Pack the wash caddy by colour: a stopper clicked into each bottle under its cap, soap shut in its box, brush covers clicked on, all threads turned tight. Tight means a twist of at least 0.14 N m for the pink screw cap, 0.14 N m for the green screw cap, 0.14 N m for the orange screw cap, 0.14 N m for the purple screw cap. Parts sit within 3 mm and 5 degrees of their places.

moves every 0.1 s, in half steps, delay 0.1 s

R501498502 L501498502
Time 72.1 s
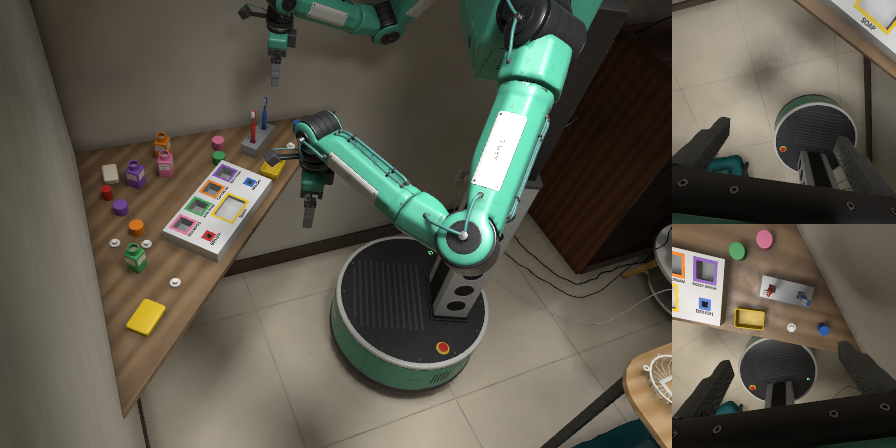C549 R487733583500600501500499600110e561713626 L513741469500600499501501600110e578682404

B501502500
B503509500
R503500501 L503498501 B507517499
B510526498
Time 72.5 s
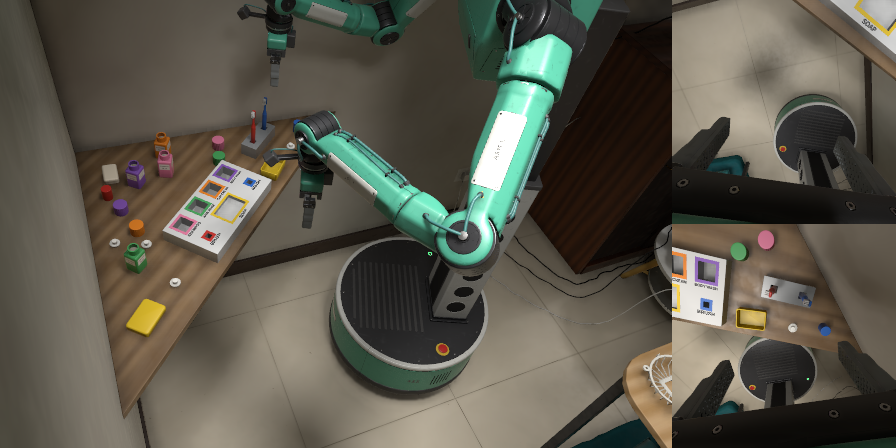C549 R486733581500600500501500600110e560713623 L511740467500600499501501600110e577682401

B514535498
B517543498
B519549497
B521555496
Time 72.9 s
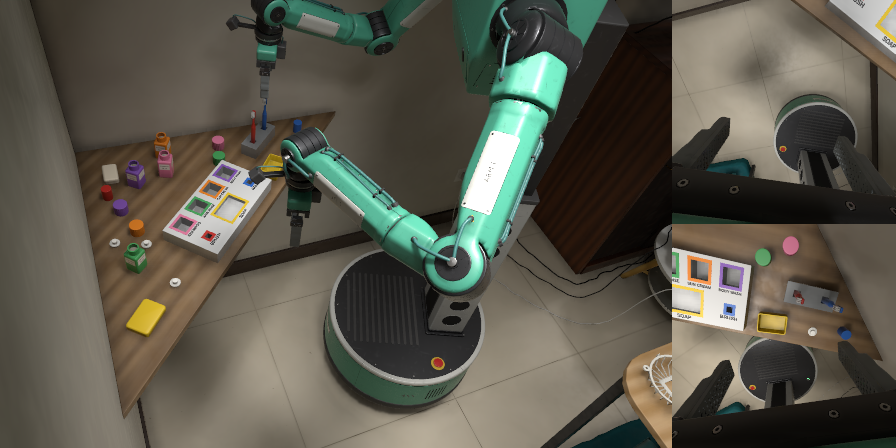C549 R480733566500600500501500600110e555713611 L505741452501600499501501600110e571682390

B523559496
B525563497
B526566497
B526568496
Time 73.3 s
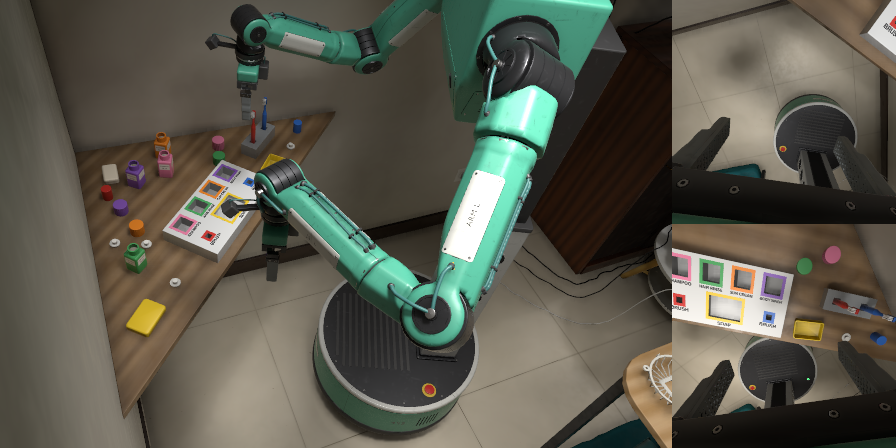C549 R469733539500600500502500600110e544713581 L493741425500600499503501600110e557682359

B526567496
B525566496
B525563496
B523560496
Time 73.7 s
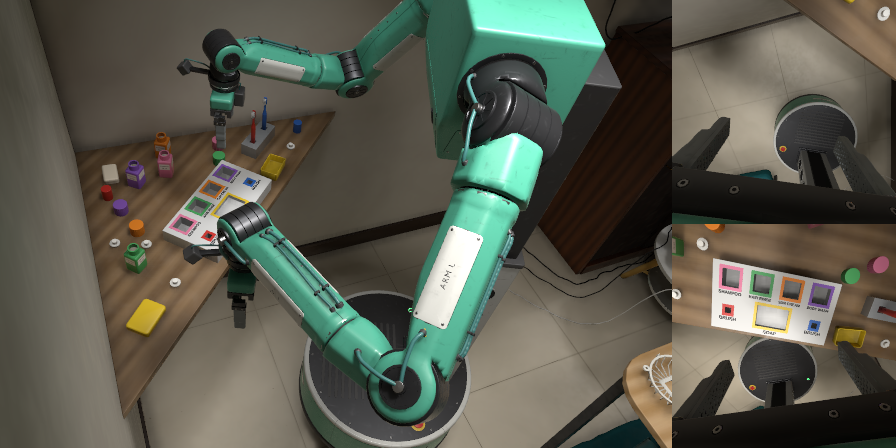C549 R459733516500600501503499600110e536713561 L482741401501600500504500600110e547682338

R503498505 B521555497
B519550498
B517542498
B514535498
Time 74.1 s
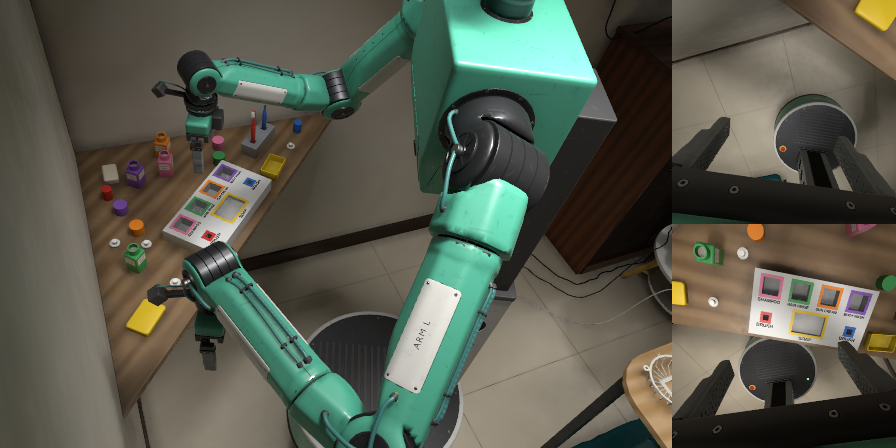C549 R449733493500600501504499600110e525713534 L470741378501600500505500600110e534682312

B510527498
B507519499
B504510499
hold
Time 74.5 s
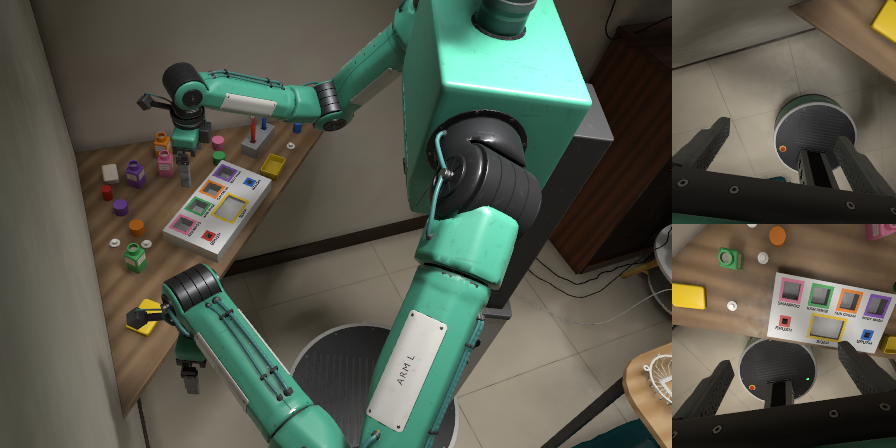C549 R446733485500600501505499600110e522713526 L466741370501600500505500600110e529682303

hold
hold
hold
hold
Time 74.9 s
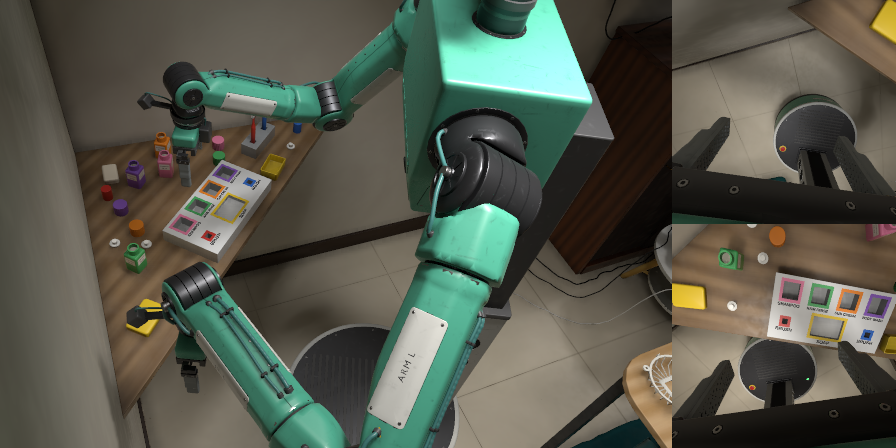C549 R446733486500600500505500600110e522713526 L467741371500600499505501600110e529682303

R502498499 L502498499
hold
Re491496512
hold
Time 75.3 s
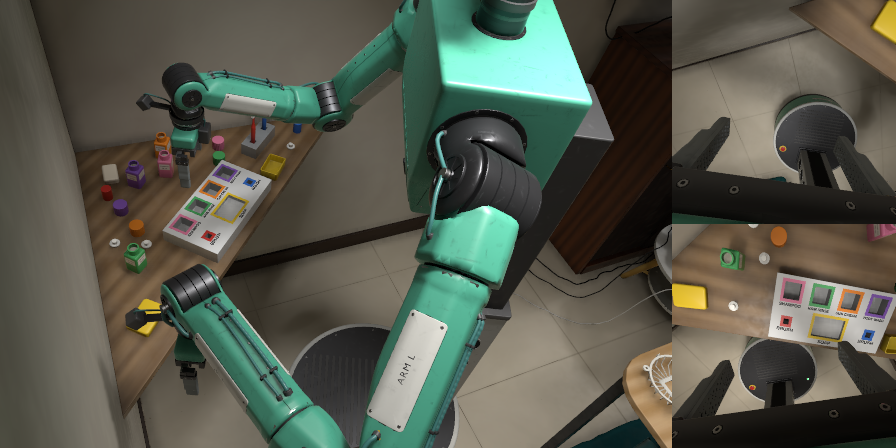C549 R446733485500600501505499600110e522713526 L467741371501600499505500600110e529682303

R502498503e485498518 Le496510500
Re483500522 Le496512500
Re481500526 Le495514499
Re480498524 Le493514500
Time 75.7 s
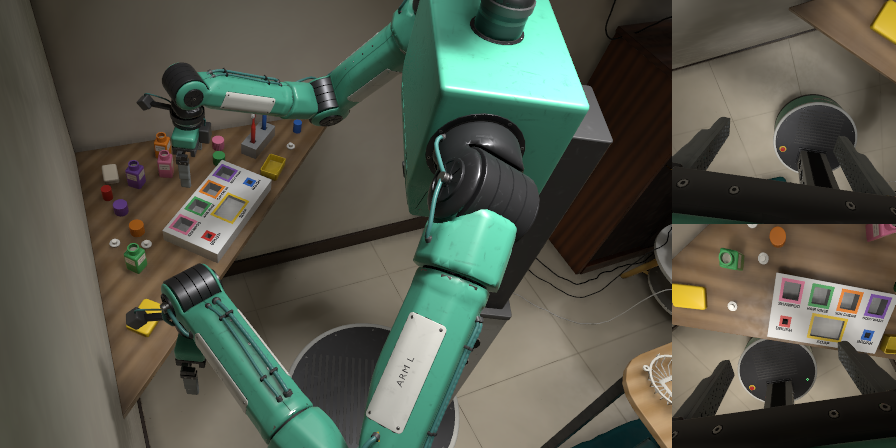C549 R446733486500600501505499600110e519712530 L467741371500600499505501600110e529684303

Re479500527 Le493518500
Re476500526 Le493520500
Re474500527 Le492520498
Re474498527 Le492522498
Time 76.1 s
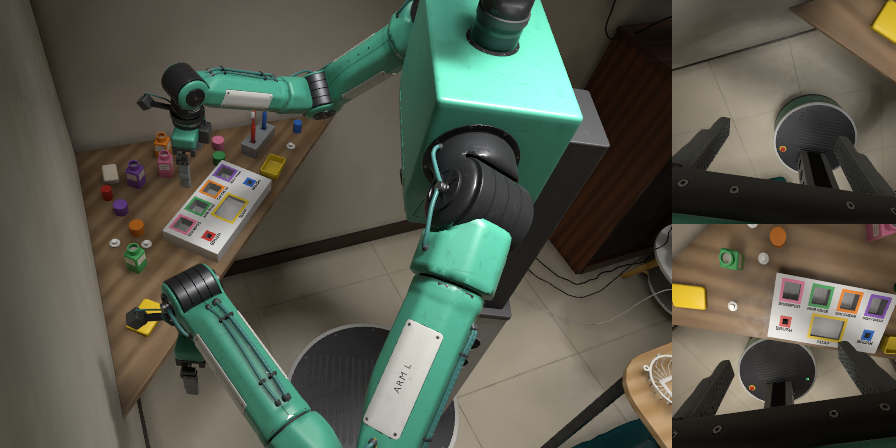C549 R446733486500600501505499600110e516713535 L467741371500600499505501600110e528687302

Re473500528 L503496501e492524498
R504496502e472500527 Le490526499
Re472500527 Le490528499
Re471500525 Le488530500
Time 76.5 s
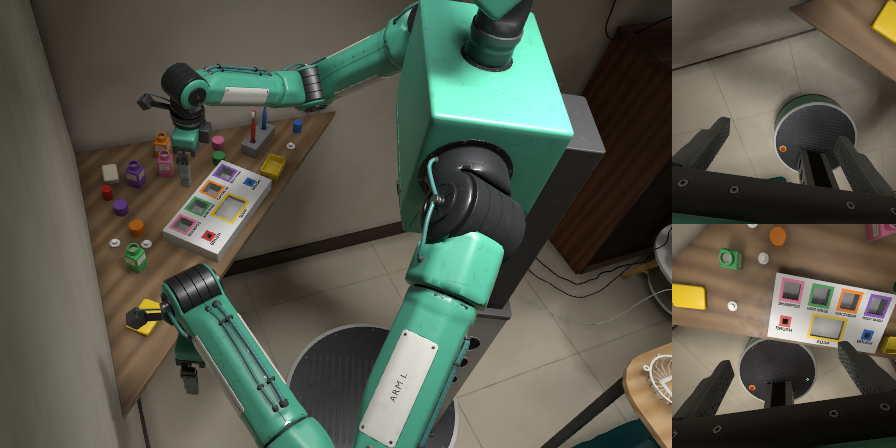C549 R446733486500600501505499600110e509713543 L467740371500600500505500600110e527693301

Re472500524 Le488530500
Re471500522 Le488530500
Re471498522 Le487532501
Re472500519 Le487534501
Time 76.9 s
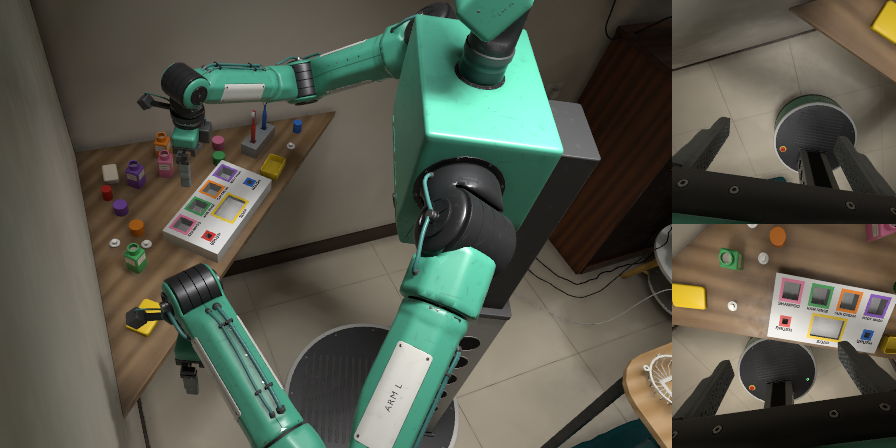C549 R446733486500600501505499600110e504713548 L467740371500600500505500600110e525699301

Re474500518 Le487532501
Re475498517 Le485532502
Re475498517 Le485532502
Re476498515 Le485534502
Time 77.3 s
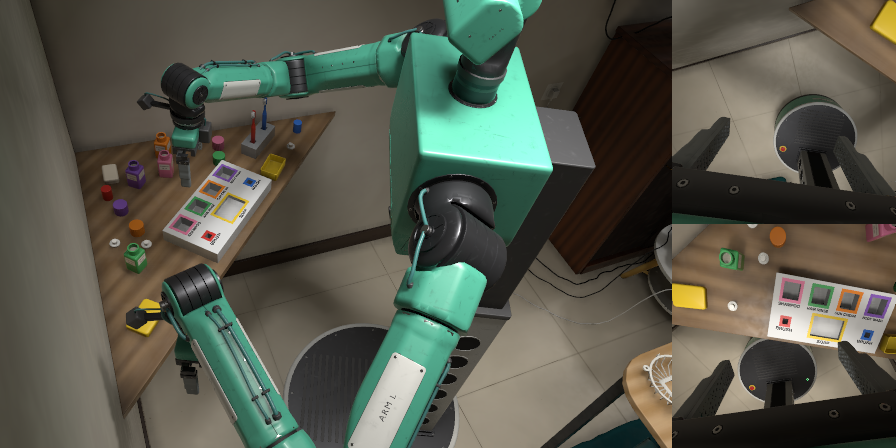C549 R446733486500600500505500600110e499713553 L467740371500600500505500600110e522705300

Re478500514 Le485534502
Re478500511 Le483532503
Re480502510 L503498501e483534503
Re482502509 Le483534503
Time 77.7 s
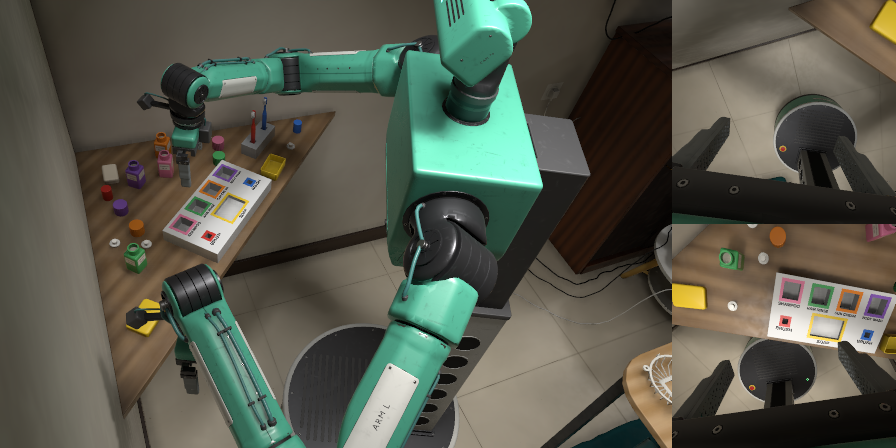C549 R446733486500600500505500600110e495713555 L467740371500600499505500600110e520712300

R504498502e483502506 Le483534506
Re483502506 Le483532506
Re484502505 L503500501e483532506
Re484502505 Le483532506
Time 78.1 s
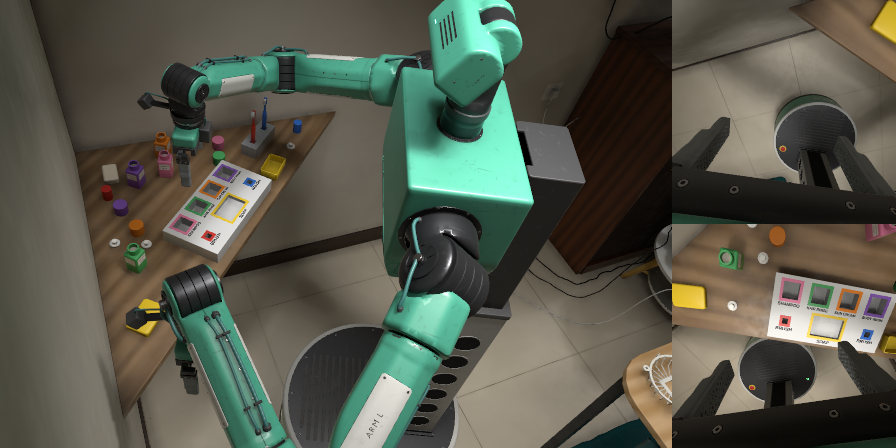C549 R446733486500600500505500600110e492714557 L467740371500600500505500600110e517717301

Re486502504 Le480528505
Re486502504 Le479518501
Re488502503 Le481508495
Re488502503 Le482506494
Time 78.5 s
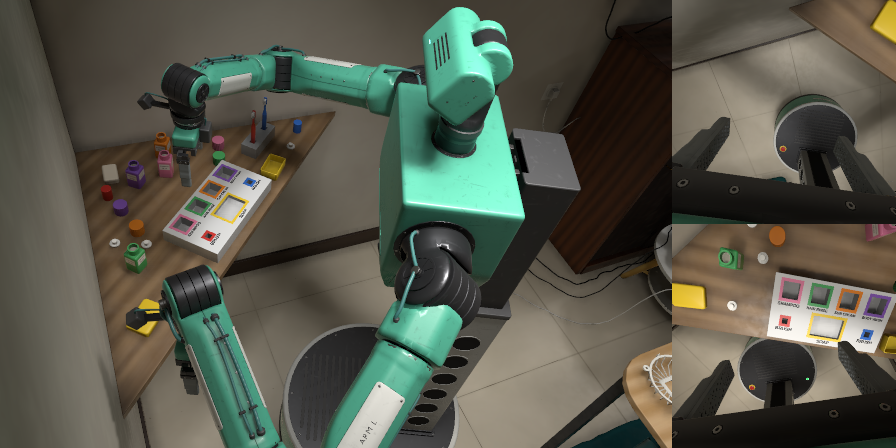C549 R446733486500600500505500600110e490714558 L467741371500600500505500600110e514722301

Re488504500 Le482506497
Re488504500 Le484506496
Re490506499 Le483508499
Re490506499 Le483510499
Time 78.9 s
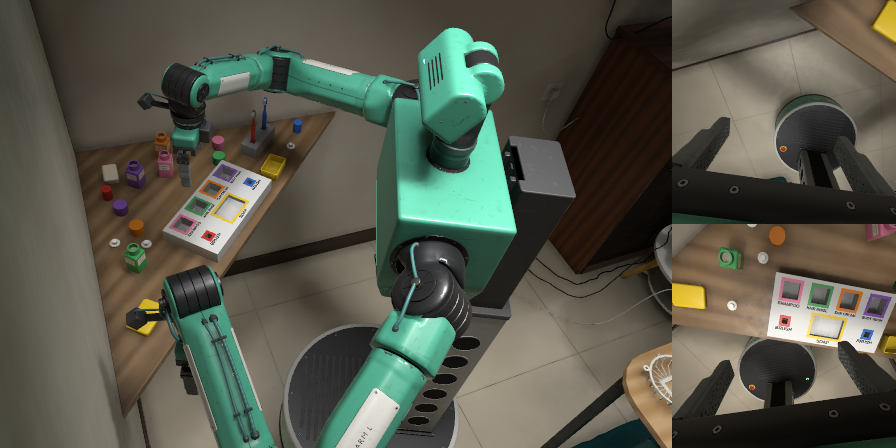C549 R446733486500600500505500600110e487715559 L467741371500600500505500600110e510724299

Re493504500 L503498501500502500500e486506499
Re495502499 Le490504499
R504500502e495502499 Le491502501
Re497502499 Le493502500
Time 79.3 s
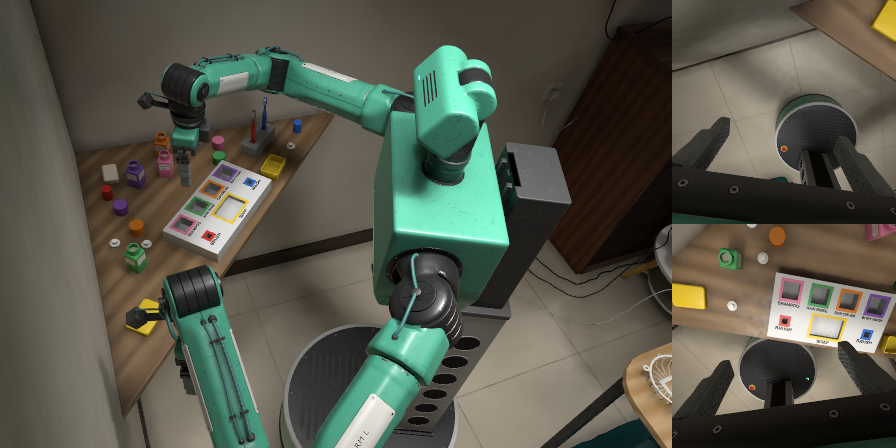C549 R446732486500600500505500600110e486715560 L467740371501600500506500600110e508724299

Re496502498 L501500502e493502500
Re496502498 Le494502501
Re496502498 Le494504501
hold
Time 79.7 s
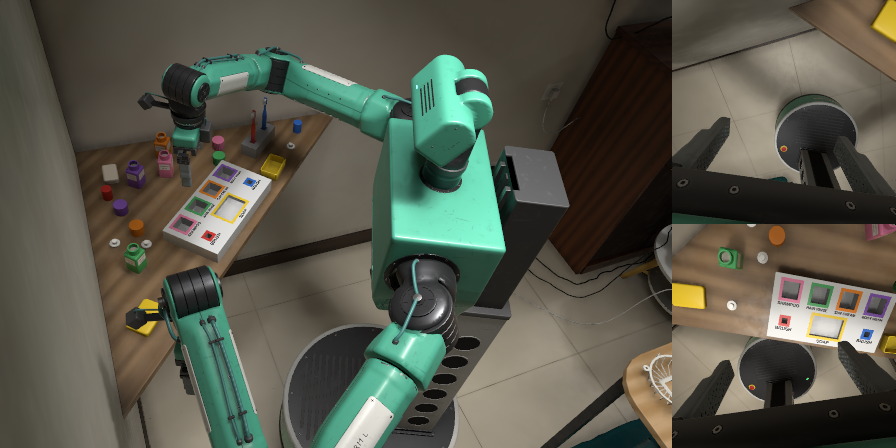C549 R446733486500600500505500600110e486716560 L466740371501600500505500600110e507724298

R501500502e498502497 Le496502500
hold
L503500501
hold
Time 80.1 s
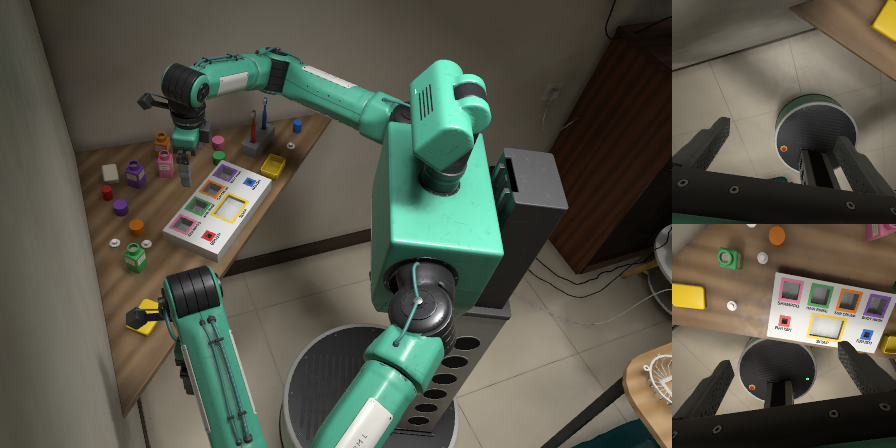C549 R446733486500600500505500600110e486716560 L466741371501600500505500600110e507724298

hold
R488500491500504500493e493484493
R469506479500510500480e486468481
R449534466500516500500e483454475
R436566457501520502488e481452469 Le500494500
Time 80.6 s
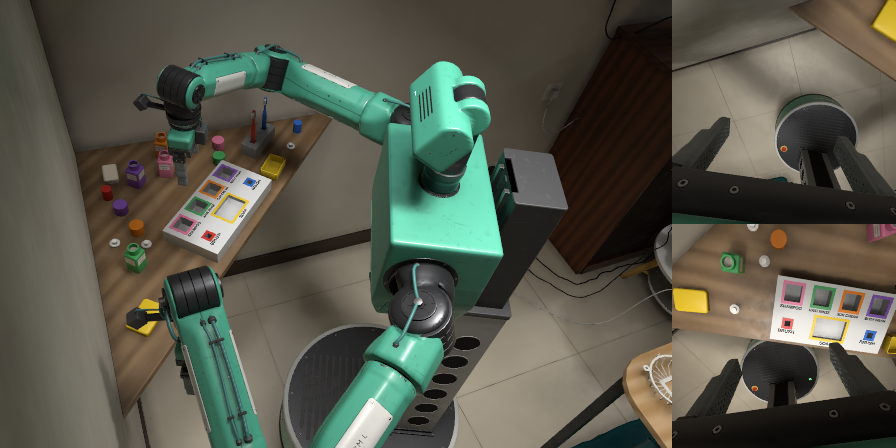C549 R443733484501600500508500600090e484713558 L467741371501600500505500600110e507725298

R430590458501522502500e475488459
R430594458501522502489e472524447
R433600459498520501500e471540441
R436604460499520503490
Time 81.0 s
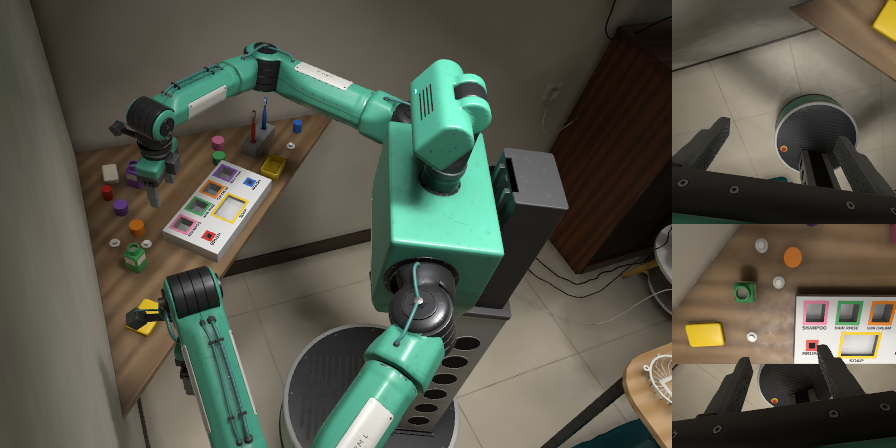C549 R427752474501600501524499597067e478711547 L466741371501600500505500600110e507724298

R439602462499520503500
R445598463499518503496
R459584471499512503500
R475560482501508502500
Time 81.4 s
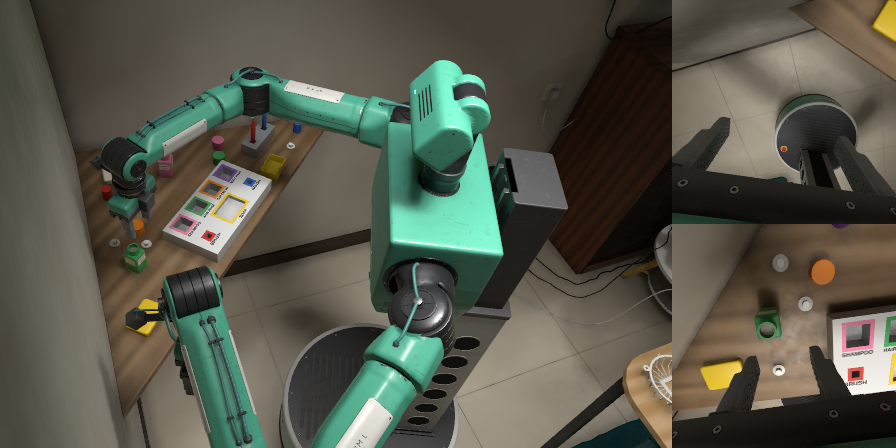C549 R414773466501600501537499593053e474721535 L466741371501600500505500600110e507724298

R489532493
R498510501498502501500
hold
hold
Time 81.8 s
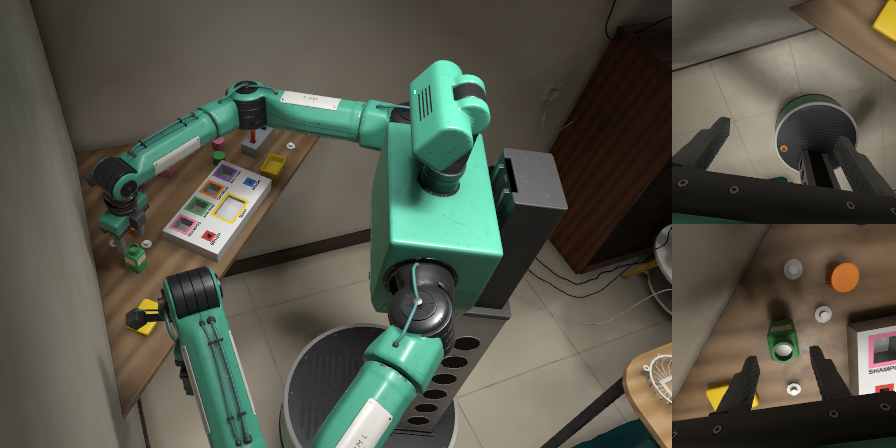C549 R411779464500600501540499592053e474723533 L467741371501600500505500600110e507724298

hold
hold
R503498501
R504496502
hold
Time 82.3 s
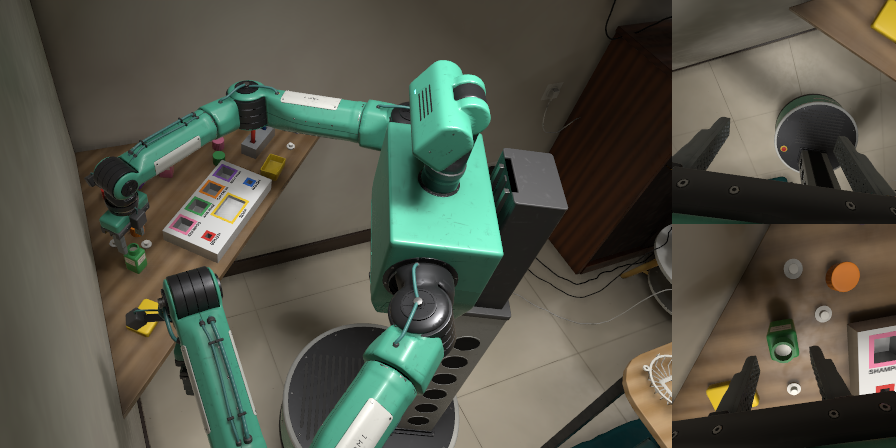C549 R412779464500600501540499592053e474723533 L466741371501600500505500600110e507724298

hold
hold
R502518499
R503538498500502500500
R502554499e501520490
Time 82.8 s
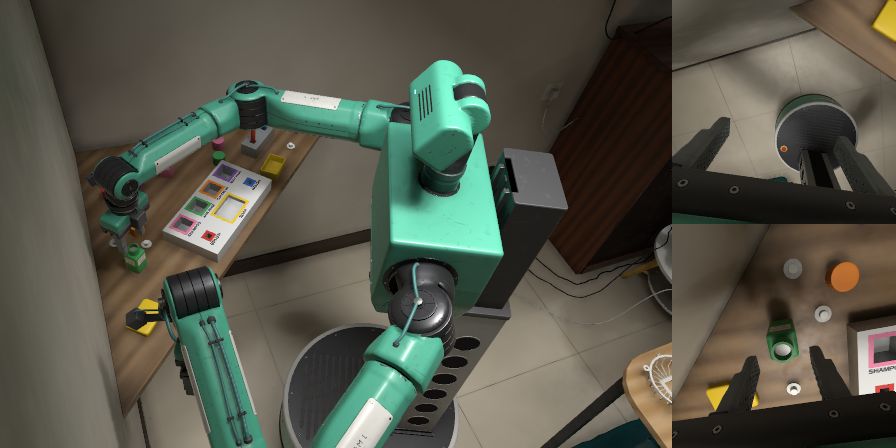C549 R412782464500600501540499592053e474725532 L467741371501600500505500600110e507724298

R501554502
R503546501
R504532502
hold
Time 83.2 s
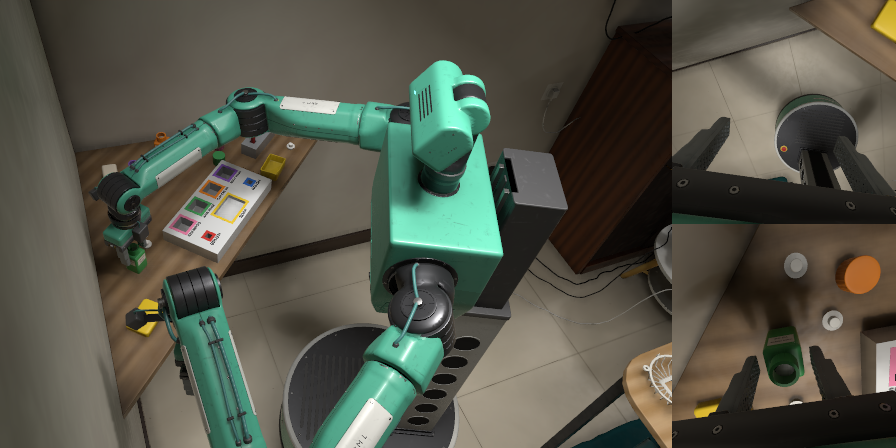C549 R412792464500600501540499591053e474729531 L466741371501600500505500600110e507724298

R502502503
hold
R501498502500500500481
hold
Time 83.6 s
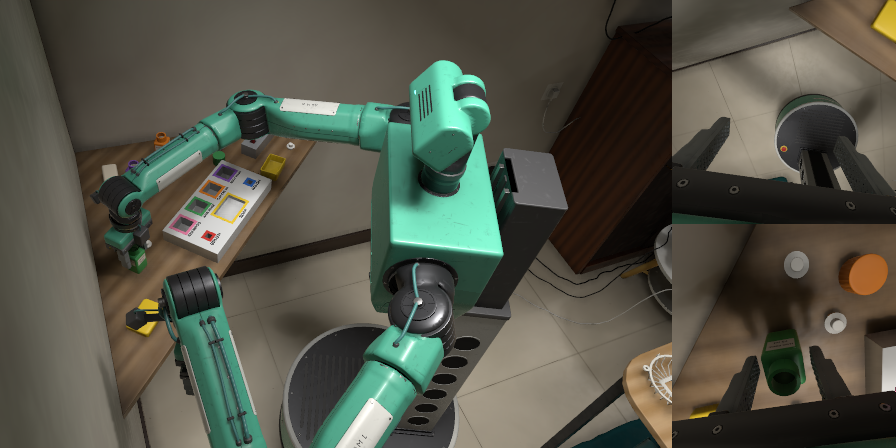C549 R412793464500600501540499591051e475729531 L467741371501600500505500600110e507724298

R503498501
hold
hold
hold
R510476501
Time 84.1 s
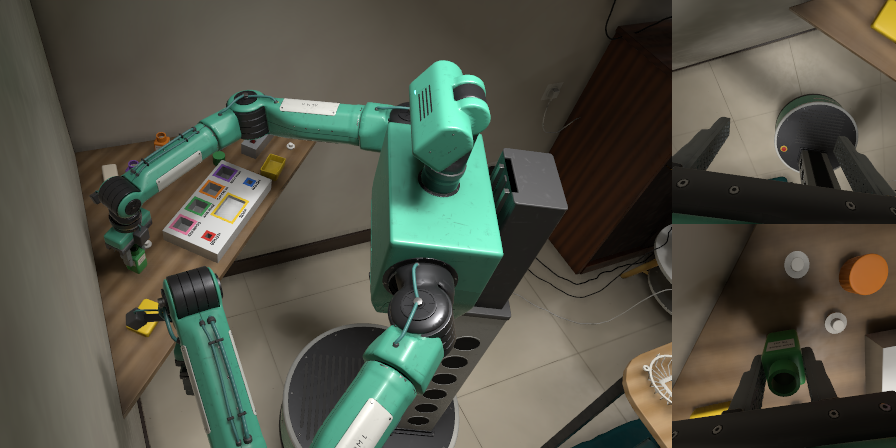C549 R412793464500600501540499591037e474729531 L466741371501600500505500600110e507724298

R520452502
R546436521 L504498502
R573440547
R583454578500498500500e539482603
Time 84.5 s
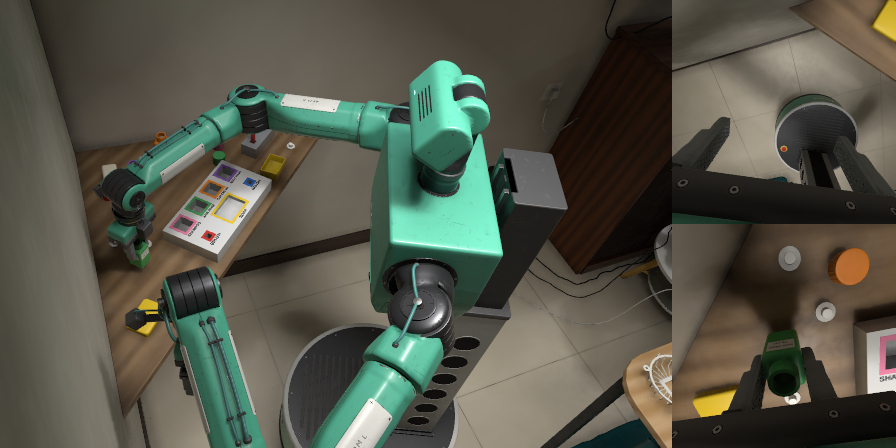C549 R416786465500600501540499591037e475726536 L466741371501600500505500600110e507724298

R576472599e549482608
R568484611
R561492615
R555498617
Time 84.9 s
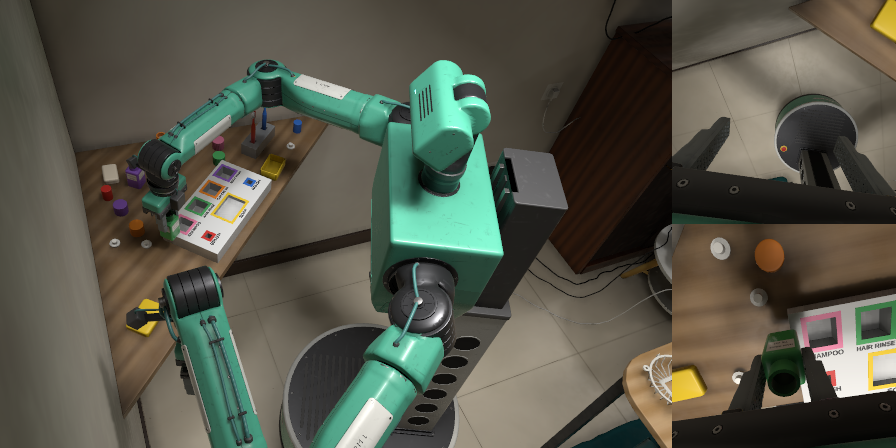C549 R432779483499600501540499592037e486723558 L467741371501600500505500600110e507724298

R548502614
R536506593
R525510564
R512508530
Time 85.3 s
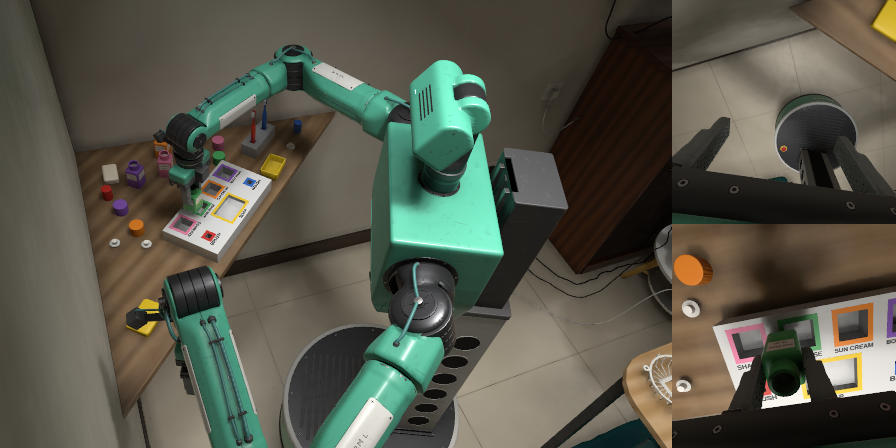C549 R442780507500600501539499592037e502723578 L467741371501600500505500600110e507724298

hold
hold
R503498501
R503498501500498500500
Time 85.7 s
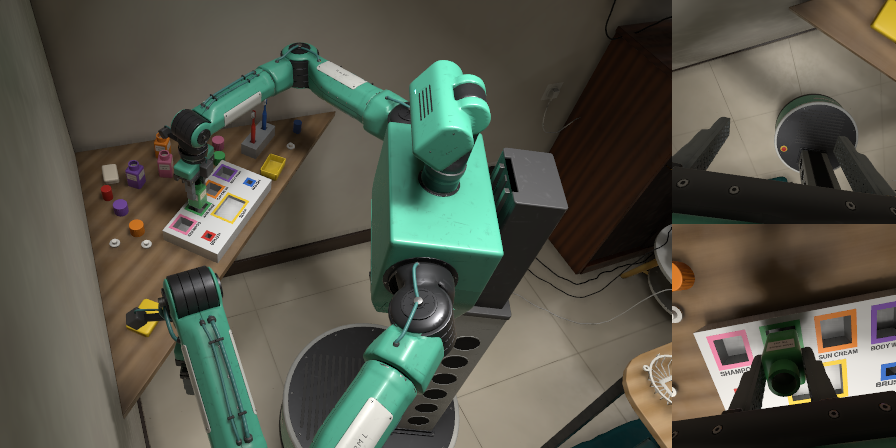C549 R442781510500600501539499592037e503723579 L466741371501600500505500600110e507724298

R504504500e496494498
R503512498e495498496
R502514499
R502518499
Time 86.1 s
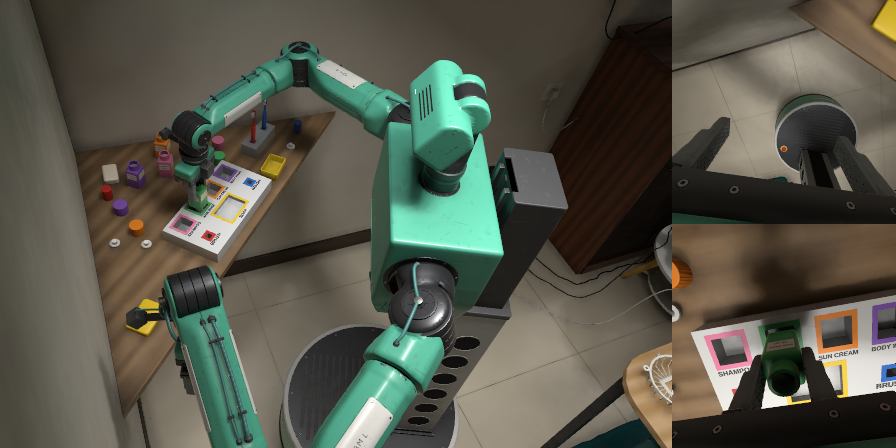C549 R443782510500600501539499592037e503723579 L467741371501600500505500600110e507724298

R502524499
R503532501
R503530501
R501520502
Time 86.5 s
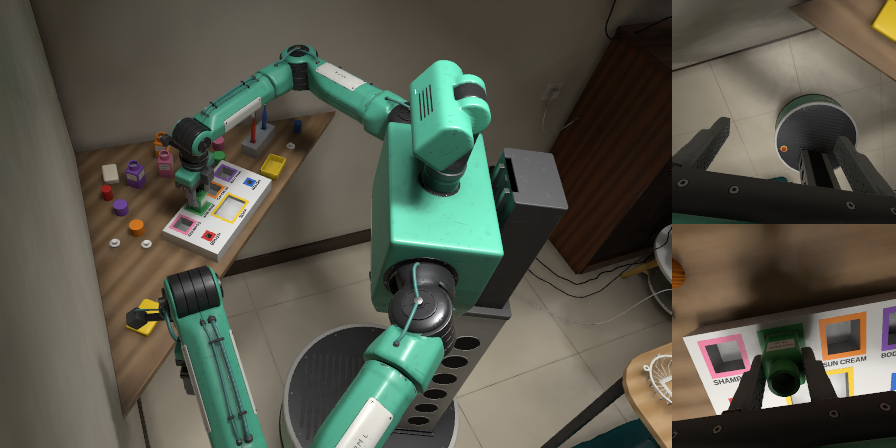C549 R443788509500600501539499592037e503725579 L467741371501600500505500600110e507724298

R503510501
hold
R503500501
hold
R503500501500500500516
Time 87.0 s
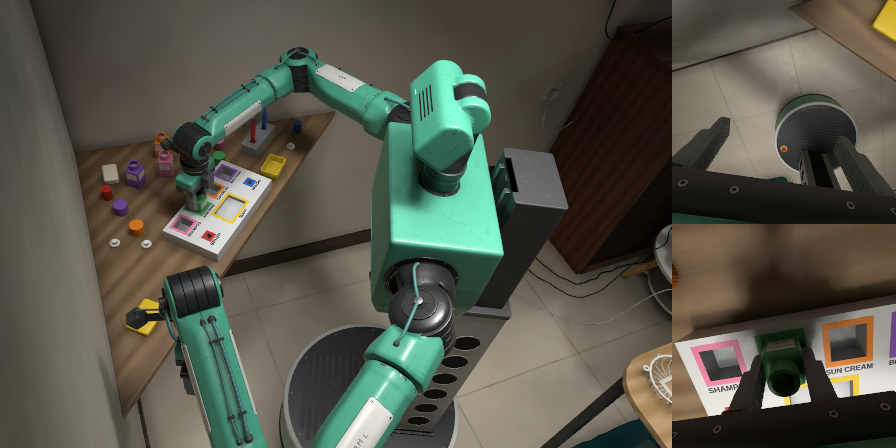C549 R443790509500600501539499592037e503726578 L467741371501600500505500600110e507724298

hold
hold
hold
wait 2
R502476499
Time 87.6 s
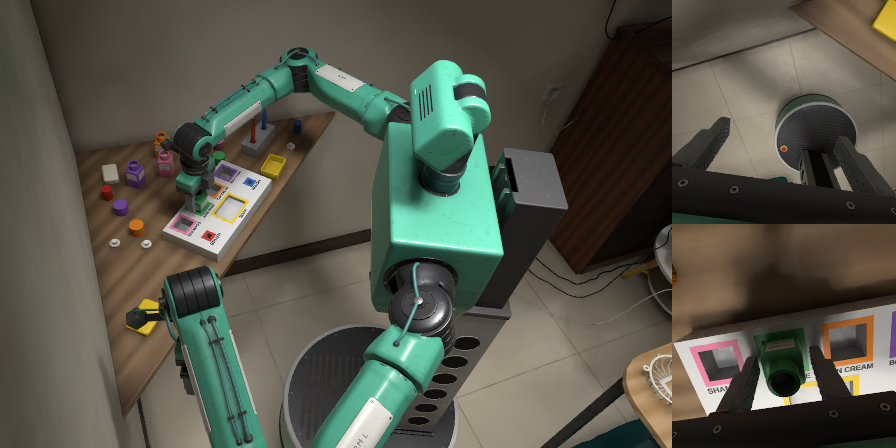C549 R443791510500600501539499592053e504726579 L467741371501600500505500600110e507724298

R502450499
R500418500
R493400507
R460416522500496500500e487464494
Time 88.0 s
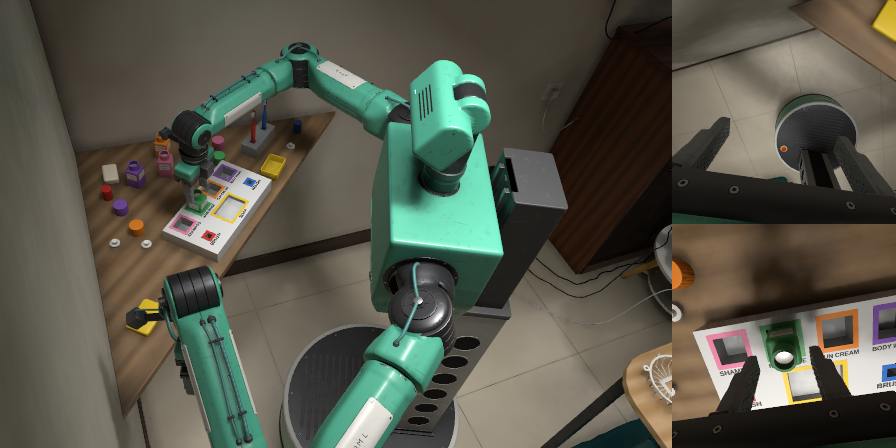C549 R442778510500600501539499592053e503723579 L467741371501600500505500600110e507724298

R426450540500492500500e479472485
R403480552500492500500e470484474
R396500556500492500500
R398512555500490500500
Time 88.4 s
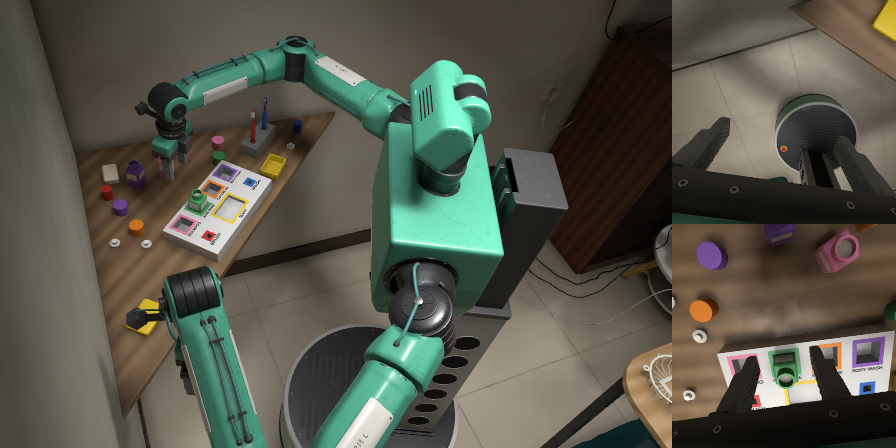C549 R423770520500600501533499594053e498717575 L466741371501600500505500600110e507724298

R400520554500490500500
R401526553501492502500
R409532551501492502500
R431532540501494502500e461504447
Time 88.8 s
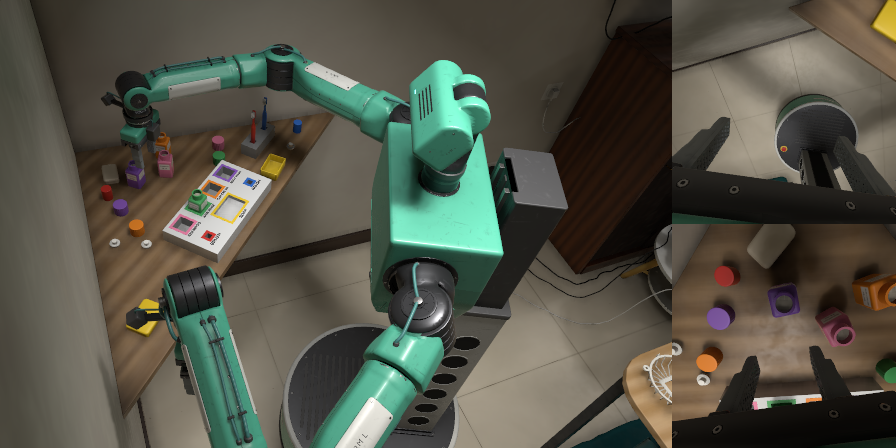C549 R403775531501600500527499596053e489719564 L467741371501600500505500600110e507724298

R456528524501496502500
R480516512
hold
R501500502
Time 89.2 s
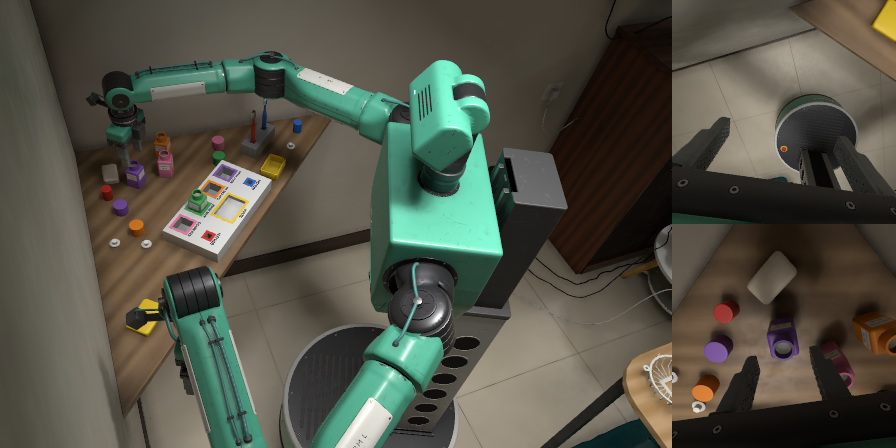C549 R397779534501600500526499597053e486719560 L467741371501600500505500600110e507724298

hold
R502502499
R502518499
R503536498
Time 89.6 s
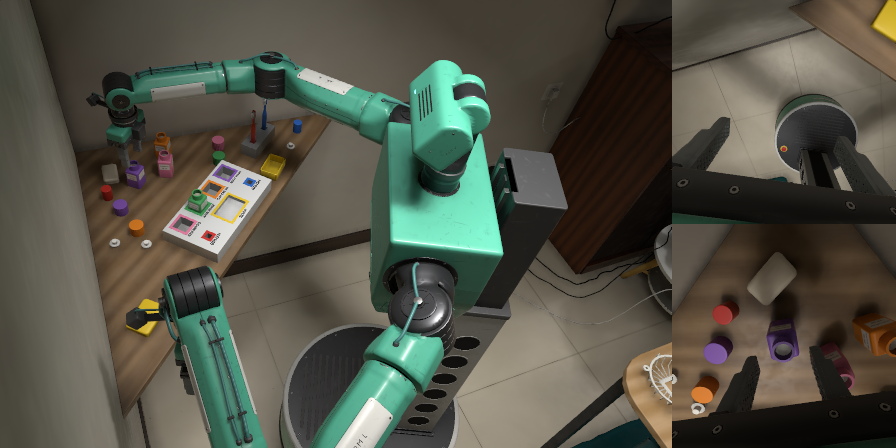C549 R397780534501600501526499597053e486719560 L467741371501600500505500600110e507724298

R504554500
R503558501
R503548501
R502530499
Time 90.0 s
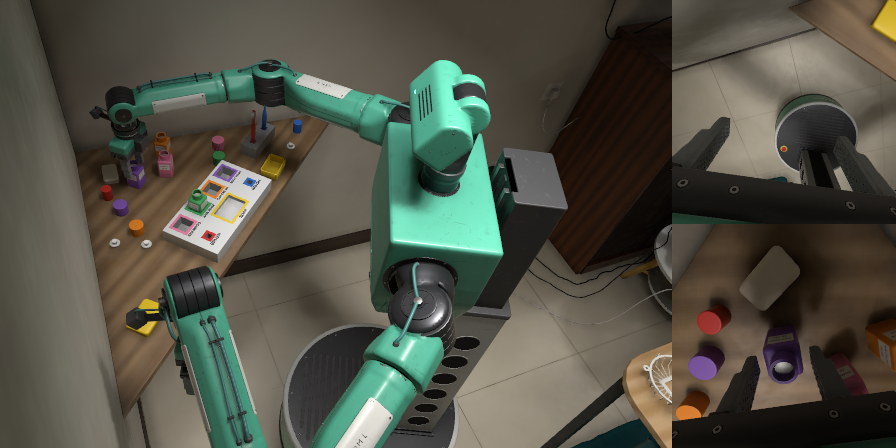C549 R397792534501600501526499597053e486726558 L467741371501600500505500600110e507724298

R502512499
hold
hold
R503498501498500501482
hold
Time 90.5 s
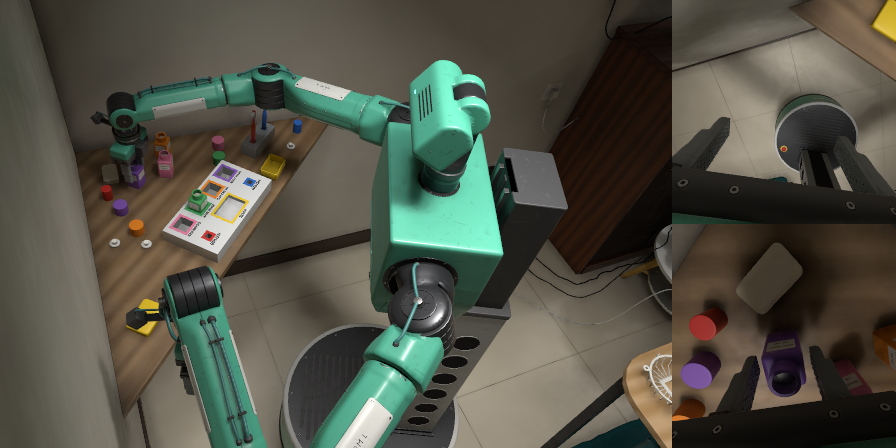C549 R397794534500600501526499597053e486727558 L467741371501600500505500600110e507724298

hold
hold
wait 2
R510480494
R522460486500502500500
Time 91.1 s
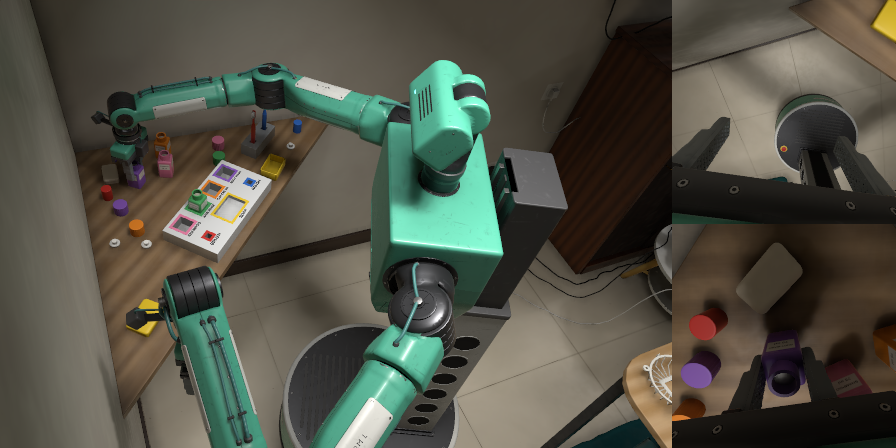C549 R397794534500600500526500597037e486726559 L467741371501600500505500600110e507724298

R551448472500504500500e519478535
R580450463500506500500e535478554
R601460466500506500500e547486562
R611468479500506500500e557490566
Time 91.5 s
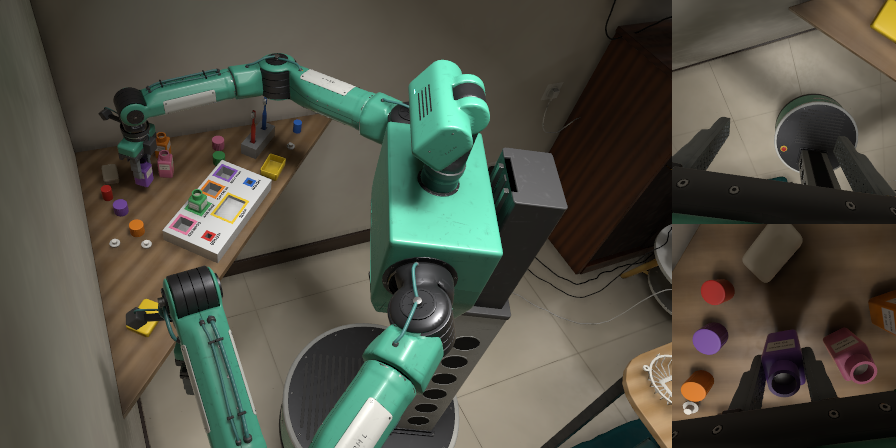C549 R409784528500600501528499596037e494722570 L467741371501600500505500600110e507724298

R617476496499508498500
R619480512499508498500
R616486530499508498500
R613492543499508498500
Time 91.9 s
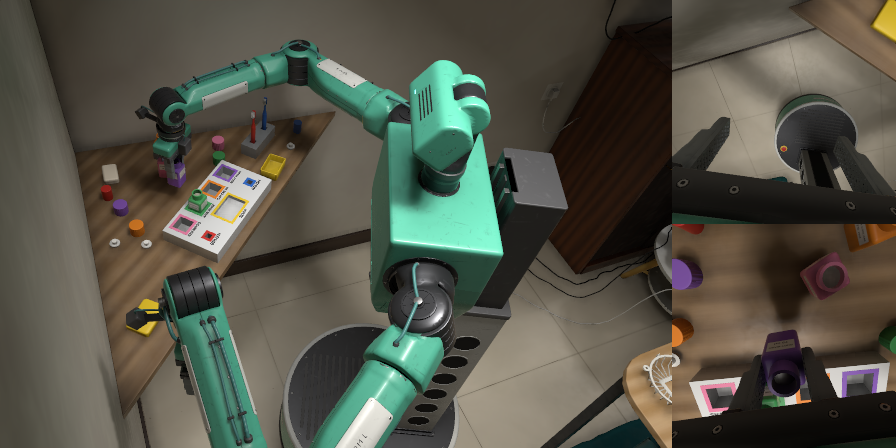C549 R429780527499600501533499594037e505721581 L467741371501600500505500600110e507724298

R604498556499506498500
R593500560499506498500e592486554
R570506553
R546510540499502498500
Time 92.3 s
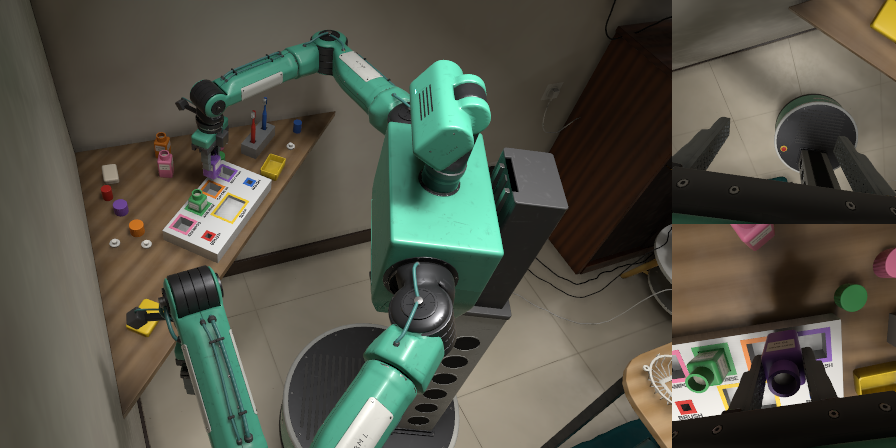C549 R453779539499600500538500593037e528718596 L467741371501600500505500600110e507724298

R522510521
hold
hold
hold
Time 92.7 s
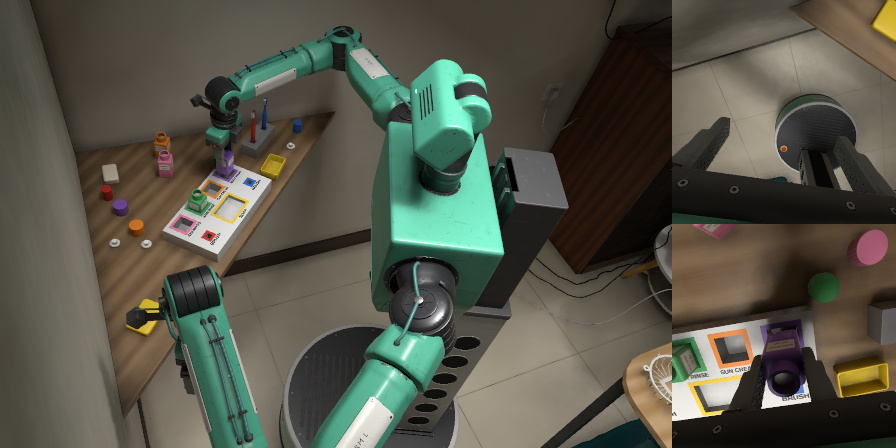C549 R457781543500600500538500592037e531718597 L467741371501600500505500600110e507724298

R503504498
R503512498
R502516499
R502518499
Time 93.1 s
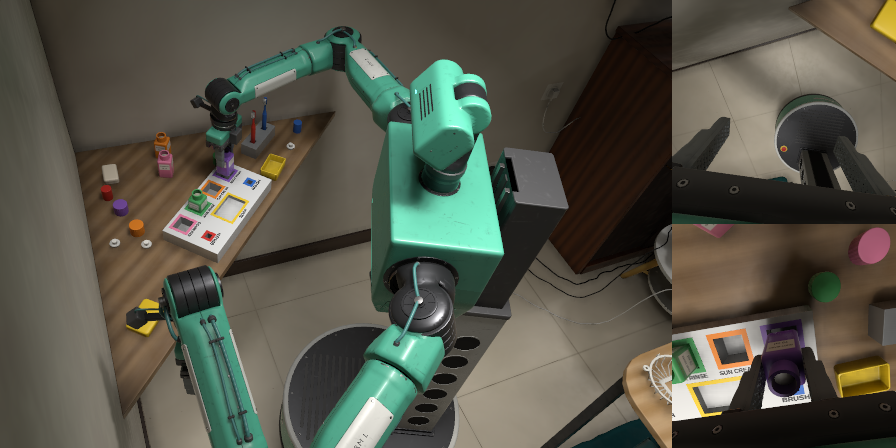C549 R457782542500600500538500592037e531719597 L467741371501600500505500600110e507724298

R502524499
R502530499
R503528501
R503520501
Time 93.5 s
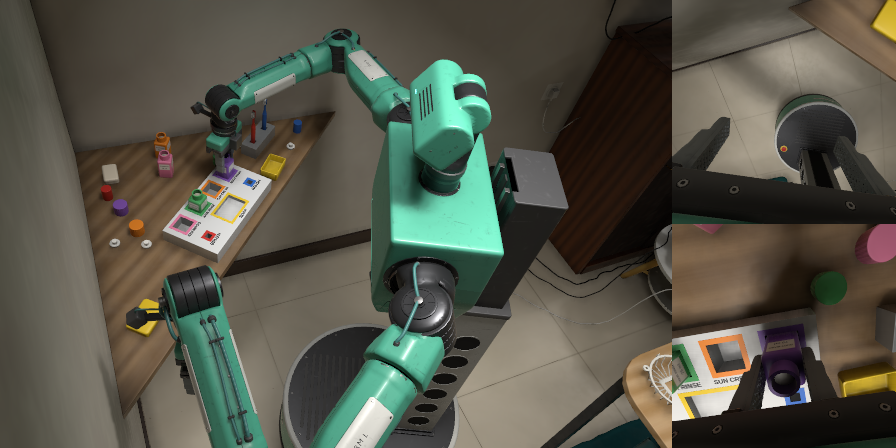C549 R457788542500600500538500592037e531721597 L467741371501600500505500600110e507724298

R502510499
hold
R502500499
hold
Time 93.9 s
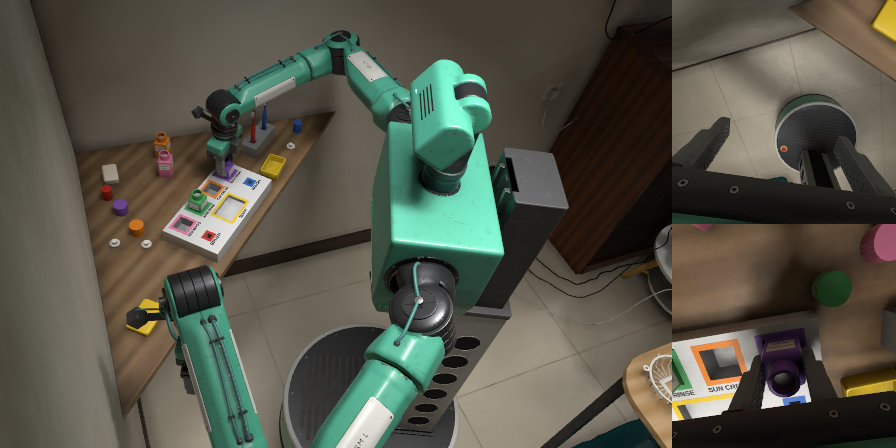C549 R457790543500600500538500592037e531721596 L467741371501600500505500600110e507724298

R502500499500500500516
hold
hold
hold
hold
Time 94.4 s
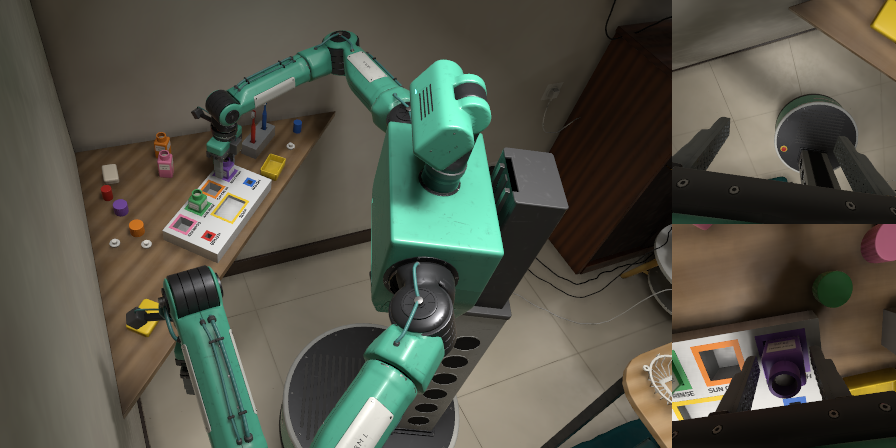C549 R457791542500600500538500592053e531722596 L467741371501600500505500600110e507724298

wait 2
R502474499
R500446500500502500500
R493416500500508500500
R479404501500518500500e484474496
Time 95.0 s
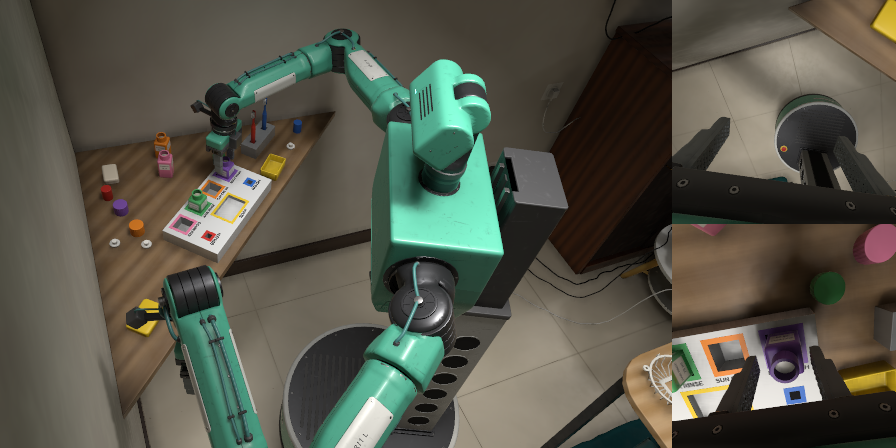C549 R456781543500600500540500591053e531719597 L467741371501600500505500600110e507724298

R442424505500544500500e454476481
R403460510500572500500
R382494511500588500500
R380510510501592502500
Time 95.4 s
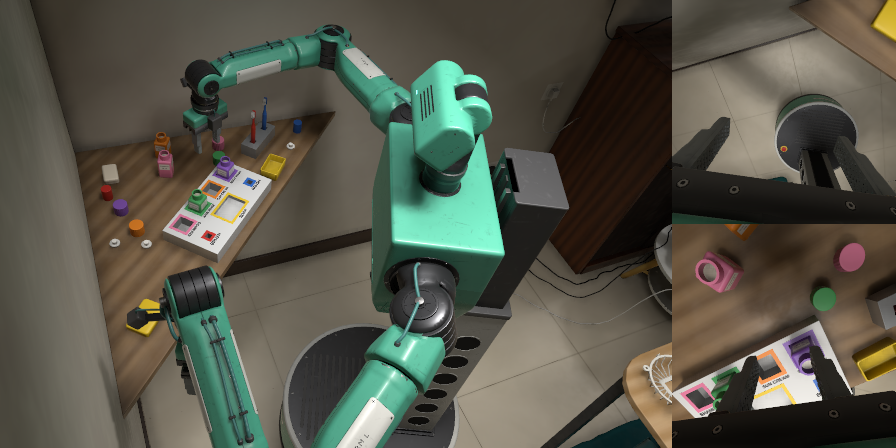C549 R438771544500600500576500565053e519717591 L466741371501600500505500600110e507724298

R387522510503588501500
R399528510501580502500
R427532507501560502500
R452530506501538502500e466510467
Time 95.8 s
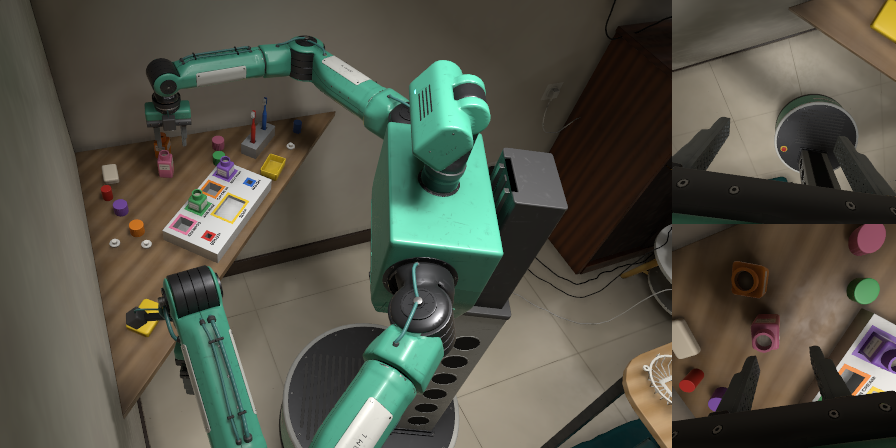C549 R418777546501600500599499514053e504720580 L466741371501600500505500600110e507724298

R479518504501518502500
hold
R502500499
hold
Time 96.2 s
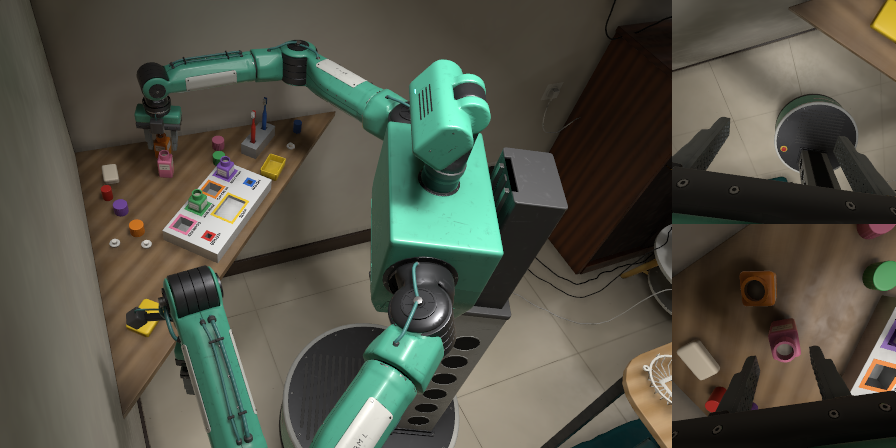C549 R415779547501600500600499506053e502721578 L467741371501600500505500600110e507724298

R502502499
R504518500
R504536500
R503552498
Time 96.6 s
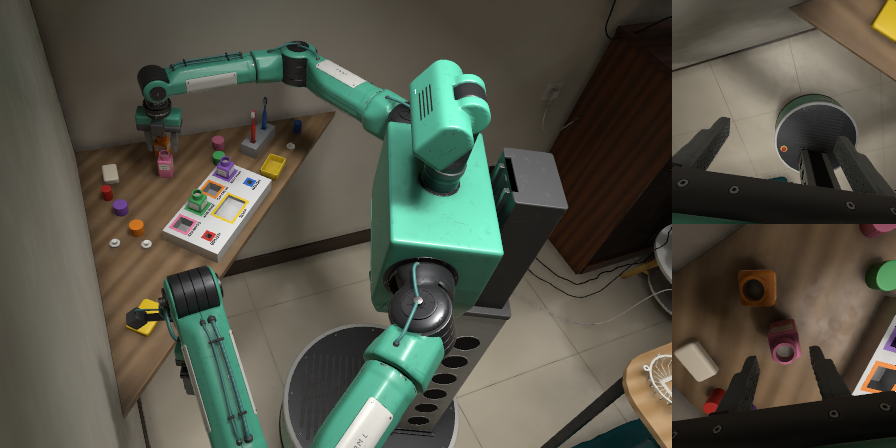C549 R415782547501600501600499506053e502721578 L467741371501600500505500600110e507724298

R502558499
R502548499
R503530501
R502512499
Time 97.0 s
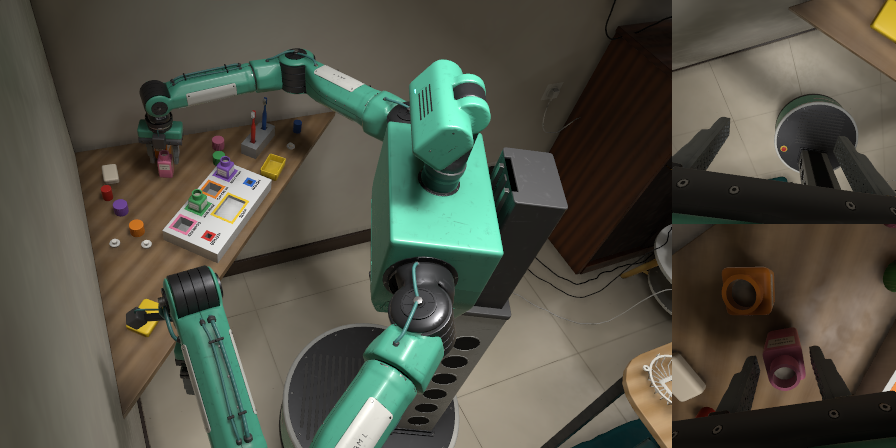C549 R415793546501600501600499506053e502727577 L466741371501600500505500600110e507724298

hold
hold
R503498501500500500481
hold
hold
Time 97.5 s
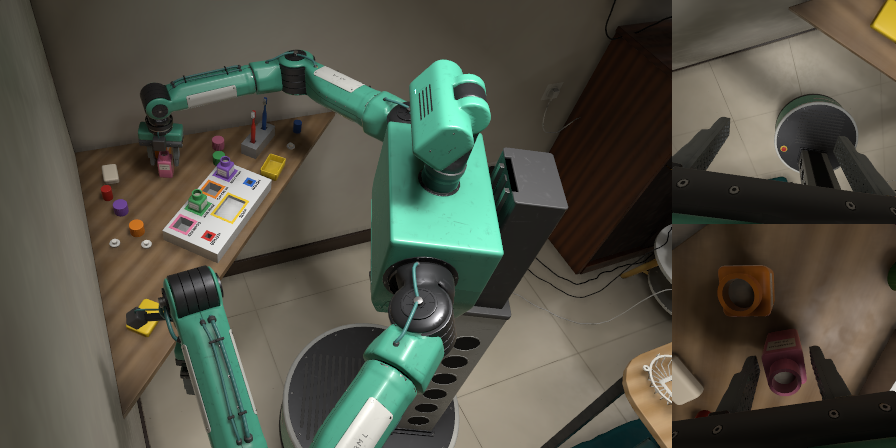C549 R415794546501600500600499506043e502727577 L467741371501600500505500600110e507724298

hold
hold
hold
R505478485500496500500
R509460464500488500500
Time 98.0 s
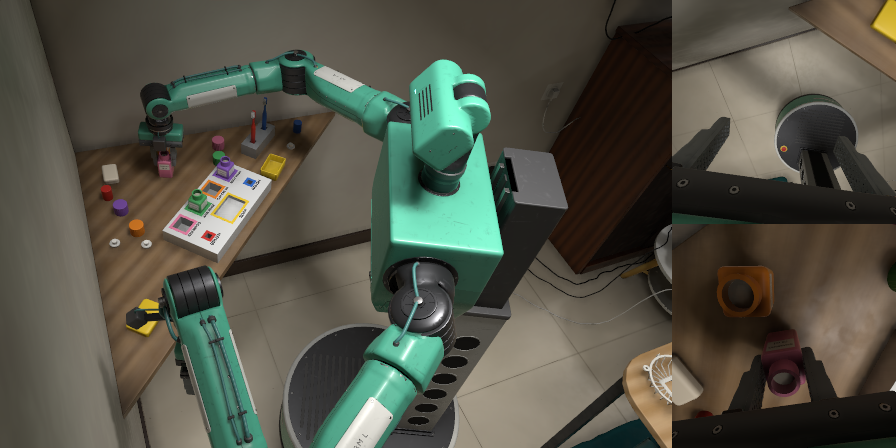C549 R415793546501600501600499506037e502727577 L467741371501600500505500600110e507724298

R515452428499476503500e486478492
R522456398500466500500
R529462379500456500500
R533468374500450500500
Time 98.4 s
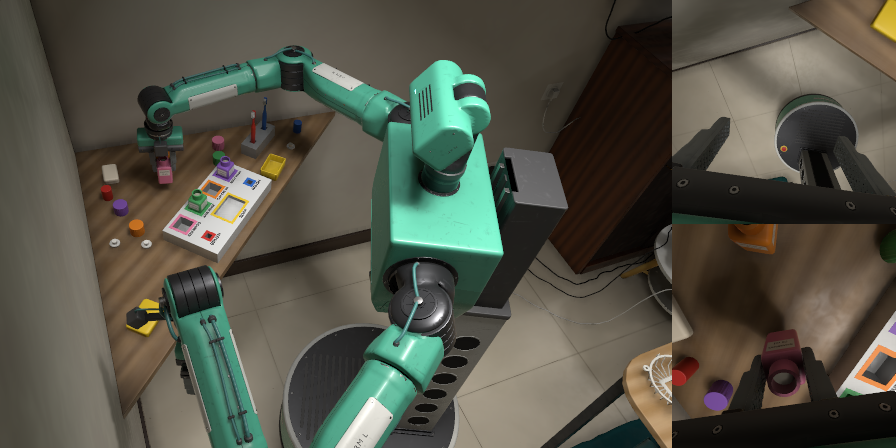C549 R419784526500600500595500530037e498723574 L467741371501600500505500600110e507724298

R539474376500442500500
R544476380500436500500e465492463
R554482390501426497500e469492465
R559488405501418497500e474494469
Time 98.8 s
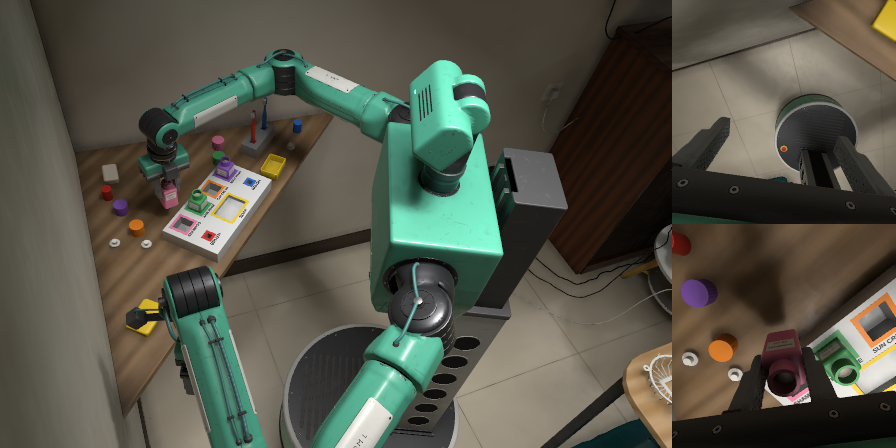C549 R426780504500600501576500564037e493723569 L467741371501600500505500600110e507724298

R551502438500430500500
R539510472498448501500
R522510494499472498500
hold
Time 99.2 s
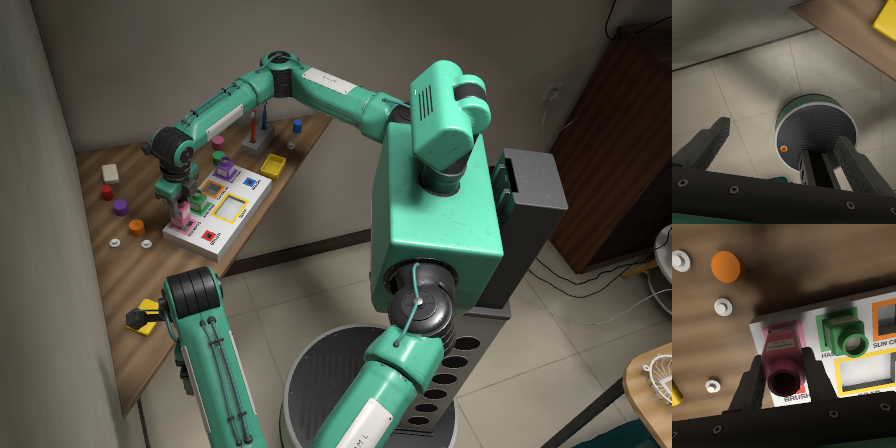C549 R436780493500600501539499592037e491723566 L467741371501600500505500600110e507724298

hold
hold
R503506501
R504514502
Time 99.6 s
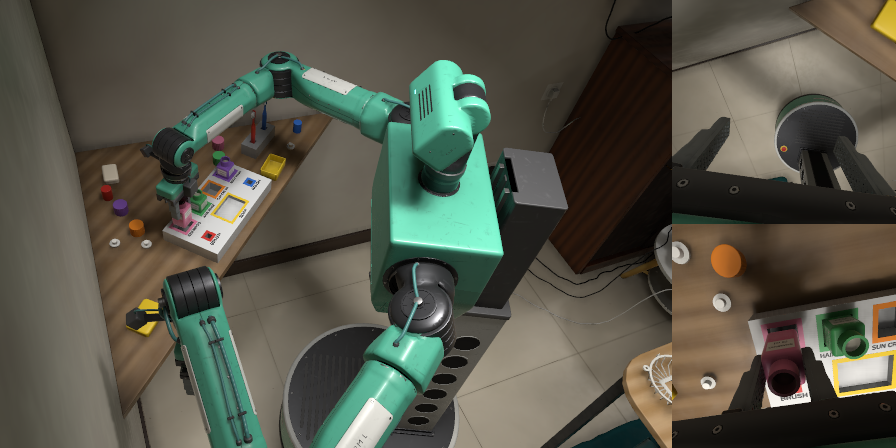C549 R436781492500600501539499592037e491723566 L467741371501600500505500600110e507724298

R504518502498500501500
R503518501
R503524501
R501530502
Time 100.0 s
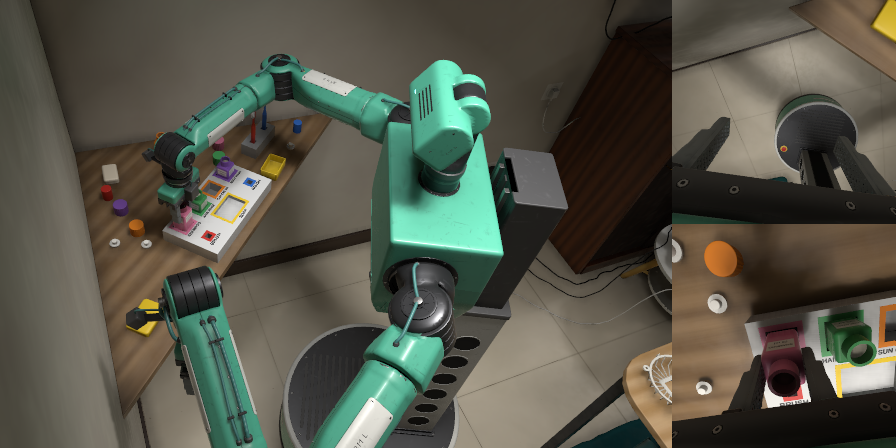C549 R436786493500600500539500592037e492726566 L467741371501600500505500600110e507724298

R501528502
R503522501
R502510499
hold
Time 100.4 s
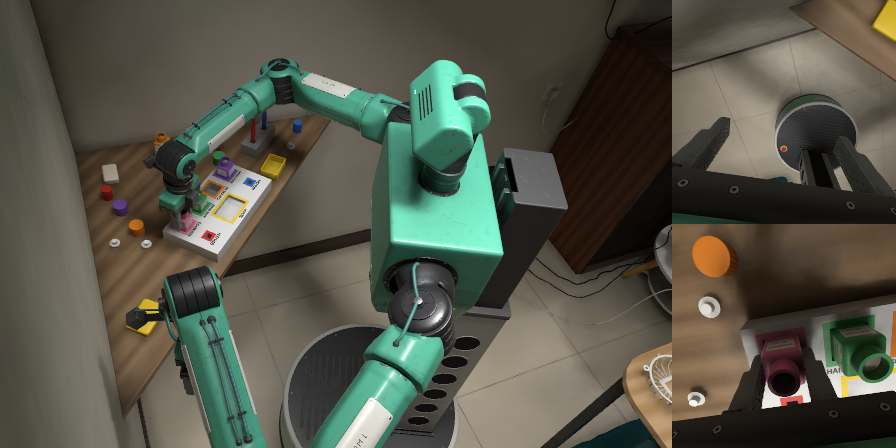C549 R436791493500600500539500592037e492728566 L467741371501600500505500600110e507724298

hold
hold
R501500502501500502516
hold
hold
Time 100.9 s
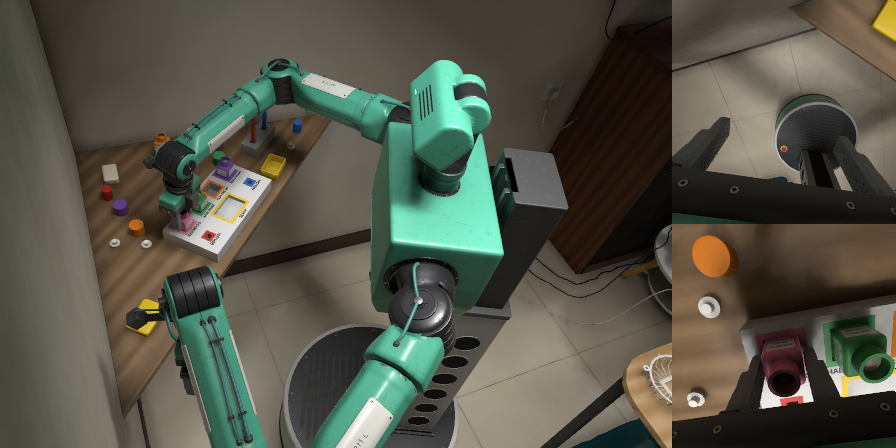C549 R436791493500600501538499592053e492728566 L467741371501600500505500600110e507724298

R503500501
hold
R503498501
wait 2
R503474501
R502448499e492470498
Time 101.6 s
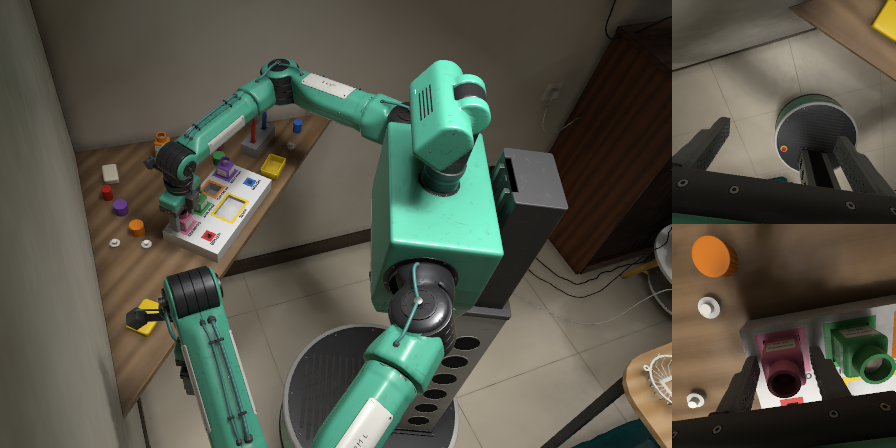C549 R436791493500600501539499592053e492727566 L467741371501600500505500600110e507724298

R501418490
R504408476499498498491
R505446439499494498500
R503500405500490500487
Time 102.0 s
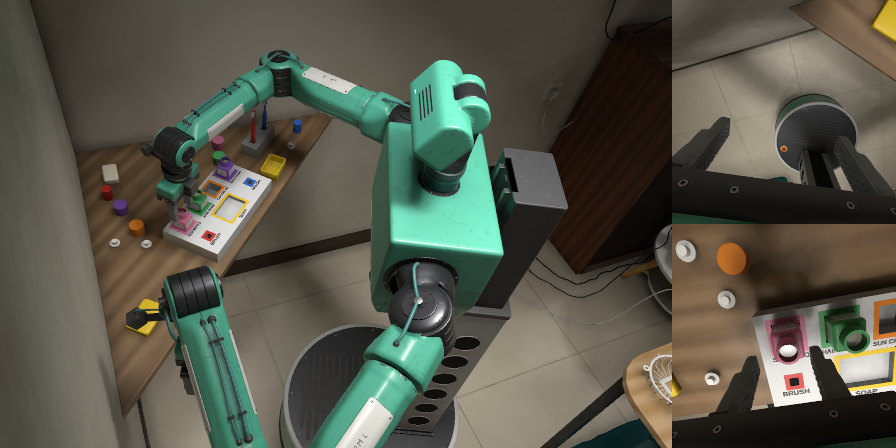C549 R436774489500600500538500593044e488720563 L467741371501600500505500600110e507724298

R504540387500490500500
R503554390500490500494e457530414
R506562398500490500500e463528417
R505562408498490501497
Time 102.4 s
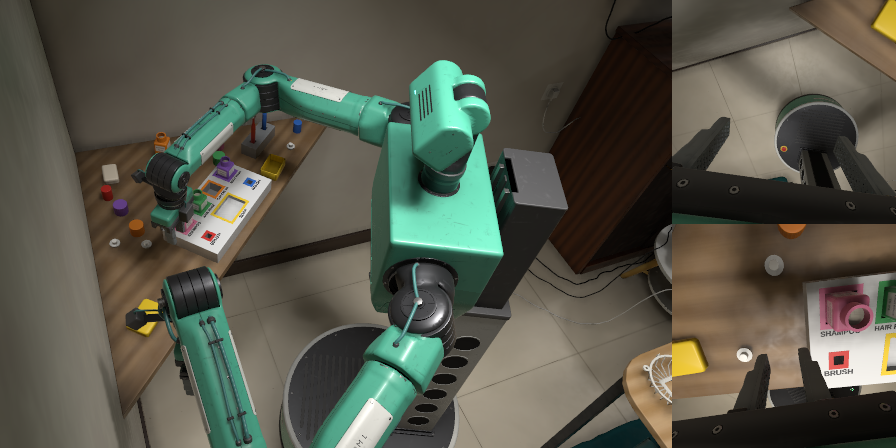C549 R436783466500600501531499595030e479726545 L466741371501600500505500600110e507724298

R505558431498492501500
R503544458
R501524483
hold
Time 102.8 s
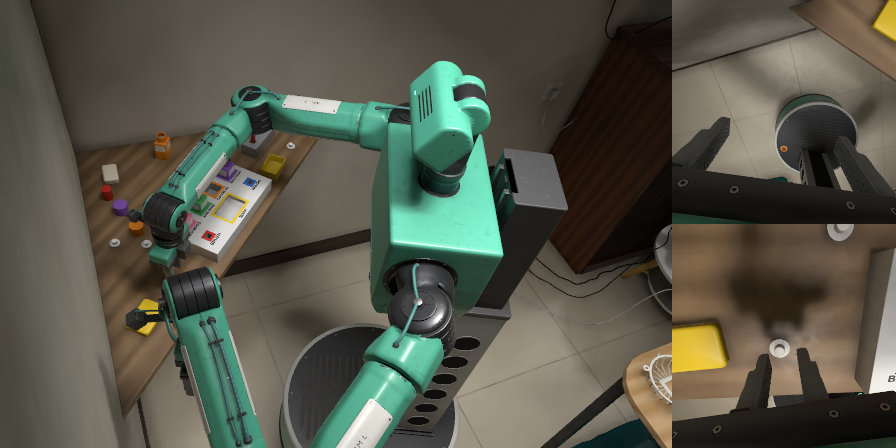C549 R437794454500600501526499596027e477731537 L466741371501600500505500600110e507724298

hold
hold
R503498501
R503500501
R503514501
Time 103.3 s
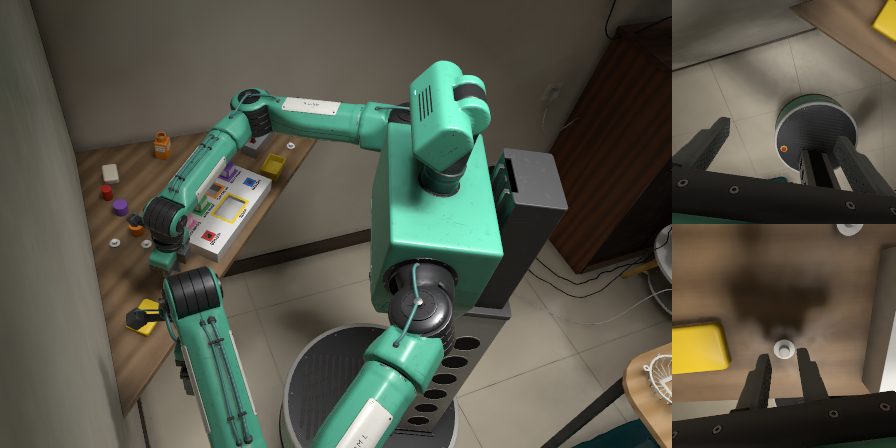C549 R437795453500600500526500596027e477732536 L467741371501600500505500600110e507724298

R503526501
R503530501
R503524501
hold
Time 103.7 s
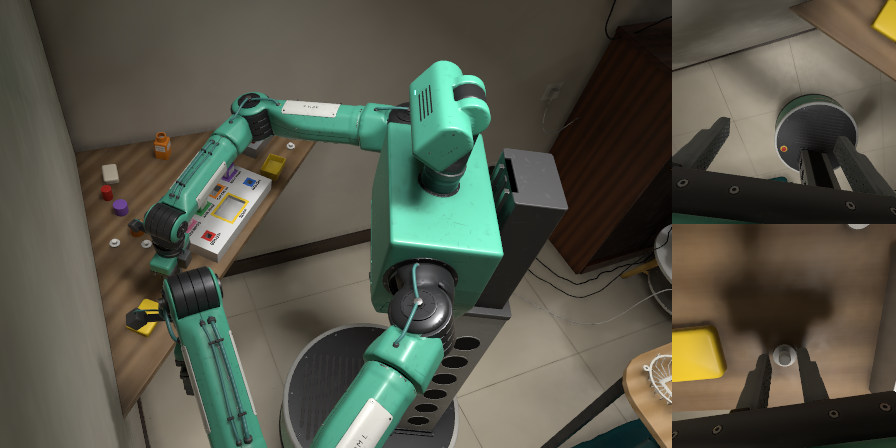C549 R437800453500600500526500596027e477734536 L467741371501600500505500600110e507724298

hold
hold
R502498503500500500473
hold
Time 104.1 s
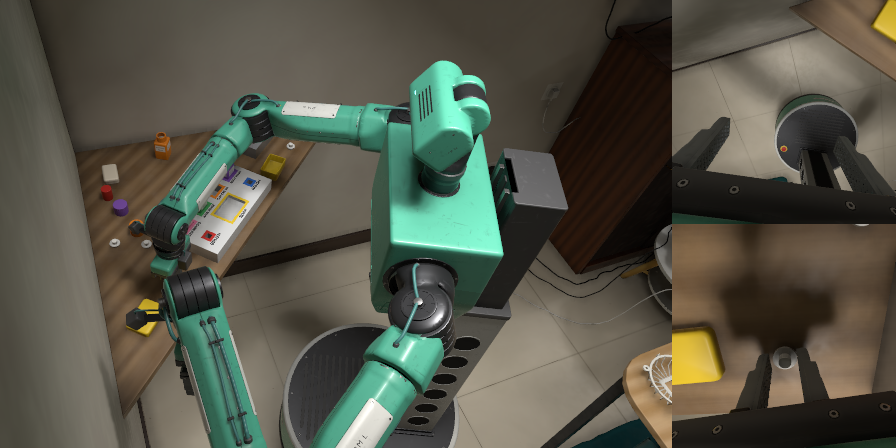C549 R437801453500600500526500596015e477735535 L467741371501600500505500600110e507724298

hold
R503500501
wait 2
R502476508
R501450521
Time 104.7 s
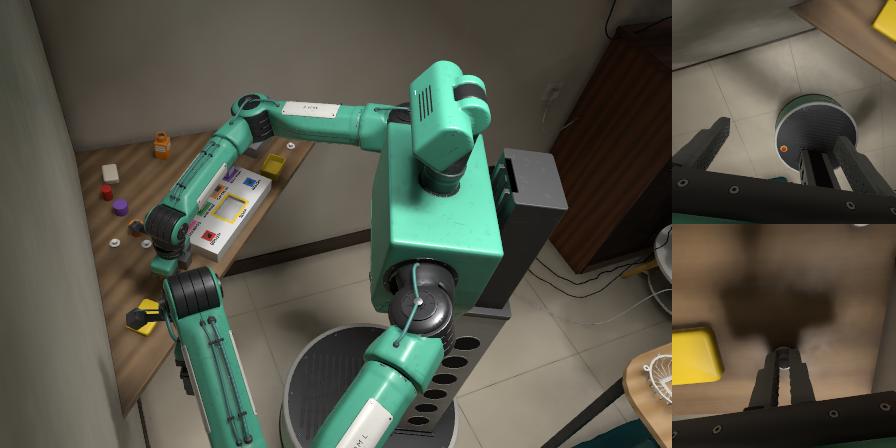C549 R437801453500600500526500596011e477735535 L467741371501600500505500600110e507724298

R500426549500504500500e505456544
R500420577500508500500
R498422597500510500500
R498430609500510500500
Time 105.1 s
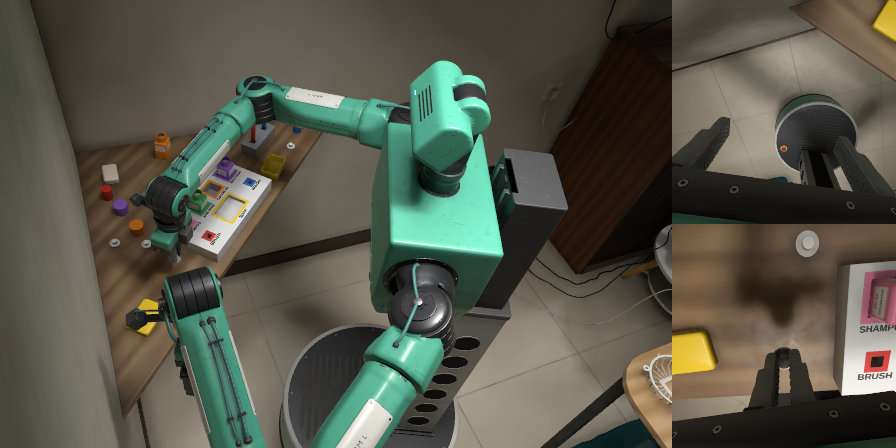C549 R436784467500600500531500595011e481726549 L467741371501600500505500600110e507724298

R498440611499510498500
R498452609501510497500
R500472589502508499500e537482557
R501488563500506500500e525486537
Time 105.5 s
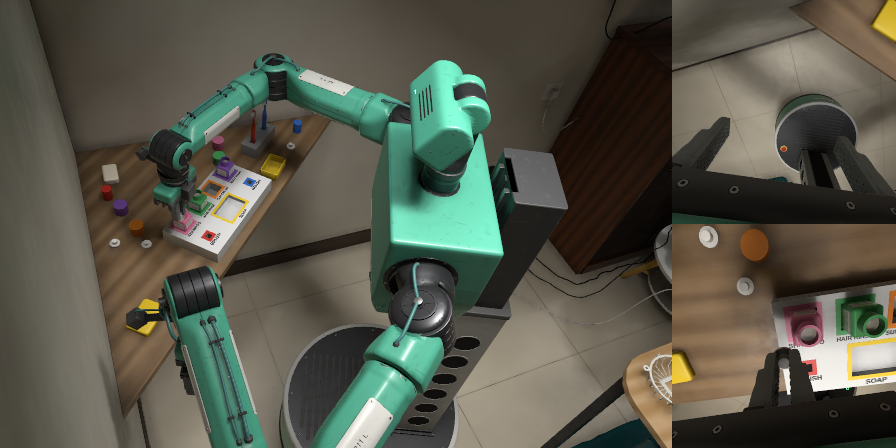C549 R436775487500600500537500593011e487722561 L467741371501600500505500600110e507724298

R501498532
hold
hold
hold
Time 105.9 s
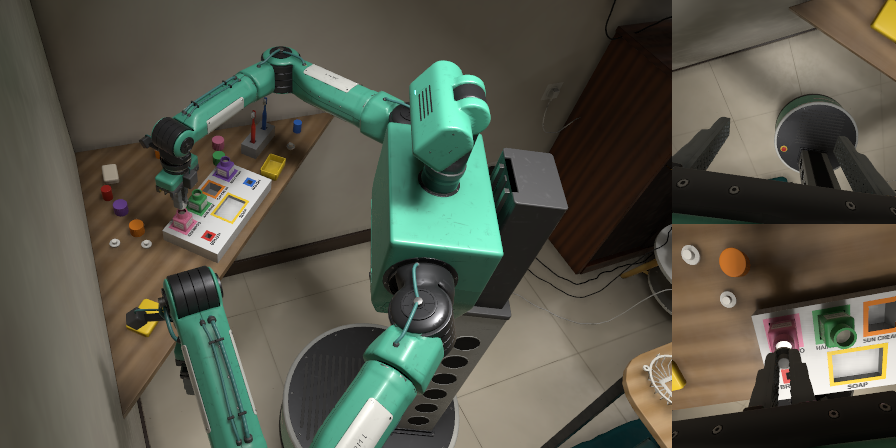C549 R436774493500600500538500592011e491720567 L467741371501600500505500600110e507724298

R503510501
R503520501
R503528501
R502528499
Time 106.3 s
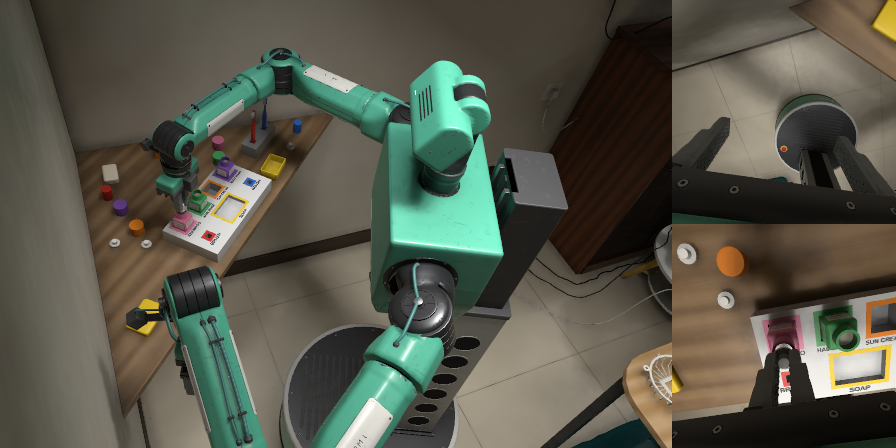C549 R436778493500600500538500592011e491721567 L467741371501600500505500600110e507724298

R502534499
R503536501
R503538501500500500500
hold
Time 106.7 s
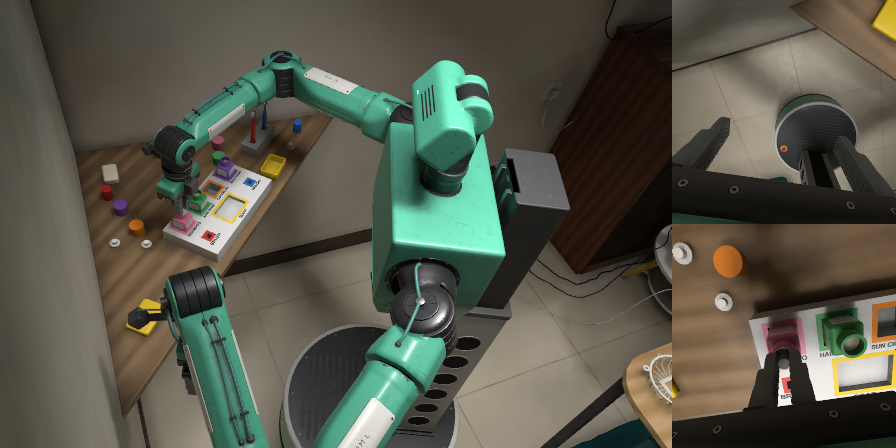C549 R436780493499600500538500592011e491723567 L467741371500600500505500600110e507724298

hold
hold
R503518501
R503502501
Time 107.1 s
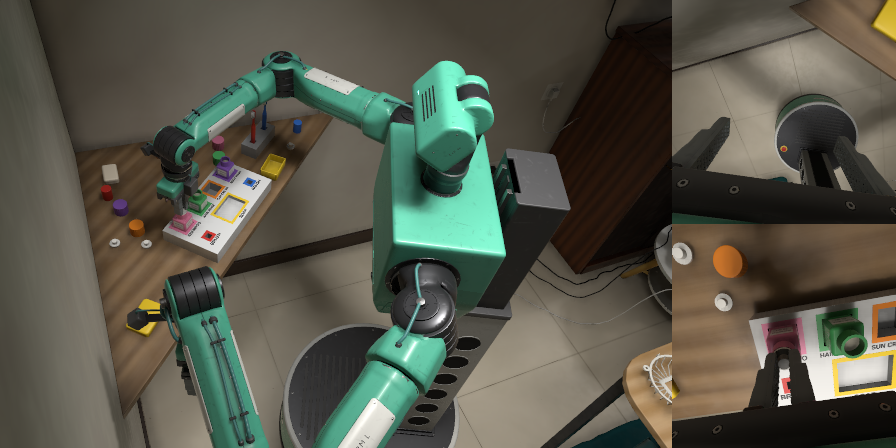C549 R436780493500600500538500592011e491723566 L467741371500600500505500600110e507725298

R503500501
R503500501500500500516
hold
hold
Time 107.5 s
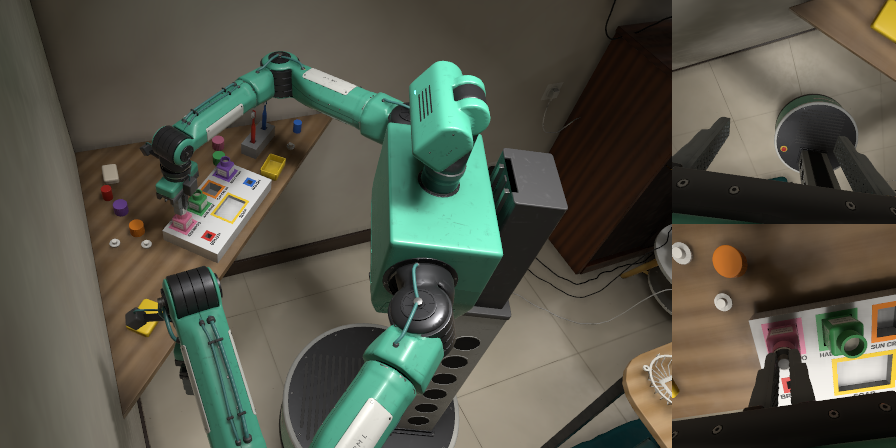C549 R435780493501600500538500592021e491723566 L466741371501600500505500600110e507725298

hold
hold
hold
R502476503
R499454510500504500504
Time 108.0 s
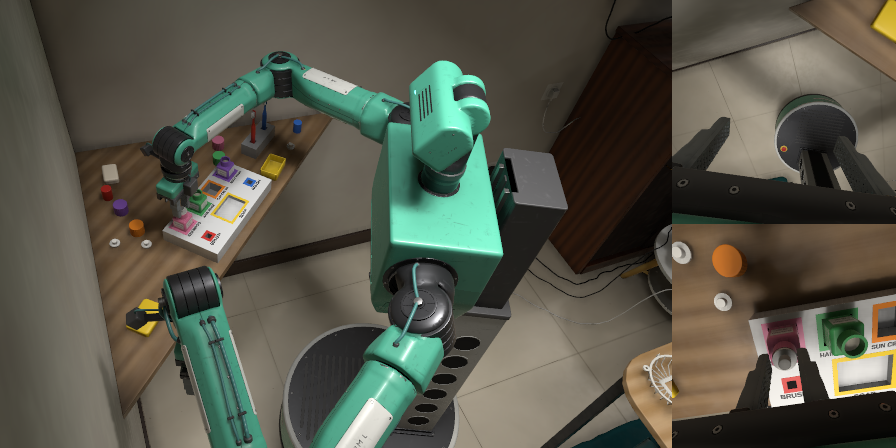C549 R436780493500600500538500592027e491723566 L467741371501600500505500600110e507724298

R486448542500522500500
R474458577500540500504e523478530
R465474603500552500500e529480536
R461488613500556500504e531486535
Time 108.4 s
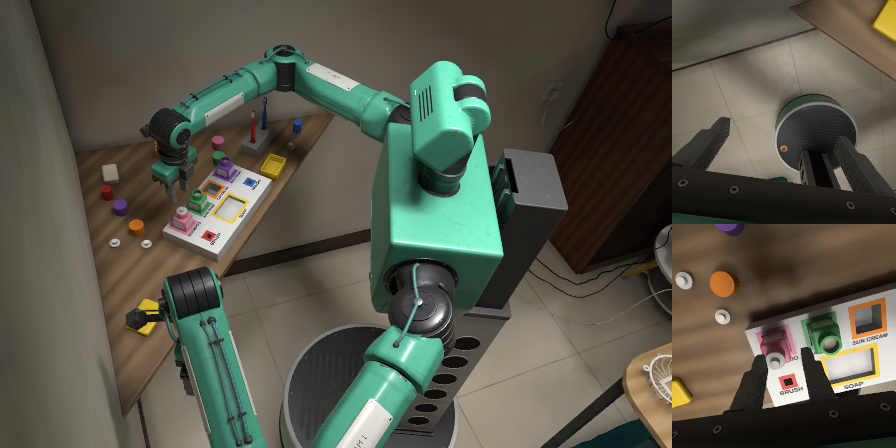C549 R433771500500600500551500586035e494719570 L467741371501600500505500600110e507724298

R461500613500556500500
R458504612501556502504
R460510611501558502500
R460512611501558502504
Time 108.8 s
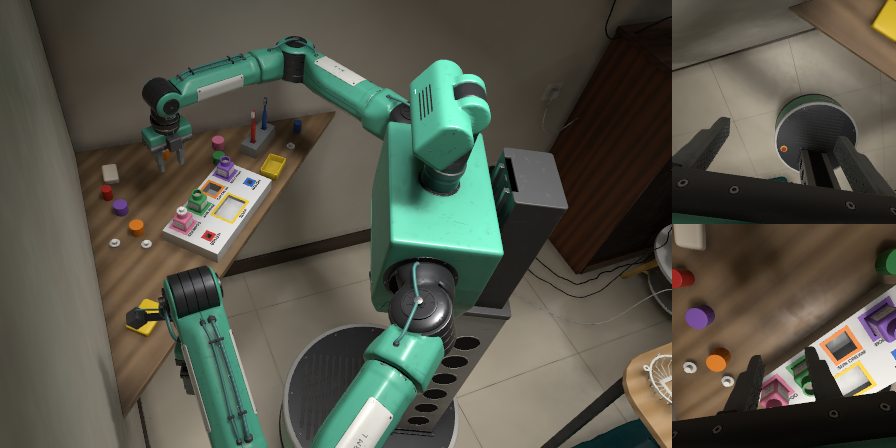C549 R424770524500600500581500558043e500717577 L467741371501600500505500600110e507724298

R460514611500556500500
R462516610500554500504e504500502
R462520607501554502500
R464520599501550502500
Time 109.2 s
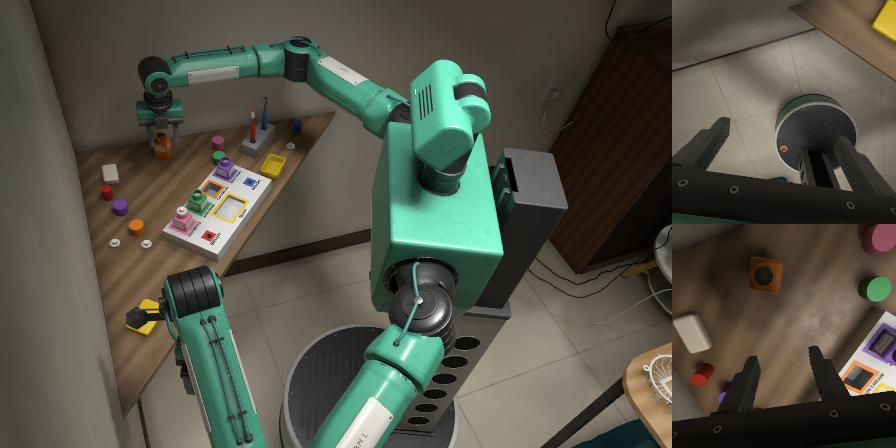C549 R414774550501600500599499516051e502718579 L467741371501600500505500600110e507724298

R472522573501538502500
R484520547501524502500
R495512522501512502500
R499502505
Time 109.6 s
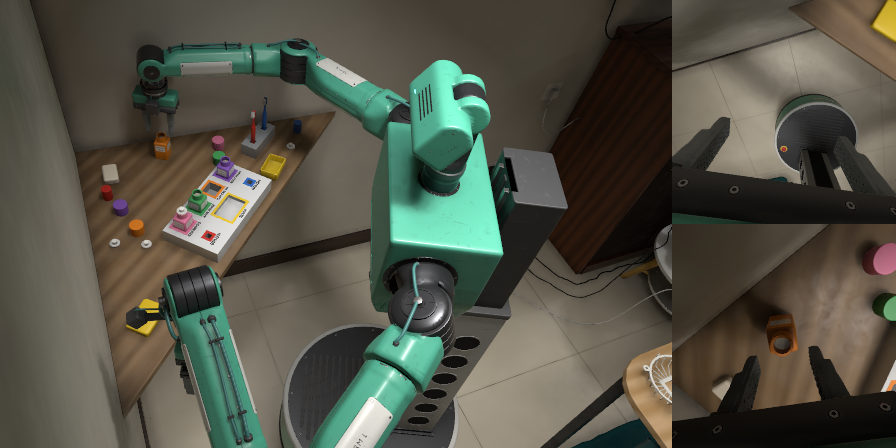C549 R409779565500600500600500491051e501720578 L466741371501600500505500600110e507724298

hold
hold
hold
hold
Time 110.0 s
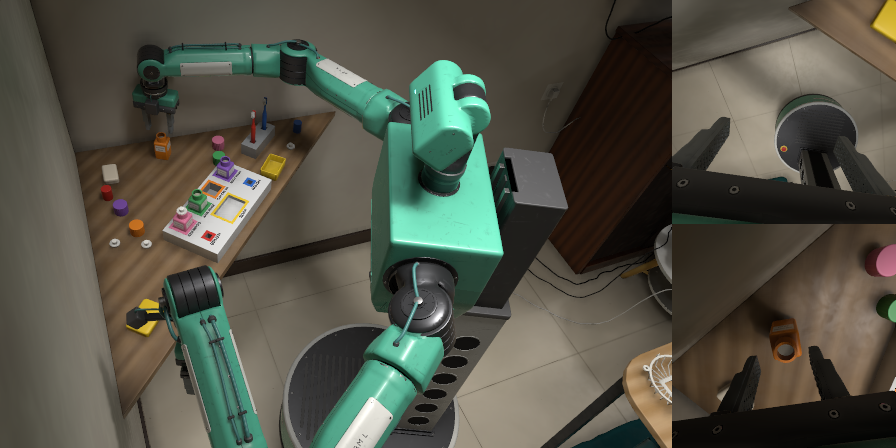C549 R409779565500600500600500490051e501720578 L467741371501600500505500600110e507724298

hold
R502496496
hold
hold
hold
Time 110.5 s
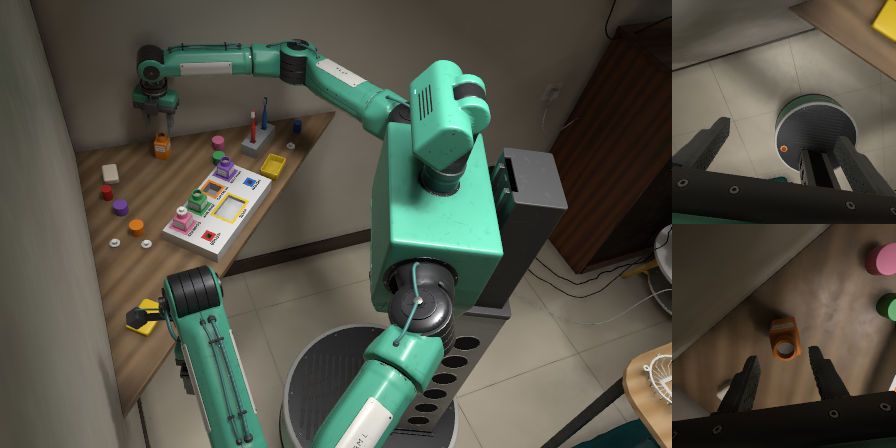C549 R409779564500600500600500490051e501720578 L467741371501600500505500600110e507724298

R503518501
R504540500
R504556500
R503558498500502500500e494518490
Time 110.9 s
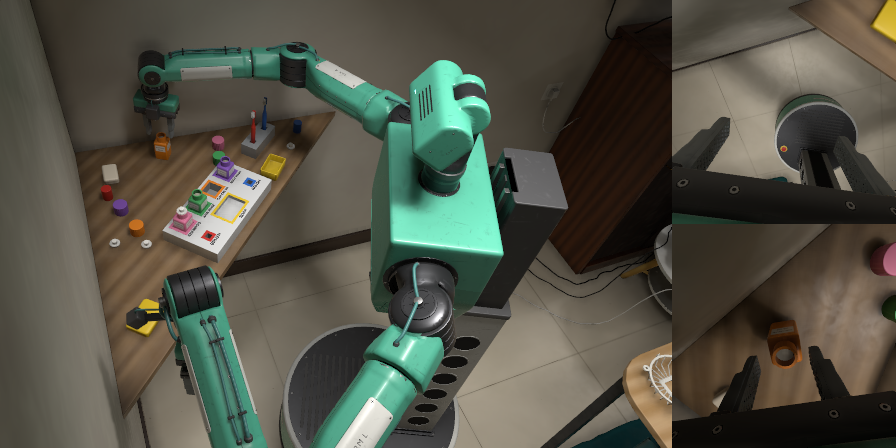C549 R409785564500600500600500490051e501722577 L467741371501600500505500600110e507724298

R502546499e491512489
R503530501e492512491
R503514501e496510493
Re494504494
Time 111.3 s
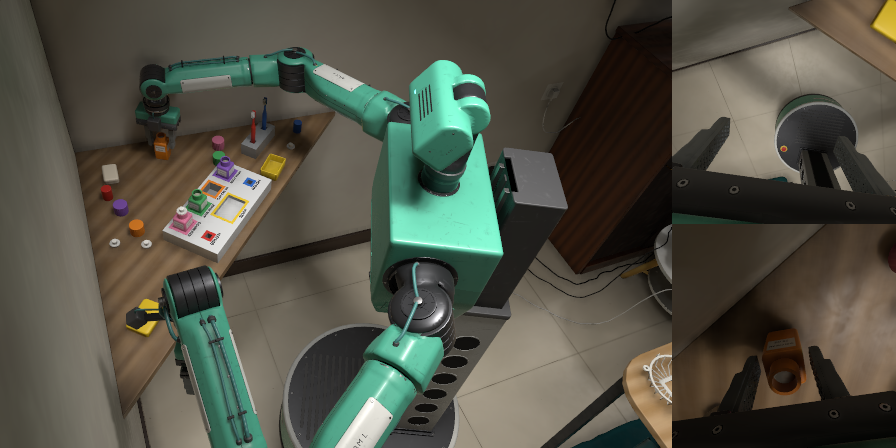C549 R409794564500600500599500489051e501725576 L467741371501600500505500600110e507724298

hold
R503496501500500500483
hold
hold
R502498499
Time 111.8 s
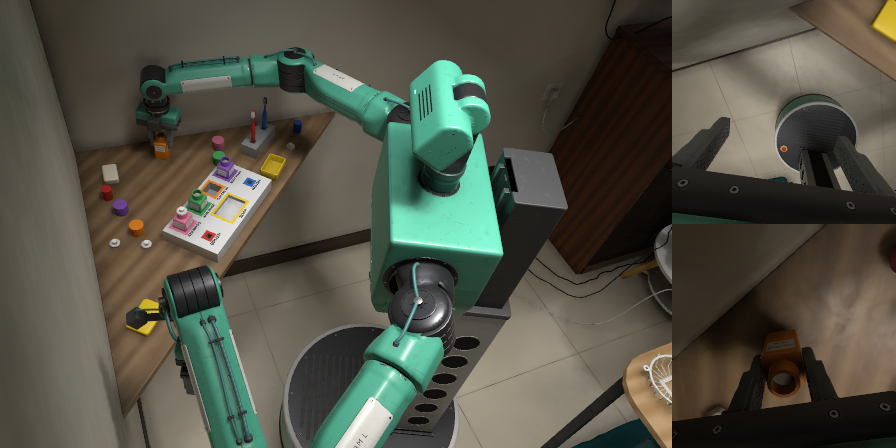C549 R409794564500600500599500489037e501725576 L467741371501600500505500600110e507724298

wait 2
R509478492
R520458483500502500500
R543444462500508500500
R567448438500514500500
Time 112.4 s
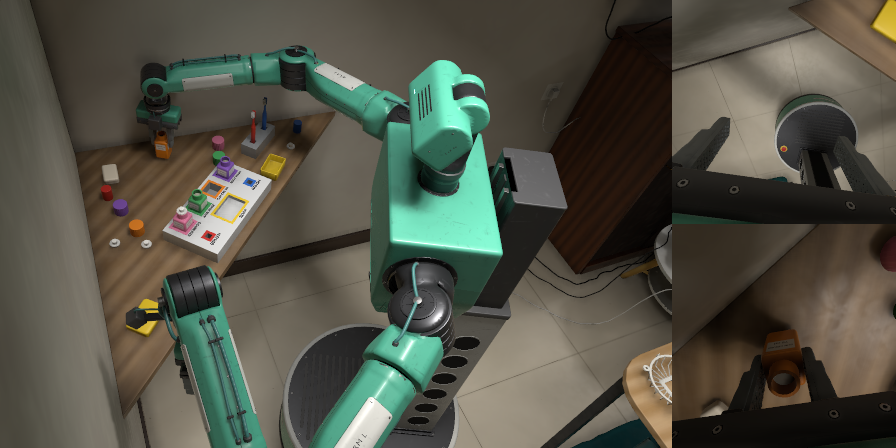C549 R412788562500600500599500488037e504723580 L466741371501600500505500600110e507724298

R582456424500518500500
R588466418500518500500
R590478417499518498500
R590484417499518498500e525494518
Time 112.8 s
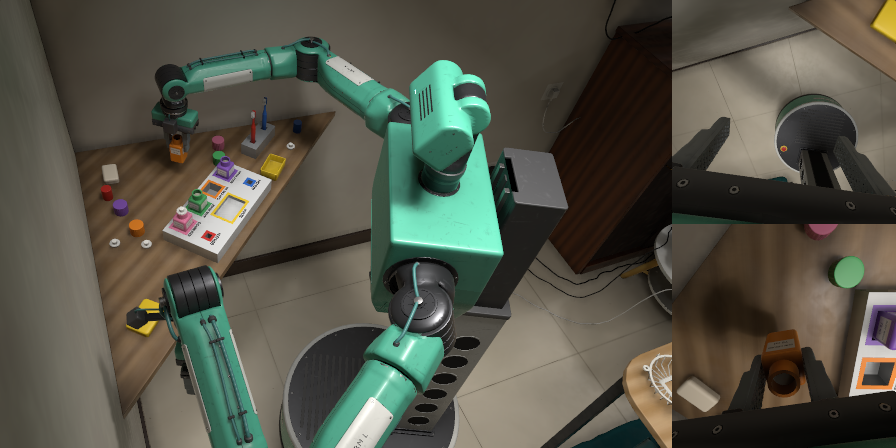C549 R426781548499600501597501478037e511721586 L467741371501600500505500600110e507724298

R588490418499518498500e520496514
R585496420497518499500e511498507
R567508438499514498500e507510503
R547512457499508498500e503510501
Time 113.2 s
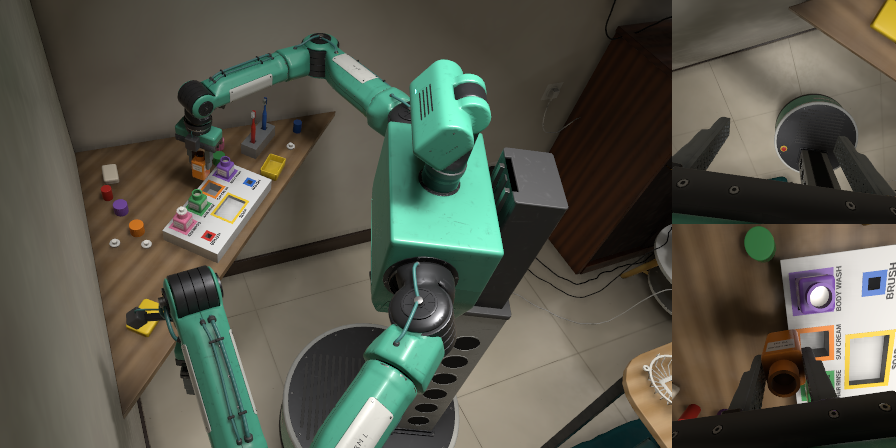C549 R446779530499600500593501464037e517721589 L467741371501600500505500600110e507724298

R524510478499504498500
R509502492
hold
hold
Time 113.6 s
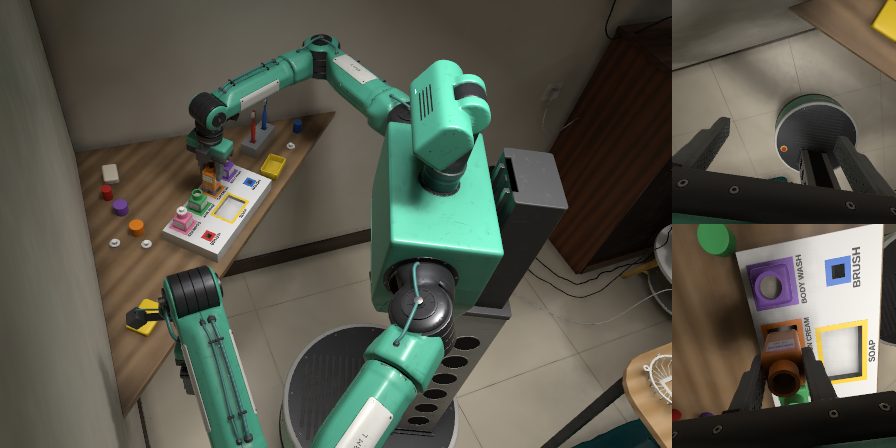C549 R450781526500600500592500462037e517722589 L467741371501600500505500600110e507724298

R502506499
R502514499
R502518499
R502518499
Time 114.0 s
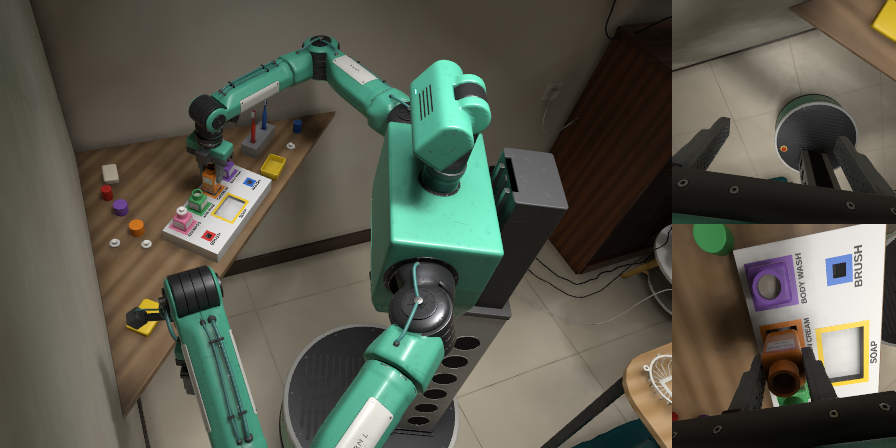C549 R450783526500600500592500462037e517723589 L467741371501600500505500600110e507724298

R502524499
R500530500
R500528500
R503522501
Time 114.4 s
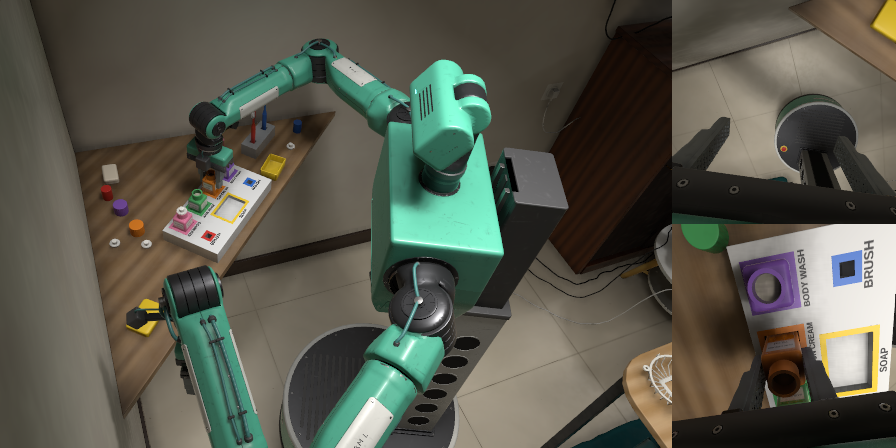C549 R450789526500600500592500462037e517725589 L467741371501600500505500600110e507724298

R504510500
R503502501501502502500
hold
R502500499500500500500
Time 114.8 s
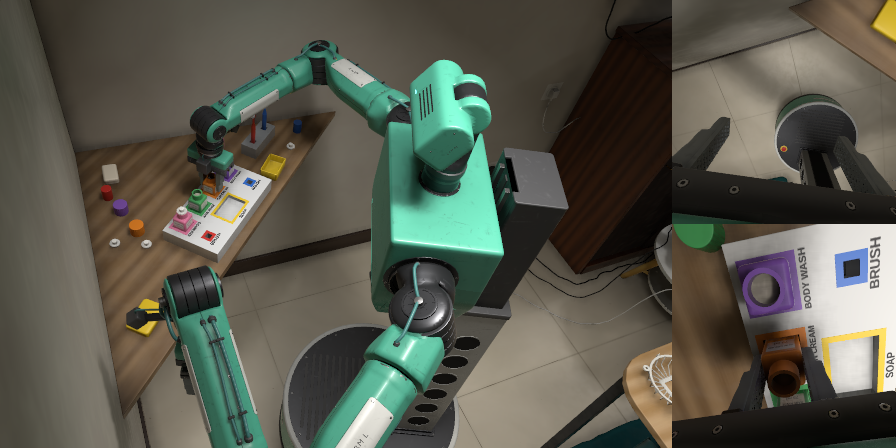C549 R450790526500600500592501461037e517726589 L467741371501600500505500600110e507724298

R502502499500500500516
hold
hold
hold
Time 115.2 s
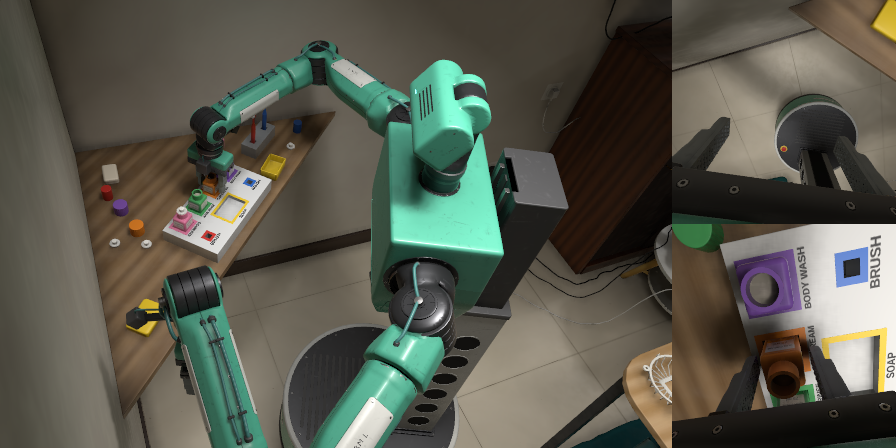C549 R450791526500600500592500461053e517726589 L467741371501600500505500600110e507724298

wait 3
R501498502
hold
hold
R503498501
hold
hold
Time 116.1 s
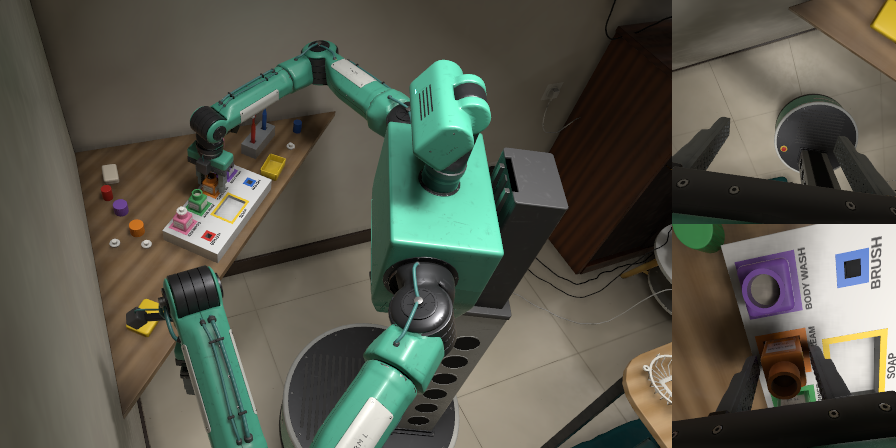C549 R450791526500600500592500461053e517726589 L467741371501600500505500600110e507724298

R503474501
R500448500
R497416499500498500500e495468503
R489402493500496500496e484462496
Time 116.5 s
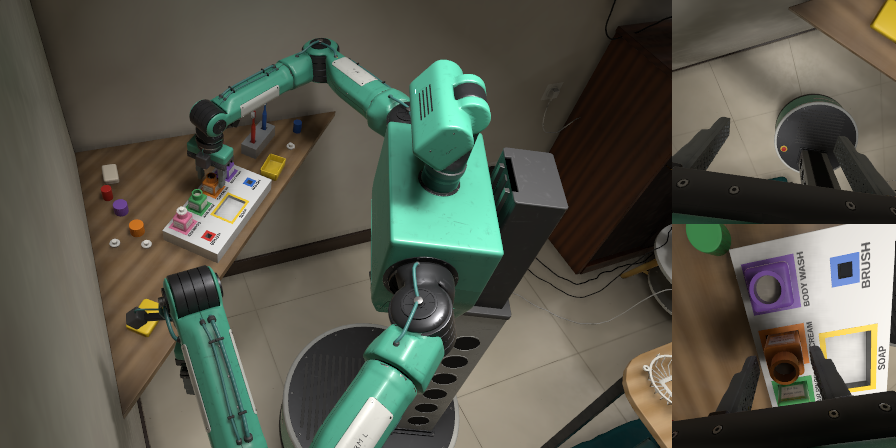C549 R449782526500600500592500461053e517722589 L467741371501600500505500600110e507724298

R456426473500490500500
R420466453500480500496
R401500438500474500500
R402514431500470500495
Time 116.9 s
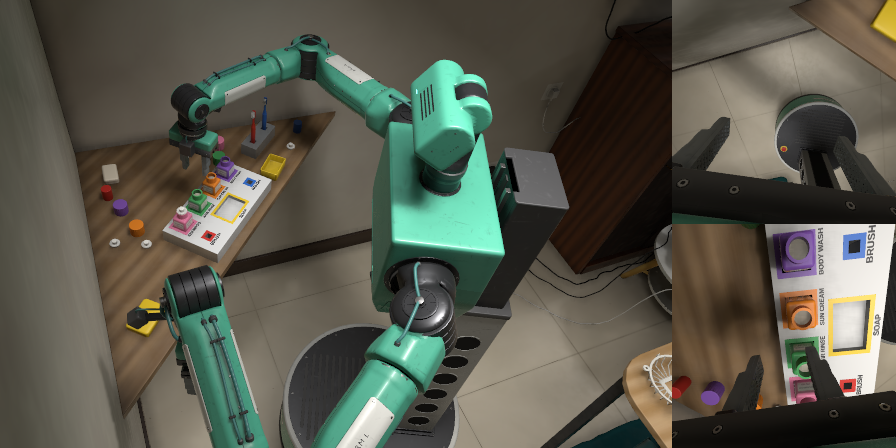C549 R438772519500600500596500471045e509720584 L467741371501600500505500600110e507724298

R413526426500468500500
R421534420501466502495e424514410
R433544412501464502500e432514408
R445550409501462502495e438516406
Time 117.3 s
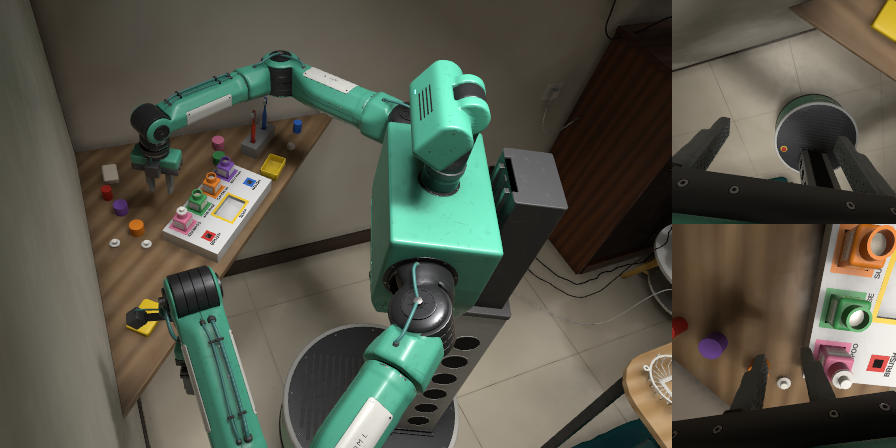C549 R419778504501600500600499494035e491722567 L467741371501600500505500600110e507724298

R466558406499462503500
R485562411499464503500
R502554433500472500500
R508540460500482500500
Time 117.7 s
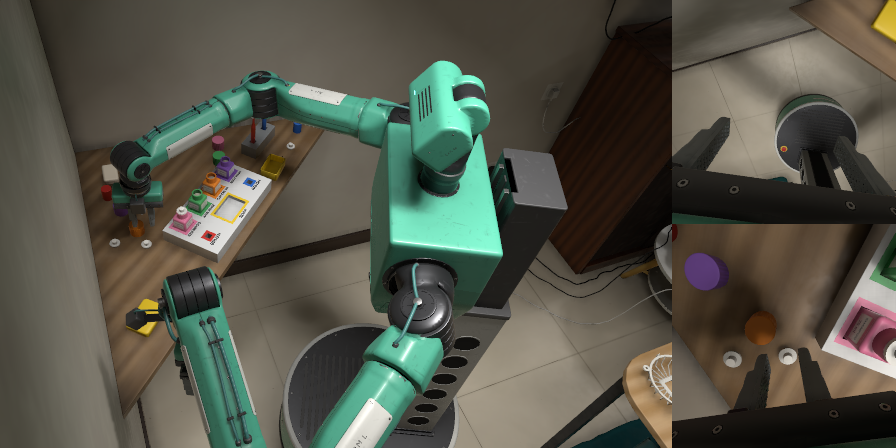C549 R413791483501600501598499522030e480728547 L466741371501600500505500600110e507724298

R509522480
R506508494499496503497
hold
R502498503500500500500
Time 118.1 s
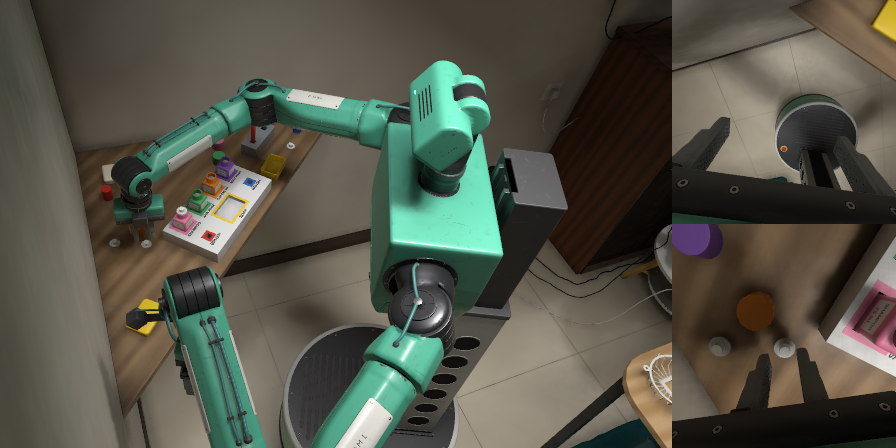C549 R414795481500600500597500526027e480730545 L467741371501600500505500600110e507724298

hold
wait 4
R502498503
hold
hold
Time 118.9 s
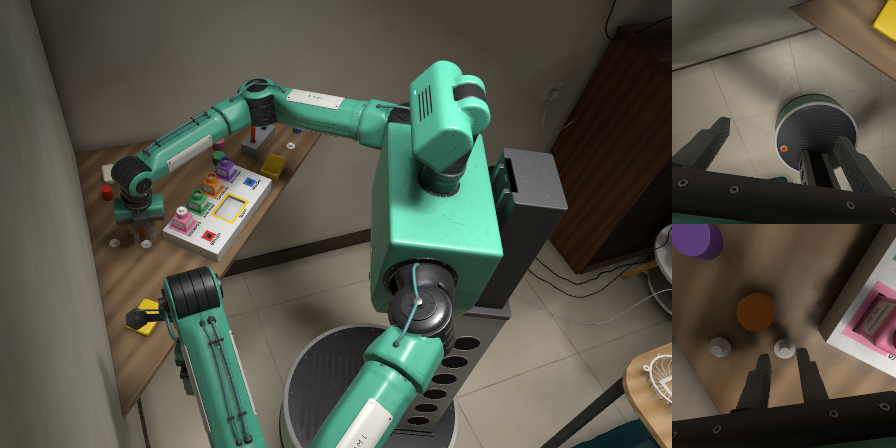C549 R414795481500600500597500526027e480730545 L467741371501600500505500600110e507724298

hold
R503514501
R503528501
R503532501
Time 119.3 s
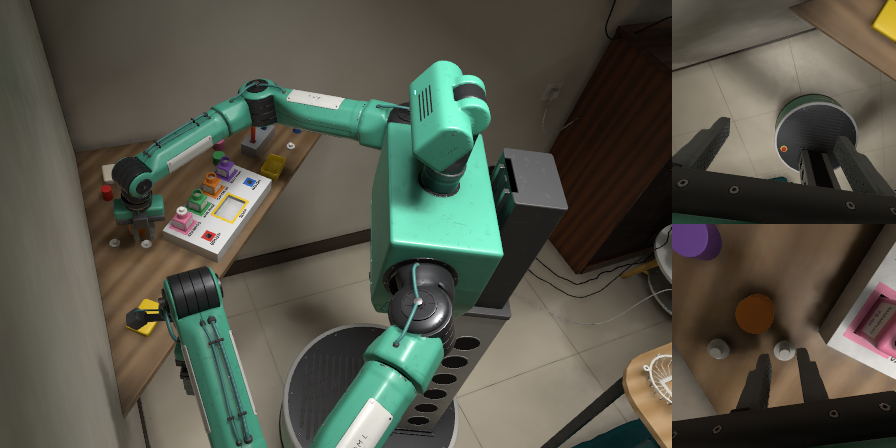C549 R414797481500600501597500526027e480731545 L467741371501600500505500600110e507724298

R502524499
hold
R503502501
hold
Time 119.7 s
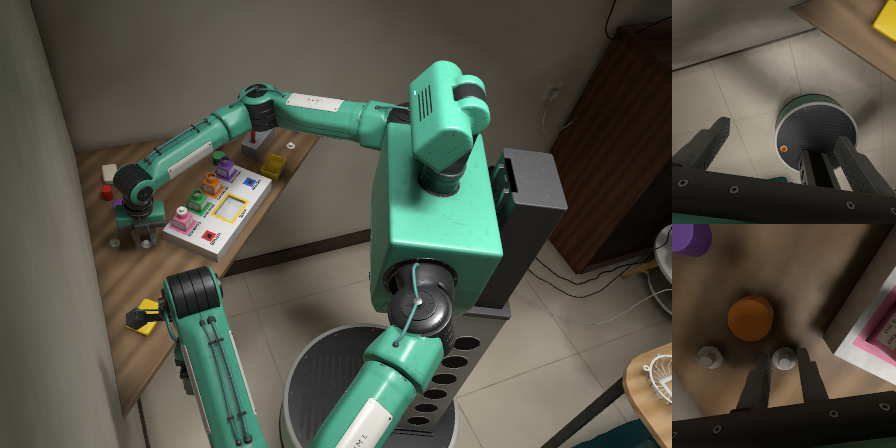C549 R414801481500600500597500526027e480733544 L467741371501600500505500600110e507724298

R503498501498500501473
hold
R501498502500500500500
hold
hold
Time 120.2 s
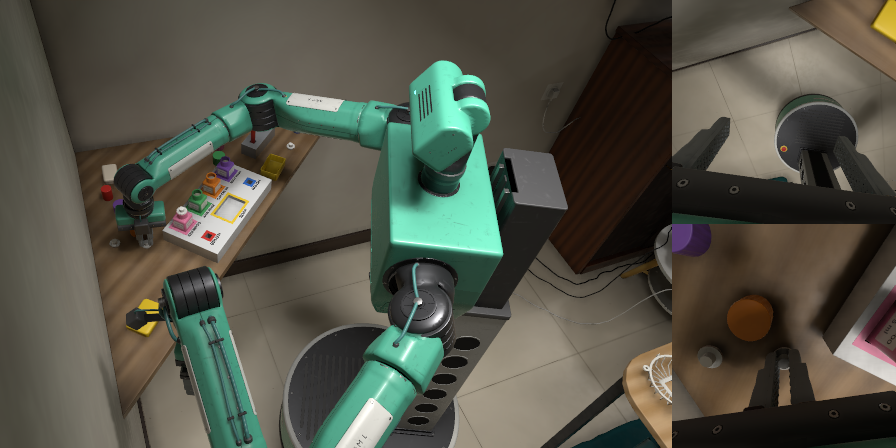C549 R414801481500600500597500526011e480733545 L467741371501600500505500600110e507724298

hold
R501478509
R498456520e501476513
R498434546500496500500e508464533
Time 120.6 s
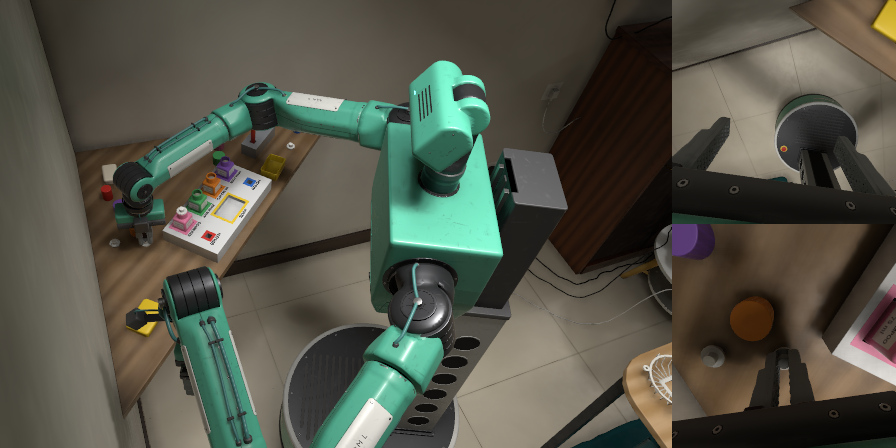C549 R414798482500600500597500526010e480733545 L466741371501600500505500600110e507724298

R502428572500494500500e515460547
R517432590500494500500e528466565
R538440596500492500500e544472581
R557450594499492498500e554478584
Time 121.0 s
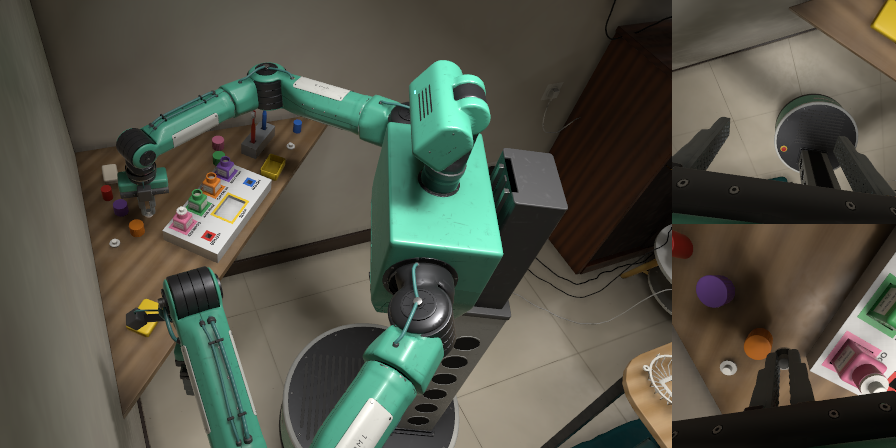C549 R417783499499600500595500531010e487724560 L467741371501600500505500600110e507724298

R570456588499494498500e564482585
R582464581500494500500e568486580
R590472574502494499500e577486580
R595478568501494497500e576486571
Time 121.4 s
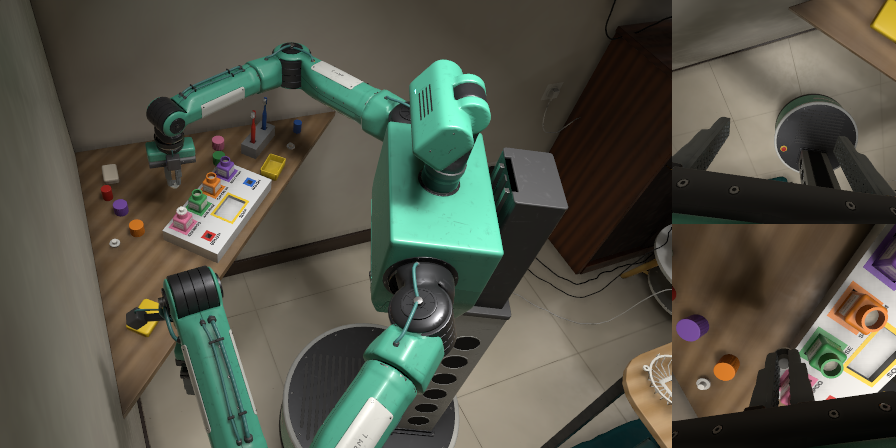C549 R433775516499600500594501535010e502720579 L467741371501600500505500600110e507724298

R594484558499496498500e579490564
R577496542499496498500e564494548
R556504527
R529504513
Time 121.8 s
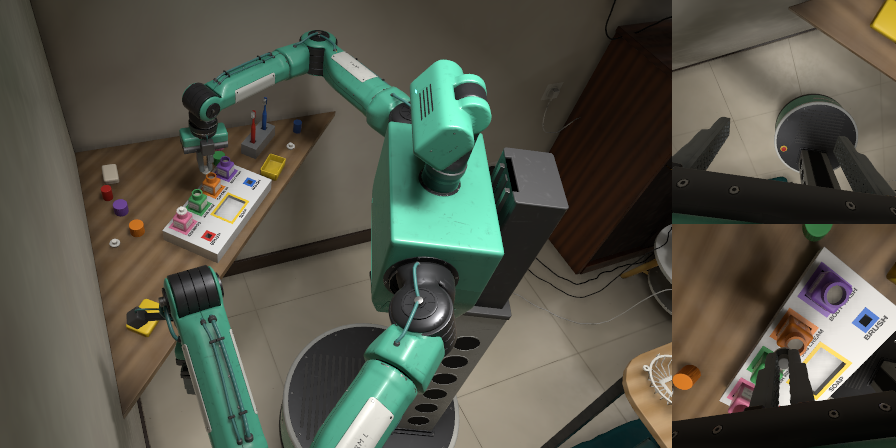C549 R449774526500600500593500538010e516718589 L467741371501600500505500600110e507724298

hold
hold
hold
hold
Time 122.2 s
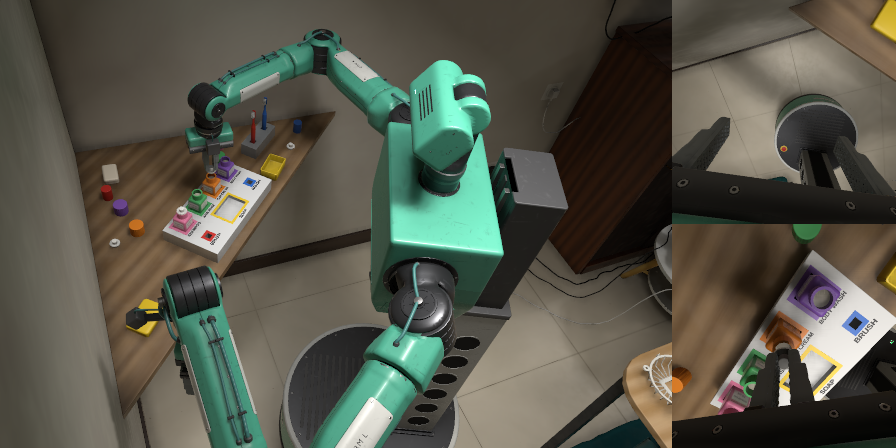C549 R450774526500600500593500538010e517718590 L467741371501600500505500600110e507724298

hold
R503498498
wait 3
R501510497
R501520497503500501500
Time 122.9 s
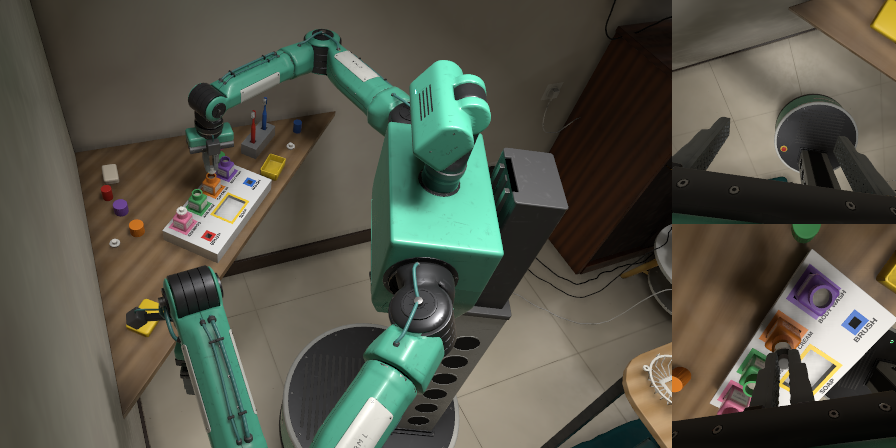C549 R450774526500600500593500538010e517718590 L467741371501600500505500600110e507724298

R501526497
R502528499
R502532499
R502536499
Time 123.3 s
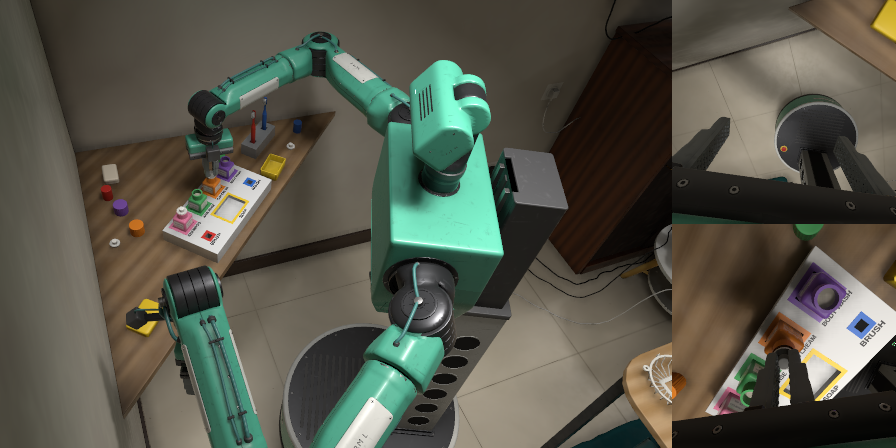C549 R450779526500600501593499538010e516720589 L467741371501600500505500600110e507724298

R503538501
hold
hold
hold
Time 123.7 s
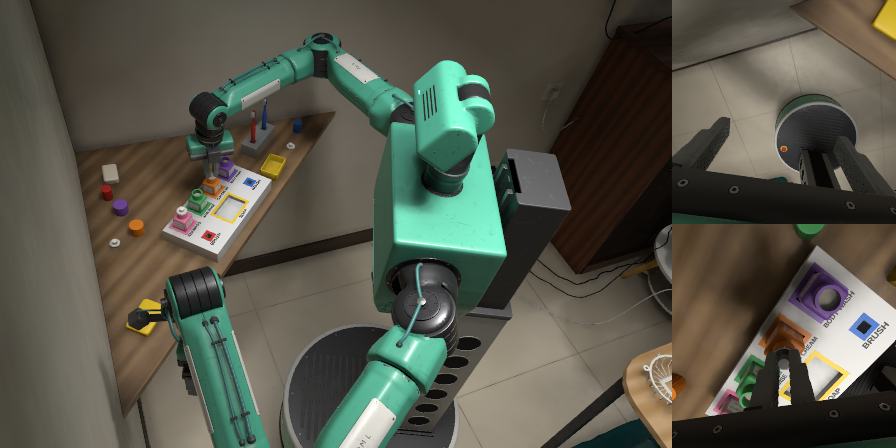C549 R450780526499600501593500538011e516721589 L467741371500600500505500600110e507724298

R503518501
R503504501
R503500501
R503500501500500500517
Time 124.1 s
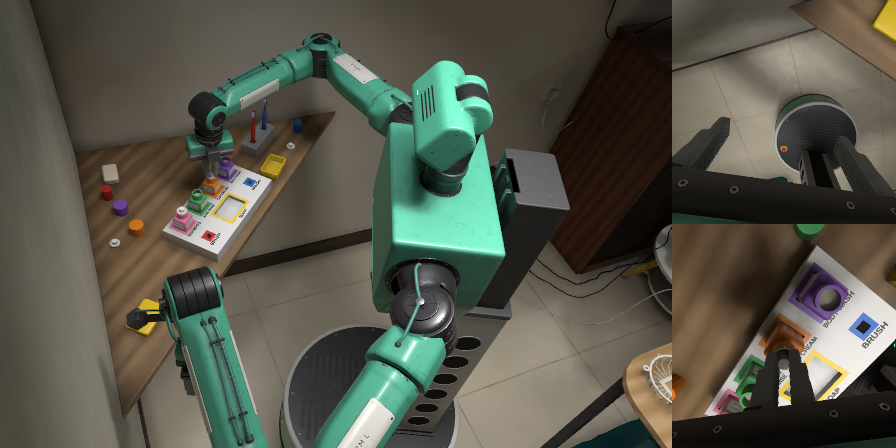C549 R449780526500600501593499538011e516721589 L466741371501600500505500600110e507725298

hold
hold
R502498499
hold
hold
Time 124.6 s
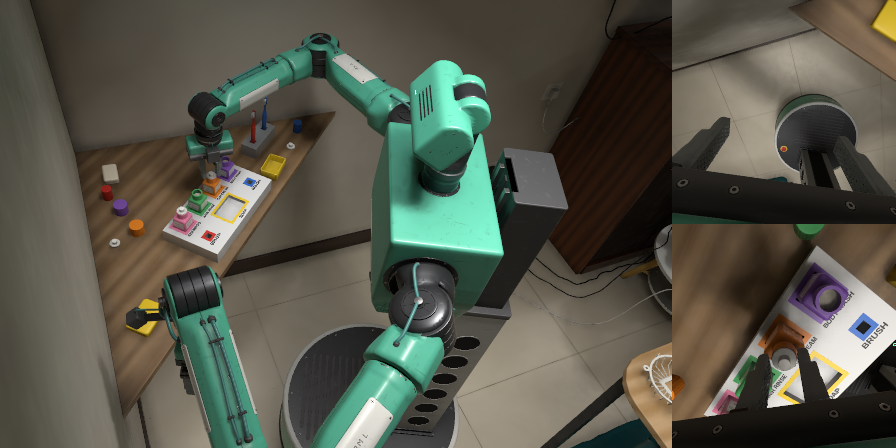C549 R450780526500600501593499538028e516721589 L467741371501600500505500600110e507724298

R498472497500498500500
R489452490500492500500
R458458462502472503500e450484467
R425482435505452504500e416492439
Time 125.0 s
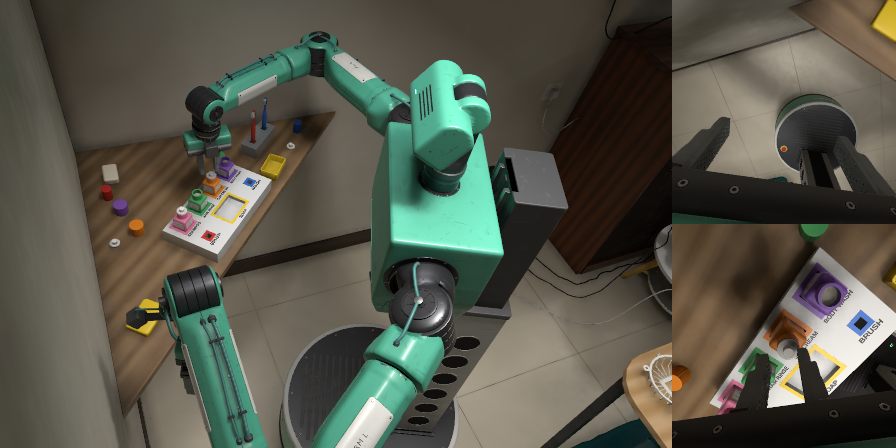C549 R446773523499600501589500546028e512718587 L467740371500600500505500600110e507724298

R404506420508442505500e402500419
R401522418508440505500
R402530417506438506500
R405536417504438507500
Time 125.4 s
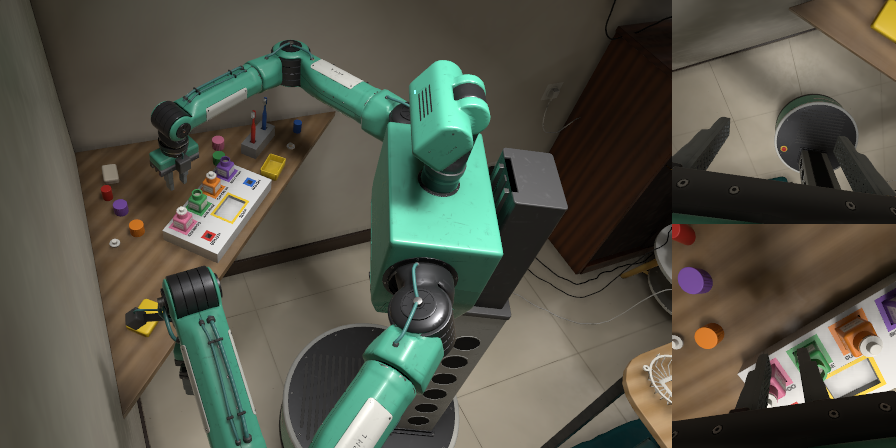C549 R425777506496600505562499579028e493720569 L466741371501600500505500600110e507724298

R403540418502438508500
R403544418501440509500
R407548421501442509500e448518398
R415550425501446509500
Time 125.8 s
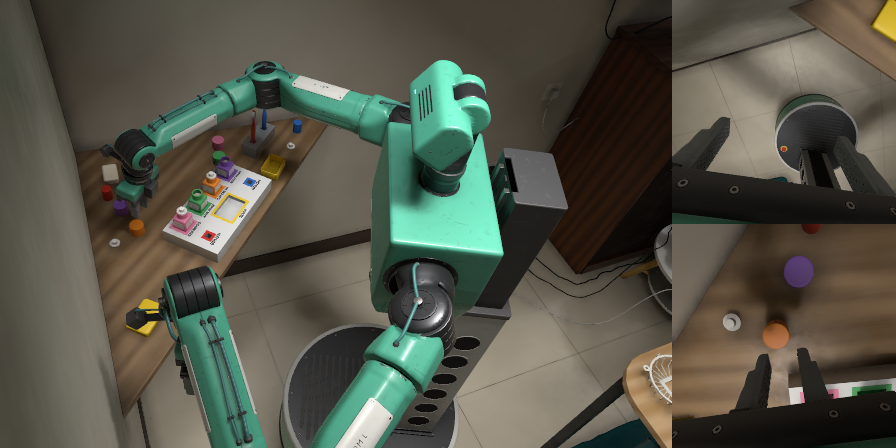C549 R405787489489599503523500597028e480724549 L467741371501600500505500600110e507724298

R433542445501458509500
R457536463501472506500
R480520486500486504500
R496508498
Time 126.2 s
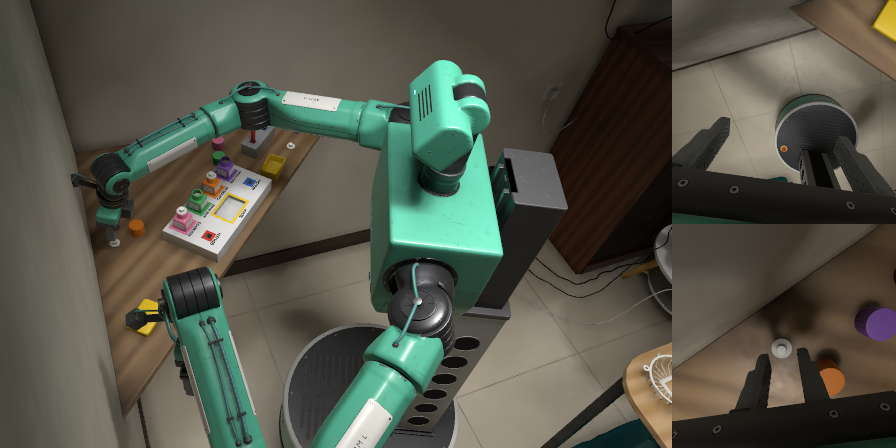C549 R395794480486599501501499600028e476726537 L466741371501600500505500600110e507724298

hold
hold
hold
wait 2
R502498503
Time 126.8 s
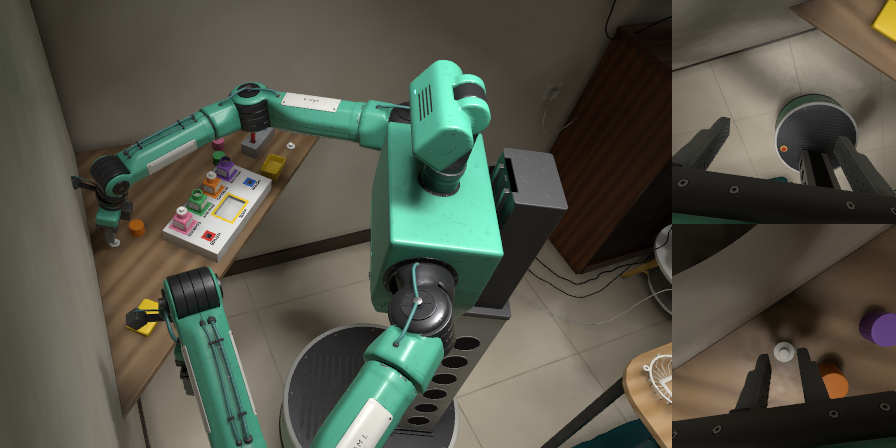C549 R394794480485599500500500600028e476727536 L467741371501600500505500600110e508724298

hold
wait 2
R502514499
R502530499
R502532499
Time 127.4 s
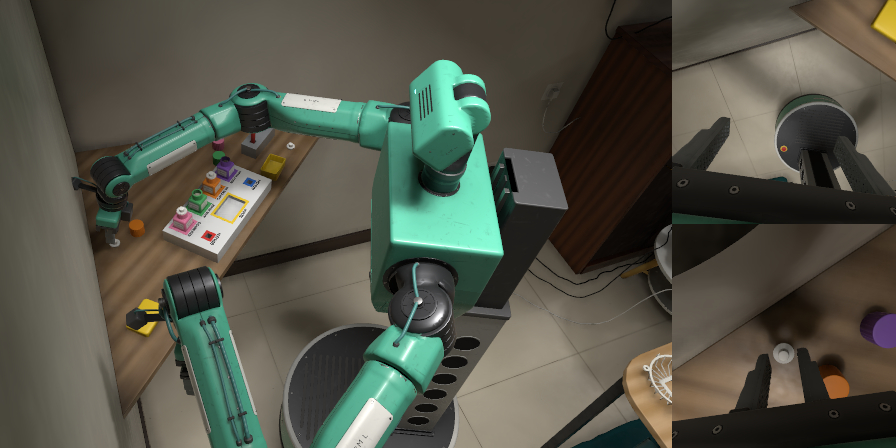C549 R394797480485599500500500600028e476729535 L467741371501600500505500600110e508724298

R503524501
R503512501
hold
hold
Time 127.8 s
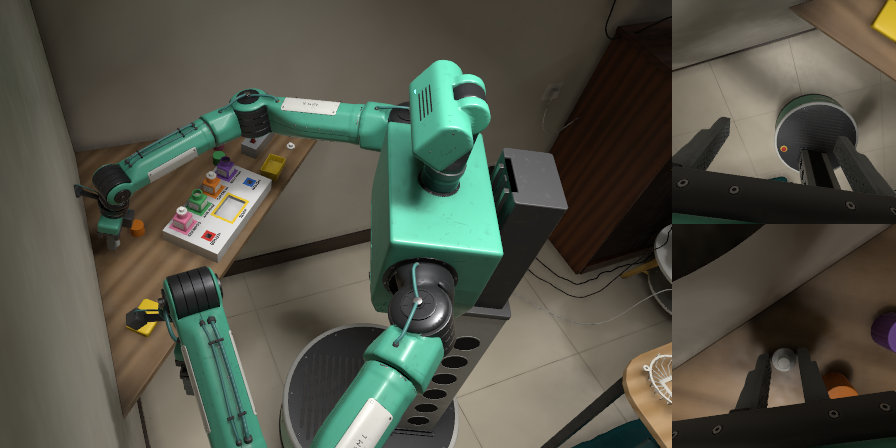C549 R394801479485599500500500600028e476731535 L467741371501600500505500600110e507724298

R504498502500500500472
hold
hold
R501498502
hold
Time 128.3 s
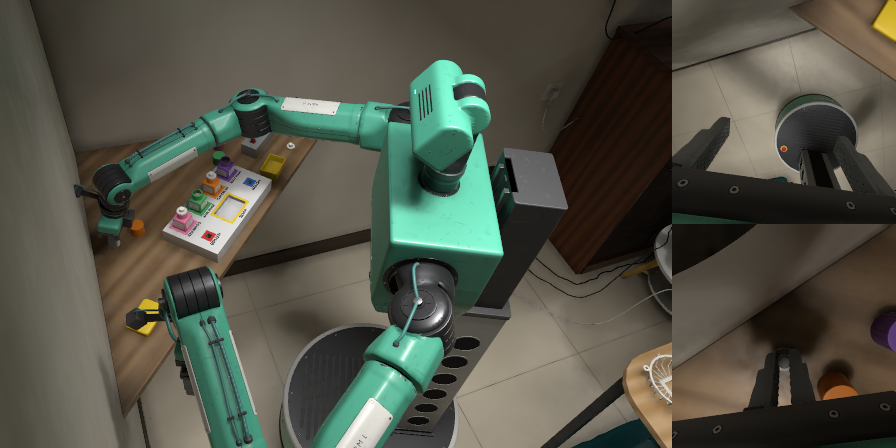C549 R394801480485599501500499600011e476731535 L467741371501600500505500600110e508724298

hold
hold
R510476505
R523452514500502500500e503474528
R550432533500504500500
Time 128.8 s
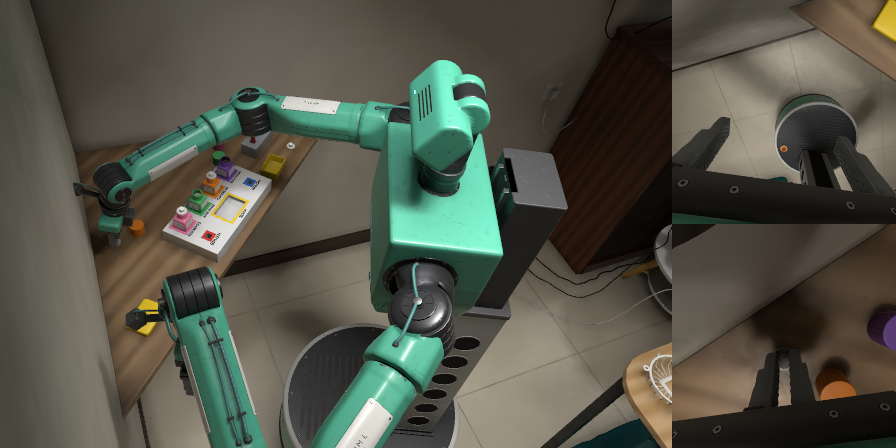C549 R396796481485599501501499600011e476728538 L466741371501600500505500600110e507724298

R577430549500506500500
R592434559497508499500
R600442563499508498500
R602450564501508497500e555474591
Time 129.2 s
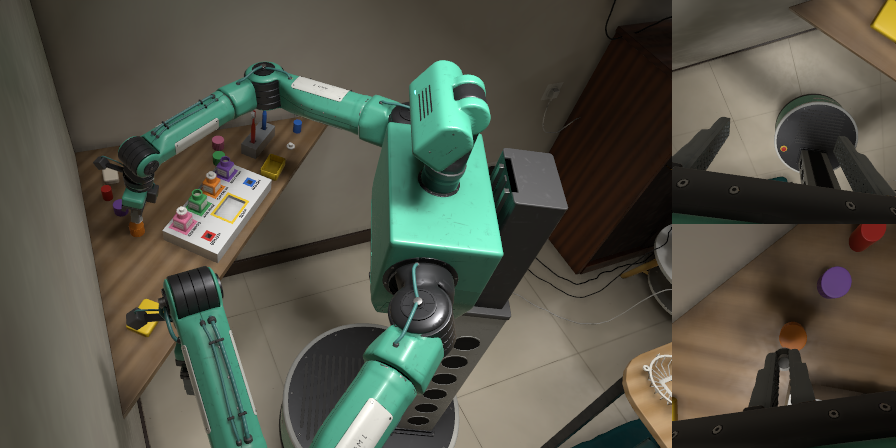C549 R411784490484599501505500600011e483723553 L467741371501600500505500600110e507724298

R605454565501508497500e564474590
R605460565499508498500e568478585
R602468564499508498500
R583484552501506497500
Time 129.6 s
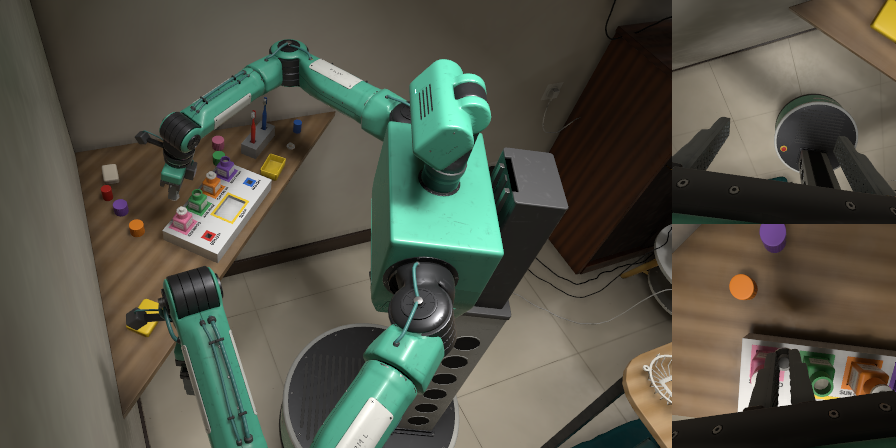C549 R432775503484599502511500599011e496718573 L467741371501600500505500600110e508724298

R558494537501504497500
R530502519
R511500507500502500500
hold
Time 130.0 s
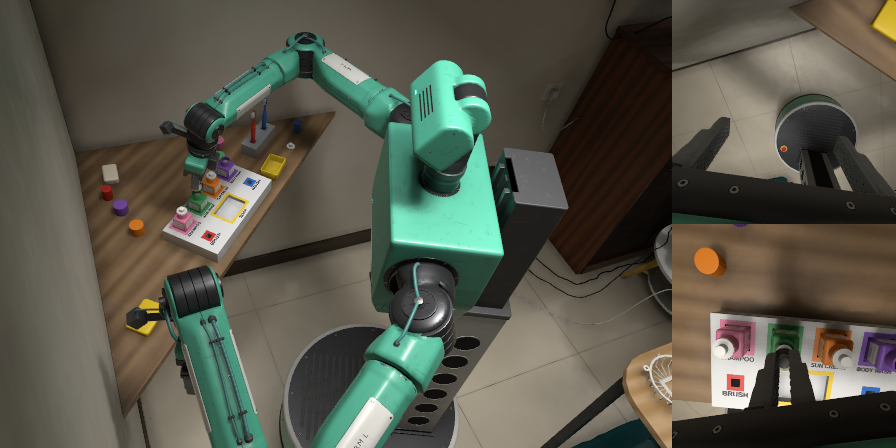C549 R442774510485599502514500599011e506717582 L467741371501600500505500600110e507724298

R502498499
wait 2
R503510501
R503520501
R503526501
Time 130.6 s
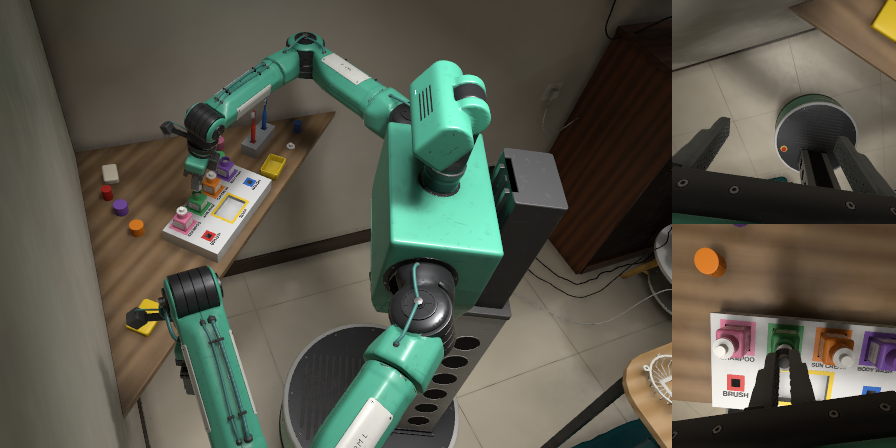C549 R442775509485599502514500599011e506717582 L467741371501600500505500600110e507724298

R502526499
R502534499
R503536501
R503538501
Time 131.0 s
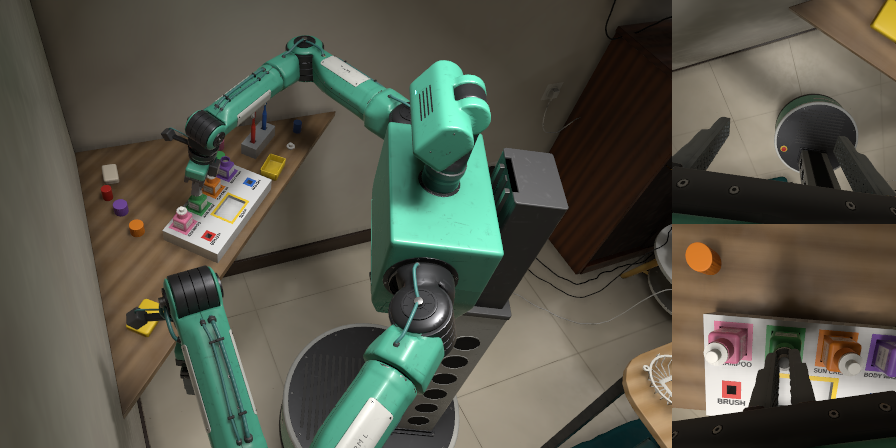C549 R442779509484599503514500599011e506720582 L467740371500600500505500600110e507724298

hold
R501538502
hold
R504534502
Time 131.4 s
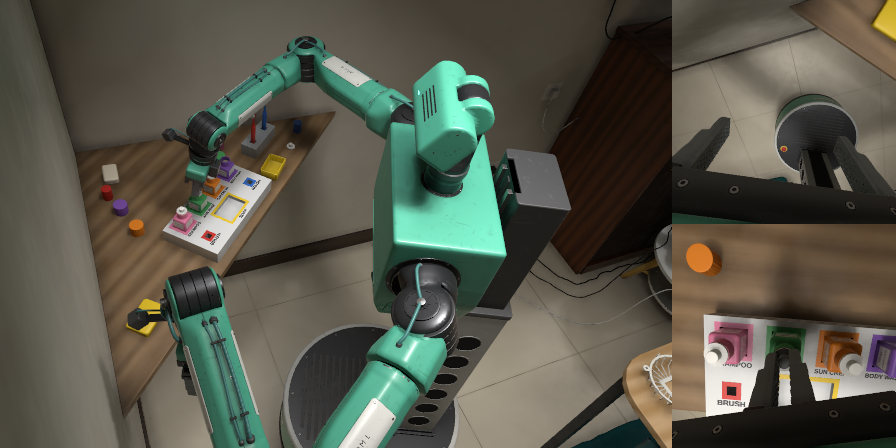C549 R442779509484599503514500599011e506720582 L467741371500600500505500600110e507725298

R504520502
R504504502e496492498
R503502501e496492498
R503500501500500500516
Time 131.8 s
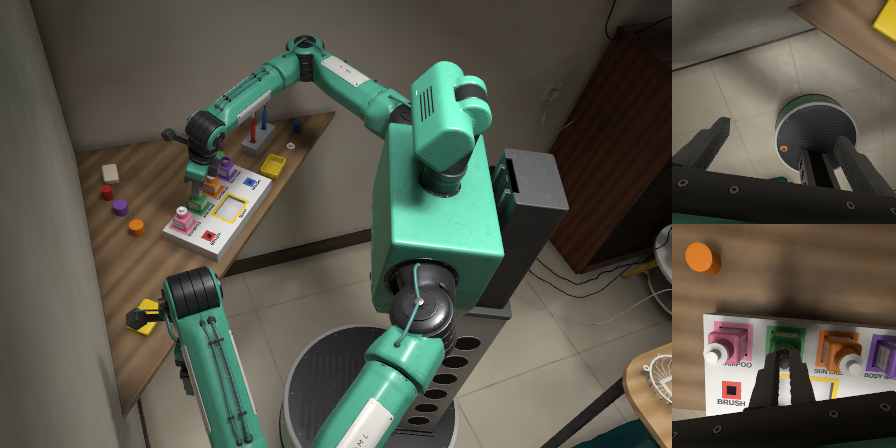C549 R442779509485599502514500599011e506719582 L466741371501600500505500600110e507725298

hold
hold
hold
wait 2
R501478502500498500500
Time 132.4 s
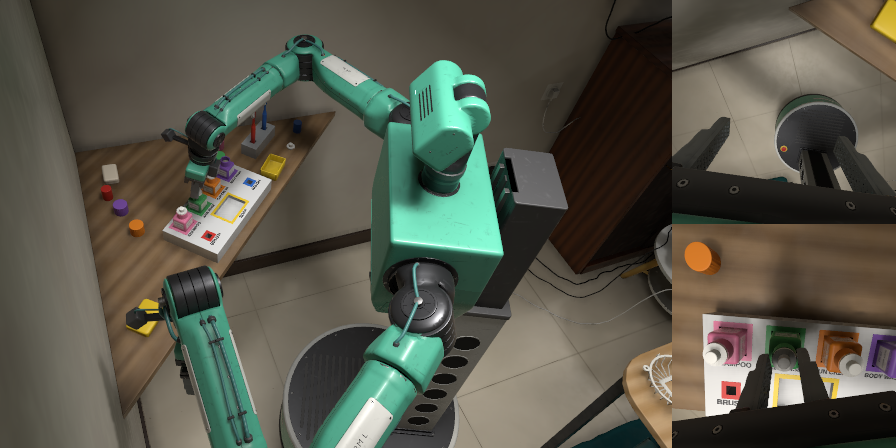C549 R442780509485599503514500599027e506719582 L467741371501600500505500600110e507724298

R496458505500492500505
R475458517501464497500
R454476528500432493505
R439500523502412492500
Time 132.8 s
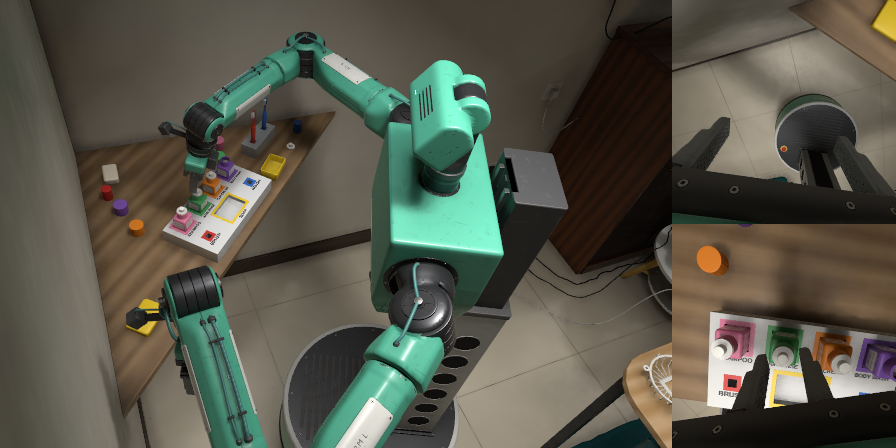C549 R439773512486599500496499600037e506716582 L467741371501600500505500600110e507724298

R432518508502404492505
R429530487505402492500e445506449
R429536468506402494504e432508431
R429540449507402496500e429514419
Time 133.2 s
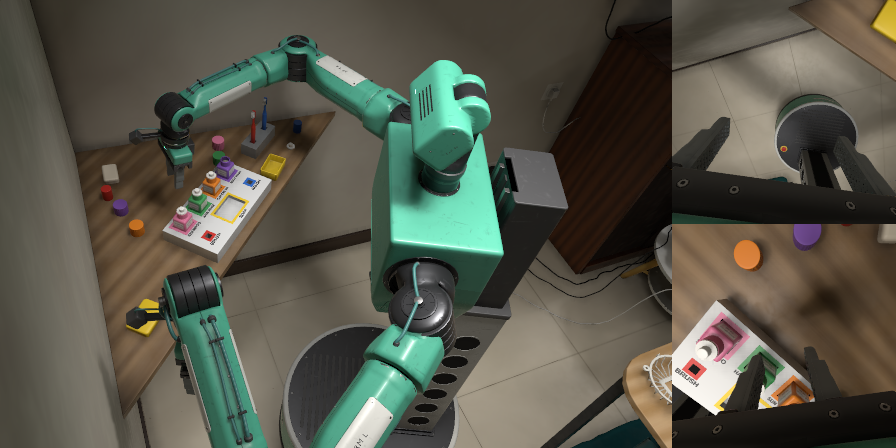C549 R424778512495600495434500575046e496718573 L467741371501600500505500600110e507724298

R431544437508406498504e425520403
R437544428508416498500e431518399
R446542427507428500500e440516401
R463534443505450501500
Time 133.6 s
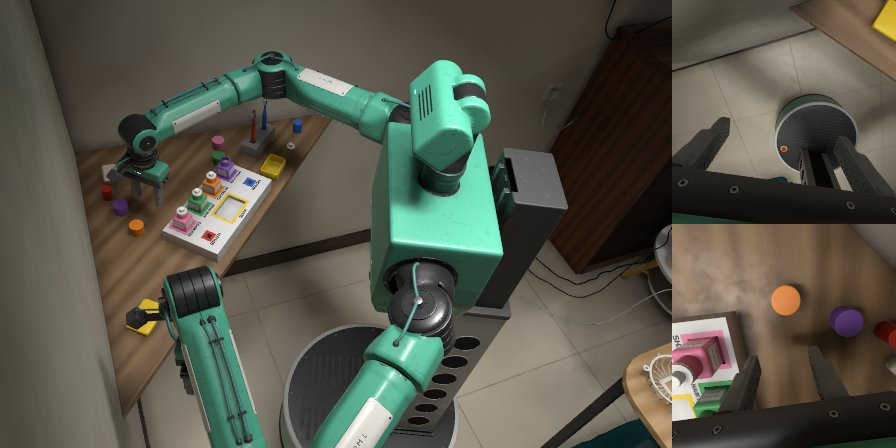C549 R410787499501600498402501521050e482721554 L466741371501600500505500600110e507724298

R478528460504468502500
R490514480501484502500
hold
R503498501
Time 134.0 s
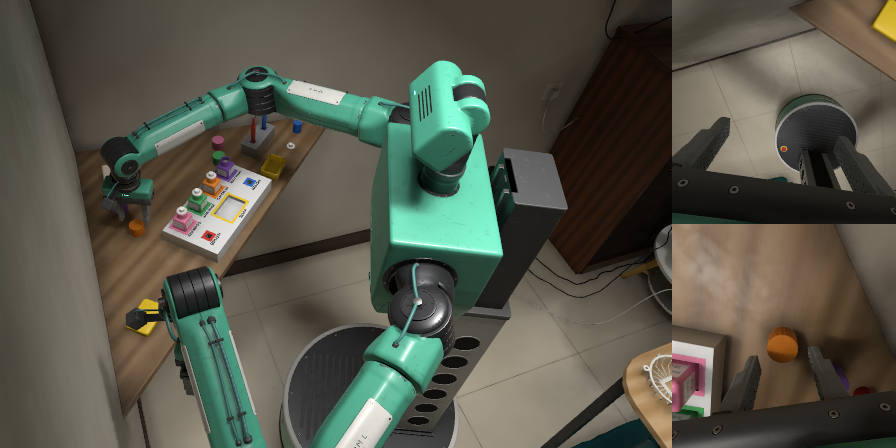C549 R405792492501600500400501500050e479723547 L467741371501600500505500600110e507724298

hold
hold
hold
R504524500
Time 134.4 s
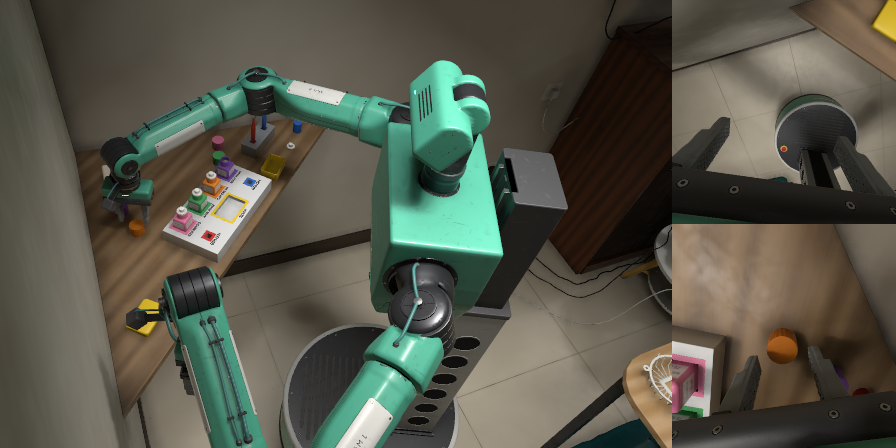C549 R406792492500600500400500500050e479723547 L467741371501600500505500600110e507724298

R506546499
R504550500
R501536502
R503520501
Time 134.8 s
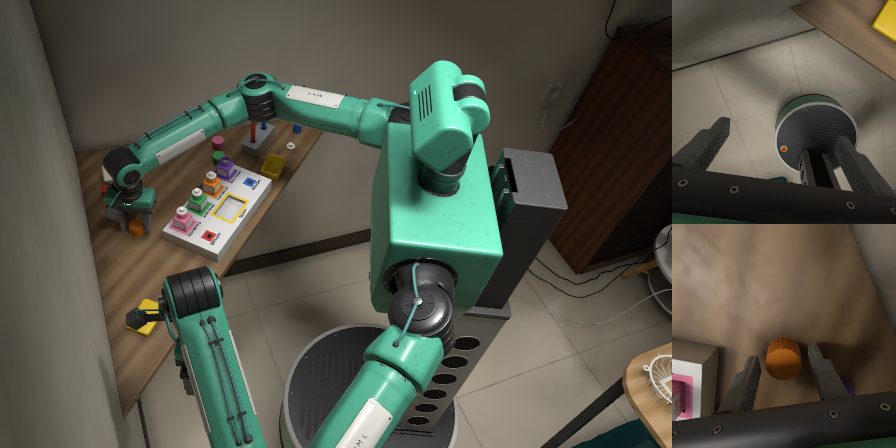C549 R406801491501600500400501500050e479728545 L466741371501600500505500600110e507724298

R503506501
hold
R501498502498500501474
hold
hold
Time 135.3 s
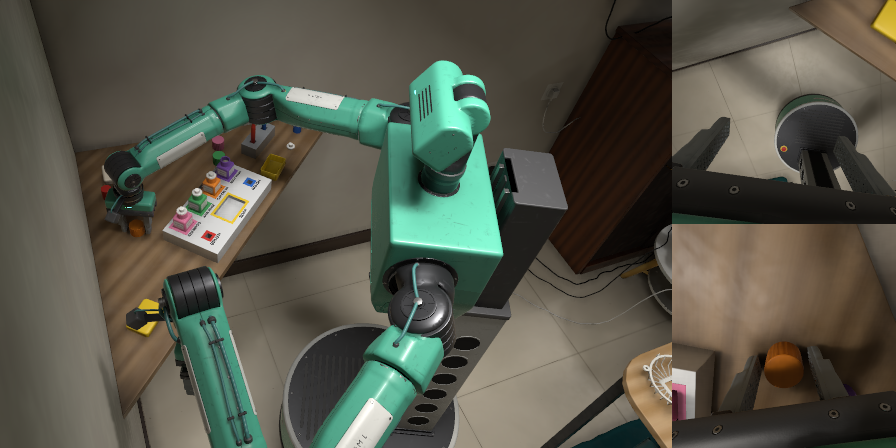C549 R406802491500600500400500500035e480728546 L467741371501600500505500600110e507724298

hold
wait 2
R501476506500492500500
R500452516500478500500
R504430537500448500500e508462528
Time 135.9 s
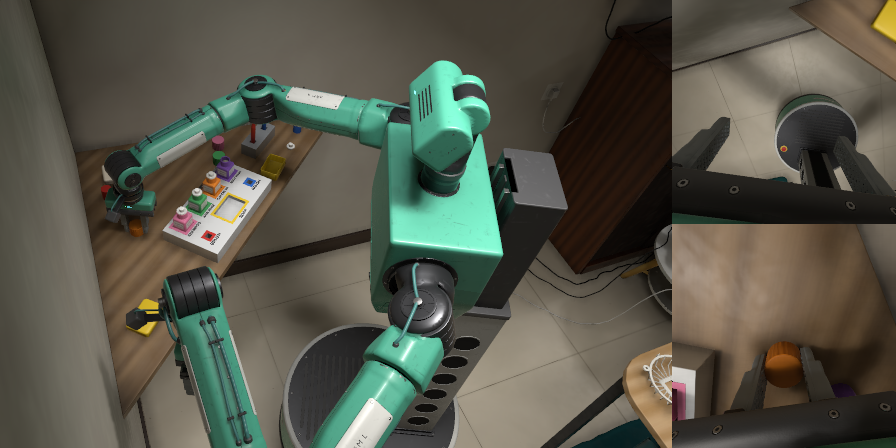C549 R406799492500600500400500496034e480726547 L466741371501600500505500600110e507724298

R514426554500418500500e514458543
R531428566500400500500e528458561
R549440569500394500500e538468570
R569446571500390500500e552472581
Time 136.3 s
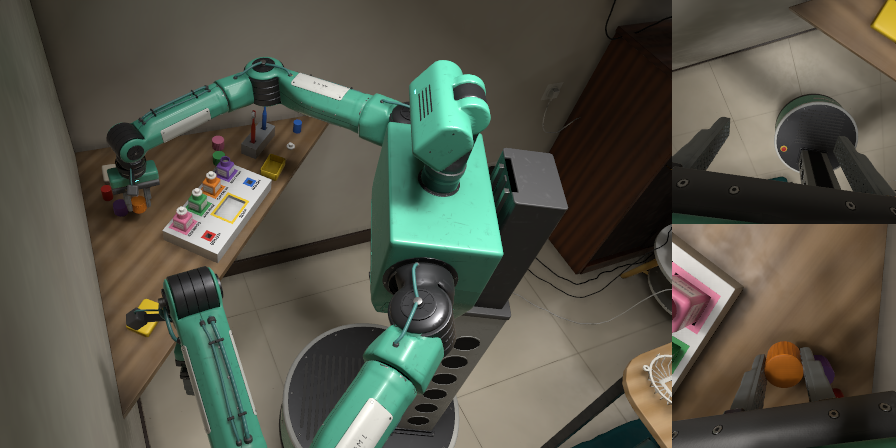C549 R408786501500600500414500449034e483719556 L467741371501600500505500600110e507724298

R584450568500392500500e560476583
R600458563502396499500e569478582
R608464558501400497500e577482580
R611472552501410497500e580486573
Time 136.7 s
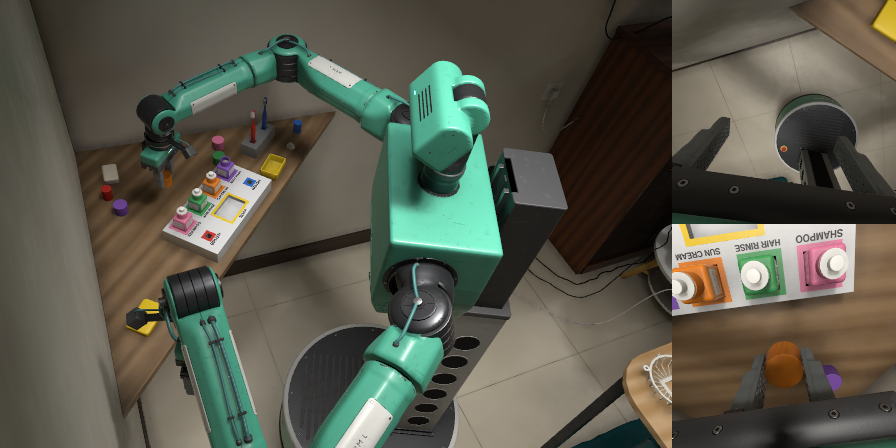C549 R428775517499600500484500401034e501712578 L467741371501600500505500600110e507724298

R607480545499422498500
R588492533499442498500
R559500520501464497500
R531504509502482499500
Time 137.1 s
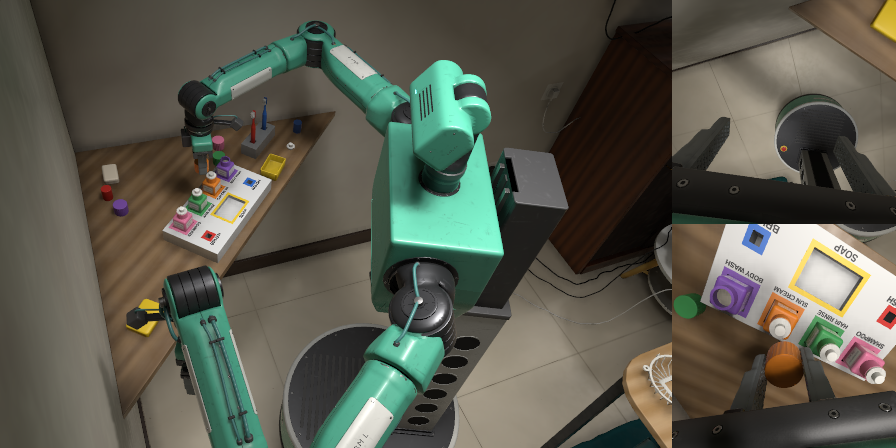C549 R446772525500600500530500405034e514711588 L467741371501600500505500600110e507724298

R511502503500494500500
hold
hold
R502508499
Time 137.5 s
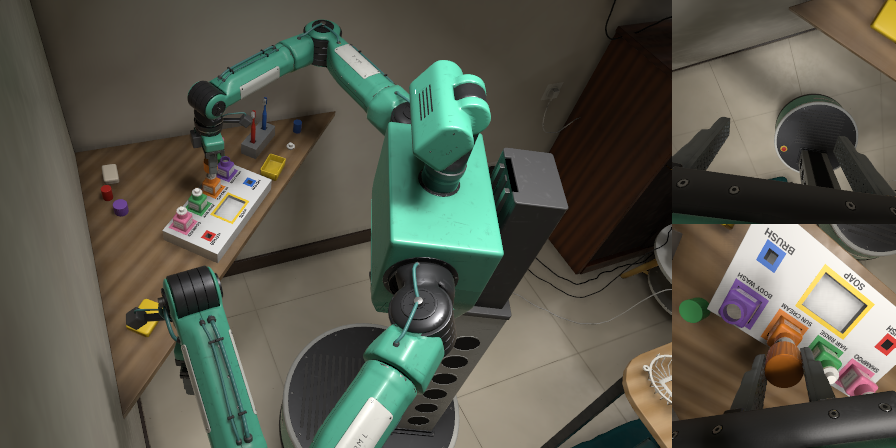C549 R450772526500600500538500408034e517712590 L466741371501600500505500600110e507724298

R502520499
R502526499
R502526499
R502528499
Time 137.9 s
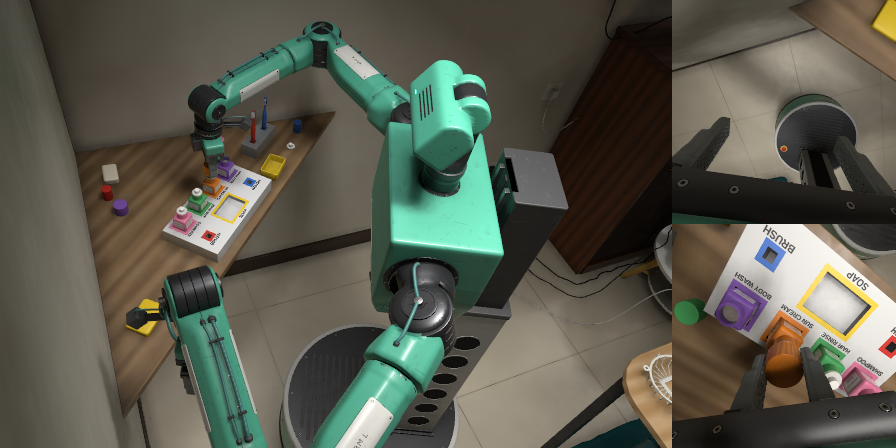C549 R450776526500600500538500407034e516713590 L467741371501600500505500600110e507724298

R502526499
R503516501
hold
hold
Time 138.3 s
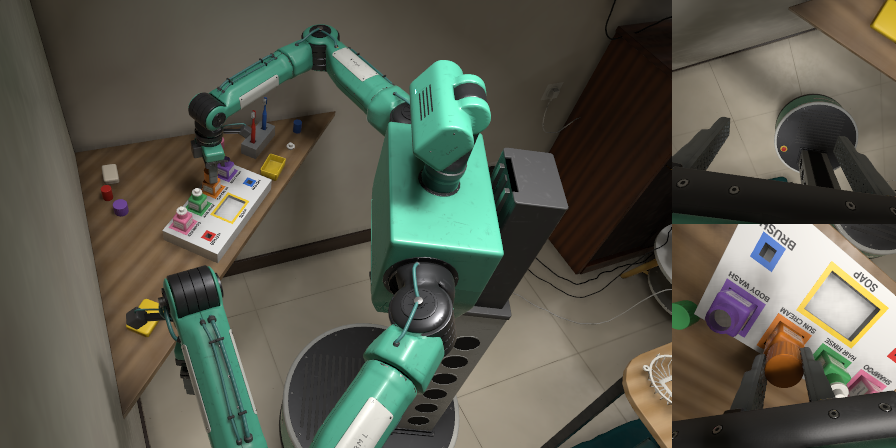C549 R450781526500600500538500407034e516715590 L467741371501600500505500600110e507724298

R501502502500540500500e496498498
R503504501500582500500
R502504499500608500500
R501504502500618500500e495506496
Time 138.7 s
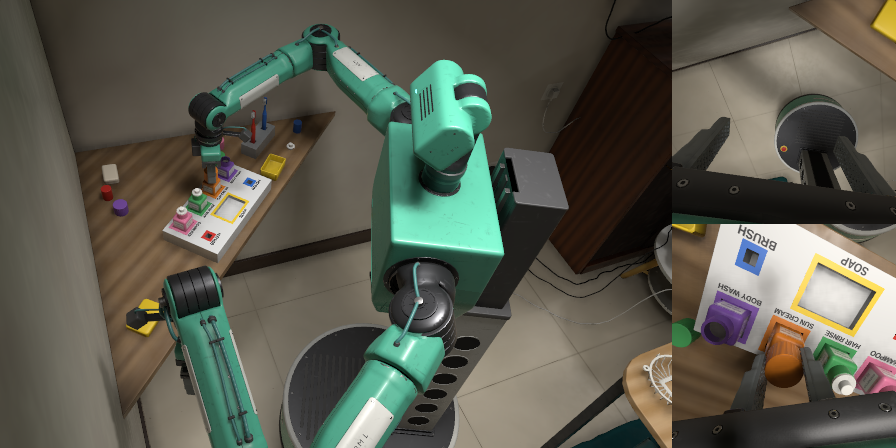C549 R450781526500600500502500400034e516715590 L467741371501600500505500600110e507724298

R501502502500622500500
R501502502500624500500
R503500501500624500500e495504496
R503500501500624500500
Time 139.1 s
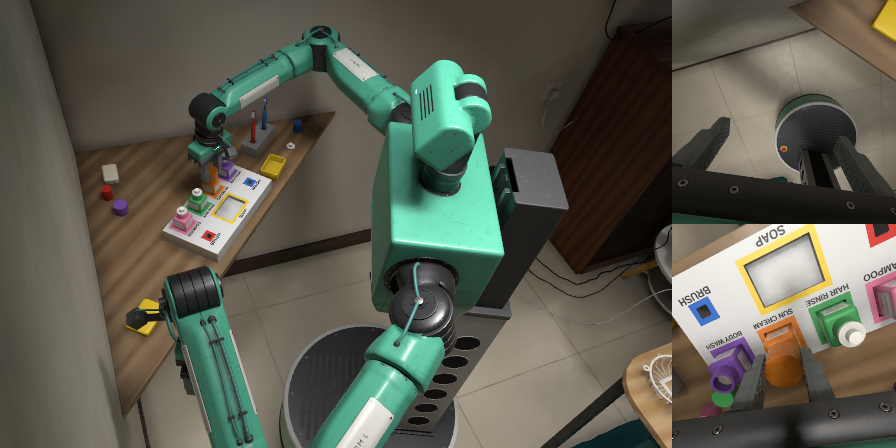C549 R450781526500600500424500434034e516716590 L467741371501600500505500600110e507724298

R503500501500626500500
R503500501500624500500e495504496
R503500501500624500500
R503500501500622500500
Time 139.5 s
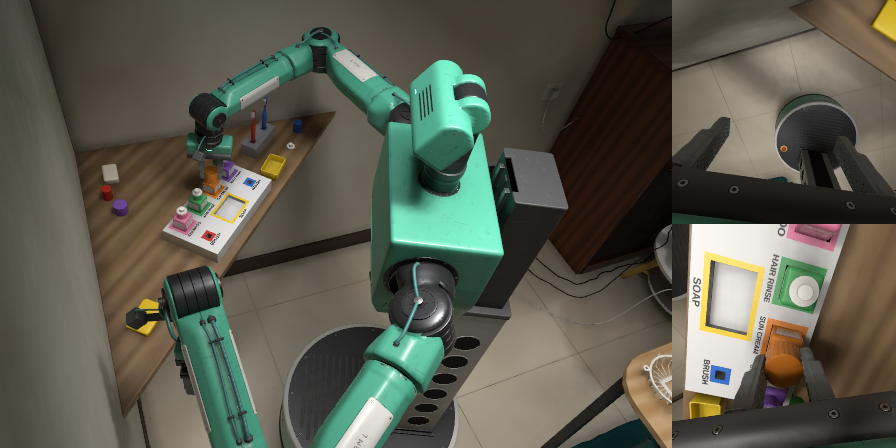C549 R450781526499600500402500519034e517717590 L467741371501600500505500600110e507724298

R503500501499622498500e496504498
R503500501499622498500
R503500501500622500500
R503500501500622500500e495504496
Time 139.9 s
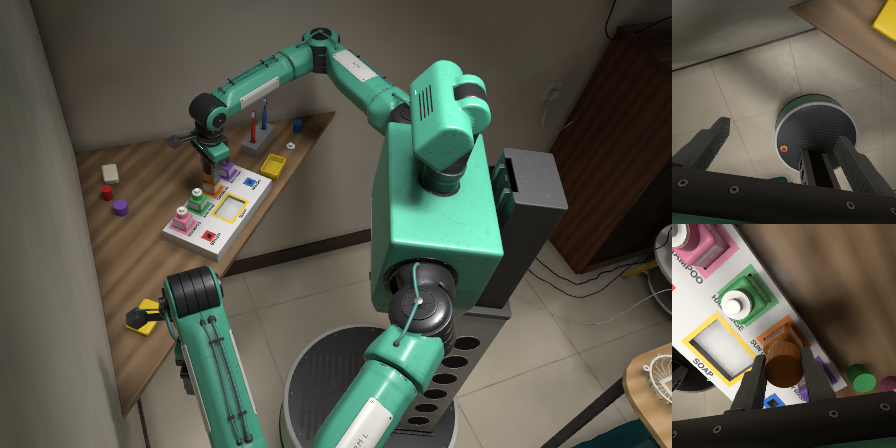C549 R450781526499600500452500588034e517718590 L467741371501600500505500600110e507725298

R503500501500624500500
R503500501499624498500
R503500501500622500500e495506496
R503500501500624500500
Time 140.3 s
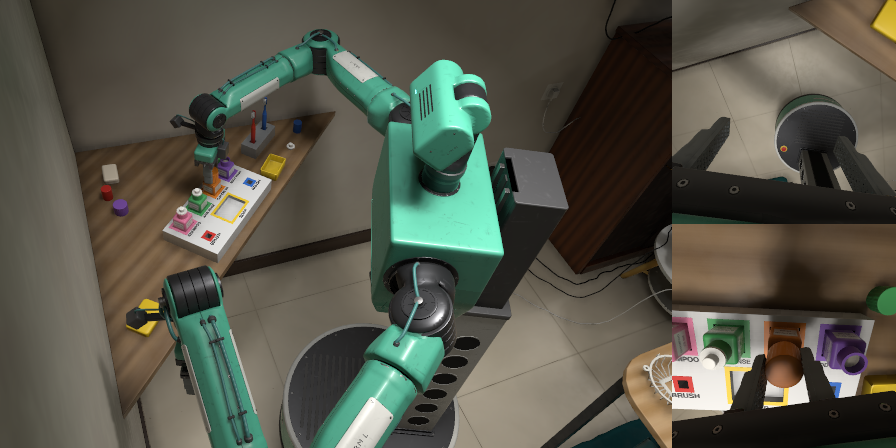C549 R450781526500600500538500593034e517719589 L467741371501600500505500600110e507724298

R502500499500624500500
R502500499500622500500e496504498
R502500499500622500500
R502500499500622500500
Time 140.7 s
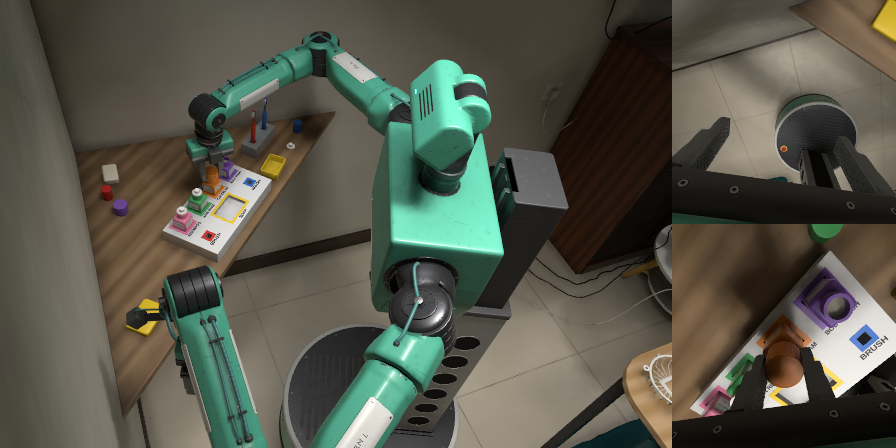C549 R450781526500600501592499540034e516719589 L467741371501600500505500600110e507724298

R502500499500612500500
R502500499500596500500e500504500
R502500499500560500500
R502500499500524500511
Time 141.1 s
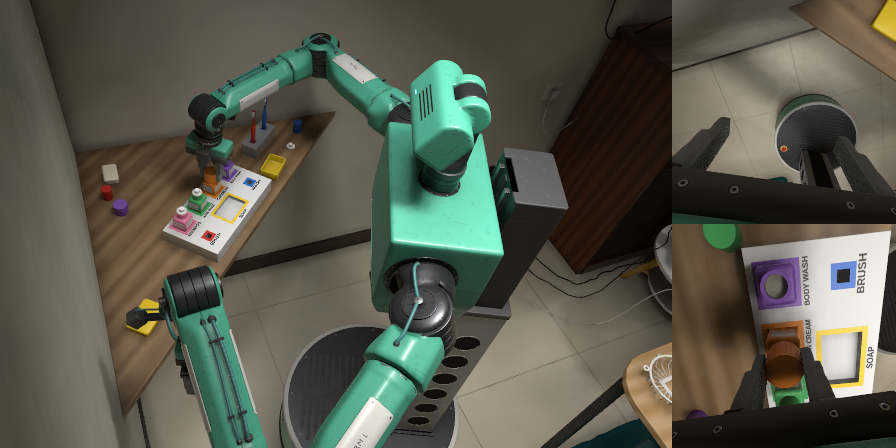C549 R450781526501600501590500456034e517720589 L467741371501600500505500600110e507724298

hold
hold
hold
R503496501499492503500
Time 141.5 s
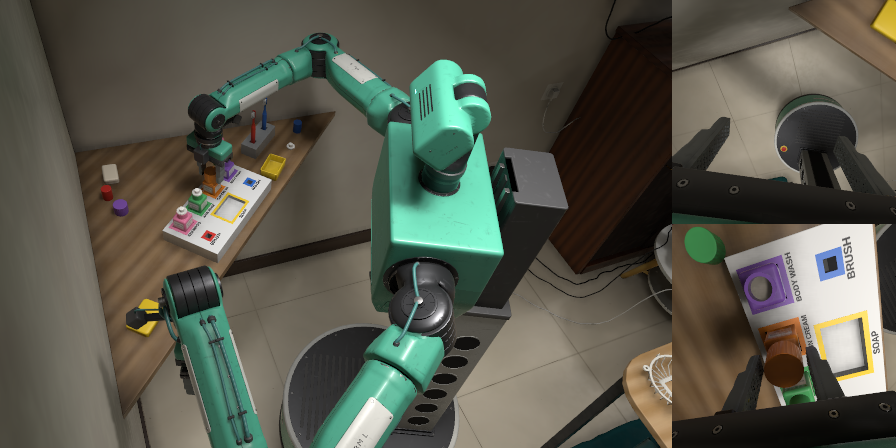C549 R450782526501600500588499452045e516721589 L467741371501600500505500600110e507724298

R503496501498460501500
R502498499500426500500
R500500500500400500500e493494497
R500498500500388500500
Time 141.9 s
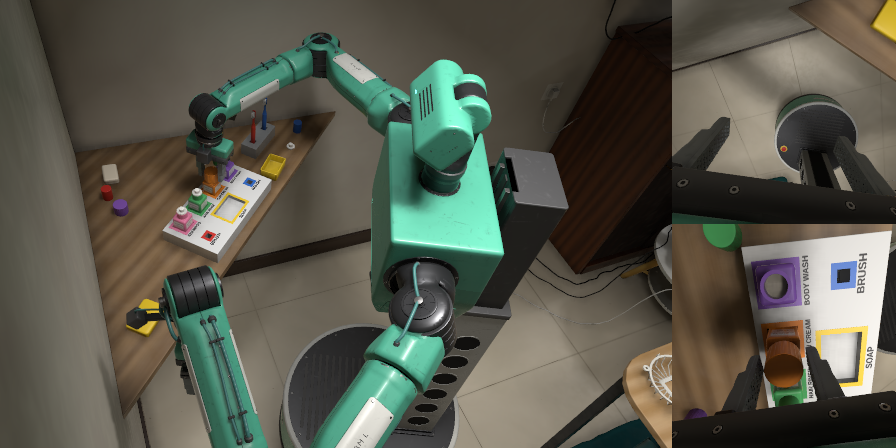C549 R450782526500600500599500486045e517720589 L467741371501600500505500600110e507724298

R501496502500382500500
R502496499500382500500e497494499
R503498501500384500500
R502498499500382500500
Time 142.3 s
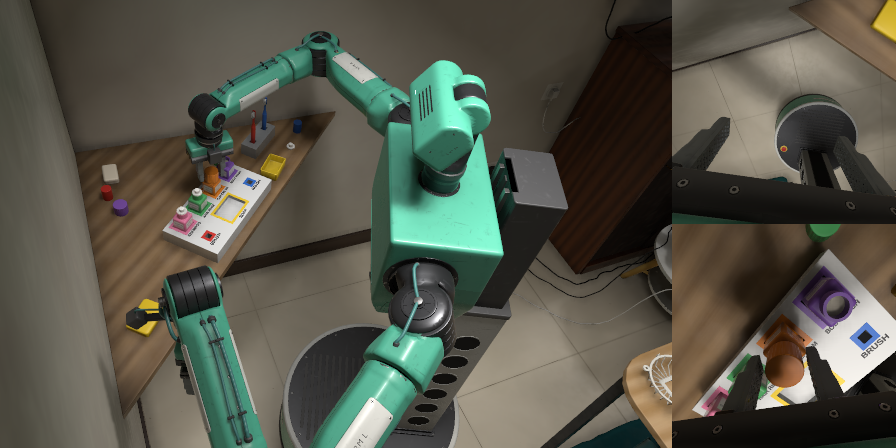C549 R450781526500600500576500565045e516719589 L467741371501600500505500600110e507724298

R503500501500382500500e496498498
R502498499500382500500
R503498501500382500500e497492499
R502498499500384500500
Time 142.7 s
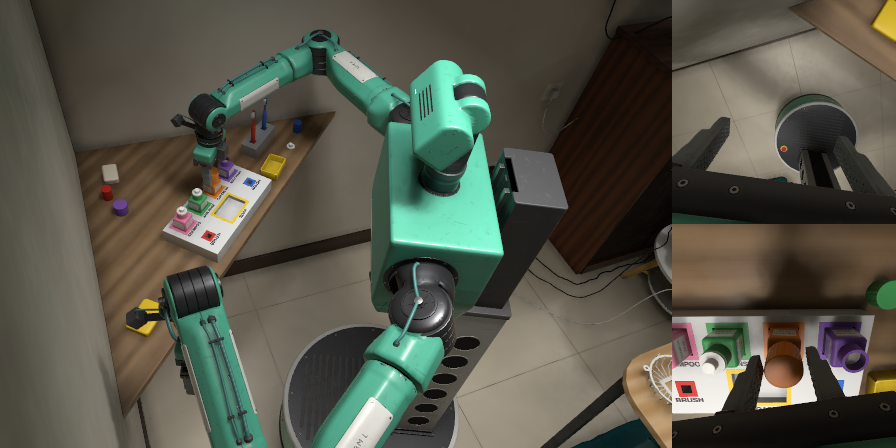C549 R450781526500600500501500600045e516718590 L467741371501600500505500600110e507724298

R503498501500384500500
R502498499500382500500
R503498501500382500500e497492499
R503498501500384500500
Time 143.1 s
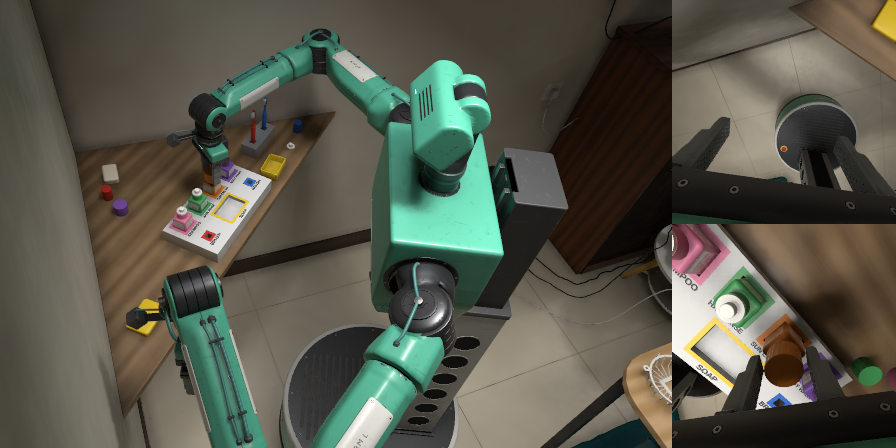C549 R450781526500600500433500574045e516718590 L467741371501600500505500600110e507724298

R500498500500392500500
R502498499500406500500
R502498499500444500500
R503498501501478502478
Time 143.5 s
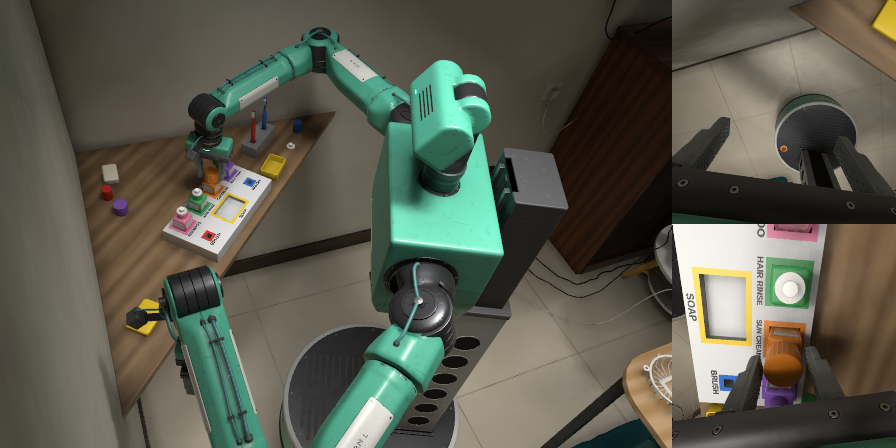C549 R450781526501600500400501507045e516717589 L467741371501600500505500600110e507724298

hold
hold
hold
R500498500500508500500
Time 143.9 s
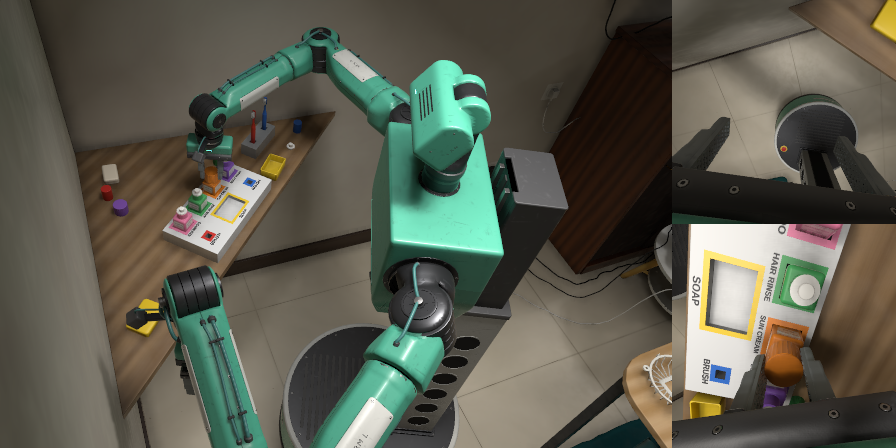C549 R450781526500600500400500497035e516717590 L467741371501600500505500600110e507724298

R502498499500540500500e497494499
R502498499500574500500
R502498499500600500500
R503498501498612501500
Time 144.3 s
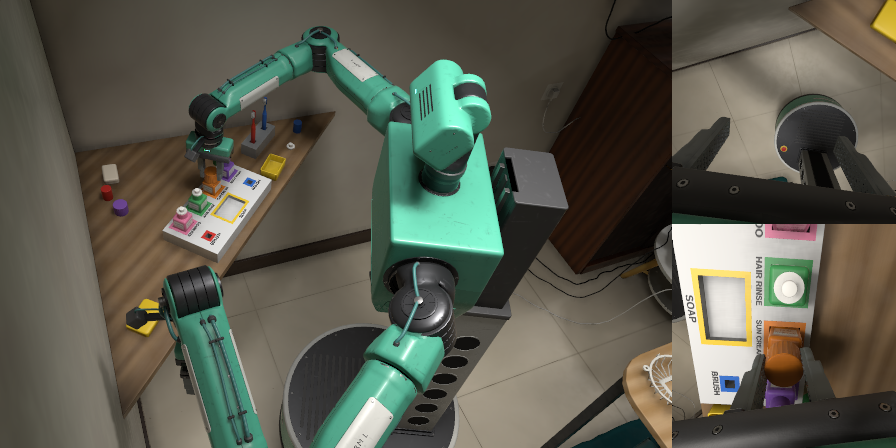C549 R450781526500600501403500524035e516716589 L467741371501600500505500600110e507724298

R503498501498616501500e499506498
R502498499500618500500
R502498499500620500500
R502498499500618500500e496502498
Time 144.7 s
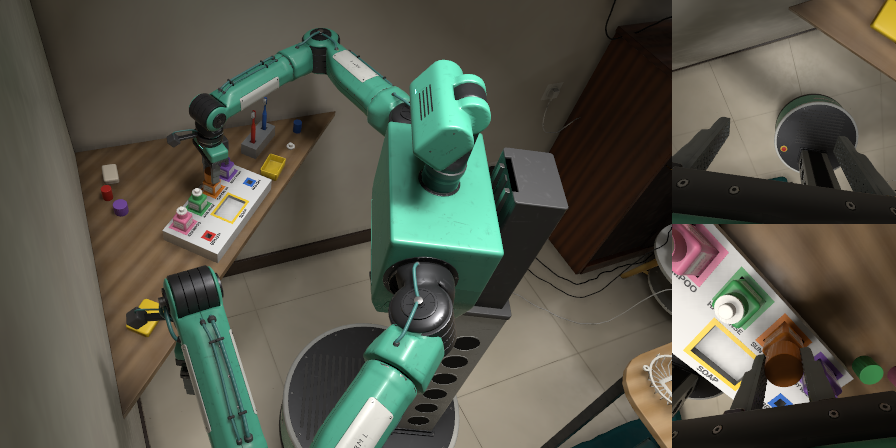C549 R450781526500600501461500592035e516718589 L467741371501600500505500600110e507724298

R502498499498618501500
R502498499500618500500
R502498499500618500500
R502498499498618501500e500500500
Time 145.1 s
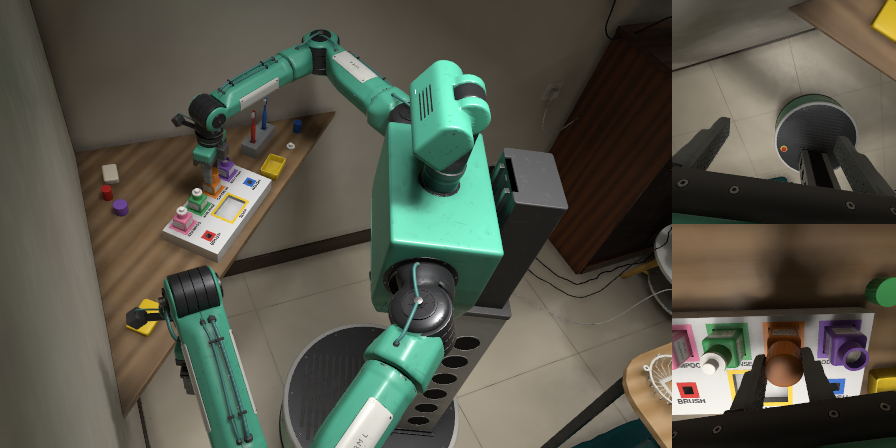C549 R450782526501600501544499590035e516719589 L467741371501600500505500600110e507724298

R502500499498618501500
R502498499500618500500
R502498499500618500500
R502498499500616500500e500504500
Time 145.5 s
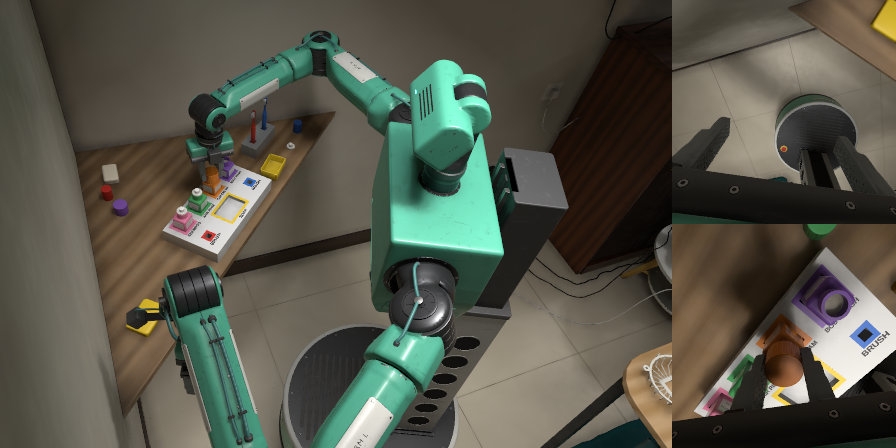C549 R450782526501600500597499526035e517720589 L467741371501600500505500600110e507724298

R502498499501610502500
R502498499501594502500
R502498499500556500500
R501498502500520500500
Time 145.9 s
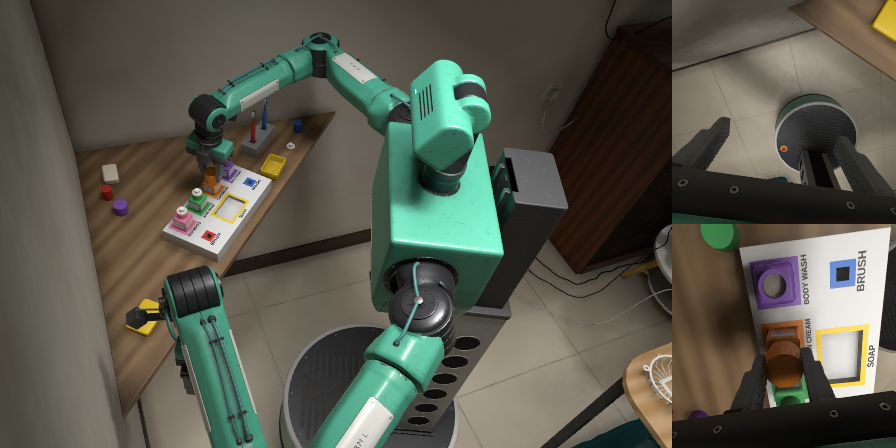C549 R450782526500600500589500455035e517721589 L467741371501600500505500600110e507724298

hold
hold
R502498499500500500511
hold
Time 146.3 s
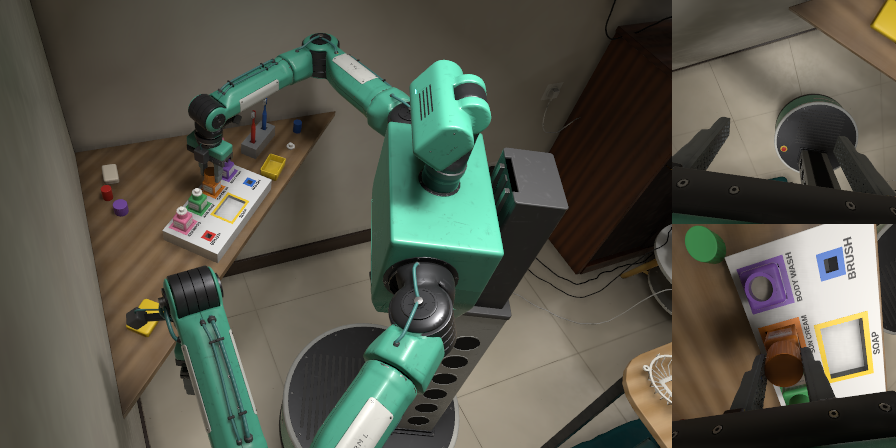C549 R450782526501600500588500452038e517721589 L467741371501600500505500600110e507724298

hold
hold
R503498501501494502500
R503498501501462502500
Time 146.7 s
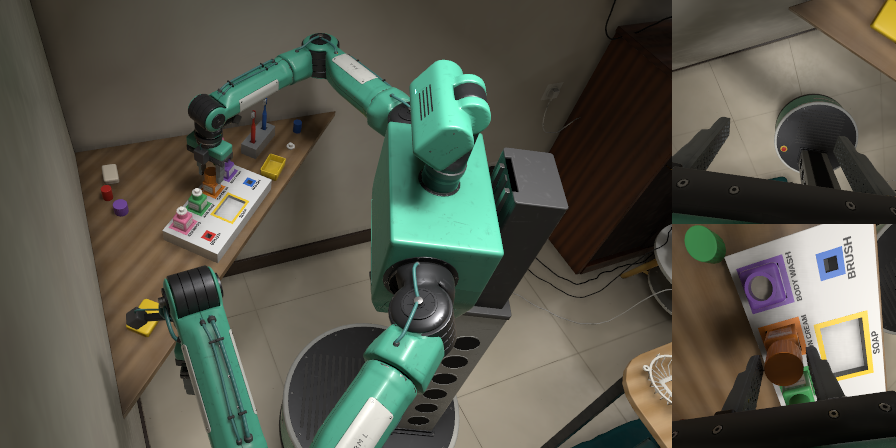C549 R450782526500600500589500453046e517721589 L467741371501600500505500600110e507724298

R503498501500426500500e497494499
R502500499500400500500
R500498500500388500500
R502498499500384500500e497494499
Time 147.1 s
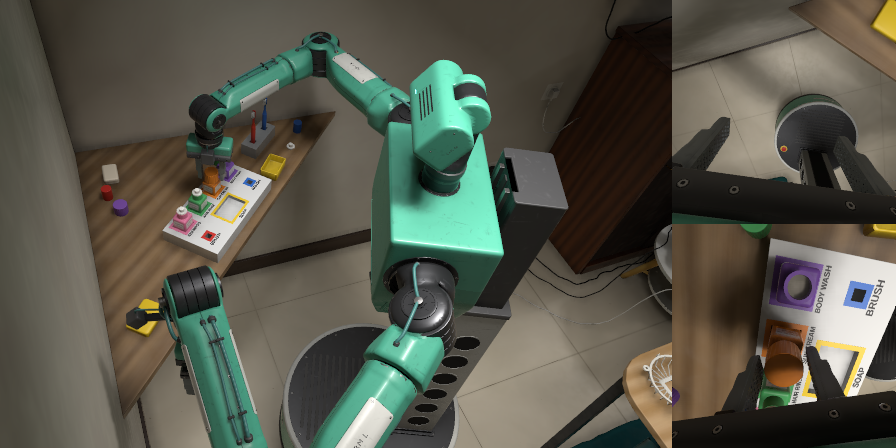C549 R450782526500600501600500507046e517720589 L467741371501600500505500600110e507724298

R503498501500382500500
R503498501500380500500
R503498501499382498500e497494499
R502498499500384500500
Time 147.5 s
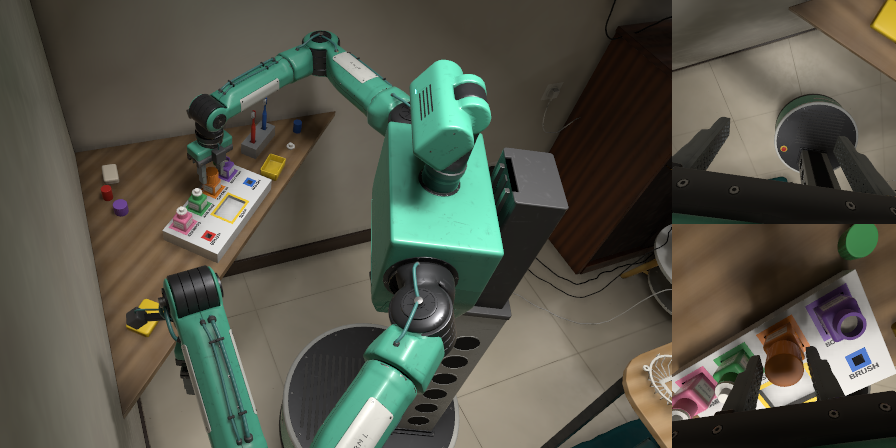C549 R450782526500600500552500585046e517719590 L467741371501600500505500600110e507724298

R500498500500382500500
R503498501500382500500
R503498501500382500500e497494499
R503498501500382500500
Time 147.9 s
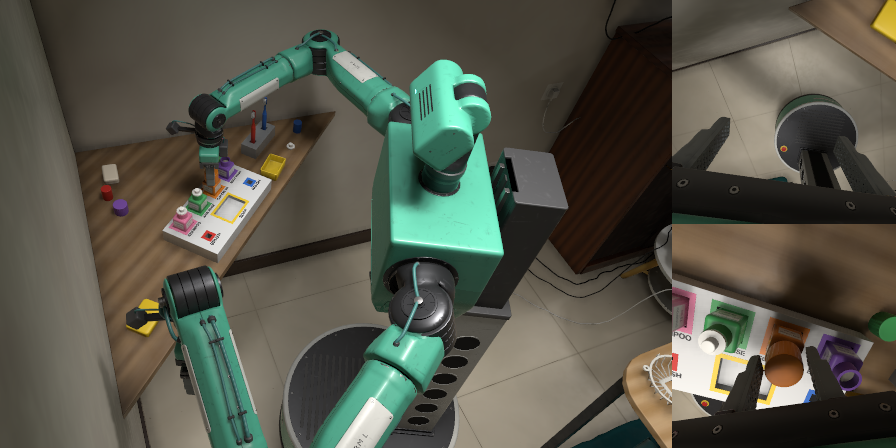C549 R450782526500600500480500598046e517718590 L467741371501600500505500600110e507724298

R500498500500382500500
R502498499500382500500e492494495
R502498499501384502500
R502498499501392502500
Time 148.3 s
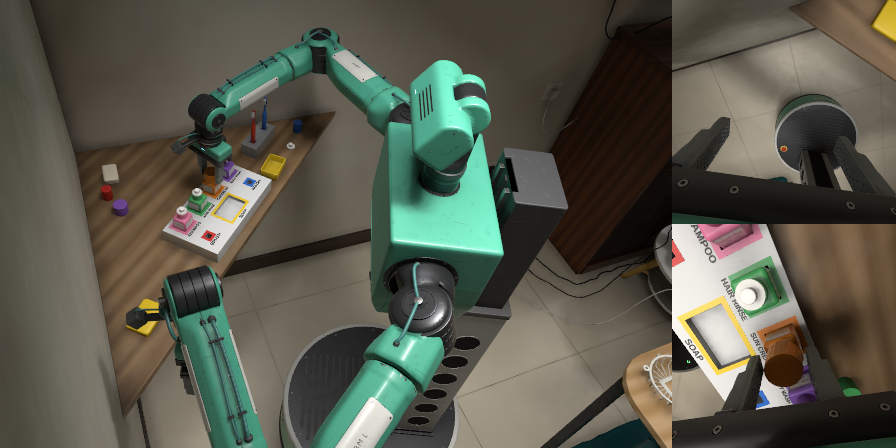C549 R450782526500600500409500540046e516717590 L467741371501600500505500600110e507724298

R503500501500406500500
R501498502500444500500
R501498502500480500478
hold
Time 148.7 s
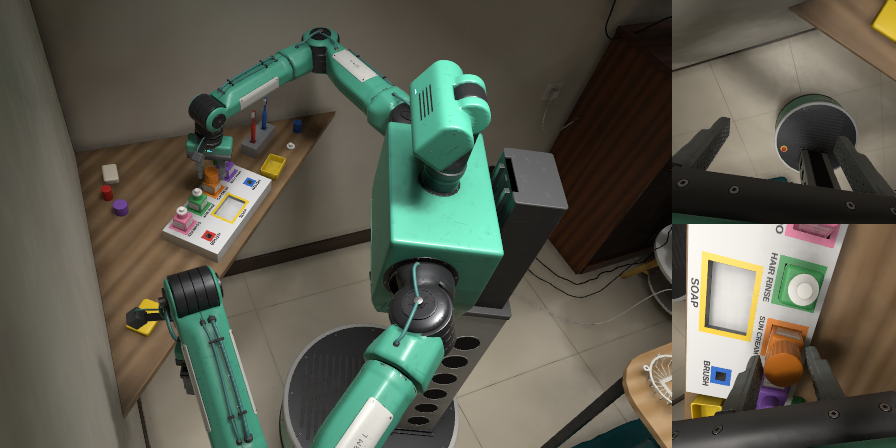C549 R450782526500600500400500497046e516717590 L467741371501600500505500600110e507724298

hold
R502498499
hold
hold
hold
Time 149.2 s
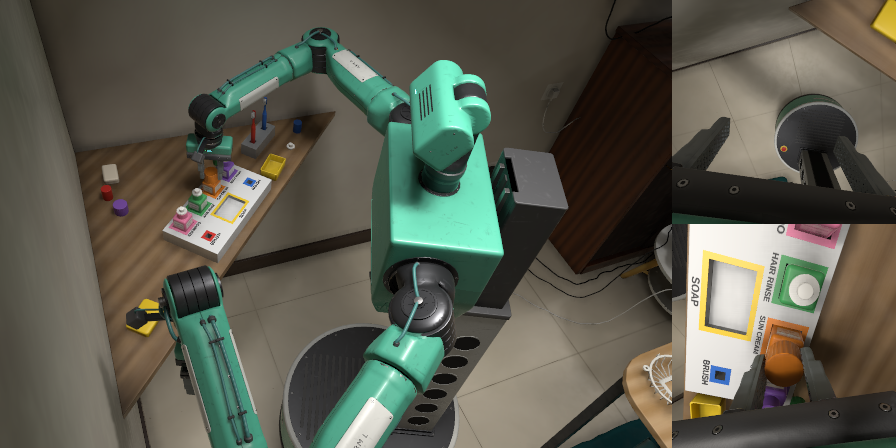C549 R450782526500600500400500497035e516717590 L467741371501600500505500600110e507724298

hold
R502498499500506500500
R502498499500538500500e497494499
R503498501500572500500
R503498501500598500500
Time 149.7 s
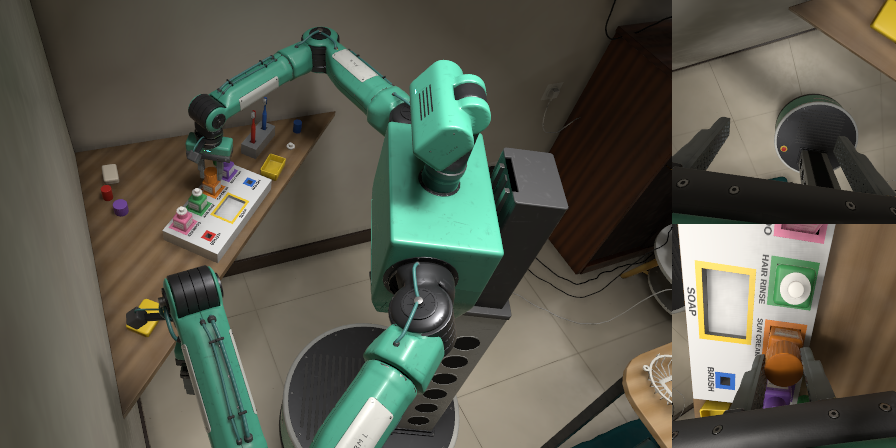C549 R450782526500600500403500523035e516716589 L467741371501600500505500600110e507724298

R502498499500610500500
R502498499500616500500
R502498499500616500500e496502498
R502498499500616500500
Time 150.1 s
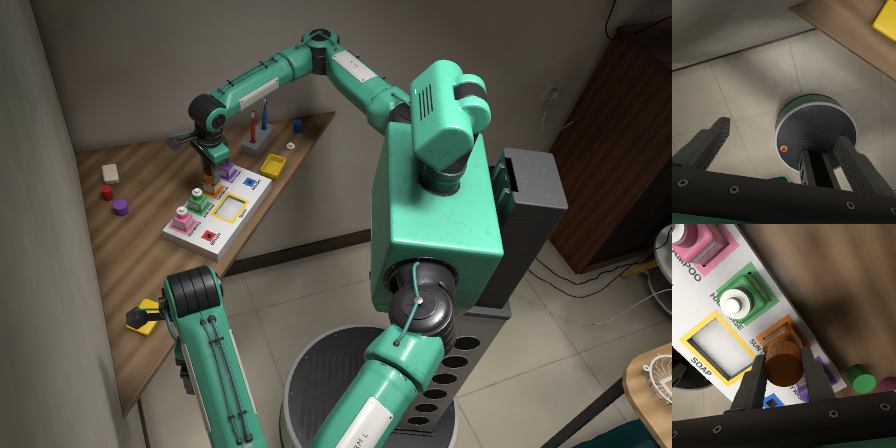C549 R450782526501600500450500587035e516718589 L467741371501600500505500600110e507724298

R502498499500614500500
R502498499498616501500e499504498
R502500499499616503500
R502502499501616502500
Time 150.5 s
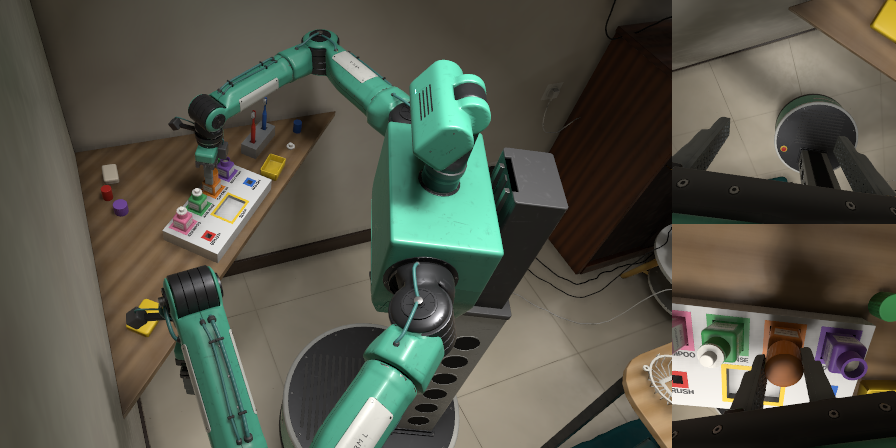C549 R450782526500600500531500595035e516718589 L467741371501600500505500600110e507724298

R502504499500616500500
R500510500498616501500e500504500
R500514500498614501500
R500516500500604500500
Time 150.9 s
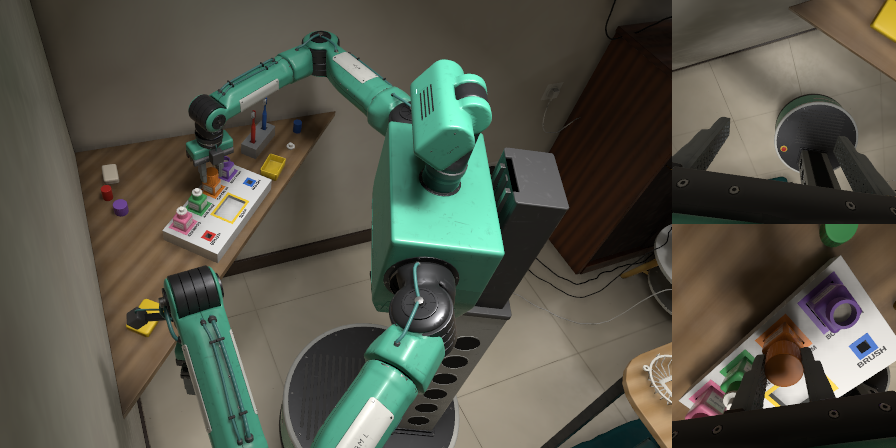C549 R450782526500600500587500550035e516719589 L467741371500600500505500600110e507724298

R500516500500594500500
R501516502498584501500
R503518501499578503500
R503518501501572502500e499506498
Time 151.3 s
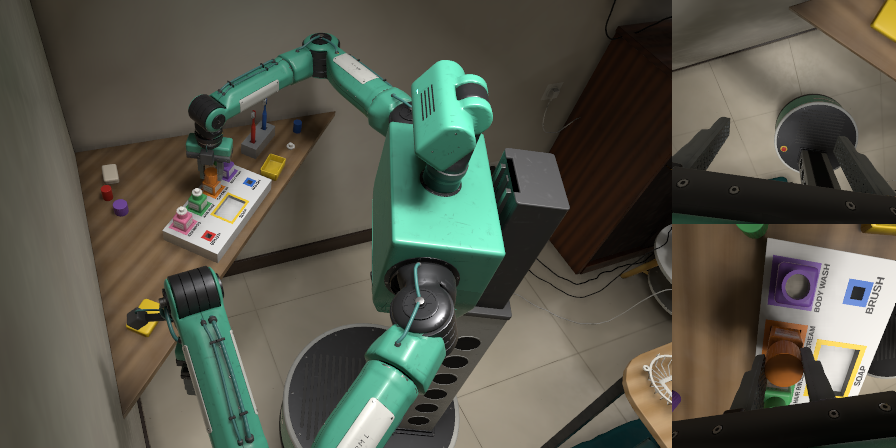C549 R450782526501600500599499487035e516721589 L467741371500600500505500600110e507724298

R500520500500562500500e496502498
R501518502499542498500e500506500
hold
R501516502500508500500
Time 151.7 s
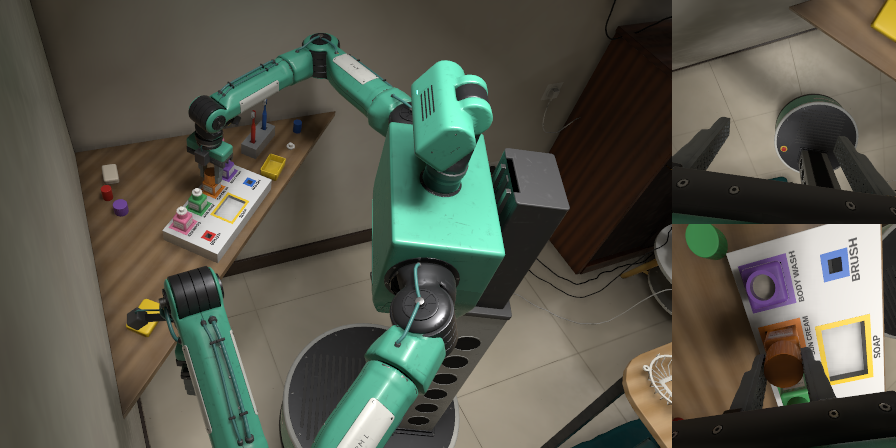C549 R450783526500600500589500454035e517721589 L467741371500600500505500600110e507724298

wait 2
R503516501500500500500
R503514501500494500500
R503508501
R503502501
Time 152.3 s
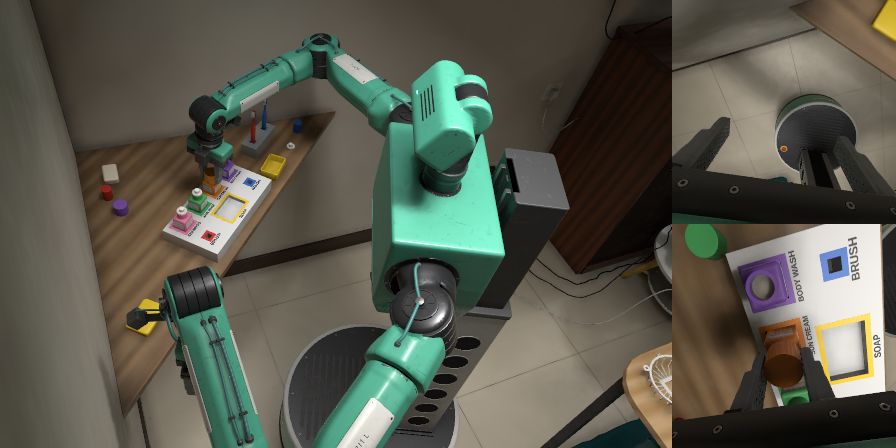C549 R450783526500600500589500455034e517721589 L467741371501600500505500600110e507724298

R503500501
R503500501500498500516
hold
hold
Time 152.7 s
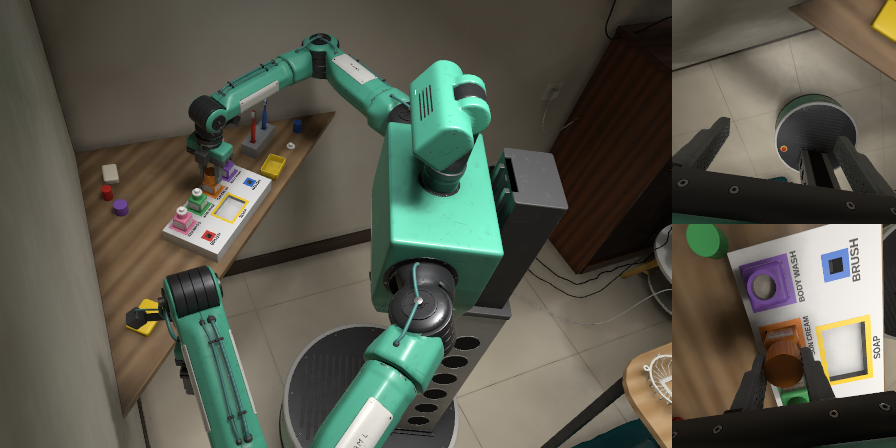C549 R450783526500600500590500456038e517721589 L466741371501600500505500600110e507724298

hold
hold
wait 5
R502474499
R503448501500496500500
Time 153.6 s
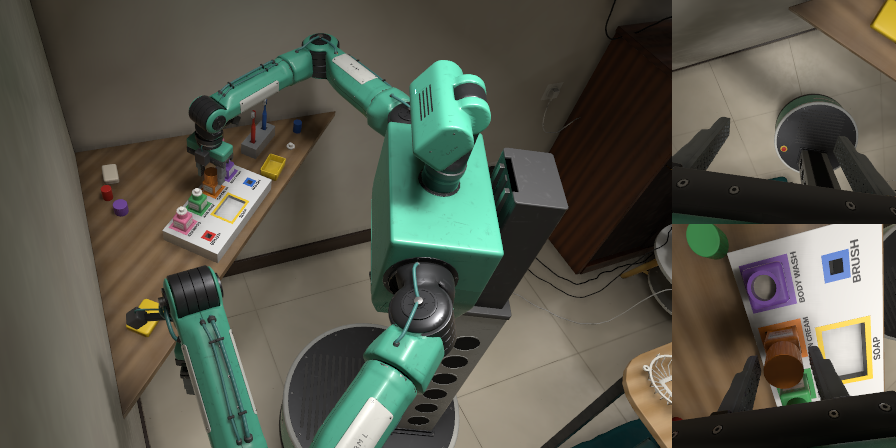C549 R450783526500600500590500456050e517721589 L467741371501600500505500600110e507724298

R502426515500480500500
R504422533500460500500
R504448553500432500500
R503482566500408500500e537484522
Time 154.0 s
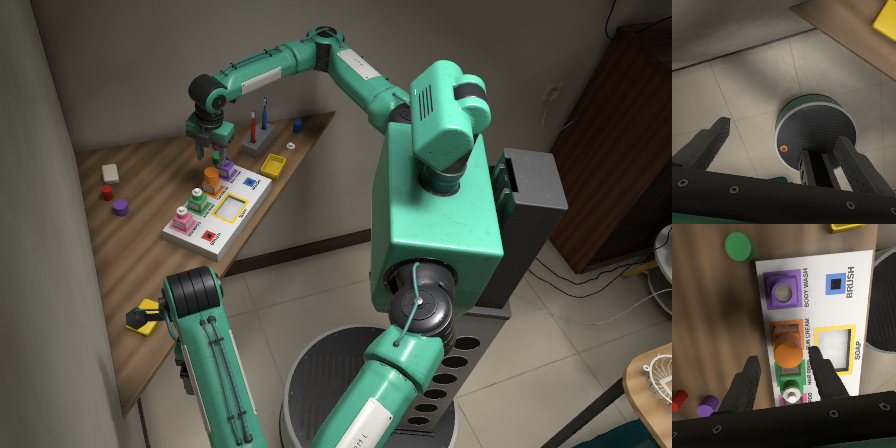C549 R450768532500600500599500483050e520716592 L467741371501600500505500600110e507724298

R503504571500396500500e535490519
R503510566500394500500e534498517
R503516559500392500500e526500512
R503516555500392500500
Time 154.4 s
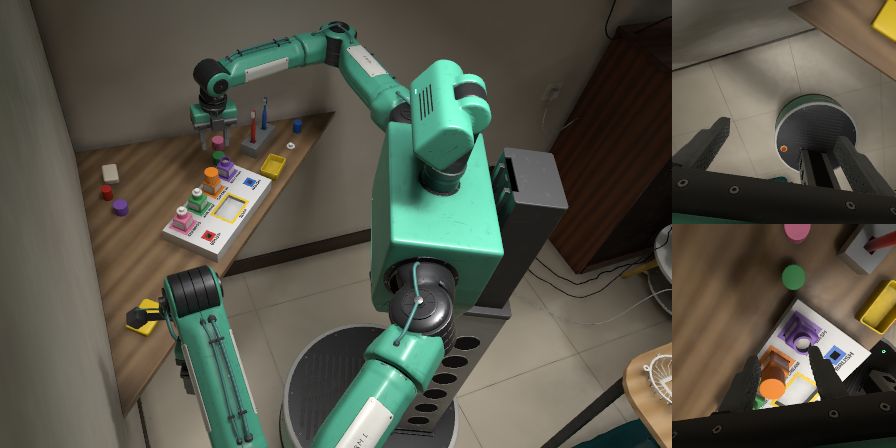C549 R450769544500600500588500548050e527715595 L467741371501600500505500600110e507724298

R502516550501392502500
R501518544501394502500
R502520541500394500500
R503522536500392500500
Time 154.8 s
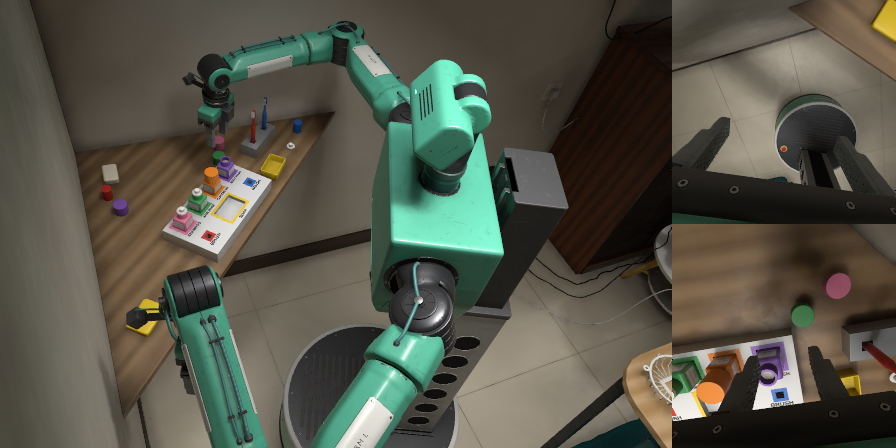C549 R450774556500600500520500598050e533715598 L467741371501600500505500600110e507724298

R503524531501392502500e509500504
R502524527501392502500e503500501
R500524523500392500500e500500500
R500526519502394499500
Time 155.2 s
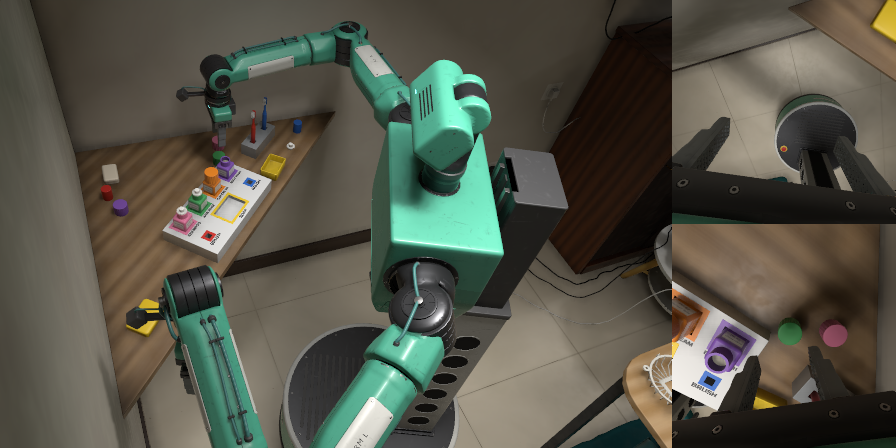C549 R450778561500600500454500589050e535715599 L467741371501600500505500600110e507724298

R499528514501394502500
R500528507501394502500
R501530502501392502500
R500532496500396500500
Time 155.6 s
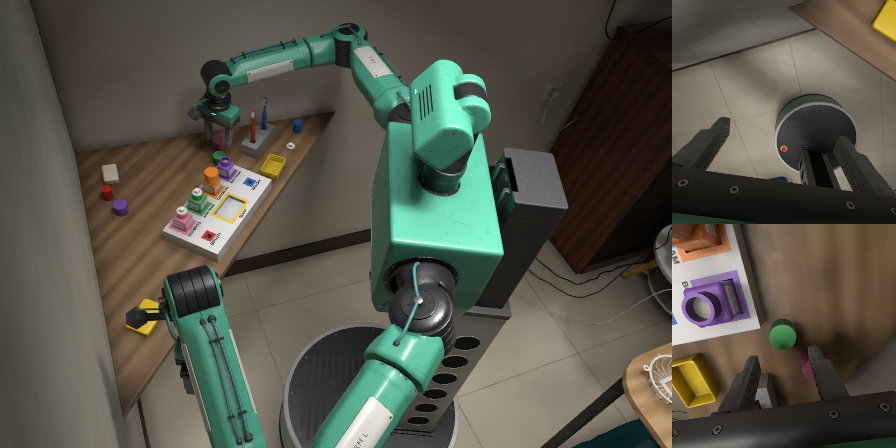C549 R450786564500600500402500522050e535717599 L467741371501600500505500600110e507724298

R501532495500414500500e491504496
R500528493500436500500
R501514495501466502500
R501504497
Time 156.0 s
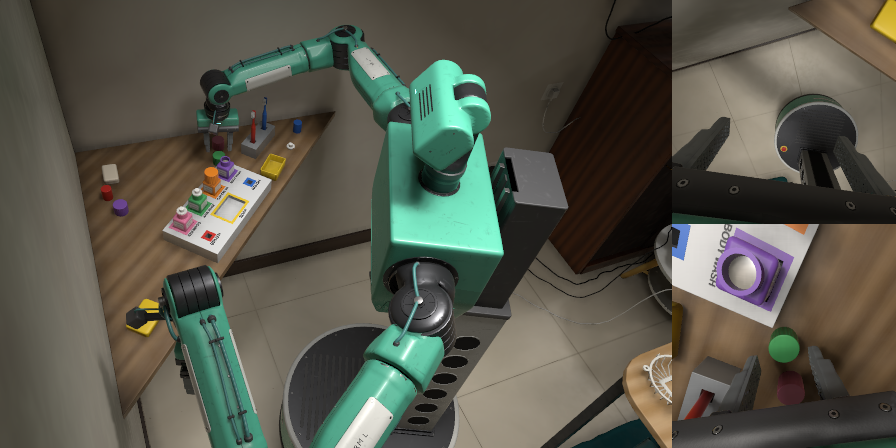C549 R450792563501600500403501476050e534718598 L467741371501600500505500600110e507724298

hold
hold
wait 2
R503522498
R505544497
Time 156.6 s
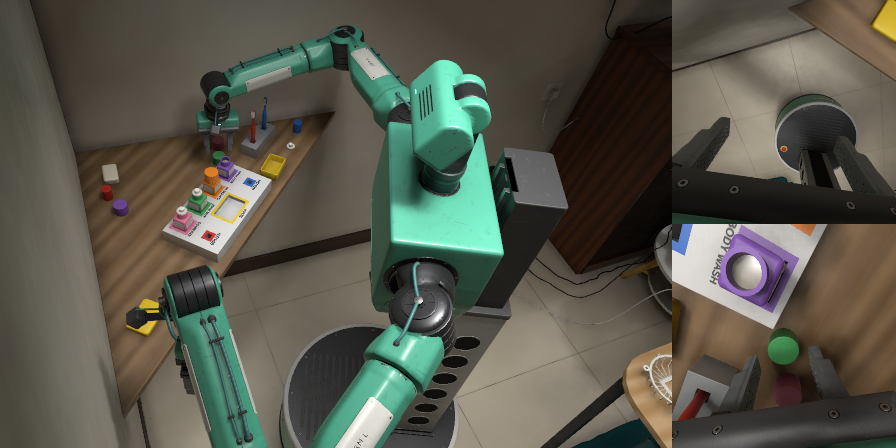C549 R450792563500600500403500474050e534719598 L467741371501600500505500600110e507724298

R503548498
R502534499
R502518499500500500500
hold
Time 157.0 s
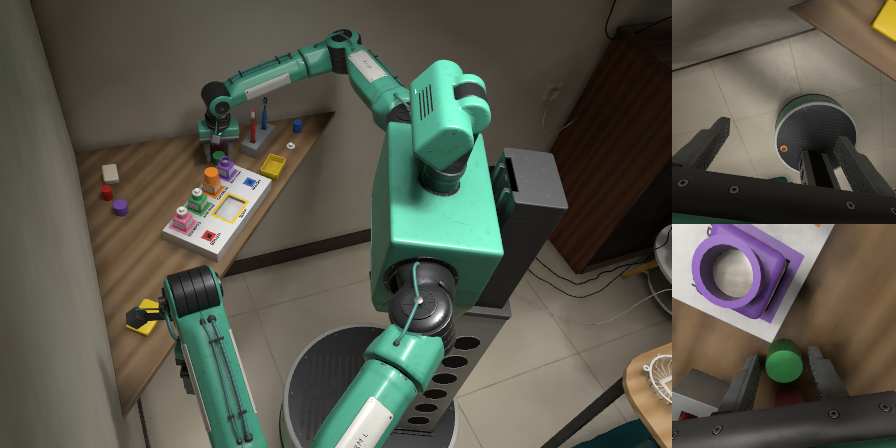C549 R450800562500600500403500474050e533721597 L467741371501600500505500600110e507724298

hold
R502498499500500500473
hold
hold
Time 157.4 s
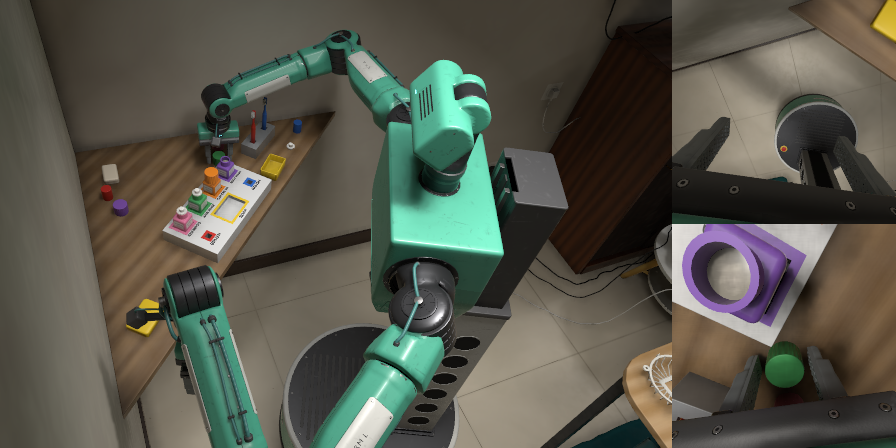C549 R450801562500600500403500474035e532721597 L467741371501600500505500600110e507724298

hold
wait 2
R494478494500494500500
R483456484500482500500
R462438460500458500500
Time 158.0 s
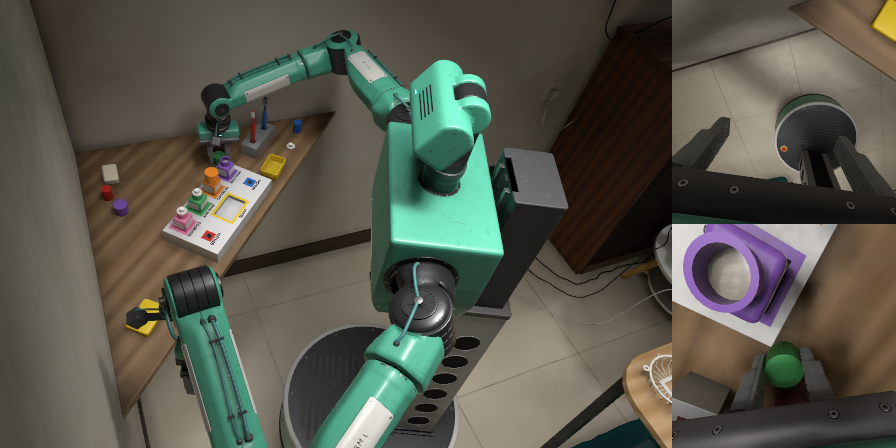C549 R449799562500600500404500471034e531721597 L467741371501600500505500600110e507724298

R448434438500434500500e436488471
R443436418500414500500e427484465
R449440409500404500500e427486460
R464444402501396502500e430488458
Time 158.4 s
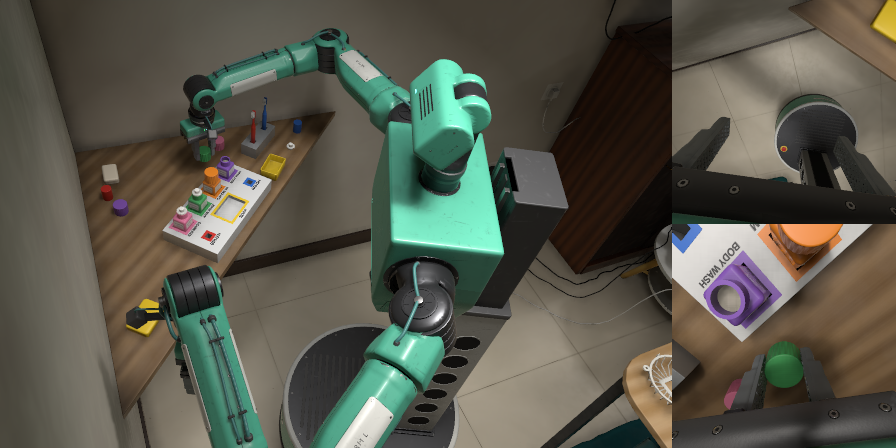C549 R440788551500600500424500435034e521718592 L466741371501600500505500600110e507724298

R479446400501394502500e442486463
R498454401500394500500e451488466
R512458401500396500500e457492468
R529466405500400500500e464488472
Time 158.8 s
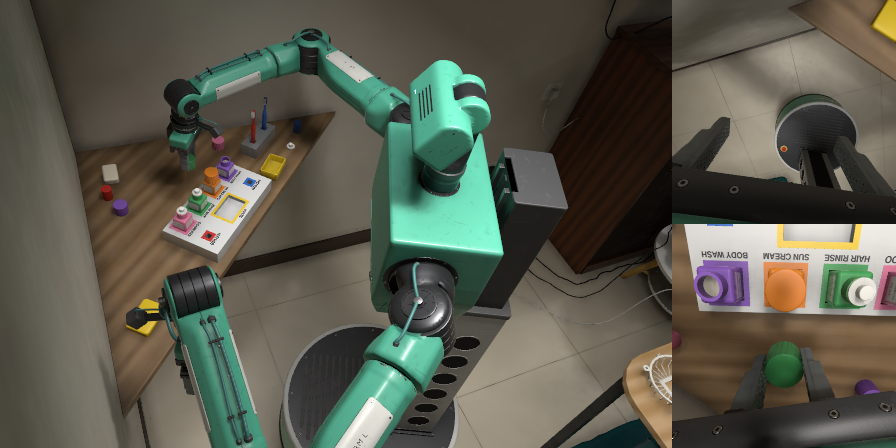C549 R434776527500600501500501400034e507715583 L467741371501600500505500600110e507724298

R540474412500408500500
R541486433499430498500
R532496457497456499500
R520502479497478499500
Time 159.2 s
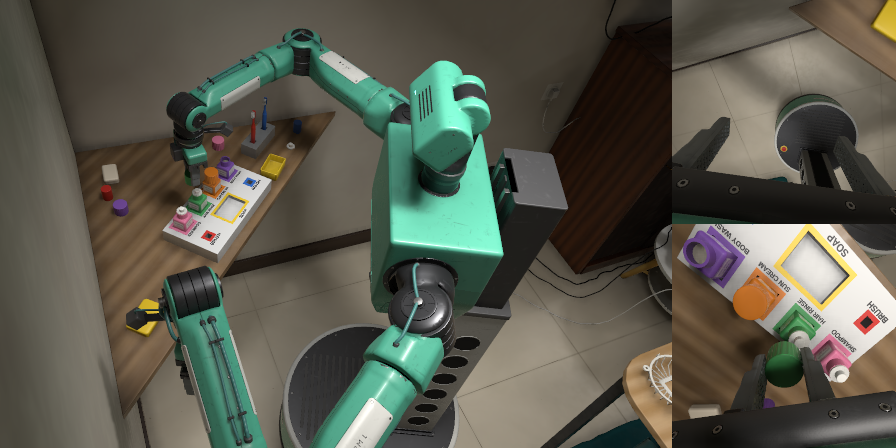C549 R441771511500600501556501417034e503714580 L467741371501600500505500600110e507724298

hold
hold
hold
R501510502
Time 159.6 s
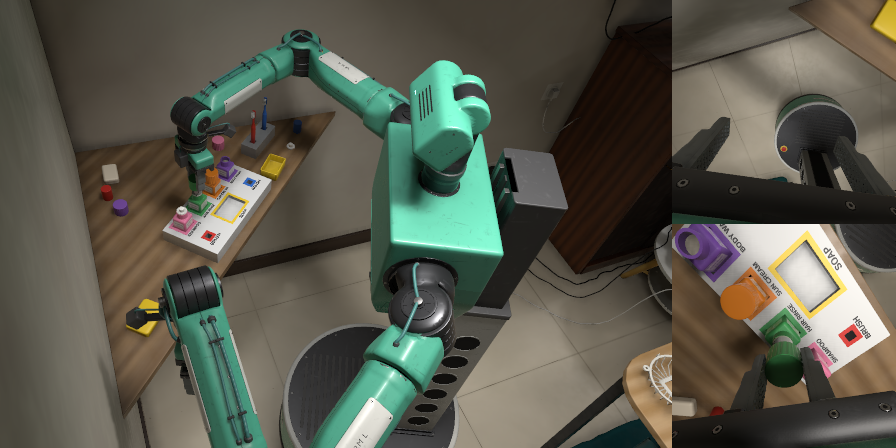C549 R443772509500600500561500420034e503714580 L467741371501600500505500600110e507725298

R502522503
R502528503
R504528502
R503528501
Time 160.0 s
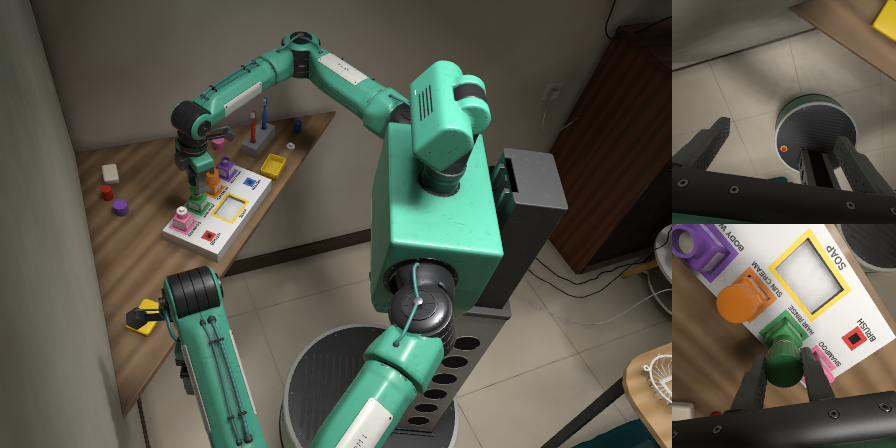C549 R443776509500600500560500420034e503717580 L467741371501600500505500600110e507725298

R502526499
R502516499
hold
hold
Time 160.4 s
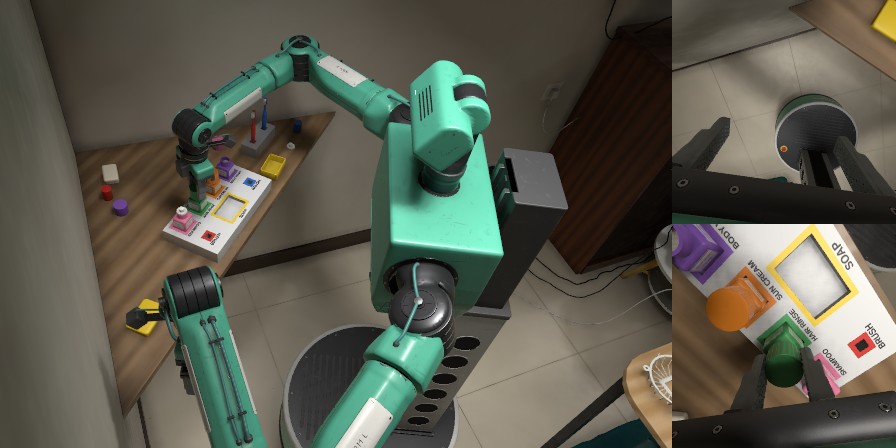C549 R443781509500600500560500420034e503718580 L467741371501600500505500600110e507724298

R501504502500538500500
R500504500500578500500e499504498
R502504499500604500500
R502504499500612500500
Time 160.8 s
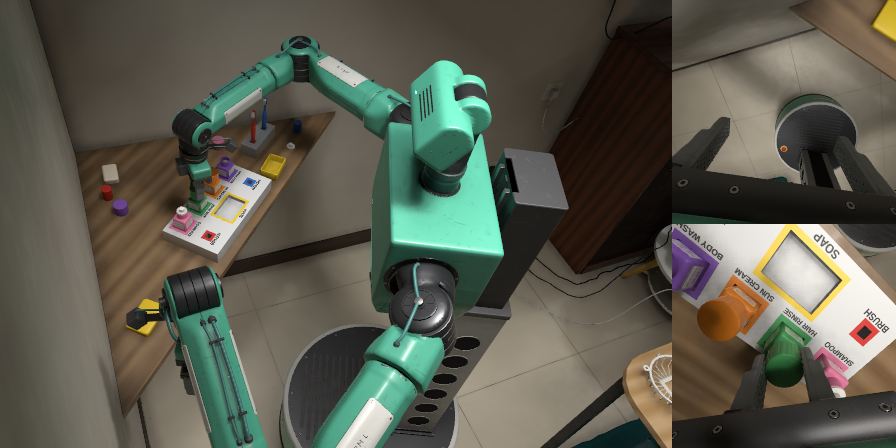C549 R443781509500600500529500404034e503719579 L467741371501600500505500600110e508724298

R501504502500618500500e499508498
R501502502500618500500
R501500502501620502500
R501500502501620502500e494502494
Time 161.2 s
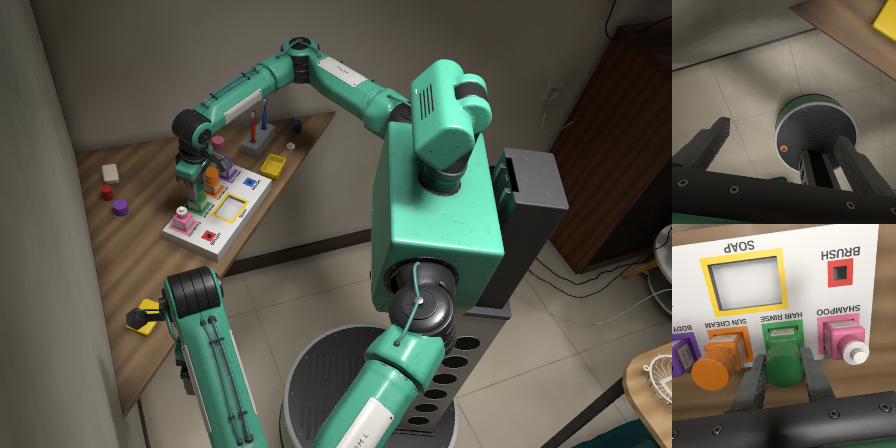C549 R443781509500600500457500410034e503720579 L467741371501600500505500600110e508724298

R501500502500620500500
R501500502500620500500
R501500502500620500500
R501500502500618500500
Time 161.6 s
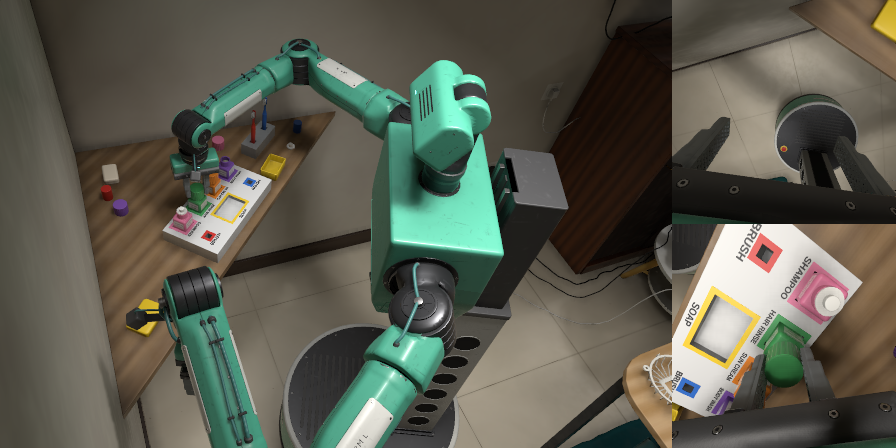C549 R443781509500600500401500484034e503722579 L467741371501600500505500600110e507724298

R501500502500618500500e494502494
R501500502502618499500
R501500502502618499500
R503500501500618500500
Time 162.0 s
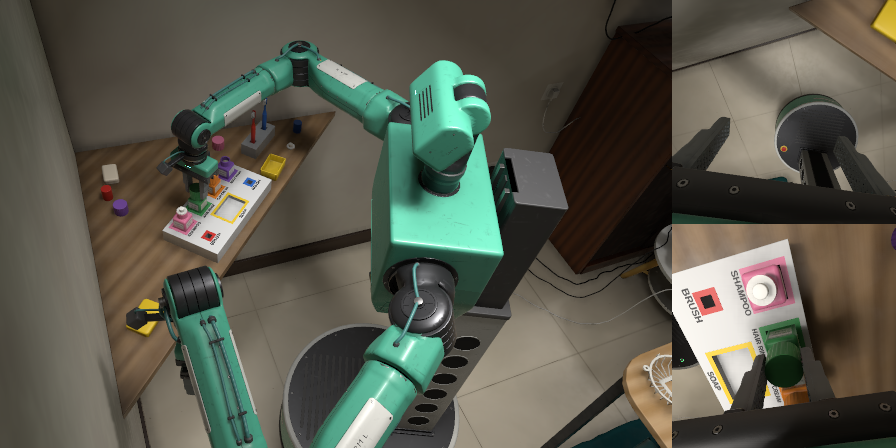C549 R443781509500600500423500563034e503723579 L467741371501600500505500600110e507724298

R504500502500618500500
R504500502500618500500e498506497
R503500501500618500500
R503500501500618500500
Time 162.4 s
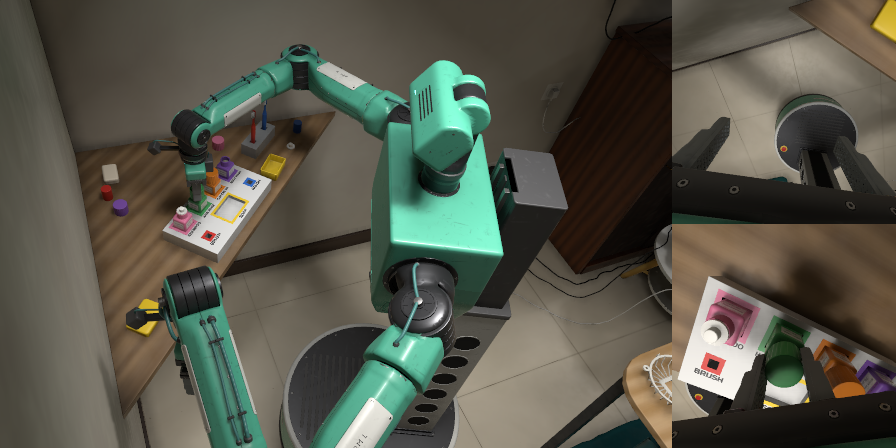C549 R442781509500600500497500600034e504724579 L467741371501600500505500600110e507724298

R503500501500620500500
R503500501500618500500e502510499
R503500501500618500500
R503500501500618500500
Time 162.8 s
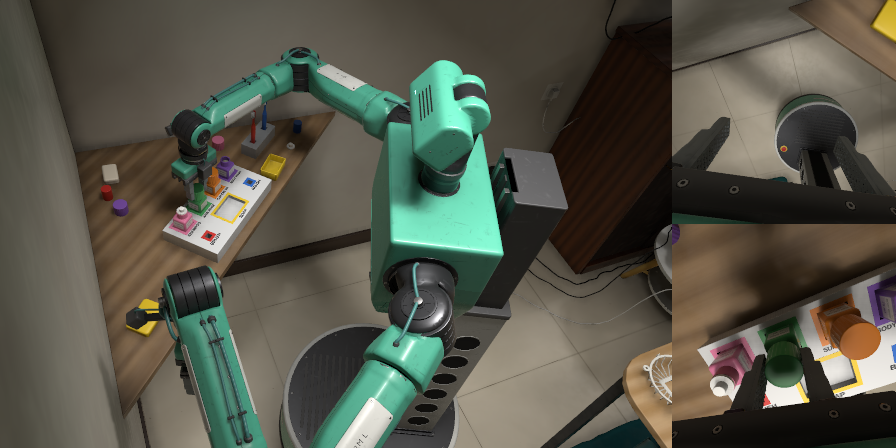C549 R443781510500600500573500568034e504727579 L467741371501600500505500600110e507724298

R503500501498618501500e498506497
R503500501498618501500
R503500501500608500500
R503500501500592500500
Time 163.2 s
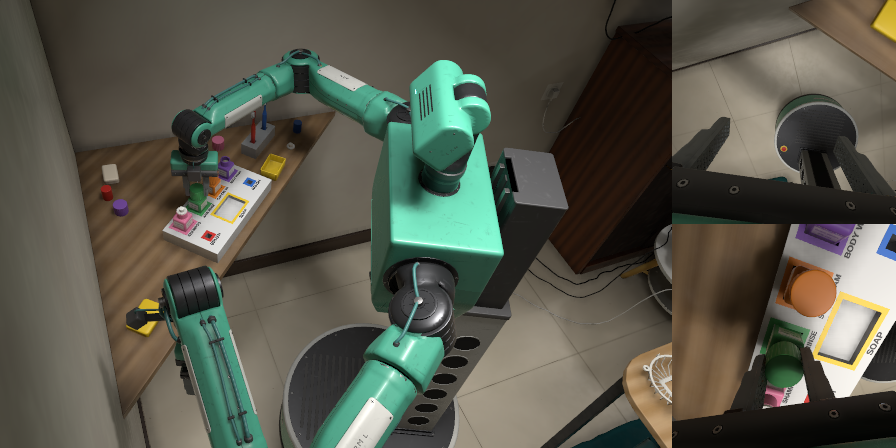C549 R443781510500600500600500490034e504729579 L467741371501600500505500600110e507724298

R502500499500556500500
R503500501500522500511
hold
hold
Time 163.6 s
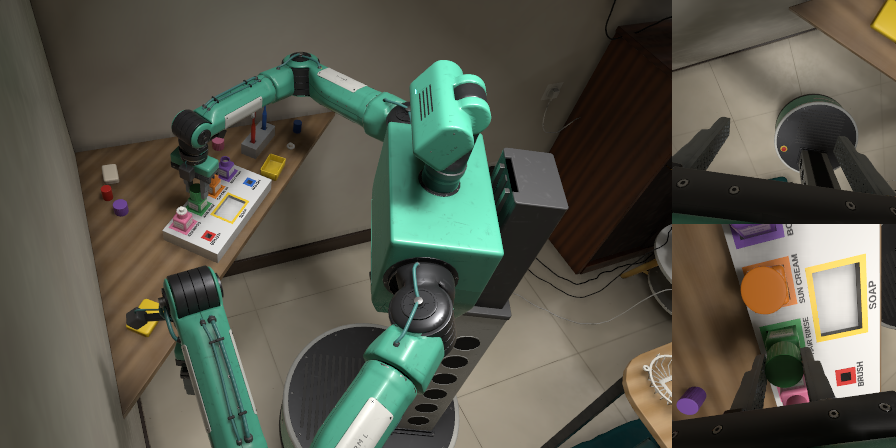C549 R443781510500600500590500457038e504730578 L467741371501600500505500600110e507724298

hold
R502498499500492500500
R502498499500462500500
R502498499500428500500e498492501
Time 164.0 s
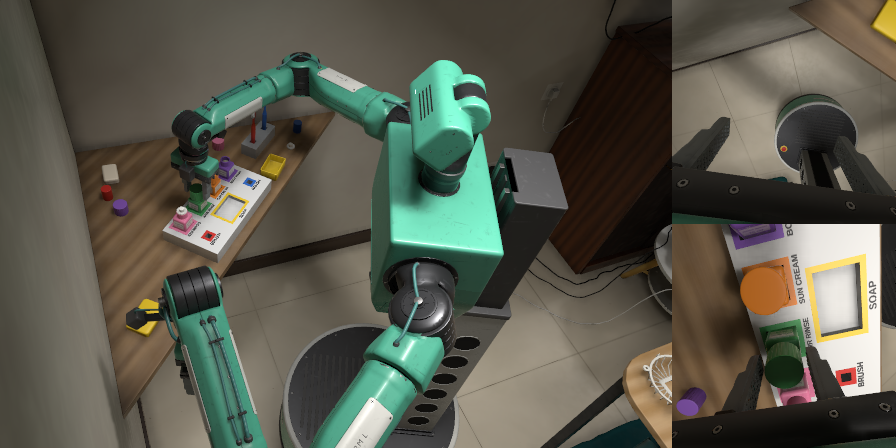C549 R443782510500600500591500459045e504730578 L467741371501600500505500600110e507724298

R501498502498402501500
R501496502500390500500
R503498501500386500500e495488499
R502498499500386500500
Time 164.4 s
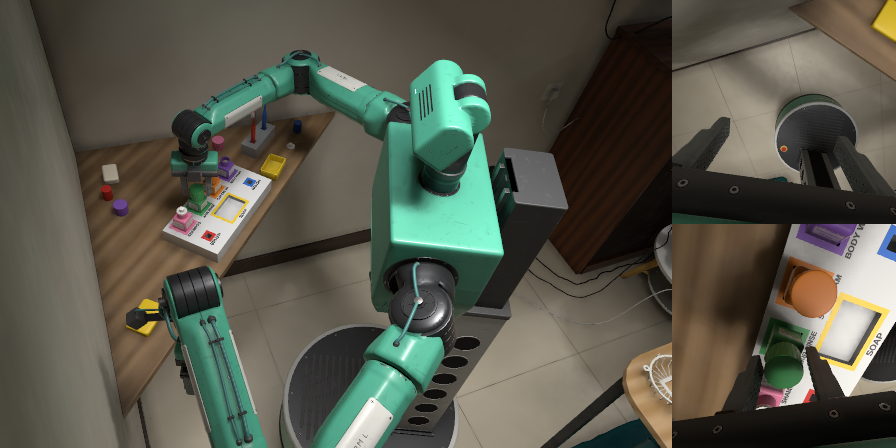C549 R443781510500600500598500522045e504728579 L467741371501600500505500600110e507724298

R502498499500386500500
R502498499500384500500e497492499
R503498501500386500500
R501498502500386500500
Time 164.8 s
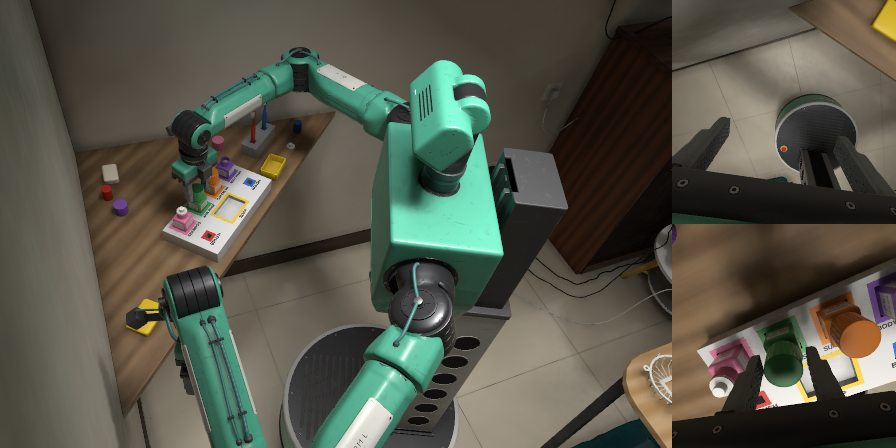C549 R443781509500600500541500591045e504725579 L467741371501600500505500600110e507724298

R503500501500384500500e497492499
R502498499500384500500
R502498499500386500500
R502498499500386500500e497492499
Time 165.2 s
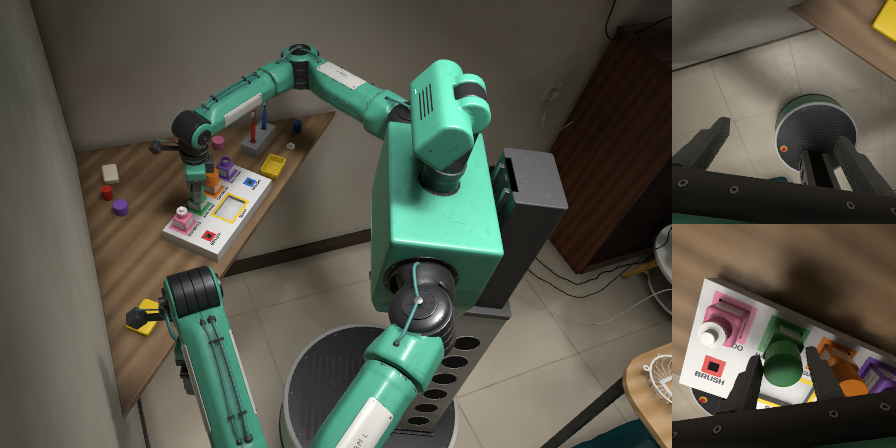C549 R443781509500600500460500592045e504724579 L467741371501600500505500600110e507724298

R501498502500384500500
R501498502500386500500
R503498501500396500500
R502498499500412500500e493490497
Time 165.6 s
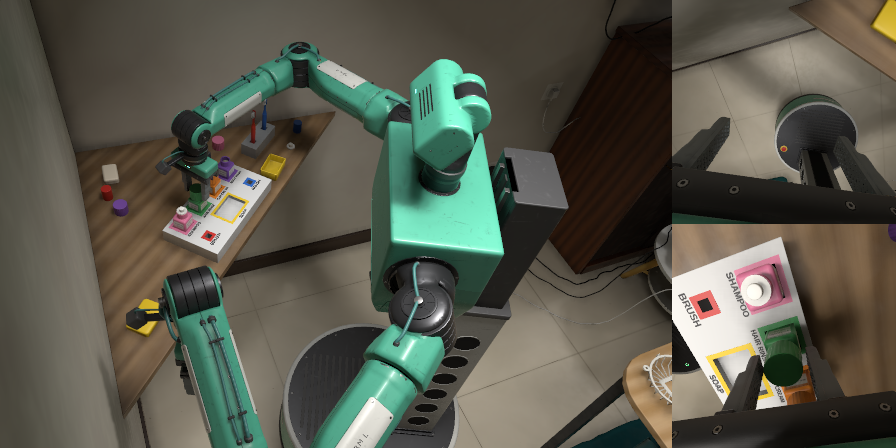C549 R443781509500600500409500542045e503723579 L467741371501600500505500600110e508724298

R502498499500446500500
R500498500500480500478
R503498501
hold
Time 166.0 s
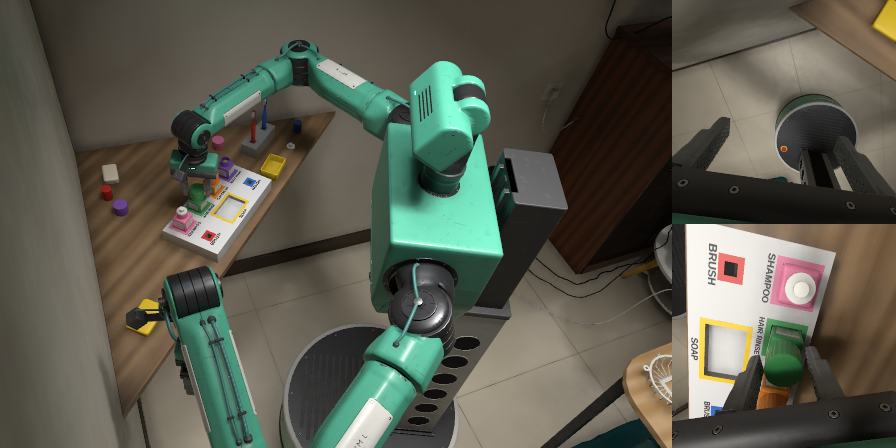C549 R443781509500600500400500501036e503721579 L467741371501600500505500600110e507725298

hold
R503498501500506500500
R503498501500536500500
R503500501500572500500
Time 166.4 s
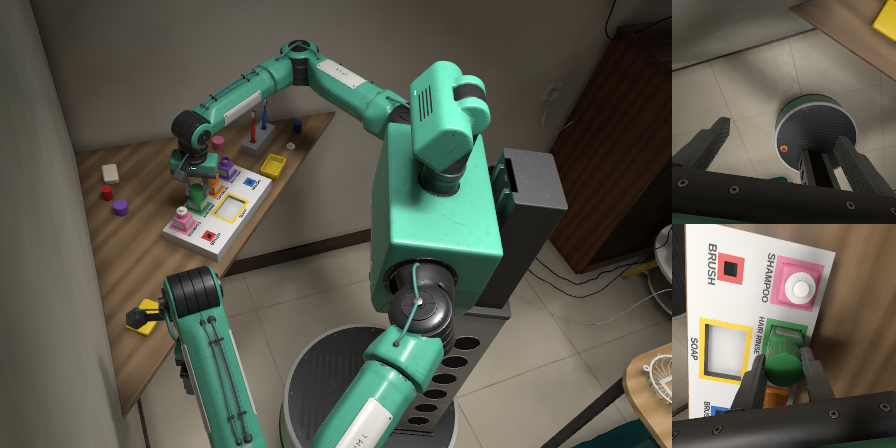C549 R443781509500600500400500503035e503721579 L467741371501600500505500600110e507725298

R503500501500598500500
R503500501500610500500e498506497
R503500501500614500500
R503500501500616500500
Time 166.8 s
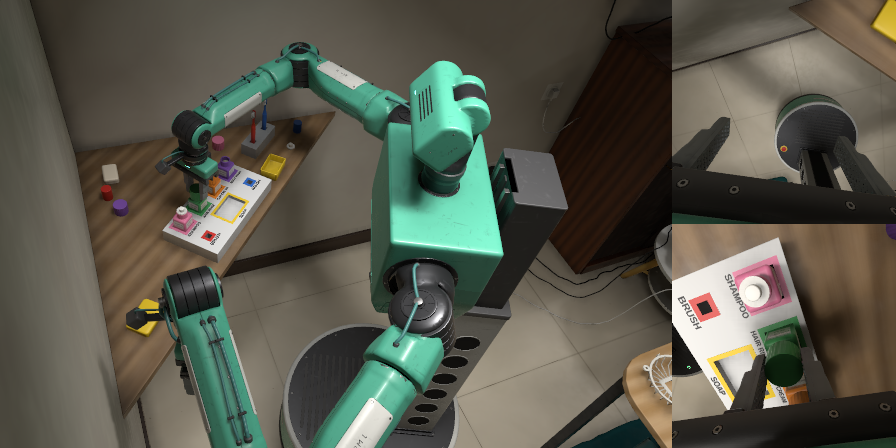C549 R443782509500600500428500569035e503723579 L467741371501600500505500600110e507724298

R503500501500616500500
R503500501500614500500e498506497
R503500501498614501500
R501500502498614501500
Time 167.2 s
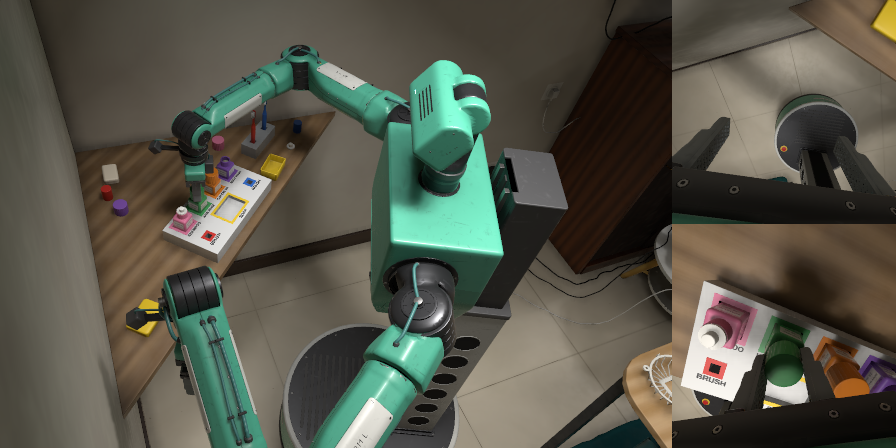C549 R443782509500600501503499600035e504725579 L467741371501600500505500600110e507724298

R501500502500614500500
R500500500500614500500e498508497
R502500499500614500500
R503500501500616500500
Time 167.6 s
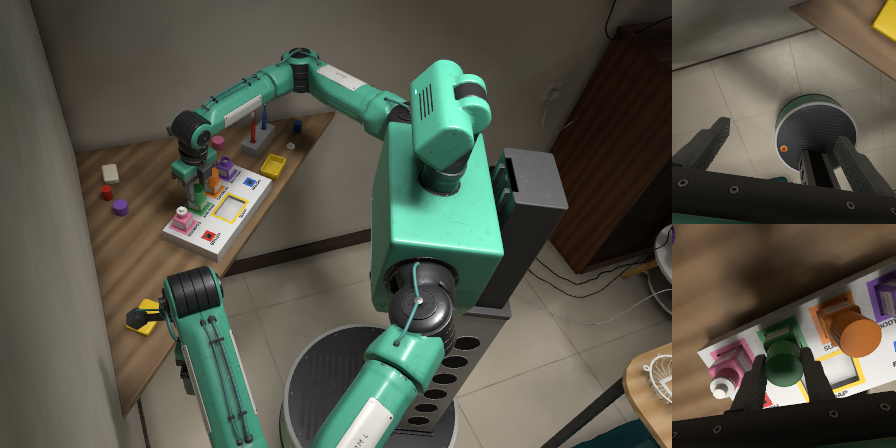C549 R443782509501600500576499565035e504727579 L467741371501600500505500600110e507724298

R503500501501614502500e502512499
R501500502501614502500
R501500502500606500500
R501500502500590500500e499506498
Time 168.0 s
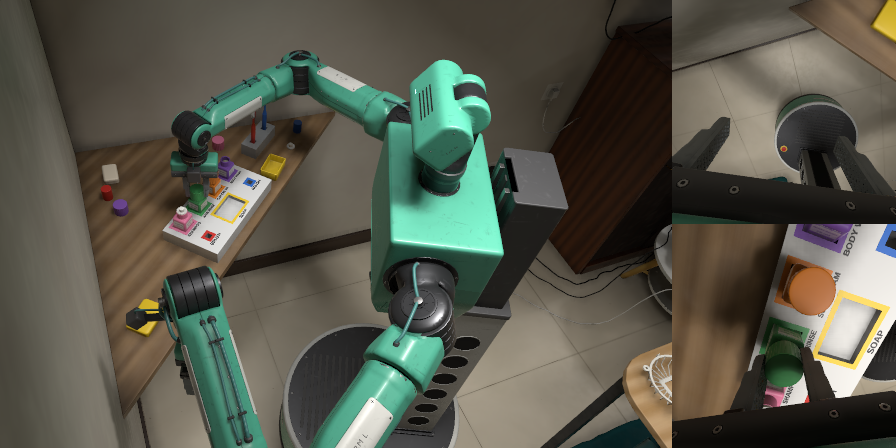C549 R443782509500600500600500499035e504729578 L467741371501600500505500600110e507724298

R503500501501554502500
R503498501501520502500
hold
hold
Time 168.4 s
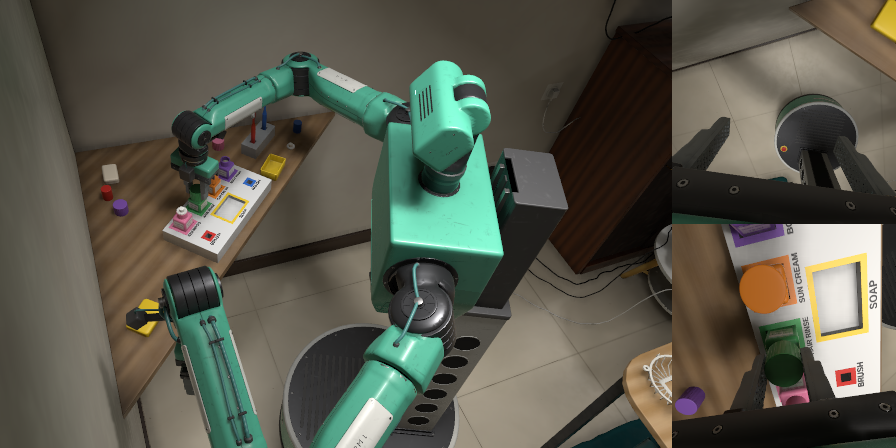C549 R443782509500600500591500458035e504729578 L467741371501600500505500600110e507724298

R501498502500500500511
hold
hold
hold
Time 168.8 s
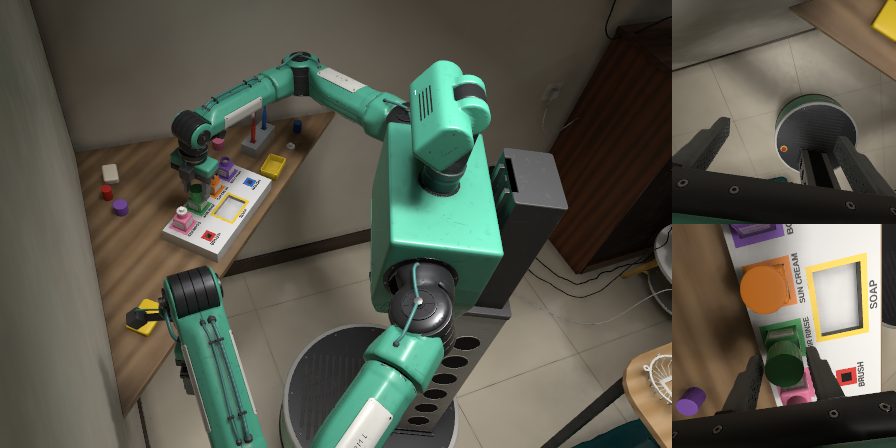C549 R443782509500600500591500458046e504729579 L467741371501600500505500600110e507724298

R502500499500494500500
R502500499500464500500
R503498501500428500500
R503496501500402500500
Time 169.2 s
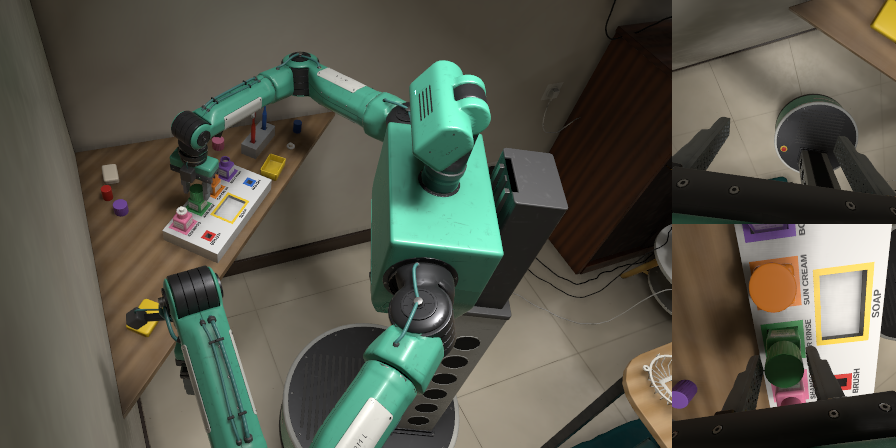C549 R443782509500600500597500474046e504729578 L467741371501600500505500600110e507724298

R503498501500390500500e495484499
R502498499500386500500
R500498500498386501500
R503500501500386500500
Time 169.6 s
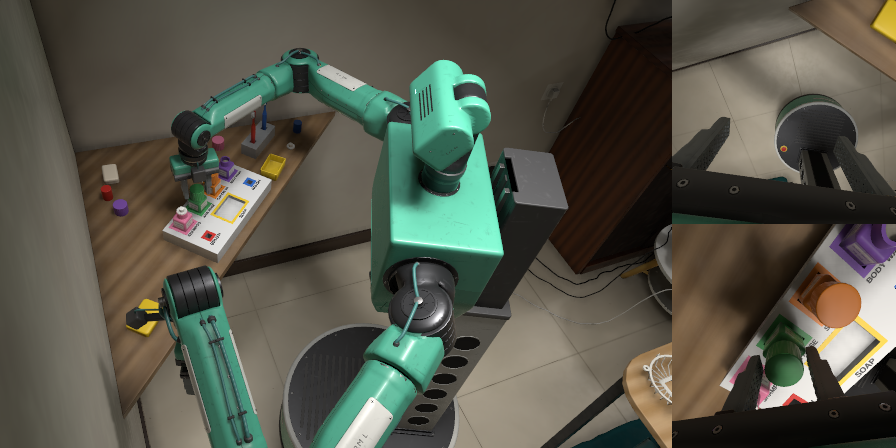C549 R443782509500600500581500559046e504727579 L467741371501600500505500600110e507724298

R501498502500386500500
R503498501500384500500e493486497
R503498501500386500500
R503498501500386500500
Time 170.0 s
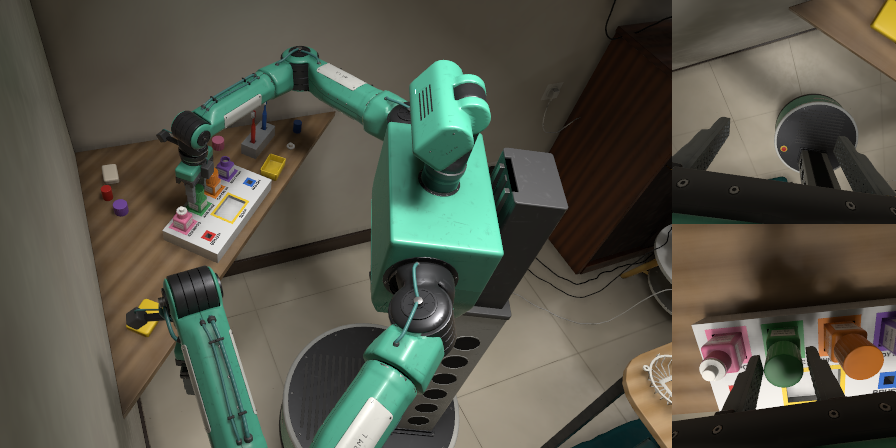C549 R443782509500600500511500599046e504725579 L467741371501600500505500600110e507724298

R502498499500384500500
R500498500500386500500e497492499
R501498502500384500500
R503498501500386500500
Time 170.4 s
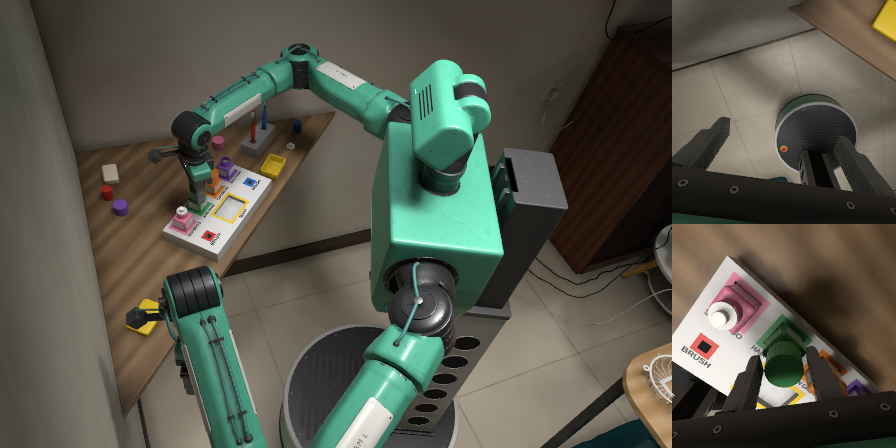C549 R443782509500600500443500582046e503724579 L467741371501600500505500600110e507724298

R503498501500386500500e497492499
R503498501500396500500
R503498501500410500500
R502498499500446500500
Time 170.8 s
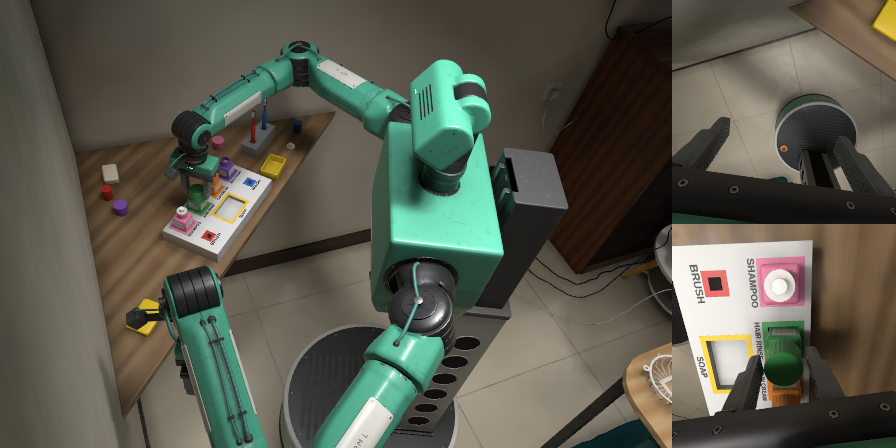C549 R443782509500600500402500517046e503722579 L467741371501600500505500600110e507724298

R500498500500480500478
hold
hold
hold
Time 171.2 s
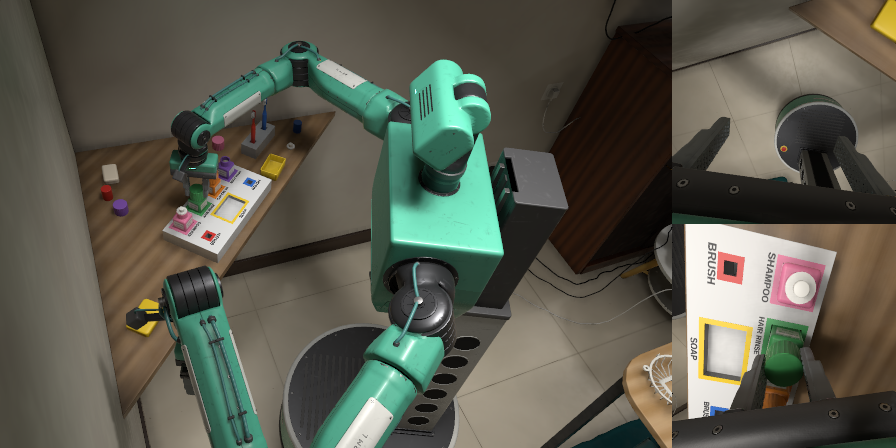C549 R443782509501600500400501501035e503722579 L467741371501600500505500600110e507724298

R503498501500506500500
R503498501500536500500
R503500501500570500500e500504500
R503500501500596500500
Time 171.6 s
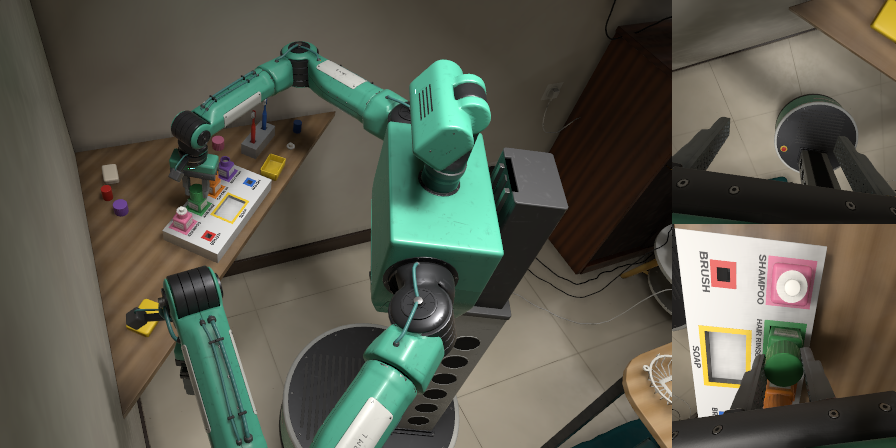C549 R443782509500600500403500526035e503722579 L467741371501600500505500600110e507724298

R503500501500608500500
R502500499500612500500e498506497
R502500499500614500500
R503500501500614500500
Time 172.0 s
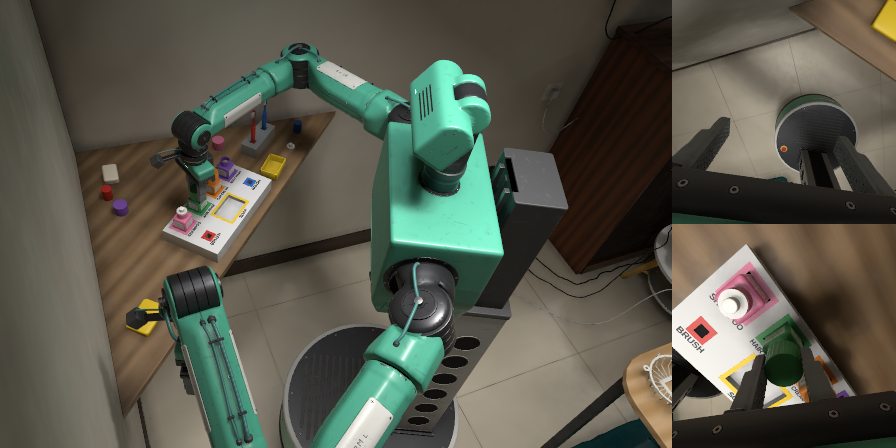C549 R443782509500600500443500582035e503723579 L467741371501600500505500600110e507724298

R503500501500612500500
R501500502500612500500e499506498
R501500502500614500500
R501502502501614502500
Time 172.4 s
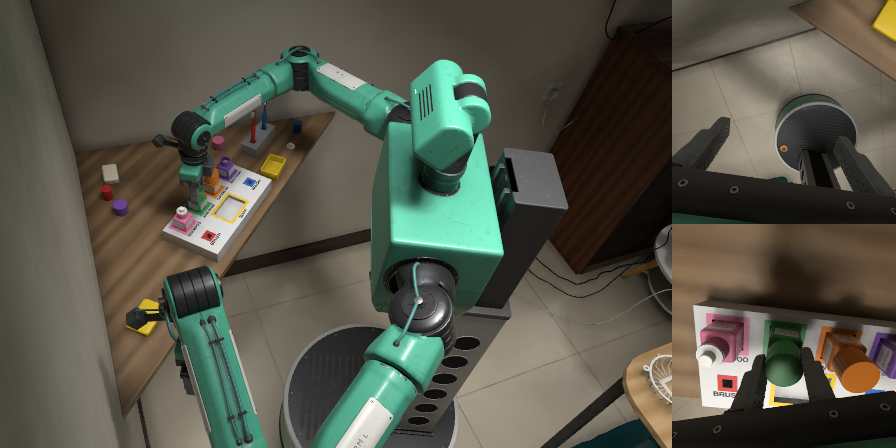C549 R443782509501600500520500598035e504725579 L467741371501600500505500600110e507724298

R501506502501612502500
R501512502501612502500e502512499
R501516502500612500500e501512497
R501516502500602500500e501512497
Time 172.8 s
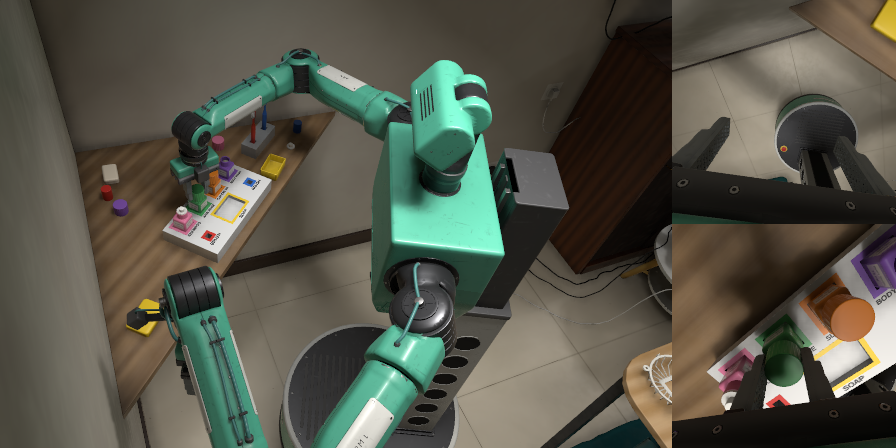C549 R443782509500600500590500544035e504727579 L467741371500600500505500600110e507724298

R501516502500590500500
R501518502500580500500
R501518502500574500500
R501520502500570500500
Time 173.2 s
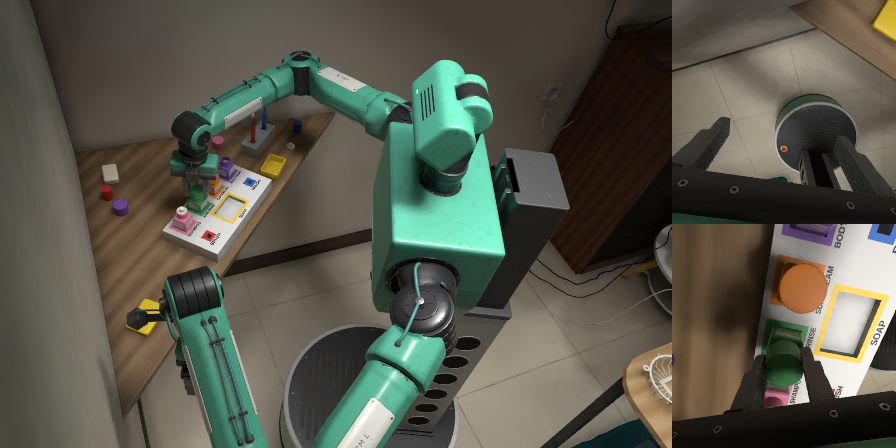C549 R443782509500600500600500492035e504729578 L467741371500600500505500600110e507724298

R501520502500562500500
R503518501500542500500
hold
R503516501
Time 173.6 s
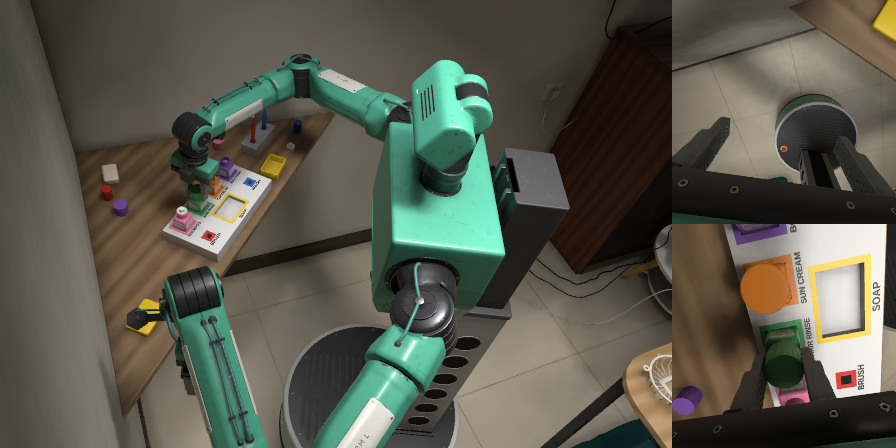C549 R443783509500600500591500459035e505731578 L467741371501600500505500600110e507724298

R503516501502504499500
hold
hold
R503508501e498496501
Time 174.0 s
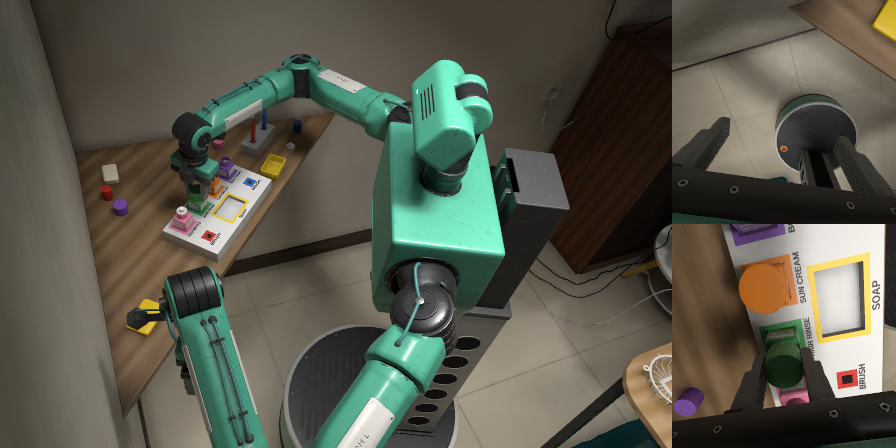C549 R443783509500600500591500459034e504731578 L467741371500600500505500600110e507724298

R503502501
R503500501
R503500501500502500511
hold
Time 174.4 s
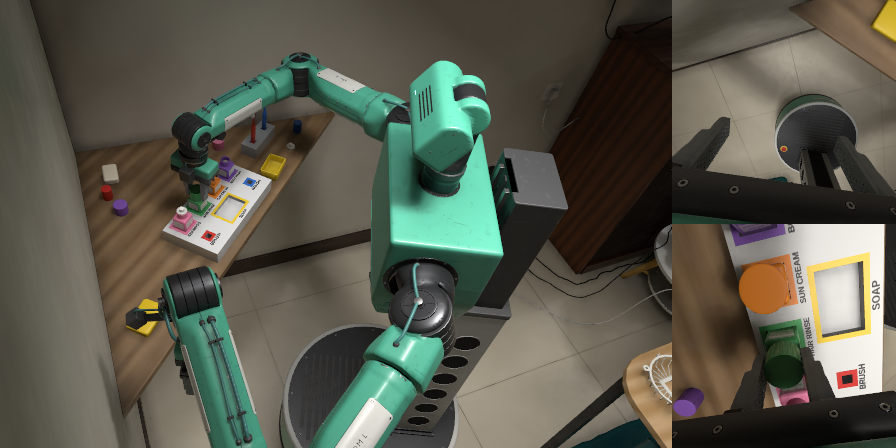C549 R443783509500600500591500459036e504730578 L466741371501600500505500600110e507725298

hold
hold
R501498502500494500500
R501496502500462500500
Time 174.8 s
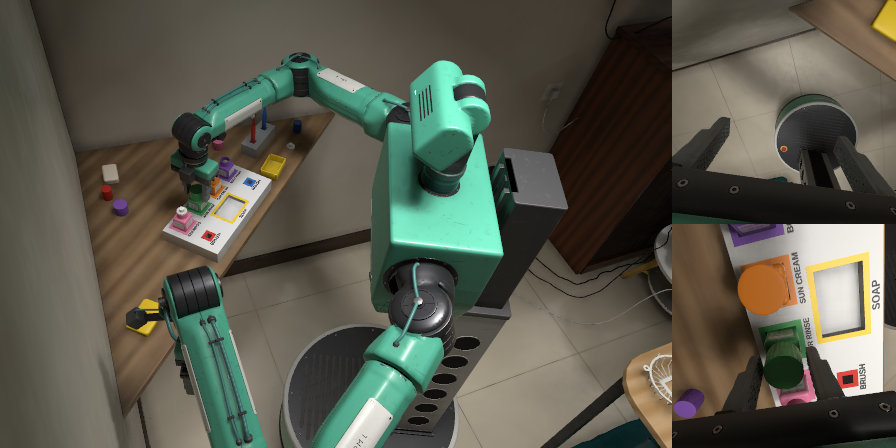C549 R443783509500600500591500459045e504730578 L467741371501600500505500600110e507724298

R503496501500426500500
R503494501500406500500
R503494501500410500500e498490501
R502496499500444500500
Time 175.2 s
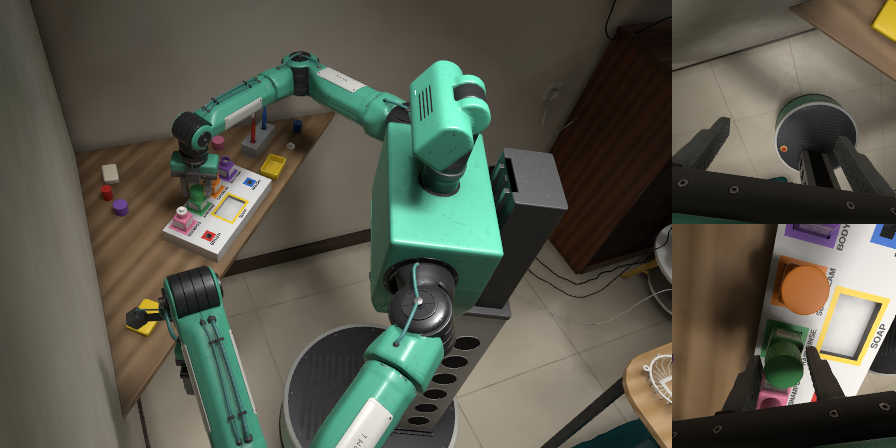C549 R443782509500600500599500517045e504729579 L467741371501600500505500600110e507724298

R502498499500480500478
hold
hold
hold
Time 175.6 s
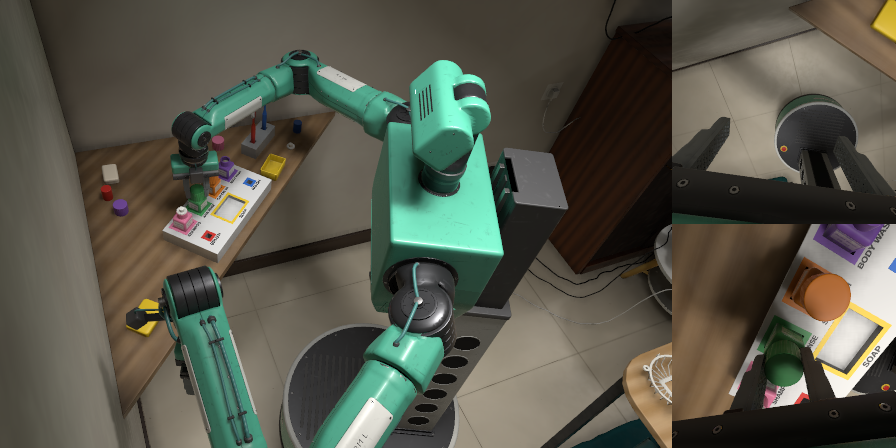C549 R443782509500600500597500526035e504728579 L467741371501600500505500600110e507724298

R501500502
R501508502
R501514502500504500500
R501516502500524500500
R501516502500550500500
R501516502500568500500
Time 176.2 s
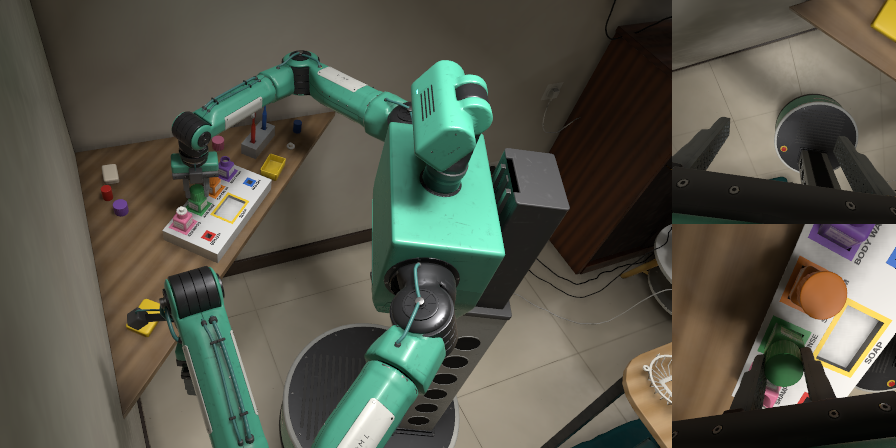C549 R443782509500600500599500512036e504729578 L467741371500600500505500600110e507724298

R503516501500574500500e501512497
R503516501500570500500e502510499
R503514501500566500500e502510499
R503514501500546500500e501510497
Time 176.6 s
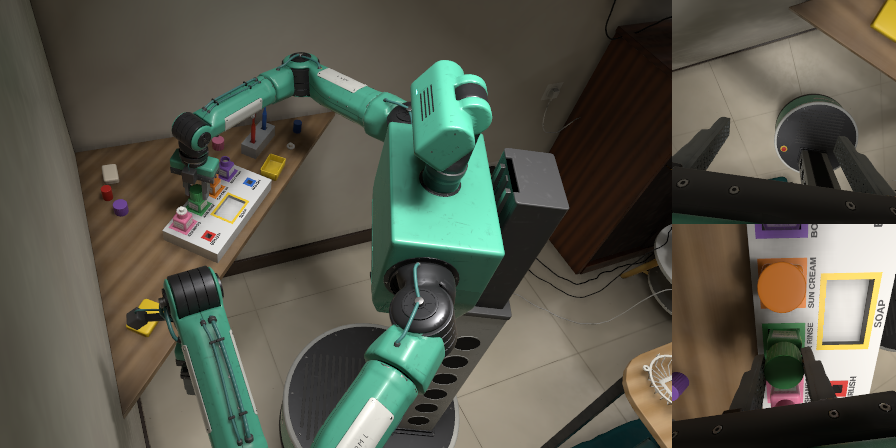C549 R443783509500600500594500466035e504730578 L467741371501600500505500600110e507724298

Re502508499
hold
hold
R502514503499500498500
R503514505499494498500
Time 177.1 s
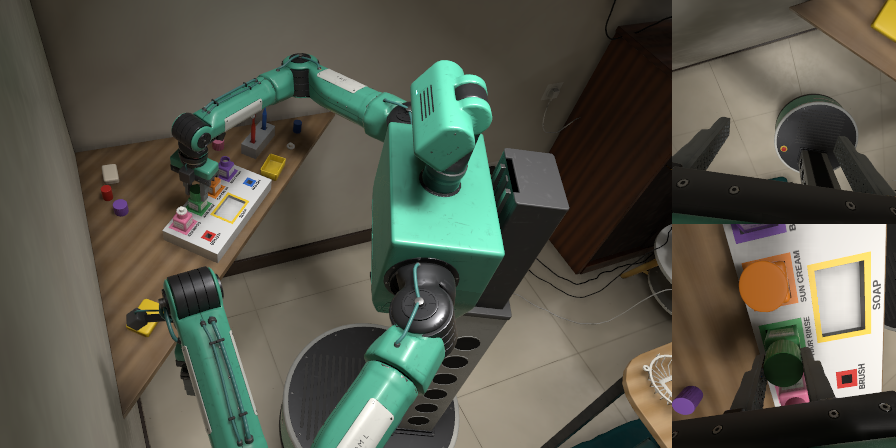C549 R443783509500600500592500460035e504730578 L467741371501600500505500600110e507724298

R503508505
R503502505
R502500503
R504500502500500500516
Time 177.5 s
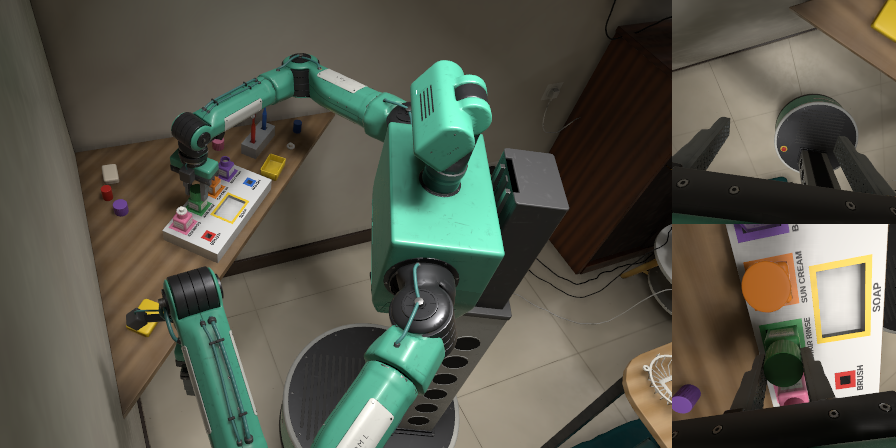C549 R443783509500600500592500462035e504730578 L466741371501600500505500600110e507724298

hold
hold
hold
hold
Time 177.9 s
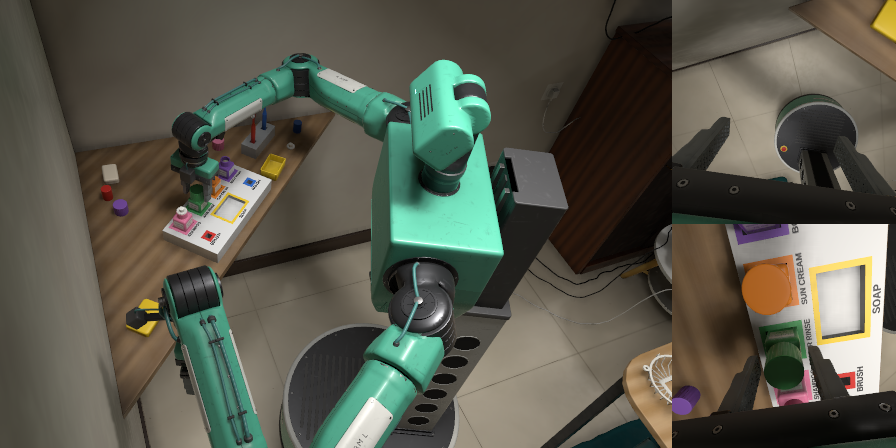C549 R443783509500600500592500462051e505730578 L467741371501600500505500600110e507724298

hold
R501472502
R500444504501496502500
R489424521501478502500
R476426541500454500500
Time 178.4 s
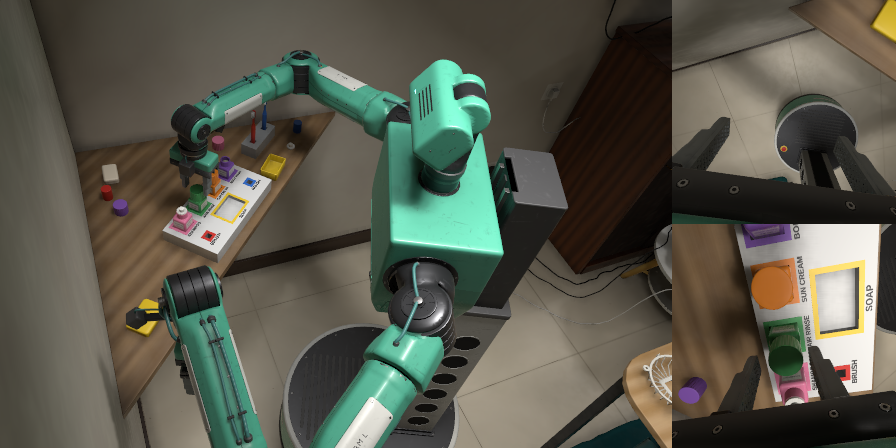C549 R442774511500600500595500468051e504727579 L467741371501600500505500600110e507724298

R466454567500426500500e508468514
R464492587500406500500e520478521
R469516599500394500500e525490522
R477522601500390500500e527500521
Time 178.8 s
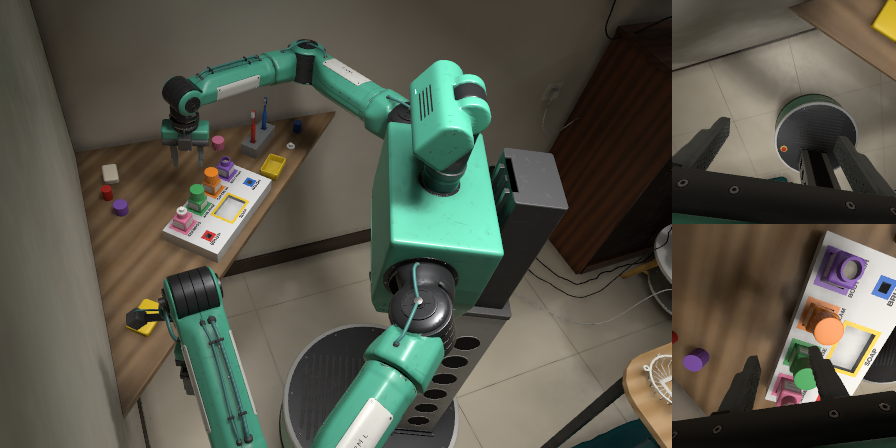C549 R434769527500600500596500529051e508722583 L467741371501600500505500600110e507724298

R487528602500386500500e533502524
R497530598501386502500e537496527
R506534599501386502500
R517534597501388502500
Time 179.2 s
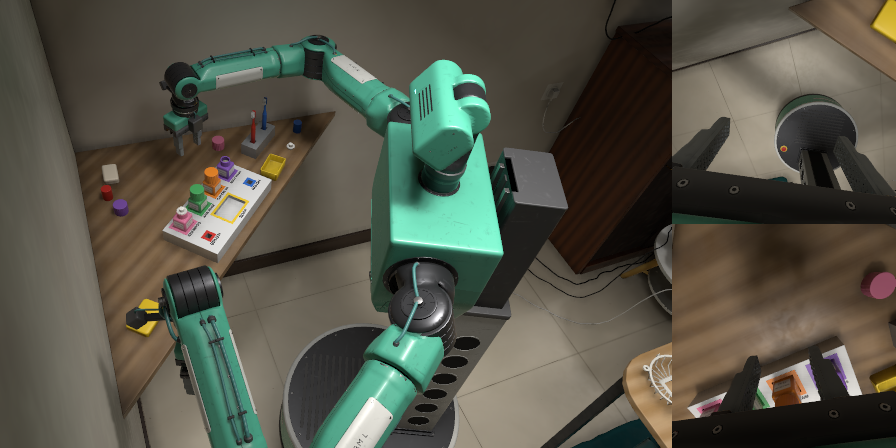C549 R433776548500600500544500590051e517721589 L467741371501600500505500600110e507724298

R527540598500386500500
R535540596500386500500
R545542592501392502500
R551544588501398502500e559492527
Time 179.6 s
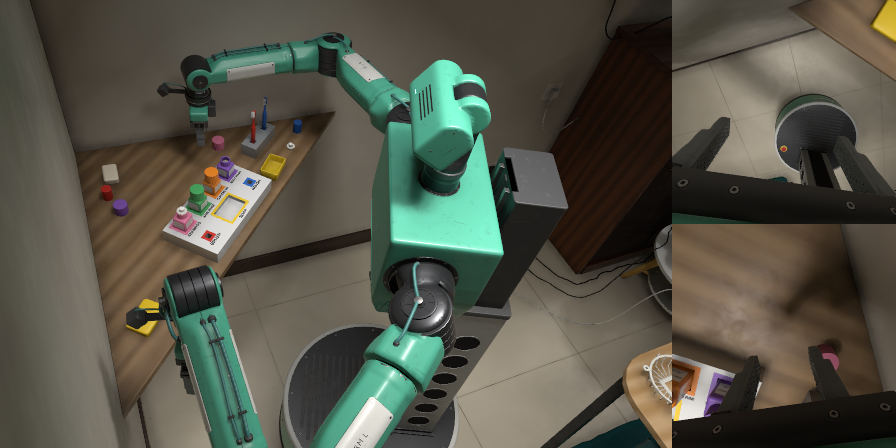C549 R440785569500600499466501594051e529722595 L467741371501600500505500600110e507724298

R546540568503420501500
R535530542502446499500
R519516516500472500500
R509504506
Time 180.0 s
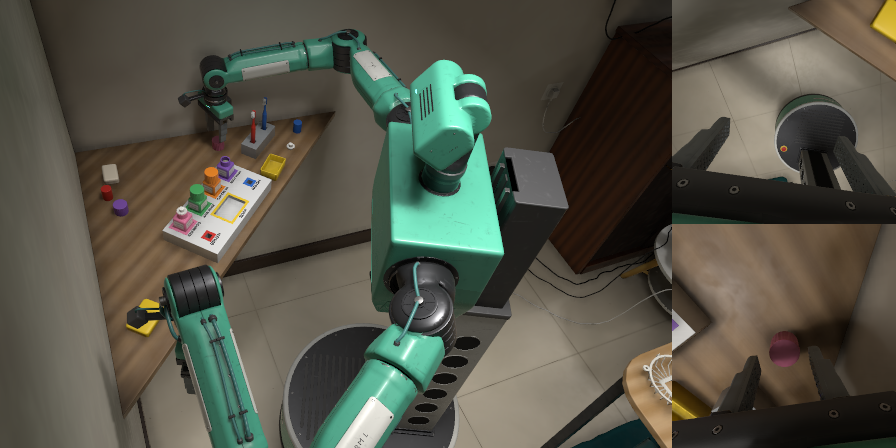C549 R447792579500600500430500571051e536721599 L467741371501600500505500600110e507724298

R502498499
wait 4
R501496497
hold
hold
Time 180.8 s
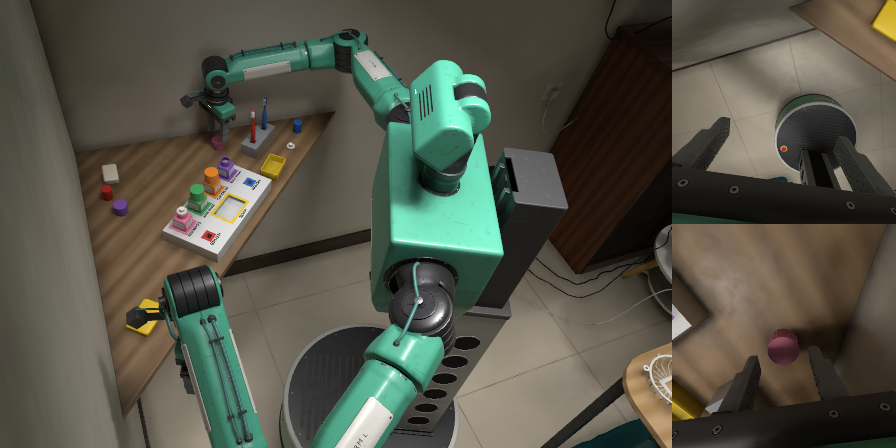C549 R447792579500600500430500571051e537721599 L467741371501600500505500600110e507724298

hold
R502522499
R502544499
R503548498
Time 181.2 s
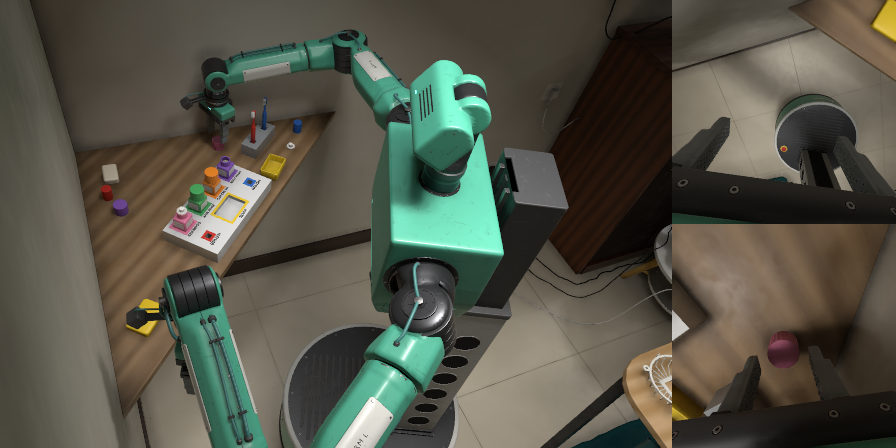C549 R447796579500600500429500571051e536722598 L467741371501600500505500600110e507724298

R502534499
R502518499
hold
R502498499
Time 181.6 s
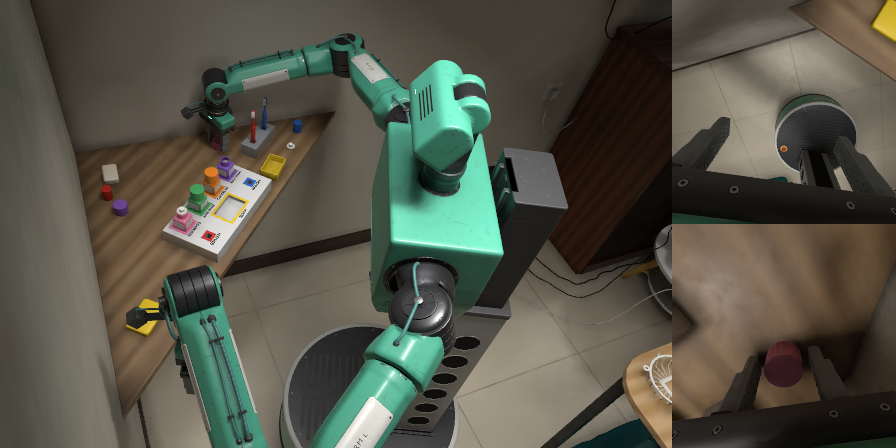C549 R447801579500600500430500571051e535724598 L467741371501600500505500600110e507724298

R502498499500500500473
hold
hold
hold
hold
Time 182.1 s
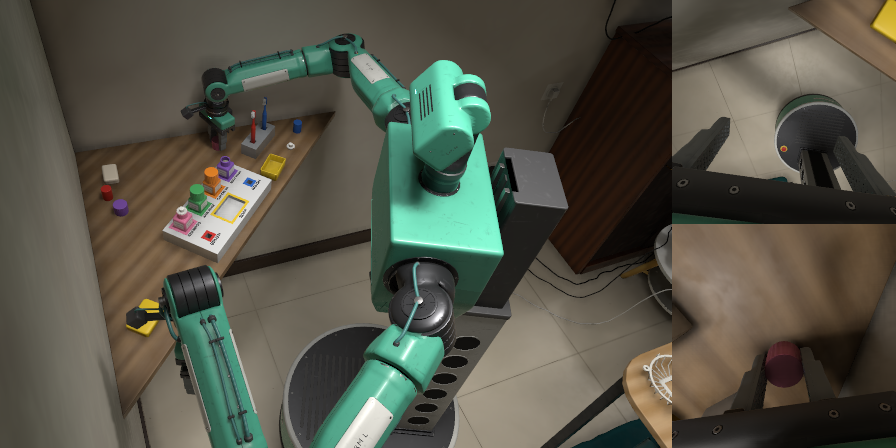C549 R447801579500600500430500571035e535724598 L467741371501600500505500600110e507724298

hold
R495478489500492500500
R485460476500478500500
R467446450500454500500
R454446425500432500500
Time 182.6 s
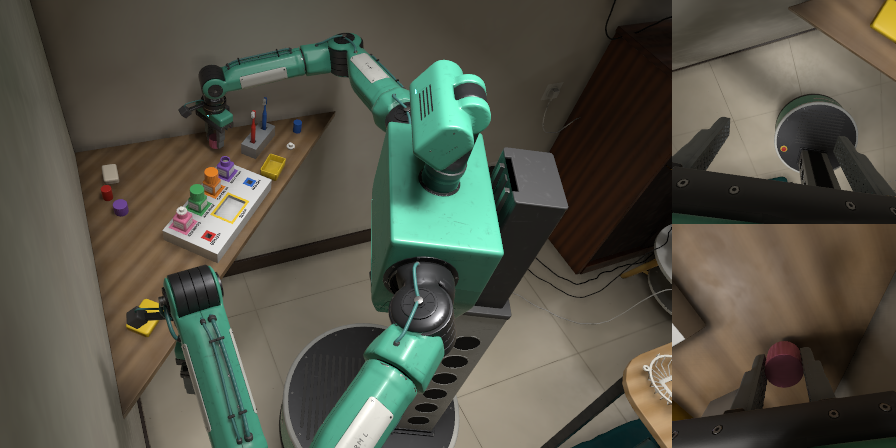C549 R444795574500600500419501558035e532723597 L467741371501600500505500600110e507724298

R447446406501414502500e429494468
R452452398501404502500e426494463
R458454389500398500500e426494459
R468458386500396500500e429496457
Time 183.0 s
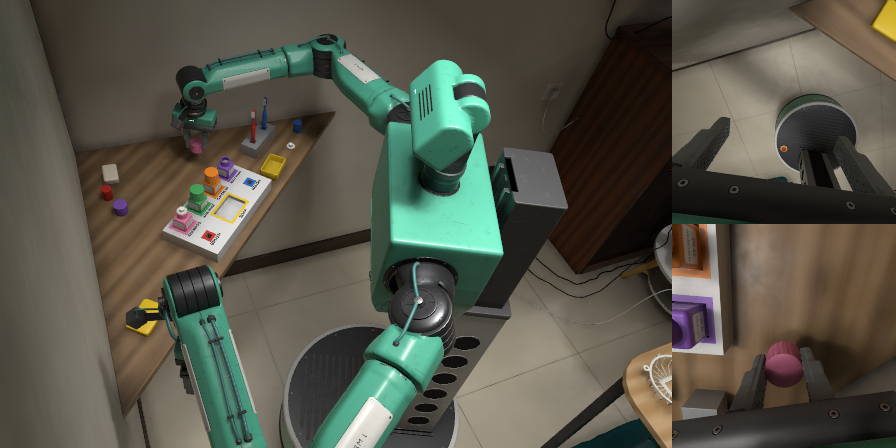C549 R433785553501600500400501495035e518722590 L466741371501600500505500600110e507724298

R476460384500396500500e434494456
R483464384500396500500e437496454
R490466384500394500500e442490455
R498468384498394501500
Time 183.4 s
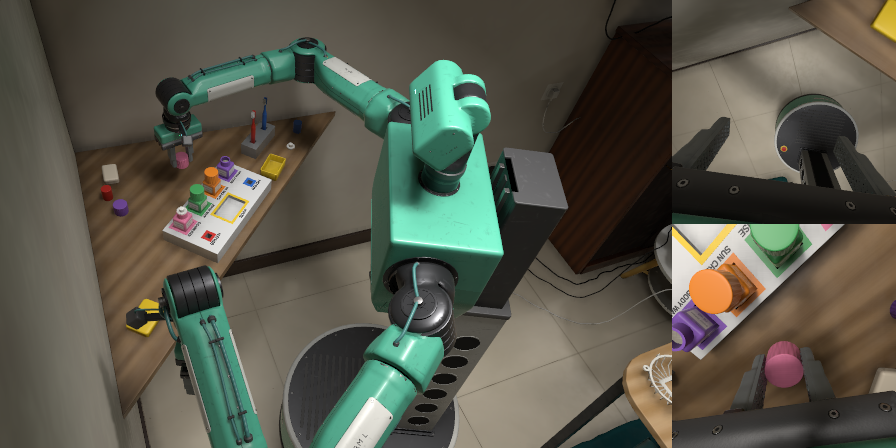C549 R428778529501600501432501427035e505720581 L466741371501600500505500600110e507724298

R510470382498394501500
R518474384500394500500
R527478390500398500500
R530484400500408500500e460490457
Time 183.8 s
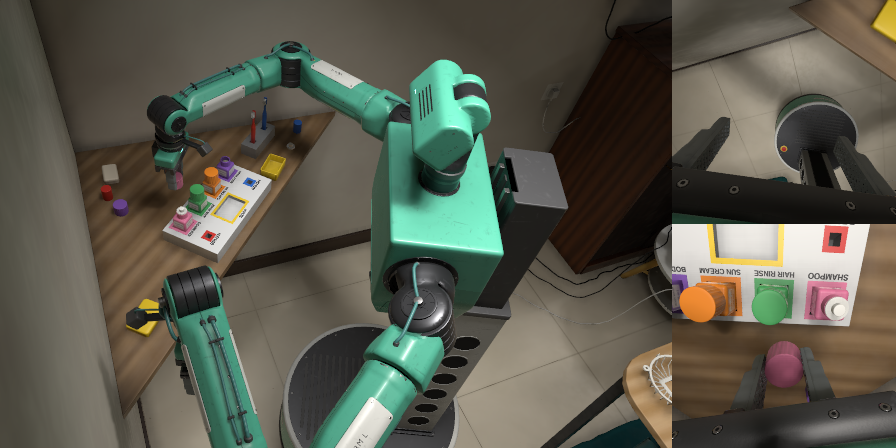C549 R431772504500600501501501400035e495719571 L467741371501600500505500600110e507724298

R529492424500430500500e469492465
R525500449500454500500
R516502476497478499500
hold
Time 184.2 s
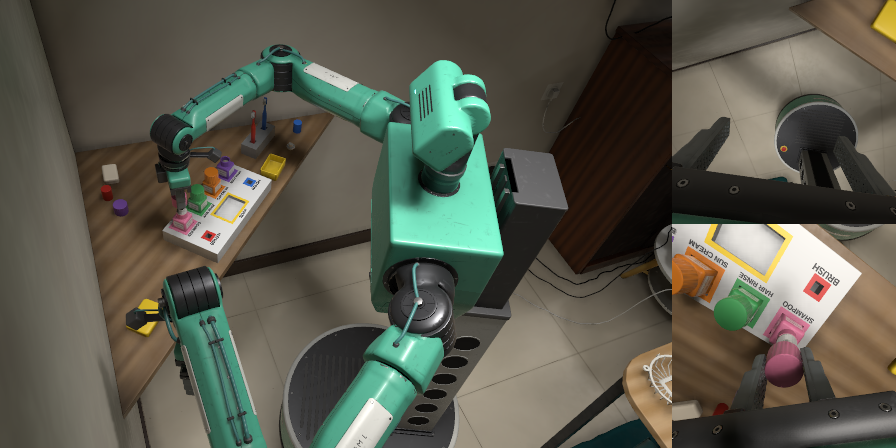C549 R436772492500600501538501407035e491719567 L467741371501600500505500600110e507724298

hold
R501500502500500500500
hold
R503500501
R503508501
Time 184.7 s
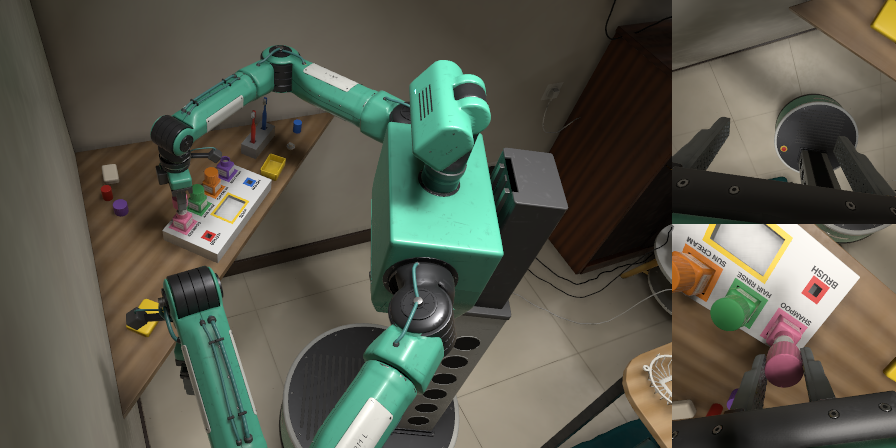C549 R436772492500600500538500407035e491719567 L467741371501600500505500600110e507724298

R504520502
R504526502
R503526501
R503528501
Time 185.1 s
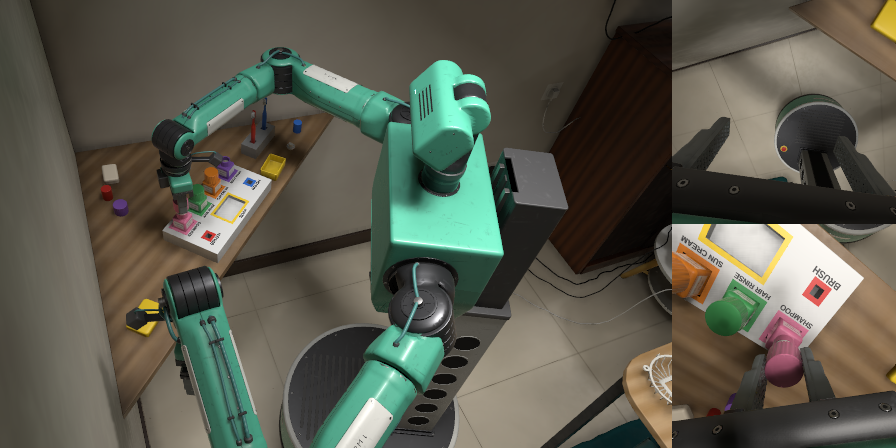C549 R436776493500600500538500407035e491720567 L467741371501600500505500600110e507724298

R503528501
R501516502
hold
hold
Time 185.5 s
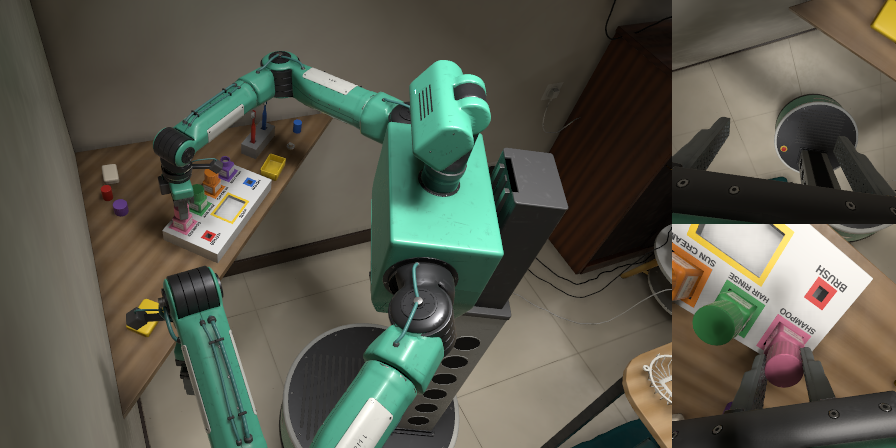C549 R436781493500600500538500407035e491723566 L467741371501600500505500600110e507724298

hold
R501502502501540502500
R503504501501580502500
R501504502500606500500e497508495
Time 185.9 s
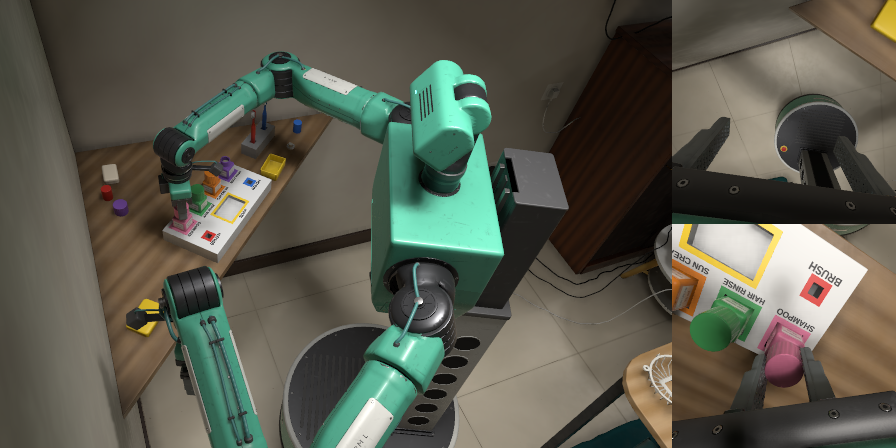C549 R436781492500600500512500401035e491724566 L467741371501600500505500600110e507724298

R501504502500616500500
R501502502501622502500
R501502502501622502500
R501500502500622500500
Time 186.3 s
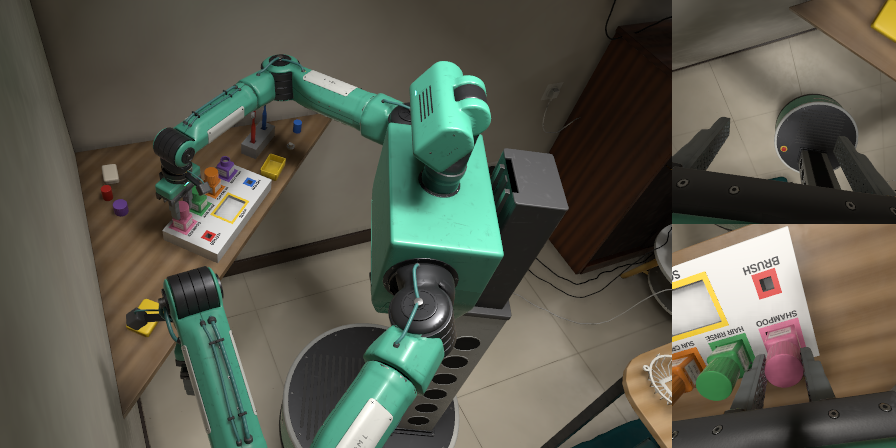C549 R436781492500600500433500425035e492726566 L467741371501600500505500600110e507725298

R501500502500622500500e500510496
R501500502501622502500
R501500502501622502500
R503500501500622500500
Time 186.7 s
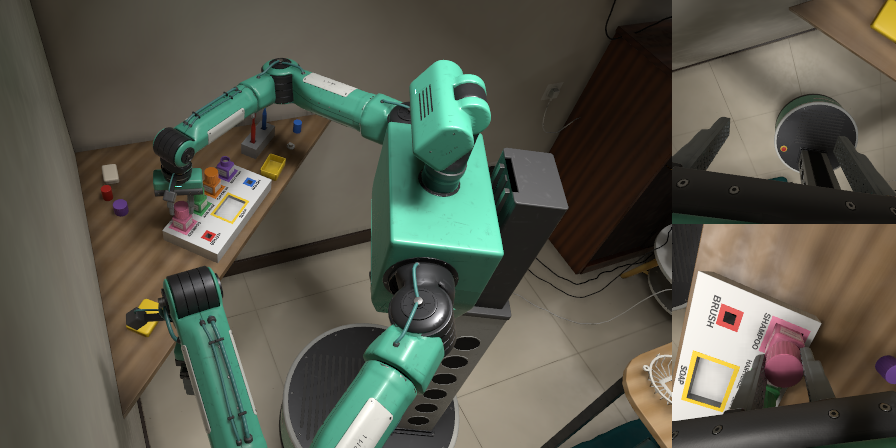C549 R436781492500600500400500492035e492728566 L467741371501600500505500600110e507724298

R503500501500622500500e500512496
R503500501500620500500
R503500501500620500500
R503500501500620500500e499514494
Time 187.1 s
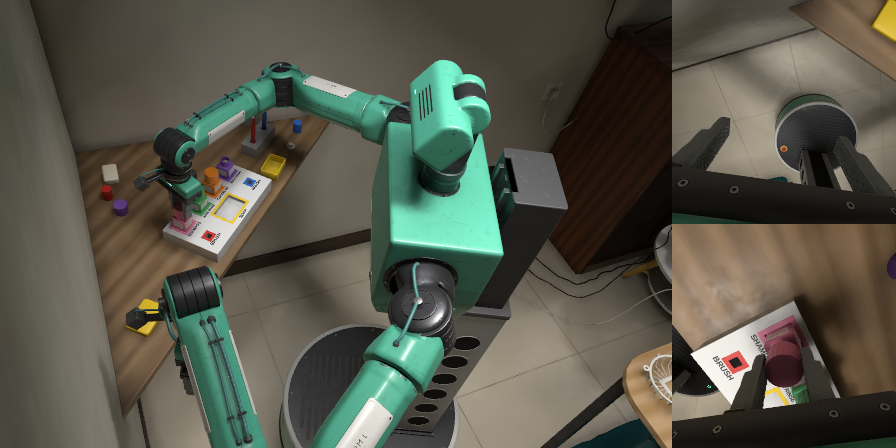C549 R436781493500600500439500579035e493731566 L467741371501600500505500600110e507724298

R503500501500620500500
R503500501499622498500
R503500501499620498500
R504500500500620500500e501514495
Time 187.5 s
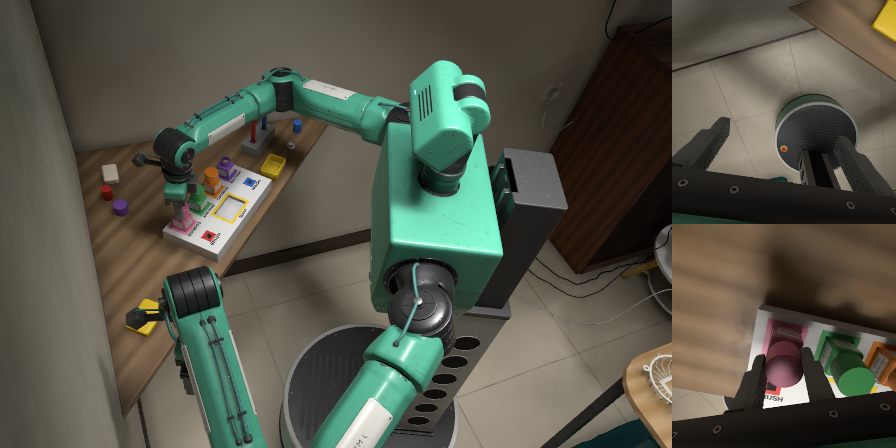C549 R435781493500600500521500598035e493735565 L467741371501600500505500600110e507724298

R504500500500622500500
R504500500498622501500
R504500500497620499500
R503500498497620499500e500518493
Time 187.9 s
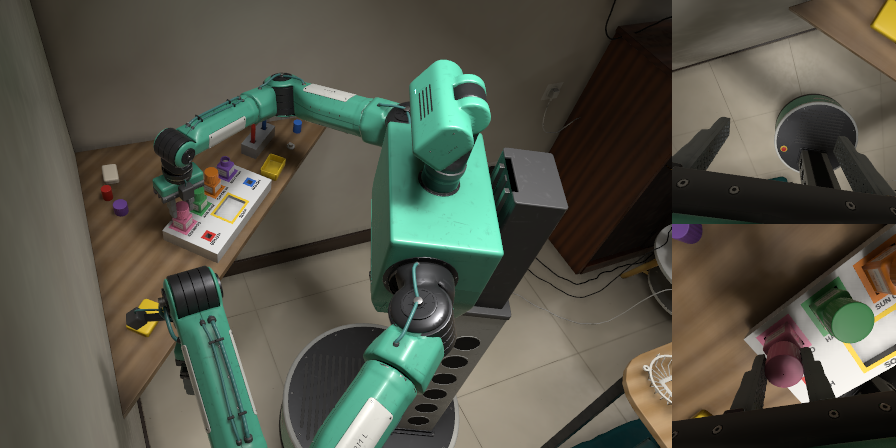C549 R436781493499600501588500547035e494739564 L467741371501600500505500600110e507724298

R503500498499618498500
R503500498500610500500
R503500498498596501500
R503500498498558501500
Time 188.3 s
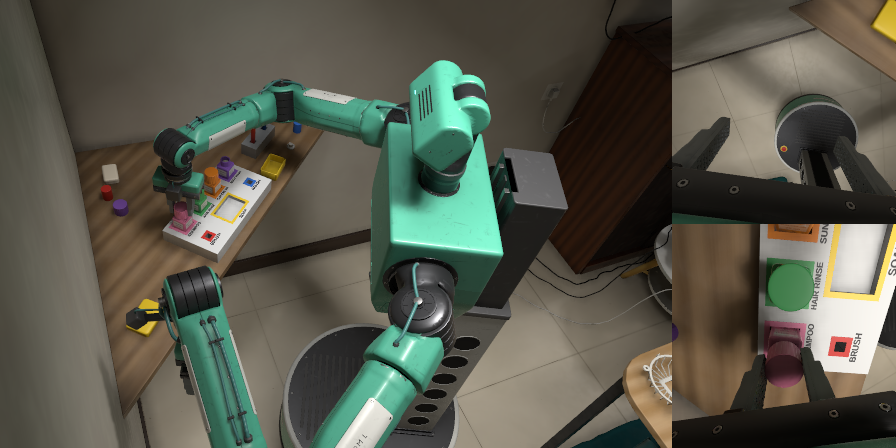C549 R436781493500600501595501470035e494742563 L467741371501600500505500600110e507724298

R502500499499522498511
hold
hold
R503498501
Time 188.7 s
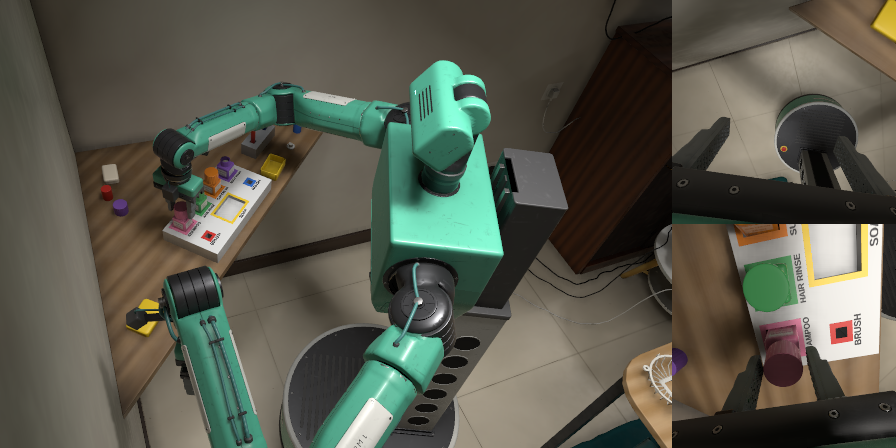C549 R436782492500600501592500461046e494743562 L467741371501600500505500600110e507724298

R503498501498494501500
R503498501498460501500e498488504
R503498501500424500500
R501496502500398500500
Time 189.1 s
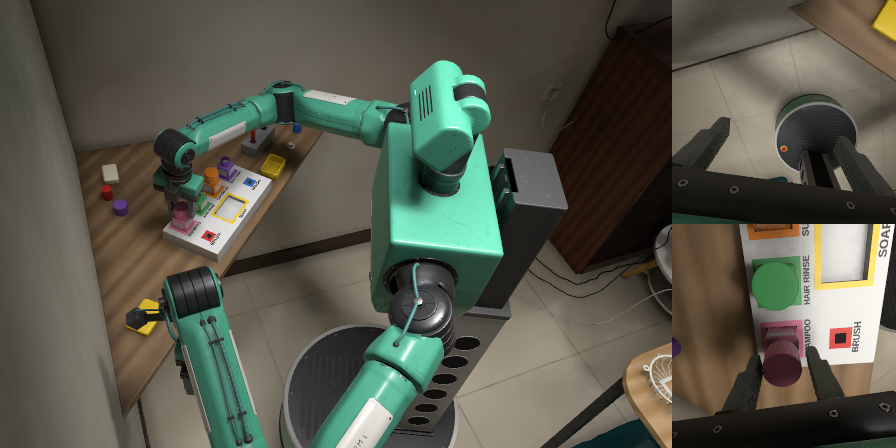C549 R436782493500600500598500479046e494742562 L467741371501600500505500600110e507724298

R501498502500386500500
R501498502500382500500e496478505
R503498501500380500500
R503496501500380500500
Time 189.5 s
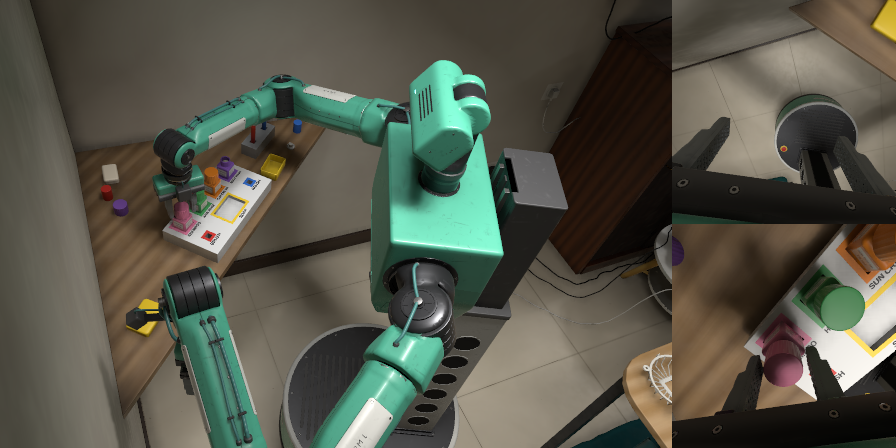C549 R436781493500600501576500565046e493737564 L467741371501600500505500600110e507724298

R503500501500380500500
R501498502500382500500e495480503
R501498502500382500500
R501498502500380500500
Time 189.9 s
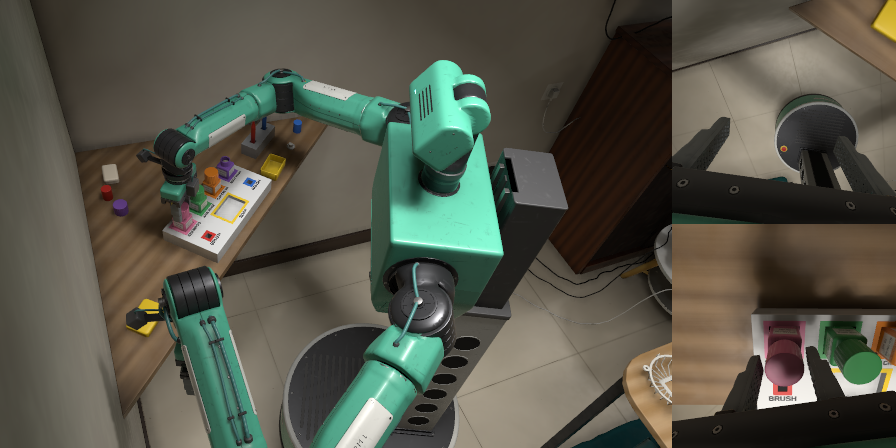C549 R436782493500600501510499599046e493734565 L467741371501600500505500600110e507724298

R503498501499380498500
R503498501500380500500e496484500
R503498501500380500500
R503498501500380500500
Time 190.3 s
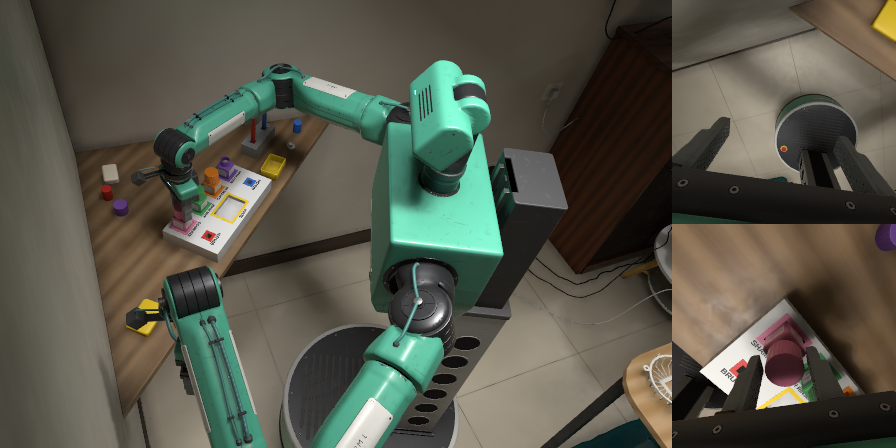C549 R436781493500600500423500564046e492730566 L467741371501600500505500600110e507724298

R503500501500384500500
R501498502500390500500e495482499
R501498502500406500500
R500498500500442500500
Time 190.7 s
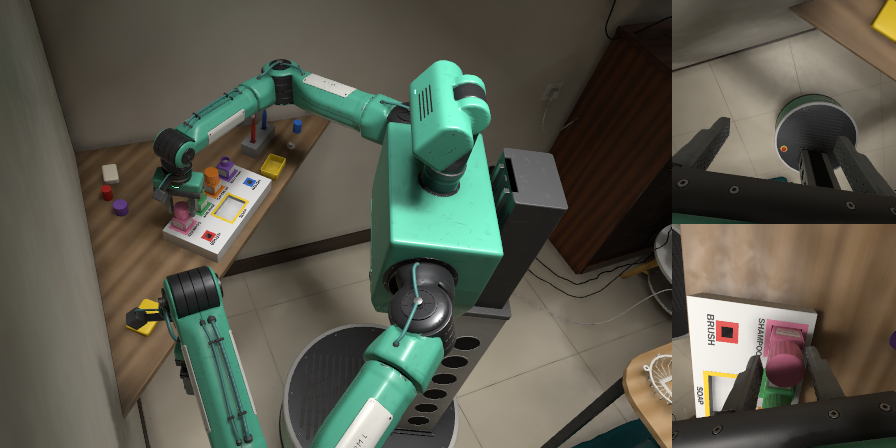C549 R436781493500600500400500492046e492727566 L467741371501600500505500600110e507724298

R503498501500480500478
hold
R503498501
hold
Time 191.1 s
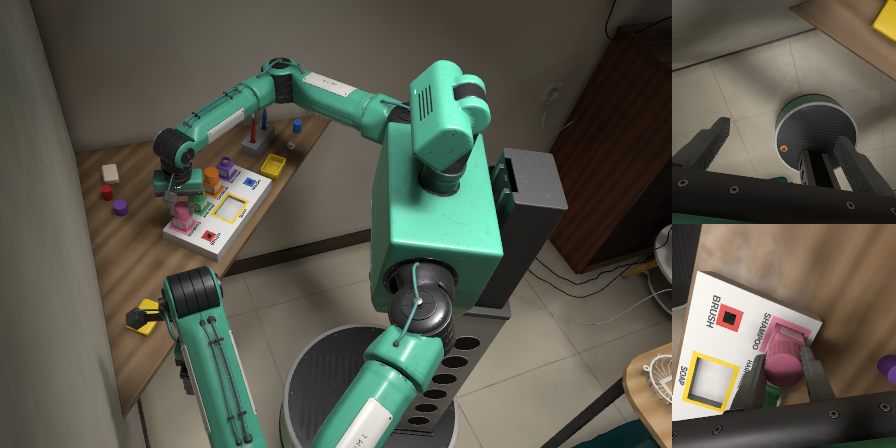C549 R436781493500600500402501483035e492727566 L467741371501600500505500600110e507724298

R503498501500506500500
R503498501500538500500
R503498501500576500500
R503498501500602500500
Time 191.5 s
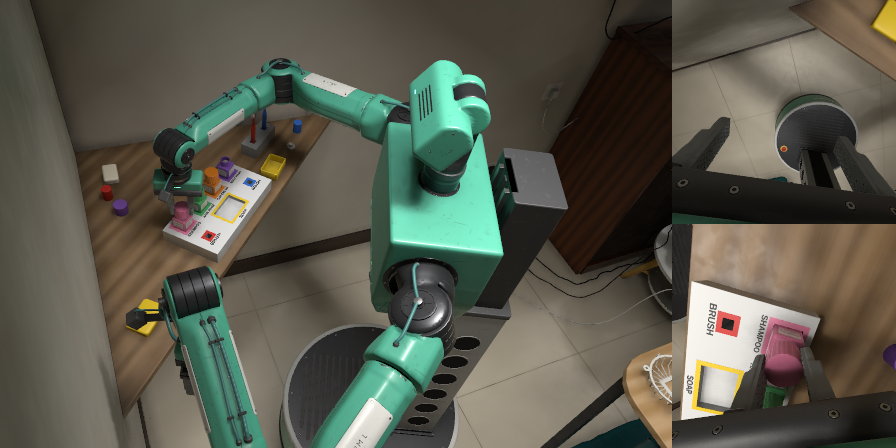C549 R436781493500600500400500510035e492728566 L467741371501600500505500600110e507724298

R503498501500614500500
R503498501500618500500e500510496
R503498501500620500500
R503500501500618500500
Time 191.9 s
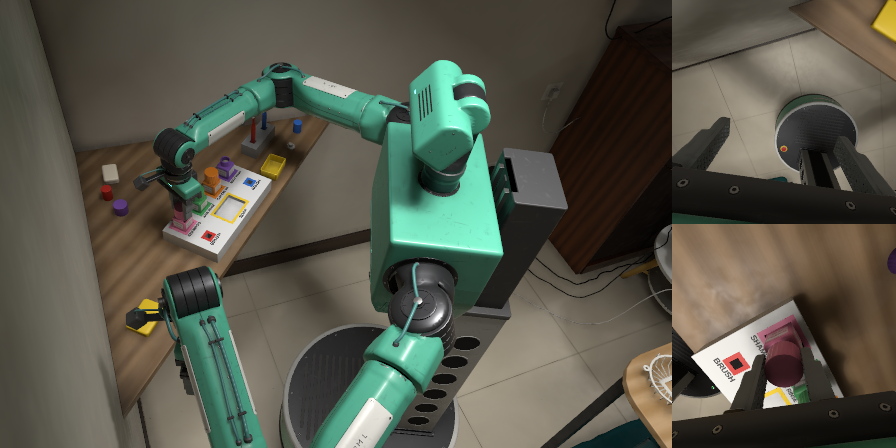C549 R436782493500600500441500581035e493731566 L467741371501600500505500600110e507724298

R503500501500618500500
R503500501500618500500e499512494
R503500501500620500500
R503500501500620500500
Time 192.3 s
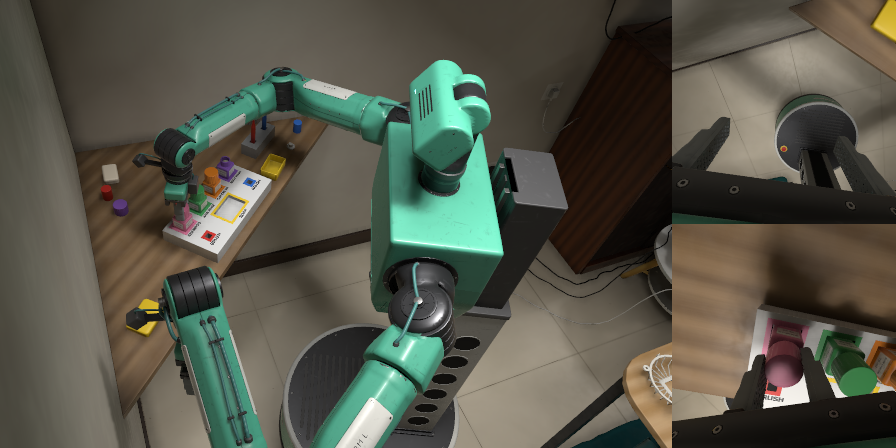C549 R436782493499600500522500598035e493734565 L467741371501600500505500600110e507724298

R503500501499620498500
R503500501499620498500
R504500500499620498500e500516493
R504498500500620500500
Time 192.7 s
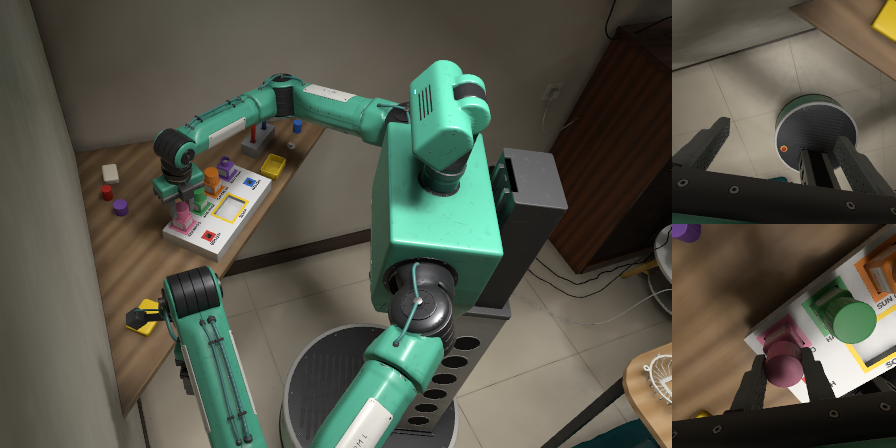C549 R436782493500600500589500546035e494738564 L467741371501600500505500600110e507724298

R504498500500618500500
R504498500499610498500
R504498500499594498500e500514493
R504498500499558498500
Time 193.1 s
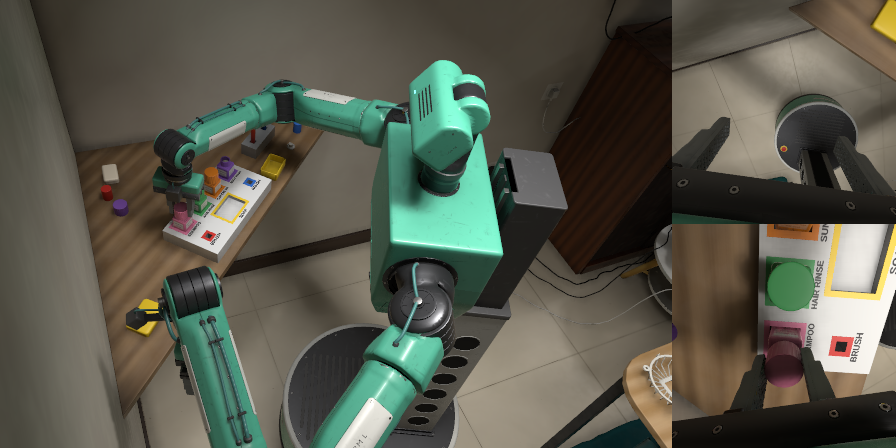C549 R436782493500600501595500470035e494742563 L466741371501600500505500600110e507724298

hold
R503498501
hold
R503498501499500498511
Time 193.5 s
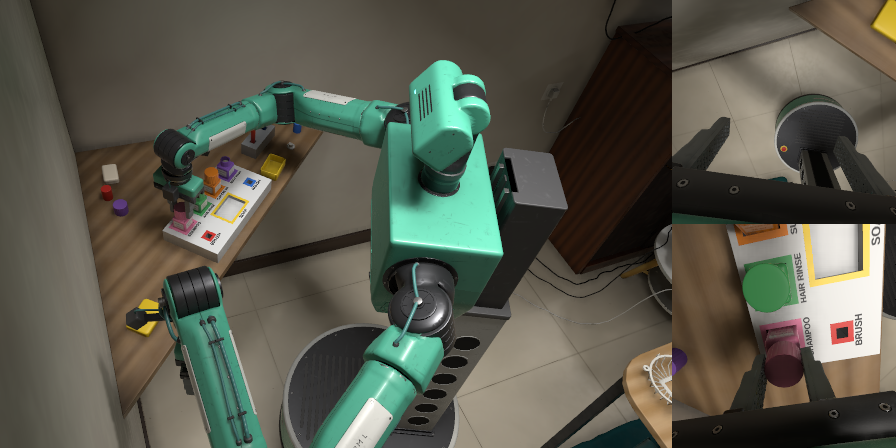C549 R436782493500600500592500461035e494742563 L467741371501600500505500600110e507724298

hold
R503498501
hold
R503498501500492500500
R503498501500460500500
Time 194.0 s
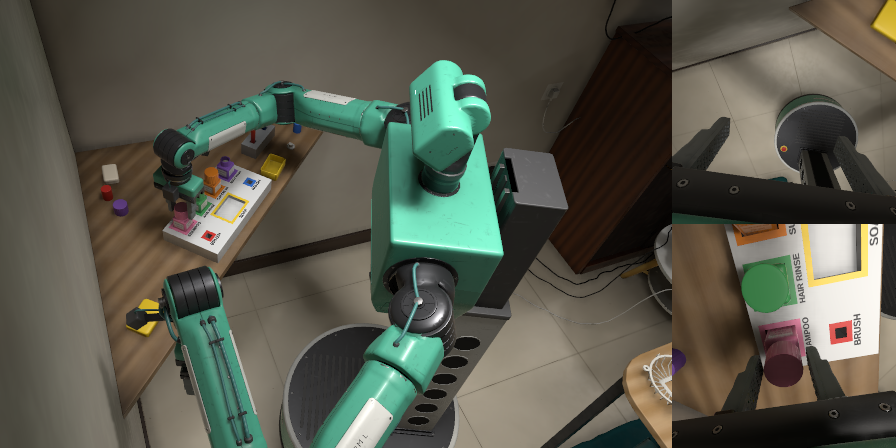C549 R436782493501600500592500461046e494742562 L467741371501600500505500600110e507724298

R501498502500424500500
R501498502500400500500
R501498502500386500500e496480505
R503498501498382501500
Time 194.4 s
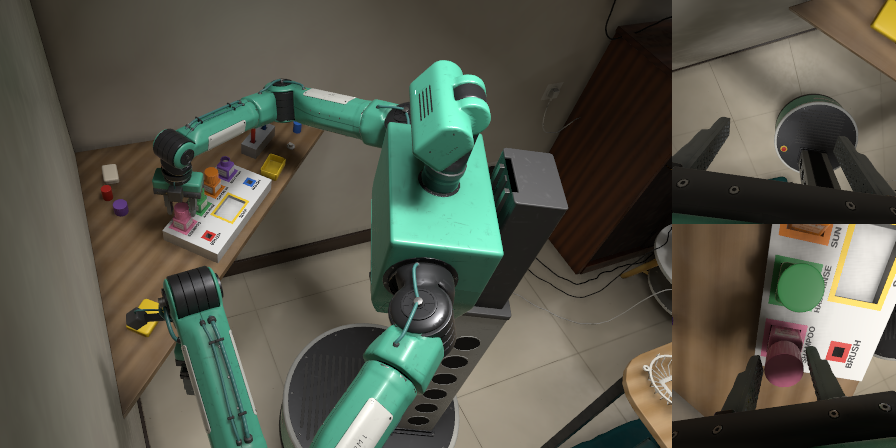C549 R436782493501600501599499517046e494739563 L467741371501600500505500600110e507724298

R503498501498380501500
R503498501500380500500e495480503
R501500502500382500500
R501498502500380500500
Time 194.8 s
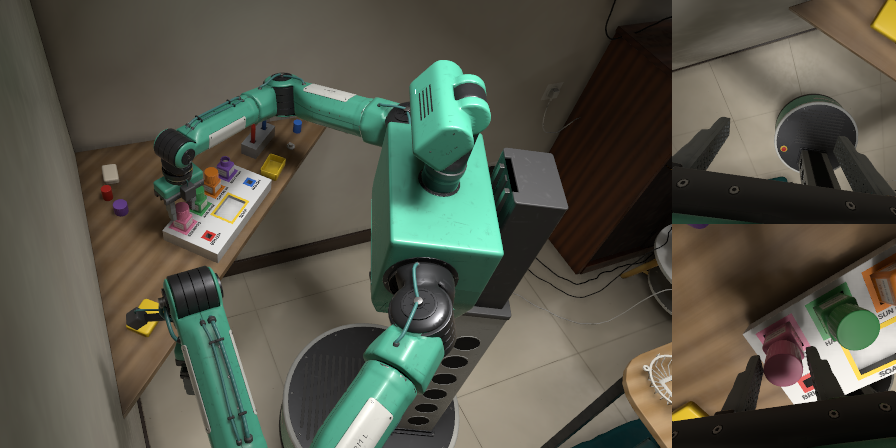C549 R436782492500600500551500586046e493735565 L467741371501600500505500600110e507724298

R503498501500380500500e497484502
R503498501500380500500
R501498502500380500500
R501498502500382500500e496484500
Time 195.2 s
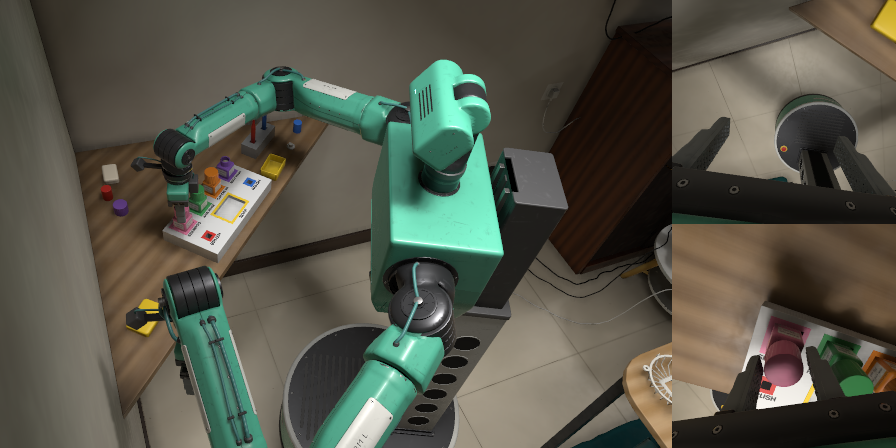C549 R436782493500600500478500597046e493733565 L467741371501600500505500600110e507724298

R503498501500382500500
R503498501500380500500
R503500501500382500500
R500498500500390500500e496486500
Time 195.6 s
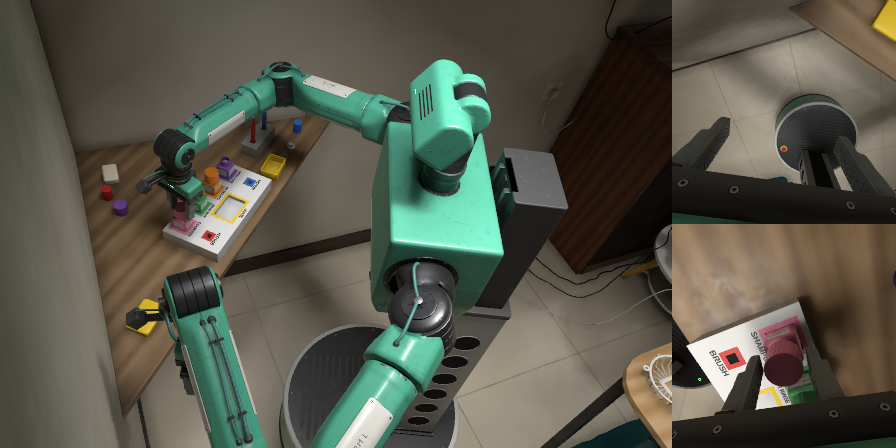C549 R436782493500600500407500537046e492730566 L467741371501600500505500600110e507724298

R503498501500406500500
R503496501500444500500
R503498501500478500478
hold
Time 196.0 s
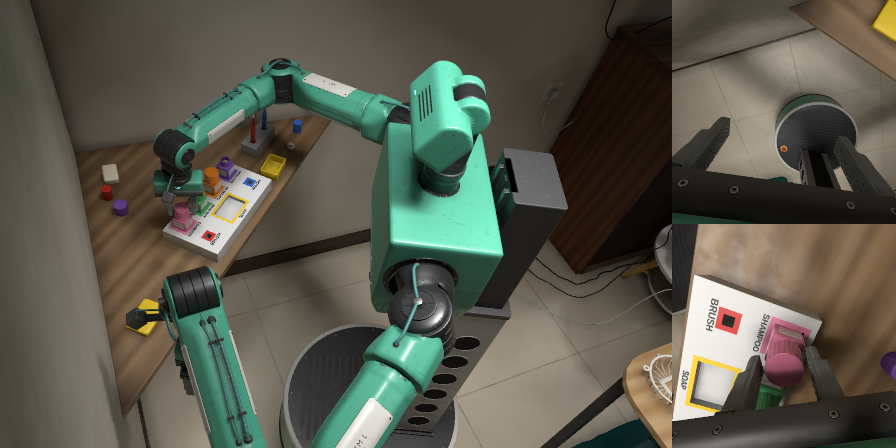C549 R436782493501600500401501483045e492728566 L467741371501600500505500600110e507724298

hold
hold
R503500501500508500500
R503500501500538500500
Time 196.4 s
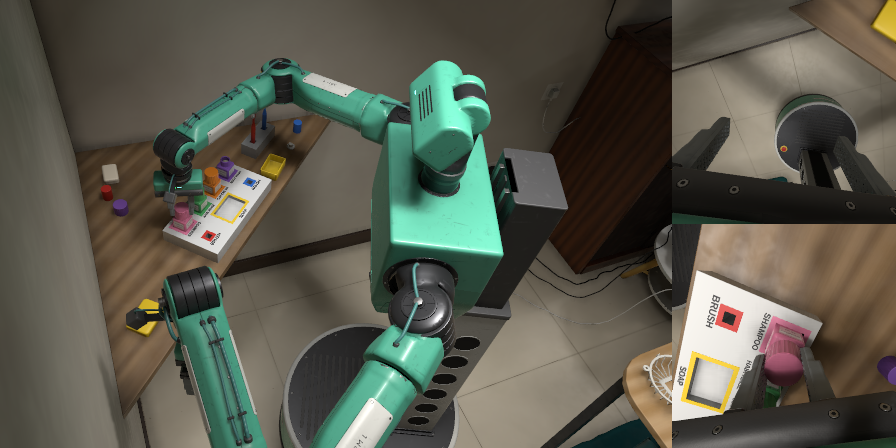C549 R436782493500600500402501482035e492728566 L467741371501600500505500600110e507724298

R503500501500574500500
R503500501500600500500e501510497
R503500501500612500500
R503500501501616502500
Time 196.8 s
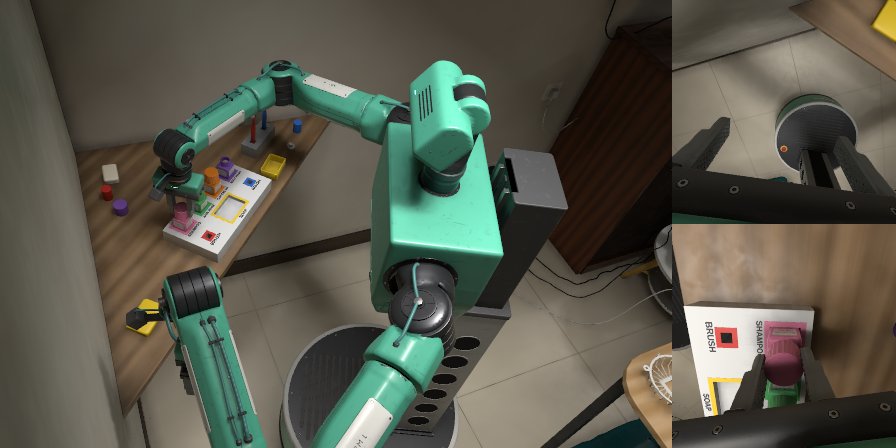C549 R436782493501600500407500537035e492730566 L467741371501600500505500600110e507724298

R502500499501618502500
R501500502500616500500e500512496
R501500502500616500500
R501500502500618500500
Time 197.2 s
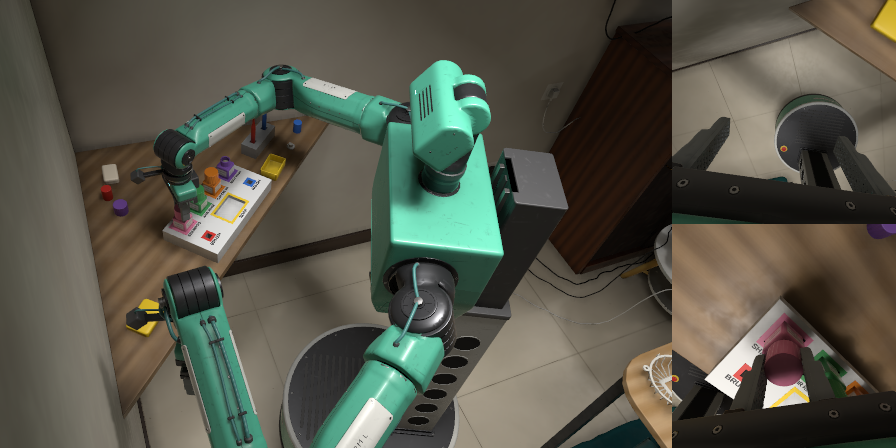C549 R436782493500600500466500594035e493733565 L467741371501600500505500600110e507724298

R503500501501618502500
R503502501501616502500e501516495
R503506501500616500500
R501512502500618500500
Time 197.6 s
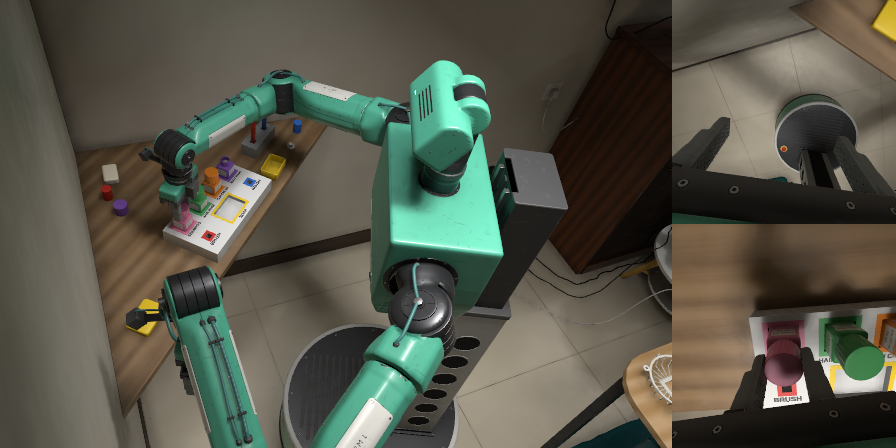C549 R436782492500600501548500588035e493736564 L467741371501600500505500600110e507724298

R503516501500616500500e502522492
R503518501500608500500
R503518501500596500500
R503518501499584498500
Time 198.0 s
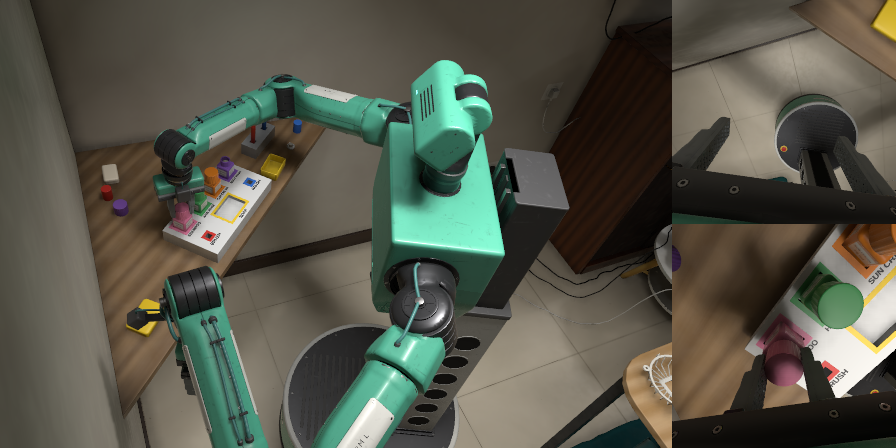C549 R436782493500600500596500526035e494740563 L467741371500600500505500600110e507724298

R503518501499578498500
R503520501500572500500
R504522500500564500500e504516495
R504520502499544498500
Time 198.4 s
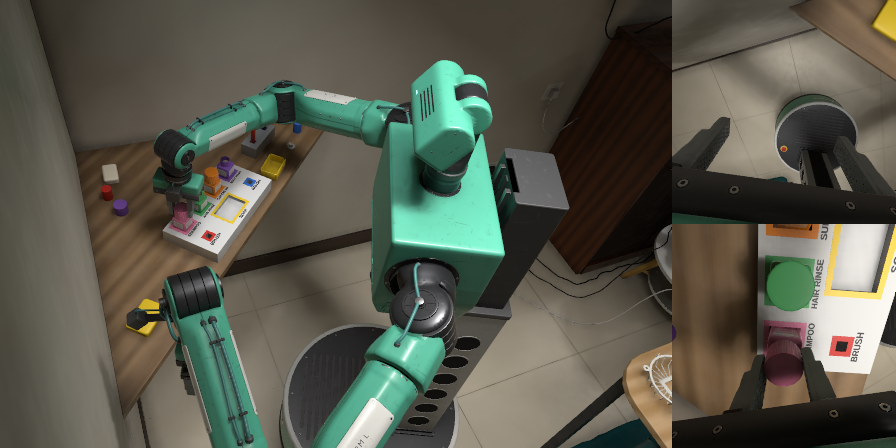C549 R436783492500600500597500474036e494743562 L467741371501600500505500600110e507724298

hold
R505516504500506500500
hold
hold
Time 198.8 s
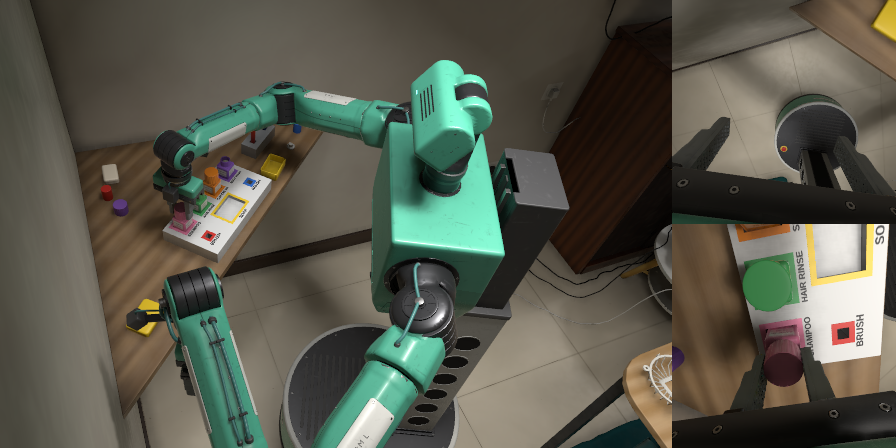C549 R436783492500600500593500462034e494743562 L467741371501600500505500600110e507724298

R504516502500498500500
R504516502502492499500
R504510502
R505504504
R505502504
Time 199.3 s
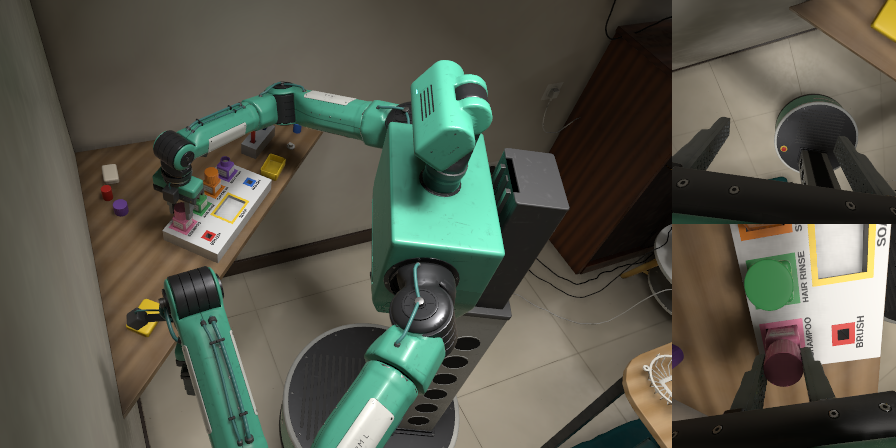C549 R435783492500600500593500465034e494743562 L467741371501600500505500600110e507724298

R505502504500498500516
hold
hold
hold
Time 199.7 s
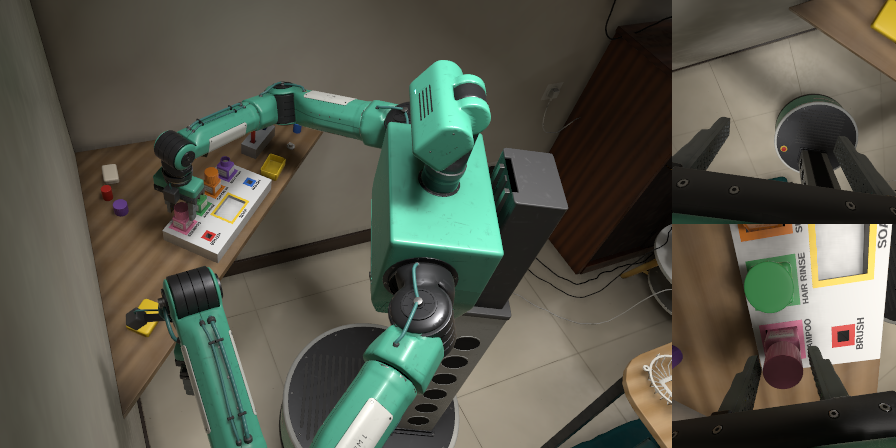C549 R436783493500600500594500465050e495743563 L467741371501600500505500600110e507724298

hold
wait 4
R504500502
hold
hold
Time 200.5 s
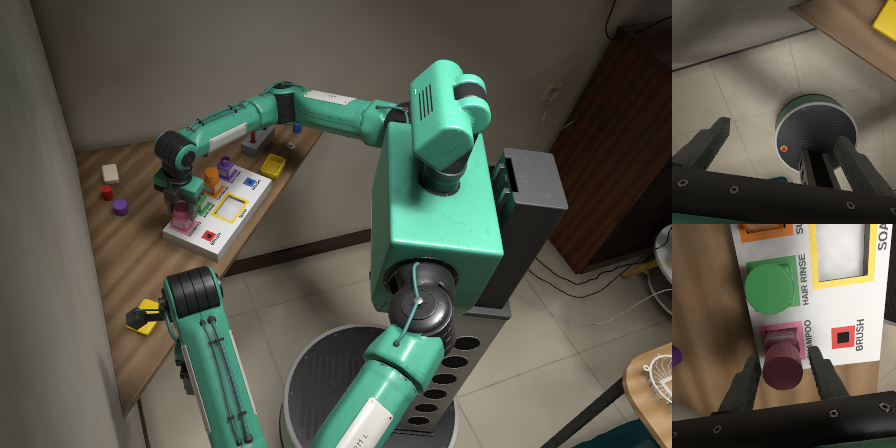C549 R436783493500600500594500465050e495743563 L467741371501600500505500600110e507724298

R501498502
R501494502
R501474502
R505448501500496500500
R521422511500476500500
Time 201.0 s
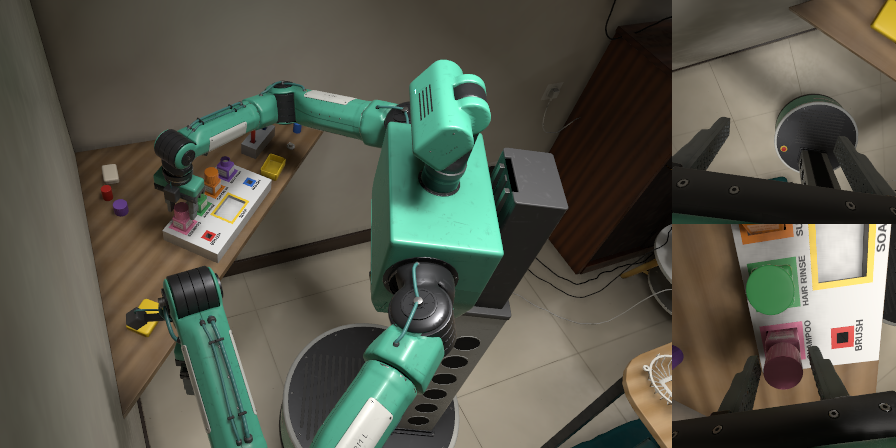C549 R436782493500600500594500465050e495742563 L467741371501600500505500600110e507724298

R541408522500450500500e505438535
R562416537500424500500e523414561
R580432547500406500500e541416571
R588450552501396497500e554446570
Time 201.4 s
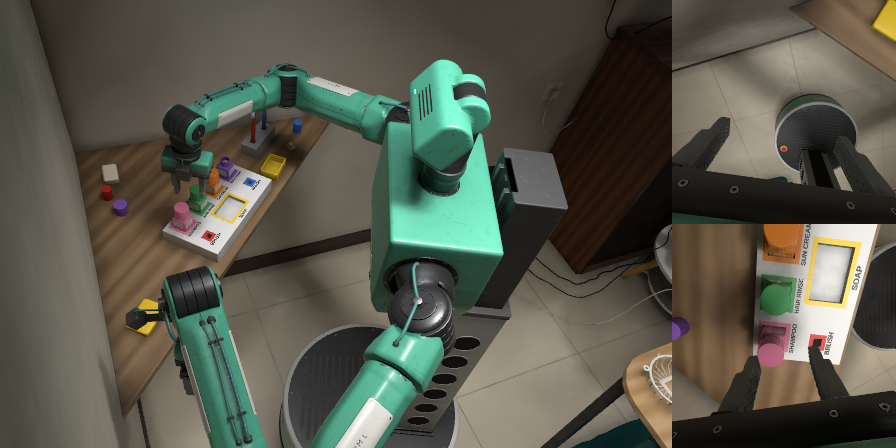C549 R443765497499600500600501497050e496730570 L467741371501600500505500600110e507724298

R588460549501394497500e558470561
R586470548499396498500e560478552
R579478545499402498500
R564492536499422498500
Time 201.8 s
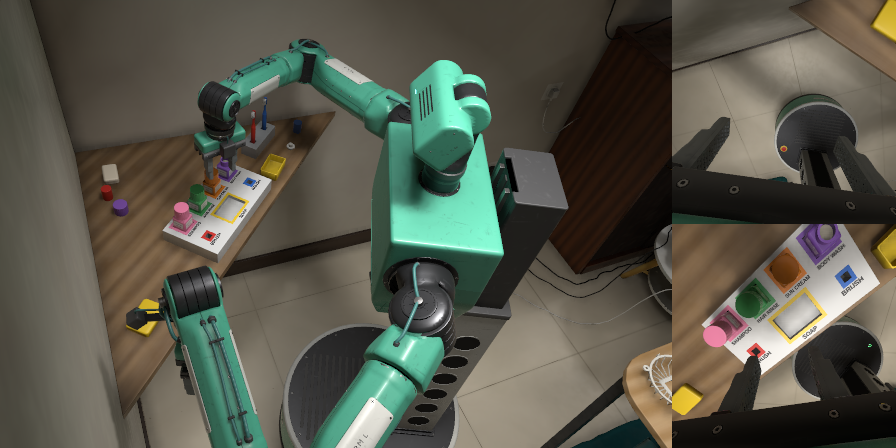C549 R461756507499600500575500567050e509721584 L467741371501600500505500600110e507724298

R545504524502446499500
R523506512502472499500
hold
hold
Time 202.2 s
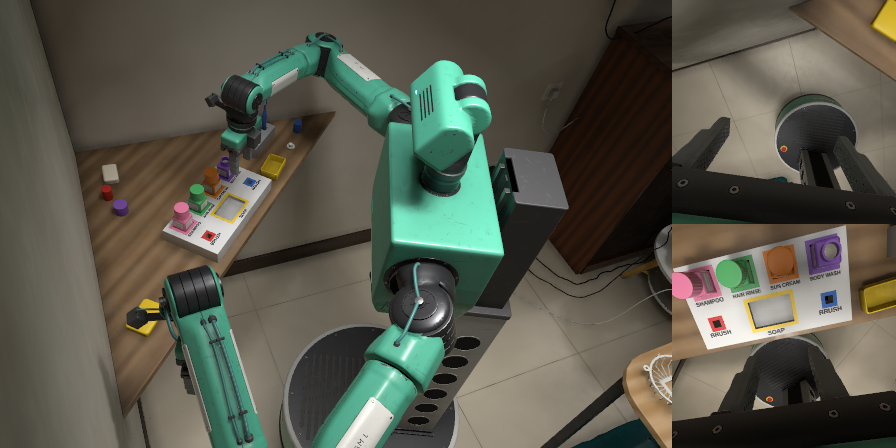C549 R471755513500600501540500591050e517720590 L467741371501600500505500600110e507725298

hold
R503498501
B500498494
B501494484
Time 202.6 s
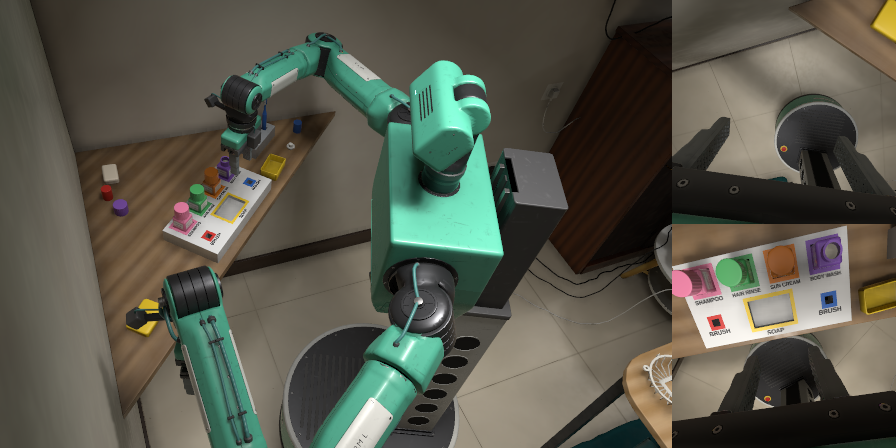C549 R471755513500600501541499591050e518720590 L467741371501600500505500600110e507725299

B502490471
B503486460
B503483450
B504480441
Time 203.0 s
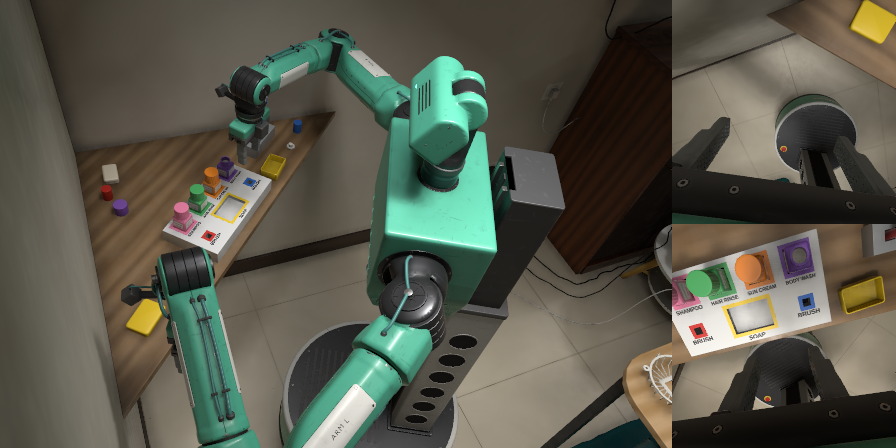C549 R476755524500600501547499588050e528720598 L461741383501600500513500599110e496725308

B504477433
B504475427
B504473422
B505473419
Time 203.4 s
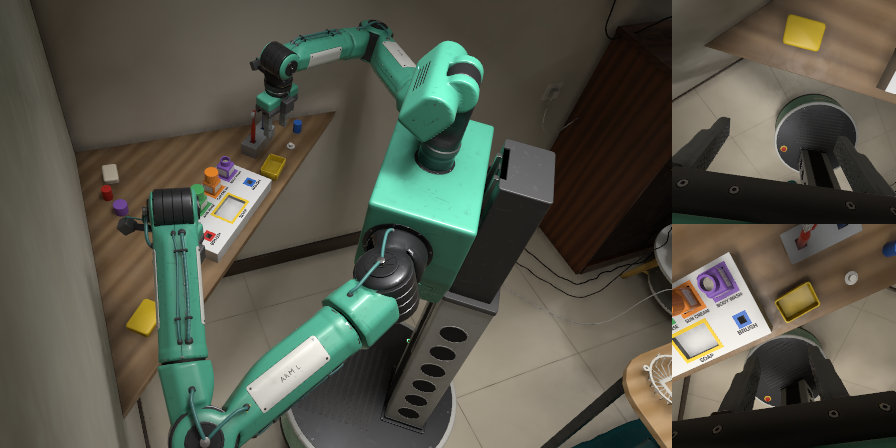C549 R495755556500600501565499576050e567720619 L451741422501600500534500594110e465725345

B505472418
B504473419
B504473423
B504475427
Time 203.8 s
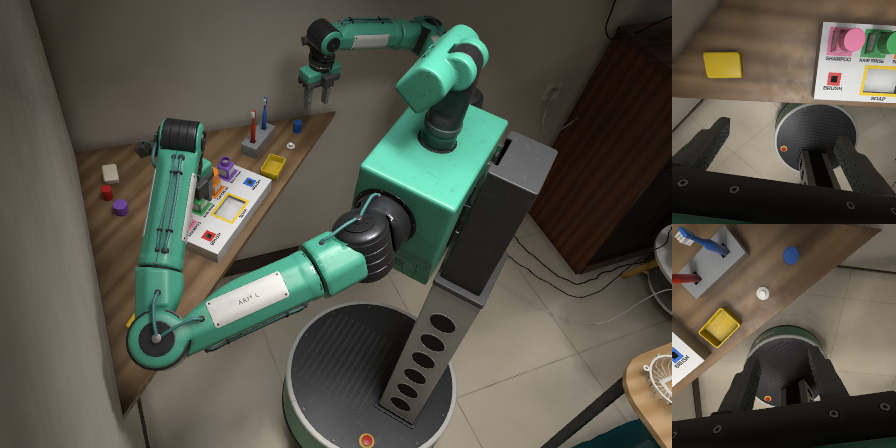C549 R524756586500600500581499558050e608720629 L449741466501600499555500583110e446725387

B504477433
B503481442
B503484452
R500498496500500500500 B502487462
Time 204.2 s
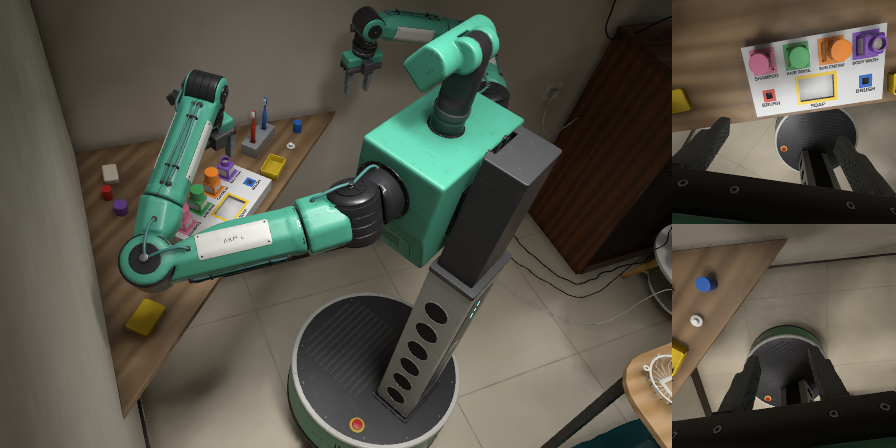C549 R551756604500600500591500542050e640720631 L455741499500600499570500572110e437725420

B502491474
B501495485
hold
hold
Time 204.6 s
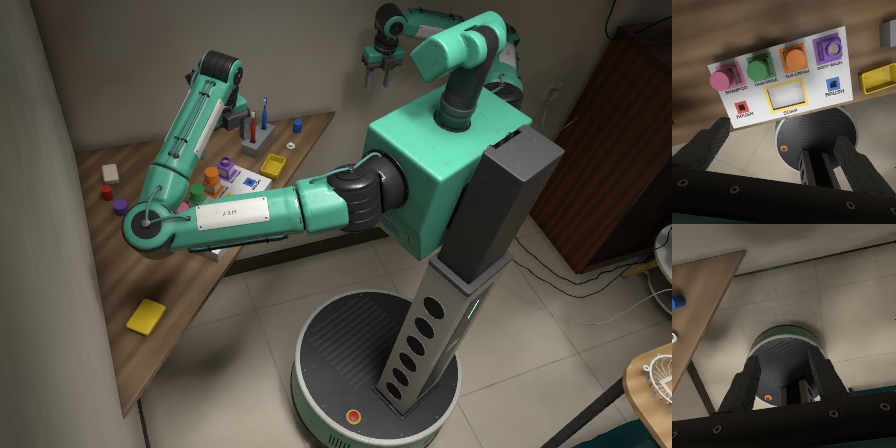C549 R562756609500600500593500536050e649720630 L459741511500600499574501567110e436725430

hold
hold
hold
L512494516500512500495e496492524
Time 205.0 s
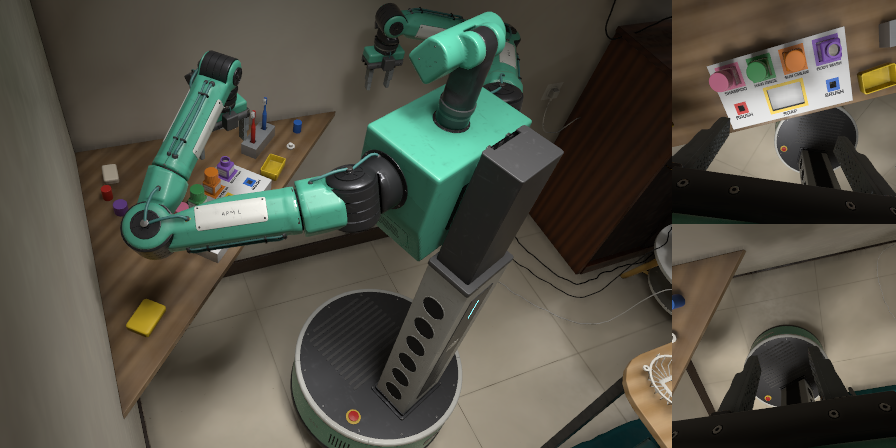C549 R562756608500600500593500536050e649720630 L459741511500600499574500567110e436725431

L524494535500526500484e490480541
L538510563500544500500e486466562
L550534582500556500489e487458576
L556550592500564500500e491454590
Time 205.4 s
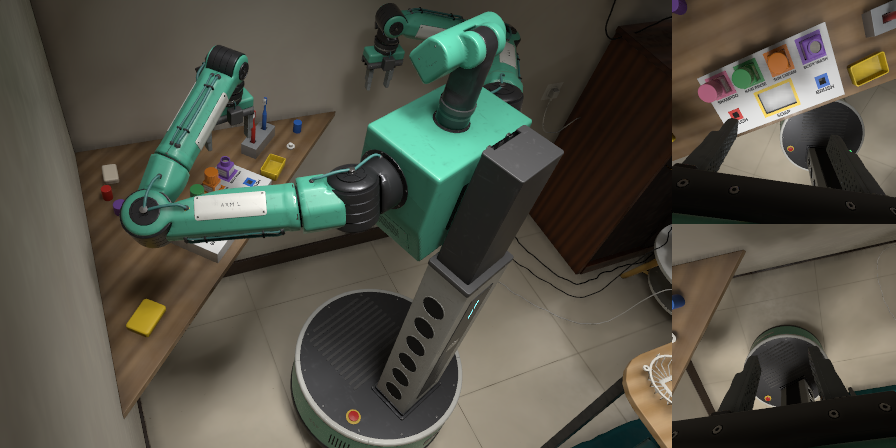C549 R562756608500600500593500536050e649721630 L464742520500600499588500548084e434718442

L557560594501566502489e496464594
L557564594501566502500e503498601
L556566592502566499489e512520608
L555572591502566499500
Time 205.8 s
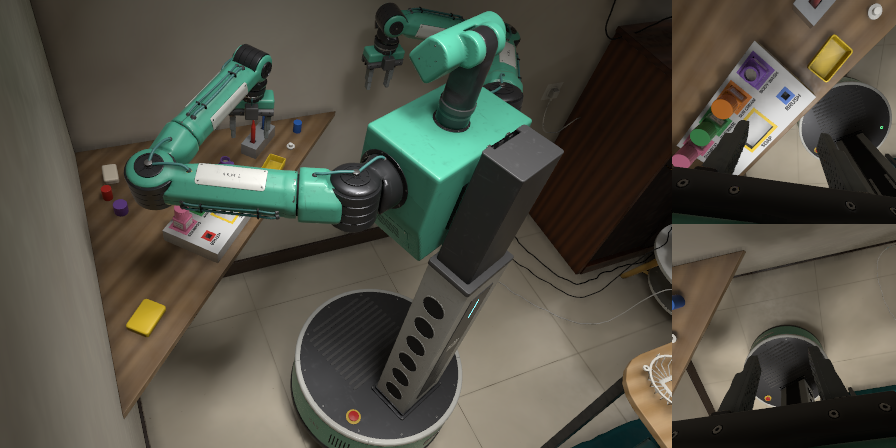C549 R562755608500600500593500536050e649720630 L476755540499600499600501503062e434716463

L552570590502564499490
L555570591502564499500
L556572588502562499490
L555574586501562502500
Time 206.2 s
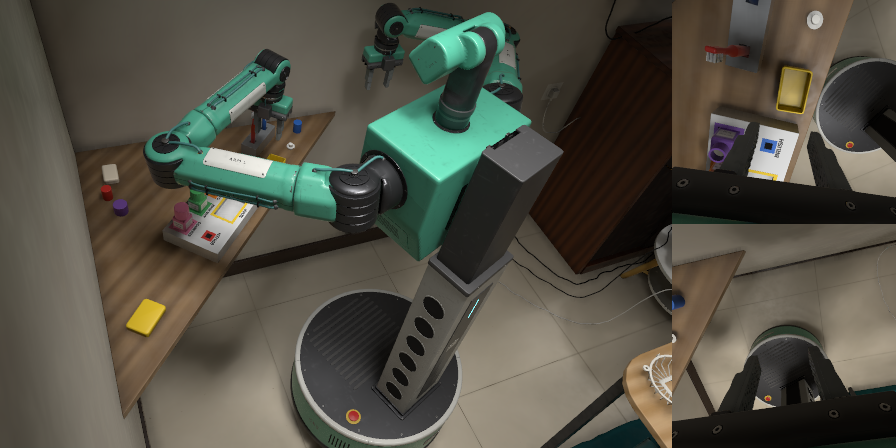C549 R562756608500600500593500536050e649721630 L486770559500600499591500458042e440723484

L553576587503562501490
L551574584502560499500e548528583
L547574577502554499497
L535560558502540499500
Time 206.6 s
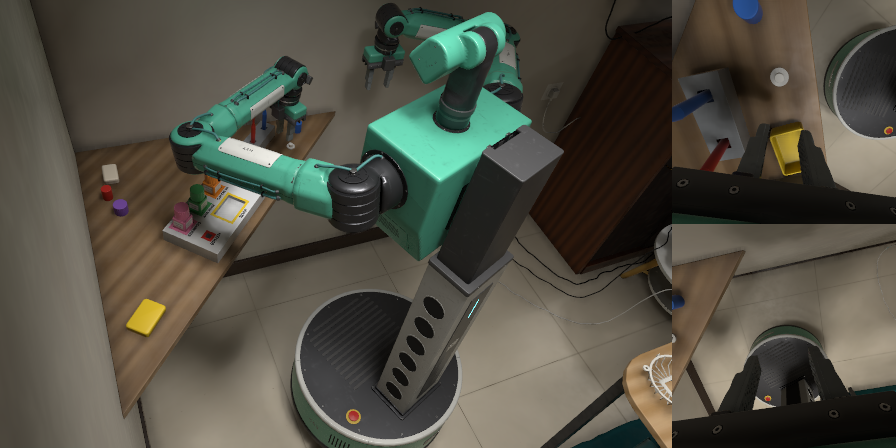C549 R562756609500600500593500536050e649721630 L496784575500600499568499426031e448728498

L524546535502528499500
L512524516
L502506503503504501500
hold
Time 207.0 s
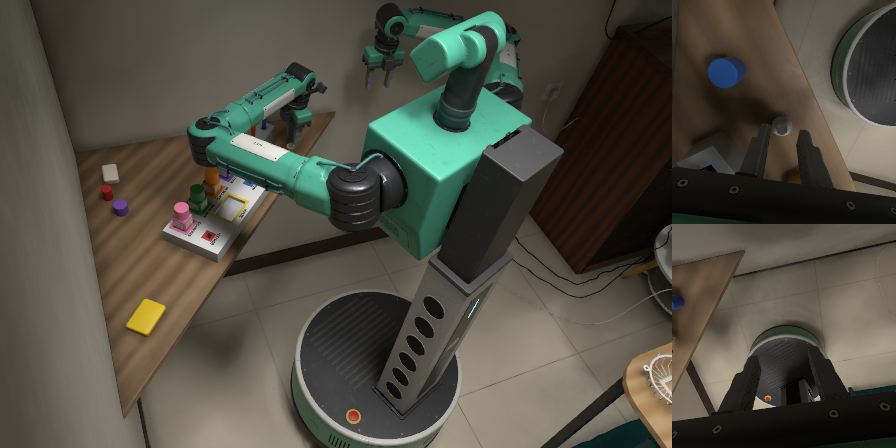C549 R562756609500600500593500536050e649721630 L501794585500600499550499413028e454732506

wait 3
L501498497
hold
hold
L496514493
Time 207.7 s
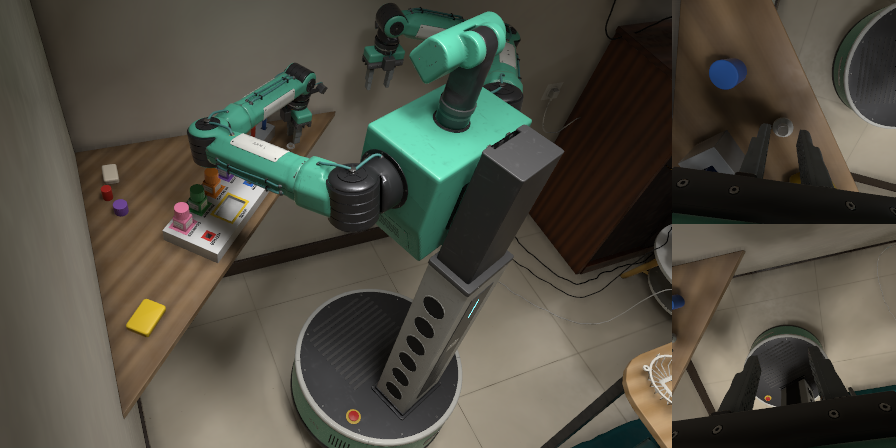C549 R562756608500600500593500536050e649721630 L501794585499600500550500413028e454733506

L492528491
L493532493
L498524497500500500500
L499514498
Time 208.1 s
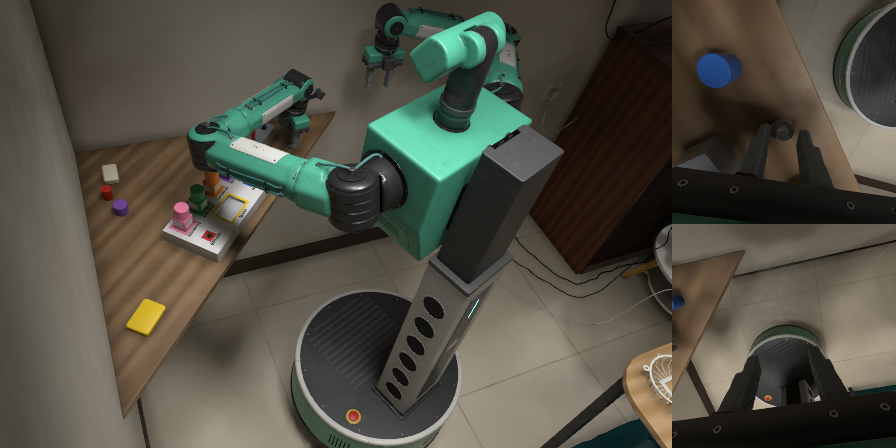C549 R562756608500600500593500536050e649721630 L500800584499600500550500413028e454736505

hold
L501498497
L501498497500500500472
hold
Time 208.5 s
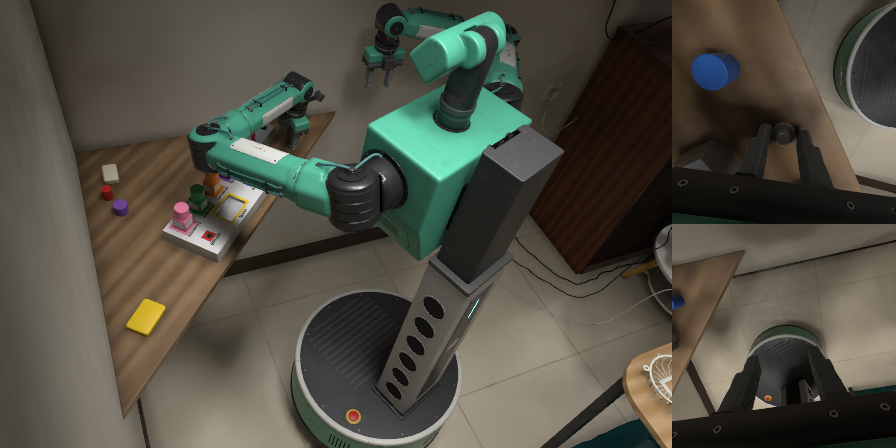C549 R562756608500600500593500536050e649721630 L500801584499600499550500413027e454736505

L501498497
hold
hold
hold
L500474496
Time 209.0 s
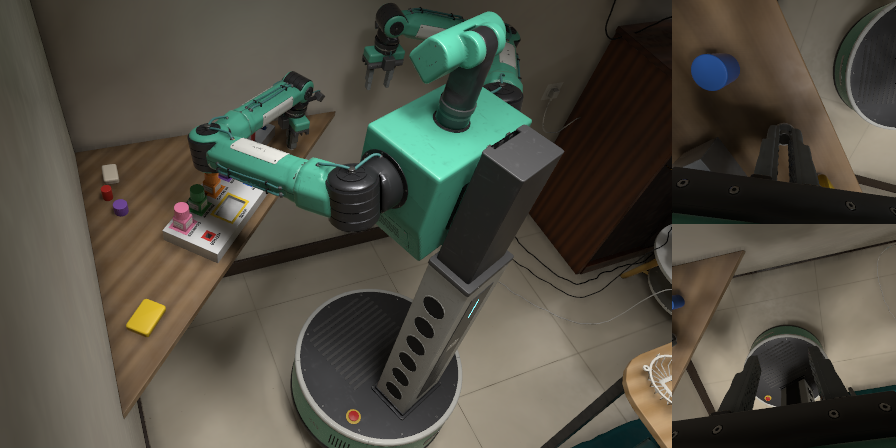C549 R562756608500600500593500536050e649721630 L500801584499600499550500413010e454736505

L496450493500498500500
L479426478500496500500
L460418457500492500500
L441426438500492500500e452456436
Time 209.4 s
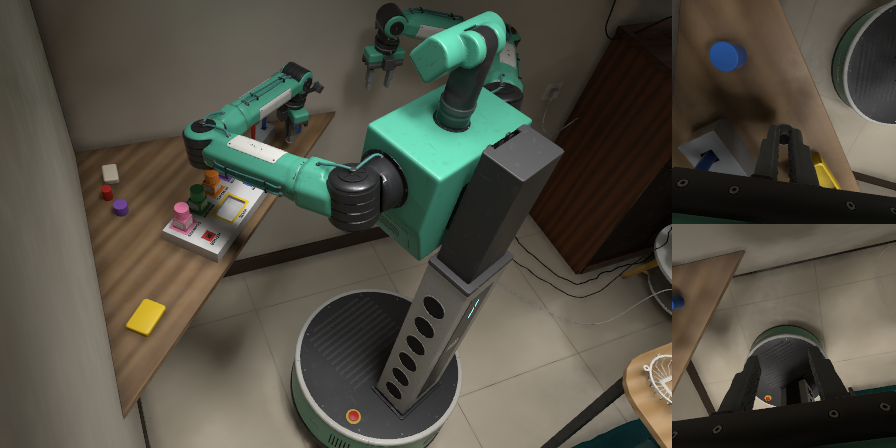C549 R562756609500600500593500536050e649721630 L496788580499600500552500415010e450730500

L426440425500492500500
L419454421499492498500
L417464417497494499500
L416470416498494501500
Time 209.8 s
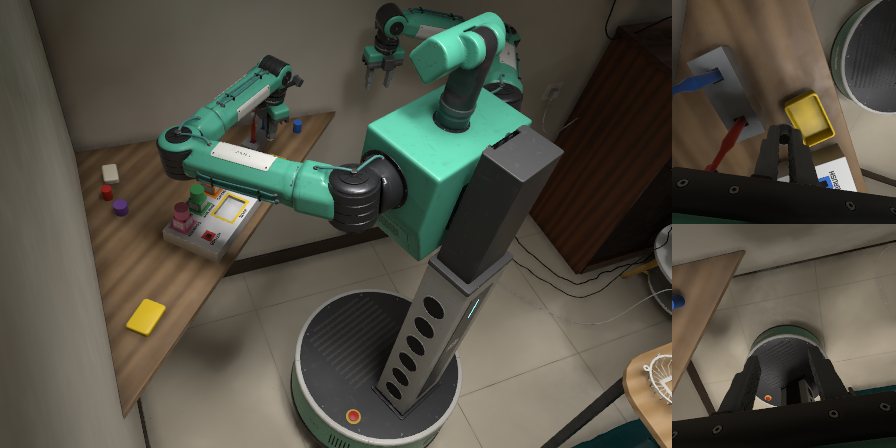C549 R562756608500600500593500536050e649721630 L480777564500600499557499418010e439724481

L415474418
L415482418500496500500e477482397
L419488421500496500500e485484406
L436496438498496501500e491490428
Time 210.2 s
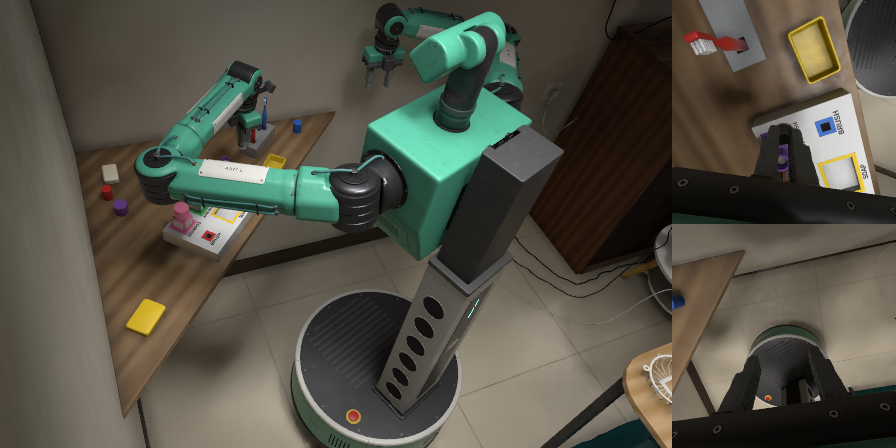C549 R562755608500600500593500536050e649720630 L462773547500600500559500420010e434720459

L457504456
L478504479
hold
hold
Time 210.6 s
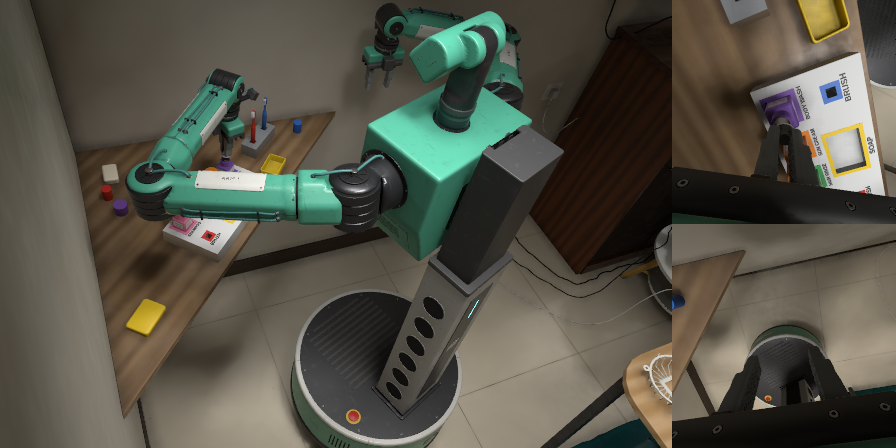C549 R562756608500600500593500536050e649720630 L456774541499600499560499420010e434720452

hold
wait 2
L499508498
L498520497
L498528497
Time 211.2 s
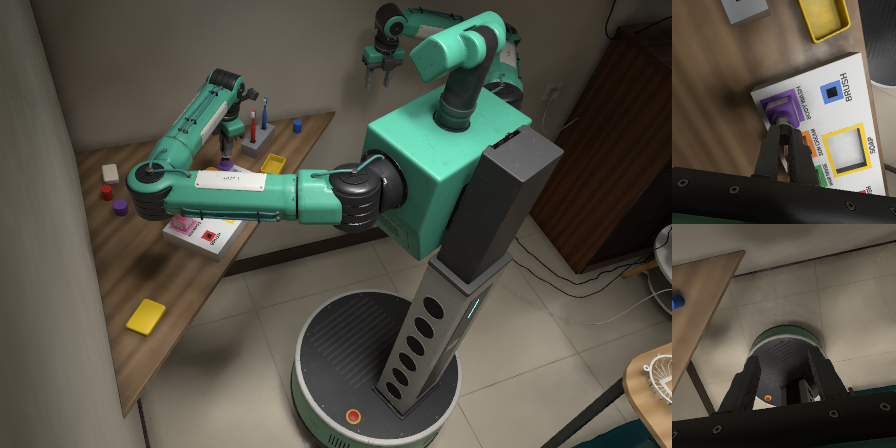C549 R562756608500600500593500536050e649720630 L456775541499600499560499420010e434721452

L500528496502500499500
L501532497
L502536499
L501536497
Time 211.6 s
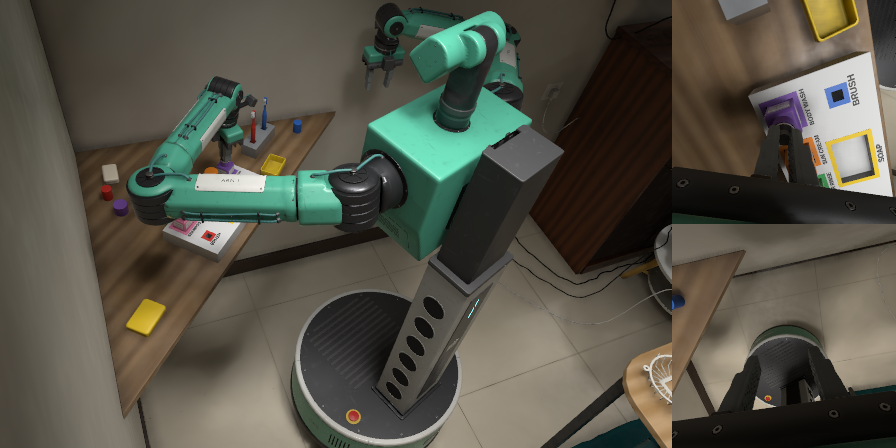C549 R562755608500600500593500536050e649720630 L456779541500600500560500420010e434722452

hold
hold
L501534495
L501532495
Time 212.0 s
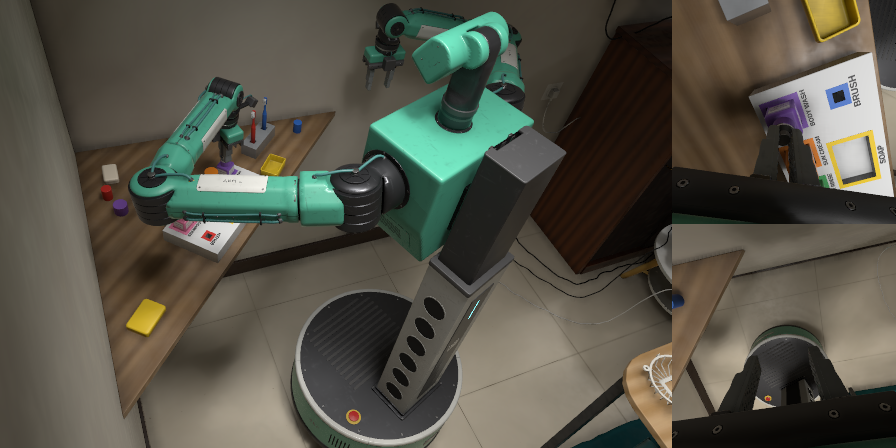C549 R562756608500600500593500536050e649720630 L456780541499600500560500420011e434723452

L501516495
L501502495
L501498495
L502498496498500501517
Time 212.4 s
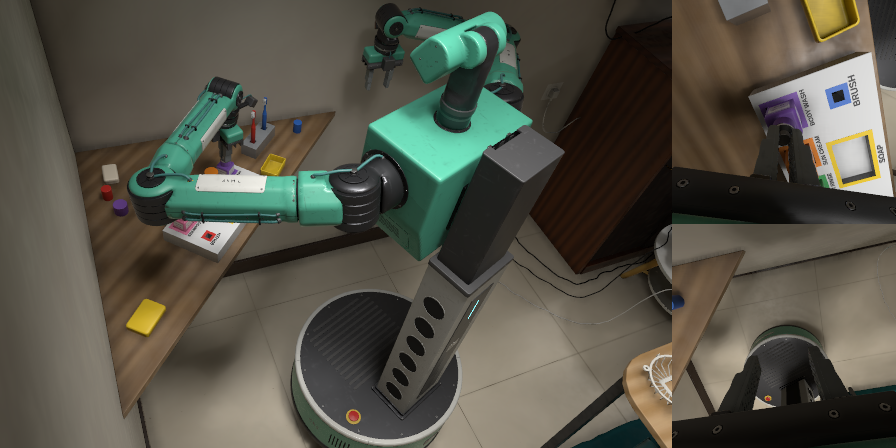C549 R561756609500600500593500536050e649721630 L456780541500600500560500420011e434723452

hold
L501498497500500500500
hold
hold
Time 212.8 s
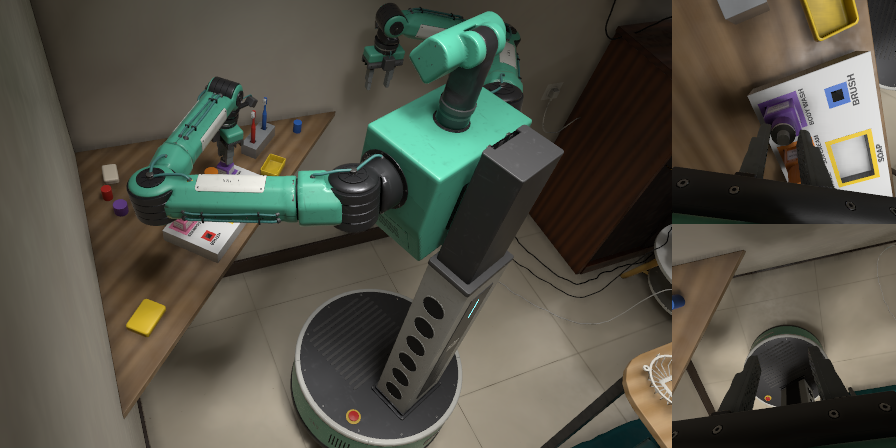C549 R562755608500600500593500536050e649720630 L456780541500600499560500420028e434723452

hold
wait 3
L504498500
hold
L502500499
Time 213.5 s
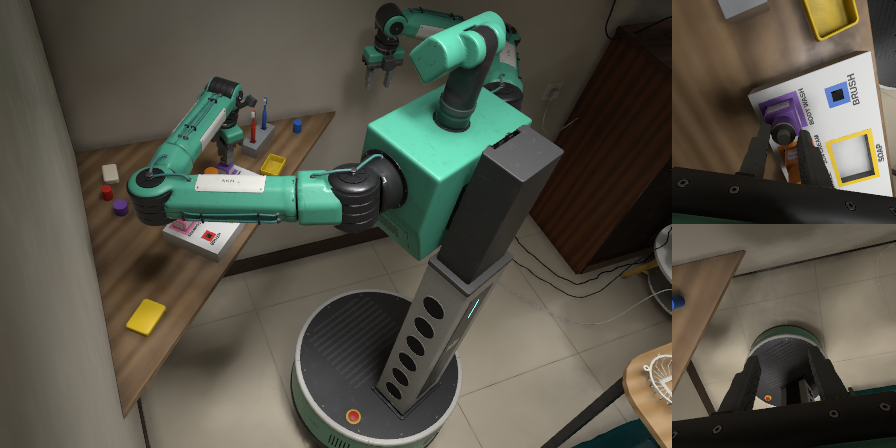C549 R562755608500600500593500536050e649720630 L456780541500600499560500420028e434723452

hold
hold
L498476497500498500500
L490456492500496500503
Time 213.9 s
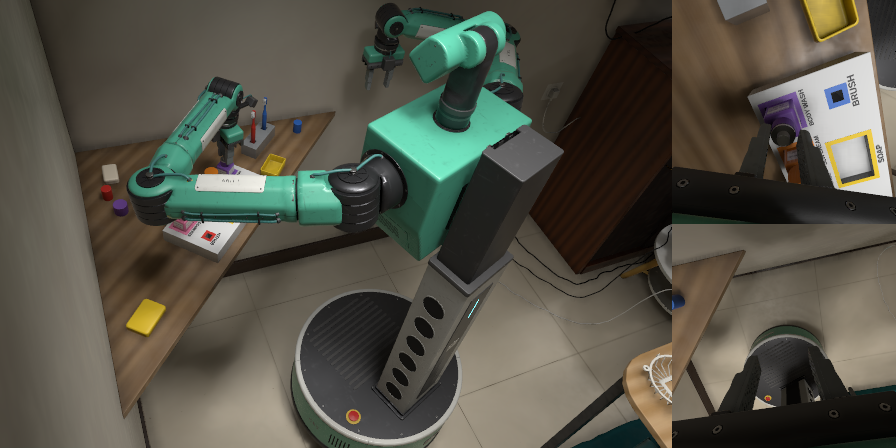C549 R562756608500600500593500536050e649720630 L456780541500600499560499420028e434722452

L459456471500486500500e497476469
L428472448500474500500e499476440
L407490435500466500500
L400502432500462500505
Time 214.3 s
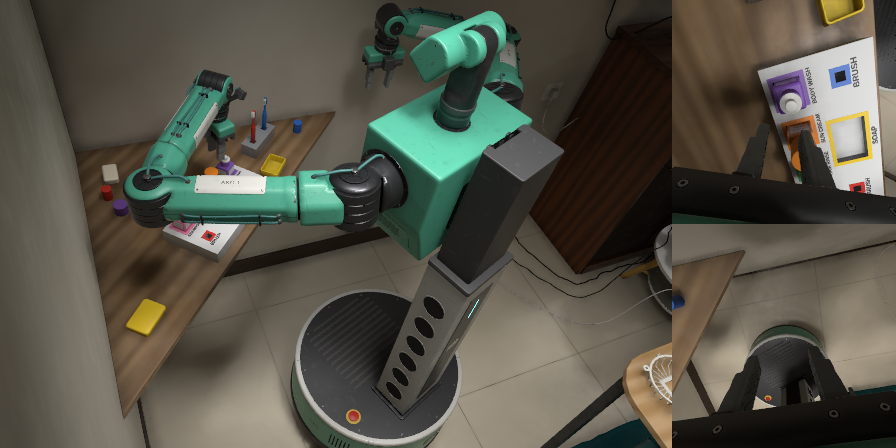C549 R562756608500600500593500536050e649721630 L445772534500600499570500429031e434718441

L397510434500460500500
L400514437500458500504
L400520439500454500500
L402526443498450501504e508502467
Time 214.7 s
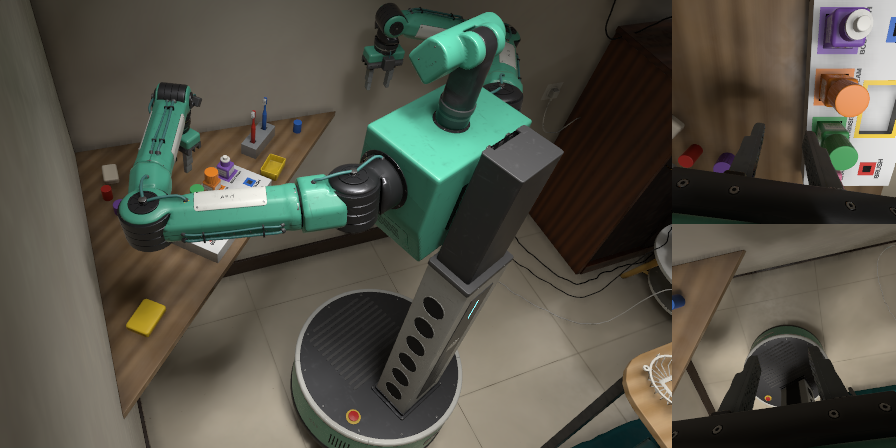C549 R562755608500600500593500536050e649721630 L424774520501600499588499453040e436718428

L401532445498444501500e505500478
L402536450499440503505
L407544458501438502500
L417550468501438502500
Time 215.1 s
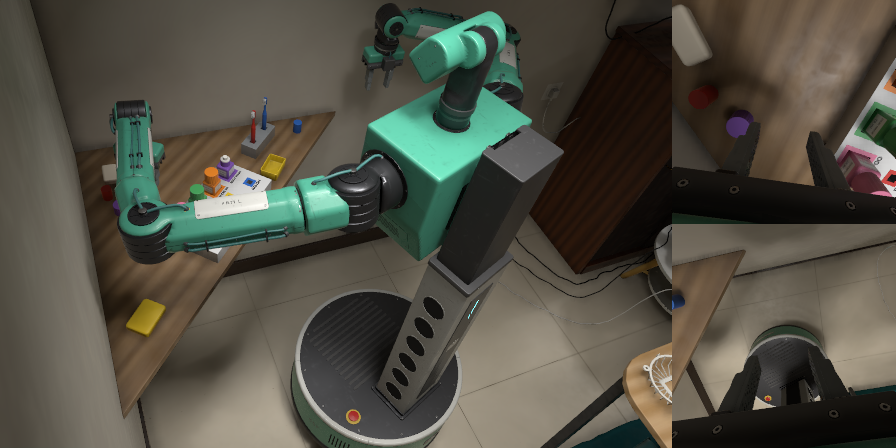C549 R562756608500600500593500536050e649721630 L405781510501600499599499487049e437719424

L442548482500448500500
L471538494499464503500
L491520501499482503500
L498506501501496502503
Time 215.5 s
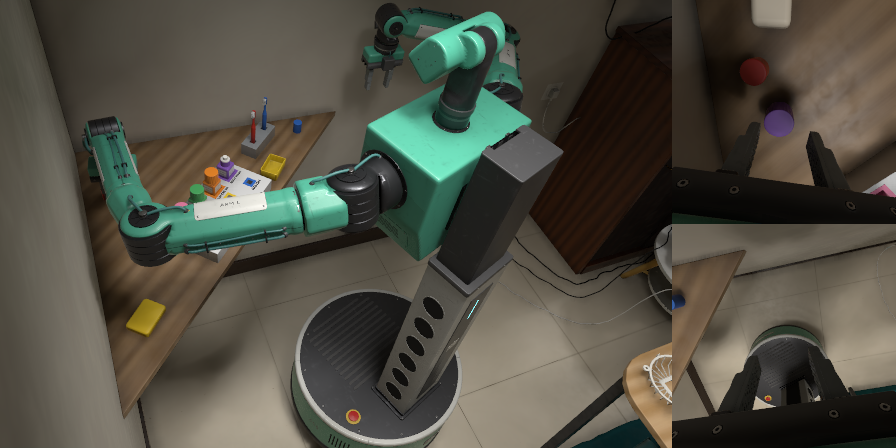C549 R561755608500600500593500536050e649720630 L392791506500600499597500525049e437723427

hold
hold
hold
hold
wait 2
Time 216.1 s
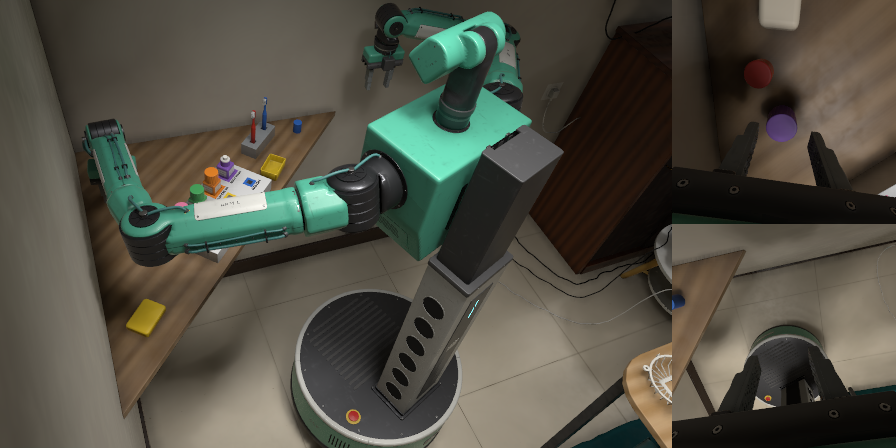C549 R562755608500600500593500536050e649720630 L392792506500600499597500526052e437723427

L503496501
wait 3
L501522497
L500544496
L500548496
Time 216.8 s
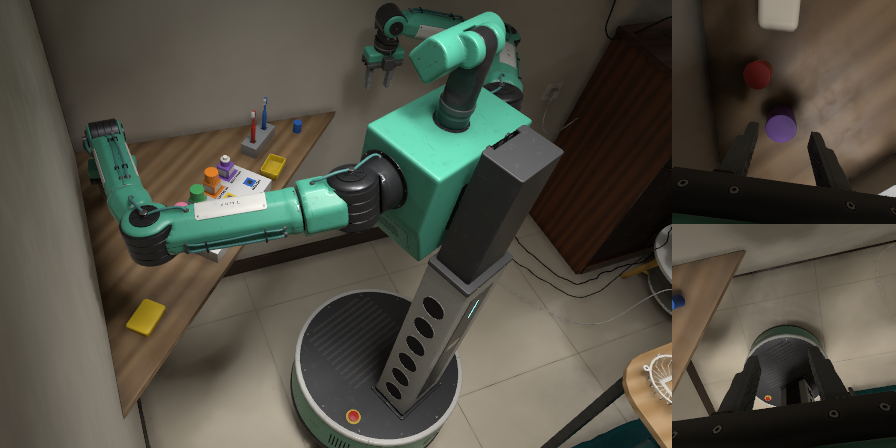C549 R562755608500600500593500536050e649720630 L392795506500600499597500525052e437724427

L499536498
L502518499e497502511
hold
hold
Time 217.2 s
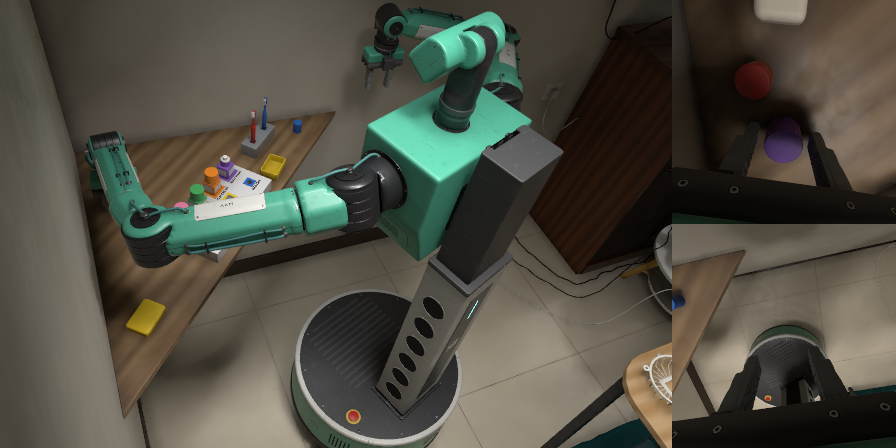C549 R561755608500600500593500536050e649720630 L391801506500600499597500525052e437725428

hold
L502498499500500500472
hold
hold
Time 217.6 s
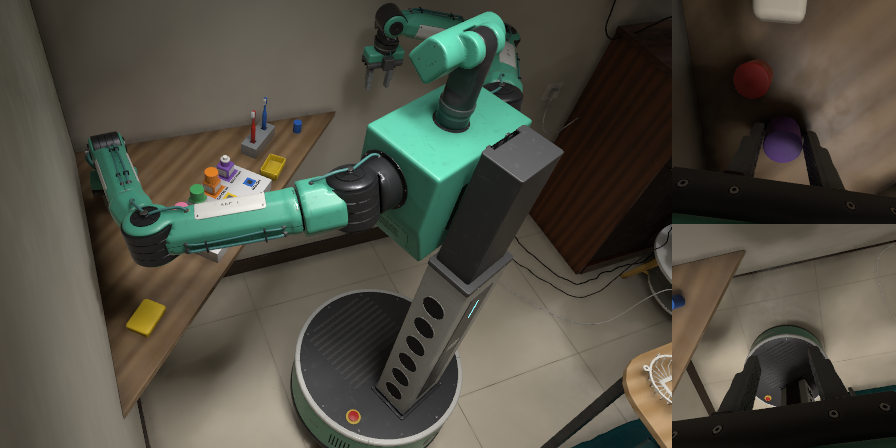C549 R562755608500600500593500536050e649720630 L391801505500600499597500526035e437725428

hold
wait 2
L505474501500496500500
L513448506500488500500
L534426517500468500500
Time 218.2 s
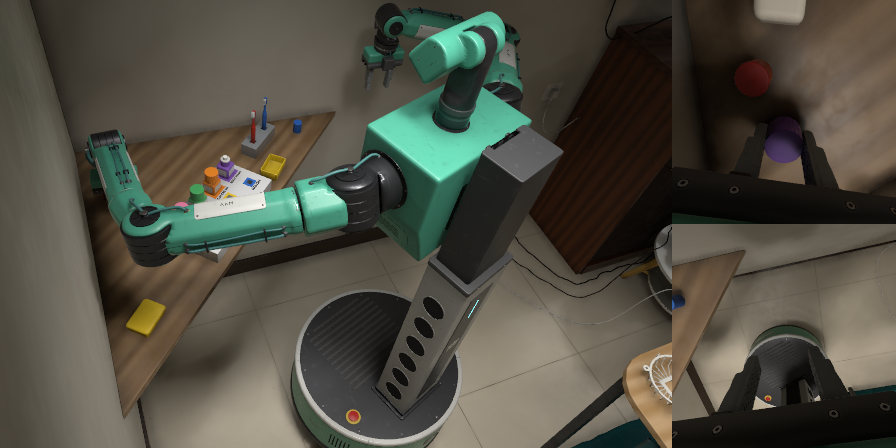C549 R561756608500600500593500536050e649720630 L392797506500600499596500529034e437724427

L558416530500444500500
L580418543498424501500
L593432549500412500500e494486518
L601444554500402500500e494490525
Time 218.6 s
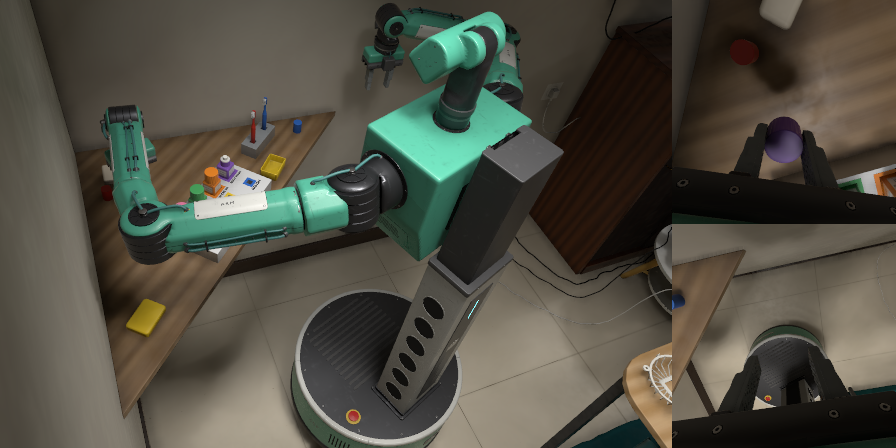C549 R562755608500600500593500536050e649720630 L407781515499600499570501572034e436720427

L603454554500398500500e492490533
L606462555500396500500
L609468556502396499500
L609472556502394499500
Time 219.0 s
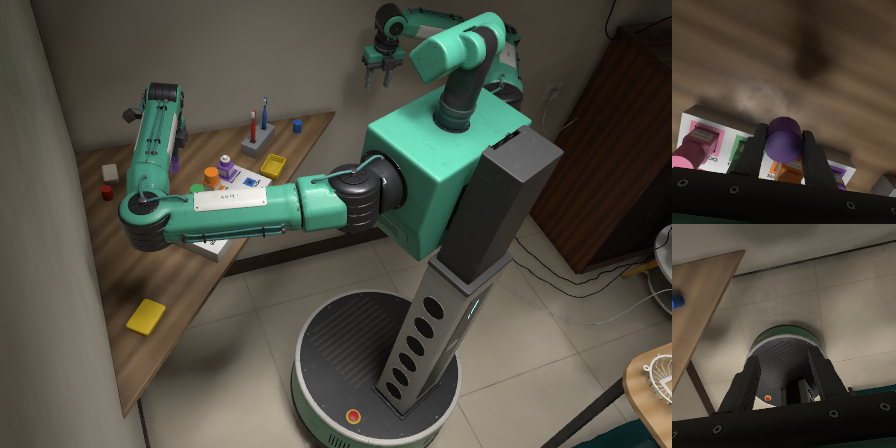C549 R562756608500600500593500536050e649721630 L429773526499600499503501600034e435719435

L607480557502394499500
L603488554500398500500e495506569
L596496549500406500500
L571504536500428500500
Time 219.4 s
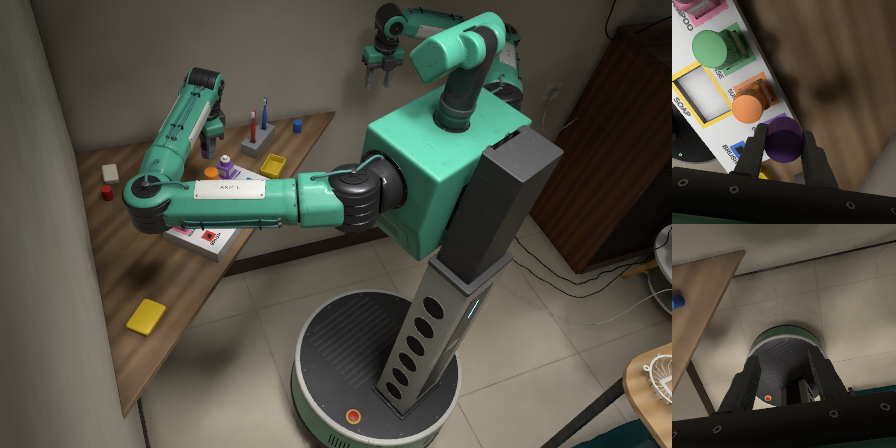C549 R562756608500600500593500536050e649721630 L448770537499600499442500582034e434720444

L547512523502452499500
L521510508502476499500
hold
hold
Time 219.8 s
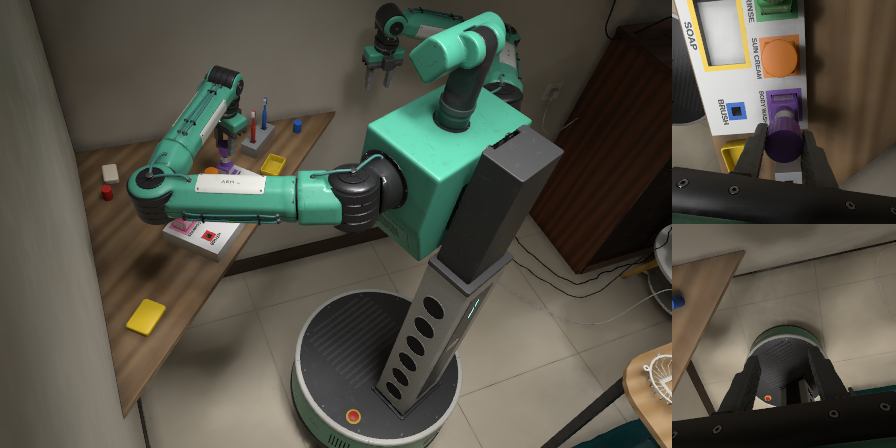C549 R562756608500600500593500536050e649721630 L456772541500600499420500561034e434723452

hold
L502498499
L502500499
L499510498
L498520497
L498526497
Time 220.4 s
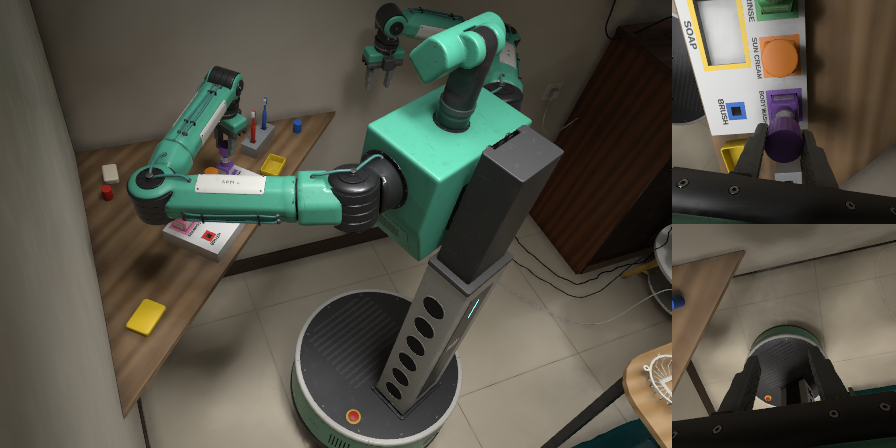C549 R562756608500600500593500536050e649721630 L456773541500600499421500561034e434724452

L501526497
L502528499
L502526499
L502516499
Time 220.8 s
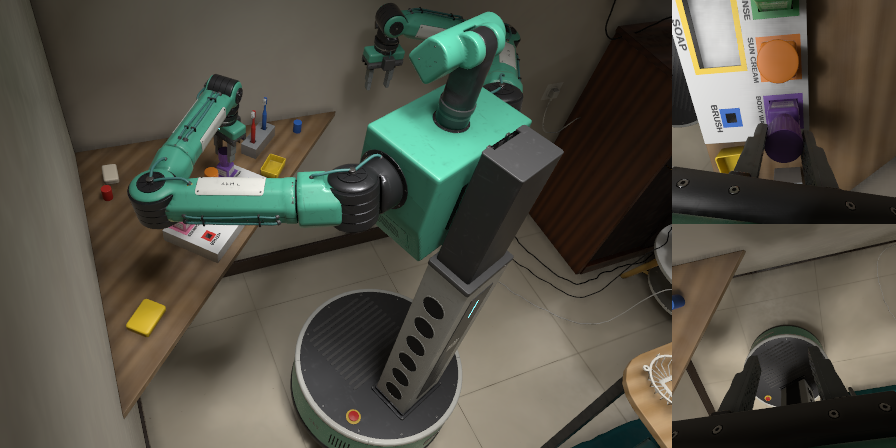C549 R562756608500600500593500536050e649721630 L456780541500600499421501561034e435726452

hold
hold
L502502499500538500500e499494503
L502504499500576500500
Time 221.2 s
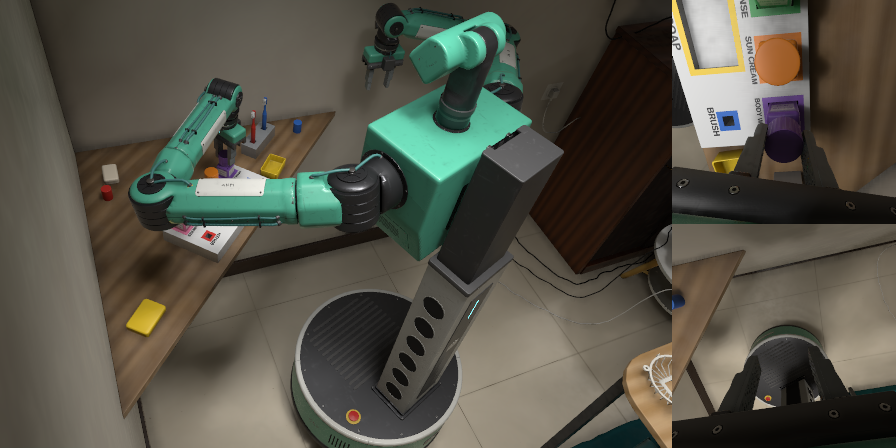C549 R562756608500600500593500536050e649720630 L456781541500600500422500563034e435726452

L501504497500602500500
L501504497500612500500
L501502497500616500500e499488505
L501502497500618500500
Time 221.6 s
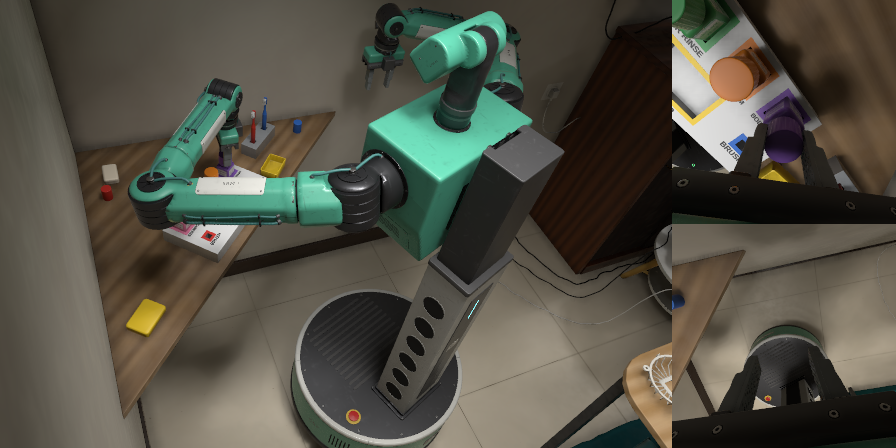C549 R562756608500600500593500536050e649720630 L456781541500600500484500599034e434724451

L501500497500618500500
L501498497500618500500
L501498497498618501500e499490505
L501498497498616501500
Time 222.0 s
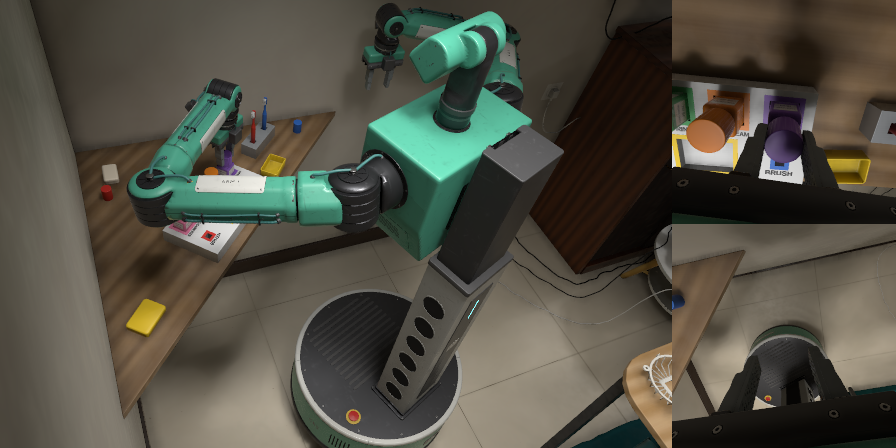C549 R562756608500600500593500536050e649720630 L456781541501600500563500577034e434723451

L502498499500616500500
L502498499500614500500
L501498497500614500500e499488505
L501498497500616500500
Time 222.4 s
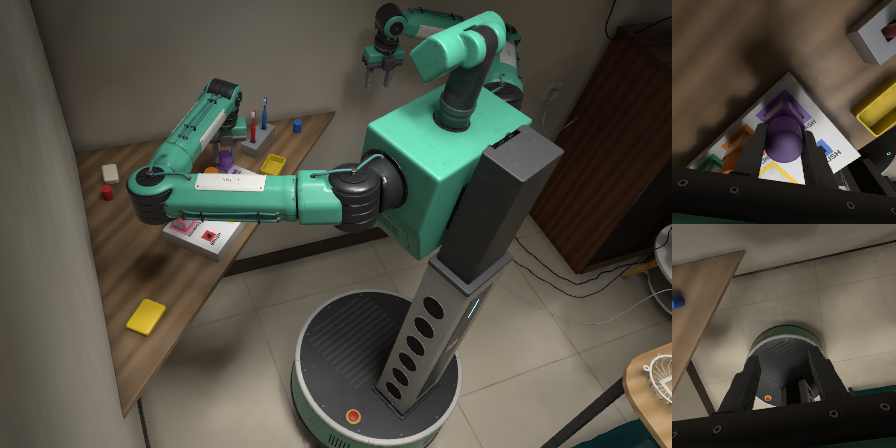C549 R562756608500600500593500536050e649720630 L455781541500600499599500515034e434722452

L501498497500616500500
L502498499500618500500
L502498499500616500500e500492507
L502498499500616500500
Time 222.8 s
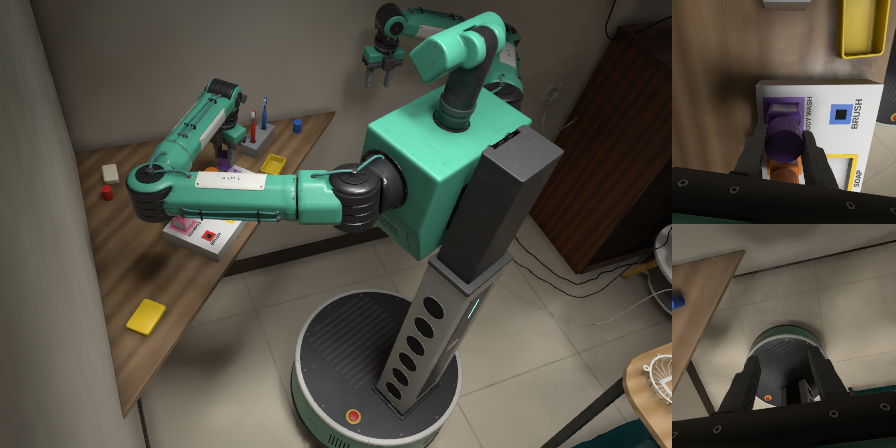C549 R562756608500600500593500536050e649720630 L455781541500600499577499436034e434720452

L500498500500616500500
L500498500500614500500
L500498500500616500500e500492507
L502498499500616500500
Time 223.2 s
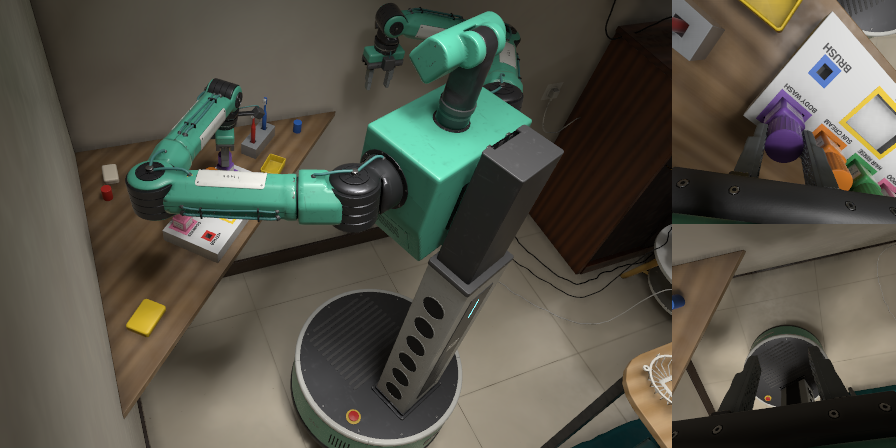C549 R562756608500600500593500536050e649720630 L455781541500600499495499400034e434718452

L502498499500616500500
L502498499500618500500e499494503
L502500499500616500500
L502500499500614500500
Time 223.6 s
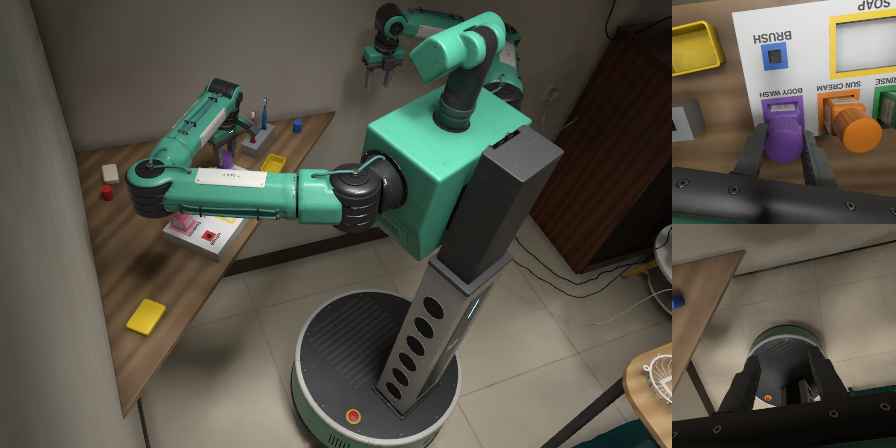C549 R562756608500600500593500536050e649720630 L455781541500600499422499438034e434717453

L502498499500606500500e499492503
L502498499502590499500
L502498499502556499500
L502498499500522500511
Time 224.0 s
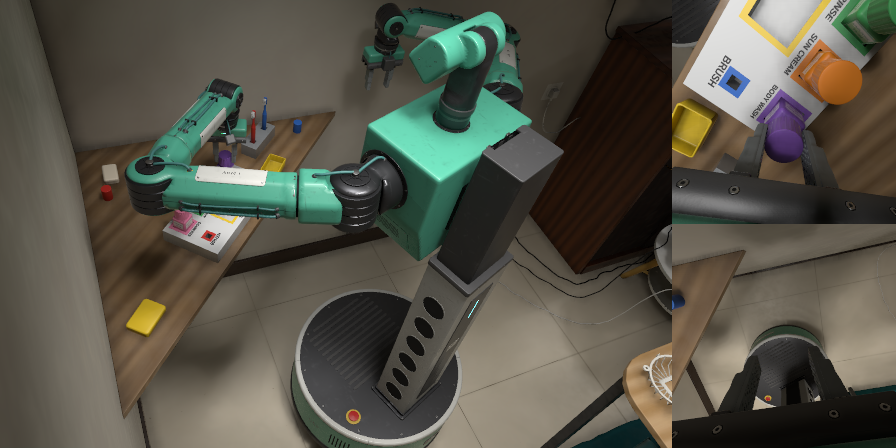C549 R562756608500600500593500536050e649721630 L456781541499600499400499498034e433716452

L502498499500504500500
hold
hold
L501500497500494500500
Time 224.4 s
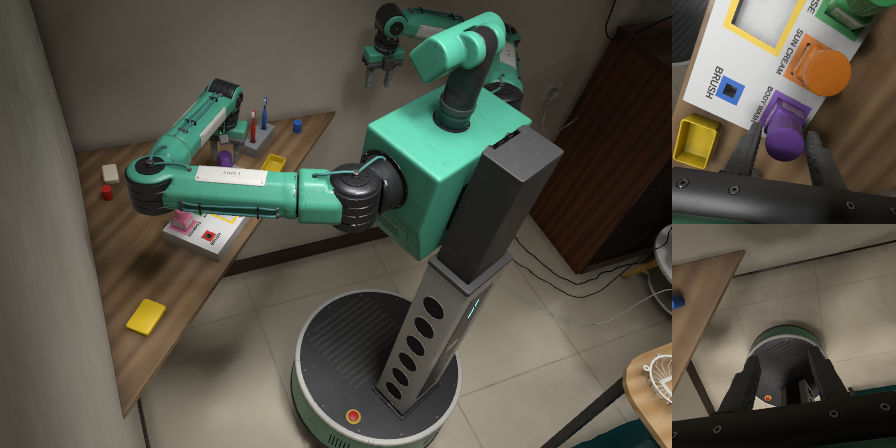C549 R562756608500600500593500536050e649720630 L456781541500600499400500507045e433716452

L502500499500462500500
L502498499500426500500
L502498499500400500500
L501498497501390502500e500502500
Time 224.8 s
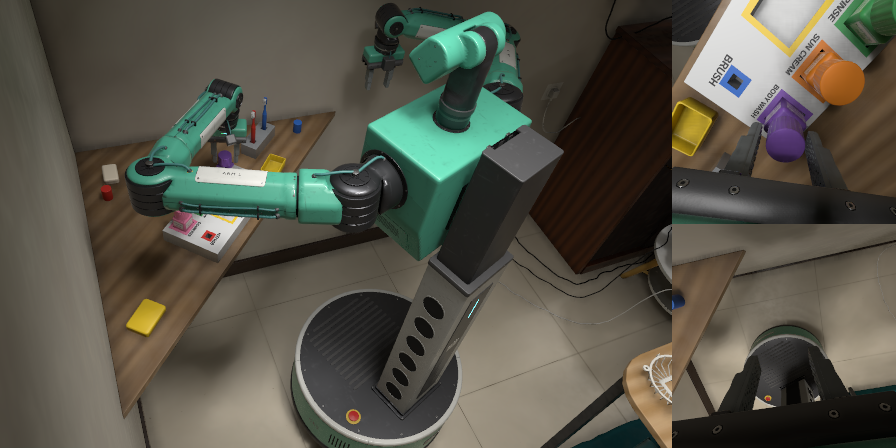C549 R562756608500600500593500536050e649720630 L456781541500600499402500481045e434717453

L501498497501386502500
L501498497500384500500
L501500497500382500500e500508500
L500498500500382500500
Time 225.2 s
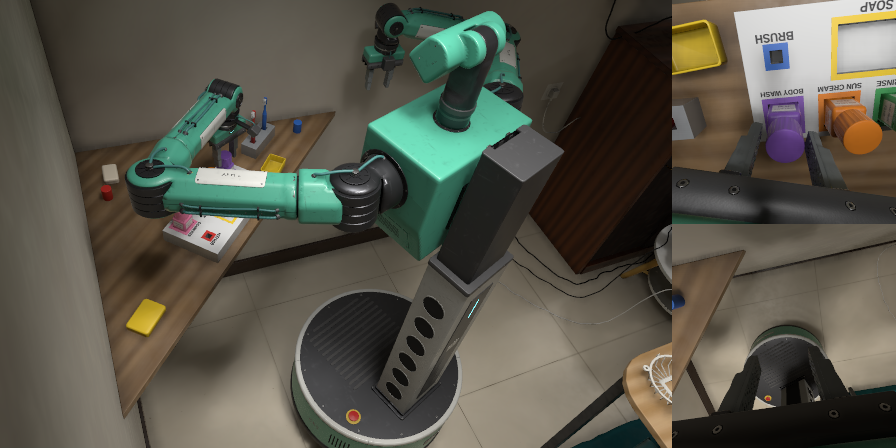C549 R562756608500600500593500536050e649720630 L456781541500600499446499416045e434718452

L502498499501384502500
L502498499500384500500e500506500
L501498497500384500500
L501498497500384500500
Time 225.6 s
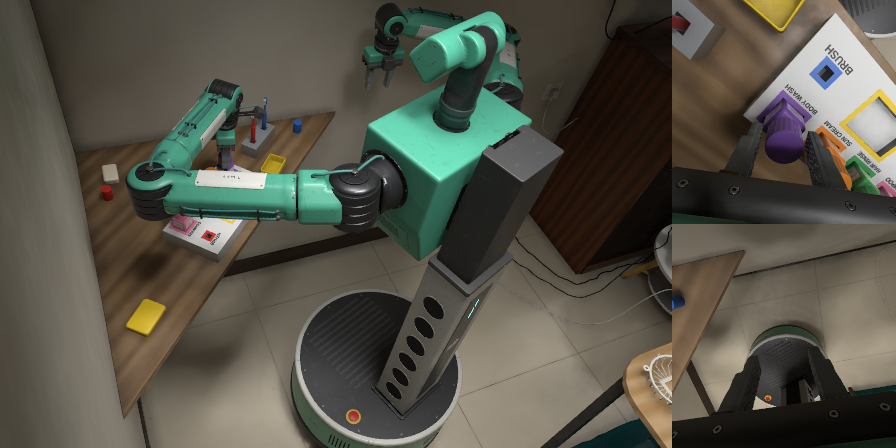C549 R562756608500600500593500536050e649720630 L455781541500600499538499407045e434720452

L502500499501384502500e500504500
L502498499501384502500
L502496499500384500500
L501500497500386500500
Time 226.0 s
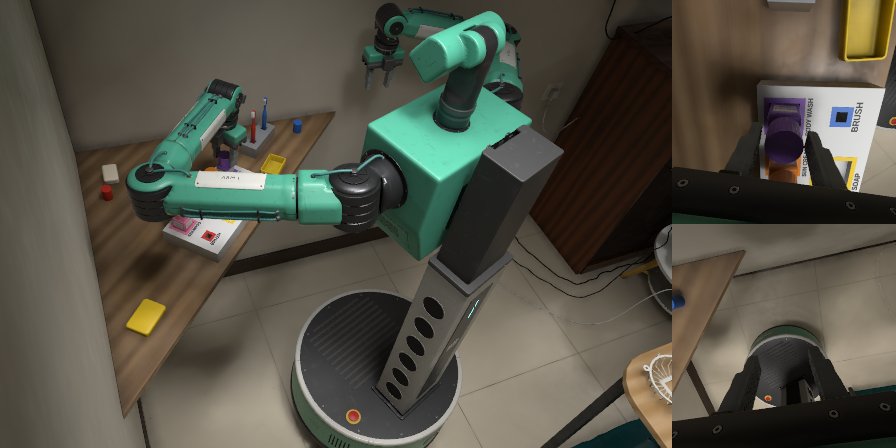C549 R562756608500600500593500536050e649720630 L456781541500600499594500466045e434721452

L499500498500394500500e500504500
L502500499500410500500
L502496499500444500500
L502498499500478500478
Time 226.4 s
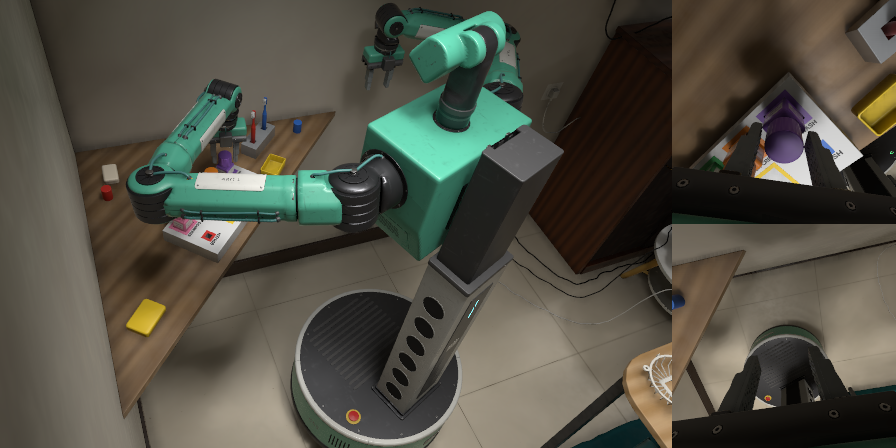C549 R562756608500600500593500536050e649720630 L456781541500600499593500536045e434722452

L501498497
hold
hold
L501498497500508500500
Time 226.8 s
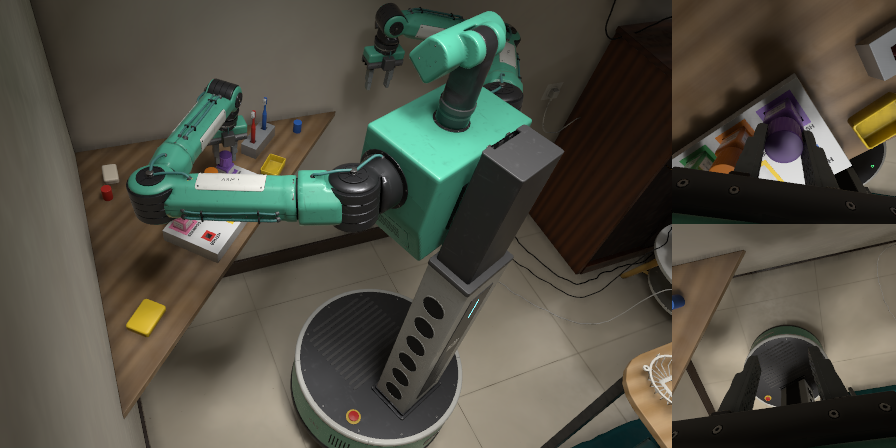C549 R562756608500600500593500536050e649720630 L456781541500600499592500540034e434722452

L501498497500538500500
L502500499500574500500
L502500499500598500500
L502500499500612500500e499490505
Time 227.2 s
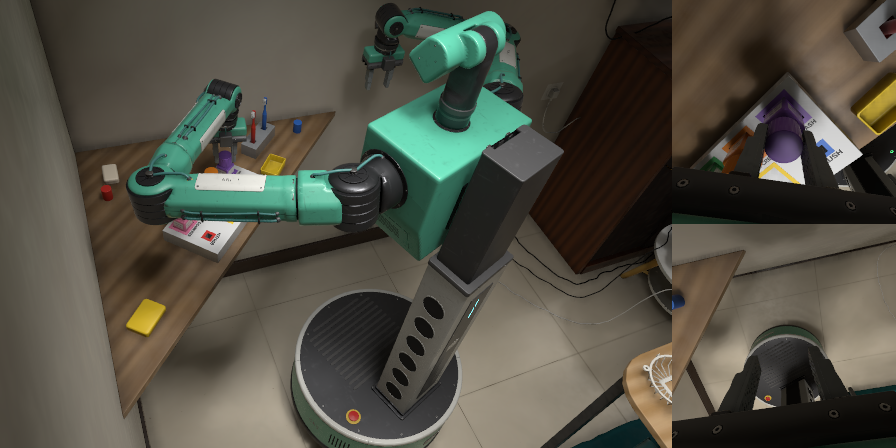C549 R562756608500600500593500536050e649720630 L456781541500600499600500505034e434722452

L501500497500614500500
L501500497500616500500
L501500497500616500500
L501500497500618500500e500490507
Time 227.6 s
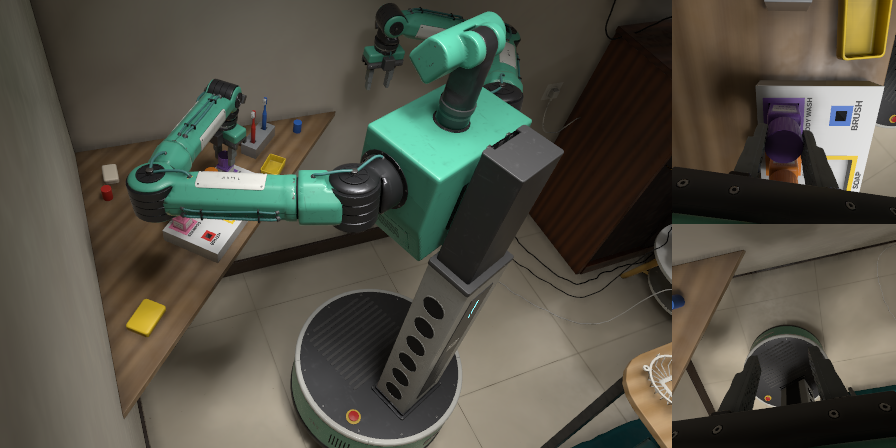C549 R562756608500600500593500536050e649720630 L456781541500600499571499430034e434720452

L502500499500618500500
L502500499500616500500
L502500499500616500500
L500500500502616499500e499490503
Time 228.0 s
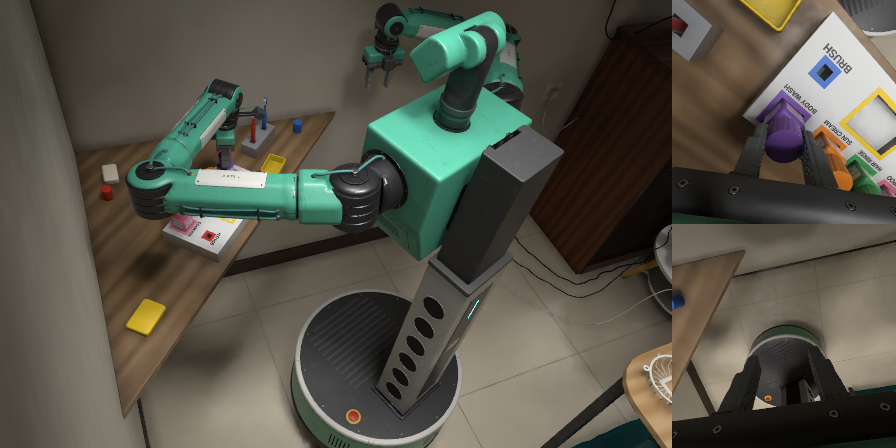C549 R562756608500600500593500536050e649720630 L456782541500600499495499400034e434719452

L500500500502616499500
L502500499500616500500
L502500499500618500500
L502500499500616500500
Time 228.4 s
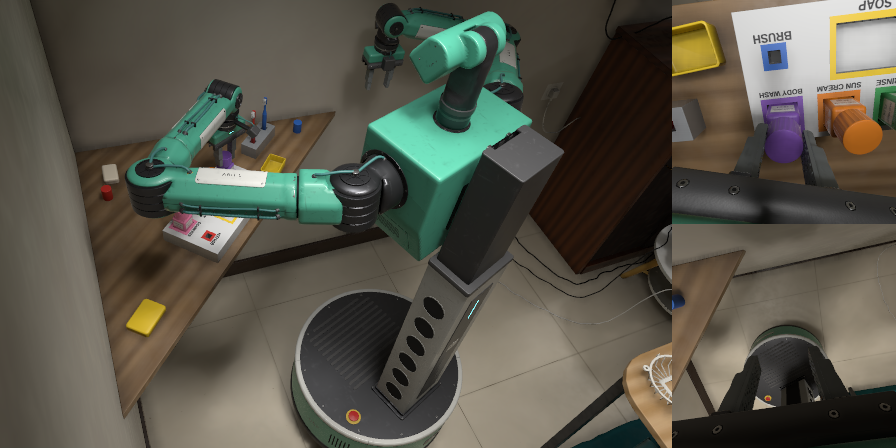C549 R562756608500600500593500536050e649720630 L456782541499600499422499437034e434717452

L502500499499606498500e499496503
L502500499499590498500
L502500499500556500500
hold
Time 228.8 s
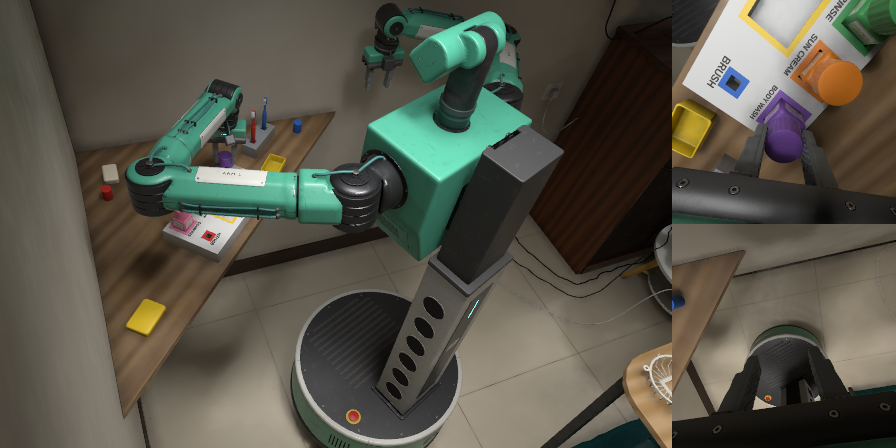C549 R562756608500600500593500536050e649720630 L455782541500600499400500498034e433717452

hold
hold
L502498499499500498511
hold
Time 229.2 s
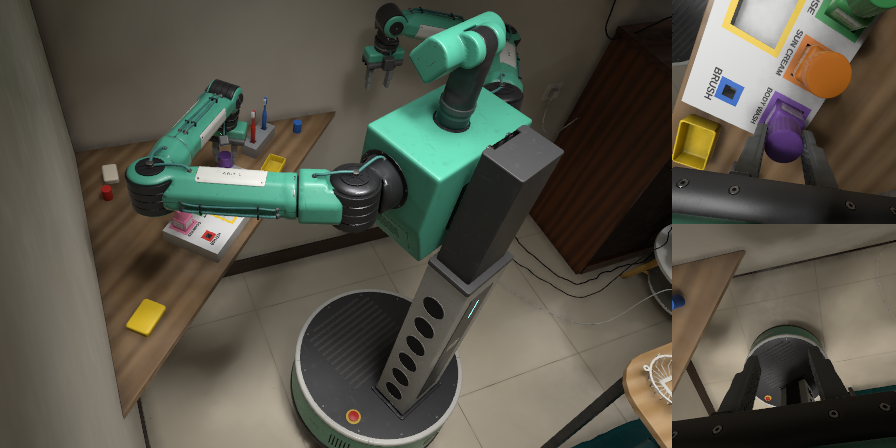C549 R562756608500600500593500536050e649720630 L456782541500600499400500508036e433717452

hold
hold
L499498498503478501500
L499498498501444502500
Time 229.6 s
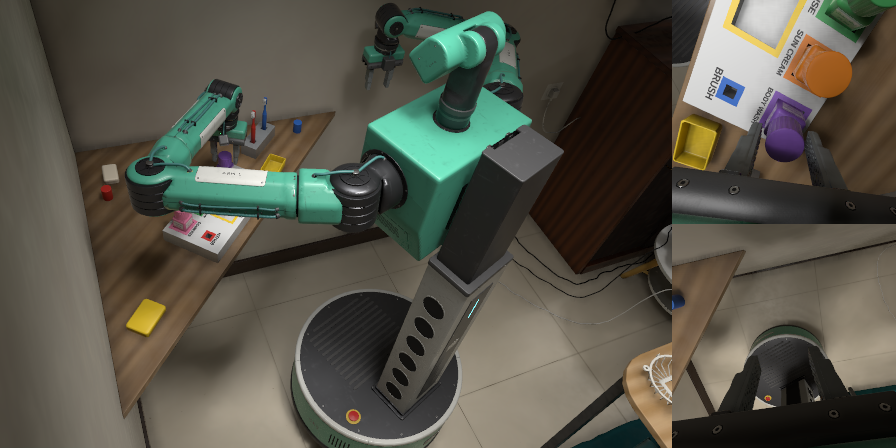C549 R562756608500600500593500536050e649720630 L456782541500600499400500502045e434717452

L501498497500412500500e500500504
L502500499500394500500
L502500499500386500500
L502498499500384500500
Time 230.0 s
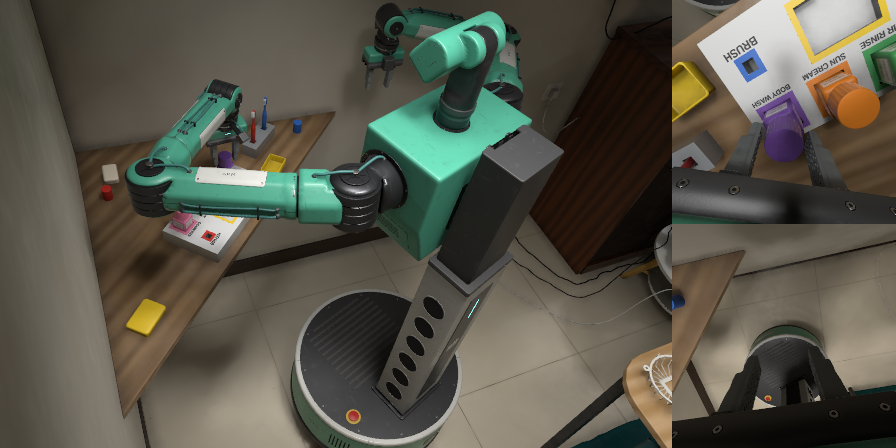C549 R562756608500600500593500536050e649720630 L455782541500600499423500436045e434718452

L501498497501384502500e500504500
L501498497501384502500
L502498499500384500500
L502498499500384500500e501508506
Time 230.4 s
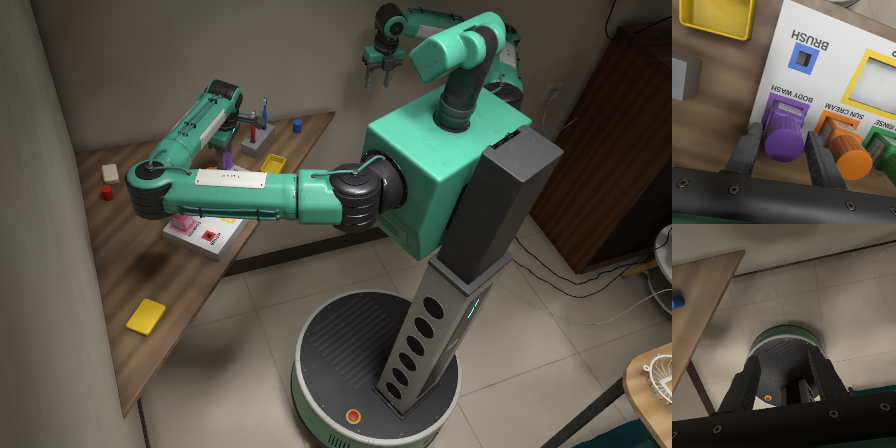C549 R562756608500600500593500536050e649720630 L455782541500600499497499400045e434719452

L502498499500384500500
L502498499500384500500e500502504
L501500497500384500500
L502498499501384502500
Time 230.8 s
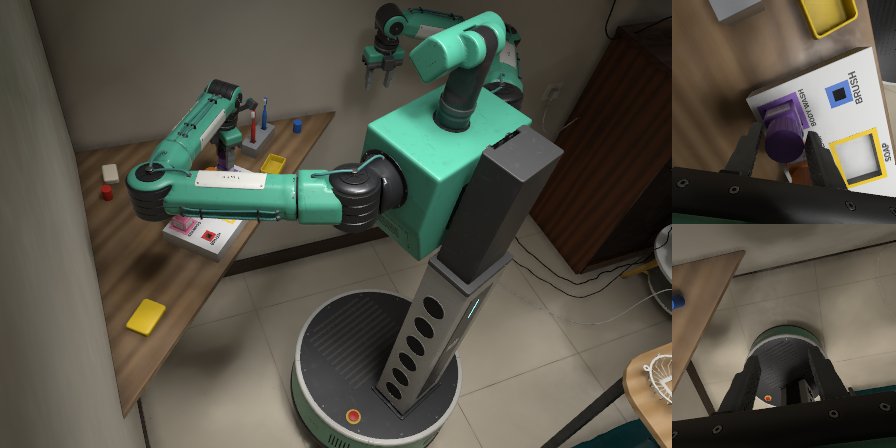C549 R562756608500600500593500536050e649720630 L455782541500600499572499431045e434720452

L502498499500384500500
L501498497500384500500e501508502
L501500497500388500500
L502500499500398500500
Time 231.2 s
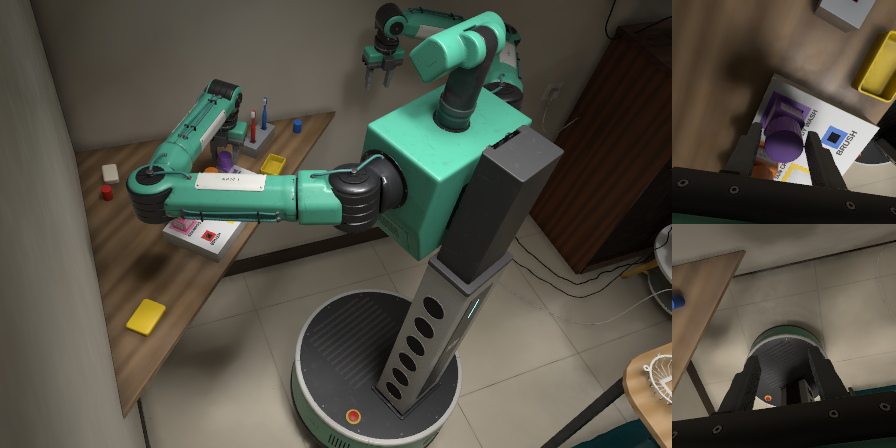C549 R562755608500600500593500536050e649720630 L455782541500600499600500497045e434721452

L502498499500426500500e500502504
L502498499500464500500
L501498497501490502478
hold
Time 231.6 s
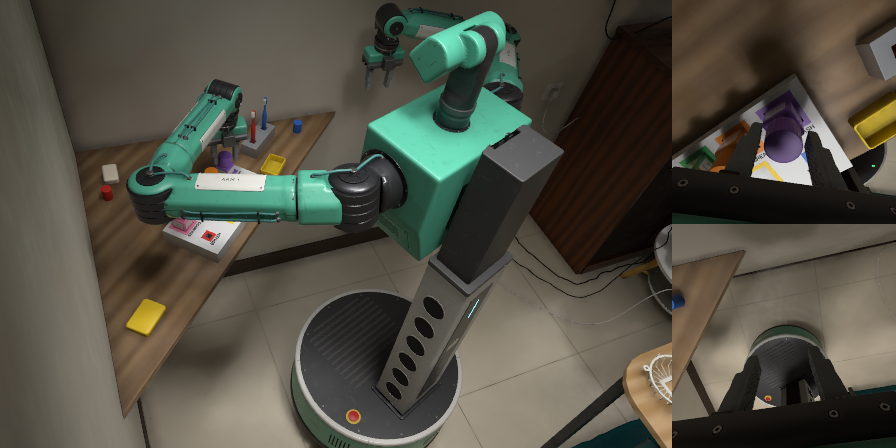C549 R562756608500600500593500536050e649720630 L456782541500600499592500540039e434722452

hold
L502498499
L502498499500520500500
L502498499500556500500
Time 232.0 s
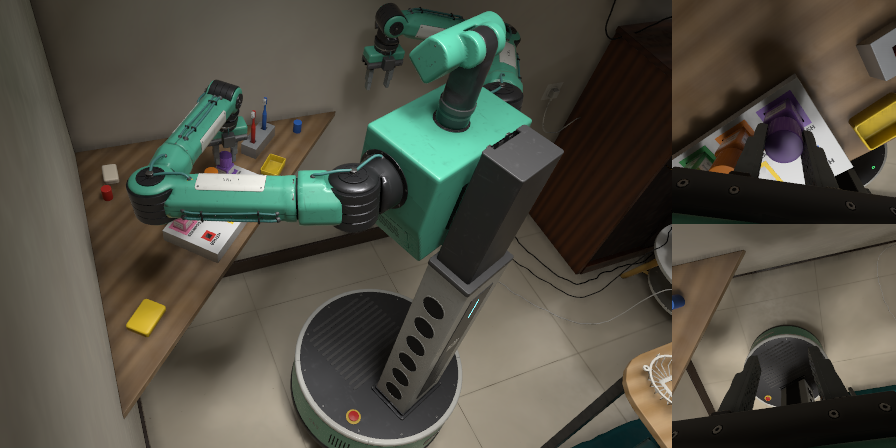C549 R562756608500600500593500536050e649720630 L456782541500600500594501535034e434722452

L502498499499588498500
L502498499499604498500
L502498499500610500500e499488505
L502498499500614500500
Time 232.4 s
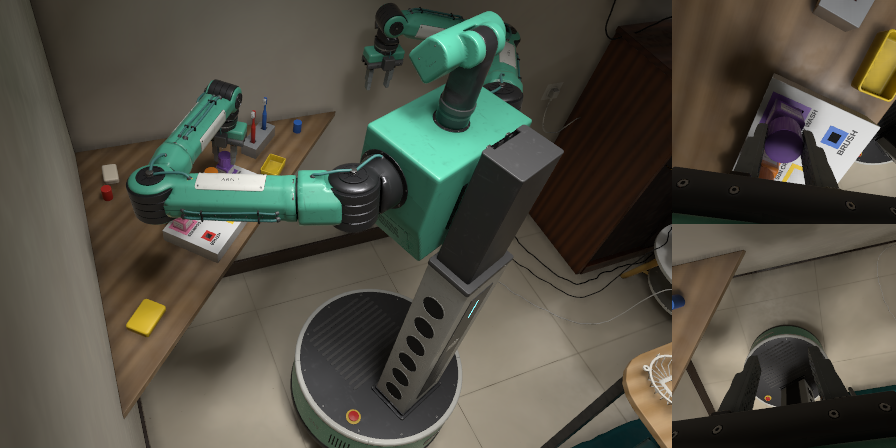C549 R562756608500600500593500536050e649720630 L455782541500600499594500466034e434721452

L501498497500614500500
L501498497500614500500
L501498497500614500500
L502498499500614500500e500492507
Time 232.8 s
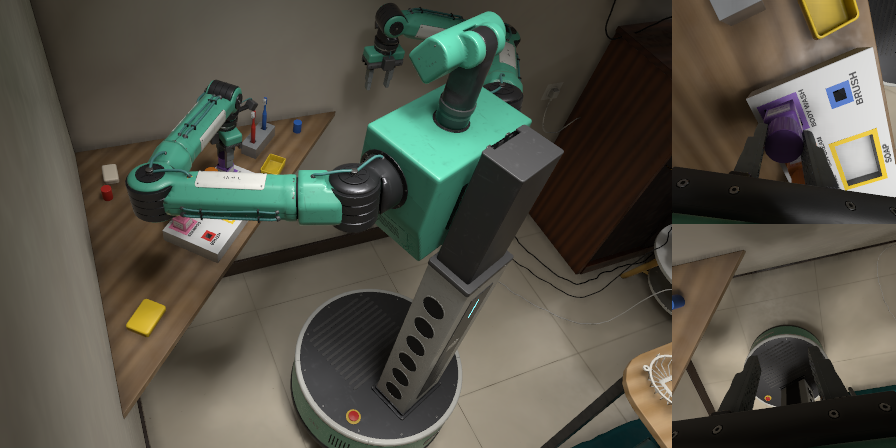C549 R562756608500600500593500536050e649720630 L456782541500600500548500412034e434720452

L502500499500614500500
L502504499500614500500
L502508499500614500500e499496503
L502514499500614500500e499496503
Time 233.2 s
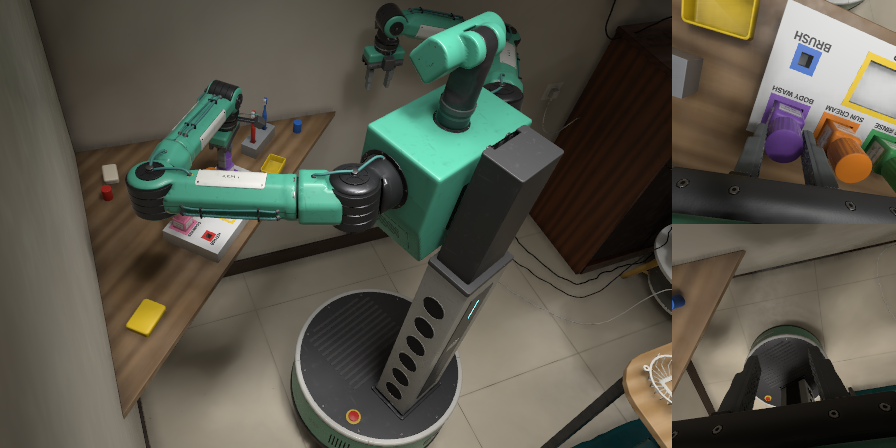C549 R562755608500600500593500536050e649720630 L456782541500600500468500405034e434719452

L502516499500608500500e500500504
L502516499500598500500e500502504
L501516497500588500500
L501518497500580500500
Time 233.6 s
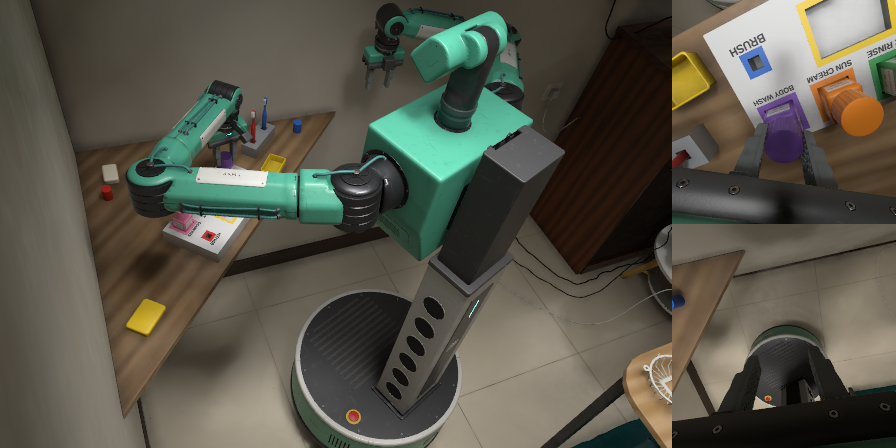C549 R562756608500600500593500536050e649720630 L456782541500600500409500459034e434717452

L502518499500574500500
L502520499500568500500
L501520497500554500500
L501518497498530501500
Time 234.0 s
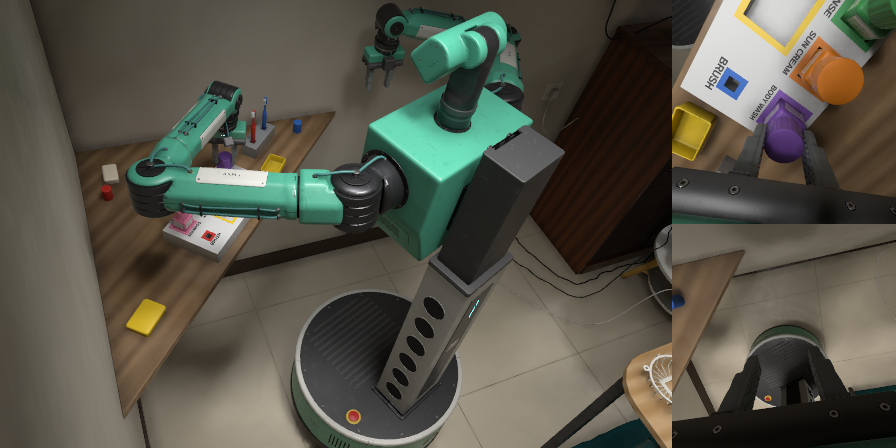C549 R562756608500600500593500536050e649720630 L455783541500600500400500502035e434717452

hold
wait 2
L501516495499498498500
L501514495499494498500
L501508495
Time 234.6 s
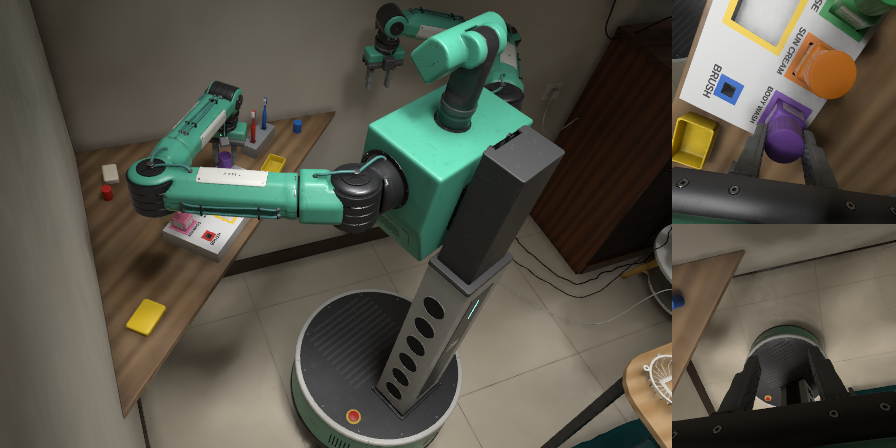C549 R562756608500600500593500536050e649720630 L455783541500600500400500505035e434717452

L502502496
L502502496498496501500
L502502496498496501516
hold
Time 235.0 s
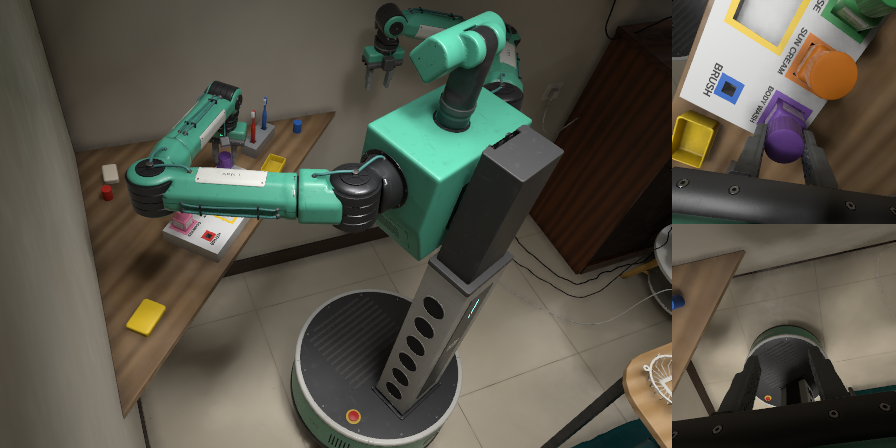C549 R562756608500600500593500536050e649720630 L456783541499600500400499503035e434717452

hold
L501498497
hold
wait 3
L501500497
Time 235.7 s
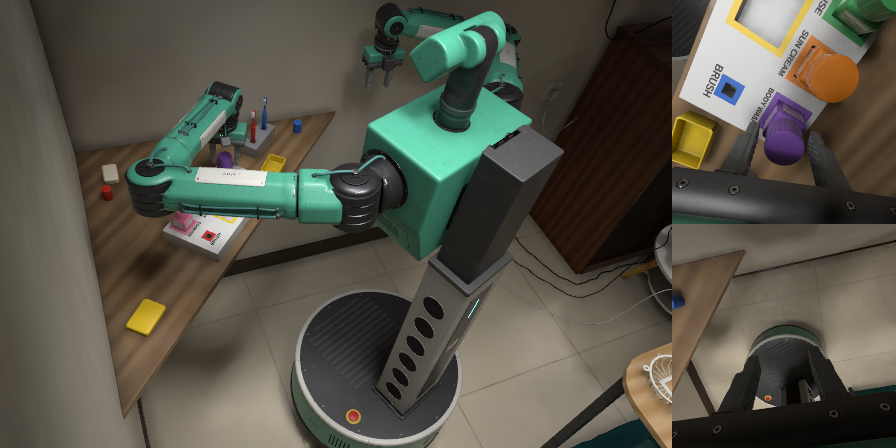C549 R562755608500600500593500536050e649720630 L455783541500600499400500502051e434717452

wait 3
L499472498e499486503
L505442497500498500504e498474501
L527422491500486500500e498466501
L556428485500468500514e499472505
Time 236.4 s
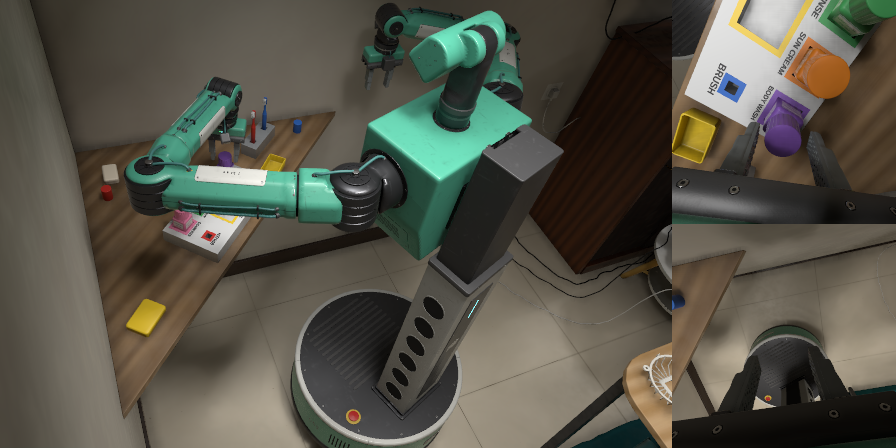C549 R562755608500600500593500536050e649720630 L456776541500600499400500501055e433713452

L588468486500442500500e500488519
L612514495500420500513
L614550517500404500500
L599568543500396500511
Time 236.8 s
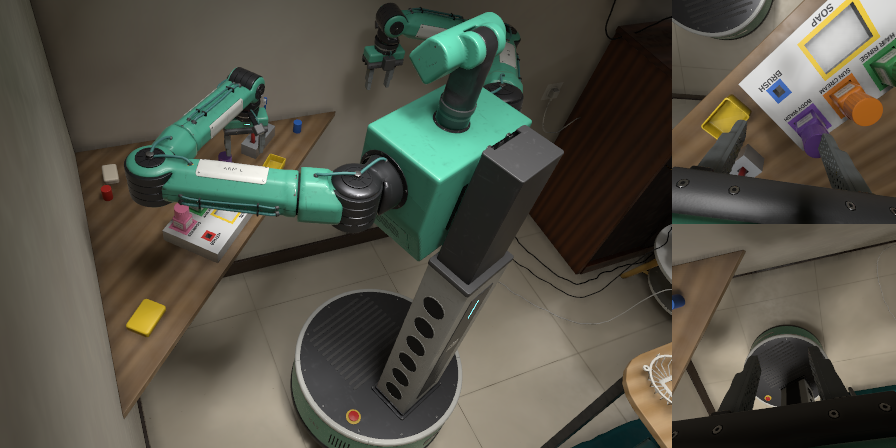C549 R562755608500600500593500536050e649720630 L475772539500600499410499456079e434714460

L574576567502398499500
L545576578502410499503
L522562566500436500500e524538570
L508544547500460500500
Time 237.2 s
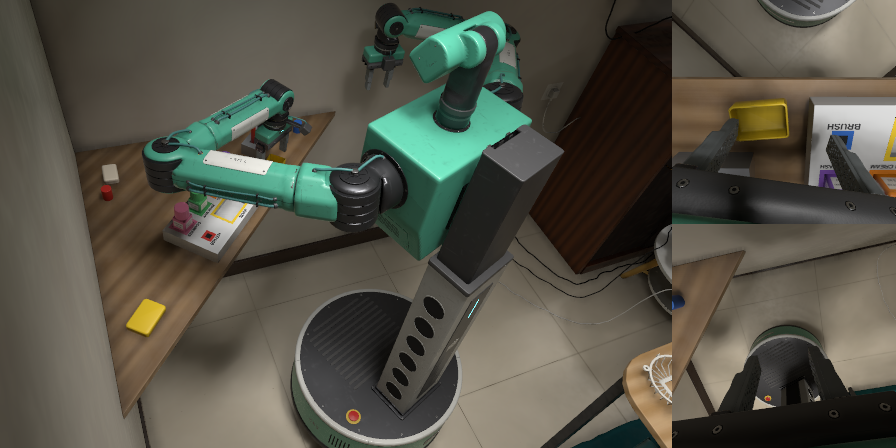C549 R562756609500600500593500536050e649720630 L489788553500600499458499409093e439724479

L499522522503480501500
L499508505
hold
hold
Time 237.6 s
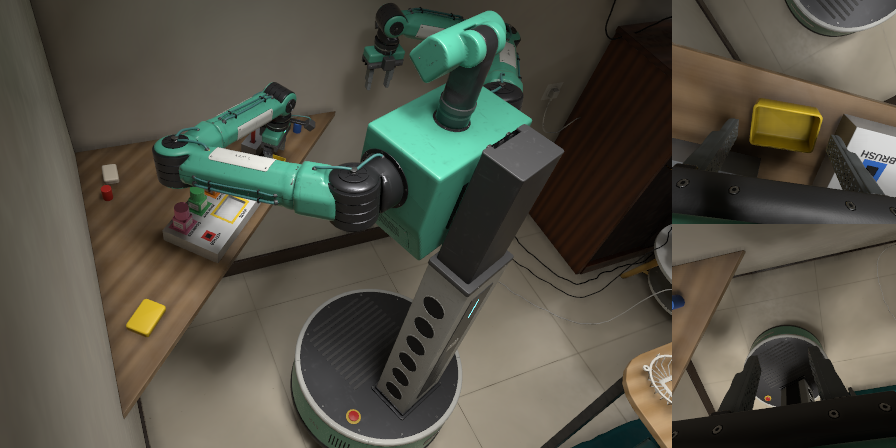C549 R562756608500600500593500536050e649720630 L489793558500600499470499405093e440726481

L498516497
L494534494
L496538493
L498528497
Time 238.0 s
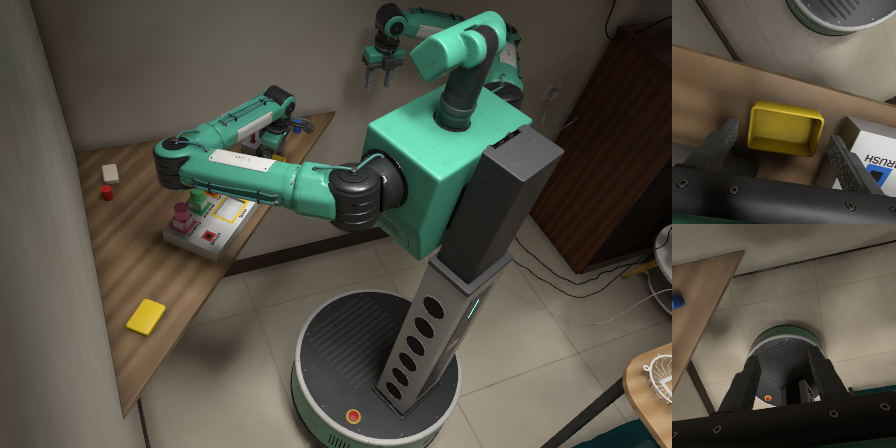C549 R562756608500600500593500536050e649720630 L488797558500600499470499405093e440729480

L502514499
L502504499
hold
L501498497500500500480
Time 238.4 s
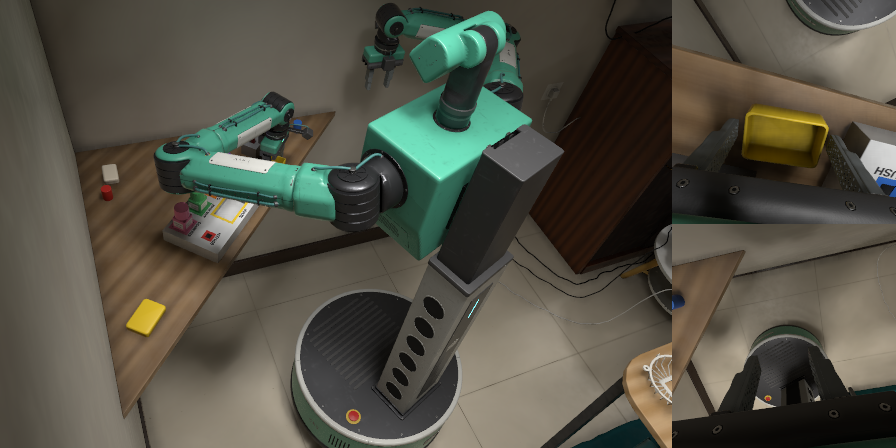C549 R562756608500600500593500536050e649720630 L488800558500600500470500405093e440730480

hold
L499498498
hold
hold
hold
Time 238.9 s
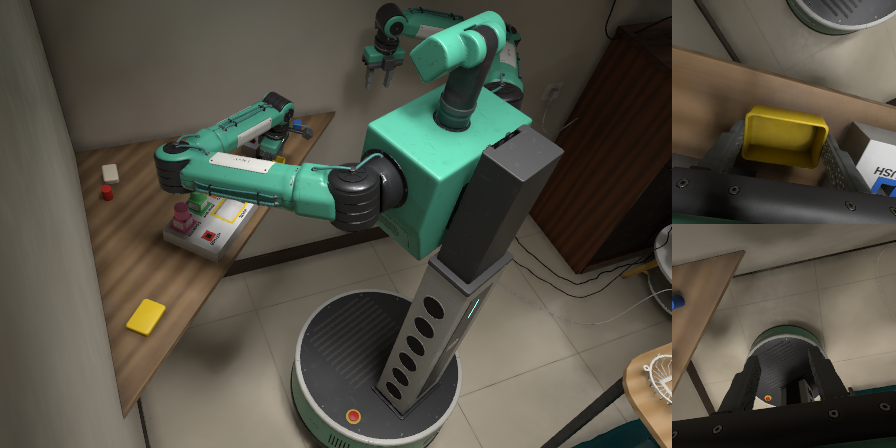C549 R562756608500600500593500536050e649720630 L488800558500600500470500405077e440730480

L499474494
L493446485
L481424460500502500500
L465422430500504500500
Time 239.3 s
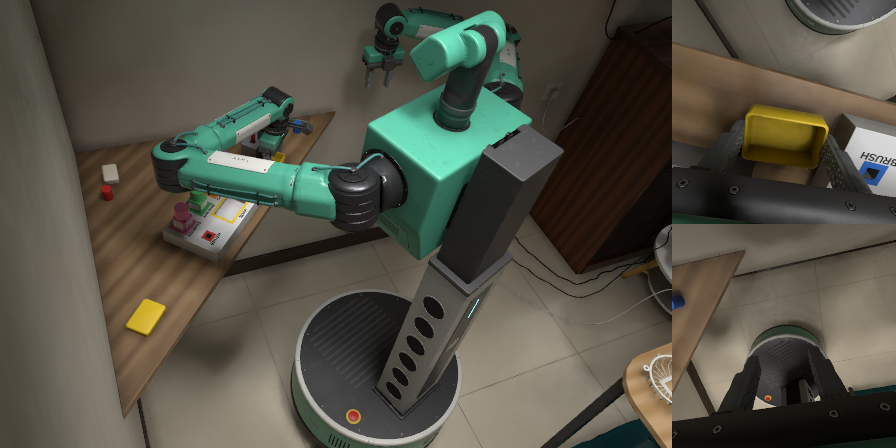C549 R562756609500600500593500536050e649720630 L486791554500600500469500405077e438725476

L452436405500504500500e473458397
L443456392500506500500e478464380
L440478387497506499500
L439494385497506499500
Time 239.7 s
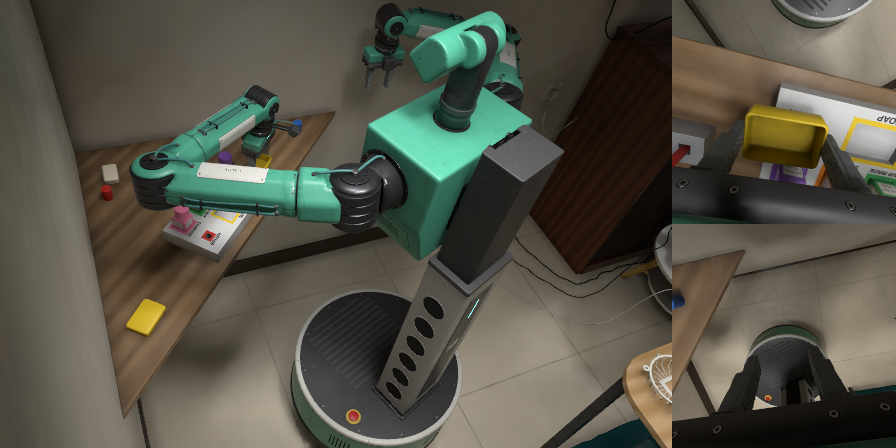C549 R562756608500600500593500536050e649720630 L477781536500600500466500406077e434719459

L442508385499506498500
L445518391500506500500
L458526416
L474530446498502501500
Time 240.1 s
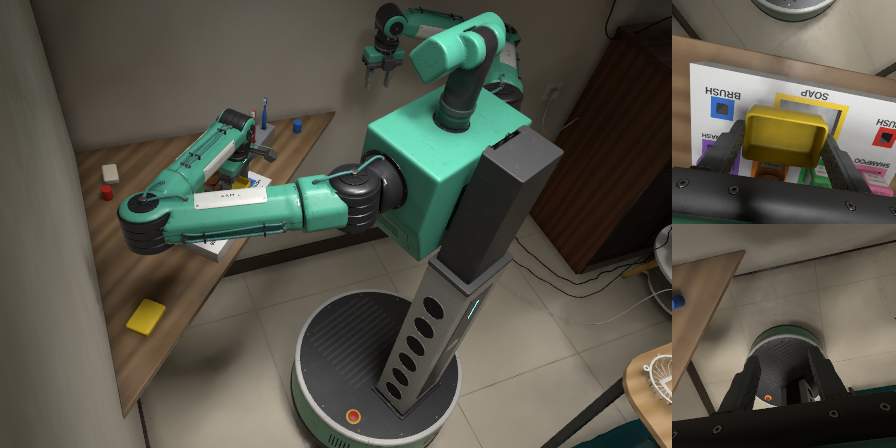C549 R562755608500600500593500536050e649721630 L464784511500600500462500407077e437717424

L488520477
L496506493
hold
L502498499
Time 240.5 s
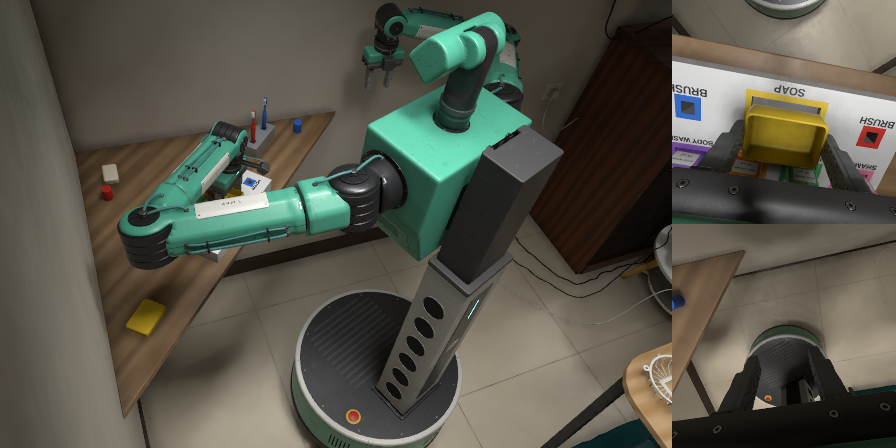C549 R562756608500600500593500536050e649721630 L462787509500600499462499408077e438718421

hold
L504504500495500496500
L506510499489500493500
L506512499e494496520
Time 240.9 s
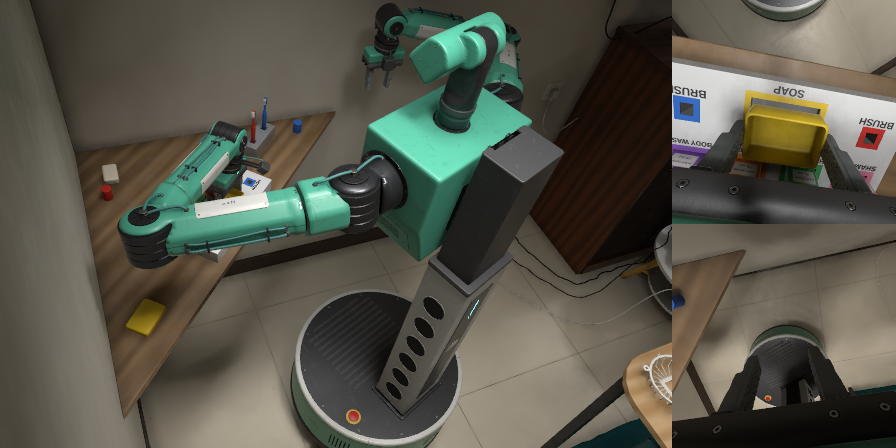C549 R562755608500600500593500536050e649721630 L463788508503600495462497408077e437718423

L502510499e497498511
L500504500
L501502502
L501504502507500503500
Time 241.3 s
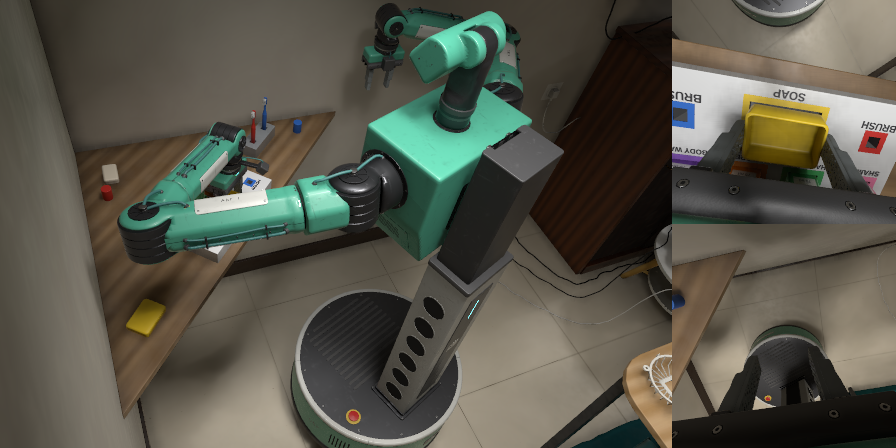C549 R562756608500600500593500536050e649720630 L463790509503600494462496408077e437718424

L502508499511500507500
L502512496
L502514496
L501510497
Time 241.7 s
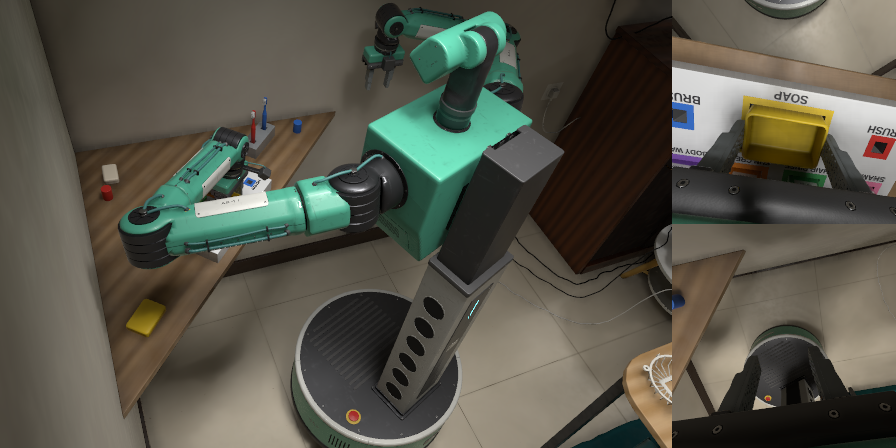C549 R562755608500600500593500536050e649720630 L463792509500600499462499408077e437719422

hold
hold
L502500499500500500516
hold
hold
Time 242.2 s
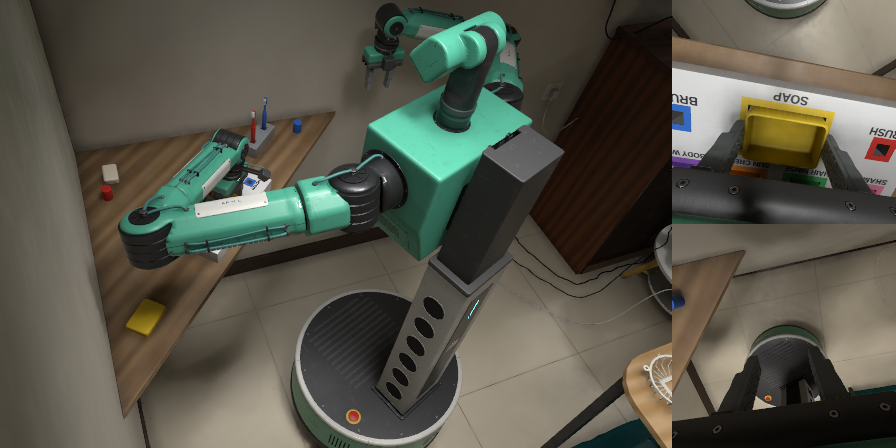C549 R562756608500600500593500536050e649720630 L463793508500600499462499408085e437719422

hold
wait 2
L502474499
L499446498500498500500
L488414503501490502500
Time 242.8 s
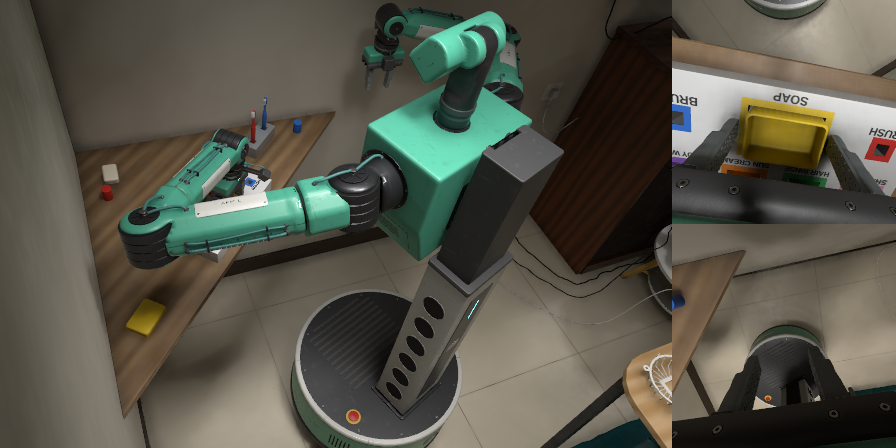C549 R562756608500600500593500536050e649720630 L463790508500600499462499408093e437718421

L470398509501476502494
L441404519500454500500
L416426528499434498490e494472518
L397454535500420500500
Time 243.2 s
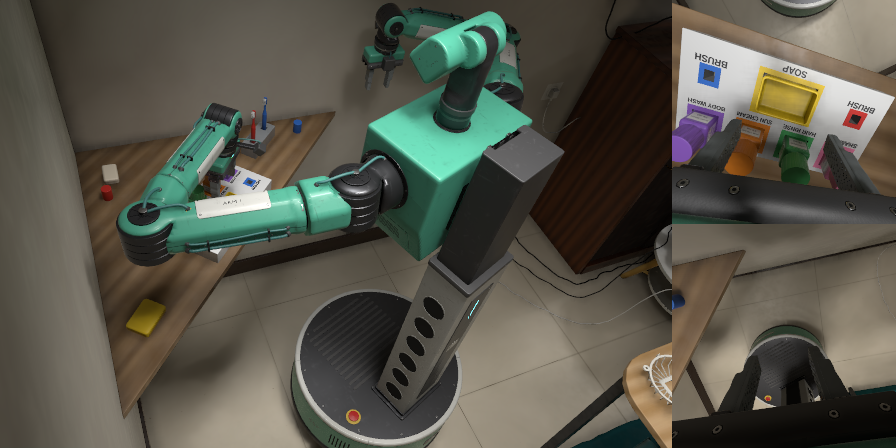C549 R562755608500600500593500536050e649720630 L456773511500600500479500402087e437713421

L387478538500412500494
L383498539500408500500
L383512539501406502495
L383522539499408503500e489504551
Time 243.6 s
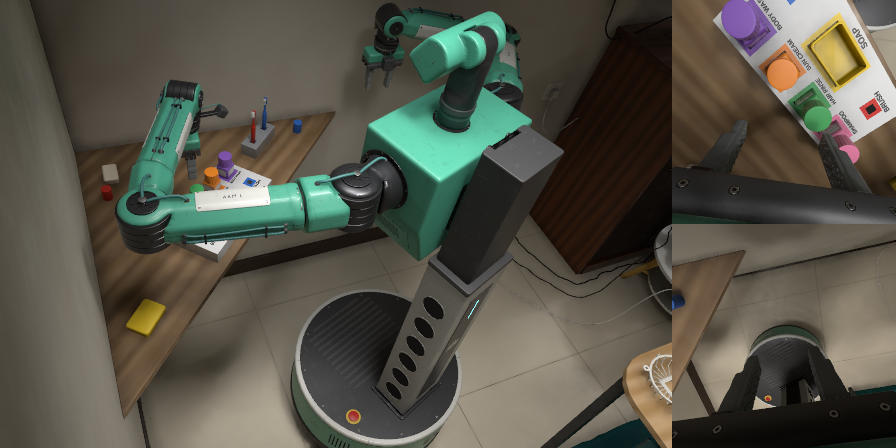C549 R562756608500600500593500536050e649720630 L430767519501600499547499412071e435712429

L385530537499410503494
L387538538499412503500
L389544537501412502495
L391550536501414502500
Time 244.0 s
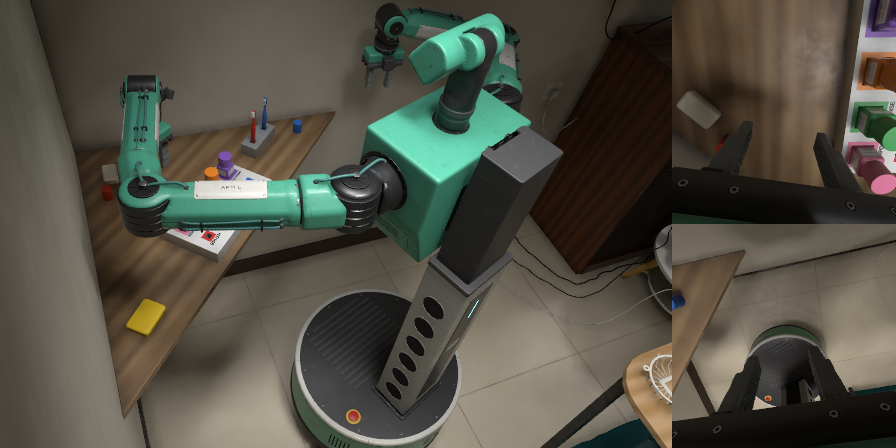C549 R562755608500600500593500536050e649721630 L406774527501600499591499459060e434714441

L394556534499416503496e501522586
L403564533499422503500e504526598
L414566529499430503500e509532600
L439562519499450503500
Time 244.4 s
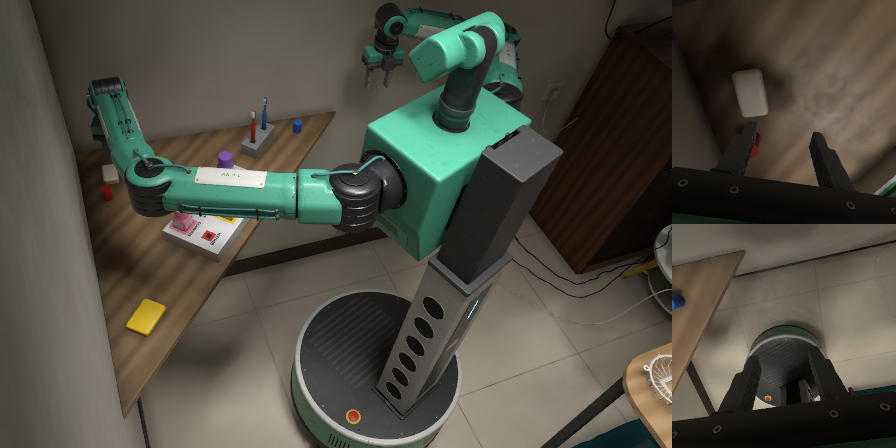C549 R562755608500600500593500536050e649720630 L384786534501600499599499517056e434719460

L464548510499470503500
L486528504
hold
L502500499501500502500
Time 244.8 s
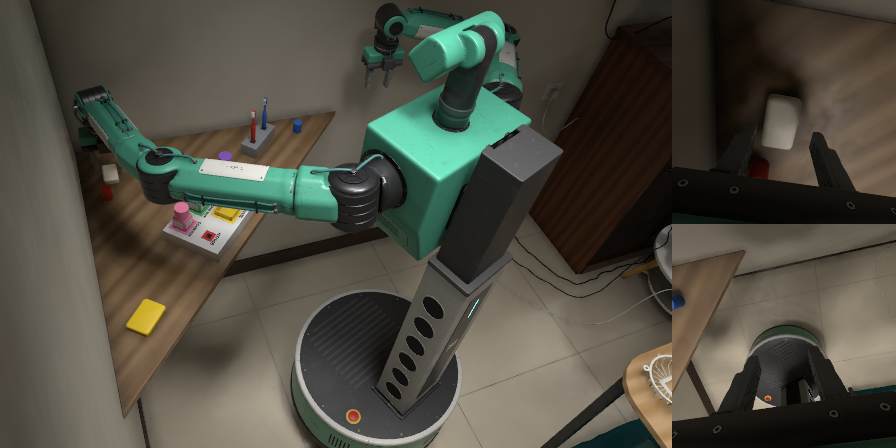C549 R562756608500600500593500536050e649720630 L377794536501600499594500535056e436723467

hold
L502500499
L499510498
L496520498
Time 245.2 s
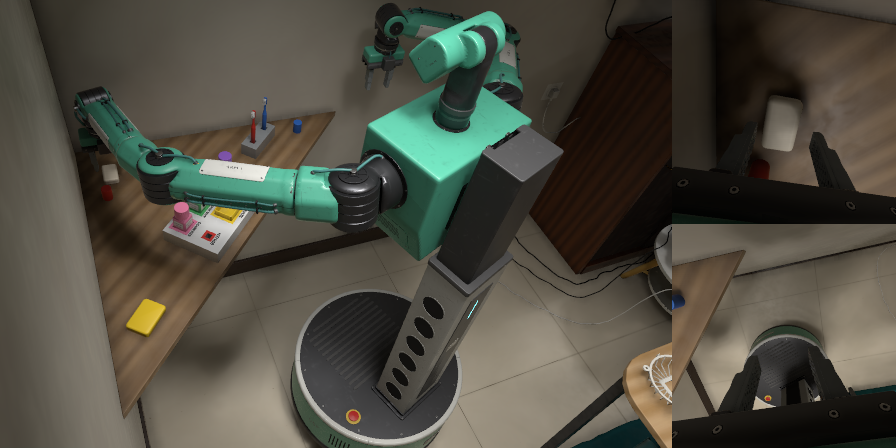C549 R562755608500600500593500536050e649720630 L377794537500600499593500536056e436723467

L498522497
L501518497
hold
hold
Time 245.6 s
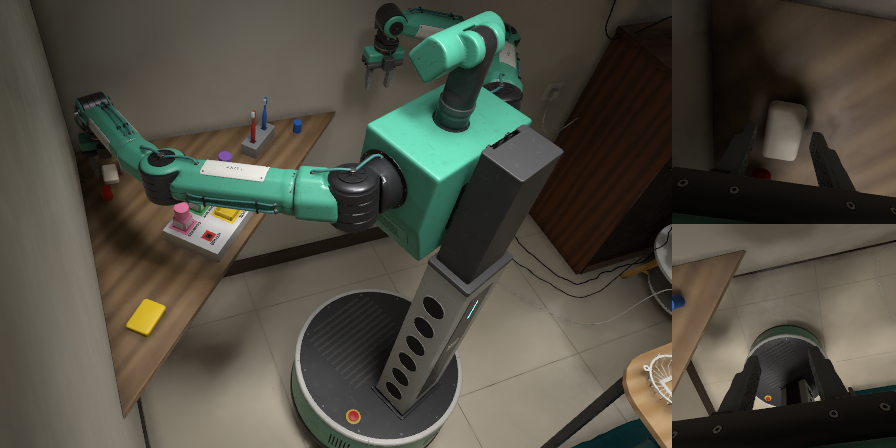C549 R562756608500600500593500536050e649720630 L376799536500600499594500535056e436725468

L502498499
L502498499501500502481
hold
hold
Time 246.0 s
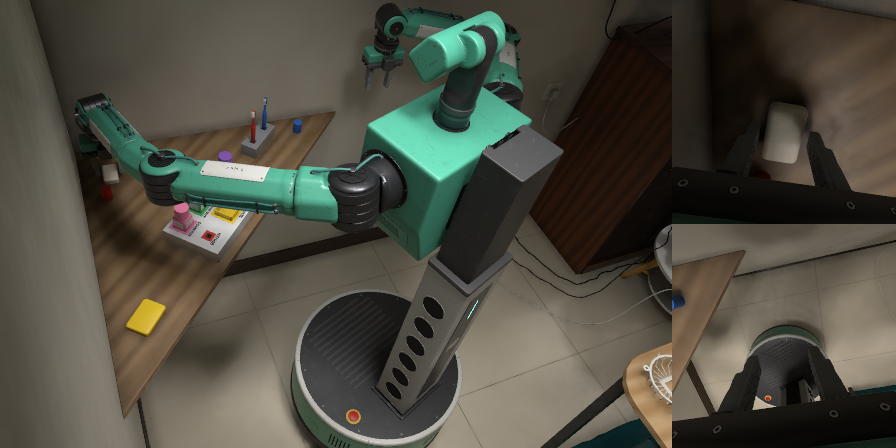C549 R562756608500600500593500536050e649720630 L376799536500600500594500535039e436726468

hold
hold
L503498498500500500497
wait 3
L510472497500502500500
L523444491500506500500
L552422482500514500500e488458437
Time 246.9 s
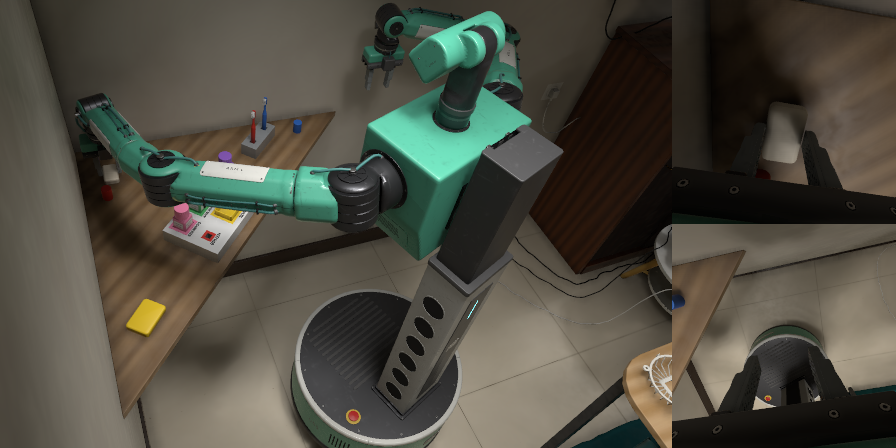C549 R562756608500600500593500536050e649720630 L377798536500600500594500535039e436725466

L583416471500520500500
L602418464500526500500
L611426463500528500500
L617436461499528498500
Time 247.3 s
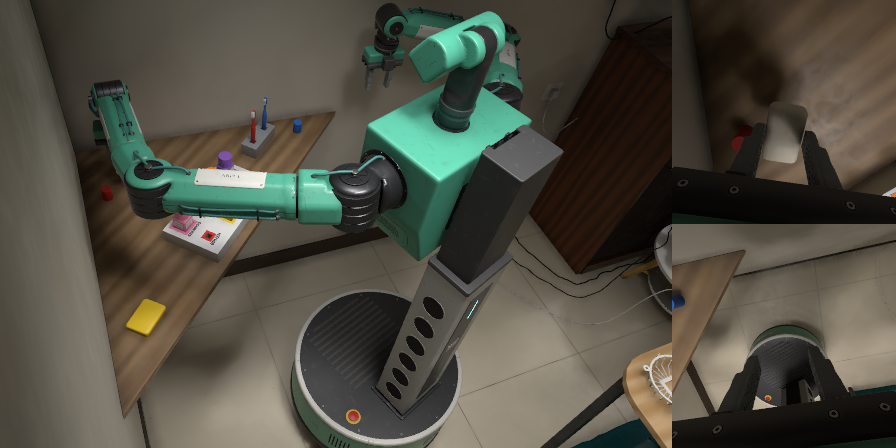C549 R562755608500600500593500536050e649720630 L392782531499600500598501522039e433716449

L620442462499528498500
L623450460499530498500e507480442
L625458459501532497500e508480448
L627466458501532497500
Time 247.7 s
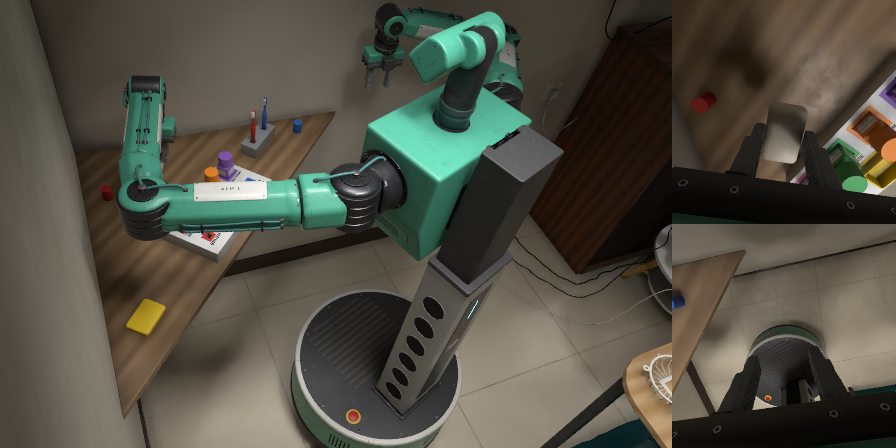C549 R562755608500600500593500536050e649720630 L416770524499600500600501501039e435712433

L628478457499532498500
L631492458499532498500
L628512457499532498500
L614544464499528498500
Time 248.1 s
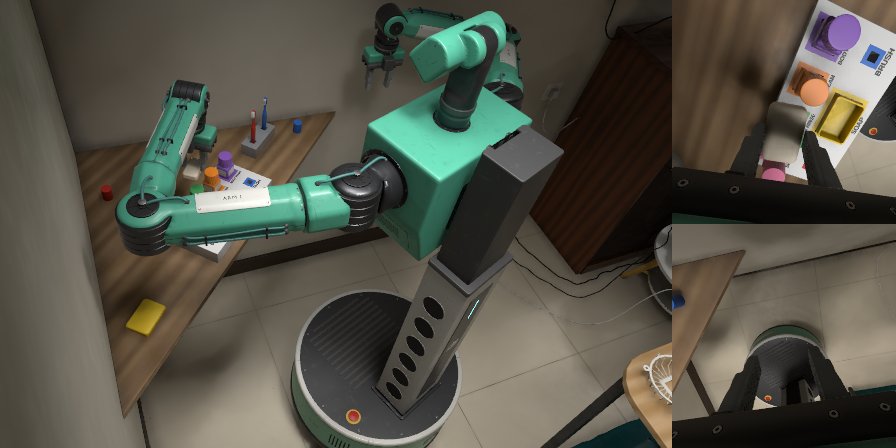C549 R562756608500600500593500536050e649720630 L443765515499600500598501479039e437711423

L594570471499524498500e501520495
L561576481501516497500e501520502
L529564490
L510536497
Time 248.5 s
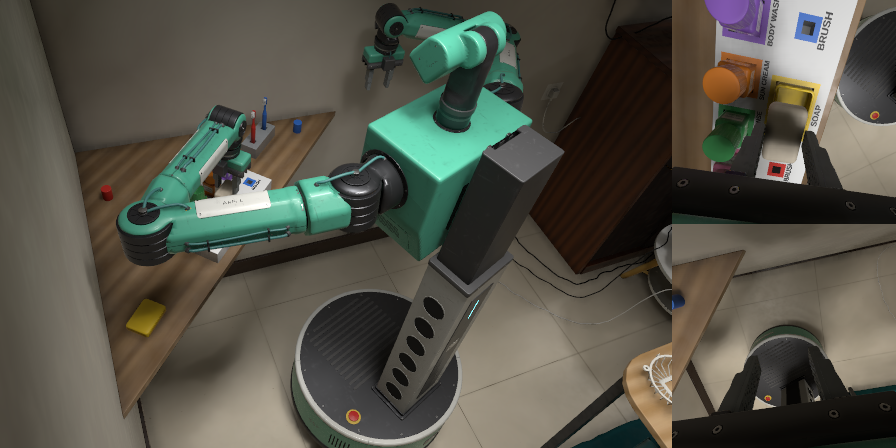C549 R562756608500600500593500536050e649720630 L462779509500600500592500462039e438715420

L503512498
hold
hold
L503506501
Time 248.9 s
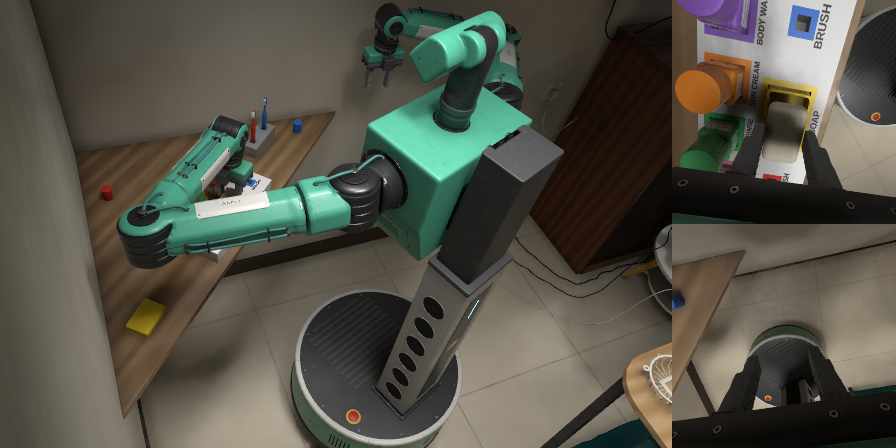C549 R562756608500600500593500536050e649720630 L463782508500600500592500462039e438716420

L501514502
L501518502
L503516501
L502520499
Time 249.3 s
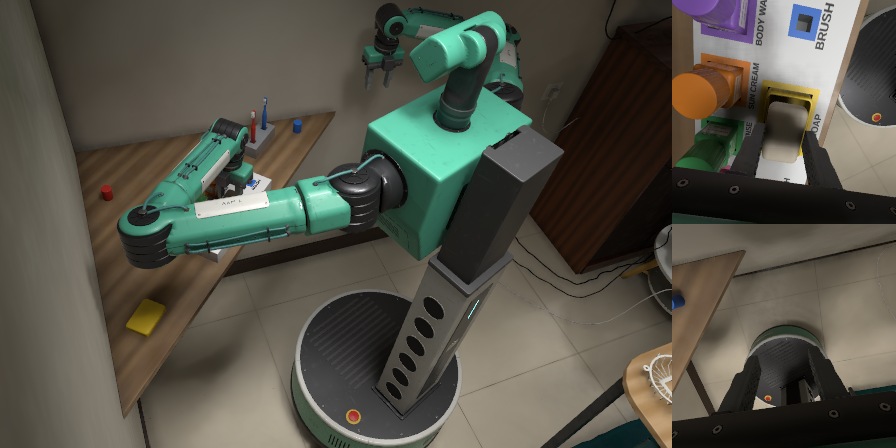C549 R562756608500600500593500536050e649720630 L463785509500600500592500462039e438717421

L501522497
L501516497
L502504499
hold
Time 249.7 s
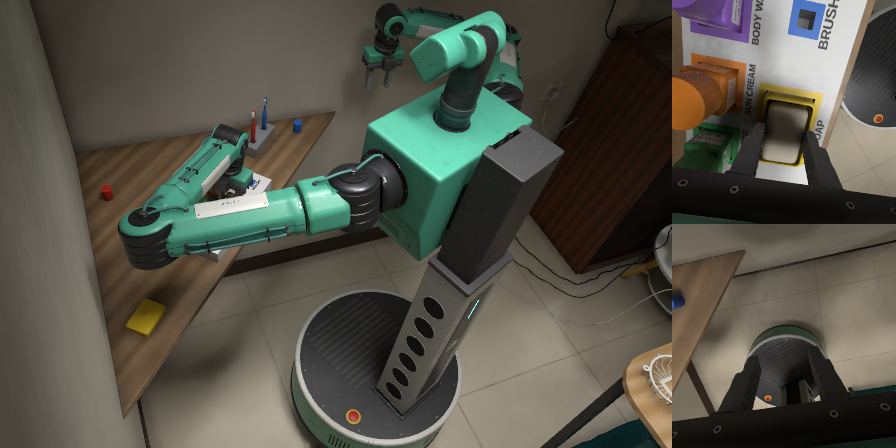C549 R562755608500600500593500536050e649720630 L463789509500600500592500462039e438719421

hold
L502500499500500500516
hold
hold
L502498499
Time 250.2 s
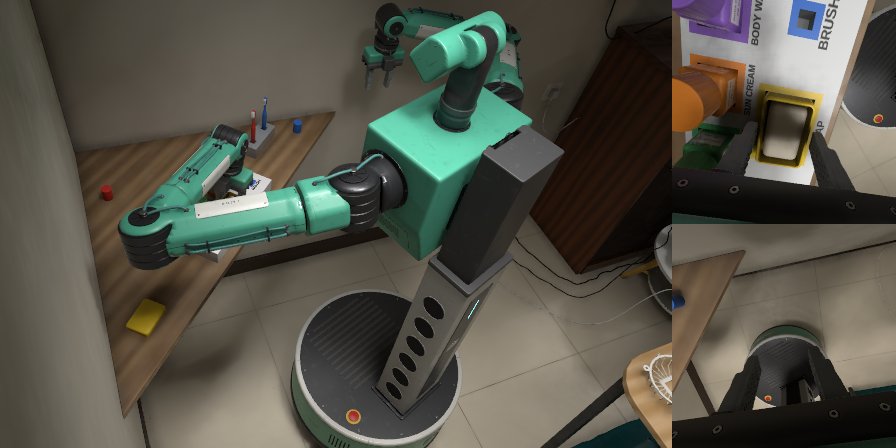C549 R562756608500600500593500536050e649720630 L463789509500600500592500462055e438719422

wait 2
L500474500
L502446503
L504412514
L507392524e491464527
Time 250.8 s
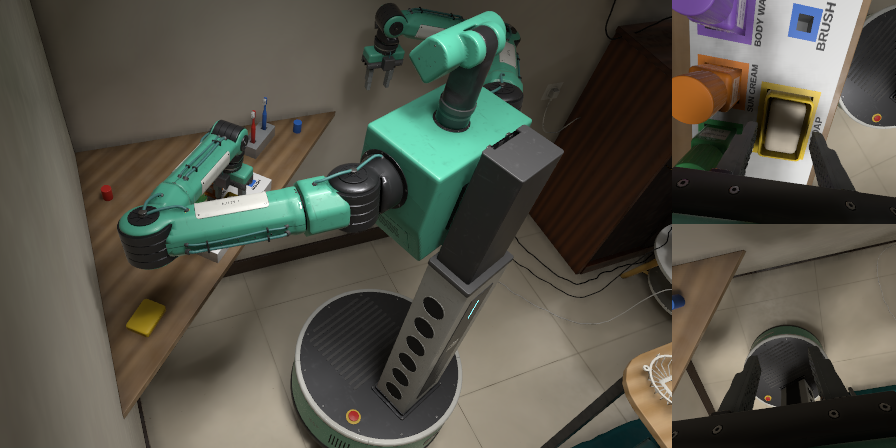C549 R562755608500600500593500536050e649720630 L463782510500600500592500462055e437716422

L508384533e488458542
L508392537e486462551
L507418535498500501500e490472548
L508448528
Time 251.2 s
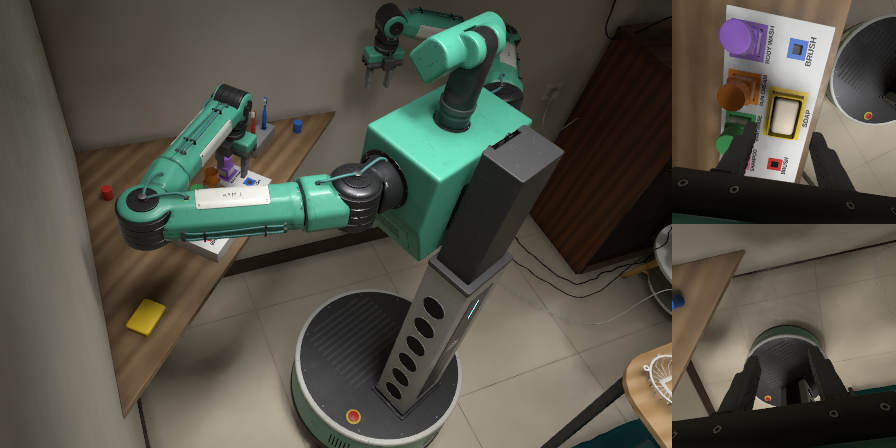C549 R562755608500600500593500536050e649720630 L464759517500600500592500462055e435708430

L504478514
L502492503
hold
hold
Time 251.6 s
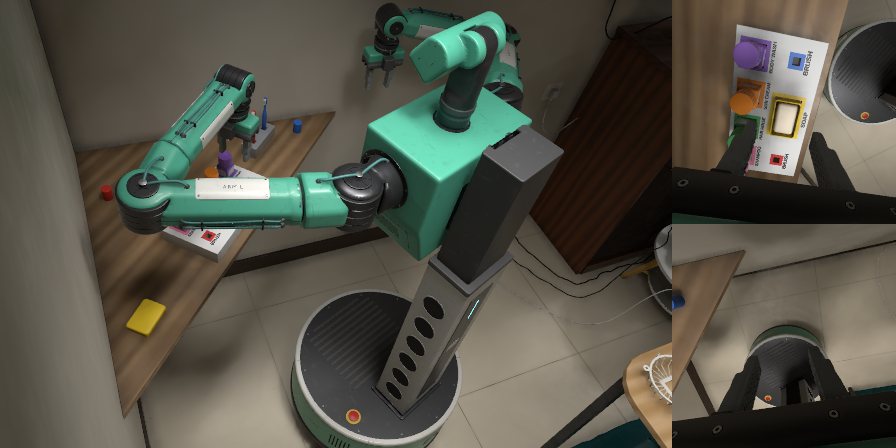C549 R562756608500600500593500536050e649720630 L465755520500600499593500462055e435707433

B500500501
B497503509
B493507524
B487511541
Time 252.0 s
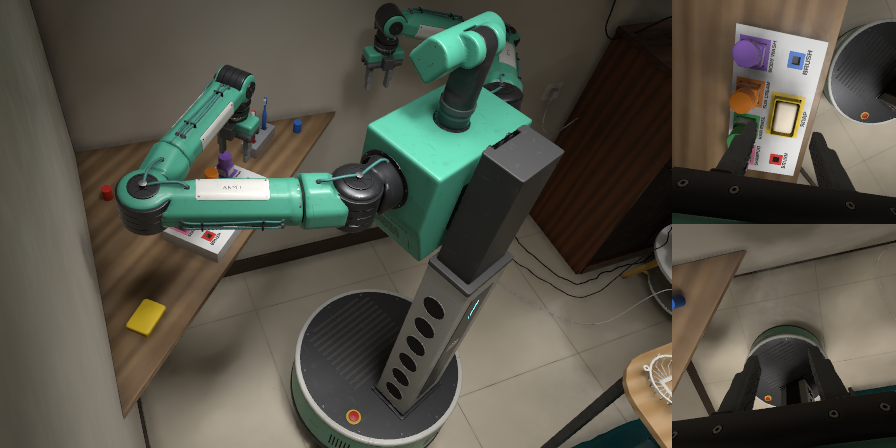C549 R561756608500600500593500537050e648720630 L465755519500600499593500463055e435707431

B483515556
B479518565
B478519569
B478518568
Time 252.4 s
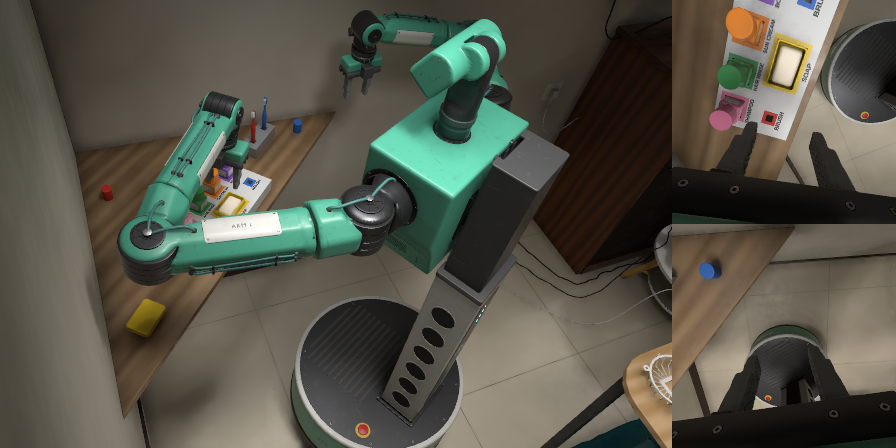C549 R542755593500600500586500550050e625720628 L460755490500600499597500477055e444707400

B481516561
B485513550
B490509535
B495504517
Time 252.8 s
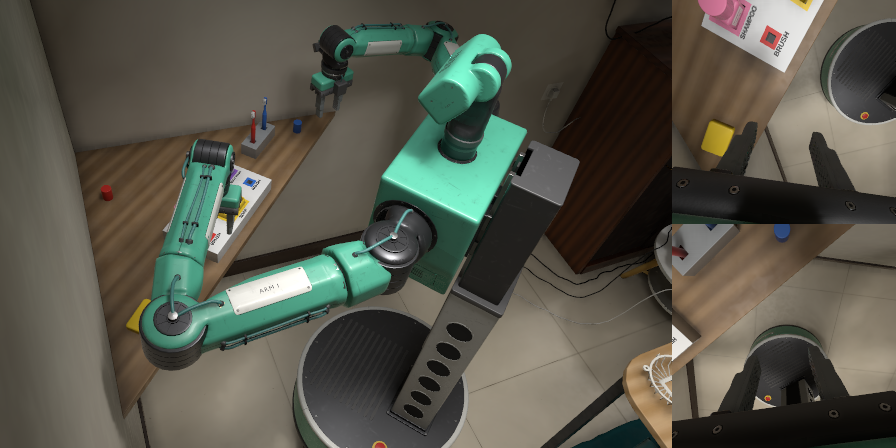C549 R522755569500600500575499566050e595720620 L461755453500600500600500496055e464707360

hold
hold
hold
hold
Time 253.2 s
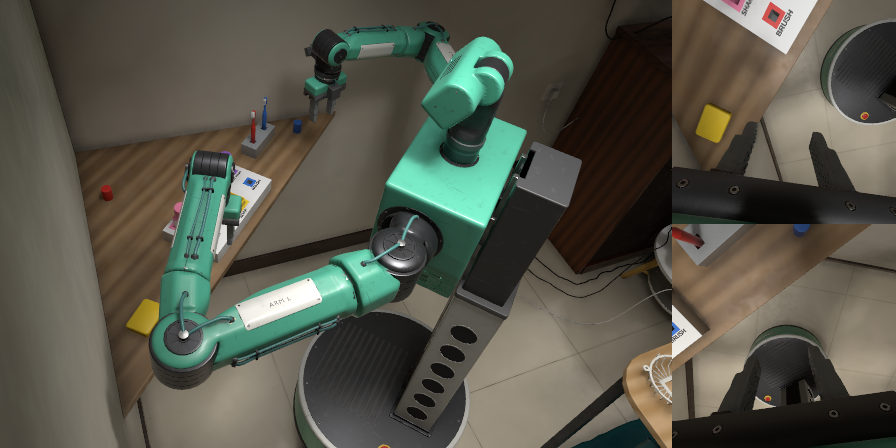C549 R520756568500600500574500567050e594720620 L462755451500600499600500498055e465707359

hold
hold
hold
L487494489500504500500
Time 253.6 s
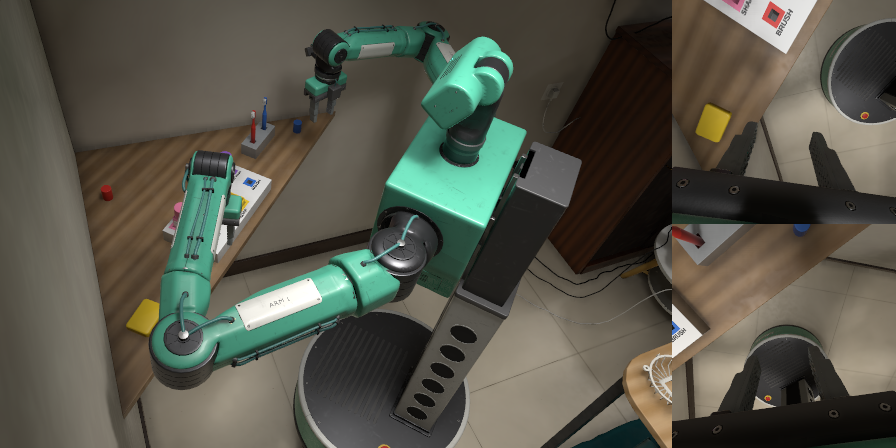C549 R521755568500600500574500567050e594720620 L462755450500600500600500498055e465707359

L468496478500508500506
L445522463500514500500
L429554452500518500504
L421574447500520500500
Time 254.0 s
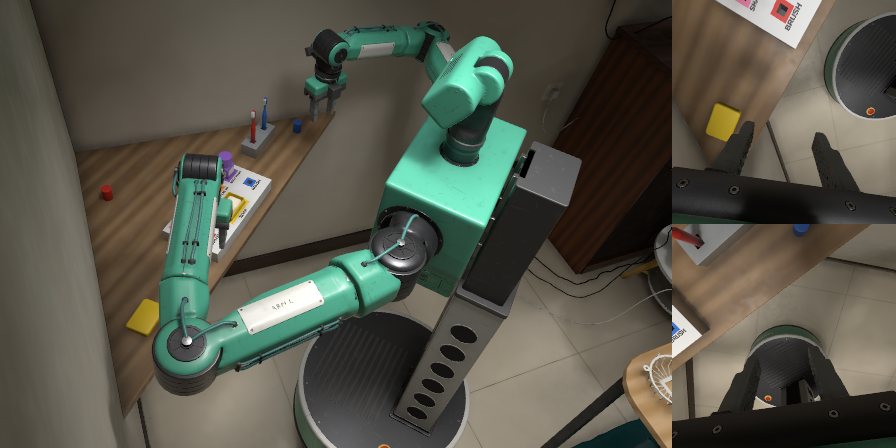C549 R521755568500600500574500567050e594720620 L455756447500600500600500492061e467708355

L424582448500518500504
L428586450501518502500
L430588454501518502503e508518490
L431590456501518502500
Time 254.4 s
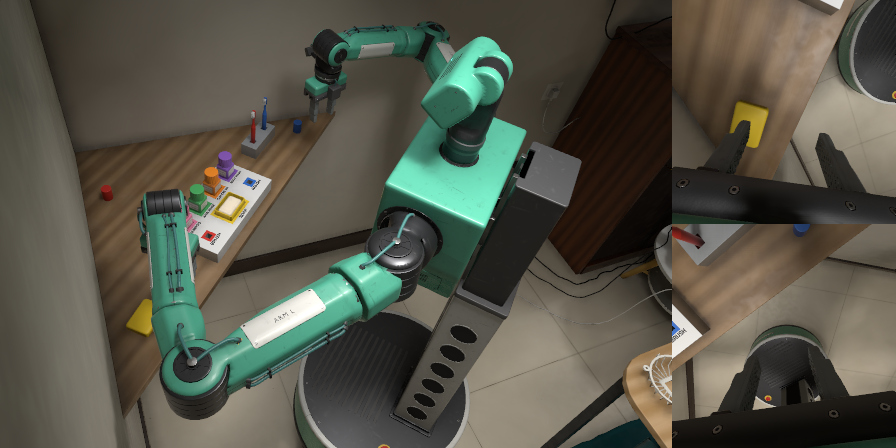C549 R520756568500600500574500567050e594720620 L437776434501600500597499477072e471714349

L436588460499516503500
L453572470498512501500
L471552480500508500500
L488526491
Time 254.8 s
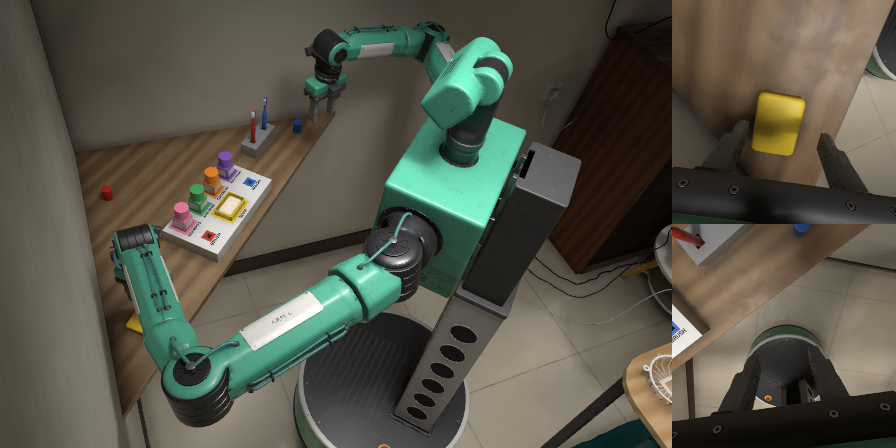C549 R520755568500600500574500567050e594721620 L426791427501600499594499467072e471718349

hold
L503498501
L503498501
L503502501
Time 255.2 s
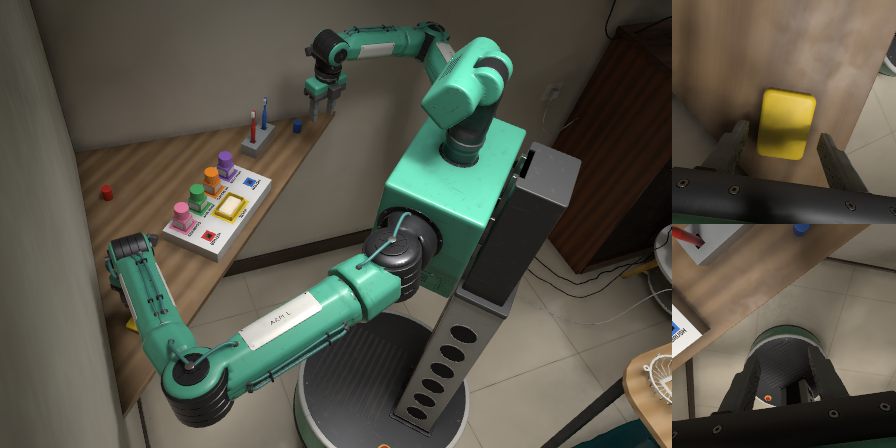C549 R521755568500600500574500567050e594721620 L424795426501600500594499466072e471719350

L502516499501498502500
L503532498
L503536498
L502526499
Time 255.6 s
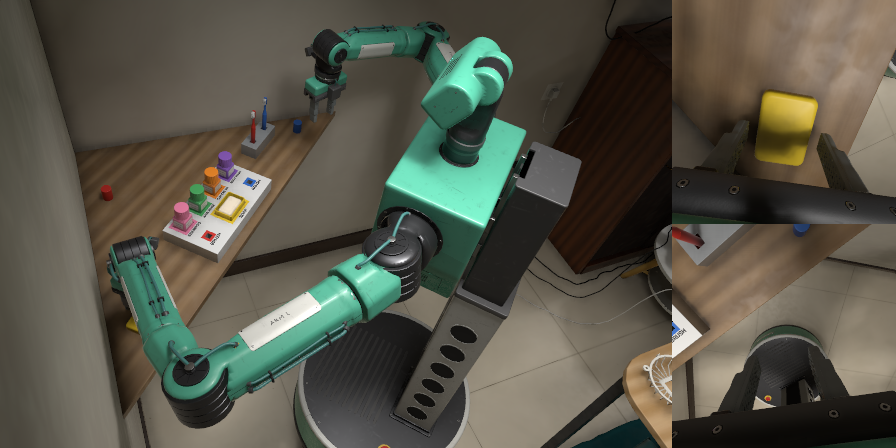C549 R521756568500600500574500567050e594721620 L424799426500600500594500467072e471720350

L502514499
hold
L503498501
L503498501500500500474
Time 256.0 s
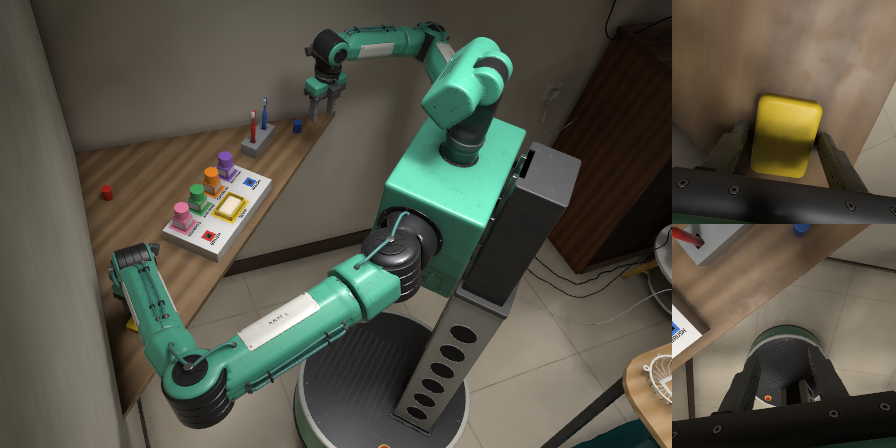C549 R521755568500600500574500567050e594721620 L425803425500600500594500467072e471722350

hold
hold
hold
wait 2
L511478507
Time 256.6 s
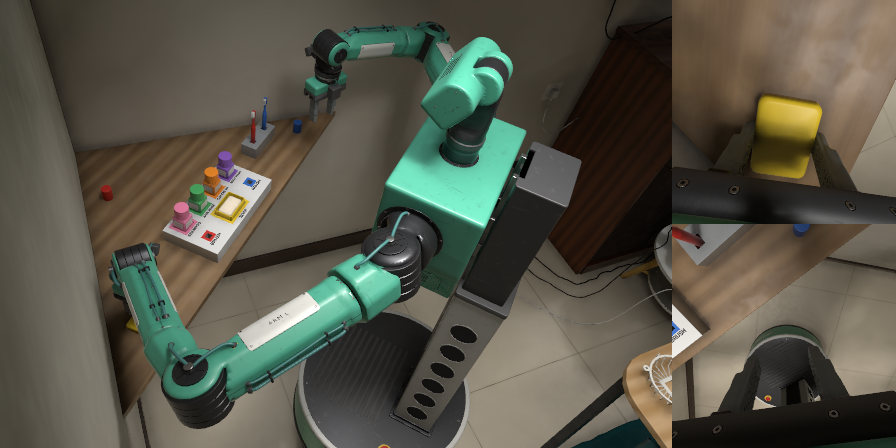C549 R520755568500600500574500567050e594721620 L425803426500600500594500467058e471722350

L527460517
L552452539e493482507
L574456560
L582460577500502500500
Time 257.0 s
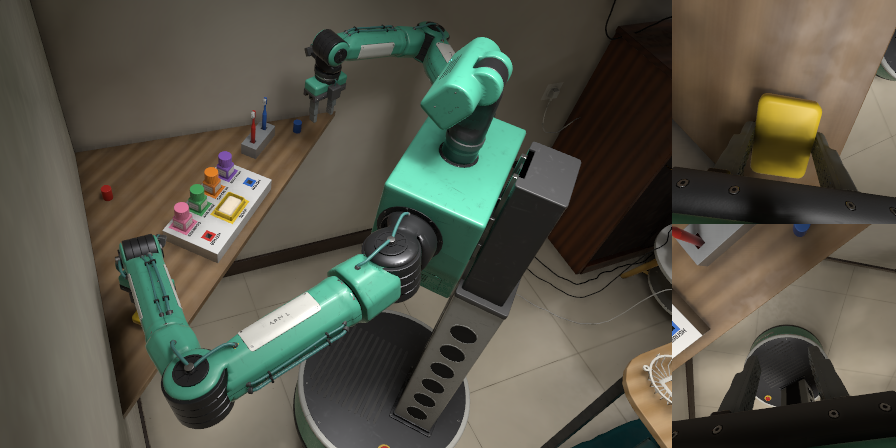C549 R521755568500600500574500567050e594721620 L432796431500600500594500467058e470719351

L583468586
L577474591500502500500
L571476597500502500500
L563478604500502500500e455506591
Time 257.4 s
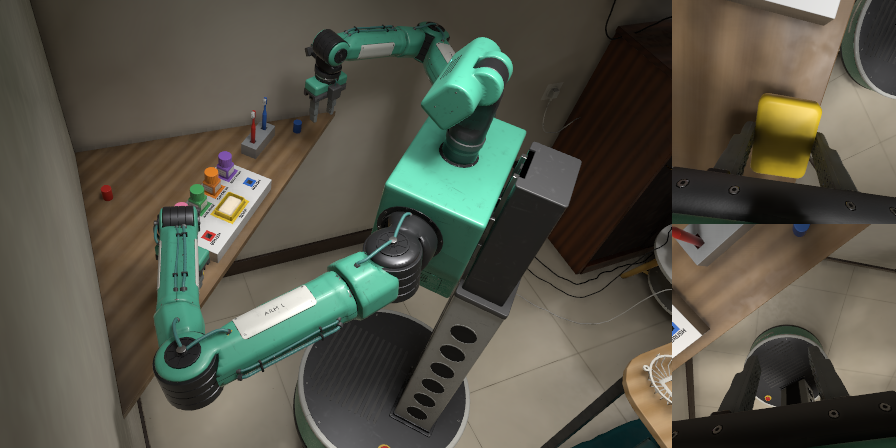C549 R521755568500600500574500567050e594721620 L448789450499600500594500465058e463720362

L557482608500502500500e455504603
L550484613e458502608
L543486612502504499500
L533486616
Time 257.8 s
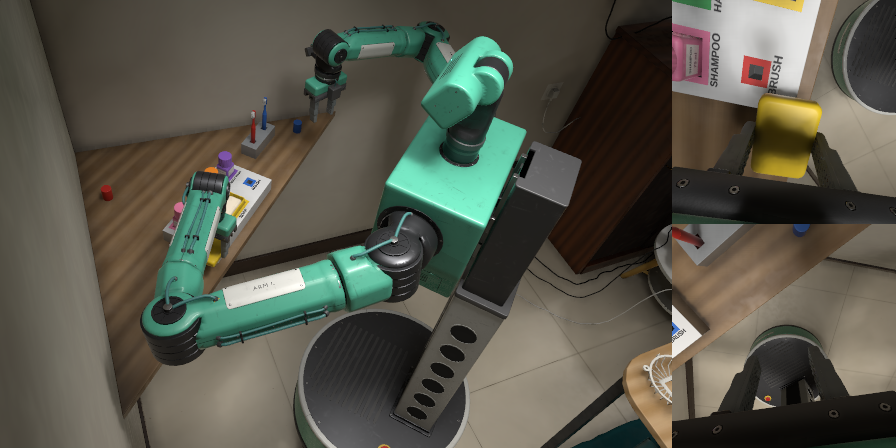C549 R521756568500600500574500567050e594720620 L459786473499600499593500464058e455721385

L525490618
L517494616500502500500
L510496613
L502502588e500502589
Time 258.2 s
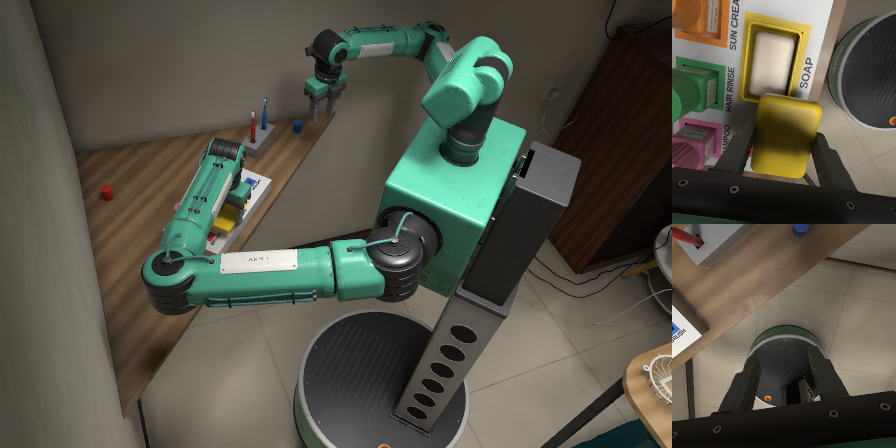C549 R521756568500600500574500567050e594720620 L463785498500600499593500462058e452723410

L498508558
L498506527
hold
hold
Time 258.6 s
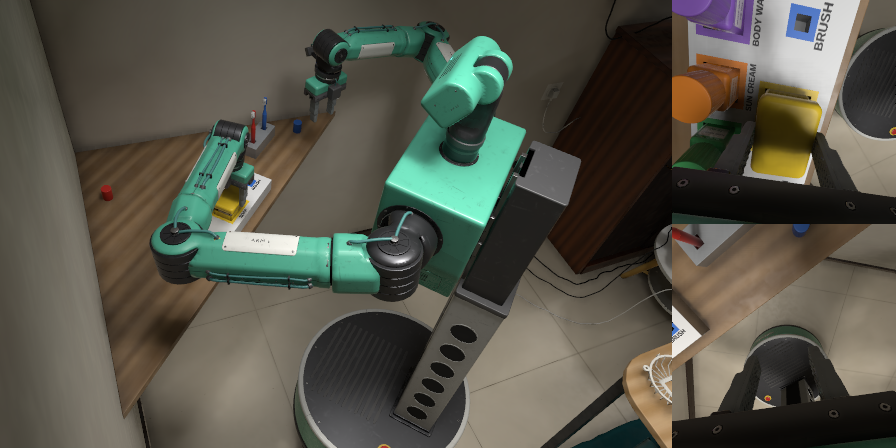C549 R521756568500600500574500567050e594720620 L463786509500600499593500462058e452723418

hold
hold
hold
L500498496
hold
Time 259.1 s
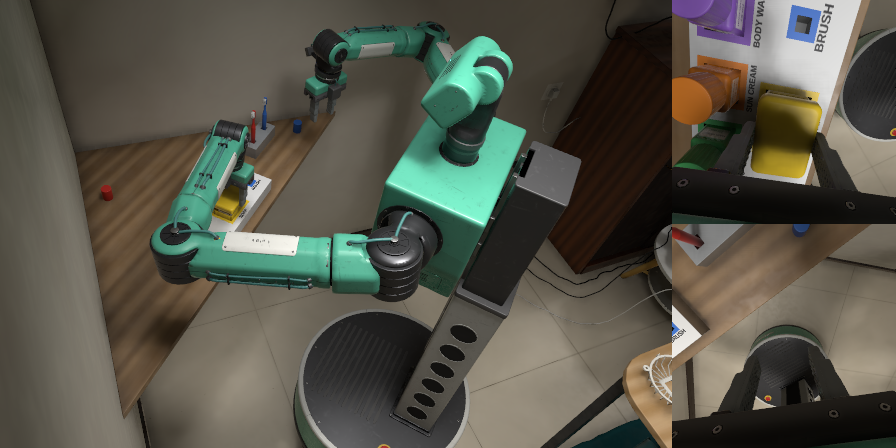C549 R521756568500600500574500567050e594720620 L463786509500600500593500462058e452723418

hold
L501498497
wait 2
L501506497
L498514497
L498520497
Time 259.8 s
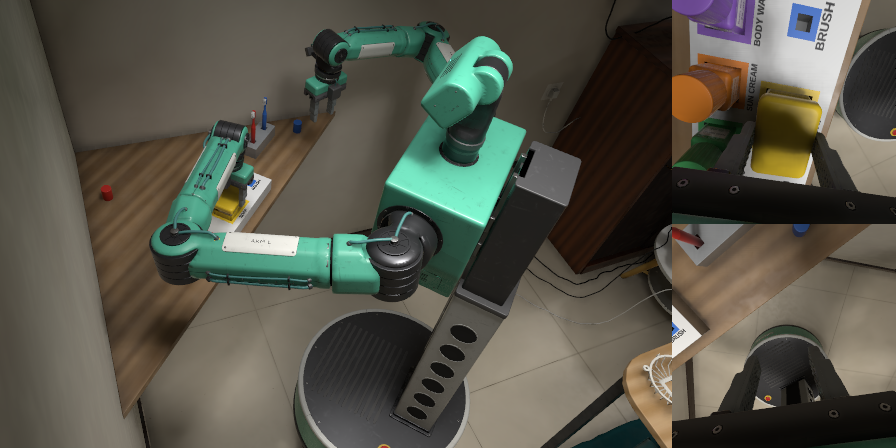C549 R521756568500600500574500567050e594720620 L463787509500600500593500462058e452724417

L501518497
L502518499
L501522497
L501530497
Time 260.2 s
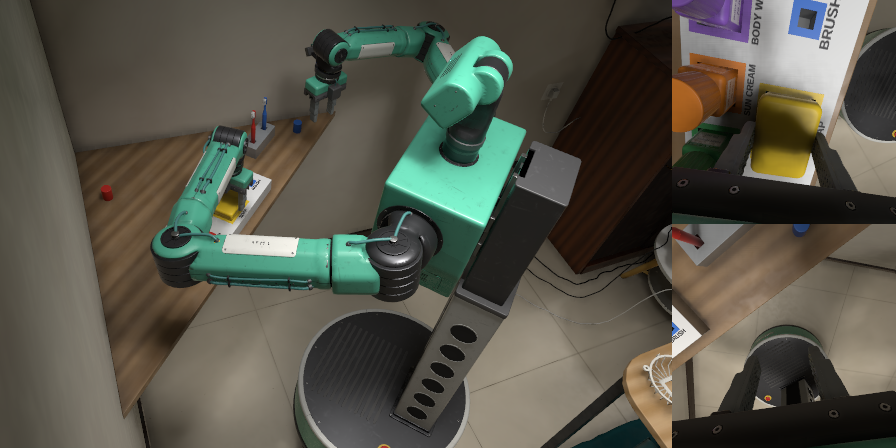C549 R521756568500600500574500567050e594720620 L462791509500600500593500462058e453726418

L501534497
L501538497
hold
hold
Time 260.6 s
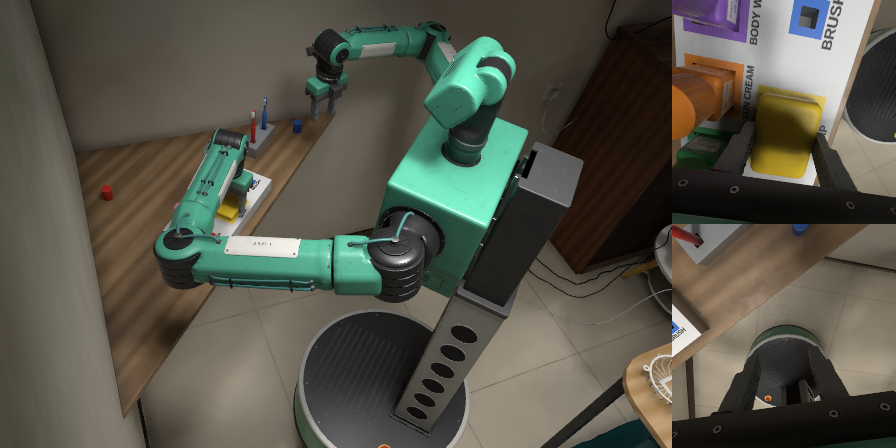C549 R521755568500600500574500567050e594720620 L462792509499600500593501462058e453727418

hold
L501518497
L500504496
L501502497
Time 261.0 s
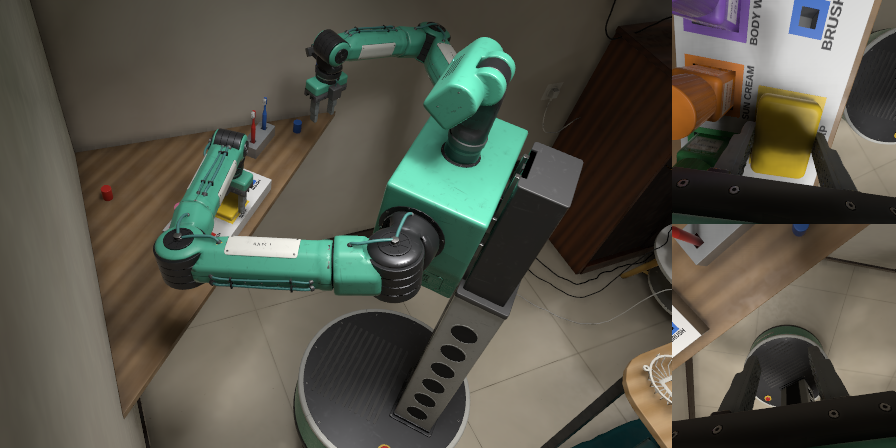C549 R521756568500600500574500567050e594721620 L462792509500600500593500462058e453727418

L501500497500502500516
hold
hold
L502498496
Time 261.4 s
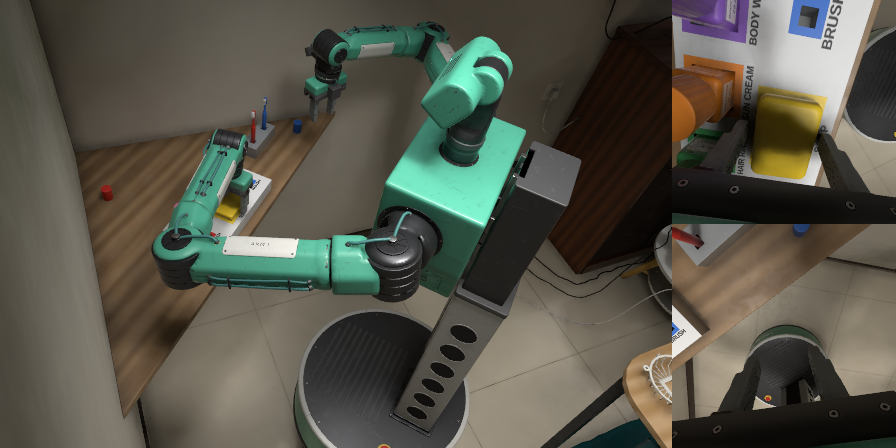C549 R521756568500600500574500567050e594721620 L462792509500600500592500461074e453727418

L502498496
hold
hold
R487482506500510500500 L501474497e498484504
R471466518500526500492 L500446496e495468499
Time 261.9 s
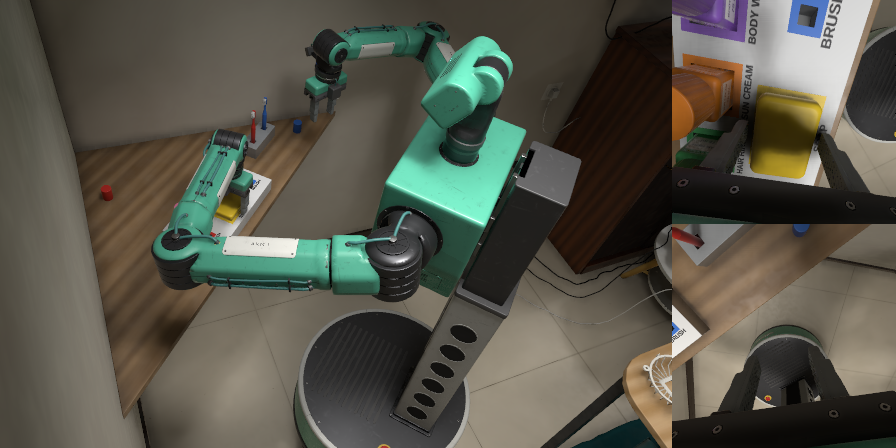C549 R521755568500600500574500567050e594720620 L462792509500600500592500461074e453727417

R439468537500550500500 L495418480e493458481
R411486554500572500494e445488491 L487404456e493452458
R394504565500586500500e435490486 L476408430
R392516568503590501494e437500485 L468424409
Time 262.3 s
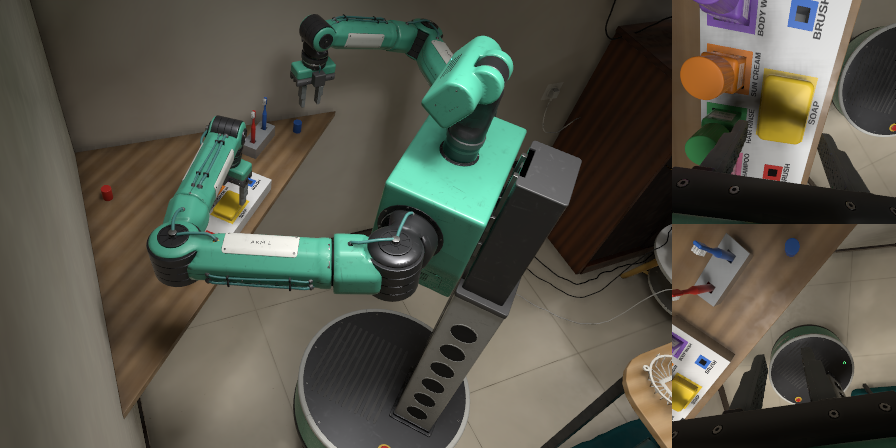C549 R506751578501600499595500532036e584718618 L460775503500600500592500461074e451716409

R393526567503588501500 L460438396
R404534561503580501500 L457450391
R428534546501560502500 L454456390
R453532531501540502500 L456462389e525482398
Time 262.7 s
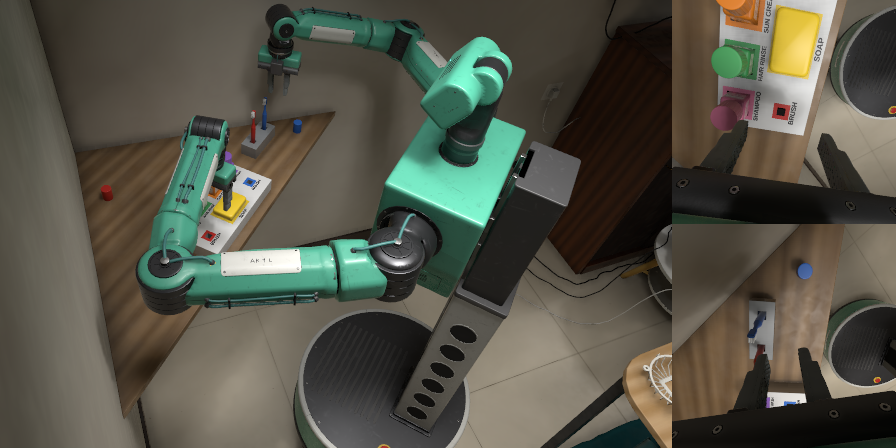C549 R487756590501600500598499478030e574719615 L453764484500600500592500461074e452712392

R479520515501520502500 L455468387e530484402
L455472387e536486405
L453478388
R502498499501500502500 L454482394
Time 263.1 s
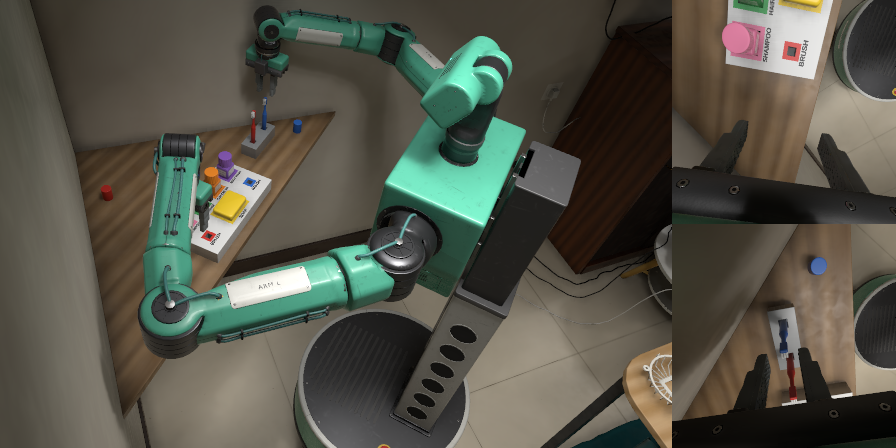C549 R480760594501600499592499460030e570721613 L443757461500600501592500461074e459709370

L463494412
L475500440
L488502470
hold
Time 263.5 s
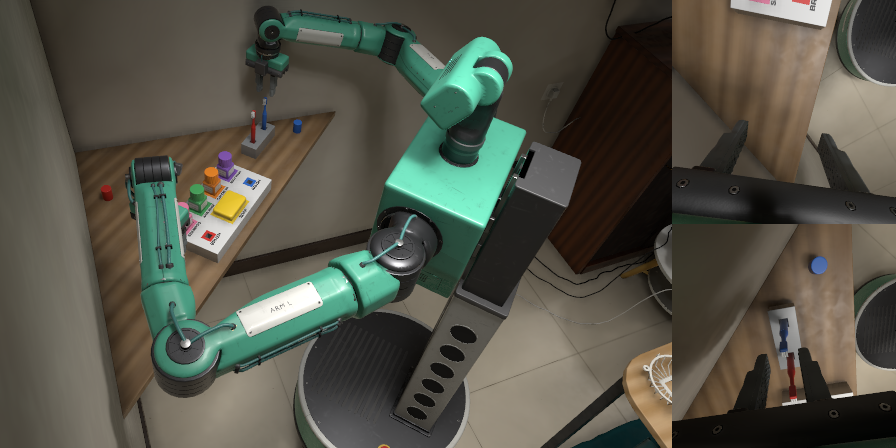C549 R480760594500600500592500460030e570721613 L435755442500600501592500461074e467709355

hold
hold
hold
hold
R502498499 L503498501
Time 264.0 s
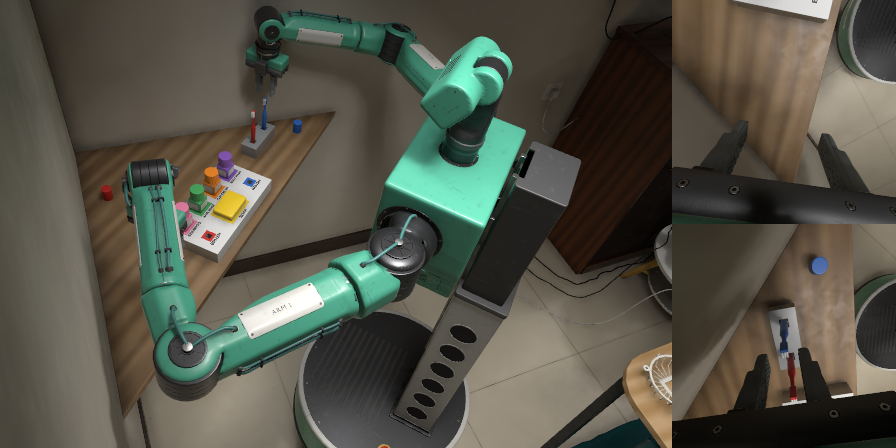C549 R480760594500600500592500460030e570721613 L435755441500600500592500461074e467709355

L504498502
R502498499
hold
hold
R502518499
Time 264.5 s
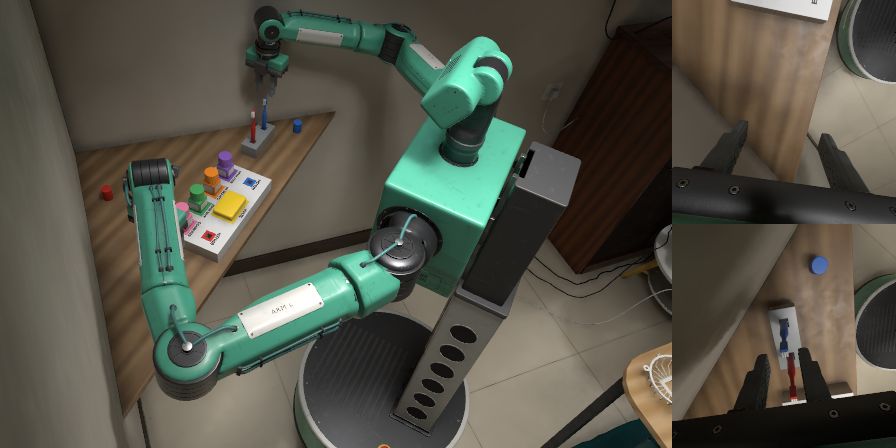C549 R480760594500600500592500460030e570721613 L435755442500600500592500461074e467709355

R502542499
R504564500
R503574501
R503576501e500526496
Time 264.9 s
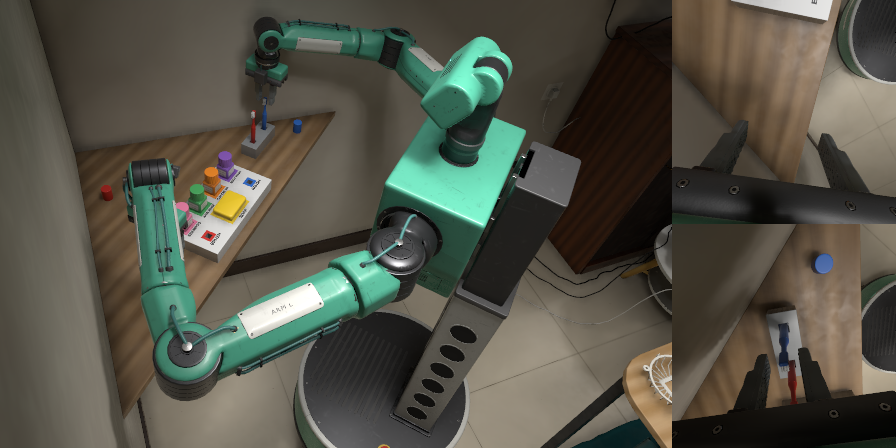C549 R480772594500600500592500460030e571726613 L435755442500600500592500461074e467709355

R502568499
R502550499
R502532499
R502514499
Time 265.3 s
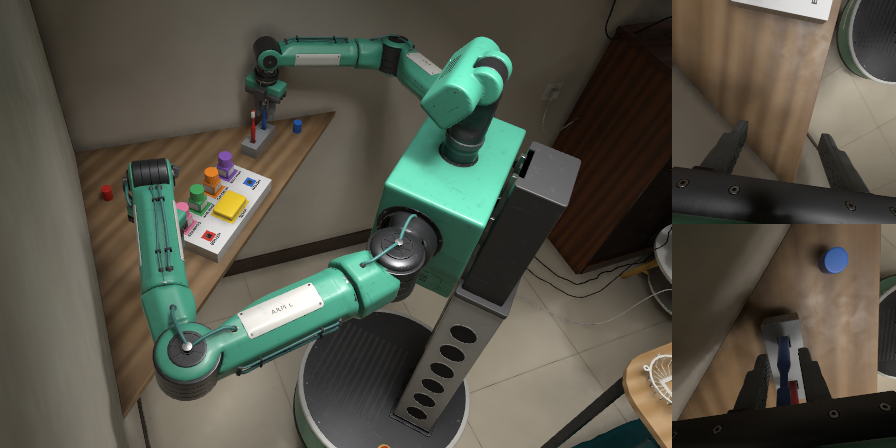C549 R480784594500600500592500460030e571730612 L435755442500600500592500461074e467709355

hold
hold
R502496499500500500480
hold
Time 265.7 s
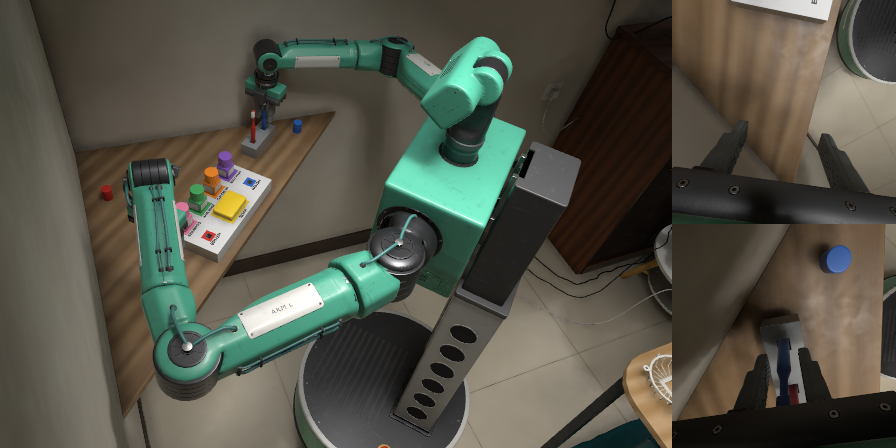C549 R480784594500600500592500460016e571730612 L435755442500600500592500461074e467709355

R503498501
hold
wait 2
R502474499
R502446499
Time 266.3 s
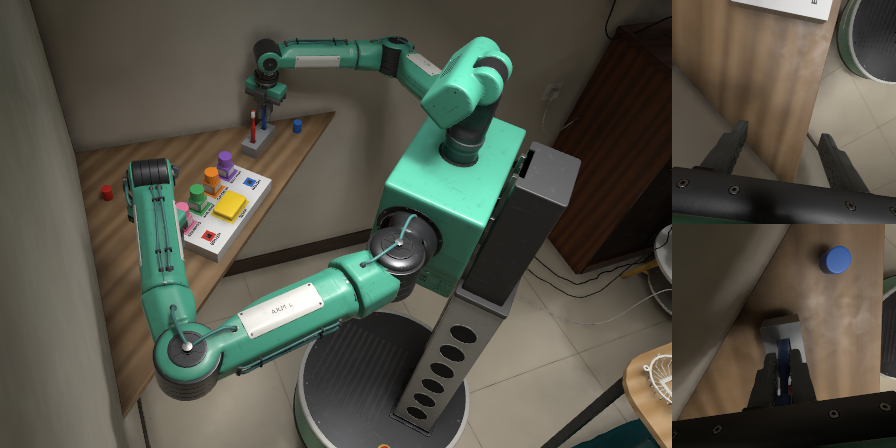C549 R480784594500600500592500460013e571730612 L435755442500600500592500461074e467709355

R502410499
R506396491500496500500
R520410460500478500500e496460505
R537440422502454499500e497476502
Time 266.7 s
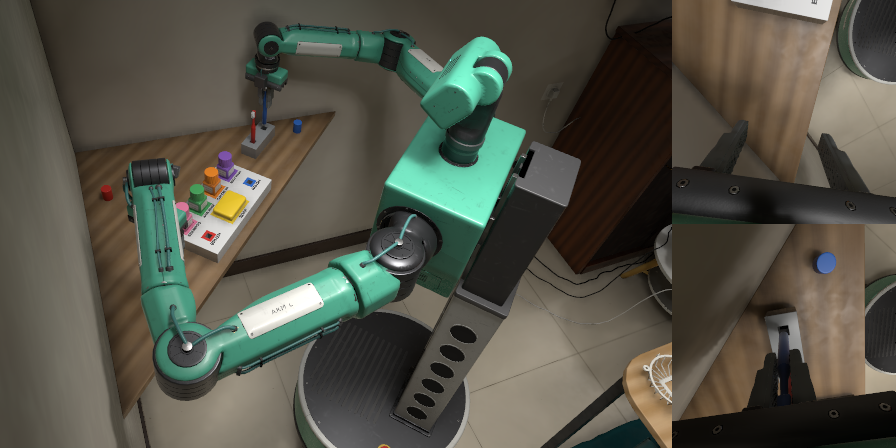C549 R481766593500600500593500463013e571723613 L435755442500600500592500461074e467709355

R540472393502436499500e495494499
R533492381499426498500e478504490
R521508377499418498500e461508482
R507516376499410498500e447514474 L501498502
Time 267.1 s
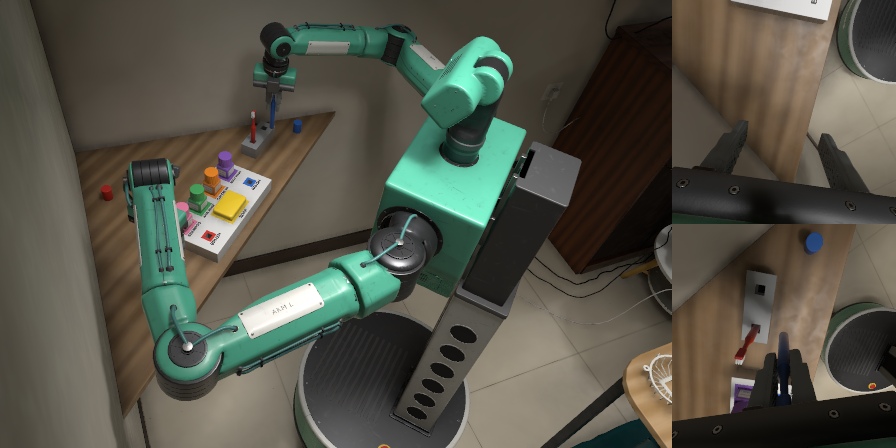C549 R487761574500600501600500502013e569722613 L435755442500600500592500461074e467709355

R490522380499406498500e430516463
R471526384499404498500e421514455
R454530397498408501500e415512444
R446534416500418500500e421510443
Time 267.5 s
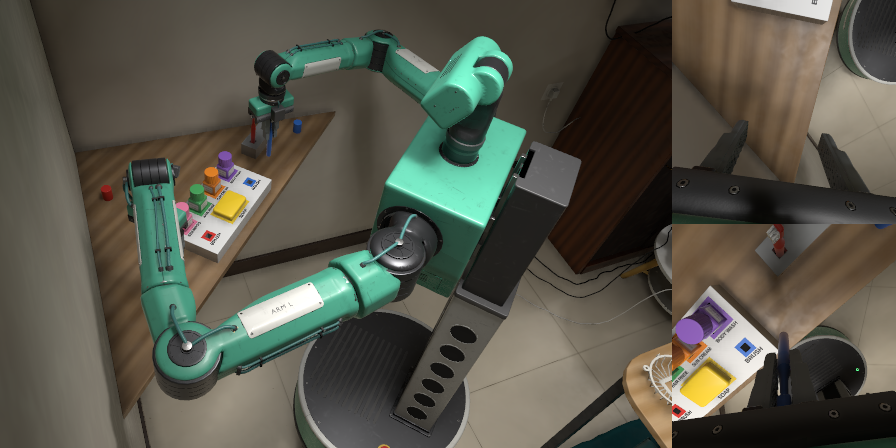C549 R484766546501600501571499570013e552725603 L435755442500600500592500461074e467709355

R451532443500440500500
R465526470498462501500
R484514489498482501500
hold
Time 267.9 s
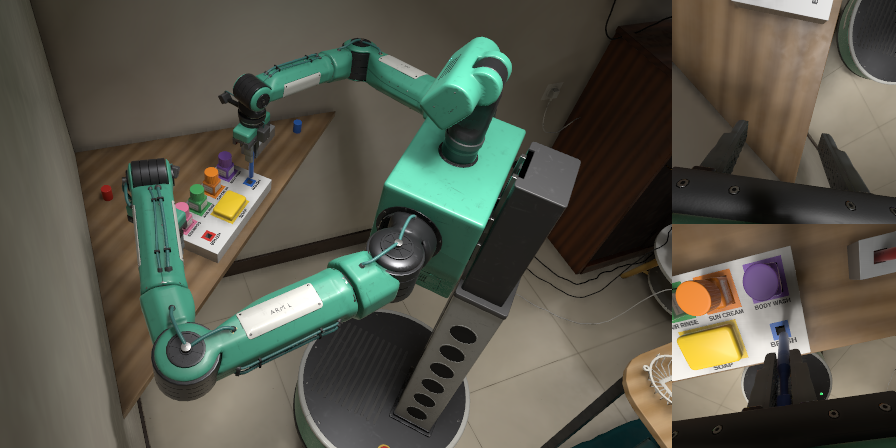C549 R474772535501600500539499592013e543726596 L435755442500600500592500461074e467709355

hold
R503498501
R503500501
R504508500
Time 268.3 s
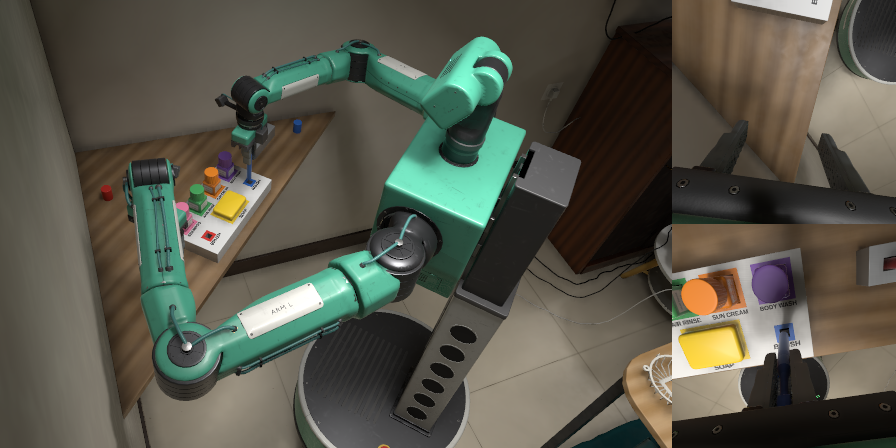C549 R474773535500600500538499592013e543726596 L435755442500600500592500461074e467709355

R505514501500502500500
R505518501
R504520502
R503532501
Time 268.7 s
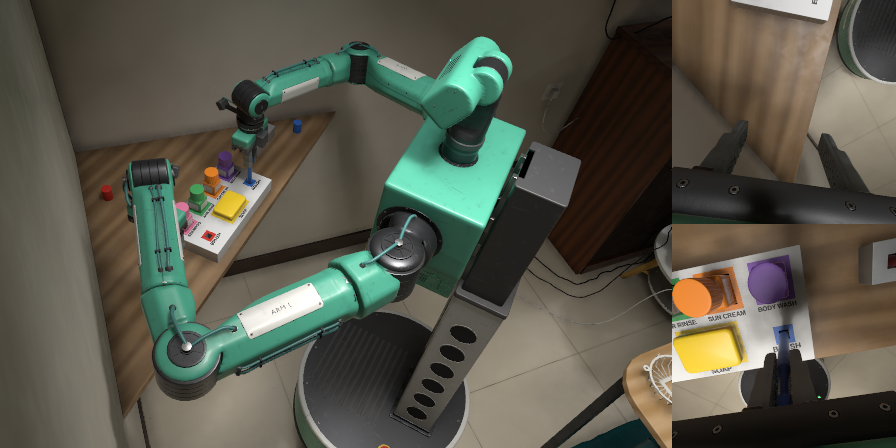C549 R474776535501600501539499592013e543728596 L435755442500600500592500461074e467709355

R503542501
R503538501
R503526501
hold
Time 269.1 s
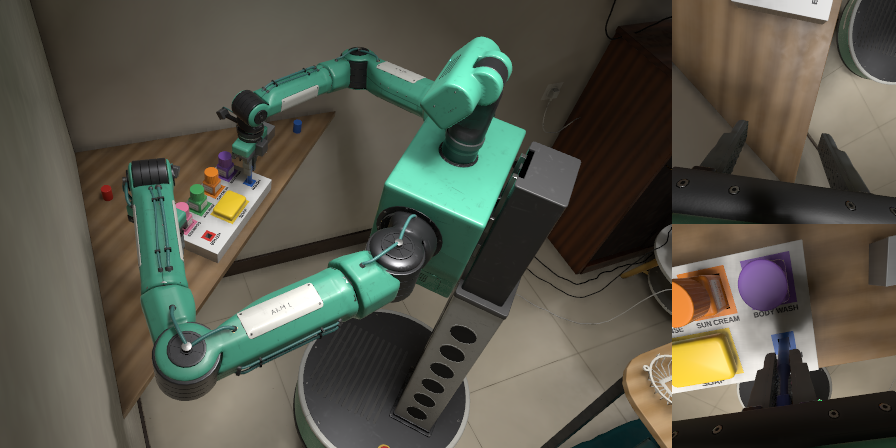C549 R474784535501600500539499592013e544732595 L435755442500600500592500461074e467709355

R503502501
hold
hold
R503498501500500500516
hold
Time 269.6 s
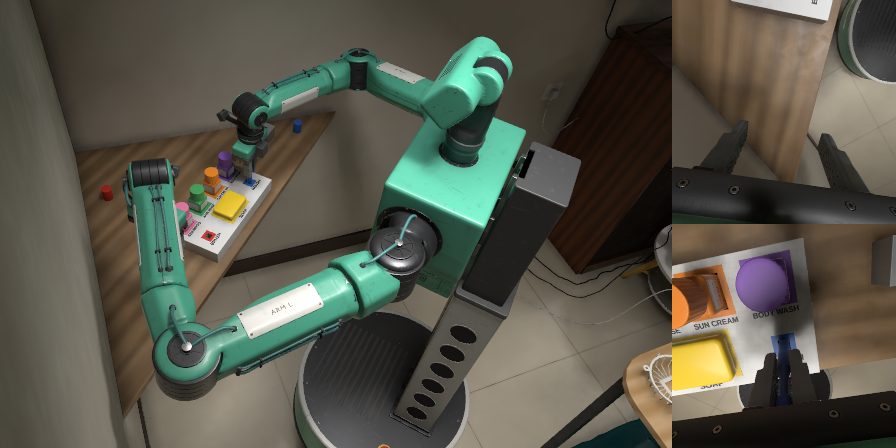C549 R474785535501600500539499592013e544733595 L435755442500600500592500461074e467709355

hold
hold
hold
hold
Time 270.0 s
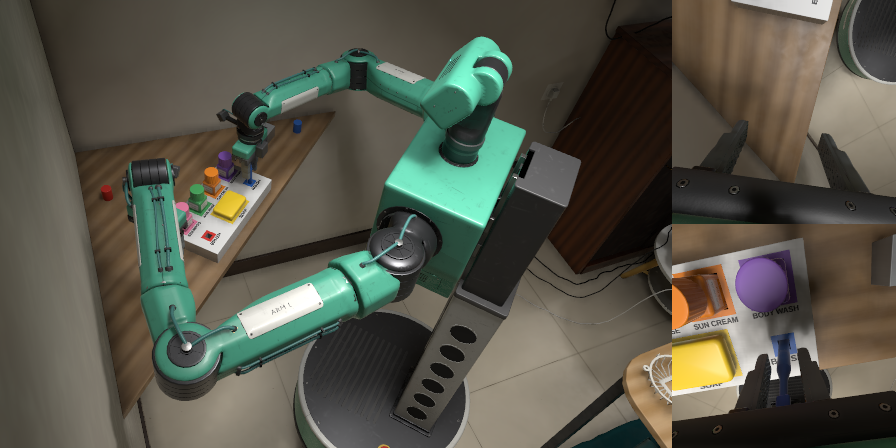C549 R474785535501600500539499592029e544733595 L435755442500600500592500461074e467709355

R503476501
R503450501
R503416501e490456503
R503396501
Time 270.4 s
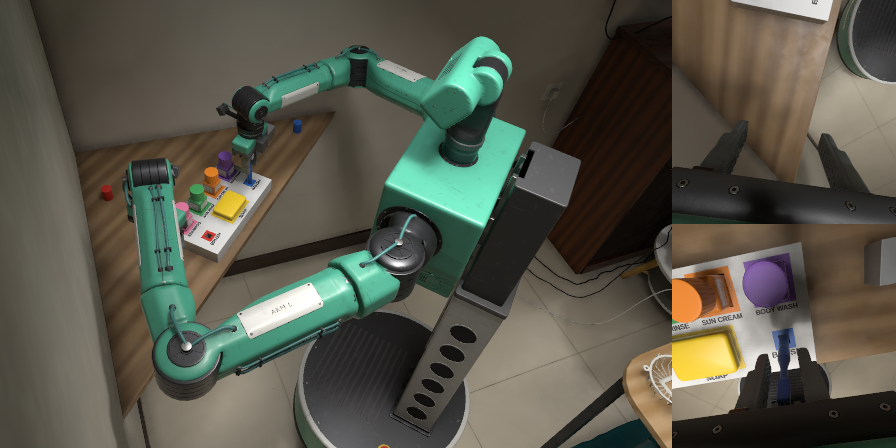C549 R474775535501600500539499592029e543728596 L435755442500600500592500461074e467709355

R502382503500498500500
R503388510500488500500e494426506
R502416541500456500500e515422521
R499450575500424500500
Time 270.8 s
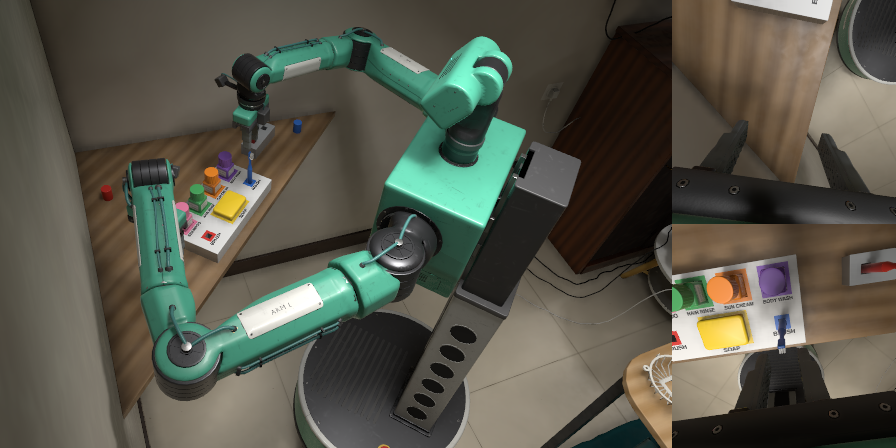C549 R474753538500600501526499596029e543713598 L435755442500600500592500461074e467709355

R500480596500406500500
R501500598500400500500
R499512599500396500500
R500518596500398500500e535504523
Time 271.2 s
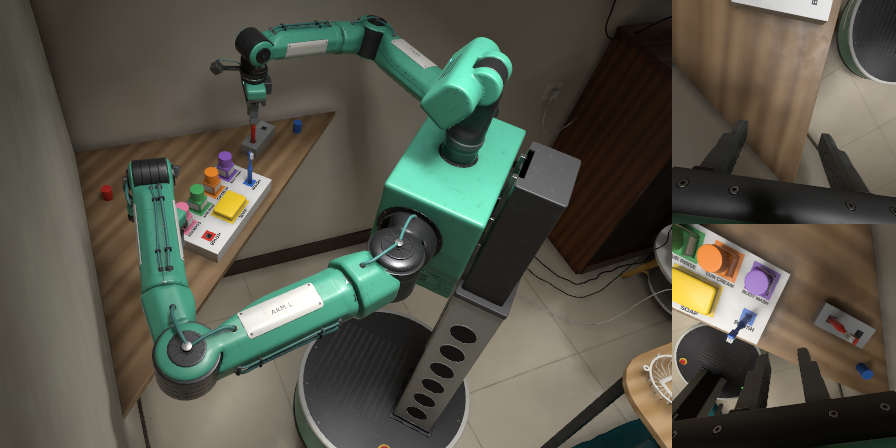C549 R474752559500600500457500590029e553712605 L435755442500600500592500461074e467709355

R500524592500402500500e537504522
R500528584500410500500e532508518
R502530564502432499500
R502526541502456499500
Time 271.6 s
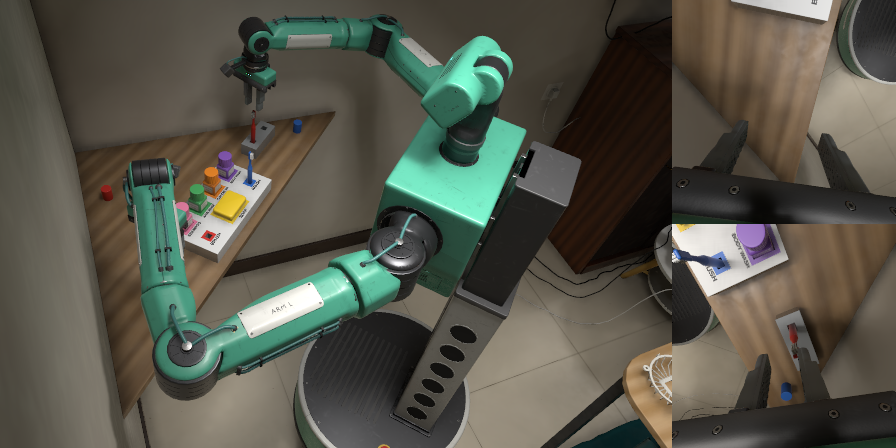C549 R473758576501600500413501549029e559714609 L435755442500600500592500461074e467709355

R500514519501478502500
hold
hold
R503498498500500500500
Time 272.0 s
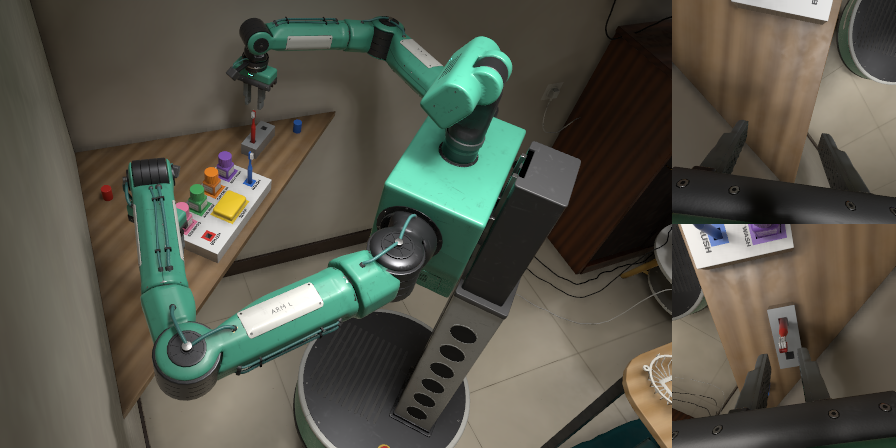C549 R473760578500600500408500540029e560715609 L435755442500600500592500461074e467709355

R502502499
R501518497
R500540496500498500500
R502562496
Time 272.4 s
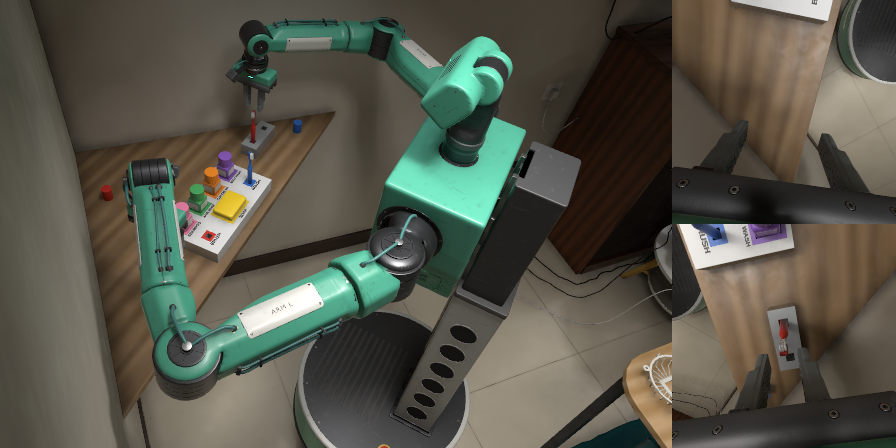C549 R473764578500600500408500539029e560717609 L435755442500600500592500461074e467709355

R502574499
R503574501
R503568501e497526495
R502550499
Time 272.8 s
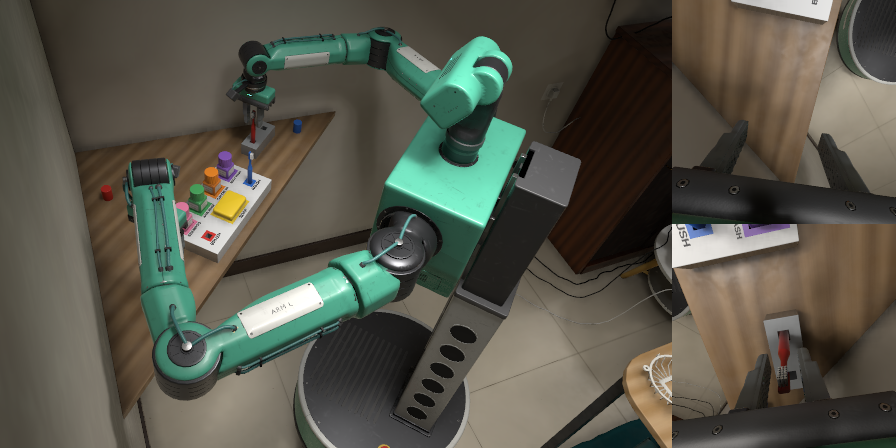C549 R473780578501600500408501539029e560723608 L435755442500600500592500461074e467709355

R502532499
R502516499
R503504501
hold
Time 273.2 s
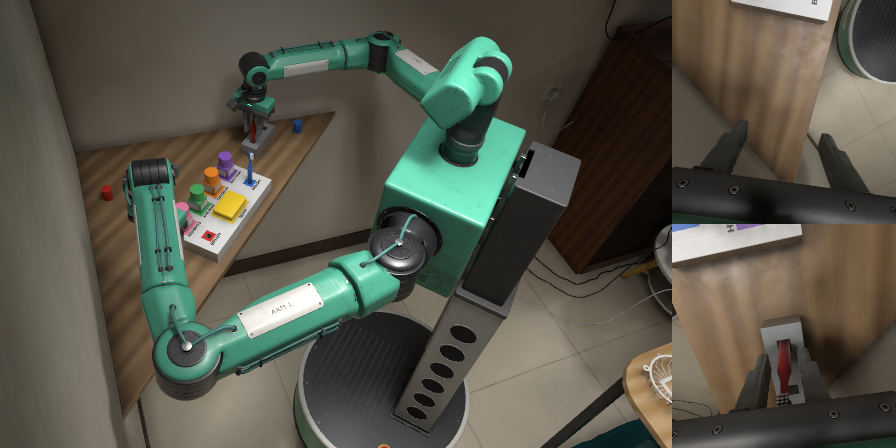C549 R473785578500600500408500539029e560725608 L435755442500600500592500461074e467709355

R503496501500500500481
hold
hold
hold
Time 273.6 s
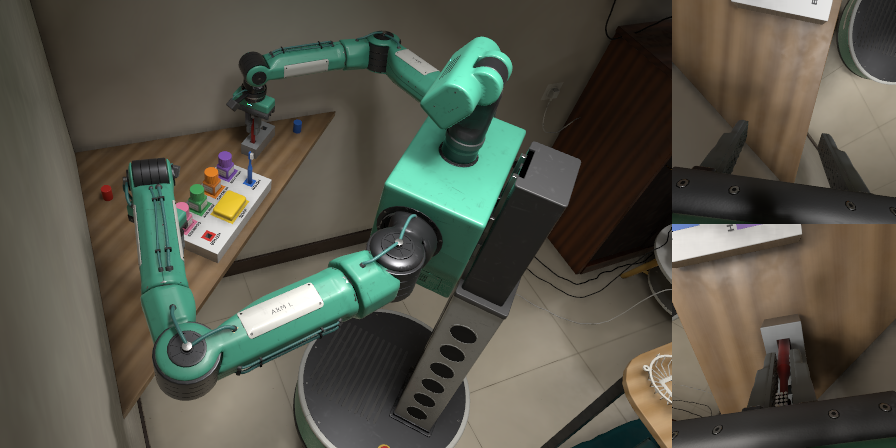C549 R473784578501600500408500539013e561725608 L435755442500600500592500461074e467709355

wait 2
R502474499
R502446499
R502412499
R502392496500498500500
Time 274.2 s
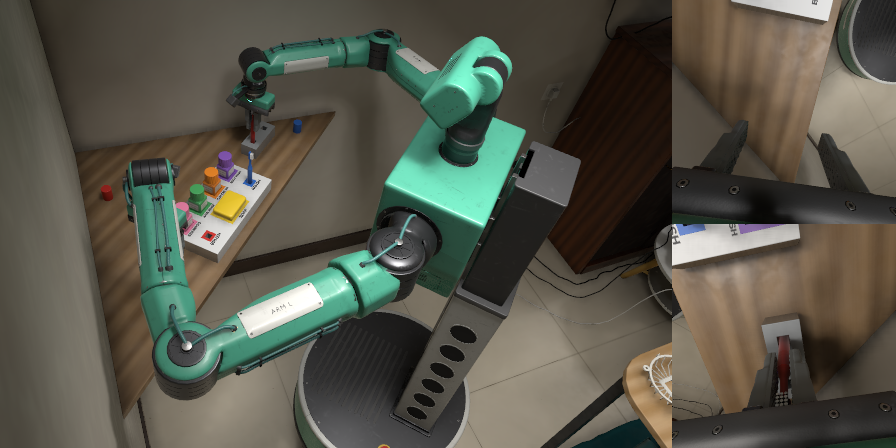C549 R473777578500600500408500539013e560721609 L435755442500600500592500461074e467709355

R498386473500488500500e480448494
R492400444500474500500e464454482 L502498499
R483422414500460500500e446464469
R478448394500450500500e436474460
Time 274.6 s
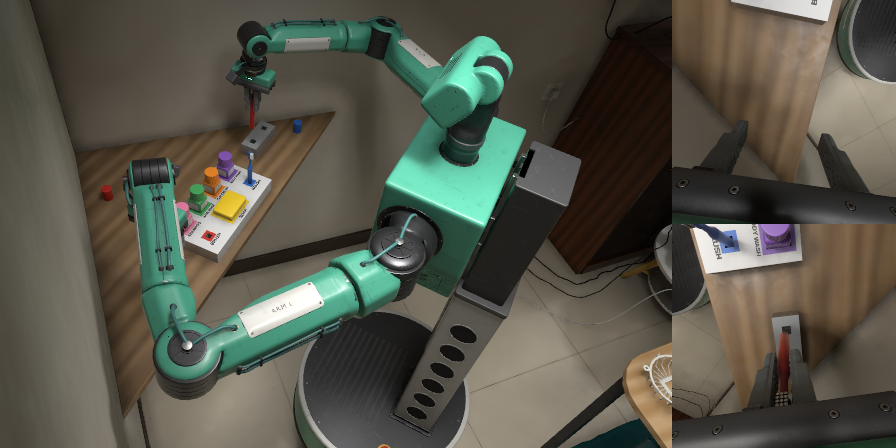C549 R471755570500600500404500527013e554712606 L435755442500600500592500461074e467709355

R476470384500442500500
R478484380500440500500
R477492378500440500500
R477500378500442500500
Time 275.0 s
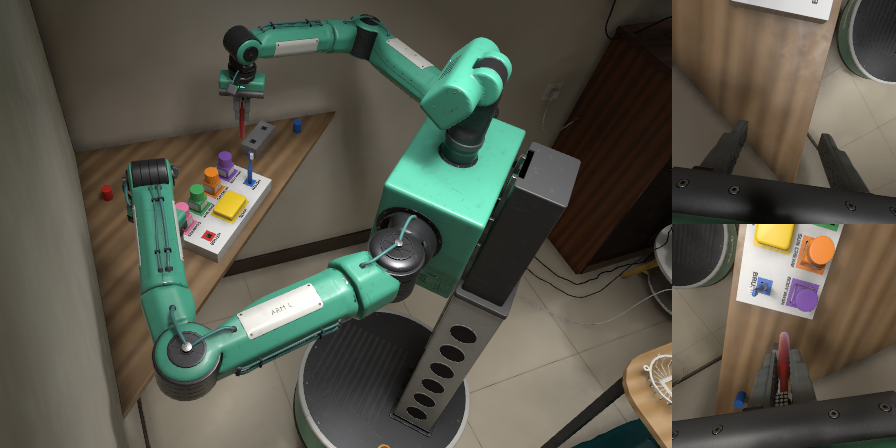C549 R466750549500600500400500491013e543709598 L435755442500600500592500461074e467709355

R477508378500442500500e431500429
R477514381500442500500e437500428
R478518382500442500500e438502421
R478526382498442501500
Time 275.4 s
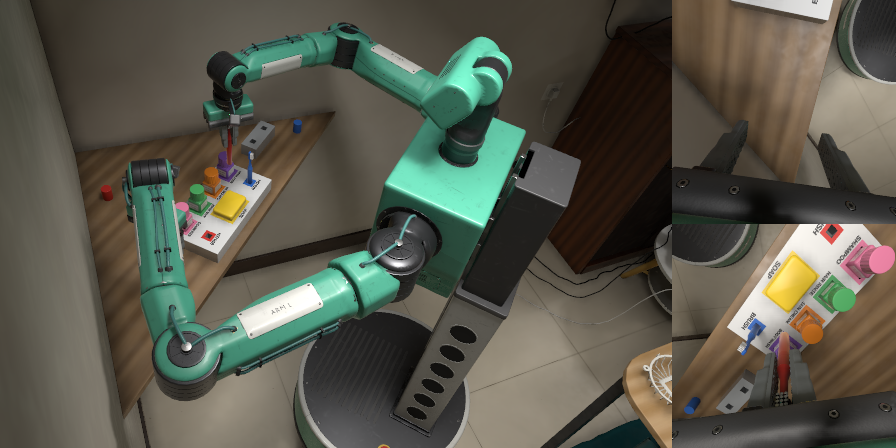C549 R460752520501600501416501446013e526709580 L435755442500600500592500461074e467709355

R479534384498442501500
R479542389498444501500
R480554398500450500500
R485562411501456502500
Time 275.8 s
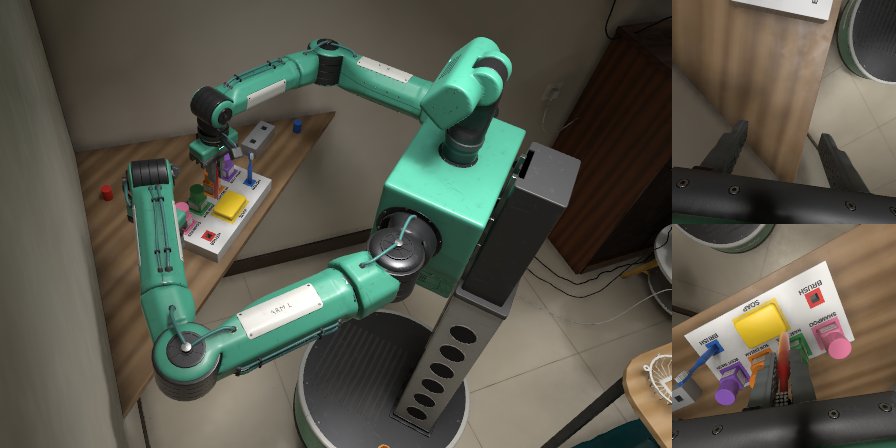C549 R456759499501600500441501419013e518712566 L435755442500600500592500461074e467709355

R490560441499470503500e479524447
R497550472498486501500
R500526493498496501500
R503508498
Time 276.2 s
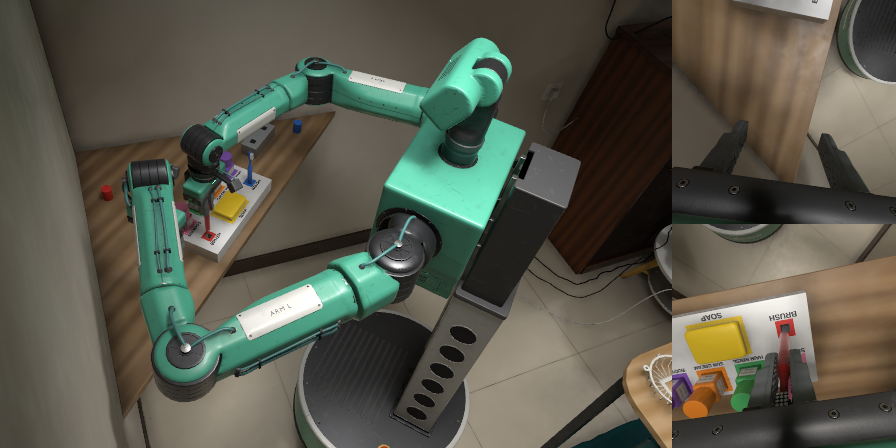C549 R453772485501600501461501408013e513718555 L435755442500600500592500461074e467709356

hold
hold
R503506501
R504516502500498500500
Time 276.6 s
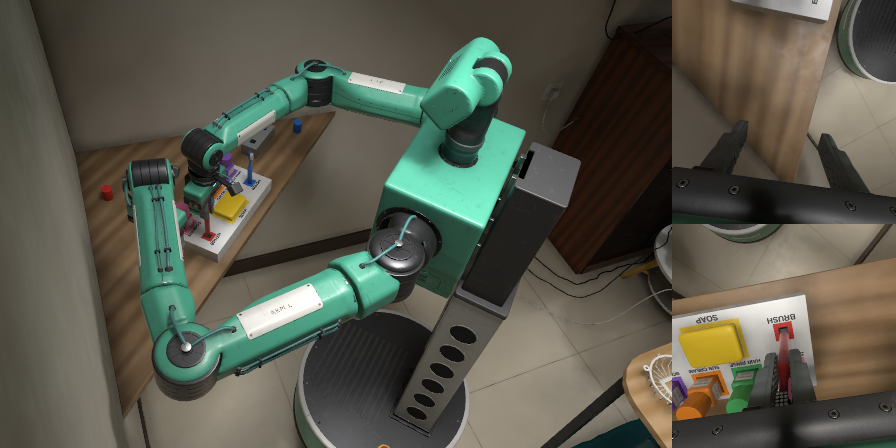C549 R453773484500600500461500408013e513719555 L435755442500600500592500461074e467709355

R504520502
R503520501
R504530500
R504542500
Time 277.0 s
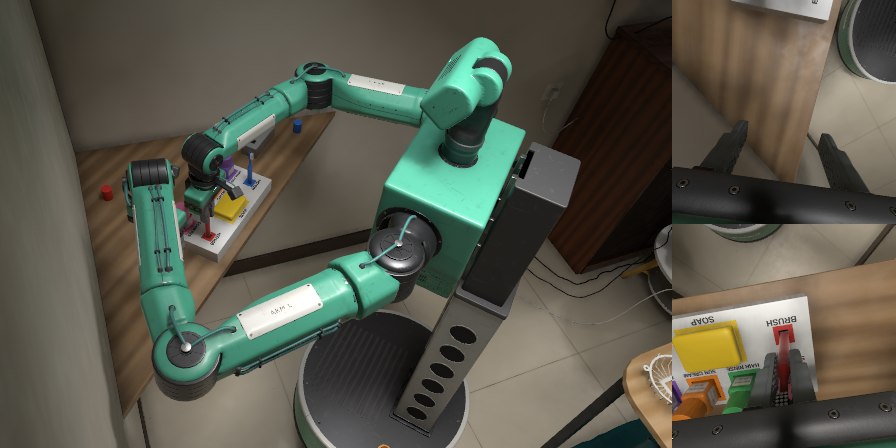C549 R453777485500600501462501407013e514722554 L435755442500600500592500461074e467709355

R503538501
R501524502
R503510501
hold
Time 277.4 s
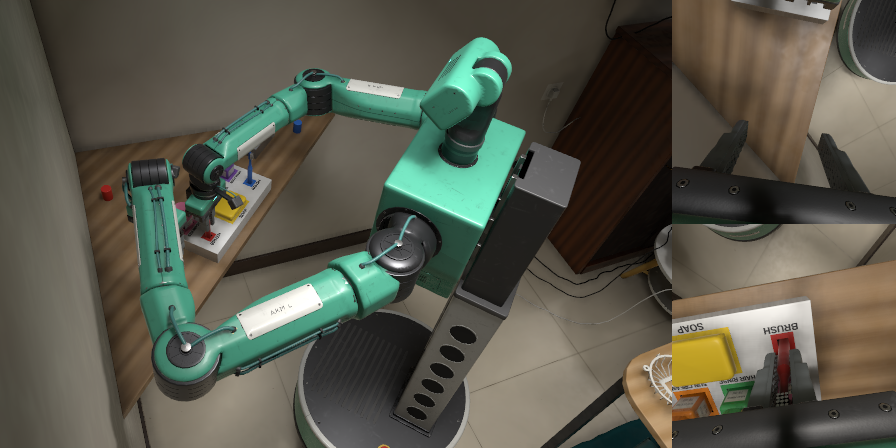C549 R453784485500600501462501407013e514725554 L435755442500600500592500461074e467709355

R503498501
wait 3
R502498503
hold
hold
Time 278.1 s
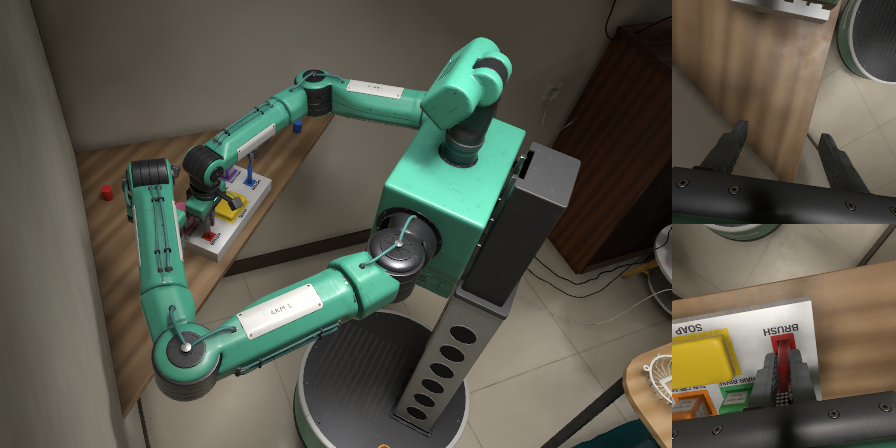C549 R453785485500600500462501407013e514725554 L435755442500600500592500461074e467709355

hold
R503498501500500500516
hold
hold
hold
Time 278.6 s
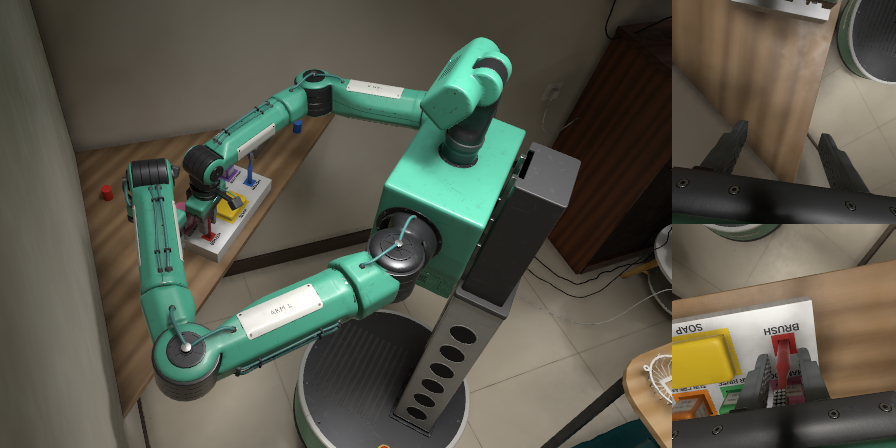C549 R453785485501600500462501407029e514725554 L435755442500600500592500461074e467709355

hold
hold
R504472502
R504442502
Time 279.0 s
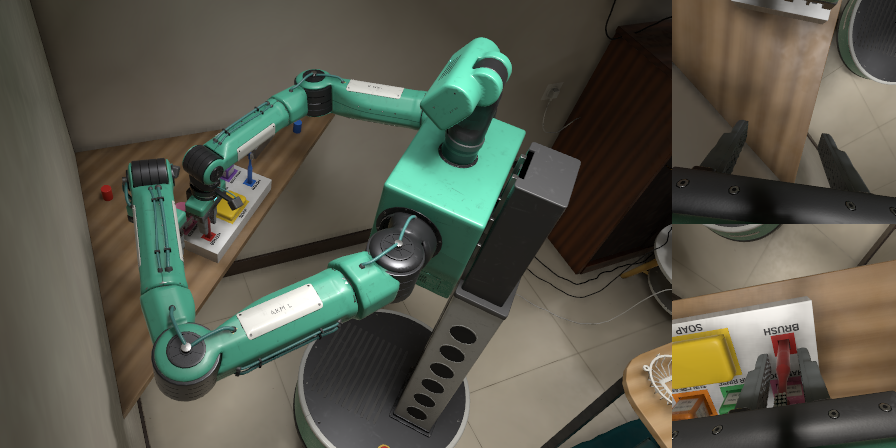C549 R453785485501600500462501407029e514725554 L435755442500600500592500461074e467709355

R503408501
R504386502500502500500e492438498
R508376514500510500500e498432508 Le499496503
R517384532500524500500e506442525
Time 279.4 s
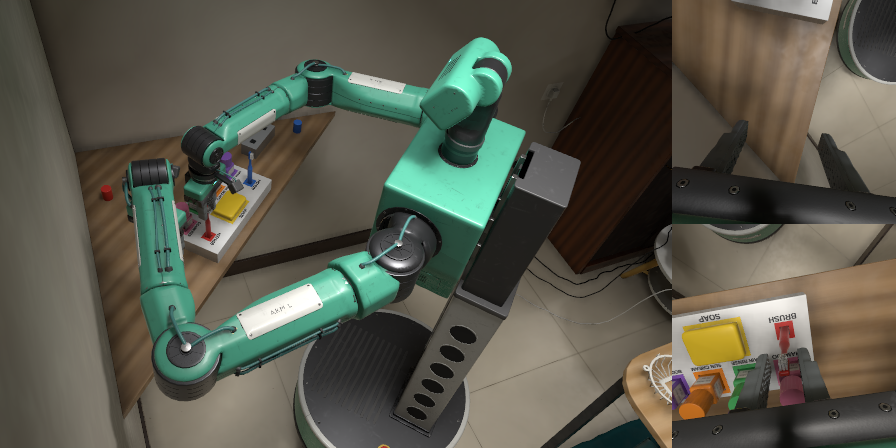C549 R453765485500600501461501408029e513713556 L435756442500600500592500461074e467709355

R531416566500550500500e522464555
R546454598500574500503e541486587
R552480616499586498500e552502602
R555496621499592498500e560510602
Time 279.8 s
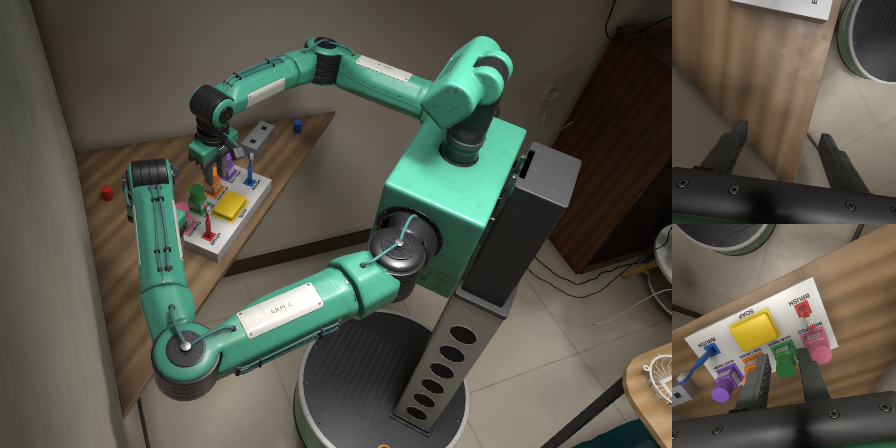C549 R458750497500600500433500425031e518708567 L435755442500600500592500461074e467708355

R553504618500592500500e568510597
R555514617500592500503e576514594
R553518618500590500500
R553522618500590500500
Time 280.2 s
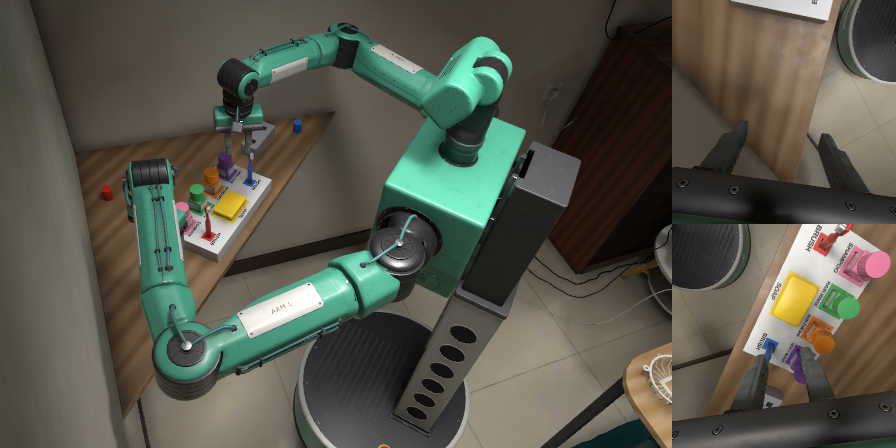C549 R469751522500600500402500482035e533710588 L435755442500600500592500461074e467708355

R552526616499590498500
R552528616499590498500
R552532616502590499500
R551534614502588499504e590512551
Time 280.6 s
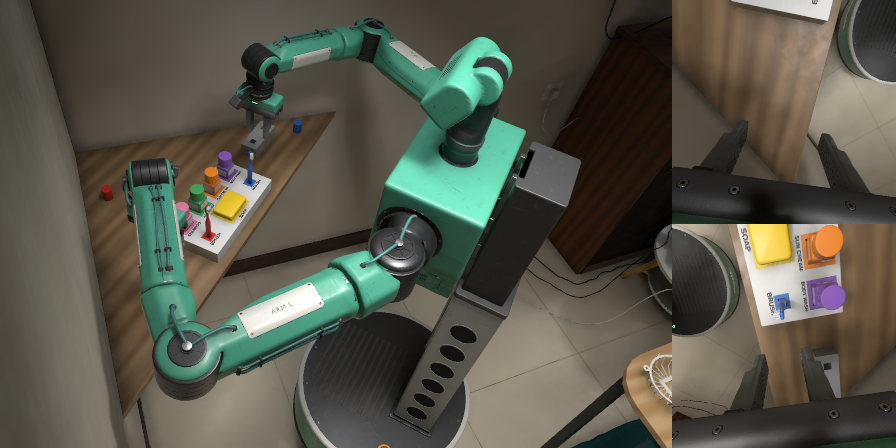C549 R480756547500600499411500546035e552714604 L435755442500600500592500461074e467708355

R551538614500588500500
R550540613500586500500
R550544610500586500500
R549546608500584500500
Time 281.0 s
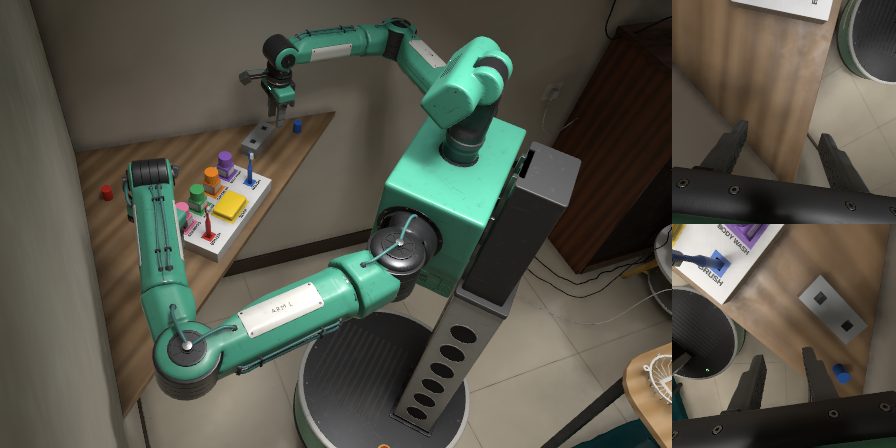C549 R492765573500600500464500593039e577719616 L435755442500600500592500461074e467708355

R548552606502582499500
R547558605500580500503e572512515
R543566598500576500500e562514509
R538570585500566500500e550518505
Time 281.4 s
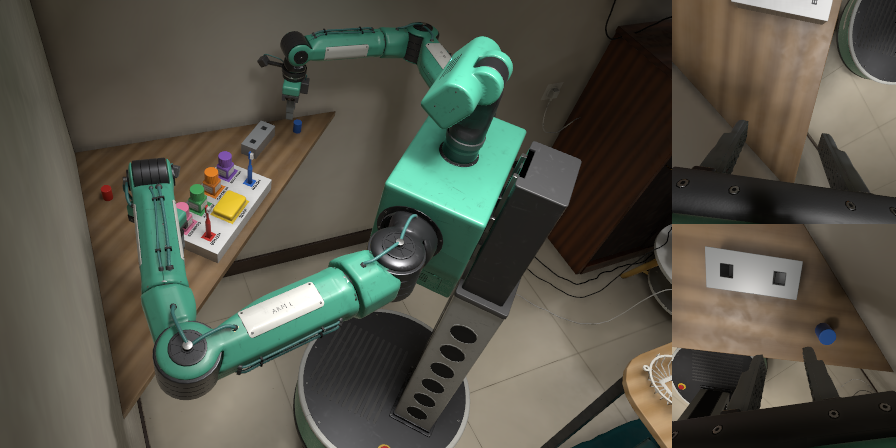C549 R500775593500600500516500599042e590721619 L435755442500600500592500461074e467708355

R528566558500546500500e529518501
R515552533502526499500
R506528510
R503508501
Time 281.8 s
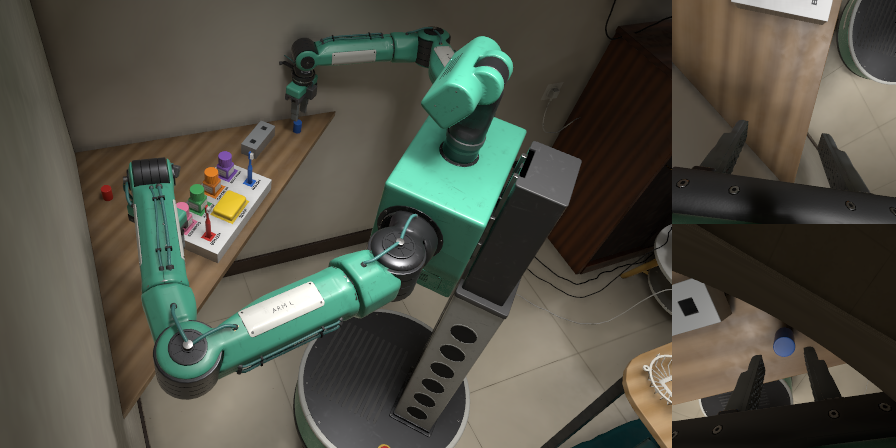C549 R506789606500600500549500587042e597724620 L435755442500600500592500461074e467708355

R502498499501500502500
hold
hold
hold
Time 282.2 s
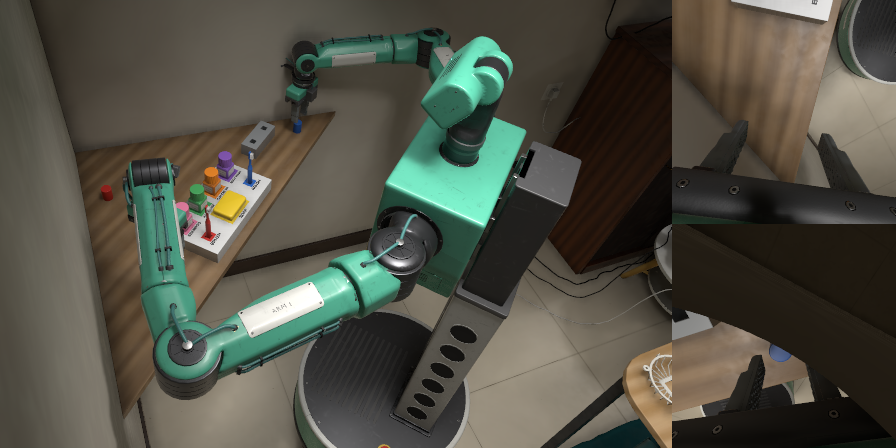C549 R506790607500600500550500586042e598725619 L435755442500600500592500461074e467708355

hold
R501498497
R500498496
hold
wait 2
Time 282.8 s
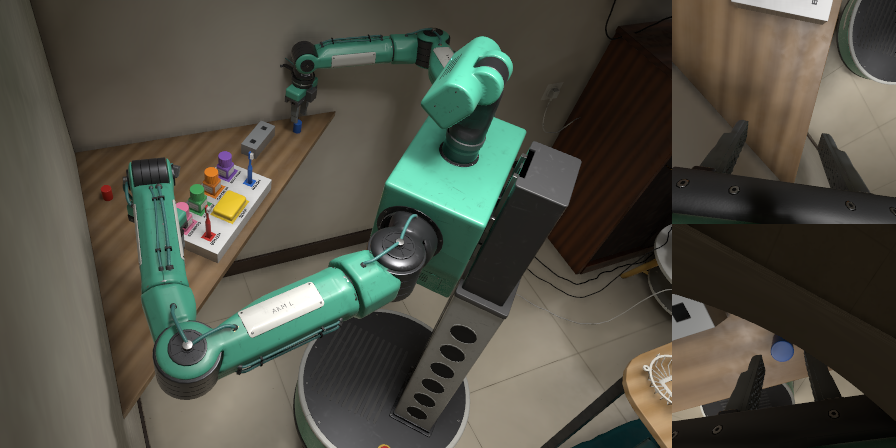C549 R506790606500600500550500586042e597725619 L435755442500600500592500461074e467708355

R499522498
R499546498
R501550497
R502538499
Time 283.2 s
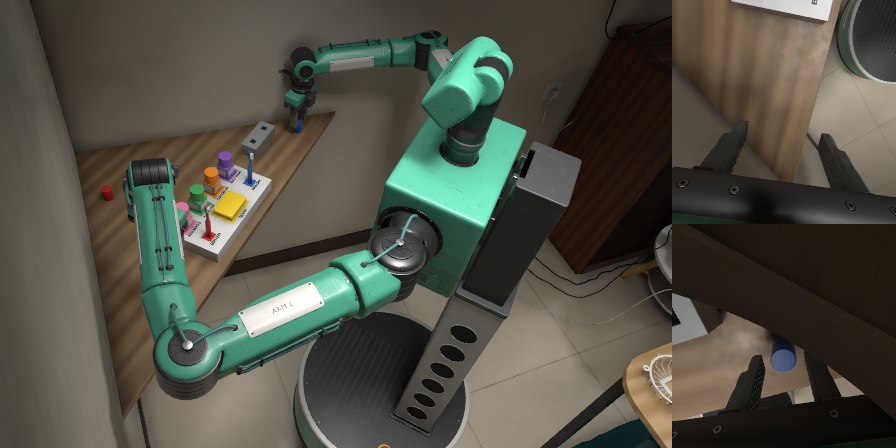C549 R506797606500600500550500586042e597727619 L435755442500600500592500461074e467708355

R503520501
hold
hold
R501498497500500500473
hold
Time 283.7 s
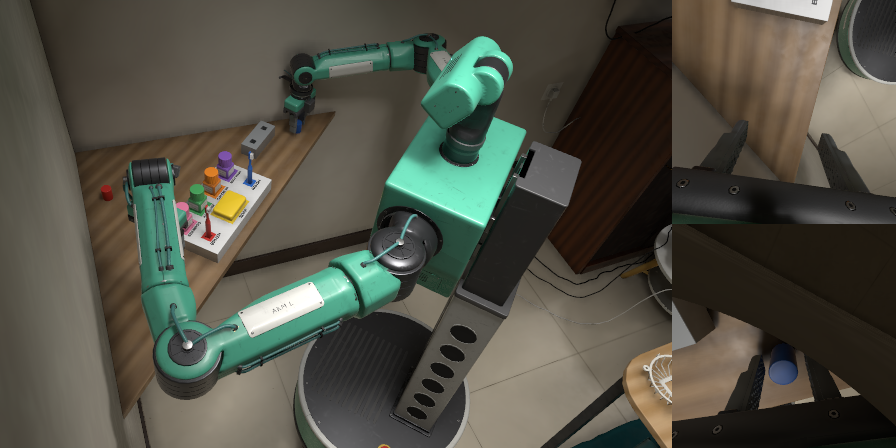C549 R506800606500600500550500586042e596729619 L435755442500600500592500461074e467708355

R502498499
hold
hold
hold
R497476490
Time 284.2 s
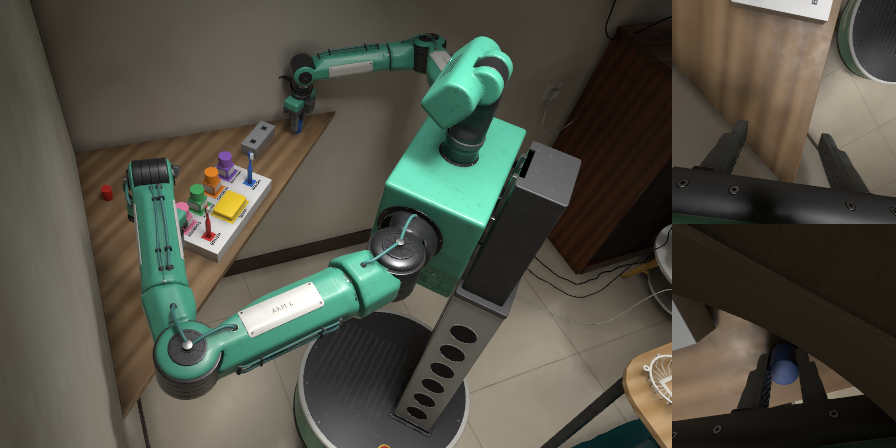C549 R506800606500600500550500586026e596729619 L435755442500600500592500461074e467708355

R491452477
R479432450500502500500
R470426424500504500500e453482496
R463426408500506500500e436482492
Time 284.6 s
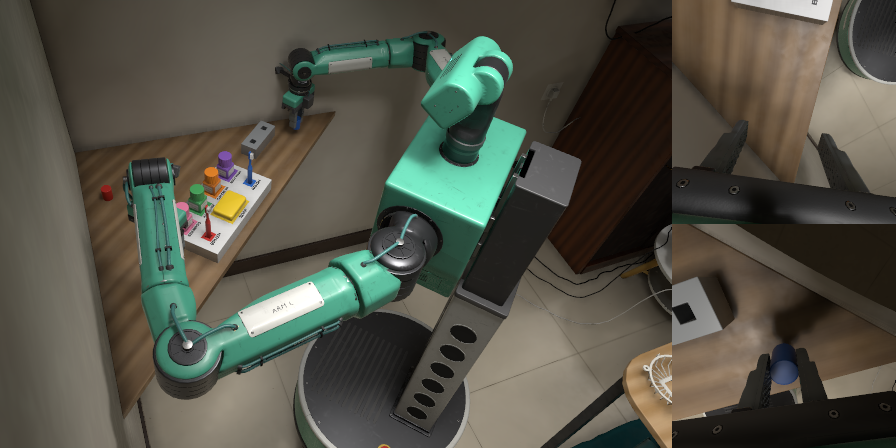C549 R503790599500600500551500586026e591726618 L435755442500600500592500461074e467708355

R460430403500506500500e429486487
R457436399499504498500e421488482
R456438398499504498500
R457442395500506500500
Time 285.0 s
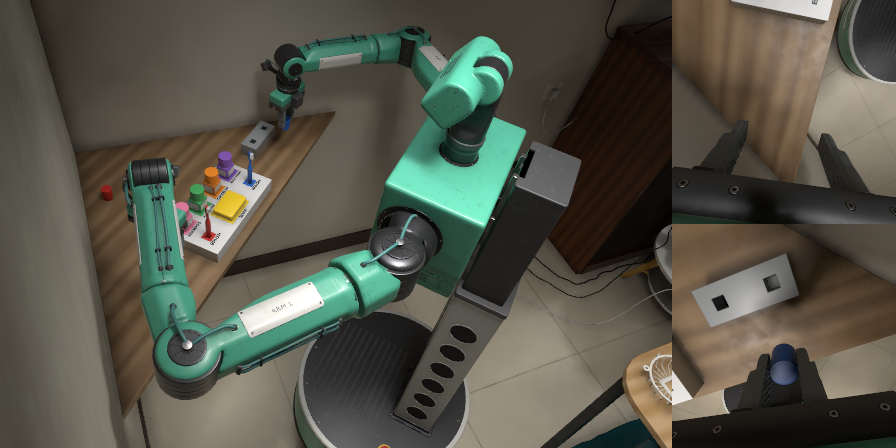C549 R495778581500600500554499584026e580723616 L435755442500600500592500461074e467708355

R457442395500506500500
R457444395500506500500
R455448396498506501500e409478455
R454452394498506501500
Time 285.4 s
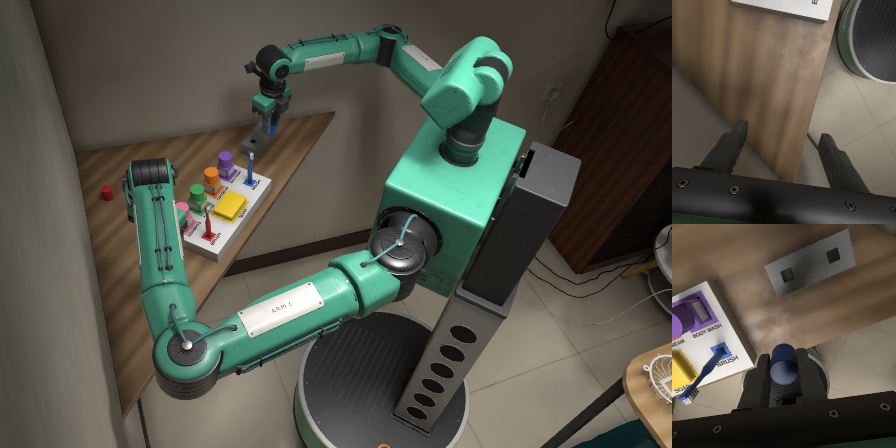C549 R484765557501600501558499581026e557719607 L435755442500600500592500461074e467708355

R458458397
R468472417501504502500
R477486444
R491496473
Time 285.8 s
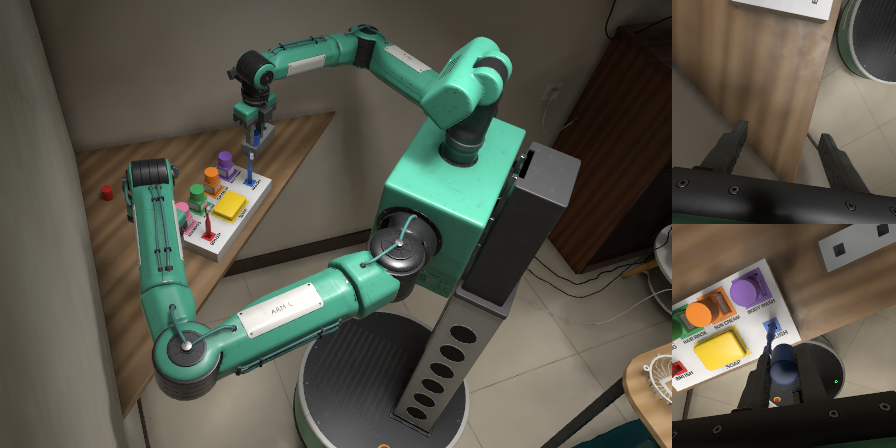C549 R476758539501600501561499580026e545717599 L435755442500600500592500461074e467708355

R500498493
R503498501
hold
hold
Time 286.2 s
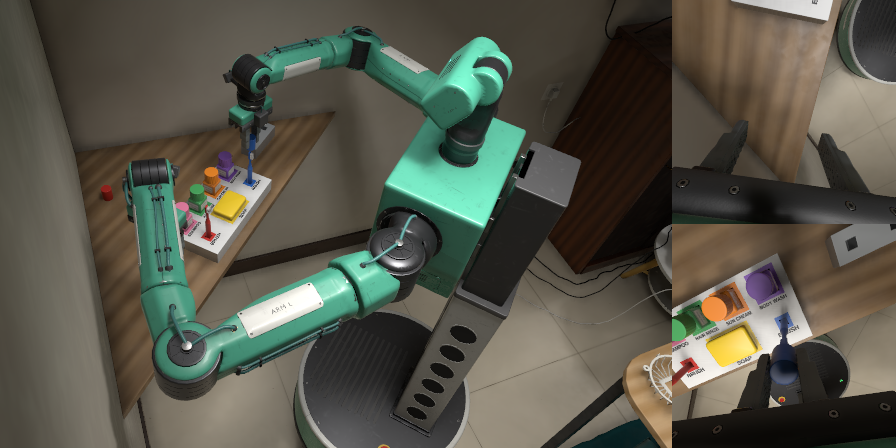C549 R474757535500600501561500579026e542717597 L435755442500600500592500461074e467708355

hold
R504500502
hold
hold
hold
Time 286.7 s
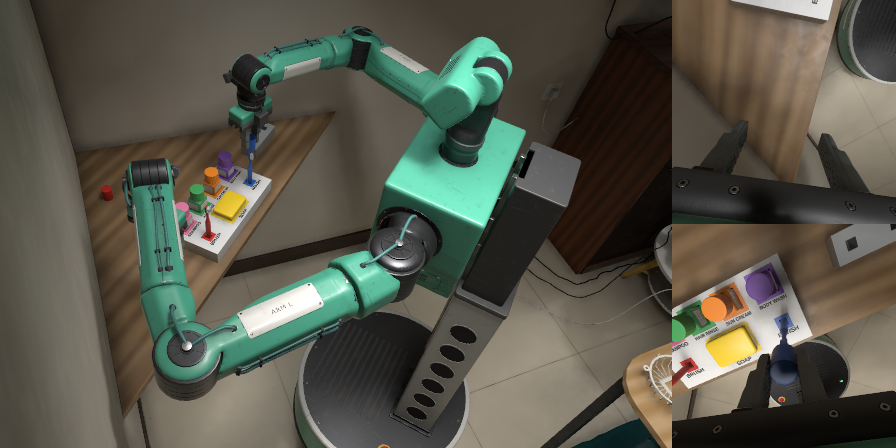C549 R474758536500600501561500579026e542717597 L435755442500600500592500461074e467708355

R504512500
R507524500
R505526501
R503522501
R501530502
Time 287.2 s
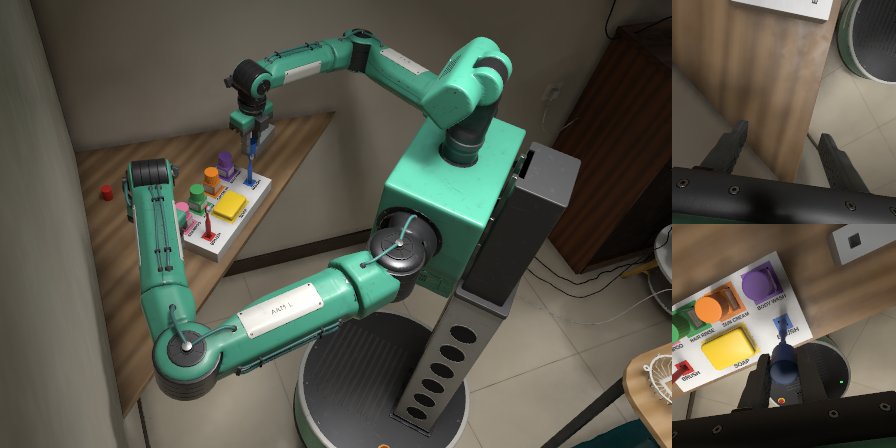C549 R475762536500600501561500579026e543720597 L435755442500600500592500461074e467708355

R501540502
R501536502
R503526501
R503528501e502512499
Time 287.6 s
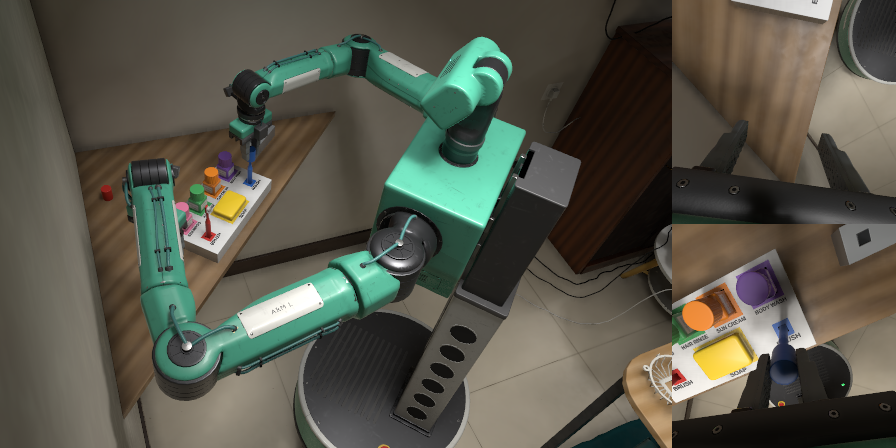C549 R474769536500600501561499579026e543723597 L435755442500600500592500461074e467708355

R503534501e502512499
R504536502499500498500
R502538503
hold
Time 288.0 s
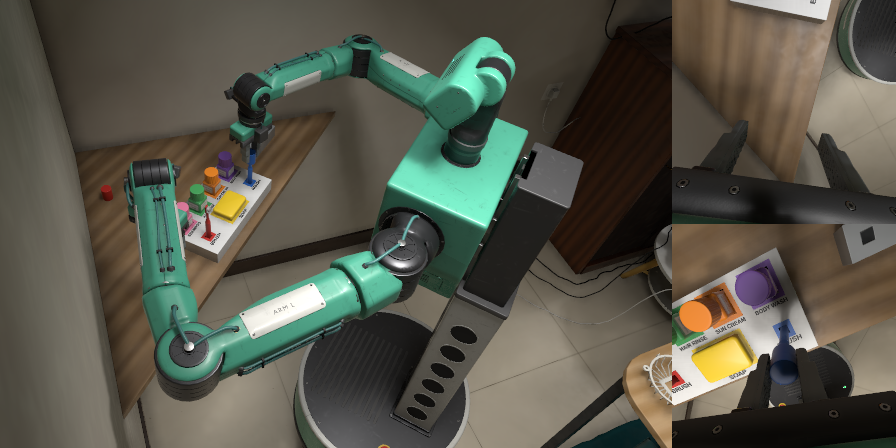C549 R474770535499600500561500579026e543723597 L436755441500600500592500461074e467708356

hold
R505518501
R505504501
R504500502
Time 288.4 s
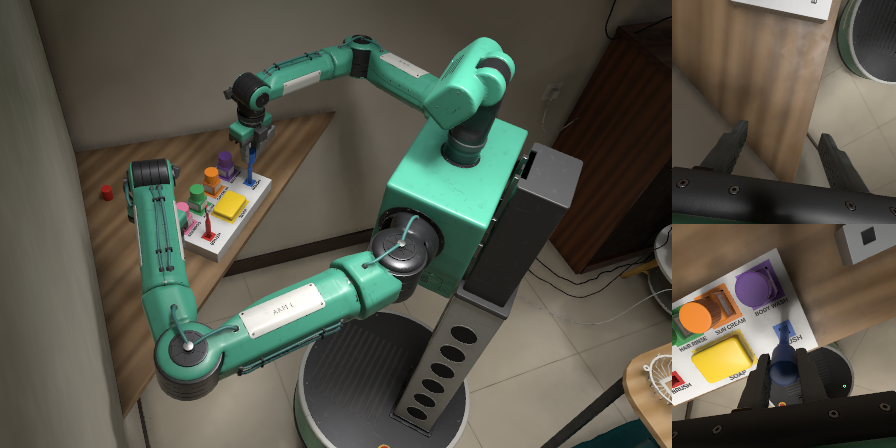C549 R474770535500600500561500579026e543723597 L435755441500600500592500461074e467708356

R505500501500500500516
hold
hold
hold
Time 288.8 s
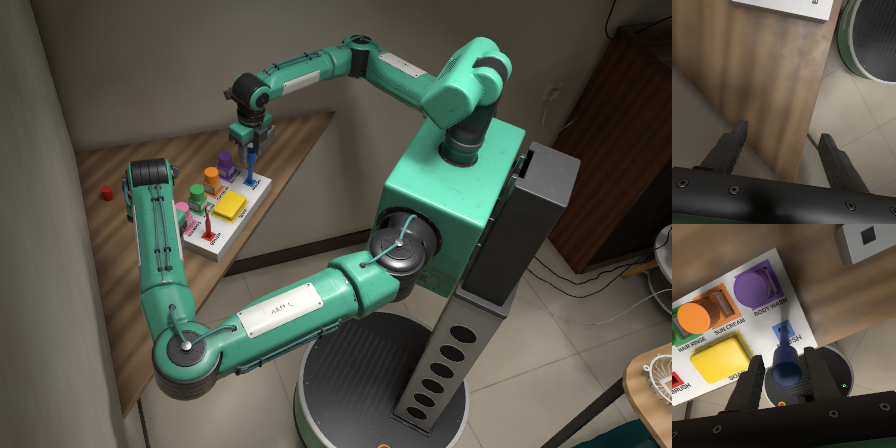C549 R474771536500600500561500579042e543723597 L435755442500600500592500461074e467708355

hold
hold
R503474501 L493490516500490500500
R505446504 L480484536503480501494
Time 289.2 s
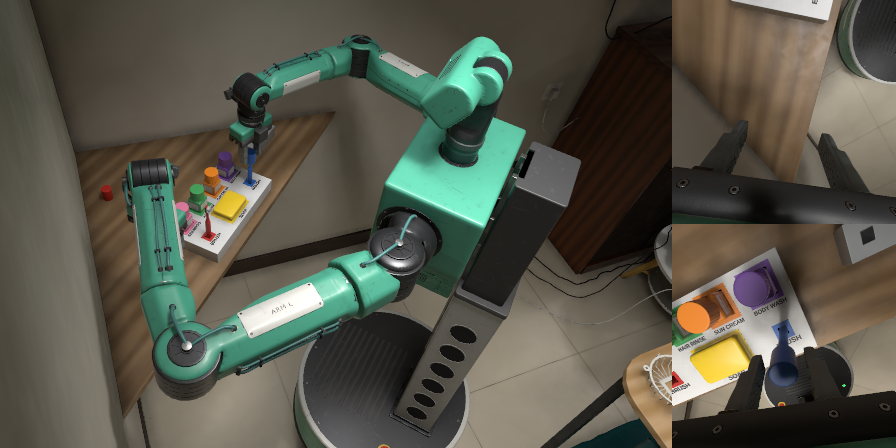C549 R475770536500600500561500579042e543723597 L435755442500600500592500462074e466708356

R514422519 L460494564506468499500
R528414542 L444510585511456498496
R547434570e556464546 L437526600511448498500
R565460591 L436532602512446500496
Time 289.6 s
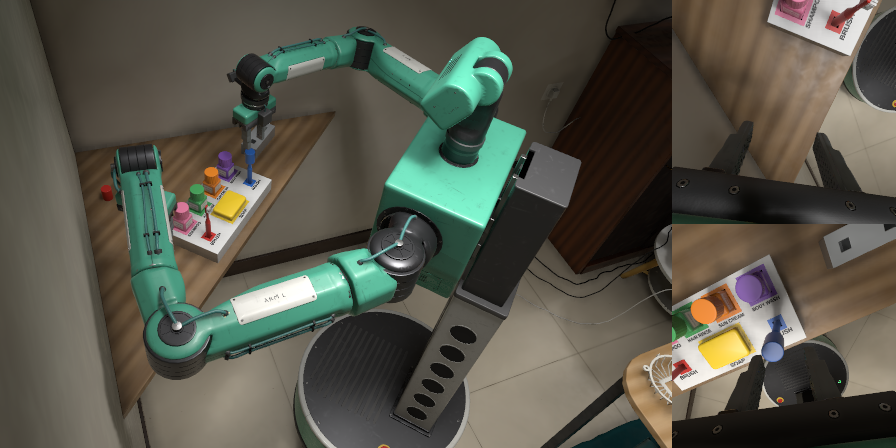C549 R478754541500600500561500579042e549715603 L425756456501600506599500487064e459710371

R574482602 L435538601511448503500e467514592
R573492605 L435540598512448504495
R572504603 L433542597512448504500
R569512598 L432546595512448504496
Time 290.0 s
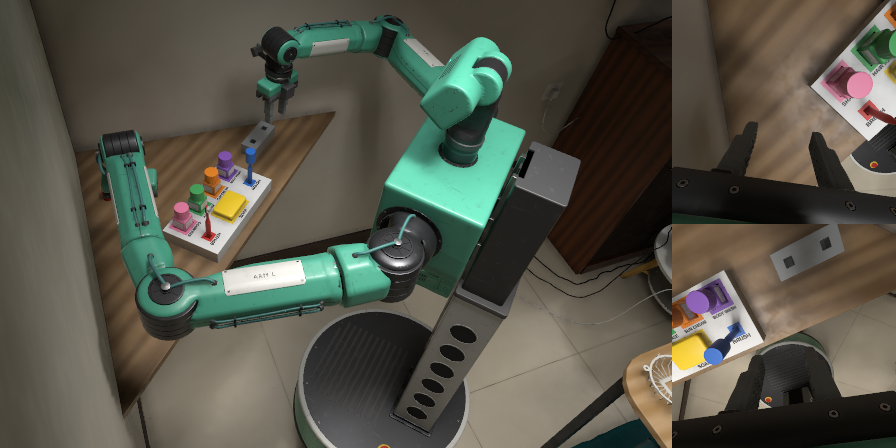C549 R493751563499600500561500579042e571715614 L411764477497599513597500525055e453714389

R553518575 L432548595510448505500
R536520551 L431550594510448508496e491522613
R518512522 L431552591510448508500
L432552588510450508497
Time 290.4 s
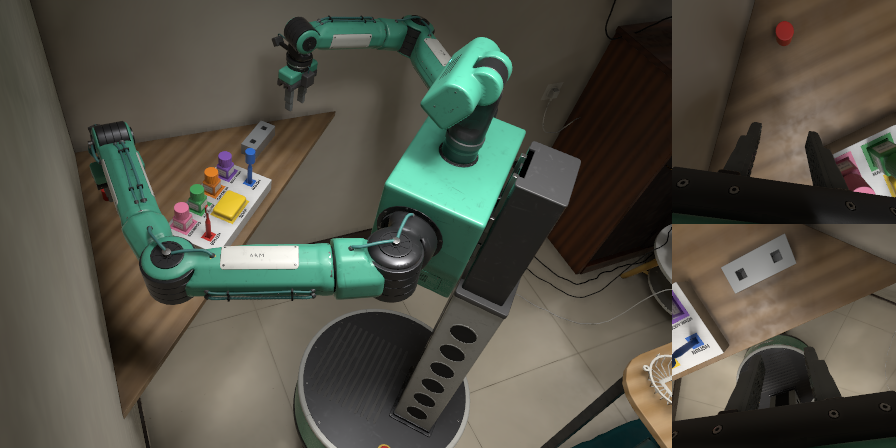C549 R503755577500600500561500579042e584716618 L396774496488598516581500559047e451718411

L435554586508452509500
L439552581506454510500
L454544563505464509500
R502498499 L470532539504476507500
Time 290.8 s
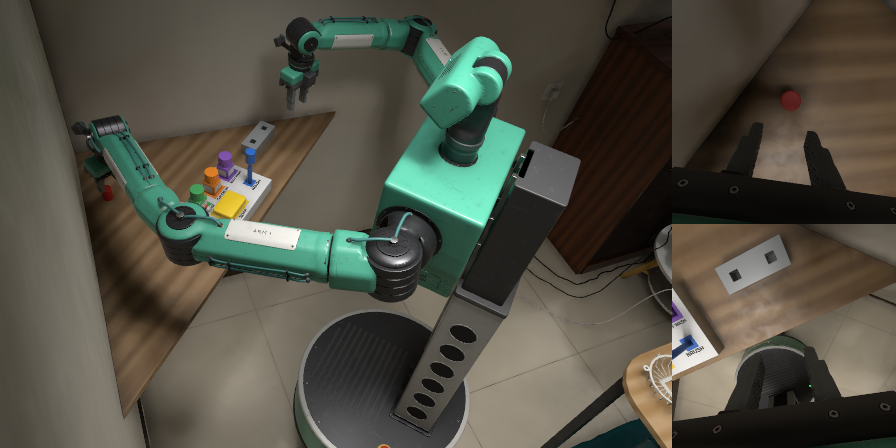C549 R503755577500600500561500579042e584716618 L382786514478596515557500582044e456724438

L485518514
L496506500500496504497
L501498495499500503497
L503498498500500500500
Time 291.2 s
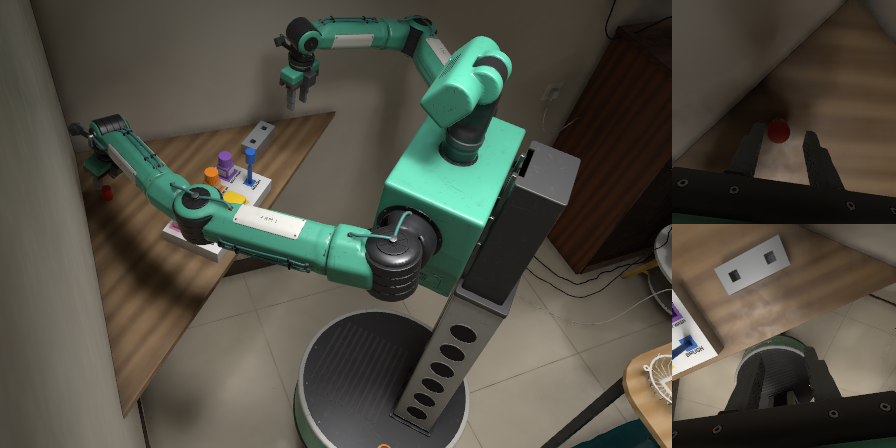C549 R503755577500600500561500579042e584716618 L379789518474595514550501586041e458725443

hold
hold
hold
hold
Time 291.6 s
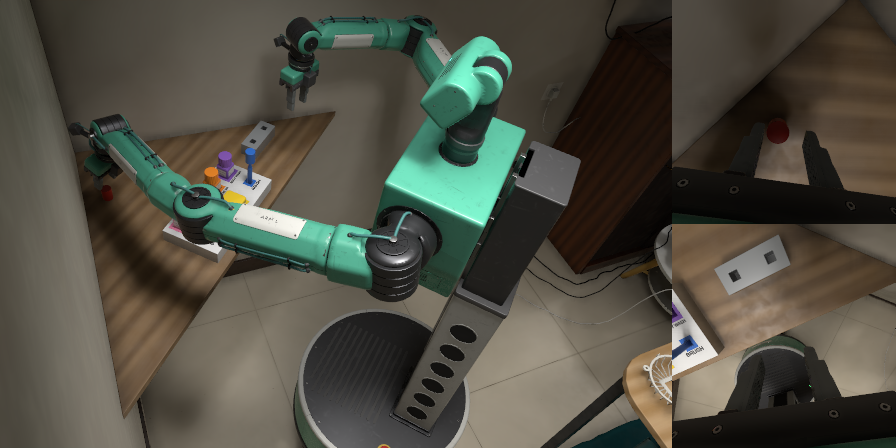C549 R503755577500600500561500579042e584716618 L379789518474596514550500586041e458725444

hold
L504496495
R500498496 L502496492
L502496492
hold
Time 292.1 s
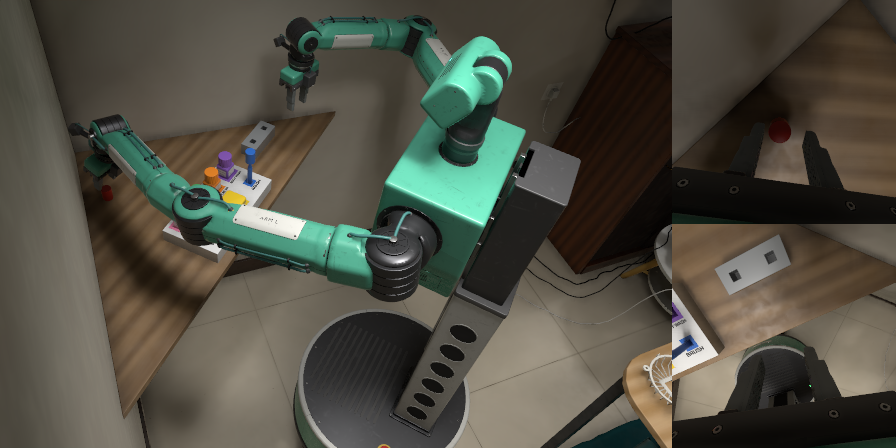C549 R503755577500600500561500579042e584716618 L379789517474596514550501586041e458725443

hold
L501524495
L499546494
L501552495
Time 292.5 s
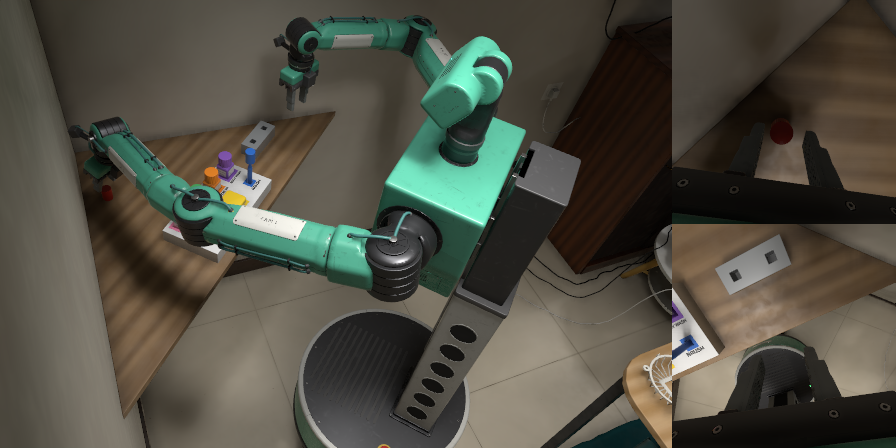C549 R503755577500600500561500579042e584716618 L379792517474596514550501586041e458726443

R501498497 L502538496
L502518496
hold
L505498497
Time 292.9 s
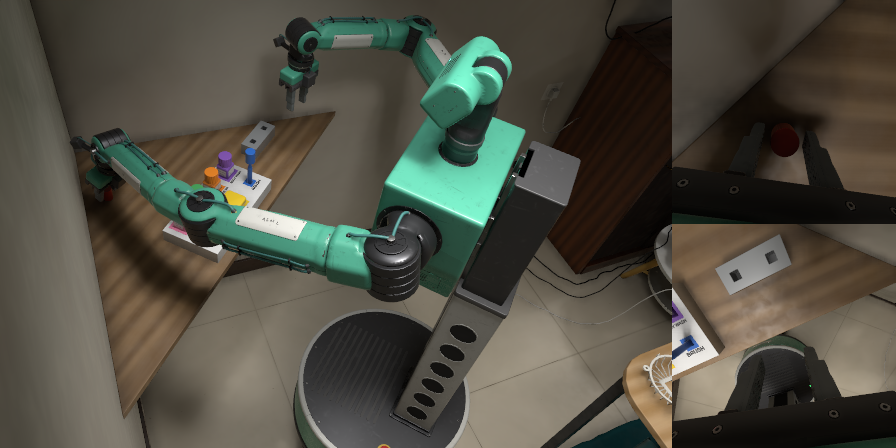C549 R503755577500600500561500579042e584716618 L378799517474596514550501586041e461730447

L504498495500500500474
hold
hold
hold
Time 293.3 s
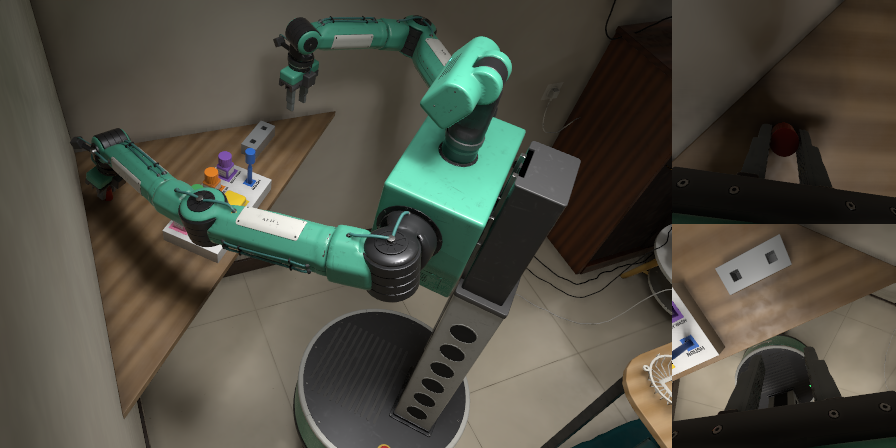C549 R503755577500600500561500579042e584716618 L378800517474596514550501586026e461730447

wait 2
L512474493e492484479
L527450486
L547436474500502500500
L567434464500504500500
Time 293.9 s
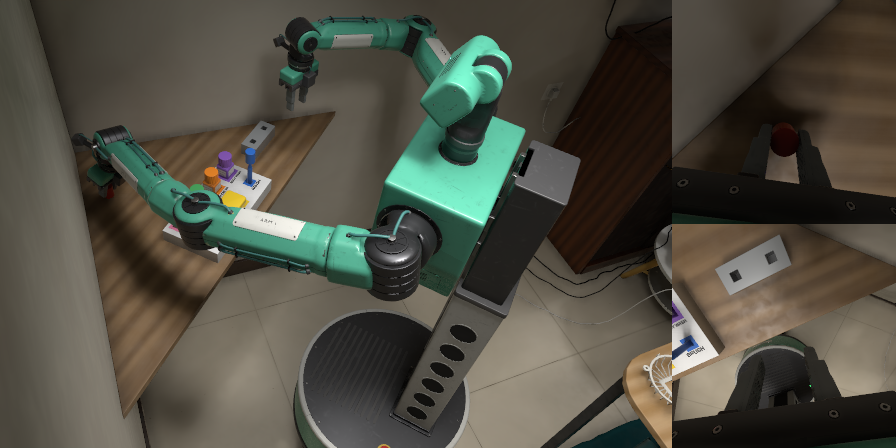C549 R503755577500600500561500579042e584716618 L382793516474596514550501586026e456726435

L584432458502506499500
L594432454502506499500e481464399
L603434449499506498500
L607436449499504498500
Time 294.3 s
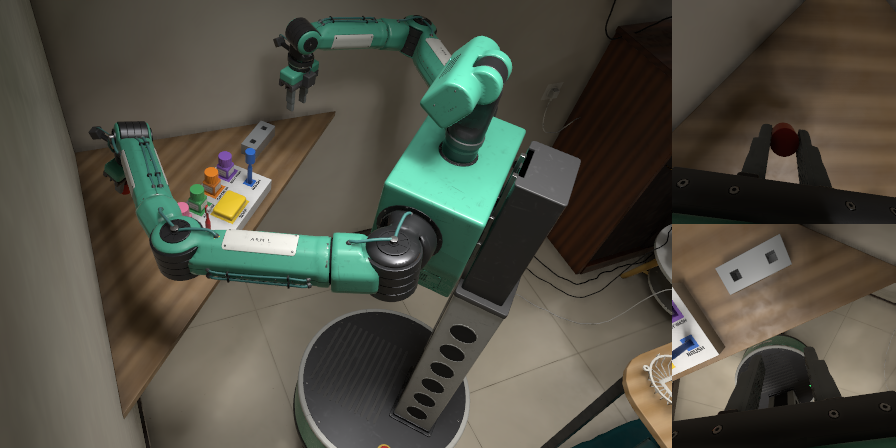C549 R503755577500600500561500579042e584716618 L399780507474595516554501584026e451719412

L609438448499504498500
L609442448499506498500
L609446448499506498500e506474433
L609446448499506498500e507470439
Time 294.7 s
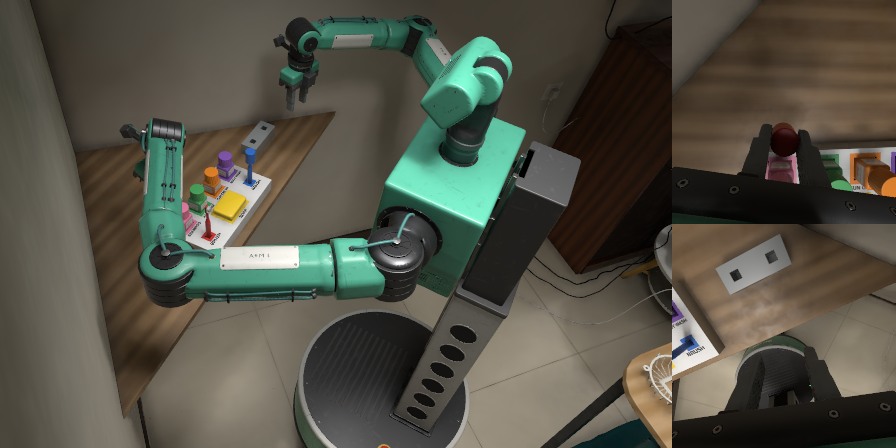C549 R503755577500600500561500579042e584716618 L419769498475595516556501583026e452715399

L610450450499506498500
L611454448499506498500
L596466453499506498500
L572480465
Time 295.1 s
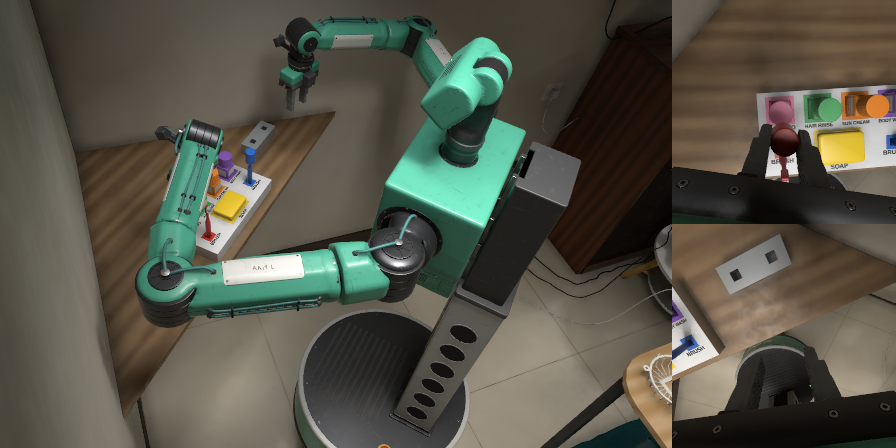C549 R503755577500600500561500579042e584716618 L444758487476595517560501580026e454710384

L544492480
L520496490
L505498497
hold
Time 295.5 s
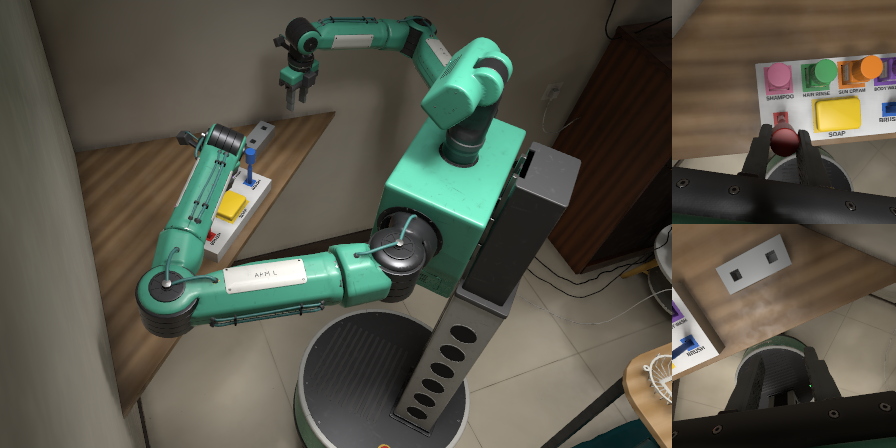C549 R503755577500600500561500579042e584716618 L452757483477596517561501579026e455710382

hold
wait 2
L501500502
hold
hold
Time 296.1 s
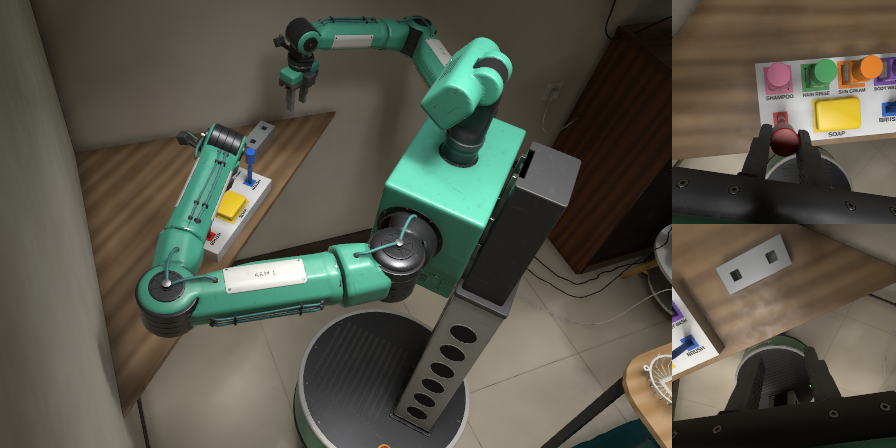C549 R503755577500600500561500579042e584716618 L452757483477596517561501579026e455710383

hold
L503510501
L504522500e499506503
L503524498
L502522499
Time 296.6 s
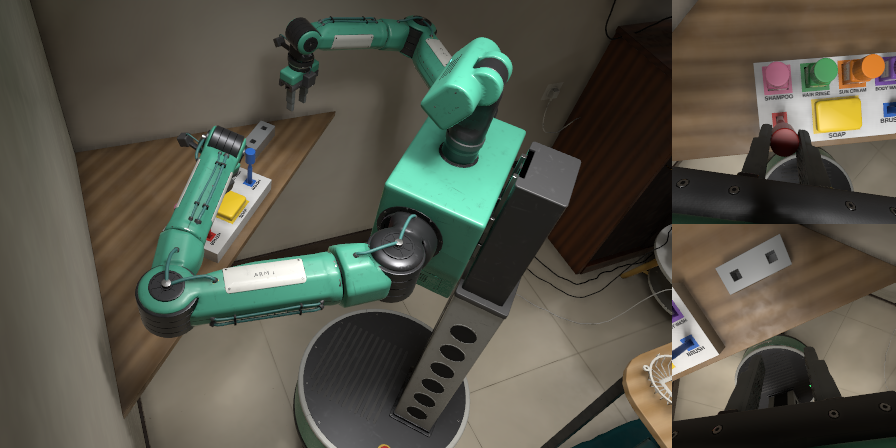C549 R503755577500600500561500579042e584716618 L452760484477596517561501579026e454710383

L502530499
L500540500
L499536498
L502528499
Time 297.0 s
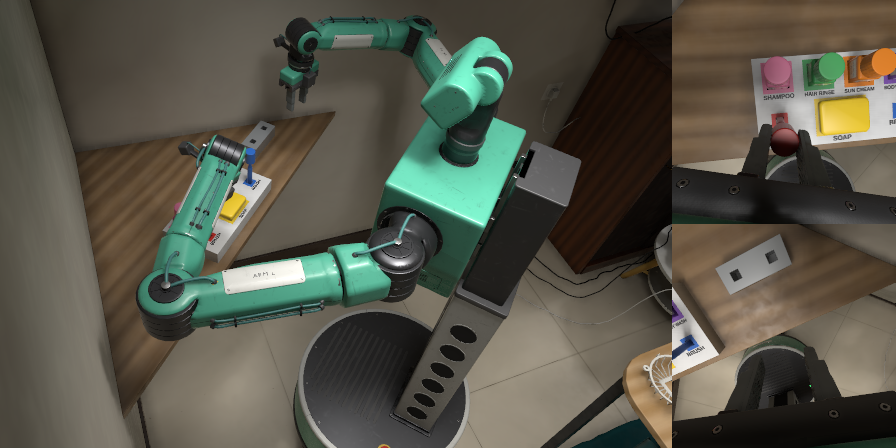C549 R503755577500600500561500579042e584716618 L452767484477596517561501579026e455714383

L502528499
L502534499
L502536499
L502538499
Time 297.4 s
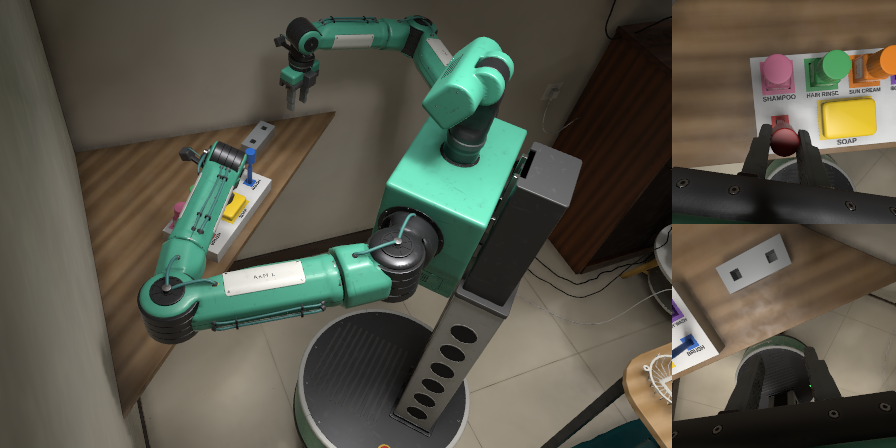C549 R503755577500600500561500579042e584716618 L452769484475595518561501580026e455716383

hold
hold
L502518496
L502504496
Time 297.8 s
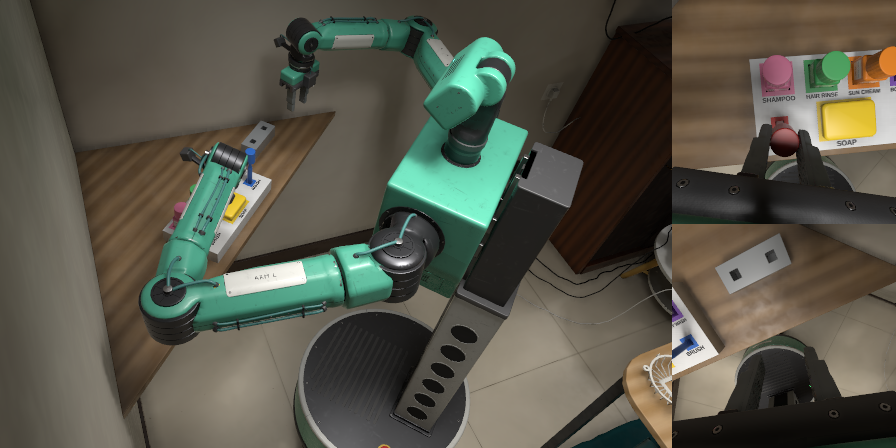C549 R503755577500600500561500579042e583716618 L452769484475595518561501579026e455716382

L502500496
L505500497498500497516
Le498492501
hold
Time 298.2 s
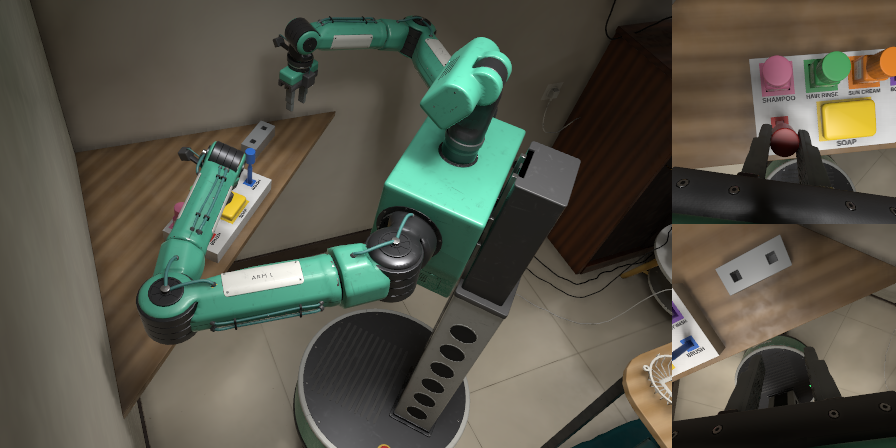C549 R502755577500600500561500579042e584716618 L452770484476596518561500579040e455715383

hold
hold
hold
L501474497
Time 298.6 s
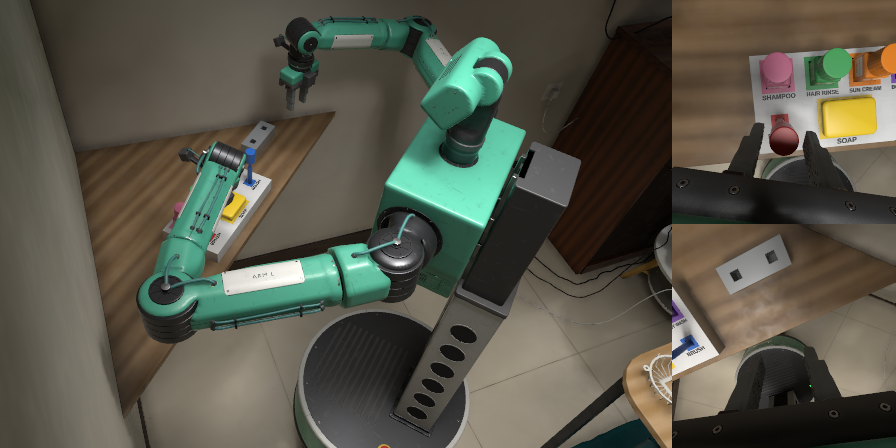C549 R503755577500600500561500579042e584716618 L452770484477596517561500579042e455715383

L504448495
L520422483496500493500
L541416468489500486500
L567438445481502476500
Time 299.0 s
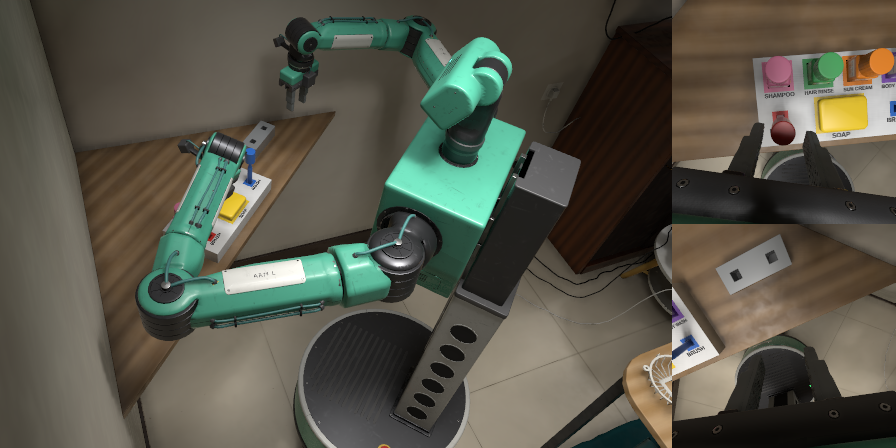C549 R503755577500600500561500579042e584716618 L454758481480597515561500580042e455708381

L582472431477500470500e506480482
L570502438480500475500e506492482
L548518459487500482500
L527520479492500491500
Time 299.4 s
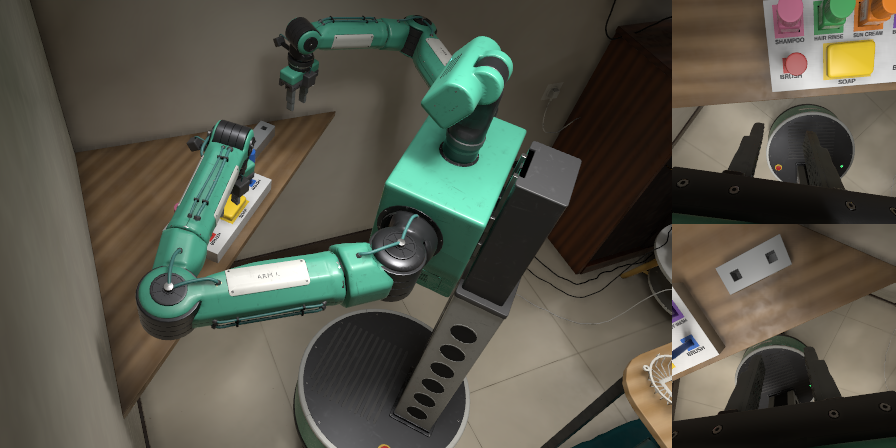C549 R503755577500600500561500579042e584716618 L467753471495600503561500579042e456706378

hold
L503500498499500498500
hold
hold
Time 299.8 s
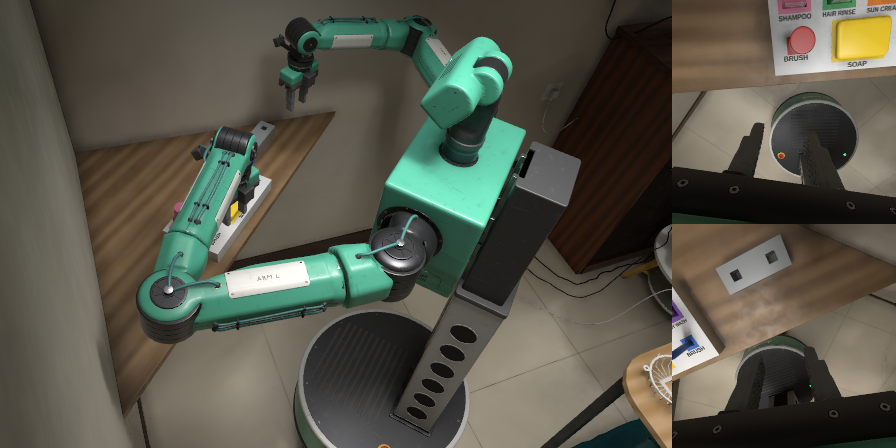C549 R502755577500600500561500579042e584716618 L470755469500600500561500579042e456707378

hold
hold
hold
hold
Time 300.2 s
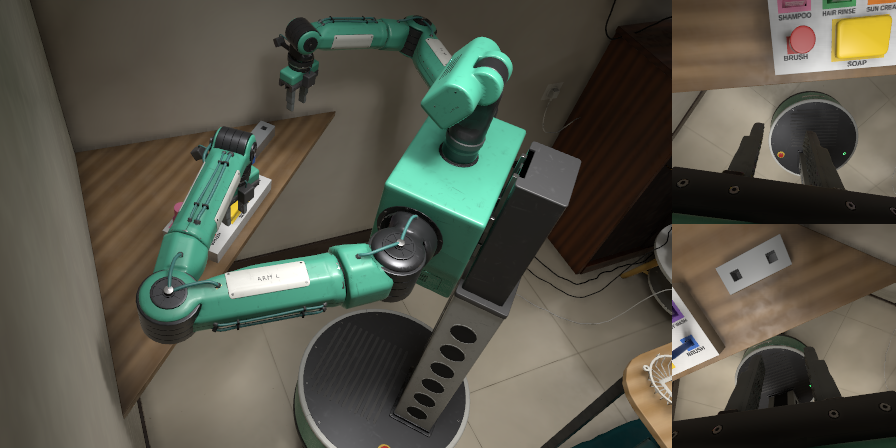C549 R503755577500600500561500579042e584716618 L470755468500600500561500579042e456707378

hold
hold
hold
hold
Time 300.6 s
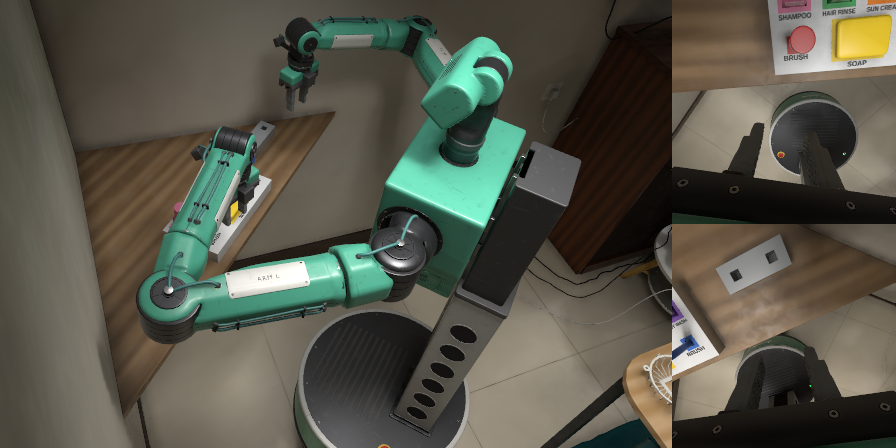C549 R503755577500600500561500579042e584716618 L470755468500600500561500579042e456707378

done
